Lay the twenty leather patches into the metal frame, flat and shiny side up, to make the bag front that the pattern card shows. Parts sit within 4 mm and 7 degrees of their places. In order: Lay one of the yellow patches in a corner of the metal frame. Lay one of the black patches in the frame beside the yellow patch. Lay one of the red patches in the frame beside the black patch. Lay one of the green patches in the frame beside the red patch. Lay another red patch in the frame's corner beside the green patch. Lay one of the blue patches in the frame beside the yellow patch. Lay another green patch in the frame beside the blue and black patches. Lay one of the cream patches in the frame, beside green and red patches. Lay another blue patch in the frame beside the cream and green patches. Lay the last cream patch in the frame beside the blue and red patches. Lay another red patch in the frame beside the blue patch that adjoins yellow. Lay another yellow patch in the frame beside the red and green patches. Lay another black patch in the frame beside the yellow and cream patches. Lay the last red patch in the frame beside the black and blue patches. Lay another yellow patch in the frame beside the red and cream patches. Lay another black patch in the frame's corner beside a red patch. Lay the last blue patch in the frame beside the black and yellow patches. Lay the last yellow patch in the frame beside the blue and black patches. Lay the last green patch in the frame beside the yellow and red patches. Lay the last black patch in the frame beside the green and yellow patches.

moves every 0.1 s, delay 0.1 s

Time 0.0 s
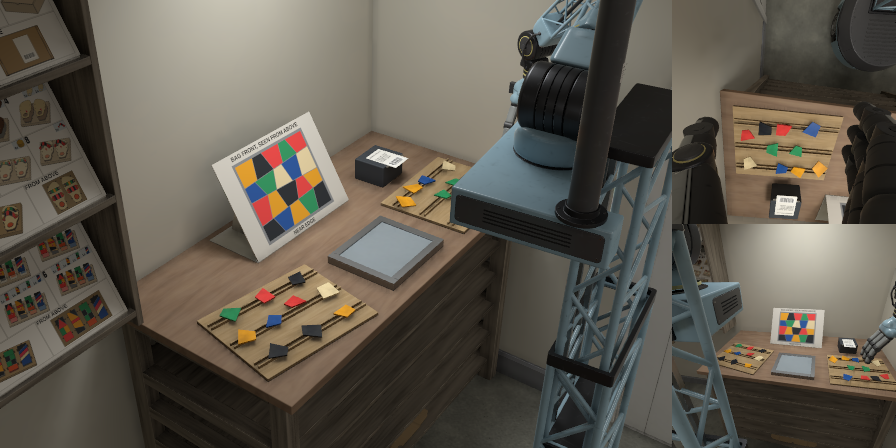C533 R625780792500600500448500415152t500408676i530590678m500590678r470590678e657628718

hold
Ri500503499r500503499
Ri500513494r500513494
Ri500520490r500520490
Ri500528483r500528483
Ri500522485r500522485
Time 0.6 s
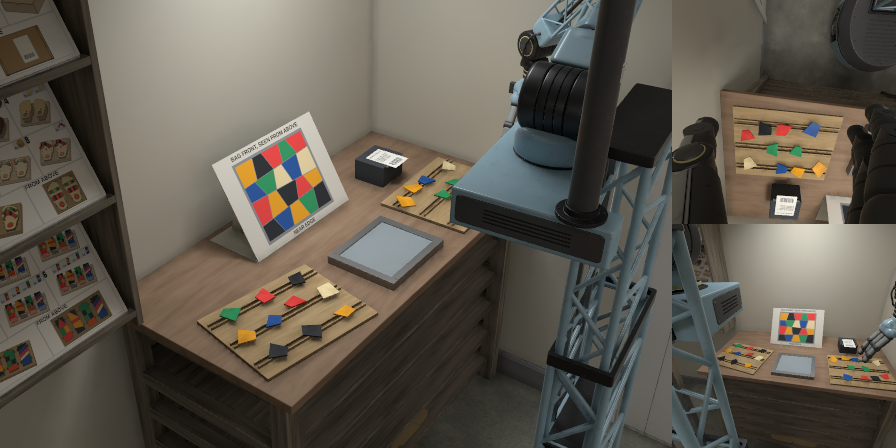C533 R625780792500600500448500415152t500408676i530605671m500590678r470605671e657628718

Ri500512491r500512491
Ri500506495r500506495
Ri500503497r500503497
hold
R499499499t500504500i500502498m500497500r500502498
R497498497t500507500m500493500
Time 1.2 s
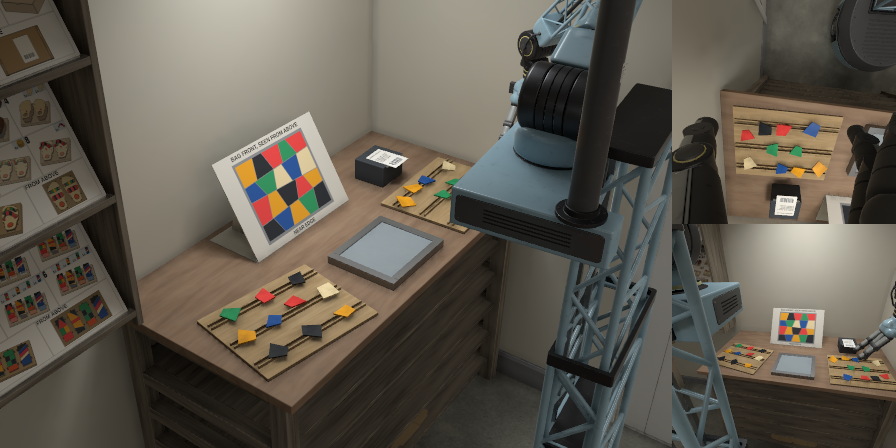C533 R625780792500600500448500415152t500407676i530622660m500590678r470622660e657628718

R490494491500501500500t500510500m500490500
R482490482500502500500t500510500m500490500
R471483473500502500500t500510499m500490499
R462479465500503500500t500508499m500490499
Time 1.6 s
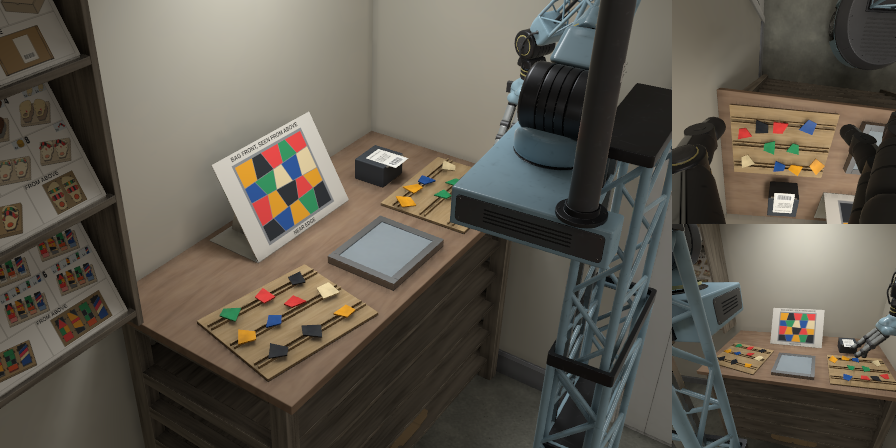C533 R622778789500600500446500416138t500417676i530622660m500579679r470622660e656624717

R456475460500503500500t500507499m500496499
R455475457499503500500t500506500m500496500
R455474457499503500500t500498501m500494501
R455475457499504500500t500506502i500499500m500479501r500499500
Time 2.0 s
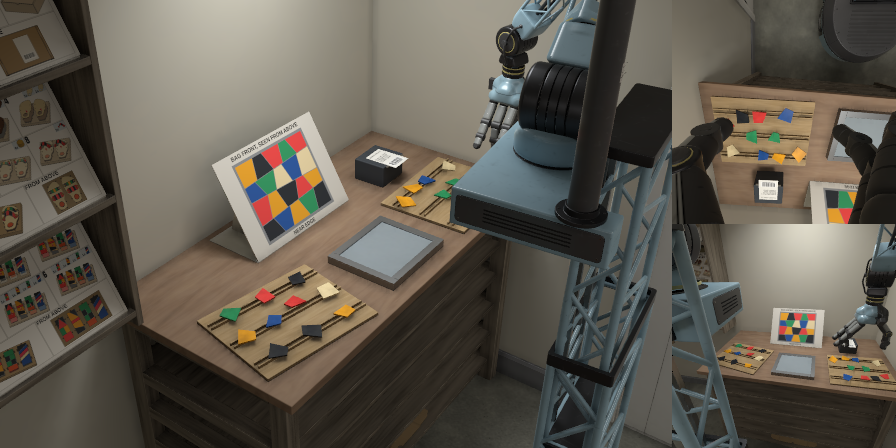C533 R605768773500600501443501418121t500426676i530622660m500571678r470622660e645608713

R454474457499504500500t500499500i500503497m500499500r500503497
R453474457499504501500t500504499
R454474457499503501500i500505496r500505496
R455475457499503500500i500505496r500505496
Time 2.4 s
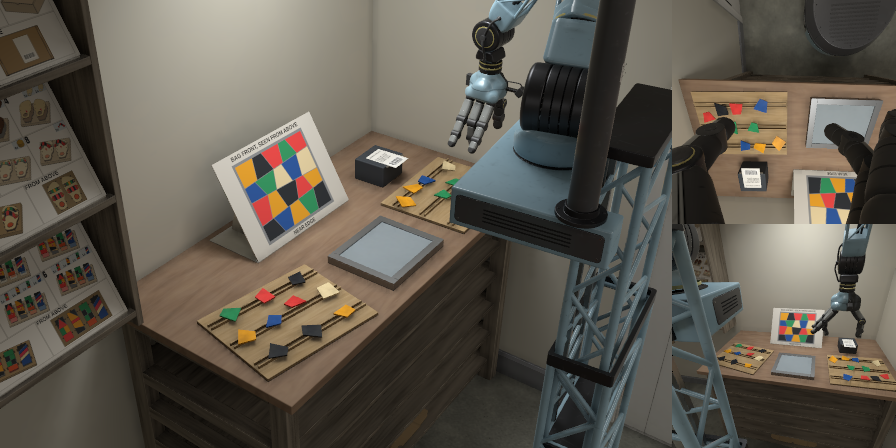C533 R586758756500600501438501421113t500428677i530620661m500564679r470620661e630592707

R454475457499503500500i500505496r500505496e471473481
R453475458499504500500i500502498r500502498
R455475458499504501500
R455474458499503501500
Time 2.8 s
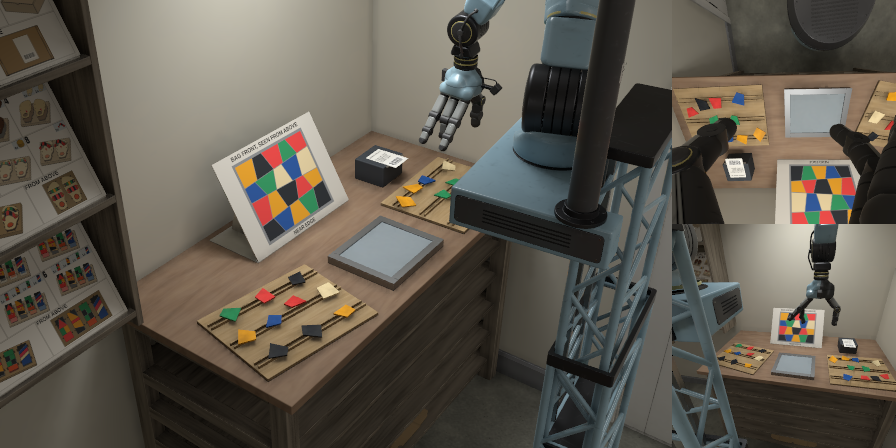C533 R568748738500600501434501425114t500430676i530624657m500568678r470624657e616580699

R454475457499503500500
R455475458499503500500
R459478463499503500500
R468482470499503501500
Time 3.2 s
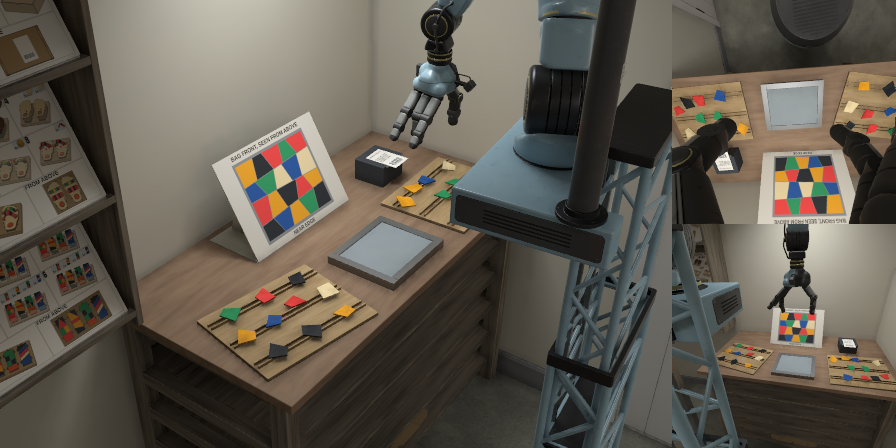C533 R547736719500600501430501428114t500430676i530624657m500568678r470624657e600568686

R478488480
R488494490
R495498496499500500500
hold
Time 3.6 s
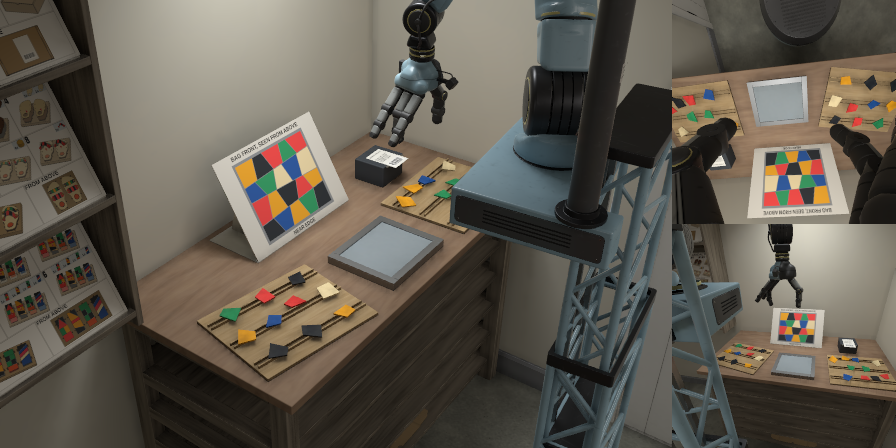C533 R539732712500600501429501430114t500430676i530624657m500568678r470624657e597566683

hold
R500500500
R499500500
B500500498
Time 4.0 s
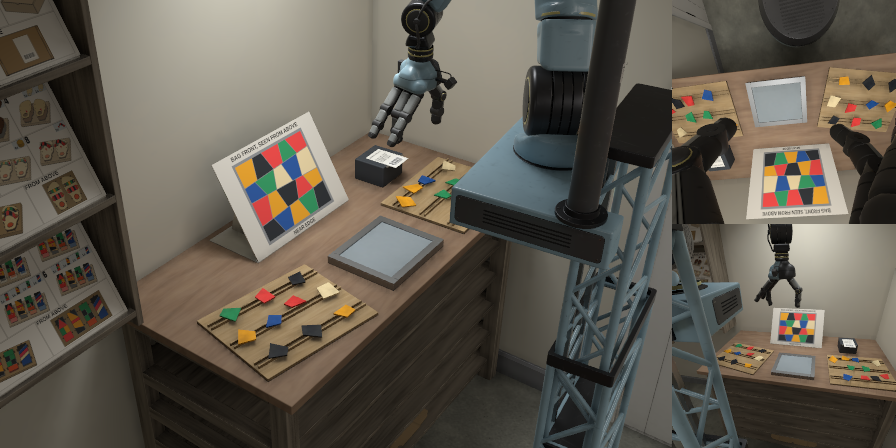C533 R539732711500600500429500430114t500430676i530624657m500568678r470624657e597566683

R498500499 B500500496
B500500494
R498499498500499500500 B500500492
R497500497 B500500490
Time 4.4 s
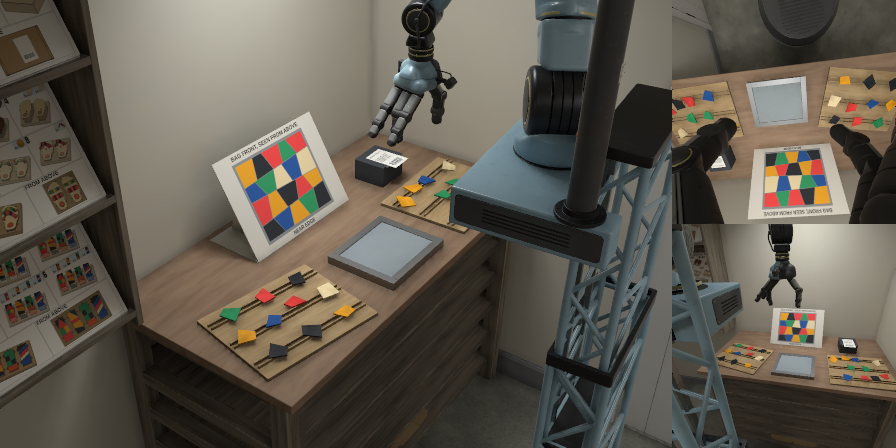C533 R540731712500600500428500431114t500430676i530624657m500568678r470624657e598566683

R495500496500498500500 B500500489
R493500495500498500500 B500500487
R492500495500498500500 B500500486
R492500494500498500500 B500500484
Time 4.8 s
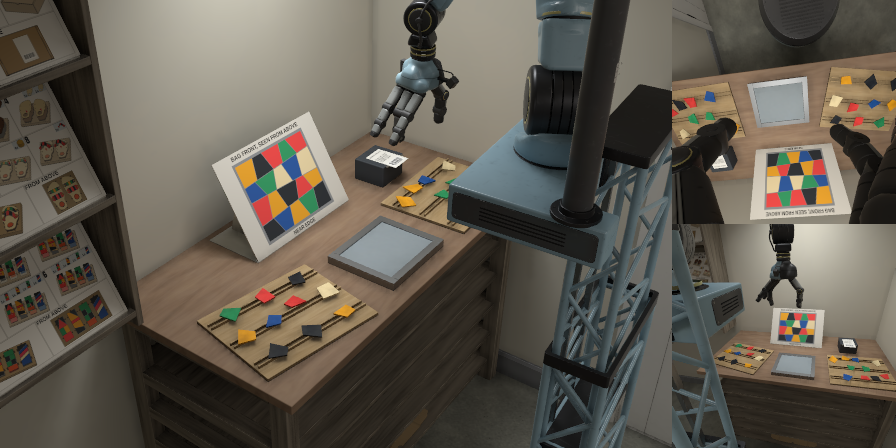C533 R541731713500600500427500431114t500430676i530624657m500568678r470624657e599566683

R490500493500497500500 B500500483
R489500492500497500500 B500500481
R488500491500497500500e497502503 B500500480
R487500491500496500500e497502503 B500500478
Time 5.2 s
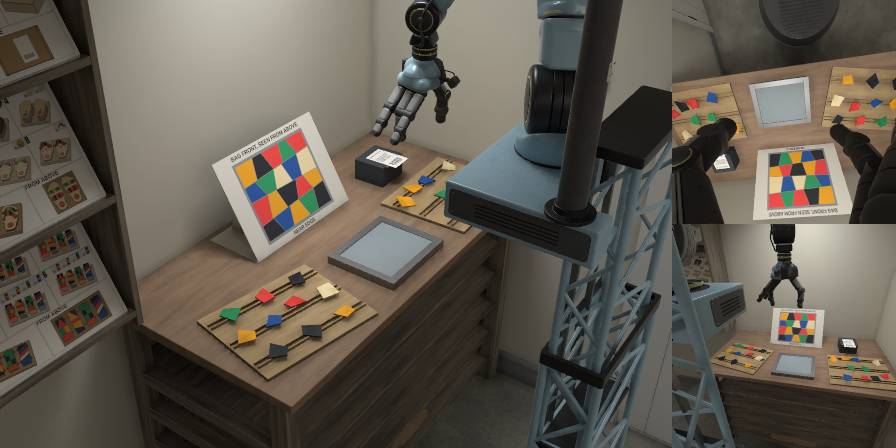C533 R542732713501600500427501432114t500430676i530624657m500568678r470624657e600566684

R486500491500496501500e494501502 B500500477
R485500490500496501500 B500500477
R484500489499496500500 B500500476
R483500488499495500500 B500500475
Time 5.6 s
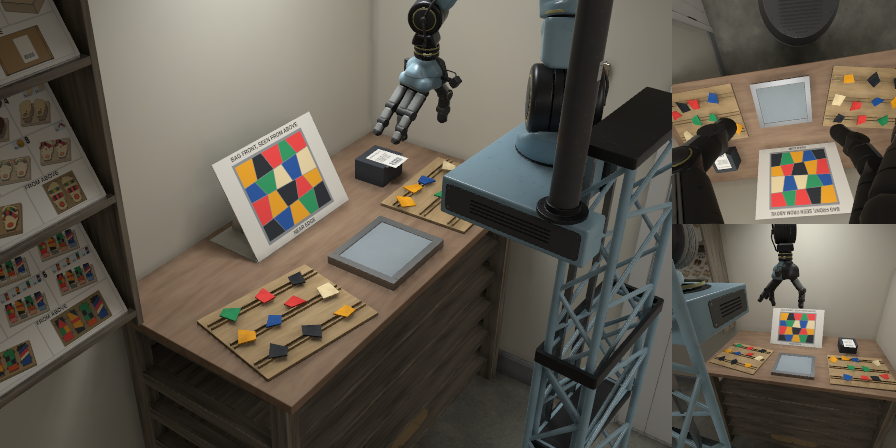C533 R543732714500600501426500433114t500430676i530624657m500568678r470624657e602567685

R483499489500495500500 B500500475
R483499488500495500500 B500500475
R482500487500495500500 B500500474
R482500487500495500500 B500500474
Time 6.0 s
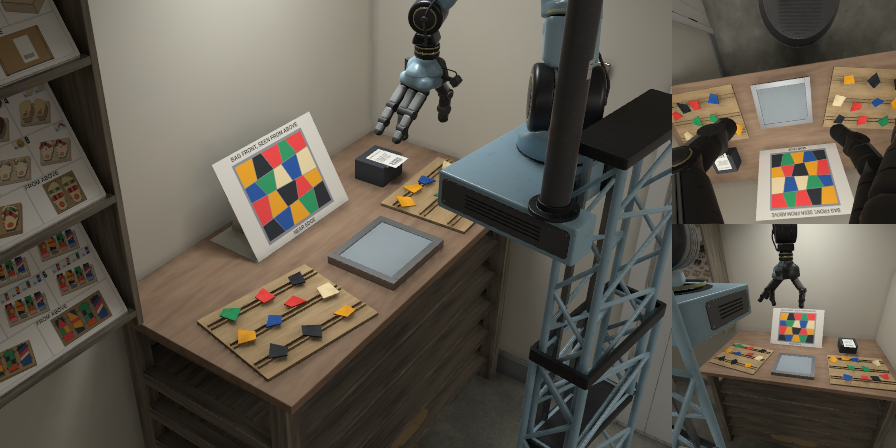C533 R543731714500600500426500433114t500430676i530624657m500568678r470624657e603567687

R482500488500495500500 B500500474
R481500488500495501500 B500500474
R481500488500495501500 B500500475
R482500488500495500500 B500500475
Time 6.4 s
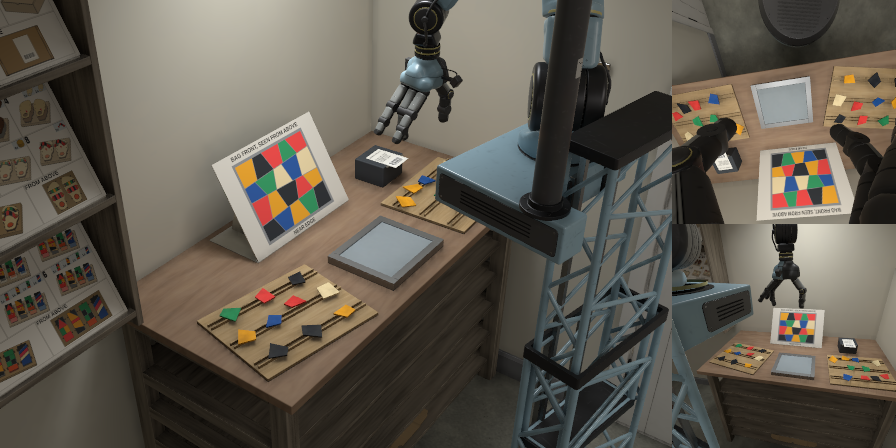C533 R543732714500600500426500433114t500430676i530624657m500568678r470624657e604567688

R482500488500495500500 B500500476
R482500488500495500500 B500500476
R483500488499495500500 B500500478
R483500488499495500500 B500500478
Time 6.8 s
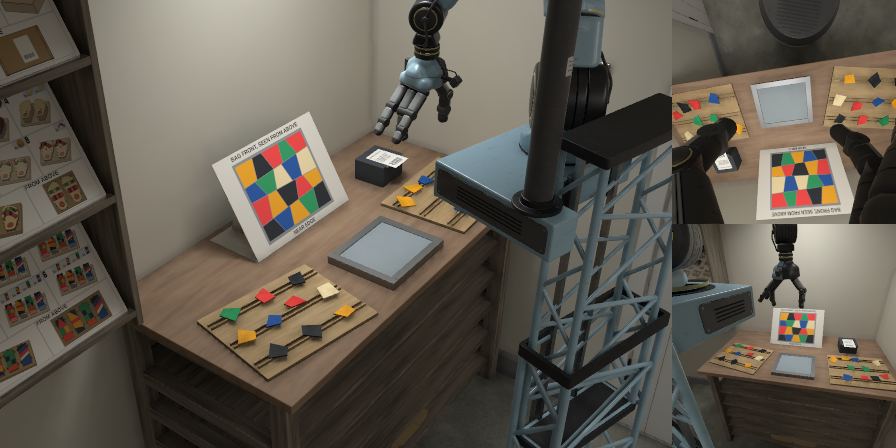C533 R543732714500600501426501433114t500430676i530624657m500568678r470624657e605567689

R483500489500496500500 B500500480
R484500489500496500500 B500500481
R485500489500496500500 B500500482
R487500490500496501500 B500500483
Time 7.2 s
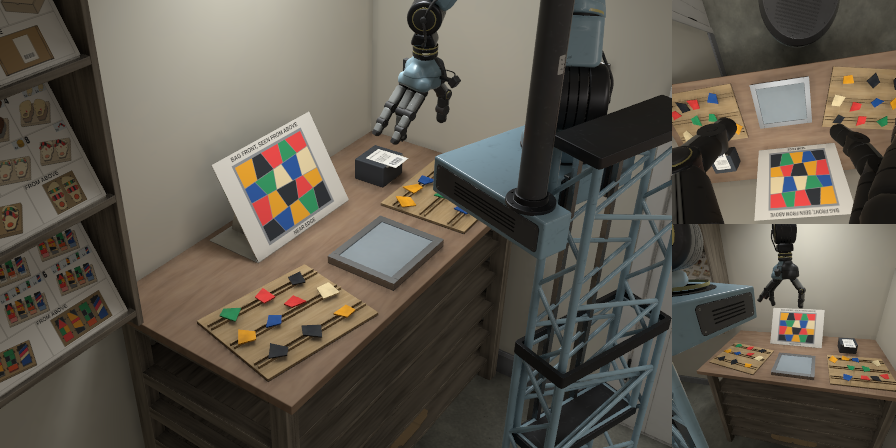C533 R542732714501600500426500432114t500430676i530624657m500568678r470624657e605568690

R488500491500496501500e496502503 B500500485
R489500492500497500500 B500500487
R489500493500497500500 B500500489
R489500494500497500500 B500500490
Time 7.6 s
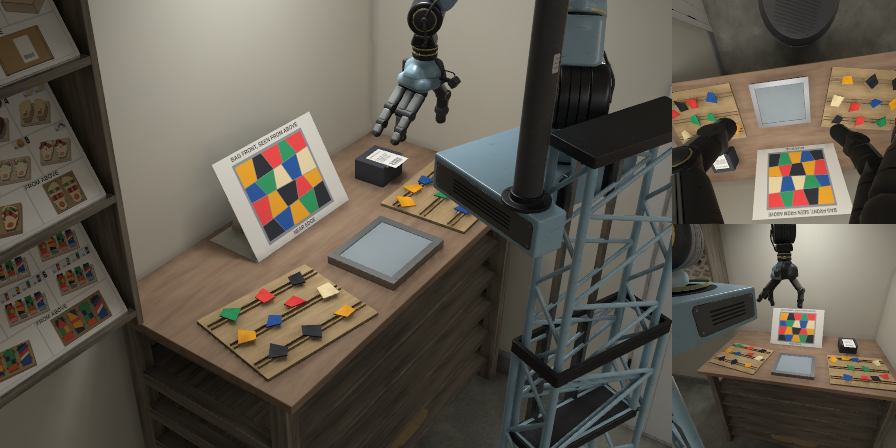C533 R542732713500600500427500432114t500430676i530624657m500568678r470624657e606568691

R491500494 B500500492
R493499495500498500500 B500500494
R494499495 B500500496
R495500496
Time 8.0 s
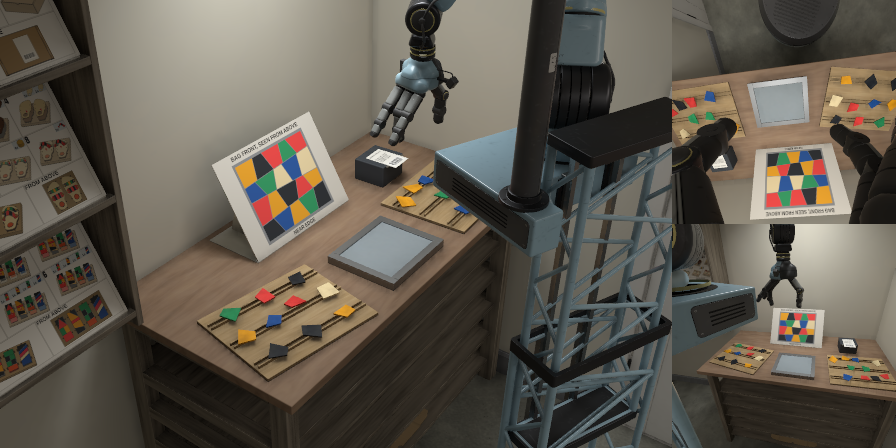C533 R540731712500600500428500431114t500430676i530624657m500568678r470624657e605569692

R496500497500499500500
R497500498
hold
R499500499
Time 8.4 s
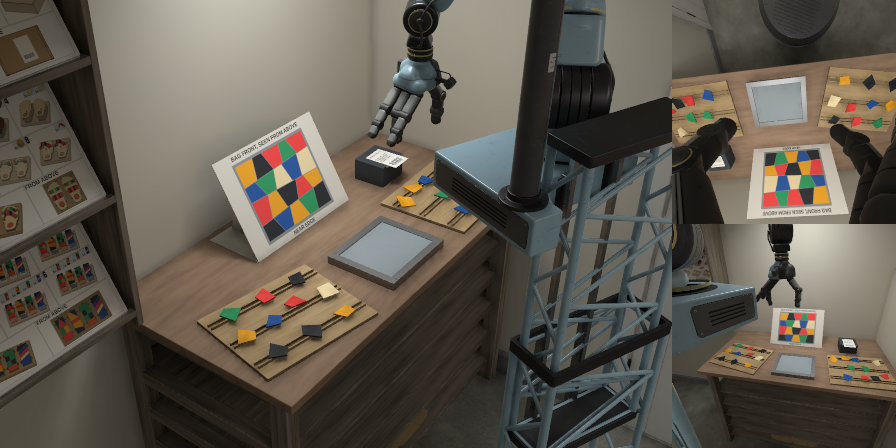C533 R539731711500600500428501430114t500430676i530624657m500568678r470624657e604569692

hold
R500500500
hold
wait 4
Re502501497
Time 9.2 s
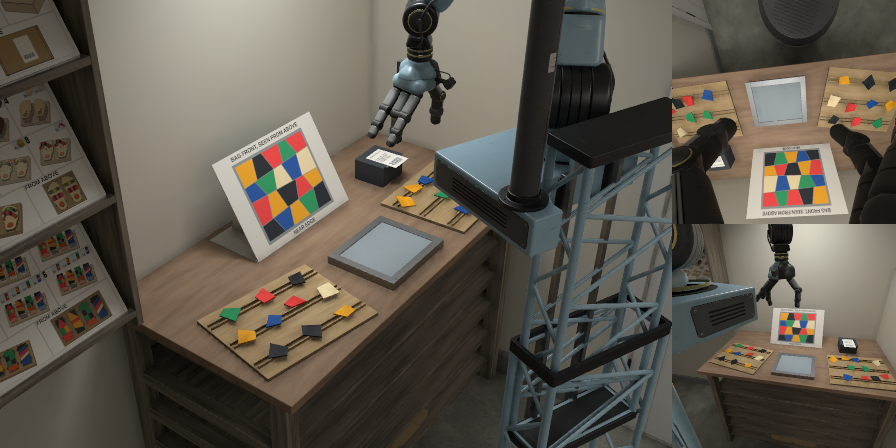C533 R539732711500600500428500430114t500430676i530624657m500568678r470624657e604569692

R500499500
Re503503496
hold
Re503504495
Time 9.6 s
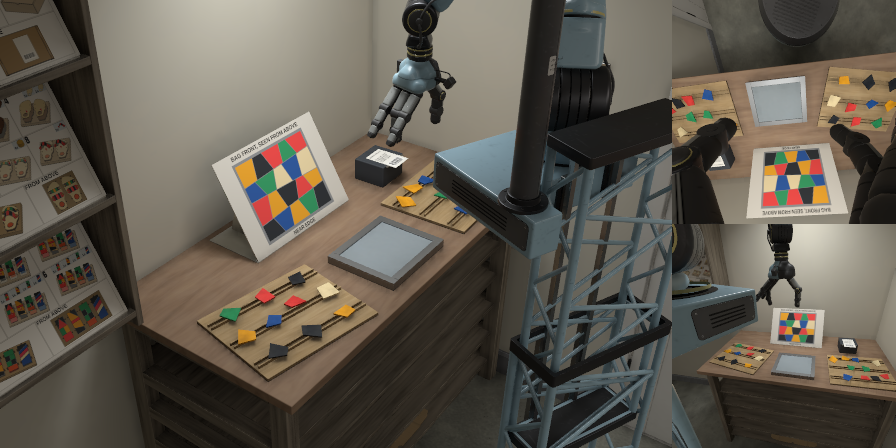C533 R539731711500600501428501430114t500430676i530624657m500568678r470624657e605569690

Re504504494
Re505506493
Re505505493
Re504505493
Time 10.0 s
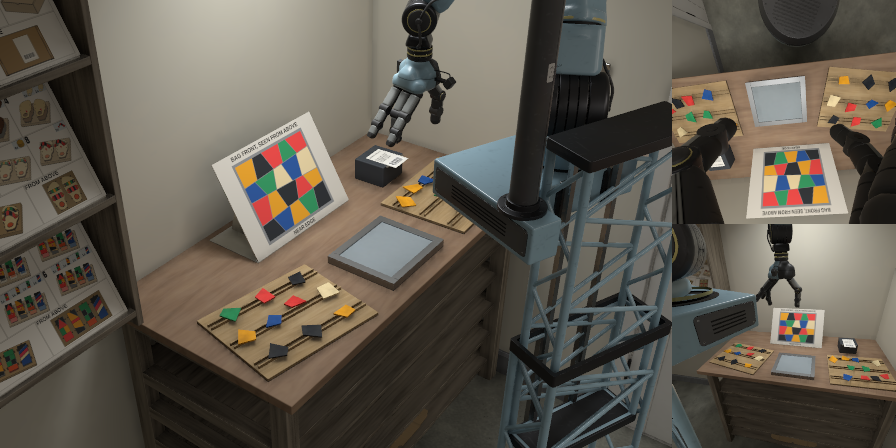C533 R539731711500600501428501430114t500430676i530624657m500568678r470624657e606571688

Re504506493
Re505506492
Re506507491
Re505507491
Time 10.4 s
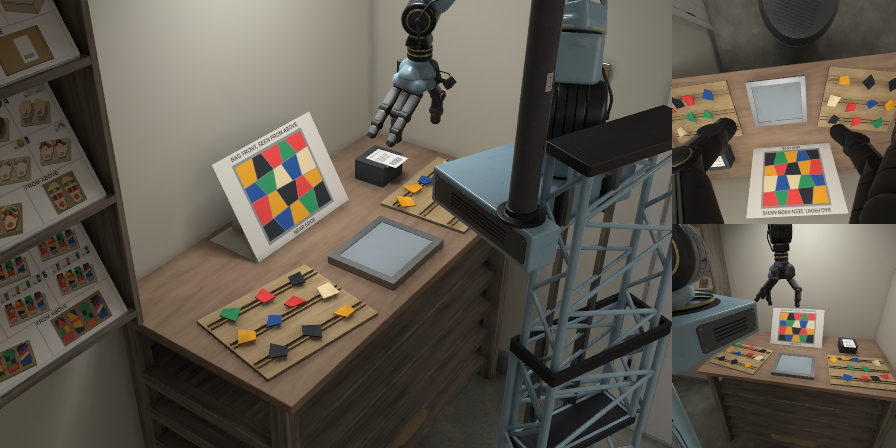C533 R539731711500600501428501430114t500430676i530624657m500568678r470624657e608573685

Re505508490
Re505508489
Re506509489
Re506509488
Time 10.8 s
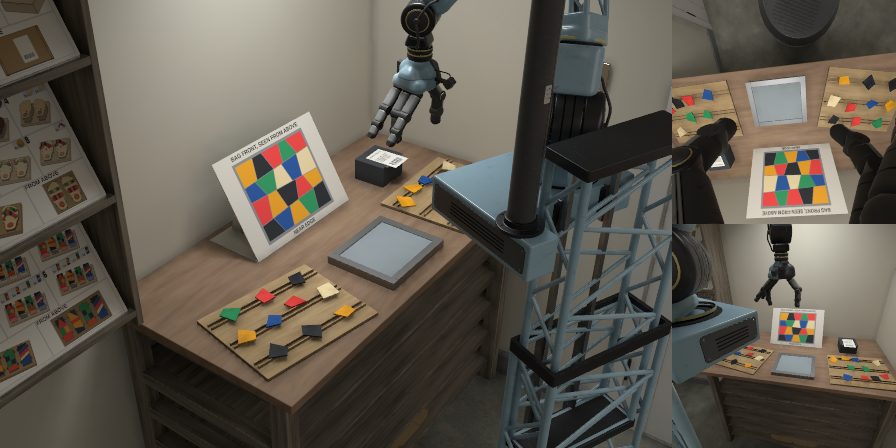C533 R539731711500600501428501430114t500430676i530624657m500568678r470624657e610576681

Re505510488
Re505510487
Re505510487
Re504511486
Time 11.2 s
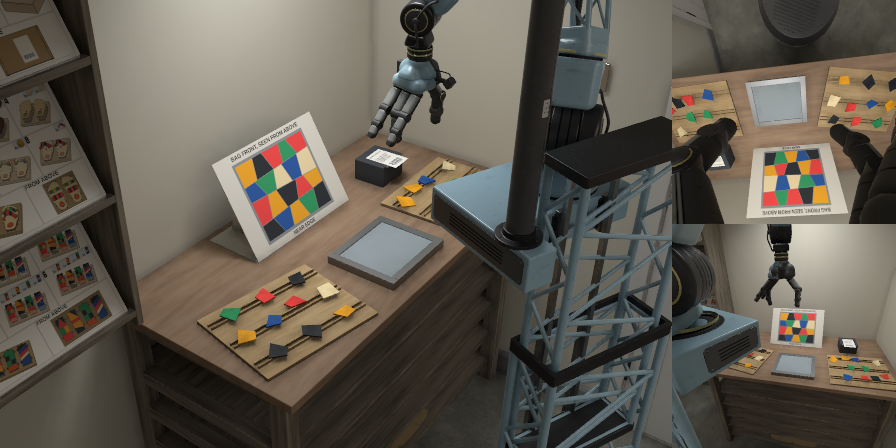C533 R539731711500600501428501430114t500430676i530624657m500568678r470624657e612580675

Re504511486
Re503511485
Re503512485
Re503512485
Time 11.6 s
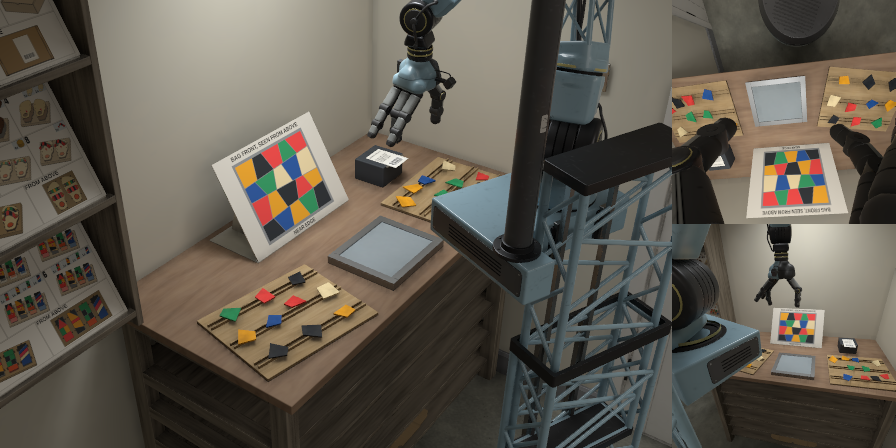C533 R539731711500600501428501430114t500430676i530624657m500568678r470624657e614584669

Re502512484
Re502513484
R500500499e502513484
Re501513483
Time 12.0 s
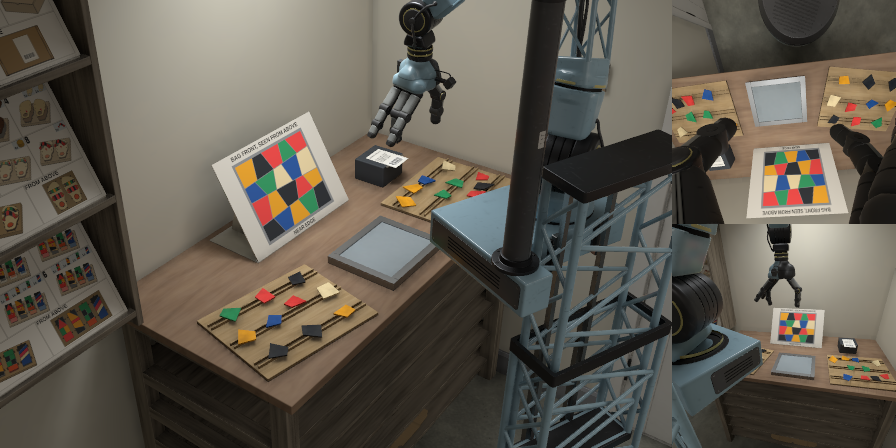C533 R539731711500600501428501430114t500430676i530624657m500568678r470624657e615590660

Re500513484
Re499514484
Re499514484
Re499514485
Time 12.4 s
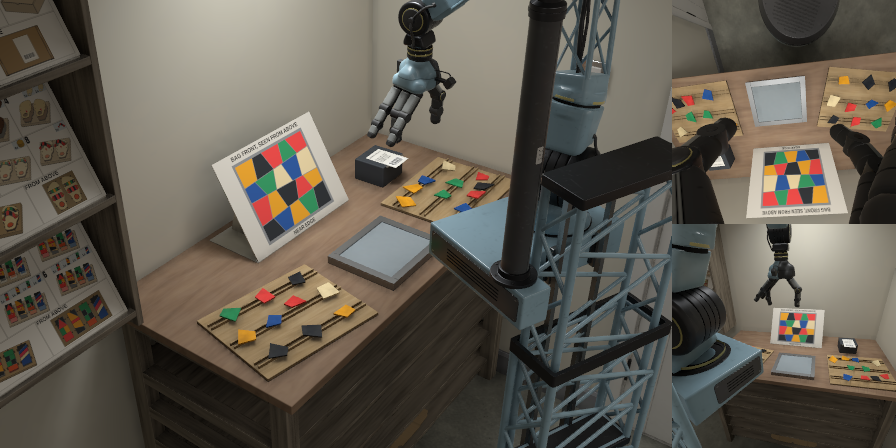C533 R539731711500600501428501430114t500430676i530624657m500568678r470624657e614594655

Re500514486
Re503516490
Re507517494
Re508517496
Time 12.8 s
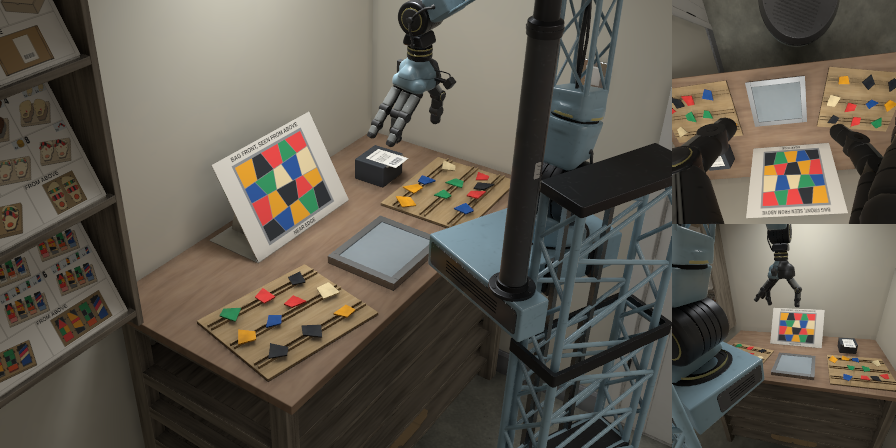C533 R539731711500600501428501430114t500430676i530624657m500568678r470624657e615600649

Re508517497
Re508517497
R500501500e507516497
Re506516497
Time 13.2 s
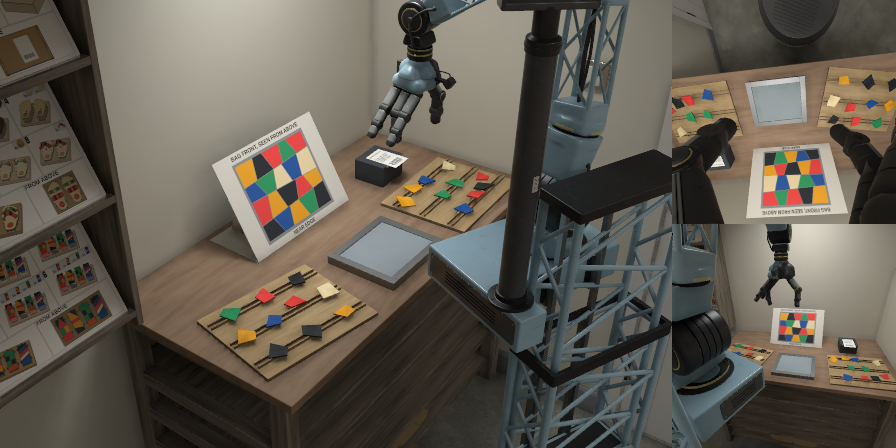C533 R539731711500600501428501430114t500430676i530624657m500568678r470624657e618607647

Re507515498
Re507515499
Re506514499
Re506514499
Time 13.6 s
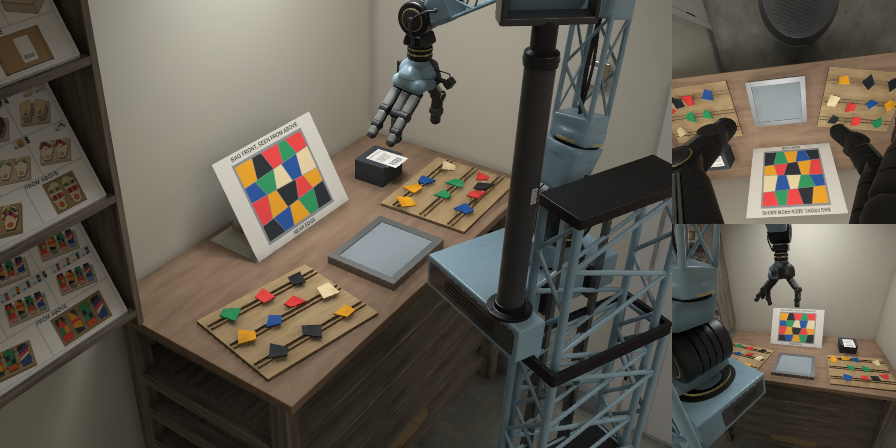C533 R539731711500600501428501430114t500430676i530624657m500568678r470624657e621613646

Re506513499
Re505513500
Re505512500
R500501500e504511500
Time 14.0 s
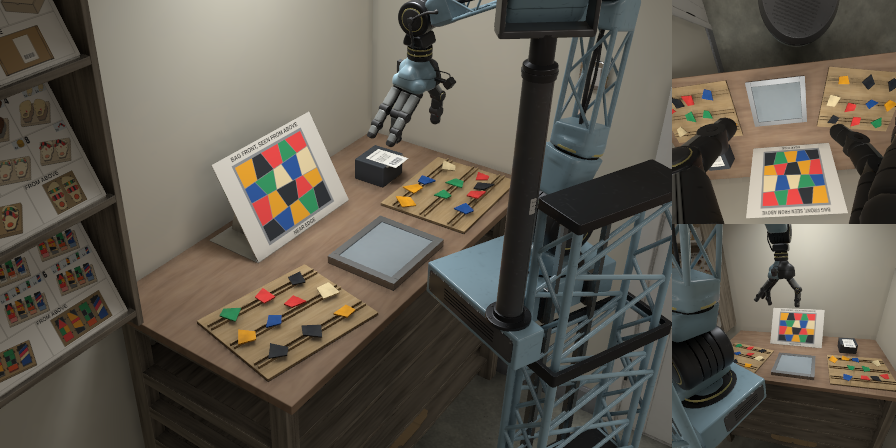C533 R539731711500600501428501430114t500430676i530624657m500568678r470624657e624619646

Re503510500
hold
Re503508500
hold
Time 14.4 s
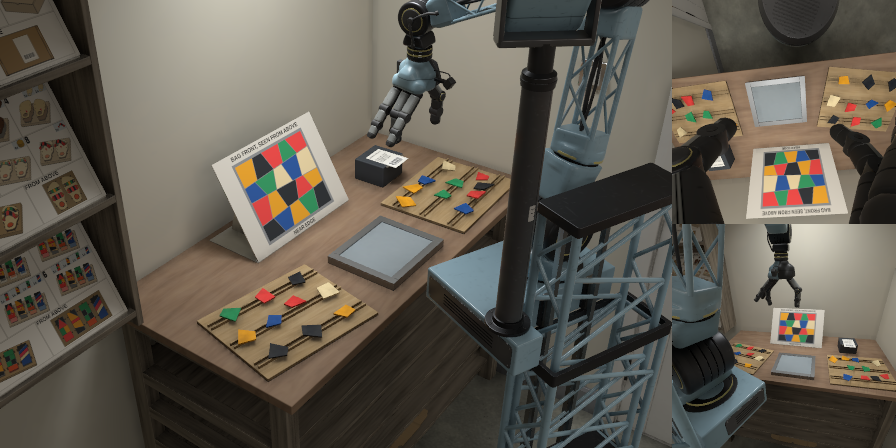C533 R538731711500600501428501430114t500430676i530624657m500568678r470624657e626623646

Re503509500
hold
Re502506500
R500500500
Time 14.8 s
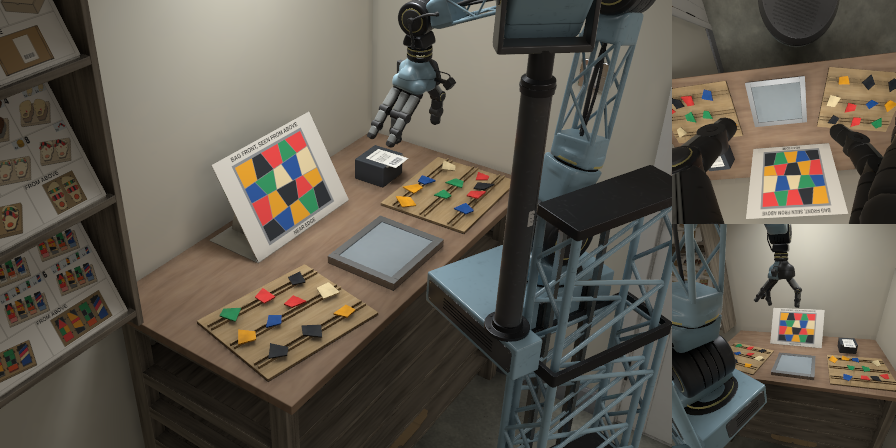C533 R538731711500600501428501430114t500430676i530624657m500568678r470624657e627626646

hold
hold
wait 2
R500502502t500502500m500498500e502504504
R500505505t500506500m500494500e504505509
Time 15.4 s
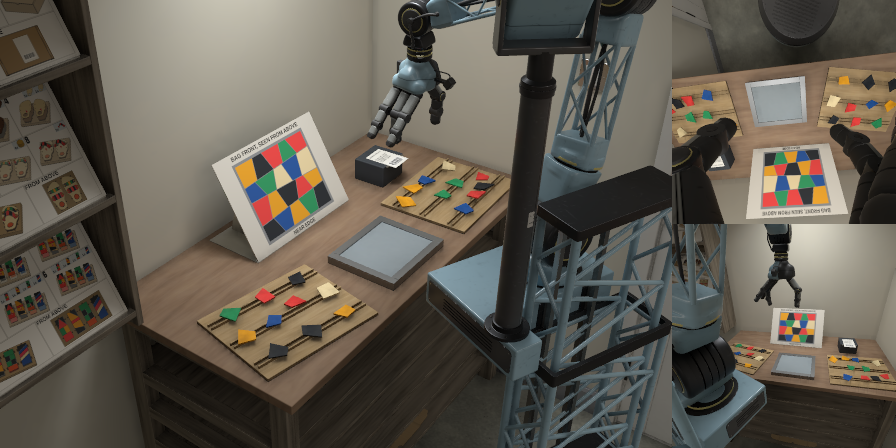C533 R538731711500600501428501430114t500430676i530624657m500568678r470624657e627626646

R500512512500502500500t500509500m500491500e501505515
R500518517500503501500t500511500m500489500
R500523521m500489500
R500524522500502501500t500506500m500489500
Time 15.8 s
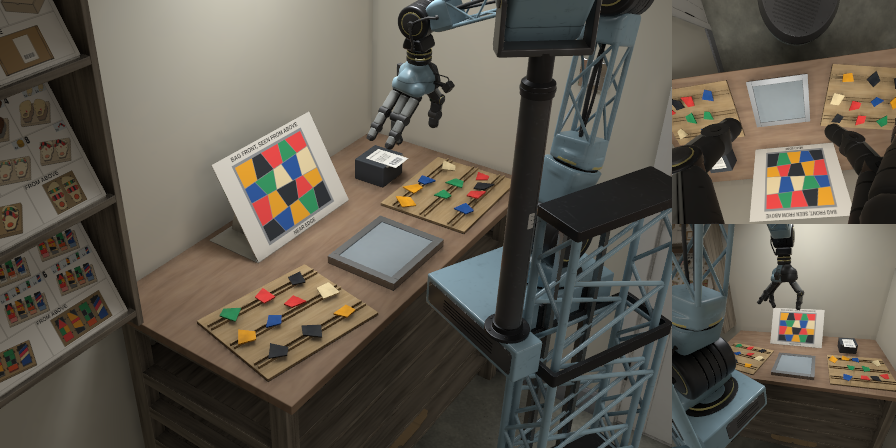C533 R539736716500600500427500432099t500437676i530624657m500560678r470624657e627628651

R500524523500503501500t500505500m500489497e500508529
R500525523501503501500t500506500m500488492e509513538
R501528526501503501500t500508500m500488487
R501533531501504502500t500509498m500489485
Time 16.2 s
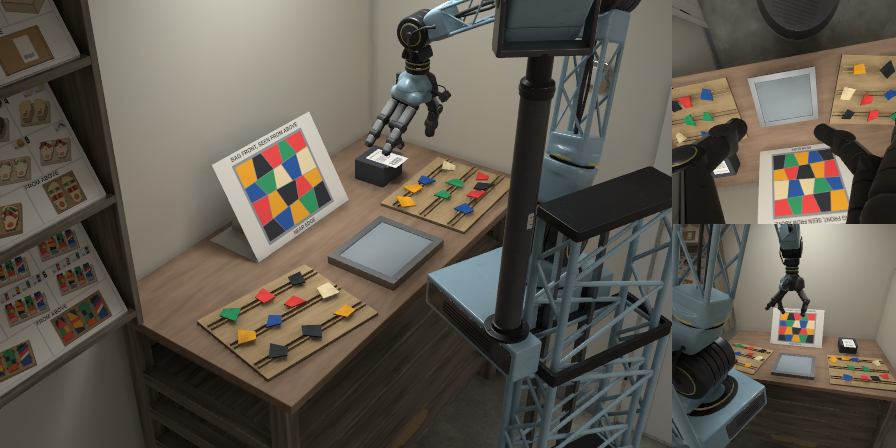C533 R539747726499600500424499435074t500445676i530624657m500543673r470624657e626633667

R499538535501504502500t500510493m500496492
R500543541501505502500t500511488m500497495
R501547545501506502500t500511484
R500549546501506502500t500509492m500498498
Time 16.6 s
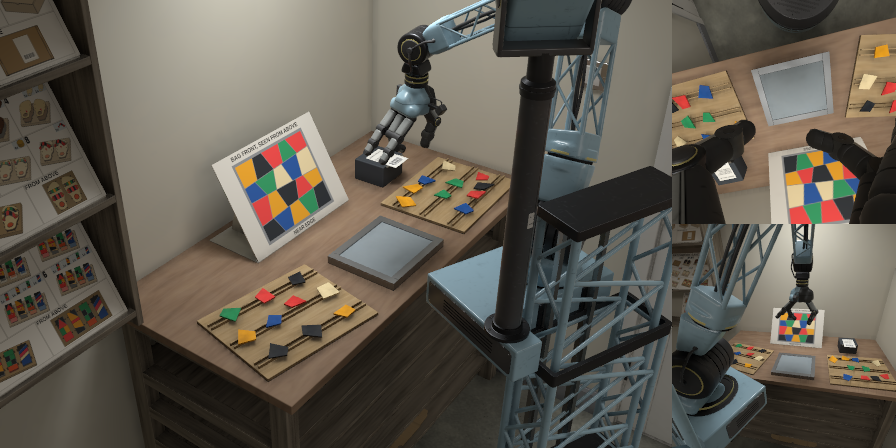C533 R538761739497600500421498439056t500456670i530624657m500535662r470624657e626639681

R500550547501505502500t500503503i500496503m500495498r500497503e497534549
R500550547502505502500t500497502i500500499m500500499r500500499e497536547
R501550547502506502500t500500496i500501499m500501501
R501549546502506502500t500500497i500502498m500499500r500501499
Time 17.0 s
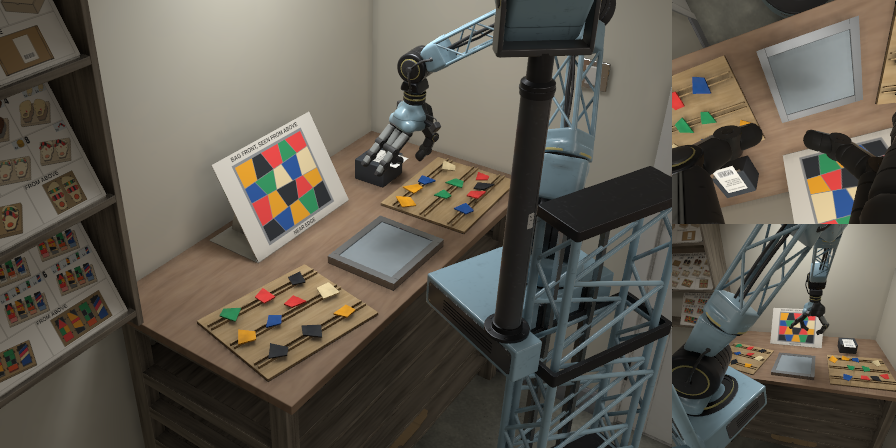C533 R538782758495600500416496446045t500463664i530622659m500531659r470624658e624654702

R500549546502506502500t500502500i500498502m500495499r500500499
R500550547502506502500t500501498i500501500m500501500r500504496
R500550547502506502500r500505496
R500550546502505502500r500503497
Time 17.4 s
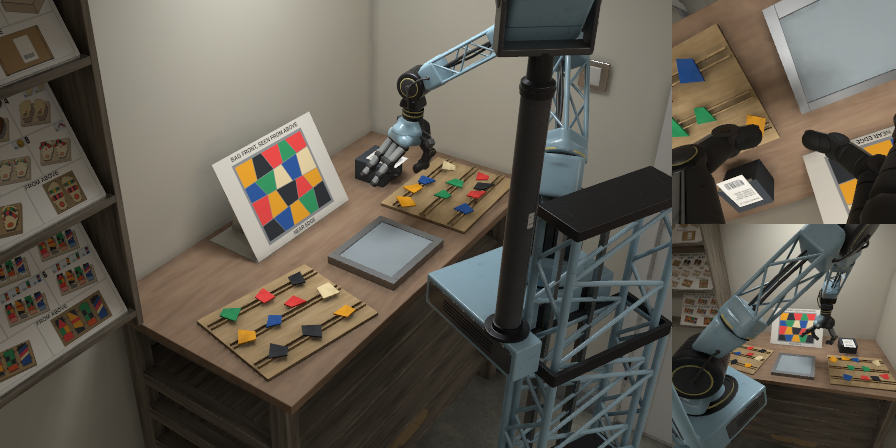C533 R538805779493600501411494454043t500464660i530624657m500531659r470619662e620674722

R500549545502505501500r500505496
R500545538502505501500
R500539530502504501500
R501528519
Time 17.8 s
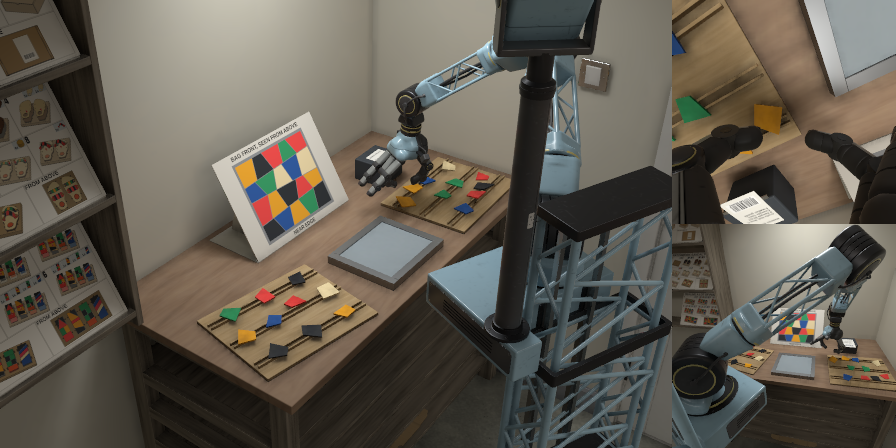C533 R538823794492600501409493459045t500464658i530625657m500533660r470624658e617688731

R501518510502501501500
R500509504
R500503501
R500501500
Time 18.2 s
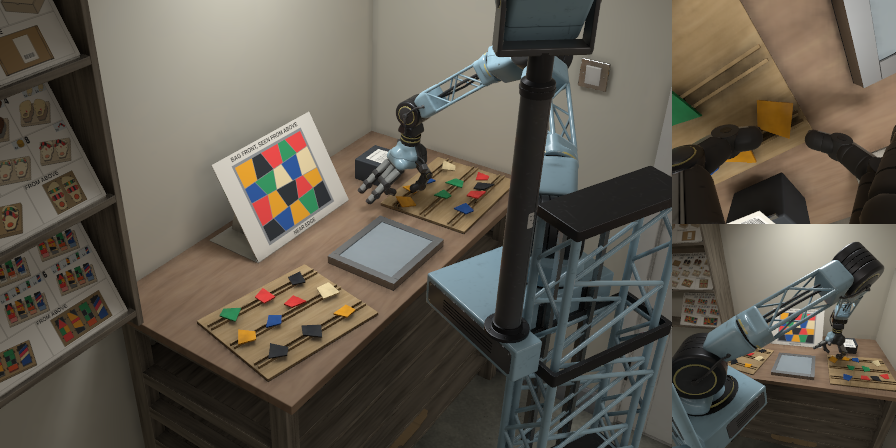C533 R538832799491600503408493461045t500464658i530625657m500533660r470625657e616695735

hold
hold
hold
R502501501500500501500
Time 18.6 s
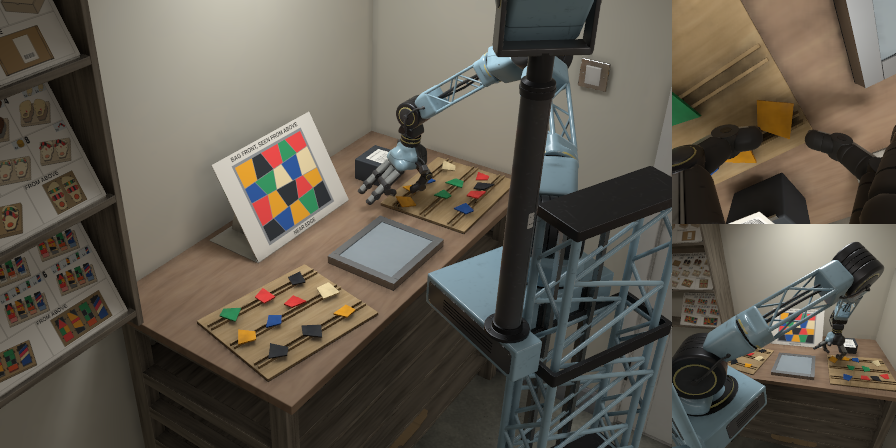C533 R539832800491600504408493461045t500464658i530625657m500533660r470625657e615695735

R504503502500500502500
R506507502500500503500
R505510502500500503500
R504512501
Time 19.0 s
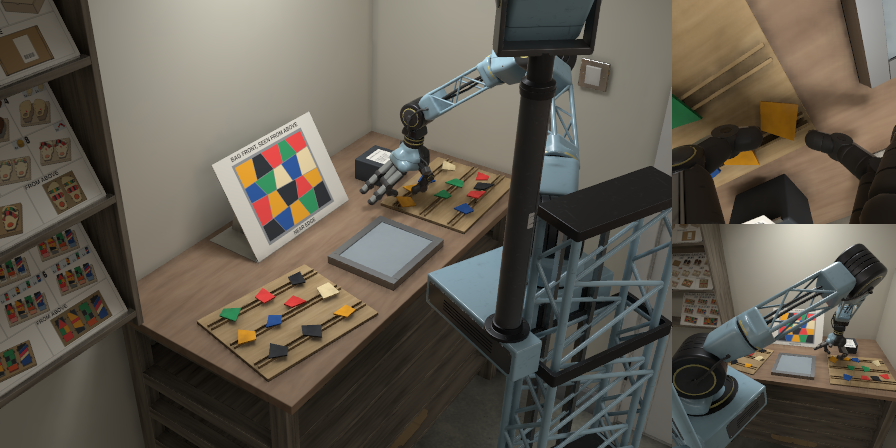C533 R540834800488599504408490461045t500464658i530625657m500533660r470625657e618696735

R502512501
R500509500
R499506500
R500503500
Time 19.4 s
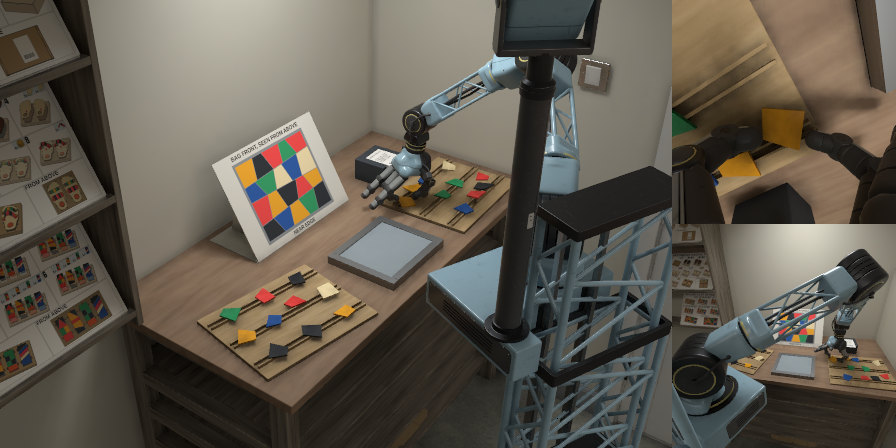C533 R541838801487599504408489461045t500464658i530625657m500533660r470625657e619700737

hold
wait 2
Rt500502500m500497500
Rt500503500m500495500
hold
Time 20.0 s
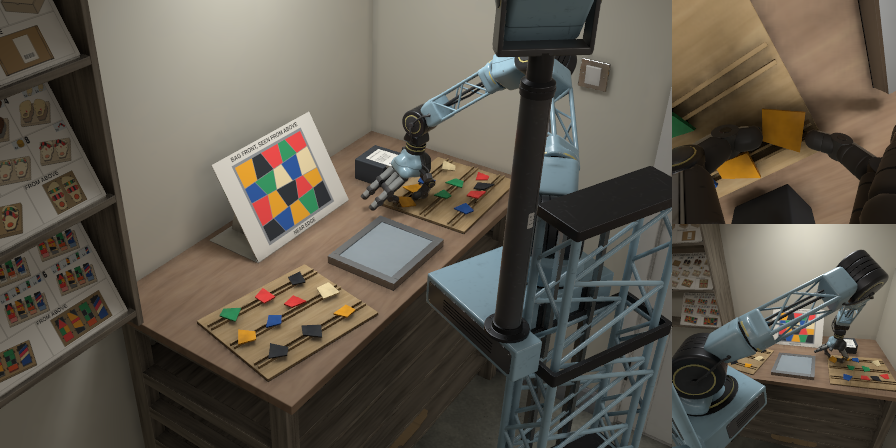C533 R541839801487599504408490461044t500465658i530625657m500532660r470625657e619700737

Rt500505500m500495500
Rt500506500m500495500
Rt500501500m500499500
Ri500498502r500497502
Rt500500499i500497503m500498499r500496503
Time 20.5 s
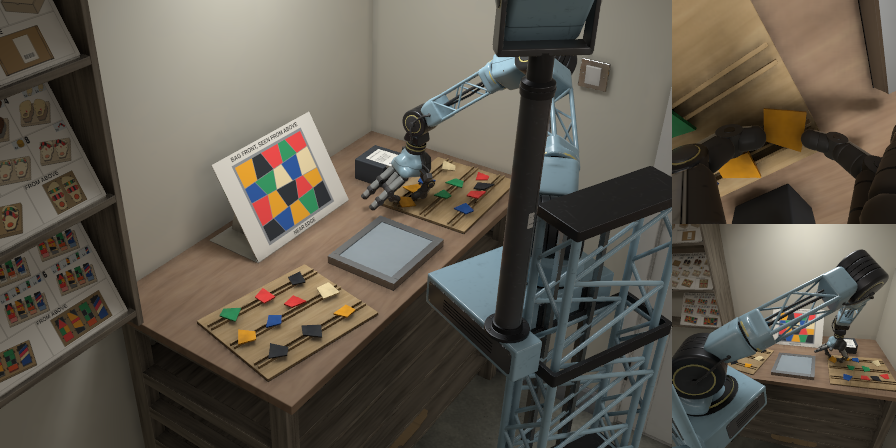C533 R541838801487599504408490461038t500468659i530625657m500529661r470625657e619700737

R500498499r500495504e504501500
R500494500i500497502
R500483499t500502499m500498499r500497502
R500470497
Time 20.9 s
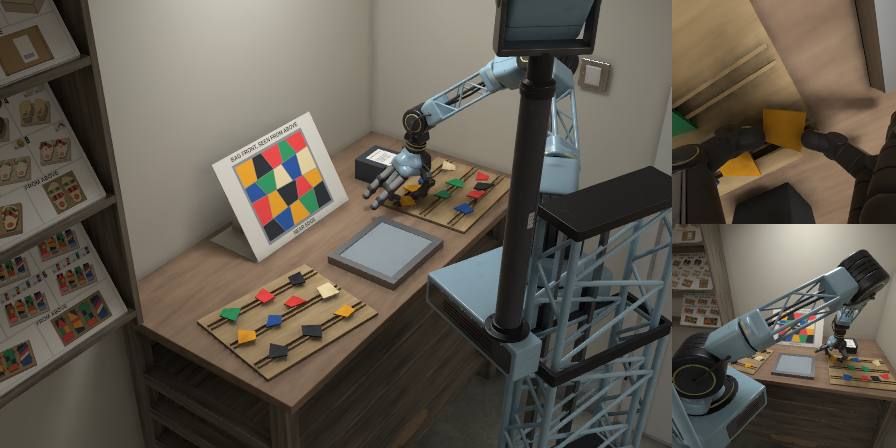C533 R541837801487599504408489461038t500467658i530621660m500529660r470619661e620700736

R502462488i500498502r500499501
R504461477499500498500
R506470463497500497500i500497502
R506482452496499496500i500498501
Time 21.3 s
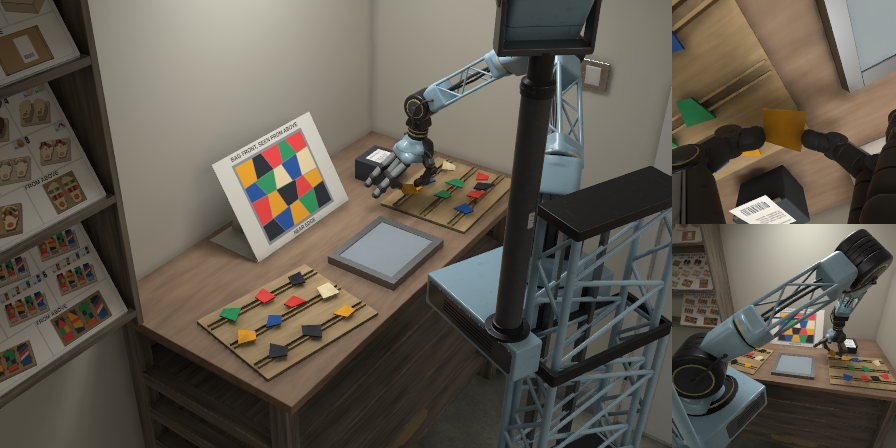C533 R542822794489599504408491461038t500468658i530619662m500529660r470618662e622689731

R508493448496500496500
R507498453496500497500
R506500465497500497500
R504500480
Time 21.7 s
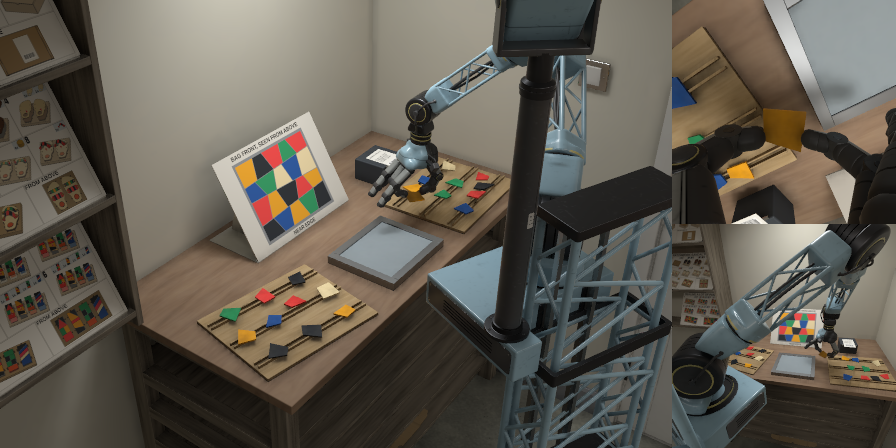C533 R545819774493600499408493461038t500468658i530618662m500529660r470618662e622677724

R501500491498500499500
hold
hold
hold
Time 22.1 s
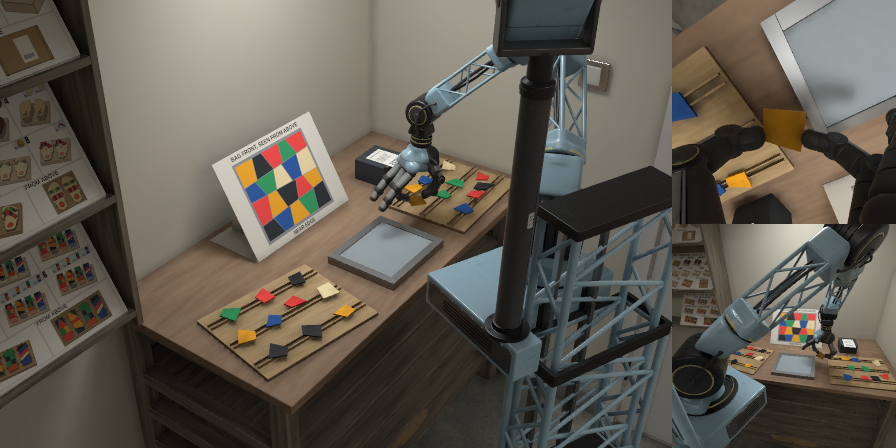C533 R545819771494600498408494461038t500468658i530618662m500529660r470618662e622675722

R500500499
R500500499500499500500
R500500499500497500500
R498501498500491500500
R494501495500482500500
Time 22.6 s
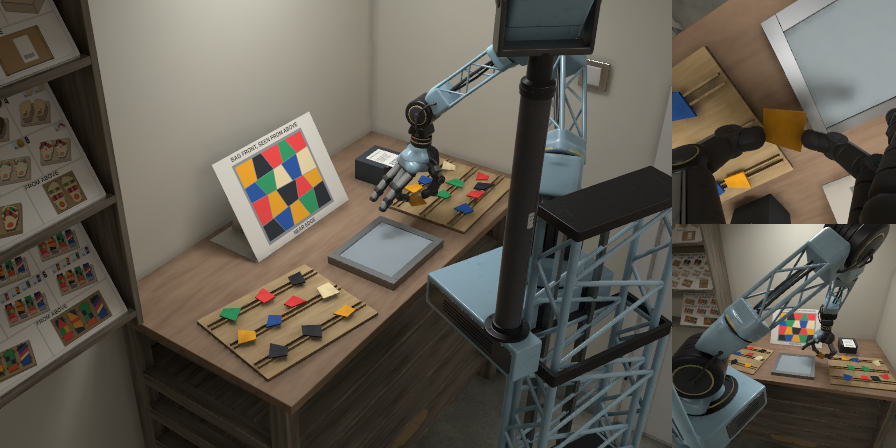C533 R545819770494600497409494460038t500468658i530618662m500529660r470618662e622675722

R490502492500471500500
R488502489499461500500
R487502488499455499500e507521512
R486502487499453499500
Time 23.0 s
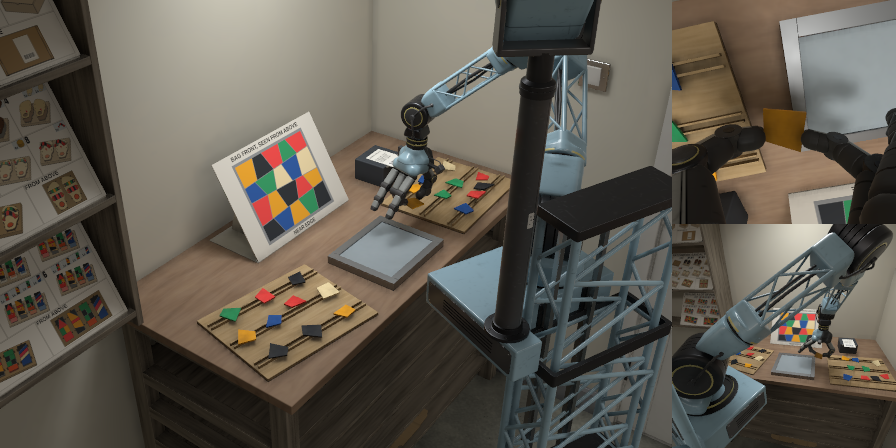C533 R542820767496600495430494428038t500468658i530618662m500529660r470618662e624679725

R485502487500452499500
R484502487500452500500
R485503486500452499500
R485503486500452499500
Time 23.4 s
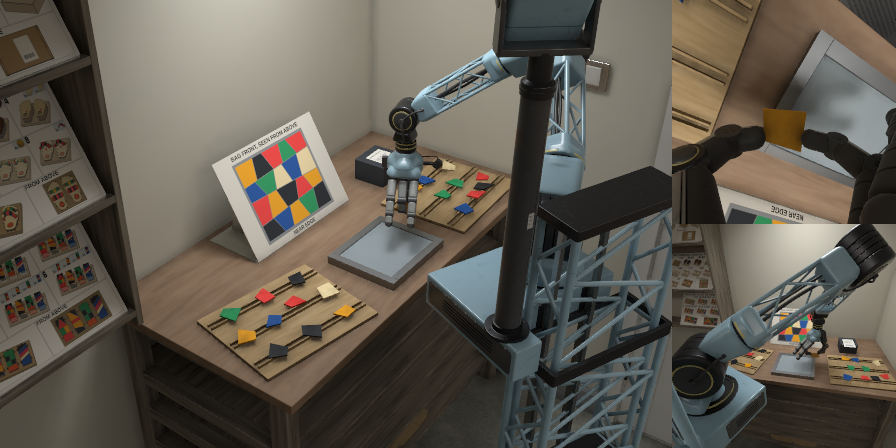C533 R535821762501600494500494400038t500468658i530618662m500529660r470618662e624688730

R484503486500452499500
R485502487500452499500e494515509
R486502486500452499500
R486503486500452499500
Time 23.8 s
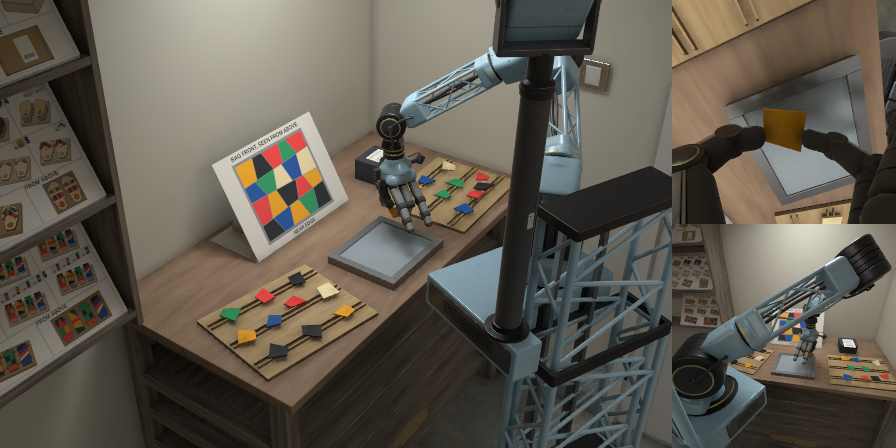C533 R529822756506600497564493424038t500468658i530618662m500529660r470618662e621694734

R485503485500452499500
R485502486500452500500
R486502486501453500500e496511505
R486502486501453500500
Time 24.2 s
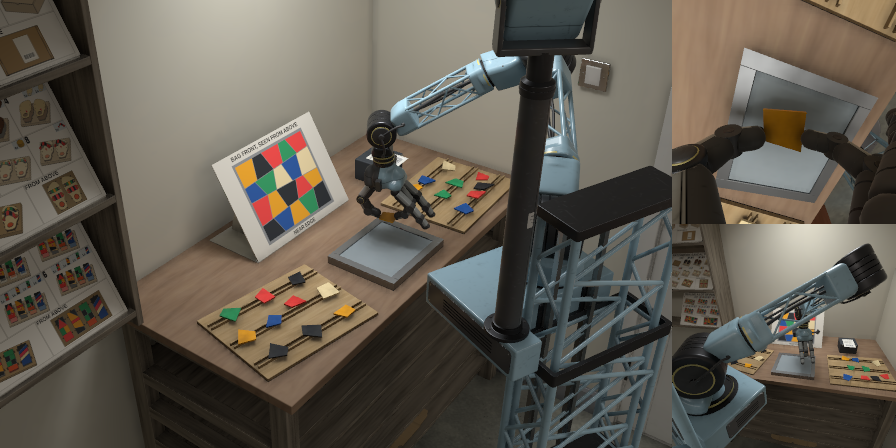C533 R524823751508600501596493474038t500468658i530618662m500529660r470618662e619697735

R486502486501453500500
R486502486500452500500
R487503486500452500500
R486503486500452501500e500511504
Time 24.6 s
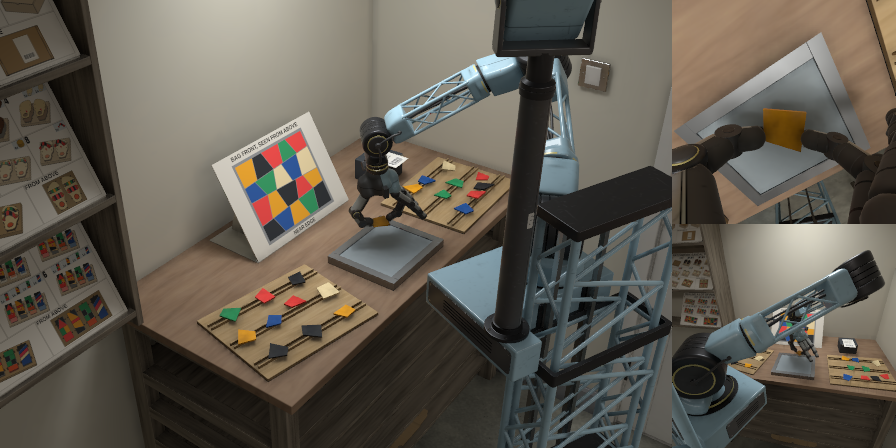C533 R518823746505600507591493541038t500468658i530618662m500529660r470618662e617700737

R486502487501453501500e502512504
R487502487501454501500e502512504
R487502487500454501500e502511504
R487502487500455500500e502511504
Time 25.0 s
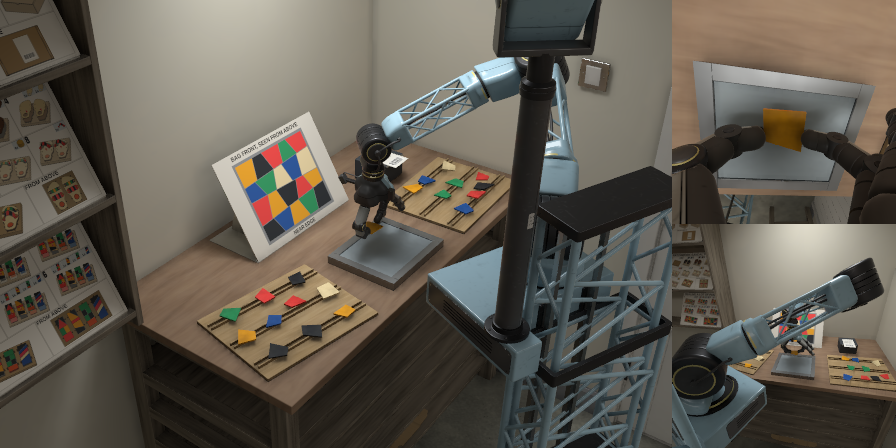C533 R512825740499600509545492589038t500468658i530618662m500529660r470618662e617705739

R488502488500456500500
R488502488500458501500
R488502489499458501500
R489503489499458501500e500516505
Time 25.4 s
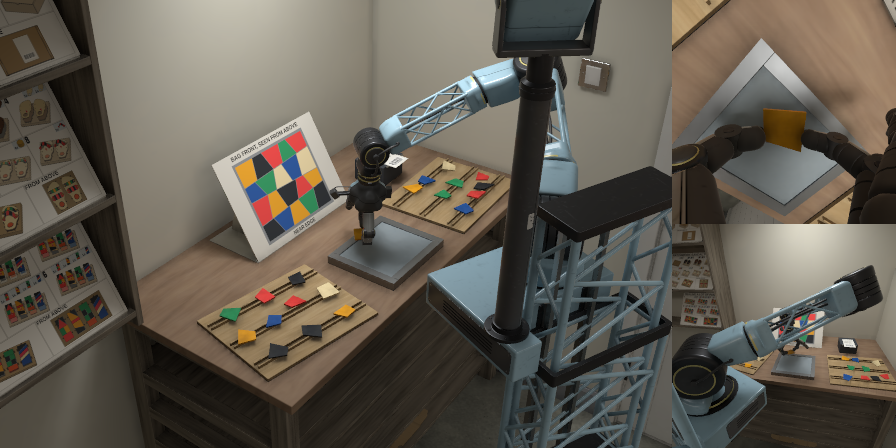C533 R506825734492600506476492597038t500468658i530618662m500529660r470618662e617710741

R488505490500459501500e498519506
R489510490500463501500
R491515491500468500500
R494518494499478500500
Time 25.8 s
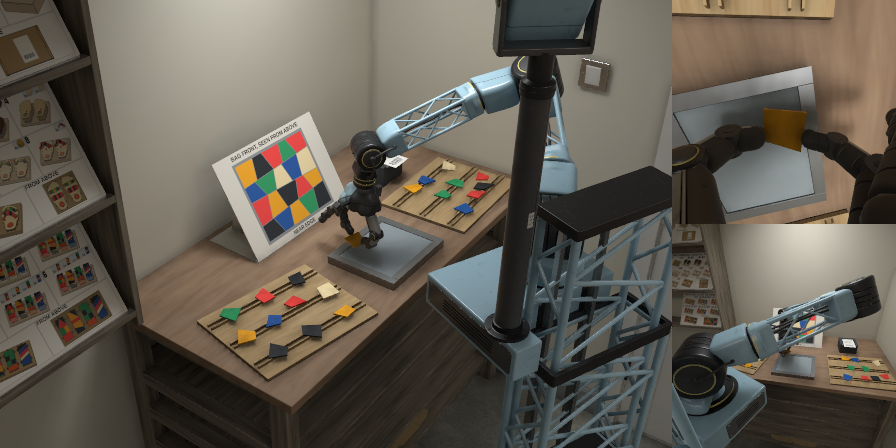C533 R502828731490599501432492573038t500468658i530618662m500529660r470618662e616716742

R496517497499488500500
R499513499500496501500
R499508500
R500504500500500500500
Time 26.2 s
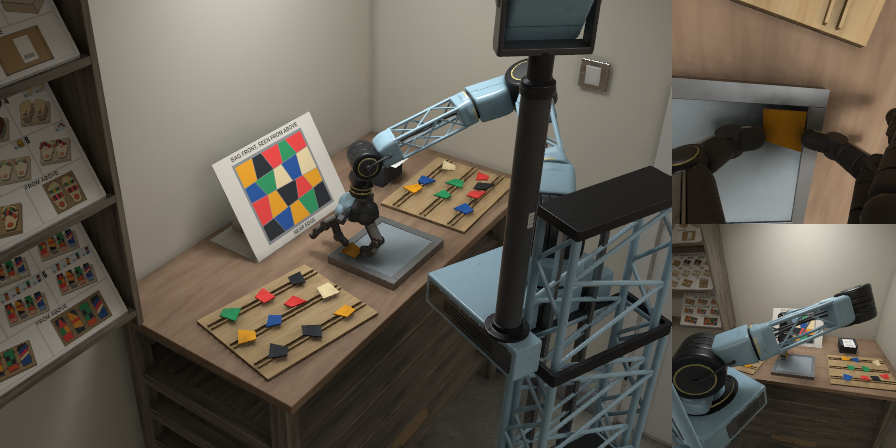C533 R500834729490599498418492556038t500468658i530618662m500529660r470618662e614721744

hold
hold
hold
R500500501
R499501502501499500500
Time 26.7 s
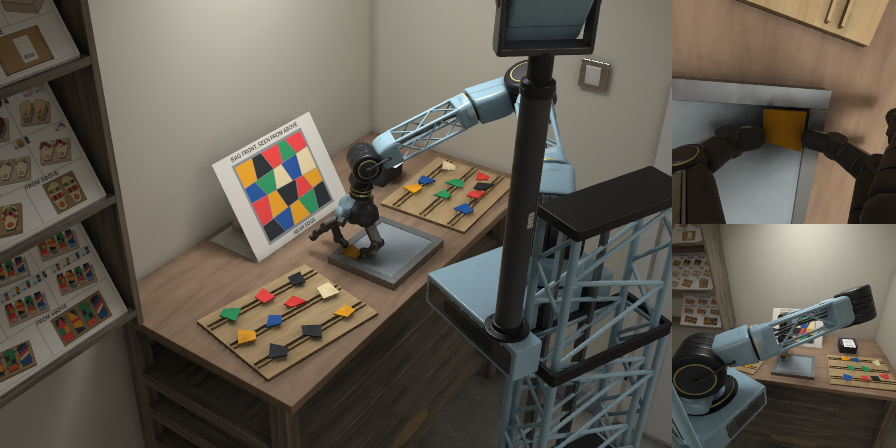C533 R500835729490599498418492556038t500468658i530618662m500529660r470618662e614722744

R498502501
R499503500
R500503500
R500503501
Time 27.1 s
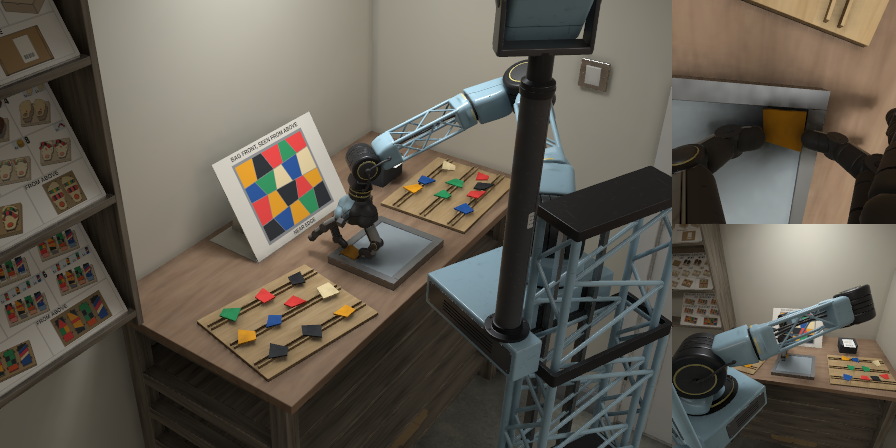C533 R500836730490599499417492555038t500468658i530618662m500529660r470618662e613722744

R500502500
R500502500
R499501500
R498500500
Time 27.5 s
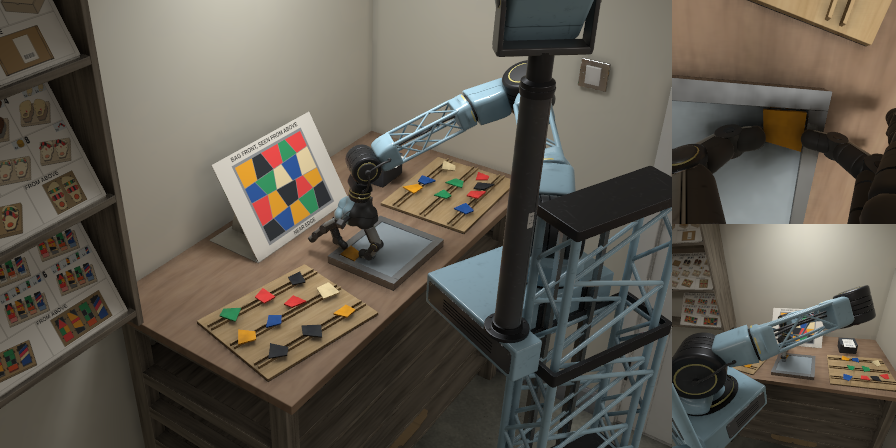C533 R500837730490599499417492555038t500468658i530618662m500529660r470618662e613723744

hold
hold
hold
Rt500501500m500499500
R500499499t500501500m500499500
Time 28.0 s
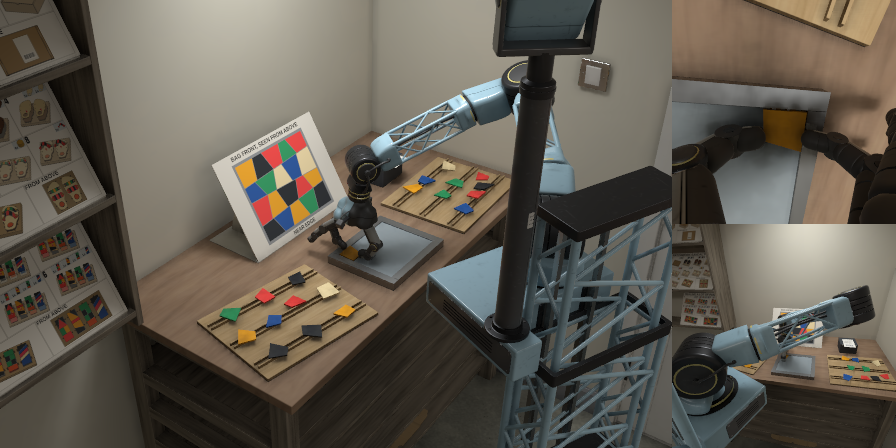C533 R499837730490599499417492555038t500468658i530618662m500529660r470618662e612723744

R500497499t500499500m500501500
R500493500e504501500
R500487499500501500500t500498500m500502500e504497499
R498481495499504500500t500497500i500503498m500503500r500503498e500488497
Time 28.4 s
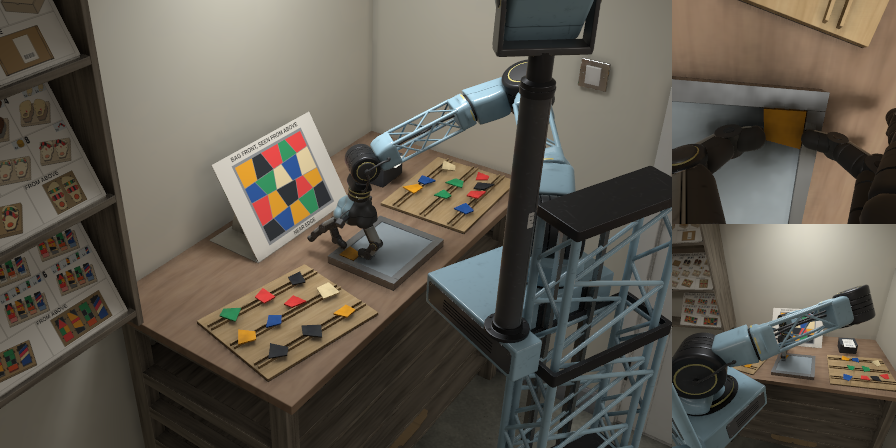C533 R499835730490599499417492556039t500467658i530618662m500530660r470618662e613722744

R493478484500511500500t500498500i500505496r500505496e491481496
R489481474500518499500i500505496e482480496
R486488466500523499500i500504497r500503497e475484497
R484494462500526499500e468488497
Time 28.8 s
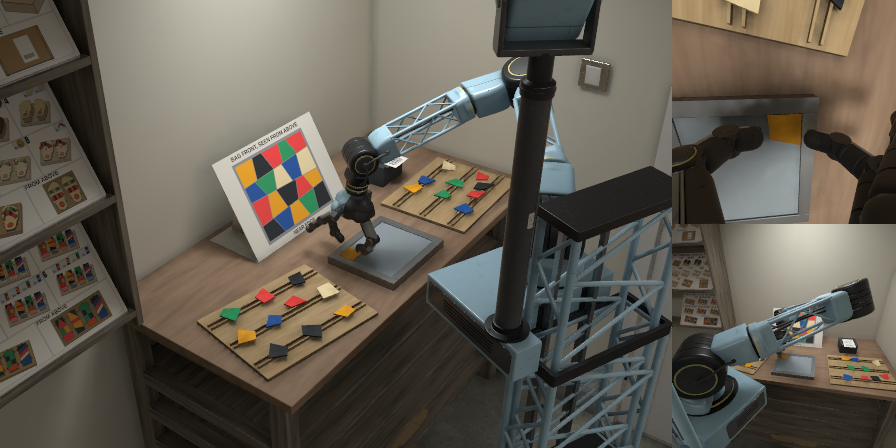C533 R497828724490599501426492567043t500465658i530622659m500532661r470622659e610716743

R483497460500528499500i500501499r500502498e465491497
R482498458500529499500
R482499458499529499500
R482500458499530499500i500503497
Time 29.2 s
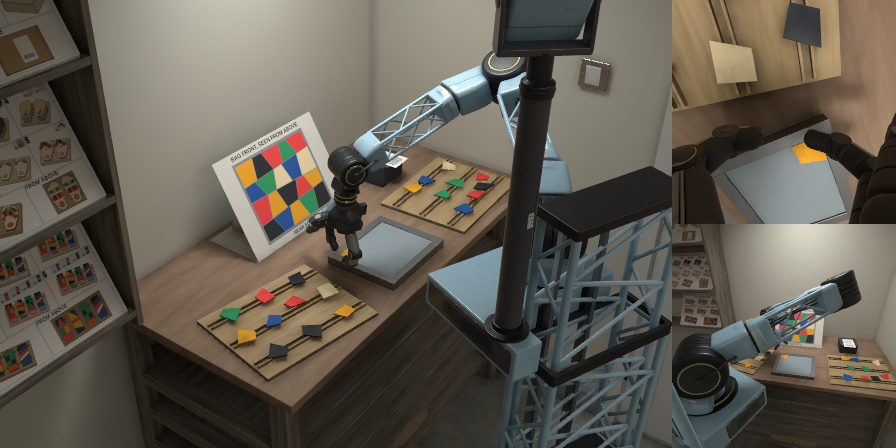C533 R489826706493600505462493592044t500465658i530622660m500533661r470624657e591711741

R482500457499530499500
R482500456499531499500e456499491
R482500455499531499500e456501490
R481500455499532500500e456501488
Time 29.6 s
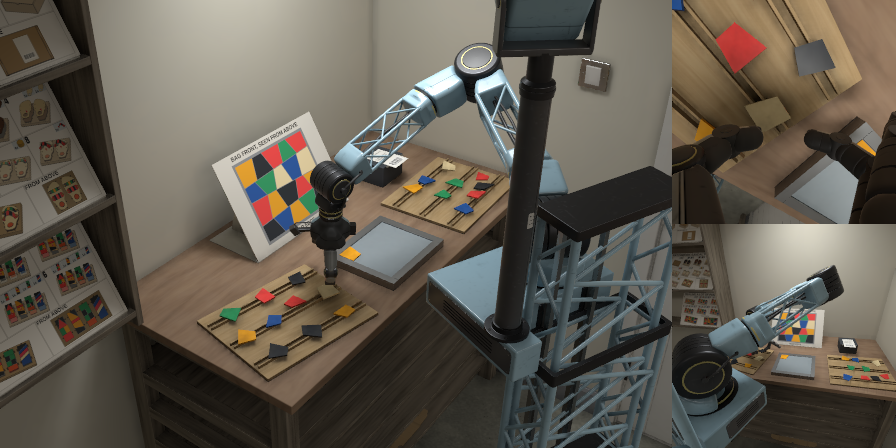C533 R483826690496600506499494600044t500465658i530622660m500533661r470625657e578709738

R481500454499532500500i500504496e455500485
R481500454499533500500e455501483
R480500454499534500500e456501482
R480500452499534500500i500503497e456502480
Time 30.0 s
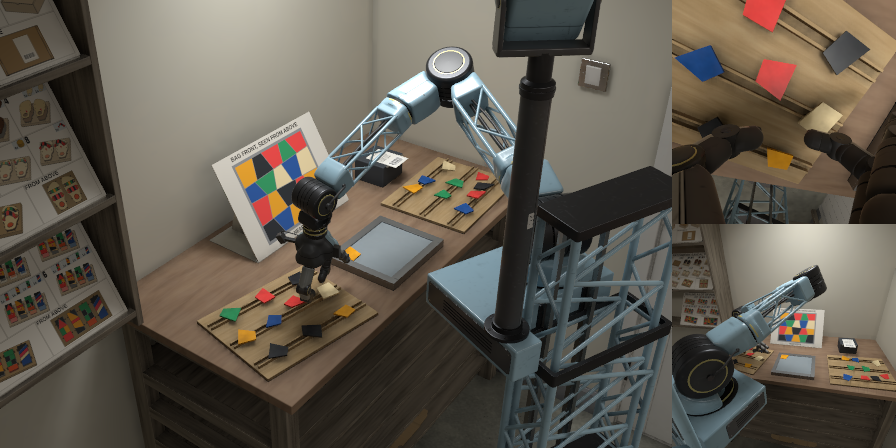C533 R475827672499600506544495589044t500465658i530622659m500533661r470625657e559709733

R480500451498534500500
R479499451498534500500
R479500451498535500500
R479501449499536501500e460502473
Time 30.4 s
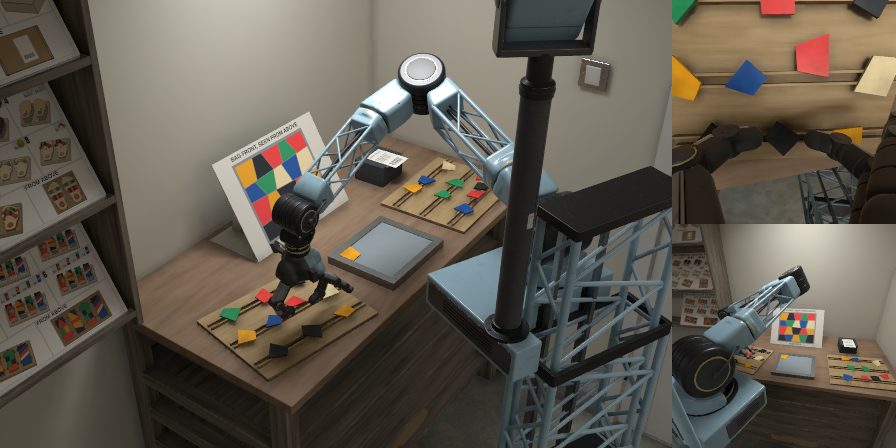C533 R465826649502600503585496552044t500465658i530621660m500533661r470625657e536710721

R480502450499535501500e462504473
R482504456499531501500i500503497
R486507466499525501500
R492508479499515501500
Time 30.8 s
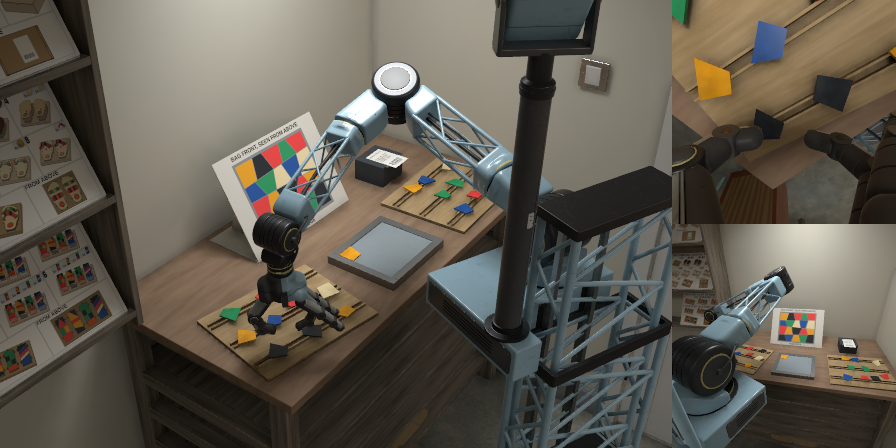C533 R458827632503600501599497512044t500465658i530621660m500533661r470625657e525711712

R496507490499507501500i500503497
R499504497
R500502500
Ri500503497
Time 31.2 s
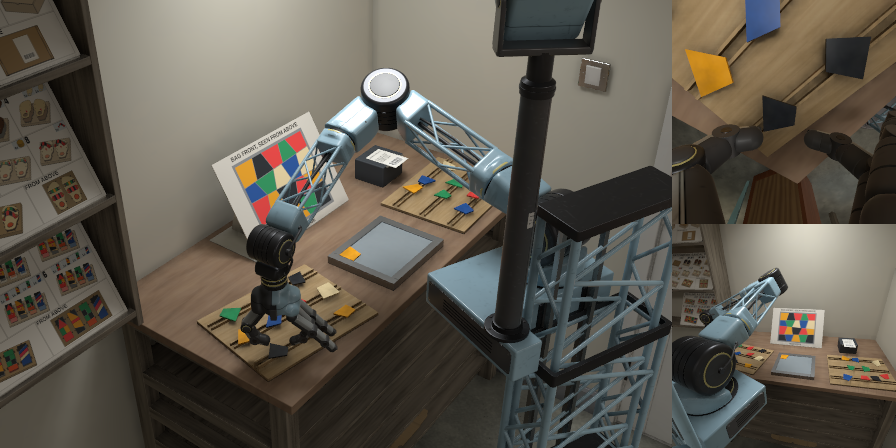C533 R456830626502600500600498497044t500465658i530619662m500533661r470625657e520712708

hold
R500500500i500503497
Ri500507494
R500502500i500507494
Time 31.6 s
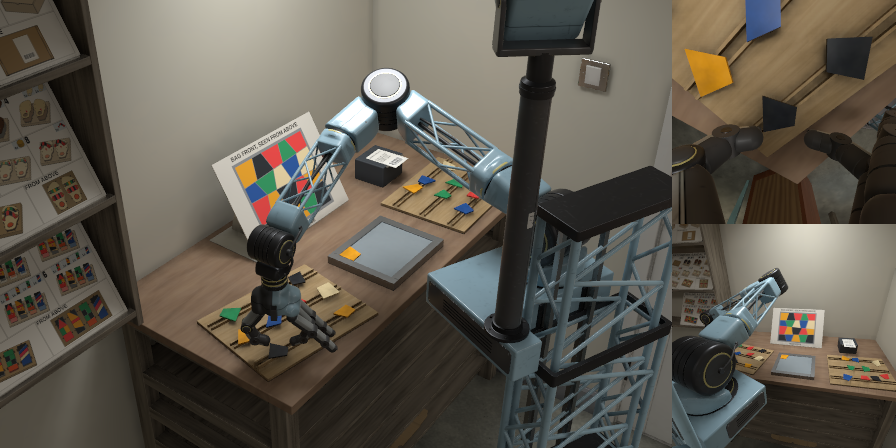C533 R456831626502600500600498498044t500465658i530618663m500533661r470625657e520713709

R498507502i500508493
R497512503500501500500i500503497
R497515503
R498514502
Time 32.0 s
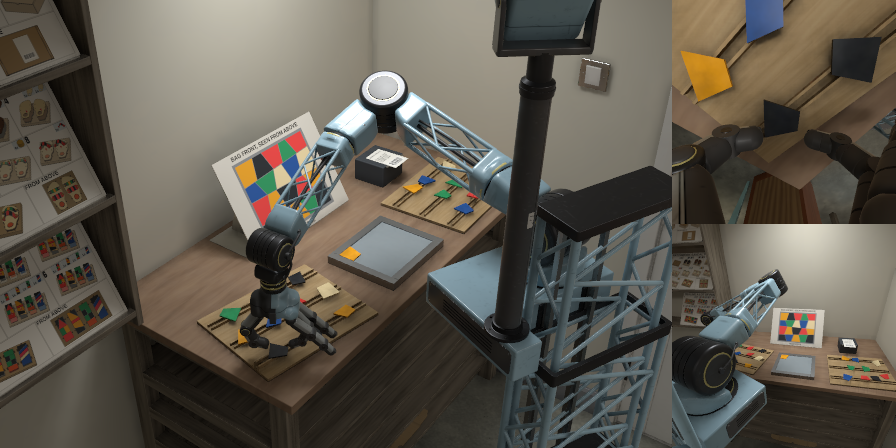C533 R455834627502600500600498497044t500465658i530625657m500533661r470625657e519714708

R499511501
R500506500
R501503500
hold
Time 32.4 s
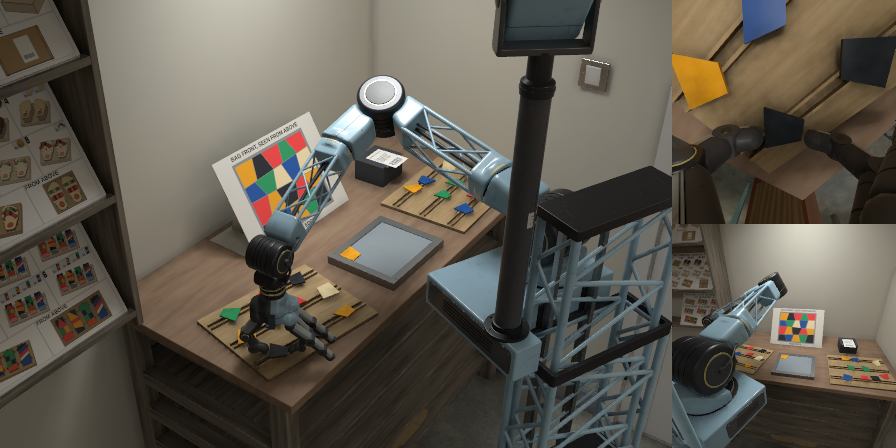C533 R454838627502600500600498497044t500465658i530625657m500533661r470625657e518717708

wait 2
Rt500504500m500497500
Rt500507500m500494500
hold
Rt500505500m500494500
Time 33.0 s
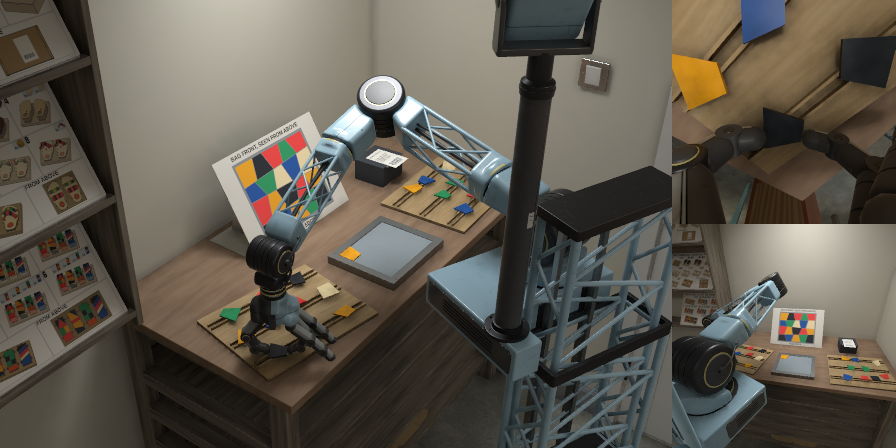C533 R455838627502600500600498497036t500469658i530625657m500529661r470625657e518717708

Rt500499500m500498499
R500500500t500499499i500497503r500497503
R500499500i500495504r500496504
R500497500i500495504r500495504
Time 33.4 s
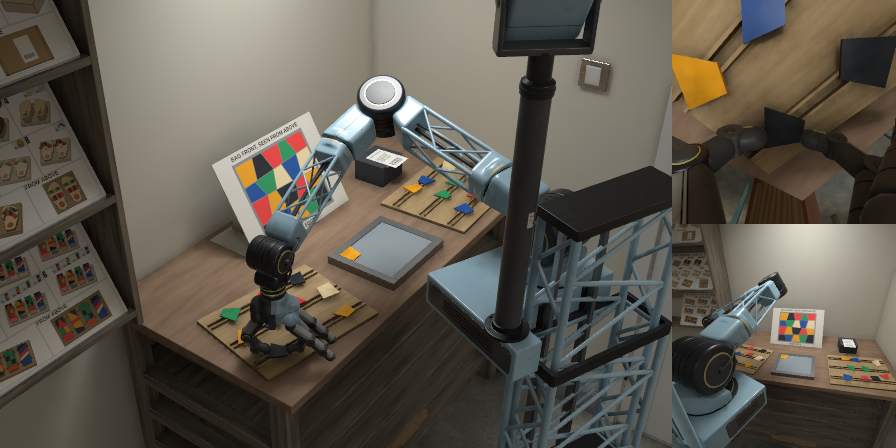C533 R455838627502600500600498497036t500469658i530624658m500528660r470624658e518717708

R500492500t500502499m500498499
R501484502500498500500i500498502r500499501e506493503
R503478507500495500500r500499501e512490508
R508476517500489500500t500501500
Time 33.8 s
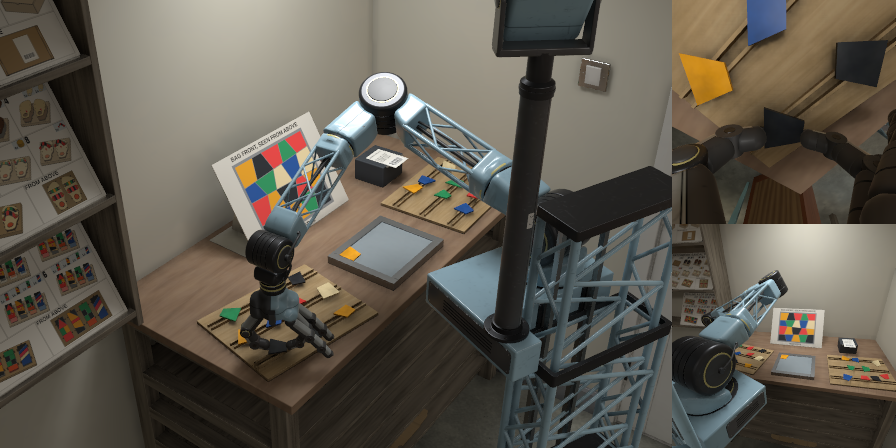C533 R455834627502600500600498499036t500468658i530619661m500528660r470620661e519715709

R513480528500482499500r500499501
R519487540500474499500i500500499r500499500
R523494549500468499500
R524498553500466499500i500500499r500500499e544502532
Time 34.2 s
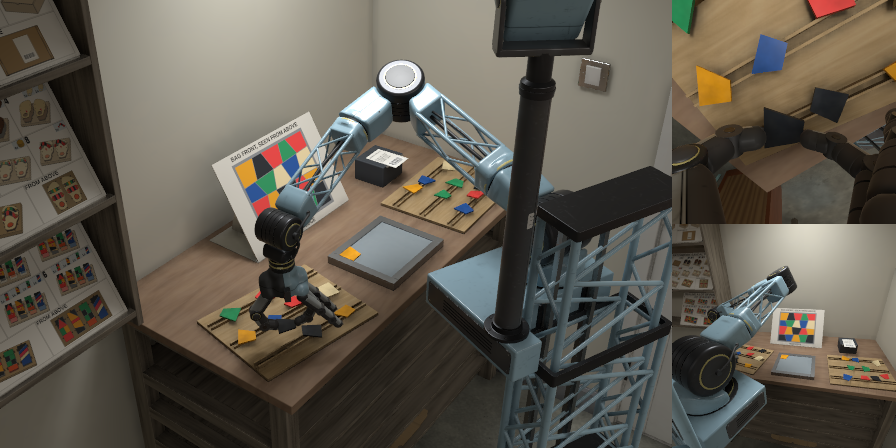C533 R461827640502600501596498528036t500468658i530618663m500528660r470618663e529710716

R524499552500466499500t500502499r500501500e545503530
R524501551501466499500e544502526
R524501552501467499500e544500523
R523500551501467499500i500500501r500501499e544501521
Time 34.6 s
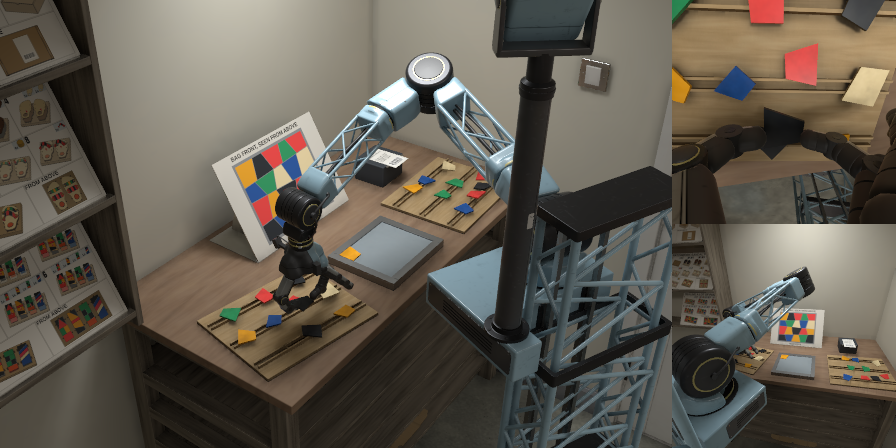C533 R472826664502600502567497574036t500468658i530618662m500528660r470619662e553711730

R523500551501467499500
R523500549501467499500
R523500549501468500500
R523500549501468500500
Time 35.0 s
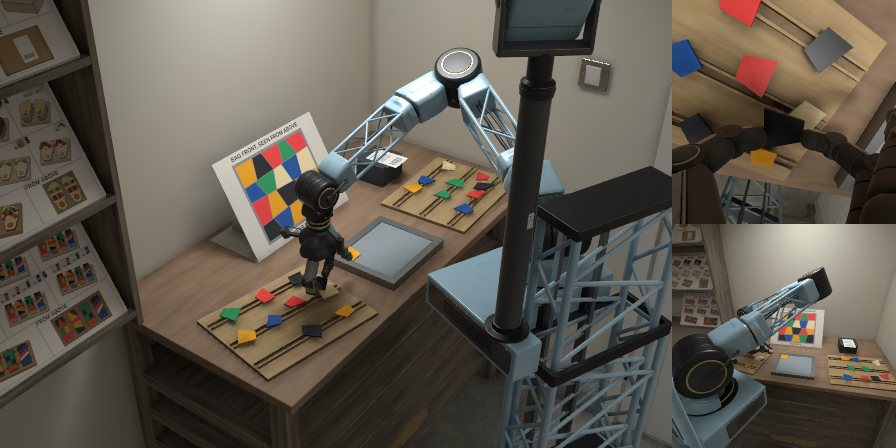C533 R480826682501600504531496595036t500469658i530618663m500528660r470618663e567711736

R523500549501468500500e545503511
R522500548501469499500e546505511
R522500548501469500500
R521500547501470500500
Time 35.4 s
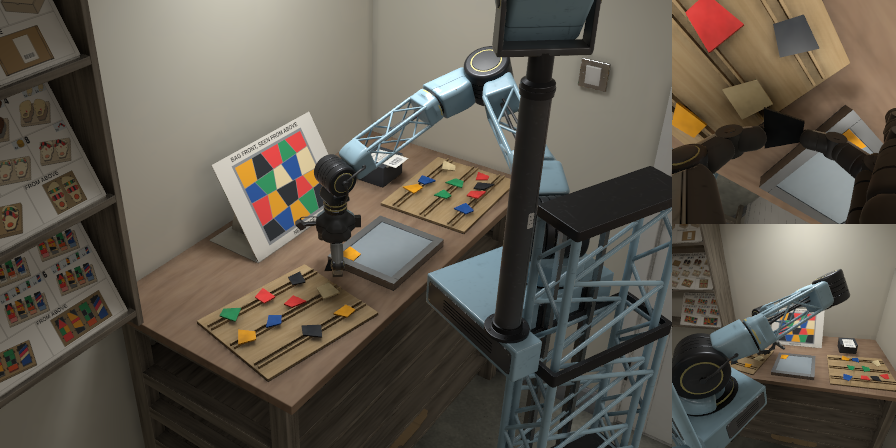C533 R489827703499600505487495599036t500469658i530618663m500528660r470618663e586712741

R521499546501470500500
R520501546501470500500
R521502546501470500500e539510503
R521505544500471500500
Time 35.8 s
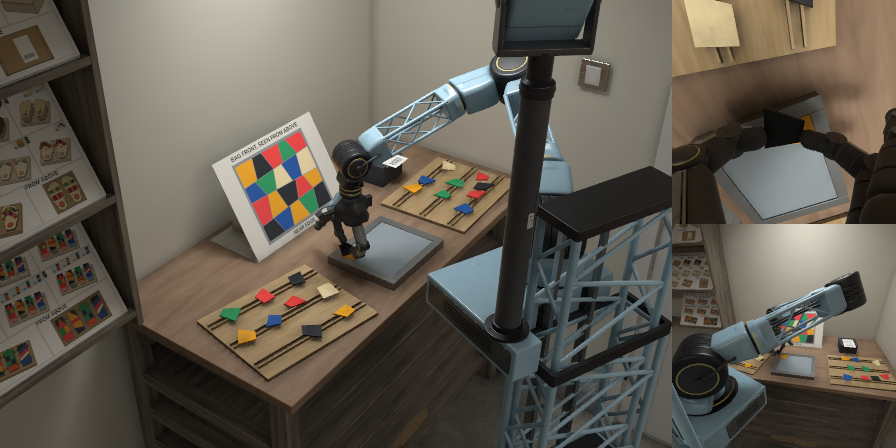C533 R498827722496600504446494584036t500469658i530618663m500528660r470618663e603713742

R519510540500474500500
R516515534501478500500
R510517522501486500500
R505516511501493500500
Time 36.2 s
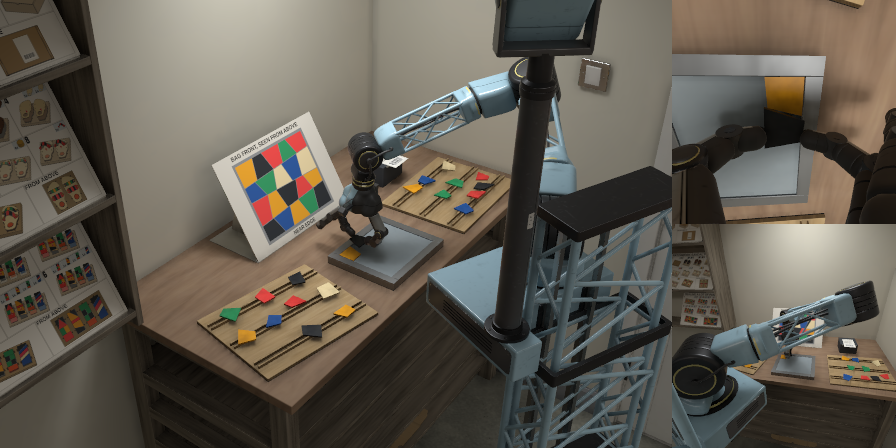C533 R505832738495600503419494559036t500469658i530618663m500528660r470618663e617720743

R501512504
R500507500
hold
hold
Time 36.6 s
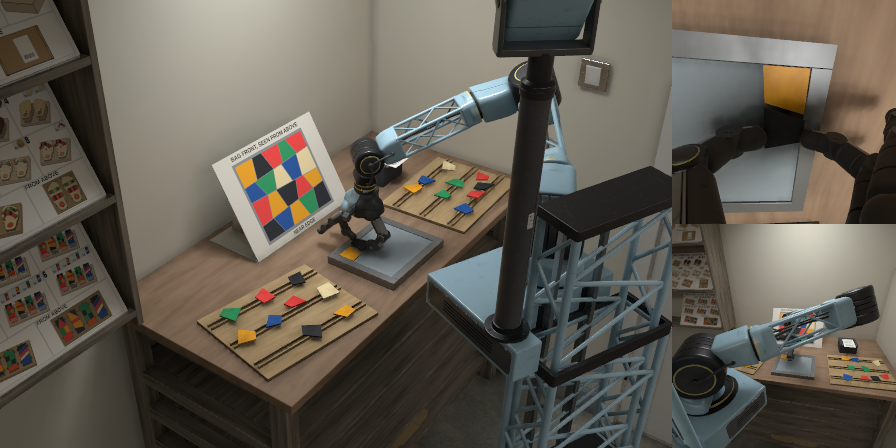C533 R506836739495600503418494557036t500469658i530618663m500528660r470618663e616722744

hold
R500501500500499500500
R500503500500498500500
R500504500
R500504500499499500500
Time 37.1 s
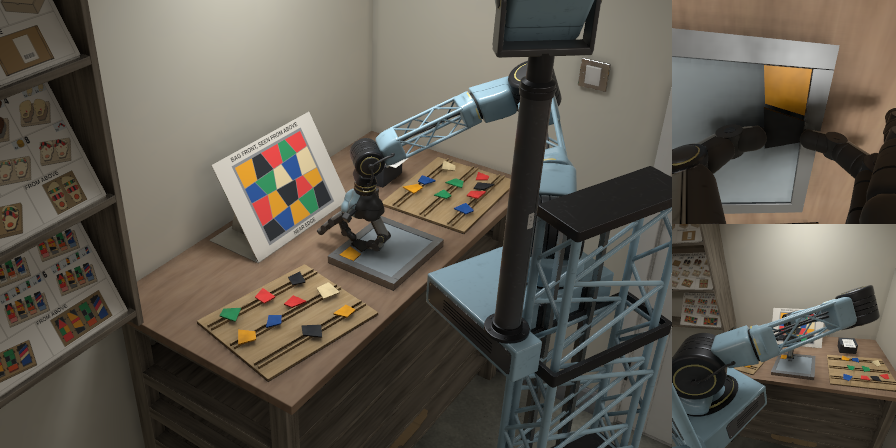C533 R506836739495600503417494556036t500469658i530618663m500528660r470618663e616722744

R500503500
R500502500
R499501499
R498500499
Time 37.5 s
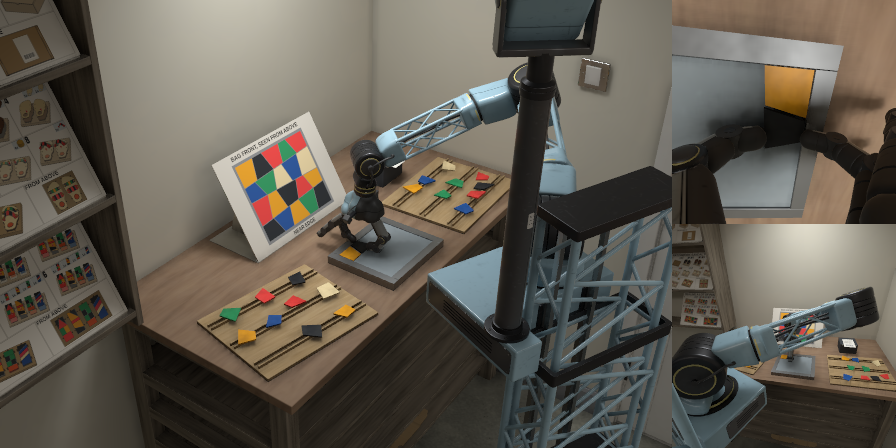C533 R506838739495600502417494556036t500469658i530618663m500528660r470618663e616723744

hold
hold
hold
Rt500501500m500499500r500502499
R500499500t500501500m500499500r500501500
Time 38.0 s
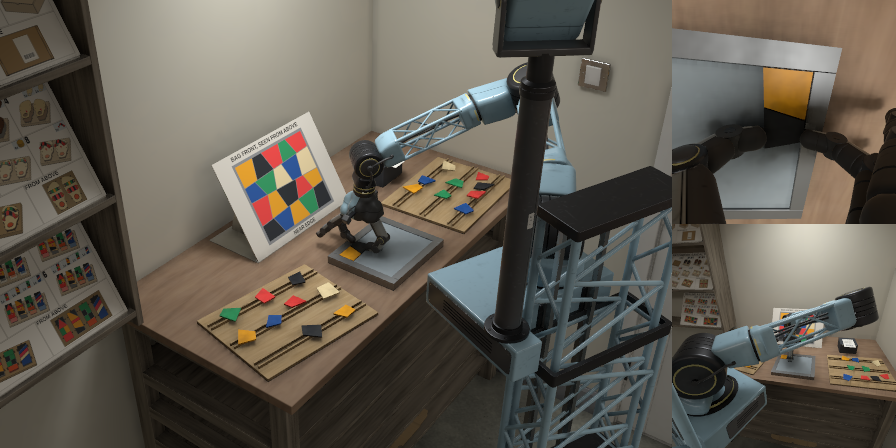C533 R505838738495600502417494556036t500469658i530618663m500528660r470618663e616723744

R500496500t500499500m500501500
R500493499
R499487498500501500500t500498500m500502500e503495499
R497481496501503500500t500498500i500503498m500503500r500503497
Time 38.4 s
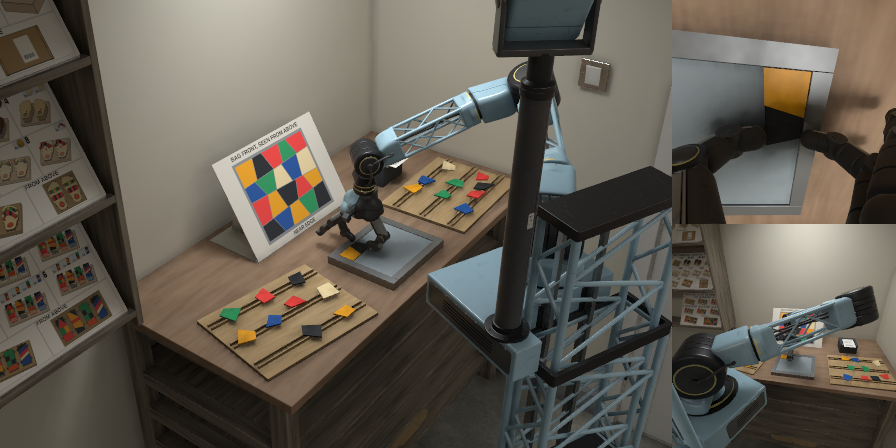C533 R505835738495600503417494556038t500468658i530618663m500529660r470617664e616722744

R492478488501509499500i500505496r500506495
R485480478501516498500i500505496r500505496
R479487469501524497500i500504497r500505496e458466492
R476493464502528497500r500505496e447465490
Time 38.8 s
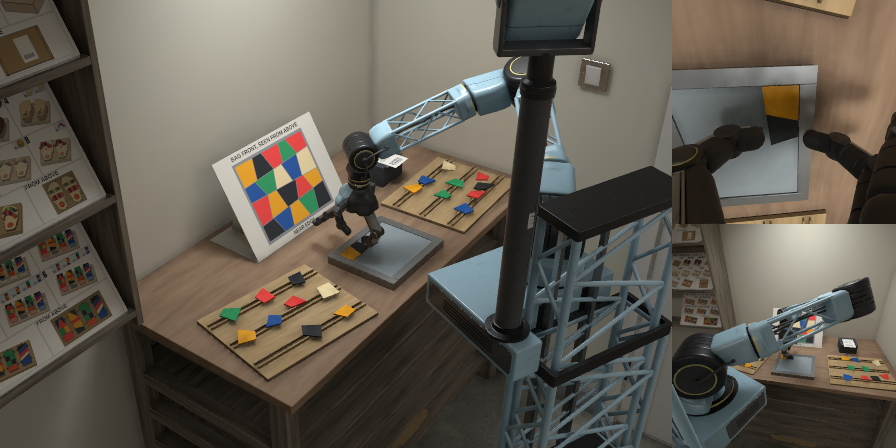C533 R501828732497600505428494569041t500467658i530623659m500531660r470620661e612717743

R473496460502531497500
R472499458501532496500i500501499r500503497
R471500458500533496500i500501499r500503497
R469500455500534496500
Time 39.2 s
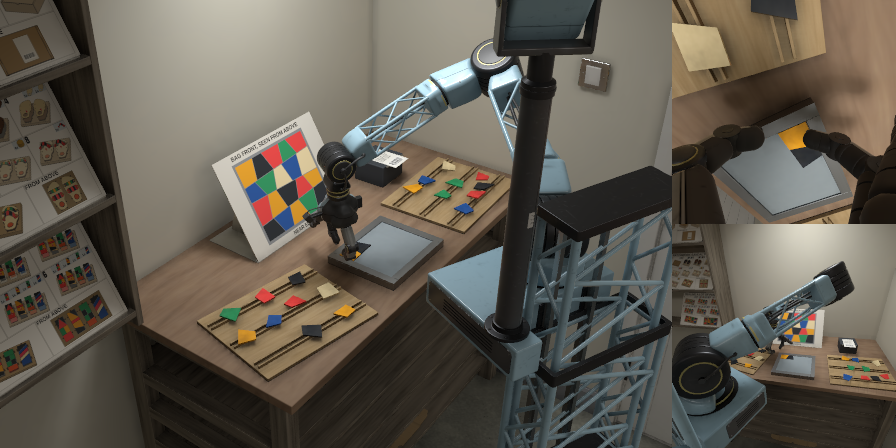C533 R490827716505600506464496593041t500466658i530624657m500531660r470622659e590706739

R468499453500537496500r500504496
R468500452499538495500
R467500451498538495500e450506485
R467501451498538496500e455510486
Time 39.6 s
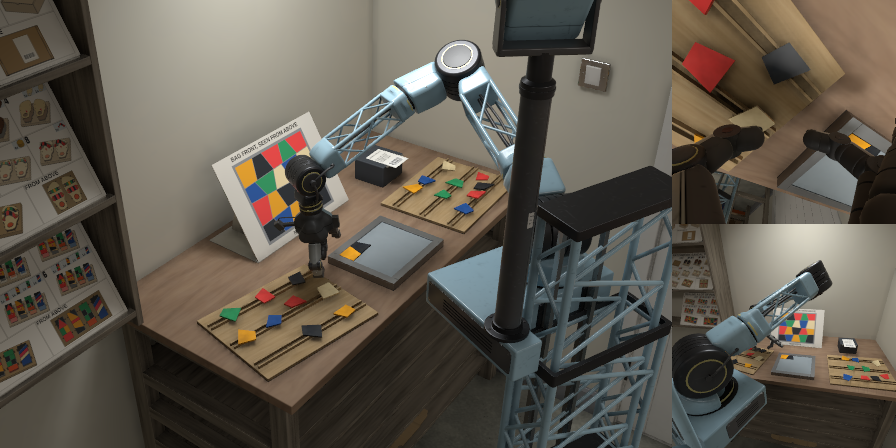C533 R477827696514599501516497599041t500466658i530625657m500531660r470622660e567705734

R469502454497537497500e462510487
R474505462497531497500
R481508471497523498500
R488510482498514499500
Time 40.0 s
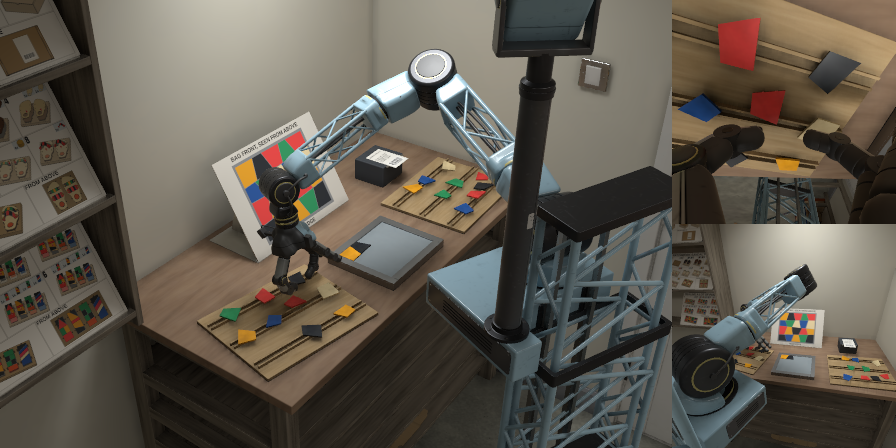C533 R465828679517598490560497580041t500466658i530625657m500531660r470622660e551709729

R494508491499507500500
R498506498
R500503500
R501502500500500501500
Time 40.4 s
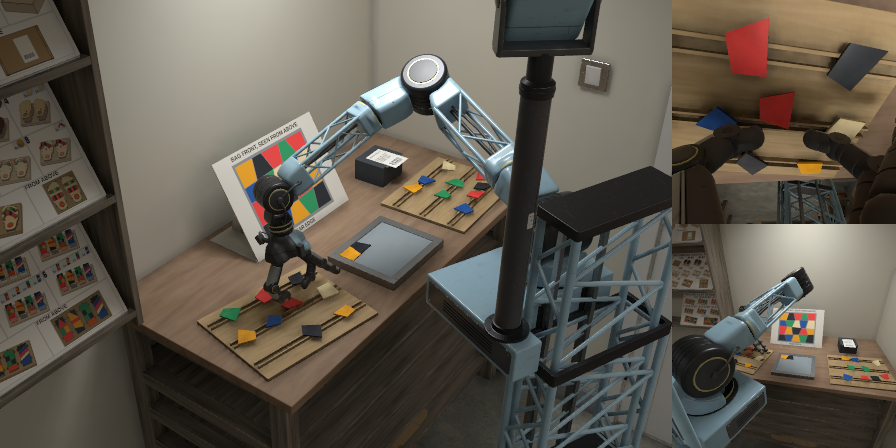C533 R463831675517598488568498574041t500466658i530625657m500531660r470622660e546712727

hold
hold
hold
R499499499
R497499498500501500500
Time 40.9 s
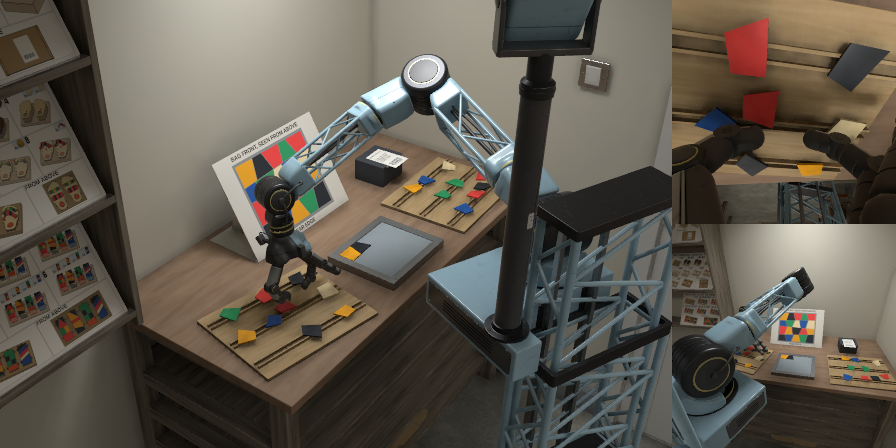C533 R463831675516598488568498573041t500466658i530625657m500531660r470622660e546712727

R493500495500503501500
R489501492499505501500
R487500491499506501500
R487500491500506501500
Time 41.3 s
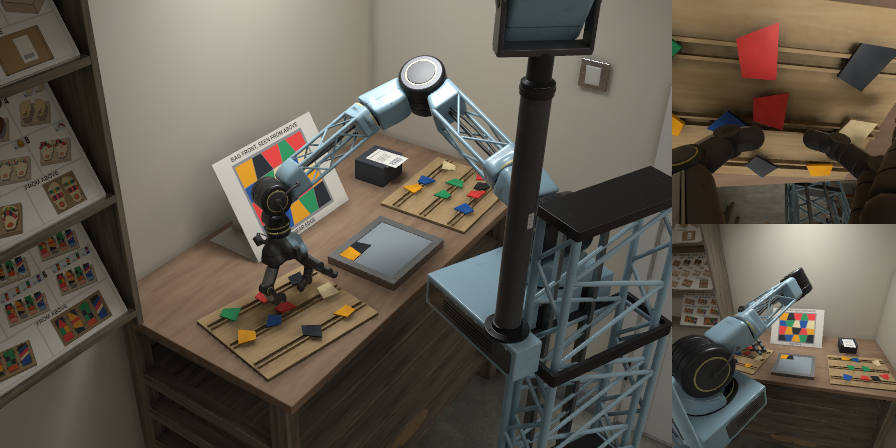C533 R460831673514598486571499570041t500466658i530625657m500531660r470622660e545712727

R491500494500504501500
R495500496500502501500
R498500499
R499500499500501500500
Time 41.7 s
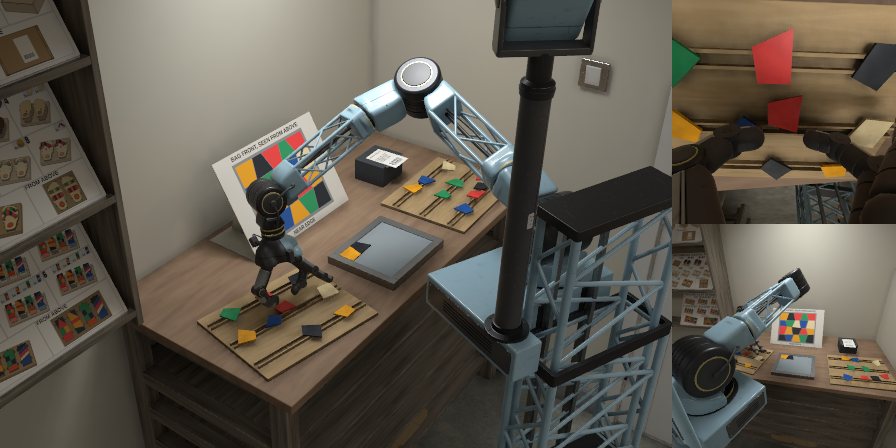C533 R456831670513598486575500566041t500466658i530625657m500531660r470622660e542713725

R500500500
hold
hold
hold
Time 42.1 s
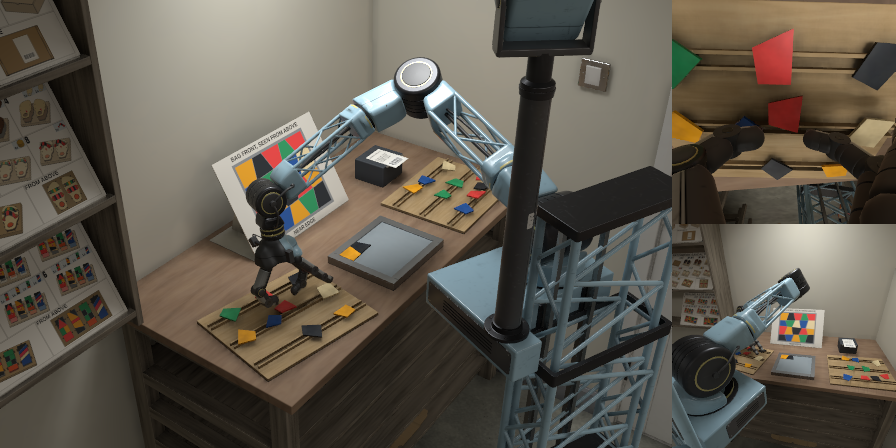C533 R456832670513598485575500566041t500466658i530625657m500531660r470622660e542713725

R500501500
R500503501
R500507501
R500510501499499500500
R500513501
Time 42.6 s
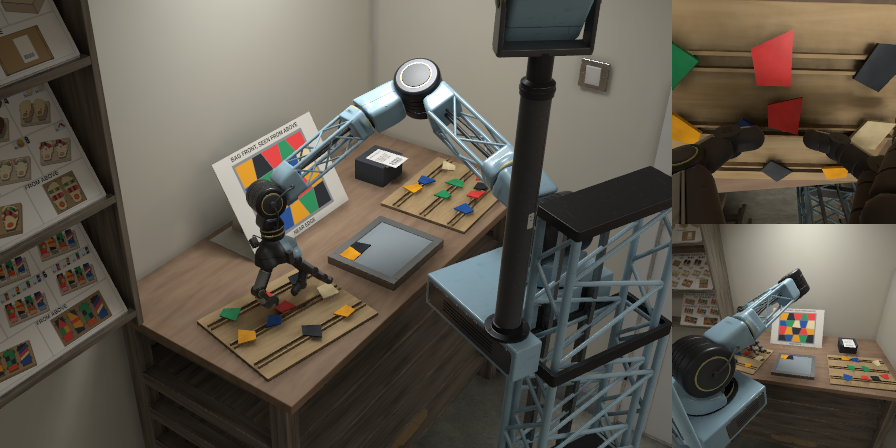C533 R456833671513598485575500566041t500466658i530625657m500531660r470622660e541714725

R500513501
R500511500
R500507499
hold
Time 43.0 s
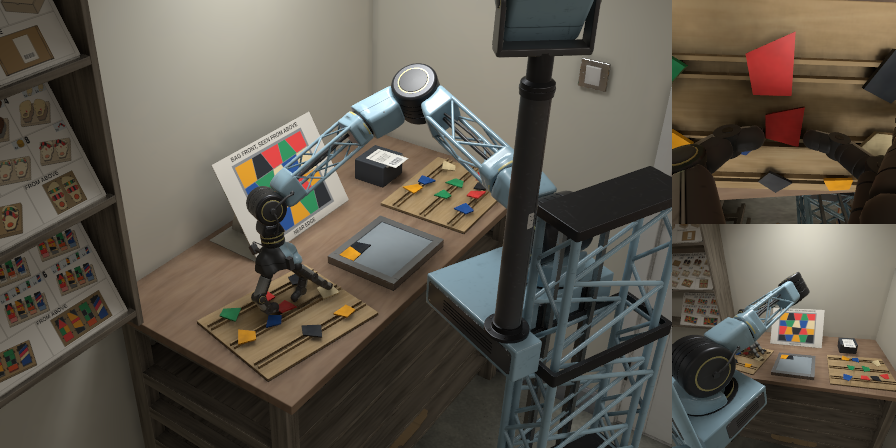C533 R456838671513598485575501566041t500466658i530625657m500531660r470622660e540717726

hold
hold
Rt500504500m500496500r500503497
Rt500506500m500495500
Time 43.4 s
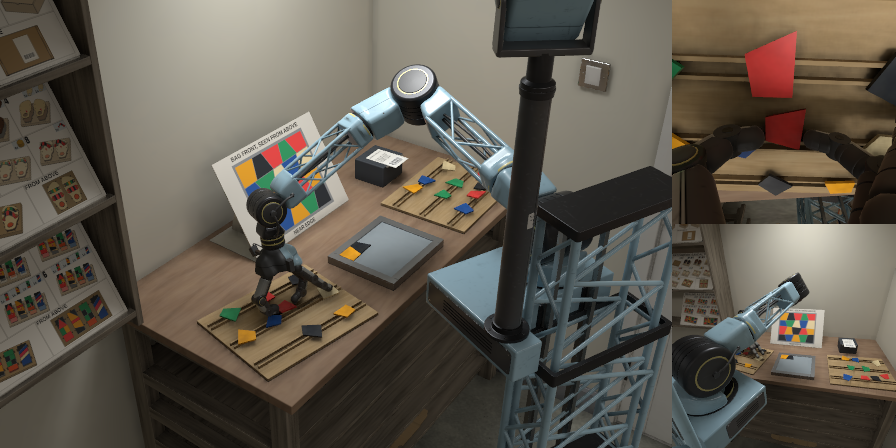C533 R456839671513598485575501566041t500466658i530625657m500531660r470622660e540718726

Rm500495500
Rt500504500m500495500
Rt500499500m500498499
Ri500497503r500502498
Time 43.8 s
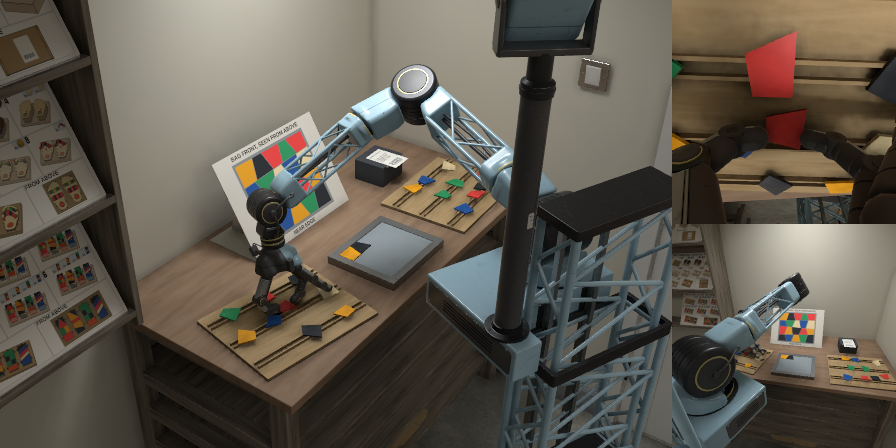C533 R456839671513598485575501566034t500471658i530625657m500528661r470621660e540717726

R500499500t500499499i500496504r500501499
R500496500t500501499i500495504m500498499r500501499
R501489501i500498501
R502481502501499500500r500502498
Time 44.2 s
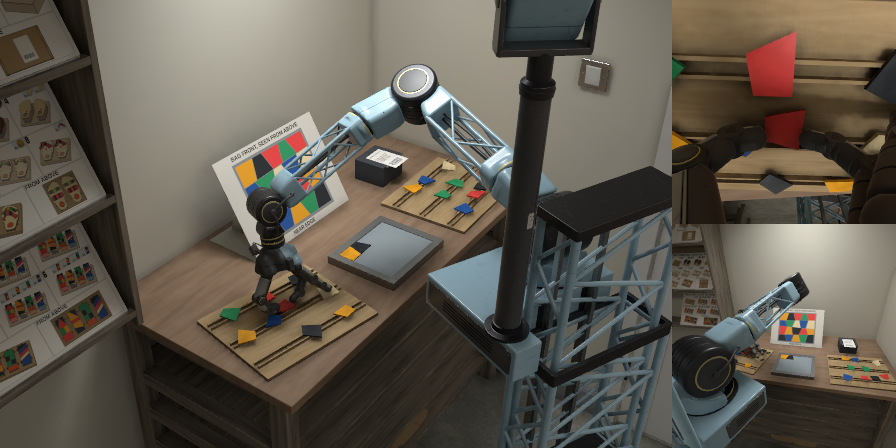C533 R456838671513598485575501566034t500469658i530620661m500527660r470619662e540717726

R506475508501495500500i500499501r500502498
R512475517501488500500i500498502
R521481529501480501500
R529489539502473502500
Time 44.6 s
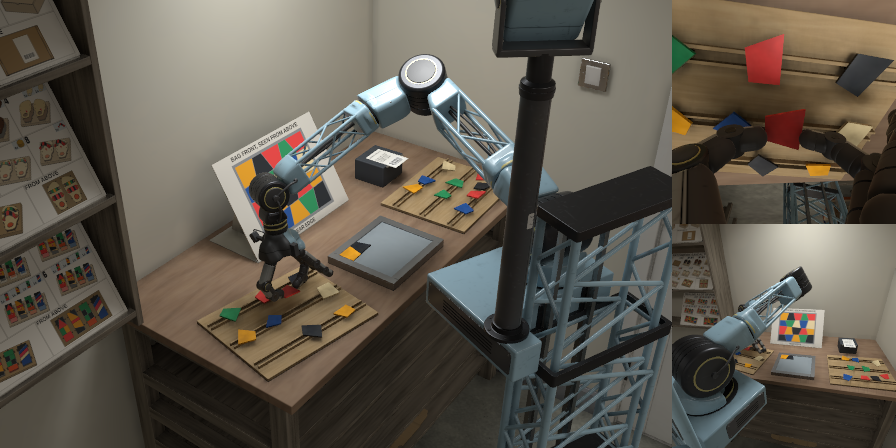C533 R459828676514598488567500575034t500469658i530619662m500527660r470617664e545711726

R534495547503468502500
R537498551503466502500
R538500551502465503500
R539500552502464503500e552498517
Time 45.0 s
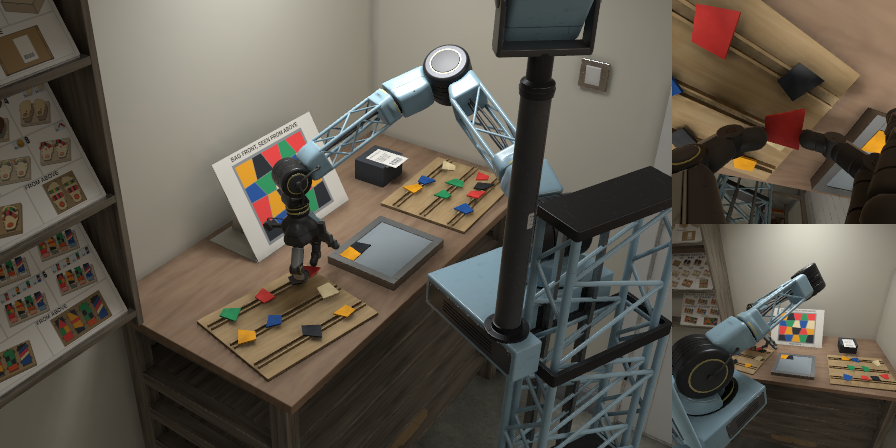C533 R473826695513599498527499596034t500469658i530618662m500527660r470617664e560708732

R539500552502464503500e554499515
R538500552502465503500e557500513
R538500551501466504500
R537500549500467504500
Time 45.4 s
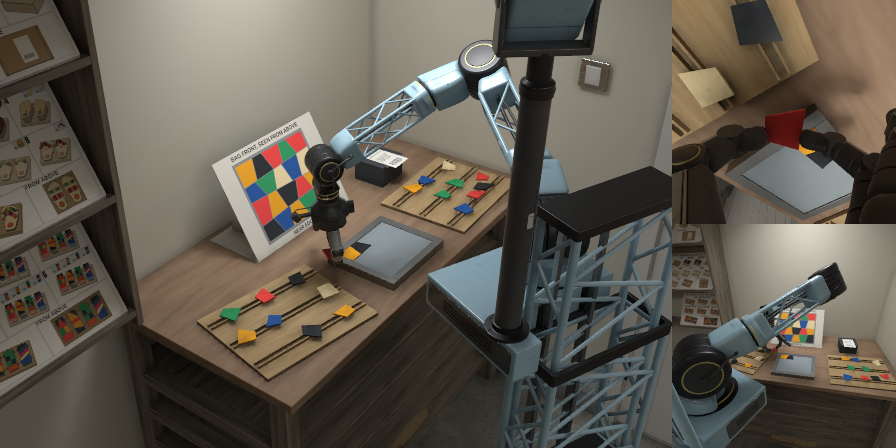C533 R489826717507600505476497597034t500469658i530618662m500527660r470617664e583707739

R535501547500468503500
R533503545499469503500
R532504544499471503500
R529509539499475503500e544518503
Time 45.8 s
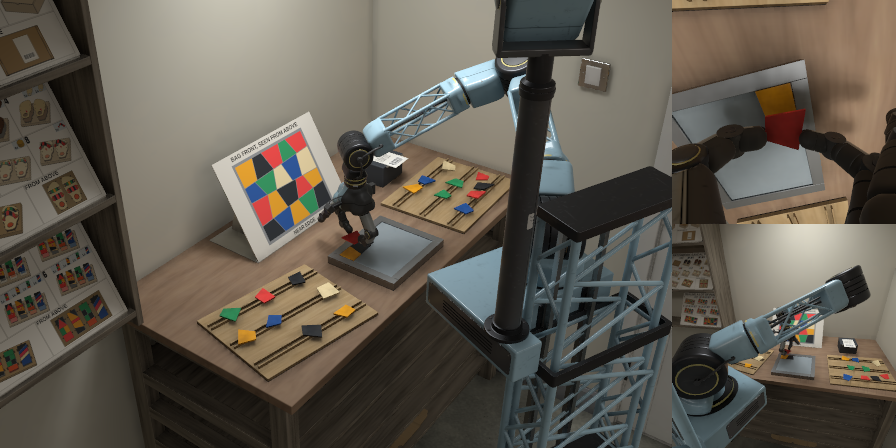C533 R503827736499600505436495576034t500469658i530618662m500527660r470617664e606709741

R523514531499479502500
R514518520500486501500
R507517511500493500500
R503512503
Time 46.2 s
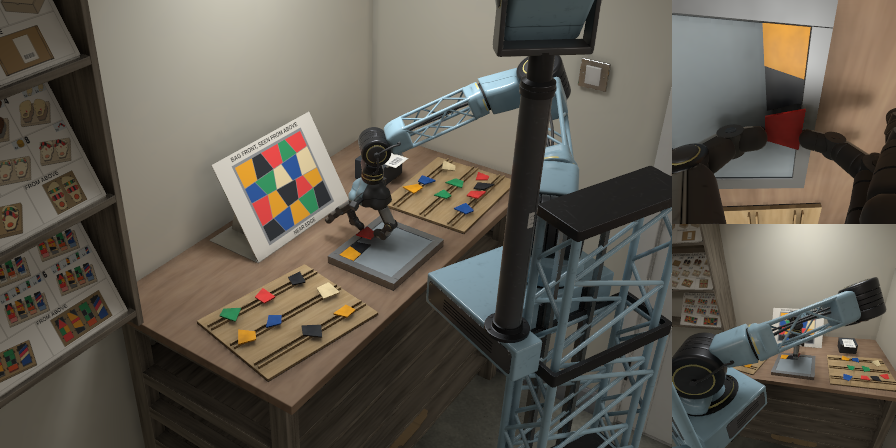C533 R511833747495600503418494557034t500469658i530618662m500527660r470617664e621716742

R501507501
hold
hold
hold
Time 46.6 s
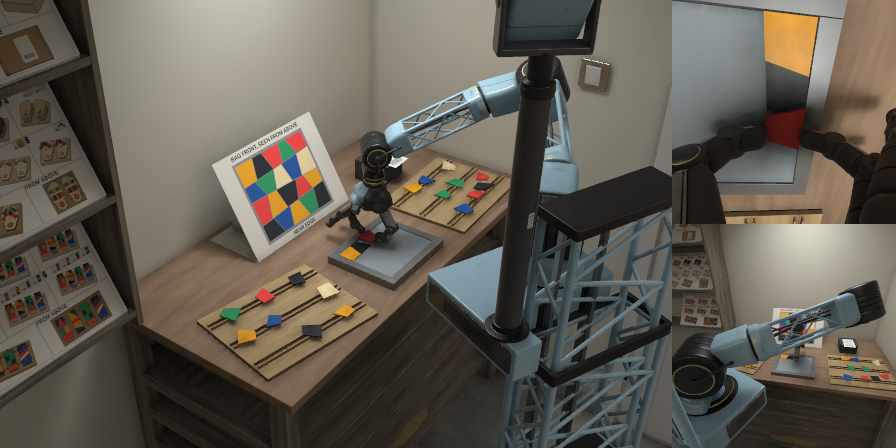C533 R512835748495600503418494557034t500469658i530618662m500527660r470617664e621718742

R500501499501499500500
R499503499
R499504499
R500504500
R500503500
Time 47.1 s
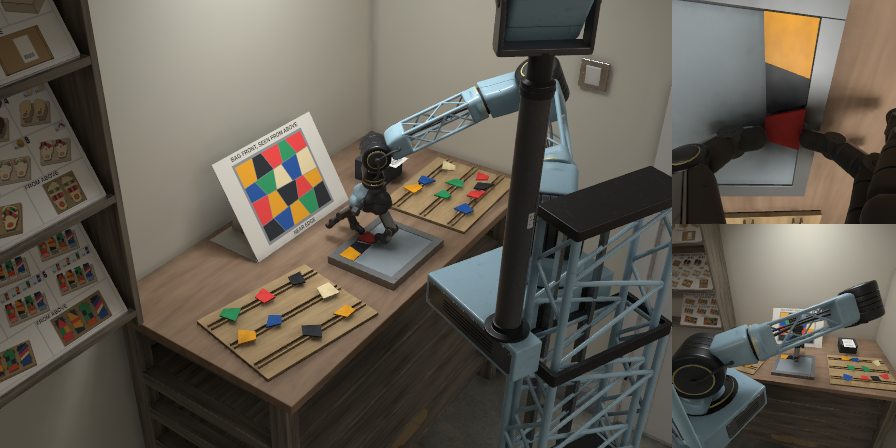C533 R512837747495600504417494556034t500469658i530618662m500527660r470617664e620718743

hold
R498501499
R498500498
R498500498
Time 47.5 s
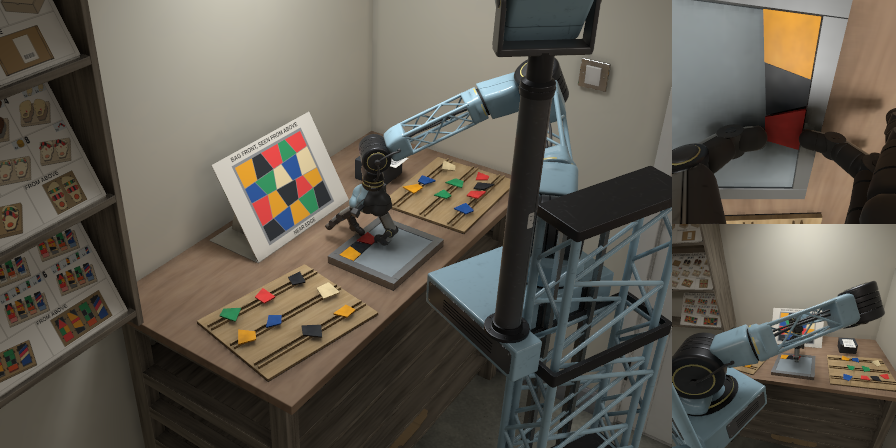C533 R511837747495600504417494556034t500469658i530618662m500527660r470617664e620719743

hold
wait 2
Rt500501500m500499500r500502498
R500499500t500499500m500499500r500501500
R500496500m500501500
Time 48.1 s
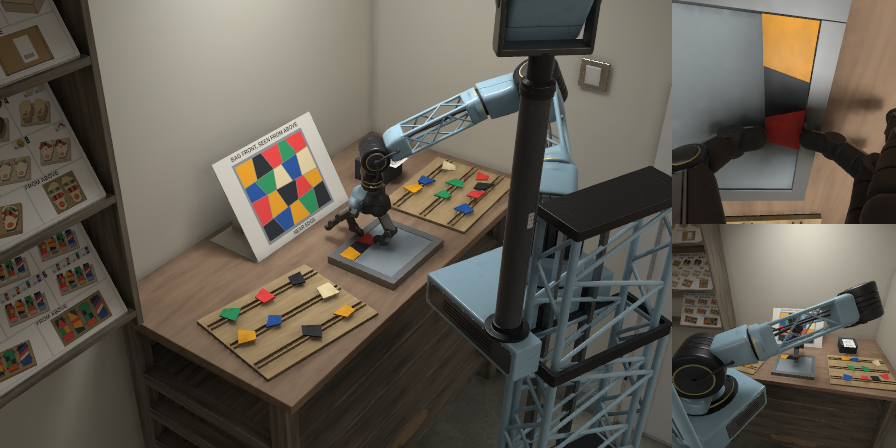C533 R511837747495600504417494556034t500469658i530618662m500527660r470616664e619719743

R500493500
R501487501500501501500t500498500i500501499m500503500r500502498
R502481503500503500500i500504497m500503500r500505496
R507478507500511500500i500505496r500506495
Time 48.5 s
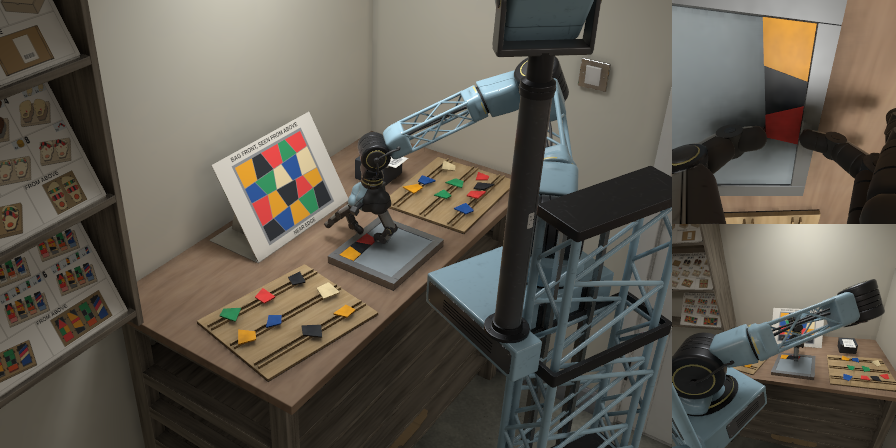C533 R511835747495600504418493556036t500469658i530618662m500528660r470617664e620717742

R512480512500520500500i500504496r500506495
R519487519500531500500i500502498m500501500e515489494
R523493524499539500500i500503497
R526499527499544500500r500501499
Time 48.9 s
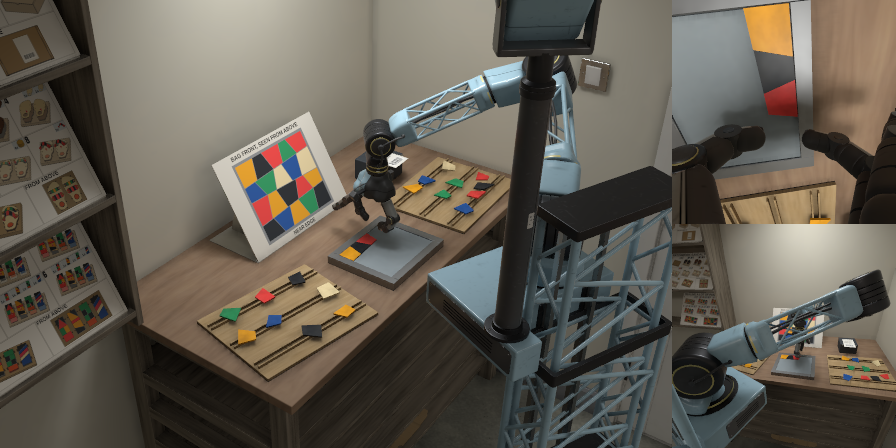C533 R516827752496600506435493576039t500467658i530621661m500530660r470623658e624711740

R527500529500546500500r500501499
R527499529500546500500
R528499529500546500500i500504496e510494496
R528500529501546500500e509494496
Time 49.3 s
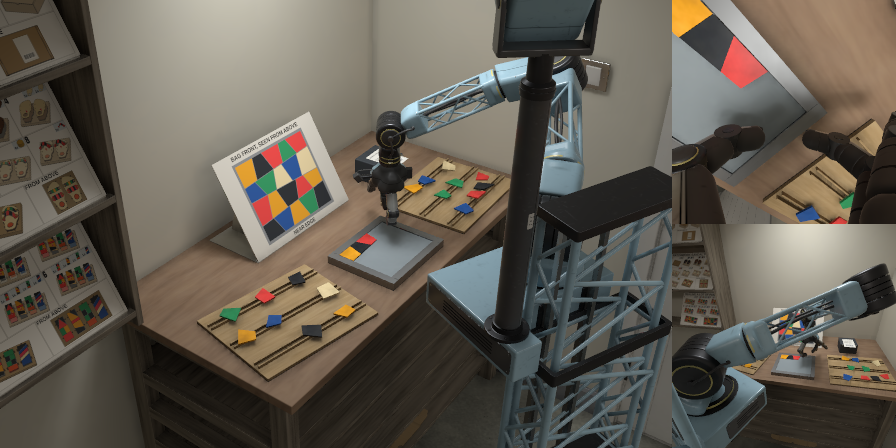C533 R528826765500600506503494600040t500467658i530622659m500531660r470624657e631707737

R528500529501546499500e507494496
R527500529500546500500i500503497
R527499529500547500500
R528500529500547500500i500503497
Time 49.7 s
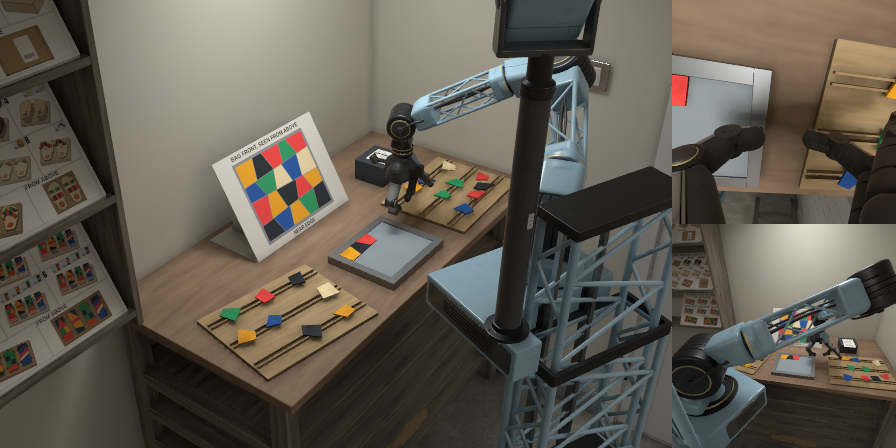C533 R539827777503600504564495577040t500467658i530622660m500531660r470624657e634705735

R527500528501546499500
R527500529501546499500
R527499529501546500500i500503497
R528499529500546500500
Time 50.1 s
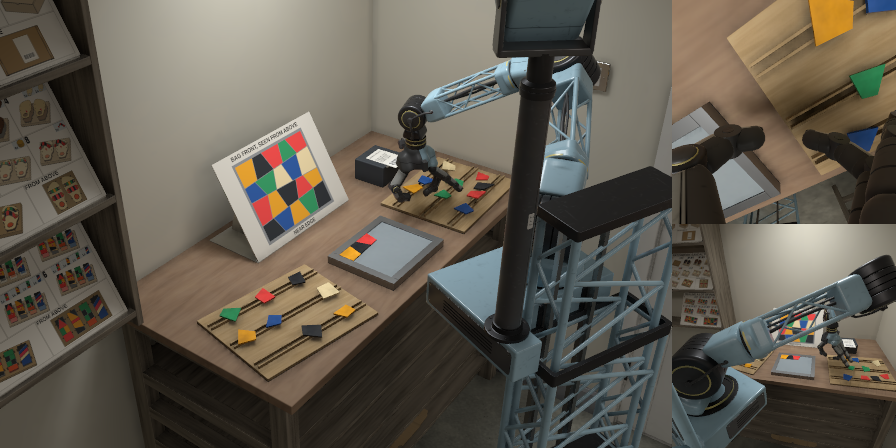C533 R551827788506600501598494520040t500467658i530621660m500531660r470624657e635703734

R528500529500546500500
R527501529500545500500i500503497
R526502527501543499500
R523504523501537499500
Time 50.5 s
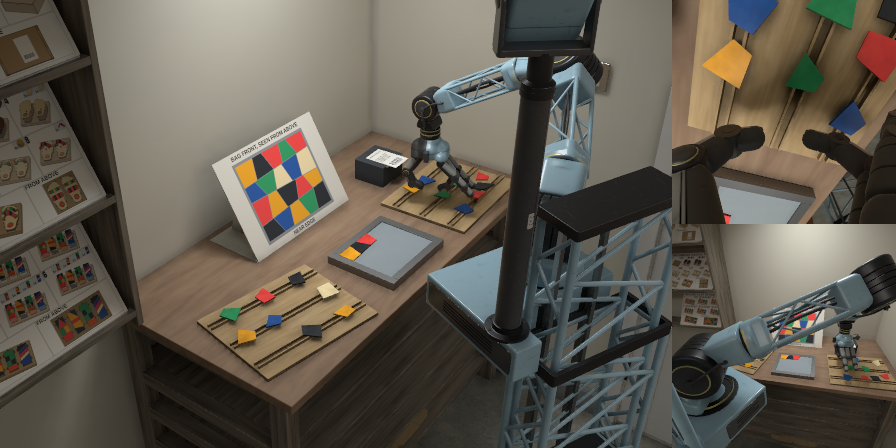C533 R561827799505600497593494463040t500467658i530620661m500531660r470624657e635703734

R517507518501529500500i500503497
R511509511500518500500
R506508506500509500500i500506494
R502505502i500507494
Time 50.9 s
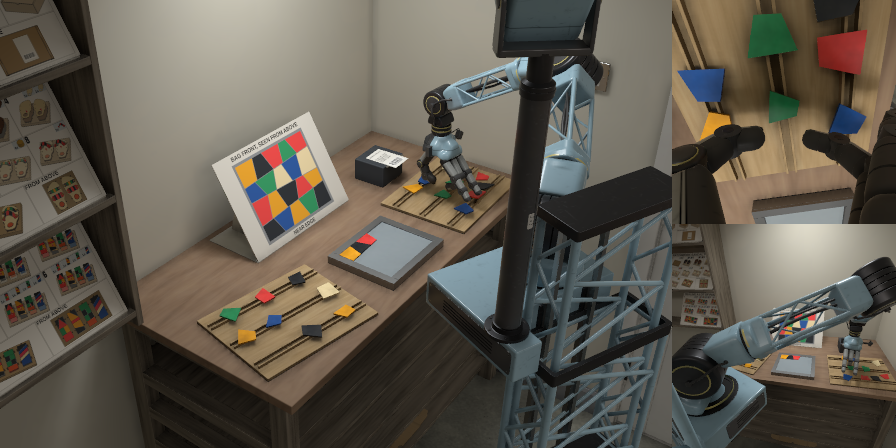C533 R569830807504600495568494427040t500467658i530618663m500531660r470624657e635705735

R500503500
Ri500503497
Ri500503497
hold
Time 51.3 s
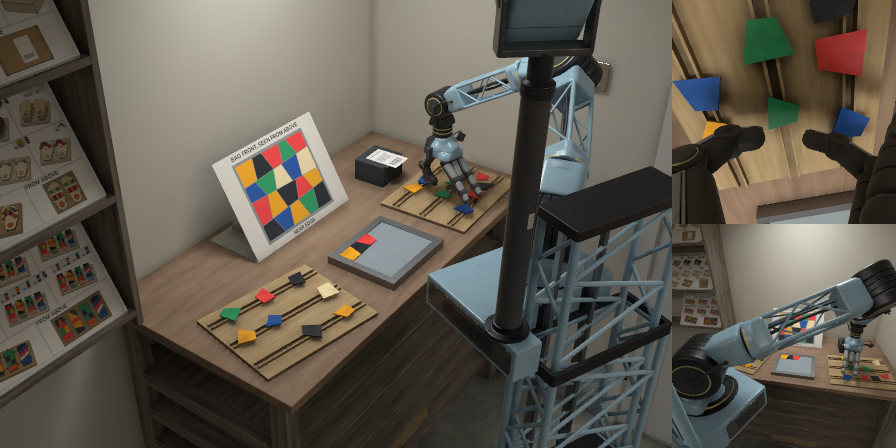C533 R569831807504600495567494426040t500467658i530623659m500531660r470624657e635706735

Ri500505496
hold
R502502501
R503504502i500501499
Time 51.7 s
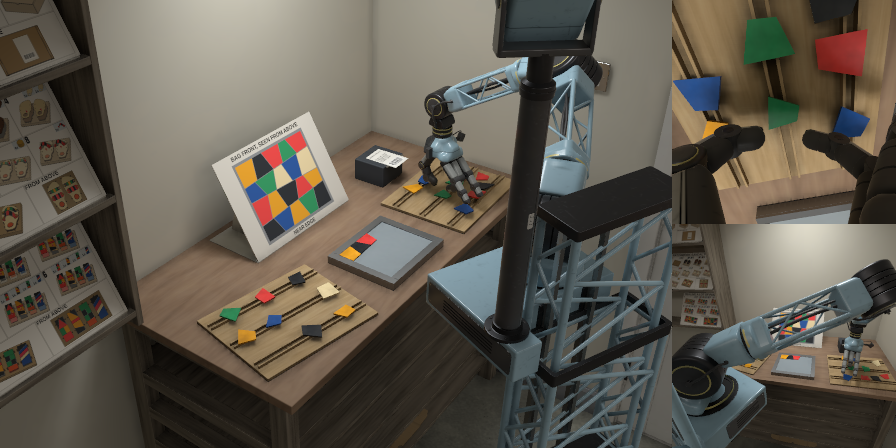C533 R569831807504600495567494426040t500467658i530624658m500531660r470624657e635706735

R504508503
R504510503
R503513502501501500500
R501513501
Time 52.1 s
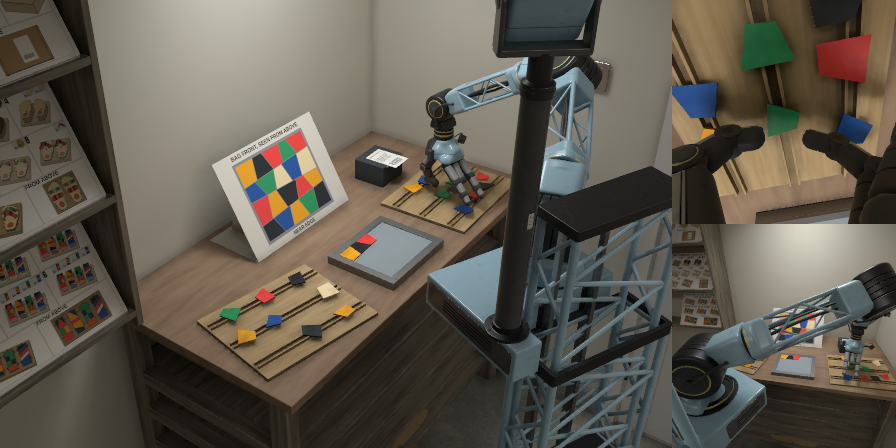C533 R570834808504600495567494426040t500467658i530625657m500531660r470624657e636708736

R500511499
R499507499
hold
hold
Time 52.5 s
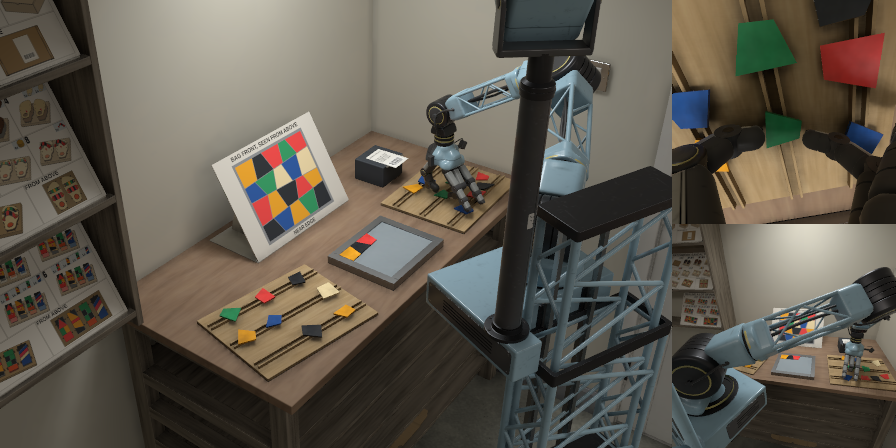C533 R571838808504600496566494425040t500467658i530625657m500531660r470624657e635710737

R500500500
hold
Rt500502500m500498500
Rt500506500m500495500
Rm500495500
Rm500495500
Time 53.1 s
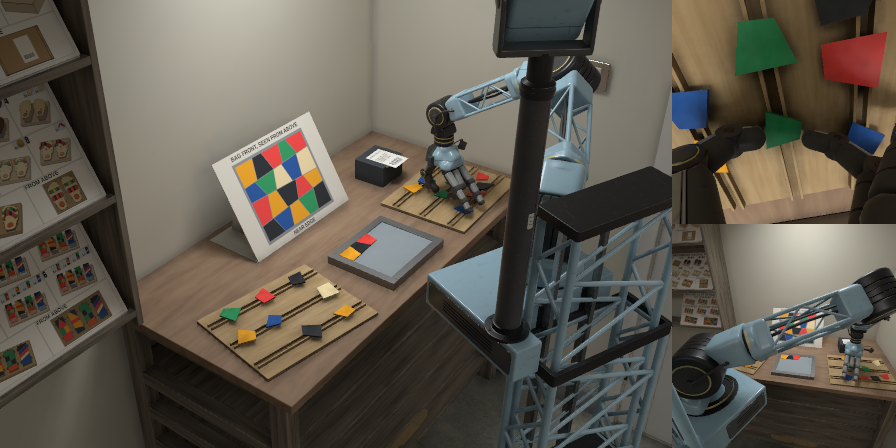C533 R570839808504600496566495425037t500469658i530625657m500529660r470624657e635710737

Rt500503500m500495500
Rt500499499i500498502m500498499r500498501
R500500500i500497503r500496503
R500498500r500496504
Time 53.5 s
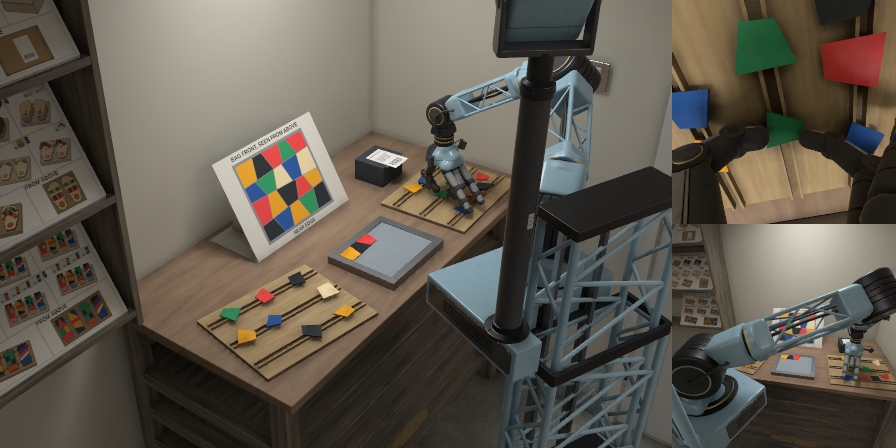C533 R570838808504600496566495425032t500471658i530624657m500526661r470623658e635710737

R500493500t500501499m500498499r500498502
R499485499500498500500t500501500r500497503
R498478498500496500500i500499501
R494475494499489499500
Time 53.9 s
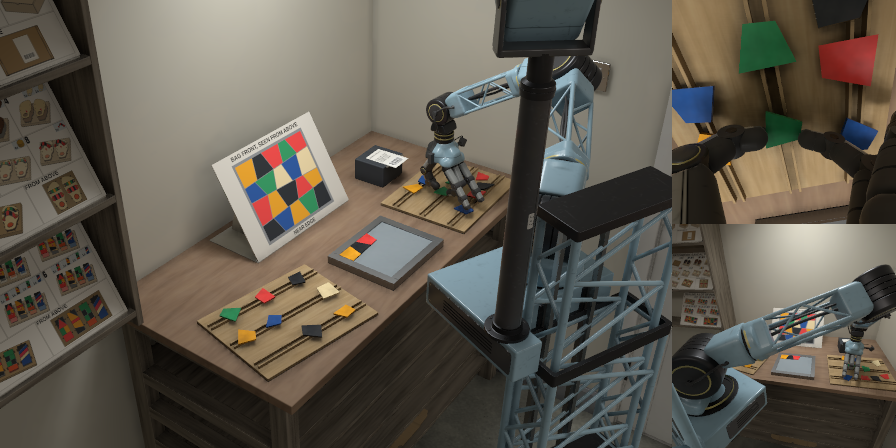C533 R570835808504600496568495426032t500470658i530622660m500526660r470620661e636709736

R489477489499481499500
R482486483500469500500
R479493478500461500500
R476498475500456500500e503501500
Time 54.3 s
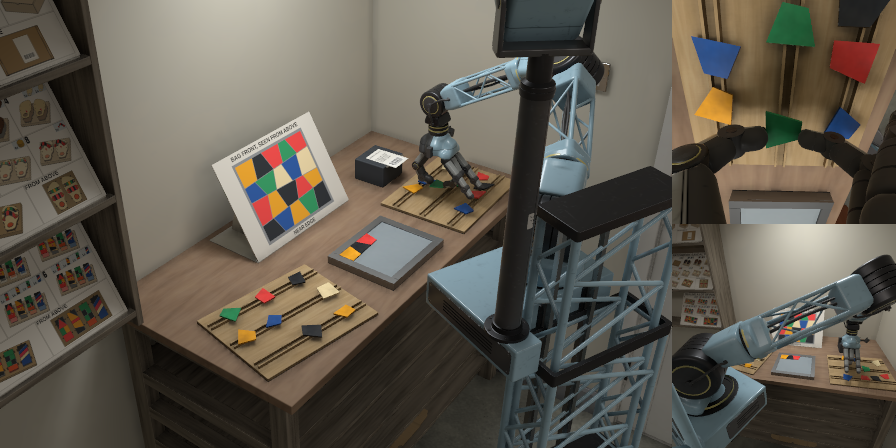C533 R565827803505600498588494453032t500470658i530621660m500526660r470619662e636703734

R474499475499455500500
R474500474499454500500
R474500474499454500500
R474500474500454500500
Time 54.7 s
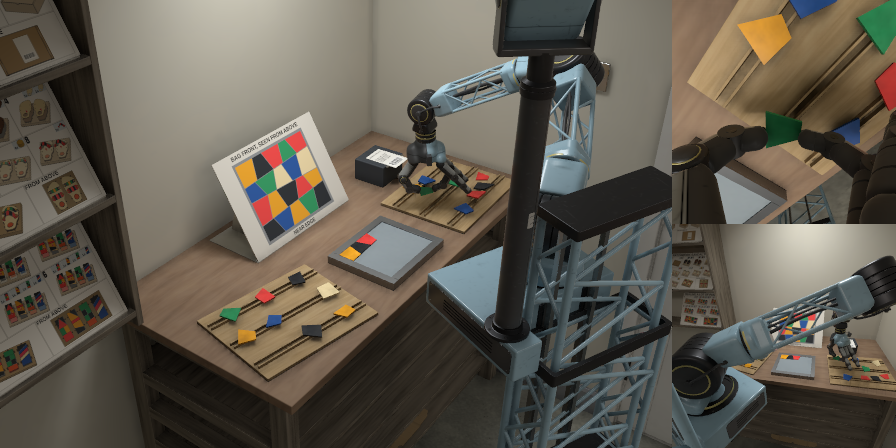C533 R555826792506600501599494516032t500470658i530621660m500526660r470619662e636704734

R475500474500454501500
R475500474500454501500
R475500474499454500500
R475500474499454500500
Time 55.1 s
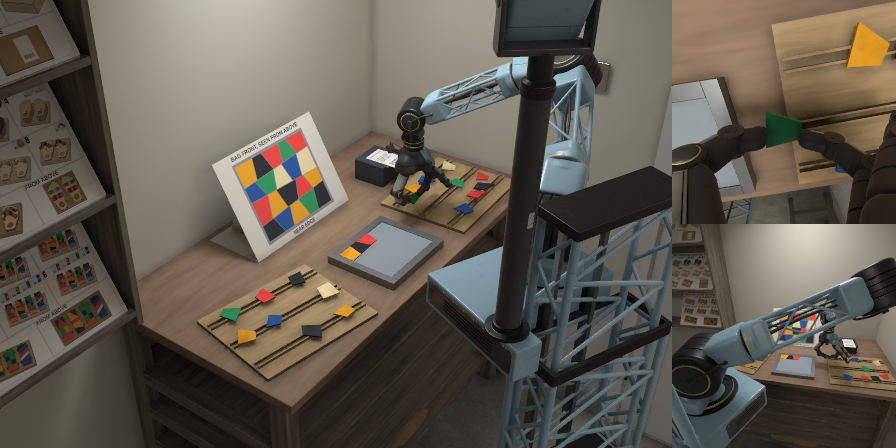C533 R543826781503600505561494579032t500470658i530621660m500526660r470619662e635705735

R475500475500454500500
R476500475500455501500e498510504
R474500475499454500500e497512505
R475501475499454500500e495512505
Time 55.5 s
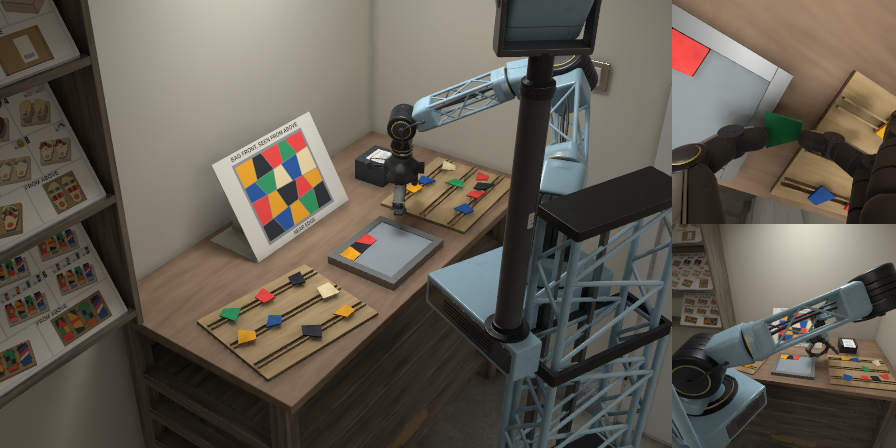C533 R532826770500600506500494600032t500470658i530621660m500526660r470619662e634708737

R474501474500454500500e493510505
R475501475500455501500e492510505
R476504476499457501500e491513506
R480510480499463500500e491516507
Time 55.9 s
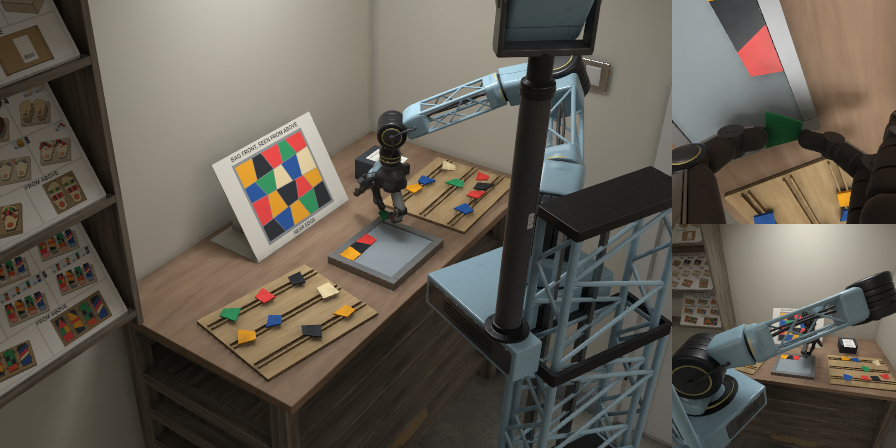C533 R523827761496600505445494584032t500470658i530621660m500526660r470619662e631711738

R484515484500471500500e490517507
R490517490500482500500
R496517495500491500500
R499512499
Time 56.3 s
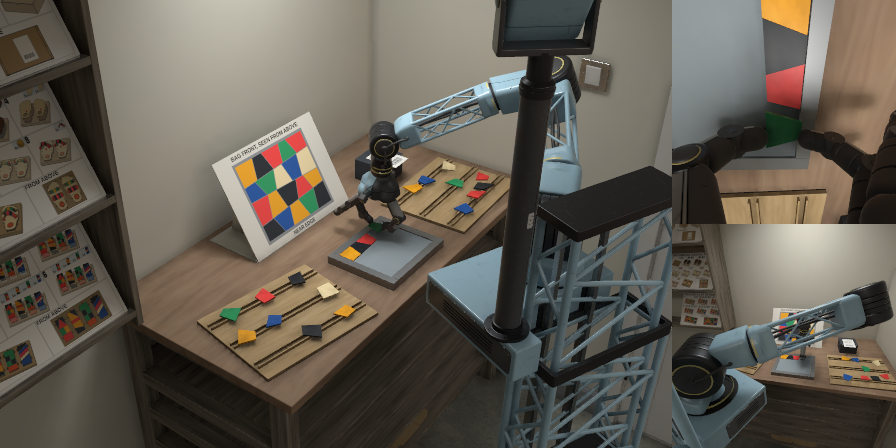C533 R517833756495600503419494558032t500470658i530621660m500526660r470619662e627718741

R499507500
R500503500
hold
hold
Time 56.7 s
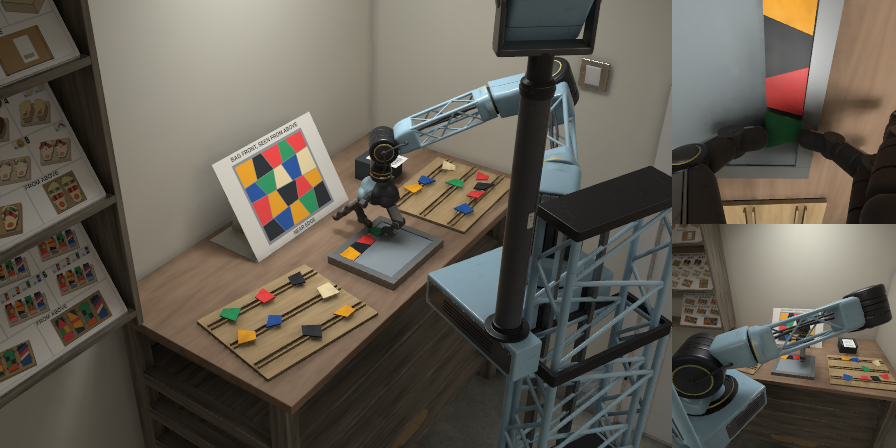C533 R517836755495600503418494557032t500470658i530621660m500526660r470619662e626720742

R500499500500499500500
hold
hold
R500502499
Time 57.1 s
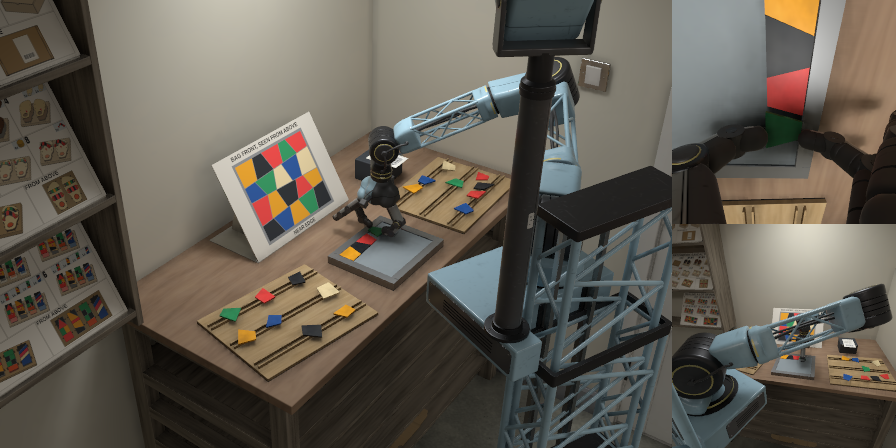C533 R517836755495600503418494557032t500470658i530621660m500526660r470619662e627720742

R499503499
R499504499
R500504500
R500504500
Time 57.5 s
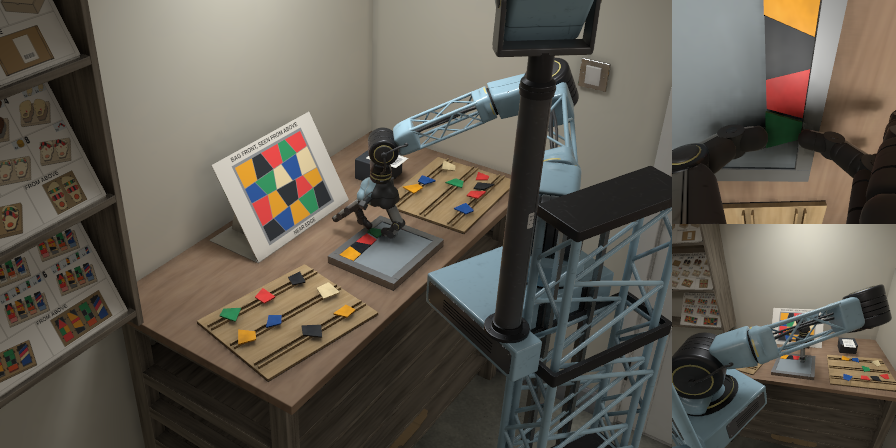C533 R517837755495600503418494557032t500470658i530621660m500526660r470619662e626720742

R500502500
hold
R500500500
R499500501
hold
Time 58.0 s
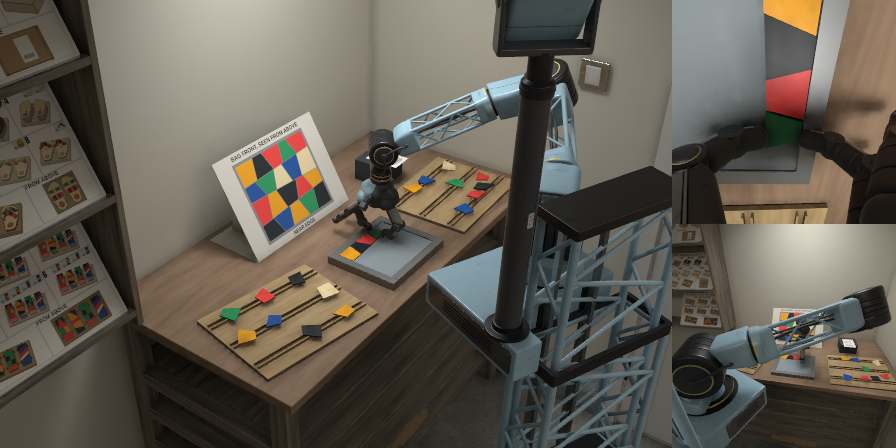C533 R517838755495600503418494557032t500470658i530621660m500526660r470619662e626721742

R500500500
hold
hold
hold
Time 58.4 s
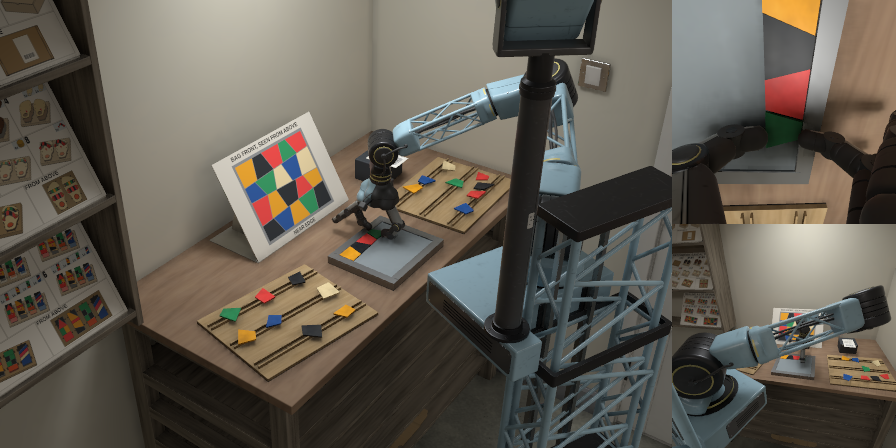C533 R517838755495600503418494557032t500470658i530621660m500526660r470619662e626721742

Rm500499500
R500499500t500501500m500500501
R500496500t500499500m500501500
R500493500
R499486499t500498500m500502499
R496481496500502500500t500498500i500502498m500503500r500503497
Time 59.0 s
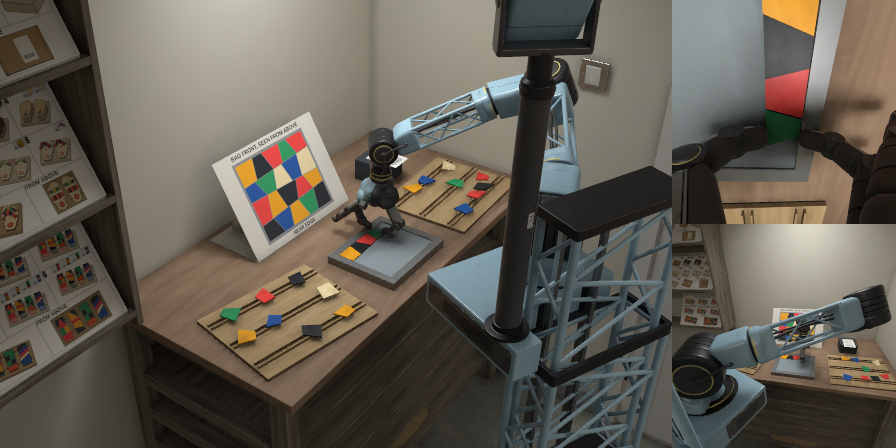C533 R517836755495600503418494557033t500470658i530621660m500526660r470619662e626720742

R489478489501507500500i500503498m500503500r500504496
R481480480500513500500i500503497r500505496e484486499
R470486469500520500500r500504497e471489501
R463493462500525500500r500502498
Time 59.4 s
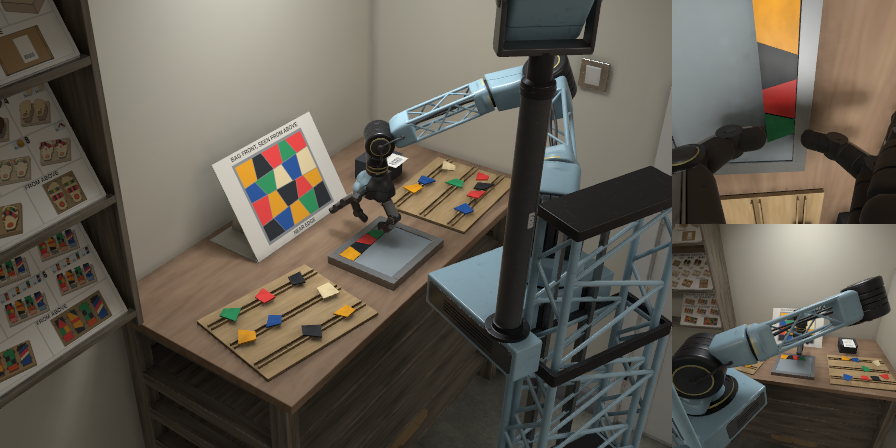C533 R513828751495600504424493564037t500468658i530622659m500529660r470622659e623714741

R458498458500527500500
R458499457500528500500r500500499
R458500456500529500500r500505496
R457500455500530500500r500505496e445498496
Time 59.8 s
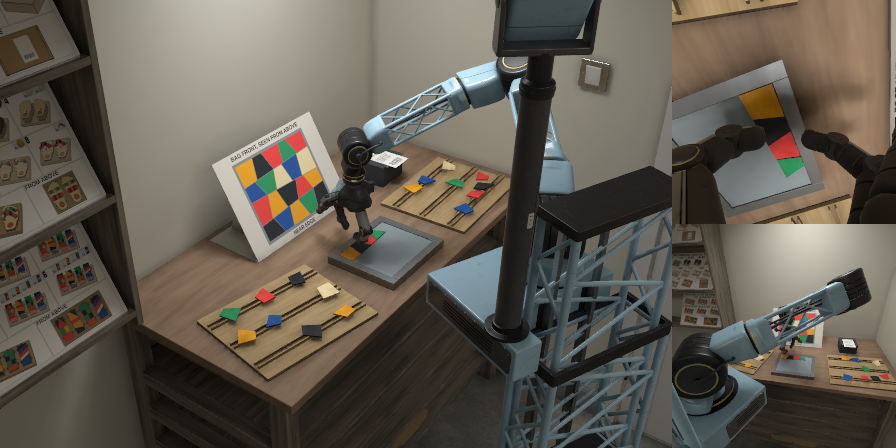C533 R497826735497600506453493588038t500468658i530624657m500529660r470620661e604710741

R456499454500530500500
R456499455500530500500
R456499455500530501500
R455500455500530501500
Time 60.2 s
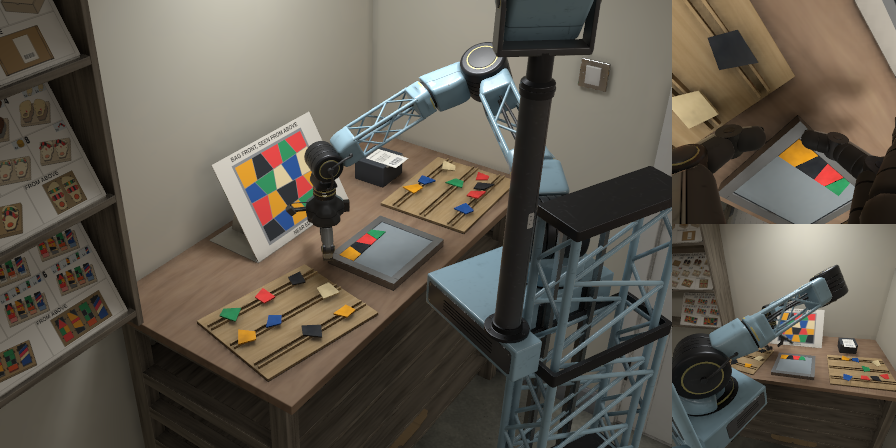C533 R479826716500600506494494600038t500468658i530624657m500529660r470624657e581709739

R456500455500529501500e445505484
R456500455500529500500
R458501455500529500500
R459501457500529501500
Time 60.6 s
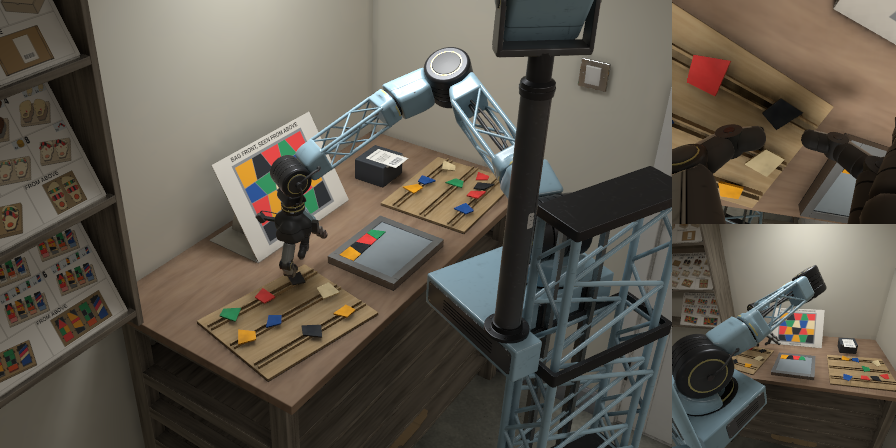C533 R461827698503600506536494593038t500468658i530624657m500529660r470625657e558710732

R464504463500525501500
R472506471500519501500
R483508482500512500500
R491508491500506501500
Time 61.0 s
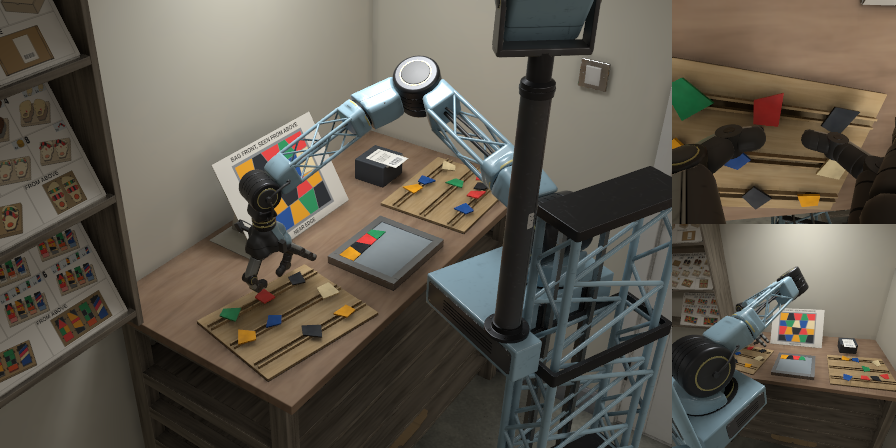C533 R446828683505600505567493574038t500468658i530624657m500529660r470625657e539712723

R497506497
R499503499
R500501500
R500500500500500500500
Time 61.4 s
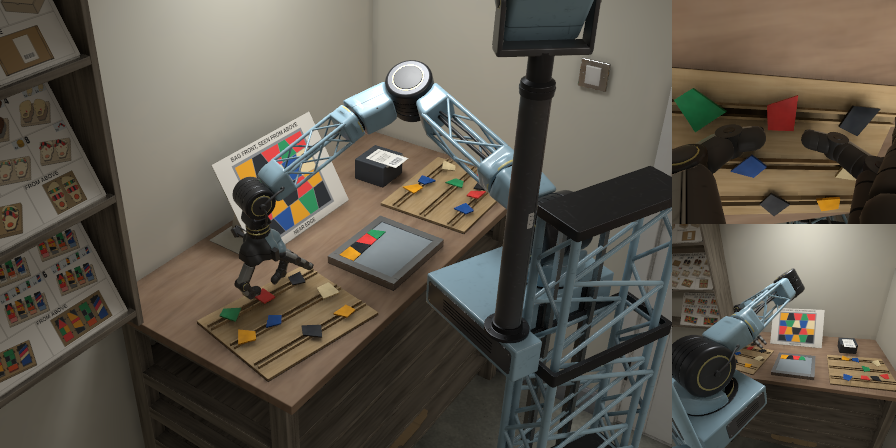C533 R443831680504600505571494570038t500468658i530624657m500529660r470625657e536713722

hold
hold
R499506501
R498512502499500500500
R498516502
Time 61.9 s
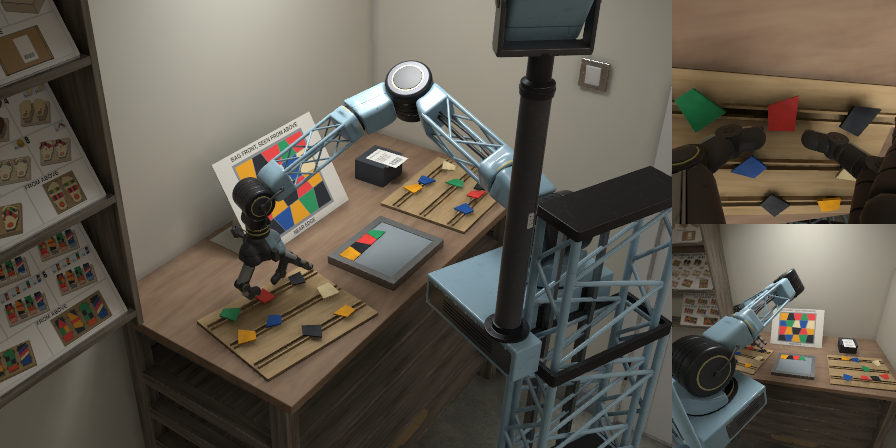C533 R443831680504600505571494570038t500468658i530624657m500529660r470625657e536714722

R498515501
R500511500
R500507500
hold
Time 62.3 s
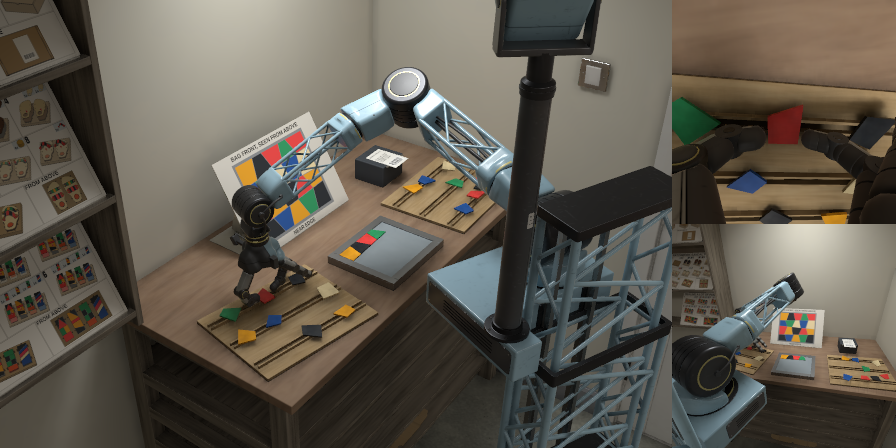C533 R442837681505600504571494570038t500468658i530624657m500529660r470625657e534718722

hold
hold
Rt500504500m500497500
Rt500505500m500495500
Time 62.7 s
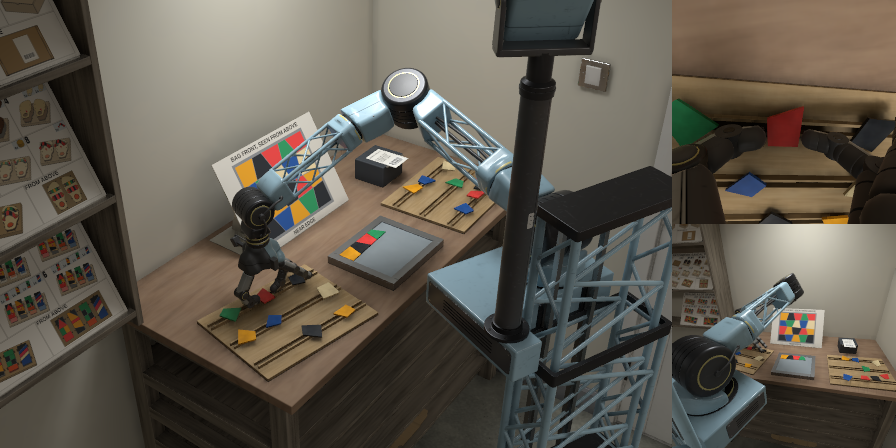C533 R442838681504600504571494570038t500468658i530624657m500529660r470625657e534718722

Rt500505500
Rt500504500m500495500
Rt500499500m500499500
Ri500498501m500498499r500498501
R500499500i500496503r500497502
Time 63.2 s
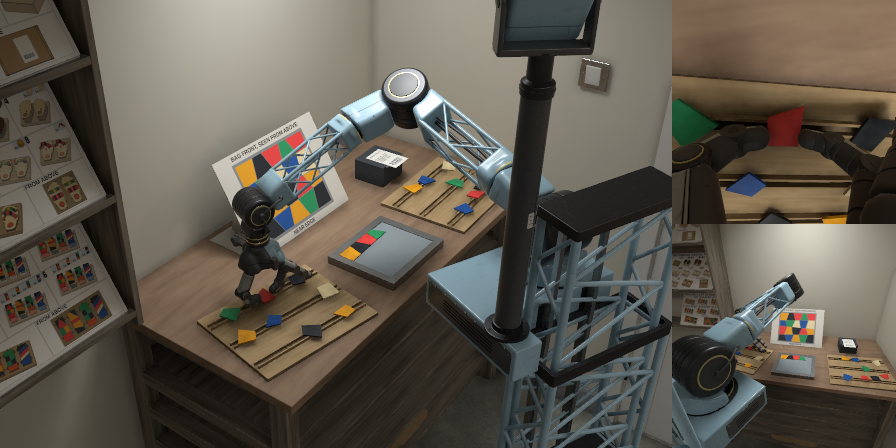C533 R442838681504600504571494570030t500472658i530624657m500525660r470625657e534718722

R500496500t500500499i500496504m500498499r500496504
R501490501500499500500r500496503
R502482502i500497503r500496503
R508477508500495500500t500501500i500499500e514489506
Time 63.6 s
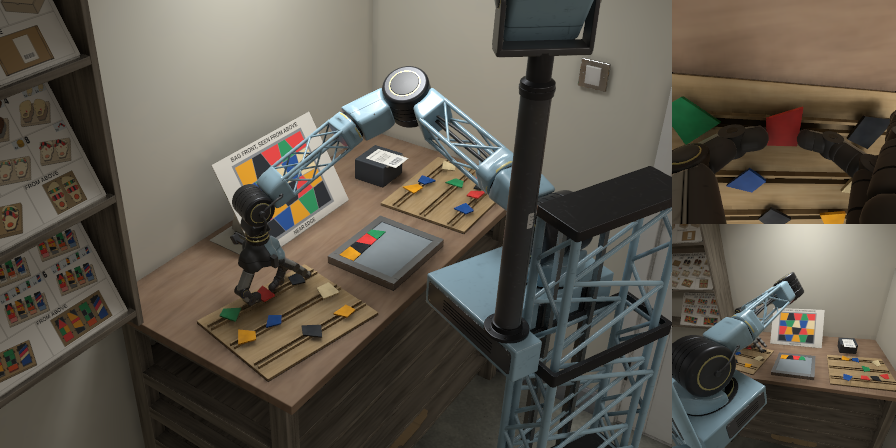C533 R443834681504600504570494571030t500471658i530620661m500525660r470619662e536716722

R516476516500490500500i500501499r500499501
R527482528500484500500i500500499
R537489538500478500500i500499501
R544496545500473499500
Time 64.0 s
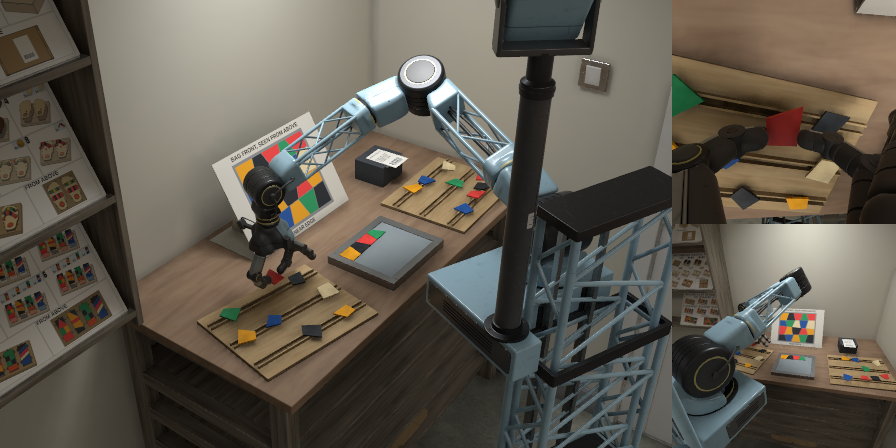C533 R450827689503600505557494582030t500471658i530619661m500525660r470618662e544711726

R547499549500471499500i500499501
R548499550500470499500e560500523
R548499550500471499500
R549500550499471499500
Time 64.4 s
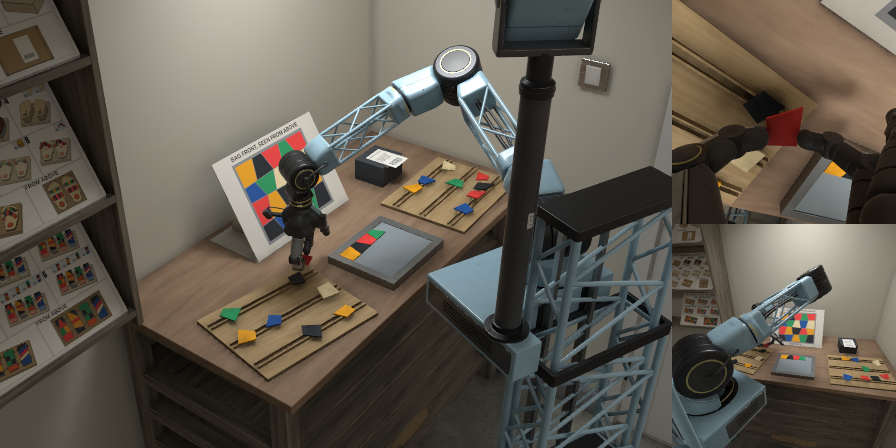C533 R470826709501600506519494598030t500471658i530618663m500525660r470618663e567709735

R548500550500470500500
R548500550500470500500
R548500550500471499500e560504507
R548500549500471499500e559508505
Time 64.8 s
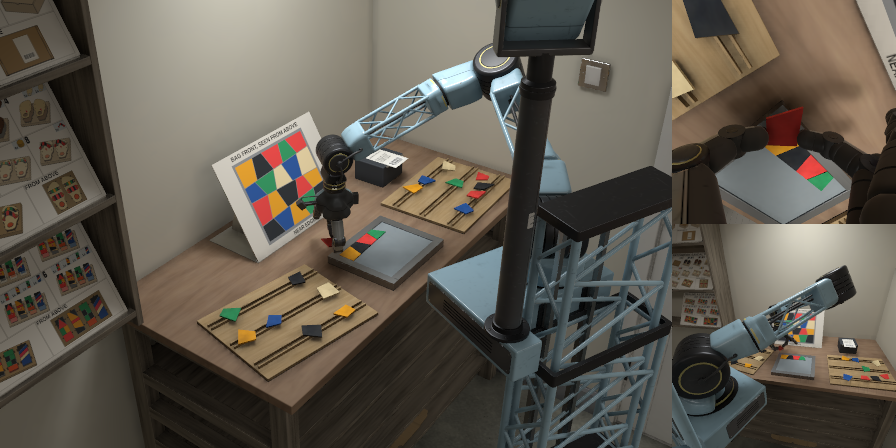C533 R489826729498600506476494597030t500471658i530618663m500525660r470618663e592709741

R547501548500471499500
R546501547500472500500
R544503547500473500500
R542506544500475499500
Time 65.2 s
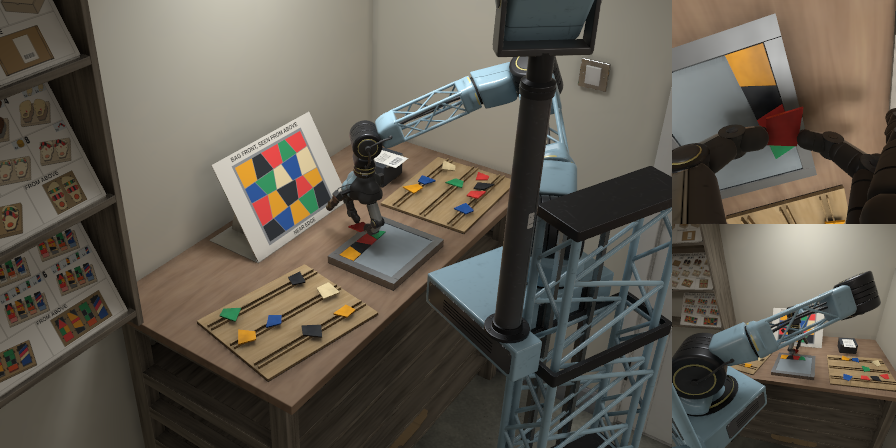C533 R508827749496600505440494579030t500471658i530618663m500525660r470618663e616712741

R536511537501478499500
R526516527501483500500e524518500
R515518515500490500500
R507516508500496500500
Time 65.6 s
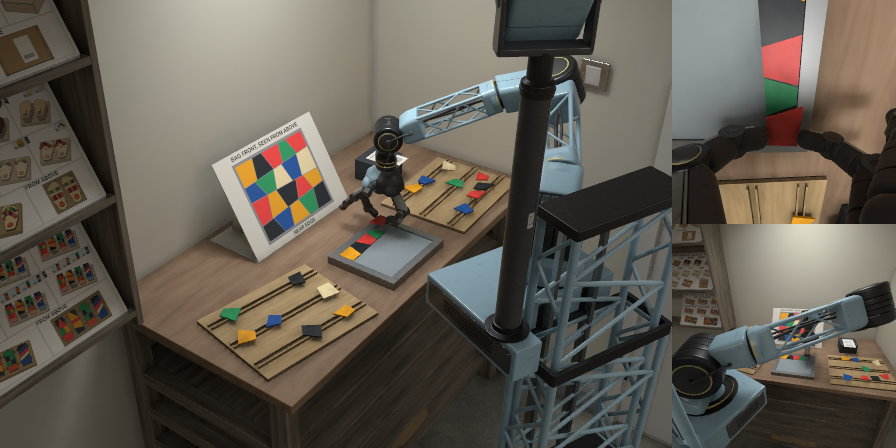C533 R522832763495600504419494559030t500471658i530618663m500525660r470618663e630718741

R502510503
R500505500
hold
hold
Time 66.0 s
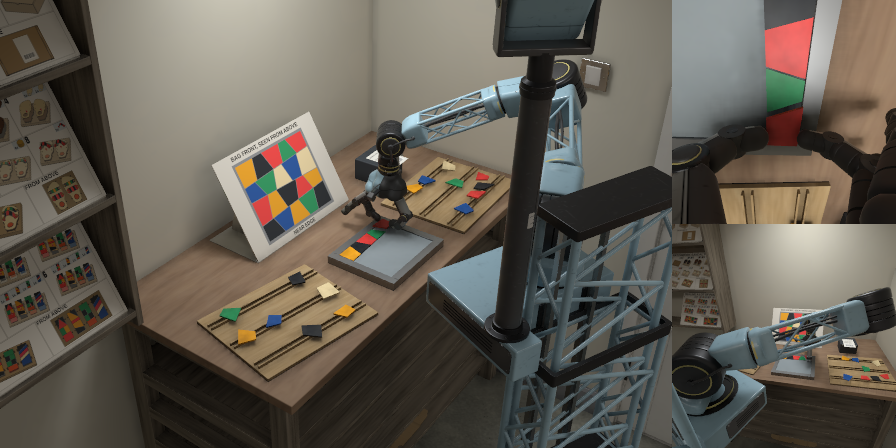C533 R523836764495600503418494557030t500471658i530618663m500525660r470618663e631721741

hold
R500500500500499500500
hold
hold
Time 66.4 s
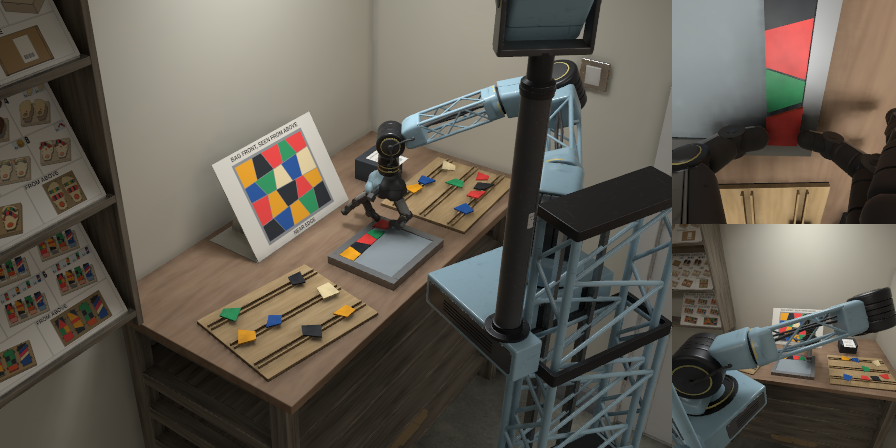C533 R523836764495600503418494557030t500471658i530618663m500525660r470618663e631721741

R500501499
R501503499
R500504499
R500504500500499500500
R500504500
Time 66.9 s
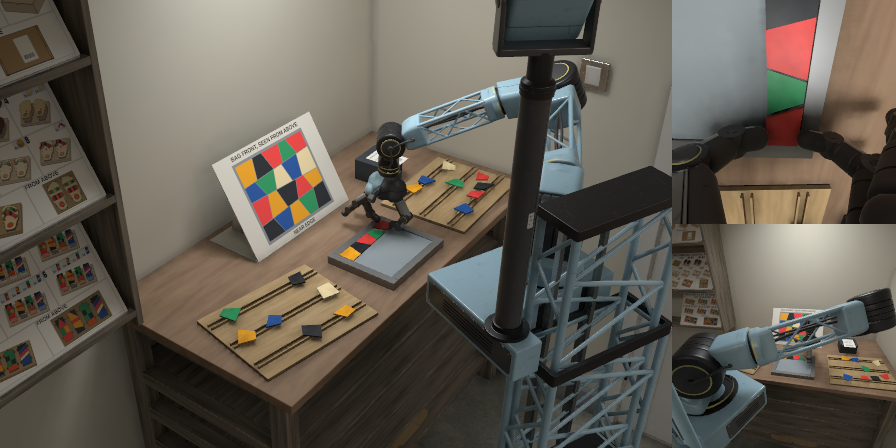C533 R523837764495600503418494557030t500471658i530618663m500525660r470618663e631722741

hold
hold
R500500500
hold
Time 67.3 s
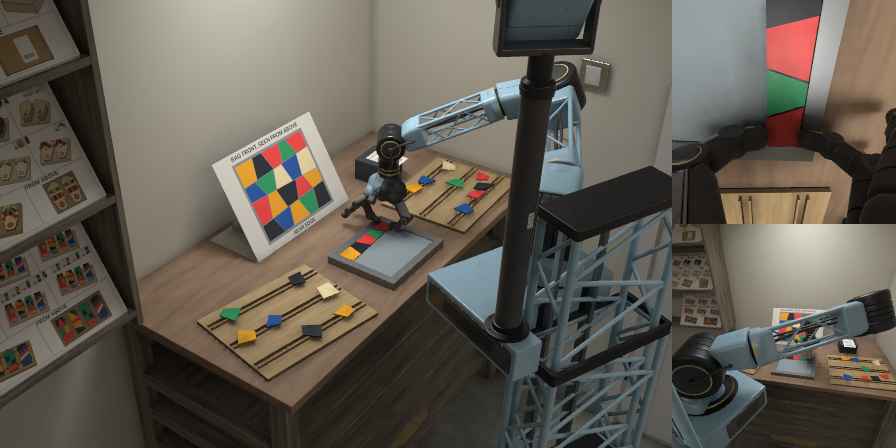C533 R523838764495600503417494556030t500471658i530618663m500525660r470618663e631723741

hold
Rm500499500
R499499500t500501500m500499500
R499496500t500499500m500501500
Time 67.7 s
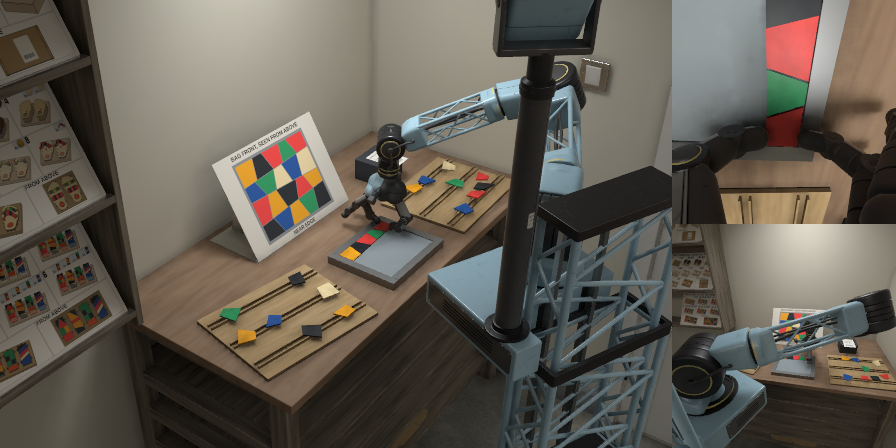C533 R523838764495600503417494556030t500471658i530618663m500525660r470618663e631723741

R500493499
R499486498500501500500t500498500m500502500
R497480495500504500500i500503498m500503500r500503498
R490477487500510500500i500505496r500505496
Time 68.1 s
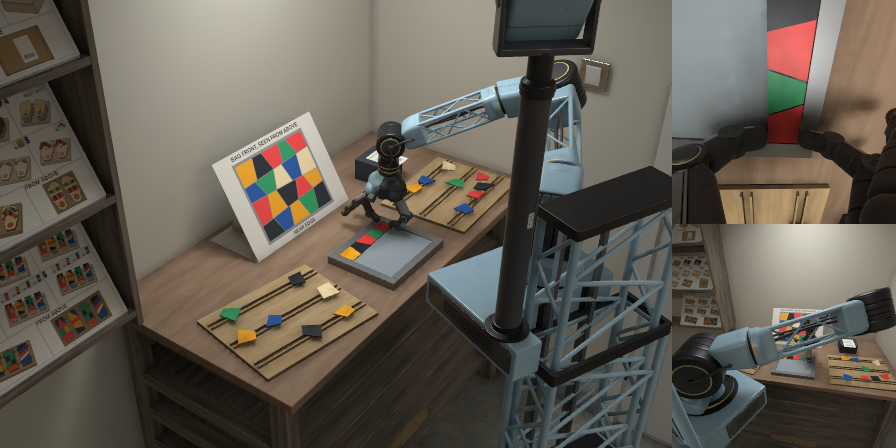C533 R523835764495600503418494556032t500470658i530618663m500525660r470618663e631721741

R484480477500516500500i500505496r500505496
R477487467500522500500
R473493461500526500500i500503497r500502498e471487501
R471498457500528500500r500501499e466490502
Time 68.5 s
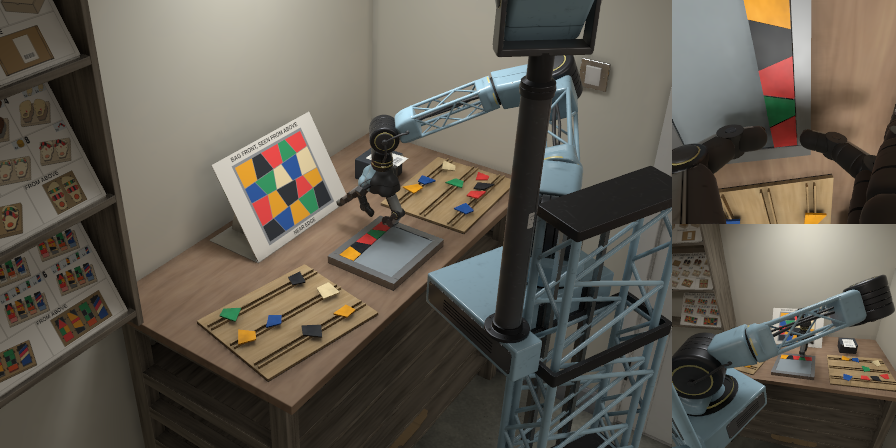C533 R517827755496600505432494573035t500469658i530623659m500528660r470624658e626713740

R470499457500529500500e462490501
R470500456500530500500i500503497e460493501
R470500456499530500500i500504496e460495500
R471500456499530500500
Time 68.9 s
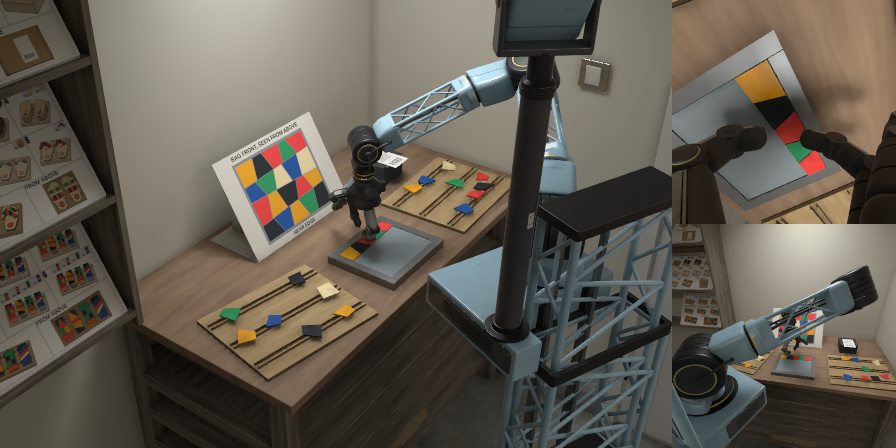C533 R505827738498600506467493594035t500469658i530622660m500528660r470624657e611709741

R470499456500530500500
R469499455500530500500
R469500455500530500500e454497494
R469500454500531501500e455499493
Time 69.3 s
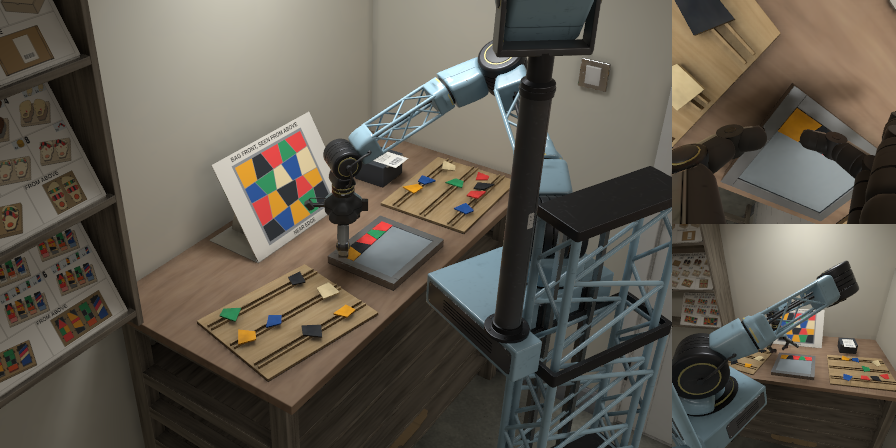C533 R492826719501600506509494599035t500469658i530622660m500528660r470624657e593706739

R468500453500532501500
R467500452500532500500
R467500452500533500500
R466500451500533501500
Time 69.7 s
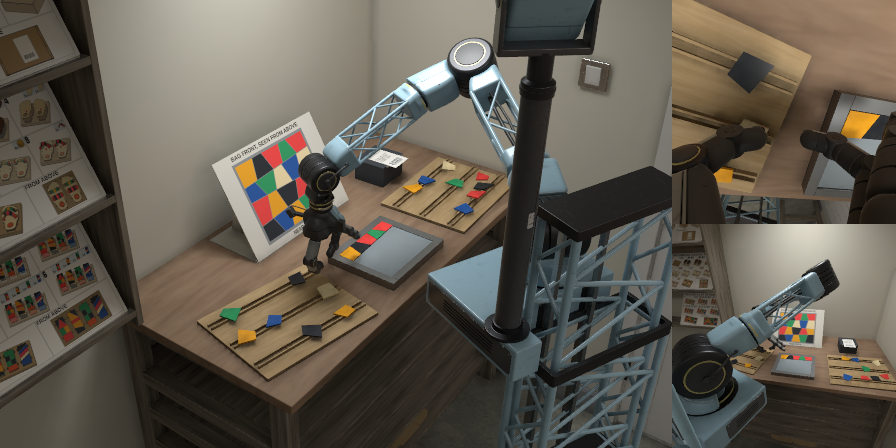C533 R479827700504600506552493585035t500469658i530622660m500528660r470624657e572705735

R465499450500534501500e452502482
R465499449499534501500
R464501448499535500500
R465502448500536500500
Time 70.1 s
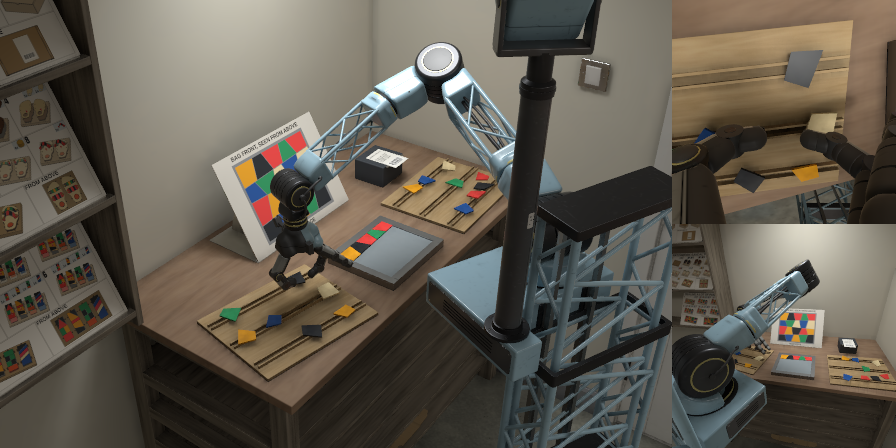C533 R463827677506600503589494545035t500469658i530622660m500528660r470624657e547705725

R469504454500532501500
R475506463500525501500
R485507477500515501500
R492508488500508500500
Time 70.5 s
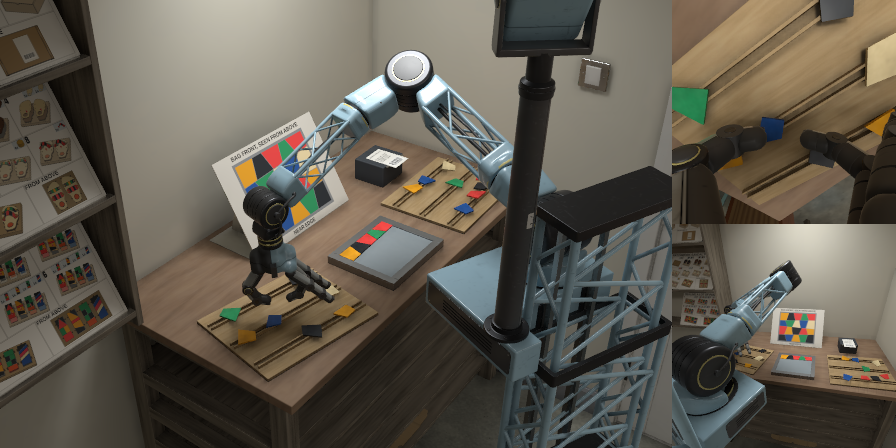C533 R451829659507600500600493505035t500469658i530622660m500528660r470624657e532706716

R497506497
R499503500
R500501500
hold
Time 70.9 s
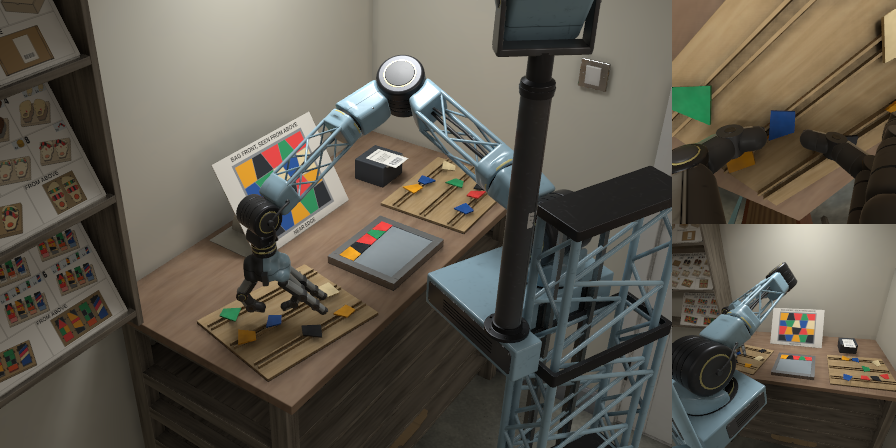C533 R450831658507600500600493500035t500469658i530622660m500528660r470624657e530707715

hold
hold
R501505501500500501500t500501500
R501511502
R501516502
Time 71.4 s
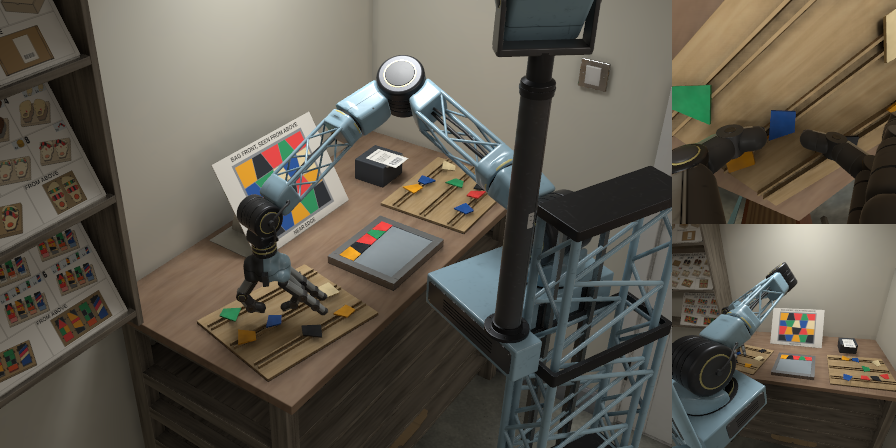C533 R450831658506600500600494501035t500469658i530622660m500528660r470624657e530707715

R500515501e497514503
R500512500e499510503
R501507500
R501503500
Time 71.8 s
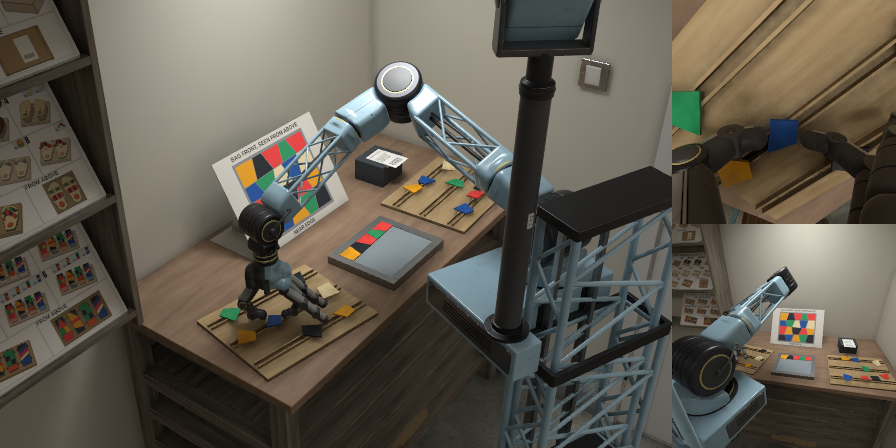C533 R450838658506600500600494501034t500470658i530622660m500528660r470624657e529712716

hold
hold
Rt500502500i500503497m500498500
Rt500505500m500495500
hold
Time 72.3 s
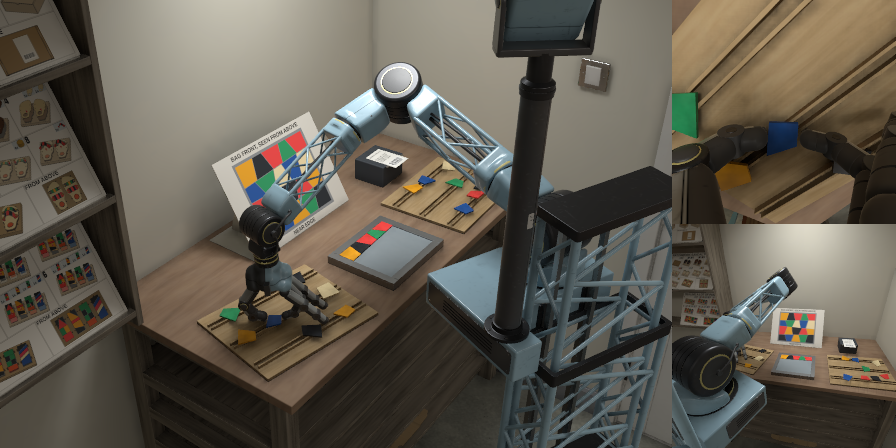C533 R450838658506600500600494501033t500471658i530621660m500527660r470624657e529712716

Rt500504500m500495500
Rt500503500m500495500
Rt500499499i500503497m500498499r500499501
Ri500502498r500497502
R500498500i500501499r500497503
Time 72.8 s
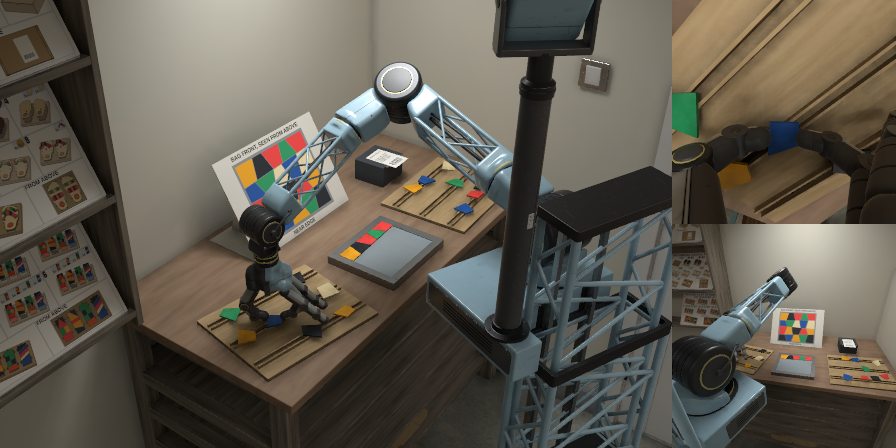C533 R450838658506600500600494501027t500473658i530620661m500523660r470623658e529712716

R500493500t500501499m500498499r500496503
R501485501500499500500r500496503
R504479504500496500500i500502498r500499501
R510476511500489500500t500501500
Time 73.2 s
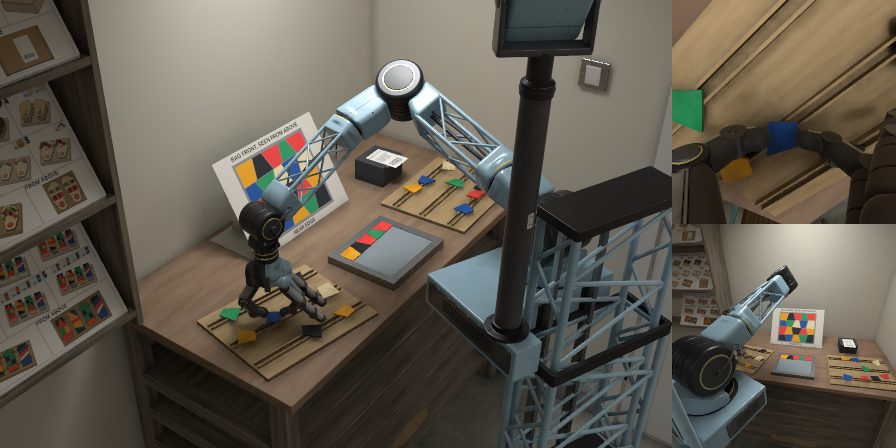C533 R450834658506600500600494502027t500472657i530619662m500523660r470616665e530710716

R516478518500480500500
R524486527500469500500
R529493533500462499500
R533498536500459499500e540502525
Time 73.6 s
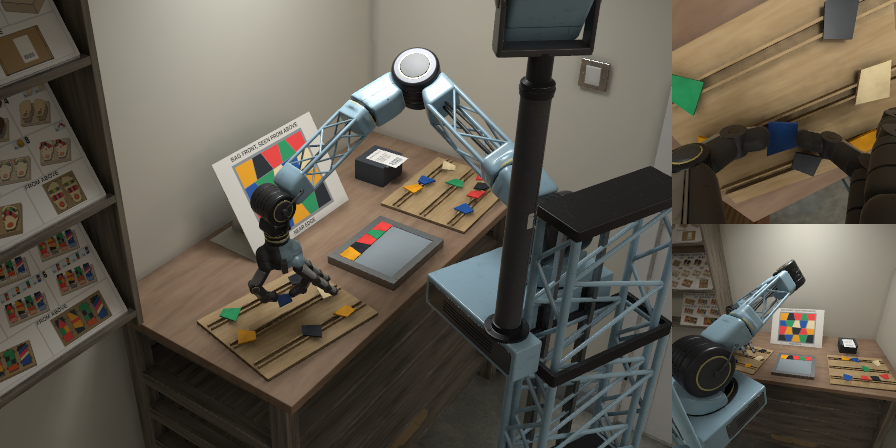C533 R458827667505600502594495535027t500472658i530617664m500523660r470621660e539705720

R533499536500459499500
R532500535500460499500
R531500534500460500500
R530501534500461500500
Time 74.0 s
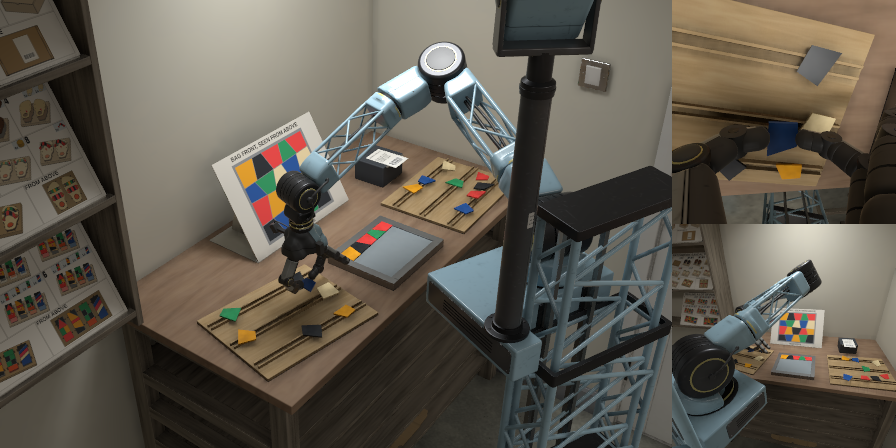C533 R471826682503600505559494581027t500472658i530616664m500523660r470621660e556705730

R531500534500462499500e544502516
R529500533500464499500e543503514
R528500532500464500500e544502512
R528500531500465500500e544501510
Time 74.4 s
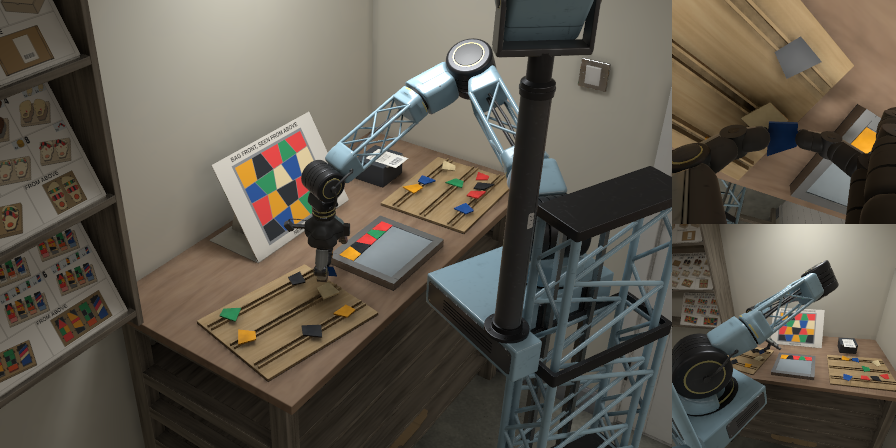C533 R483827695500600506509494599027t500472658i530616664m500523660r470621660e574705736

R528500531501465500500e545502509
R527501531500466500500
R527502530500466500500
R527503530500467500500
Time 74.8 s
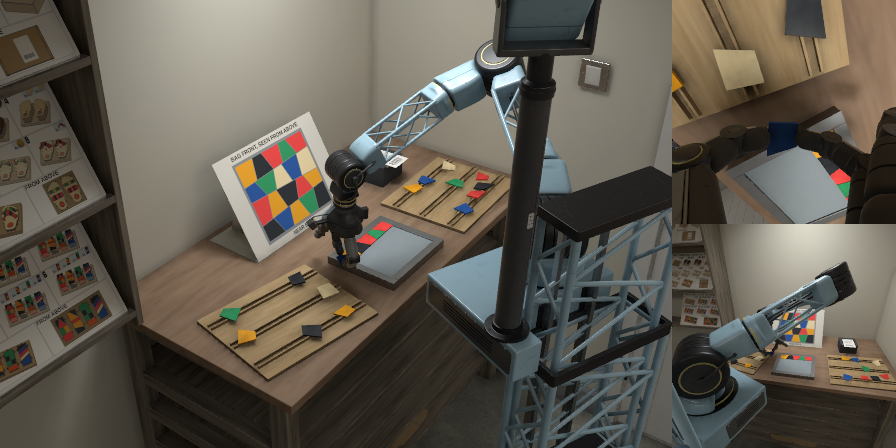C533 R494827708497600505460494591027t500472658i530616664m500523660r470621660e593706740

R525507528500468500500
R523512526500470500500e533513504
R517516520500477499500e524515505
R511517512501487499500
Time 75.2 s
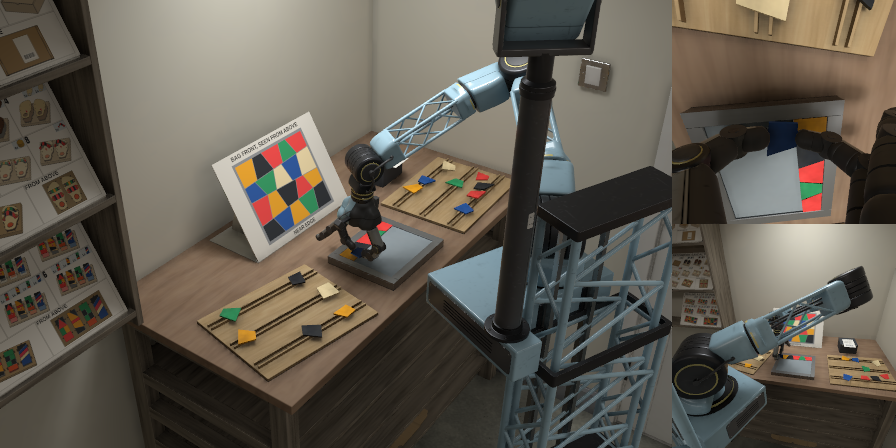C533 R504830719494600503424494565027t500472658i530616664m500523660r470621660e608709741

R504515504501495500500
R501509501
R501504500500500500500
hold
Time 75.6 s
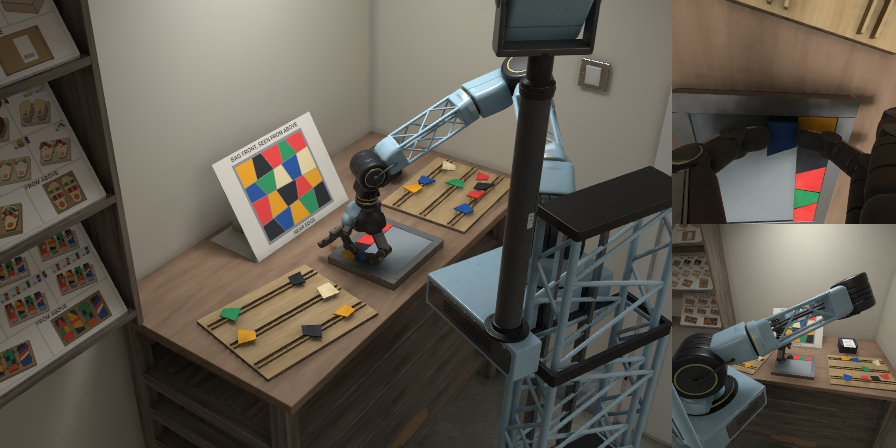C533 R506835721494600503419494559027t500472658i530616664m500523660r470621660e611714742

hold
hold
R500500500500499500500
R499501499
R498503499500499500500
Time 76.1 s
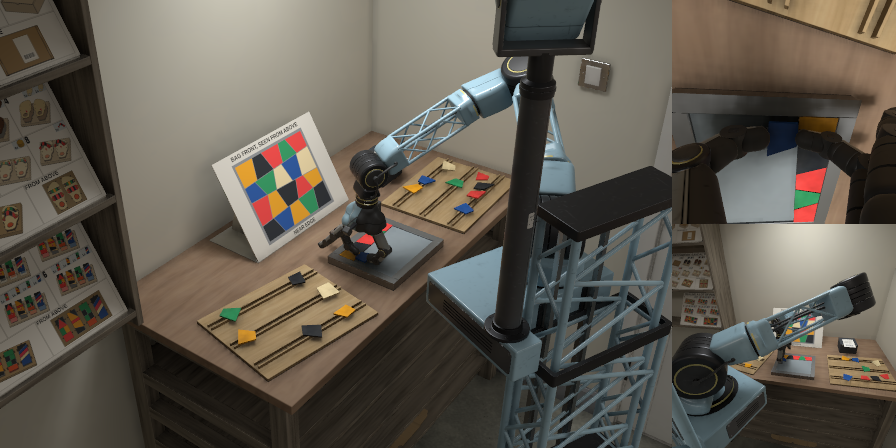C533 R506836721494600503419494558027t500472658i530616664m500523660r470621660e611714742

R498504499500499500500
R499504499
R500503500
hold
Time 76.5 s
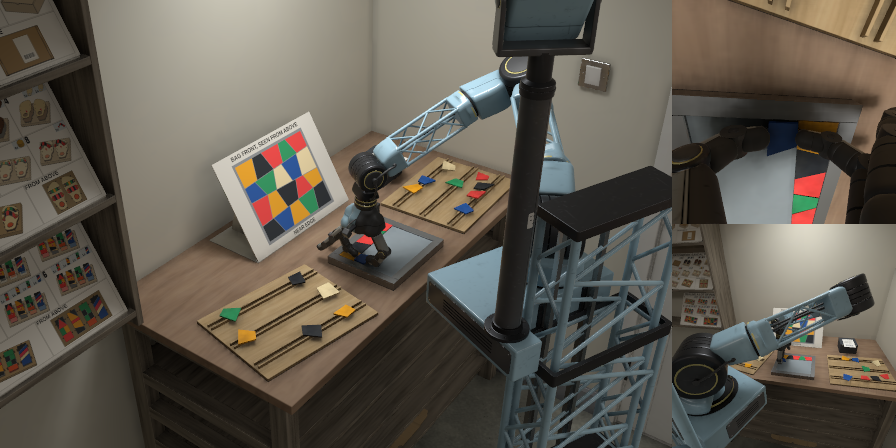C533 R505837721494600503418494557027t500472658i530616664m500523660r470621660e610715743

R499501500
R498500499
hold
R499500500
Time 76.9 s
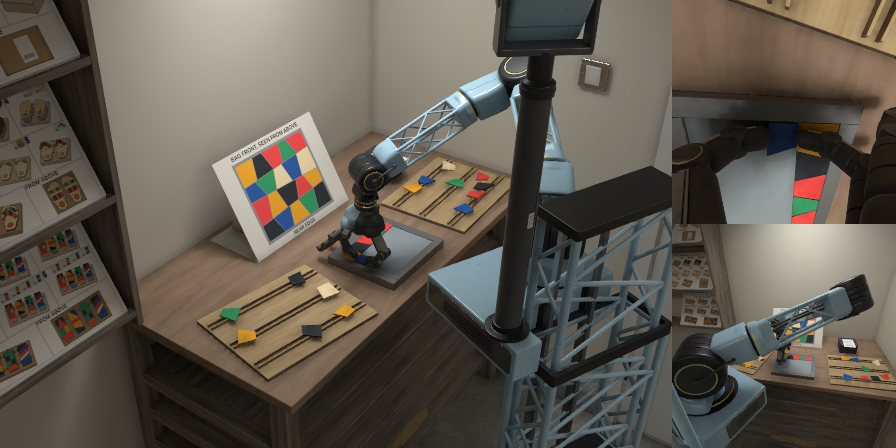C533 R505838721494600503418494557027t500472658i530616664m500523660r470621660e609715743

hold
R500500500
hold
Ri500503498m500499500
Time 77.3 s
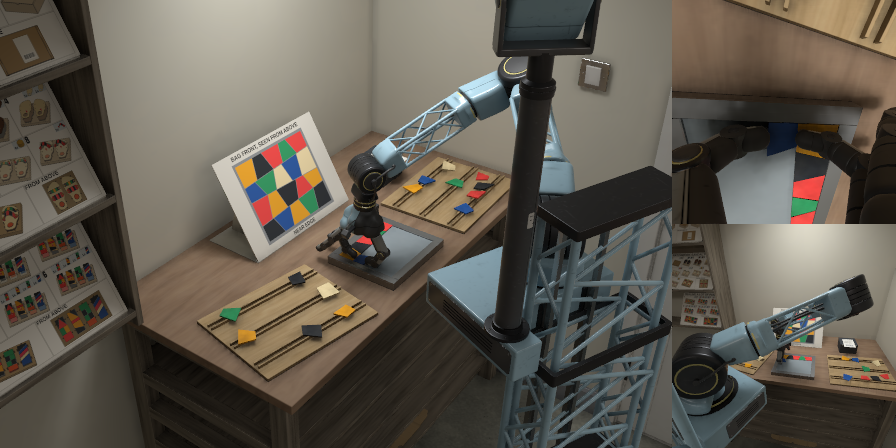C533 R505838721494600503418494557027t500472658i530616664m500523660r470621660e609715743

R500499500t500501500i500501500m500499500
R500498500t500499500m500501500
R500496500i500499501
R501492500t500498500m500502500
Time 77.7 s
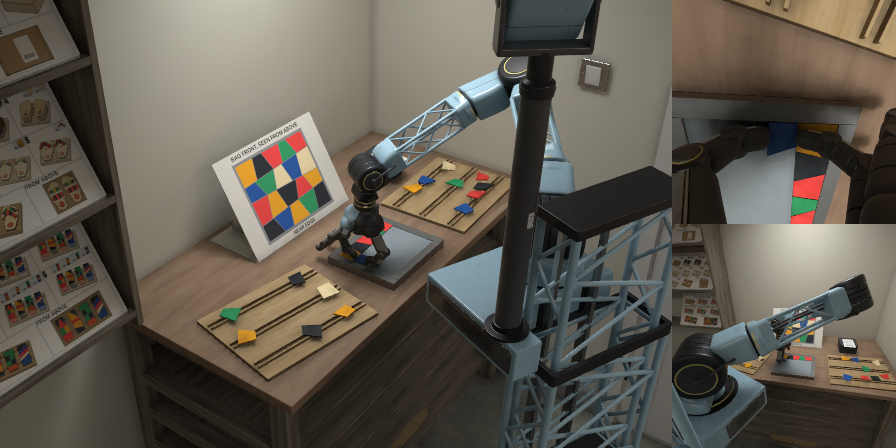C533 R505837721494600503418494557027t500473658i530617664m500523660r470621660e609715743

R501485502500501500500t500496500i500504497m500505500r500501499
R505479506500503500500t500496500i500506495m500506500r500502498
R511478515500507500500i500506495r500503497e520488495
R519482525500511500500i500505495r500504496
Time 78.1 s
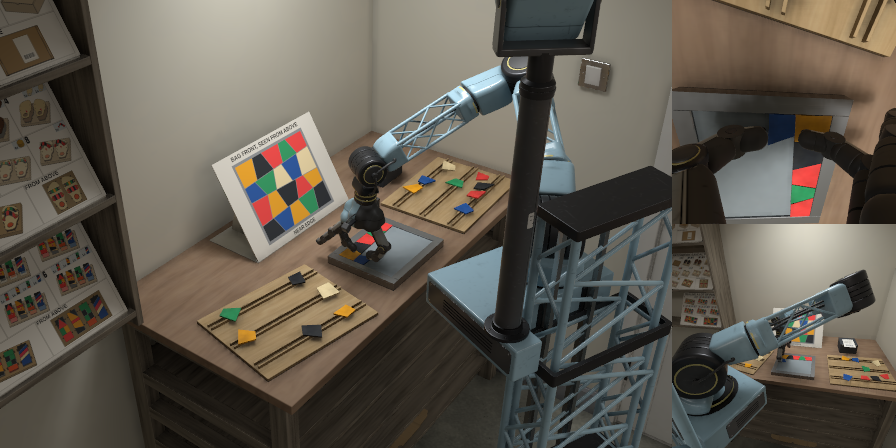C533 R506832722494600503419494559034t500470658i530619662m500527660r470621661e611711741

R528489537499516499500i500503497r500505496
R533495545499519499500i500503497
R536499549499521499500i500503497
R537500551500522500500r500501499e533500493
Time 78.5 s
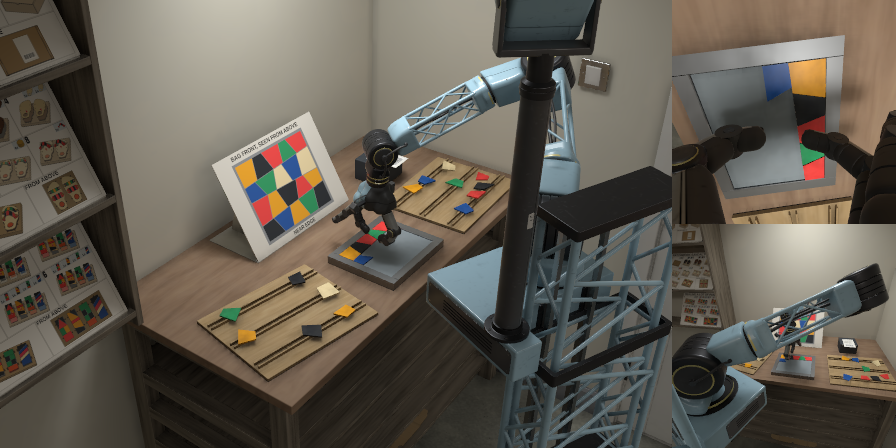C533 R516826735496600503433495574038t500468658i530620661m500530660r470623658e624707739

R537500551500522500500e531501493
R537500550500522499500i500503497e527502494
R537500550500522499500i500503497
R537500550500522499500
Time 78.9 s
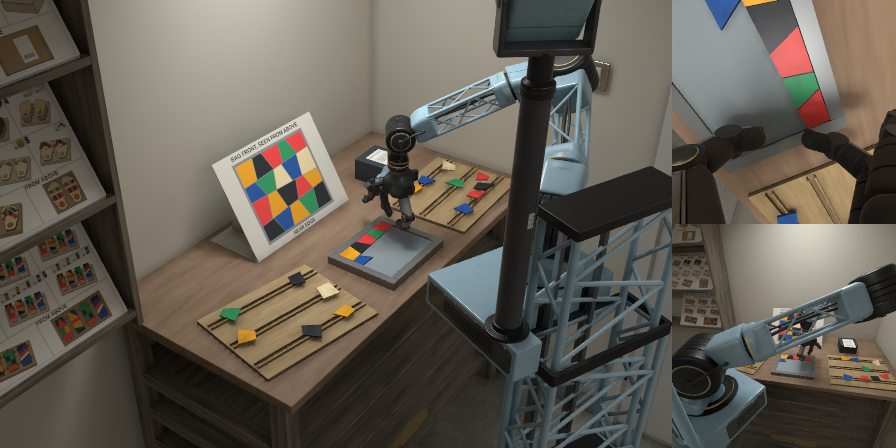C533 R531826756497600503459496591038t500468658i530619662m500530660r470625657e637707736

R538500551500522499500i500506494
R537500551500522499500
R537500551500522500500
R537500550501522500500
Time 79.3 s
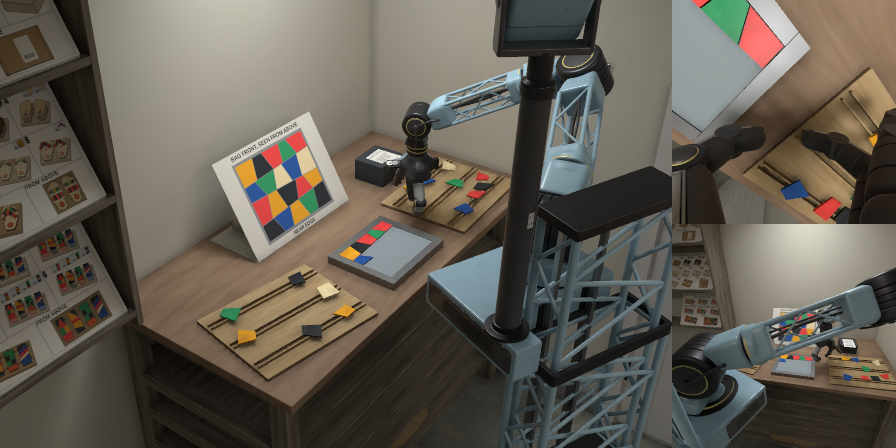C533 R549827780499600503494497600038t500468658i530619662m500530660r470625657e646709733

R538500550501522499500e511509499
R537499551500522499500e508510500
R537500551500522500500
R537500551501522500500
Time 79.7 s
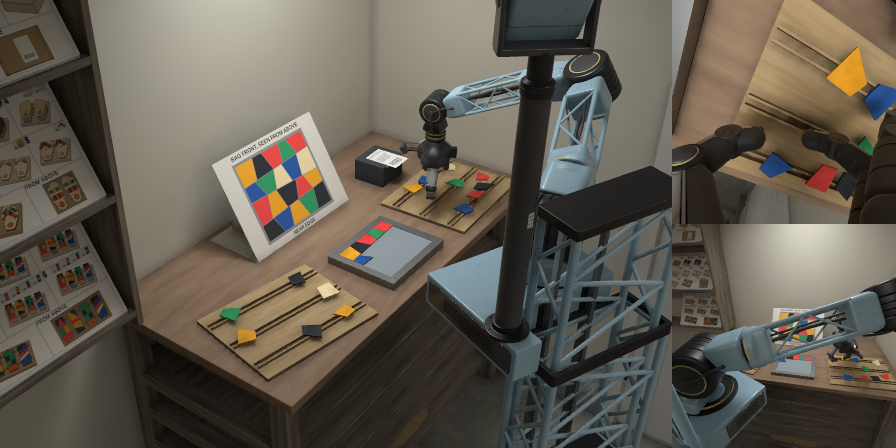C533 R562827798500600502522498598038t500468658i530619662m500530660r470625657e649712733

R536501549501522500500
R534502546500520499500
R528505538500516499500
R520507528501512499500
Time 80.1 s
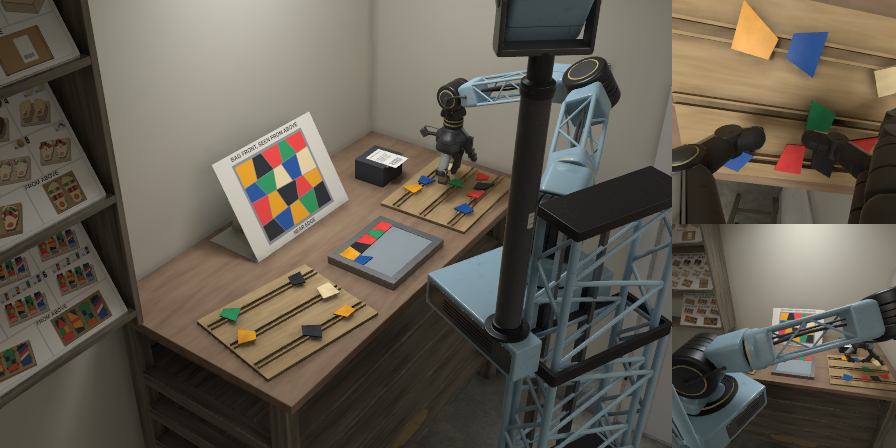C533 R579827820501600501553499585038t500468658i530619662m500530660r470625657e648719736

R511508516501507500500
R505507507501503500500
R501505502
hold
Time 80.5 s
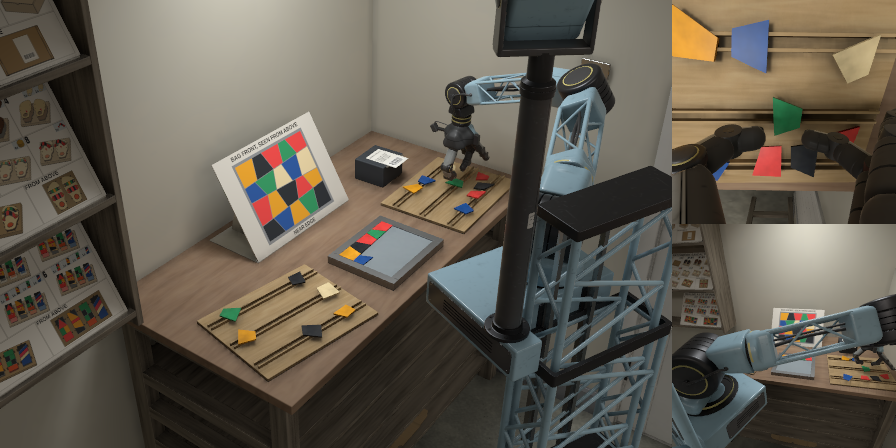C533 R583830826501600500561499579038t500468658i530619662m500530660r470625657e647722737

hold
hold
R501506501
R502512502500499500500
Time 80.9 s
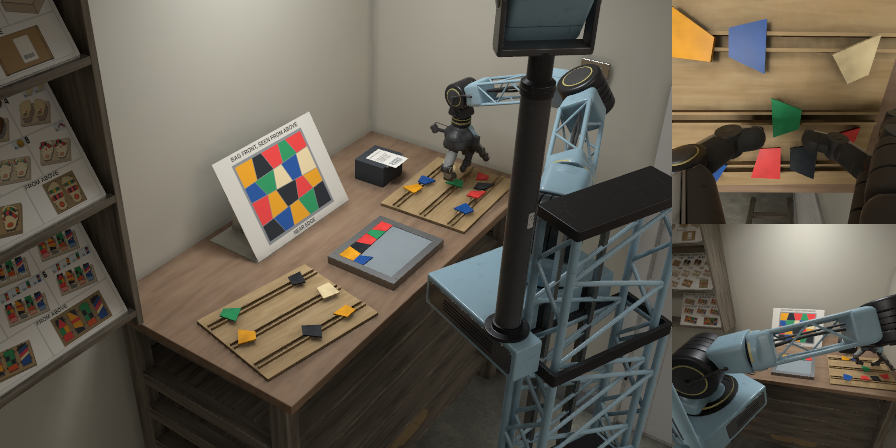C533 R584831826501600501561498580038t500468658i530619662m500530660r470625657e647722737

R501517502
R501515501501499499500
R500511500
R500507500
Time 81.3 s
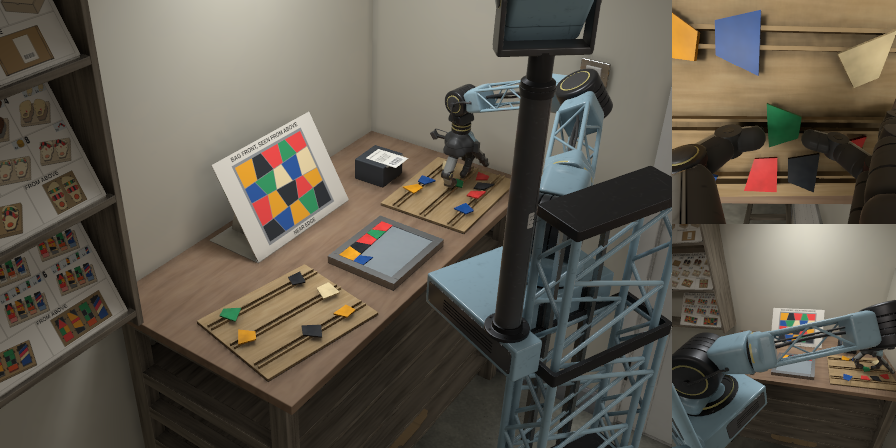C533 R584837827502600502560498580038t500468658i530619662m500530660r470625657e646726738

R500504500
hold
hold
Rt500502500m500498500
Rt500505500m500495500
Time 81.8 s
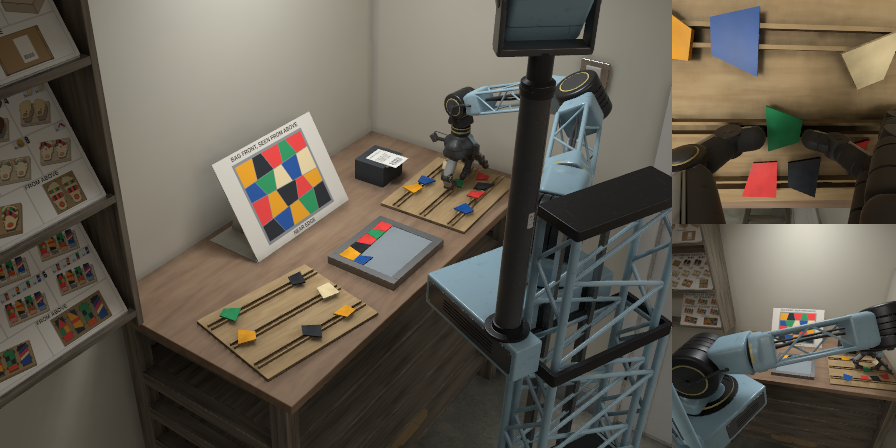C533 R584838827502600502560497580038t500468658i530619662m500530660r470625657e646727738

Rt500505500
Rt500504500m500495500
Rt500503500m500495500
Rt500499499i500505496m500498499r500499501
R500500500t500499499i500504497r500497503
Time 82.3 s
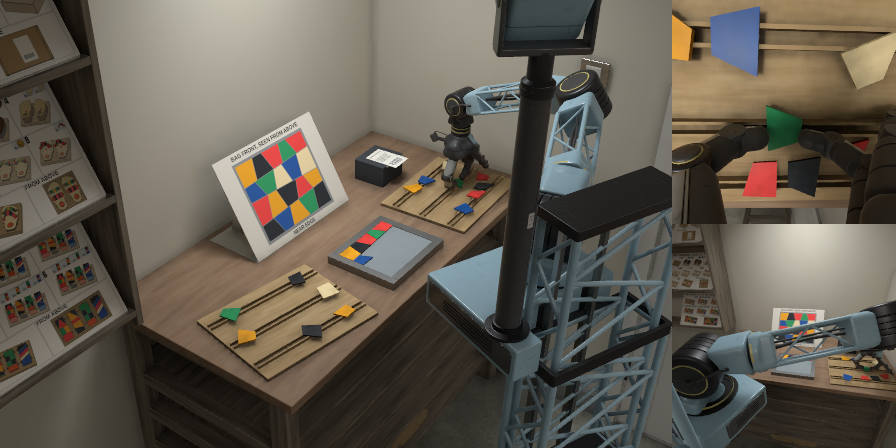C533 R584838827502600502560497580030t500472658i530619662m500525661r470624657e646727738

R500498500i500502498
R499493500t500501500
R499485498
R497479496500502500500i500497502m500499500r500499501
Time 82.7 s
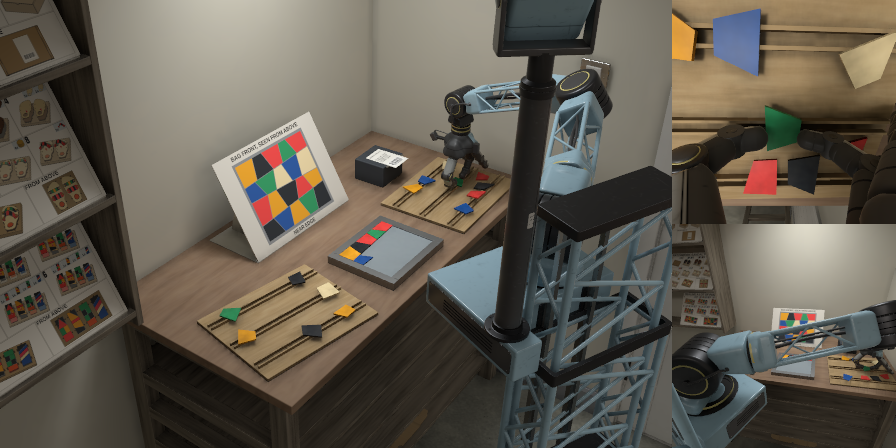C533 R584836827502600502560497580031t500471658i530621660m500525660r470622660e646725737

R491476488500506500500
R483478477500510500500
R475484465500515500500i500499501
R469492456500520500500
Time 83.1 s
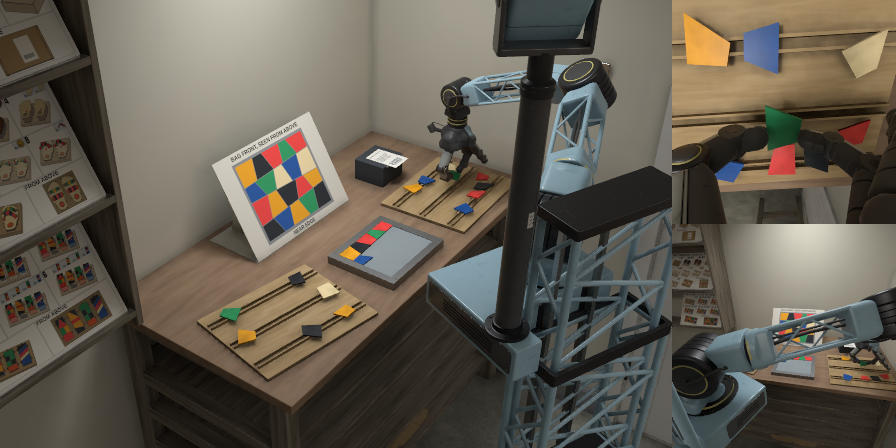C533 R579828820502600502568497574030t500471658i530618662m500525660r470621660e647718736

R464498450499523500500
R462499448499523500500
R462499447500523500500
R461499448500524500500
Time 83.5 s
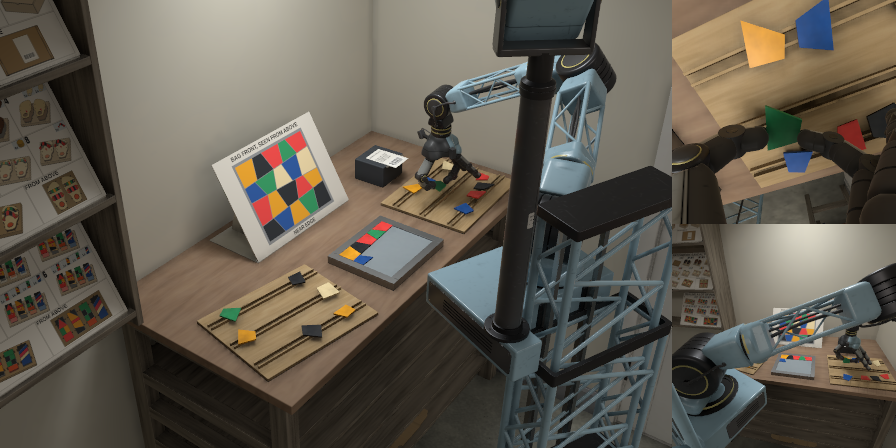C533 R565827800503600502587496549030t500471658i530618663m500525660r470621660e644707733

R461500448499524500500
R461500448499524500500
R462500448499523499500
R461500447499523499500
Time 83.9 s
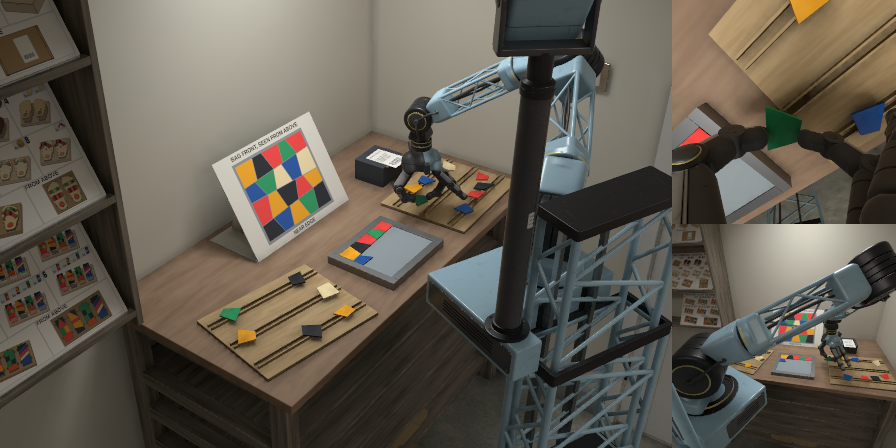C533 R549827779504600501599496516030t500471658i530618663m500525660r470621660e634696732

R461500448499523500500
R462499448499524500500e468485498
R462499448499524500500e466487497
R462500448499523500500e463487496
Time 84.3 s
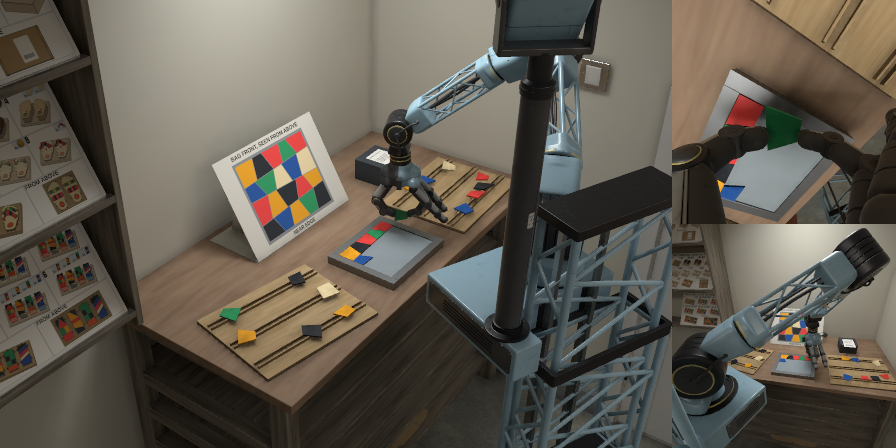C533 R531826755505600499597495478030t500471658i530618663m500525660r470621660e617687731

R462502448499523499500e460488496
R464503451499522499500e460490496
R469509458499519500500e464496498
R476513468500515500500e470502500
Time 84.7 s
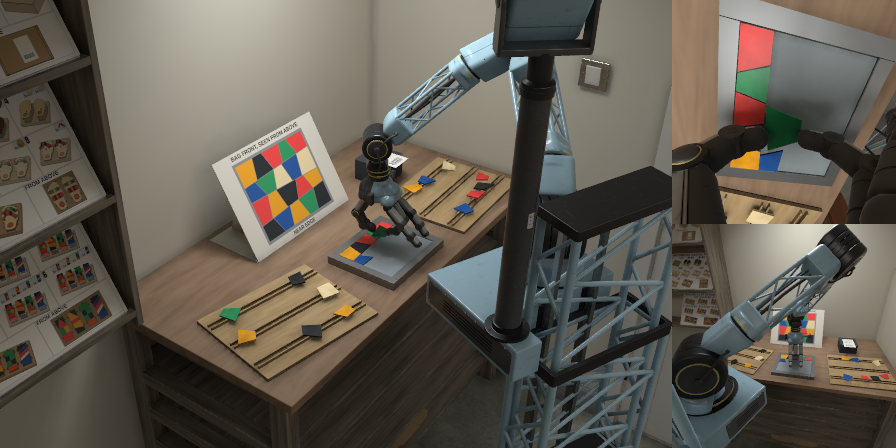C533 R518828736505600497587494452030t500471658i530618663m500525660r470621660e604683729

R486515480500509500500e479506502
R493515490499504500500
R498511497
R499507499
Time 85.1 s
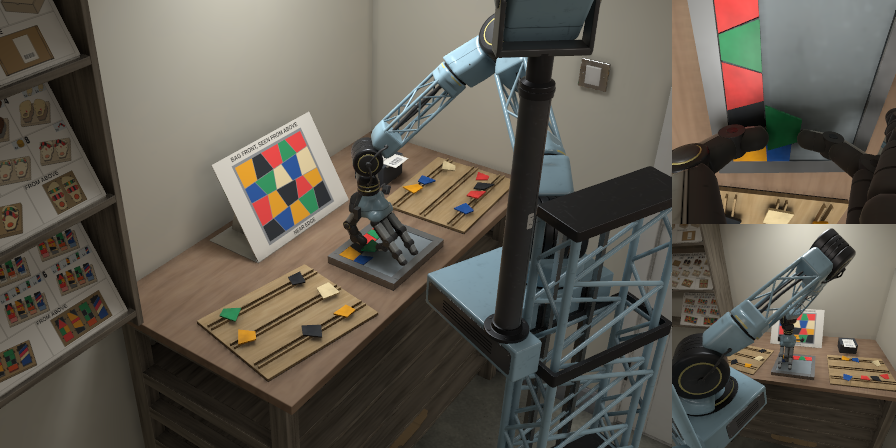C533 R513834729505600496581493441030t500471658i530618663m500525660r470621660e594685730

hold
hold
hold
R501501501501500501500
R501503501
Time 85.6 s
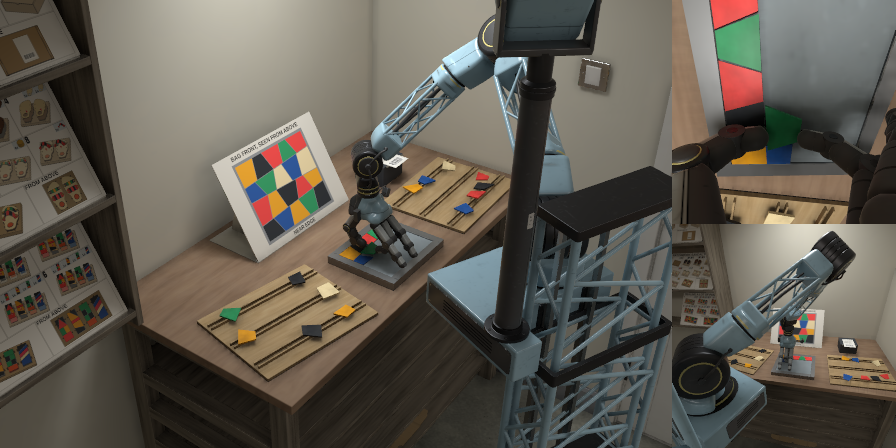C533 R512835729505600495581493442030t500471658i530618663m500525660r470621660e594686731

R501505500
R500505500
R500503500
R500502501
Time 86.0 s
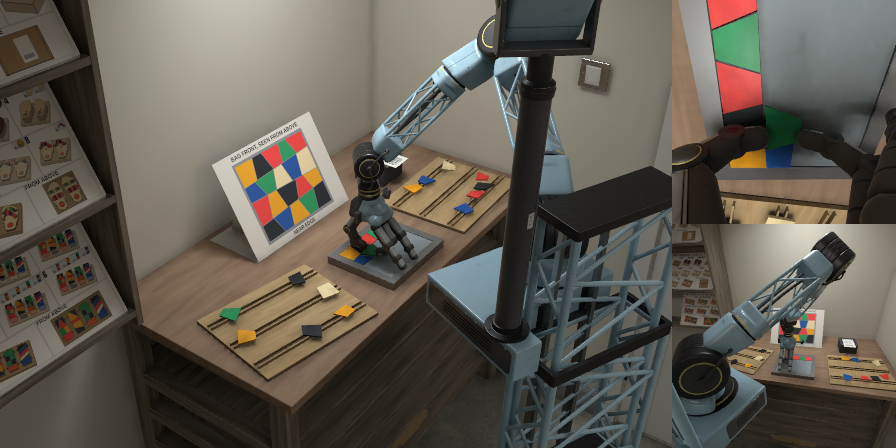C533 R513837729504600496581494442030t500471658i530618663m500525660r470621660e593687731

R500501500
R498501500
hold
hold
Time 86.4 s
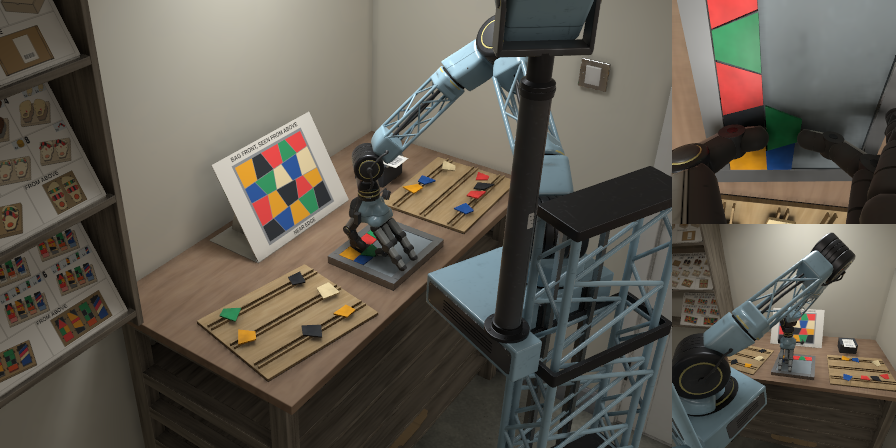C533 R512837729504600496581494442030t500471658i530618663m500525660r470621660e593687731

hold
R500499500m500499500
R500498500t500499500m500499500
R500495500m500501500
R501491500
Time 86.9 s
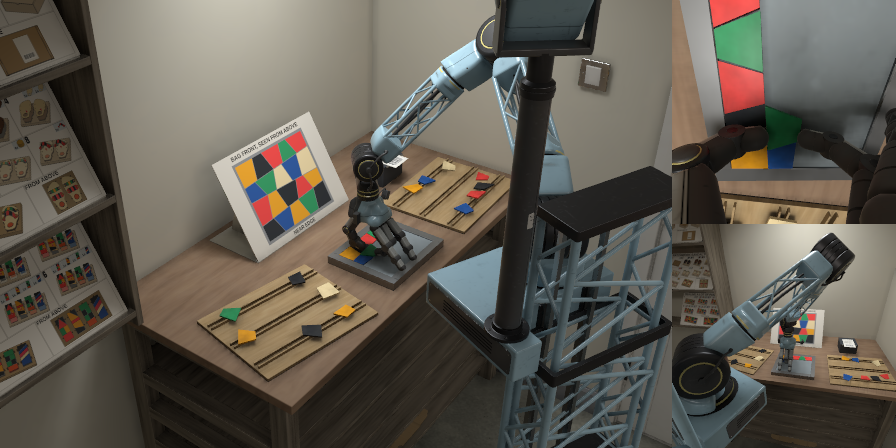C533 R512837729504600496581494442030t500471658i530618663m500525660r470621660e593687731

R501482501500501500500t500498500i500502499m500504500r500501499
R503473505500503500500t500496500i500504497m500505500r500502498
R507469514500509500500t500497500i500505496r500503497
R514472527499515500500i500503497r500504496
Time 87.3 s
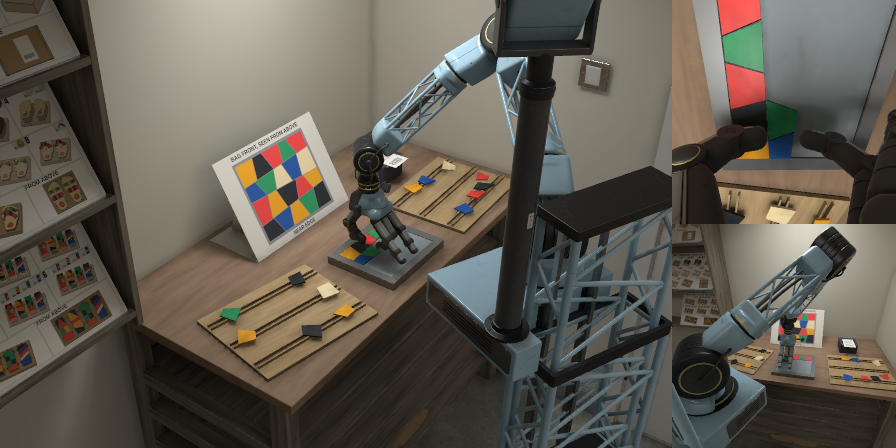C533 R513830730504600496580495440035t500469658i530621661m500528660r470620661e596683729

R521481541498524500500i500503497r500505496
R527490553498531500500i500503497
R531497559498535500500i500505496
R532500561498536500500
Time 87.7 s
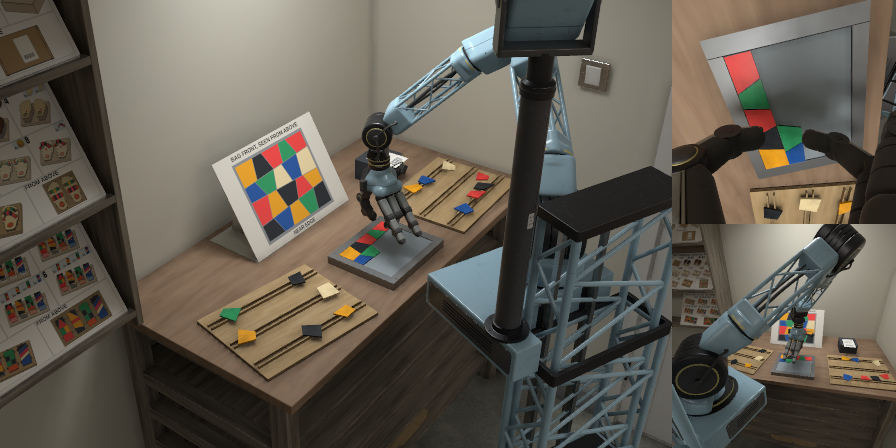C533 R522821748502600493552493415040t500467658i530621660m500530660r470624658e608680727

R533501562498536501500i500503497
R533500562498536501500
R533500561499536501500
R533500561499536501500
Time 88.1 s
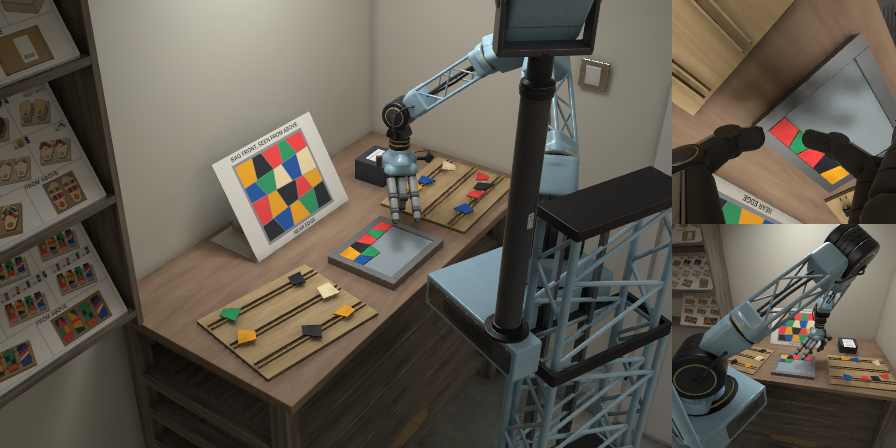C533 R534821770497599490509490401040t500467658i530625657m500530660r470625657e615683729

R533500561500536502500
R533501561500536502500
R532500561500536502500
R532500560500536502500e513522509
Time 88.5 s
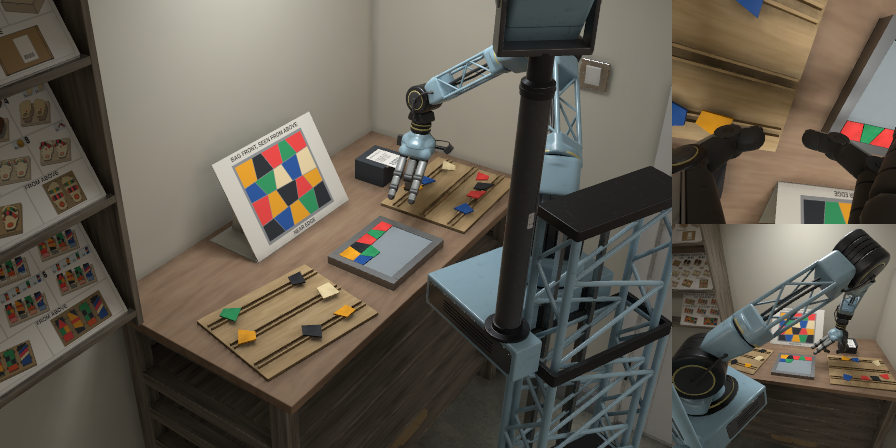C533 R547821795490599491459487410040t500467658i530625657m500530660r470625657e621689731

R533500561501536502500e515524509
R533500560501536502500e515528510
R532500560502536501500e511530511
R531501560502536501500e507532511
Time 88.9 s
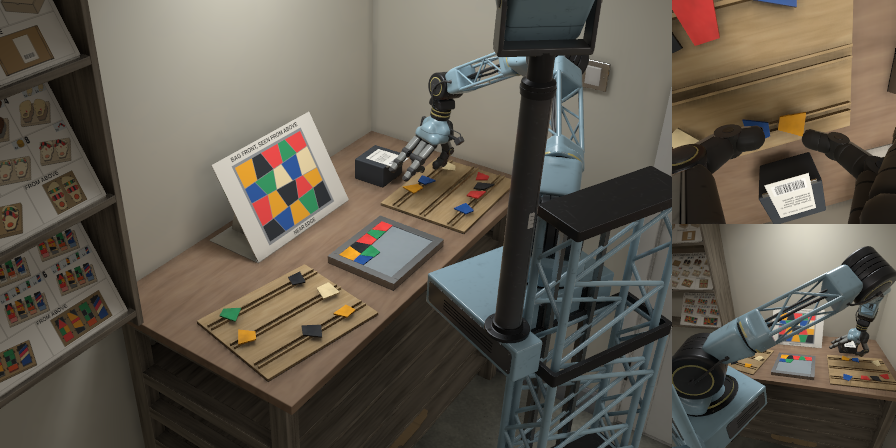C533 R562821824484599497416484448040t500467658i530625657m500530660r470625657e627703737

R530502560502536502500e503533510
R529505557502534502500e494532511
R525511548503529501500e489529511
R518516538503523500500e491530509
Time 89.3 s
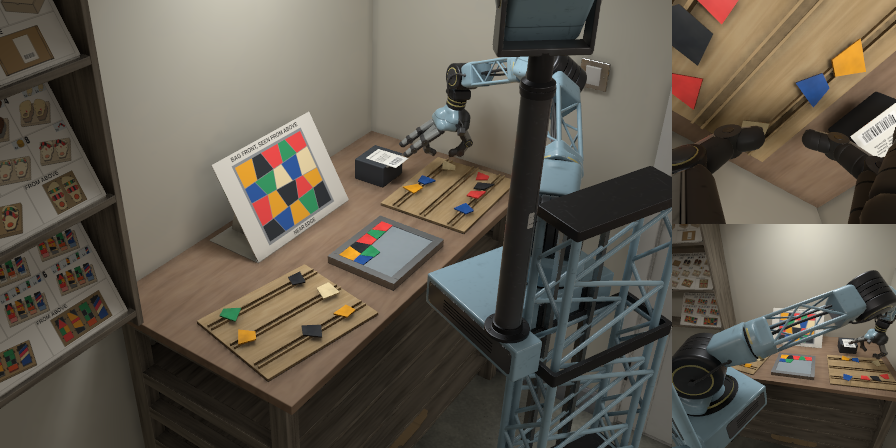C533 R574822845482598505402483489040t500467658i530625657m500530660r470625657e627714740

R510520523502514500500e497529507
R505520512502507499500e500521504
R501514504e501510502
R499508501e500503500
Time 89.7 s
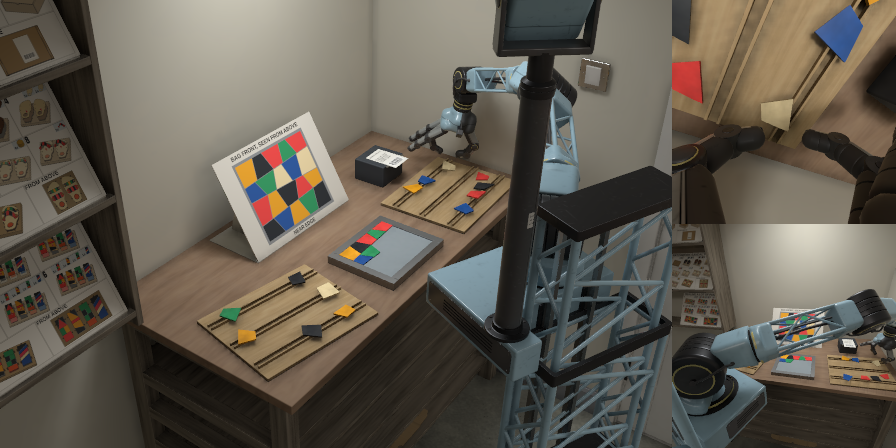C533 R580830856484598511402482513040t500467658i530625657m500530660r470625657e624726744

hold
hold
hold
hold
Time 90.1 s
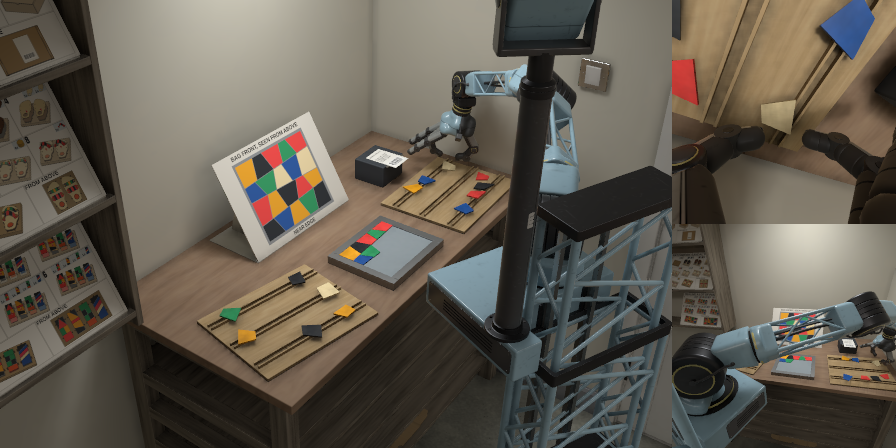C533 R579832857484598512402483513040t500467658i530625657m500530660r470625657e624727744

hold
R501502499499500502500
R501504498498500503500
R502508498497500503500
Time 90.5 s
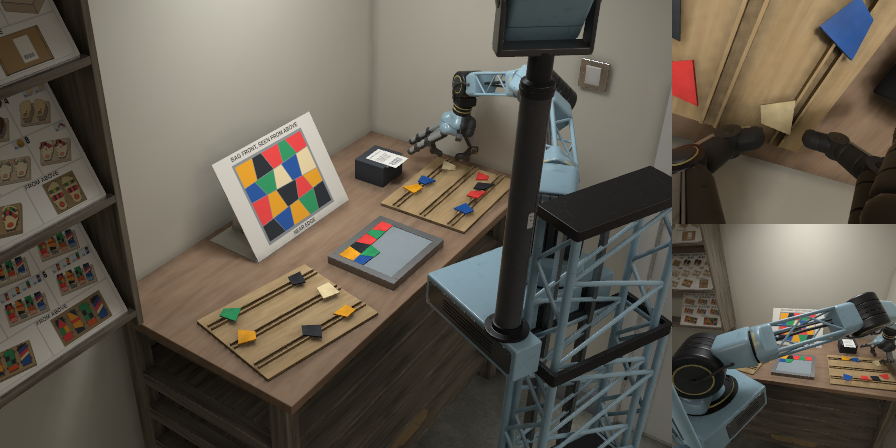C533 R580832856483598511403482513040t500467658i530625657m500530660r470625657e625727744

R501510499497499502500
R500512499
R500513499499500501500
R500510499
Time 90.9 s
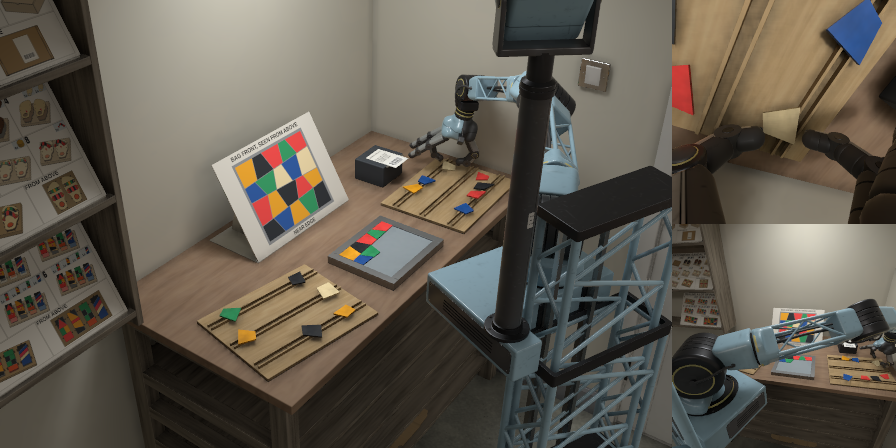C533 R580837856480598508403480512040t500467658i530625657m500530660r470625657e625733744

R500508500
hold
hold
hold
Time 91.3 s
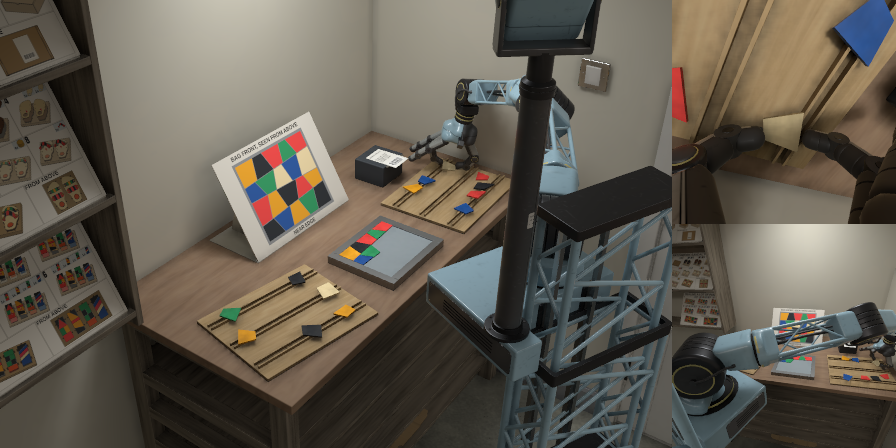C533 R580839856480598508403479513040t500467658i530625657m500530660r470625657e624735745

hold
Rt500503500m500498500
Rt500506500m500495500
Rm500495500
Rm500495500
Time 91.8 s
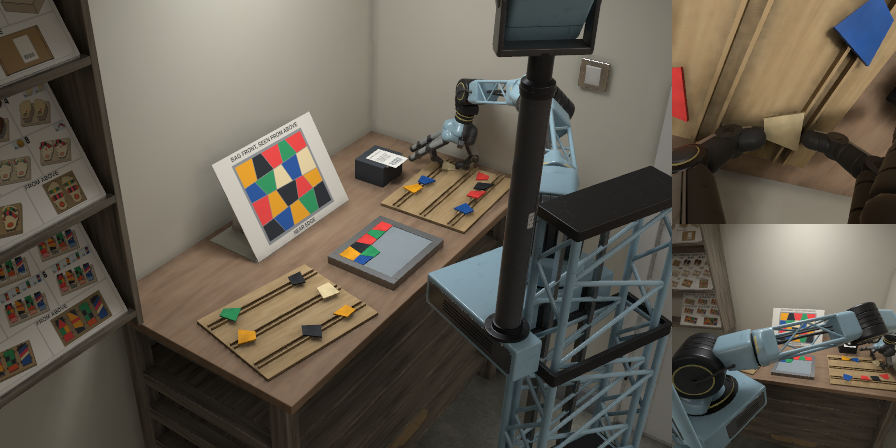C533 R580839856480598508403479513036t500469658i530625657m500529660r470625657e624735745

Rt500500499i500499501m500498499r500498501
Ri500496503r500497503
Ri500495504r500496504
R500496500i500495504r500496504
R500490499r500498502
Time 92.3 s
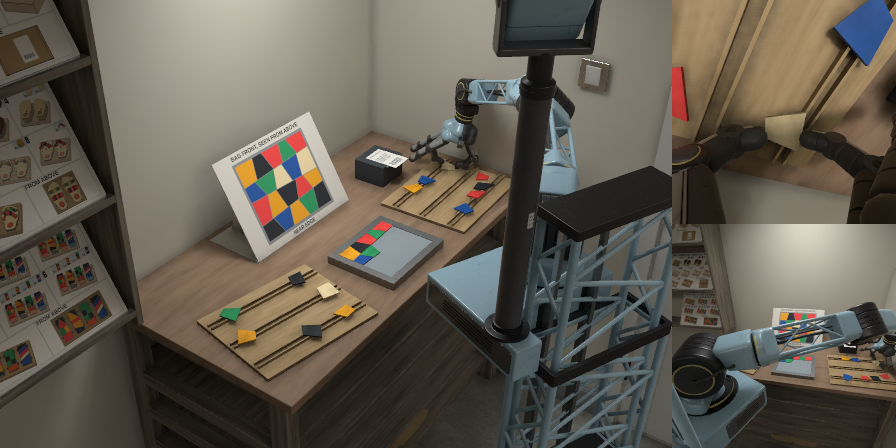C533 R580839856480598508403479513034t500469658i530621660m500527660r470623659e624735745

R499478498500499500500t500501500i500498502
R498468495500497500500
R493464487500491500500
R487467476499484499500
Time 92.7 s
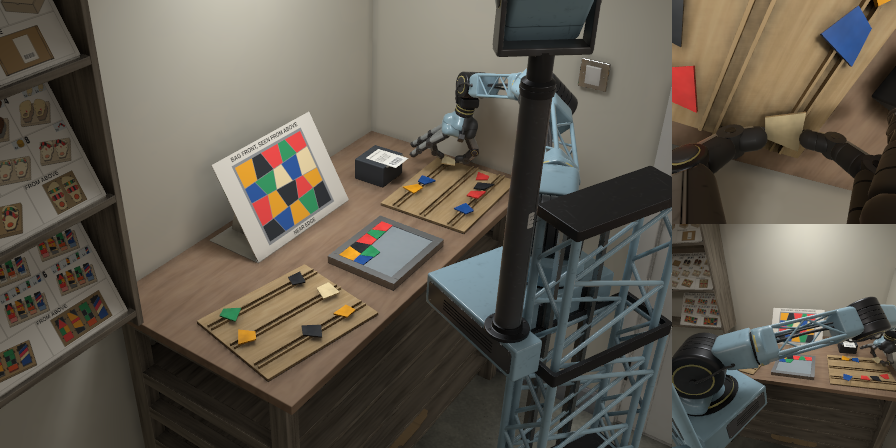C533 R579829855480598508403479510034t500469658i530619662m500527660r470621661e627726743

R480478463499476499500m500498499
R475489453498469498500
R473497446498465498500
R471499444498464498500
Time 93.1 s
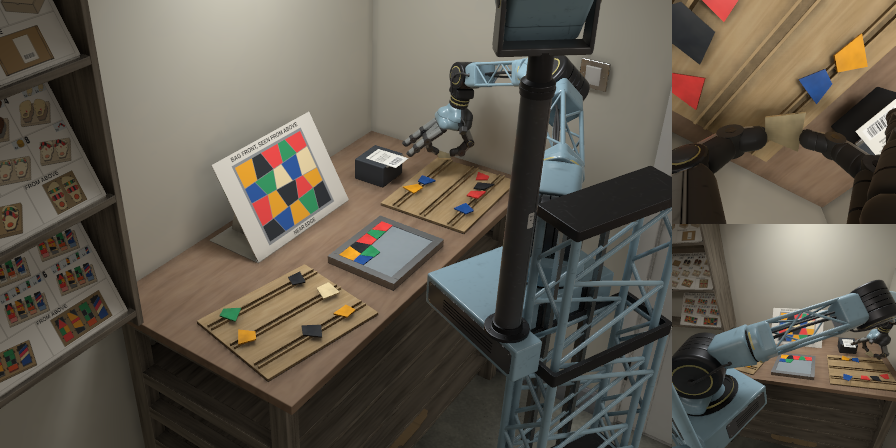C533 R572822841480598501404481480034t500469658i530618662m500527660r470621661e631717740

R470500443498463497500
R470500443498463497500
R469500444499462498500
R470500443499463498500
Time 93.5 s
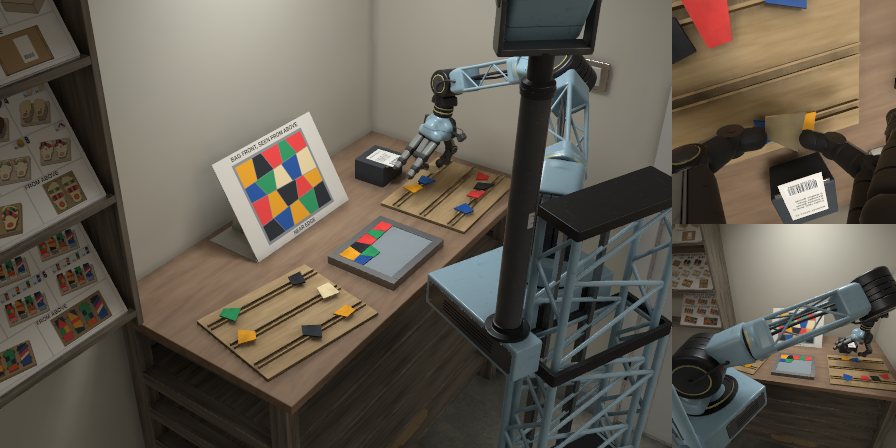C533 R560821818487599491426484435034t500469658i530618662m500527660r470621661e633709737

R469500443499463497500
R468500442500463497500
R469501442500462498500
R470500442500463498500
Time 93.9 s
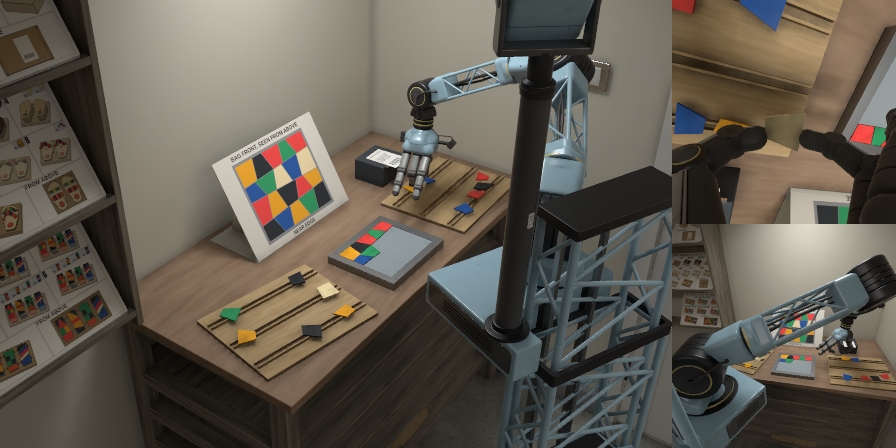C533 R548822795496599488468487406034t500469658i530618662m500527660r470621661e630702735

R470500443500463498500
R469499443501463498500
R470500442501463499500
R470501442501464499500
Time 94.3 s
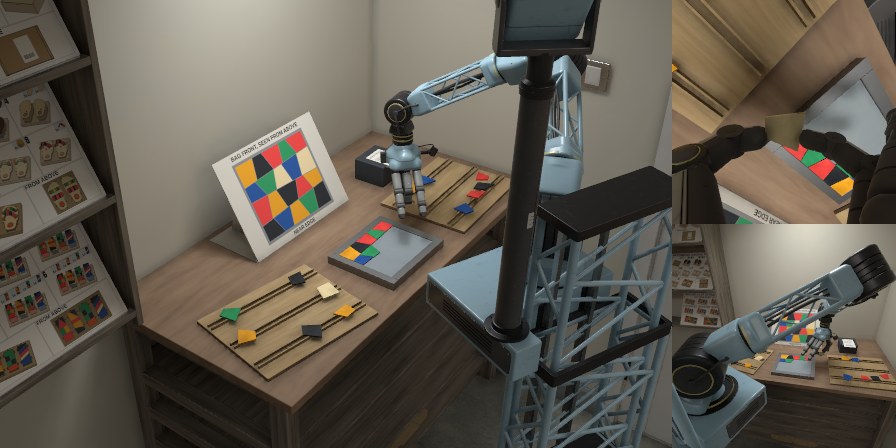C533 R536821771505599490521489403034t500469658i530618662m500527660r470621661e624696734

R470503443502465499500
R472506445502466500500e478498501
R477514453501471500500e480505504
R482521465500477500500e481512507
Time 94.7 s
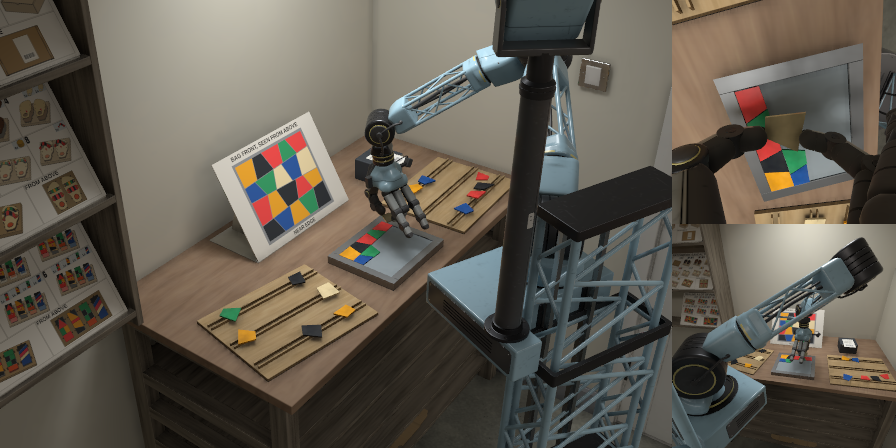C533 R523823746510600499570492429034t500469658i530618662m500527660r470621661e613694734

R488525478500485500500
R494525488500493500500
R499518496500498500500
R500511499
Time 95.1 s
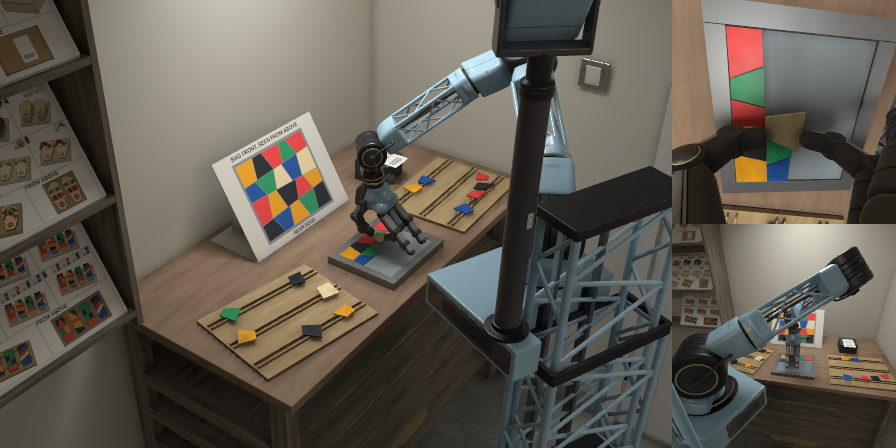C533 R519832738510599501582492443034t500469658i530618662m500527660r470621661e608698737

R499504500500500501500
hold
hold
R501501501500499500500
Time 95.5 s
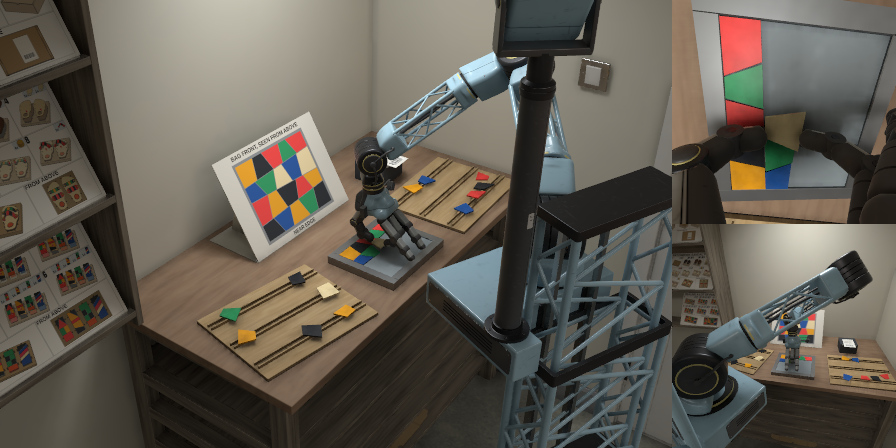C533 R518835737510600501582492443034t500469658i530618662m500527660r470621661e607700738

R502502501500498500500
R502504501
R500504500
R499503500
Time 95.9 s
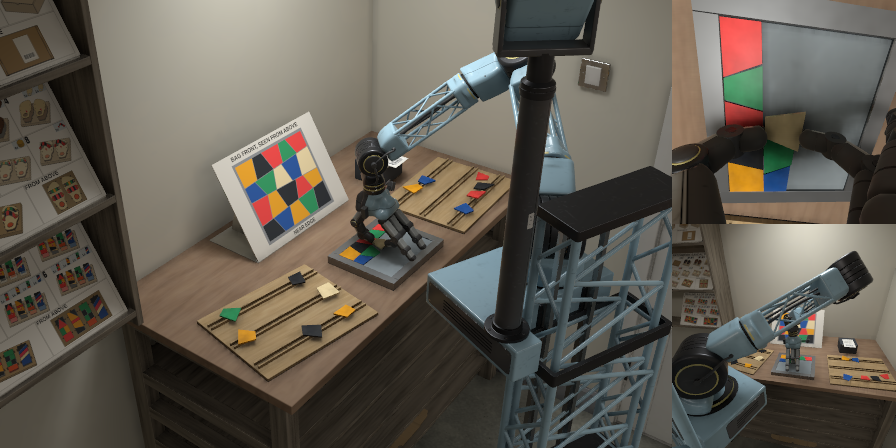C533 R519836738510600501583492445034t500469658i530618662m500527660r470621661e607701738

hold
R500501500
R499501500
hold
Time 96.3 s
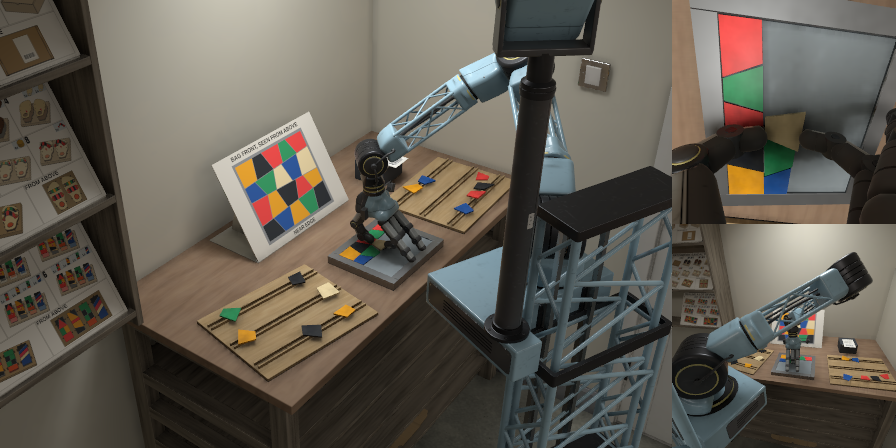C533 R519837738510600501583493445034t500469658i530618662m500527660r470621661e607701738

hold
R500500500
hold
Rm500499500
R500499500
Rt500499500m500501500
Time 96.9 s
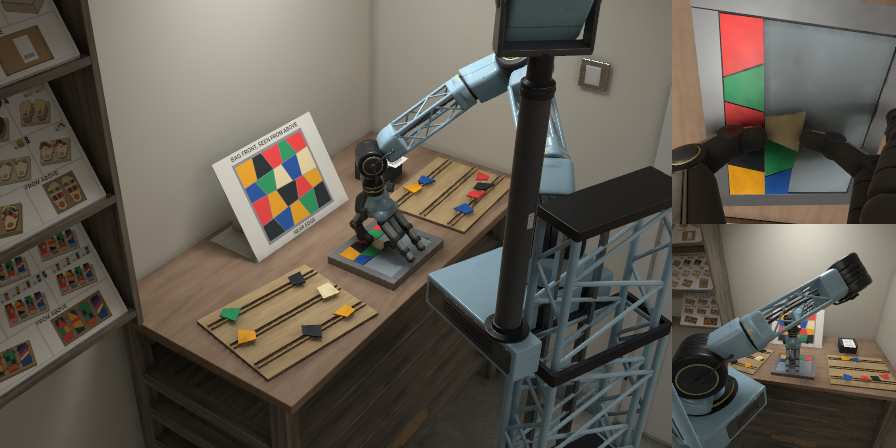C533 R518837738510600501583493444034t500469658i530618662m500527660r470621661e606701738

R500497500
R500494500500499500500t500498500m500502500
R501487500500498500500t500496500i500503498m500504500r500502499
R503481502500496500500t500496500i500504496m500505500r500503497
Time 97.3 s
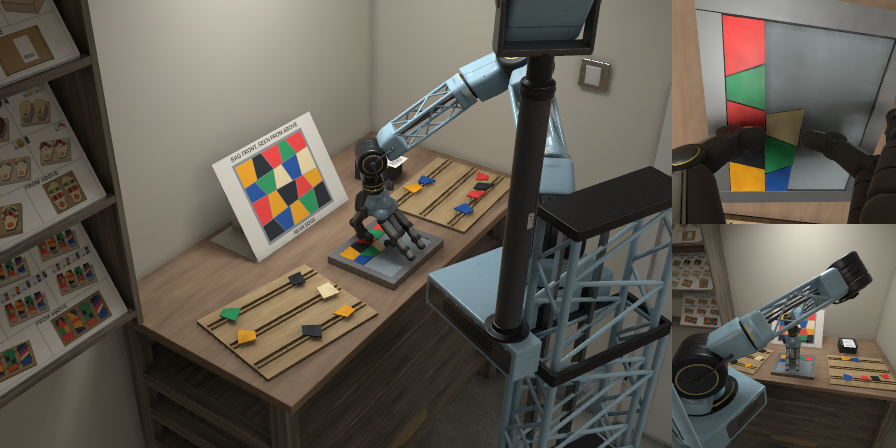C533 R518835738510600501583493445036t500468658i530618662m500528660r470621661e607700738

R510479507500489500500i500504496
R517482513499480500500i500502498r500503497e526494496
R525488519499472501500i500503497e535500497
R529494522499466501500i500503497e540504497
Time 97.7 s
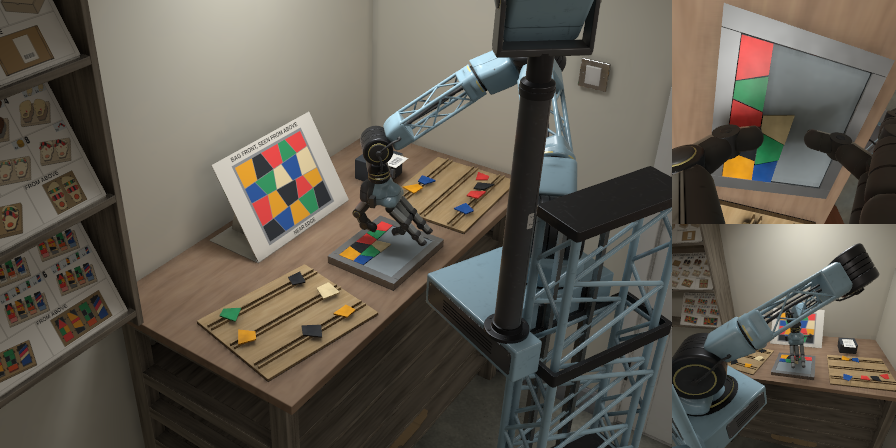C533 R523827742509600503593493463044t500465658i530619662m500533660r470623658e613696735

R531498522499463501500i500503497e544513499
R531500523499463501500i500503497e544516498
R531501523499464501500i500503497e541512496
R530500522499465500500e536509494
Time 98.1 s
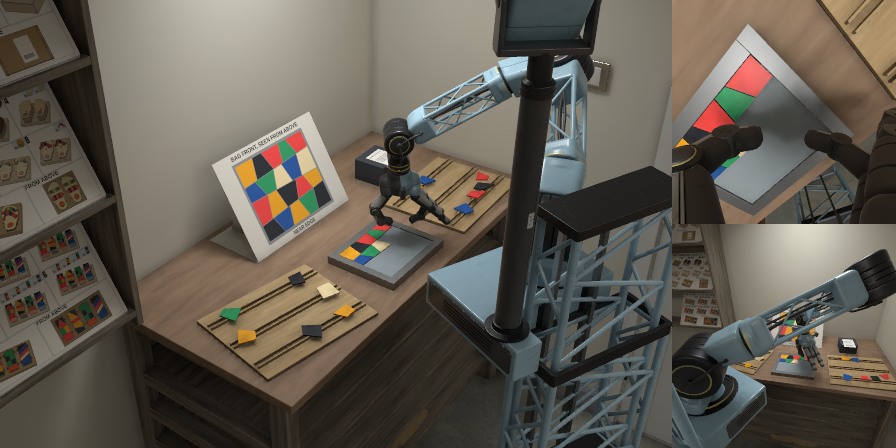C533 R536826751505600505599494515044t500465658i530617664m500533660r470624657e630700734

R529500521500466500500i500505496
R528500522499467500500
R528500521499467500500
R528500521499466500500i500505496
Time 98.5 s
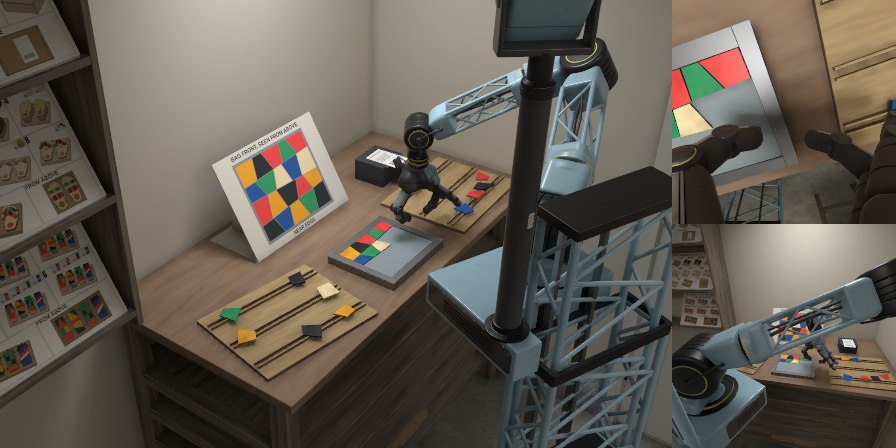C533 R549826761502600505577495564044t500465658i530620661m500533660r470624657e647704731

R528500520499467500500i500504496e530512492
R528500521499468500500e528513492
R528500521499468500500i500504496e525512492
R527500521499467499500e523511492
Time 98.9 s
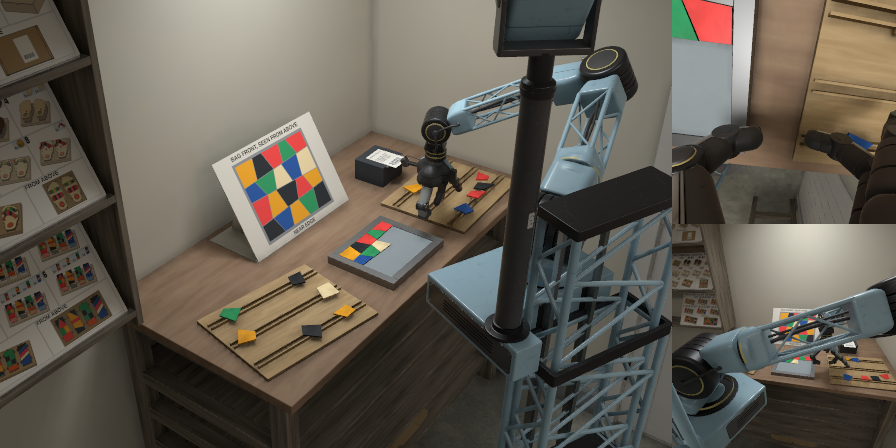C533 R559827769499600504544496590044t500465658i530621661m500533660r470624657e656708728

R527500521500467499500e522514493
R527501521500466499500e527529494
R528501522499467499500e526531494
R528501521499467499500e520523494
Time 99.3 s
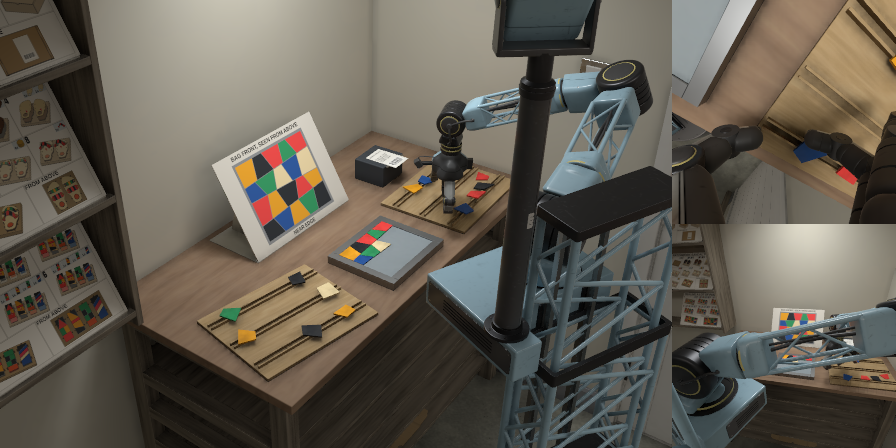C533 R570826777498600503497497600044t500465658i530621660m500533660r470624657e667715725

R527502521500467499500i500505496
R525504519500470499500
R522507516500474499500i500503497
R514508511500483499500
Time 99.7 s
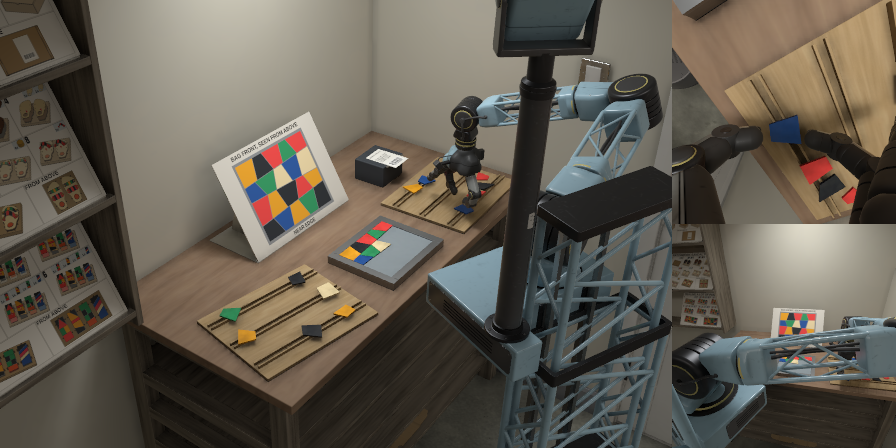C533 R581828785498600501454498589044t500465658i530625657m500533660r470624657e674723723

R507508505501491499500
R502505502
R501503500
R500501500
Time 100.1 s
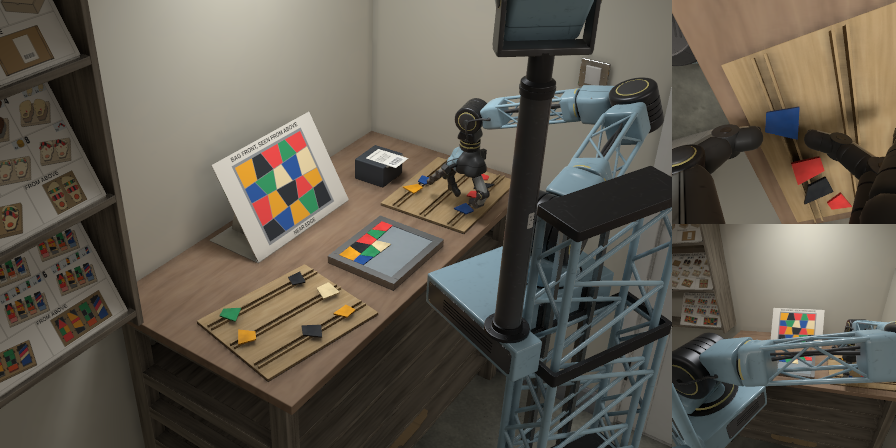C533 R584830788499600502443498582044t500465658i530625656m500533660r470624657e675725722

hold
hold
hold
R499505499
R499511498499500500500
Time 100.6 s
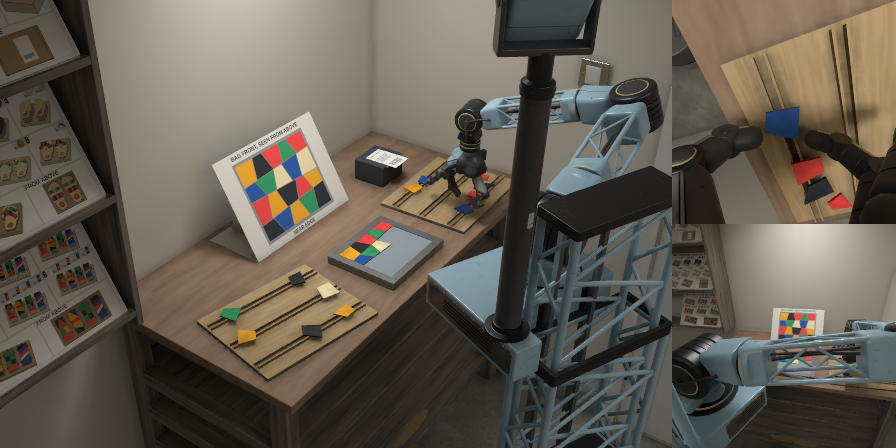C533 R584831788499600502444498583044t500465658i530625656m500533660r470624657e675725722

R499516498
R499516499
R500512499e501509501
R500507500e500506501
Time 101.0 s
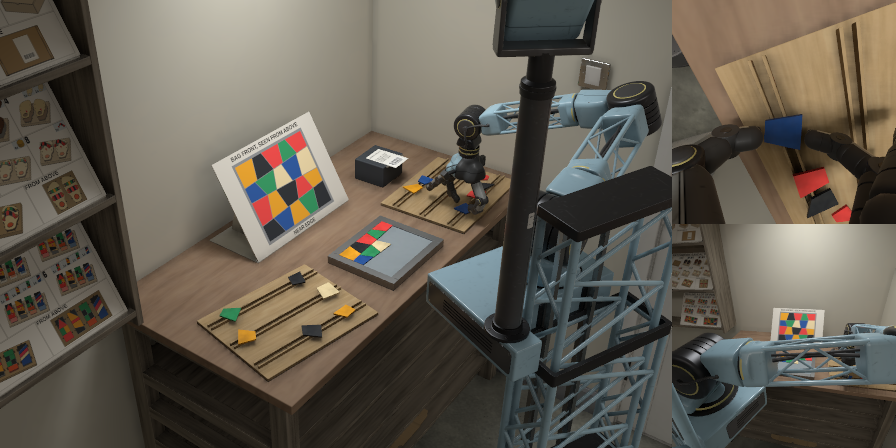C533 R584836787499600501444499583044t500465658i530625656m500533660r470624657e674728724

R500503500e501504500
hold
hold
hold
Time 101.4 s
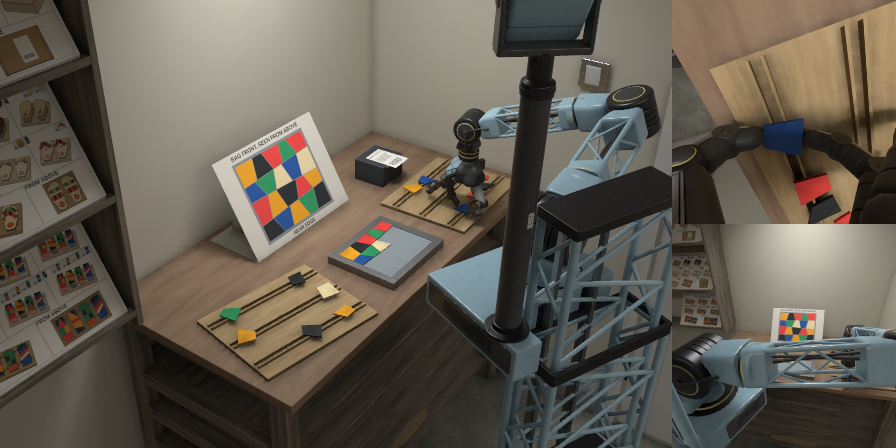C533 R584838787499600501444499583044t500465658i530625656m500533660r470624657e674730724

Rt500501500m500496500
Rt500503500m500495500
Rt500504500m500495500
Rt500506500m500495500
Rt500505500m500495500
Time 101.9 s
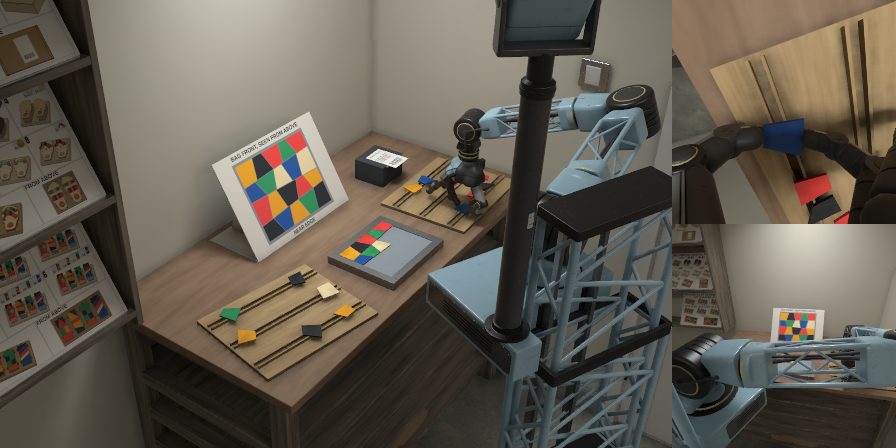C533 R584838787499600501444498583038t500467658i530625656m500529660r470624657e674730724

Rt500501499i500498502m500498499r500499501
R500499500i500496503r500497503
R500497500i500495504r500496504
R499490499i500496504r500496504
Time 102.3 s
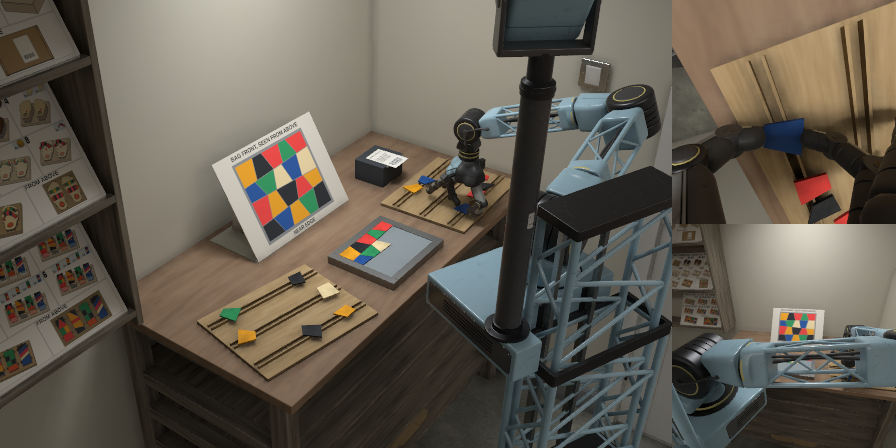C533 R584838787499600501444498583037t500468658i530623658m500528661r470623658e674730724

R497482498500499500500
R491477494500498500500i500498502r500499500
R482476488500497500500i500499500
R469481479501495500500
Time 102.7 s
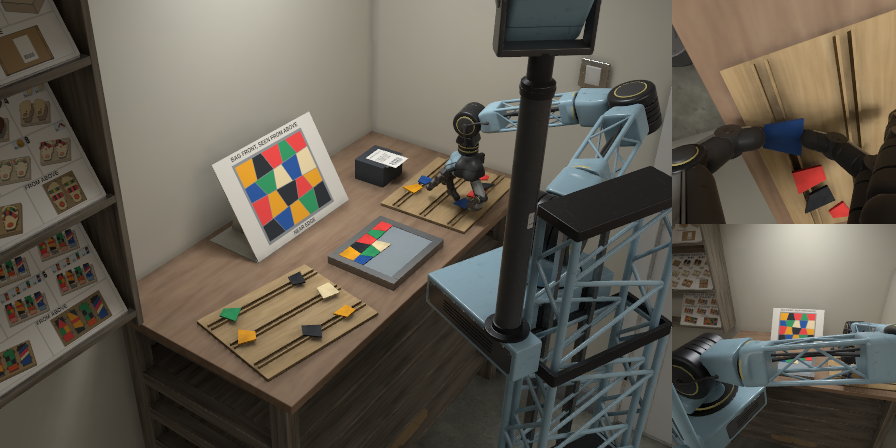C533 R582832786499600501443498582037t500467658i530620661m500528660r470620662e674726723

R457489470501493500500i500499500e484493509
R449496465501491501500
R445499463500491501500
R444500462500491501500e469498517
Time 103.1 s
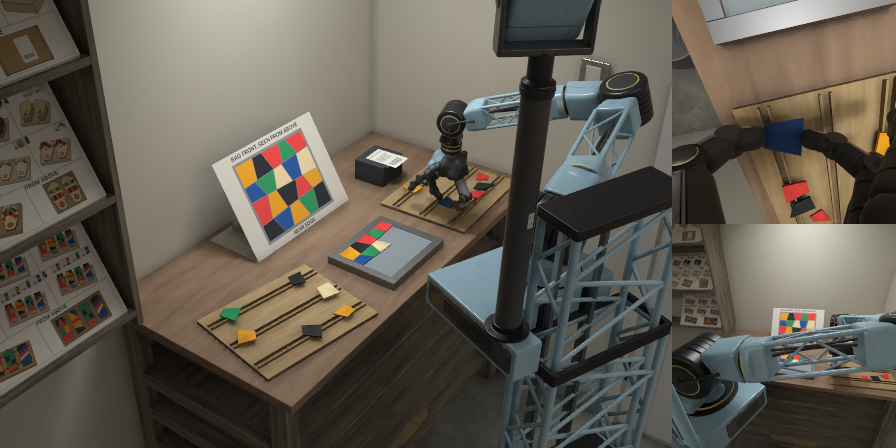C533 R566827775498600503435497576037t500467658i530618662m500528660r470615665e668722726

R443500461500491501500e466502518
R445501461500490501500e464504518
R446502462500490501500e463503517
R451507466500492502500e462508516
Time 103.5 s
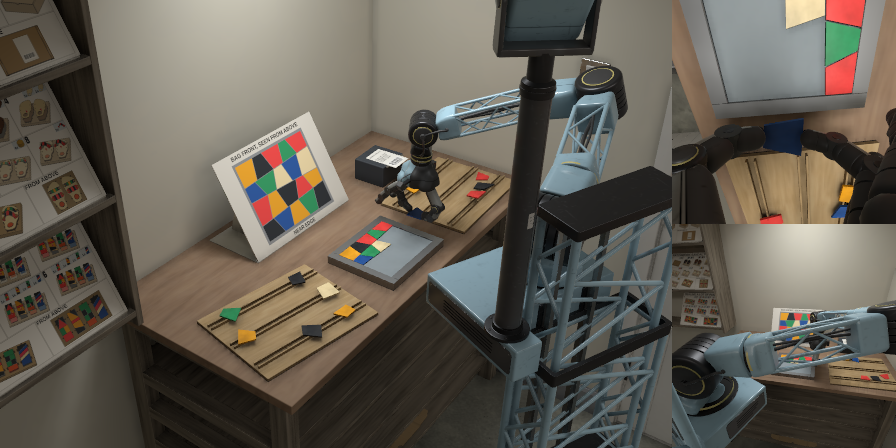C533 R543827759497600503426496567037t500467658i530618662m500528660r470615665e653722734

R459512471500494502500e467512514
R472516480500495501500
R485517489
R494514495500499501500
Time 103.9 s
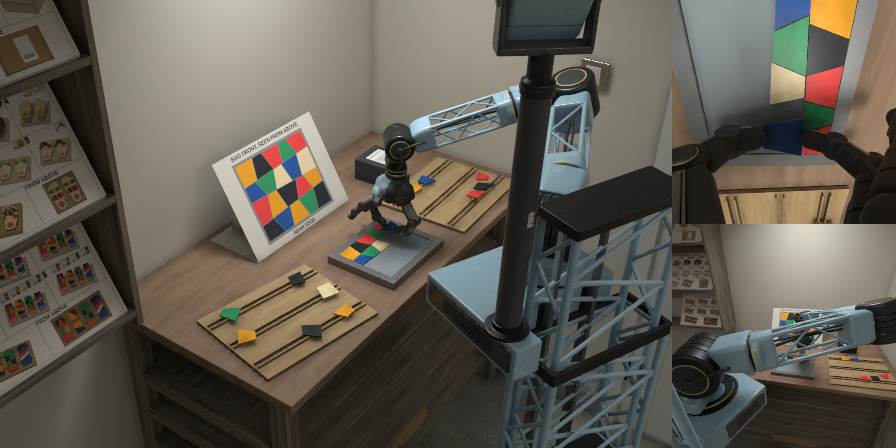C533 R526831748496600503420495559037t500467658i530618662m500528660r470615665e640726740

R498509499
R500505500
R500502500
hold
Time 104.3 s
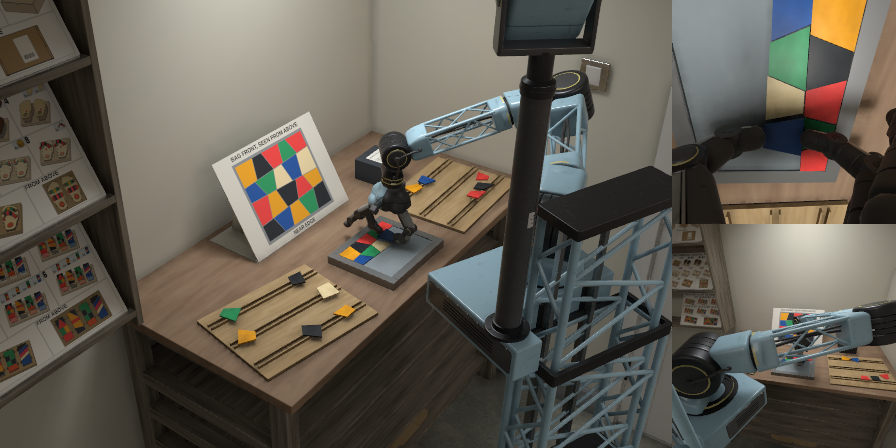C533 R524835746495600503419494559037t500467658i530618662m500528660r470615665e638728741

hold
R500501499
R500503499
R500504499
R500504500
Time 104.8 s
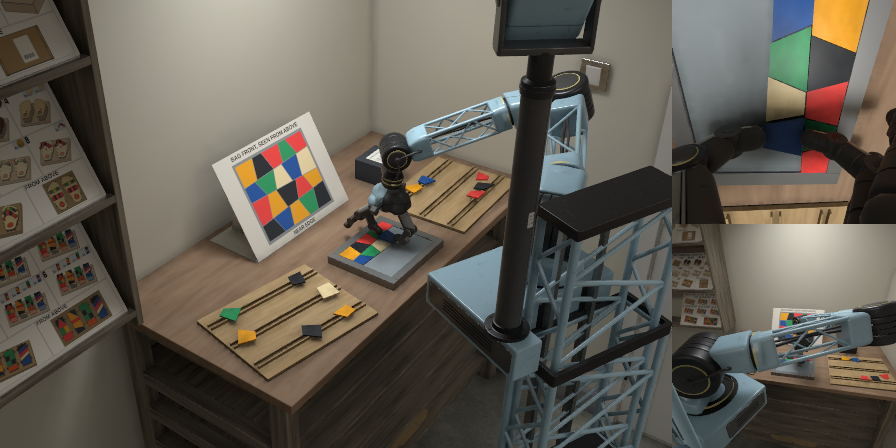C533 R525836746495600503419494559037t500467658i530618662m500528660r470615665e638729741

hold
R500501500
R498501500
R497501499
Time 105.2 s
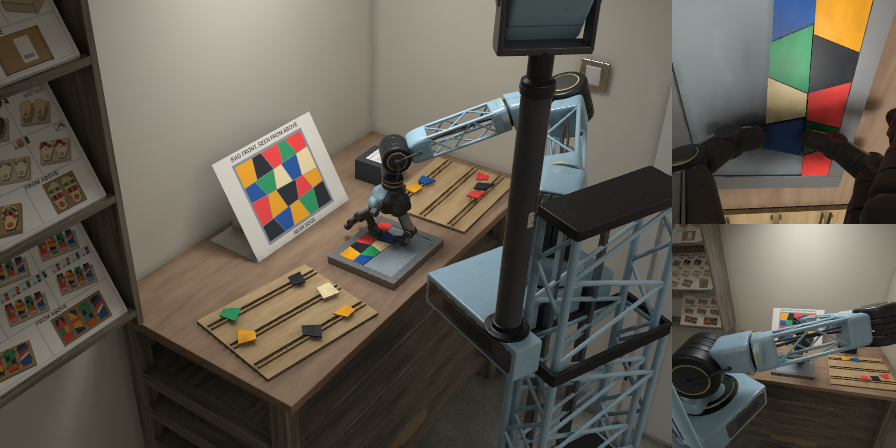C533 R525837746495600503419494559037t500467658i530618662m500528660r470615665e637729741

R497500499
hold
hold
hold
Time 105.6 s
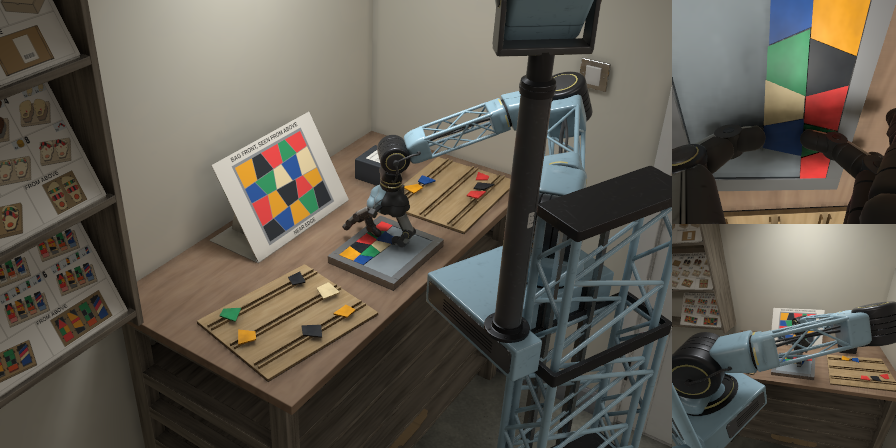C533 R524837746495600503419494559037t500467658i530618662m500528660r470615665e637729741

Rt500501500m500499500r500503498
R500499500t500499500m500499500r500501500
R500497500m500501500
R500493500
R499486498t500498500i500501499m500503500r500501499
R497481495500501500500t500496501i500504497m500506500r500506496e499490498
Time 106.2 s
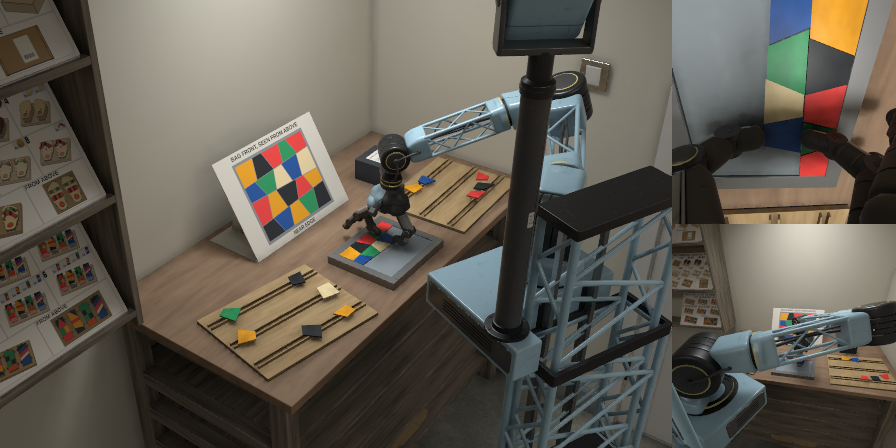C533 R524835746495600503419494559039t500467658i530618662m500529660r470615665e637727741

R491479486500502500500t500497500i500505496r500507494e493488499
R483481476500504499500i500505497r500507494e484489502
R473486462500506499500i500503497r500505496e470490505
R466494452500507499500i500502499r500503497e460496508
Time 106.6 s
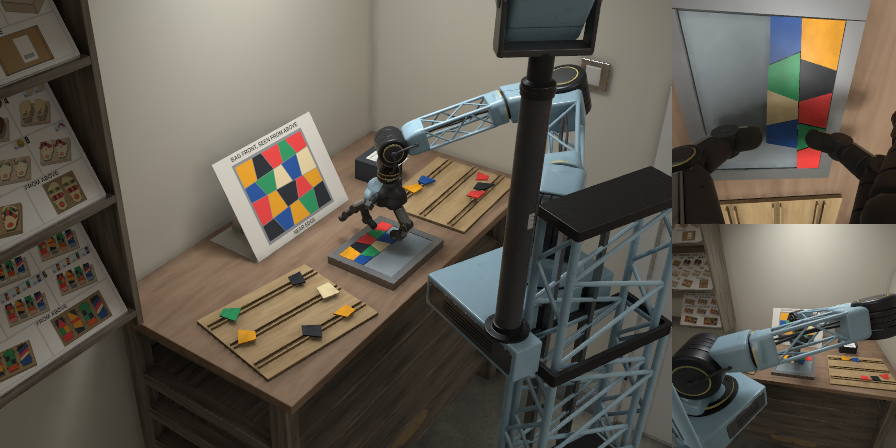C533 R520828741495600503421494561047t500464658i530623658m500534661r470621660e634724741

R462498446500508500500e453499508
R460499444500509500500e448499507
R460500443500509500500r500505496e442499504
R460500444500509500500r500505496e441501502
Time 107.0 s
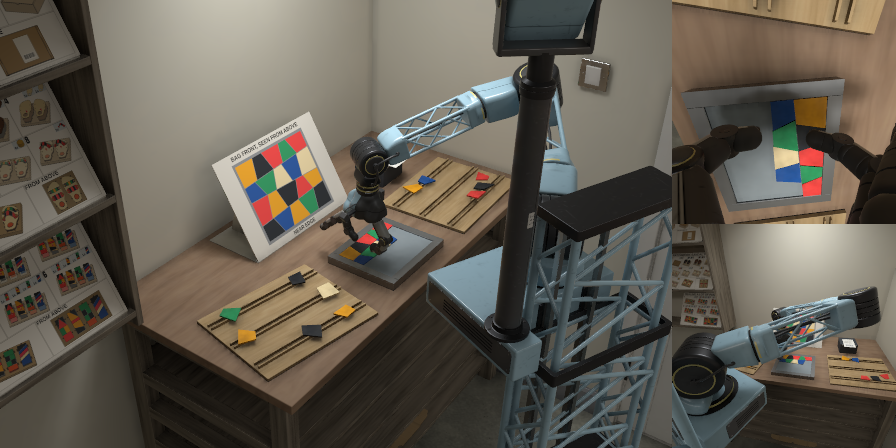C533 R505826720496600504429494570047t500464658i530625657m500535661r470620661e615722744

R462501445499508500500e441502499
R463502447499508500500e442505497
R469505454499507500500e448507495
R475507464500505500500e458508495
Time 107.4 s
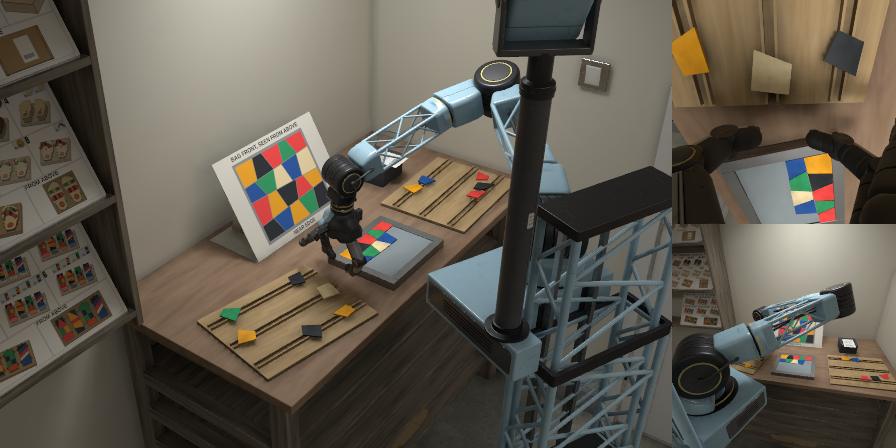C533 R487827695497600505439495579047t500464658i530625657m500535661r470624657e585724743

R485508478500503500500
R492507489
R498505497
R500503499499500501500
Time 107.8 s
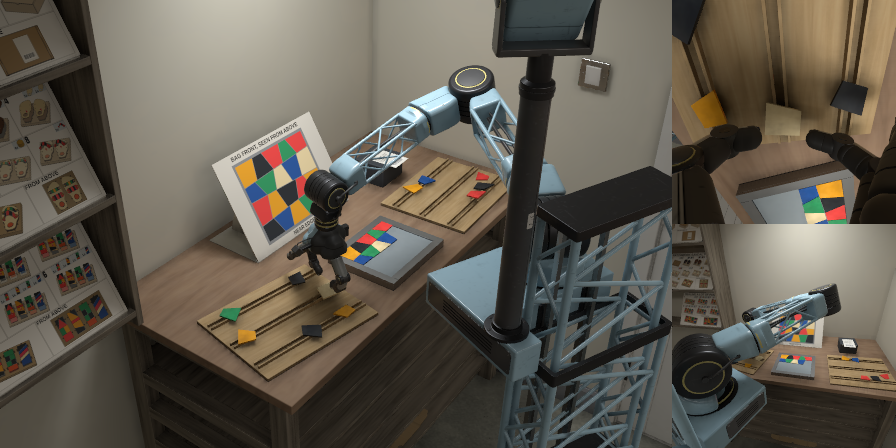C533 R482830687498600505443495582047t500464658i530625657m500535661r470625657e577725742

hold
R500501500
hold
hold
R499505501
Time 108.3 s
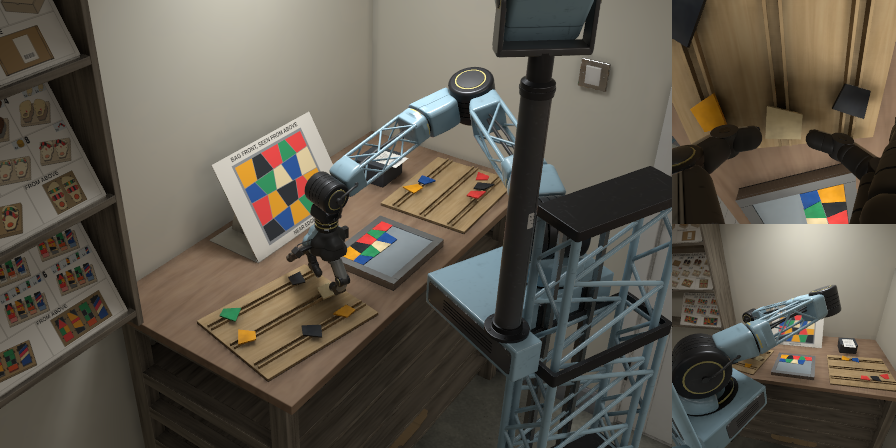C533 R482831686497600504443495582047t500464658i530625657m500535661r470625657e577726743

R499511501
R499516501
R499515501
R500511500
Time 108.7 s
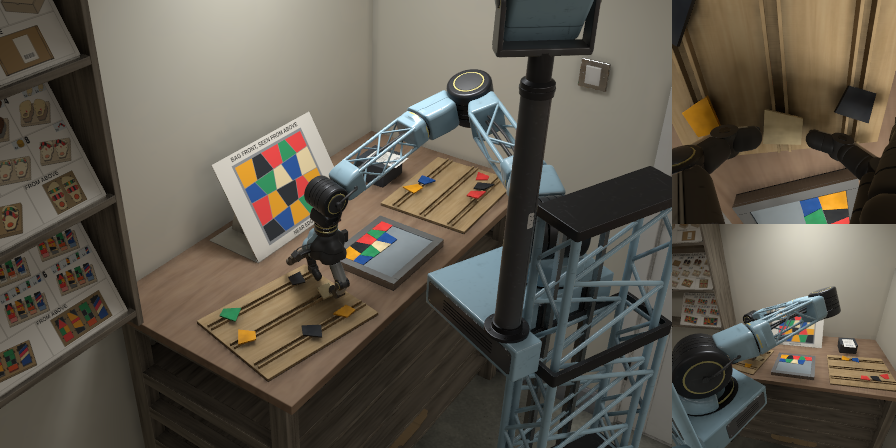C533 R481835687497600504443495582047t500464658i530625657m500535661r470625657e576728743

R500507500
R500504500
R500501500
hold
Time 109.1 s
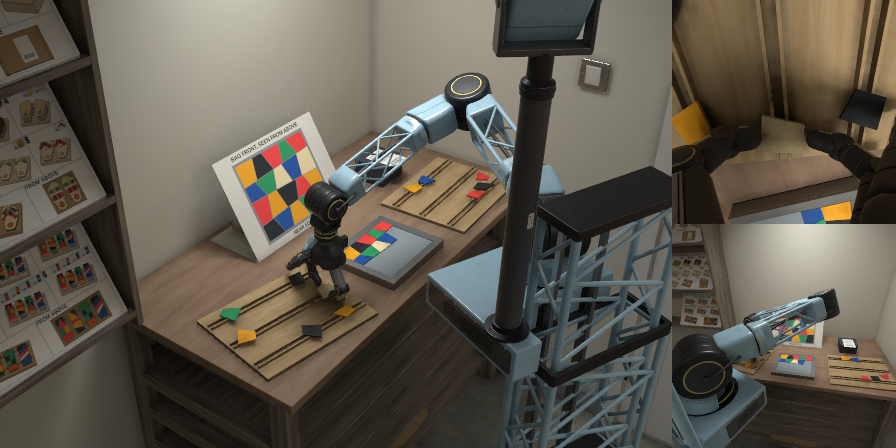C533 R481838687497600504443495582047t500464658i530625657m500535661r470625657e576730743

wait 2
Rt500501500m500498500
Rt500504500m500495500
hold
Rm500495500
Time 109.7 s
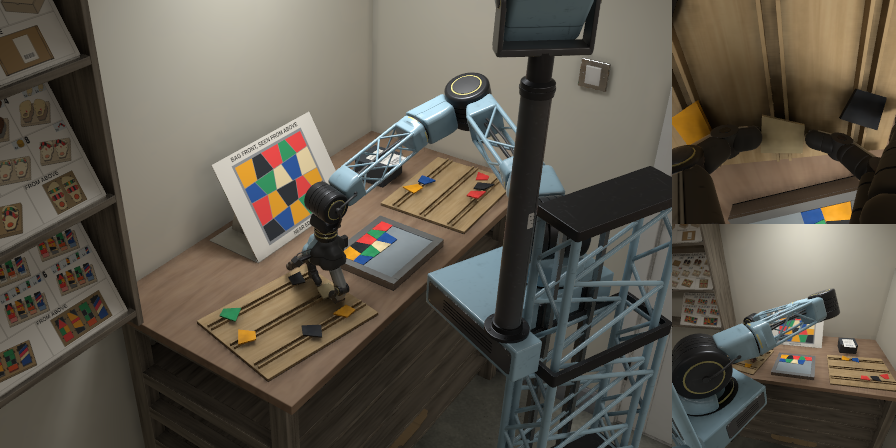C533 R481838687497600504443495582043t500465658i530625657m500532660r470625657e576730743

Rt500505500m500495500
Rt500502500m500498499r500499501
Ri500498502r500498502
R500498500i500497502r500497502
R500494500i500497502r500497502e501499500
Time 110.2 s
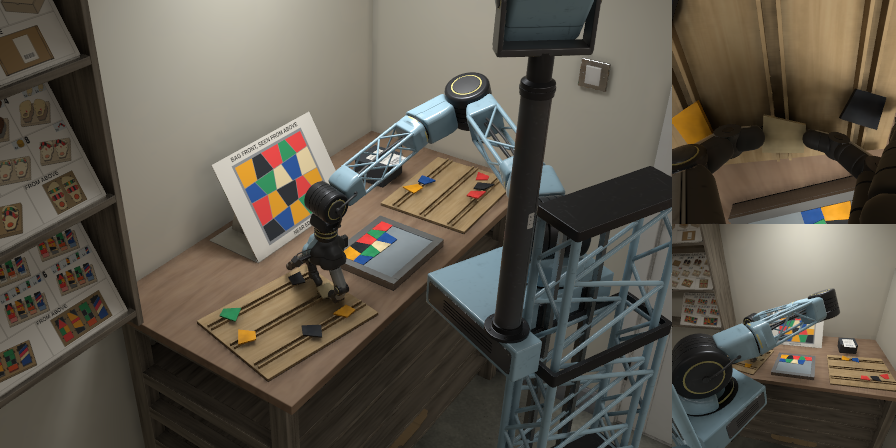C533 R481838687497600504443495582041t500467659i530624657m500531661r470624658e576730743

R501486501e504494500
R504479504500499500500i500497503r500497502e509488500
R510476513501498500500e519483501
R517478524500497500500e532484503
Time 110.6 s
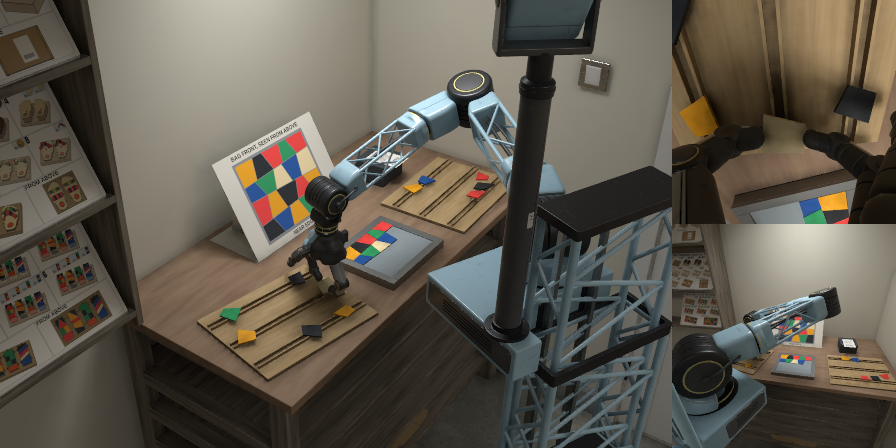C533 R482833687497600504442495581041t500467659i530621660m500531661r470620660e578727743

R526485537500495500500i500500499r500499501e545489505
R533492546500494500500e554494505
R538498551500493500500e558497503
R539500553500493500500i500499501e560498501
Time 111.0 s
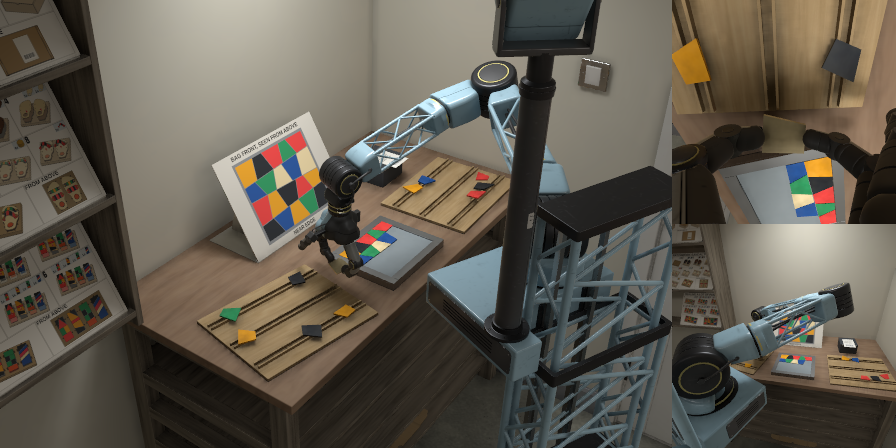C533 R491826701496600505437494577041t500467659i530619662m500531661r470618662e595723744

R540500554500493500500e558498498
R540500554500493500500e555499495
R540500554500493499500e552501494
R539500554501493499500
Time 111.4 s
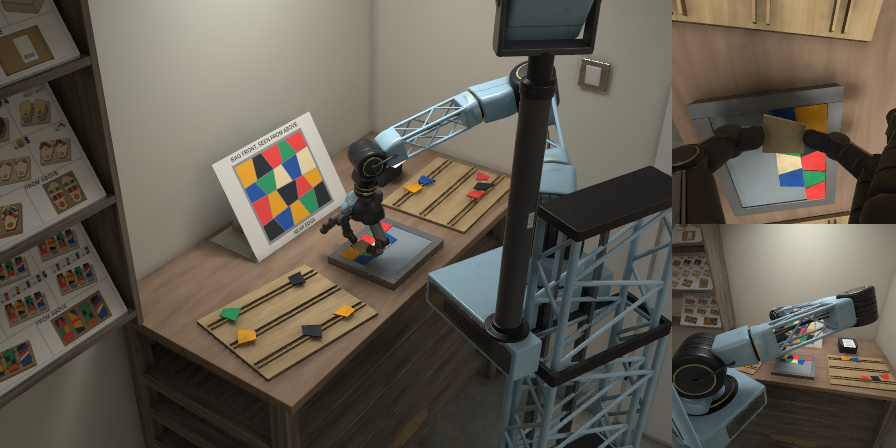C533 R510827726495600504428494569041t500467659i530618663m500531661r470618662e624722743

R538501553501493500500
R537504550501493500500e539505491
R532509543500494500500
R525515534500496500500
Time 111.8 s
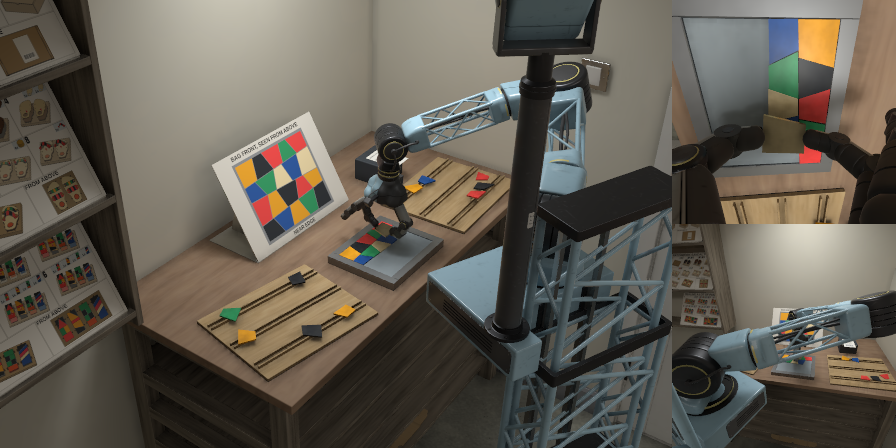C533 R524827744495600504422494562041t500467659i530618663m500531661r470618662e638723740

R515517521501497500500
R507517510
R502512503
R501507501
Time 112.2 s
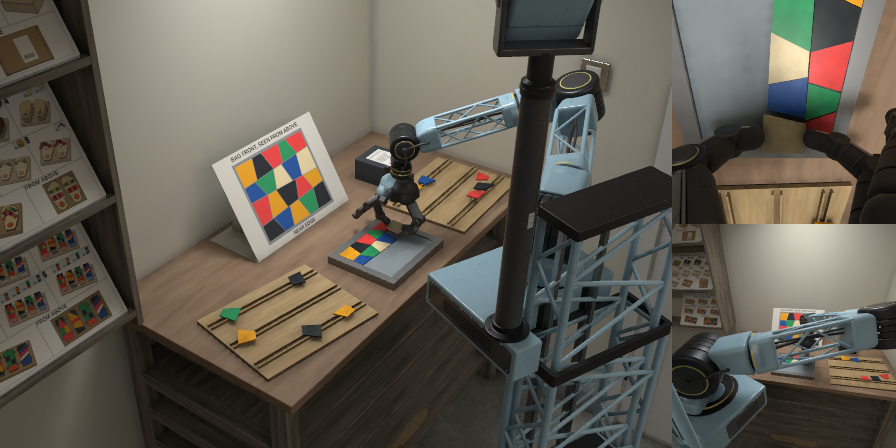C533 R531834755495600503419494558041t500467659i530618663m500531661r470618662e644728739

hold
R500501500
hold
hold
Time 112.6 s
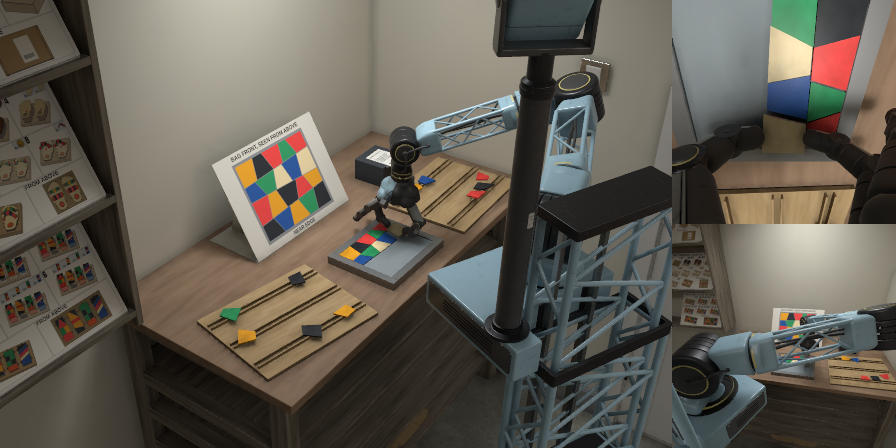C533 R531836755495600504419494559041t500467659i530618663m500531661r470618662e644728739

R499501499
R499503499499500500500
R499504500
R500504500
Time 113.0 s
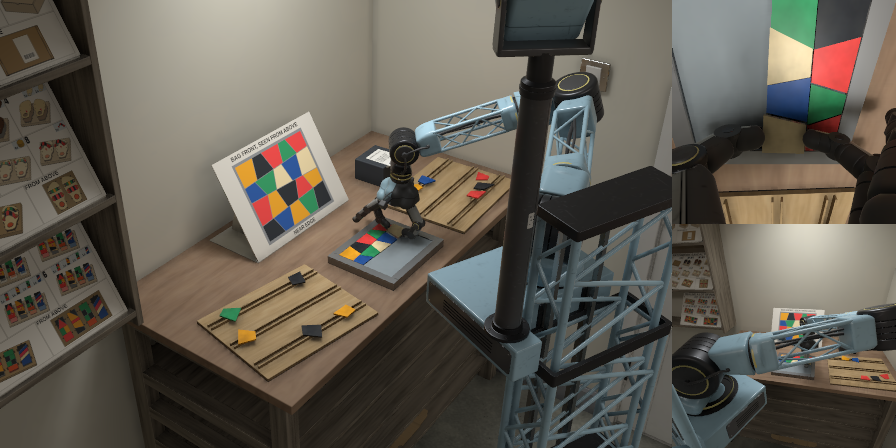C533 R531836754495600503419494559041t500467659i530618663m500531661r470618662e643729739

R500503500
hold
R499501501
R499501501
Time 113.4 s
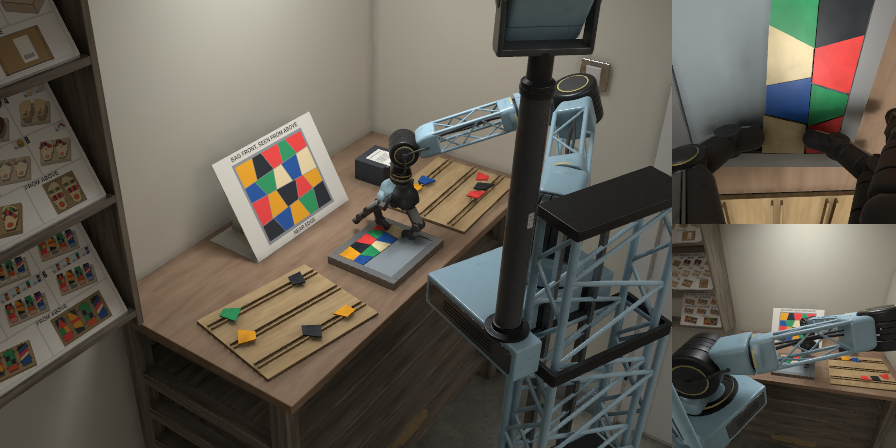C533 R531837755495600503419494559041t500467659i530618663m500531661r470618662e643729739

hold
hold
hold
R499499501t500501500m500499500
R499496500t500499500m500501500
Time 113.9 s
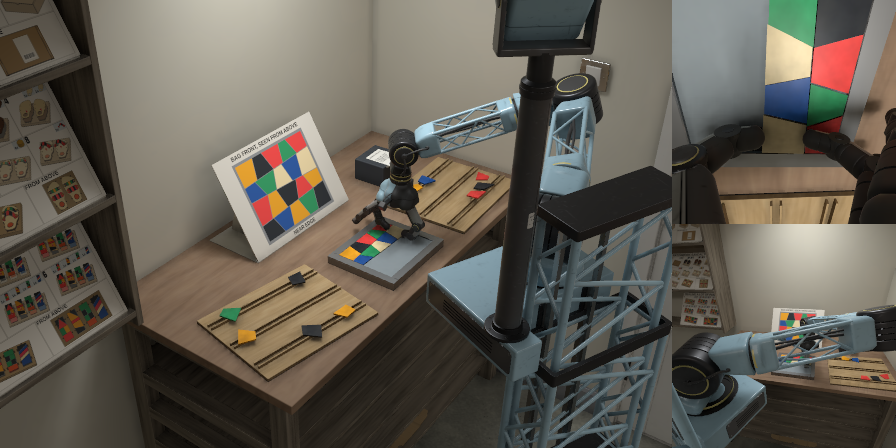C533 R531838755495600503419494559041t500467659i530618663m500531661r470618662e643730739

R500493500
R502486501500501500500t500498500m500502500e503496498
R505480504500504500500t500498500i500503498r500503498
R513478510501510499500i500505496r500505497
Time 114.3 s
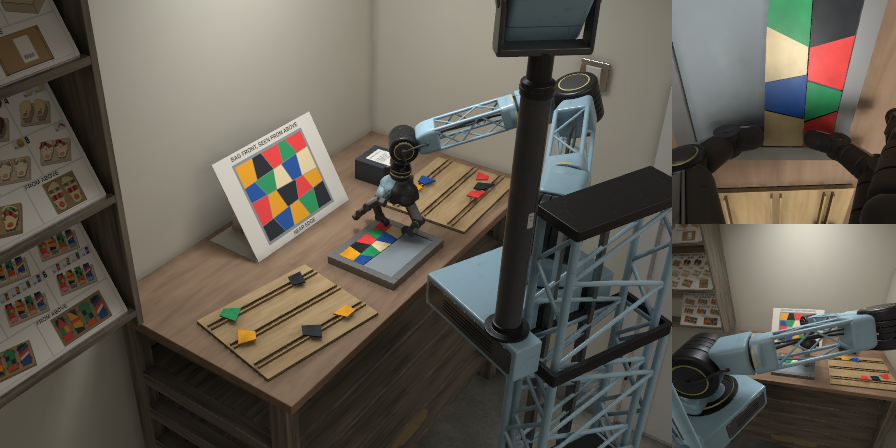C533 R531833755495600503420494559043t500466659i530618663m500532661r470618662e643728739

R522480518502518499500t500499499i500505496r500505496
R533486528502528499500i500503497
R543493537502535498500i500504497r500502498e524489488
R549498541502539498500e522493489
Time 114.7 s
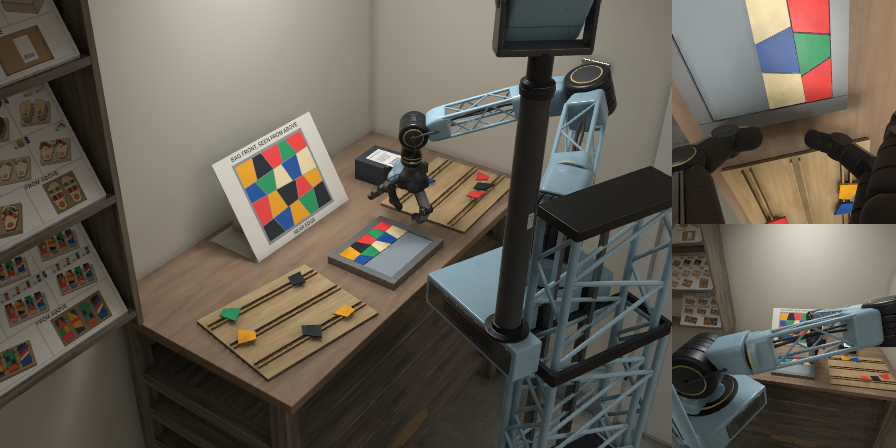C533 R544826766498600507447493585045t500465658i530622659m500533661r470622660e652720734

R551500543502541497500r500504496e519493490
R552499543502542496500e513492492
R551500543502542496500e511494493
R551500544502541496500r500504496e507498496
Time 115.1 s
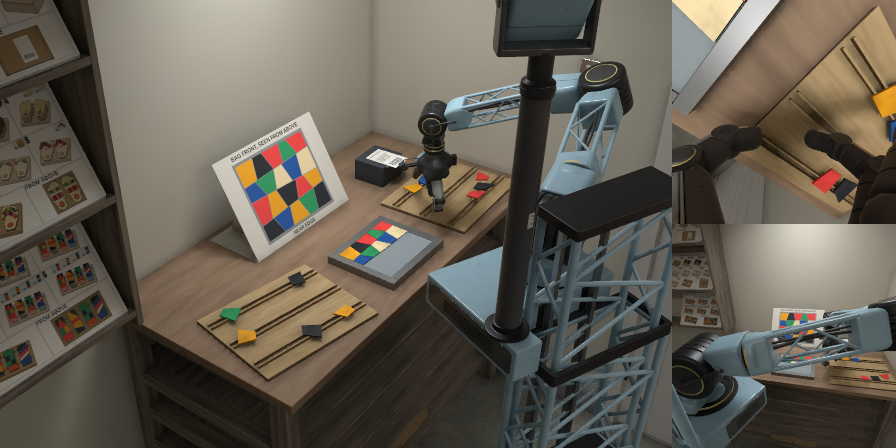C533 R563826782506600507496493600045t500464658i530625657m500533661r470622660e657719731

R552500544501541495500e503499498
R550501543500540495500e499502501
R548502541500539496500e497505503
R541505535500533496500e496508504
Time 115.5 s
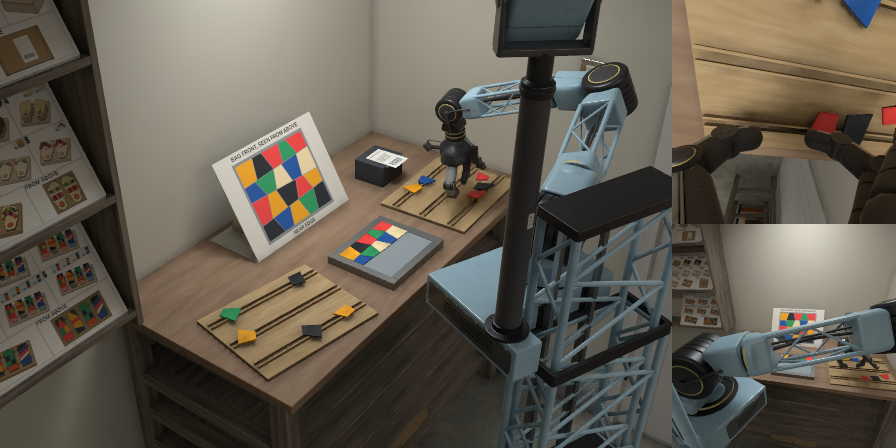C533 R584826799514599501552491585045t500464658i530625657m500533661r470622660e659719730

R532508528500526497500
R519510517500516498500
R510509509501508499500
R503507503501502499500
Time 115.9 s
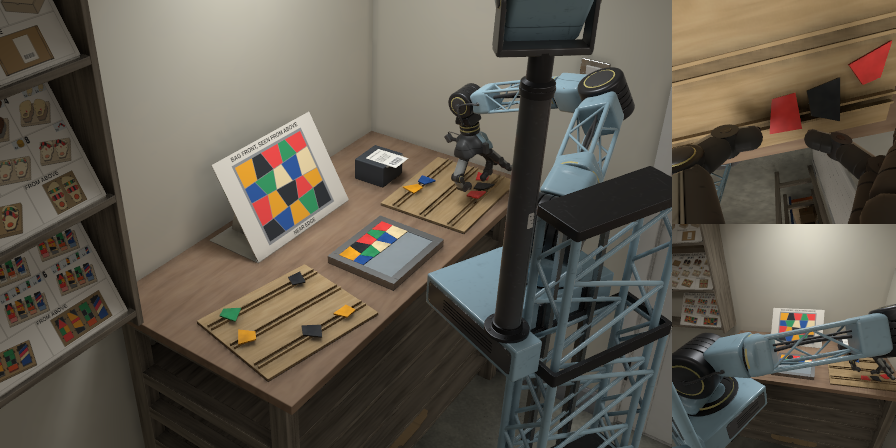C533 R596830809517598495577491564045t500464658i530625657m500533661r470622660e658723732

hold
R499502500
hold
hold
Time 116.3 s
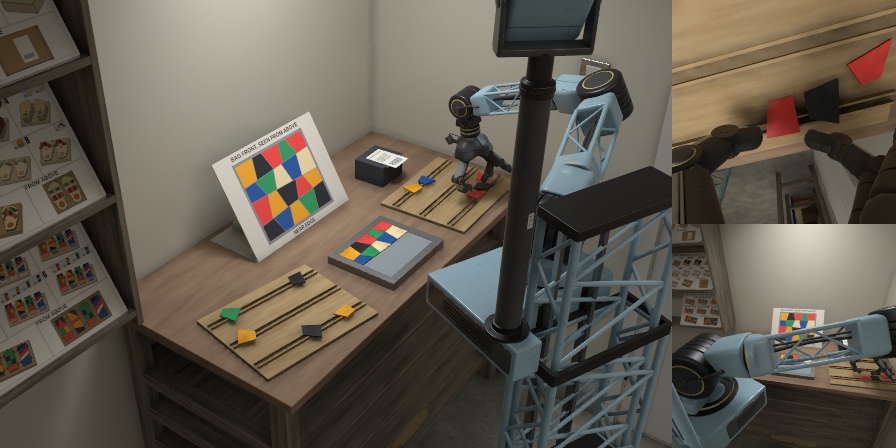C533 R596831810517598495577489563045t500464658i530625657m500533661r470622660e658724732

hold
R500501500498500499500t500502500m500497499r500503497
R500503501496500498500t500499501m500498499
R499507502496500498500t500501500i500497503m500495498r500501499
R498510501496500498500i500500501m500499500r500503497
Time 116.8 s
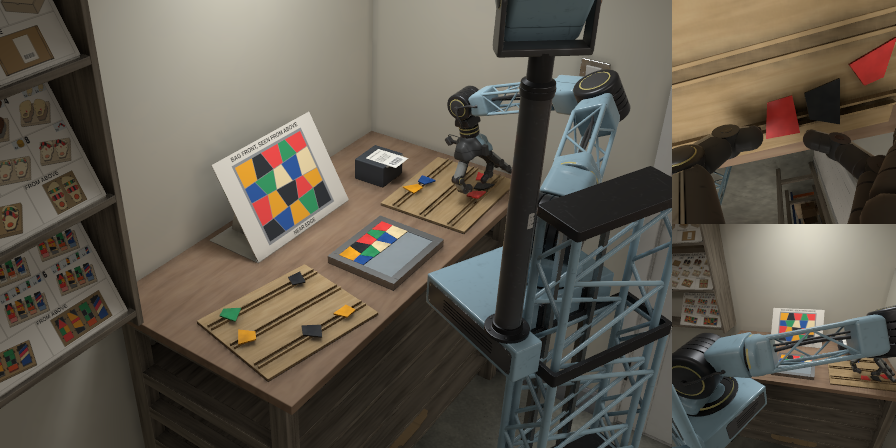C533 R596832810519598492577490563043t500465658i530625657m500531660r470621660e656725733

R499512500t500499500m500499500
R499513500499500499500t500503500r500505496
R500511500r500503497
R500507500i500501499r500504496
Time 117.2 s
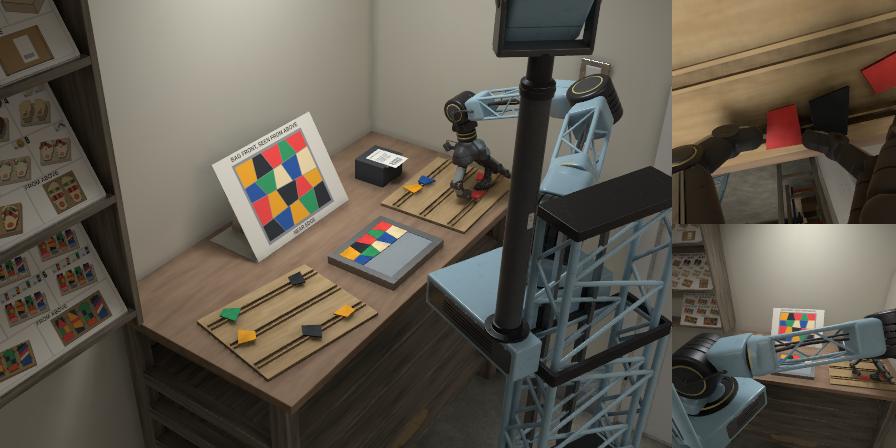C533 R596837810520597489577491563041t500466658i530624658m500530660r470622659e653728735

Rr500502498
hold
hold
Rt500504500m500497501
Rt500505500m500496501
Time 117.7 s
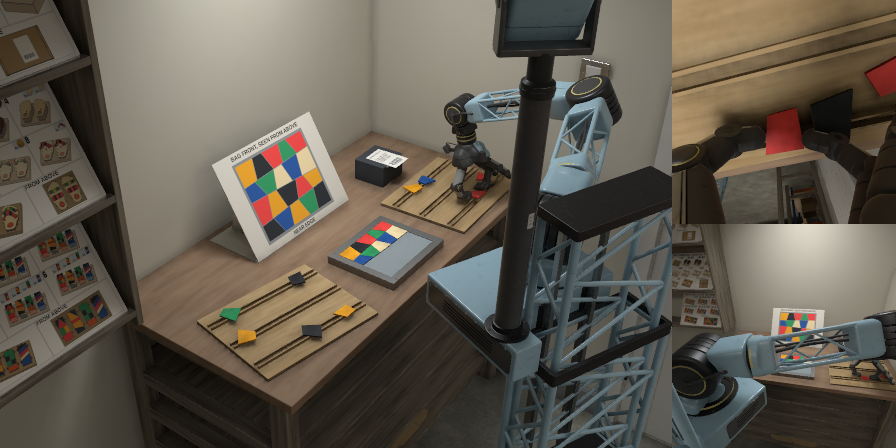C533 R596839810520597489577491563038t500468658i530623658m500530660r470625657e653729736

Rm500495501
Rt500501500m500499500
Rt500499499i500500499m500498498r500498502
Ri500499501r500496504
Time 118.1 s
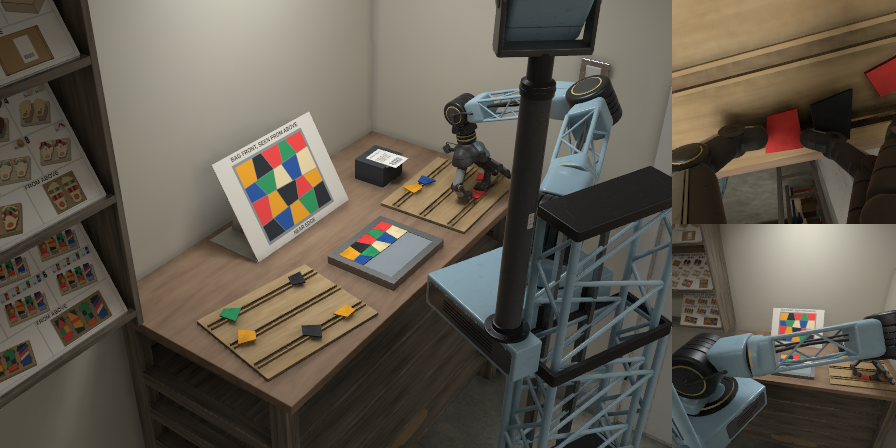C533 R596838810520597489577491563034t500470659i530623658m500528661r470625657e653729736

Rt500501499m500497499r500495504
Ri500501499r500497502
Rm500498500r500499501
Rr500498501
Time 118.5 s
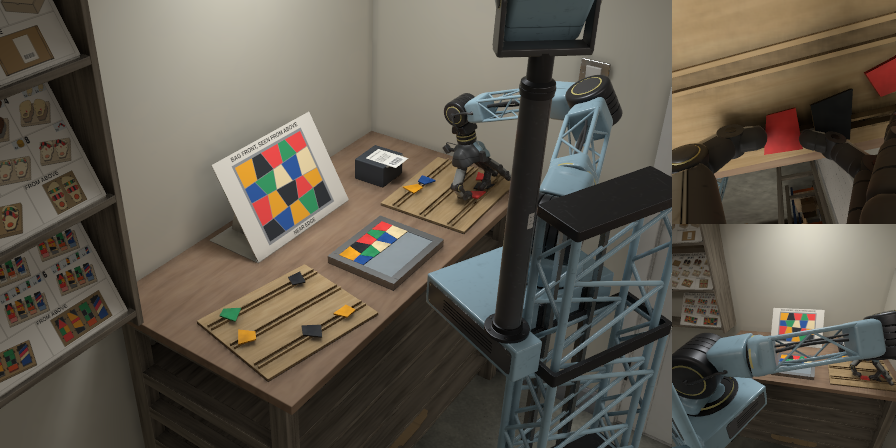C533 R596839810520597489577491563034t500469658i530621660m500527660r470620661e653729736

Ri500498501
Ri500497502
R500498500
R500496500
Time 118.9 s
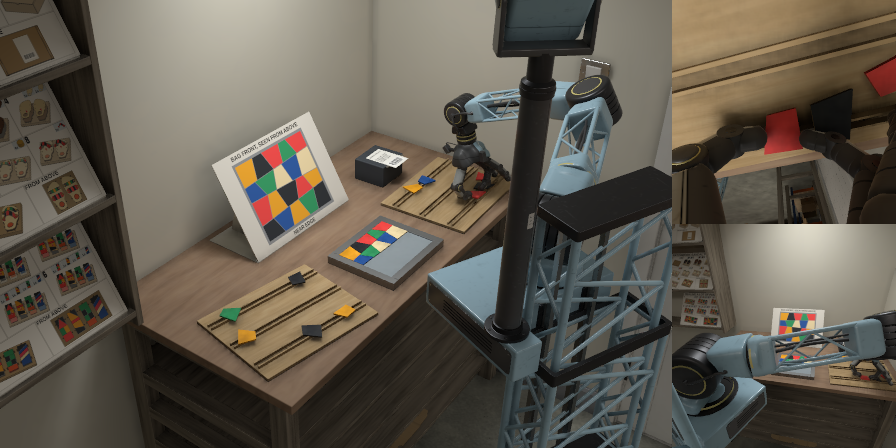C533 R596839810520597489577491563034t500470658i530619662m500527660r470618662e653729736

R499489499500501500500
R498481497500502500500
R494476492500507500500
R487476484501516501500
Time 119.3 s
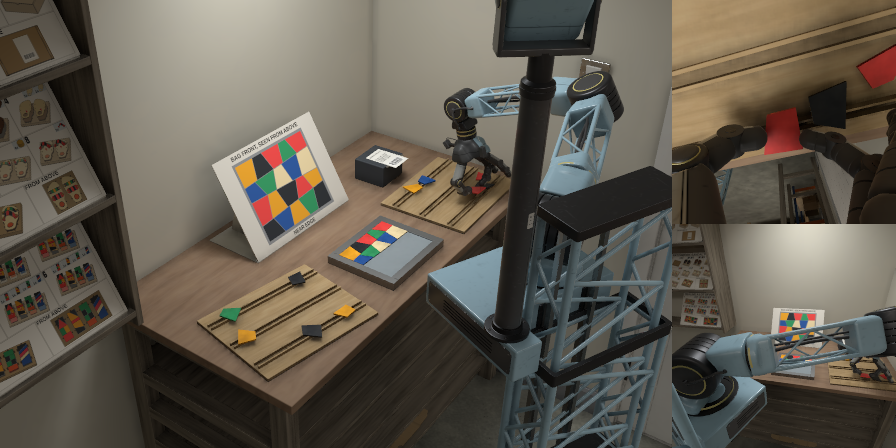C533 R595833809520597489578491562034t500470658i530619662m500527660r470618662e653726735

R478481475502524501500e500475494
R472488468503531501500e492464494
R469495464503535501500e491465494
R469498462502536502500
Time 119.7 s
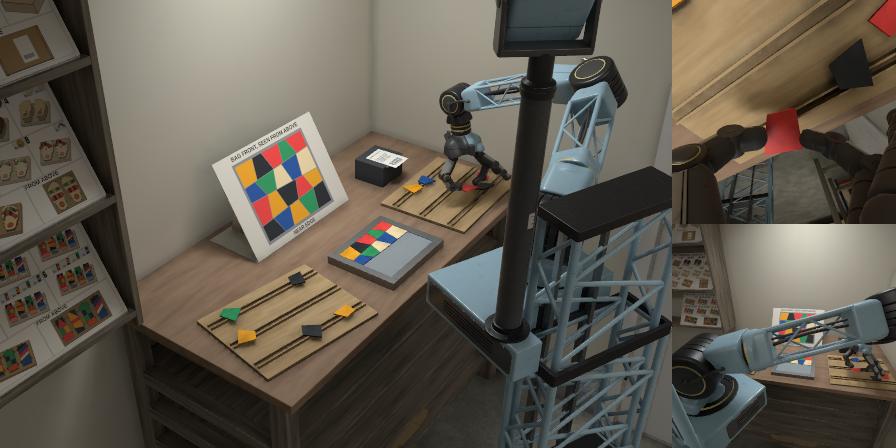C533 R584826797514598486597490523034t500470658i530619662m500527661r470618662e651712732

R469500462502535502500
R469500463503535501500
R468500463503535500500
R469499463503535500500
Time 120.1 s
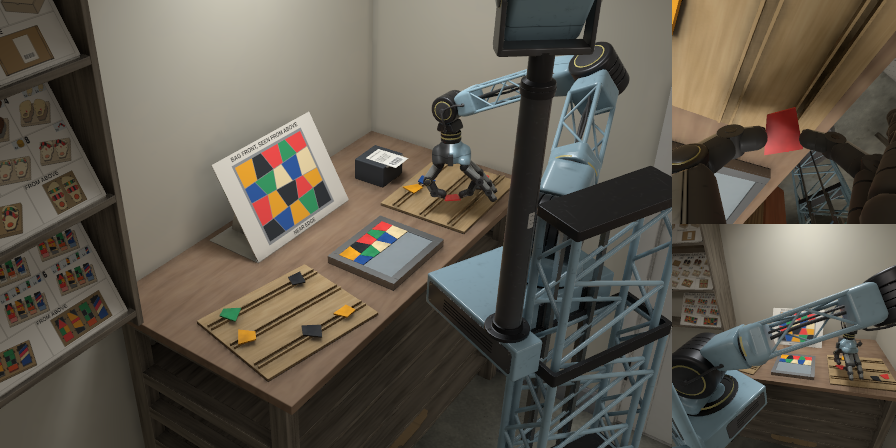C533 R571826781506599486596491473034t500470658i530619662m500527661r470618662e650703730

R470500463502534500500
R470500464502533499500
R470500465502533499500
R470500465502533499500
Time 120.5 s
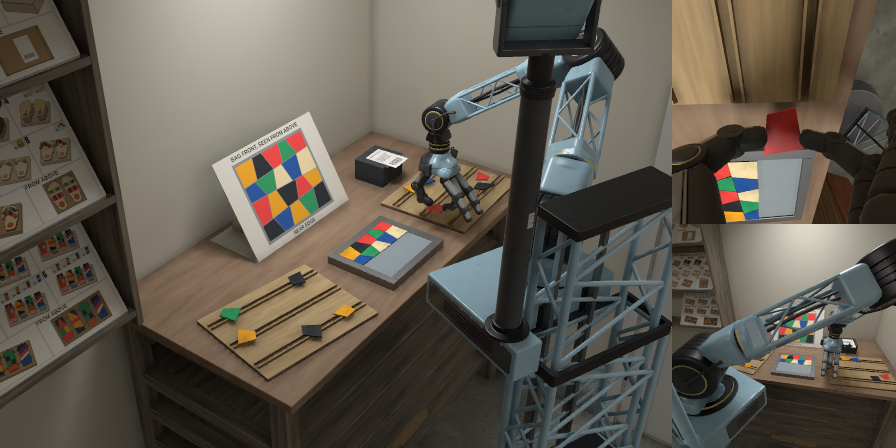C533 R559826767501599488572491431034t500470658i530619662m500527661r470618662e643693728

R470499465502533498500
R470499465501533498500
R469499465501533498500
R470500464501533498500
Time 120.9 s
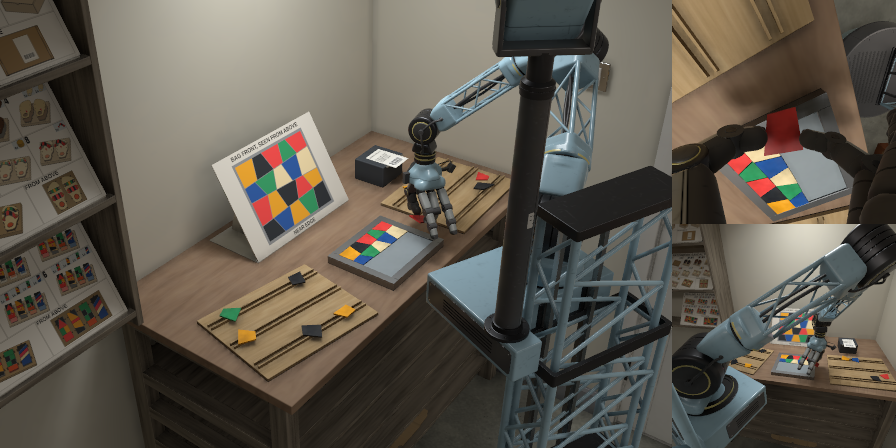C533 R548826754499600491537492407034t500470658i530619662m500527660r470618662e633685726

R469500463501534497500
R468499463500534497500
R468499463499535497500
R469500463499535497500e457484490
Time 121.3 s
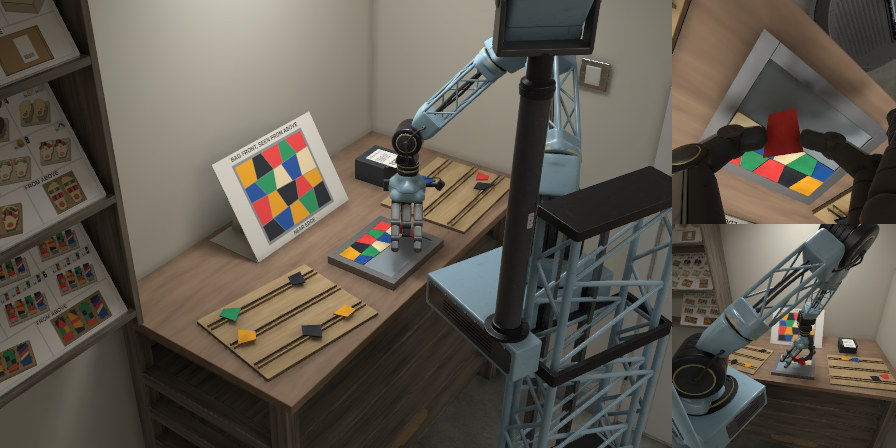C533 R535826739499600492489492401034t500470658i530619662m500527660r470618662e615675723

R468501462499536497500e456486489
R467502462499536498500
R469507464498534498500
R473512469498530498500
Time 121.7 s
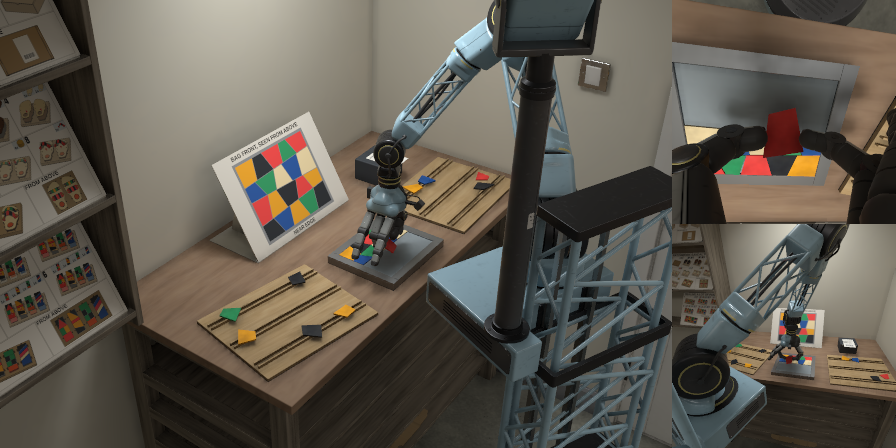C533 R522827723499600492441493420034t500470658i530619662m500527660r470618662e596668718

R481516478498521499500
R490517487499511500500
R497513495499504500500
R499508499
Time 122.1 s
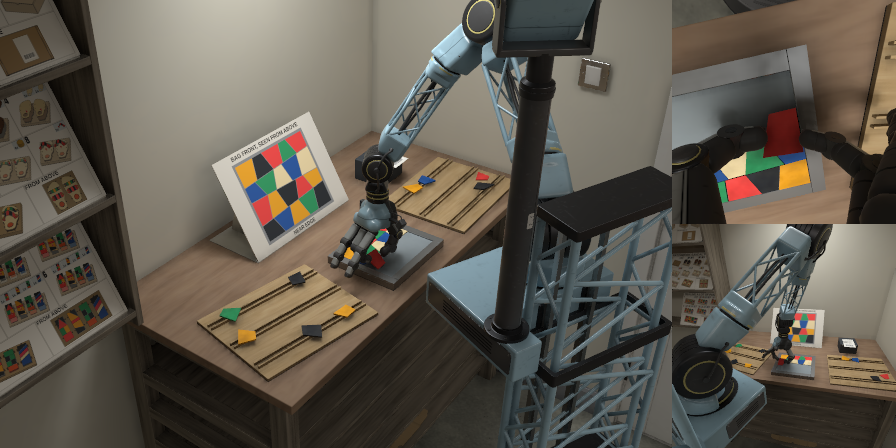C533 R515834715498599490422492438034t500470658i530619662m500527660r470618662e582669716

R500503500500500500500
hold
R500500500
hold
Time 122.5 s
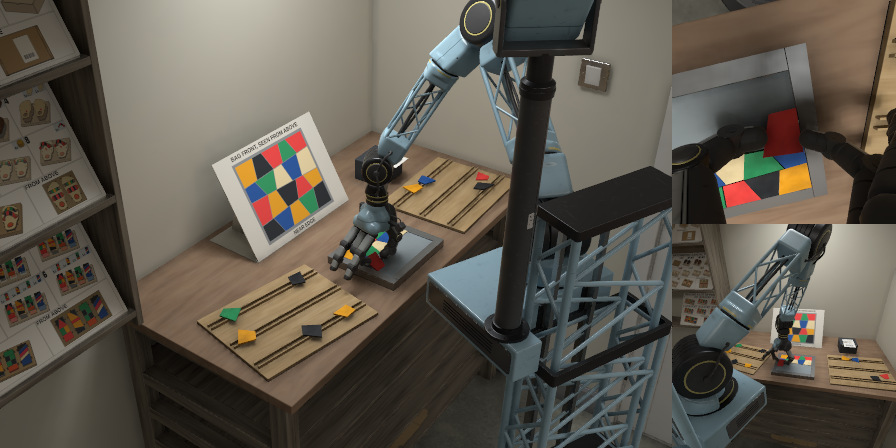C533 R515835715498599490421492439034t500470658i530619662m500527660r470618662e580670717

hold
R501501499500499500500
R502502498500497500500
R502503498500496500500
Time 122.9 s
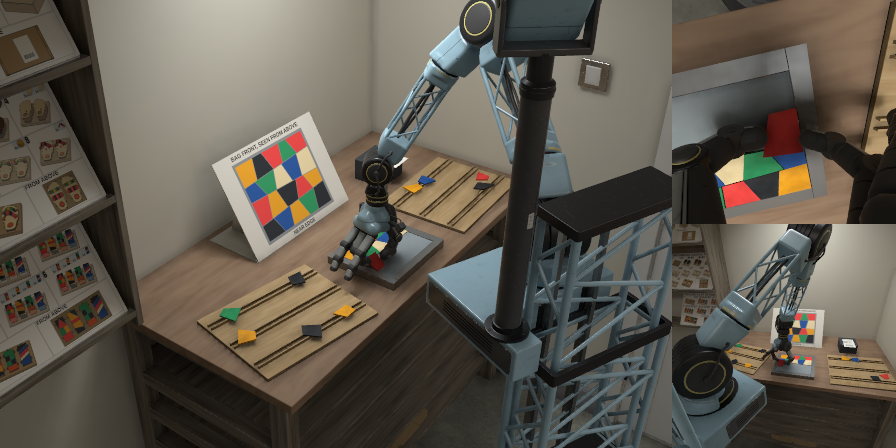C533 R515835715499599489422492438034t500470658i530619662m500527660r470618662e580670717

R501504498
R501504499
R500504500
R500503500
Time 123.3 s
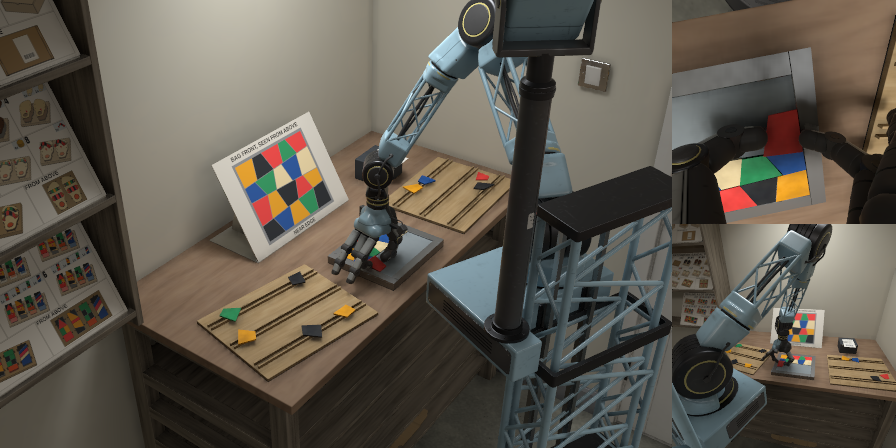C533 R516837715499599489424492435033t500470658i530619662m500527660r470618662e580671718

R500502500i500499501m500498499r500500501
R499501500
R498501500
Rr500499500
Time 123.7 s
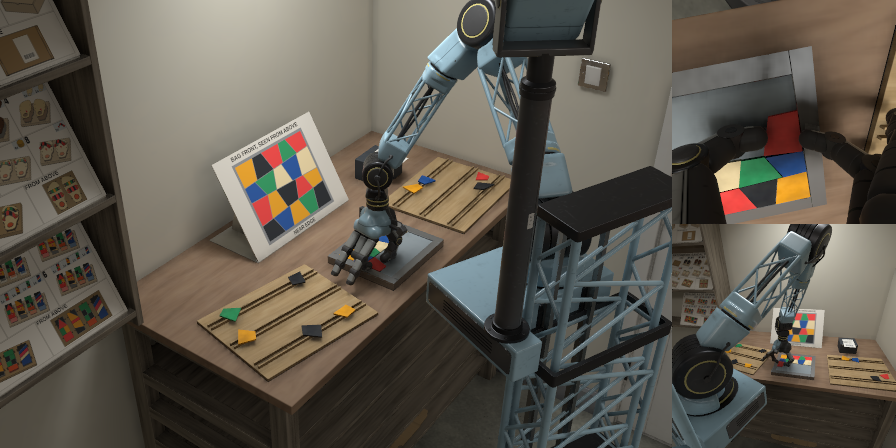C533 R515838715499599489424492435033t500470658i530618662m500527660r470619662e579672718

Rr500501499
hold
Rr500501500
Rt500501500r500499501
Rm500499500r500499501
R500499500t500499500m500501500
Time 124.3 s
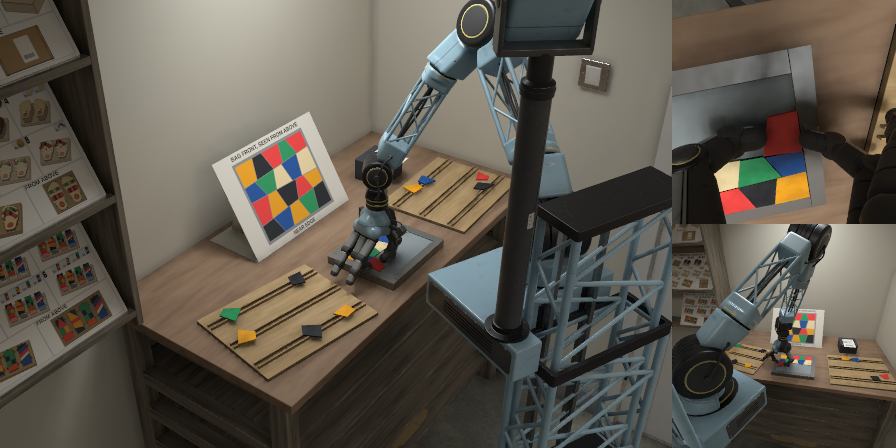C533 R515838715499599489424492435033t500469658i530618663m500526660r470619662e579672718

R500497500
R500495500
R500488501500499500500t500496500i500503498m500504500r500503498
R501481502500497500500t500495500i500505496m500507500r500504496
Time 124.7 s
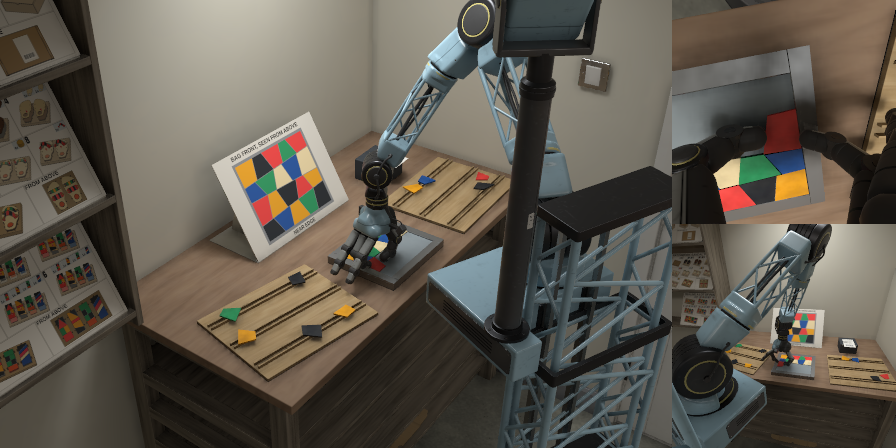C533 R515837715499599490424492435035t500469658i530618663m500527660r470619662e579671718

R504477510500491500500i500505496r500504496
R507479520501483500500i500504497r500505496
R511485532501473500500r500503497
R513492541500466500500i500501499r500503497
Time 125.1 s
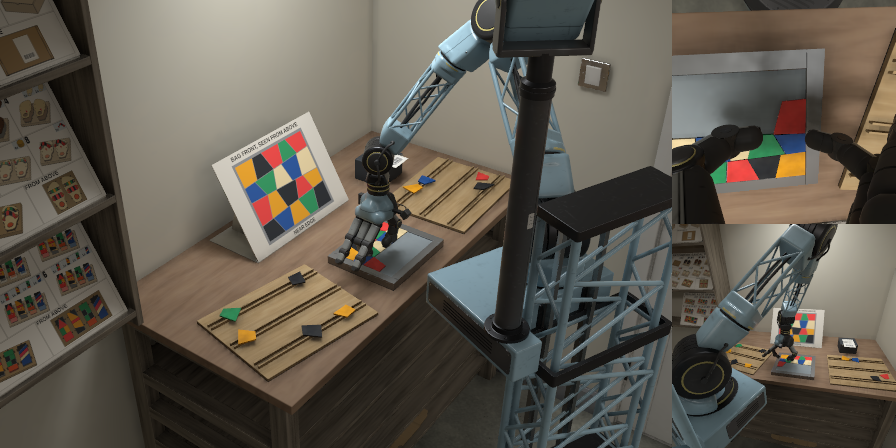C533 R517828720500600491437493423046t500464658i530624658m500534660r470620661e587668717

R515497546500462500500r500505496
R515500547501461500500i500502498r500503497
R515500546501461501500
R515500545501461501500r500505496
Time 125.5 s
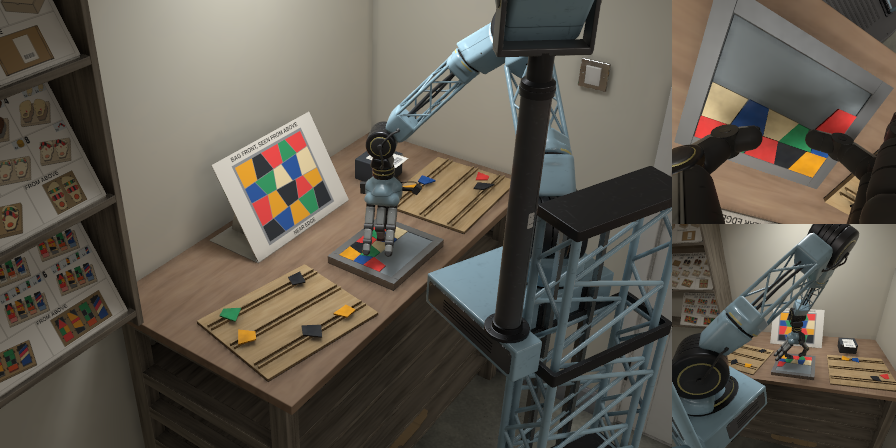C533 R523826739504600492486493401046t500464658i530623659m500534660r470619662e600675724

R516501545501462501500i500503497r500503497
R515501544502463501500
R514500543501463501500r500505496
R515500544501463501500r500503497
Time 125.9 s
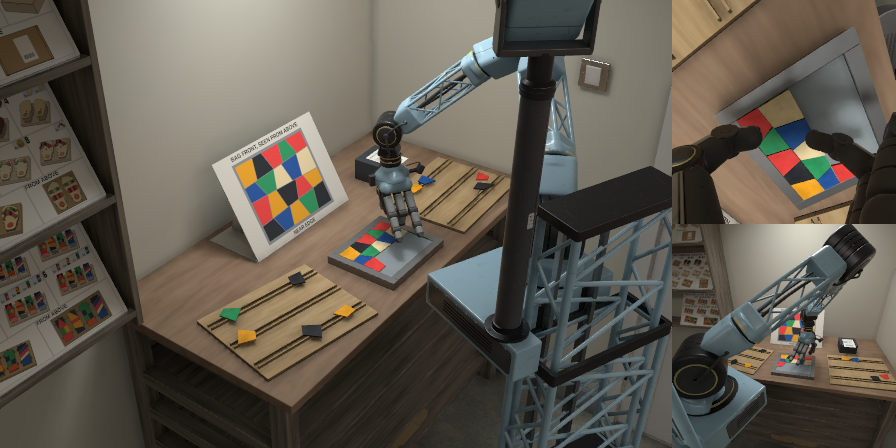C533 R529826757506600496539494408046t500464658i530622659m500534660r470617663e611684730

R515501544501463501500
R514501542501464501500r500505496
R513500541501464501500r500507494
R513500541500465501500r500508493
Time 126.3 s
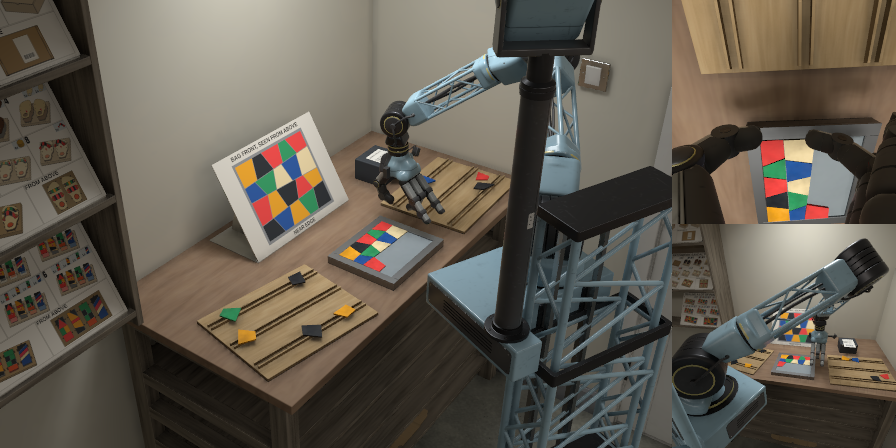C533 R535826775505600499580495441046t500464658i530622659m500534660r470618663e620694734

R514500541500465501500
R513500541500466501500
R514500540500467501500
R513501539500467501500r500503497
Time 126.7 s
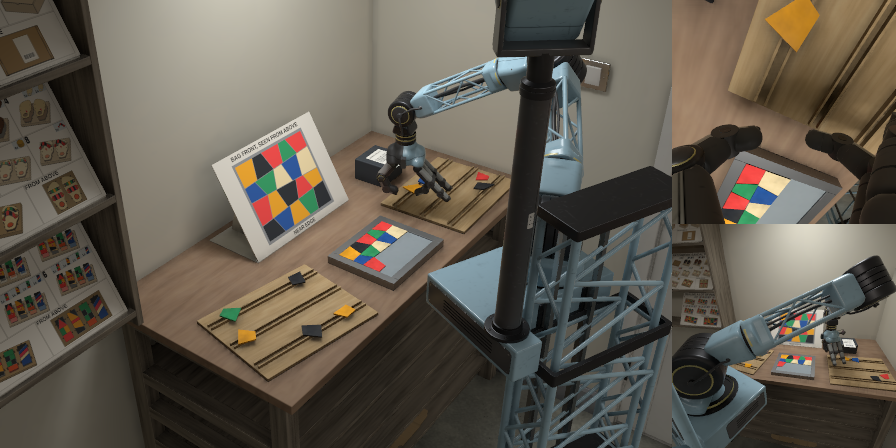C533 R541826792504600500599496487046t500464658i530622659m500534660r470622659e626703737

R513502539500467501500
R513501539500467501500
R513502538500468500500r500504497
R512505535500470500500
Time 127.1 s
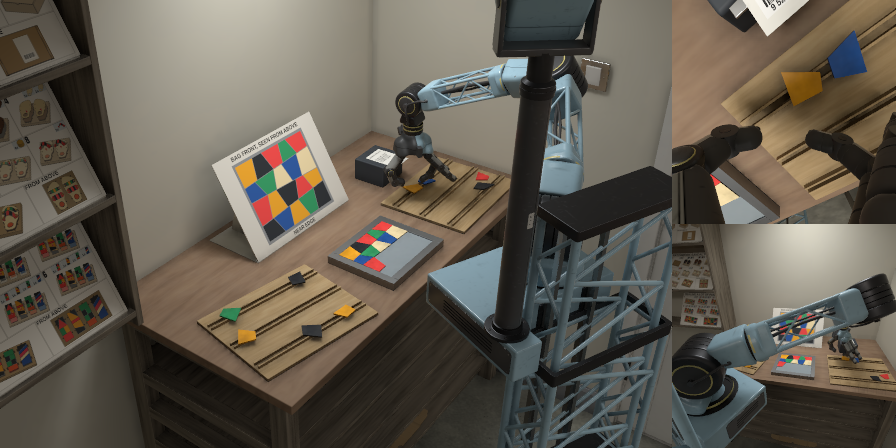C533 R547827808502600501594498534046t500464658i530622659m500534660r470622659e629714740

R509507528500475500500r500502498
R505508517500485500500
R502507508501493500500
R500505503
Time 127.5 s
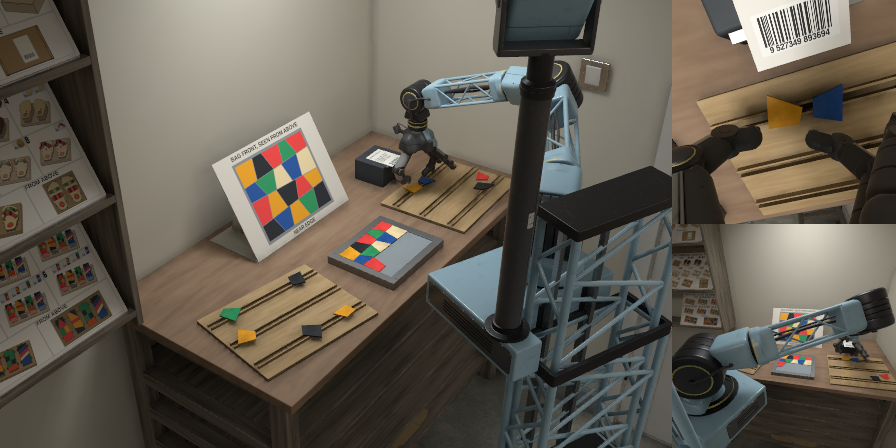C533 R550830818502600500580498560046t500464658i530622659m500534660r470625657e629723742

hold
hold
R500500499
hold
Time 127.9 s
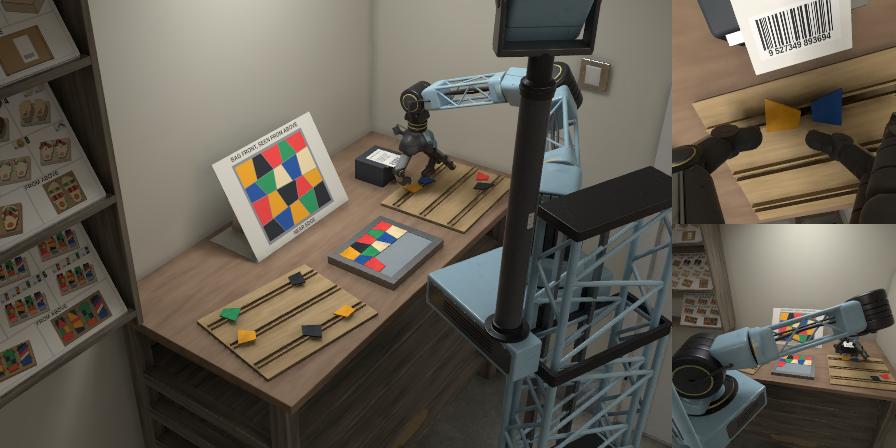C533 R550830819502600501579498561046t500464658i530622659m500534660r470625657e629723742

hold
R499506500
R499512501
R499517501
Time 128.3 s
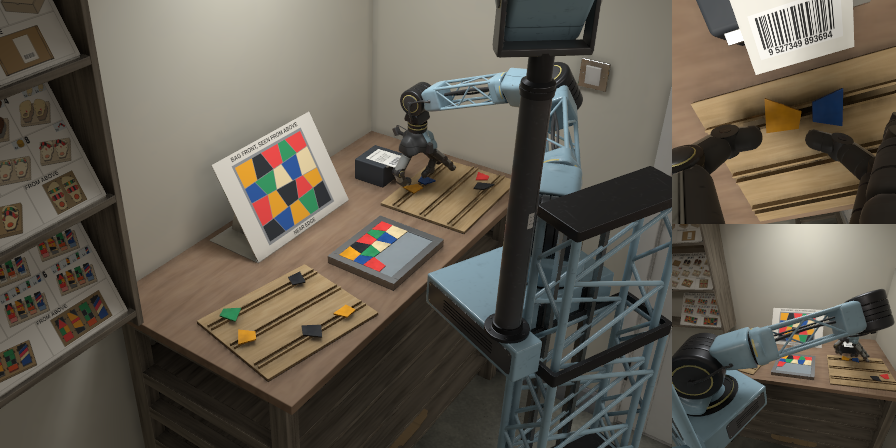C533 R550832818502600501580498561046t500464658i530622659m500534660r470625657e629723742

R499516501
R499512499
R500508499
hold
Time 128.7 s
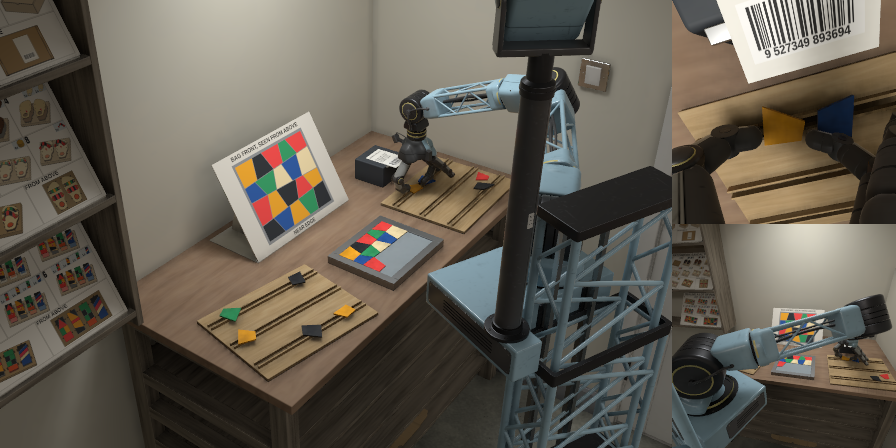C533 R550838819502600501580498561046t500464658i530622659m500534660r470625657e627727743

hold
hold
Ri500503498m500498500
Rt500504500m500495500
hold
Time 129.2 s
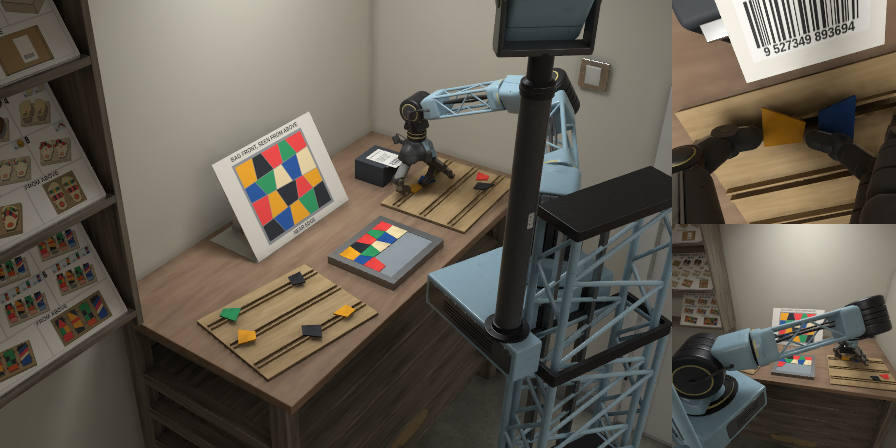C533 R550838819502600501580498561046t500464658i530623658m500533660r470625657e628728743

Rt500503500m500495500
Rt500504500m500495500
Rt500505500m500499500
Rt500501499i500498502m500498499r500498502
Ri500496503r500496503
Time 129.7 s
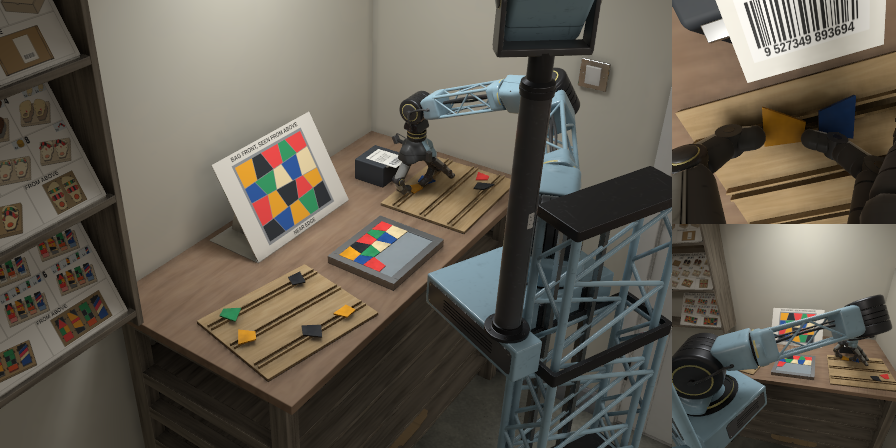C533 R550838819502600501580498561038t500468659i530624657m500530661r470625657e628728743

R500500500i500495504r500496504
R500497500i500496503m500498499r500496503
R499493500
R499485498500499500500
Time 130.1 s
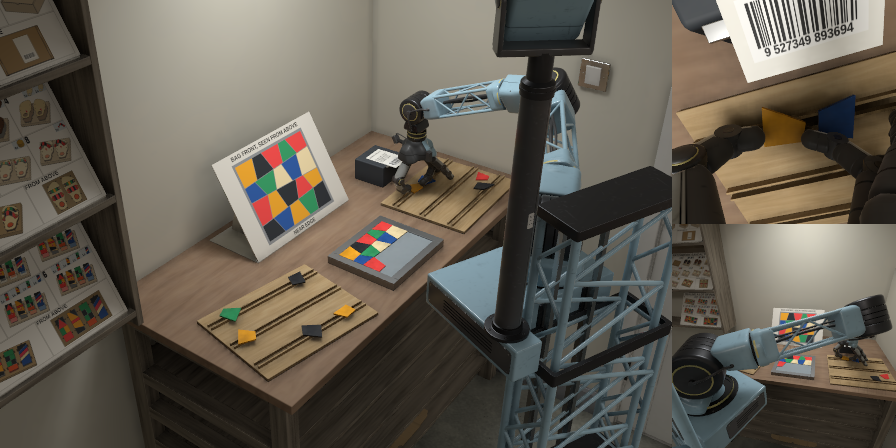C533 R550838819502600501580498561038t500467658i530620661m500529660r470620661e628727743

R499479494499497500500i500499502r500499501
R496475485500491500500
R492477473500484500500
R487485457500476500500e515483493
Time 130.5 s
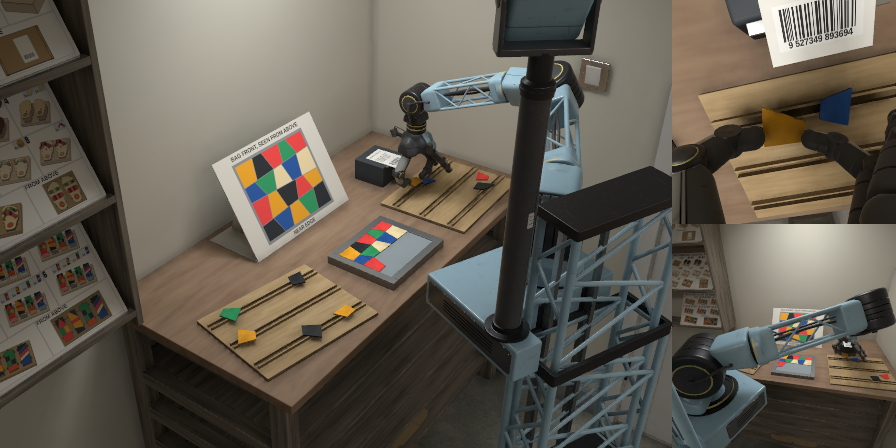C533 R548829815501600502574498567038t500467658i530619662m500529660r470619662e629722742

R484492446500470499500i500501499e516487493
R483498439500466499500e515488493
R482499436500464500500
R482500435500463500500t500501500i500499500
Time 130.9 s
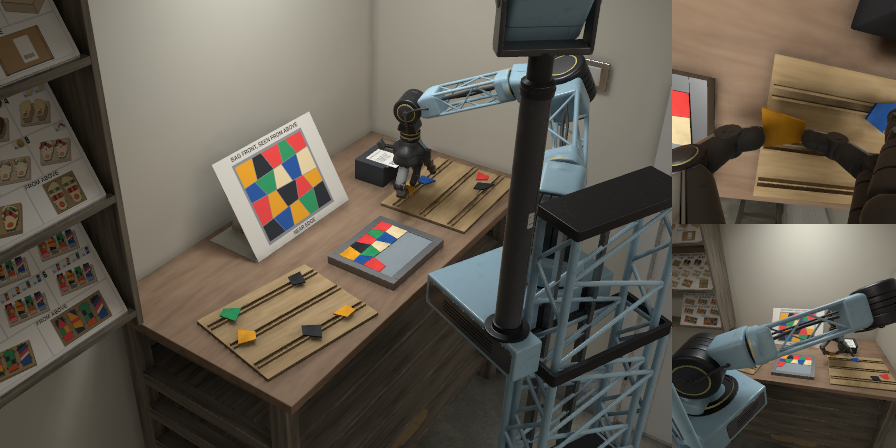C533 R542826792501600504539496592038t500467658i530619662m500529660r470618662e635715739

R482501435499463500500
R481500435499463500500
R481500436499464500500
R481500436500464500500
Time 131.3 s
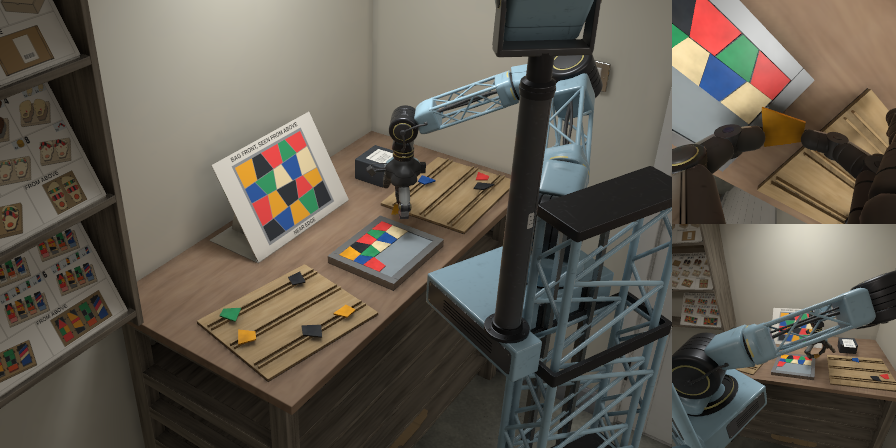C533 R534826766499600505486495599038t500467658i530618662m500529660r470618662e638711737

R481501436499464500500e495501502
R482502436499464501500
R483505439499465501500
R485510448499471501500
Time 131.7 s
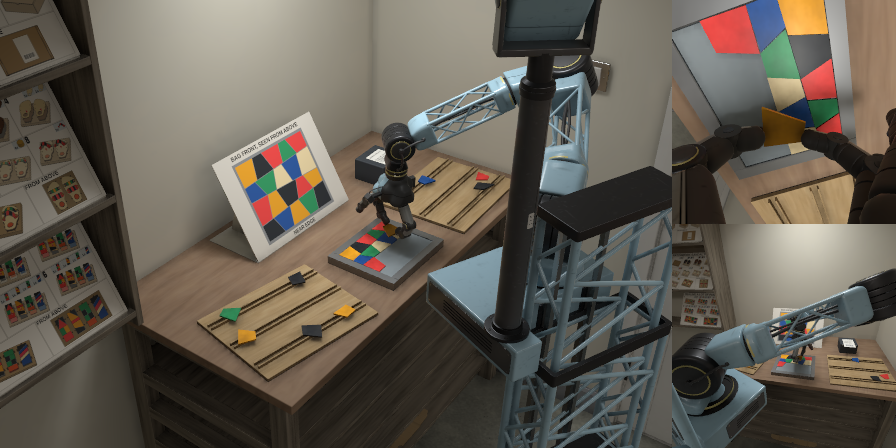C533 R527827740496600505439494579038t500467658i530618662m500529660r470618662e636710737

R488515460499478500500
R493518476499486500500e489514507
R496517487499493500500e494515506
R499512495
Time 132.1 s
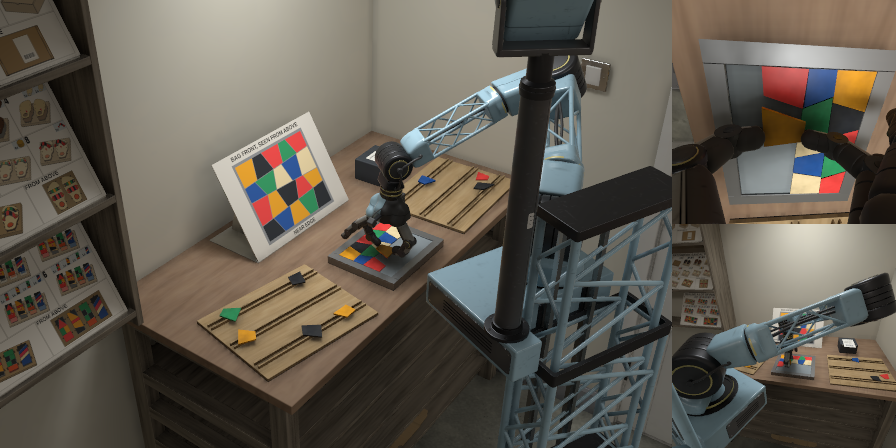C533 R522833725495600503419494559038t500467658i530618662m500529660r470618662e630713739

R500507499500499500500
hold
R500501500
hold
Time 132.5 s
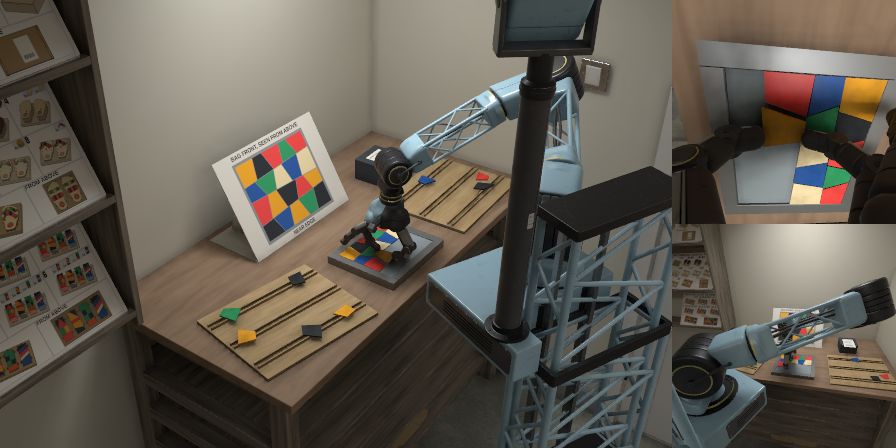C533 R522835724495600503418494557038t500467658i530618662m500529660r470618662e629715740

hold
R500501500
R499503500
R499504499
R500504500
R501503500
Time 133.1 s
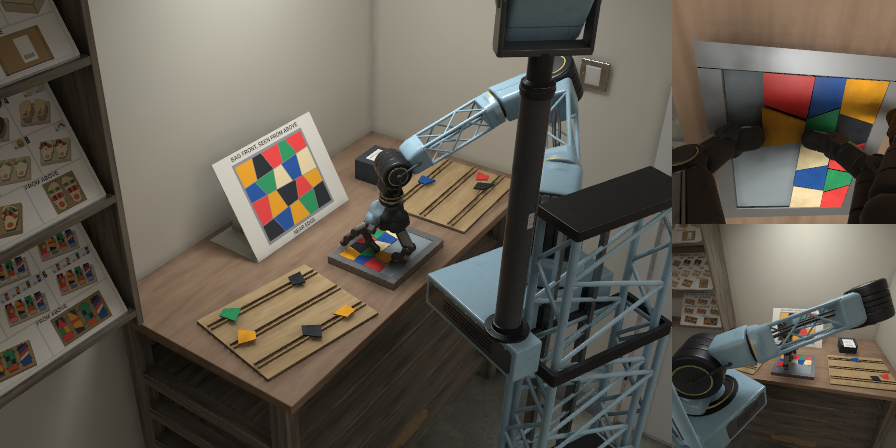C533 R522837724495600503418494557038t500467658i530618662m500529660r470618662e628716741

R500502500
R498501500
R497501500
hold
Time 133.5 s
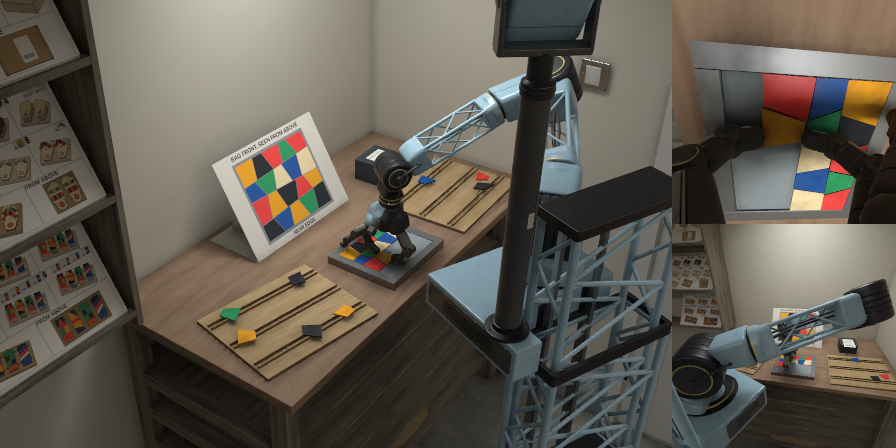C533 R522838724495600503418494557038t500467658i530618662m500529660r470618662e628717741

hold
hold
R500499500t500501500m500499500
Rt500500499m500499500
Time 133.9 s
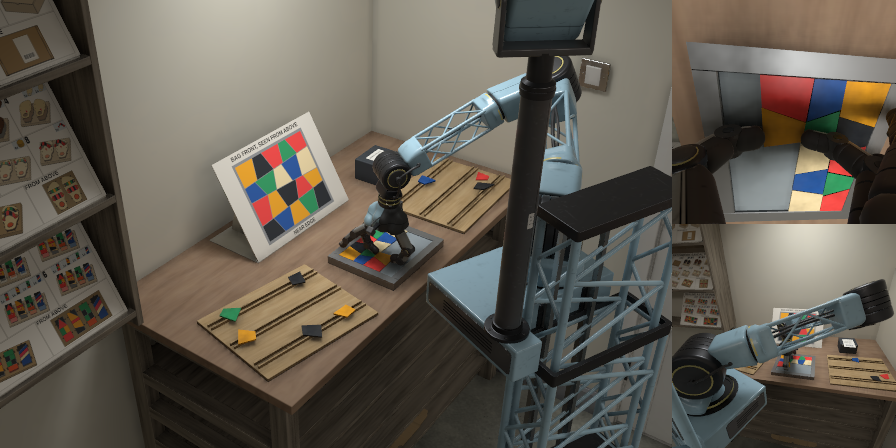C533 R521838724495600503418494558038t500467658i530618662m500529660r470618662e627717741

R500496500t500499500m500501500
R500493501
R501486502500501500500t500498500m500502500
R504481504500503500500i500503498m500503500r500503498
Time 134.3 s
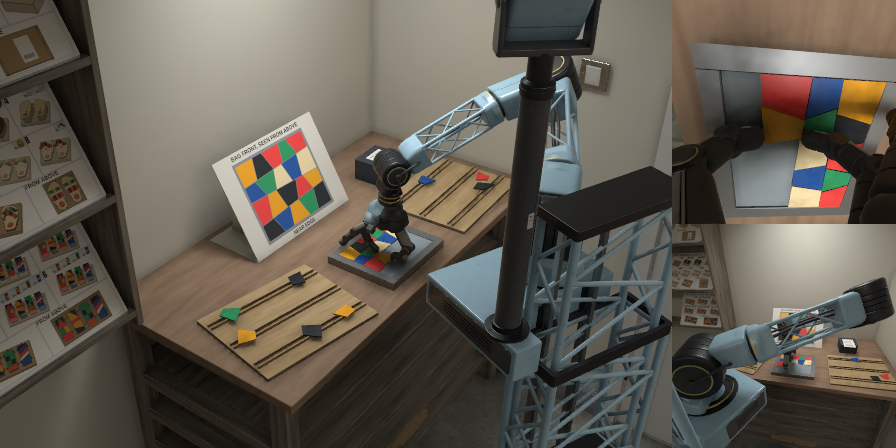C533 R521836725495600503418494558040t500467658i530618662m500530660r470618662e627716741

R510478512500506500500t500499500i500505496m500502500r500505496e517487493
R519480522500510499500i500505496e523487491
R529486534501516498500r500503497e528488489
R537493543502521498500i500502498e529491488
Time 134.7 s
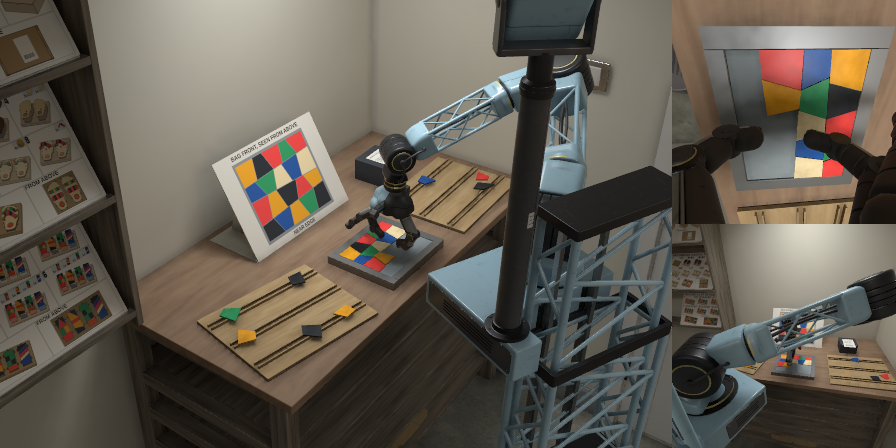C533 R527827731496600504425494566043t500465658i530623658m500532660r470623658e633710738

R541498549501524497500
R543500552501524497500i500501499r500504496
R543500552501524497500e523496490
R543500552501524497500e520498491
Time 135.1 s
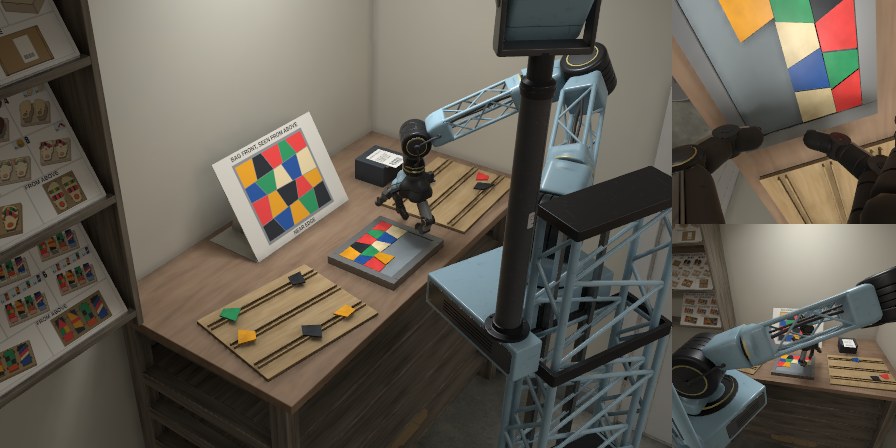C533 R546826754502600506455496589043t500465658i530624657m500532660r470621660e648707732

R544500552501525496500e516500493
R543500552501525496500e512500495
R543499552501524496500e509502497
R544500552501524496500e507504498
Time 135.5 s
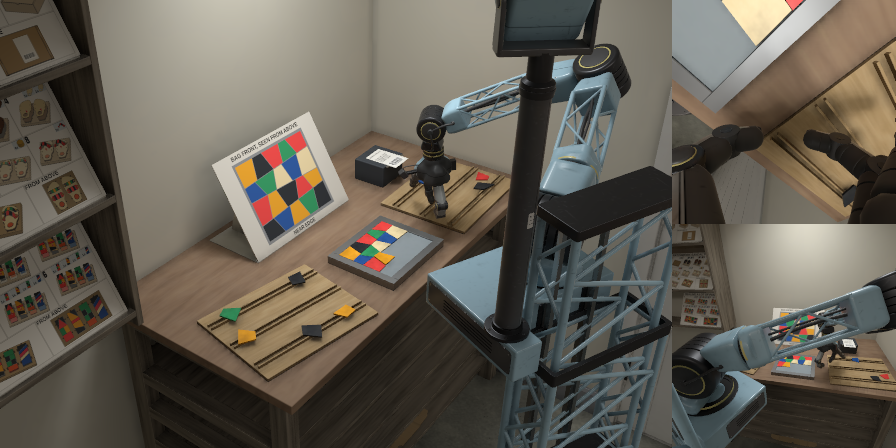C533 R564826775509600504489497599043t500465658i530624657m500532660r470622660e654707729

R543501552500524496500
R542500552500524496500
R542499553500524497500
R543499553500524497500
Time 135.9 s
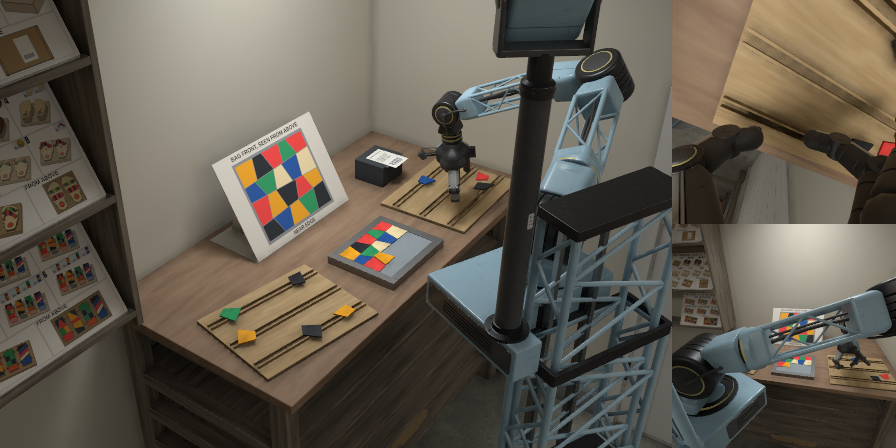C533 R582826797514599499523498597043t500465658i530624657m500532660r470622660e655711730

R543501552499524496500
R540503549499523497500
R534506542499519497500
R527508533500515498500
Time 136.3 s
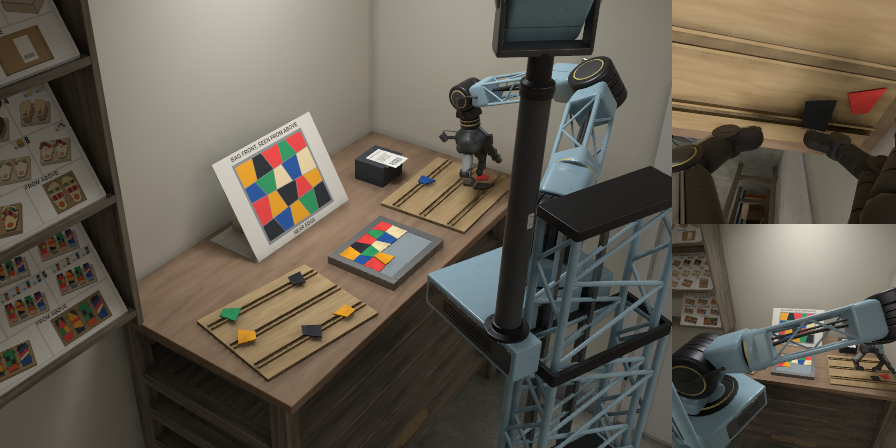C533 R598827814515598491551500586043t500465658i530624657m500532660r470622660e652716733

R516509520501509498500
R508509510501504499500
R502506503501501499500
R499504501
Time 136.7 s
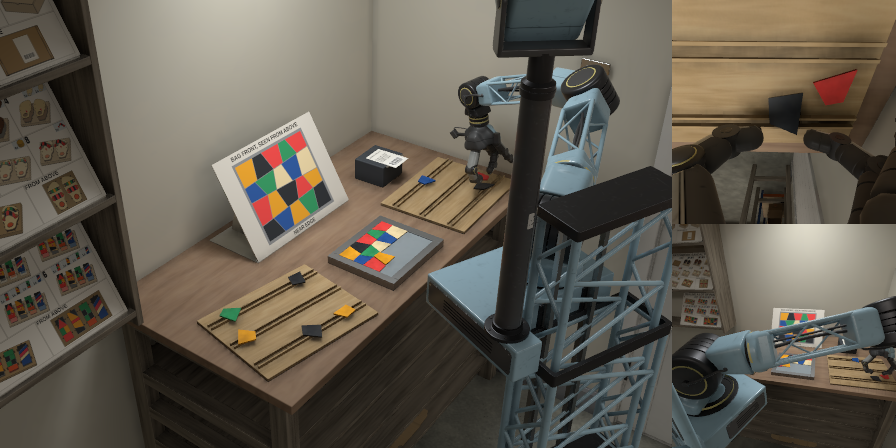C533 R604831822516598489561499579043t500465658i530624657m500532660r470622660e649723736

hold
hold
hold
R501501500501499501500t500501500
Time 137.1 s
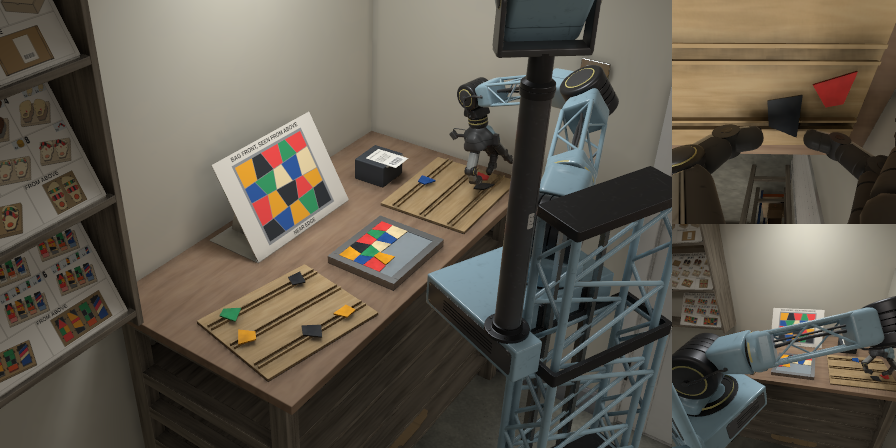C533 R604831822516598490561498579043t500465658i530624657m500532660r470622660e649723736

R501503500502499503500
R501507500503499504500
R500511500503499504500
R500513500
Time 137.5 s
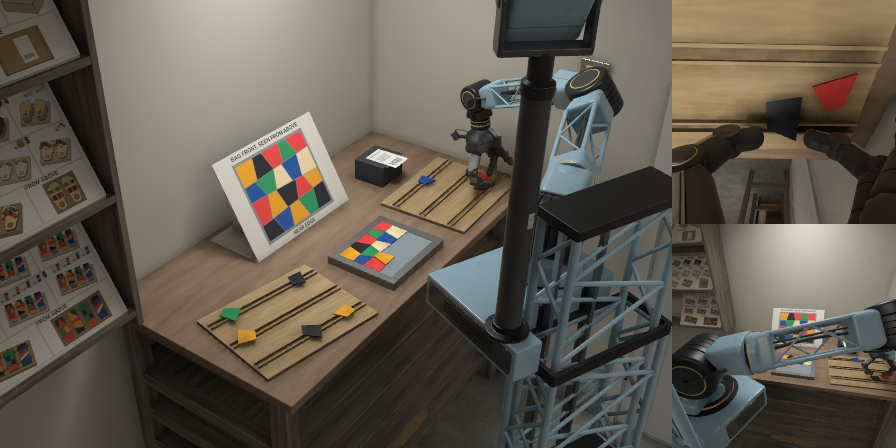C533 R604834822512599493559498580042t500466658i530624657m500532660r470622660e653724735

R500514499501500501500
R500511500
R500507500
R500502500
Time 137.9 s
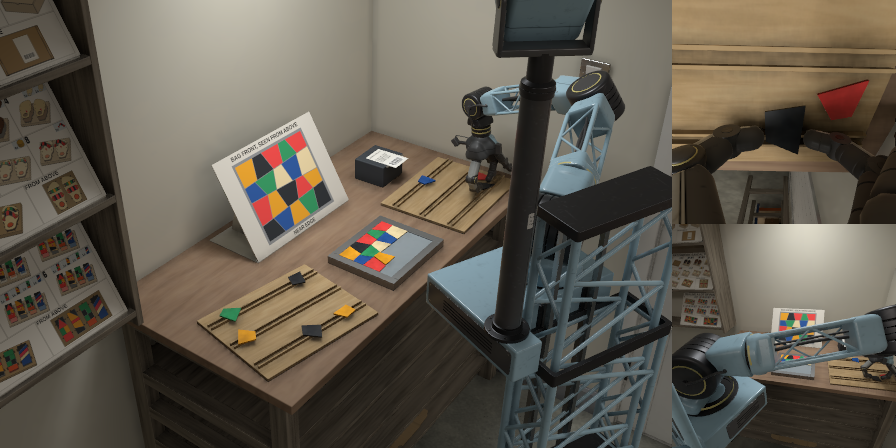C533 R604839822511599494559498580042t500466658i530624657m500532660r470622660e653726735

hold
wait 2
Rt500504500m500496500r500503497
Rt500506500m500495500
Rm500495500
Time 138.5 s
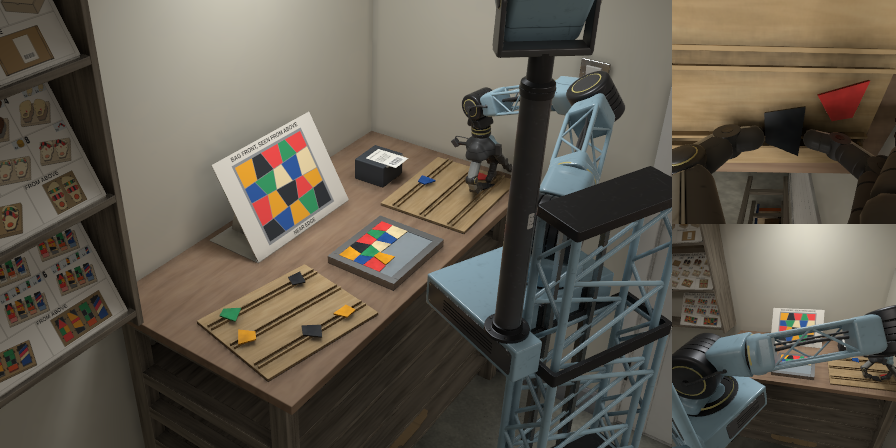C533 R604839822511599494559498580041t500467658i530624657m500531660r470622660e653727735

Rt500504500m500495500
R500500500t500499500m500499500
Rt500499499i500498502m500498499r500502498
R500499500i500497503r500501499
R500496500t500501499i500497503m500498499
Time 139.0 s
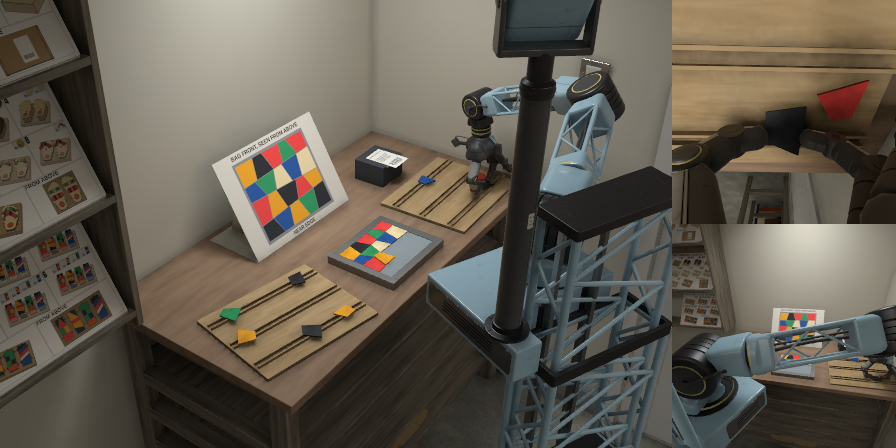C533 R604839822511599494560498580034t500470658i530624657m500528660r470620661e653727735

R499489499i500496504
R498480498500499500500i500496503r500502498
R493475492500496501500
R485475482501491501500t500501500i500499501e510481491
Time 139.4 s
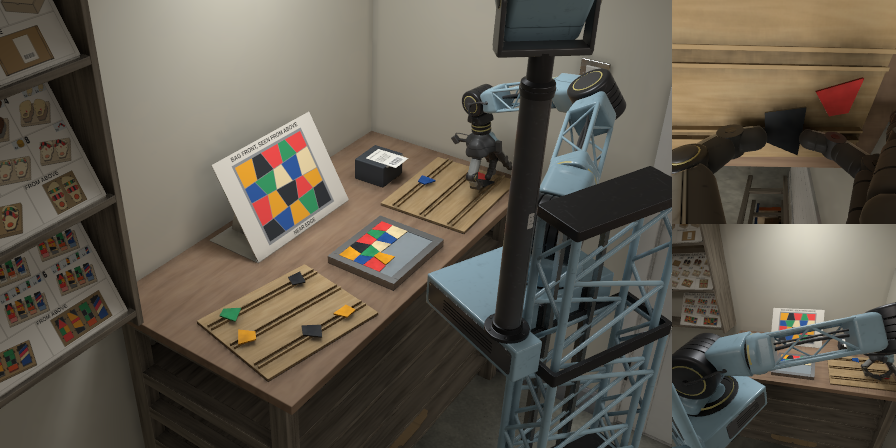C533 R604835822511599494559498581034t500469658i530620661m500527660r470618662e654724734

R475481470501485501500i500500501
R466488459501479502500
R459495451501475503500i500501499
R457499447501473503500
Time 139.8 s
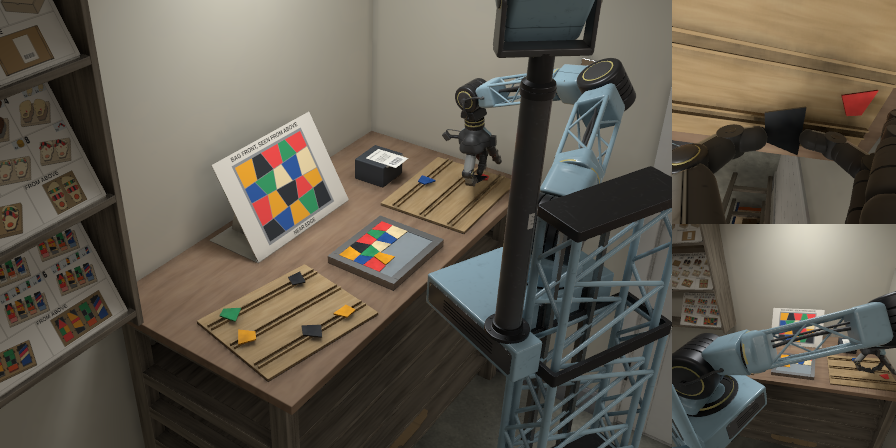C533 R594827811510599498542497591034t500469658i530618663m500527660r470617664e657715730

R456500446501473503500
R455501446501473504500
R455500447500473504500e502497498
R456500447499472504500e499500501
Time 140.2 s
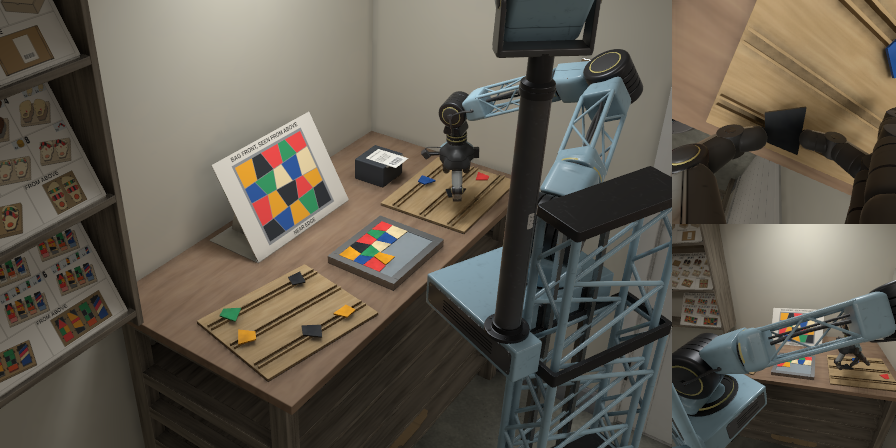C533 R576826789506600505505495600034t500469658i530617663m500527660r470617664e659709727

R455500447499472504500e496502503
R455500447499473504500e492503505
R455500446499473504500
R455500447498473504500
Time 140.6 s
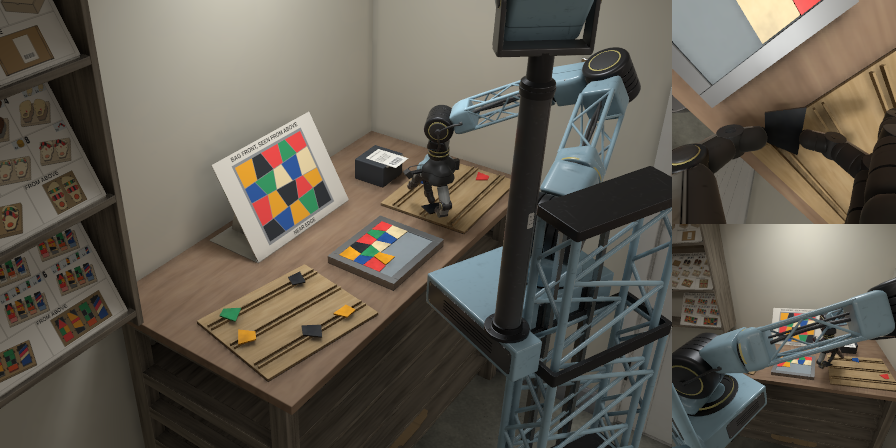C533 R558826768499600506466494594034t500469658i530618663m500527660r470617664e658709728

R456501448498473504500
R456503449498473504500e479512513
R460507454498476503500e479515514
R467513462497480502500e478517514
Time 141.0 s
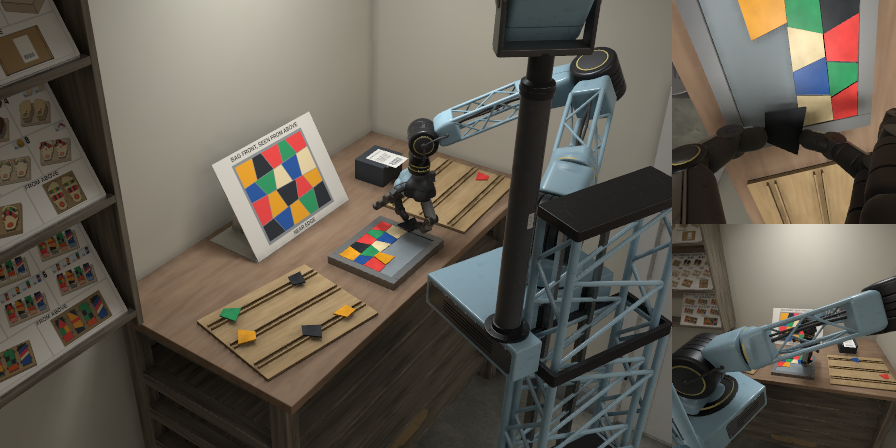C533 R539827746492600503433492574034t500469658i530618663m500527660r470617664e650710732

R477516474498486502500e483517511
R487517485499492501500e490517509
R495515493499497501500e495512505
R499510499e499507502
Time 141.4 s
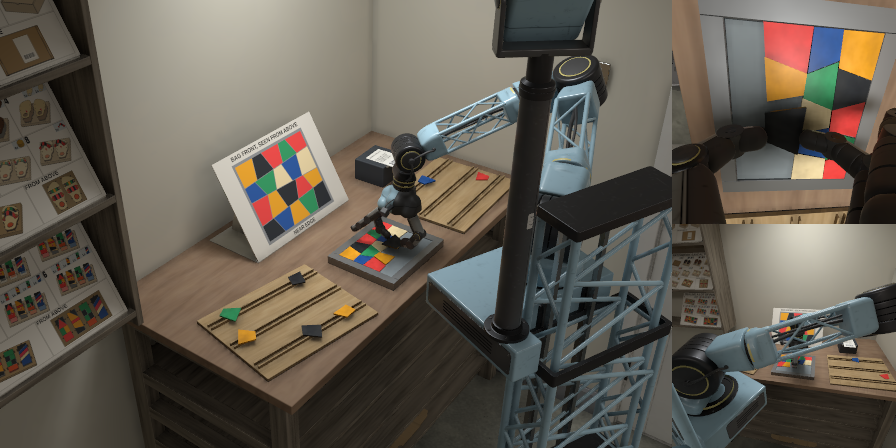C533 R529833734490600499419492558034t500469658i530618663m500527660r470617664e642717737

R500505500
R500501500
hold
hold
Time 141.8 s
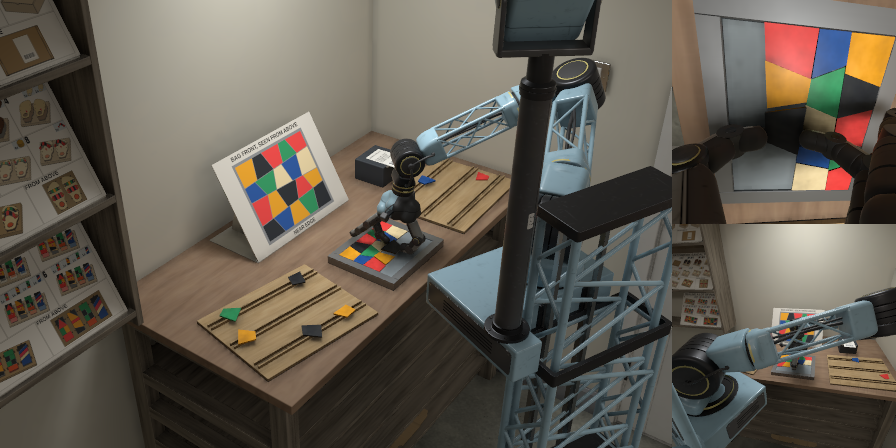C533 R529835734490599498418492557034t500469658i530618663m500527660r470617664e642719738

R500501500500499500500
R501503500
R500505500501499500500
R500505500
R500503500
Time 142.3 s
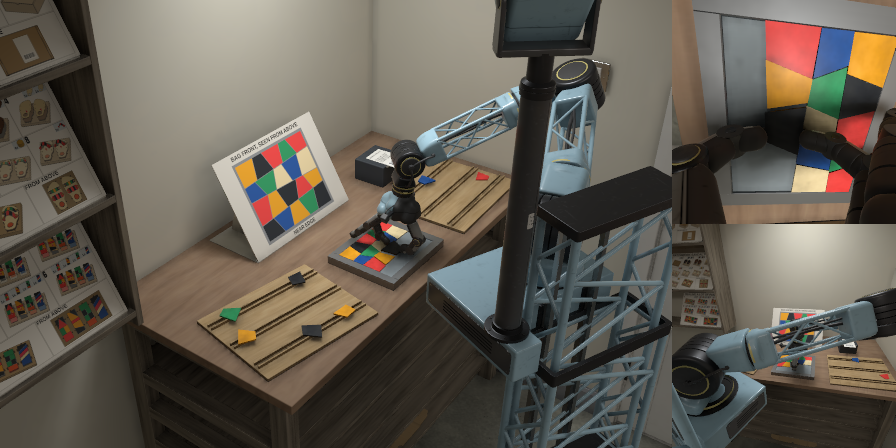C533 R529837734489599499418492556034t500469658i530618663m500527660r470617664e641720738

hold
R499500500
R497500500
hold
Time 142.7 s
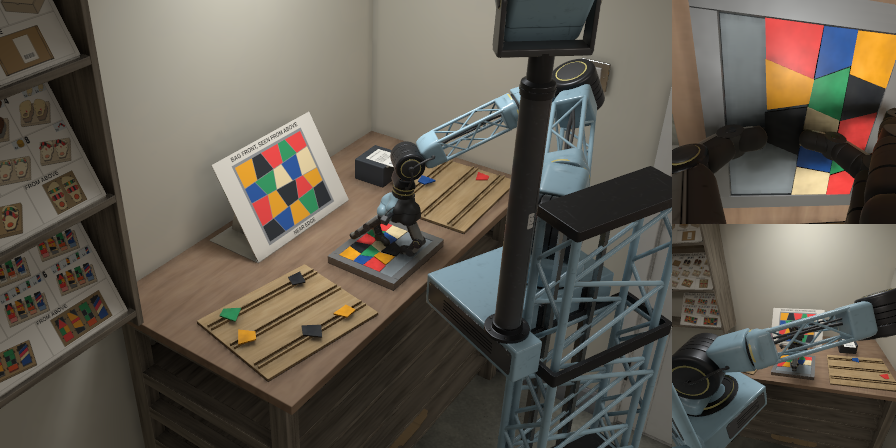C533 R529837734490599499418492556034t500469658i530618663m500527660r470617664e641720738

hold
R500500500
hold
hold
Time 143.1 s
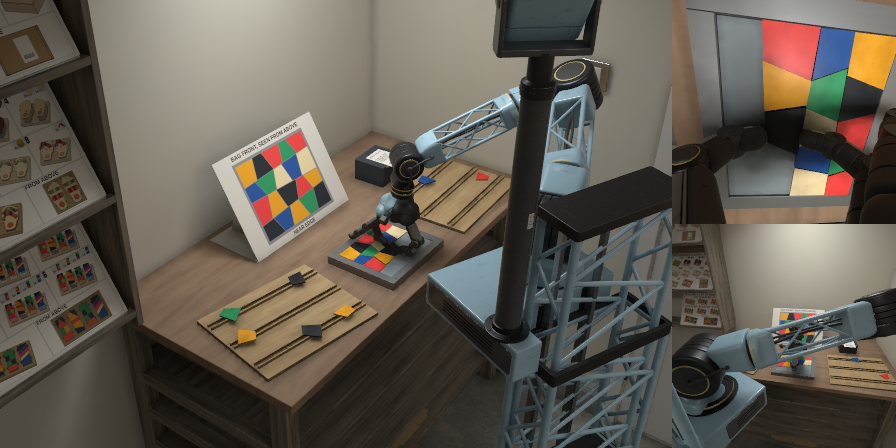C533 R528837734490599499418492556034t500469658i530618663m500527660r470617664e640720738

hold
R501500500
hold
hold
hold
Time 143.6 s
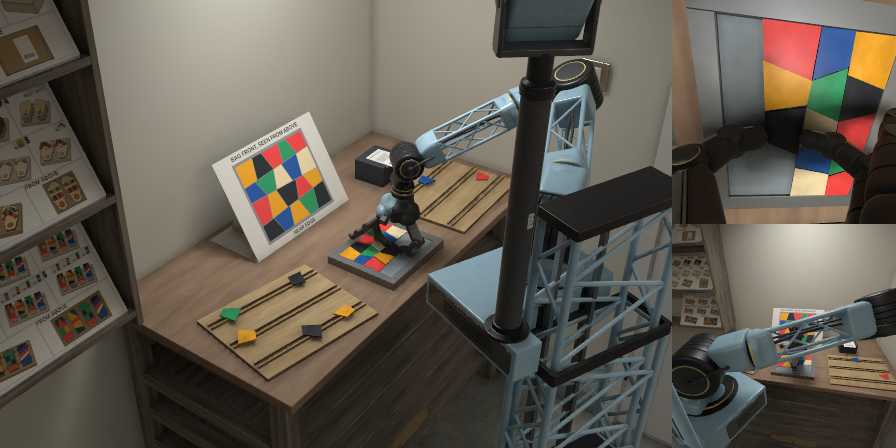C533 R528837734490599499418492556034t500469658i530618663m500527660r470617664e641720738

Ri500502498m500499500r500503497
R500499500i500501499r500501499
R500498500t500499500i500501500m500501500r500501500
R500496500
R499494499t500498500m500502500
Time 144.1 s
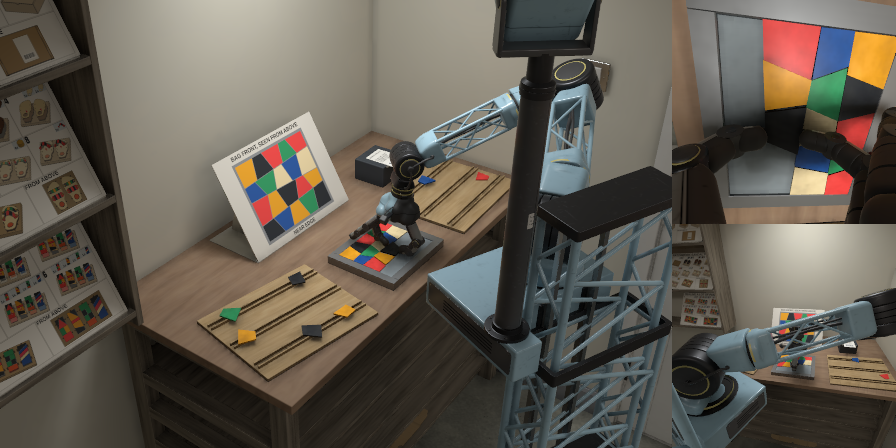C533 R528837734490599499418492556035t500469658i530617664m500528660r470616665e641719738

R497492498i500504497m500503500r500504497
R492491495500500499500i500505496r500506495
R485492491501501498500i500505496r500506495
R478495487502502497500i500503497r500504496e471496507
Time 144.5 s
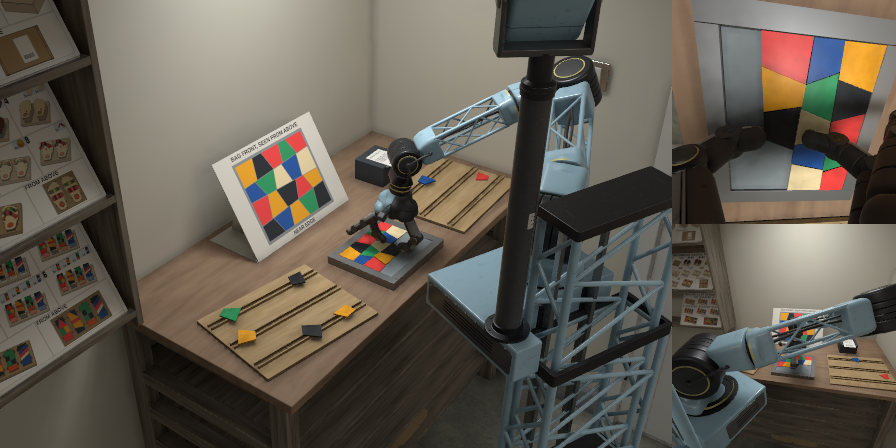C533 R526834732490600499418492556039t500468658i530621660m500530660r470620661e639717738

R474498485502502497500i500503497r500505496
R475501486502502497500
R479503488502501498500i500504496r500504496
R486504491i500505496
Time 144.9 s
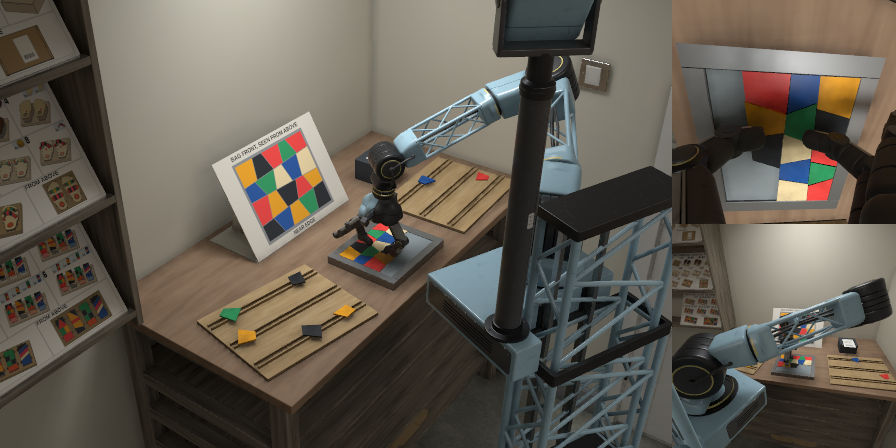C533 R516833727494600502419494559039t500467658i530621660m500530660r470624658e626716741

R494504495r500501499
R498503499i500503497
R500502500
R500503500
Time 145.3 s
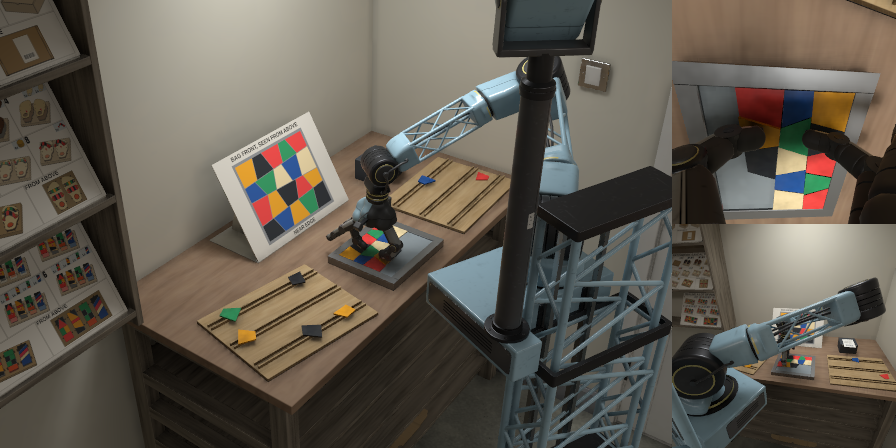C533 R513835725495600503419494559039t500467658i530625657m500530660r470625656e620717742

R500504500
R500505500
R500504500
R501503500
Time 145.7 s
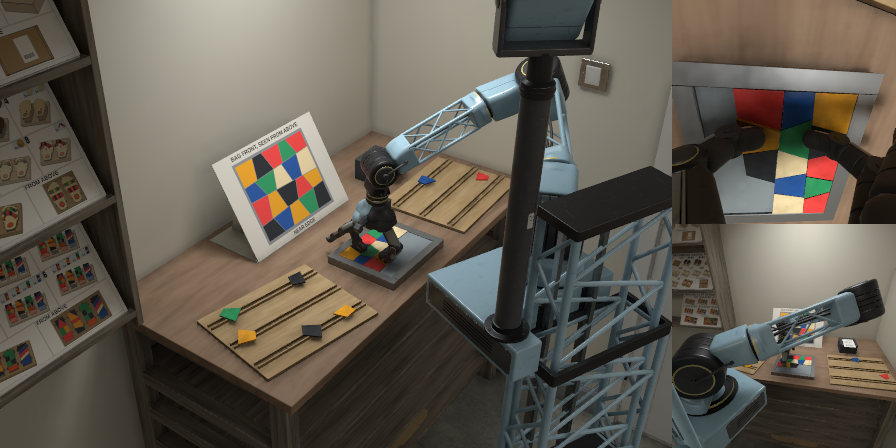C533 R513836725495600503419494559039t500468657i530625657m500530660r470625657e620717742

R501503500
R501503501
hold
R500498500
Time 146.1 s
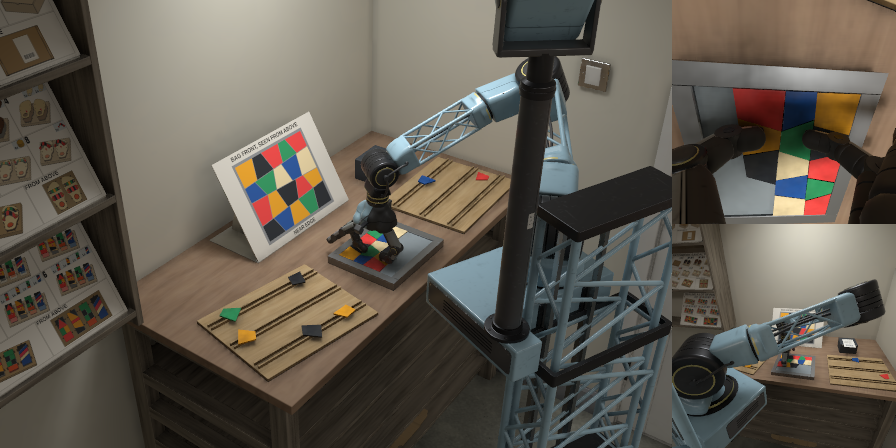C533 R514837725495600503419494559039t500468657i530625657m500530660r470625657e620718742

R500495500
hold
hold
hold
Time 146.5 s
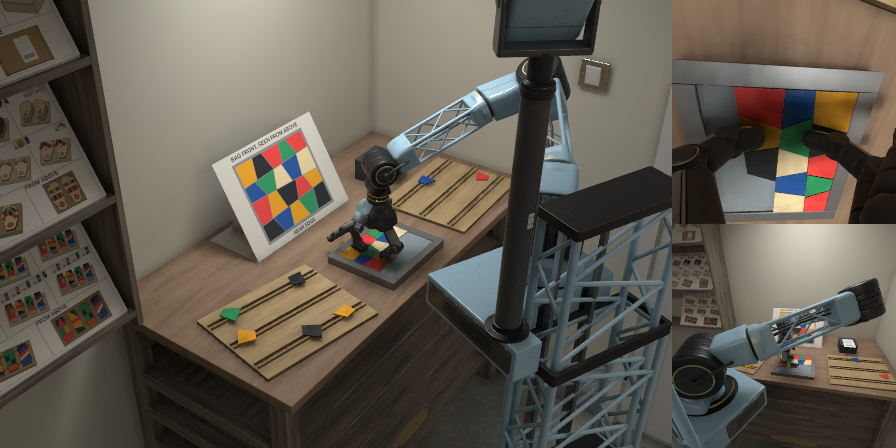C533 R514836726495600503419494559039t500467658i530625657m500530660r470625657e621717742

R500497500t500498500m500502500
R500494500500501500500
R501488501500502500500e503495498
R503483504500504500500e508493497
R509481511500512500500
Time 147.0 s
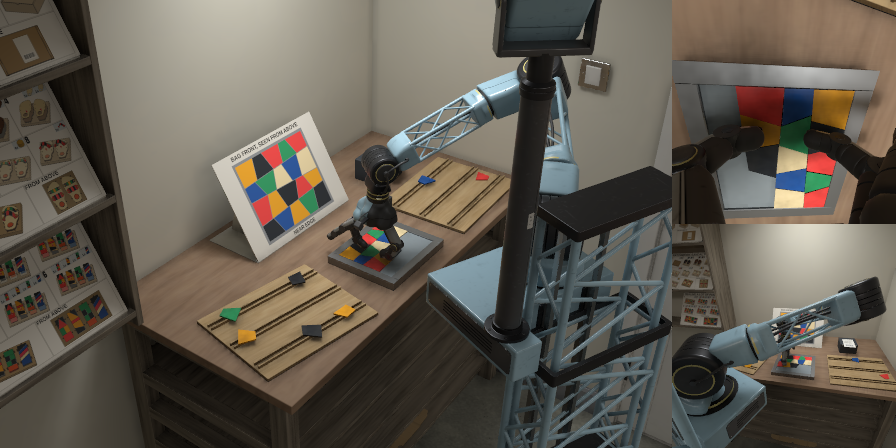C533 R514833726495600503420494560042t500466658i530625657m500532660r470625657e621716742

R515483519500522500500
R524489529500534500500
R530494537500542500500e527490491
R535498543499548500500e528494491
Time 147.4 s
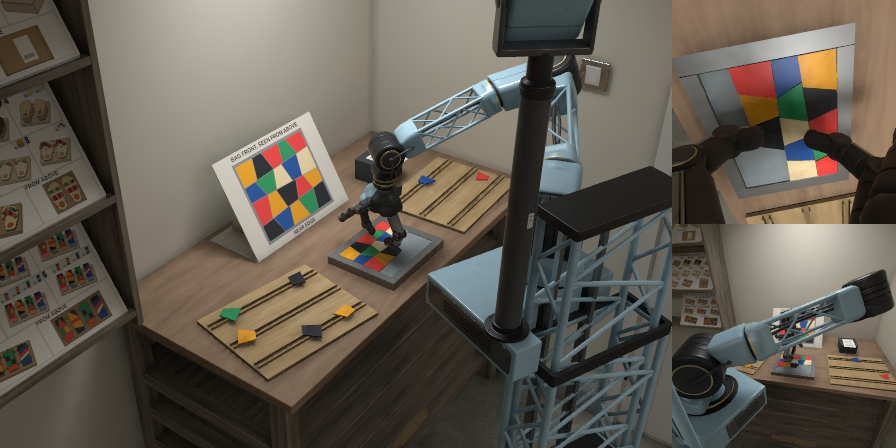C533 R520827733496600505441494580043t500466658i530625657m500532660r470625657e628710739

R535499545500550500500e526493491
R535500545500551500500e524492491
R535500544501551500500e520494492
R536500545501551500500
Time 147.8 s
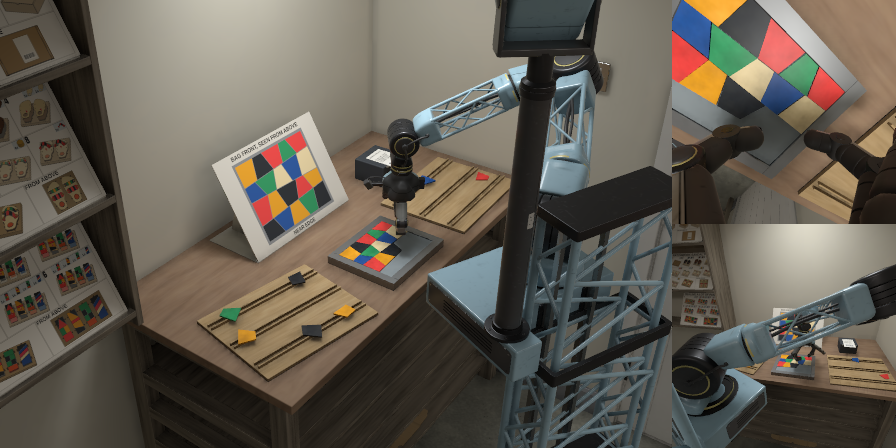C533 R534826751499600505507495600043t500466658i530625657m500532660r470625657e639707735

R536500545501550500500
R536500545501550501500
R536500545501551500500e512498495
R536499545501551500500
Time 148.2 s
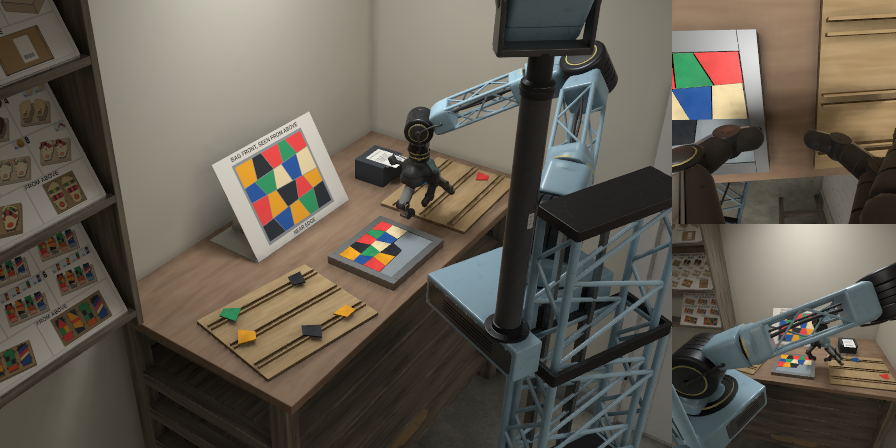C533 R549826769502600505572495569043t500466658i530625657m500532660r470625657e646705732

R536500544501551500500
R535499545502550500500
R536499545502550499500
R535500545501551499500
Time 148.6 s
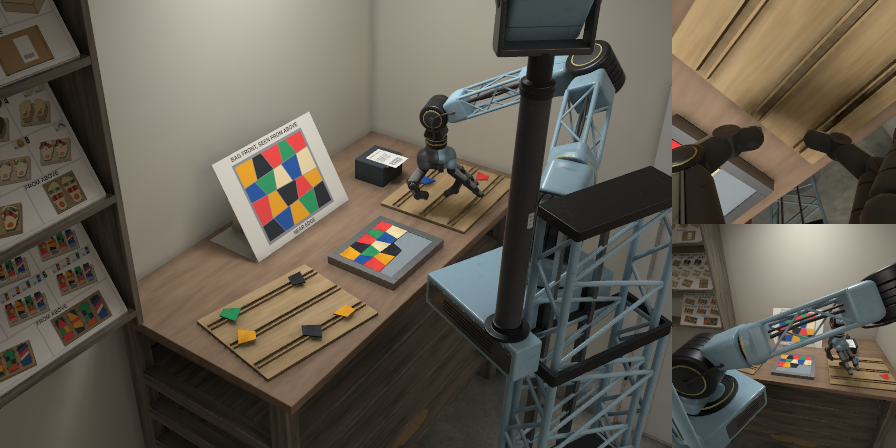C533 R566826790505600502600495494043t500466658i530625657m500532660r470625657e649705731

R536501545501551500500
R536500545502550500500e498508504
R536499544502550499500e496509505
R536499544501551499500e493511507
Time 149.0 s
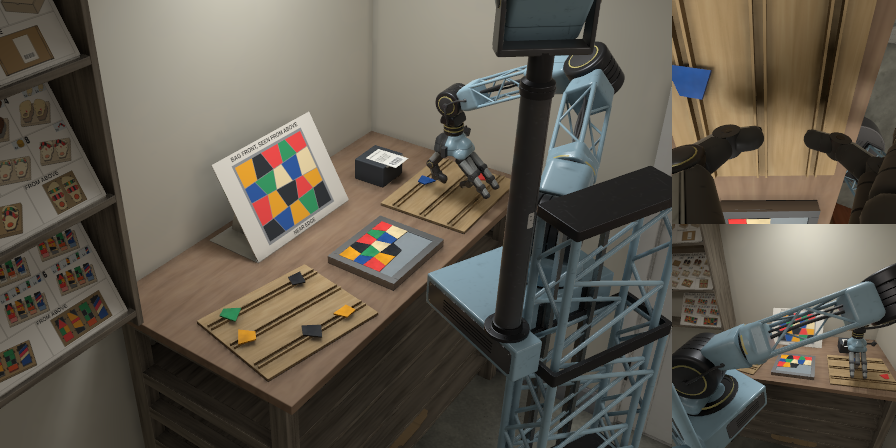C533 R579826806506600499576495435043t500466658i530625657m500532660r470625657e648707732

R535500545501551499500e490513508
R536502544501549499500e489516509
R534503542501547498500e488519509
R528506536501540498500
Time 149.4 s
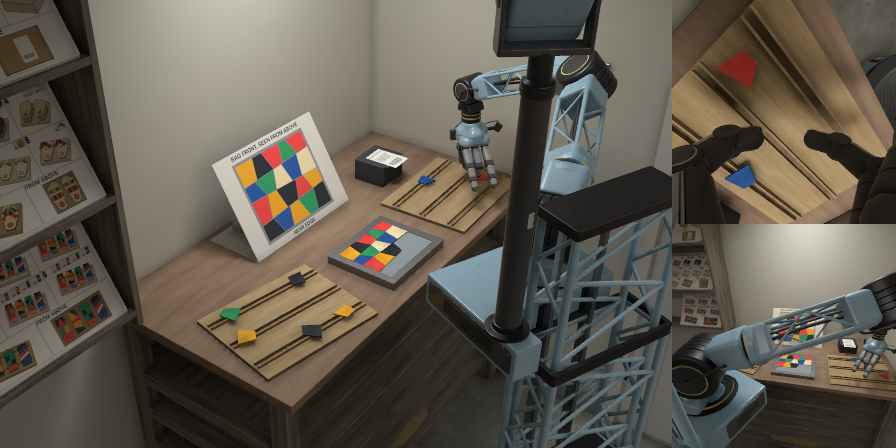C533 R594827824505600495513494401043t500466658i530625657m500532660r470625657e645713735

R522510528501532499500
R514513517502520499500
R508512509502510499500
R502509502
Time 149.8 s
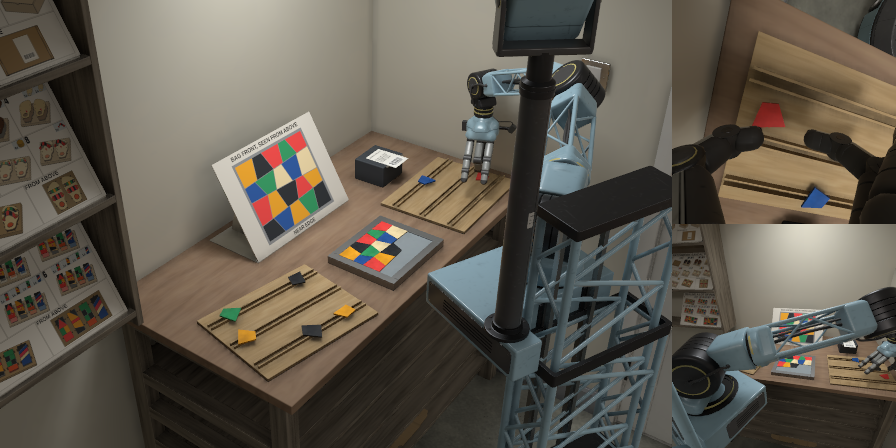C533 R604830836503600493466495406043t500466658i530625657m500532660r470625657e640722739

R500505501
hold
hold
hold
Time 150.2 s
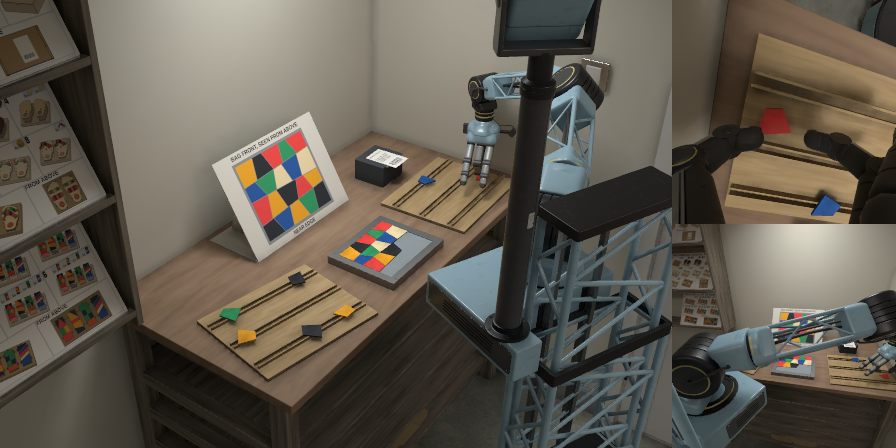C533 R604833837503600494464496407043t500466658i530625657m500532660r470625657e640723739

R501502501
R503504503
R504508504
R503511503
R502514501
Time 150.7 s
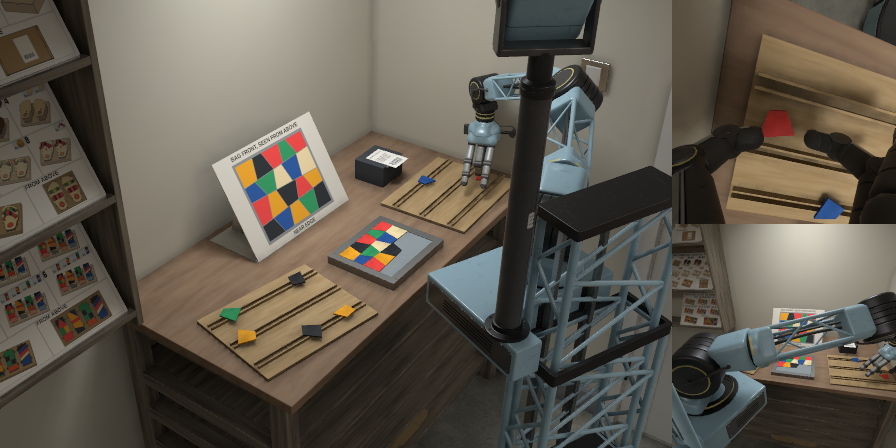C533 R605834838503600494464496407043t500466658i530625657m500532660r470625657e640725740

R501514501500499500500
R500511500
R500508500500500500500
hold
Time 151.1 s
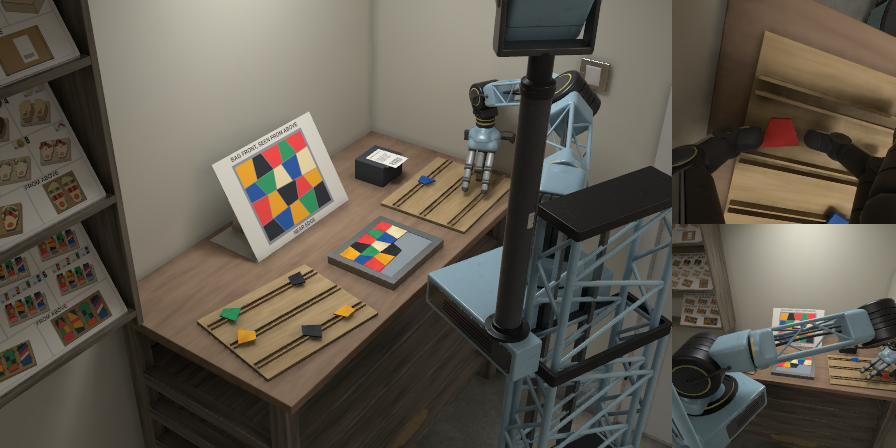C533 R606840839503600494465496406043t500466658i530625657m500532660r470625657e639729741

R500501500
hold
hold
Rt500505500m500496500
Rt500507500m500495500
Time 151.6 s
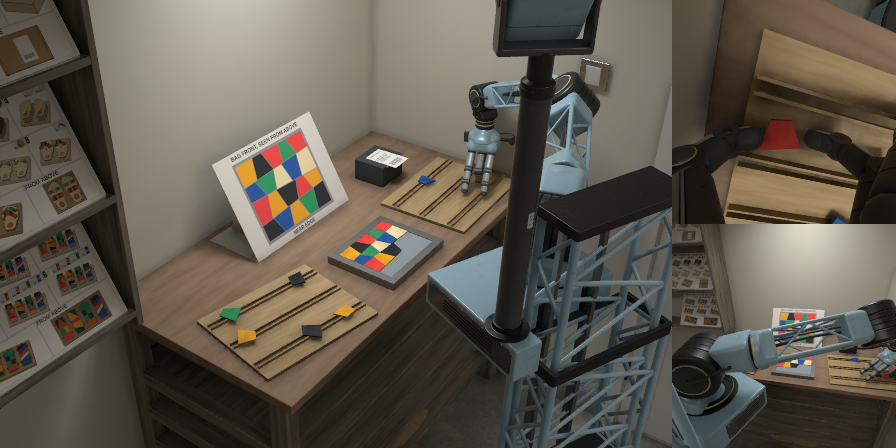C533 R606841839503600494464496407043t500466658i530625657m500532660r470625657e639729741

Rt500506500m500495500
Rt500504500m500495500
Rt500503500m500495500
Rt500497500m500499500
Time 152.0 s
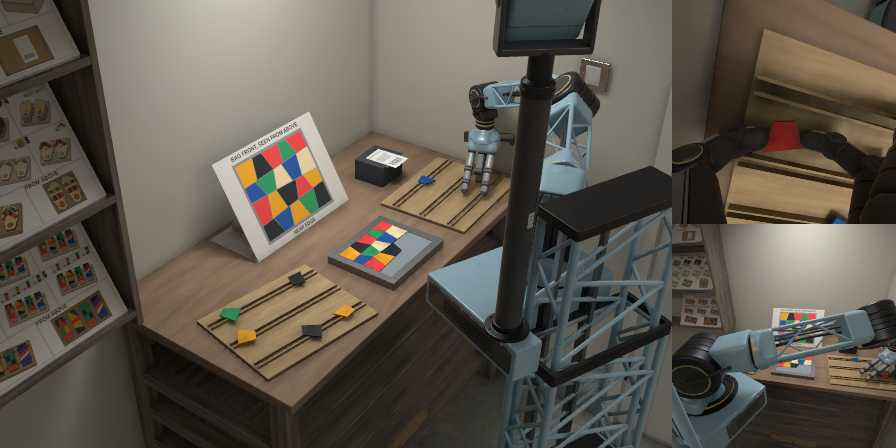C533 R606841839503600494464496407032t500472658i530625657m500527660r470625657e639729741

Rt500499499i500498502m500499499r500497502
Rt500500499i500496504m500498499r500496504
Rt500501500i500495504r500495504
Ri500501499m500499500r500502498
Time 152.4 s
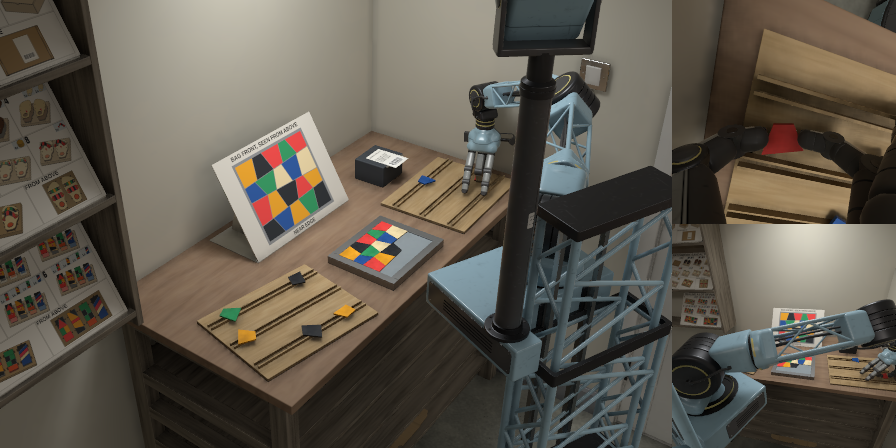C533 R606841839503600494464496407030t500471657i530624658m500525660r470623658e639729741

Rt500505500m500496500r500502498
hold
Rt500501500m500499500
Ri500498502m500499499r500503498
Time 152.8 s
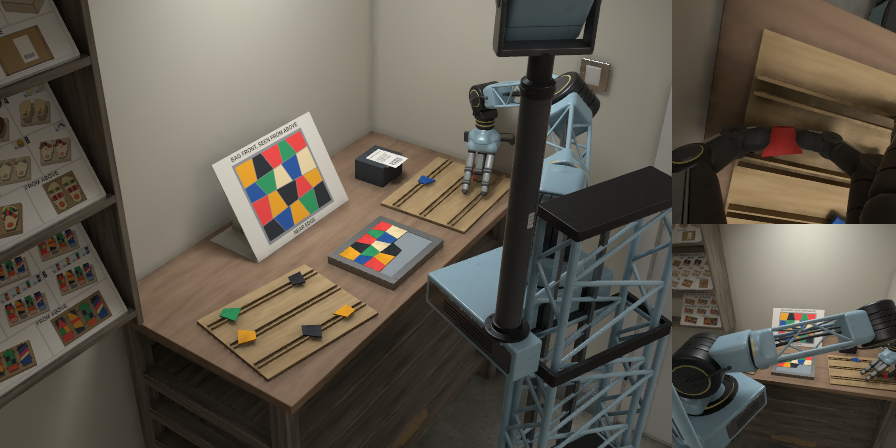C533 R606841839503600494464496407026t500474658i530624657m500523660r470621660e639729741

Ri500496503r500501499
Ri500498502
R500499500i500502498m500500501r500499501
R500498500m500501501
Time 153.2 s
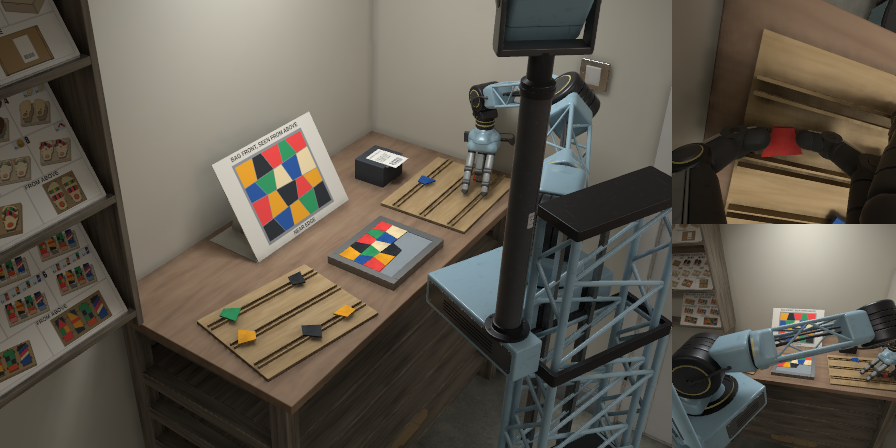C533 R606841839503600494464496407027t500473658i530622660m500523660r470622659e639729741

R500497500t500499500i500501499
R499497500500502501500t500496500i500503497m500505500r500501499
R496497500501507503500t500493500m500508499r500502498
R493497500503513505500t500491501m500509500
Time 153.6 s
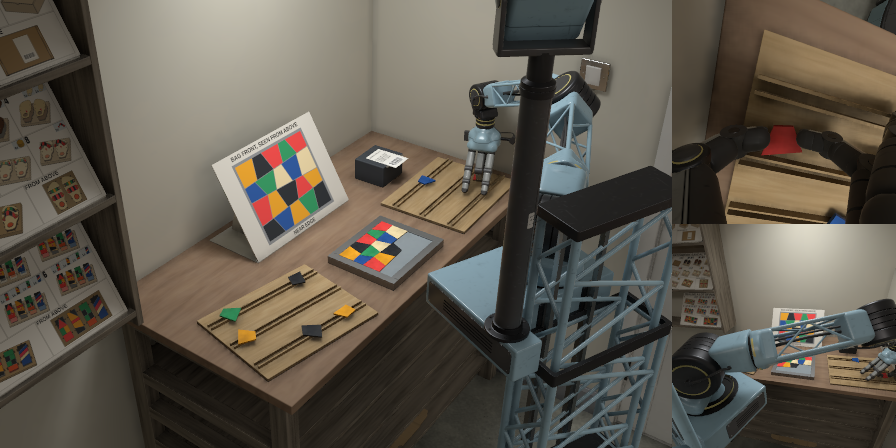C533 R606840839502600494462495407031t500471658i530622659m500526661r470622660e640729740

R491497500505520507500t500494500r500503497
R490497501505521507500m500504500r500504496
R493497501504516506500r500505496
R495498501503509504500
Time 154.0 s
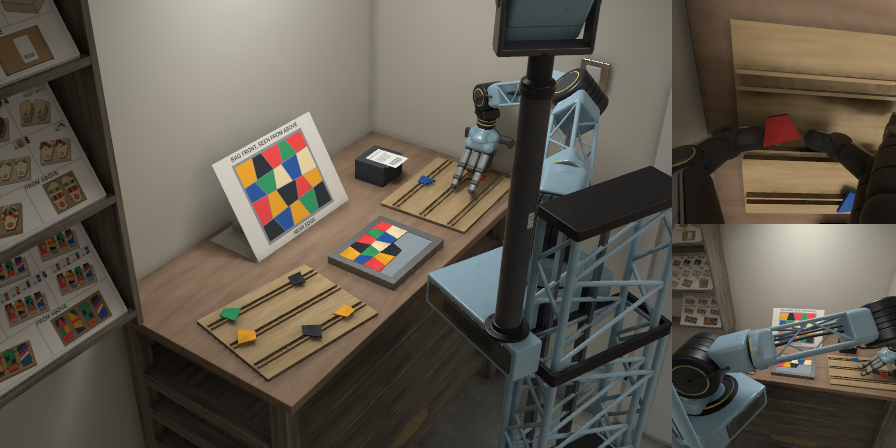C533 R602839839493600501440497420045t500465658i530622659m500534660r470621660e644725738

hold
Rr500501499
hold
hold
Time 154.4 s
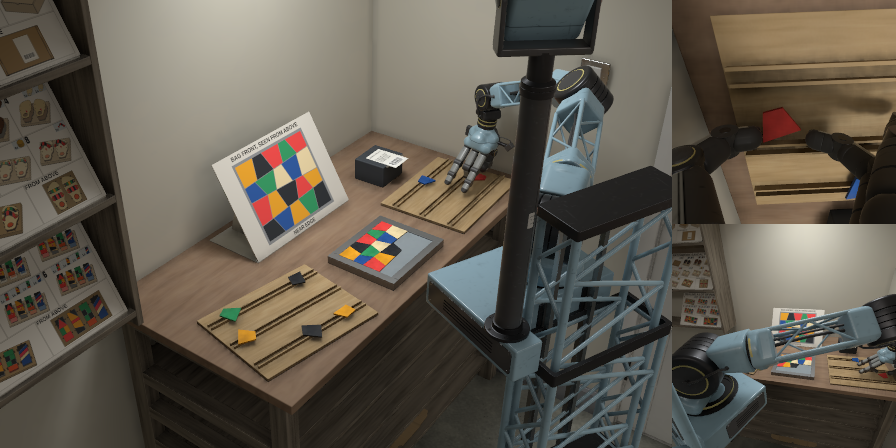C533 R601838839491600503436497423047t500464658i530622659m500534660r470625657e646724738

R500502499
R500504499
R500505500
R500505500500501500500
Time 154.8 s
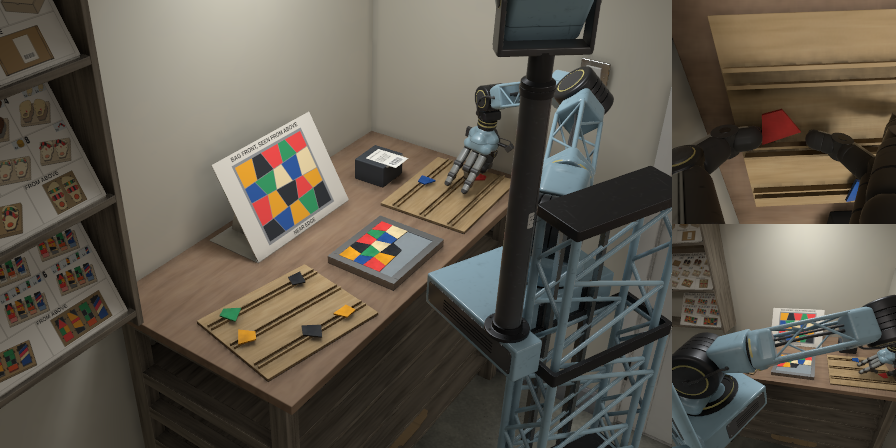C533 R601840839491600503436497423047t500464658i530622659m500534660r470625657e646725738

R500504500
R500503500
hold
hold
Ri500503498m500498500
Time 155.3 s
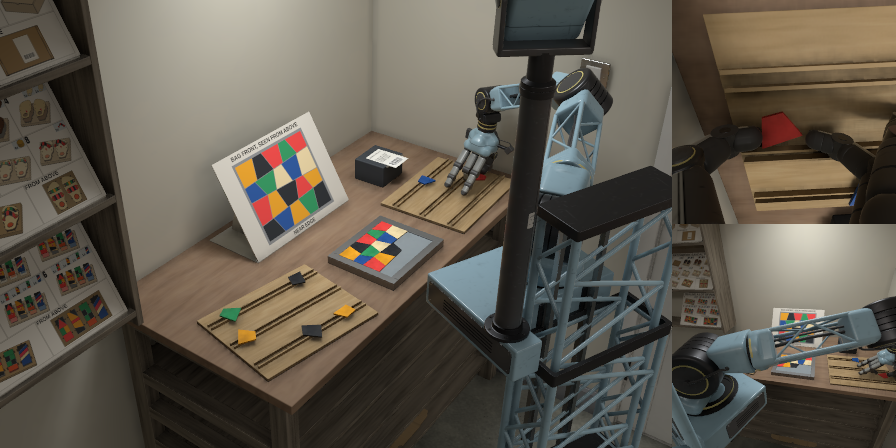C533 R601841839491600503436497424046t500464658i530622659m500534660r470625657e645726738

Rt500504500m500495500
Rm500495500
Rt500503500m500495500
Rm500495500
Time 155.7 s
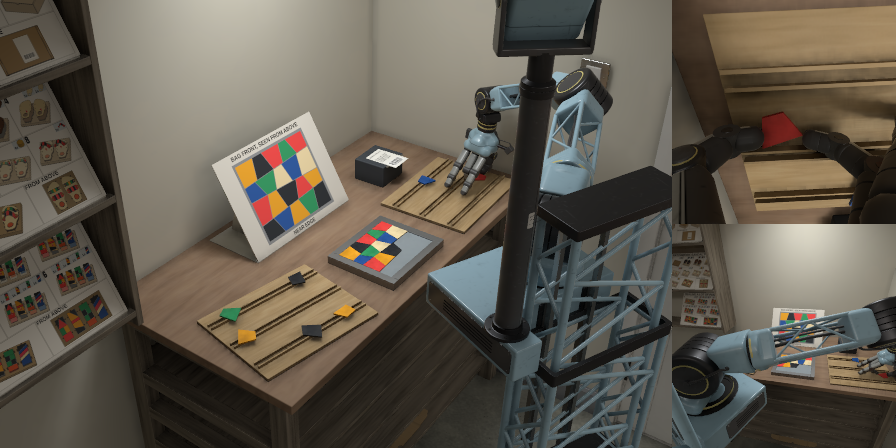C533 R601841839491600503436497424040t500467658i530624657m500530660r470625657e645726738

Rm500499500
Rt500501500i500498502m500499499r500497502
Ri500496504r500496503
Rt500502500i500495504m500498499r500495504
hold
Rr500497503
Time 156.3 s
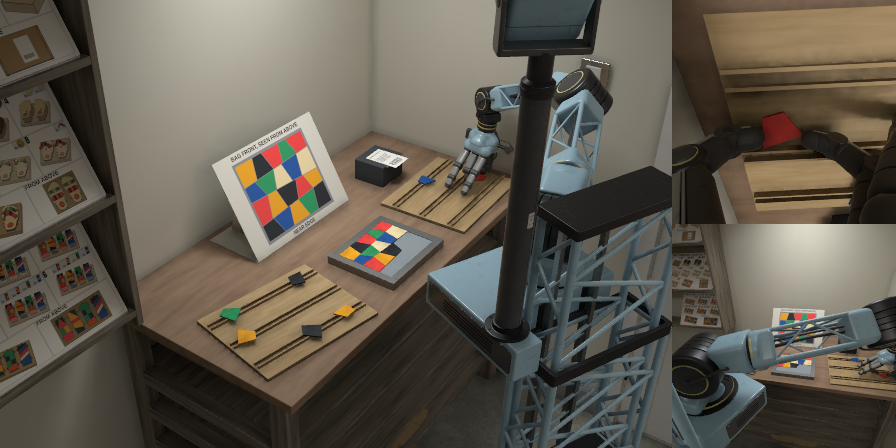C533 R601841839491600503436497424038t500467658i530621660m500529660r470622659e646726738

R500500500i500499501r500497503
R500497500
R500492499
R499482498500499500500
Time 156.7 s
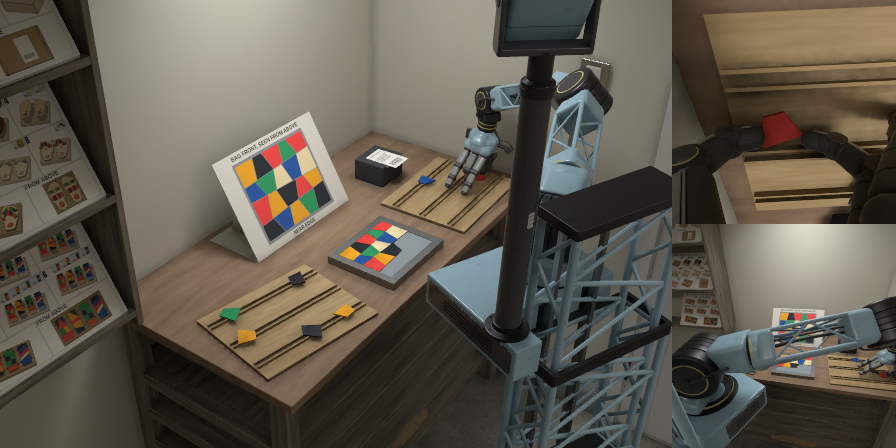C533 R601841839491600503436496424038t500467658i530619662m500529660r470620661e646726738

R497473495500496500500
R492470488500489500500
R485473478499481500500
R477482465499472500500
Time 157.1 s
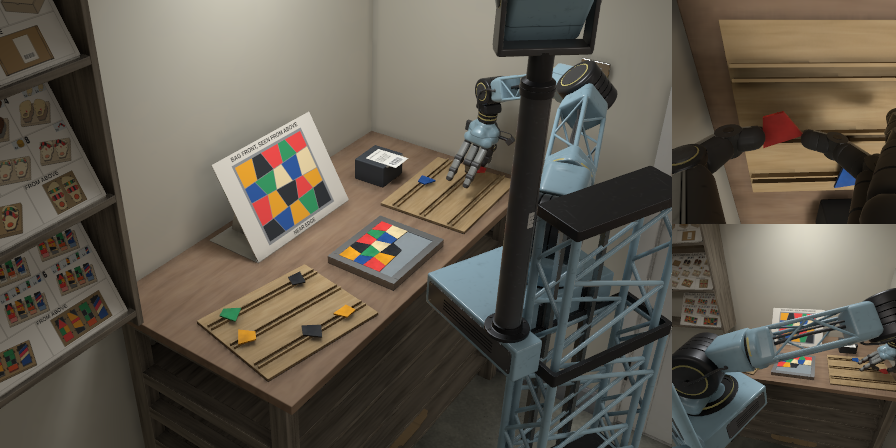C533 R600831837491600503441497419038t500467658i530618662m500529660r470618662e647719736

R472491456499464500500
R468497450498459500500
R466499449498457500500
R465500448498457500500
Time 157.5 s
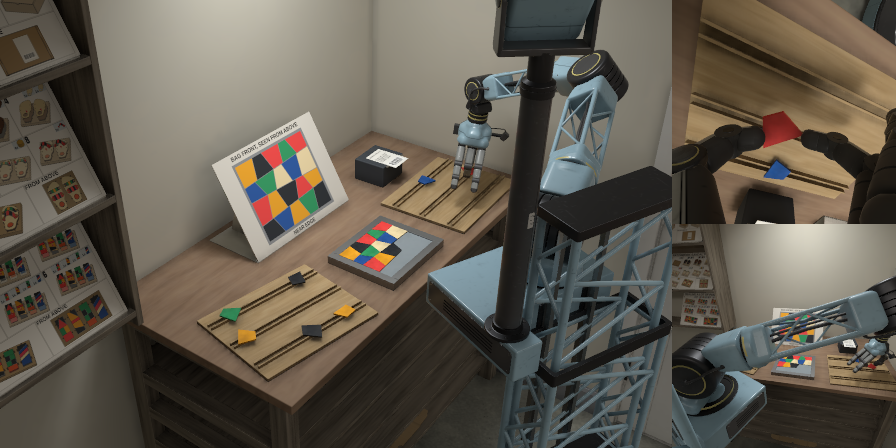C533 R589826820491600498485496401038t500467658i530618662m500529660r470618662e652711732

R466500447498457499500
R465500447498457499500
R465501447498457500500
R465500447498457500500
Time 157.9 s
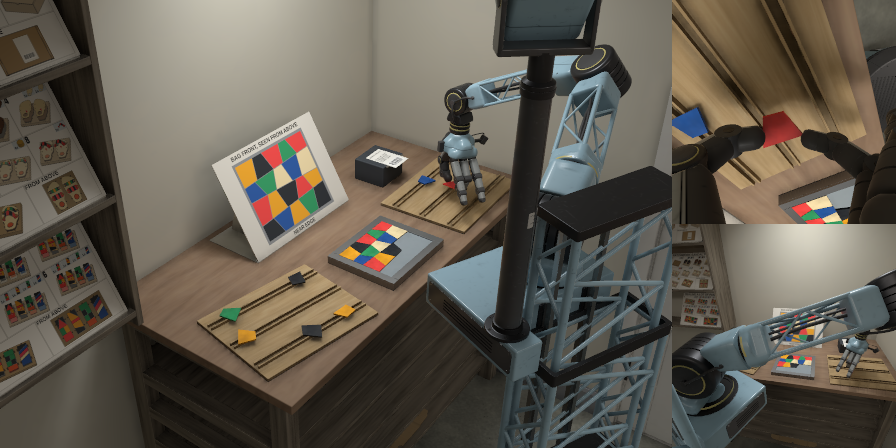C533 R575826799496600492545495411038t500467658i530618662m500529660r470618662e652707730

R466500447499457499500
R465500447499457499500
R465500447499457499500
R466500447499457499500e485501506
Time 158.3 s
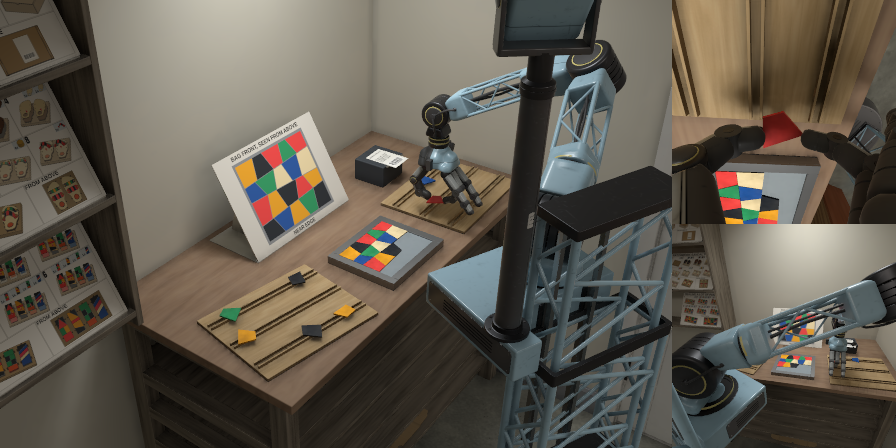C533 R561826777502600491588494454038t500467658i530618662m500529660r470618662e648705731

R465500447499457500500e482502507
R466502447499458500500e479501507
R468503450499460499500e475501508
R473509457499466499500
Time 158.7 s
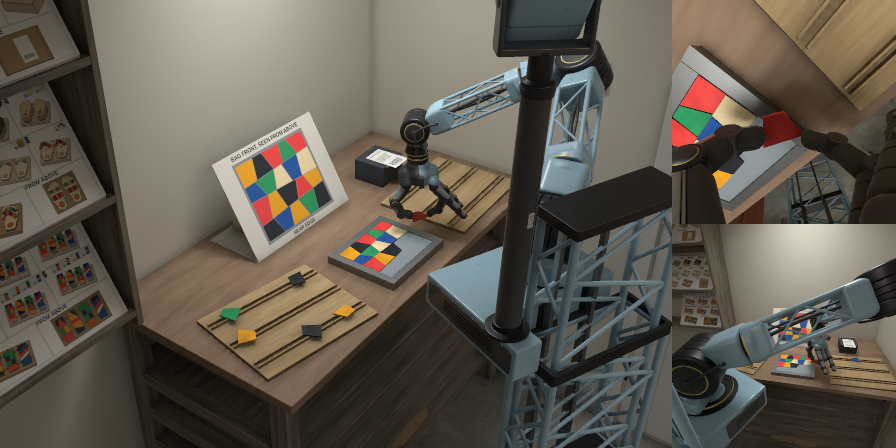C533 R545827753509600495597493521038t500467658i530618662m500529660r470618662e638704734

R479513467499474500500
R487516479499484500500
R493514489500492500500
R497511496
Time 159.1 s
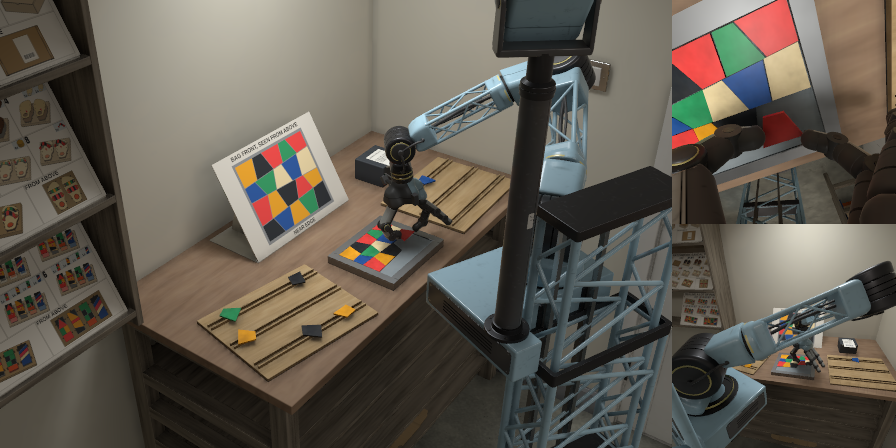C533 R538831741511599498586492551038t500467658i530618662m500529660r470618662e632707737

R500506499
hold
R500501500
hold
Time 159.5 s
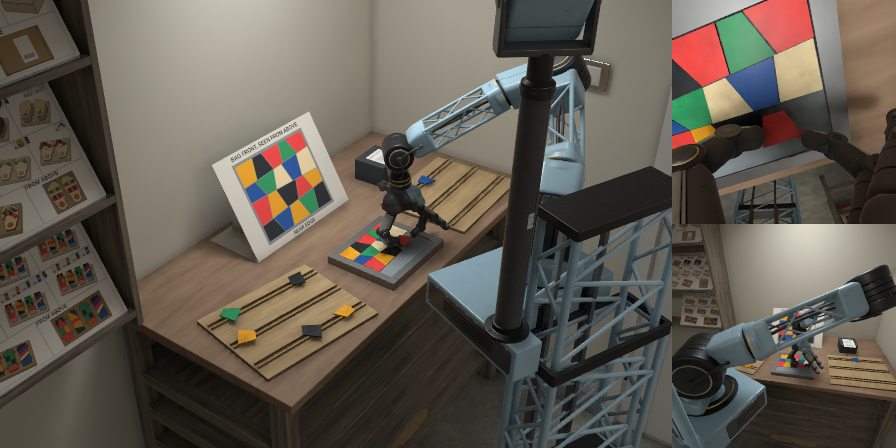C533 R537834740511599498585492553038t500467658i530618662m500529660r470618662e631708738

R500500500
hold
R500500502500499501500
R499502503
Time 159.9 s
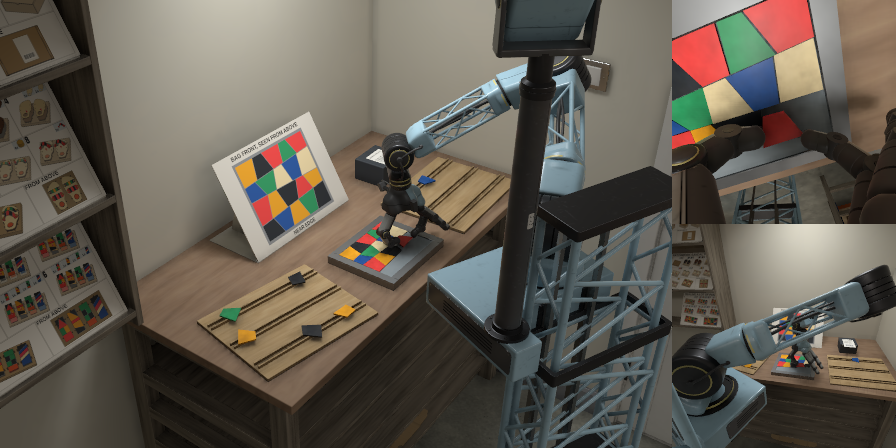C533 R537834740511599498585492553038t500467658i530618662m500529660r470618662e631708738

R499503503
R499504501
R500504500
R500503500
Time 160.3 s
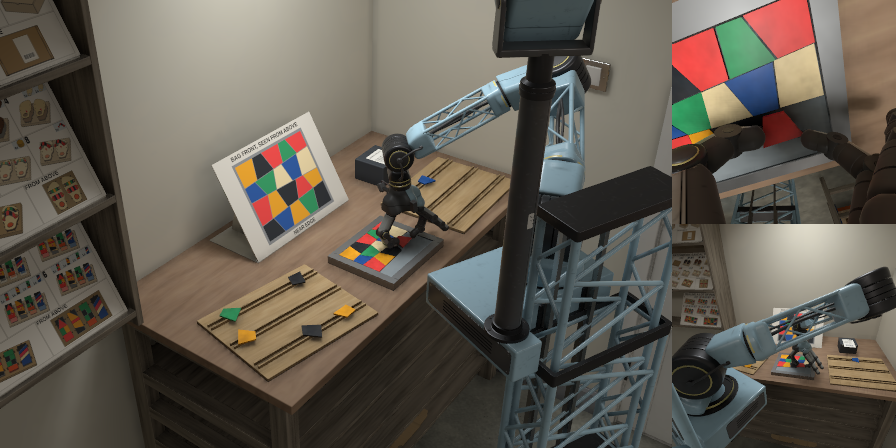C533 R537836741510599498584493553038t500467658i530618662m500529660r470618662e631709738

R500502500
hold
R500501499
R499501500
hold
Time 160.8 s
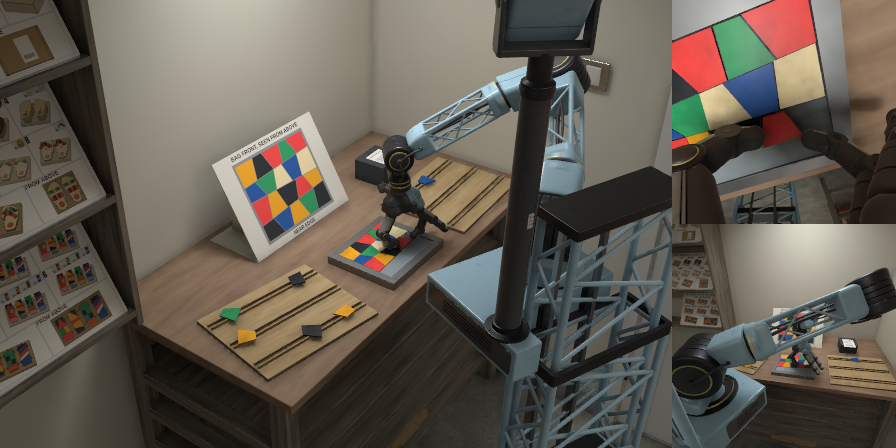C533 R537837741510600498584493553038t500467658i530618662m500529660r470618662e631710738

hold
hold
hold
R500500499
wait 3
Rt500501500m500499500
R499499500t500500501m500499500
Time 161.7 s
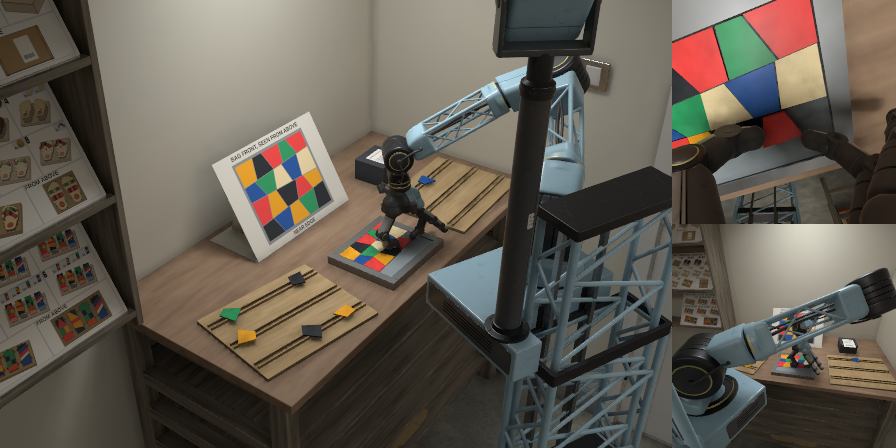C533 R536837741510600498584493553038t500467658i530618662m500529660r470618662e630710738

R499497500t500499500m500501500
R500494499
R500487498500498500500t500498500i500501499m500503500r500501499
R497481495500496500500t500499500i500504497r500504497e502491497
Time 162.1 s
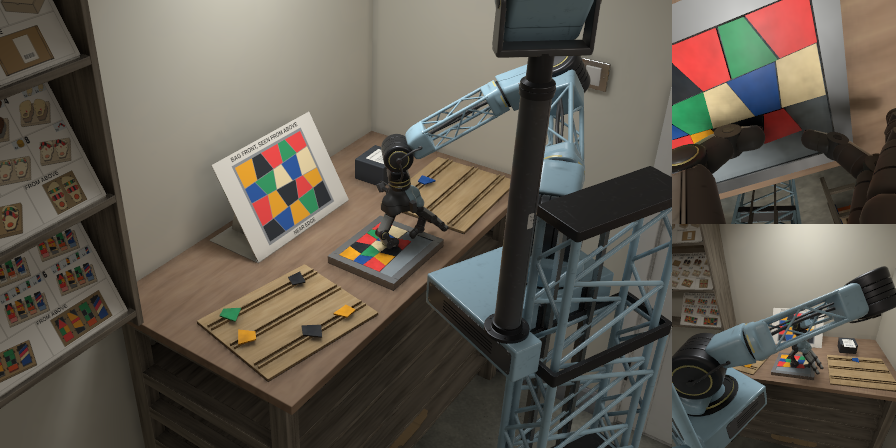C533 R536835741510599498584493554039t500467658i530618662m500530660r470618662e630709738

R491479486500490500500i500505496r500505496
R486482475500482501500i500504496r500505496
R478488460500471501500i500502498
R473494450500463501500i500502498e474499504
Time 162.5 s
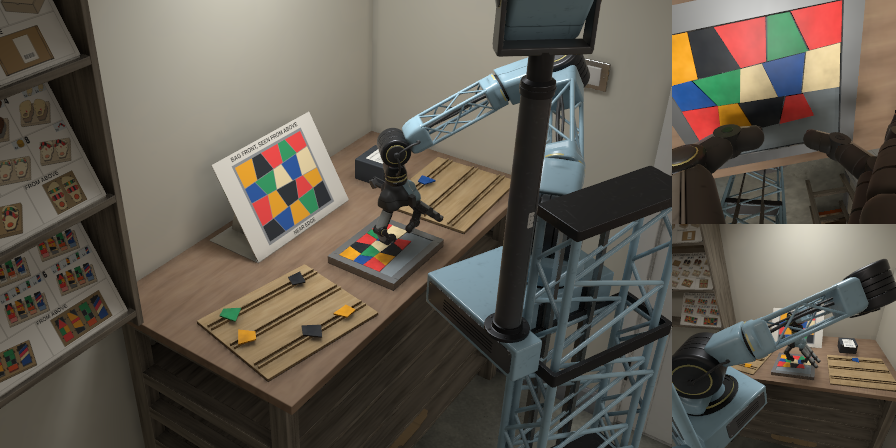C533 R532827734509600500573493568042t500466658i530622659m500532660r470624658e629705737

R468498443499459502500i500503497r500501499e468504506
R467499441499458502500i500505496e464507507
R467499441498457502500e460508507
R467500441498457502500r500502498e455509505
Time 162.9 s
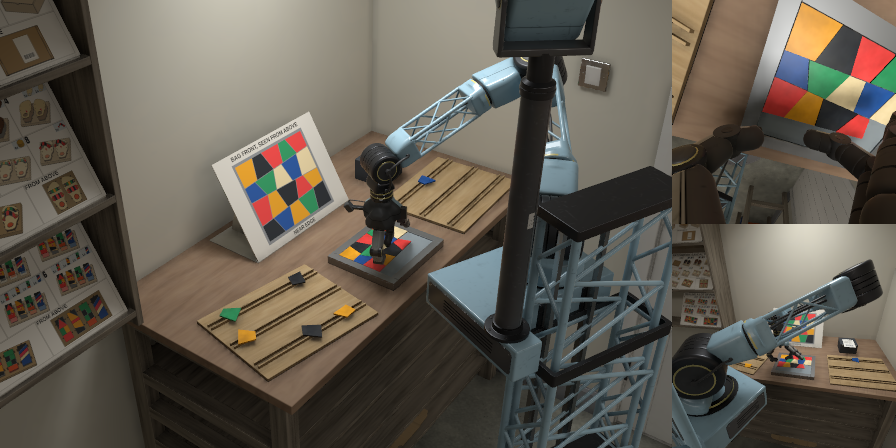C533 R517826708505600505514495599042t500466658i530624658m500532660r470623658e612706740

R468501441498457502500i500501499e454509504
R468500441498457502500e451511502
R468500442497458501500e448512500
R469502445497460501500e447513497
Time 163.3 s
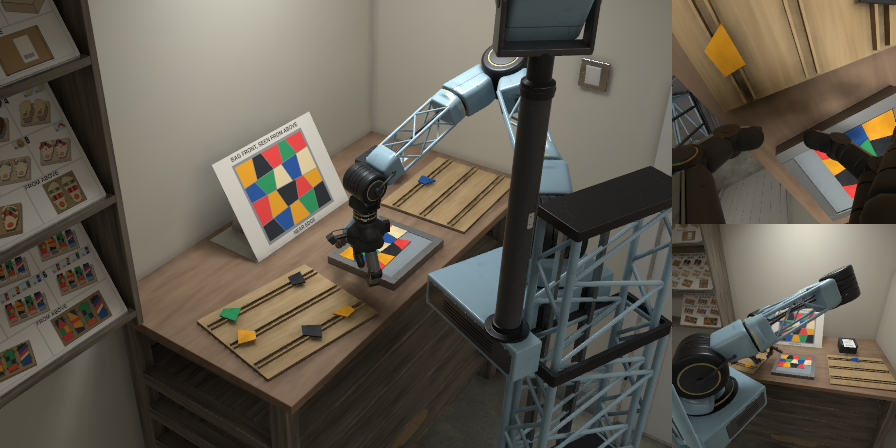C533 R506826687500600504461496592042t500466658i530625657m500532660r470623659e597709741

R474505453498466501500e454515497
R480507463498473500500
R487507478498483500500
R493508489499492500500
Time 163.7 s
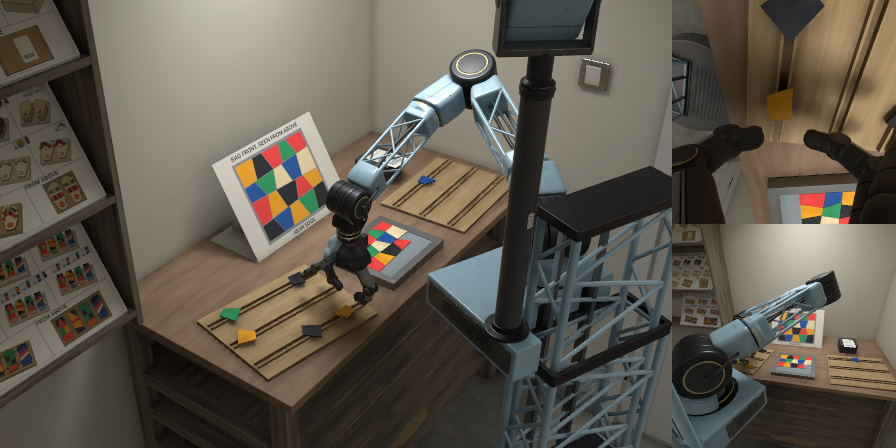C533 R496828668499600502424498565042t500466658i530625657m500532660r470623659e577714739

R498506497
R500503499500500501500
hold
hold
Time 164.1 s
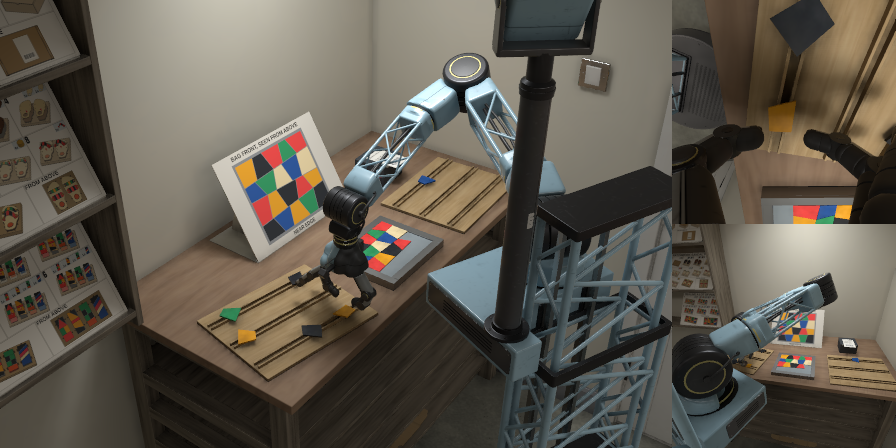C533 R494830667499600502422498562042t500466658i530625657m500532660r470623659e573716739

hold
R500506499t500503500m500498500r500502498
R501512498499500500500t500502499m500499499
R501516499t500503499i500498502m500496499r500501499
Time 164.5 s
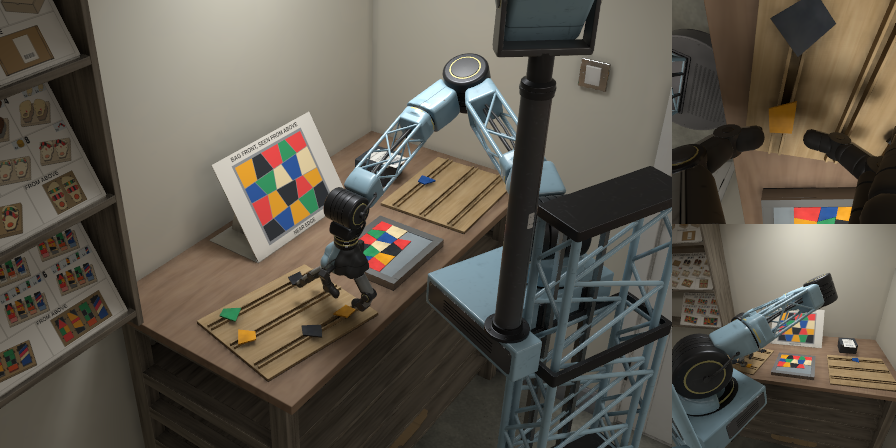C533 R495832667498600501422498562041t500467658i530625657m500531660r470623659e573716739

R501515500i500499500m500498500r500502498
R501512500t500501500m500499500
R500508500t500503499i500499501m500496499r500501499
Rt500501500i500503497m500499500r500503497
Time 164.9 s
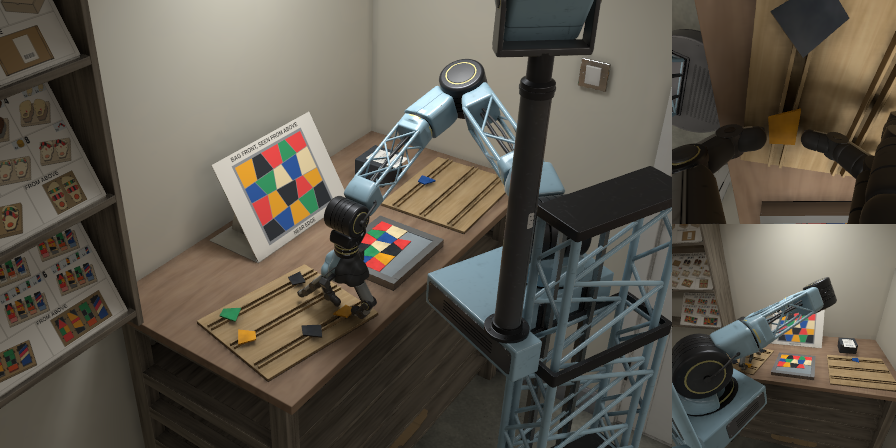C533 R495838666499600501422499562037t500469658i530620661m500529660r470621660e571720740

Rm500499500
Rt500503500i500501499m500496499r500502498
Rt500499500i500504497m500499500r500504496
Rt500501500i500503498m500499500r500502498
Rt500502500i500504496m500499501r500505496
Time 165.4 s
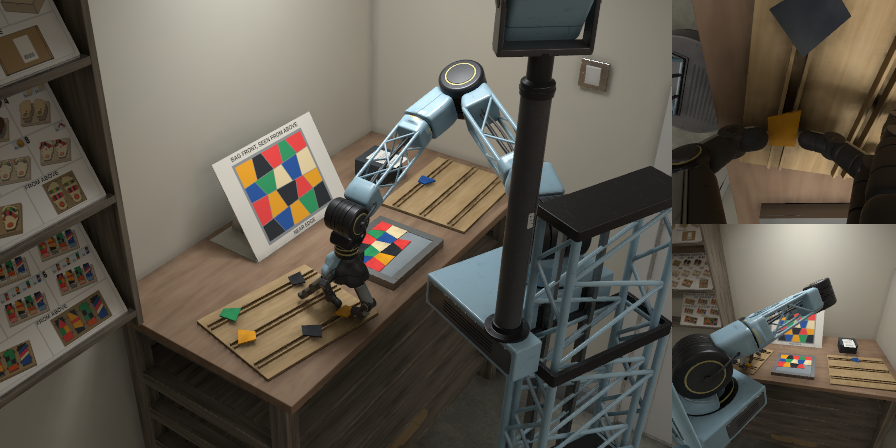C533 R495838666498600501422498562031t500471658i530621661m500525659r470620661e571720740

Rt500505500m500496501
hold
Rt500504500m500495500
Rt500499500m500499500
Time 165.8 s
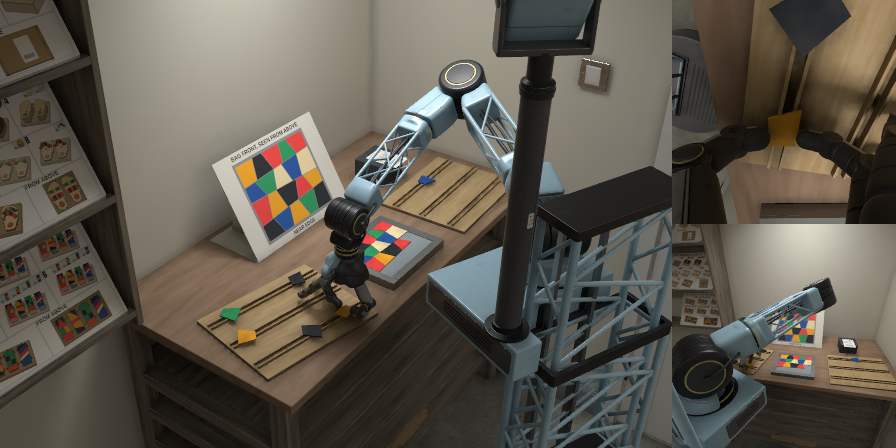C533 R495838666498600501422498562026t500473658i530621660m500523660r470622659e571720740

Ri500503498m500498499r500501499
R501498500i500502498r500499500
R501493500t500501499i500501499m500498499r500499501e503498500
R501485501i500498501e506493500
R502479504i500496503r500502498e510487499
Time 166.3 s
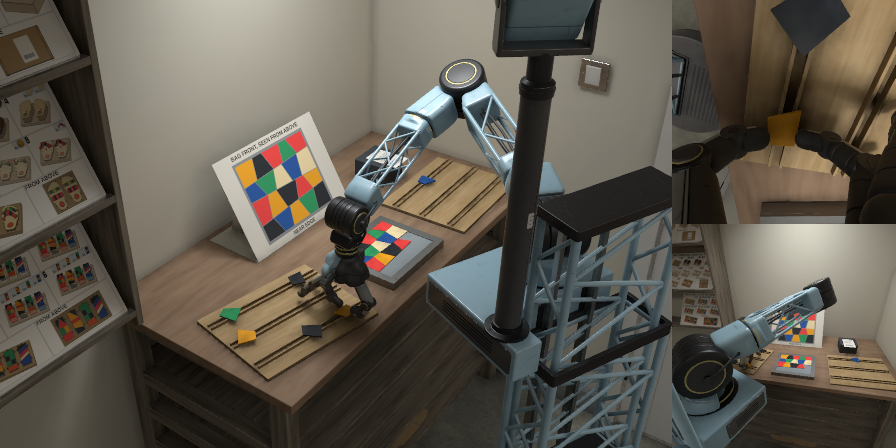C533 R495837666498600501422498562026t500473658i530622659m500522660r470619662e572720740

R507476514r500501499e521483500
R514479525t500501500e535483503
R521485539500500500500r500498501e548487505
R526493549500499500500e558491506
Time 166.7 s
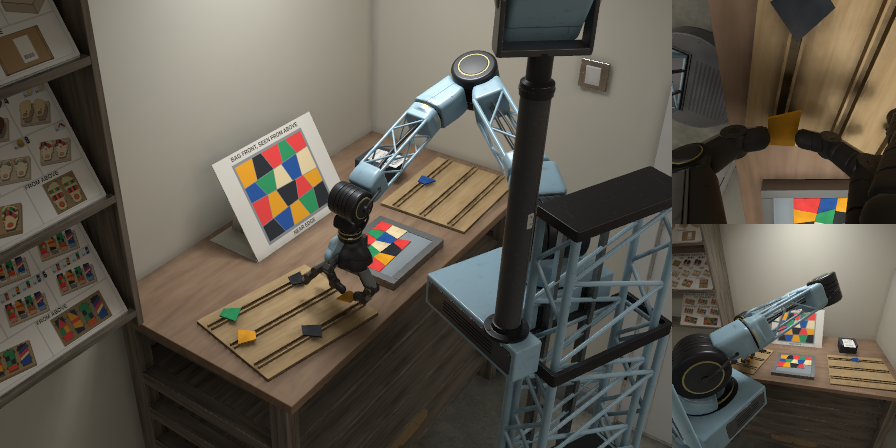C533 R498828672498600501422498562026t500473658i530618662m500522660r470621660e581714740

R530498555e563494504
R531499557501499501500m500498499r500499501e563495501
R531500558501499501500e561497498
R531500558501499501500e557497495
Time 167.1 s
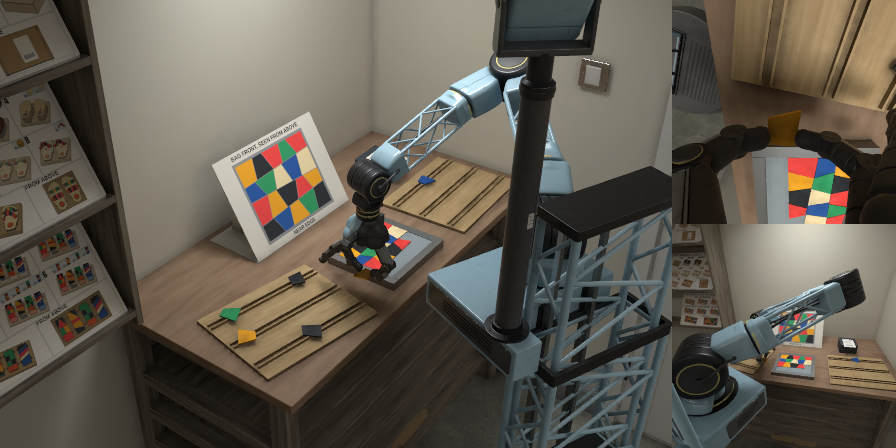C533 R509826693497600501421497561026t500473658i530618662m500522660r470618662e606711742

R532501558501499500500e554498493
R532500557501499500500e550500492
R531500558501499501500e547501490
R531500558501499501500e543500489
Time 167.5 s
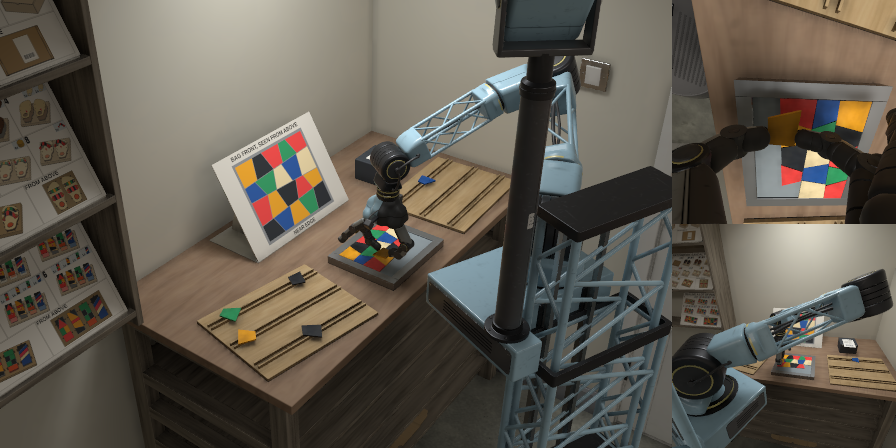C533 R524826720496600501420496559026t500473658i530618662m500522660r470618663e634711738

R531502556e537504490
R529504554501499500500e532507492
R524510546
R519514536501499500500
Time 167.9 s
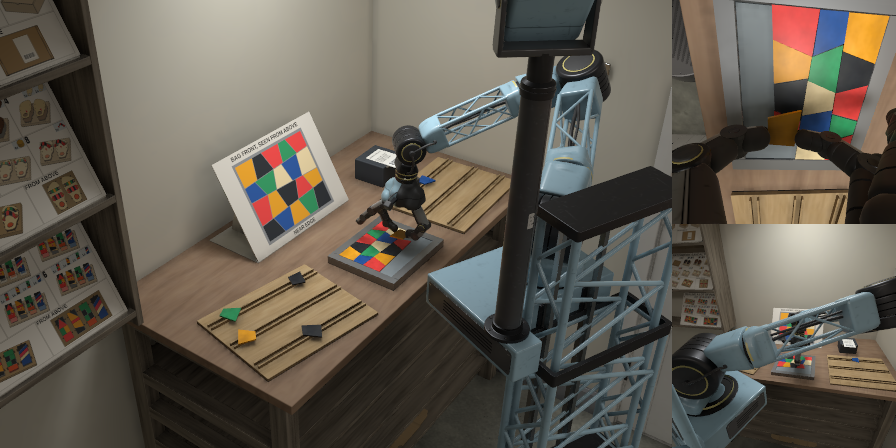C533 R535827740495600502419495558026t500473658i530618662m500522660r470618663e645713735

R512517522
R506517511
R502512504
R500507501
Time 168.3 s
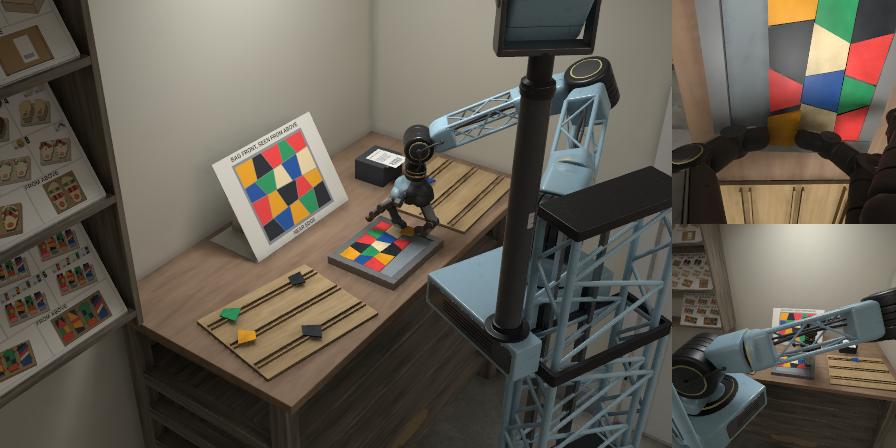C533 R541833751495600502418495557026t500473658i530618662m500522660r470618663e649717734

hold
R500501499501500501500
hold
hold
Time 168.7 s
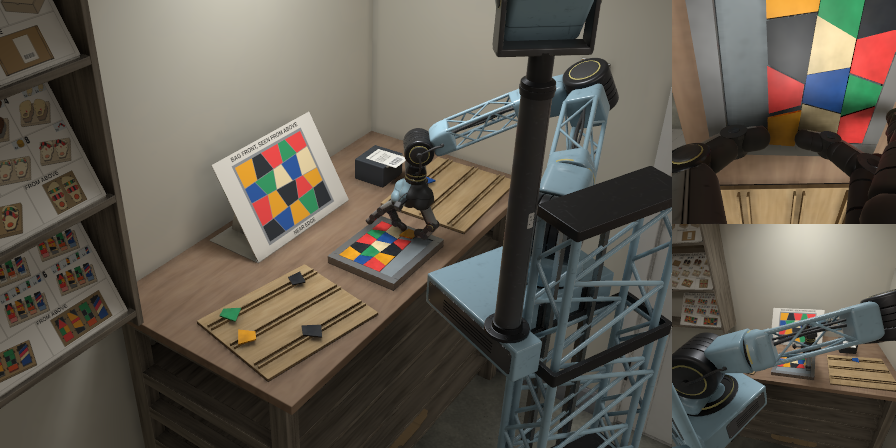C533 R541835751495600503418494557026t500473658i530618662m500522660r470618663e649718735

R499501500
R498503500500500499500
R499504500
R499504500
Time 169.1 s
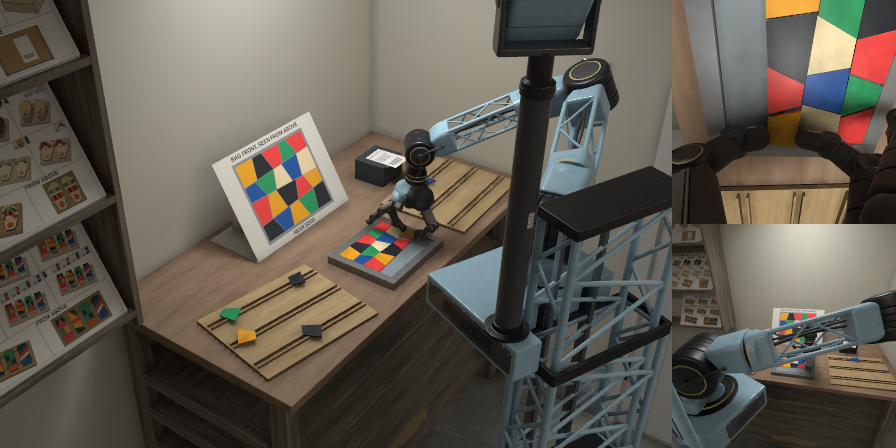C533 R541836751495600503418494557026t500473658i530618662m500522660r470618663e649718735

R500503500
hold
R499501500
hold
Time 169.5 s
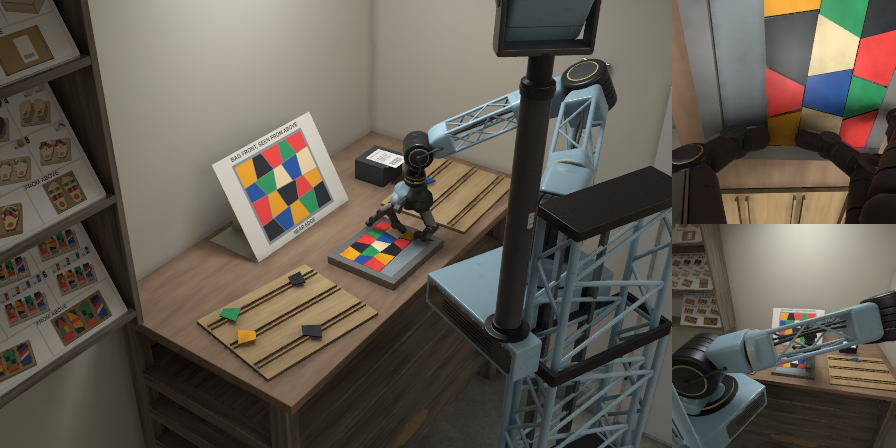C533 R540837751495600503418494557026t500473658i530618662m500522660r470618663e648719735

hold
hold
Rm500499500
R500499501t500499500m500499500
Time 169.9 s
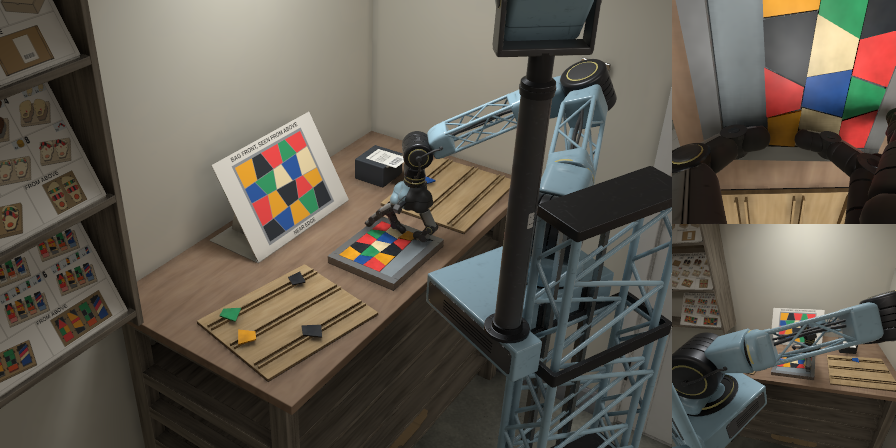C533 R540837751495600503418494557026t500473658i530618662m500522660r470618663e648719735

R500496501m500501500
R500493500
R498487498500501500500t500498500i500501499m500504500r500501499e503495498
R495481497500503500500t500496500i500504497m500506500r500504497
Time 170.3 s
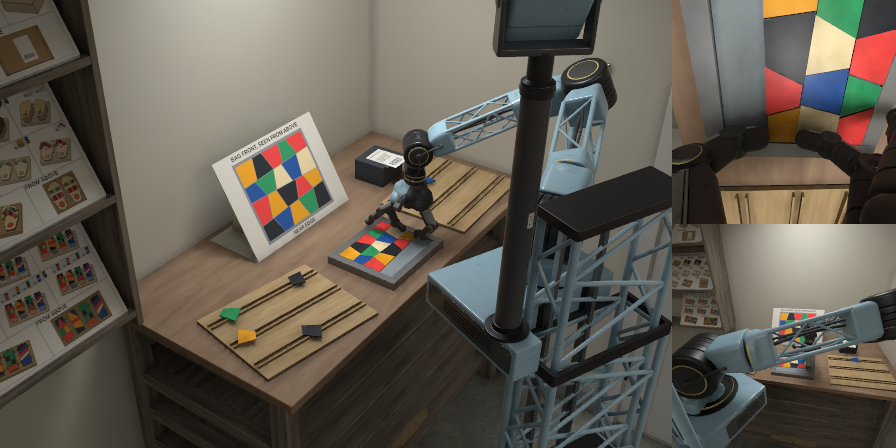C533 R540836751495600503418494557027t500472658i530618662m500523660r470618663e648718735

R487478492500510500500t500497500i500505496r500505496
R478480485500518500500i500505496r500505496
R468487478500525500500r500503497
R463494474499529499500e460493510
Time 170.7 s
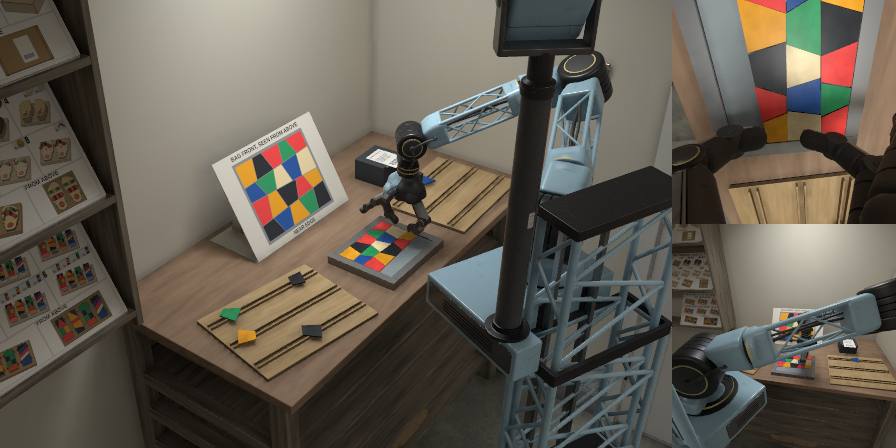C533 R534827747495600504430494571035t500469658i530623658m500528660r470623659e644713735

R460498473499531499500i500501499e455497511
R459499473499532500500r500501499
R459499472500533500500
R459500471500533500500
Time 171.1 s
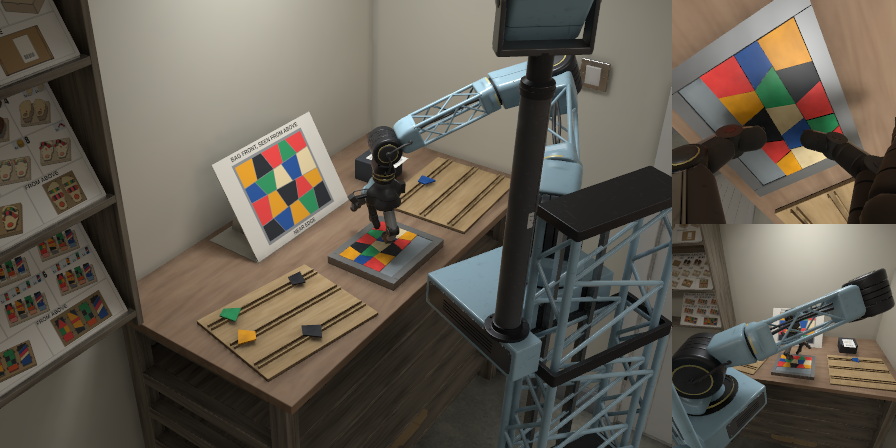C533 R517826736498600504468495595036t500469658i530624657m500528660r470624657e627710739

R457500471500533500500e449499504
R457499472499534500500e451502503
R456499471499534501500e451503501
R456500470499535501500
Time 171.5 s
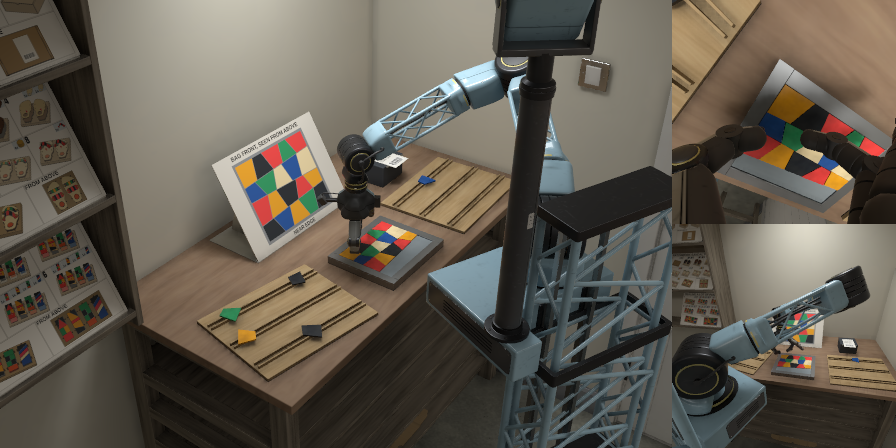C533 R500826724501600504516496599036t500469658i530625657m500528660r470624657e606709741

R455500469500536501500
R455500469500536500500
R453500469500537501500
R452501468499538501500e448504489
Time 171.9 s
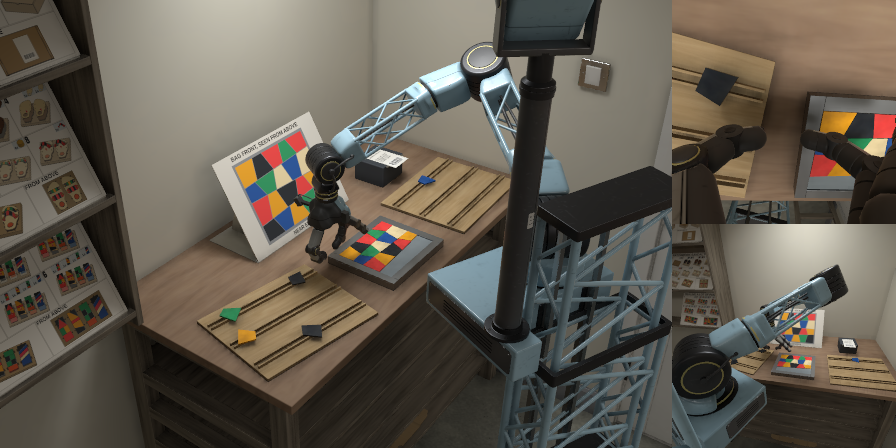C533 R481826712503600502563497578036t500469658i530625657m500528660r470624657e584709739

R457503471500534501500e454506489
R464506475500529501500
R475507483500520501500
R486507491500511501500
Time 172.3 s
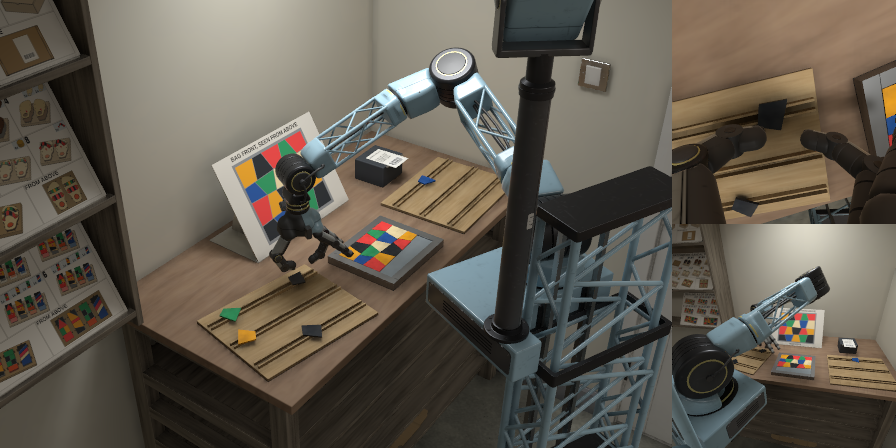C533 R465828700503600501591497541036t500469658i530625657m500528660r470624657e564711735

R495506496500504501500
R499504499
hold
R500501500
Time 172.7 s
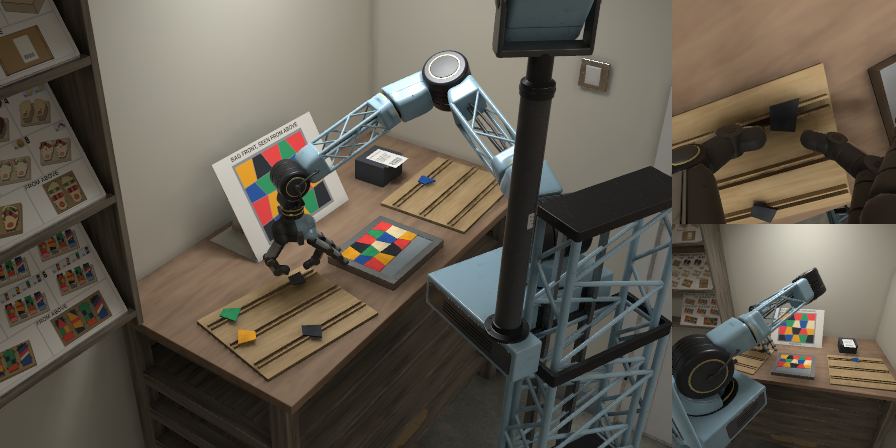C533 R462830699502600501594498535036t500469658i530625657m500528660r470624657e560712734

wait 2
R500501500
R500505501
R500511502
R500515502
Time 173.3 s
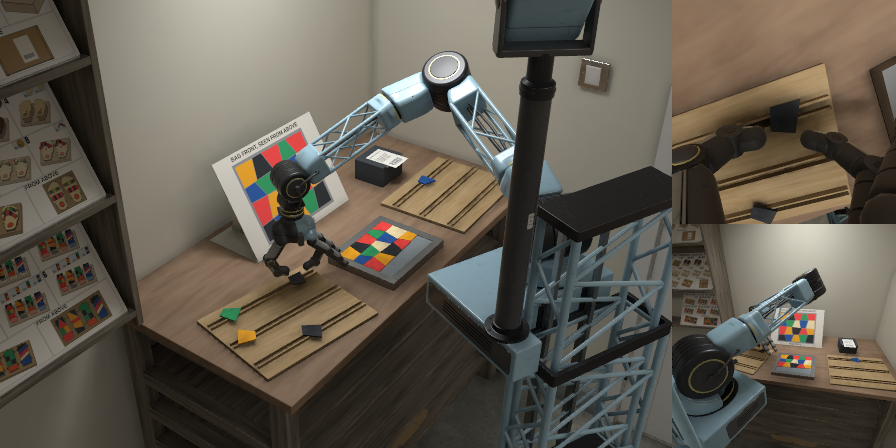C533 R462832699502600501593498536036t500469658i530625657m500528660r470624657e559713734

R500515501
R500511500500499500500
R501507500
R501504500
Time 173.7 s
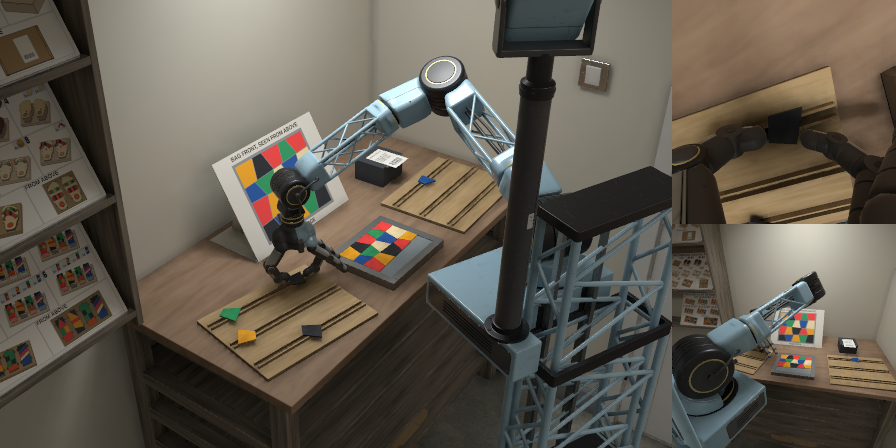C533 R462837699502600501593498536036t500469658i530625657m500528660r470624657e558716734

hold
hold
hold
Rt500504500m500496500
Rt500506500m500495500
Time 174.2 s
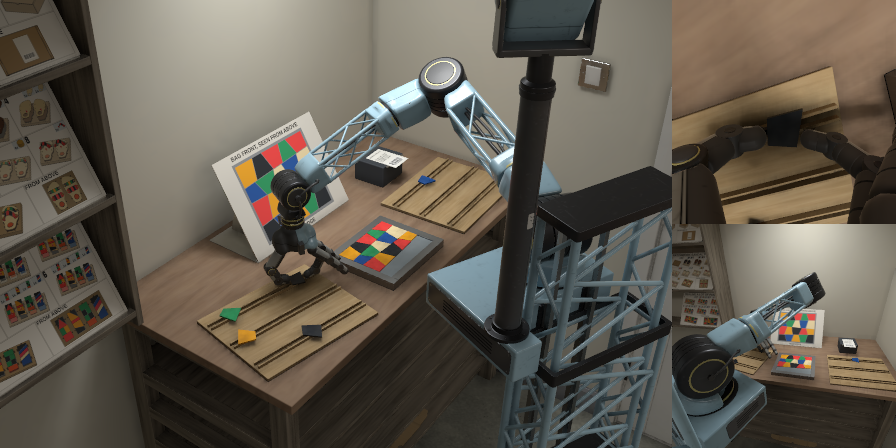C533 R462838699502600501593498536036t500469658i530625657m500528660r470624657e558716734

Rm500495500
Rt500504500m500495500
Rt500499499m500498499
R500500500i500497503r500497503
R500499500i500495504r500496504
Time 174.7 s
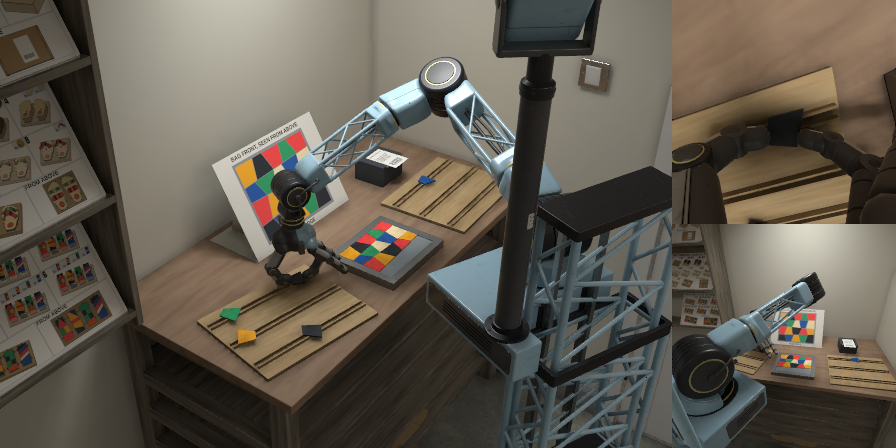C533 R462838699502600501593498536029t500472658i530625657m500525661r470624657e558716734

R500496500t500501499i500495504m500498499r500495504
R501489500
R503482500500501500500i500498501r500499501
R509477501500504500500i500499501r500499501
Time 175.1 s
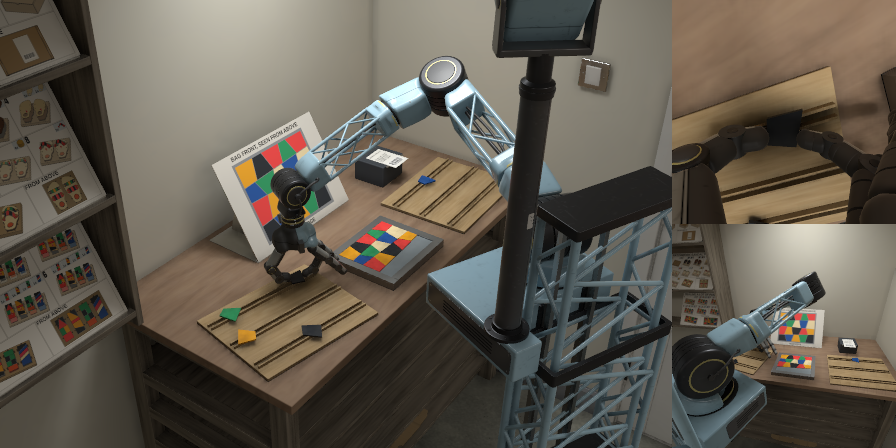C533 R462836699502600501593498536029t500471658i530619661m500524660r470619662e559715734

R519476503500509500500i500499501
R532481505500515500500r500499500e531481505
R545489507500520499500r500499500e539481506
R554496508499523499500
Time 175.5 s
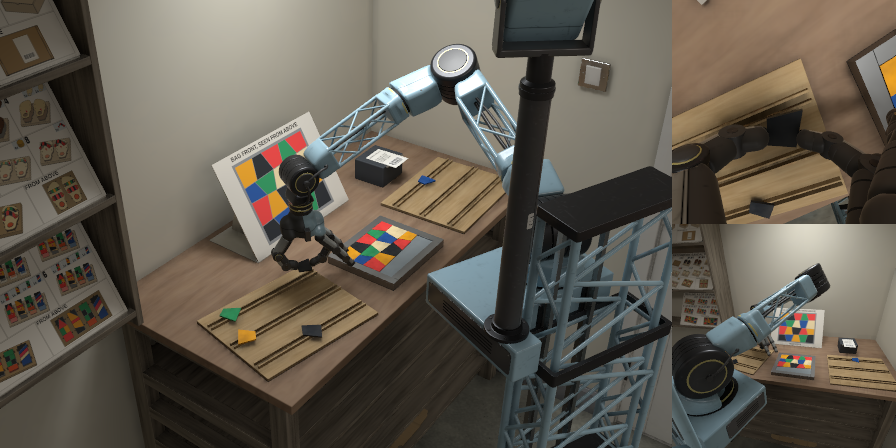C533 R470827700502600501597498525029t500471658i530618662m500524660r470618663e567707735

R557499509499525499500
R559500509499526499500
R559500509500527498500
R559501509500526498500e547482497
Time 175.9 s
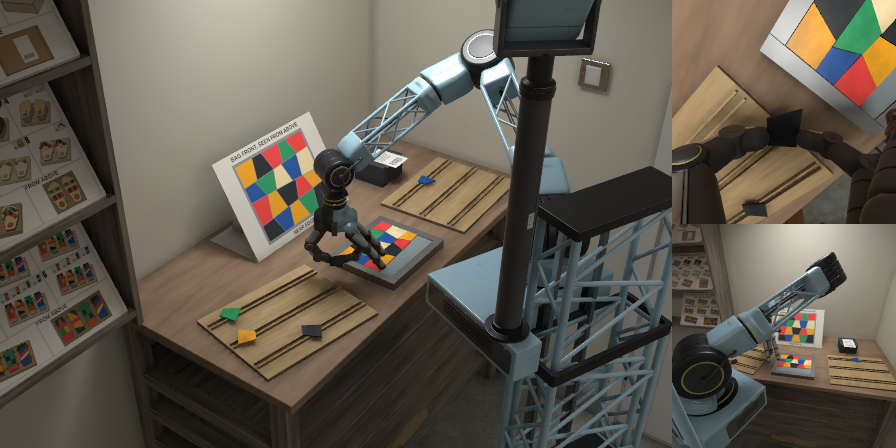C533 R492826704502600500599498490029t500471658i530618662m500524660r470617662e586698736

R557502508499525498500
R552506508499523499500
R543512506499519499500
R530516504499513499500
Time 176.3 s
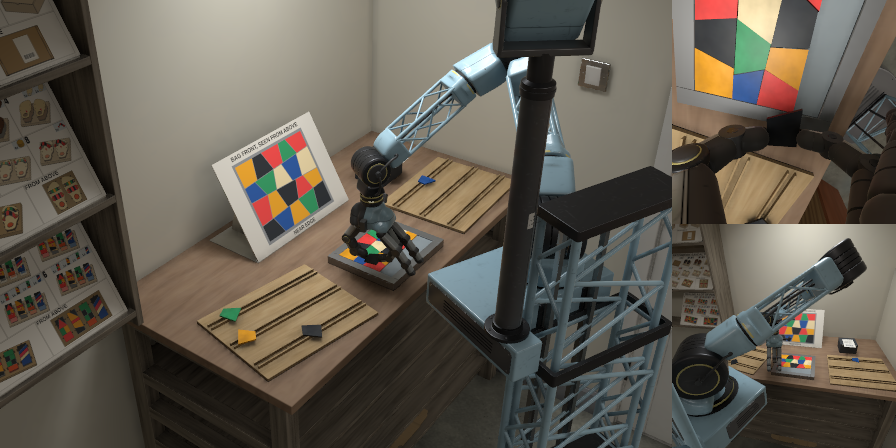C533 R516827707503600498589496455029t500471658i530618662m500524660r470617662e605691734

R517517503499507499500
R507514502500503499500
R502509500
hold
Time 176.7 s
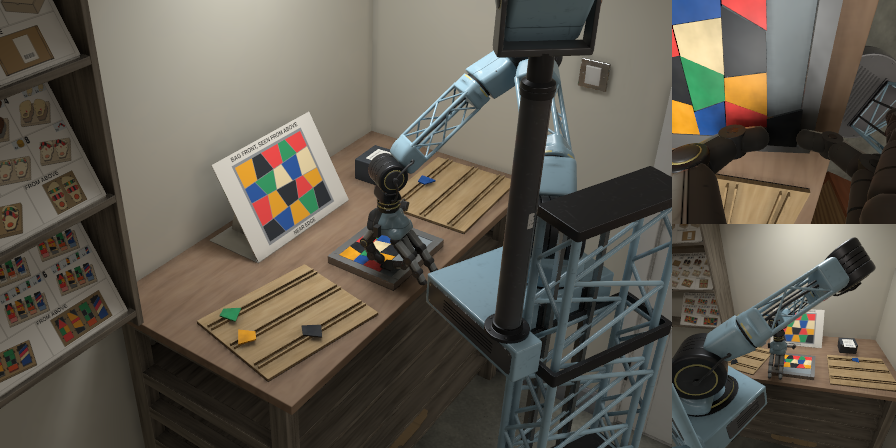C533 R524834708503600497583495444029t500471658i530618662m500524660r470617662e609692734

R500501500
hold
hold
R500502500
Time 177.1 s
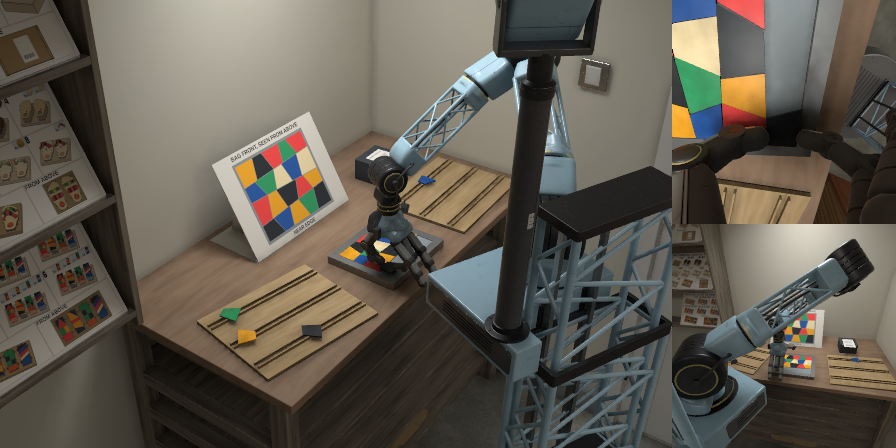C533 R524835708504600497583495444029t500471658i530618662m500524660r470617662e609693734

R501503500500499500500
R500505500
R500505500
Re500505503
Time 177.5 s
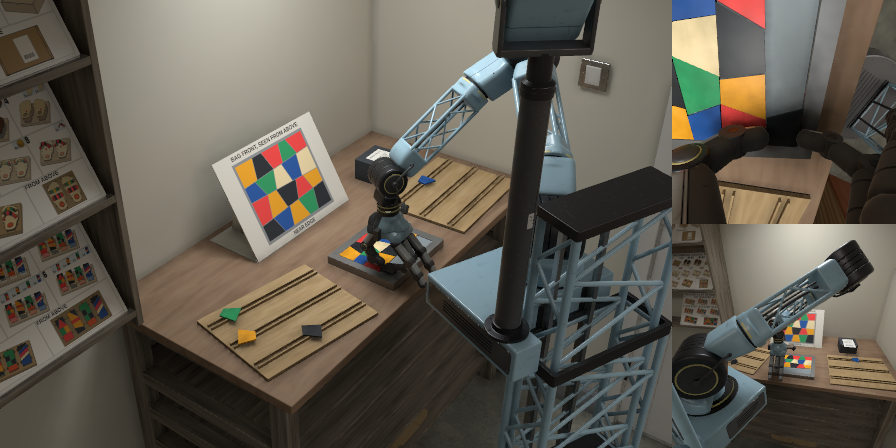C533 R524836708504600497583495445029t500471658i530618662m500524660r470617662e608694735

R500502500
R500501499
R499501498
hold
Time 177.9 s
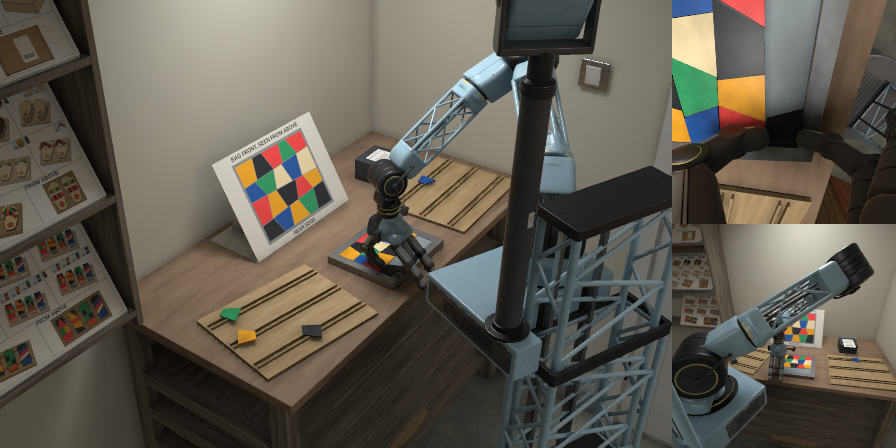C533 R524837708504600497583495445029t500471657i530618662m500524660r470617662e608695736

hold
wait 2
R499500500
hold
hold
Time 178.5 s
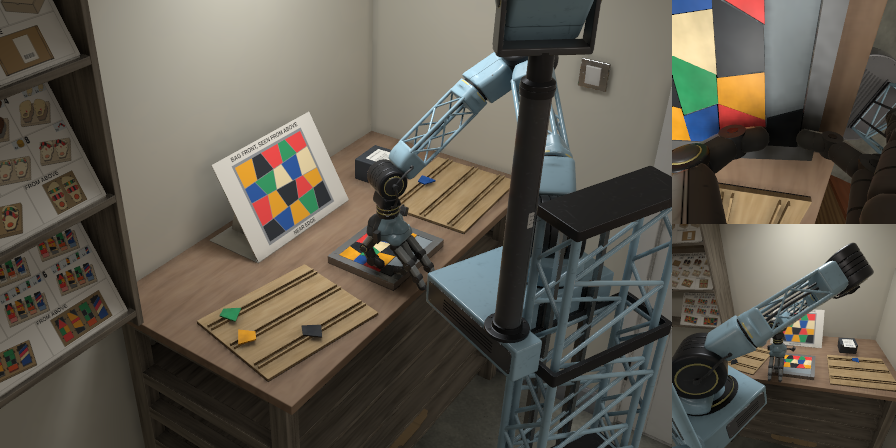C533 R524837708504600497583495445029t500472657i530618662m500524660r470617662e608695736

R499500500
hold
hold
hold
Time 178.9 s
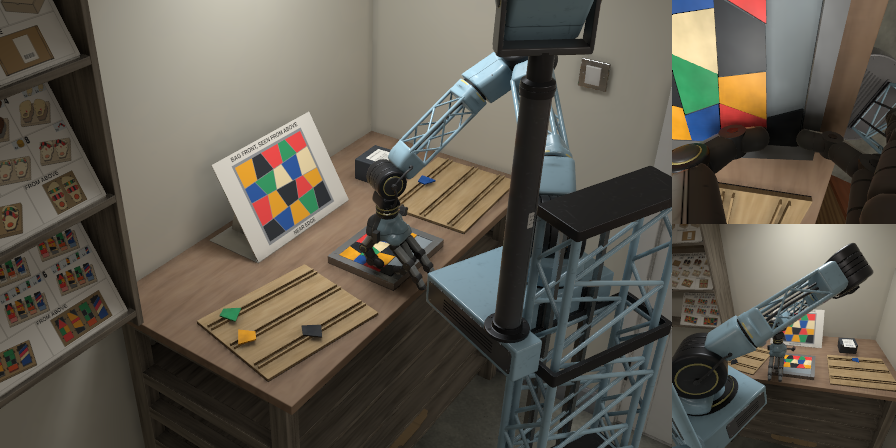C533 R524837708504600497583495445029t500472657i530618662m500524660r470617662e607695736

Rt500501500
Rt500499500m500500501
R500499500m500501500
hold
Rt500497500i500502499m500504500r500502499
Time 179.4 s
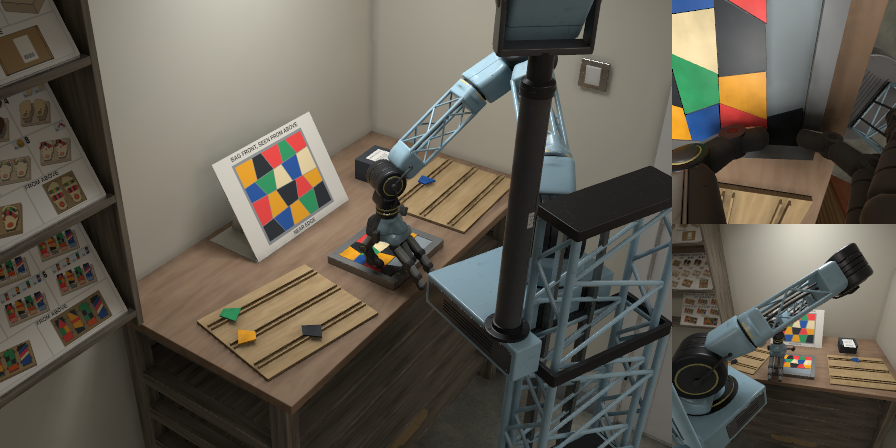C533 R524837708504600497583495445029t500471657i530618662m500524661r470617662e607695736

Rt500496500i500504497m500506500r500504497
Rt500497500i500504496m500505500r500505496
Ri500503497r500504497
Ri500505496r500503497
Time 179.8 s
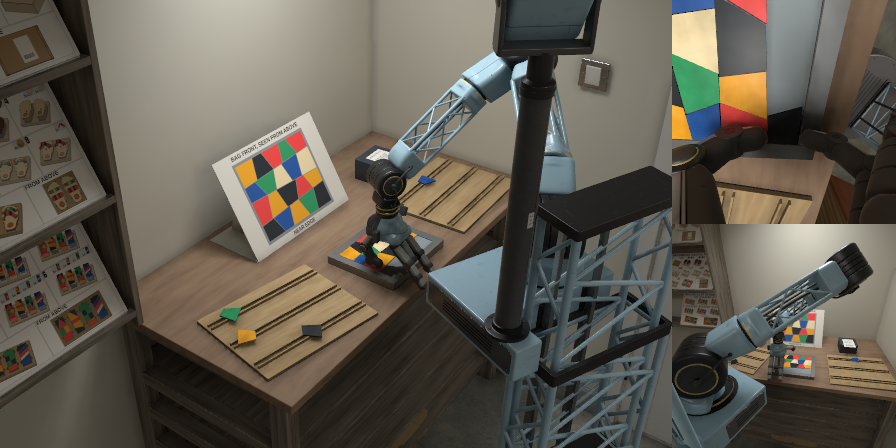C533 R524837708504600497583495445038t500468657i530621661m500529660r470621660e607695736

Ri500505496
R500499500i500505496r500501499
R500496500
R501490501
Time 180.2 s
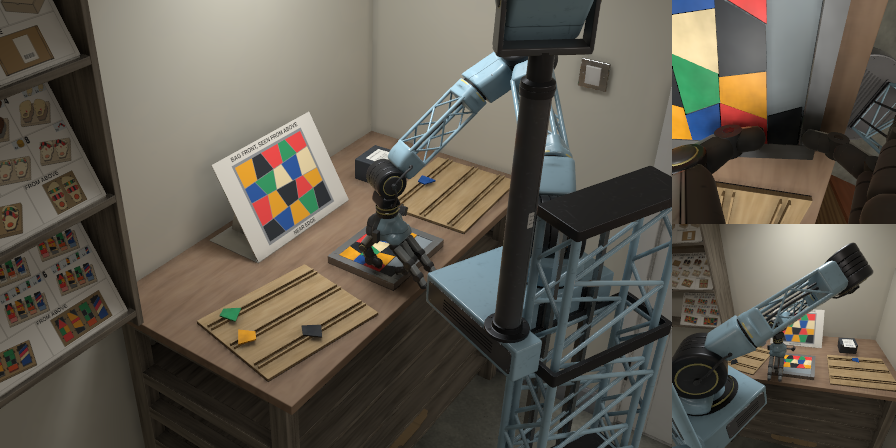C533 R524837708504600497583495445039t500467657i530624658m500530660r470624657e608695736

R501483502500499500500
R503480510500497500500
R506480522500493500500
R510484537500488500500e529498496
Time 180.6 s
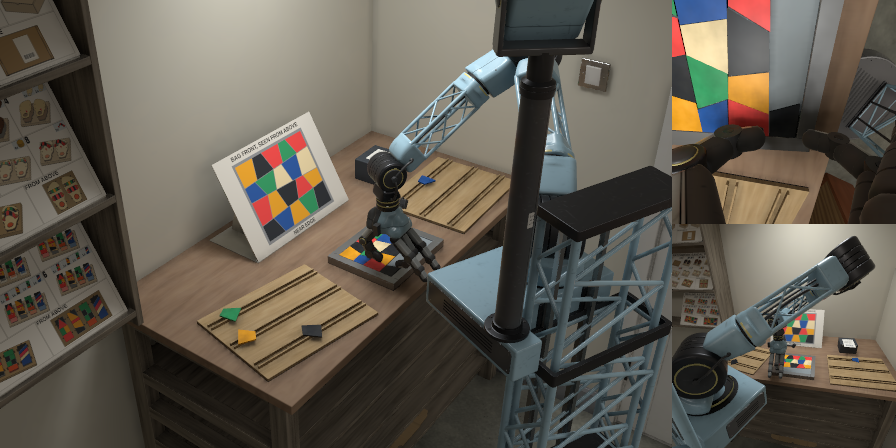C533 R524831709504600497584495446039t500467657i530625657m500530660r470625657e610691733

R514490550500484500500e533508500
R516496560500481501500
R518499565500479501500
R519501566501479500500
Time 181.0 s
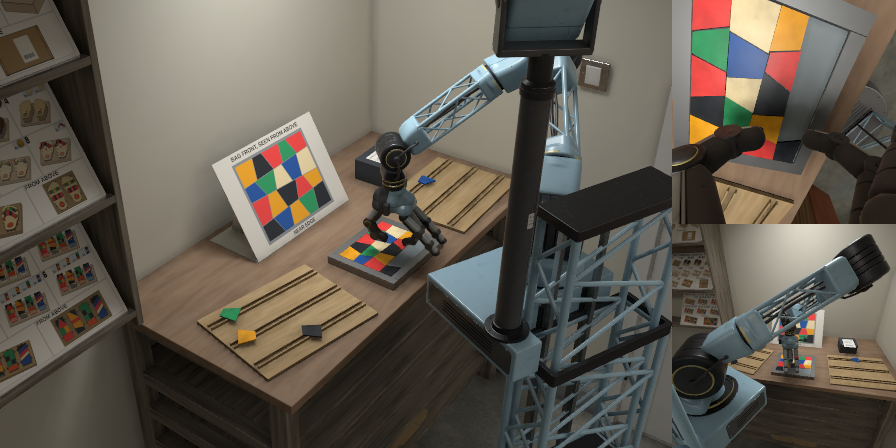C533 R529826728504600498594496465039t500467657i530625657m500530660r470625657e623692733

R518501566501479500500
R518501566501479500500
R518501567501479501500e519523505
R519500567501479501500e517524505
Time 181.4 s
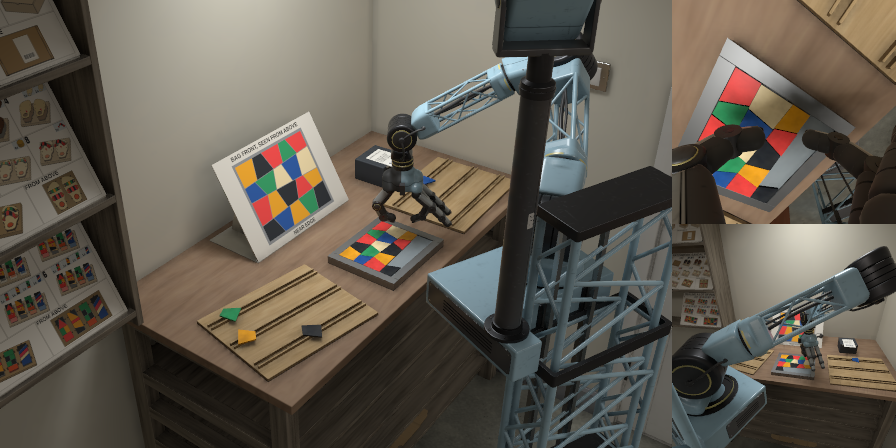C533 R538826759504600499600496499039t500467657i530625657m500530660r470625657e635702734

R519500566501479500500e511524506
R518500566501479500500
R517501566501479500500
R518501567501479500500
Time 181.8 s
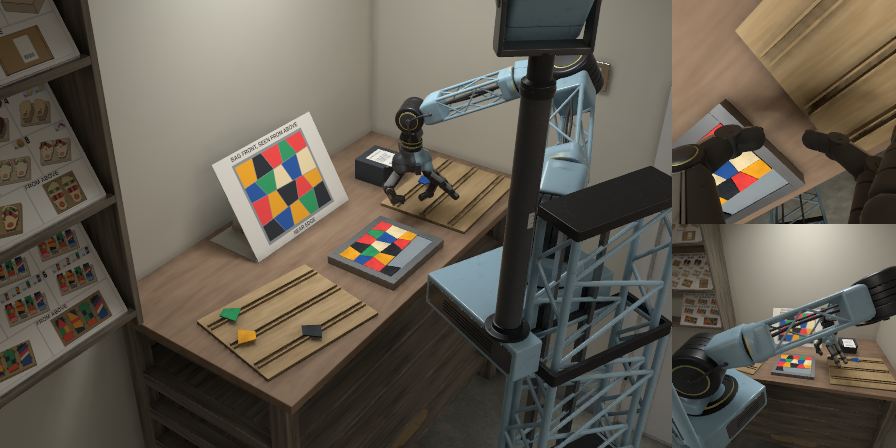C533 R545826783503600500597497526039t500467657i530625657m500530660r470625657e638710736

R517501567501479500500
R517500566501479501500
R516501565501479501500
R516504559502481500500
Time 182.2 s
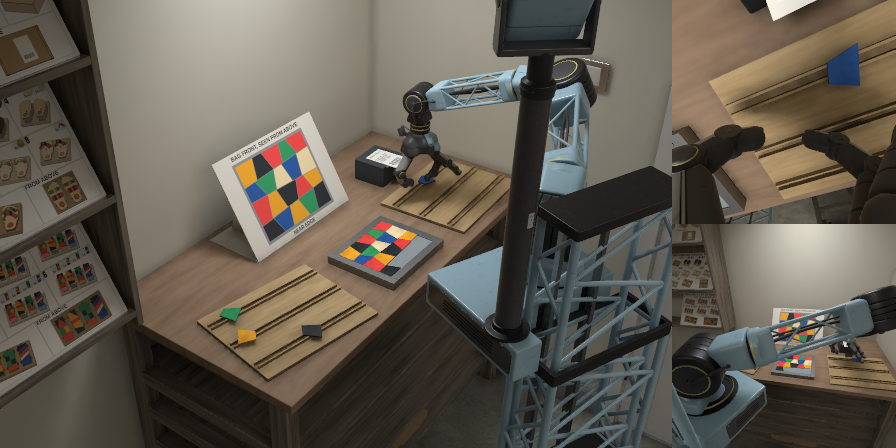C533 R552826810502600499584499554039t500467657i530625657m500530660r470625657e636721740

R512507548502485500500
R508508533502489499500
R504507520502494499500
R500507509
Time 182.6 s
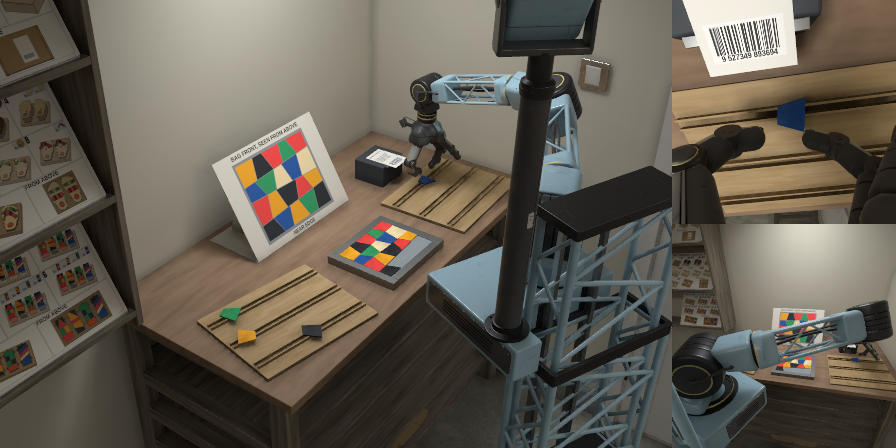C533 R558829830501600500570499571039t500467657i530625657m500530660r470625657e629731743

R499504503501500500500
R499502500
hold
hold
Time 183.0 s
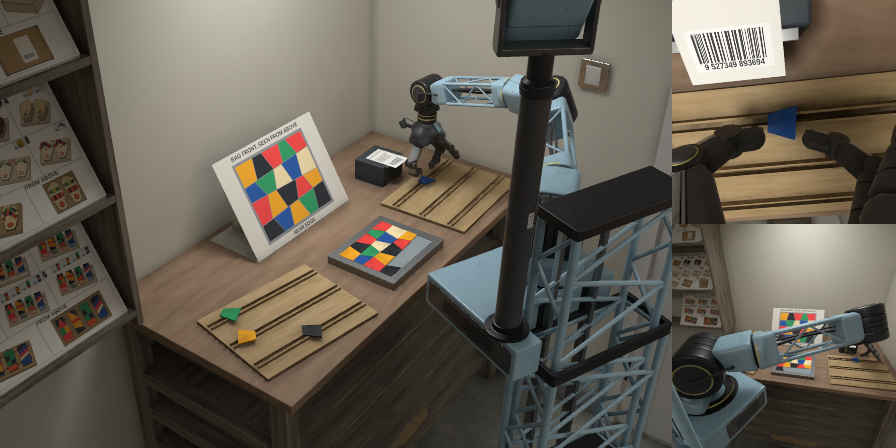C533 R558831832501600501569499573039t500467657i530625657m500530660r470625657e628733744

hold
R499506500501499500500
R498512500501498500500
R499516500500498500500
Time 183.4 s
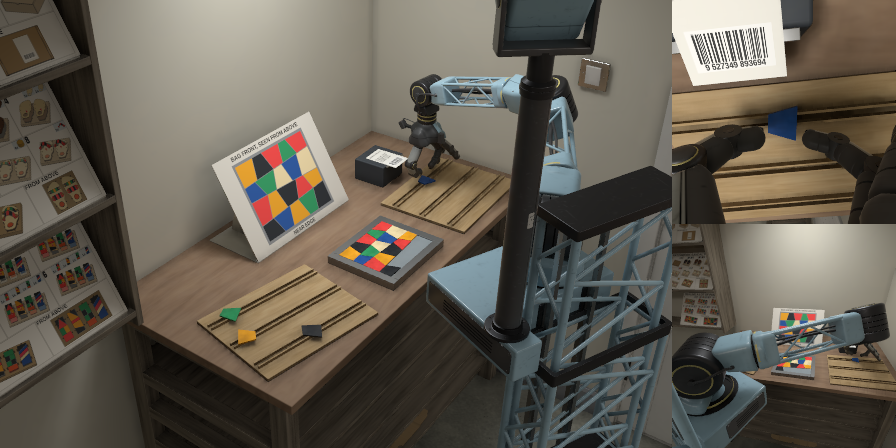C533 R558831832501600501568498573039t500467657i530625657m500530660r470625657e628733744

R499516500
R500512500
R500508500
R500503500
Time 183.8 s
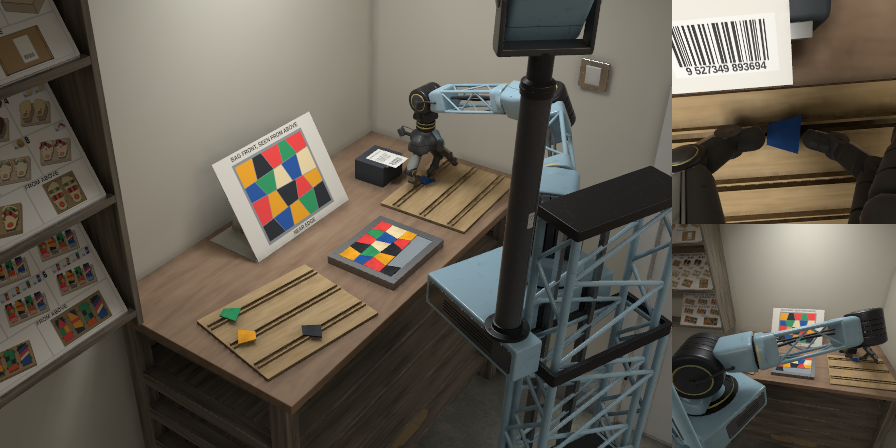C533 R558838832501600501567498574039t500467657i530625657m500530660r470625657e627737744

hold
hold
hold
Rt500504501m500496500
Rt500505501m500495500
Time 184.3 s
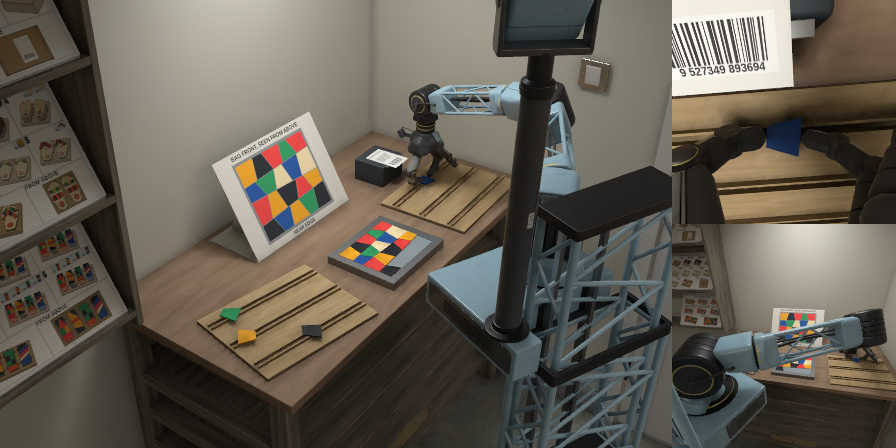C533 R558838832501600501567498574039t500467657i530625657m500530660r470625657e627737745

Rm500495500
Rt500504500m500495500
Rt500498500m500499500
Rt500499499i500498502m500498499r500498502
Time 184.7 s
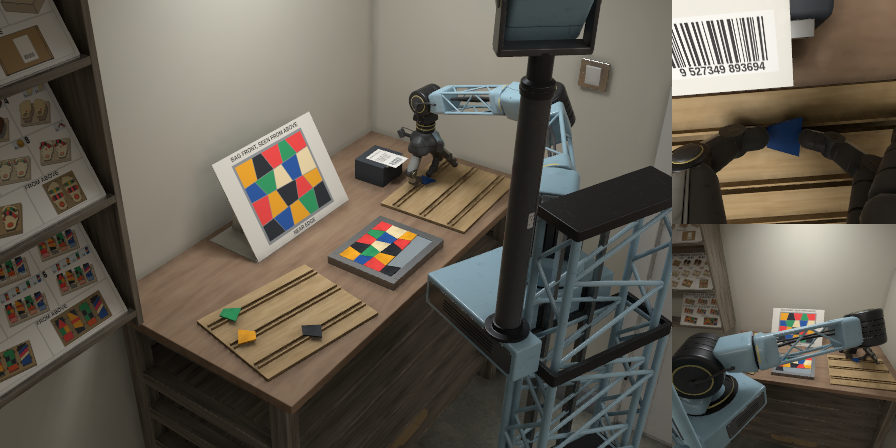C533 R558838832501600501567498574031t500471659i530625657m500526661r470625657e627737744

R500499500i500496503r500496504
R500496500t500501499m500498499r500495504
R500489499500499500500i500497502r500497503
R499481497i500497502
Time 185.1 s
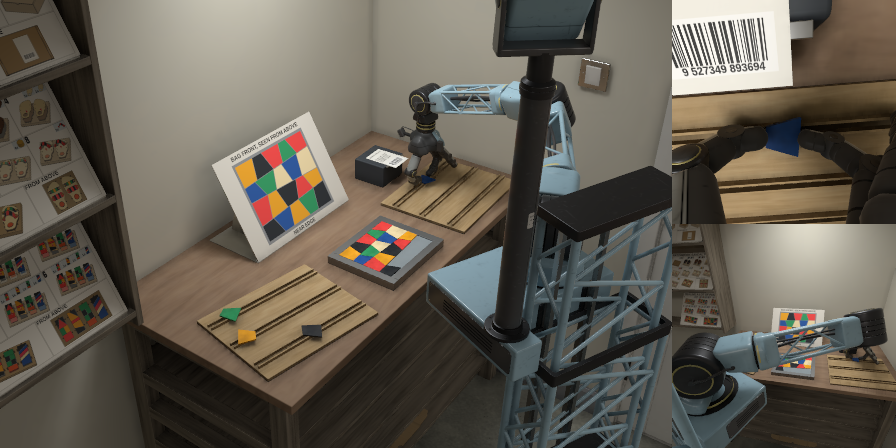C533 R558837832501600501567498574032t500470658i530621660m500525660r470620661e627737744

R498476490500496500500r500498501
R495476480500492500500i500498502r500499500
R493482466500486500500r500499500
R490489454500480500500r500500501
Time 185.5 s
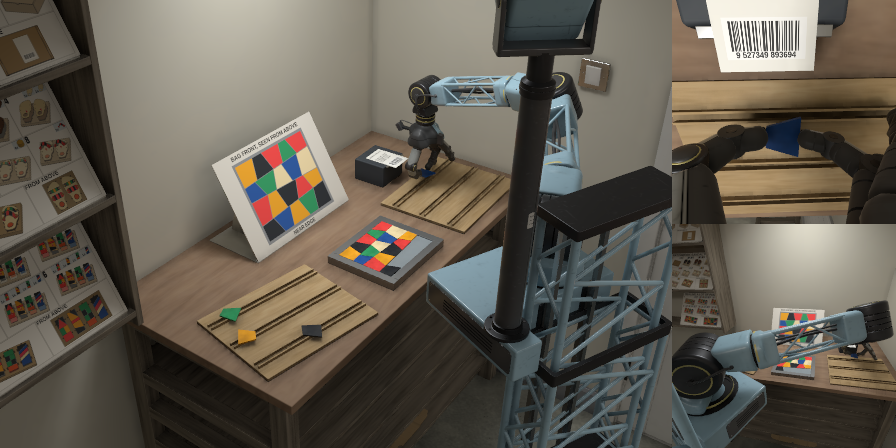C533 R556828827501600502561498580032t500470658i530619662m500525660r470618662e630730743

R487495444500476500500
R486498440499475500500e523487491
R486500439499474500500e520491492
R485501439499474500500r500501499e517490492
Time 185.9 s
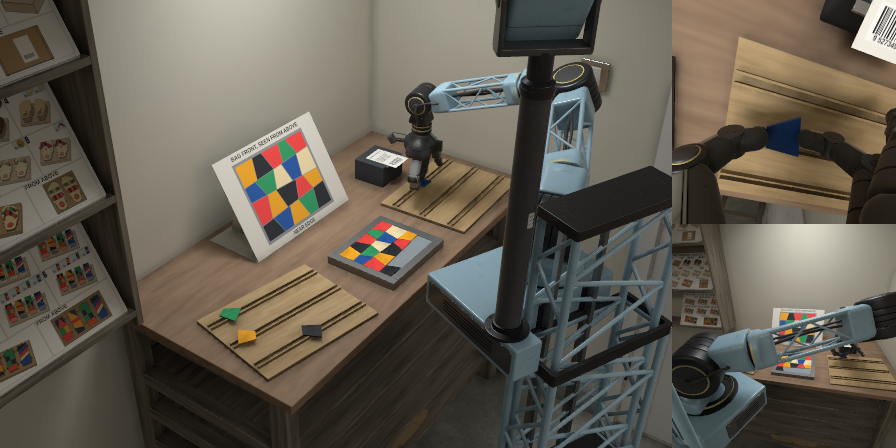C533 R551826804501600504531496595031t500470658i530618663m500525660r470618663e640722739

R485501438499474500500e513490493
R486500438499474500500e511492494
R486500438499474500500r500499500e507495496
R485500438499474500500
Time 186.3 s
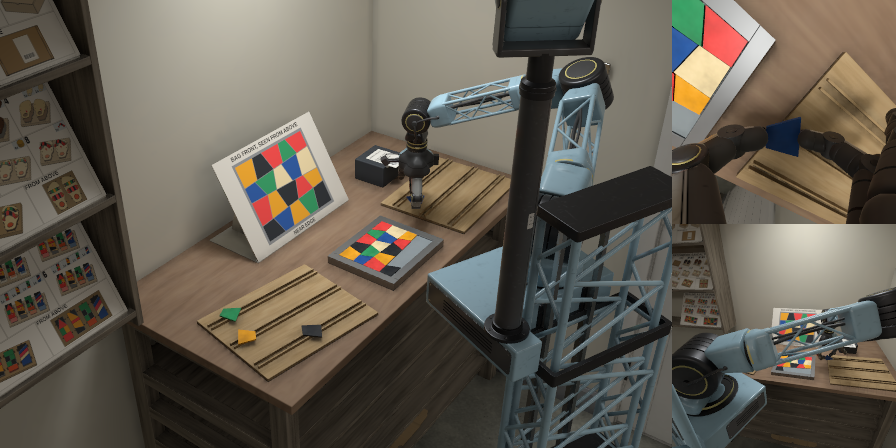C533 R545826779499600505494495600031t500470658i530618663m500525660r470619662e646718736

R485500438499474500500
R485500438499474500500
R485500439499474500500e496498501
R485500439499474500500
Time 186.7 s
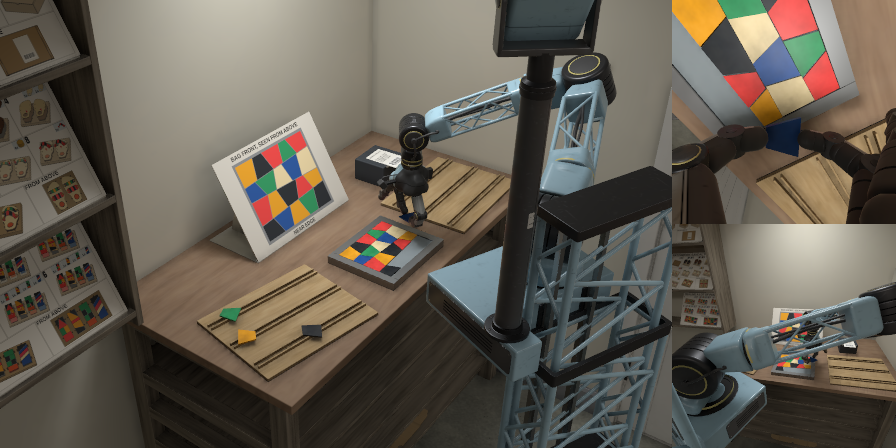C533 R538826750498600505454495589031t500470658i530618663m500525660r470618662e646714735

R486501439499474500500
R486503440499475500500
R487507446499477500500e485507507
R489512456499481500500
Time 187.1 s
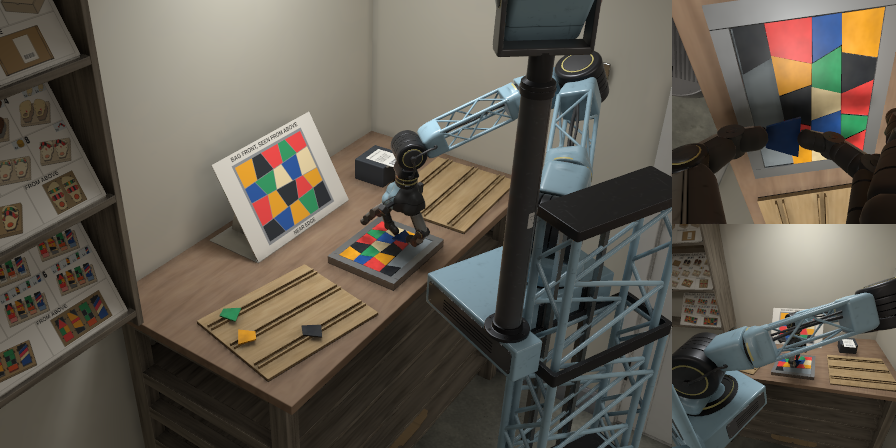C533 R533827729497600504428495569031t500470658i530618663m500525660r470618662e643713736

R493516469499487500500
R496516482499493500500
R498513493499497501500
R500509498
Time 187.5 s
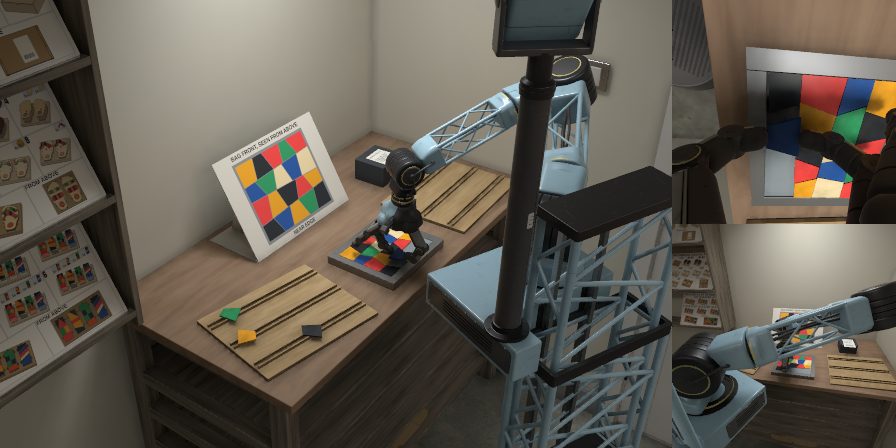C533 R530833718496600503418495557031t500470658i530618663m500525660r470618662e637717739

R500505500
hold
hold
hold
R500501499500500499500
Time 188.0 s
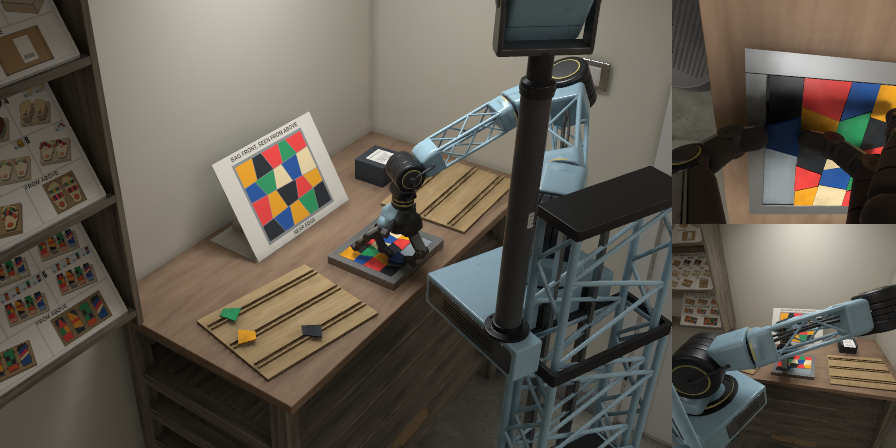C533 R530835718495600502418495556031t500470658i530618663m500525660r470618662e637719739

R500503499
R499504499
R500504500
R500503500
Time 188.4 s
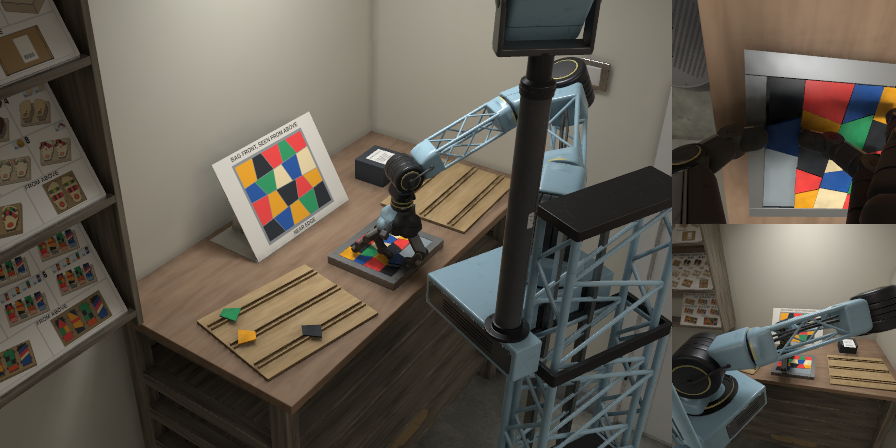C533 R530836717496600502418496556031t500470658i530618663m500525660r470618662e636719740

R500502500
R499501499
R498501498
R499500498
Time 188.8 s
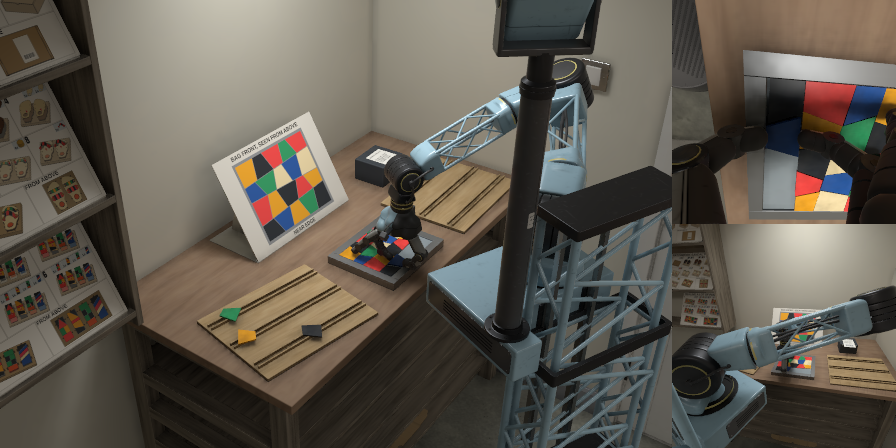C533 R530837717496600502418496556031t500470658i530618663m500525660r470618662e635720740

hold
hold
hold
R499500500
hold
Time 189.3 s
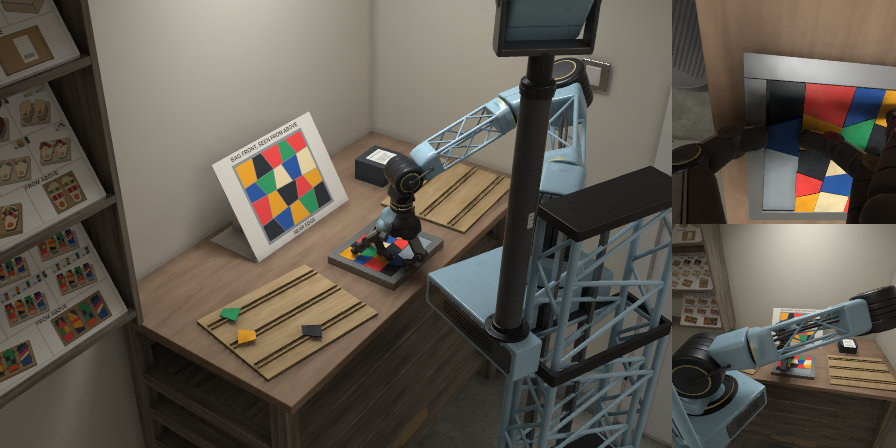C533 R530837717496600502418496556031t500470658i530618663m500525660r470618662e635720740

hold
hold
R500500499
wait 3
Rt500501500m500499500
R500499500t500499500m500499500
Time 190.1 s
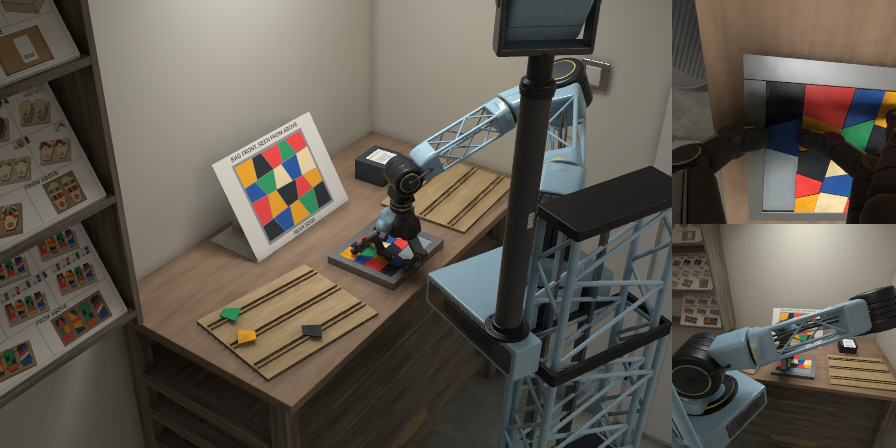C533 R529837716496600502418496556031t500470658i530618663m500525660r470618662e634720740

Rm500501500
hold
Rt500498500i500502499m500504500r500502499
Rt500496500i500504497m500506500r500504497
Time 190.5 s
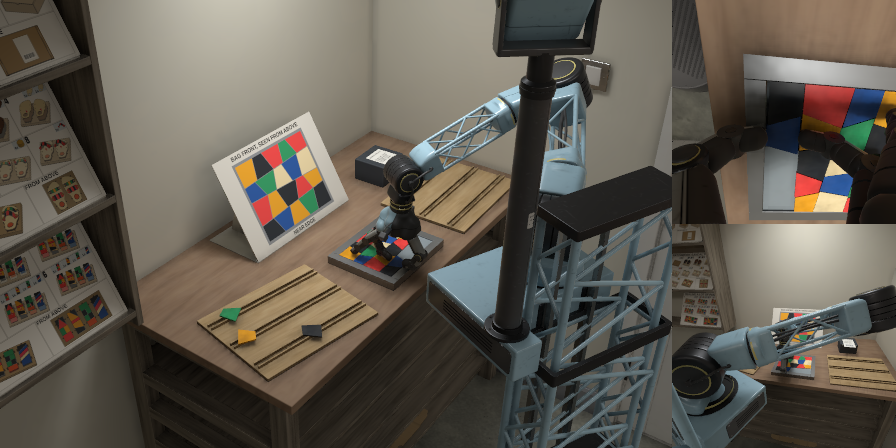C533 R529837716496600502418496556033t500470658i530618662m500526660r470618662e634719740

Ri500505496r500505496
Rr500504497
Rt500499500i500503497r500503497
hold
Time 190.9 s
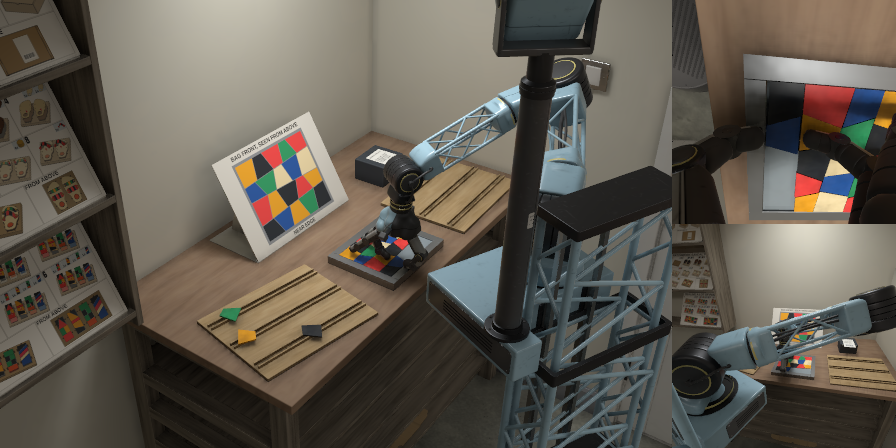C533 R529837716496600502418496556042t500466658i530623659m500531660r470624658e634719740

R500498500r500501499
R499496500i500504497
R499491499500501500500e503498499
R498484498500502500500i500503497
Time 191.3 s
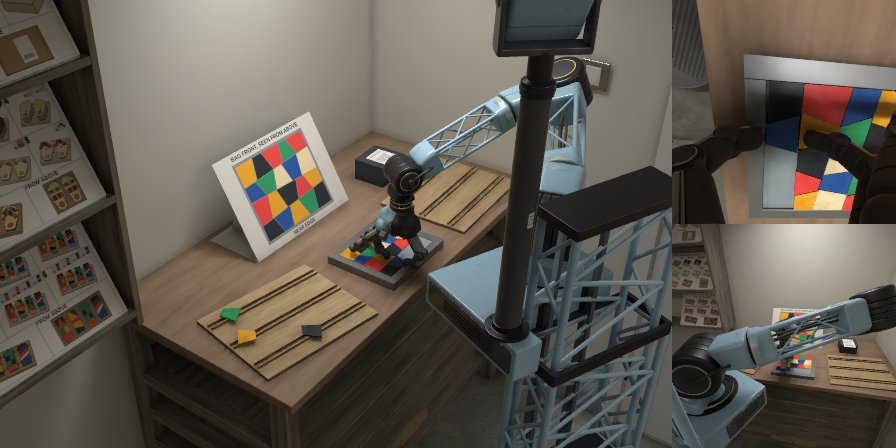C533 R529836716496600502418496556042t500466658i530623658m500532660r470625656e635719740

R492480494500506500500i500501499
R483480487500512500500
R473485479500519500500
R465491473500525500500e454497507
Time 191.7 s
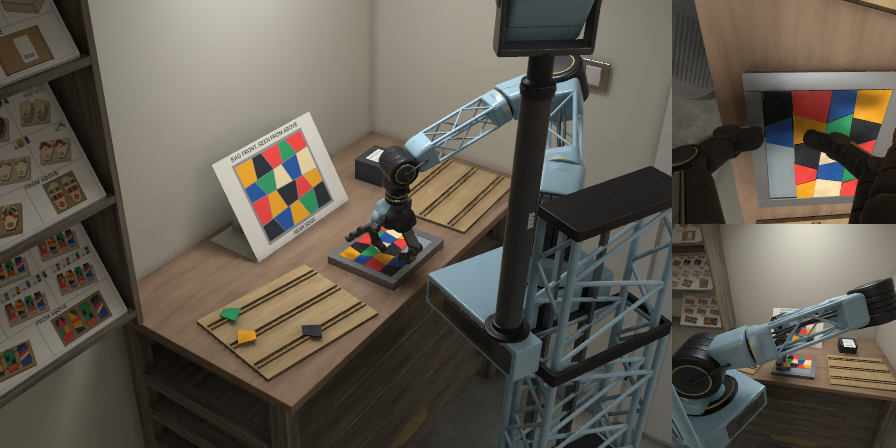C533 R523827712497600503428495569042t500466658i530625657m500532660r470625657e628714740

R460496468500529500500e445502508
R458499466500531500500e441504507
R458499466501531500500e439504504
R458500466501531500500e439504501
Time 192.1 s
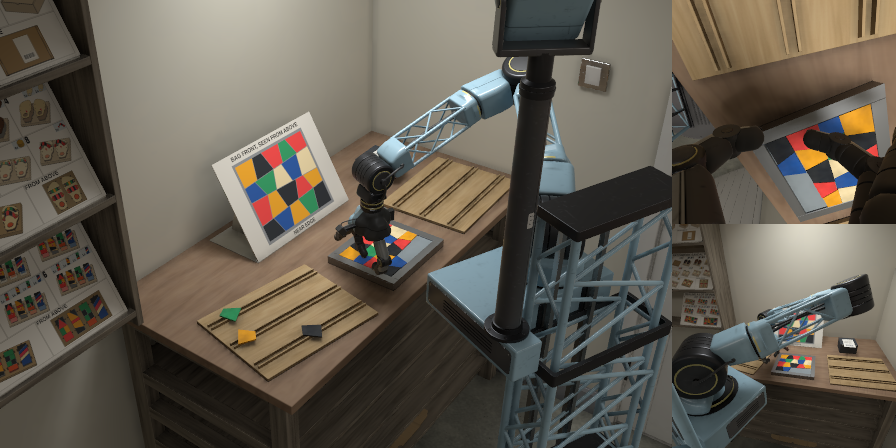C533 R509826700498600504459496591042t500466658i530625657m500532660r470625657e611714742

R457500466500532501500e440504497
R455500465500533501500e439503494
R454500463500534501500e436505490
R452500462500535500500e434506486
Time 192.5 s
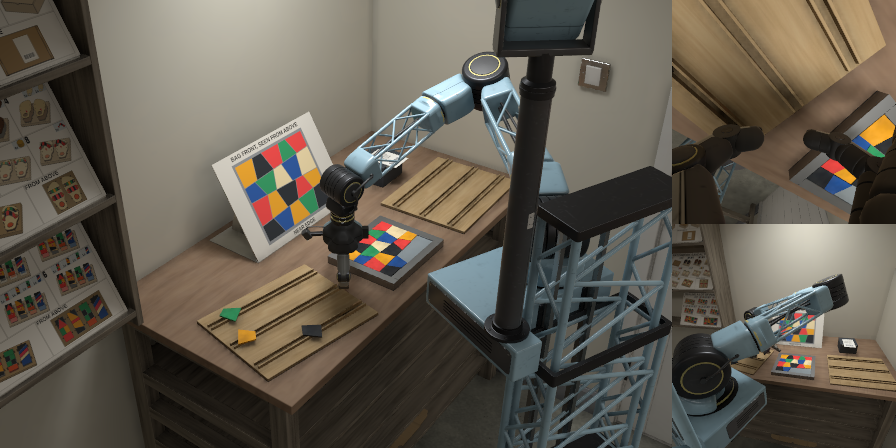C533 R491826686500600505504495600042t500466658i530625657m500532660r470625657e585716742

R451500461501536500500e434507482
R450500460501537501500e437506479
R449499460501537501500e440506476
R450499460500537501500
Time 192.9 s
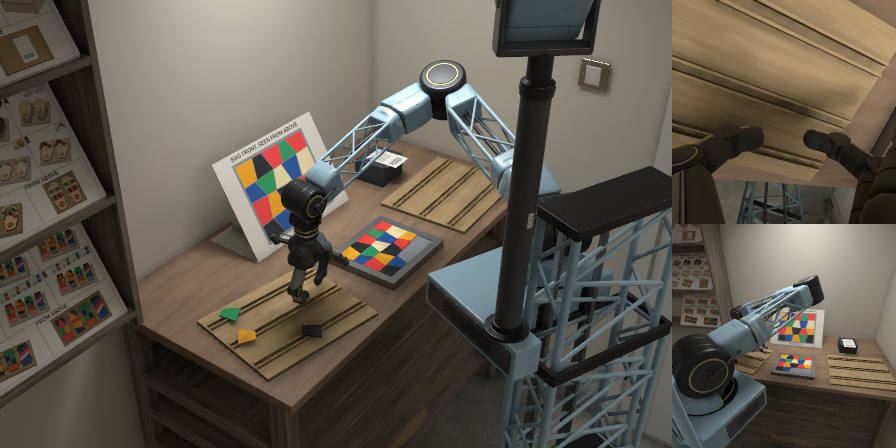C533 R470827670503600505554494584042t500466658i530625657m500532660r470625657e558718735

R450500460500537501500
R450500461500537501500
R451501462500536501500e452507468
R456503465500533501500e458510470
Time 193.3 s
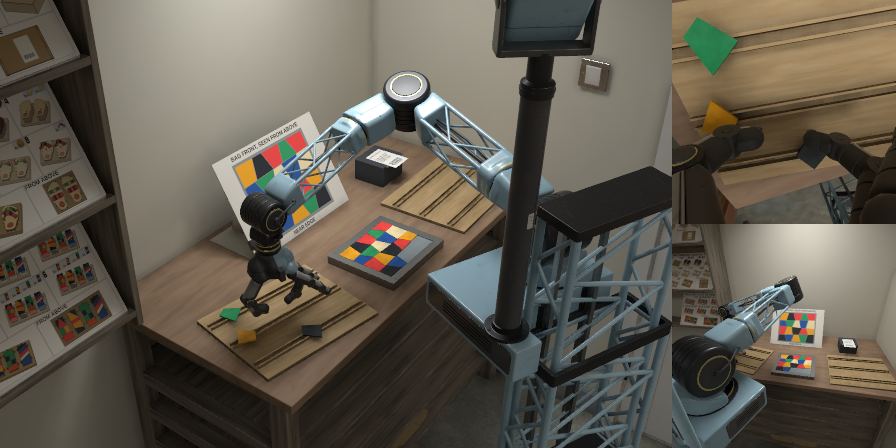C533 R450827654506600503589494545042t500466658i530625657m500532660r470625657e534720722

R464506470500528501500e466510474
R474507479500520501500e475510480
R485508489500511501500e487506489
R494507496500505501500e495504496
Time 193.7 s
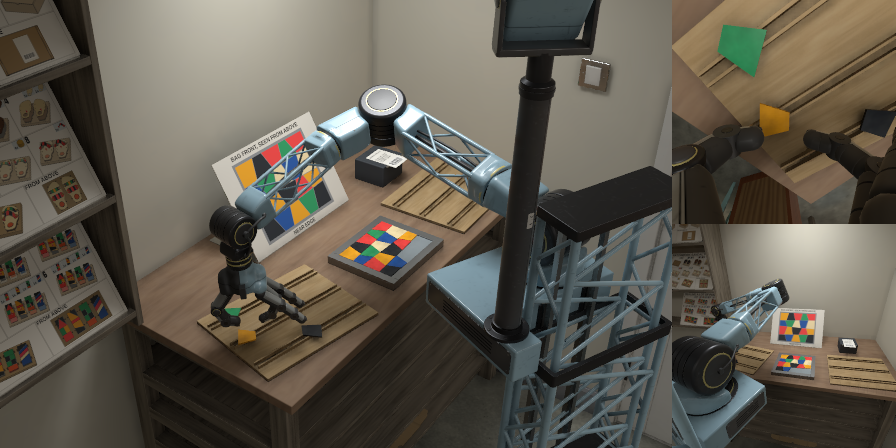C533 R436829643507600501599493510042t500466658i530625657m500532660r470625657e519724711

R499504499
R500502499
hold
hold
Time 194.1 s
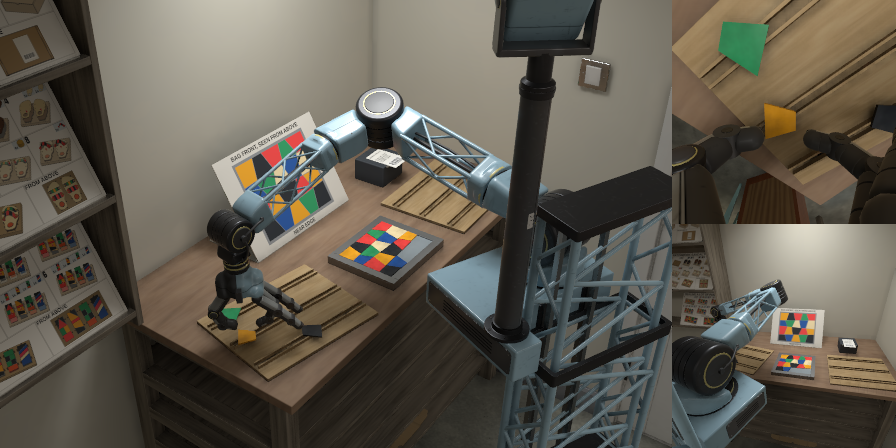C533 R435831642506600501600494508042t500466658i530625657m500532660r470625657e517725710

R501500501
hold
hold
R499505502500497502500
R498511504499495503500
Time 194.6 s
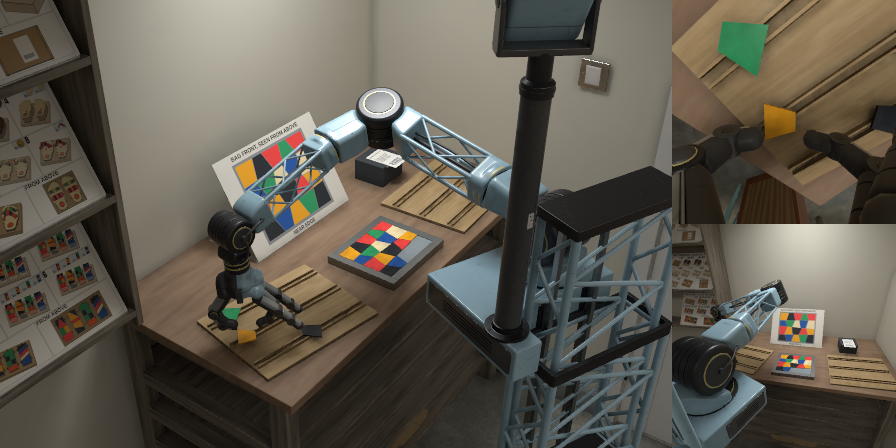C533 R435831642506600500599494508042t500466658i530625657m500532660r470625657e517726710

R499515504499495503500
R499515503
R500511501500499502500
R500507500
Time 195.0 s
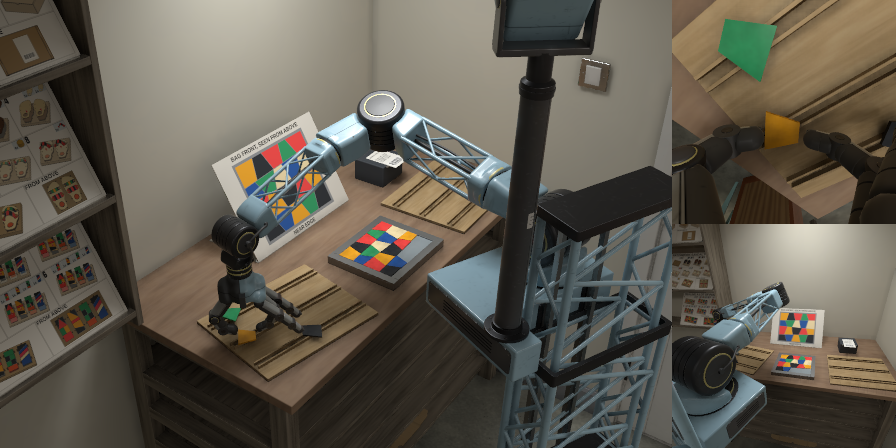C533 R434836643503600500599497514042t500466658i530625657m500532660r470625657e518729712

hold
hold
hold
Rt500505500m500496500
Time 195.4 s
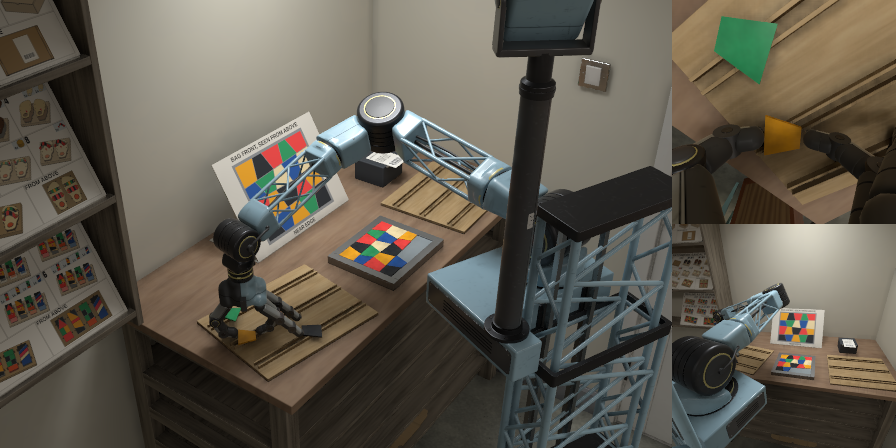C533 R434838643502600500599499514042t500466658i530625657m500532660r470625657e518729712

Rt500506500m500495500
Rm500495500
Rt500504500m500495500
R500500500t500499500m500498499
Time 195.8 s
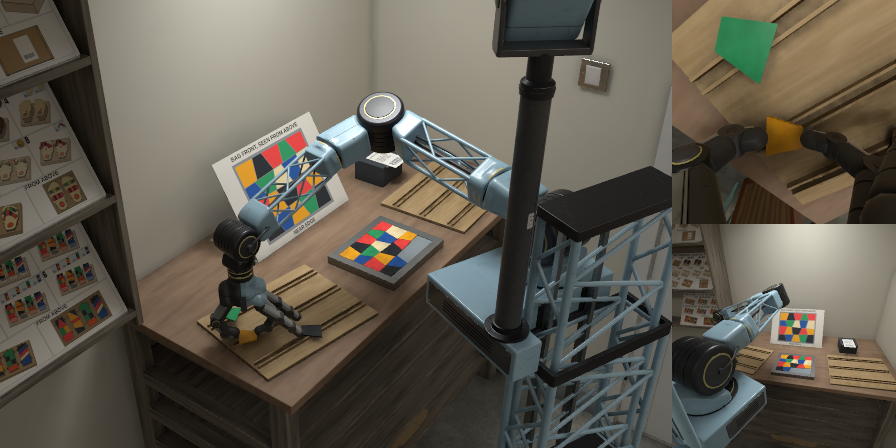C533 R434838643501600500599499514034t500470658i530625657m500528661r470625657e518729712

Ri500497503r500497503
R500499500i500495504r500495504
R500496500t500501499m500498499r500495504
R501489501
R503482502500498500500i500498502r500498502
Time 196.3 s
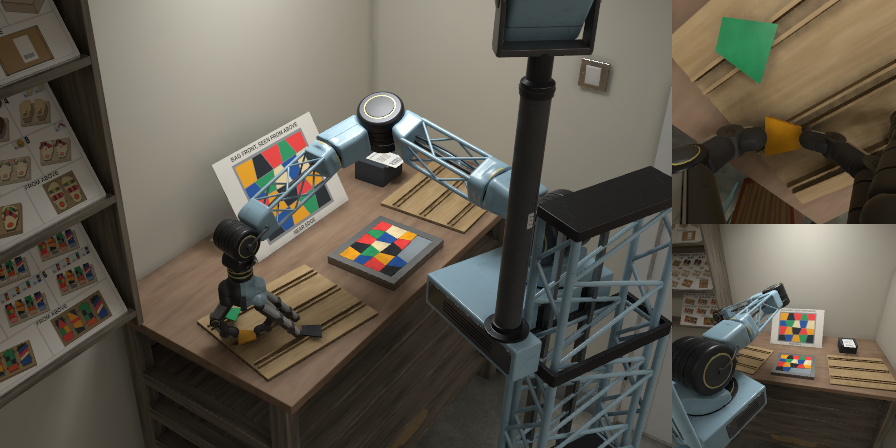C533 R434838643501600500599499514034t500469658i530620661m500527660r470620661e518729712

R509477507500494499500
R518476514500488499500e519487514
R529482524500480499500e530489523
R541489534500472500500e542491531
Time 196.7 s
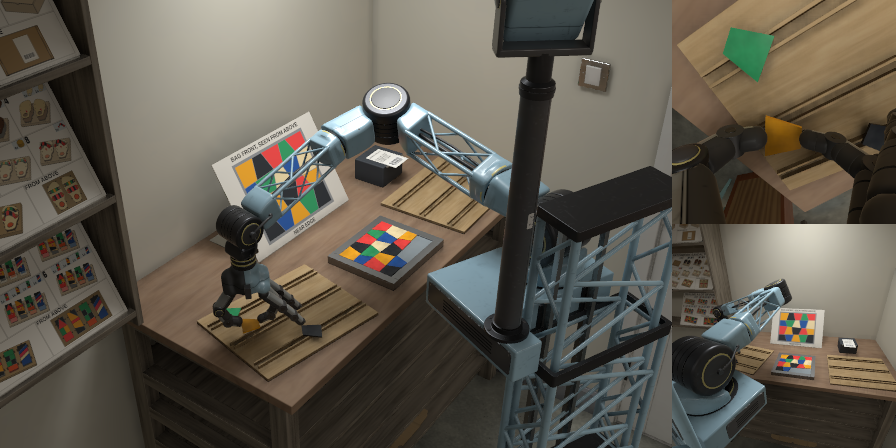C533 R438829646502600500597498522034t500469658i530619662m500527660r470619662e523724715

R549495540500467499500e549494534
R553499543500465499500
R554500544500464499500
R554500544500464499500e561495529
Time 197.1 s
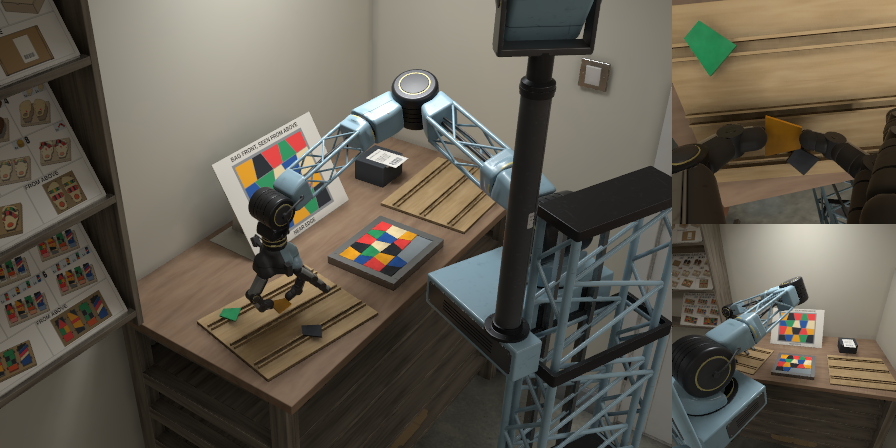C533 R459826664501600502574498567034t500469658i530618662m500527660r470618662e549720731

R555500544500464498500e563496526
R554500544501464498500e564496522
R553500543501464499500e566495518
R551500542500465499500e566495514
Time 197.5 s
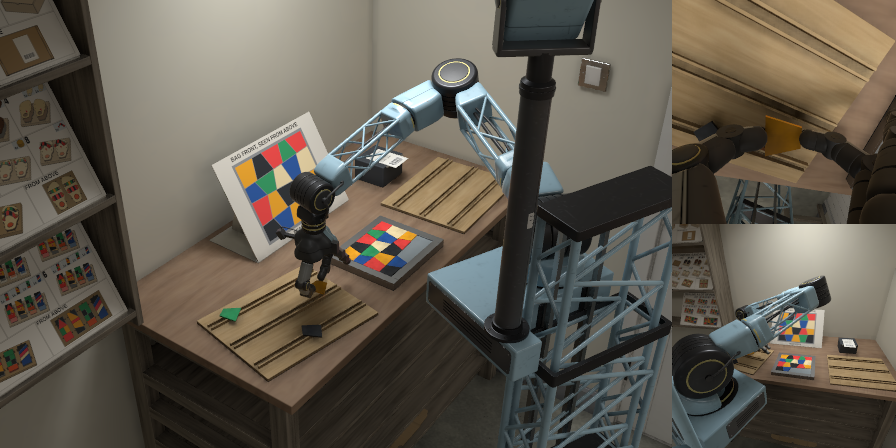C533 R479826679501600503537497593034t500469658i530618662m500527660r470618662e569718739

R550500540500467499500e566495510
R548500539501468499500e564495506
R547500538501468499500e562494502
R546500538500469499500e563496499
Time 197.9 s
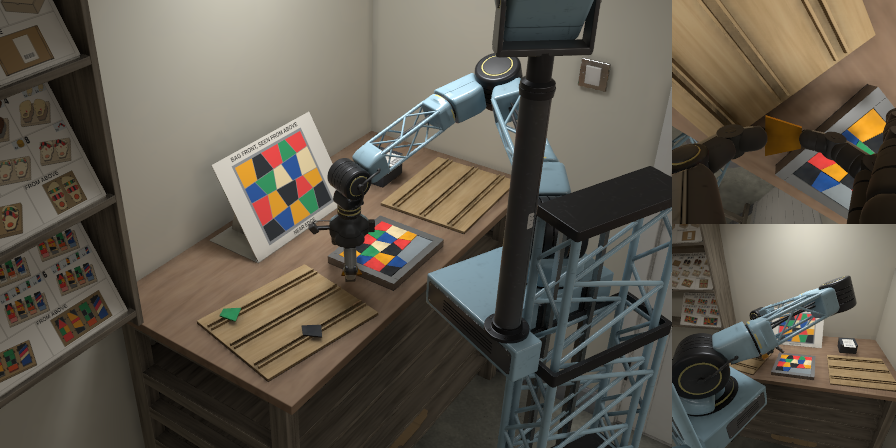C533 R499826696499600504489496599034t500469658i530618662m500527660r470618662e597717743

R546500537500470499500e563497496
R545501536500471499500e560497493
R544502536501471499500e559498491
R541505534501472500500
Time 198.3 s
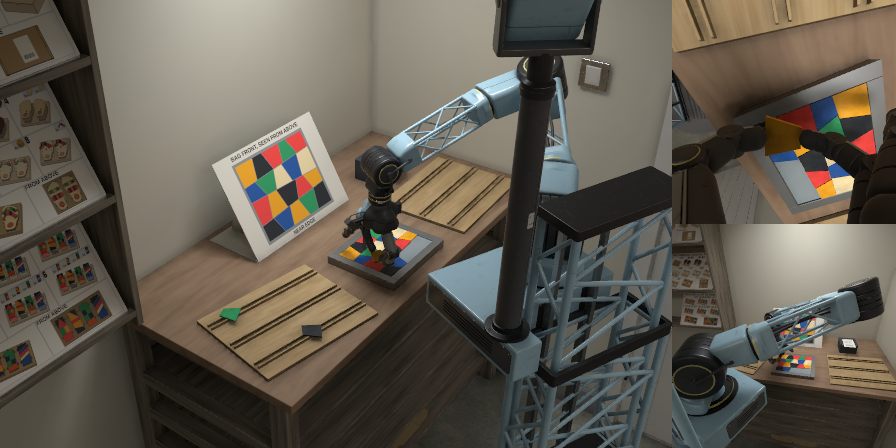C533 R518826711498600503448496585034t500469658i530618662m500527660r470618662e623715741

R537510530500475500500
R530514524500480499500
R518516515500488499500
R509515507501494500500e510511500
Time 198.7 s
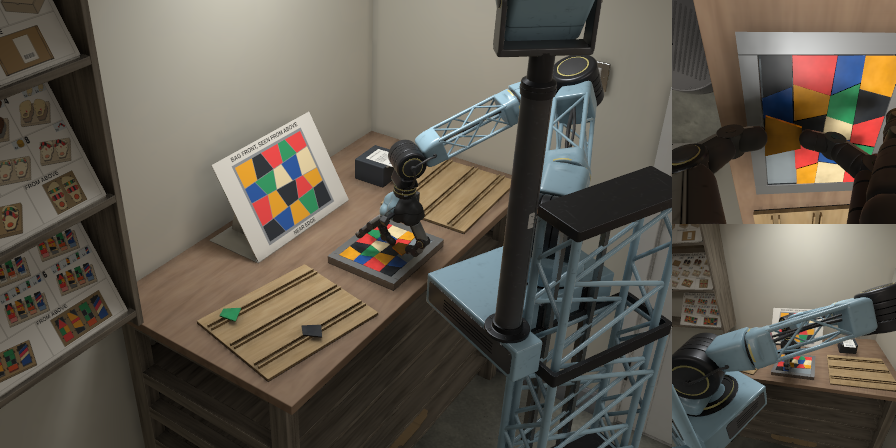C533 R533830724497600502421496561034t500469658i530618662m500527660r470618662e642716737

R503510503e504510501
R501506501e501505501
Re499501501
hold
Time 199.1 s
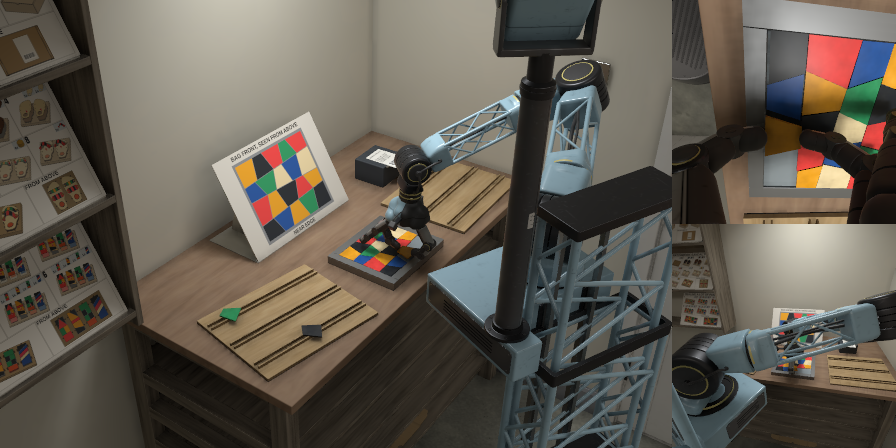C533 R536835726496600503418495557034t500469658i530618663m500527660r470618662e644720737

hold
hold
R500501499499500500500
R500503499499501500500
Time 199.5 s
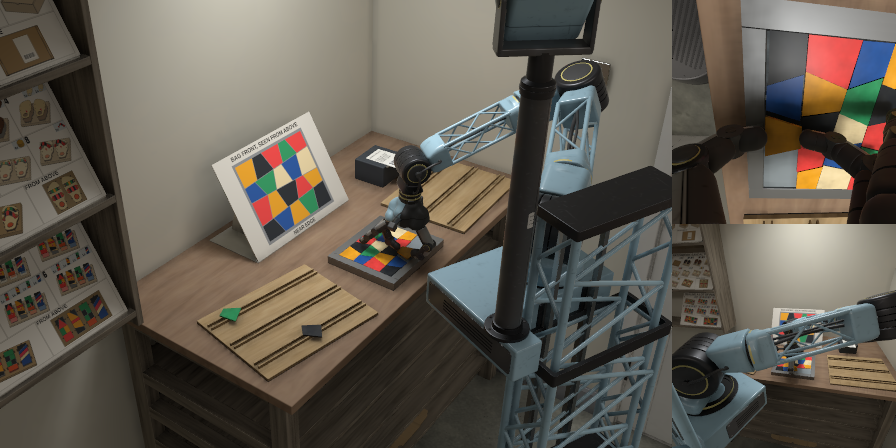C533 R536835726496600503418496557034t500469658i530618662m500527660r470618662e644720737

R500505500
R499505500
hold
R500501500
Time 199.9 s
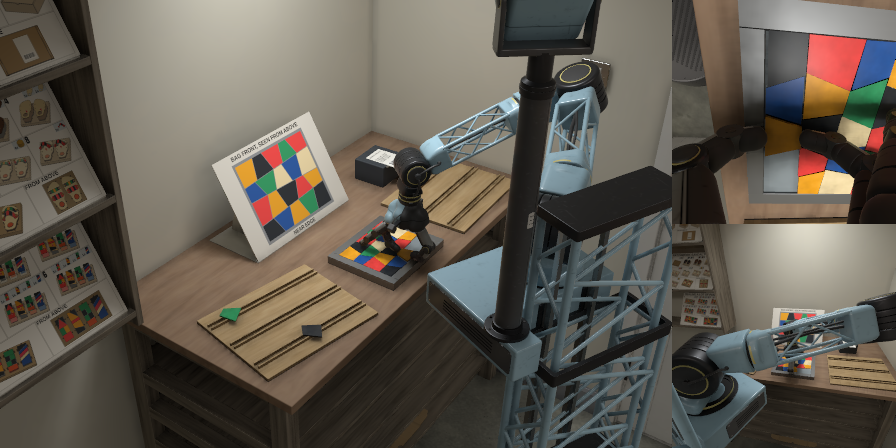C533 R536837725496600502418496558034t500469658i530618663m500527660r470618662e644721738

R500501499
hold
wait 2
Rt500501500m500499500
R500499500t500500499m500499500
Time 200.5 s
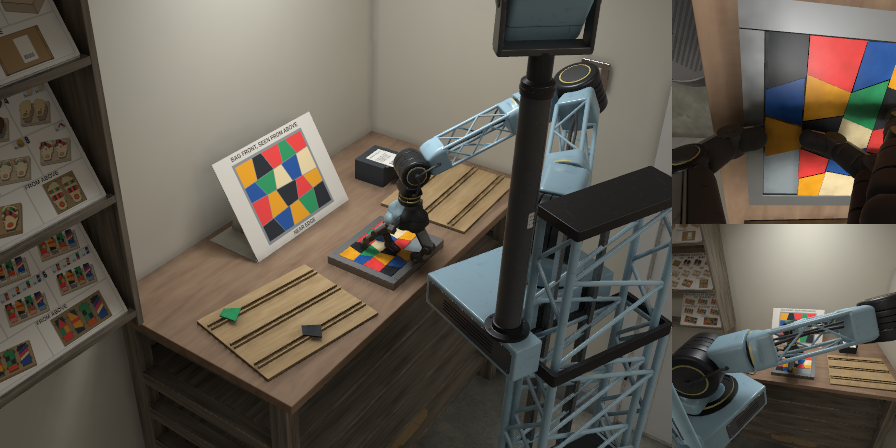C533 R536837725496600502418496558034t500469658i530618663m500527660r470618662e644722738

Rt500499500m500501500
hold
Rt500498500m500502500
Rt500495500i500503497m500505500r500503497
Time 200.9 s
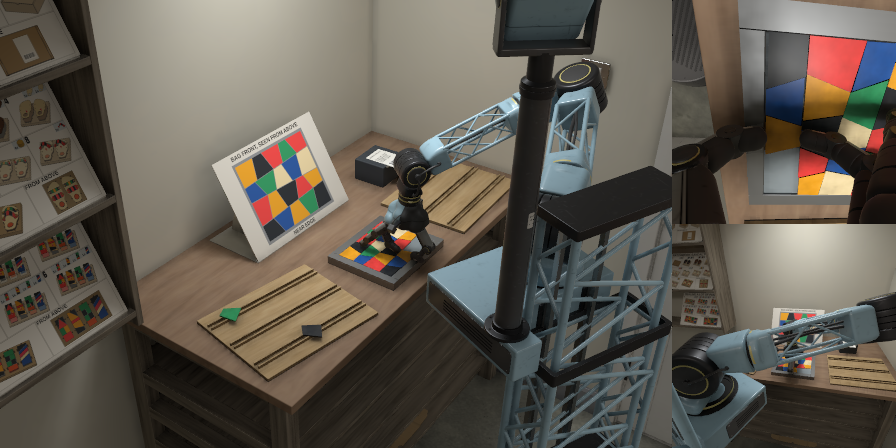C533 R536837725496600502418496558035t500469658i530618663m500528660r470618662e644721738

Rt500496500i500505496r500505496
Rr500505496
Ri500504497r500504497
hold
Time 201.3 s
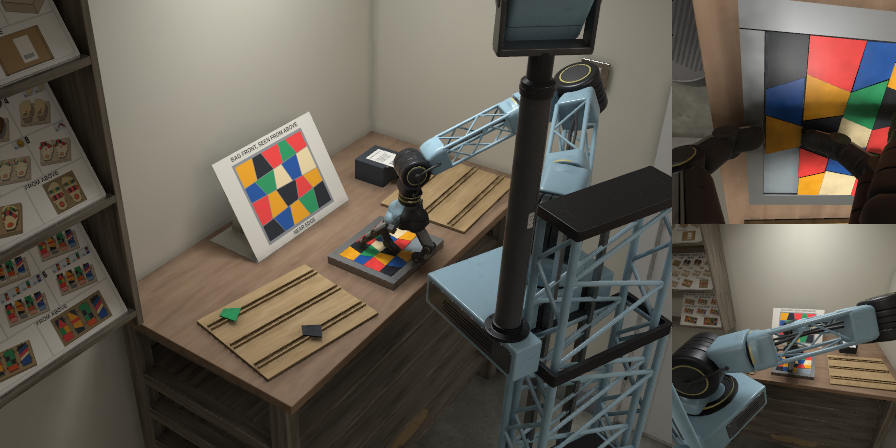C533 R536837725496600502418496558044t500465657i530624658m500532660r470624658e644721738

R500499500i500501499
R500496500r500501499
R499491499r500502498
R497484498500501500500i500502498
R490479495500506500500
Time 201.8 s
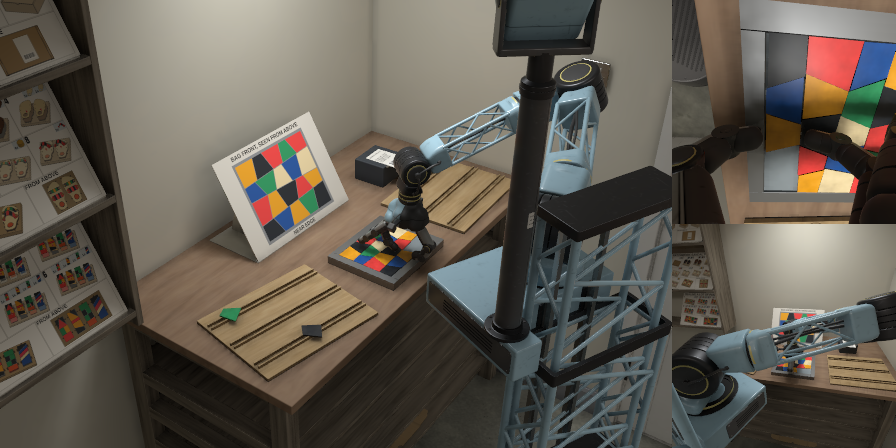C533 R535834725496600502418496558044t500465657i530623659m500532660r470623659e644719737

R480479489500514500500
R469484483500521500500e468495508
R461491479500527500500i500503497
R456496477500530500500
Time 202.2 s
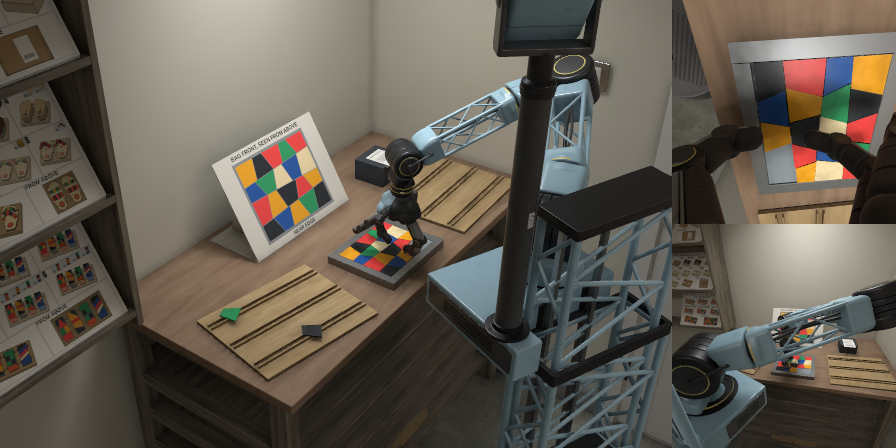C533 R528827721497600503430496571044t500465657i530623659m500532660r470623659e636715738

R452499475500531500500e441501510
R451500474500532500500e440504508
R451500473499533500500e440505505
R450499473499534500500e438503501
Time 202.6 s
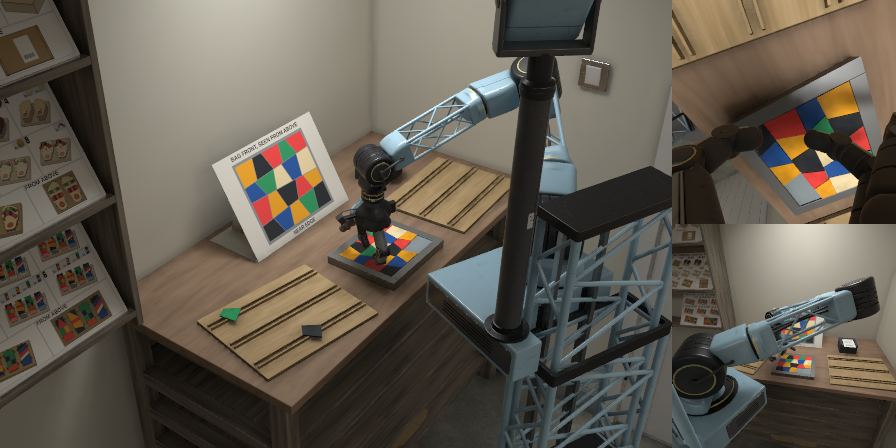C533 R509826711499600504467496594044t500465657i530622659m500532660r470623659e613716743

R449500473500535500500e438503498
R448500472500536501500e439505495
R446500471500537501500e439505492
R444500470500538501500e437506488
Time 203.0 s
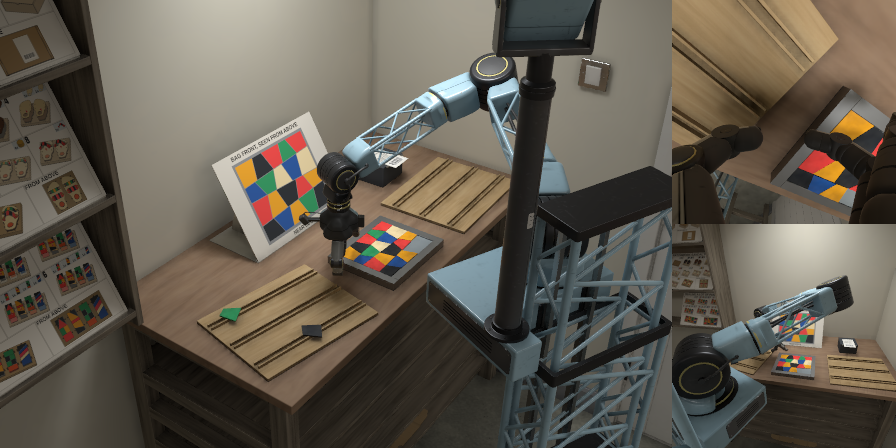C533 R488826700501600503517497598044t500465657i530622659m500532660r470623659e587717742

R442500469500539501500e436506484
R441500468500540501500e438506481
R441499468500541501500e439505477
R440500468501541501500e439505473
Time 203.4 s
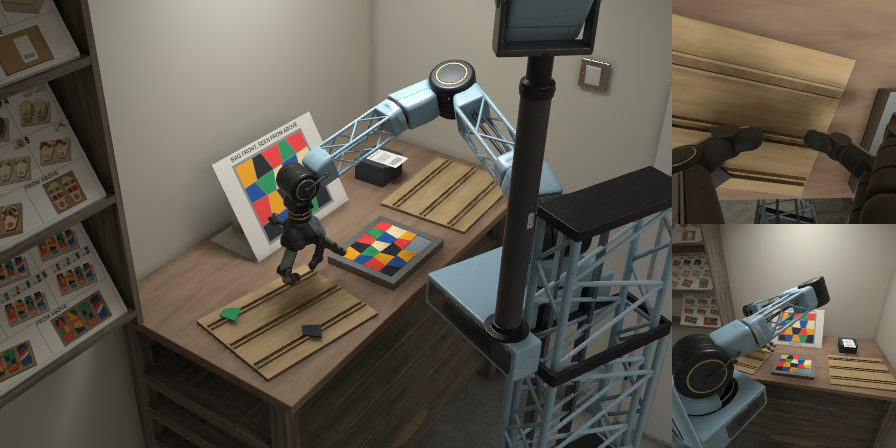C533 R465826688503600502567497574044t500465657i530622659m500532660r470623659e561720736

R440500467501541501500e441505470
R441500468500540502500e446506469
R442501469500539502500e450508468
R450503473500534502500
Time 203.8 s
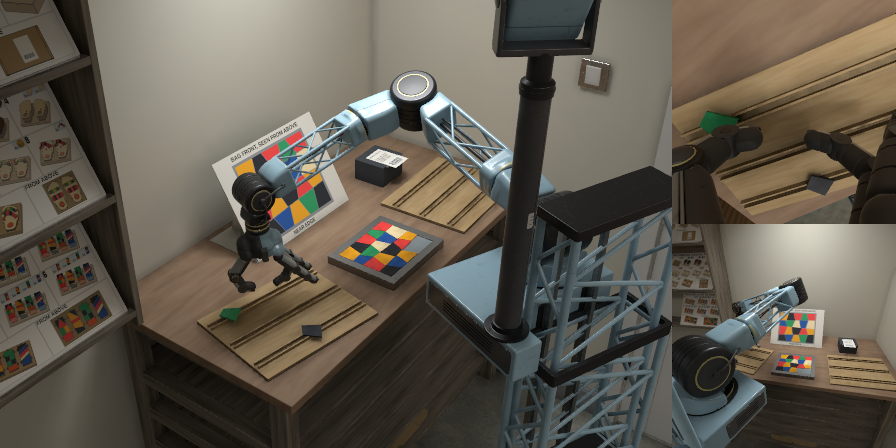C533 R437827673503600500598497517044t500465657i530622659m500532660r470623659e531723721

R460506478501528501500
R475508487501518501500
R487508493500509502500
R496506498500503502500
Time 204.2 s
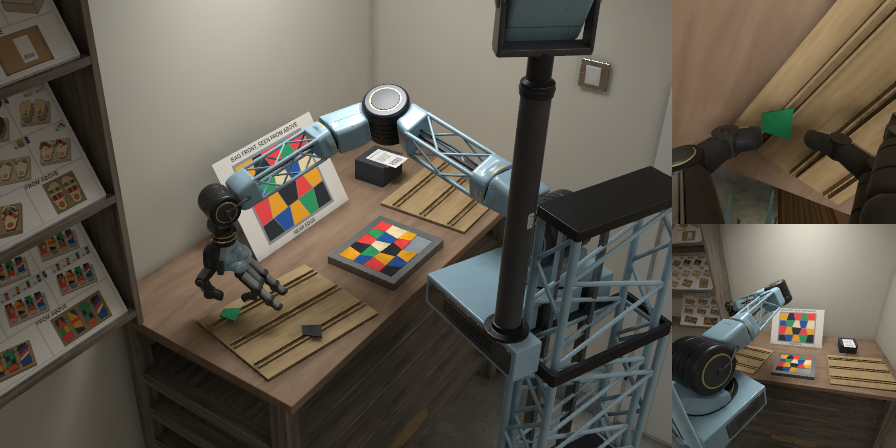C533 R423829665503600500599497483044t500465657i530622659m500532660r470623659e521725713

R499503500500501501500
R500501500
hold
R501500501
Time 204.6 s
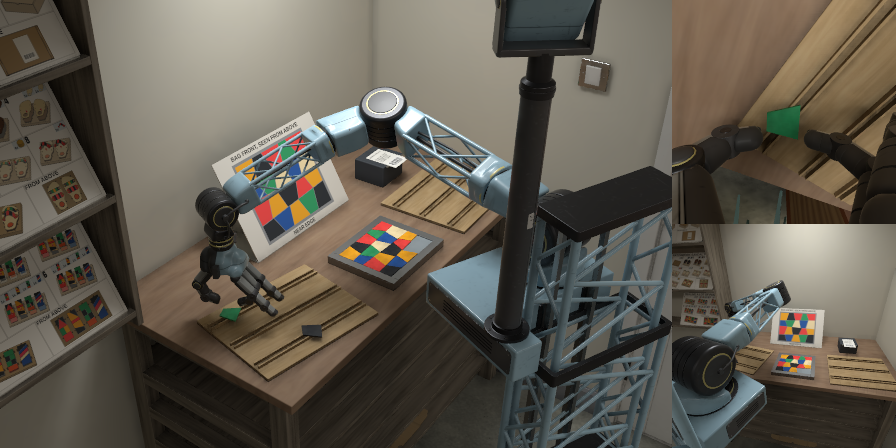C533 R421831664502600500598498480044t500465657i530622659m500532660r470623659e520726713

hold
hold
R500504501
R501510503
R501515503
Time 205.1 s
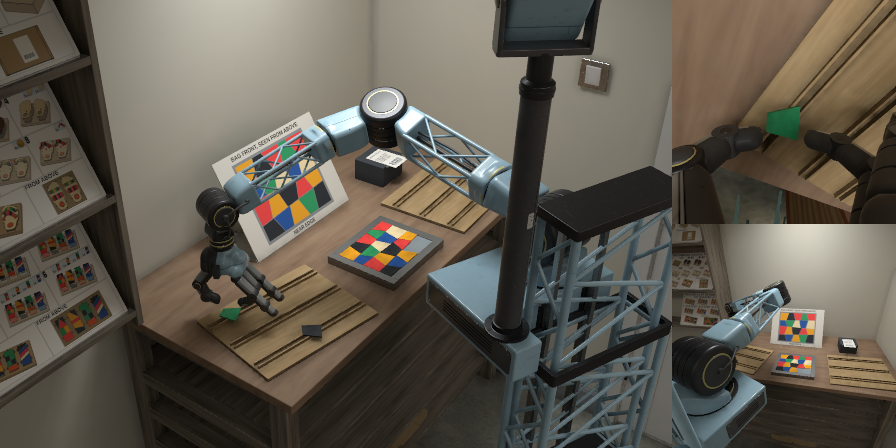C533 R421831665502600500598498480044t500465657i530622659m500532660r470623659e520727713

R501516502
R500512500
R500508500
R500504500
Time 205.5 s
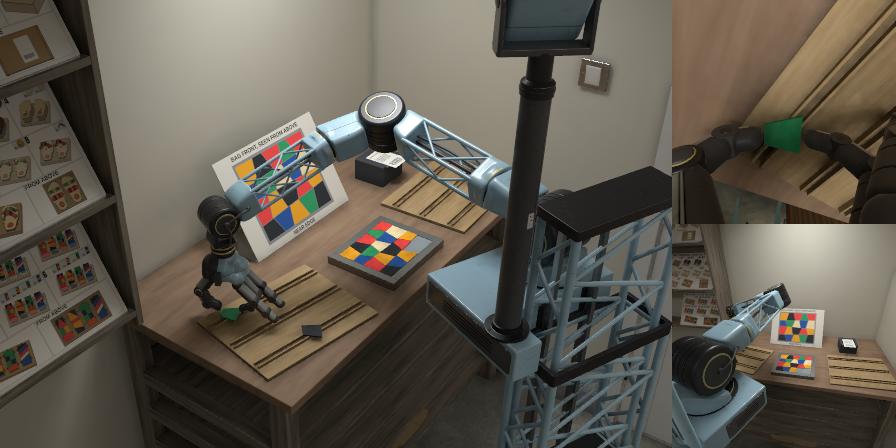C533 R422837666502600500598498480044t500465657i530622659m500532660r470623659e519730713

hold
hold
Rt500503501i500502498m500499500r500502498
Rt500506501m500495500
Rt500507500
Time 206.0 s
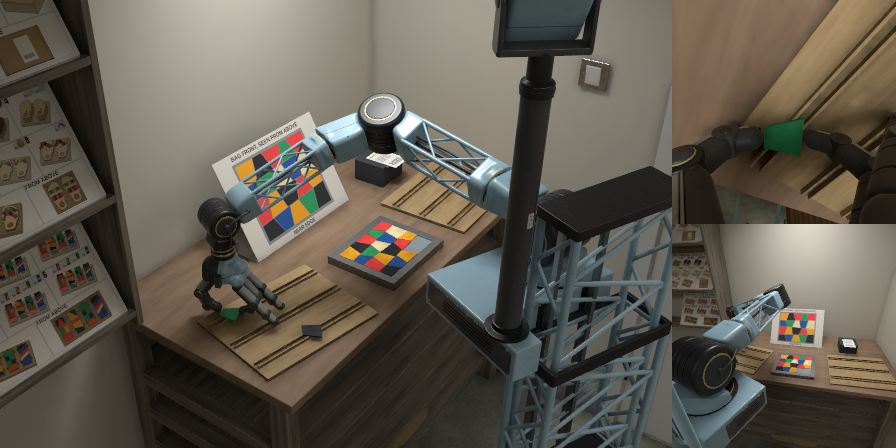C533 R422838666502600500598498480043t500466658i530622660m500532660r470622659e519730713

Ri500503497m500495500
Rt500499500m500499500
Rt500499499i500502498m500498499r500501499
Ri500501499
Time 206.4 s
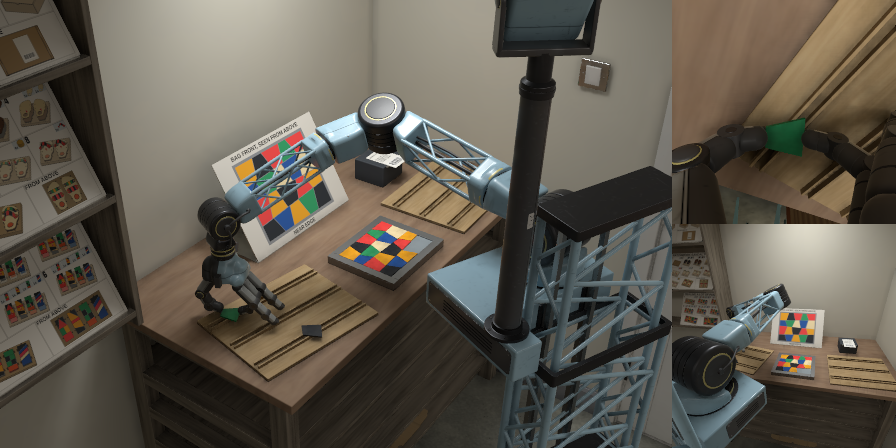C533 R422838666502600500598498480036t500470658i530621660m500529661r470622660e519730713

R500498500t500501499i500501499m500498499r500500499
R500494500i500501499r500500499
R502487501500499500500r500501499
R504480502500498500500
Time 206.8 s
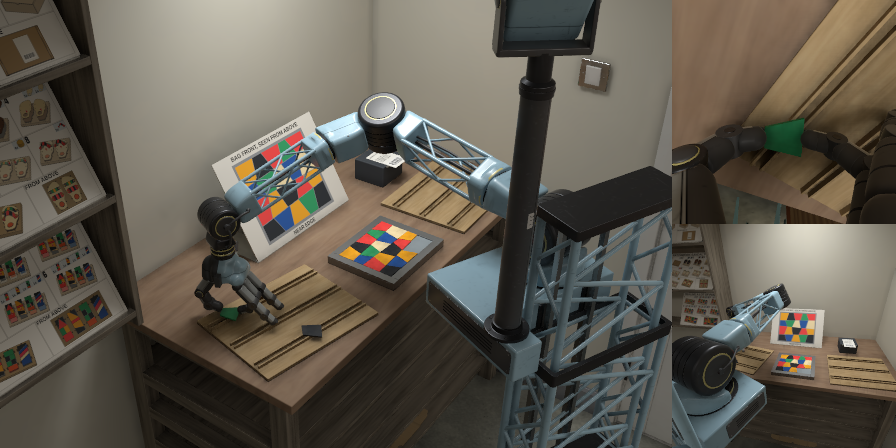C533 R422837666502600500598498480037t500469658i530619662m500529660r470618663e519730713

R512476507500492500500
R522476513500486500500e523487517
R537484522500477500500
R547491528500470499500
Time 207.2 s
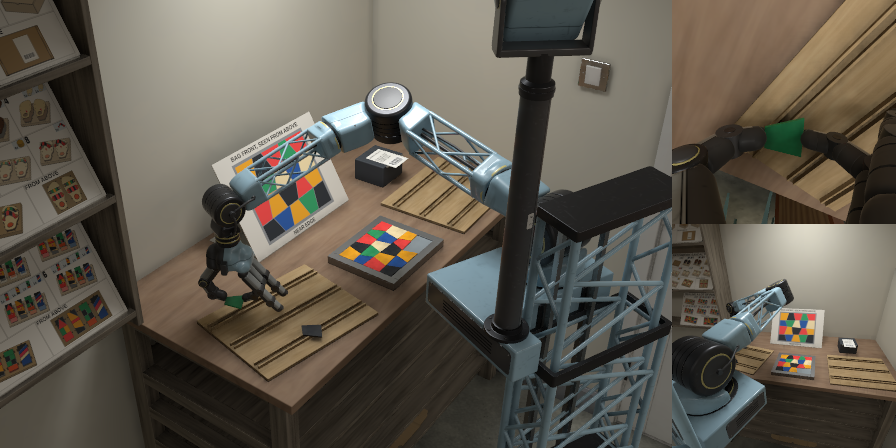C533 R428828669502600500600498495037t500469658i530618663m500529660r470618663e529723720

R554497532499465499500
R557499533499463499500e552496531
R558501534500463499500e556498530
R558500533500463498500e556497526
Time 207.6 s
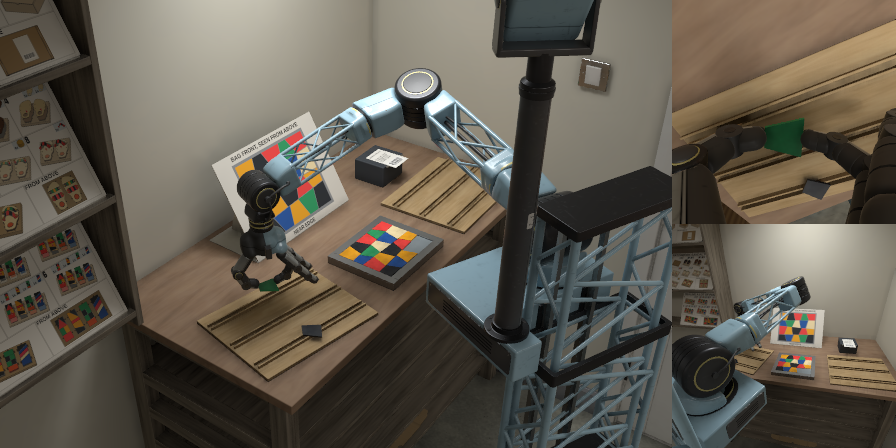C533 R447826680501600501593499538037t500469658i530618663m500529660r470618663e545721729

R558500533500462498500e558496523
R558500534500462498500e560495520
R559500534500463499500e563495517
R558500534500463499500e566496514
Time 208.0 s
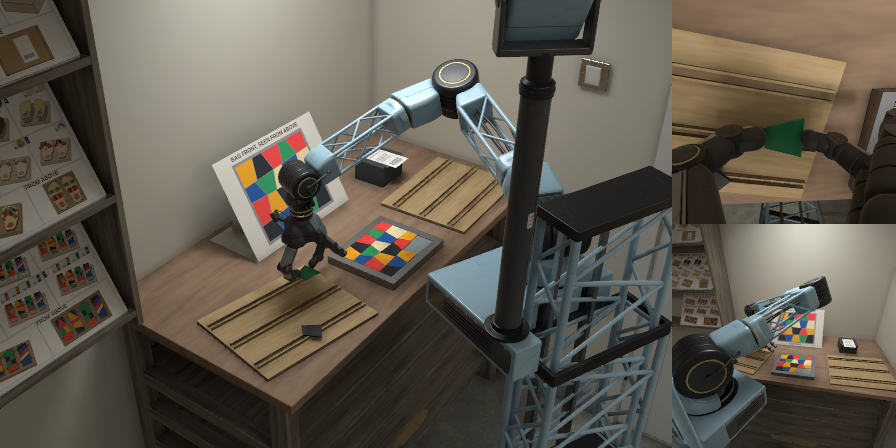C533 R471826694501600502560497580037t500469658i530618663m500529660r470618663e569719739

R557500533500463499500e565496510
R556500532500464499500e564496506
R554500531501465499500e562495502
R552500530501467499500e562497499
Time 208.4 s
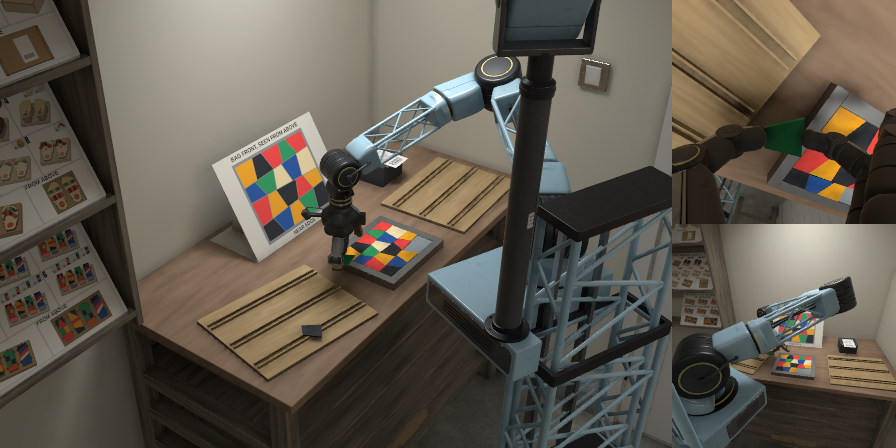C533 R495826708500600503511497599037t500469658i530618663m500529660r470618663e597717743

R550500529500468499500e560498496
R549500529500468499500e559497493
R549500528500469499500e557496490
R547502527500470499500e557499489
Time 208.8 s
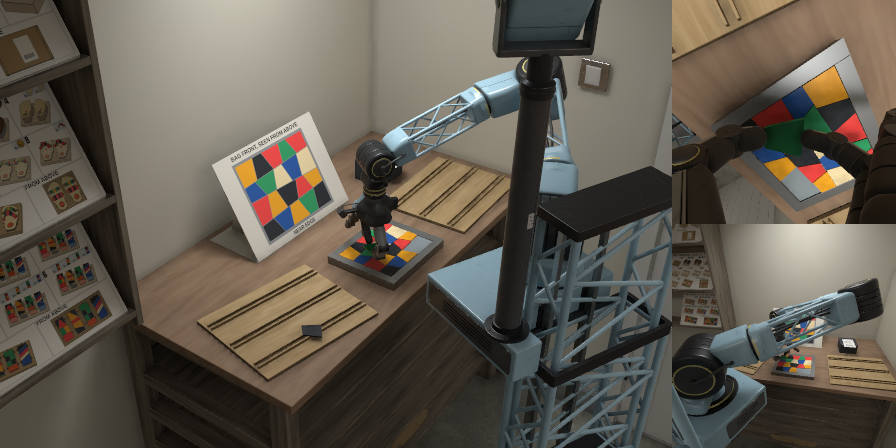C533 R515826720498600504464496593037t500469658i530618663m500529660r470618663e623716742

R546503527500471499500e554500487
R543507525500473500500e548503486
R538511522500476500500e541505487
R527515516500482500500e527509492
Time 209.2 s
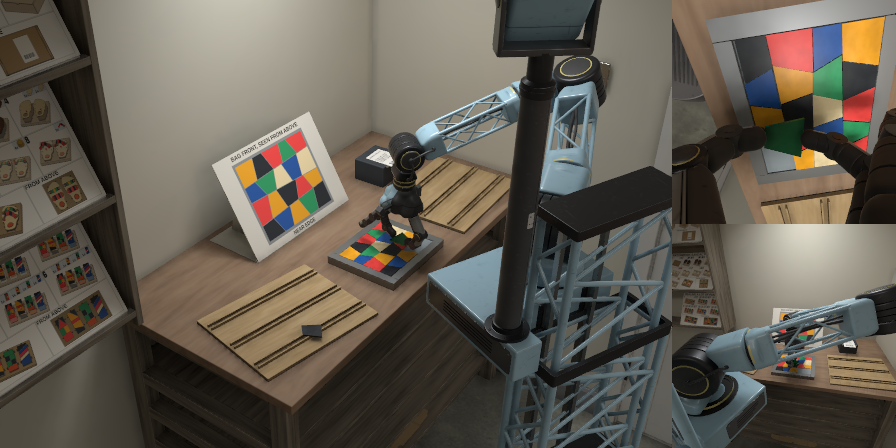C533 R534828731497600503429496571037t500469658i530618663m500529660r470618663e645717736

R515517509501490499500e513509498
R506514504501496499500
R501508501
R500504500
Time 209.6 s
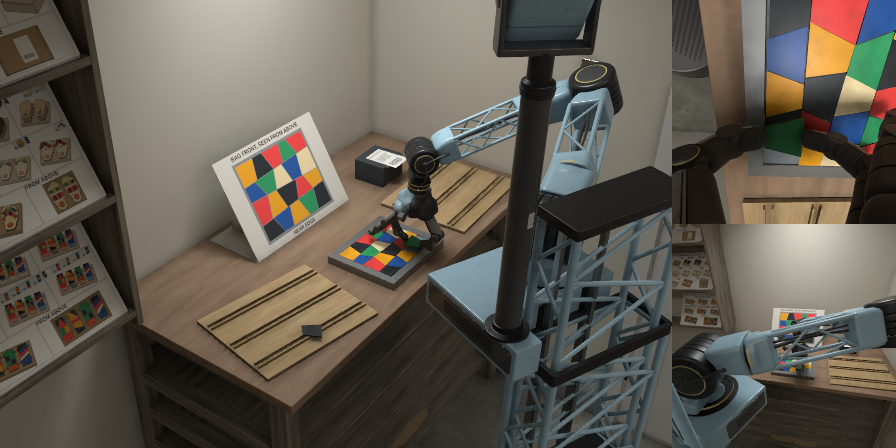C533 R542834735496600503418496557037t500469658i530618663m500529660r470618663e652721734

hold
hold
hold
R501501499
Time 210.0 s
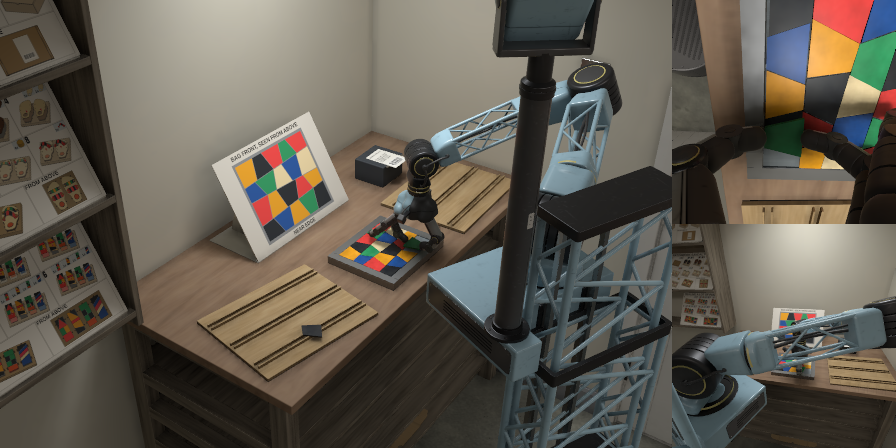C533 R542835735497600503418496557037t500469658i530618663m500529660r470618663e652721734

R501502499500500501500
R500504499
R500504500
R500503500
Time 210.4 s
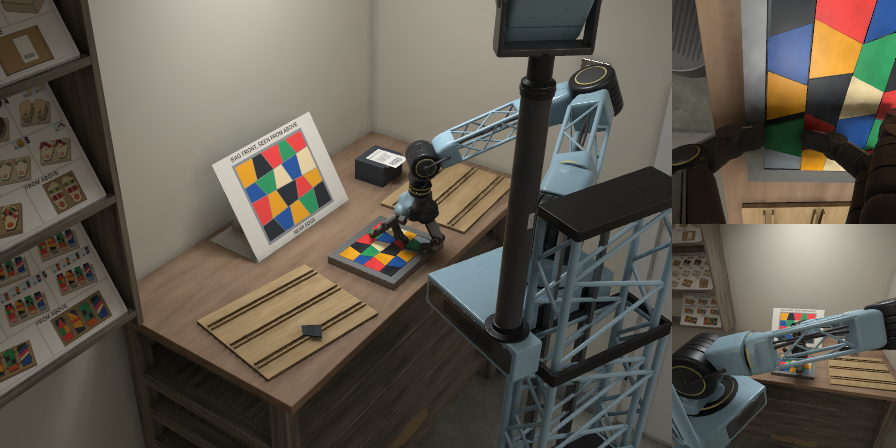C533 R542836735496600503418495557037t500469658i530618663m500529660r470618663e652722734

R500502500
R498501498
R497500497
R497500497
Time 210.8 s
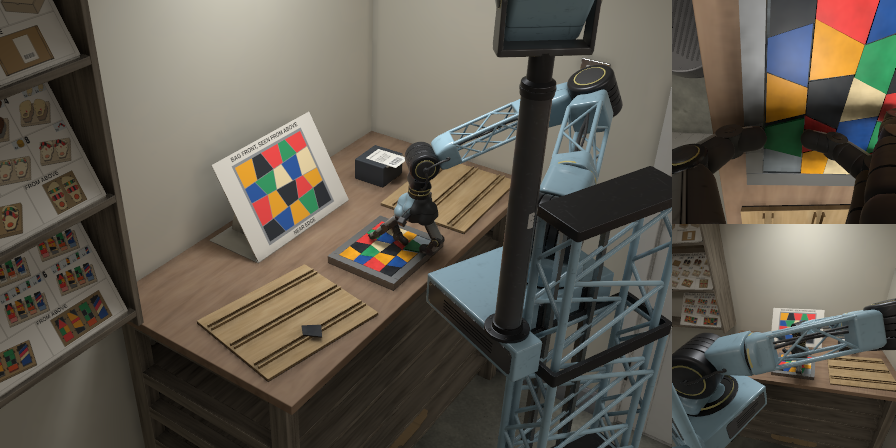C533 R542837734496600503418495557037t500469658i530618663m500529660r470618663e652722735

hold
R500500500
hold
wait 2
R501500500
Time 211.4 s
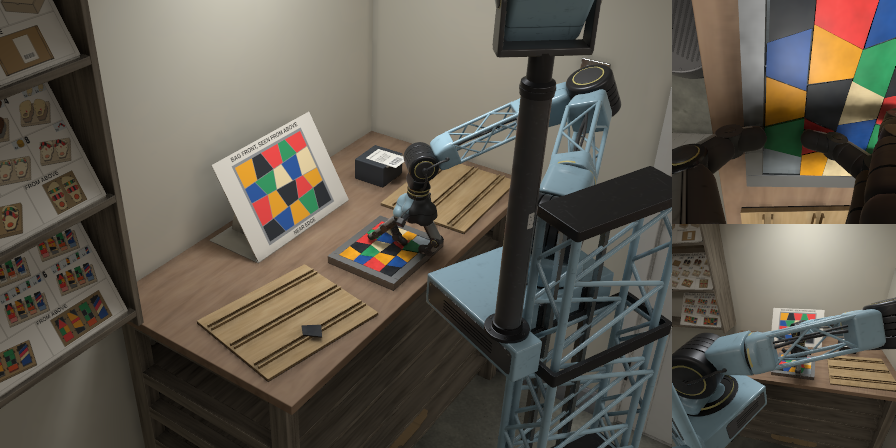C533 R542837734496600503418495557037t500469658i530618663m500529660r470618663e651722735

hold
hold
hold
Rt500501500i500501499m500499500r500502499
R500499500t500500501i500501500m500499500r500501500
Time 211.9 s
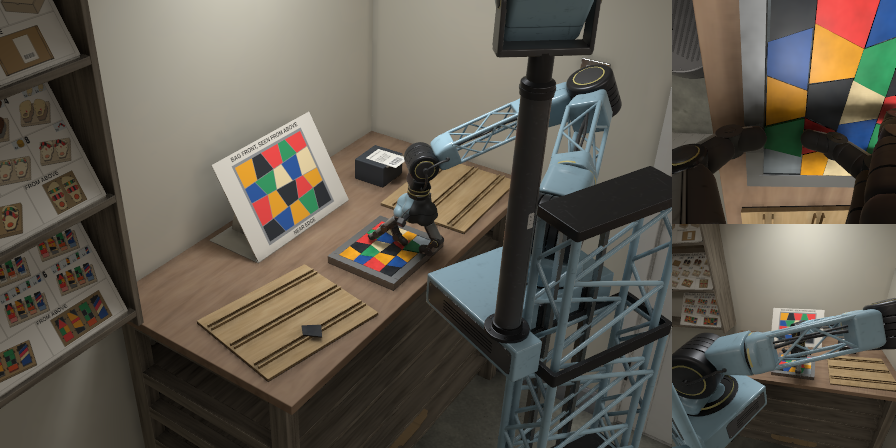C533 R542837734496600503418495557037t500469658i530618663m500529660r470618663e651722735

R500496500t500499500m500501500
R500493500i500501499
R499487498500499500500t500498500i500500501m500502500r500499501
R496482495t500495500i500504497m500505500r500503497e500491498
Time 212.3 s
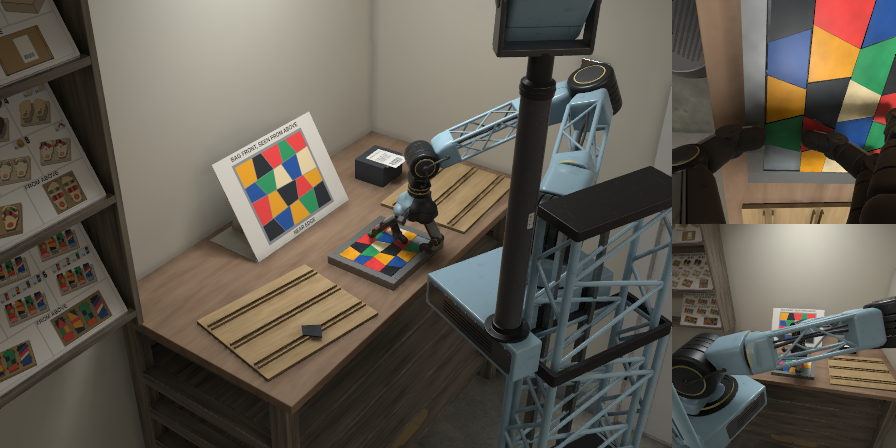C533 R542835734496600503418495557038t500468658i530618663m500529660r470618663e652721734

R490480487499497500500t500496500i500504496r500505496
R482482478499495500500i500505495r500505495
R473488465500492499500i500505496r500505496e470494510
R465493456500490499500r500505496e458498514
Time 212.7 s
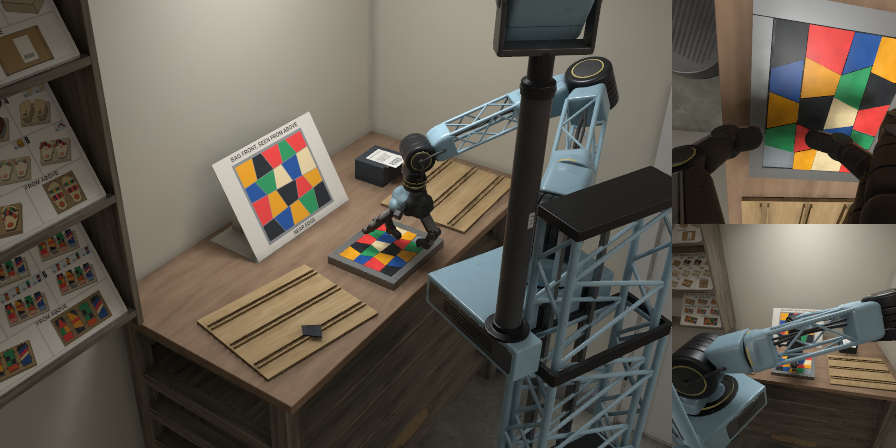C533 R537827727495600502415495552046t500464658i530619662m500534660r470619662e649717734

R460498450500488499500e449501516
R459499448499488499500i500505496r500504496e443503515
R459500447499487500500e439505512
R459500447499488500500i500502498e437505510
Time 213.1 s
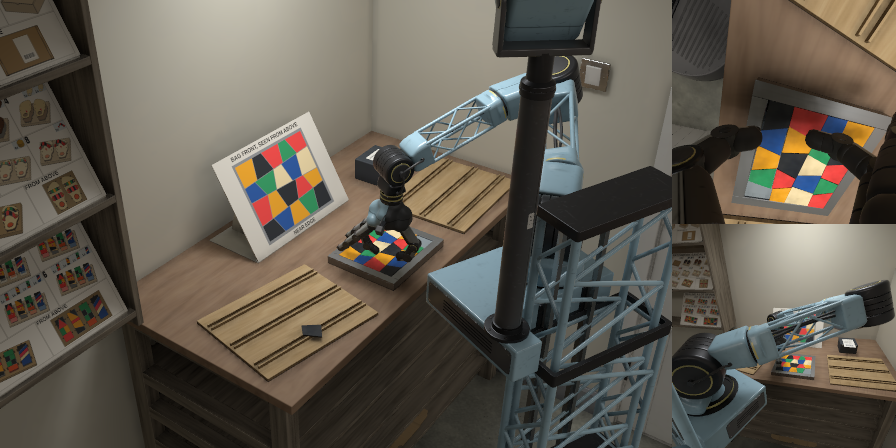C533 R519826704497600501406496535046t500464658i530624658m500534660r470624658e623717742

R459500447500488500500e435506507
R459500447500488500500e432507503
R459500447499488500500e431507499
R459499447499488500500e432507496
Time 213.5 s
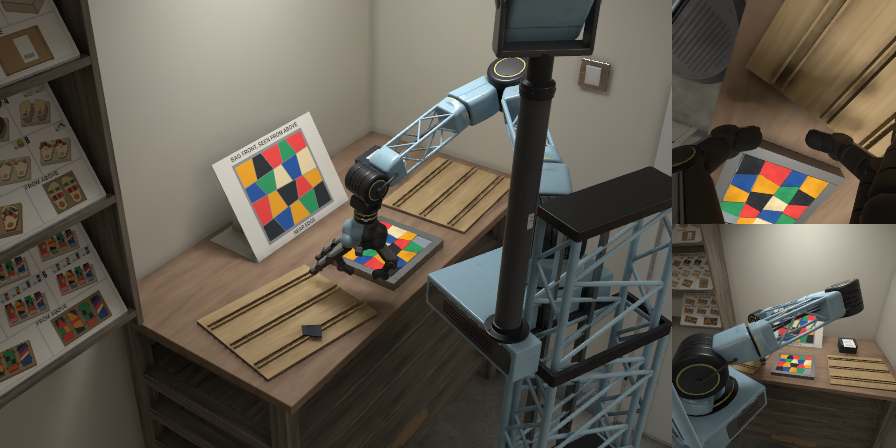C533 R504827685497600501402497521046t500464658i530625657m500534660r470625657e602719744

R459499447499488500500e431508491
R460500447500487500500e430509486
R460501448500488500500e431509482
R462502451500489500500e437508480
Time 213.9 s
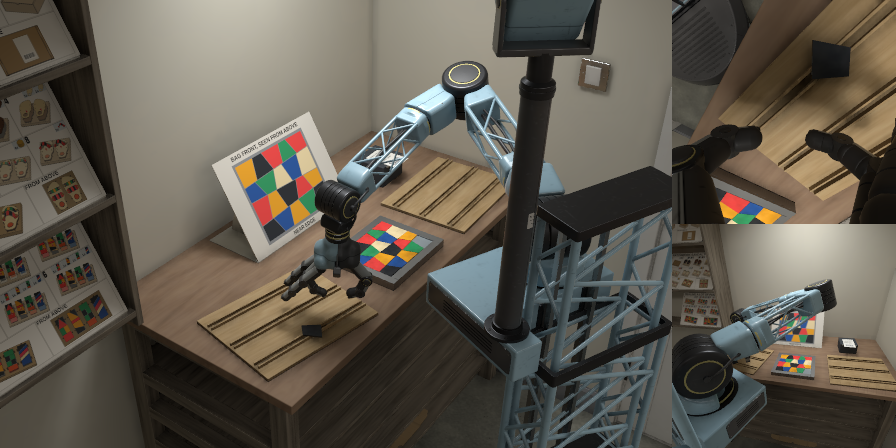C533 R487826663498600500400498503046t500464658i530625657m500534660r470625657e572721740

R467504458499490500500e448509481
R475506467499492500500e461508484
R485508480499495501500e476508489
R492508490500498501500e488506495
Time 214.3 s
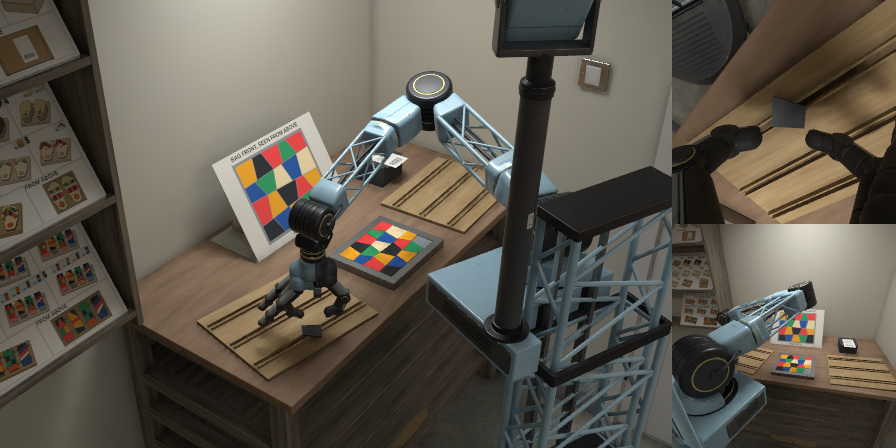C533 R474829647499600500401499490046t500464658i530625657m500534660r470625657e547725731

R498505496e496505499
R500503499
hold
R500500501
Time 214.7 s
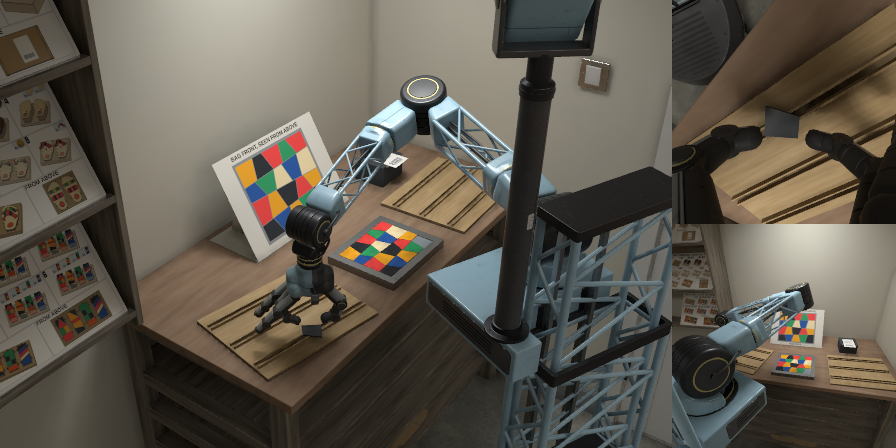C533 R473831646498600500401498489046t500464658i530625657m500534660r470625657e546727731

hold
hold
R501505500
R501511499
R501516499
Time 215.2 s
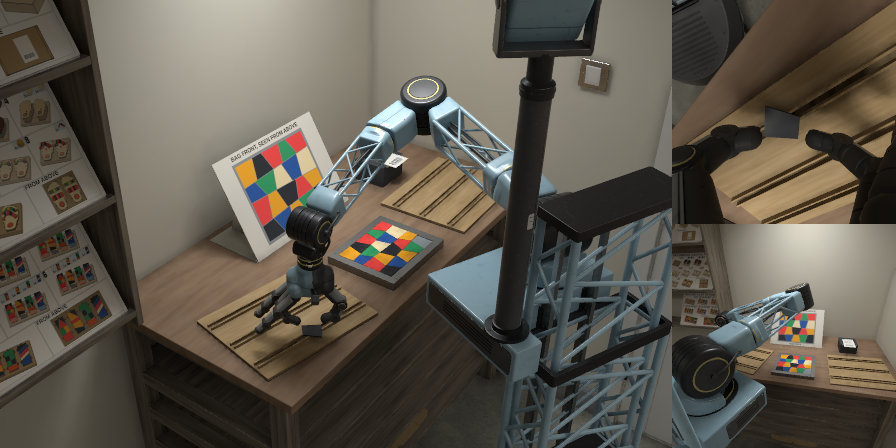C533 R473833646498600500401498489046t500464658i530625657m500534660r470625657e545728731

R501516500
R500512500
R500507500
hold
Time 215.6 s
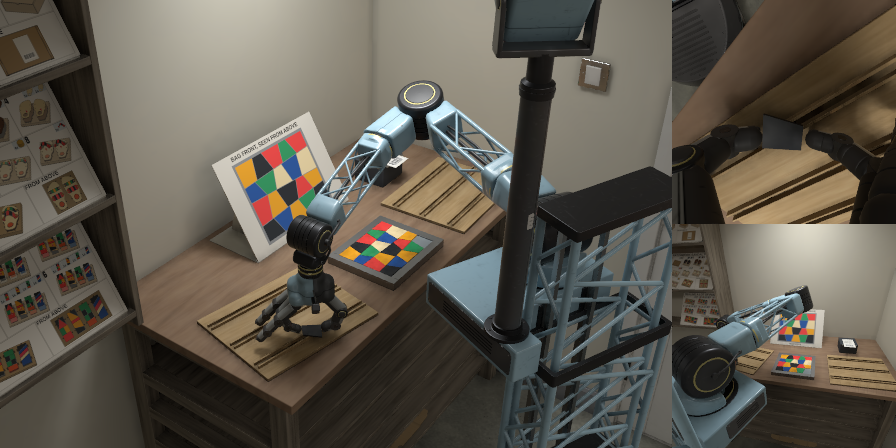C533 R473838646498600500401498489046t500464658i530625657m500534660r470625657e544730731

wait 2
Rt500502500m500497500
Rt500504500m500496500
Rm500495500
Rt500503500m500495500
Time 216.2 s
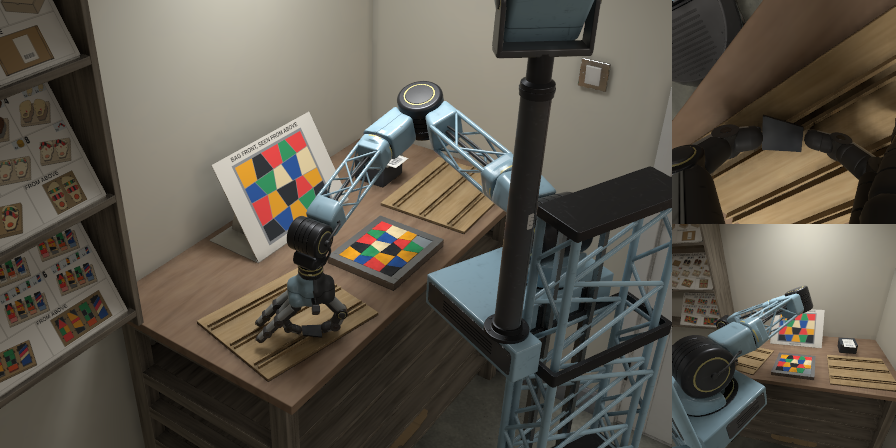C533 R473838646498600500401498489043t500465658i530625657m500532660r470625657e544731731

Rt500506500m500495500
Rt500501500m500498499
Ri500497502r500497503
Ri500496504r500496504
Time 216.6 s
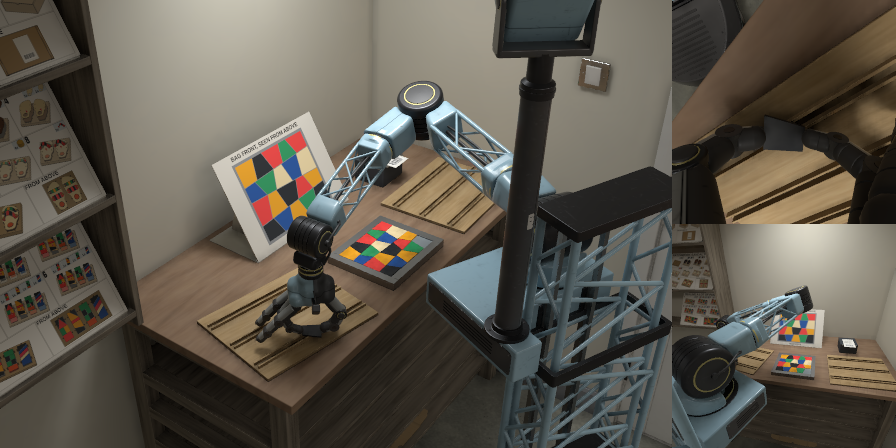C533 R473838646498600500401498489039t500468659i530624657m500530661r470625657e544730731

R500499500t500501499i500495504r500495504
R500496500
R501490500e503496501
R502482502i500499501r500499501e506492502
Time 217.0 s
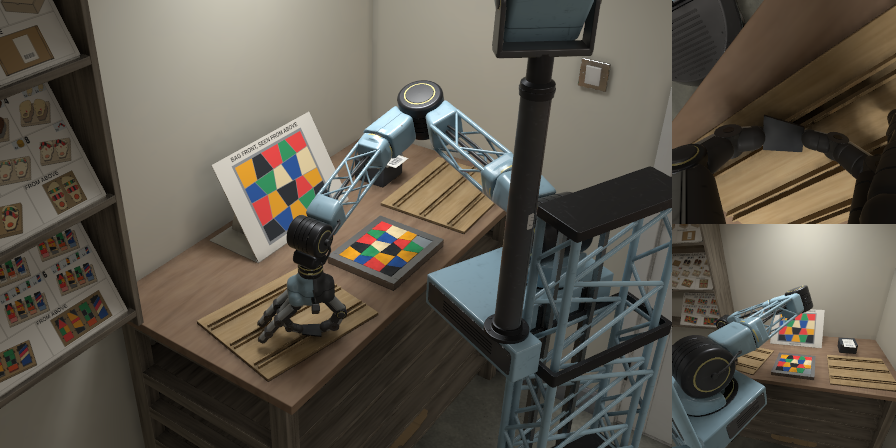C533 R473836646498600500401498489039t500467658i530619662m500530660r470619661e545730731

R507477508500502500500e515486506
R513477517500504500500e525484510
R522482529500506500500e538486515
R530489540500508500500e552488520
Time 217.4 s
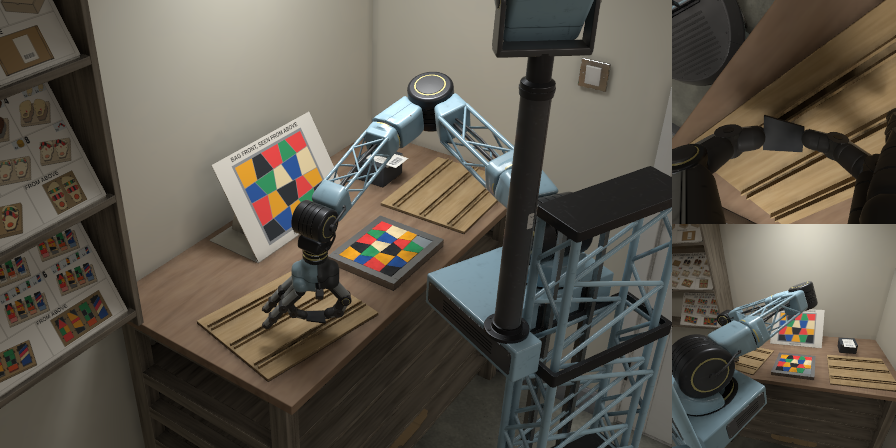C533 R478827652498600500400498494039t500467658i530618662m500530660r470619662e554724735

R536496548500510500500e561491521
R539499551500510500500e565492518
R539500552500510500500e568493515
R540500552500511500500e569493511
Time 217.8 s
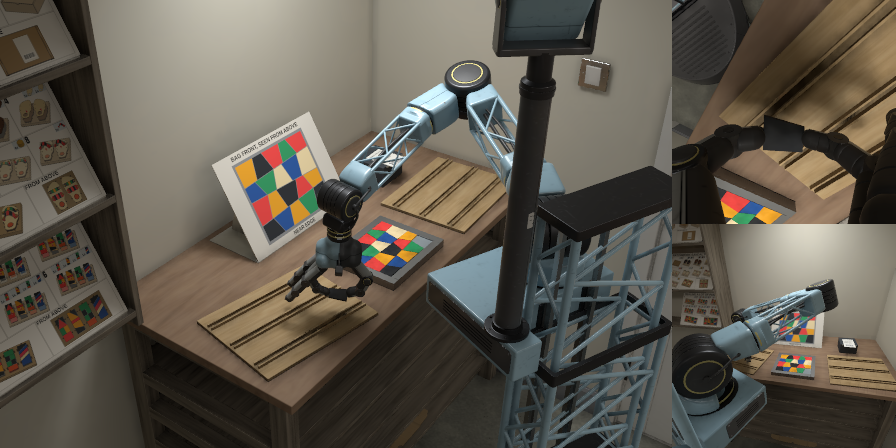C533 R492826670497600500400497506039t500467658i530618662m500530660r470618662e574721741

R540500552500511500500e569494507
R540500552500511500500e567493502
R539500552500511500500e565494498
R539500552501511500500e564494495
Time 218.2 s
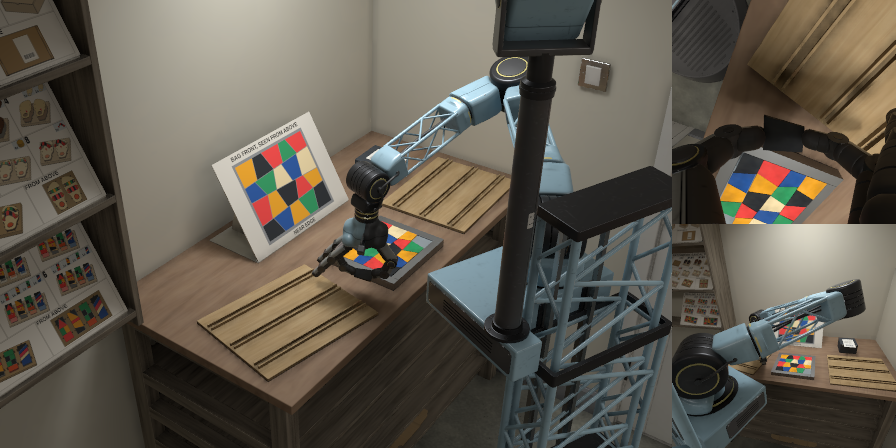C533 R508826691496600500402496522039t500467658i530618662m500530660r470618662e603719744

R539500552501510500500e561495492
R540500552500510499500e557495489
R540500552500511499500e554495487
R539500552501511500500e552496485
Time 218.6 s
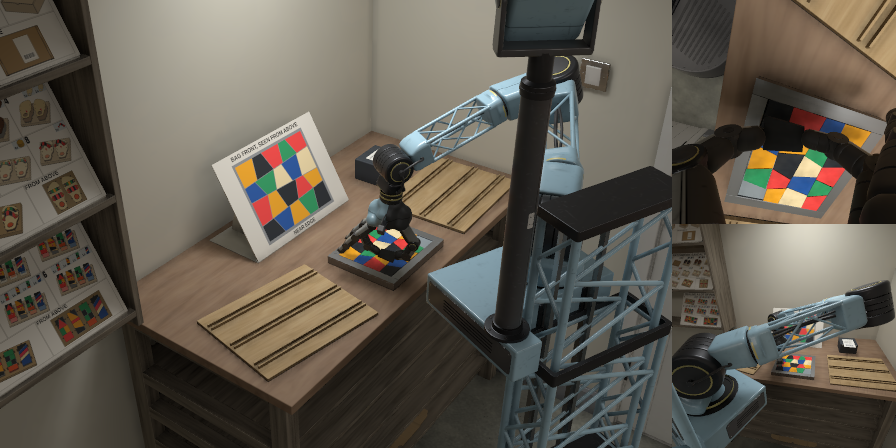C533 R524826713496600501407496536039t500467658i530618662m500530660r470618662e629717740

R539501551501511500500e548499485
R538503550501510500500e543500485
R535507546501509500500e534504487
R528511538501508500500
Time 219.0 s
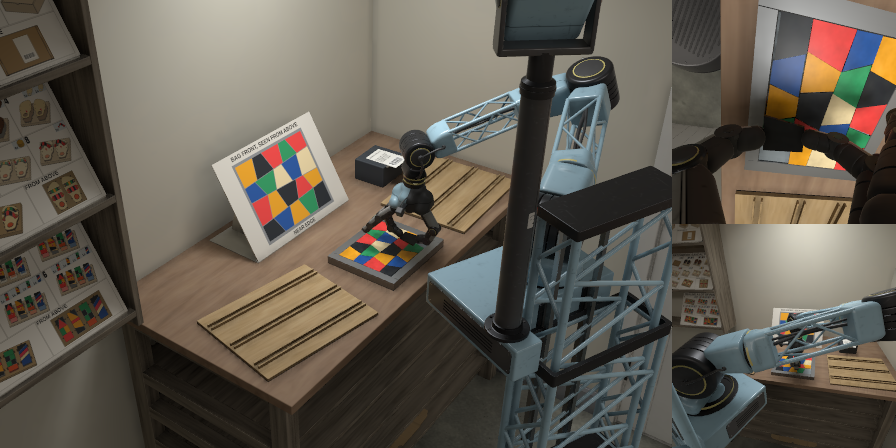C533 R540827733496600502413496550039t500467658i530618662m500530660r470618662e650716734

R520515526501506500500
R511516514
R505514506
R501508502
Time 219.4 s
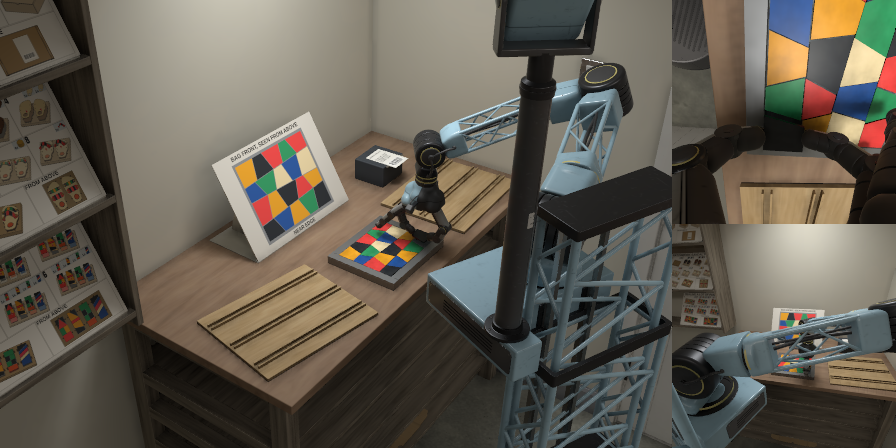C533 R548833743496600502417495555039t500467658i530618662m500530660r470618662e658720731

R500504500
hold
R500500500500501500500
R500500500
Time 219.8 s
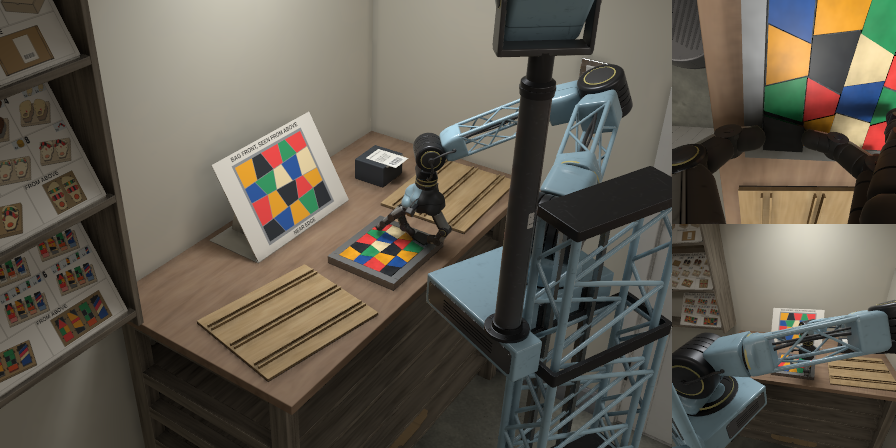C533 R548835743496600503417495556039t500467658i530618662m500530660r470618662e657721732

hold
R500501499
R500502499
R500504500
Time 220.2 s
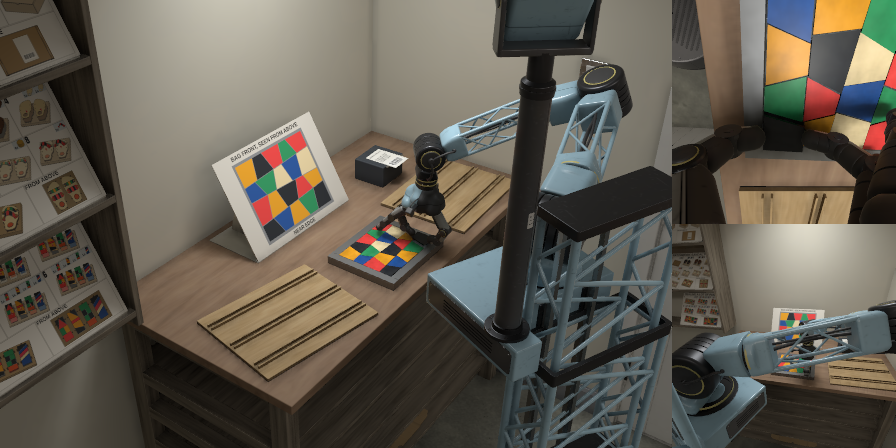C533 R548835743496600503417495556039t500467658i530618662m500530660r470618662e657721732

R500505500
R500504500
R500502500
R500501500
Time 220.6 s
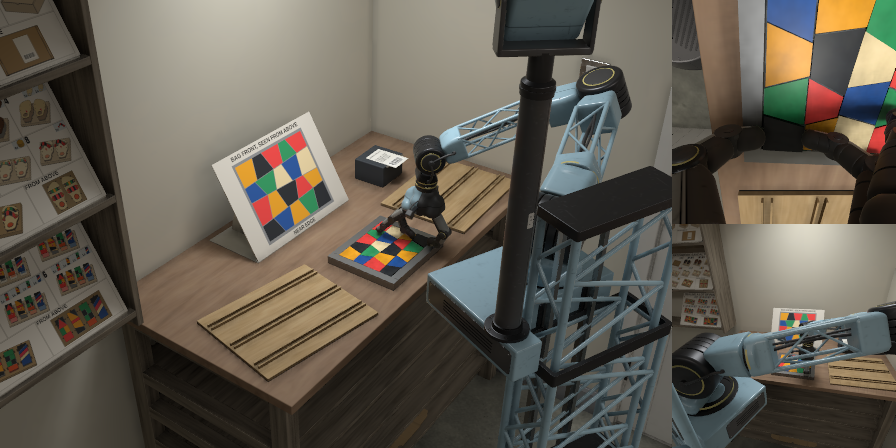C533 R548837743496600502417495556039t500467658i530618662m500530660r470618662e657722732

hold
hold
R500501500500501500500
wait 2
Rm500499500
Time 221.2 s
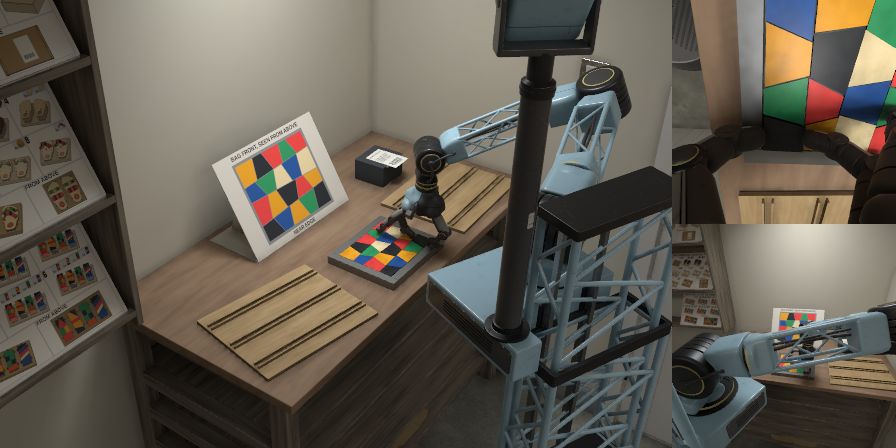C533 R548837743496600502418495557039t500467658i530618662m500530660r470618662e657722732

R499500500t500501500
R499499500t500499500m500501500
hold
Rt500498500m500502500
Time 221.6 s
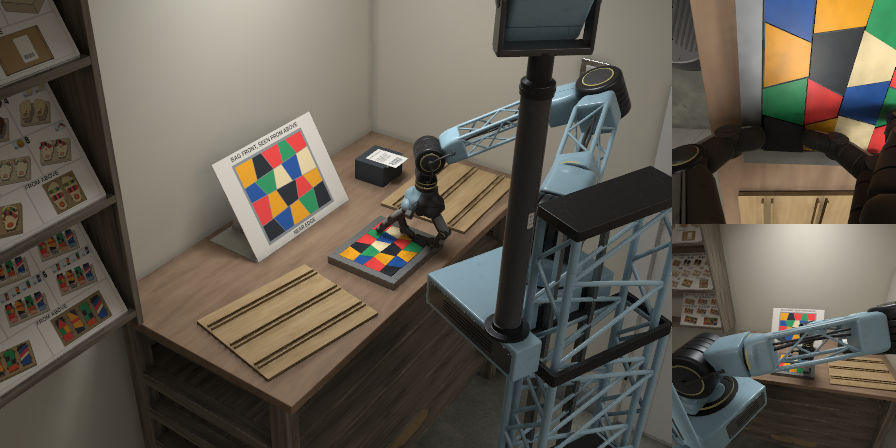C533 R548837743496600502418495557039t500467658i530618662m500530661r470618662e657722732

Rt500498500i500503498m500502500r500503498
Ri500504496r500504496
Ri500505496r500504496
Rr500504497
R500499500i500503498
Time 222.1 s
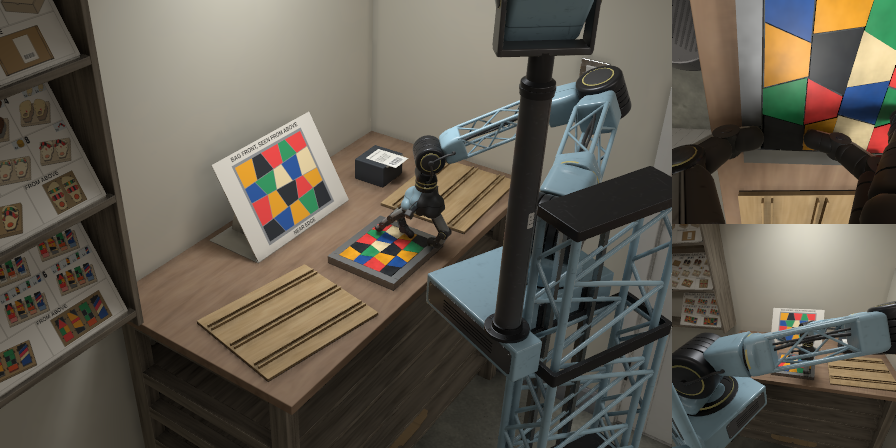C533 R548837743496600503418495557043t500466658i530622659m500532661r470621660e657722732

R500497500
R500492499e503497498
R500486499e503494497
R500478500e504487495
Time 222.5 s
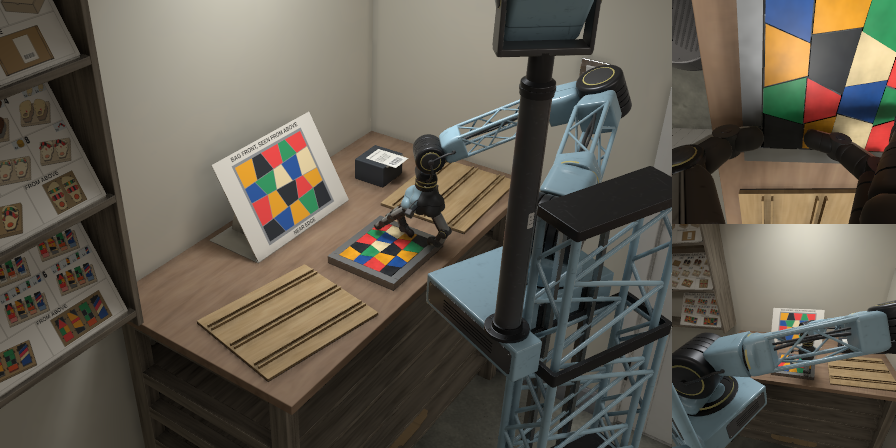C533 R548835743496600503418495557043t500465658i530624657m500532661r470624657e657721732

R499470500e502482494
R495463497501500499500e498476494
R490458491501500498500e490470495
R477454482503500496500e474465500
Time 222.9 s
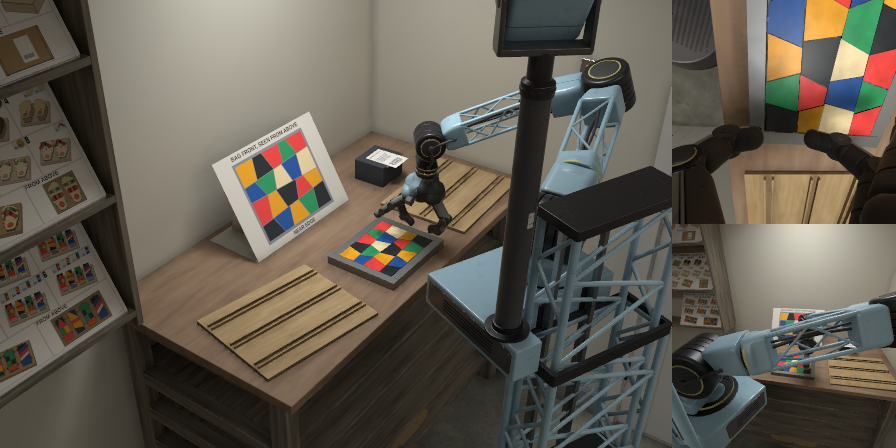C533 R547824743496600503418495557043t500465658i530624657m500532661r470624657e658714730

R466451475505501495500
R456453468507501493500
R452457463507501492500e431459504
R451463462507501492500e430475507
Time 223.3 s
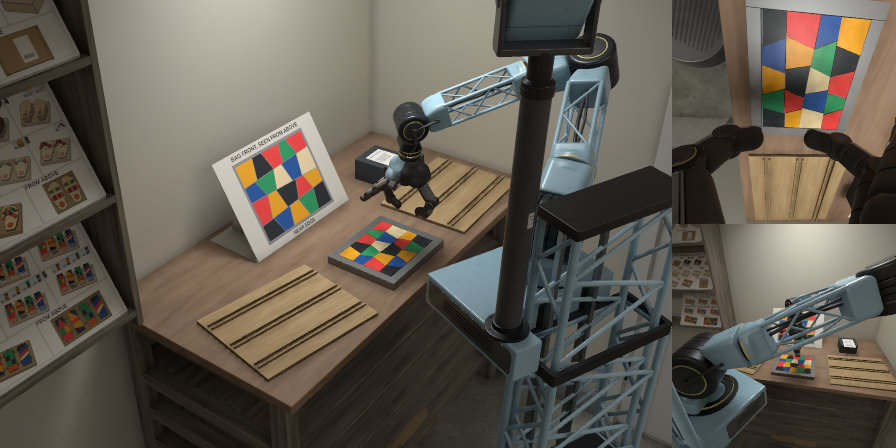C533 R535805734503599510418496557043t500465658i530624657m500532661r470624657e643698730

R454469465507501493500e431481504
R459475470506501494500e435481499
R464481473505501494500e441482495
R474487480504500496500e457488495
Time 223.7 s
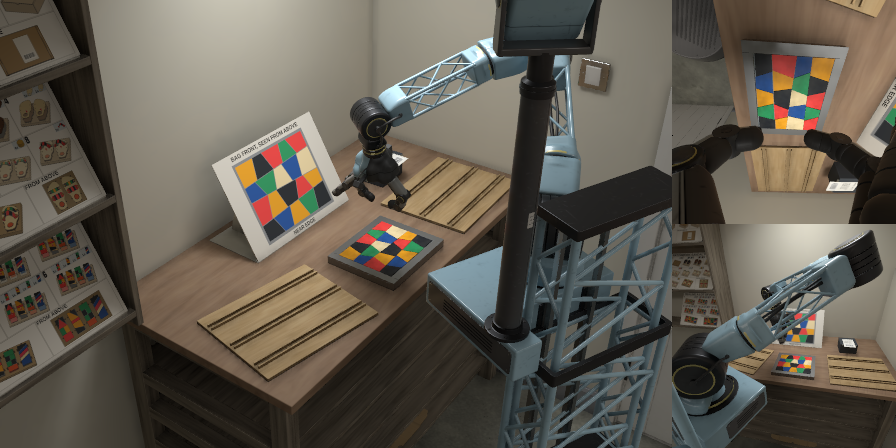C533 R517791719513597520419499559043t500465658i530624657m500532661r470624657e615687731

R486493489502500498500
R495497496501500499500
hold
hold
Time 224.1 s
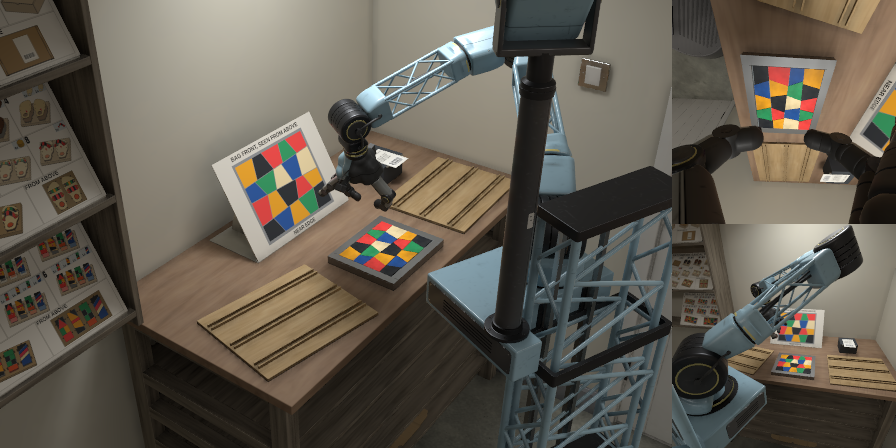C533 R509787714517596524419500559043t500465658i530624657m500532661r470624657e602684730

hold
hold
hold
hold
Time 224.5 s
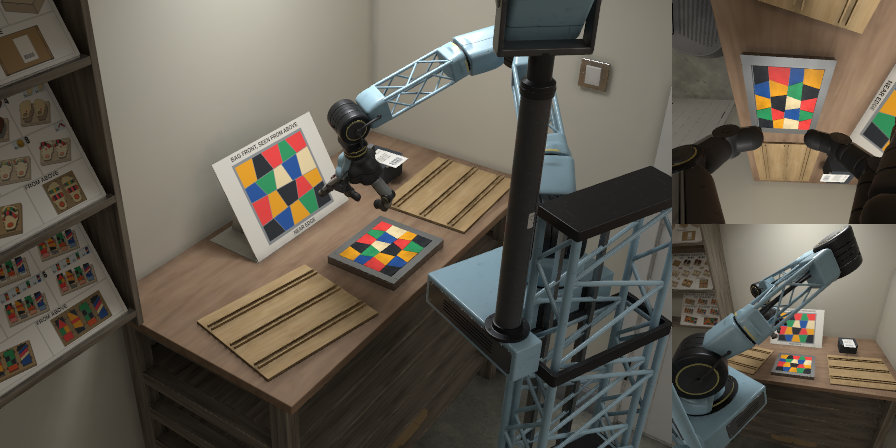C533 R509788714517596524419500559043t500465658i530624657m500532661r470624657e602684730

hold
hold
hold
hold
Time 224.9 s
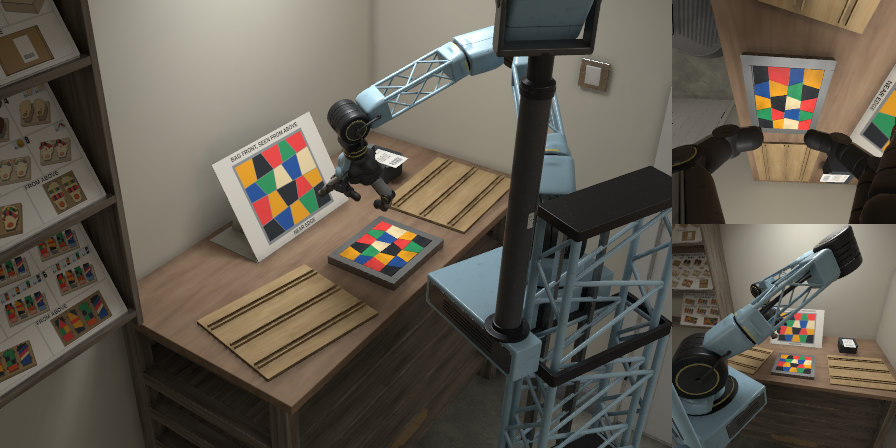C533 R509788714517596524419500559043t500465658i530624657m500532661r470624657e602684730

hold
hold
hold
hold
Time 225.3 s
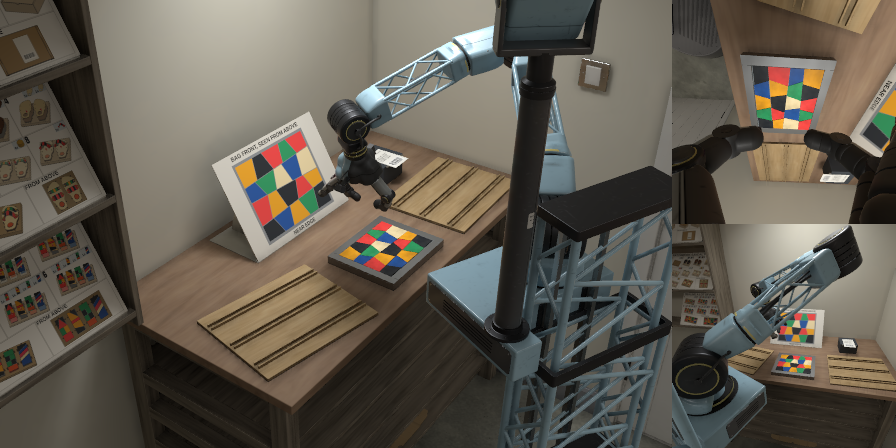C533 R509788714517596524419500559043t500465658i530624657m500532661r470624657e602684730

done
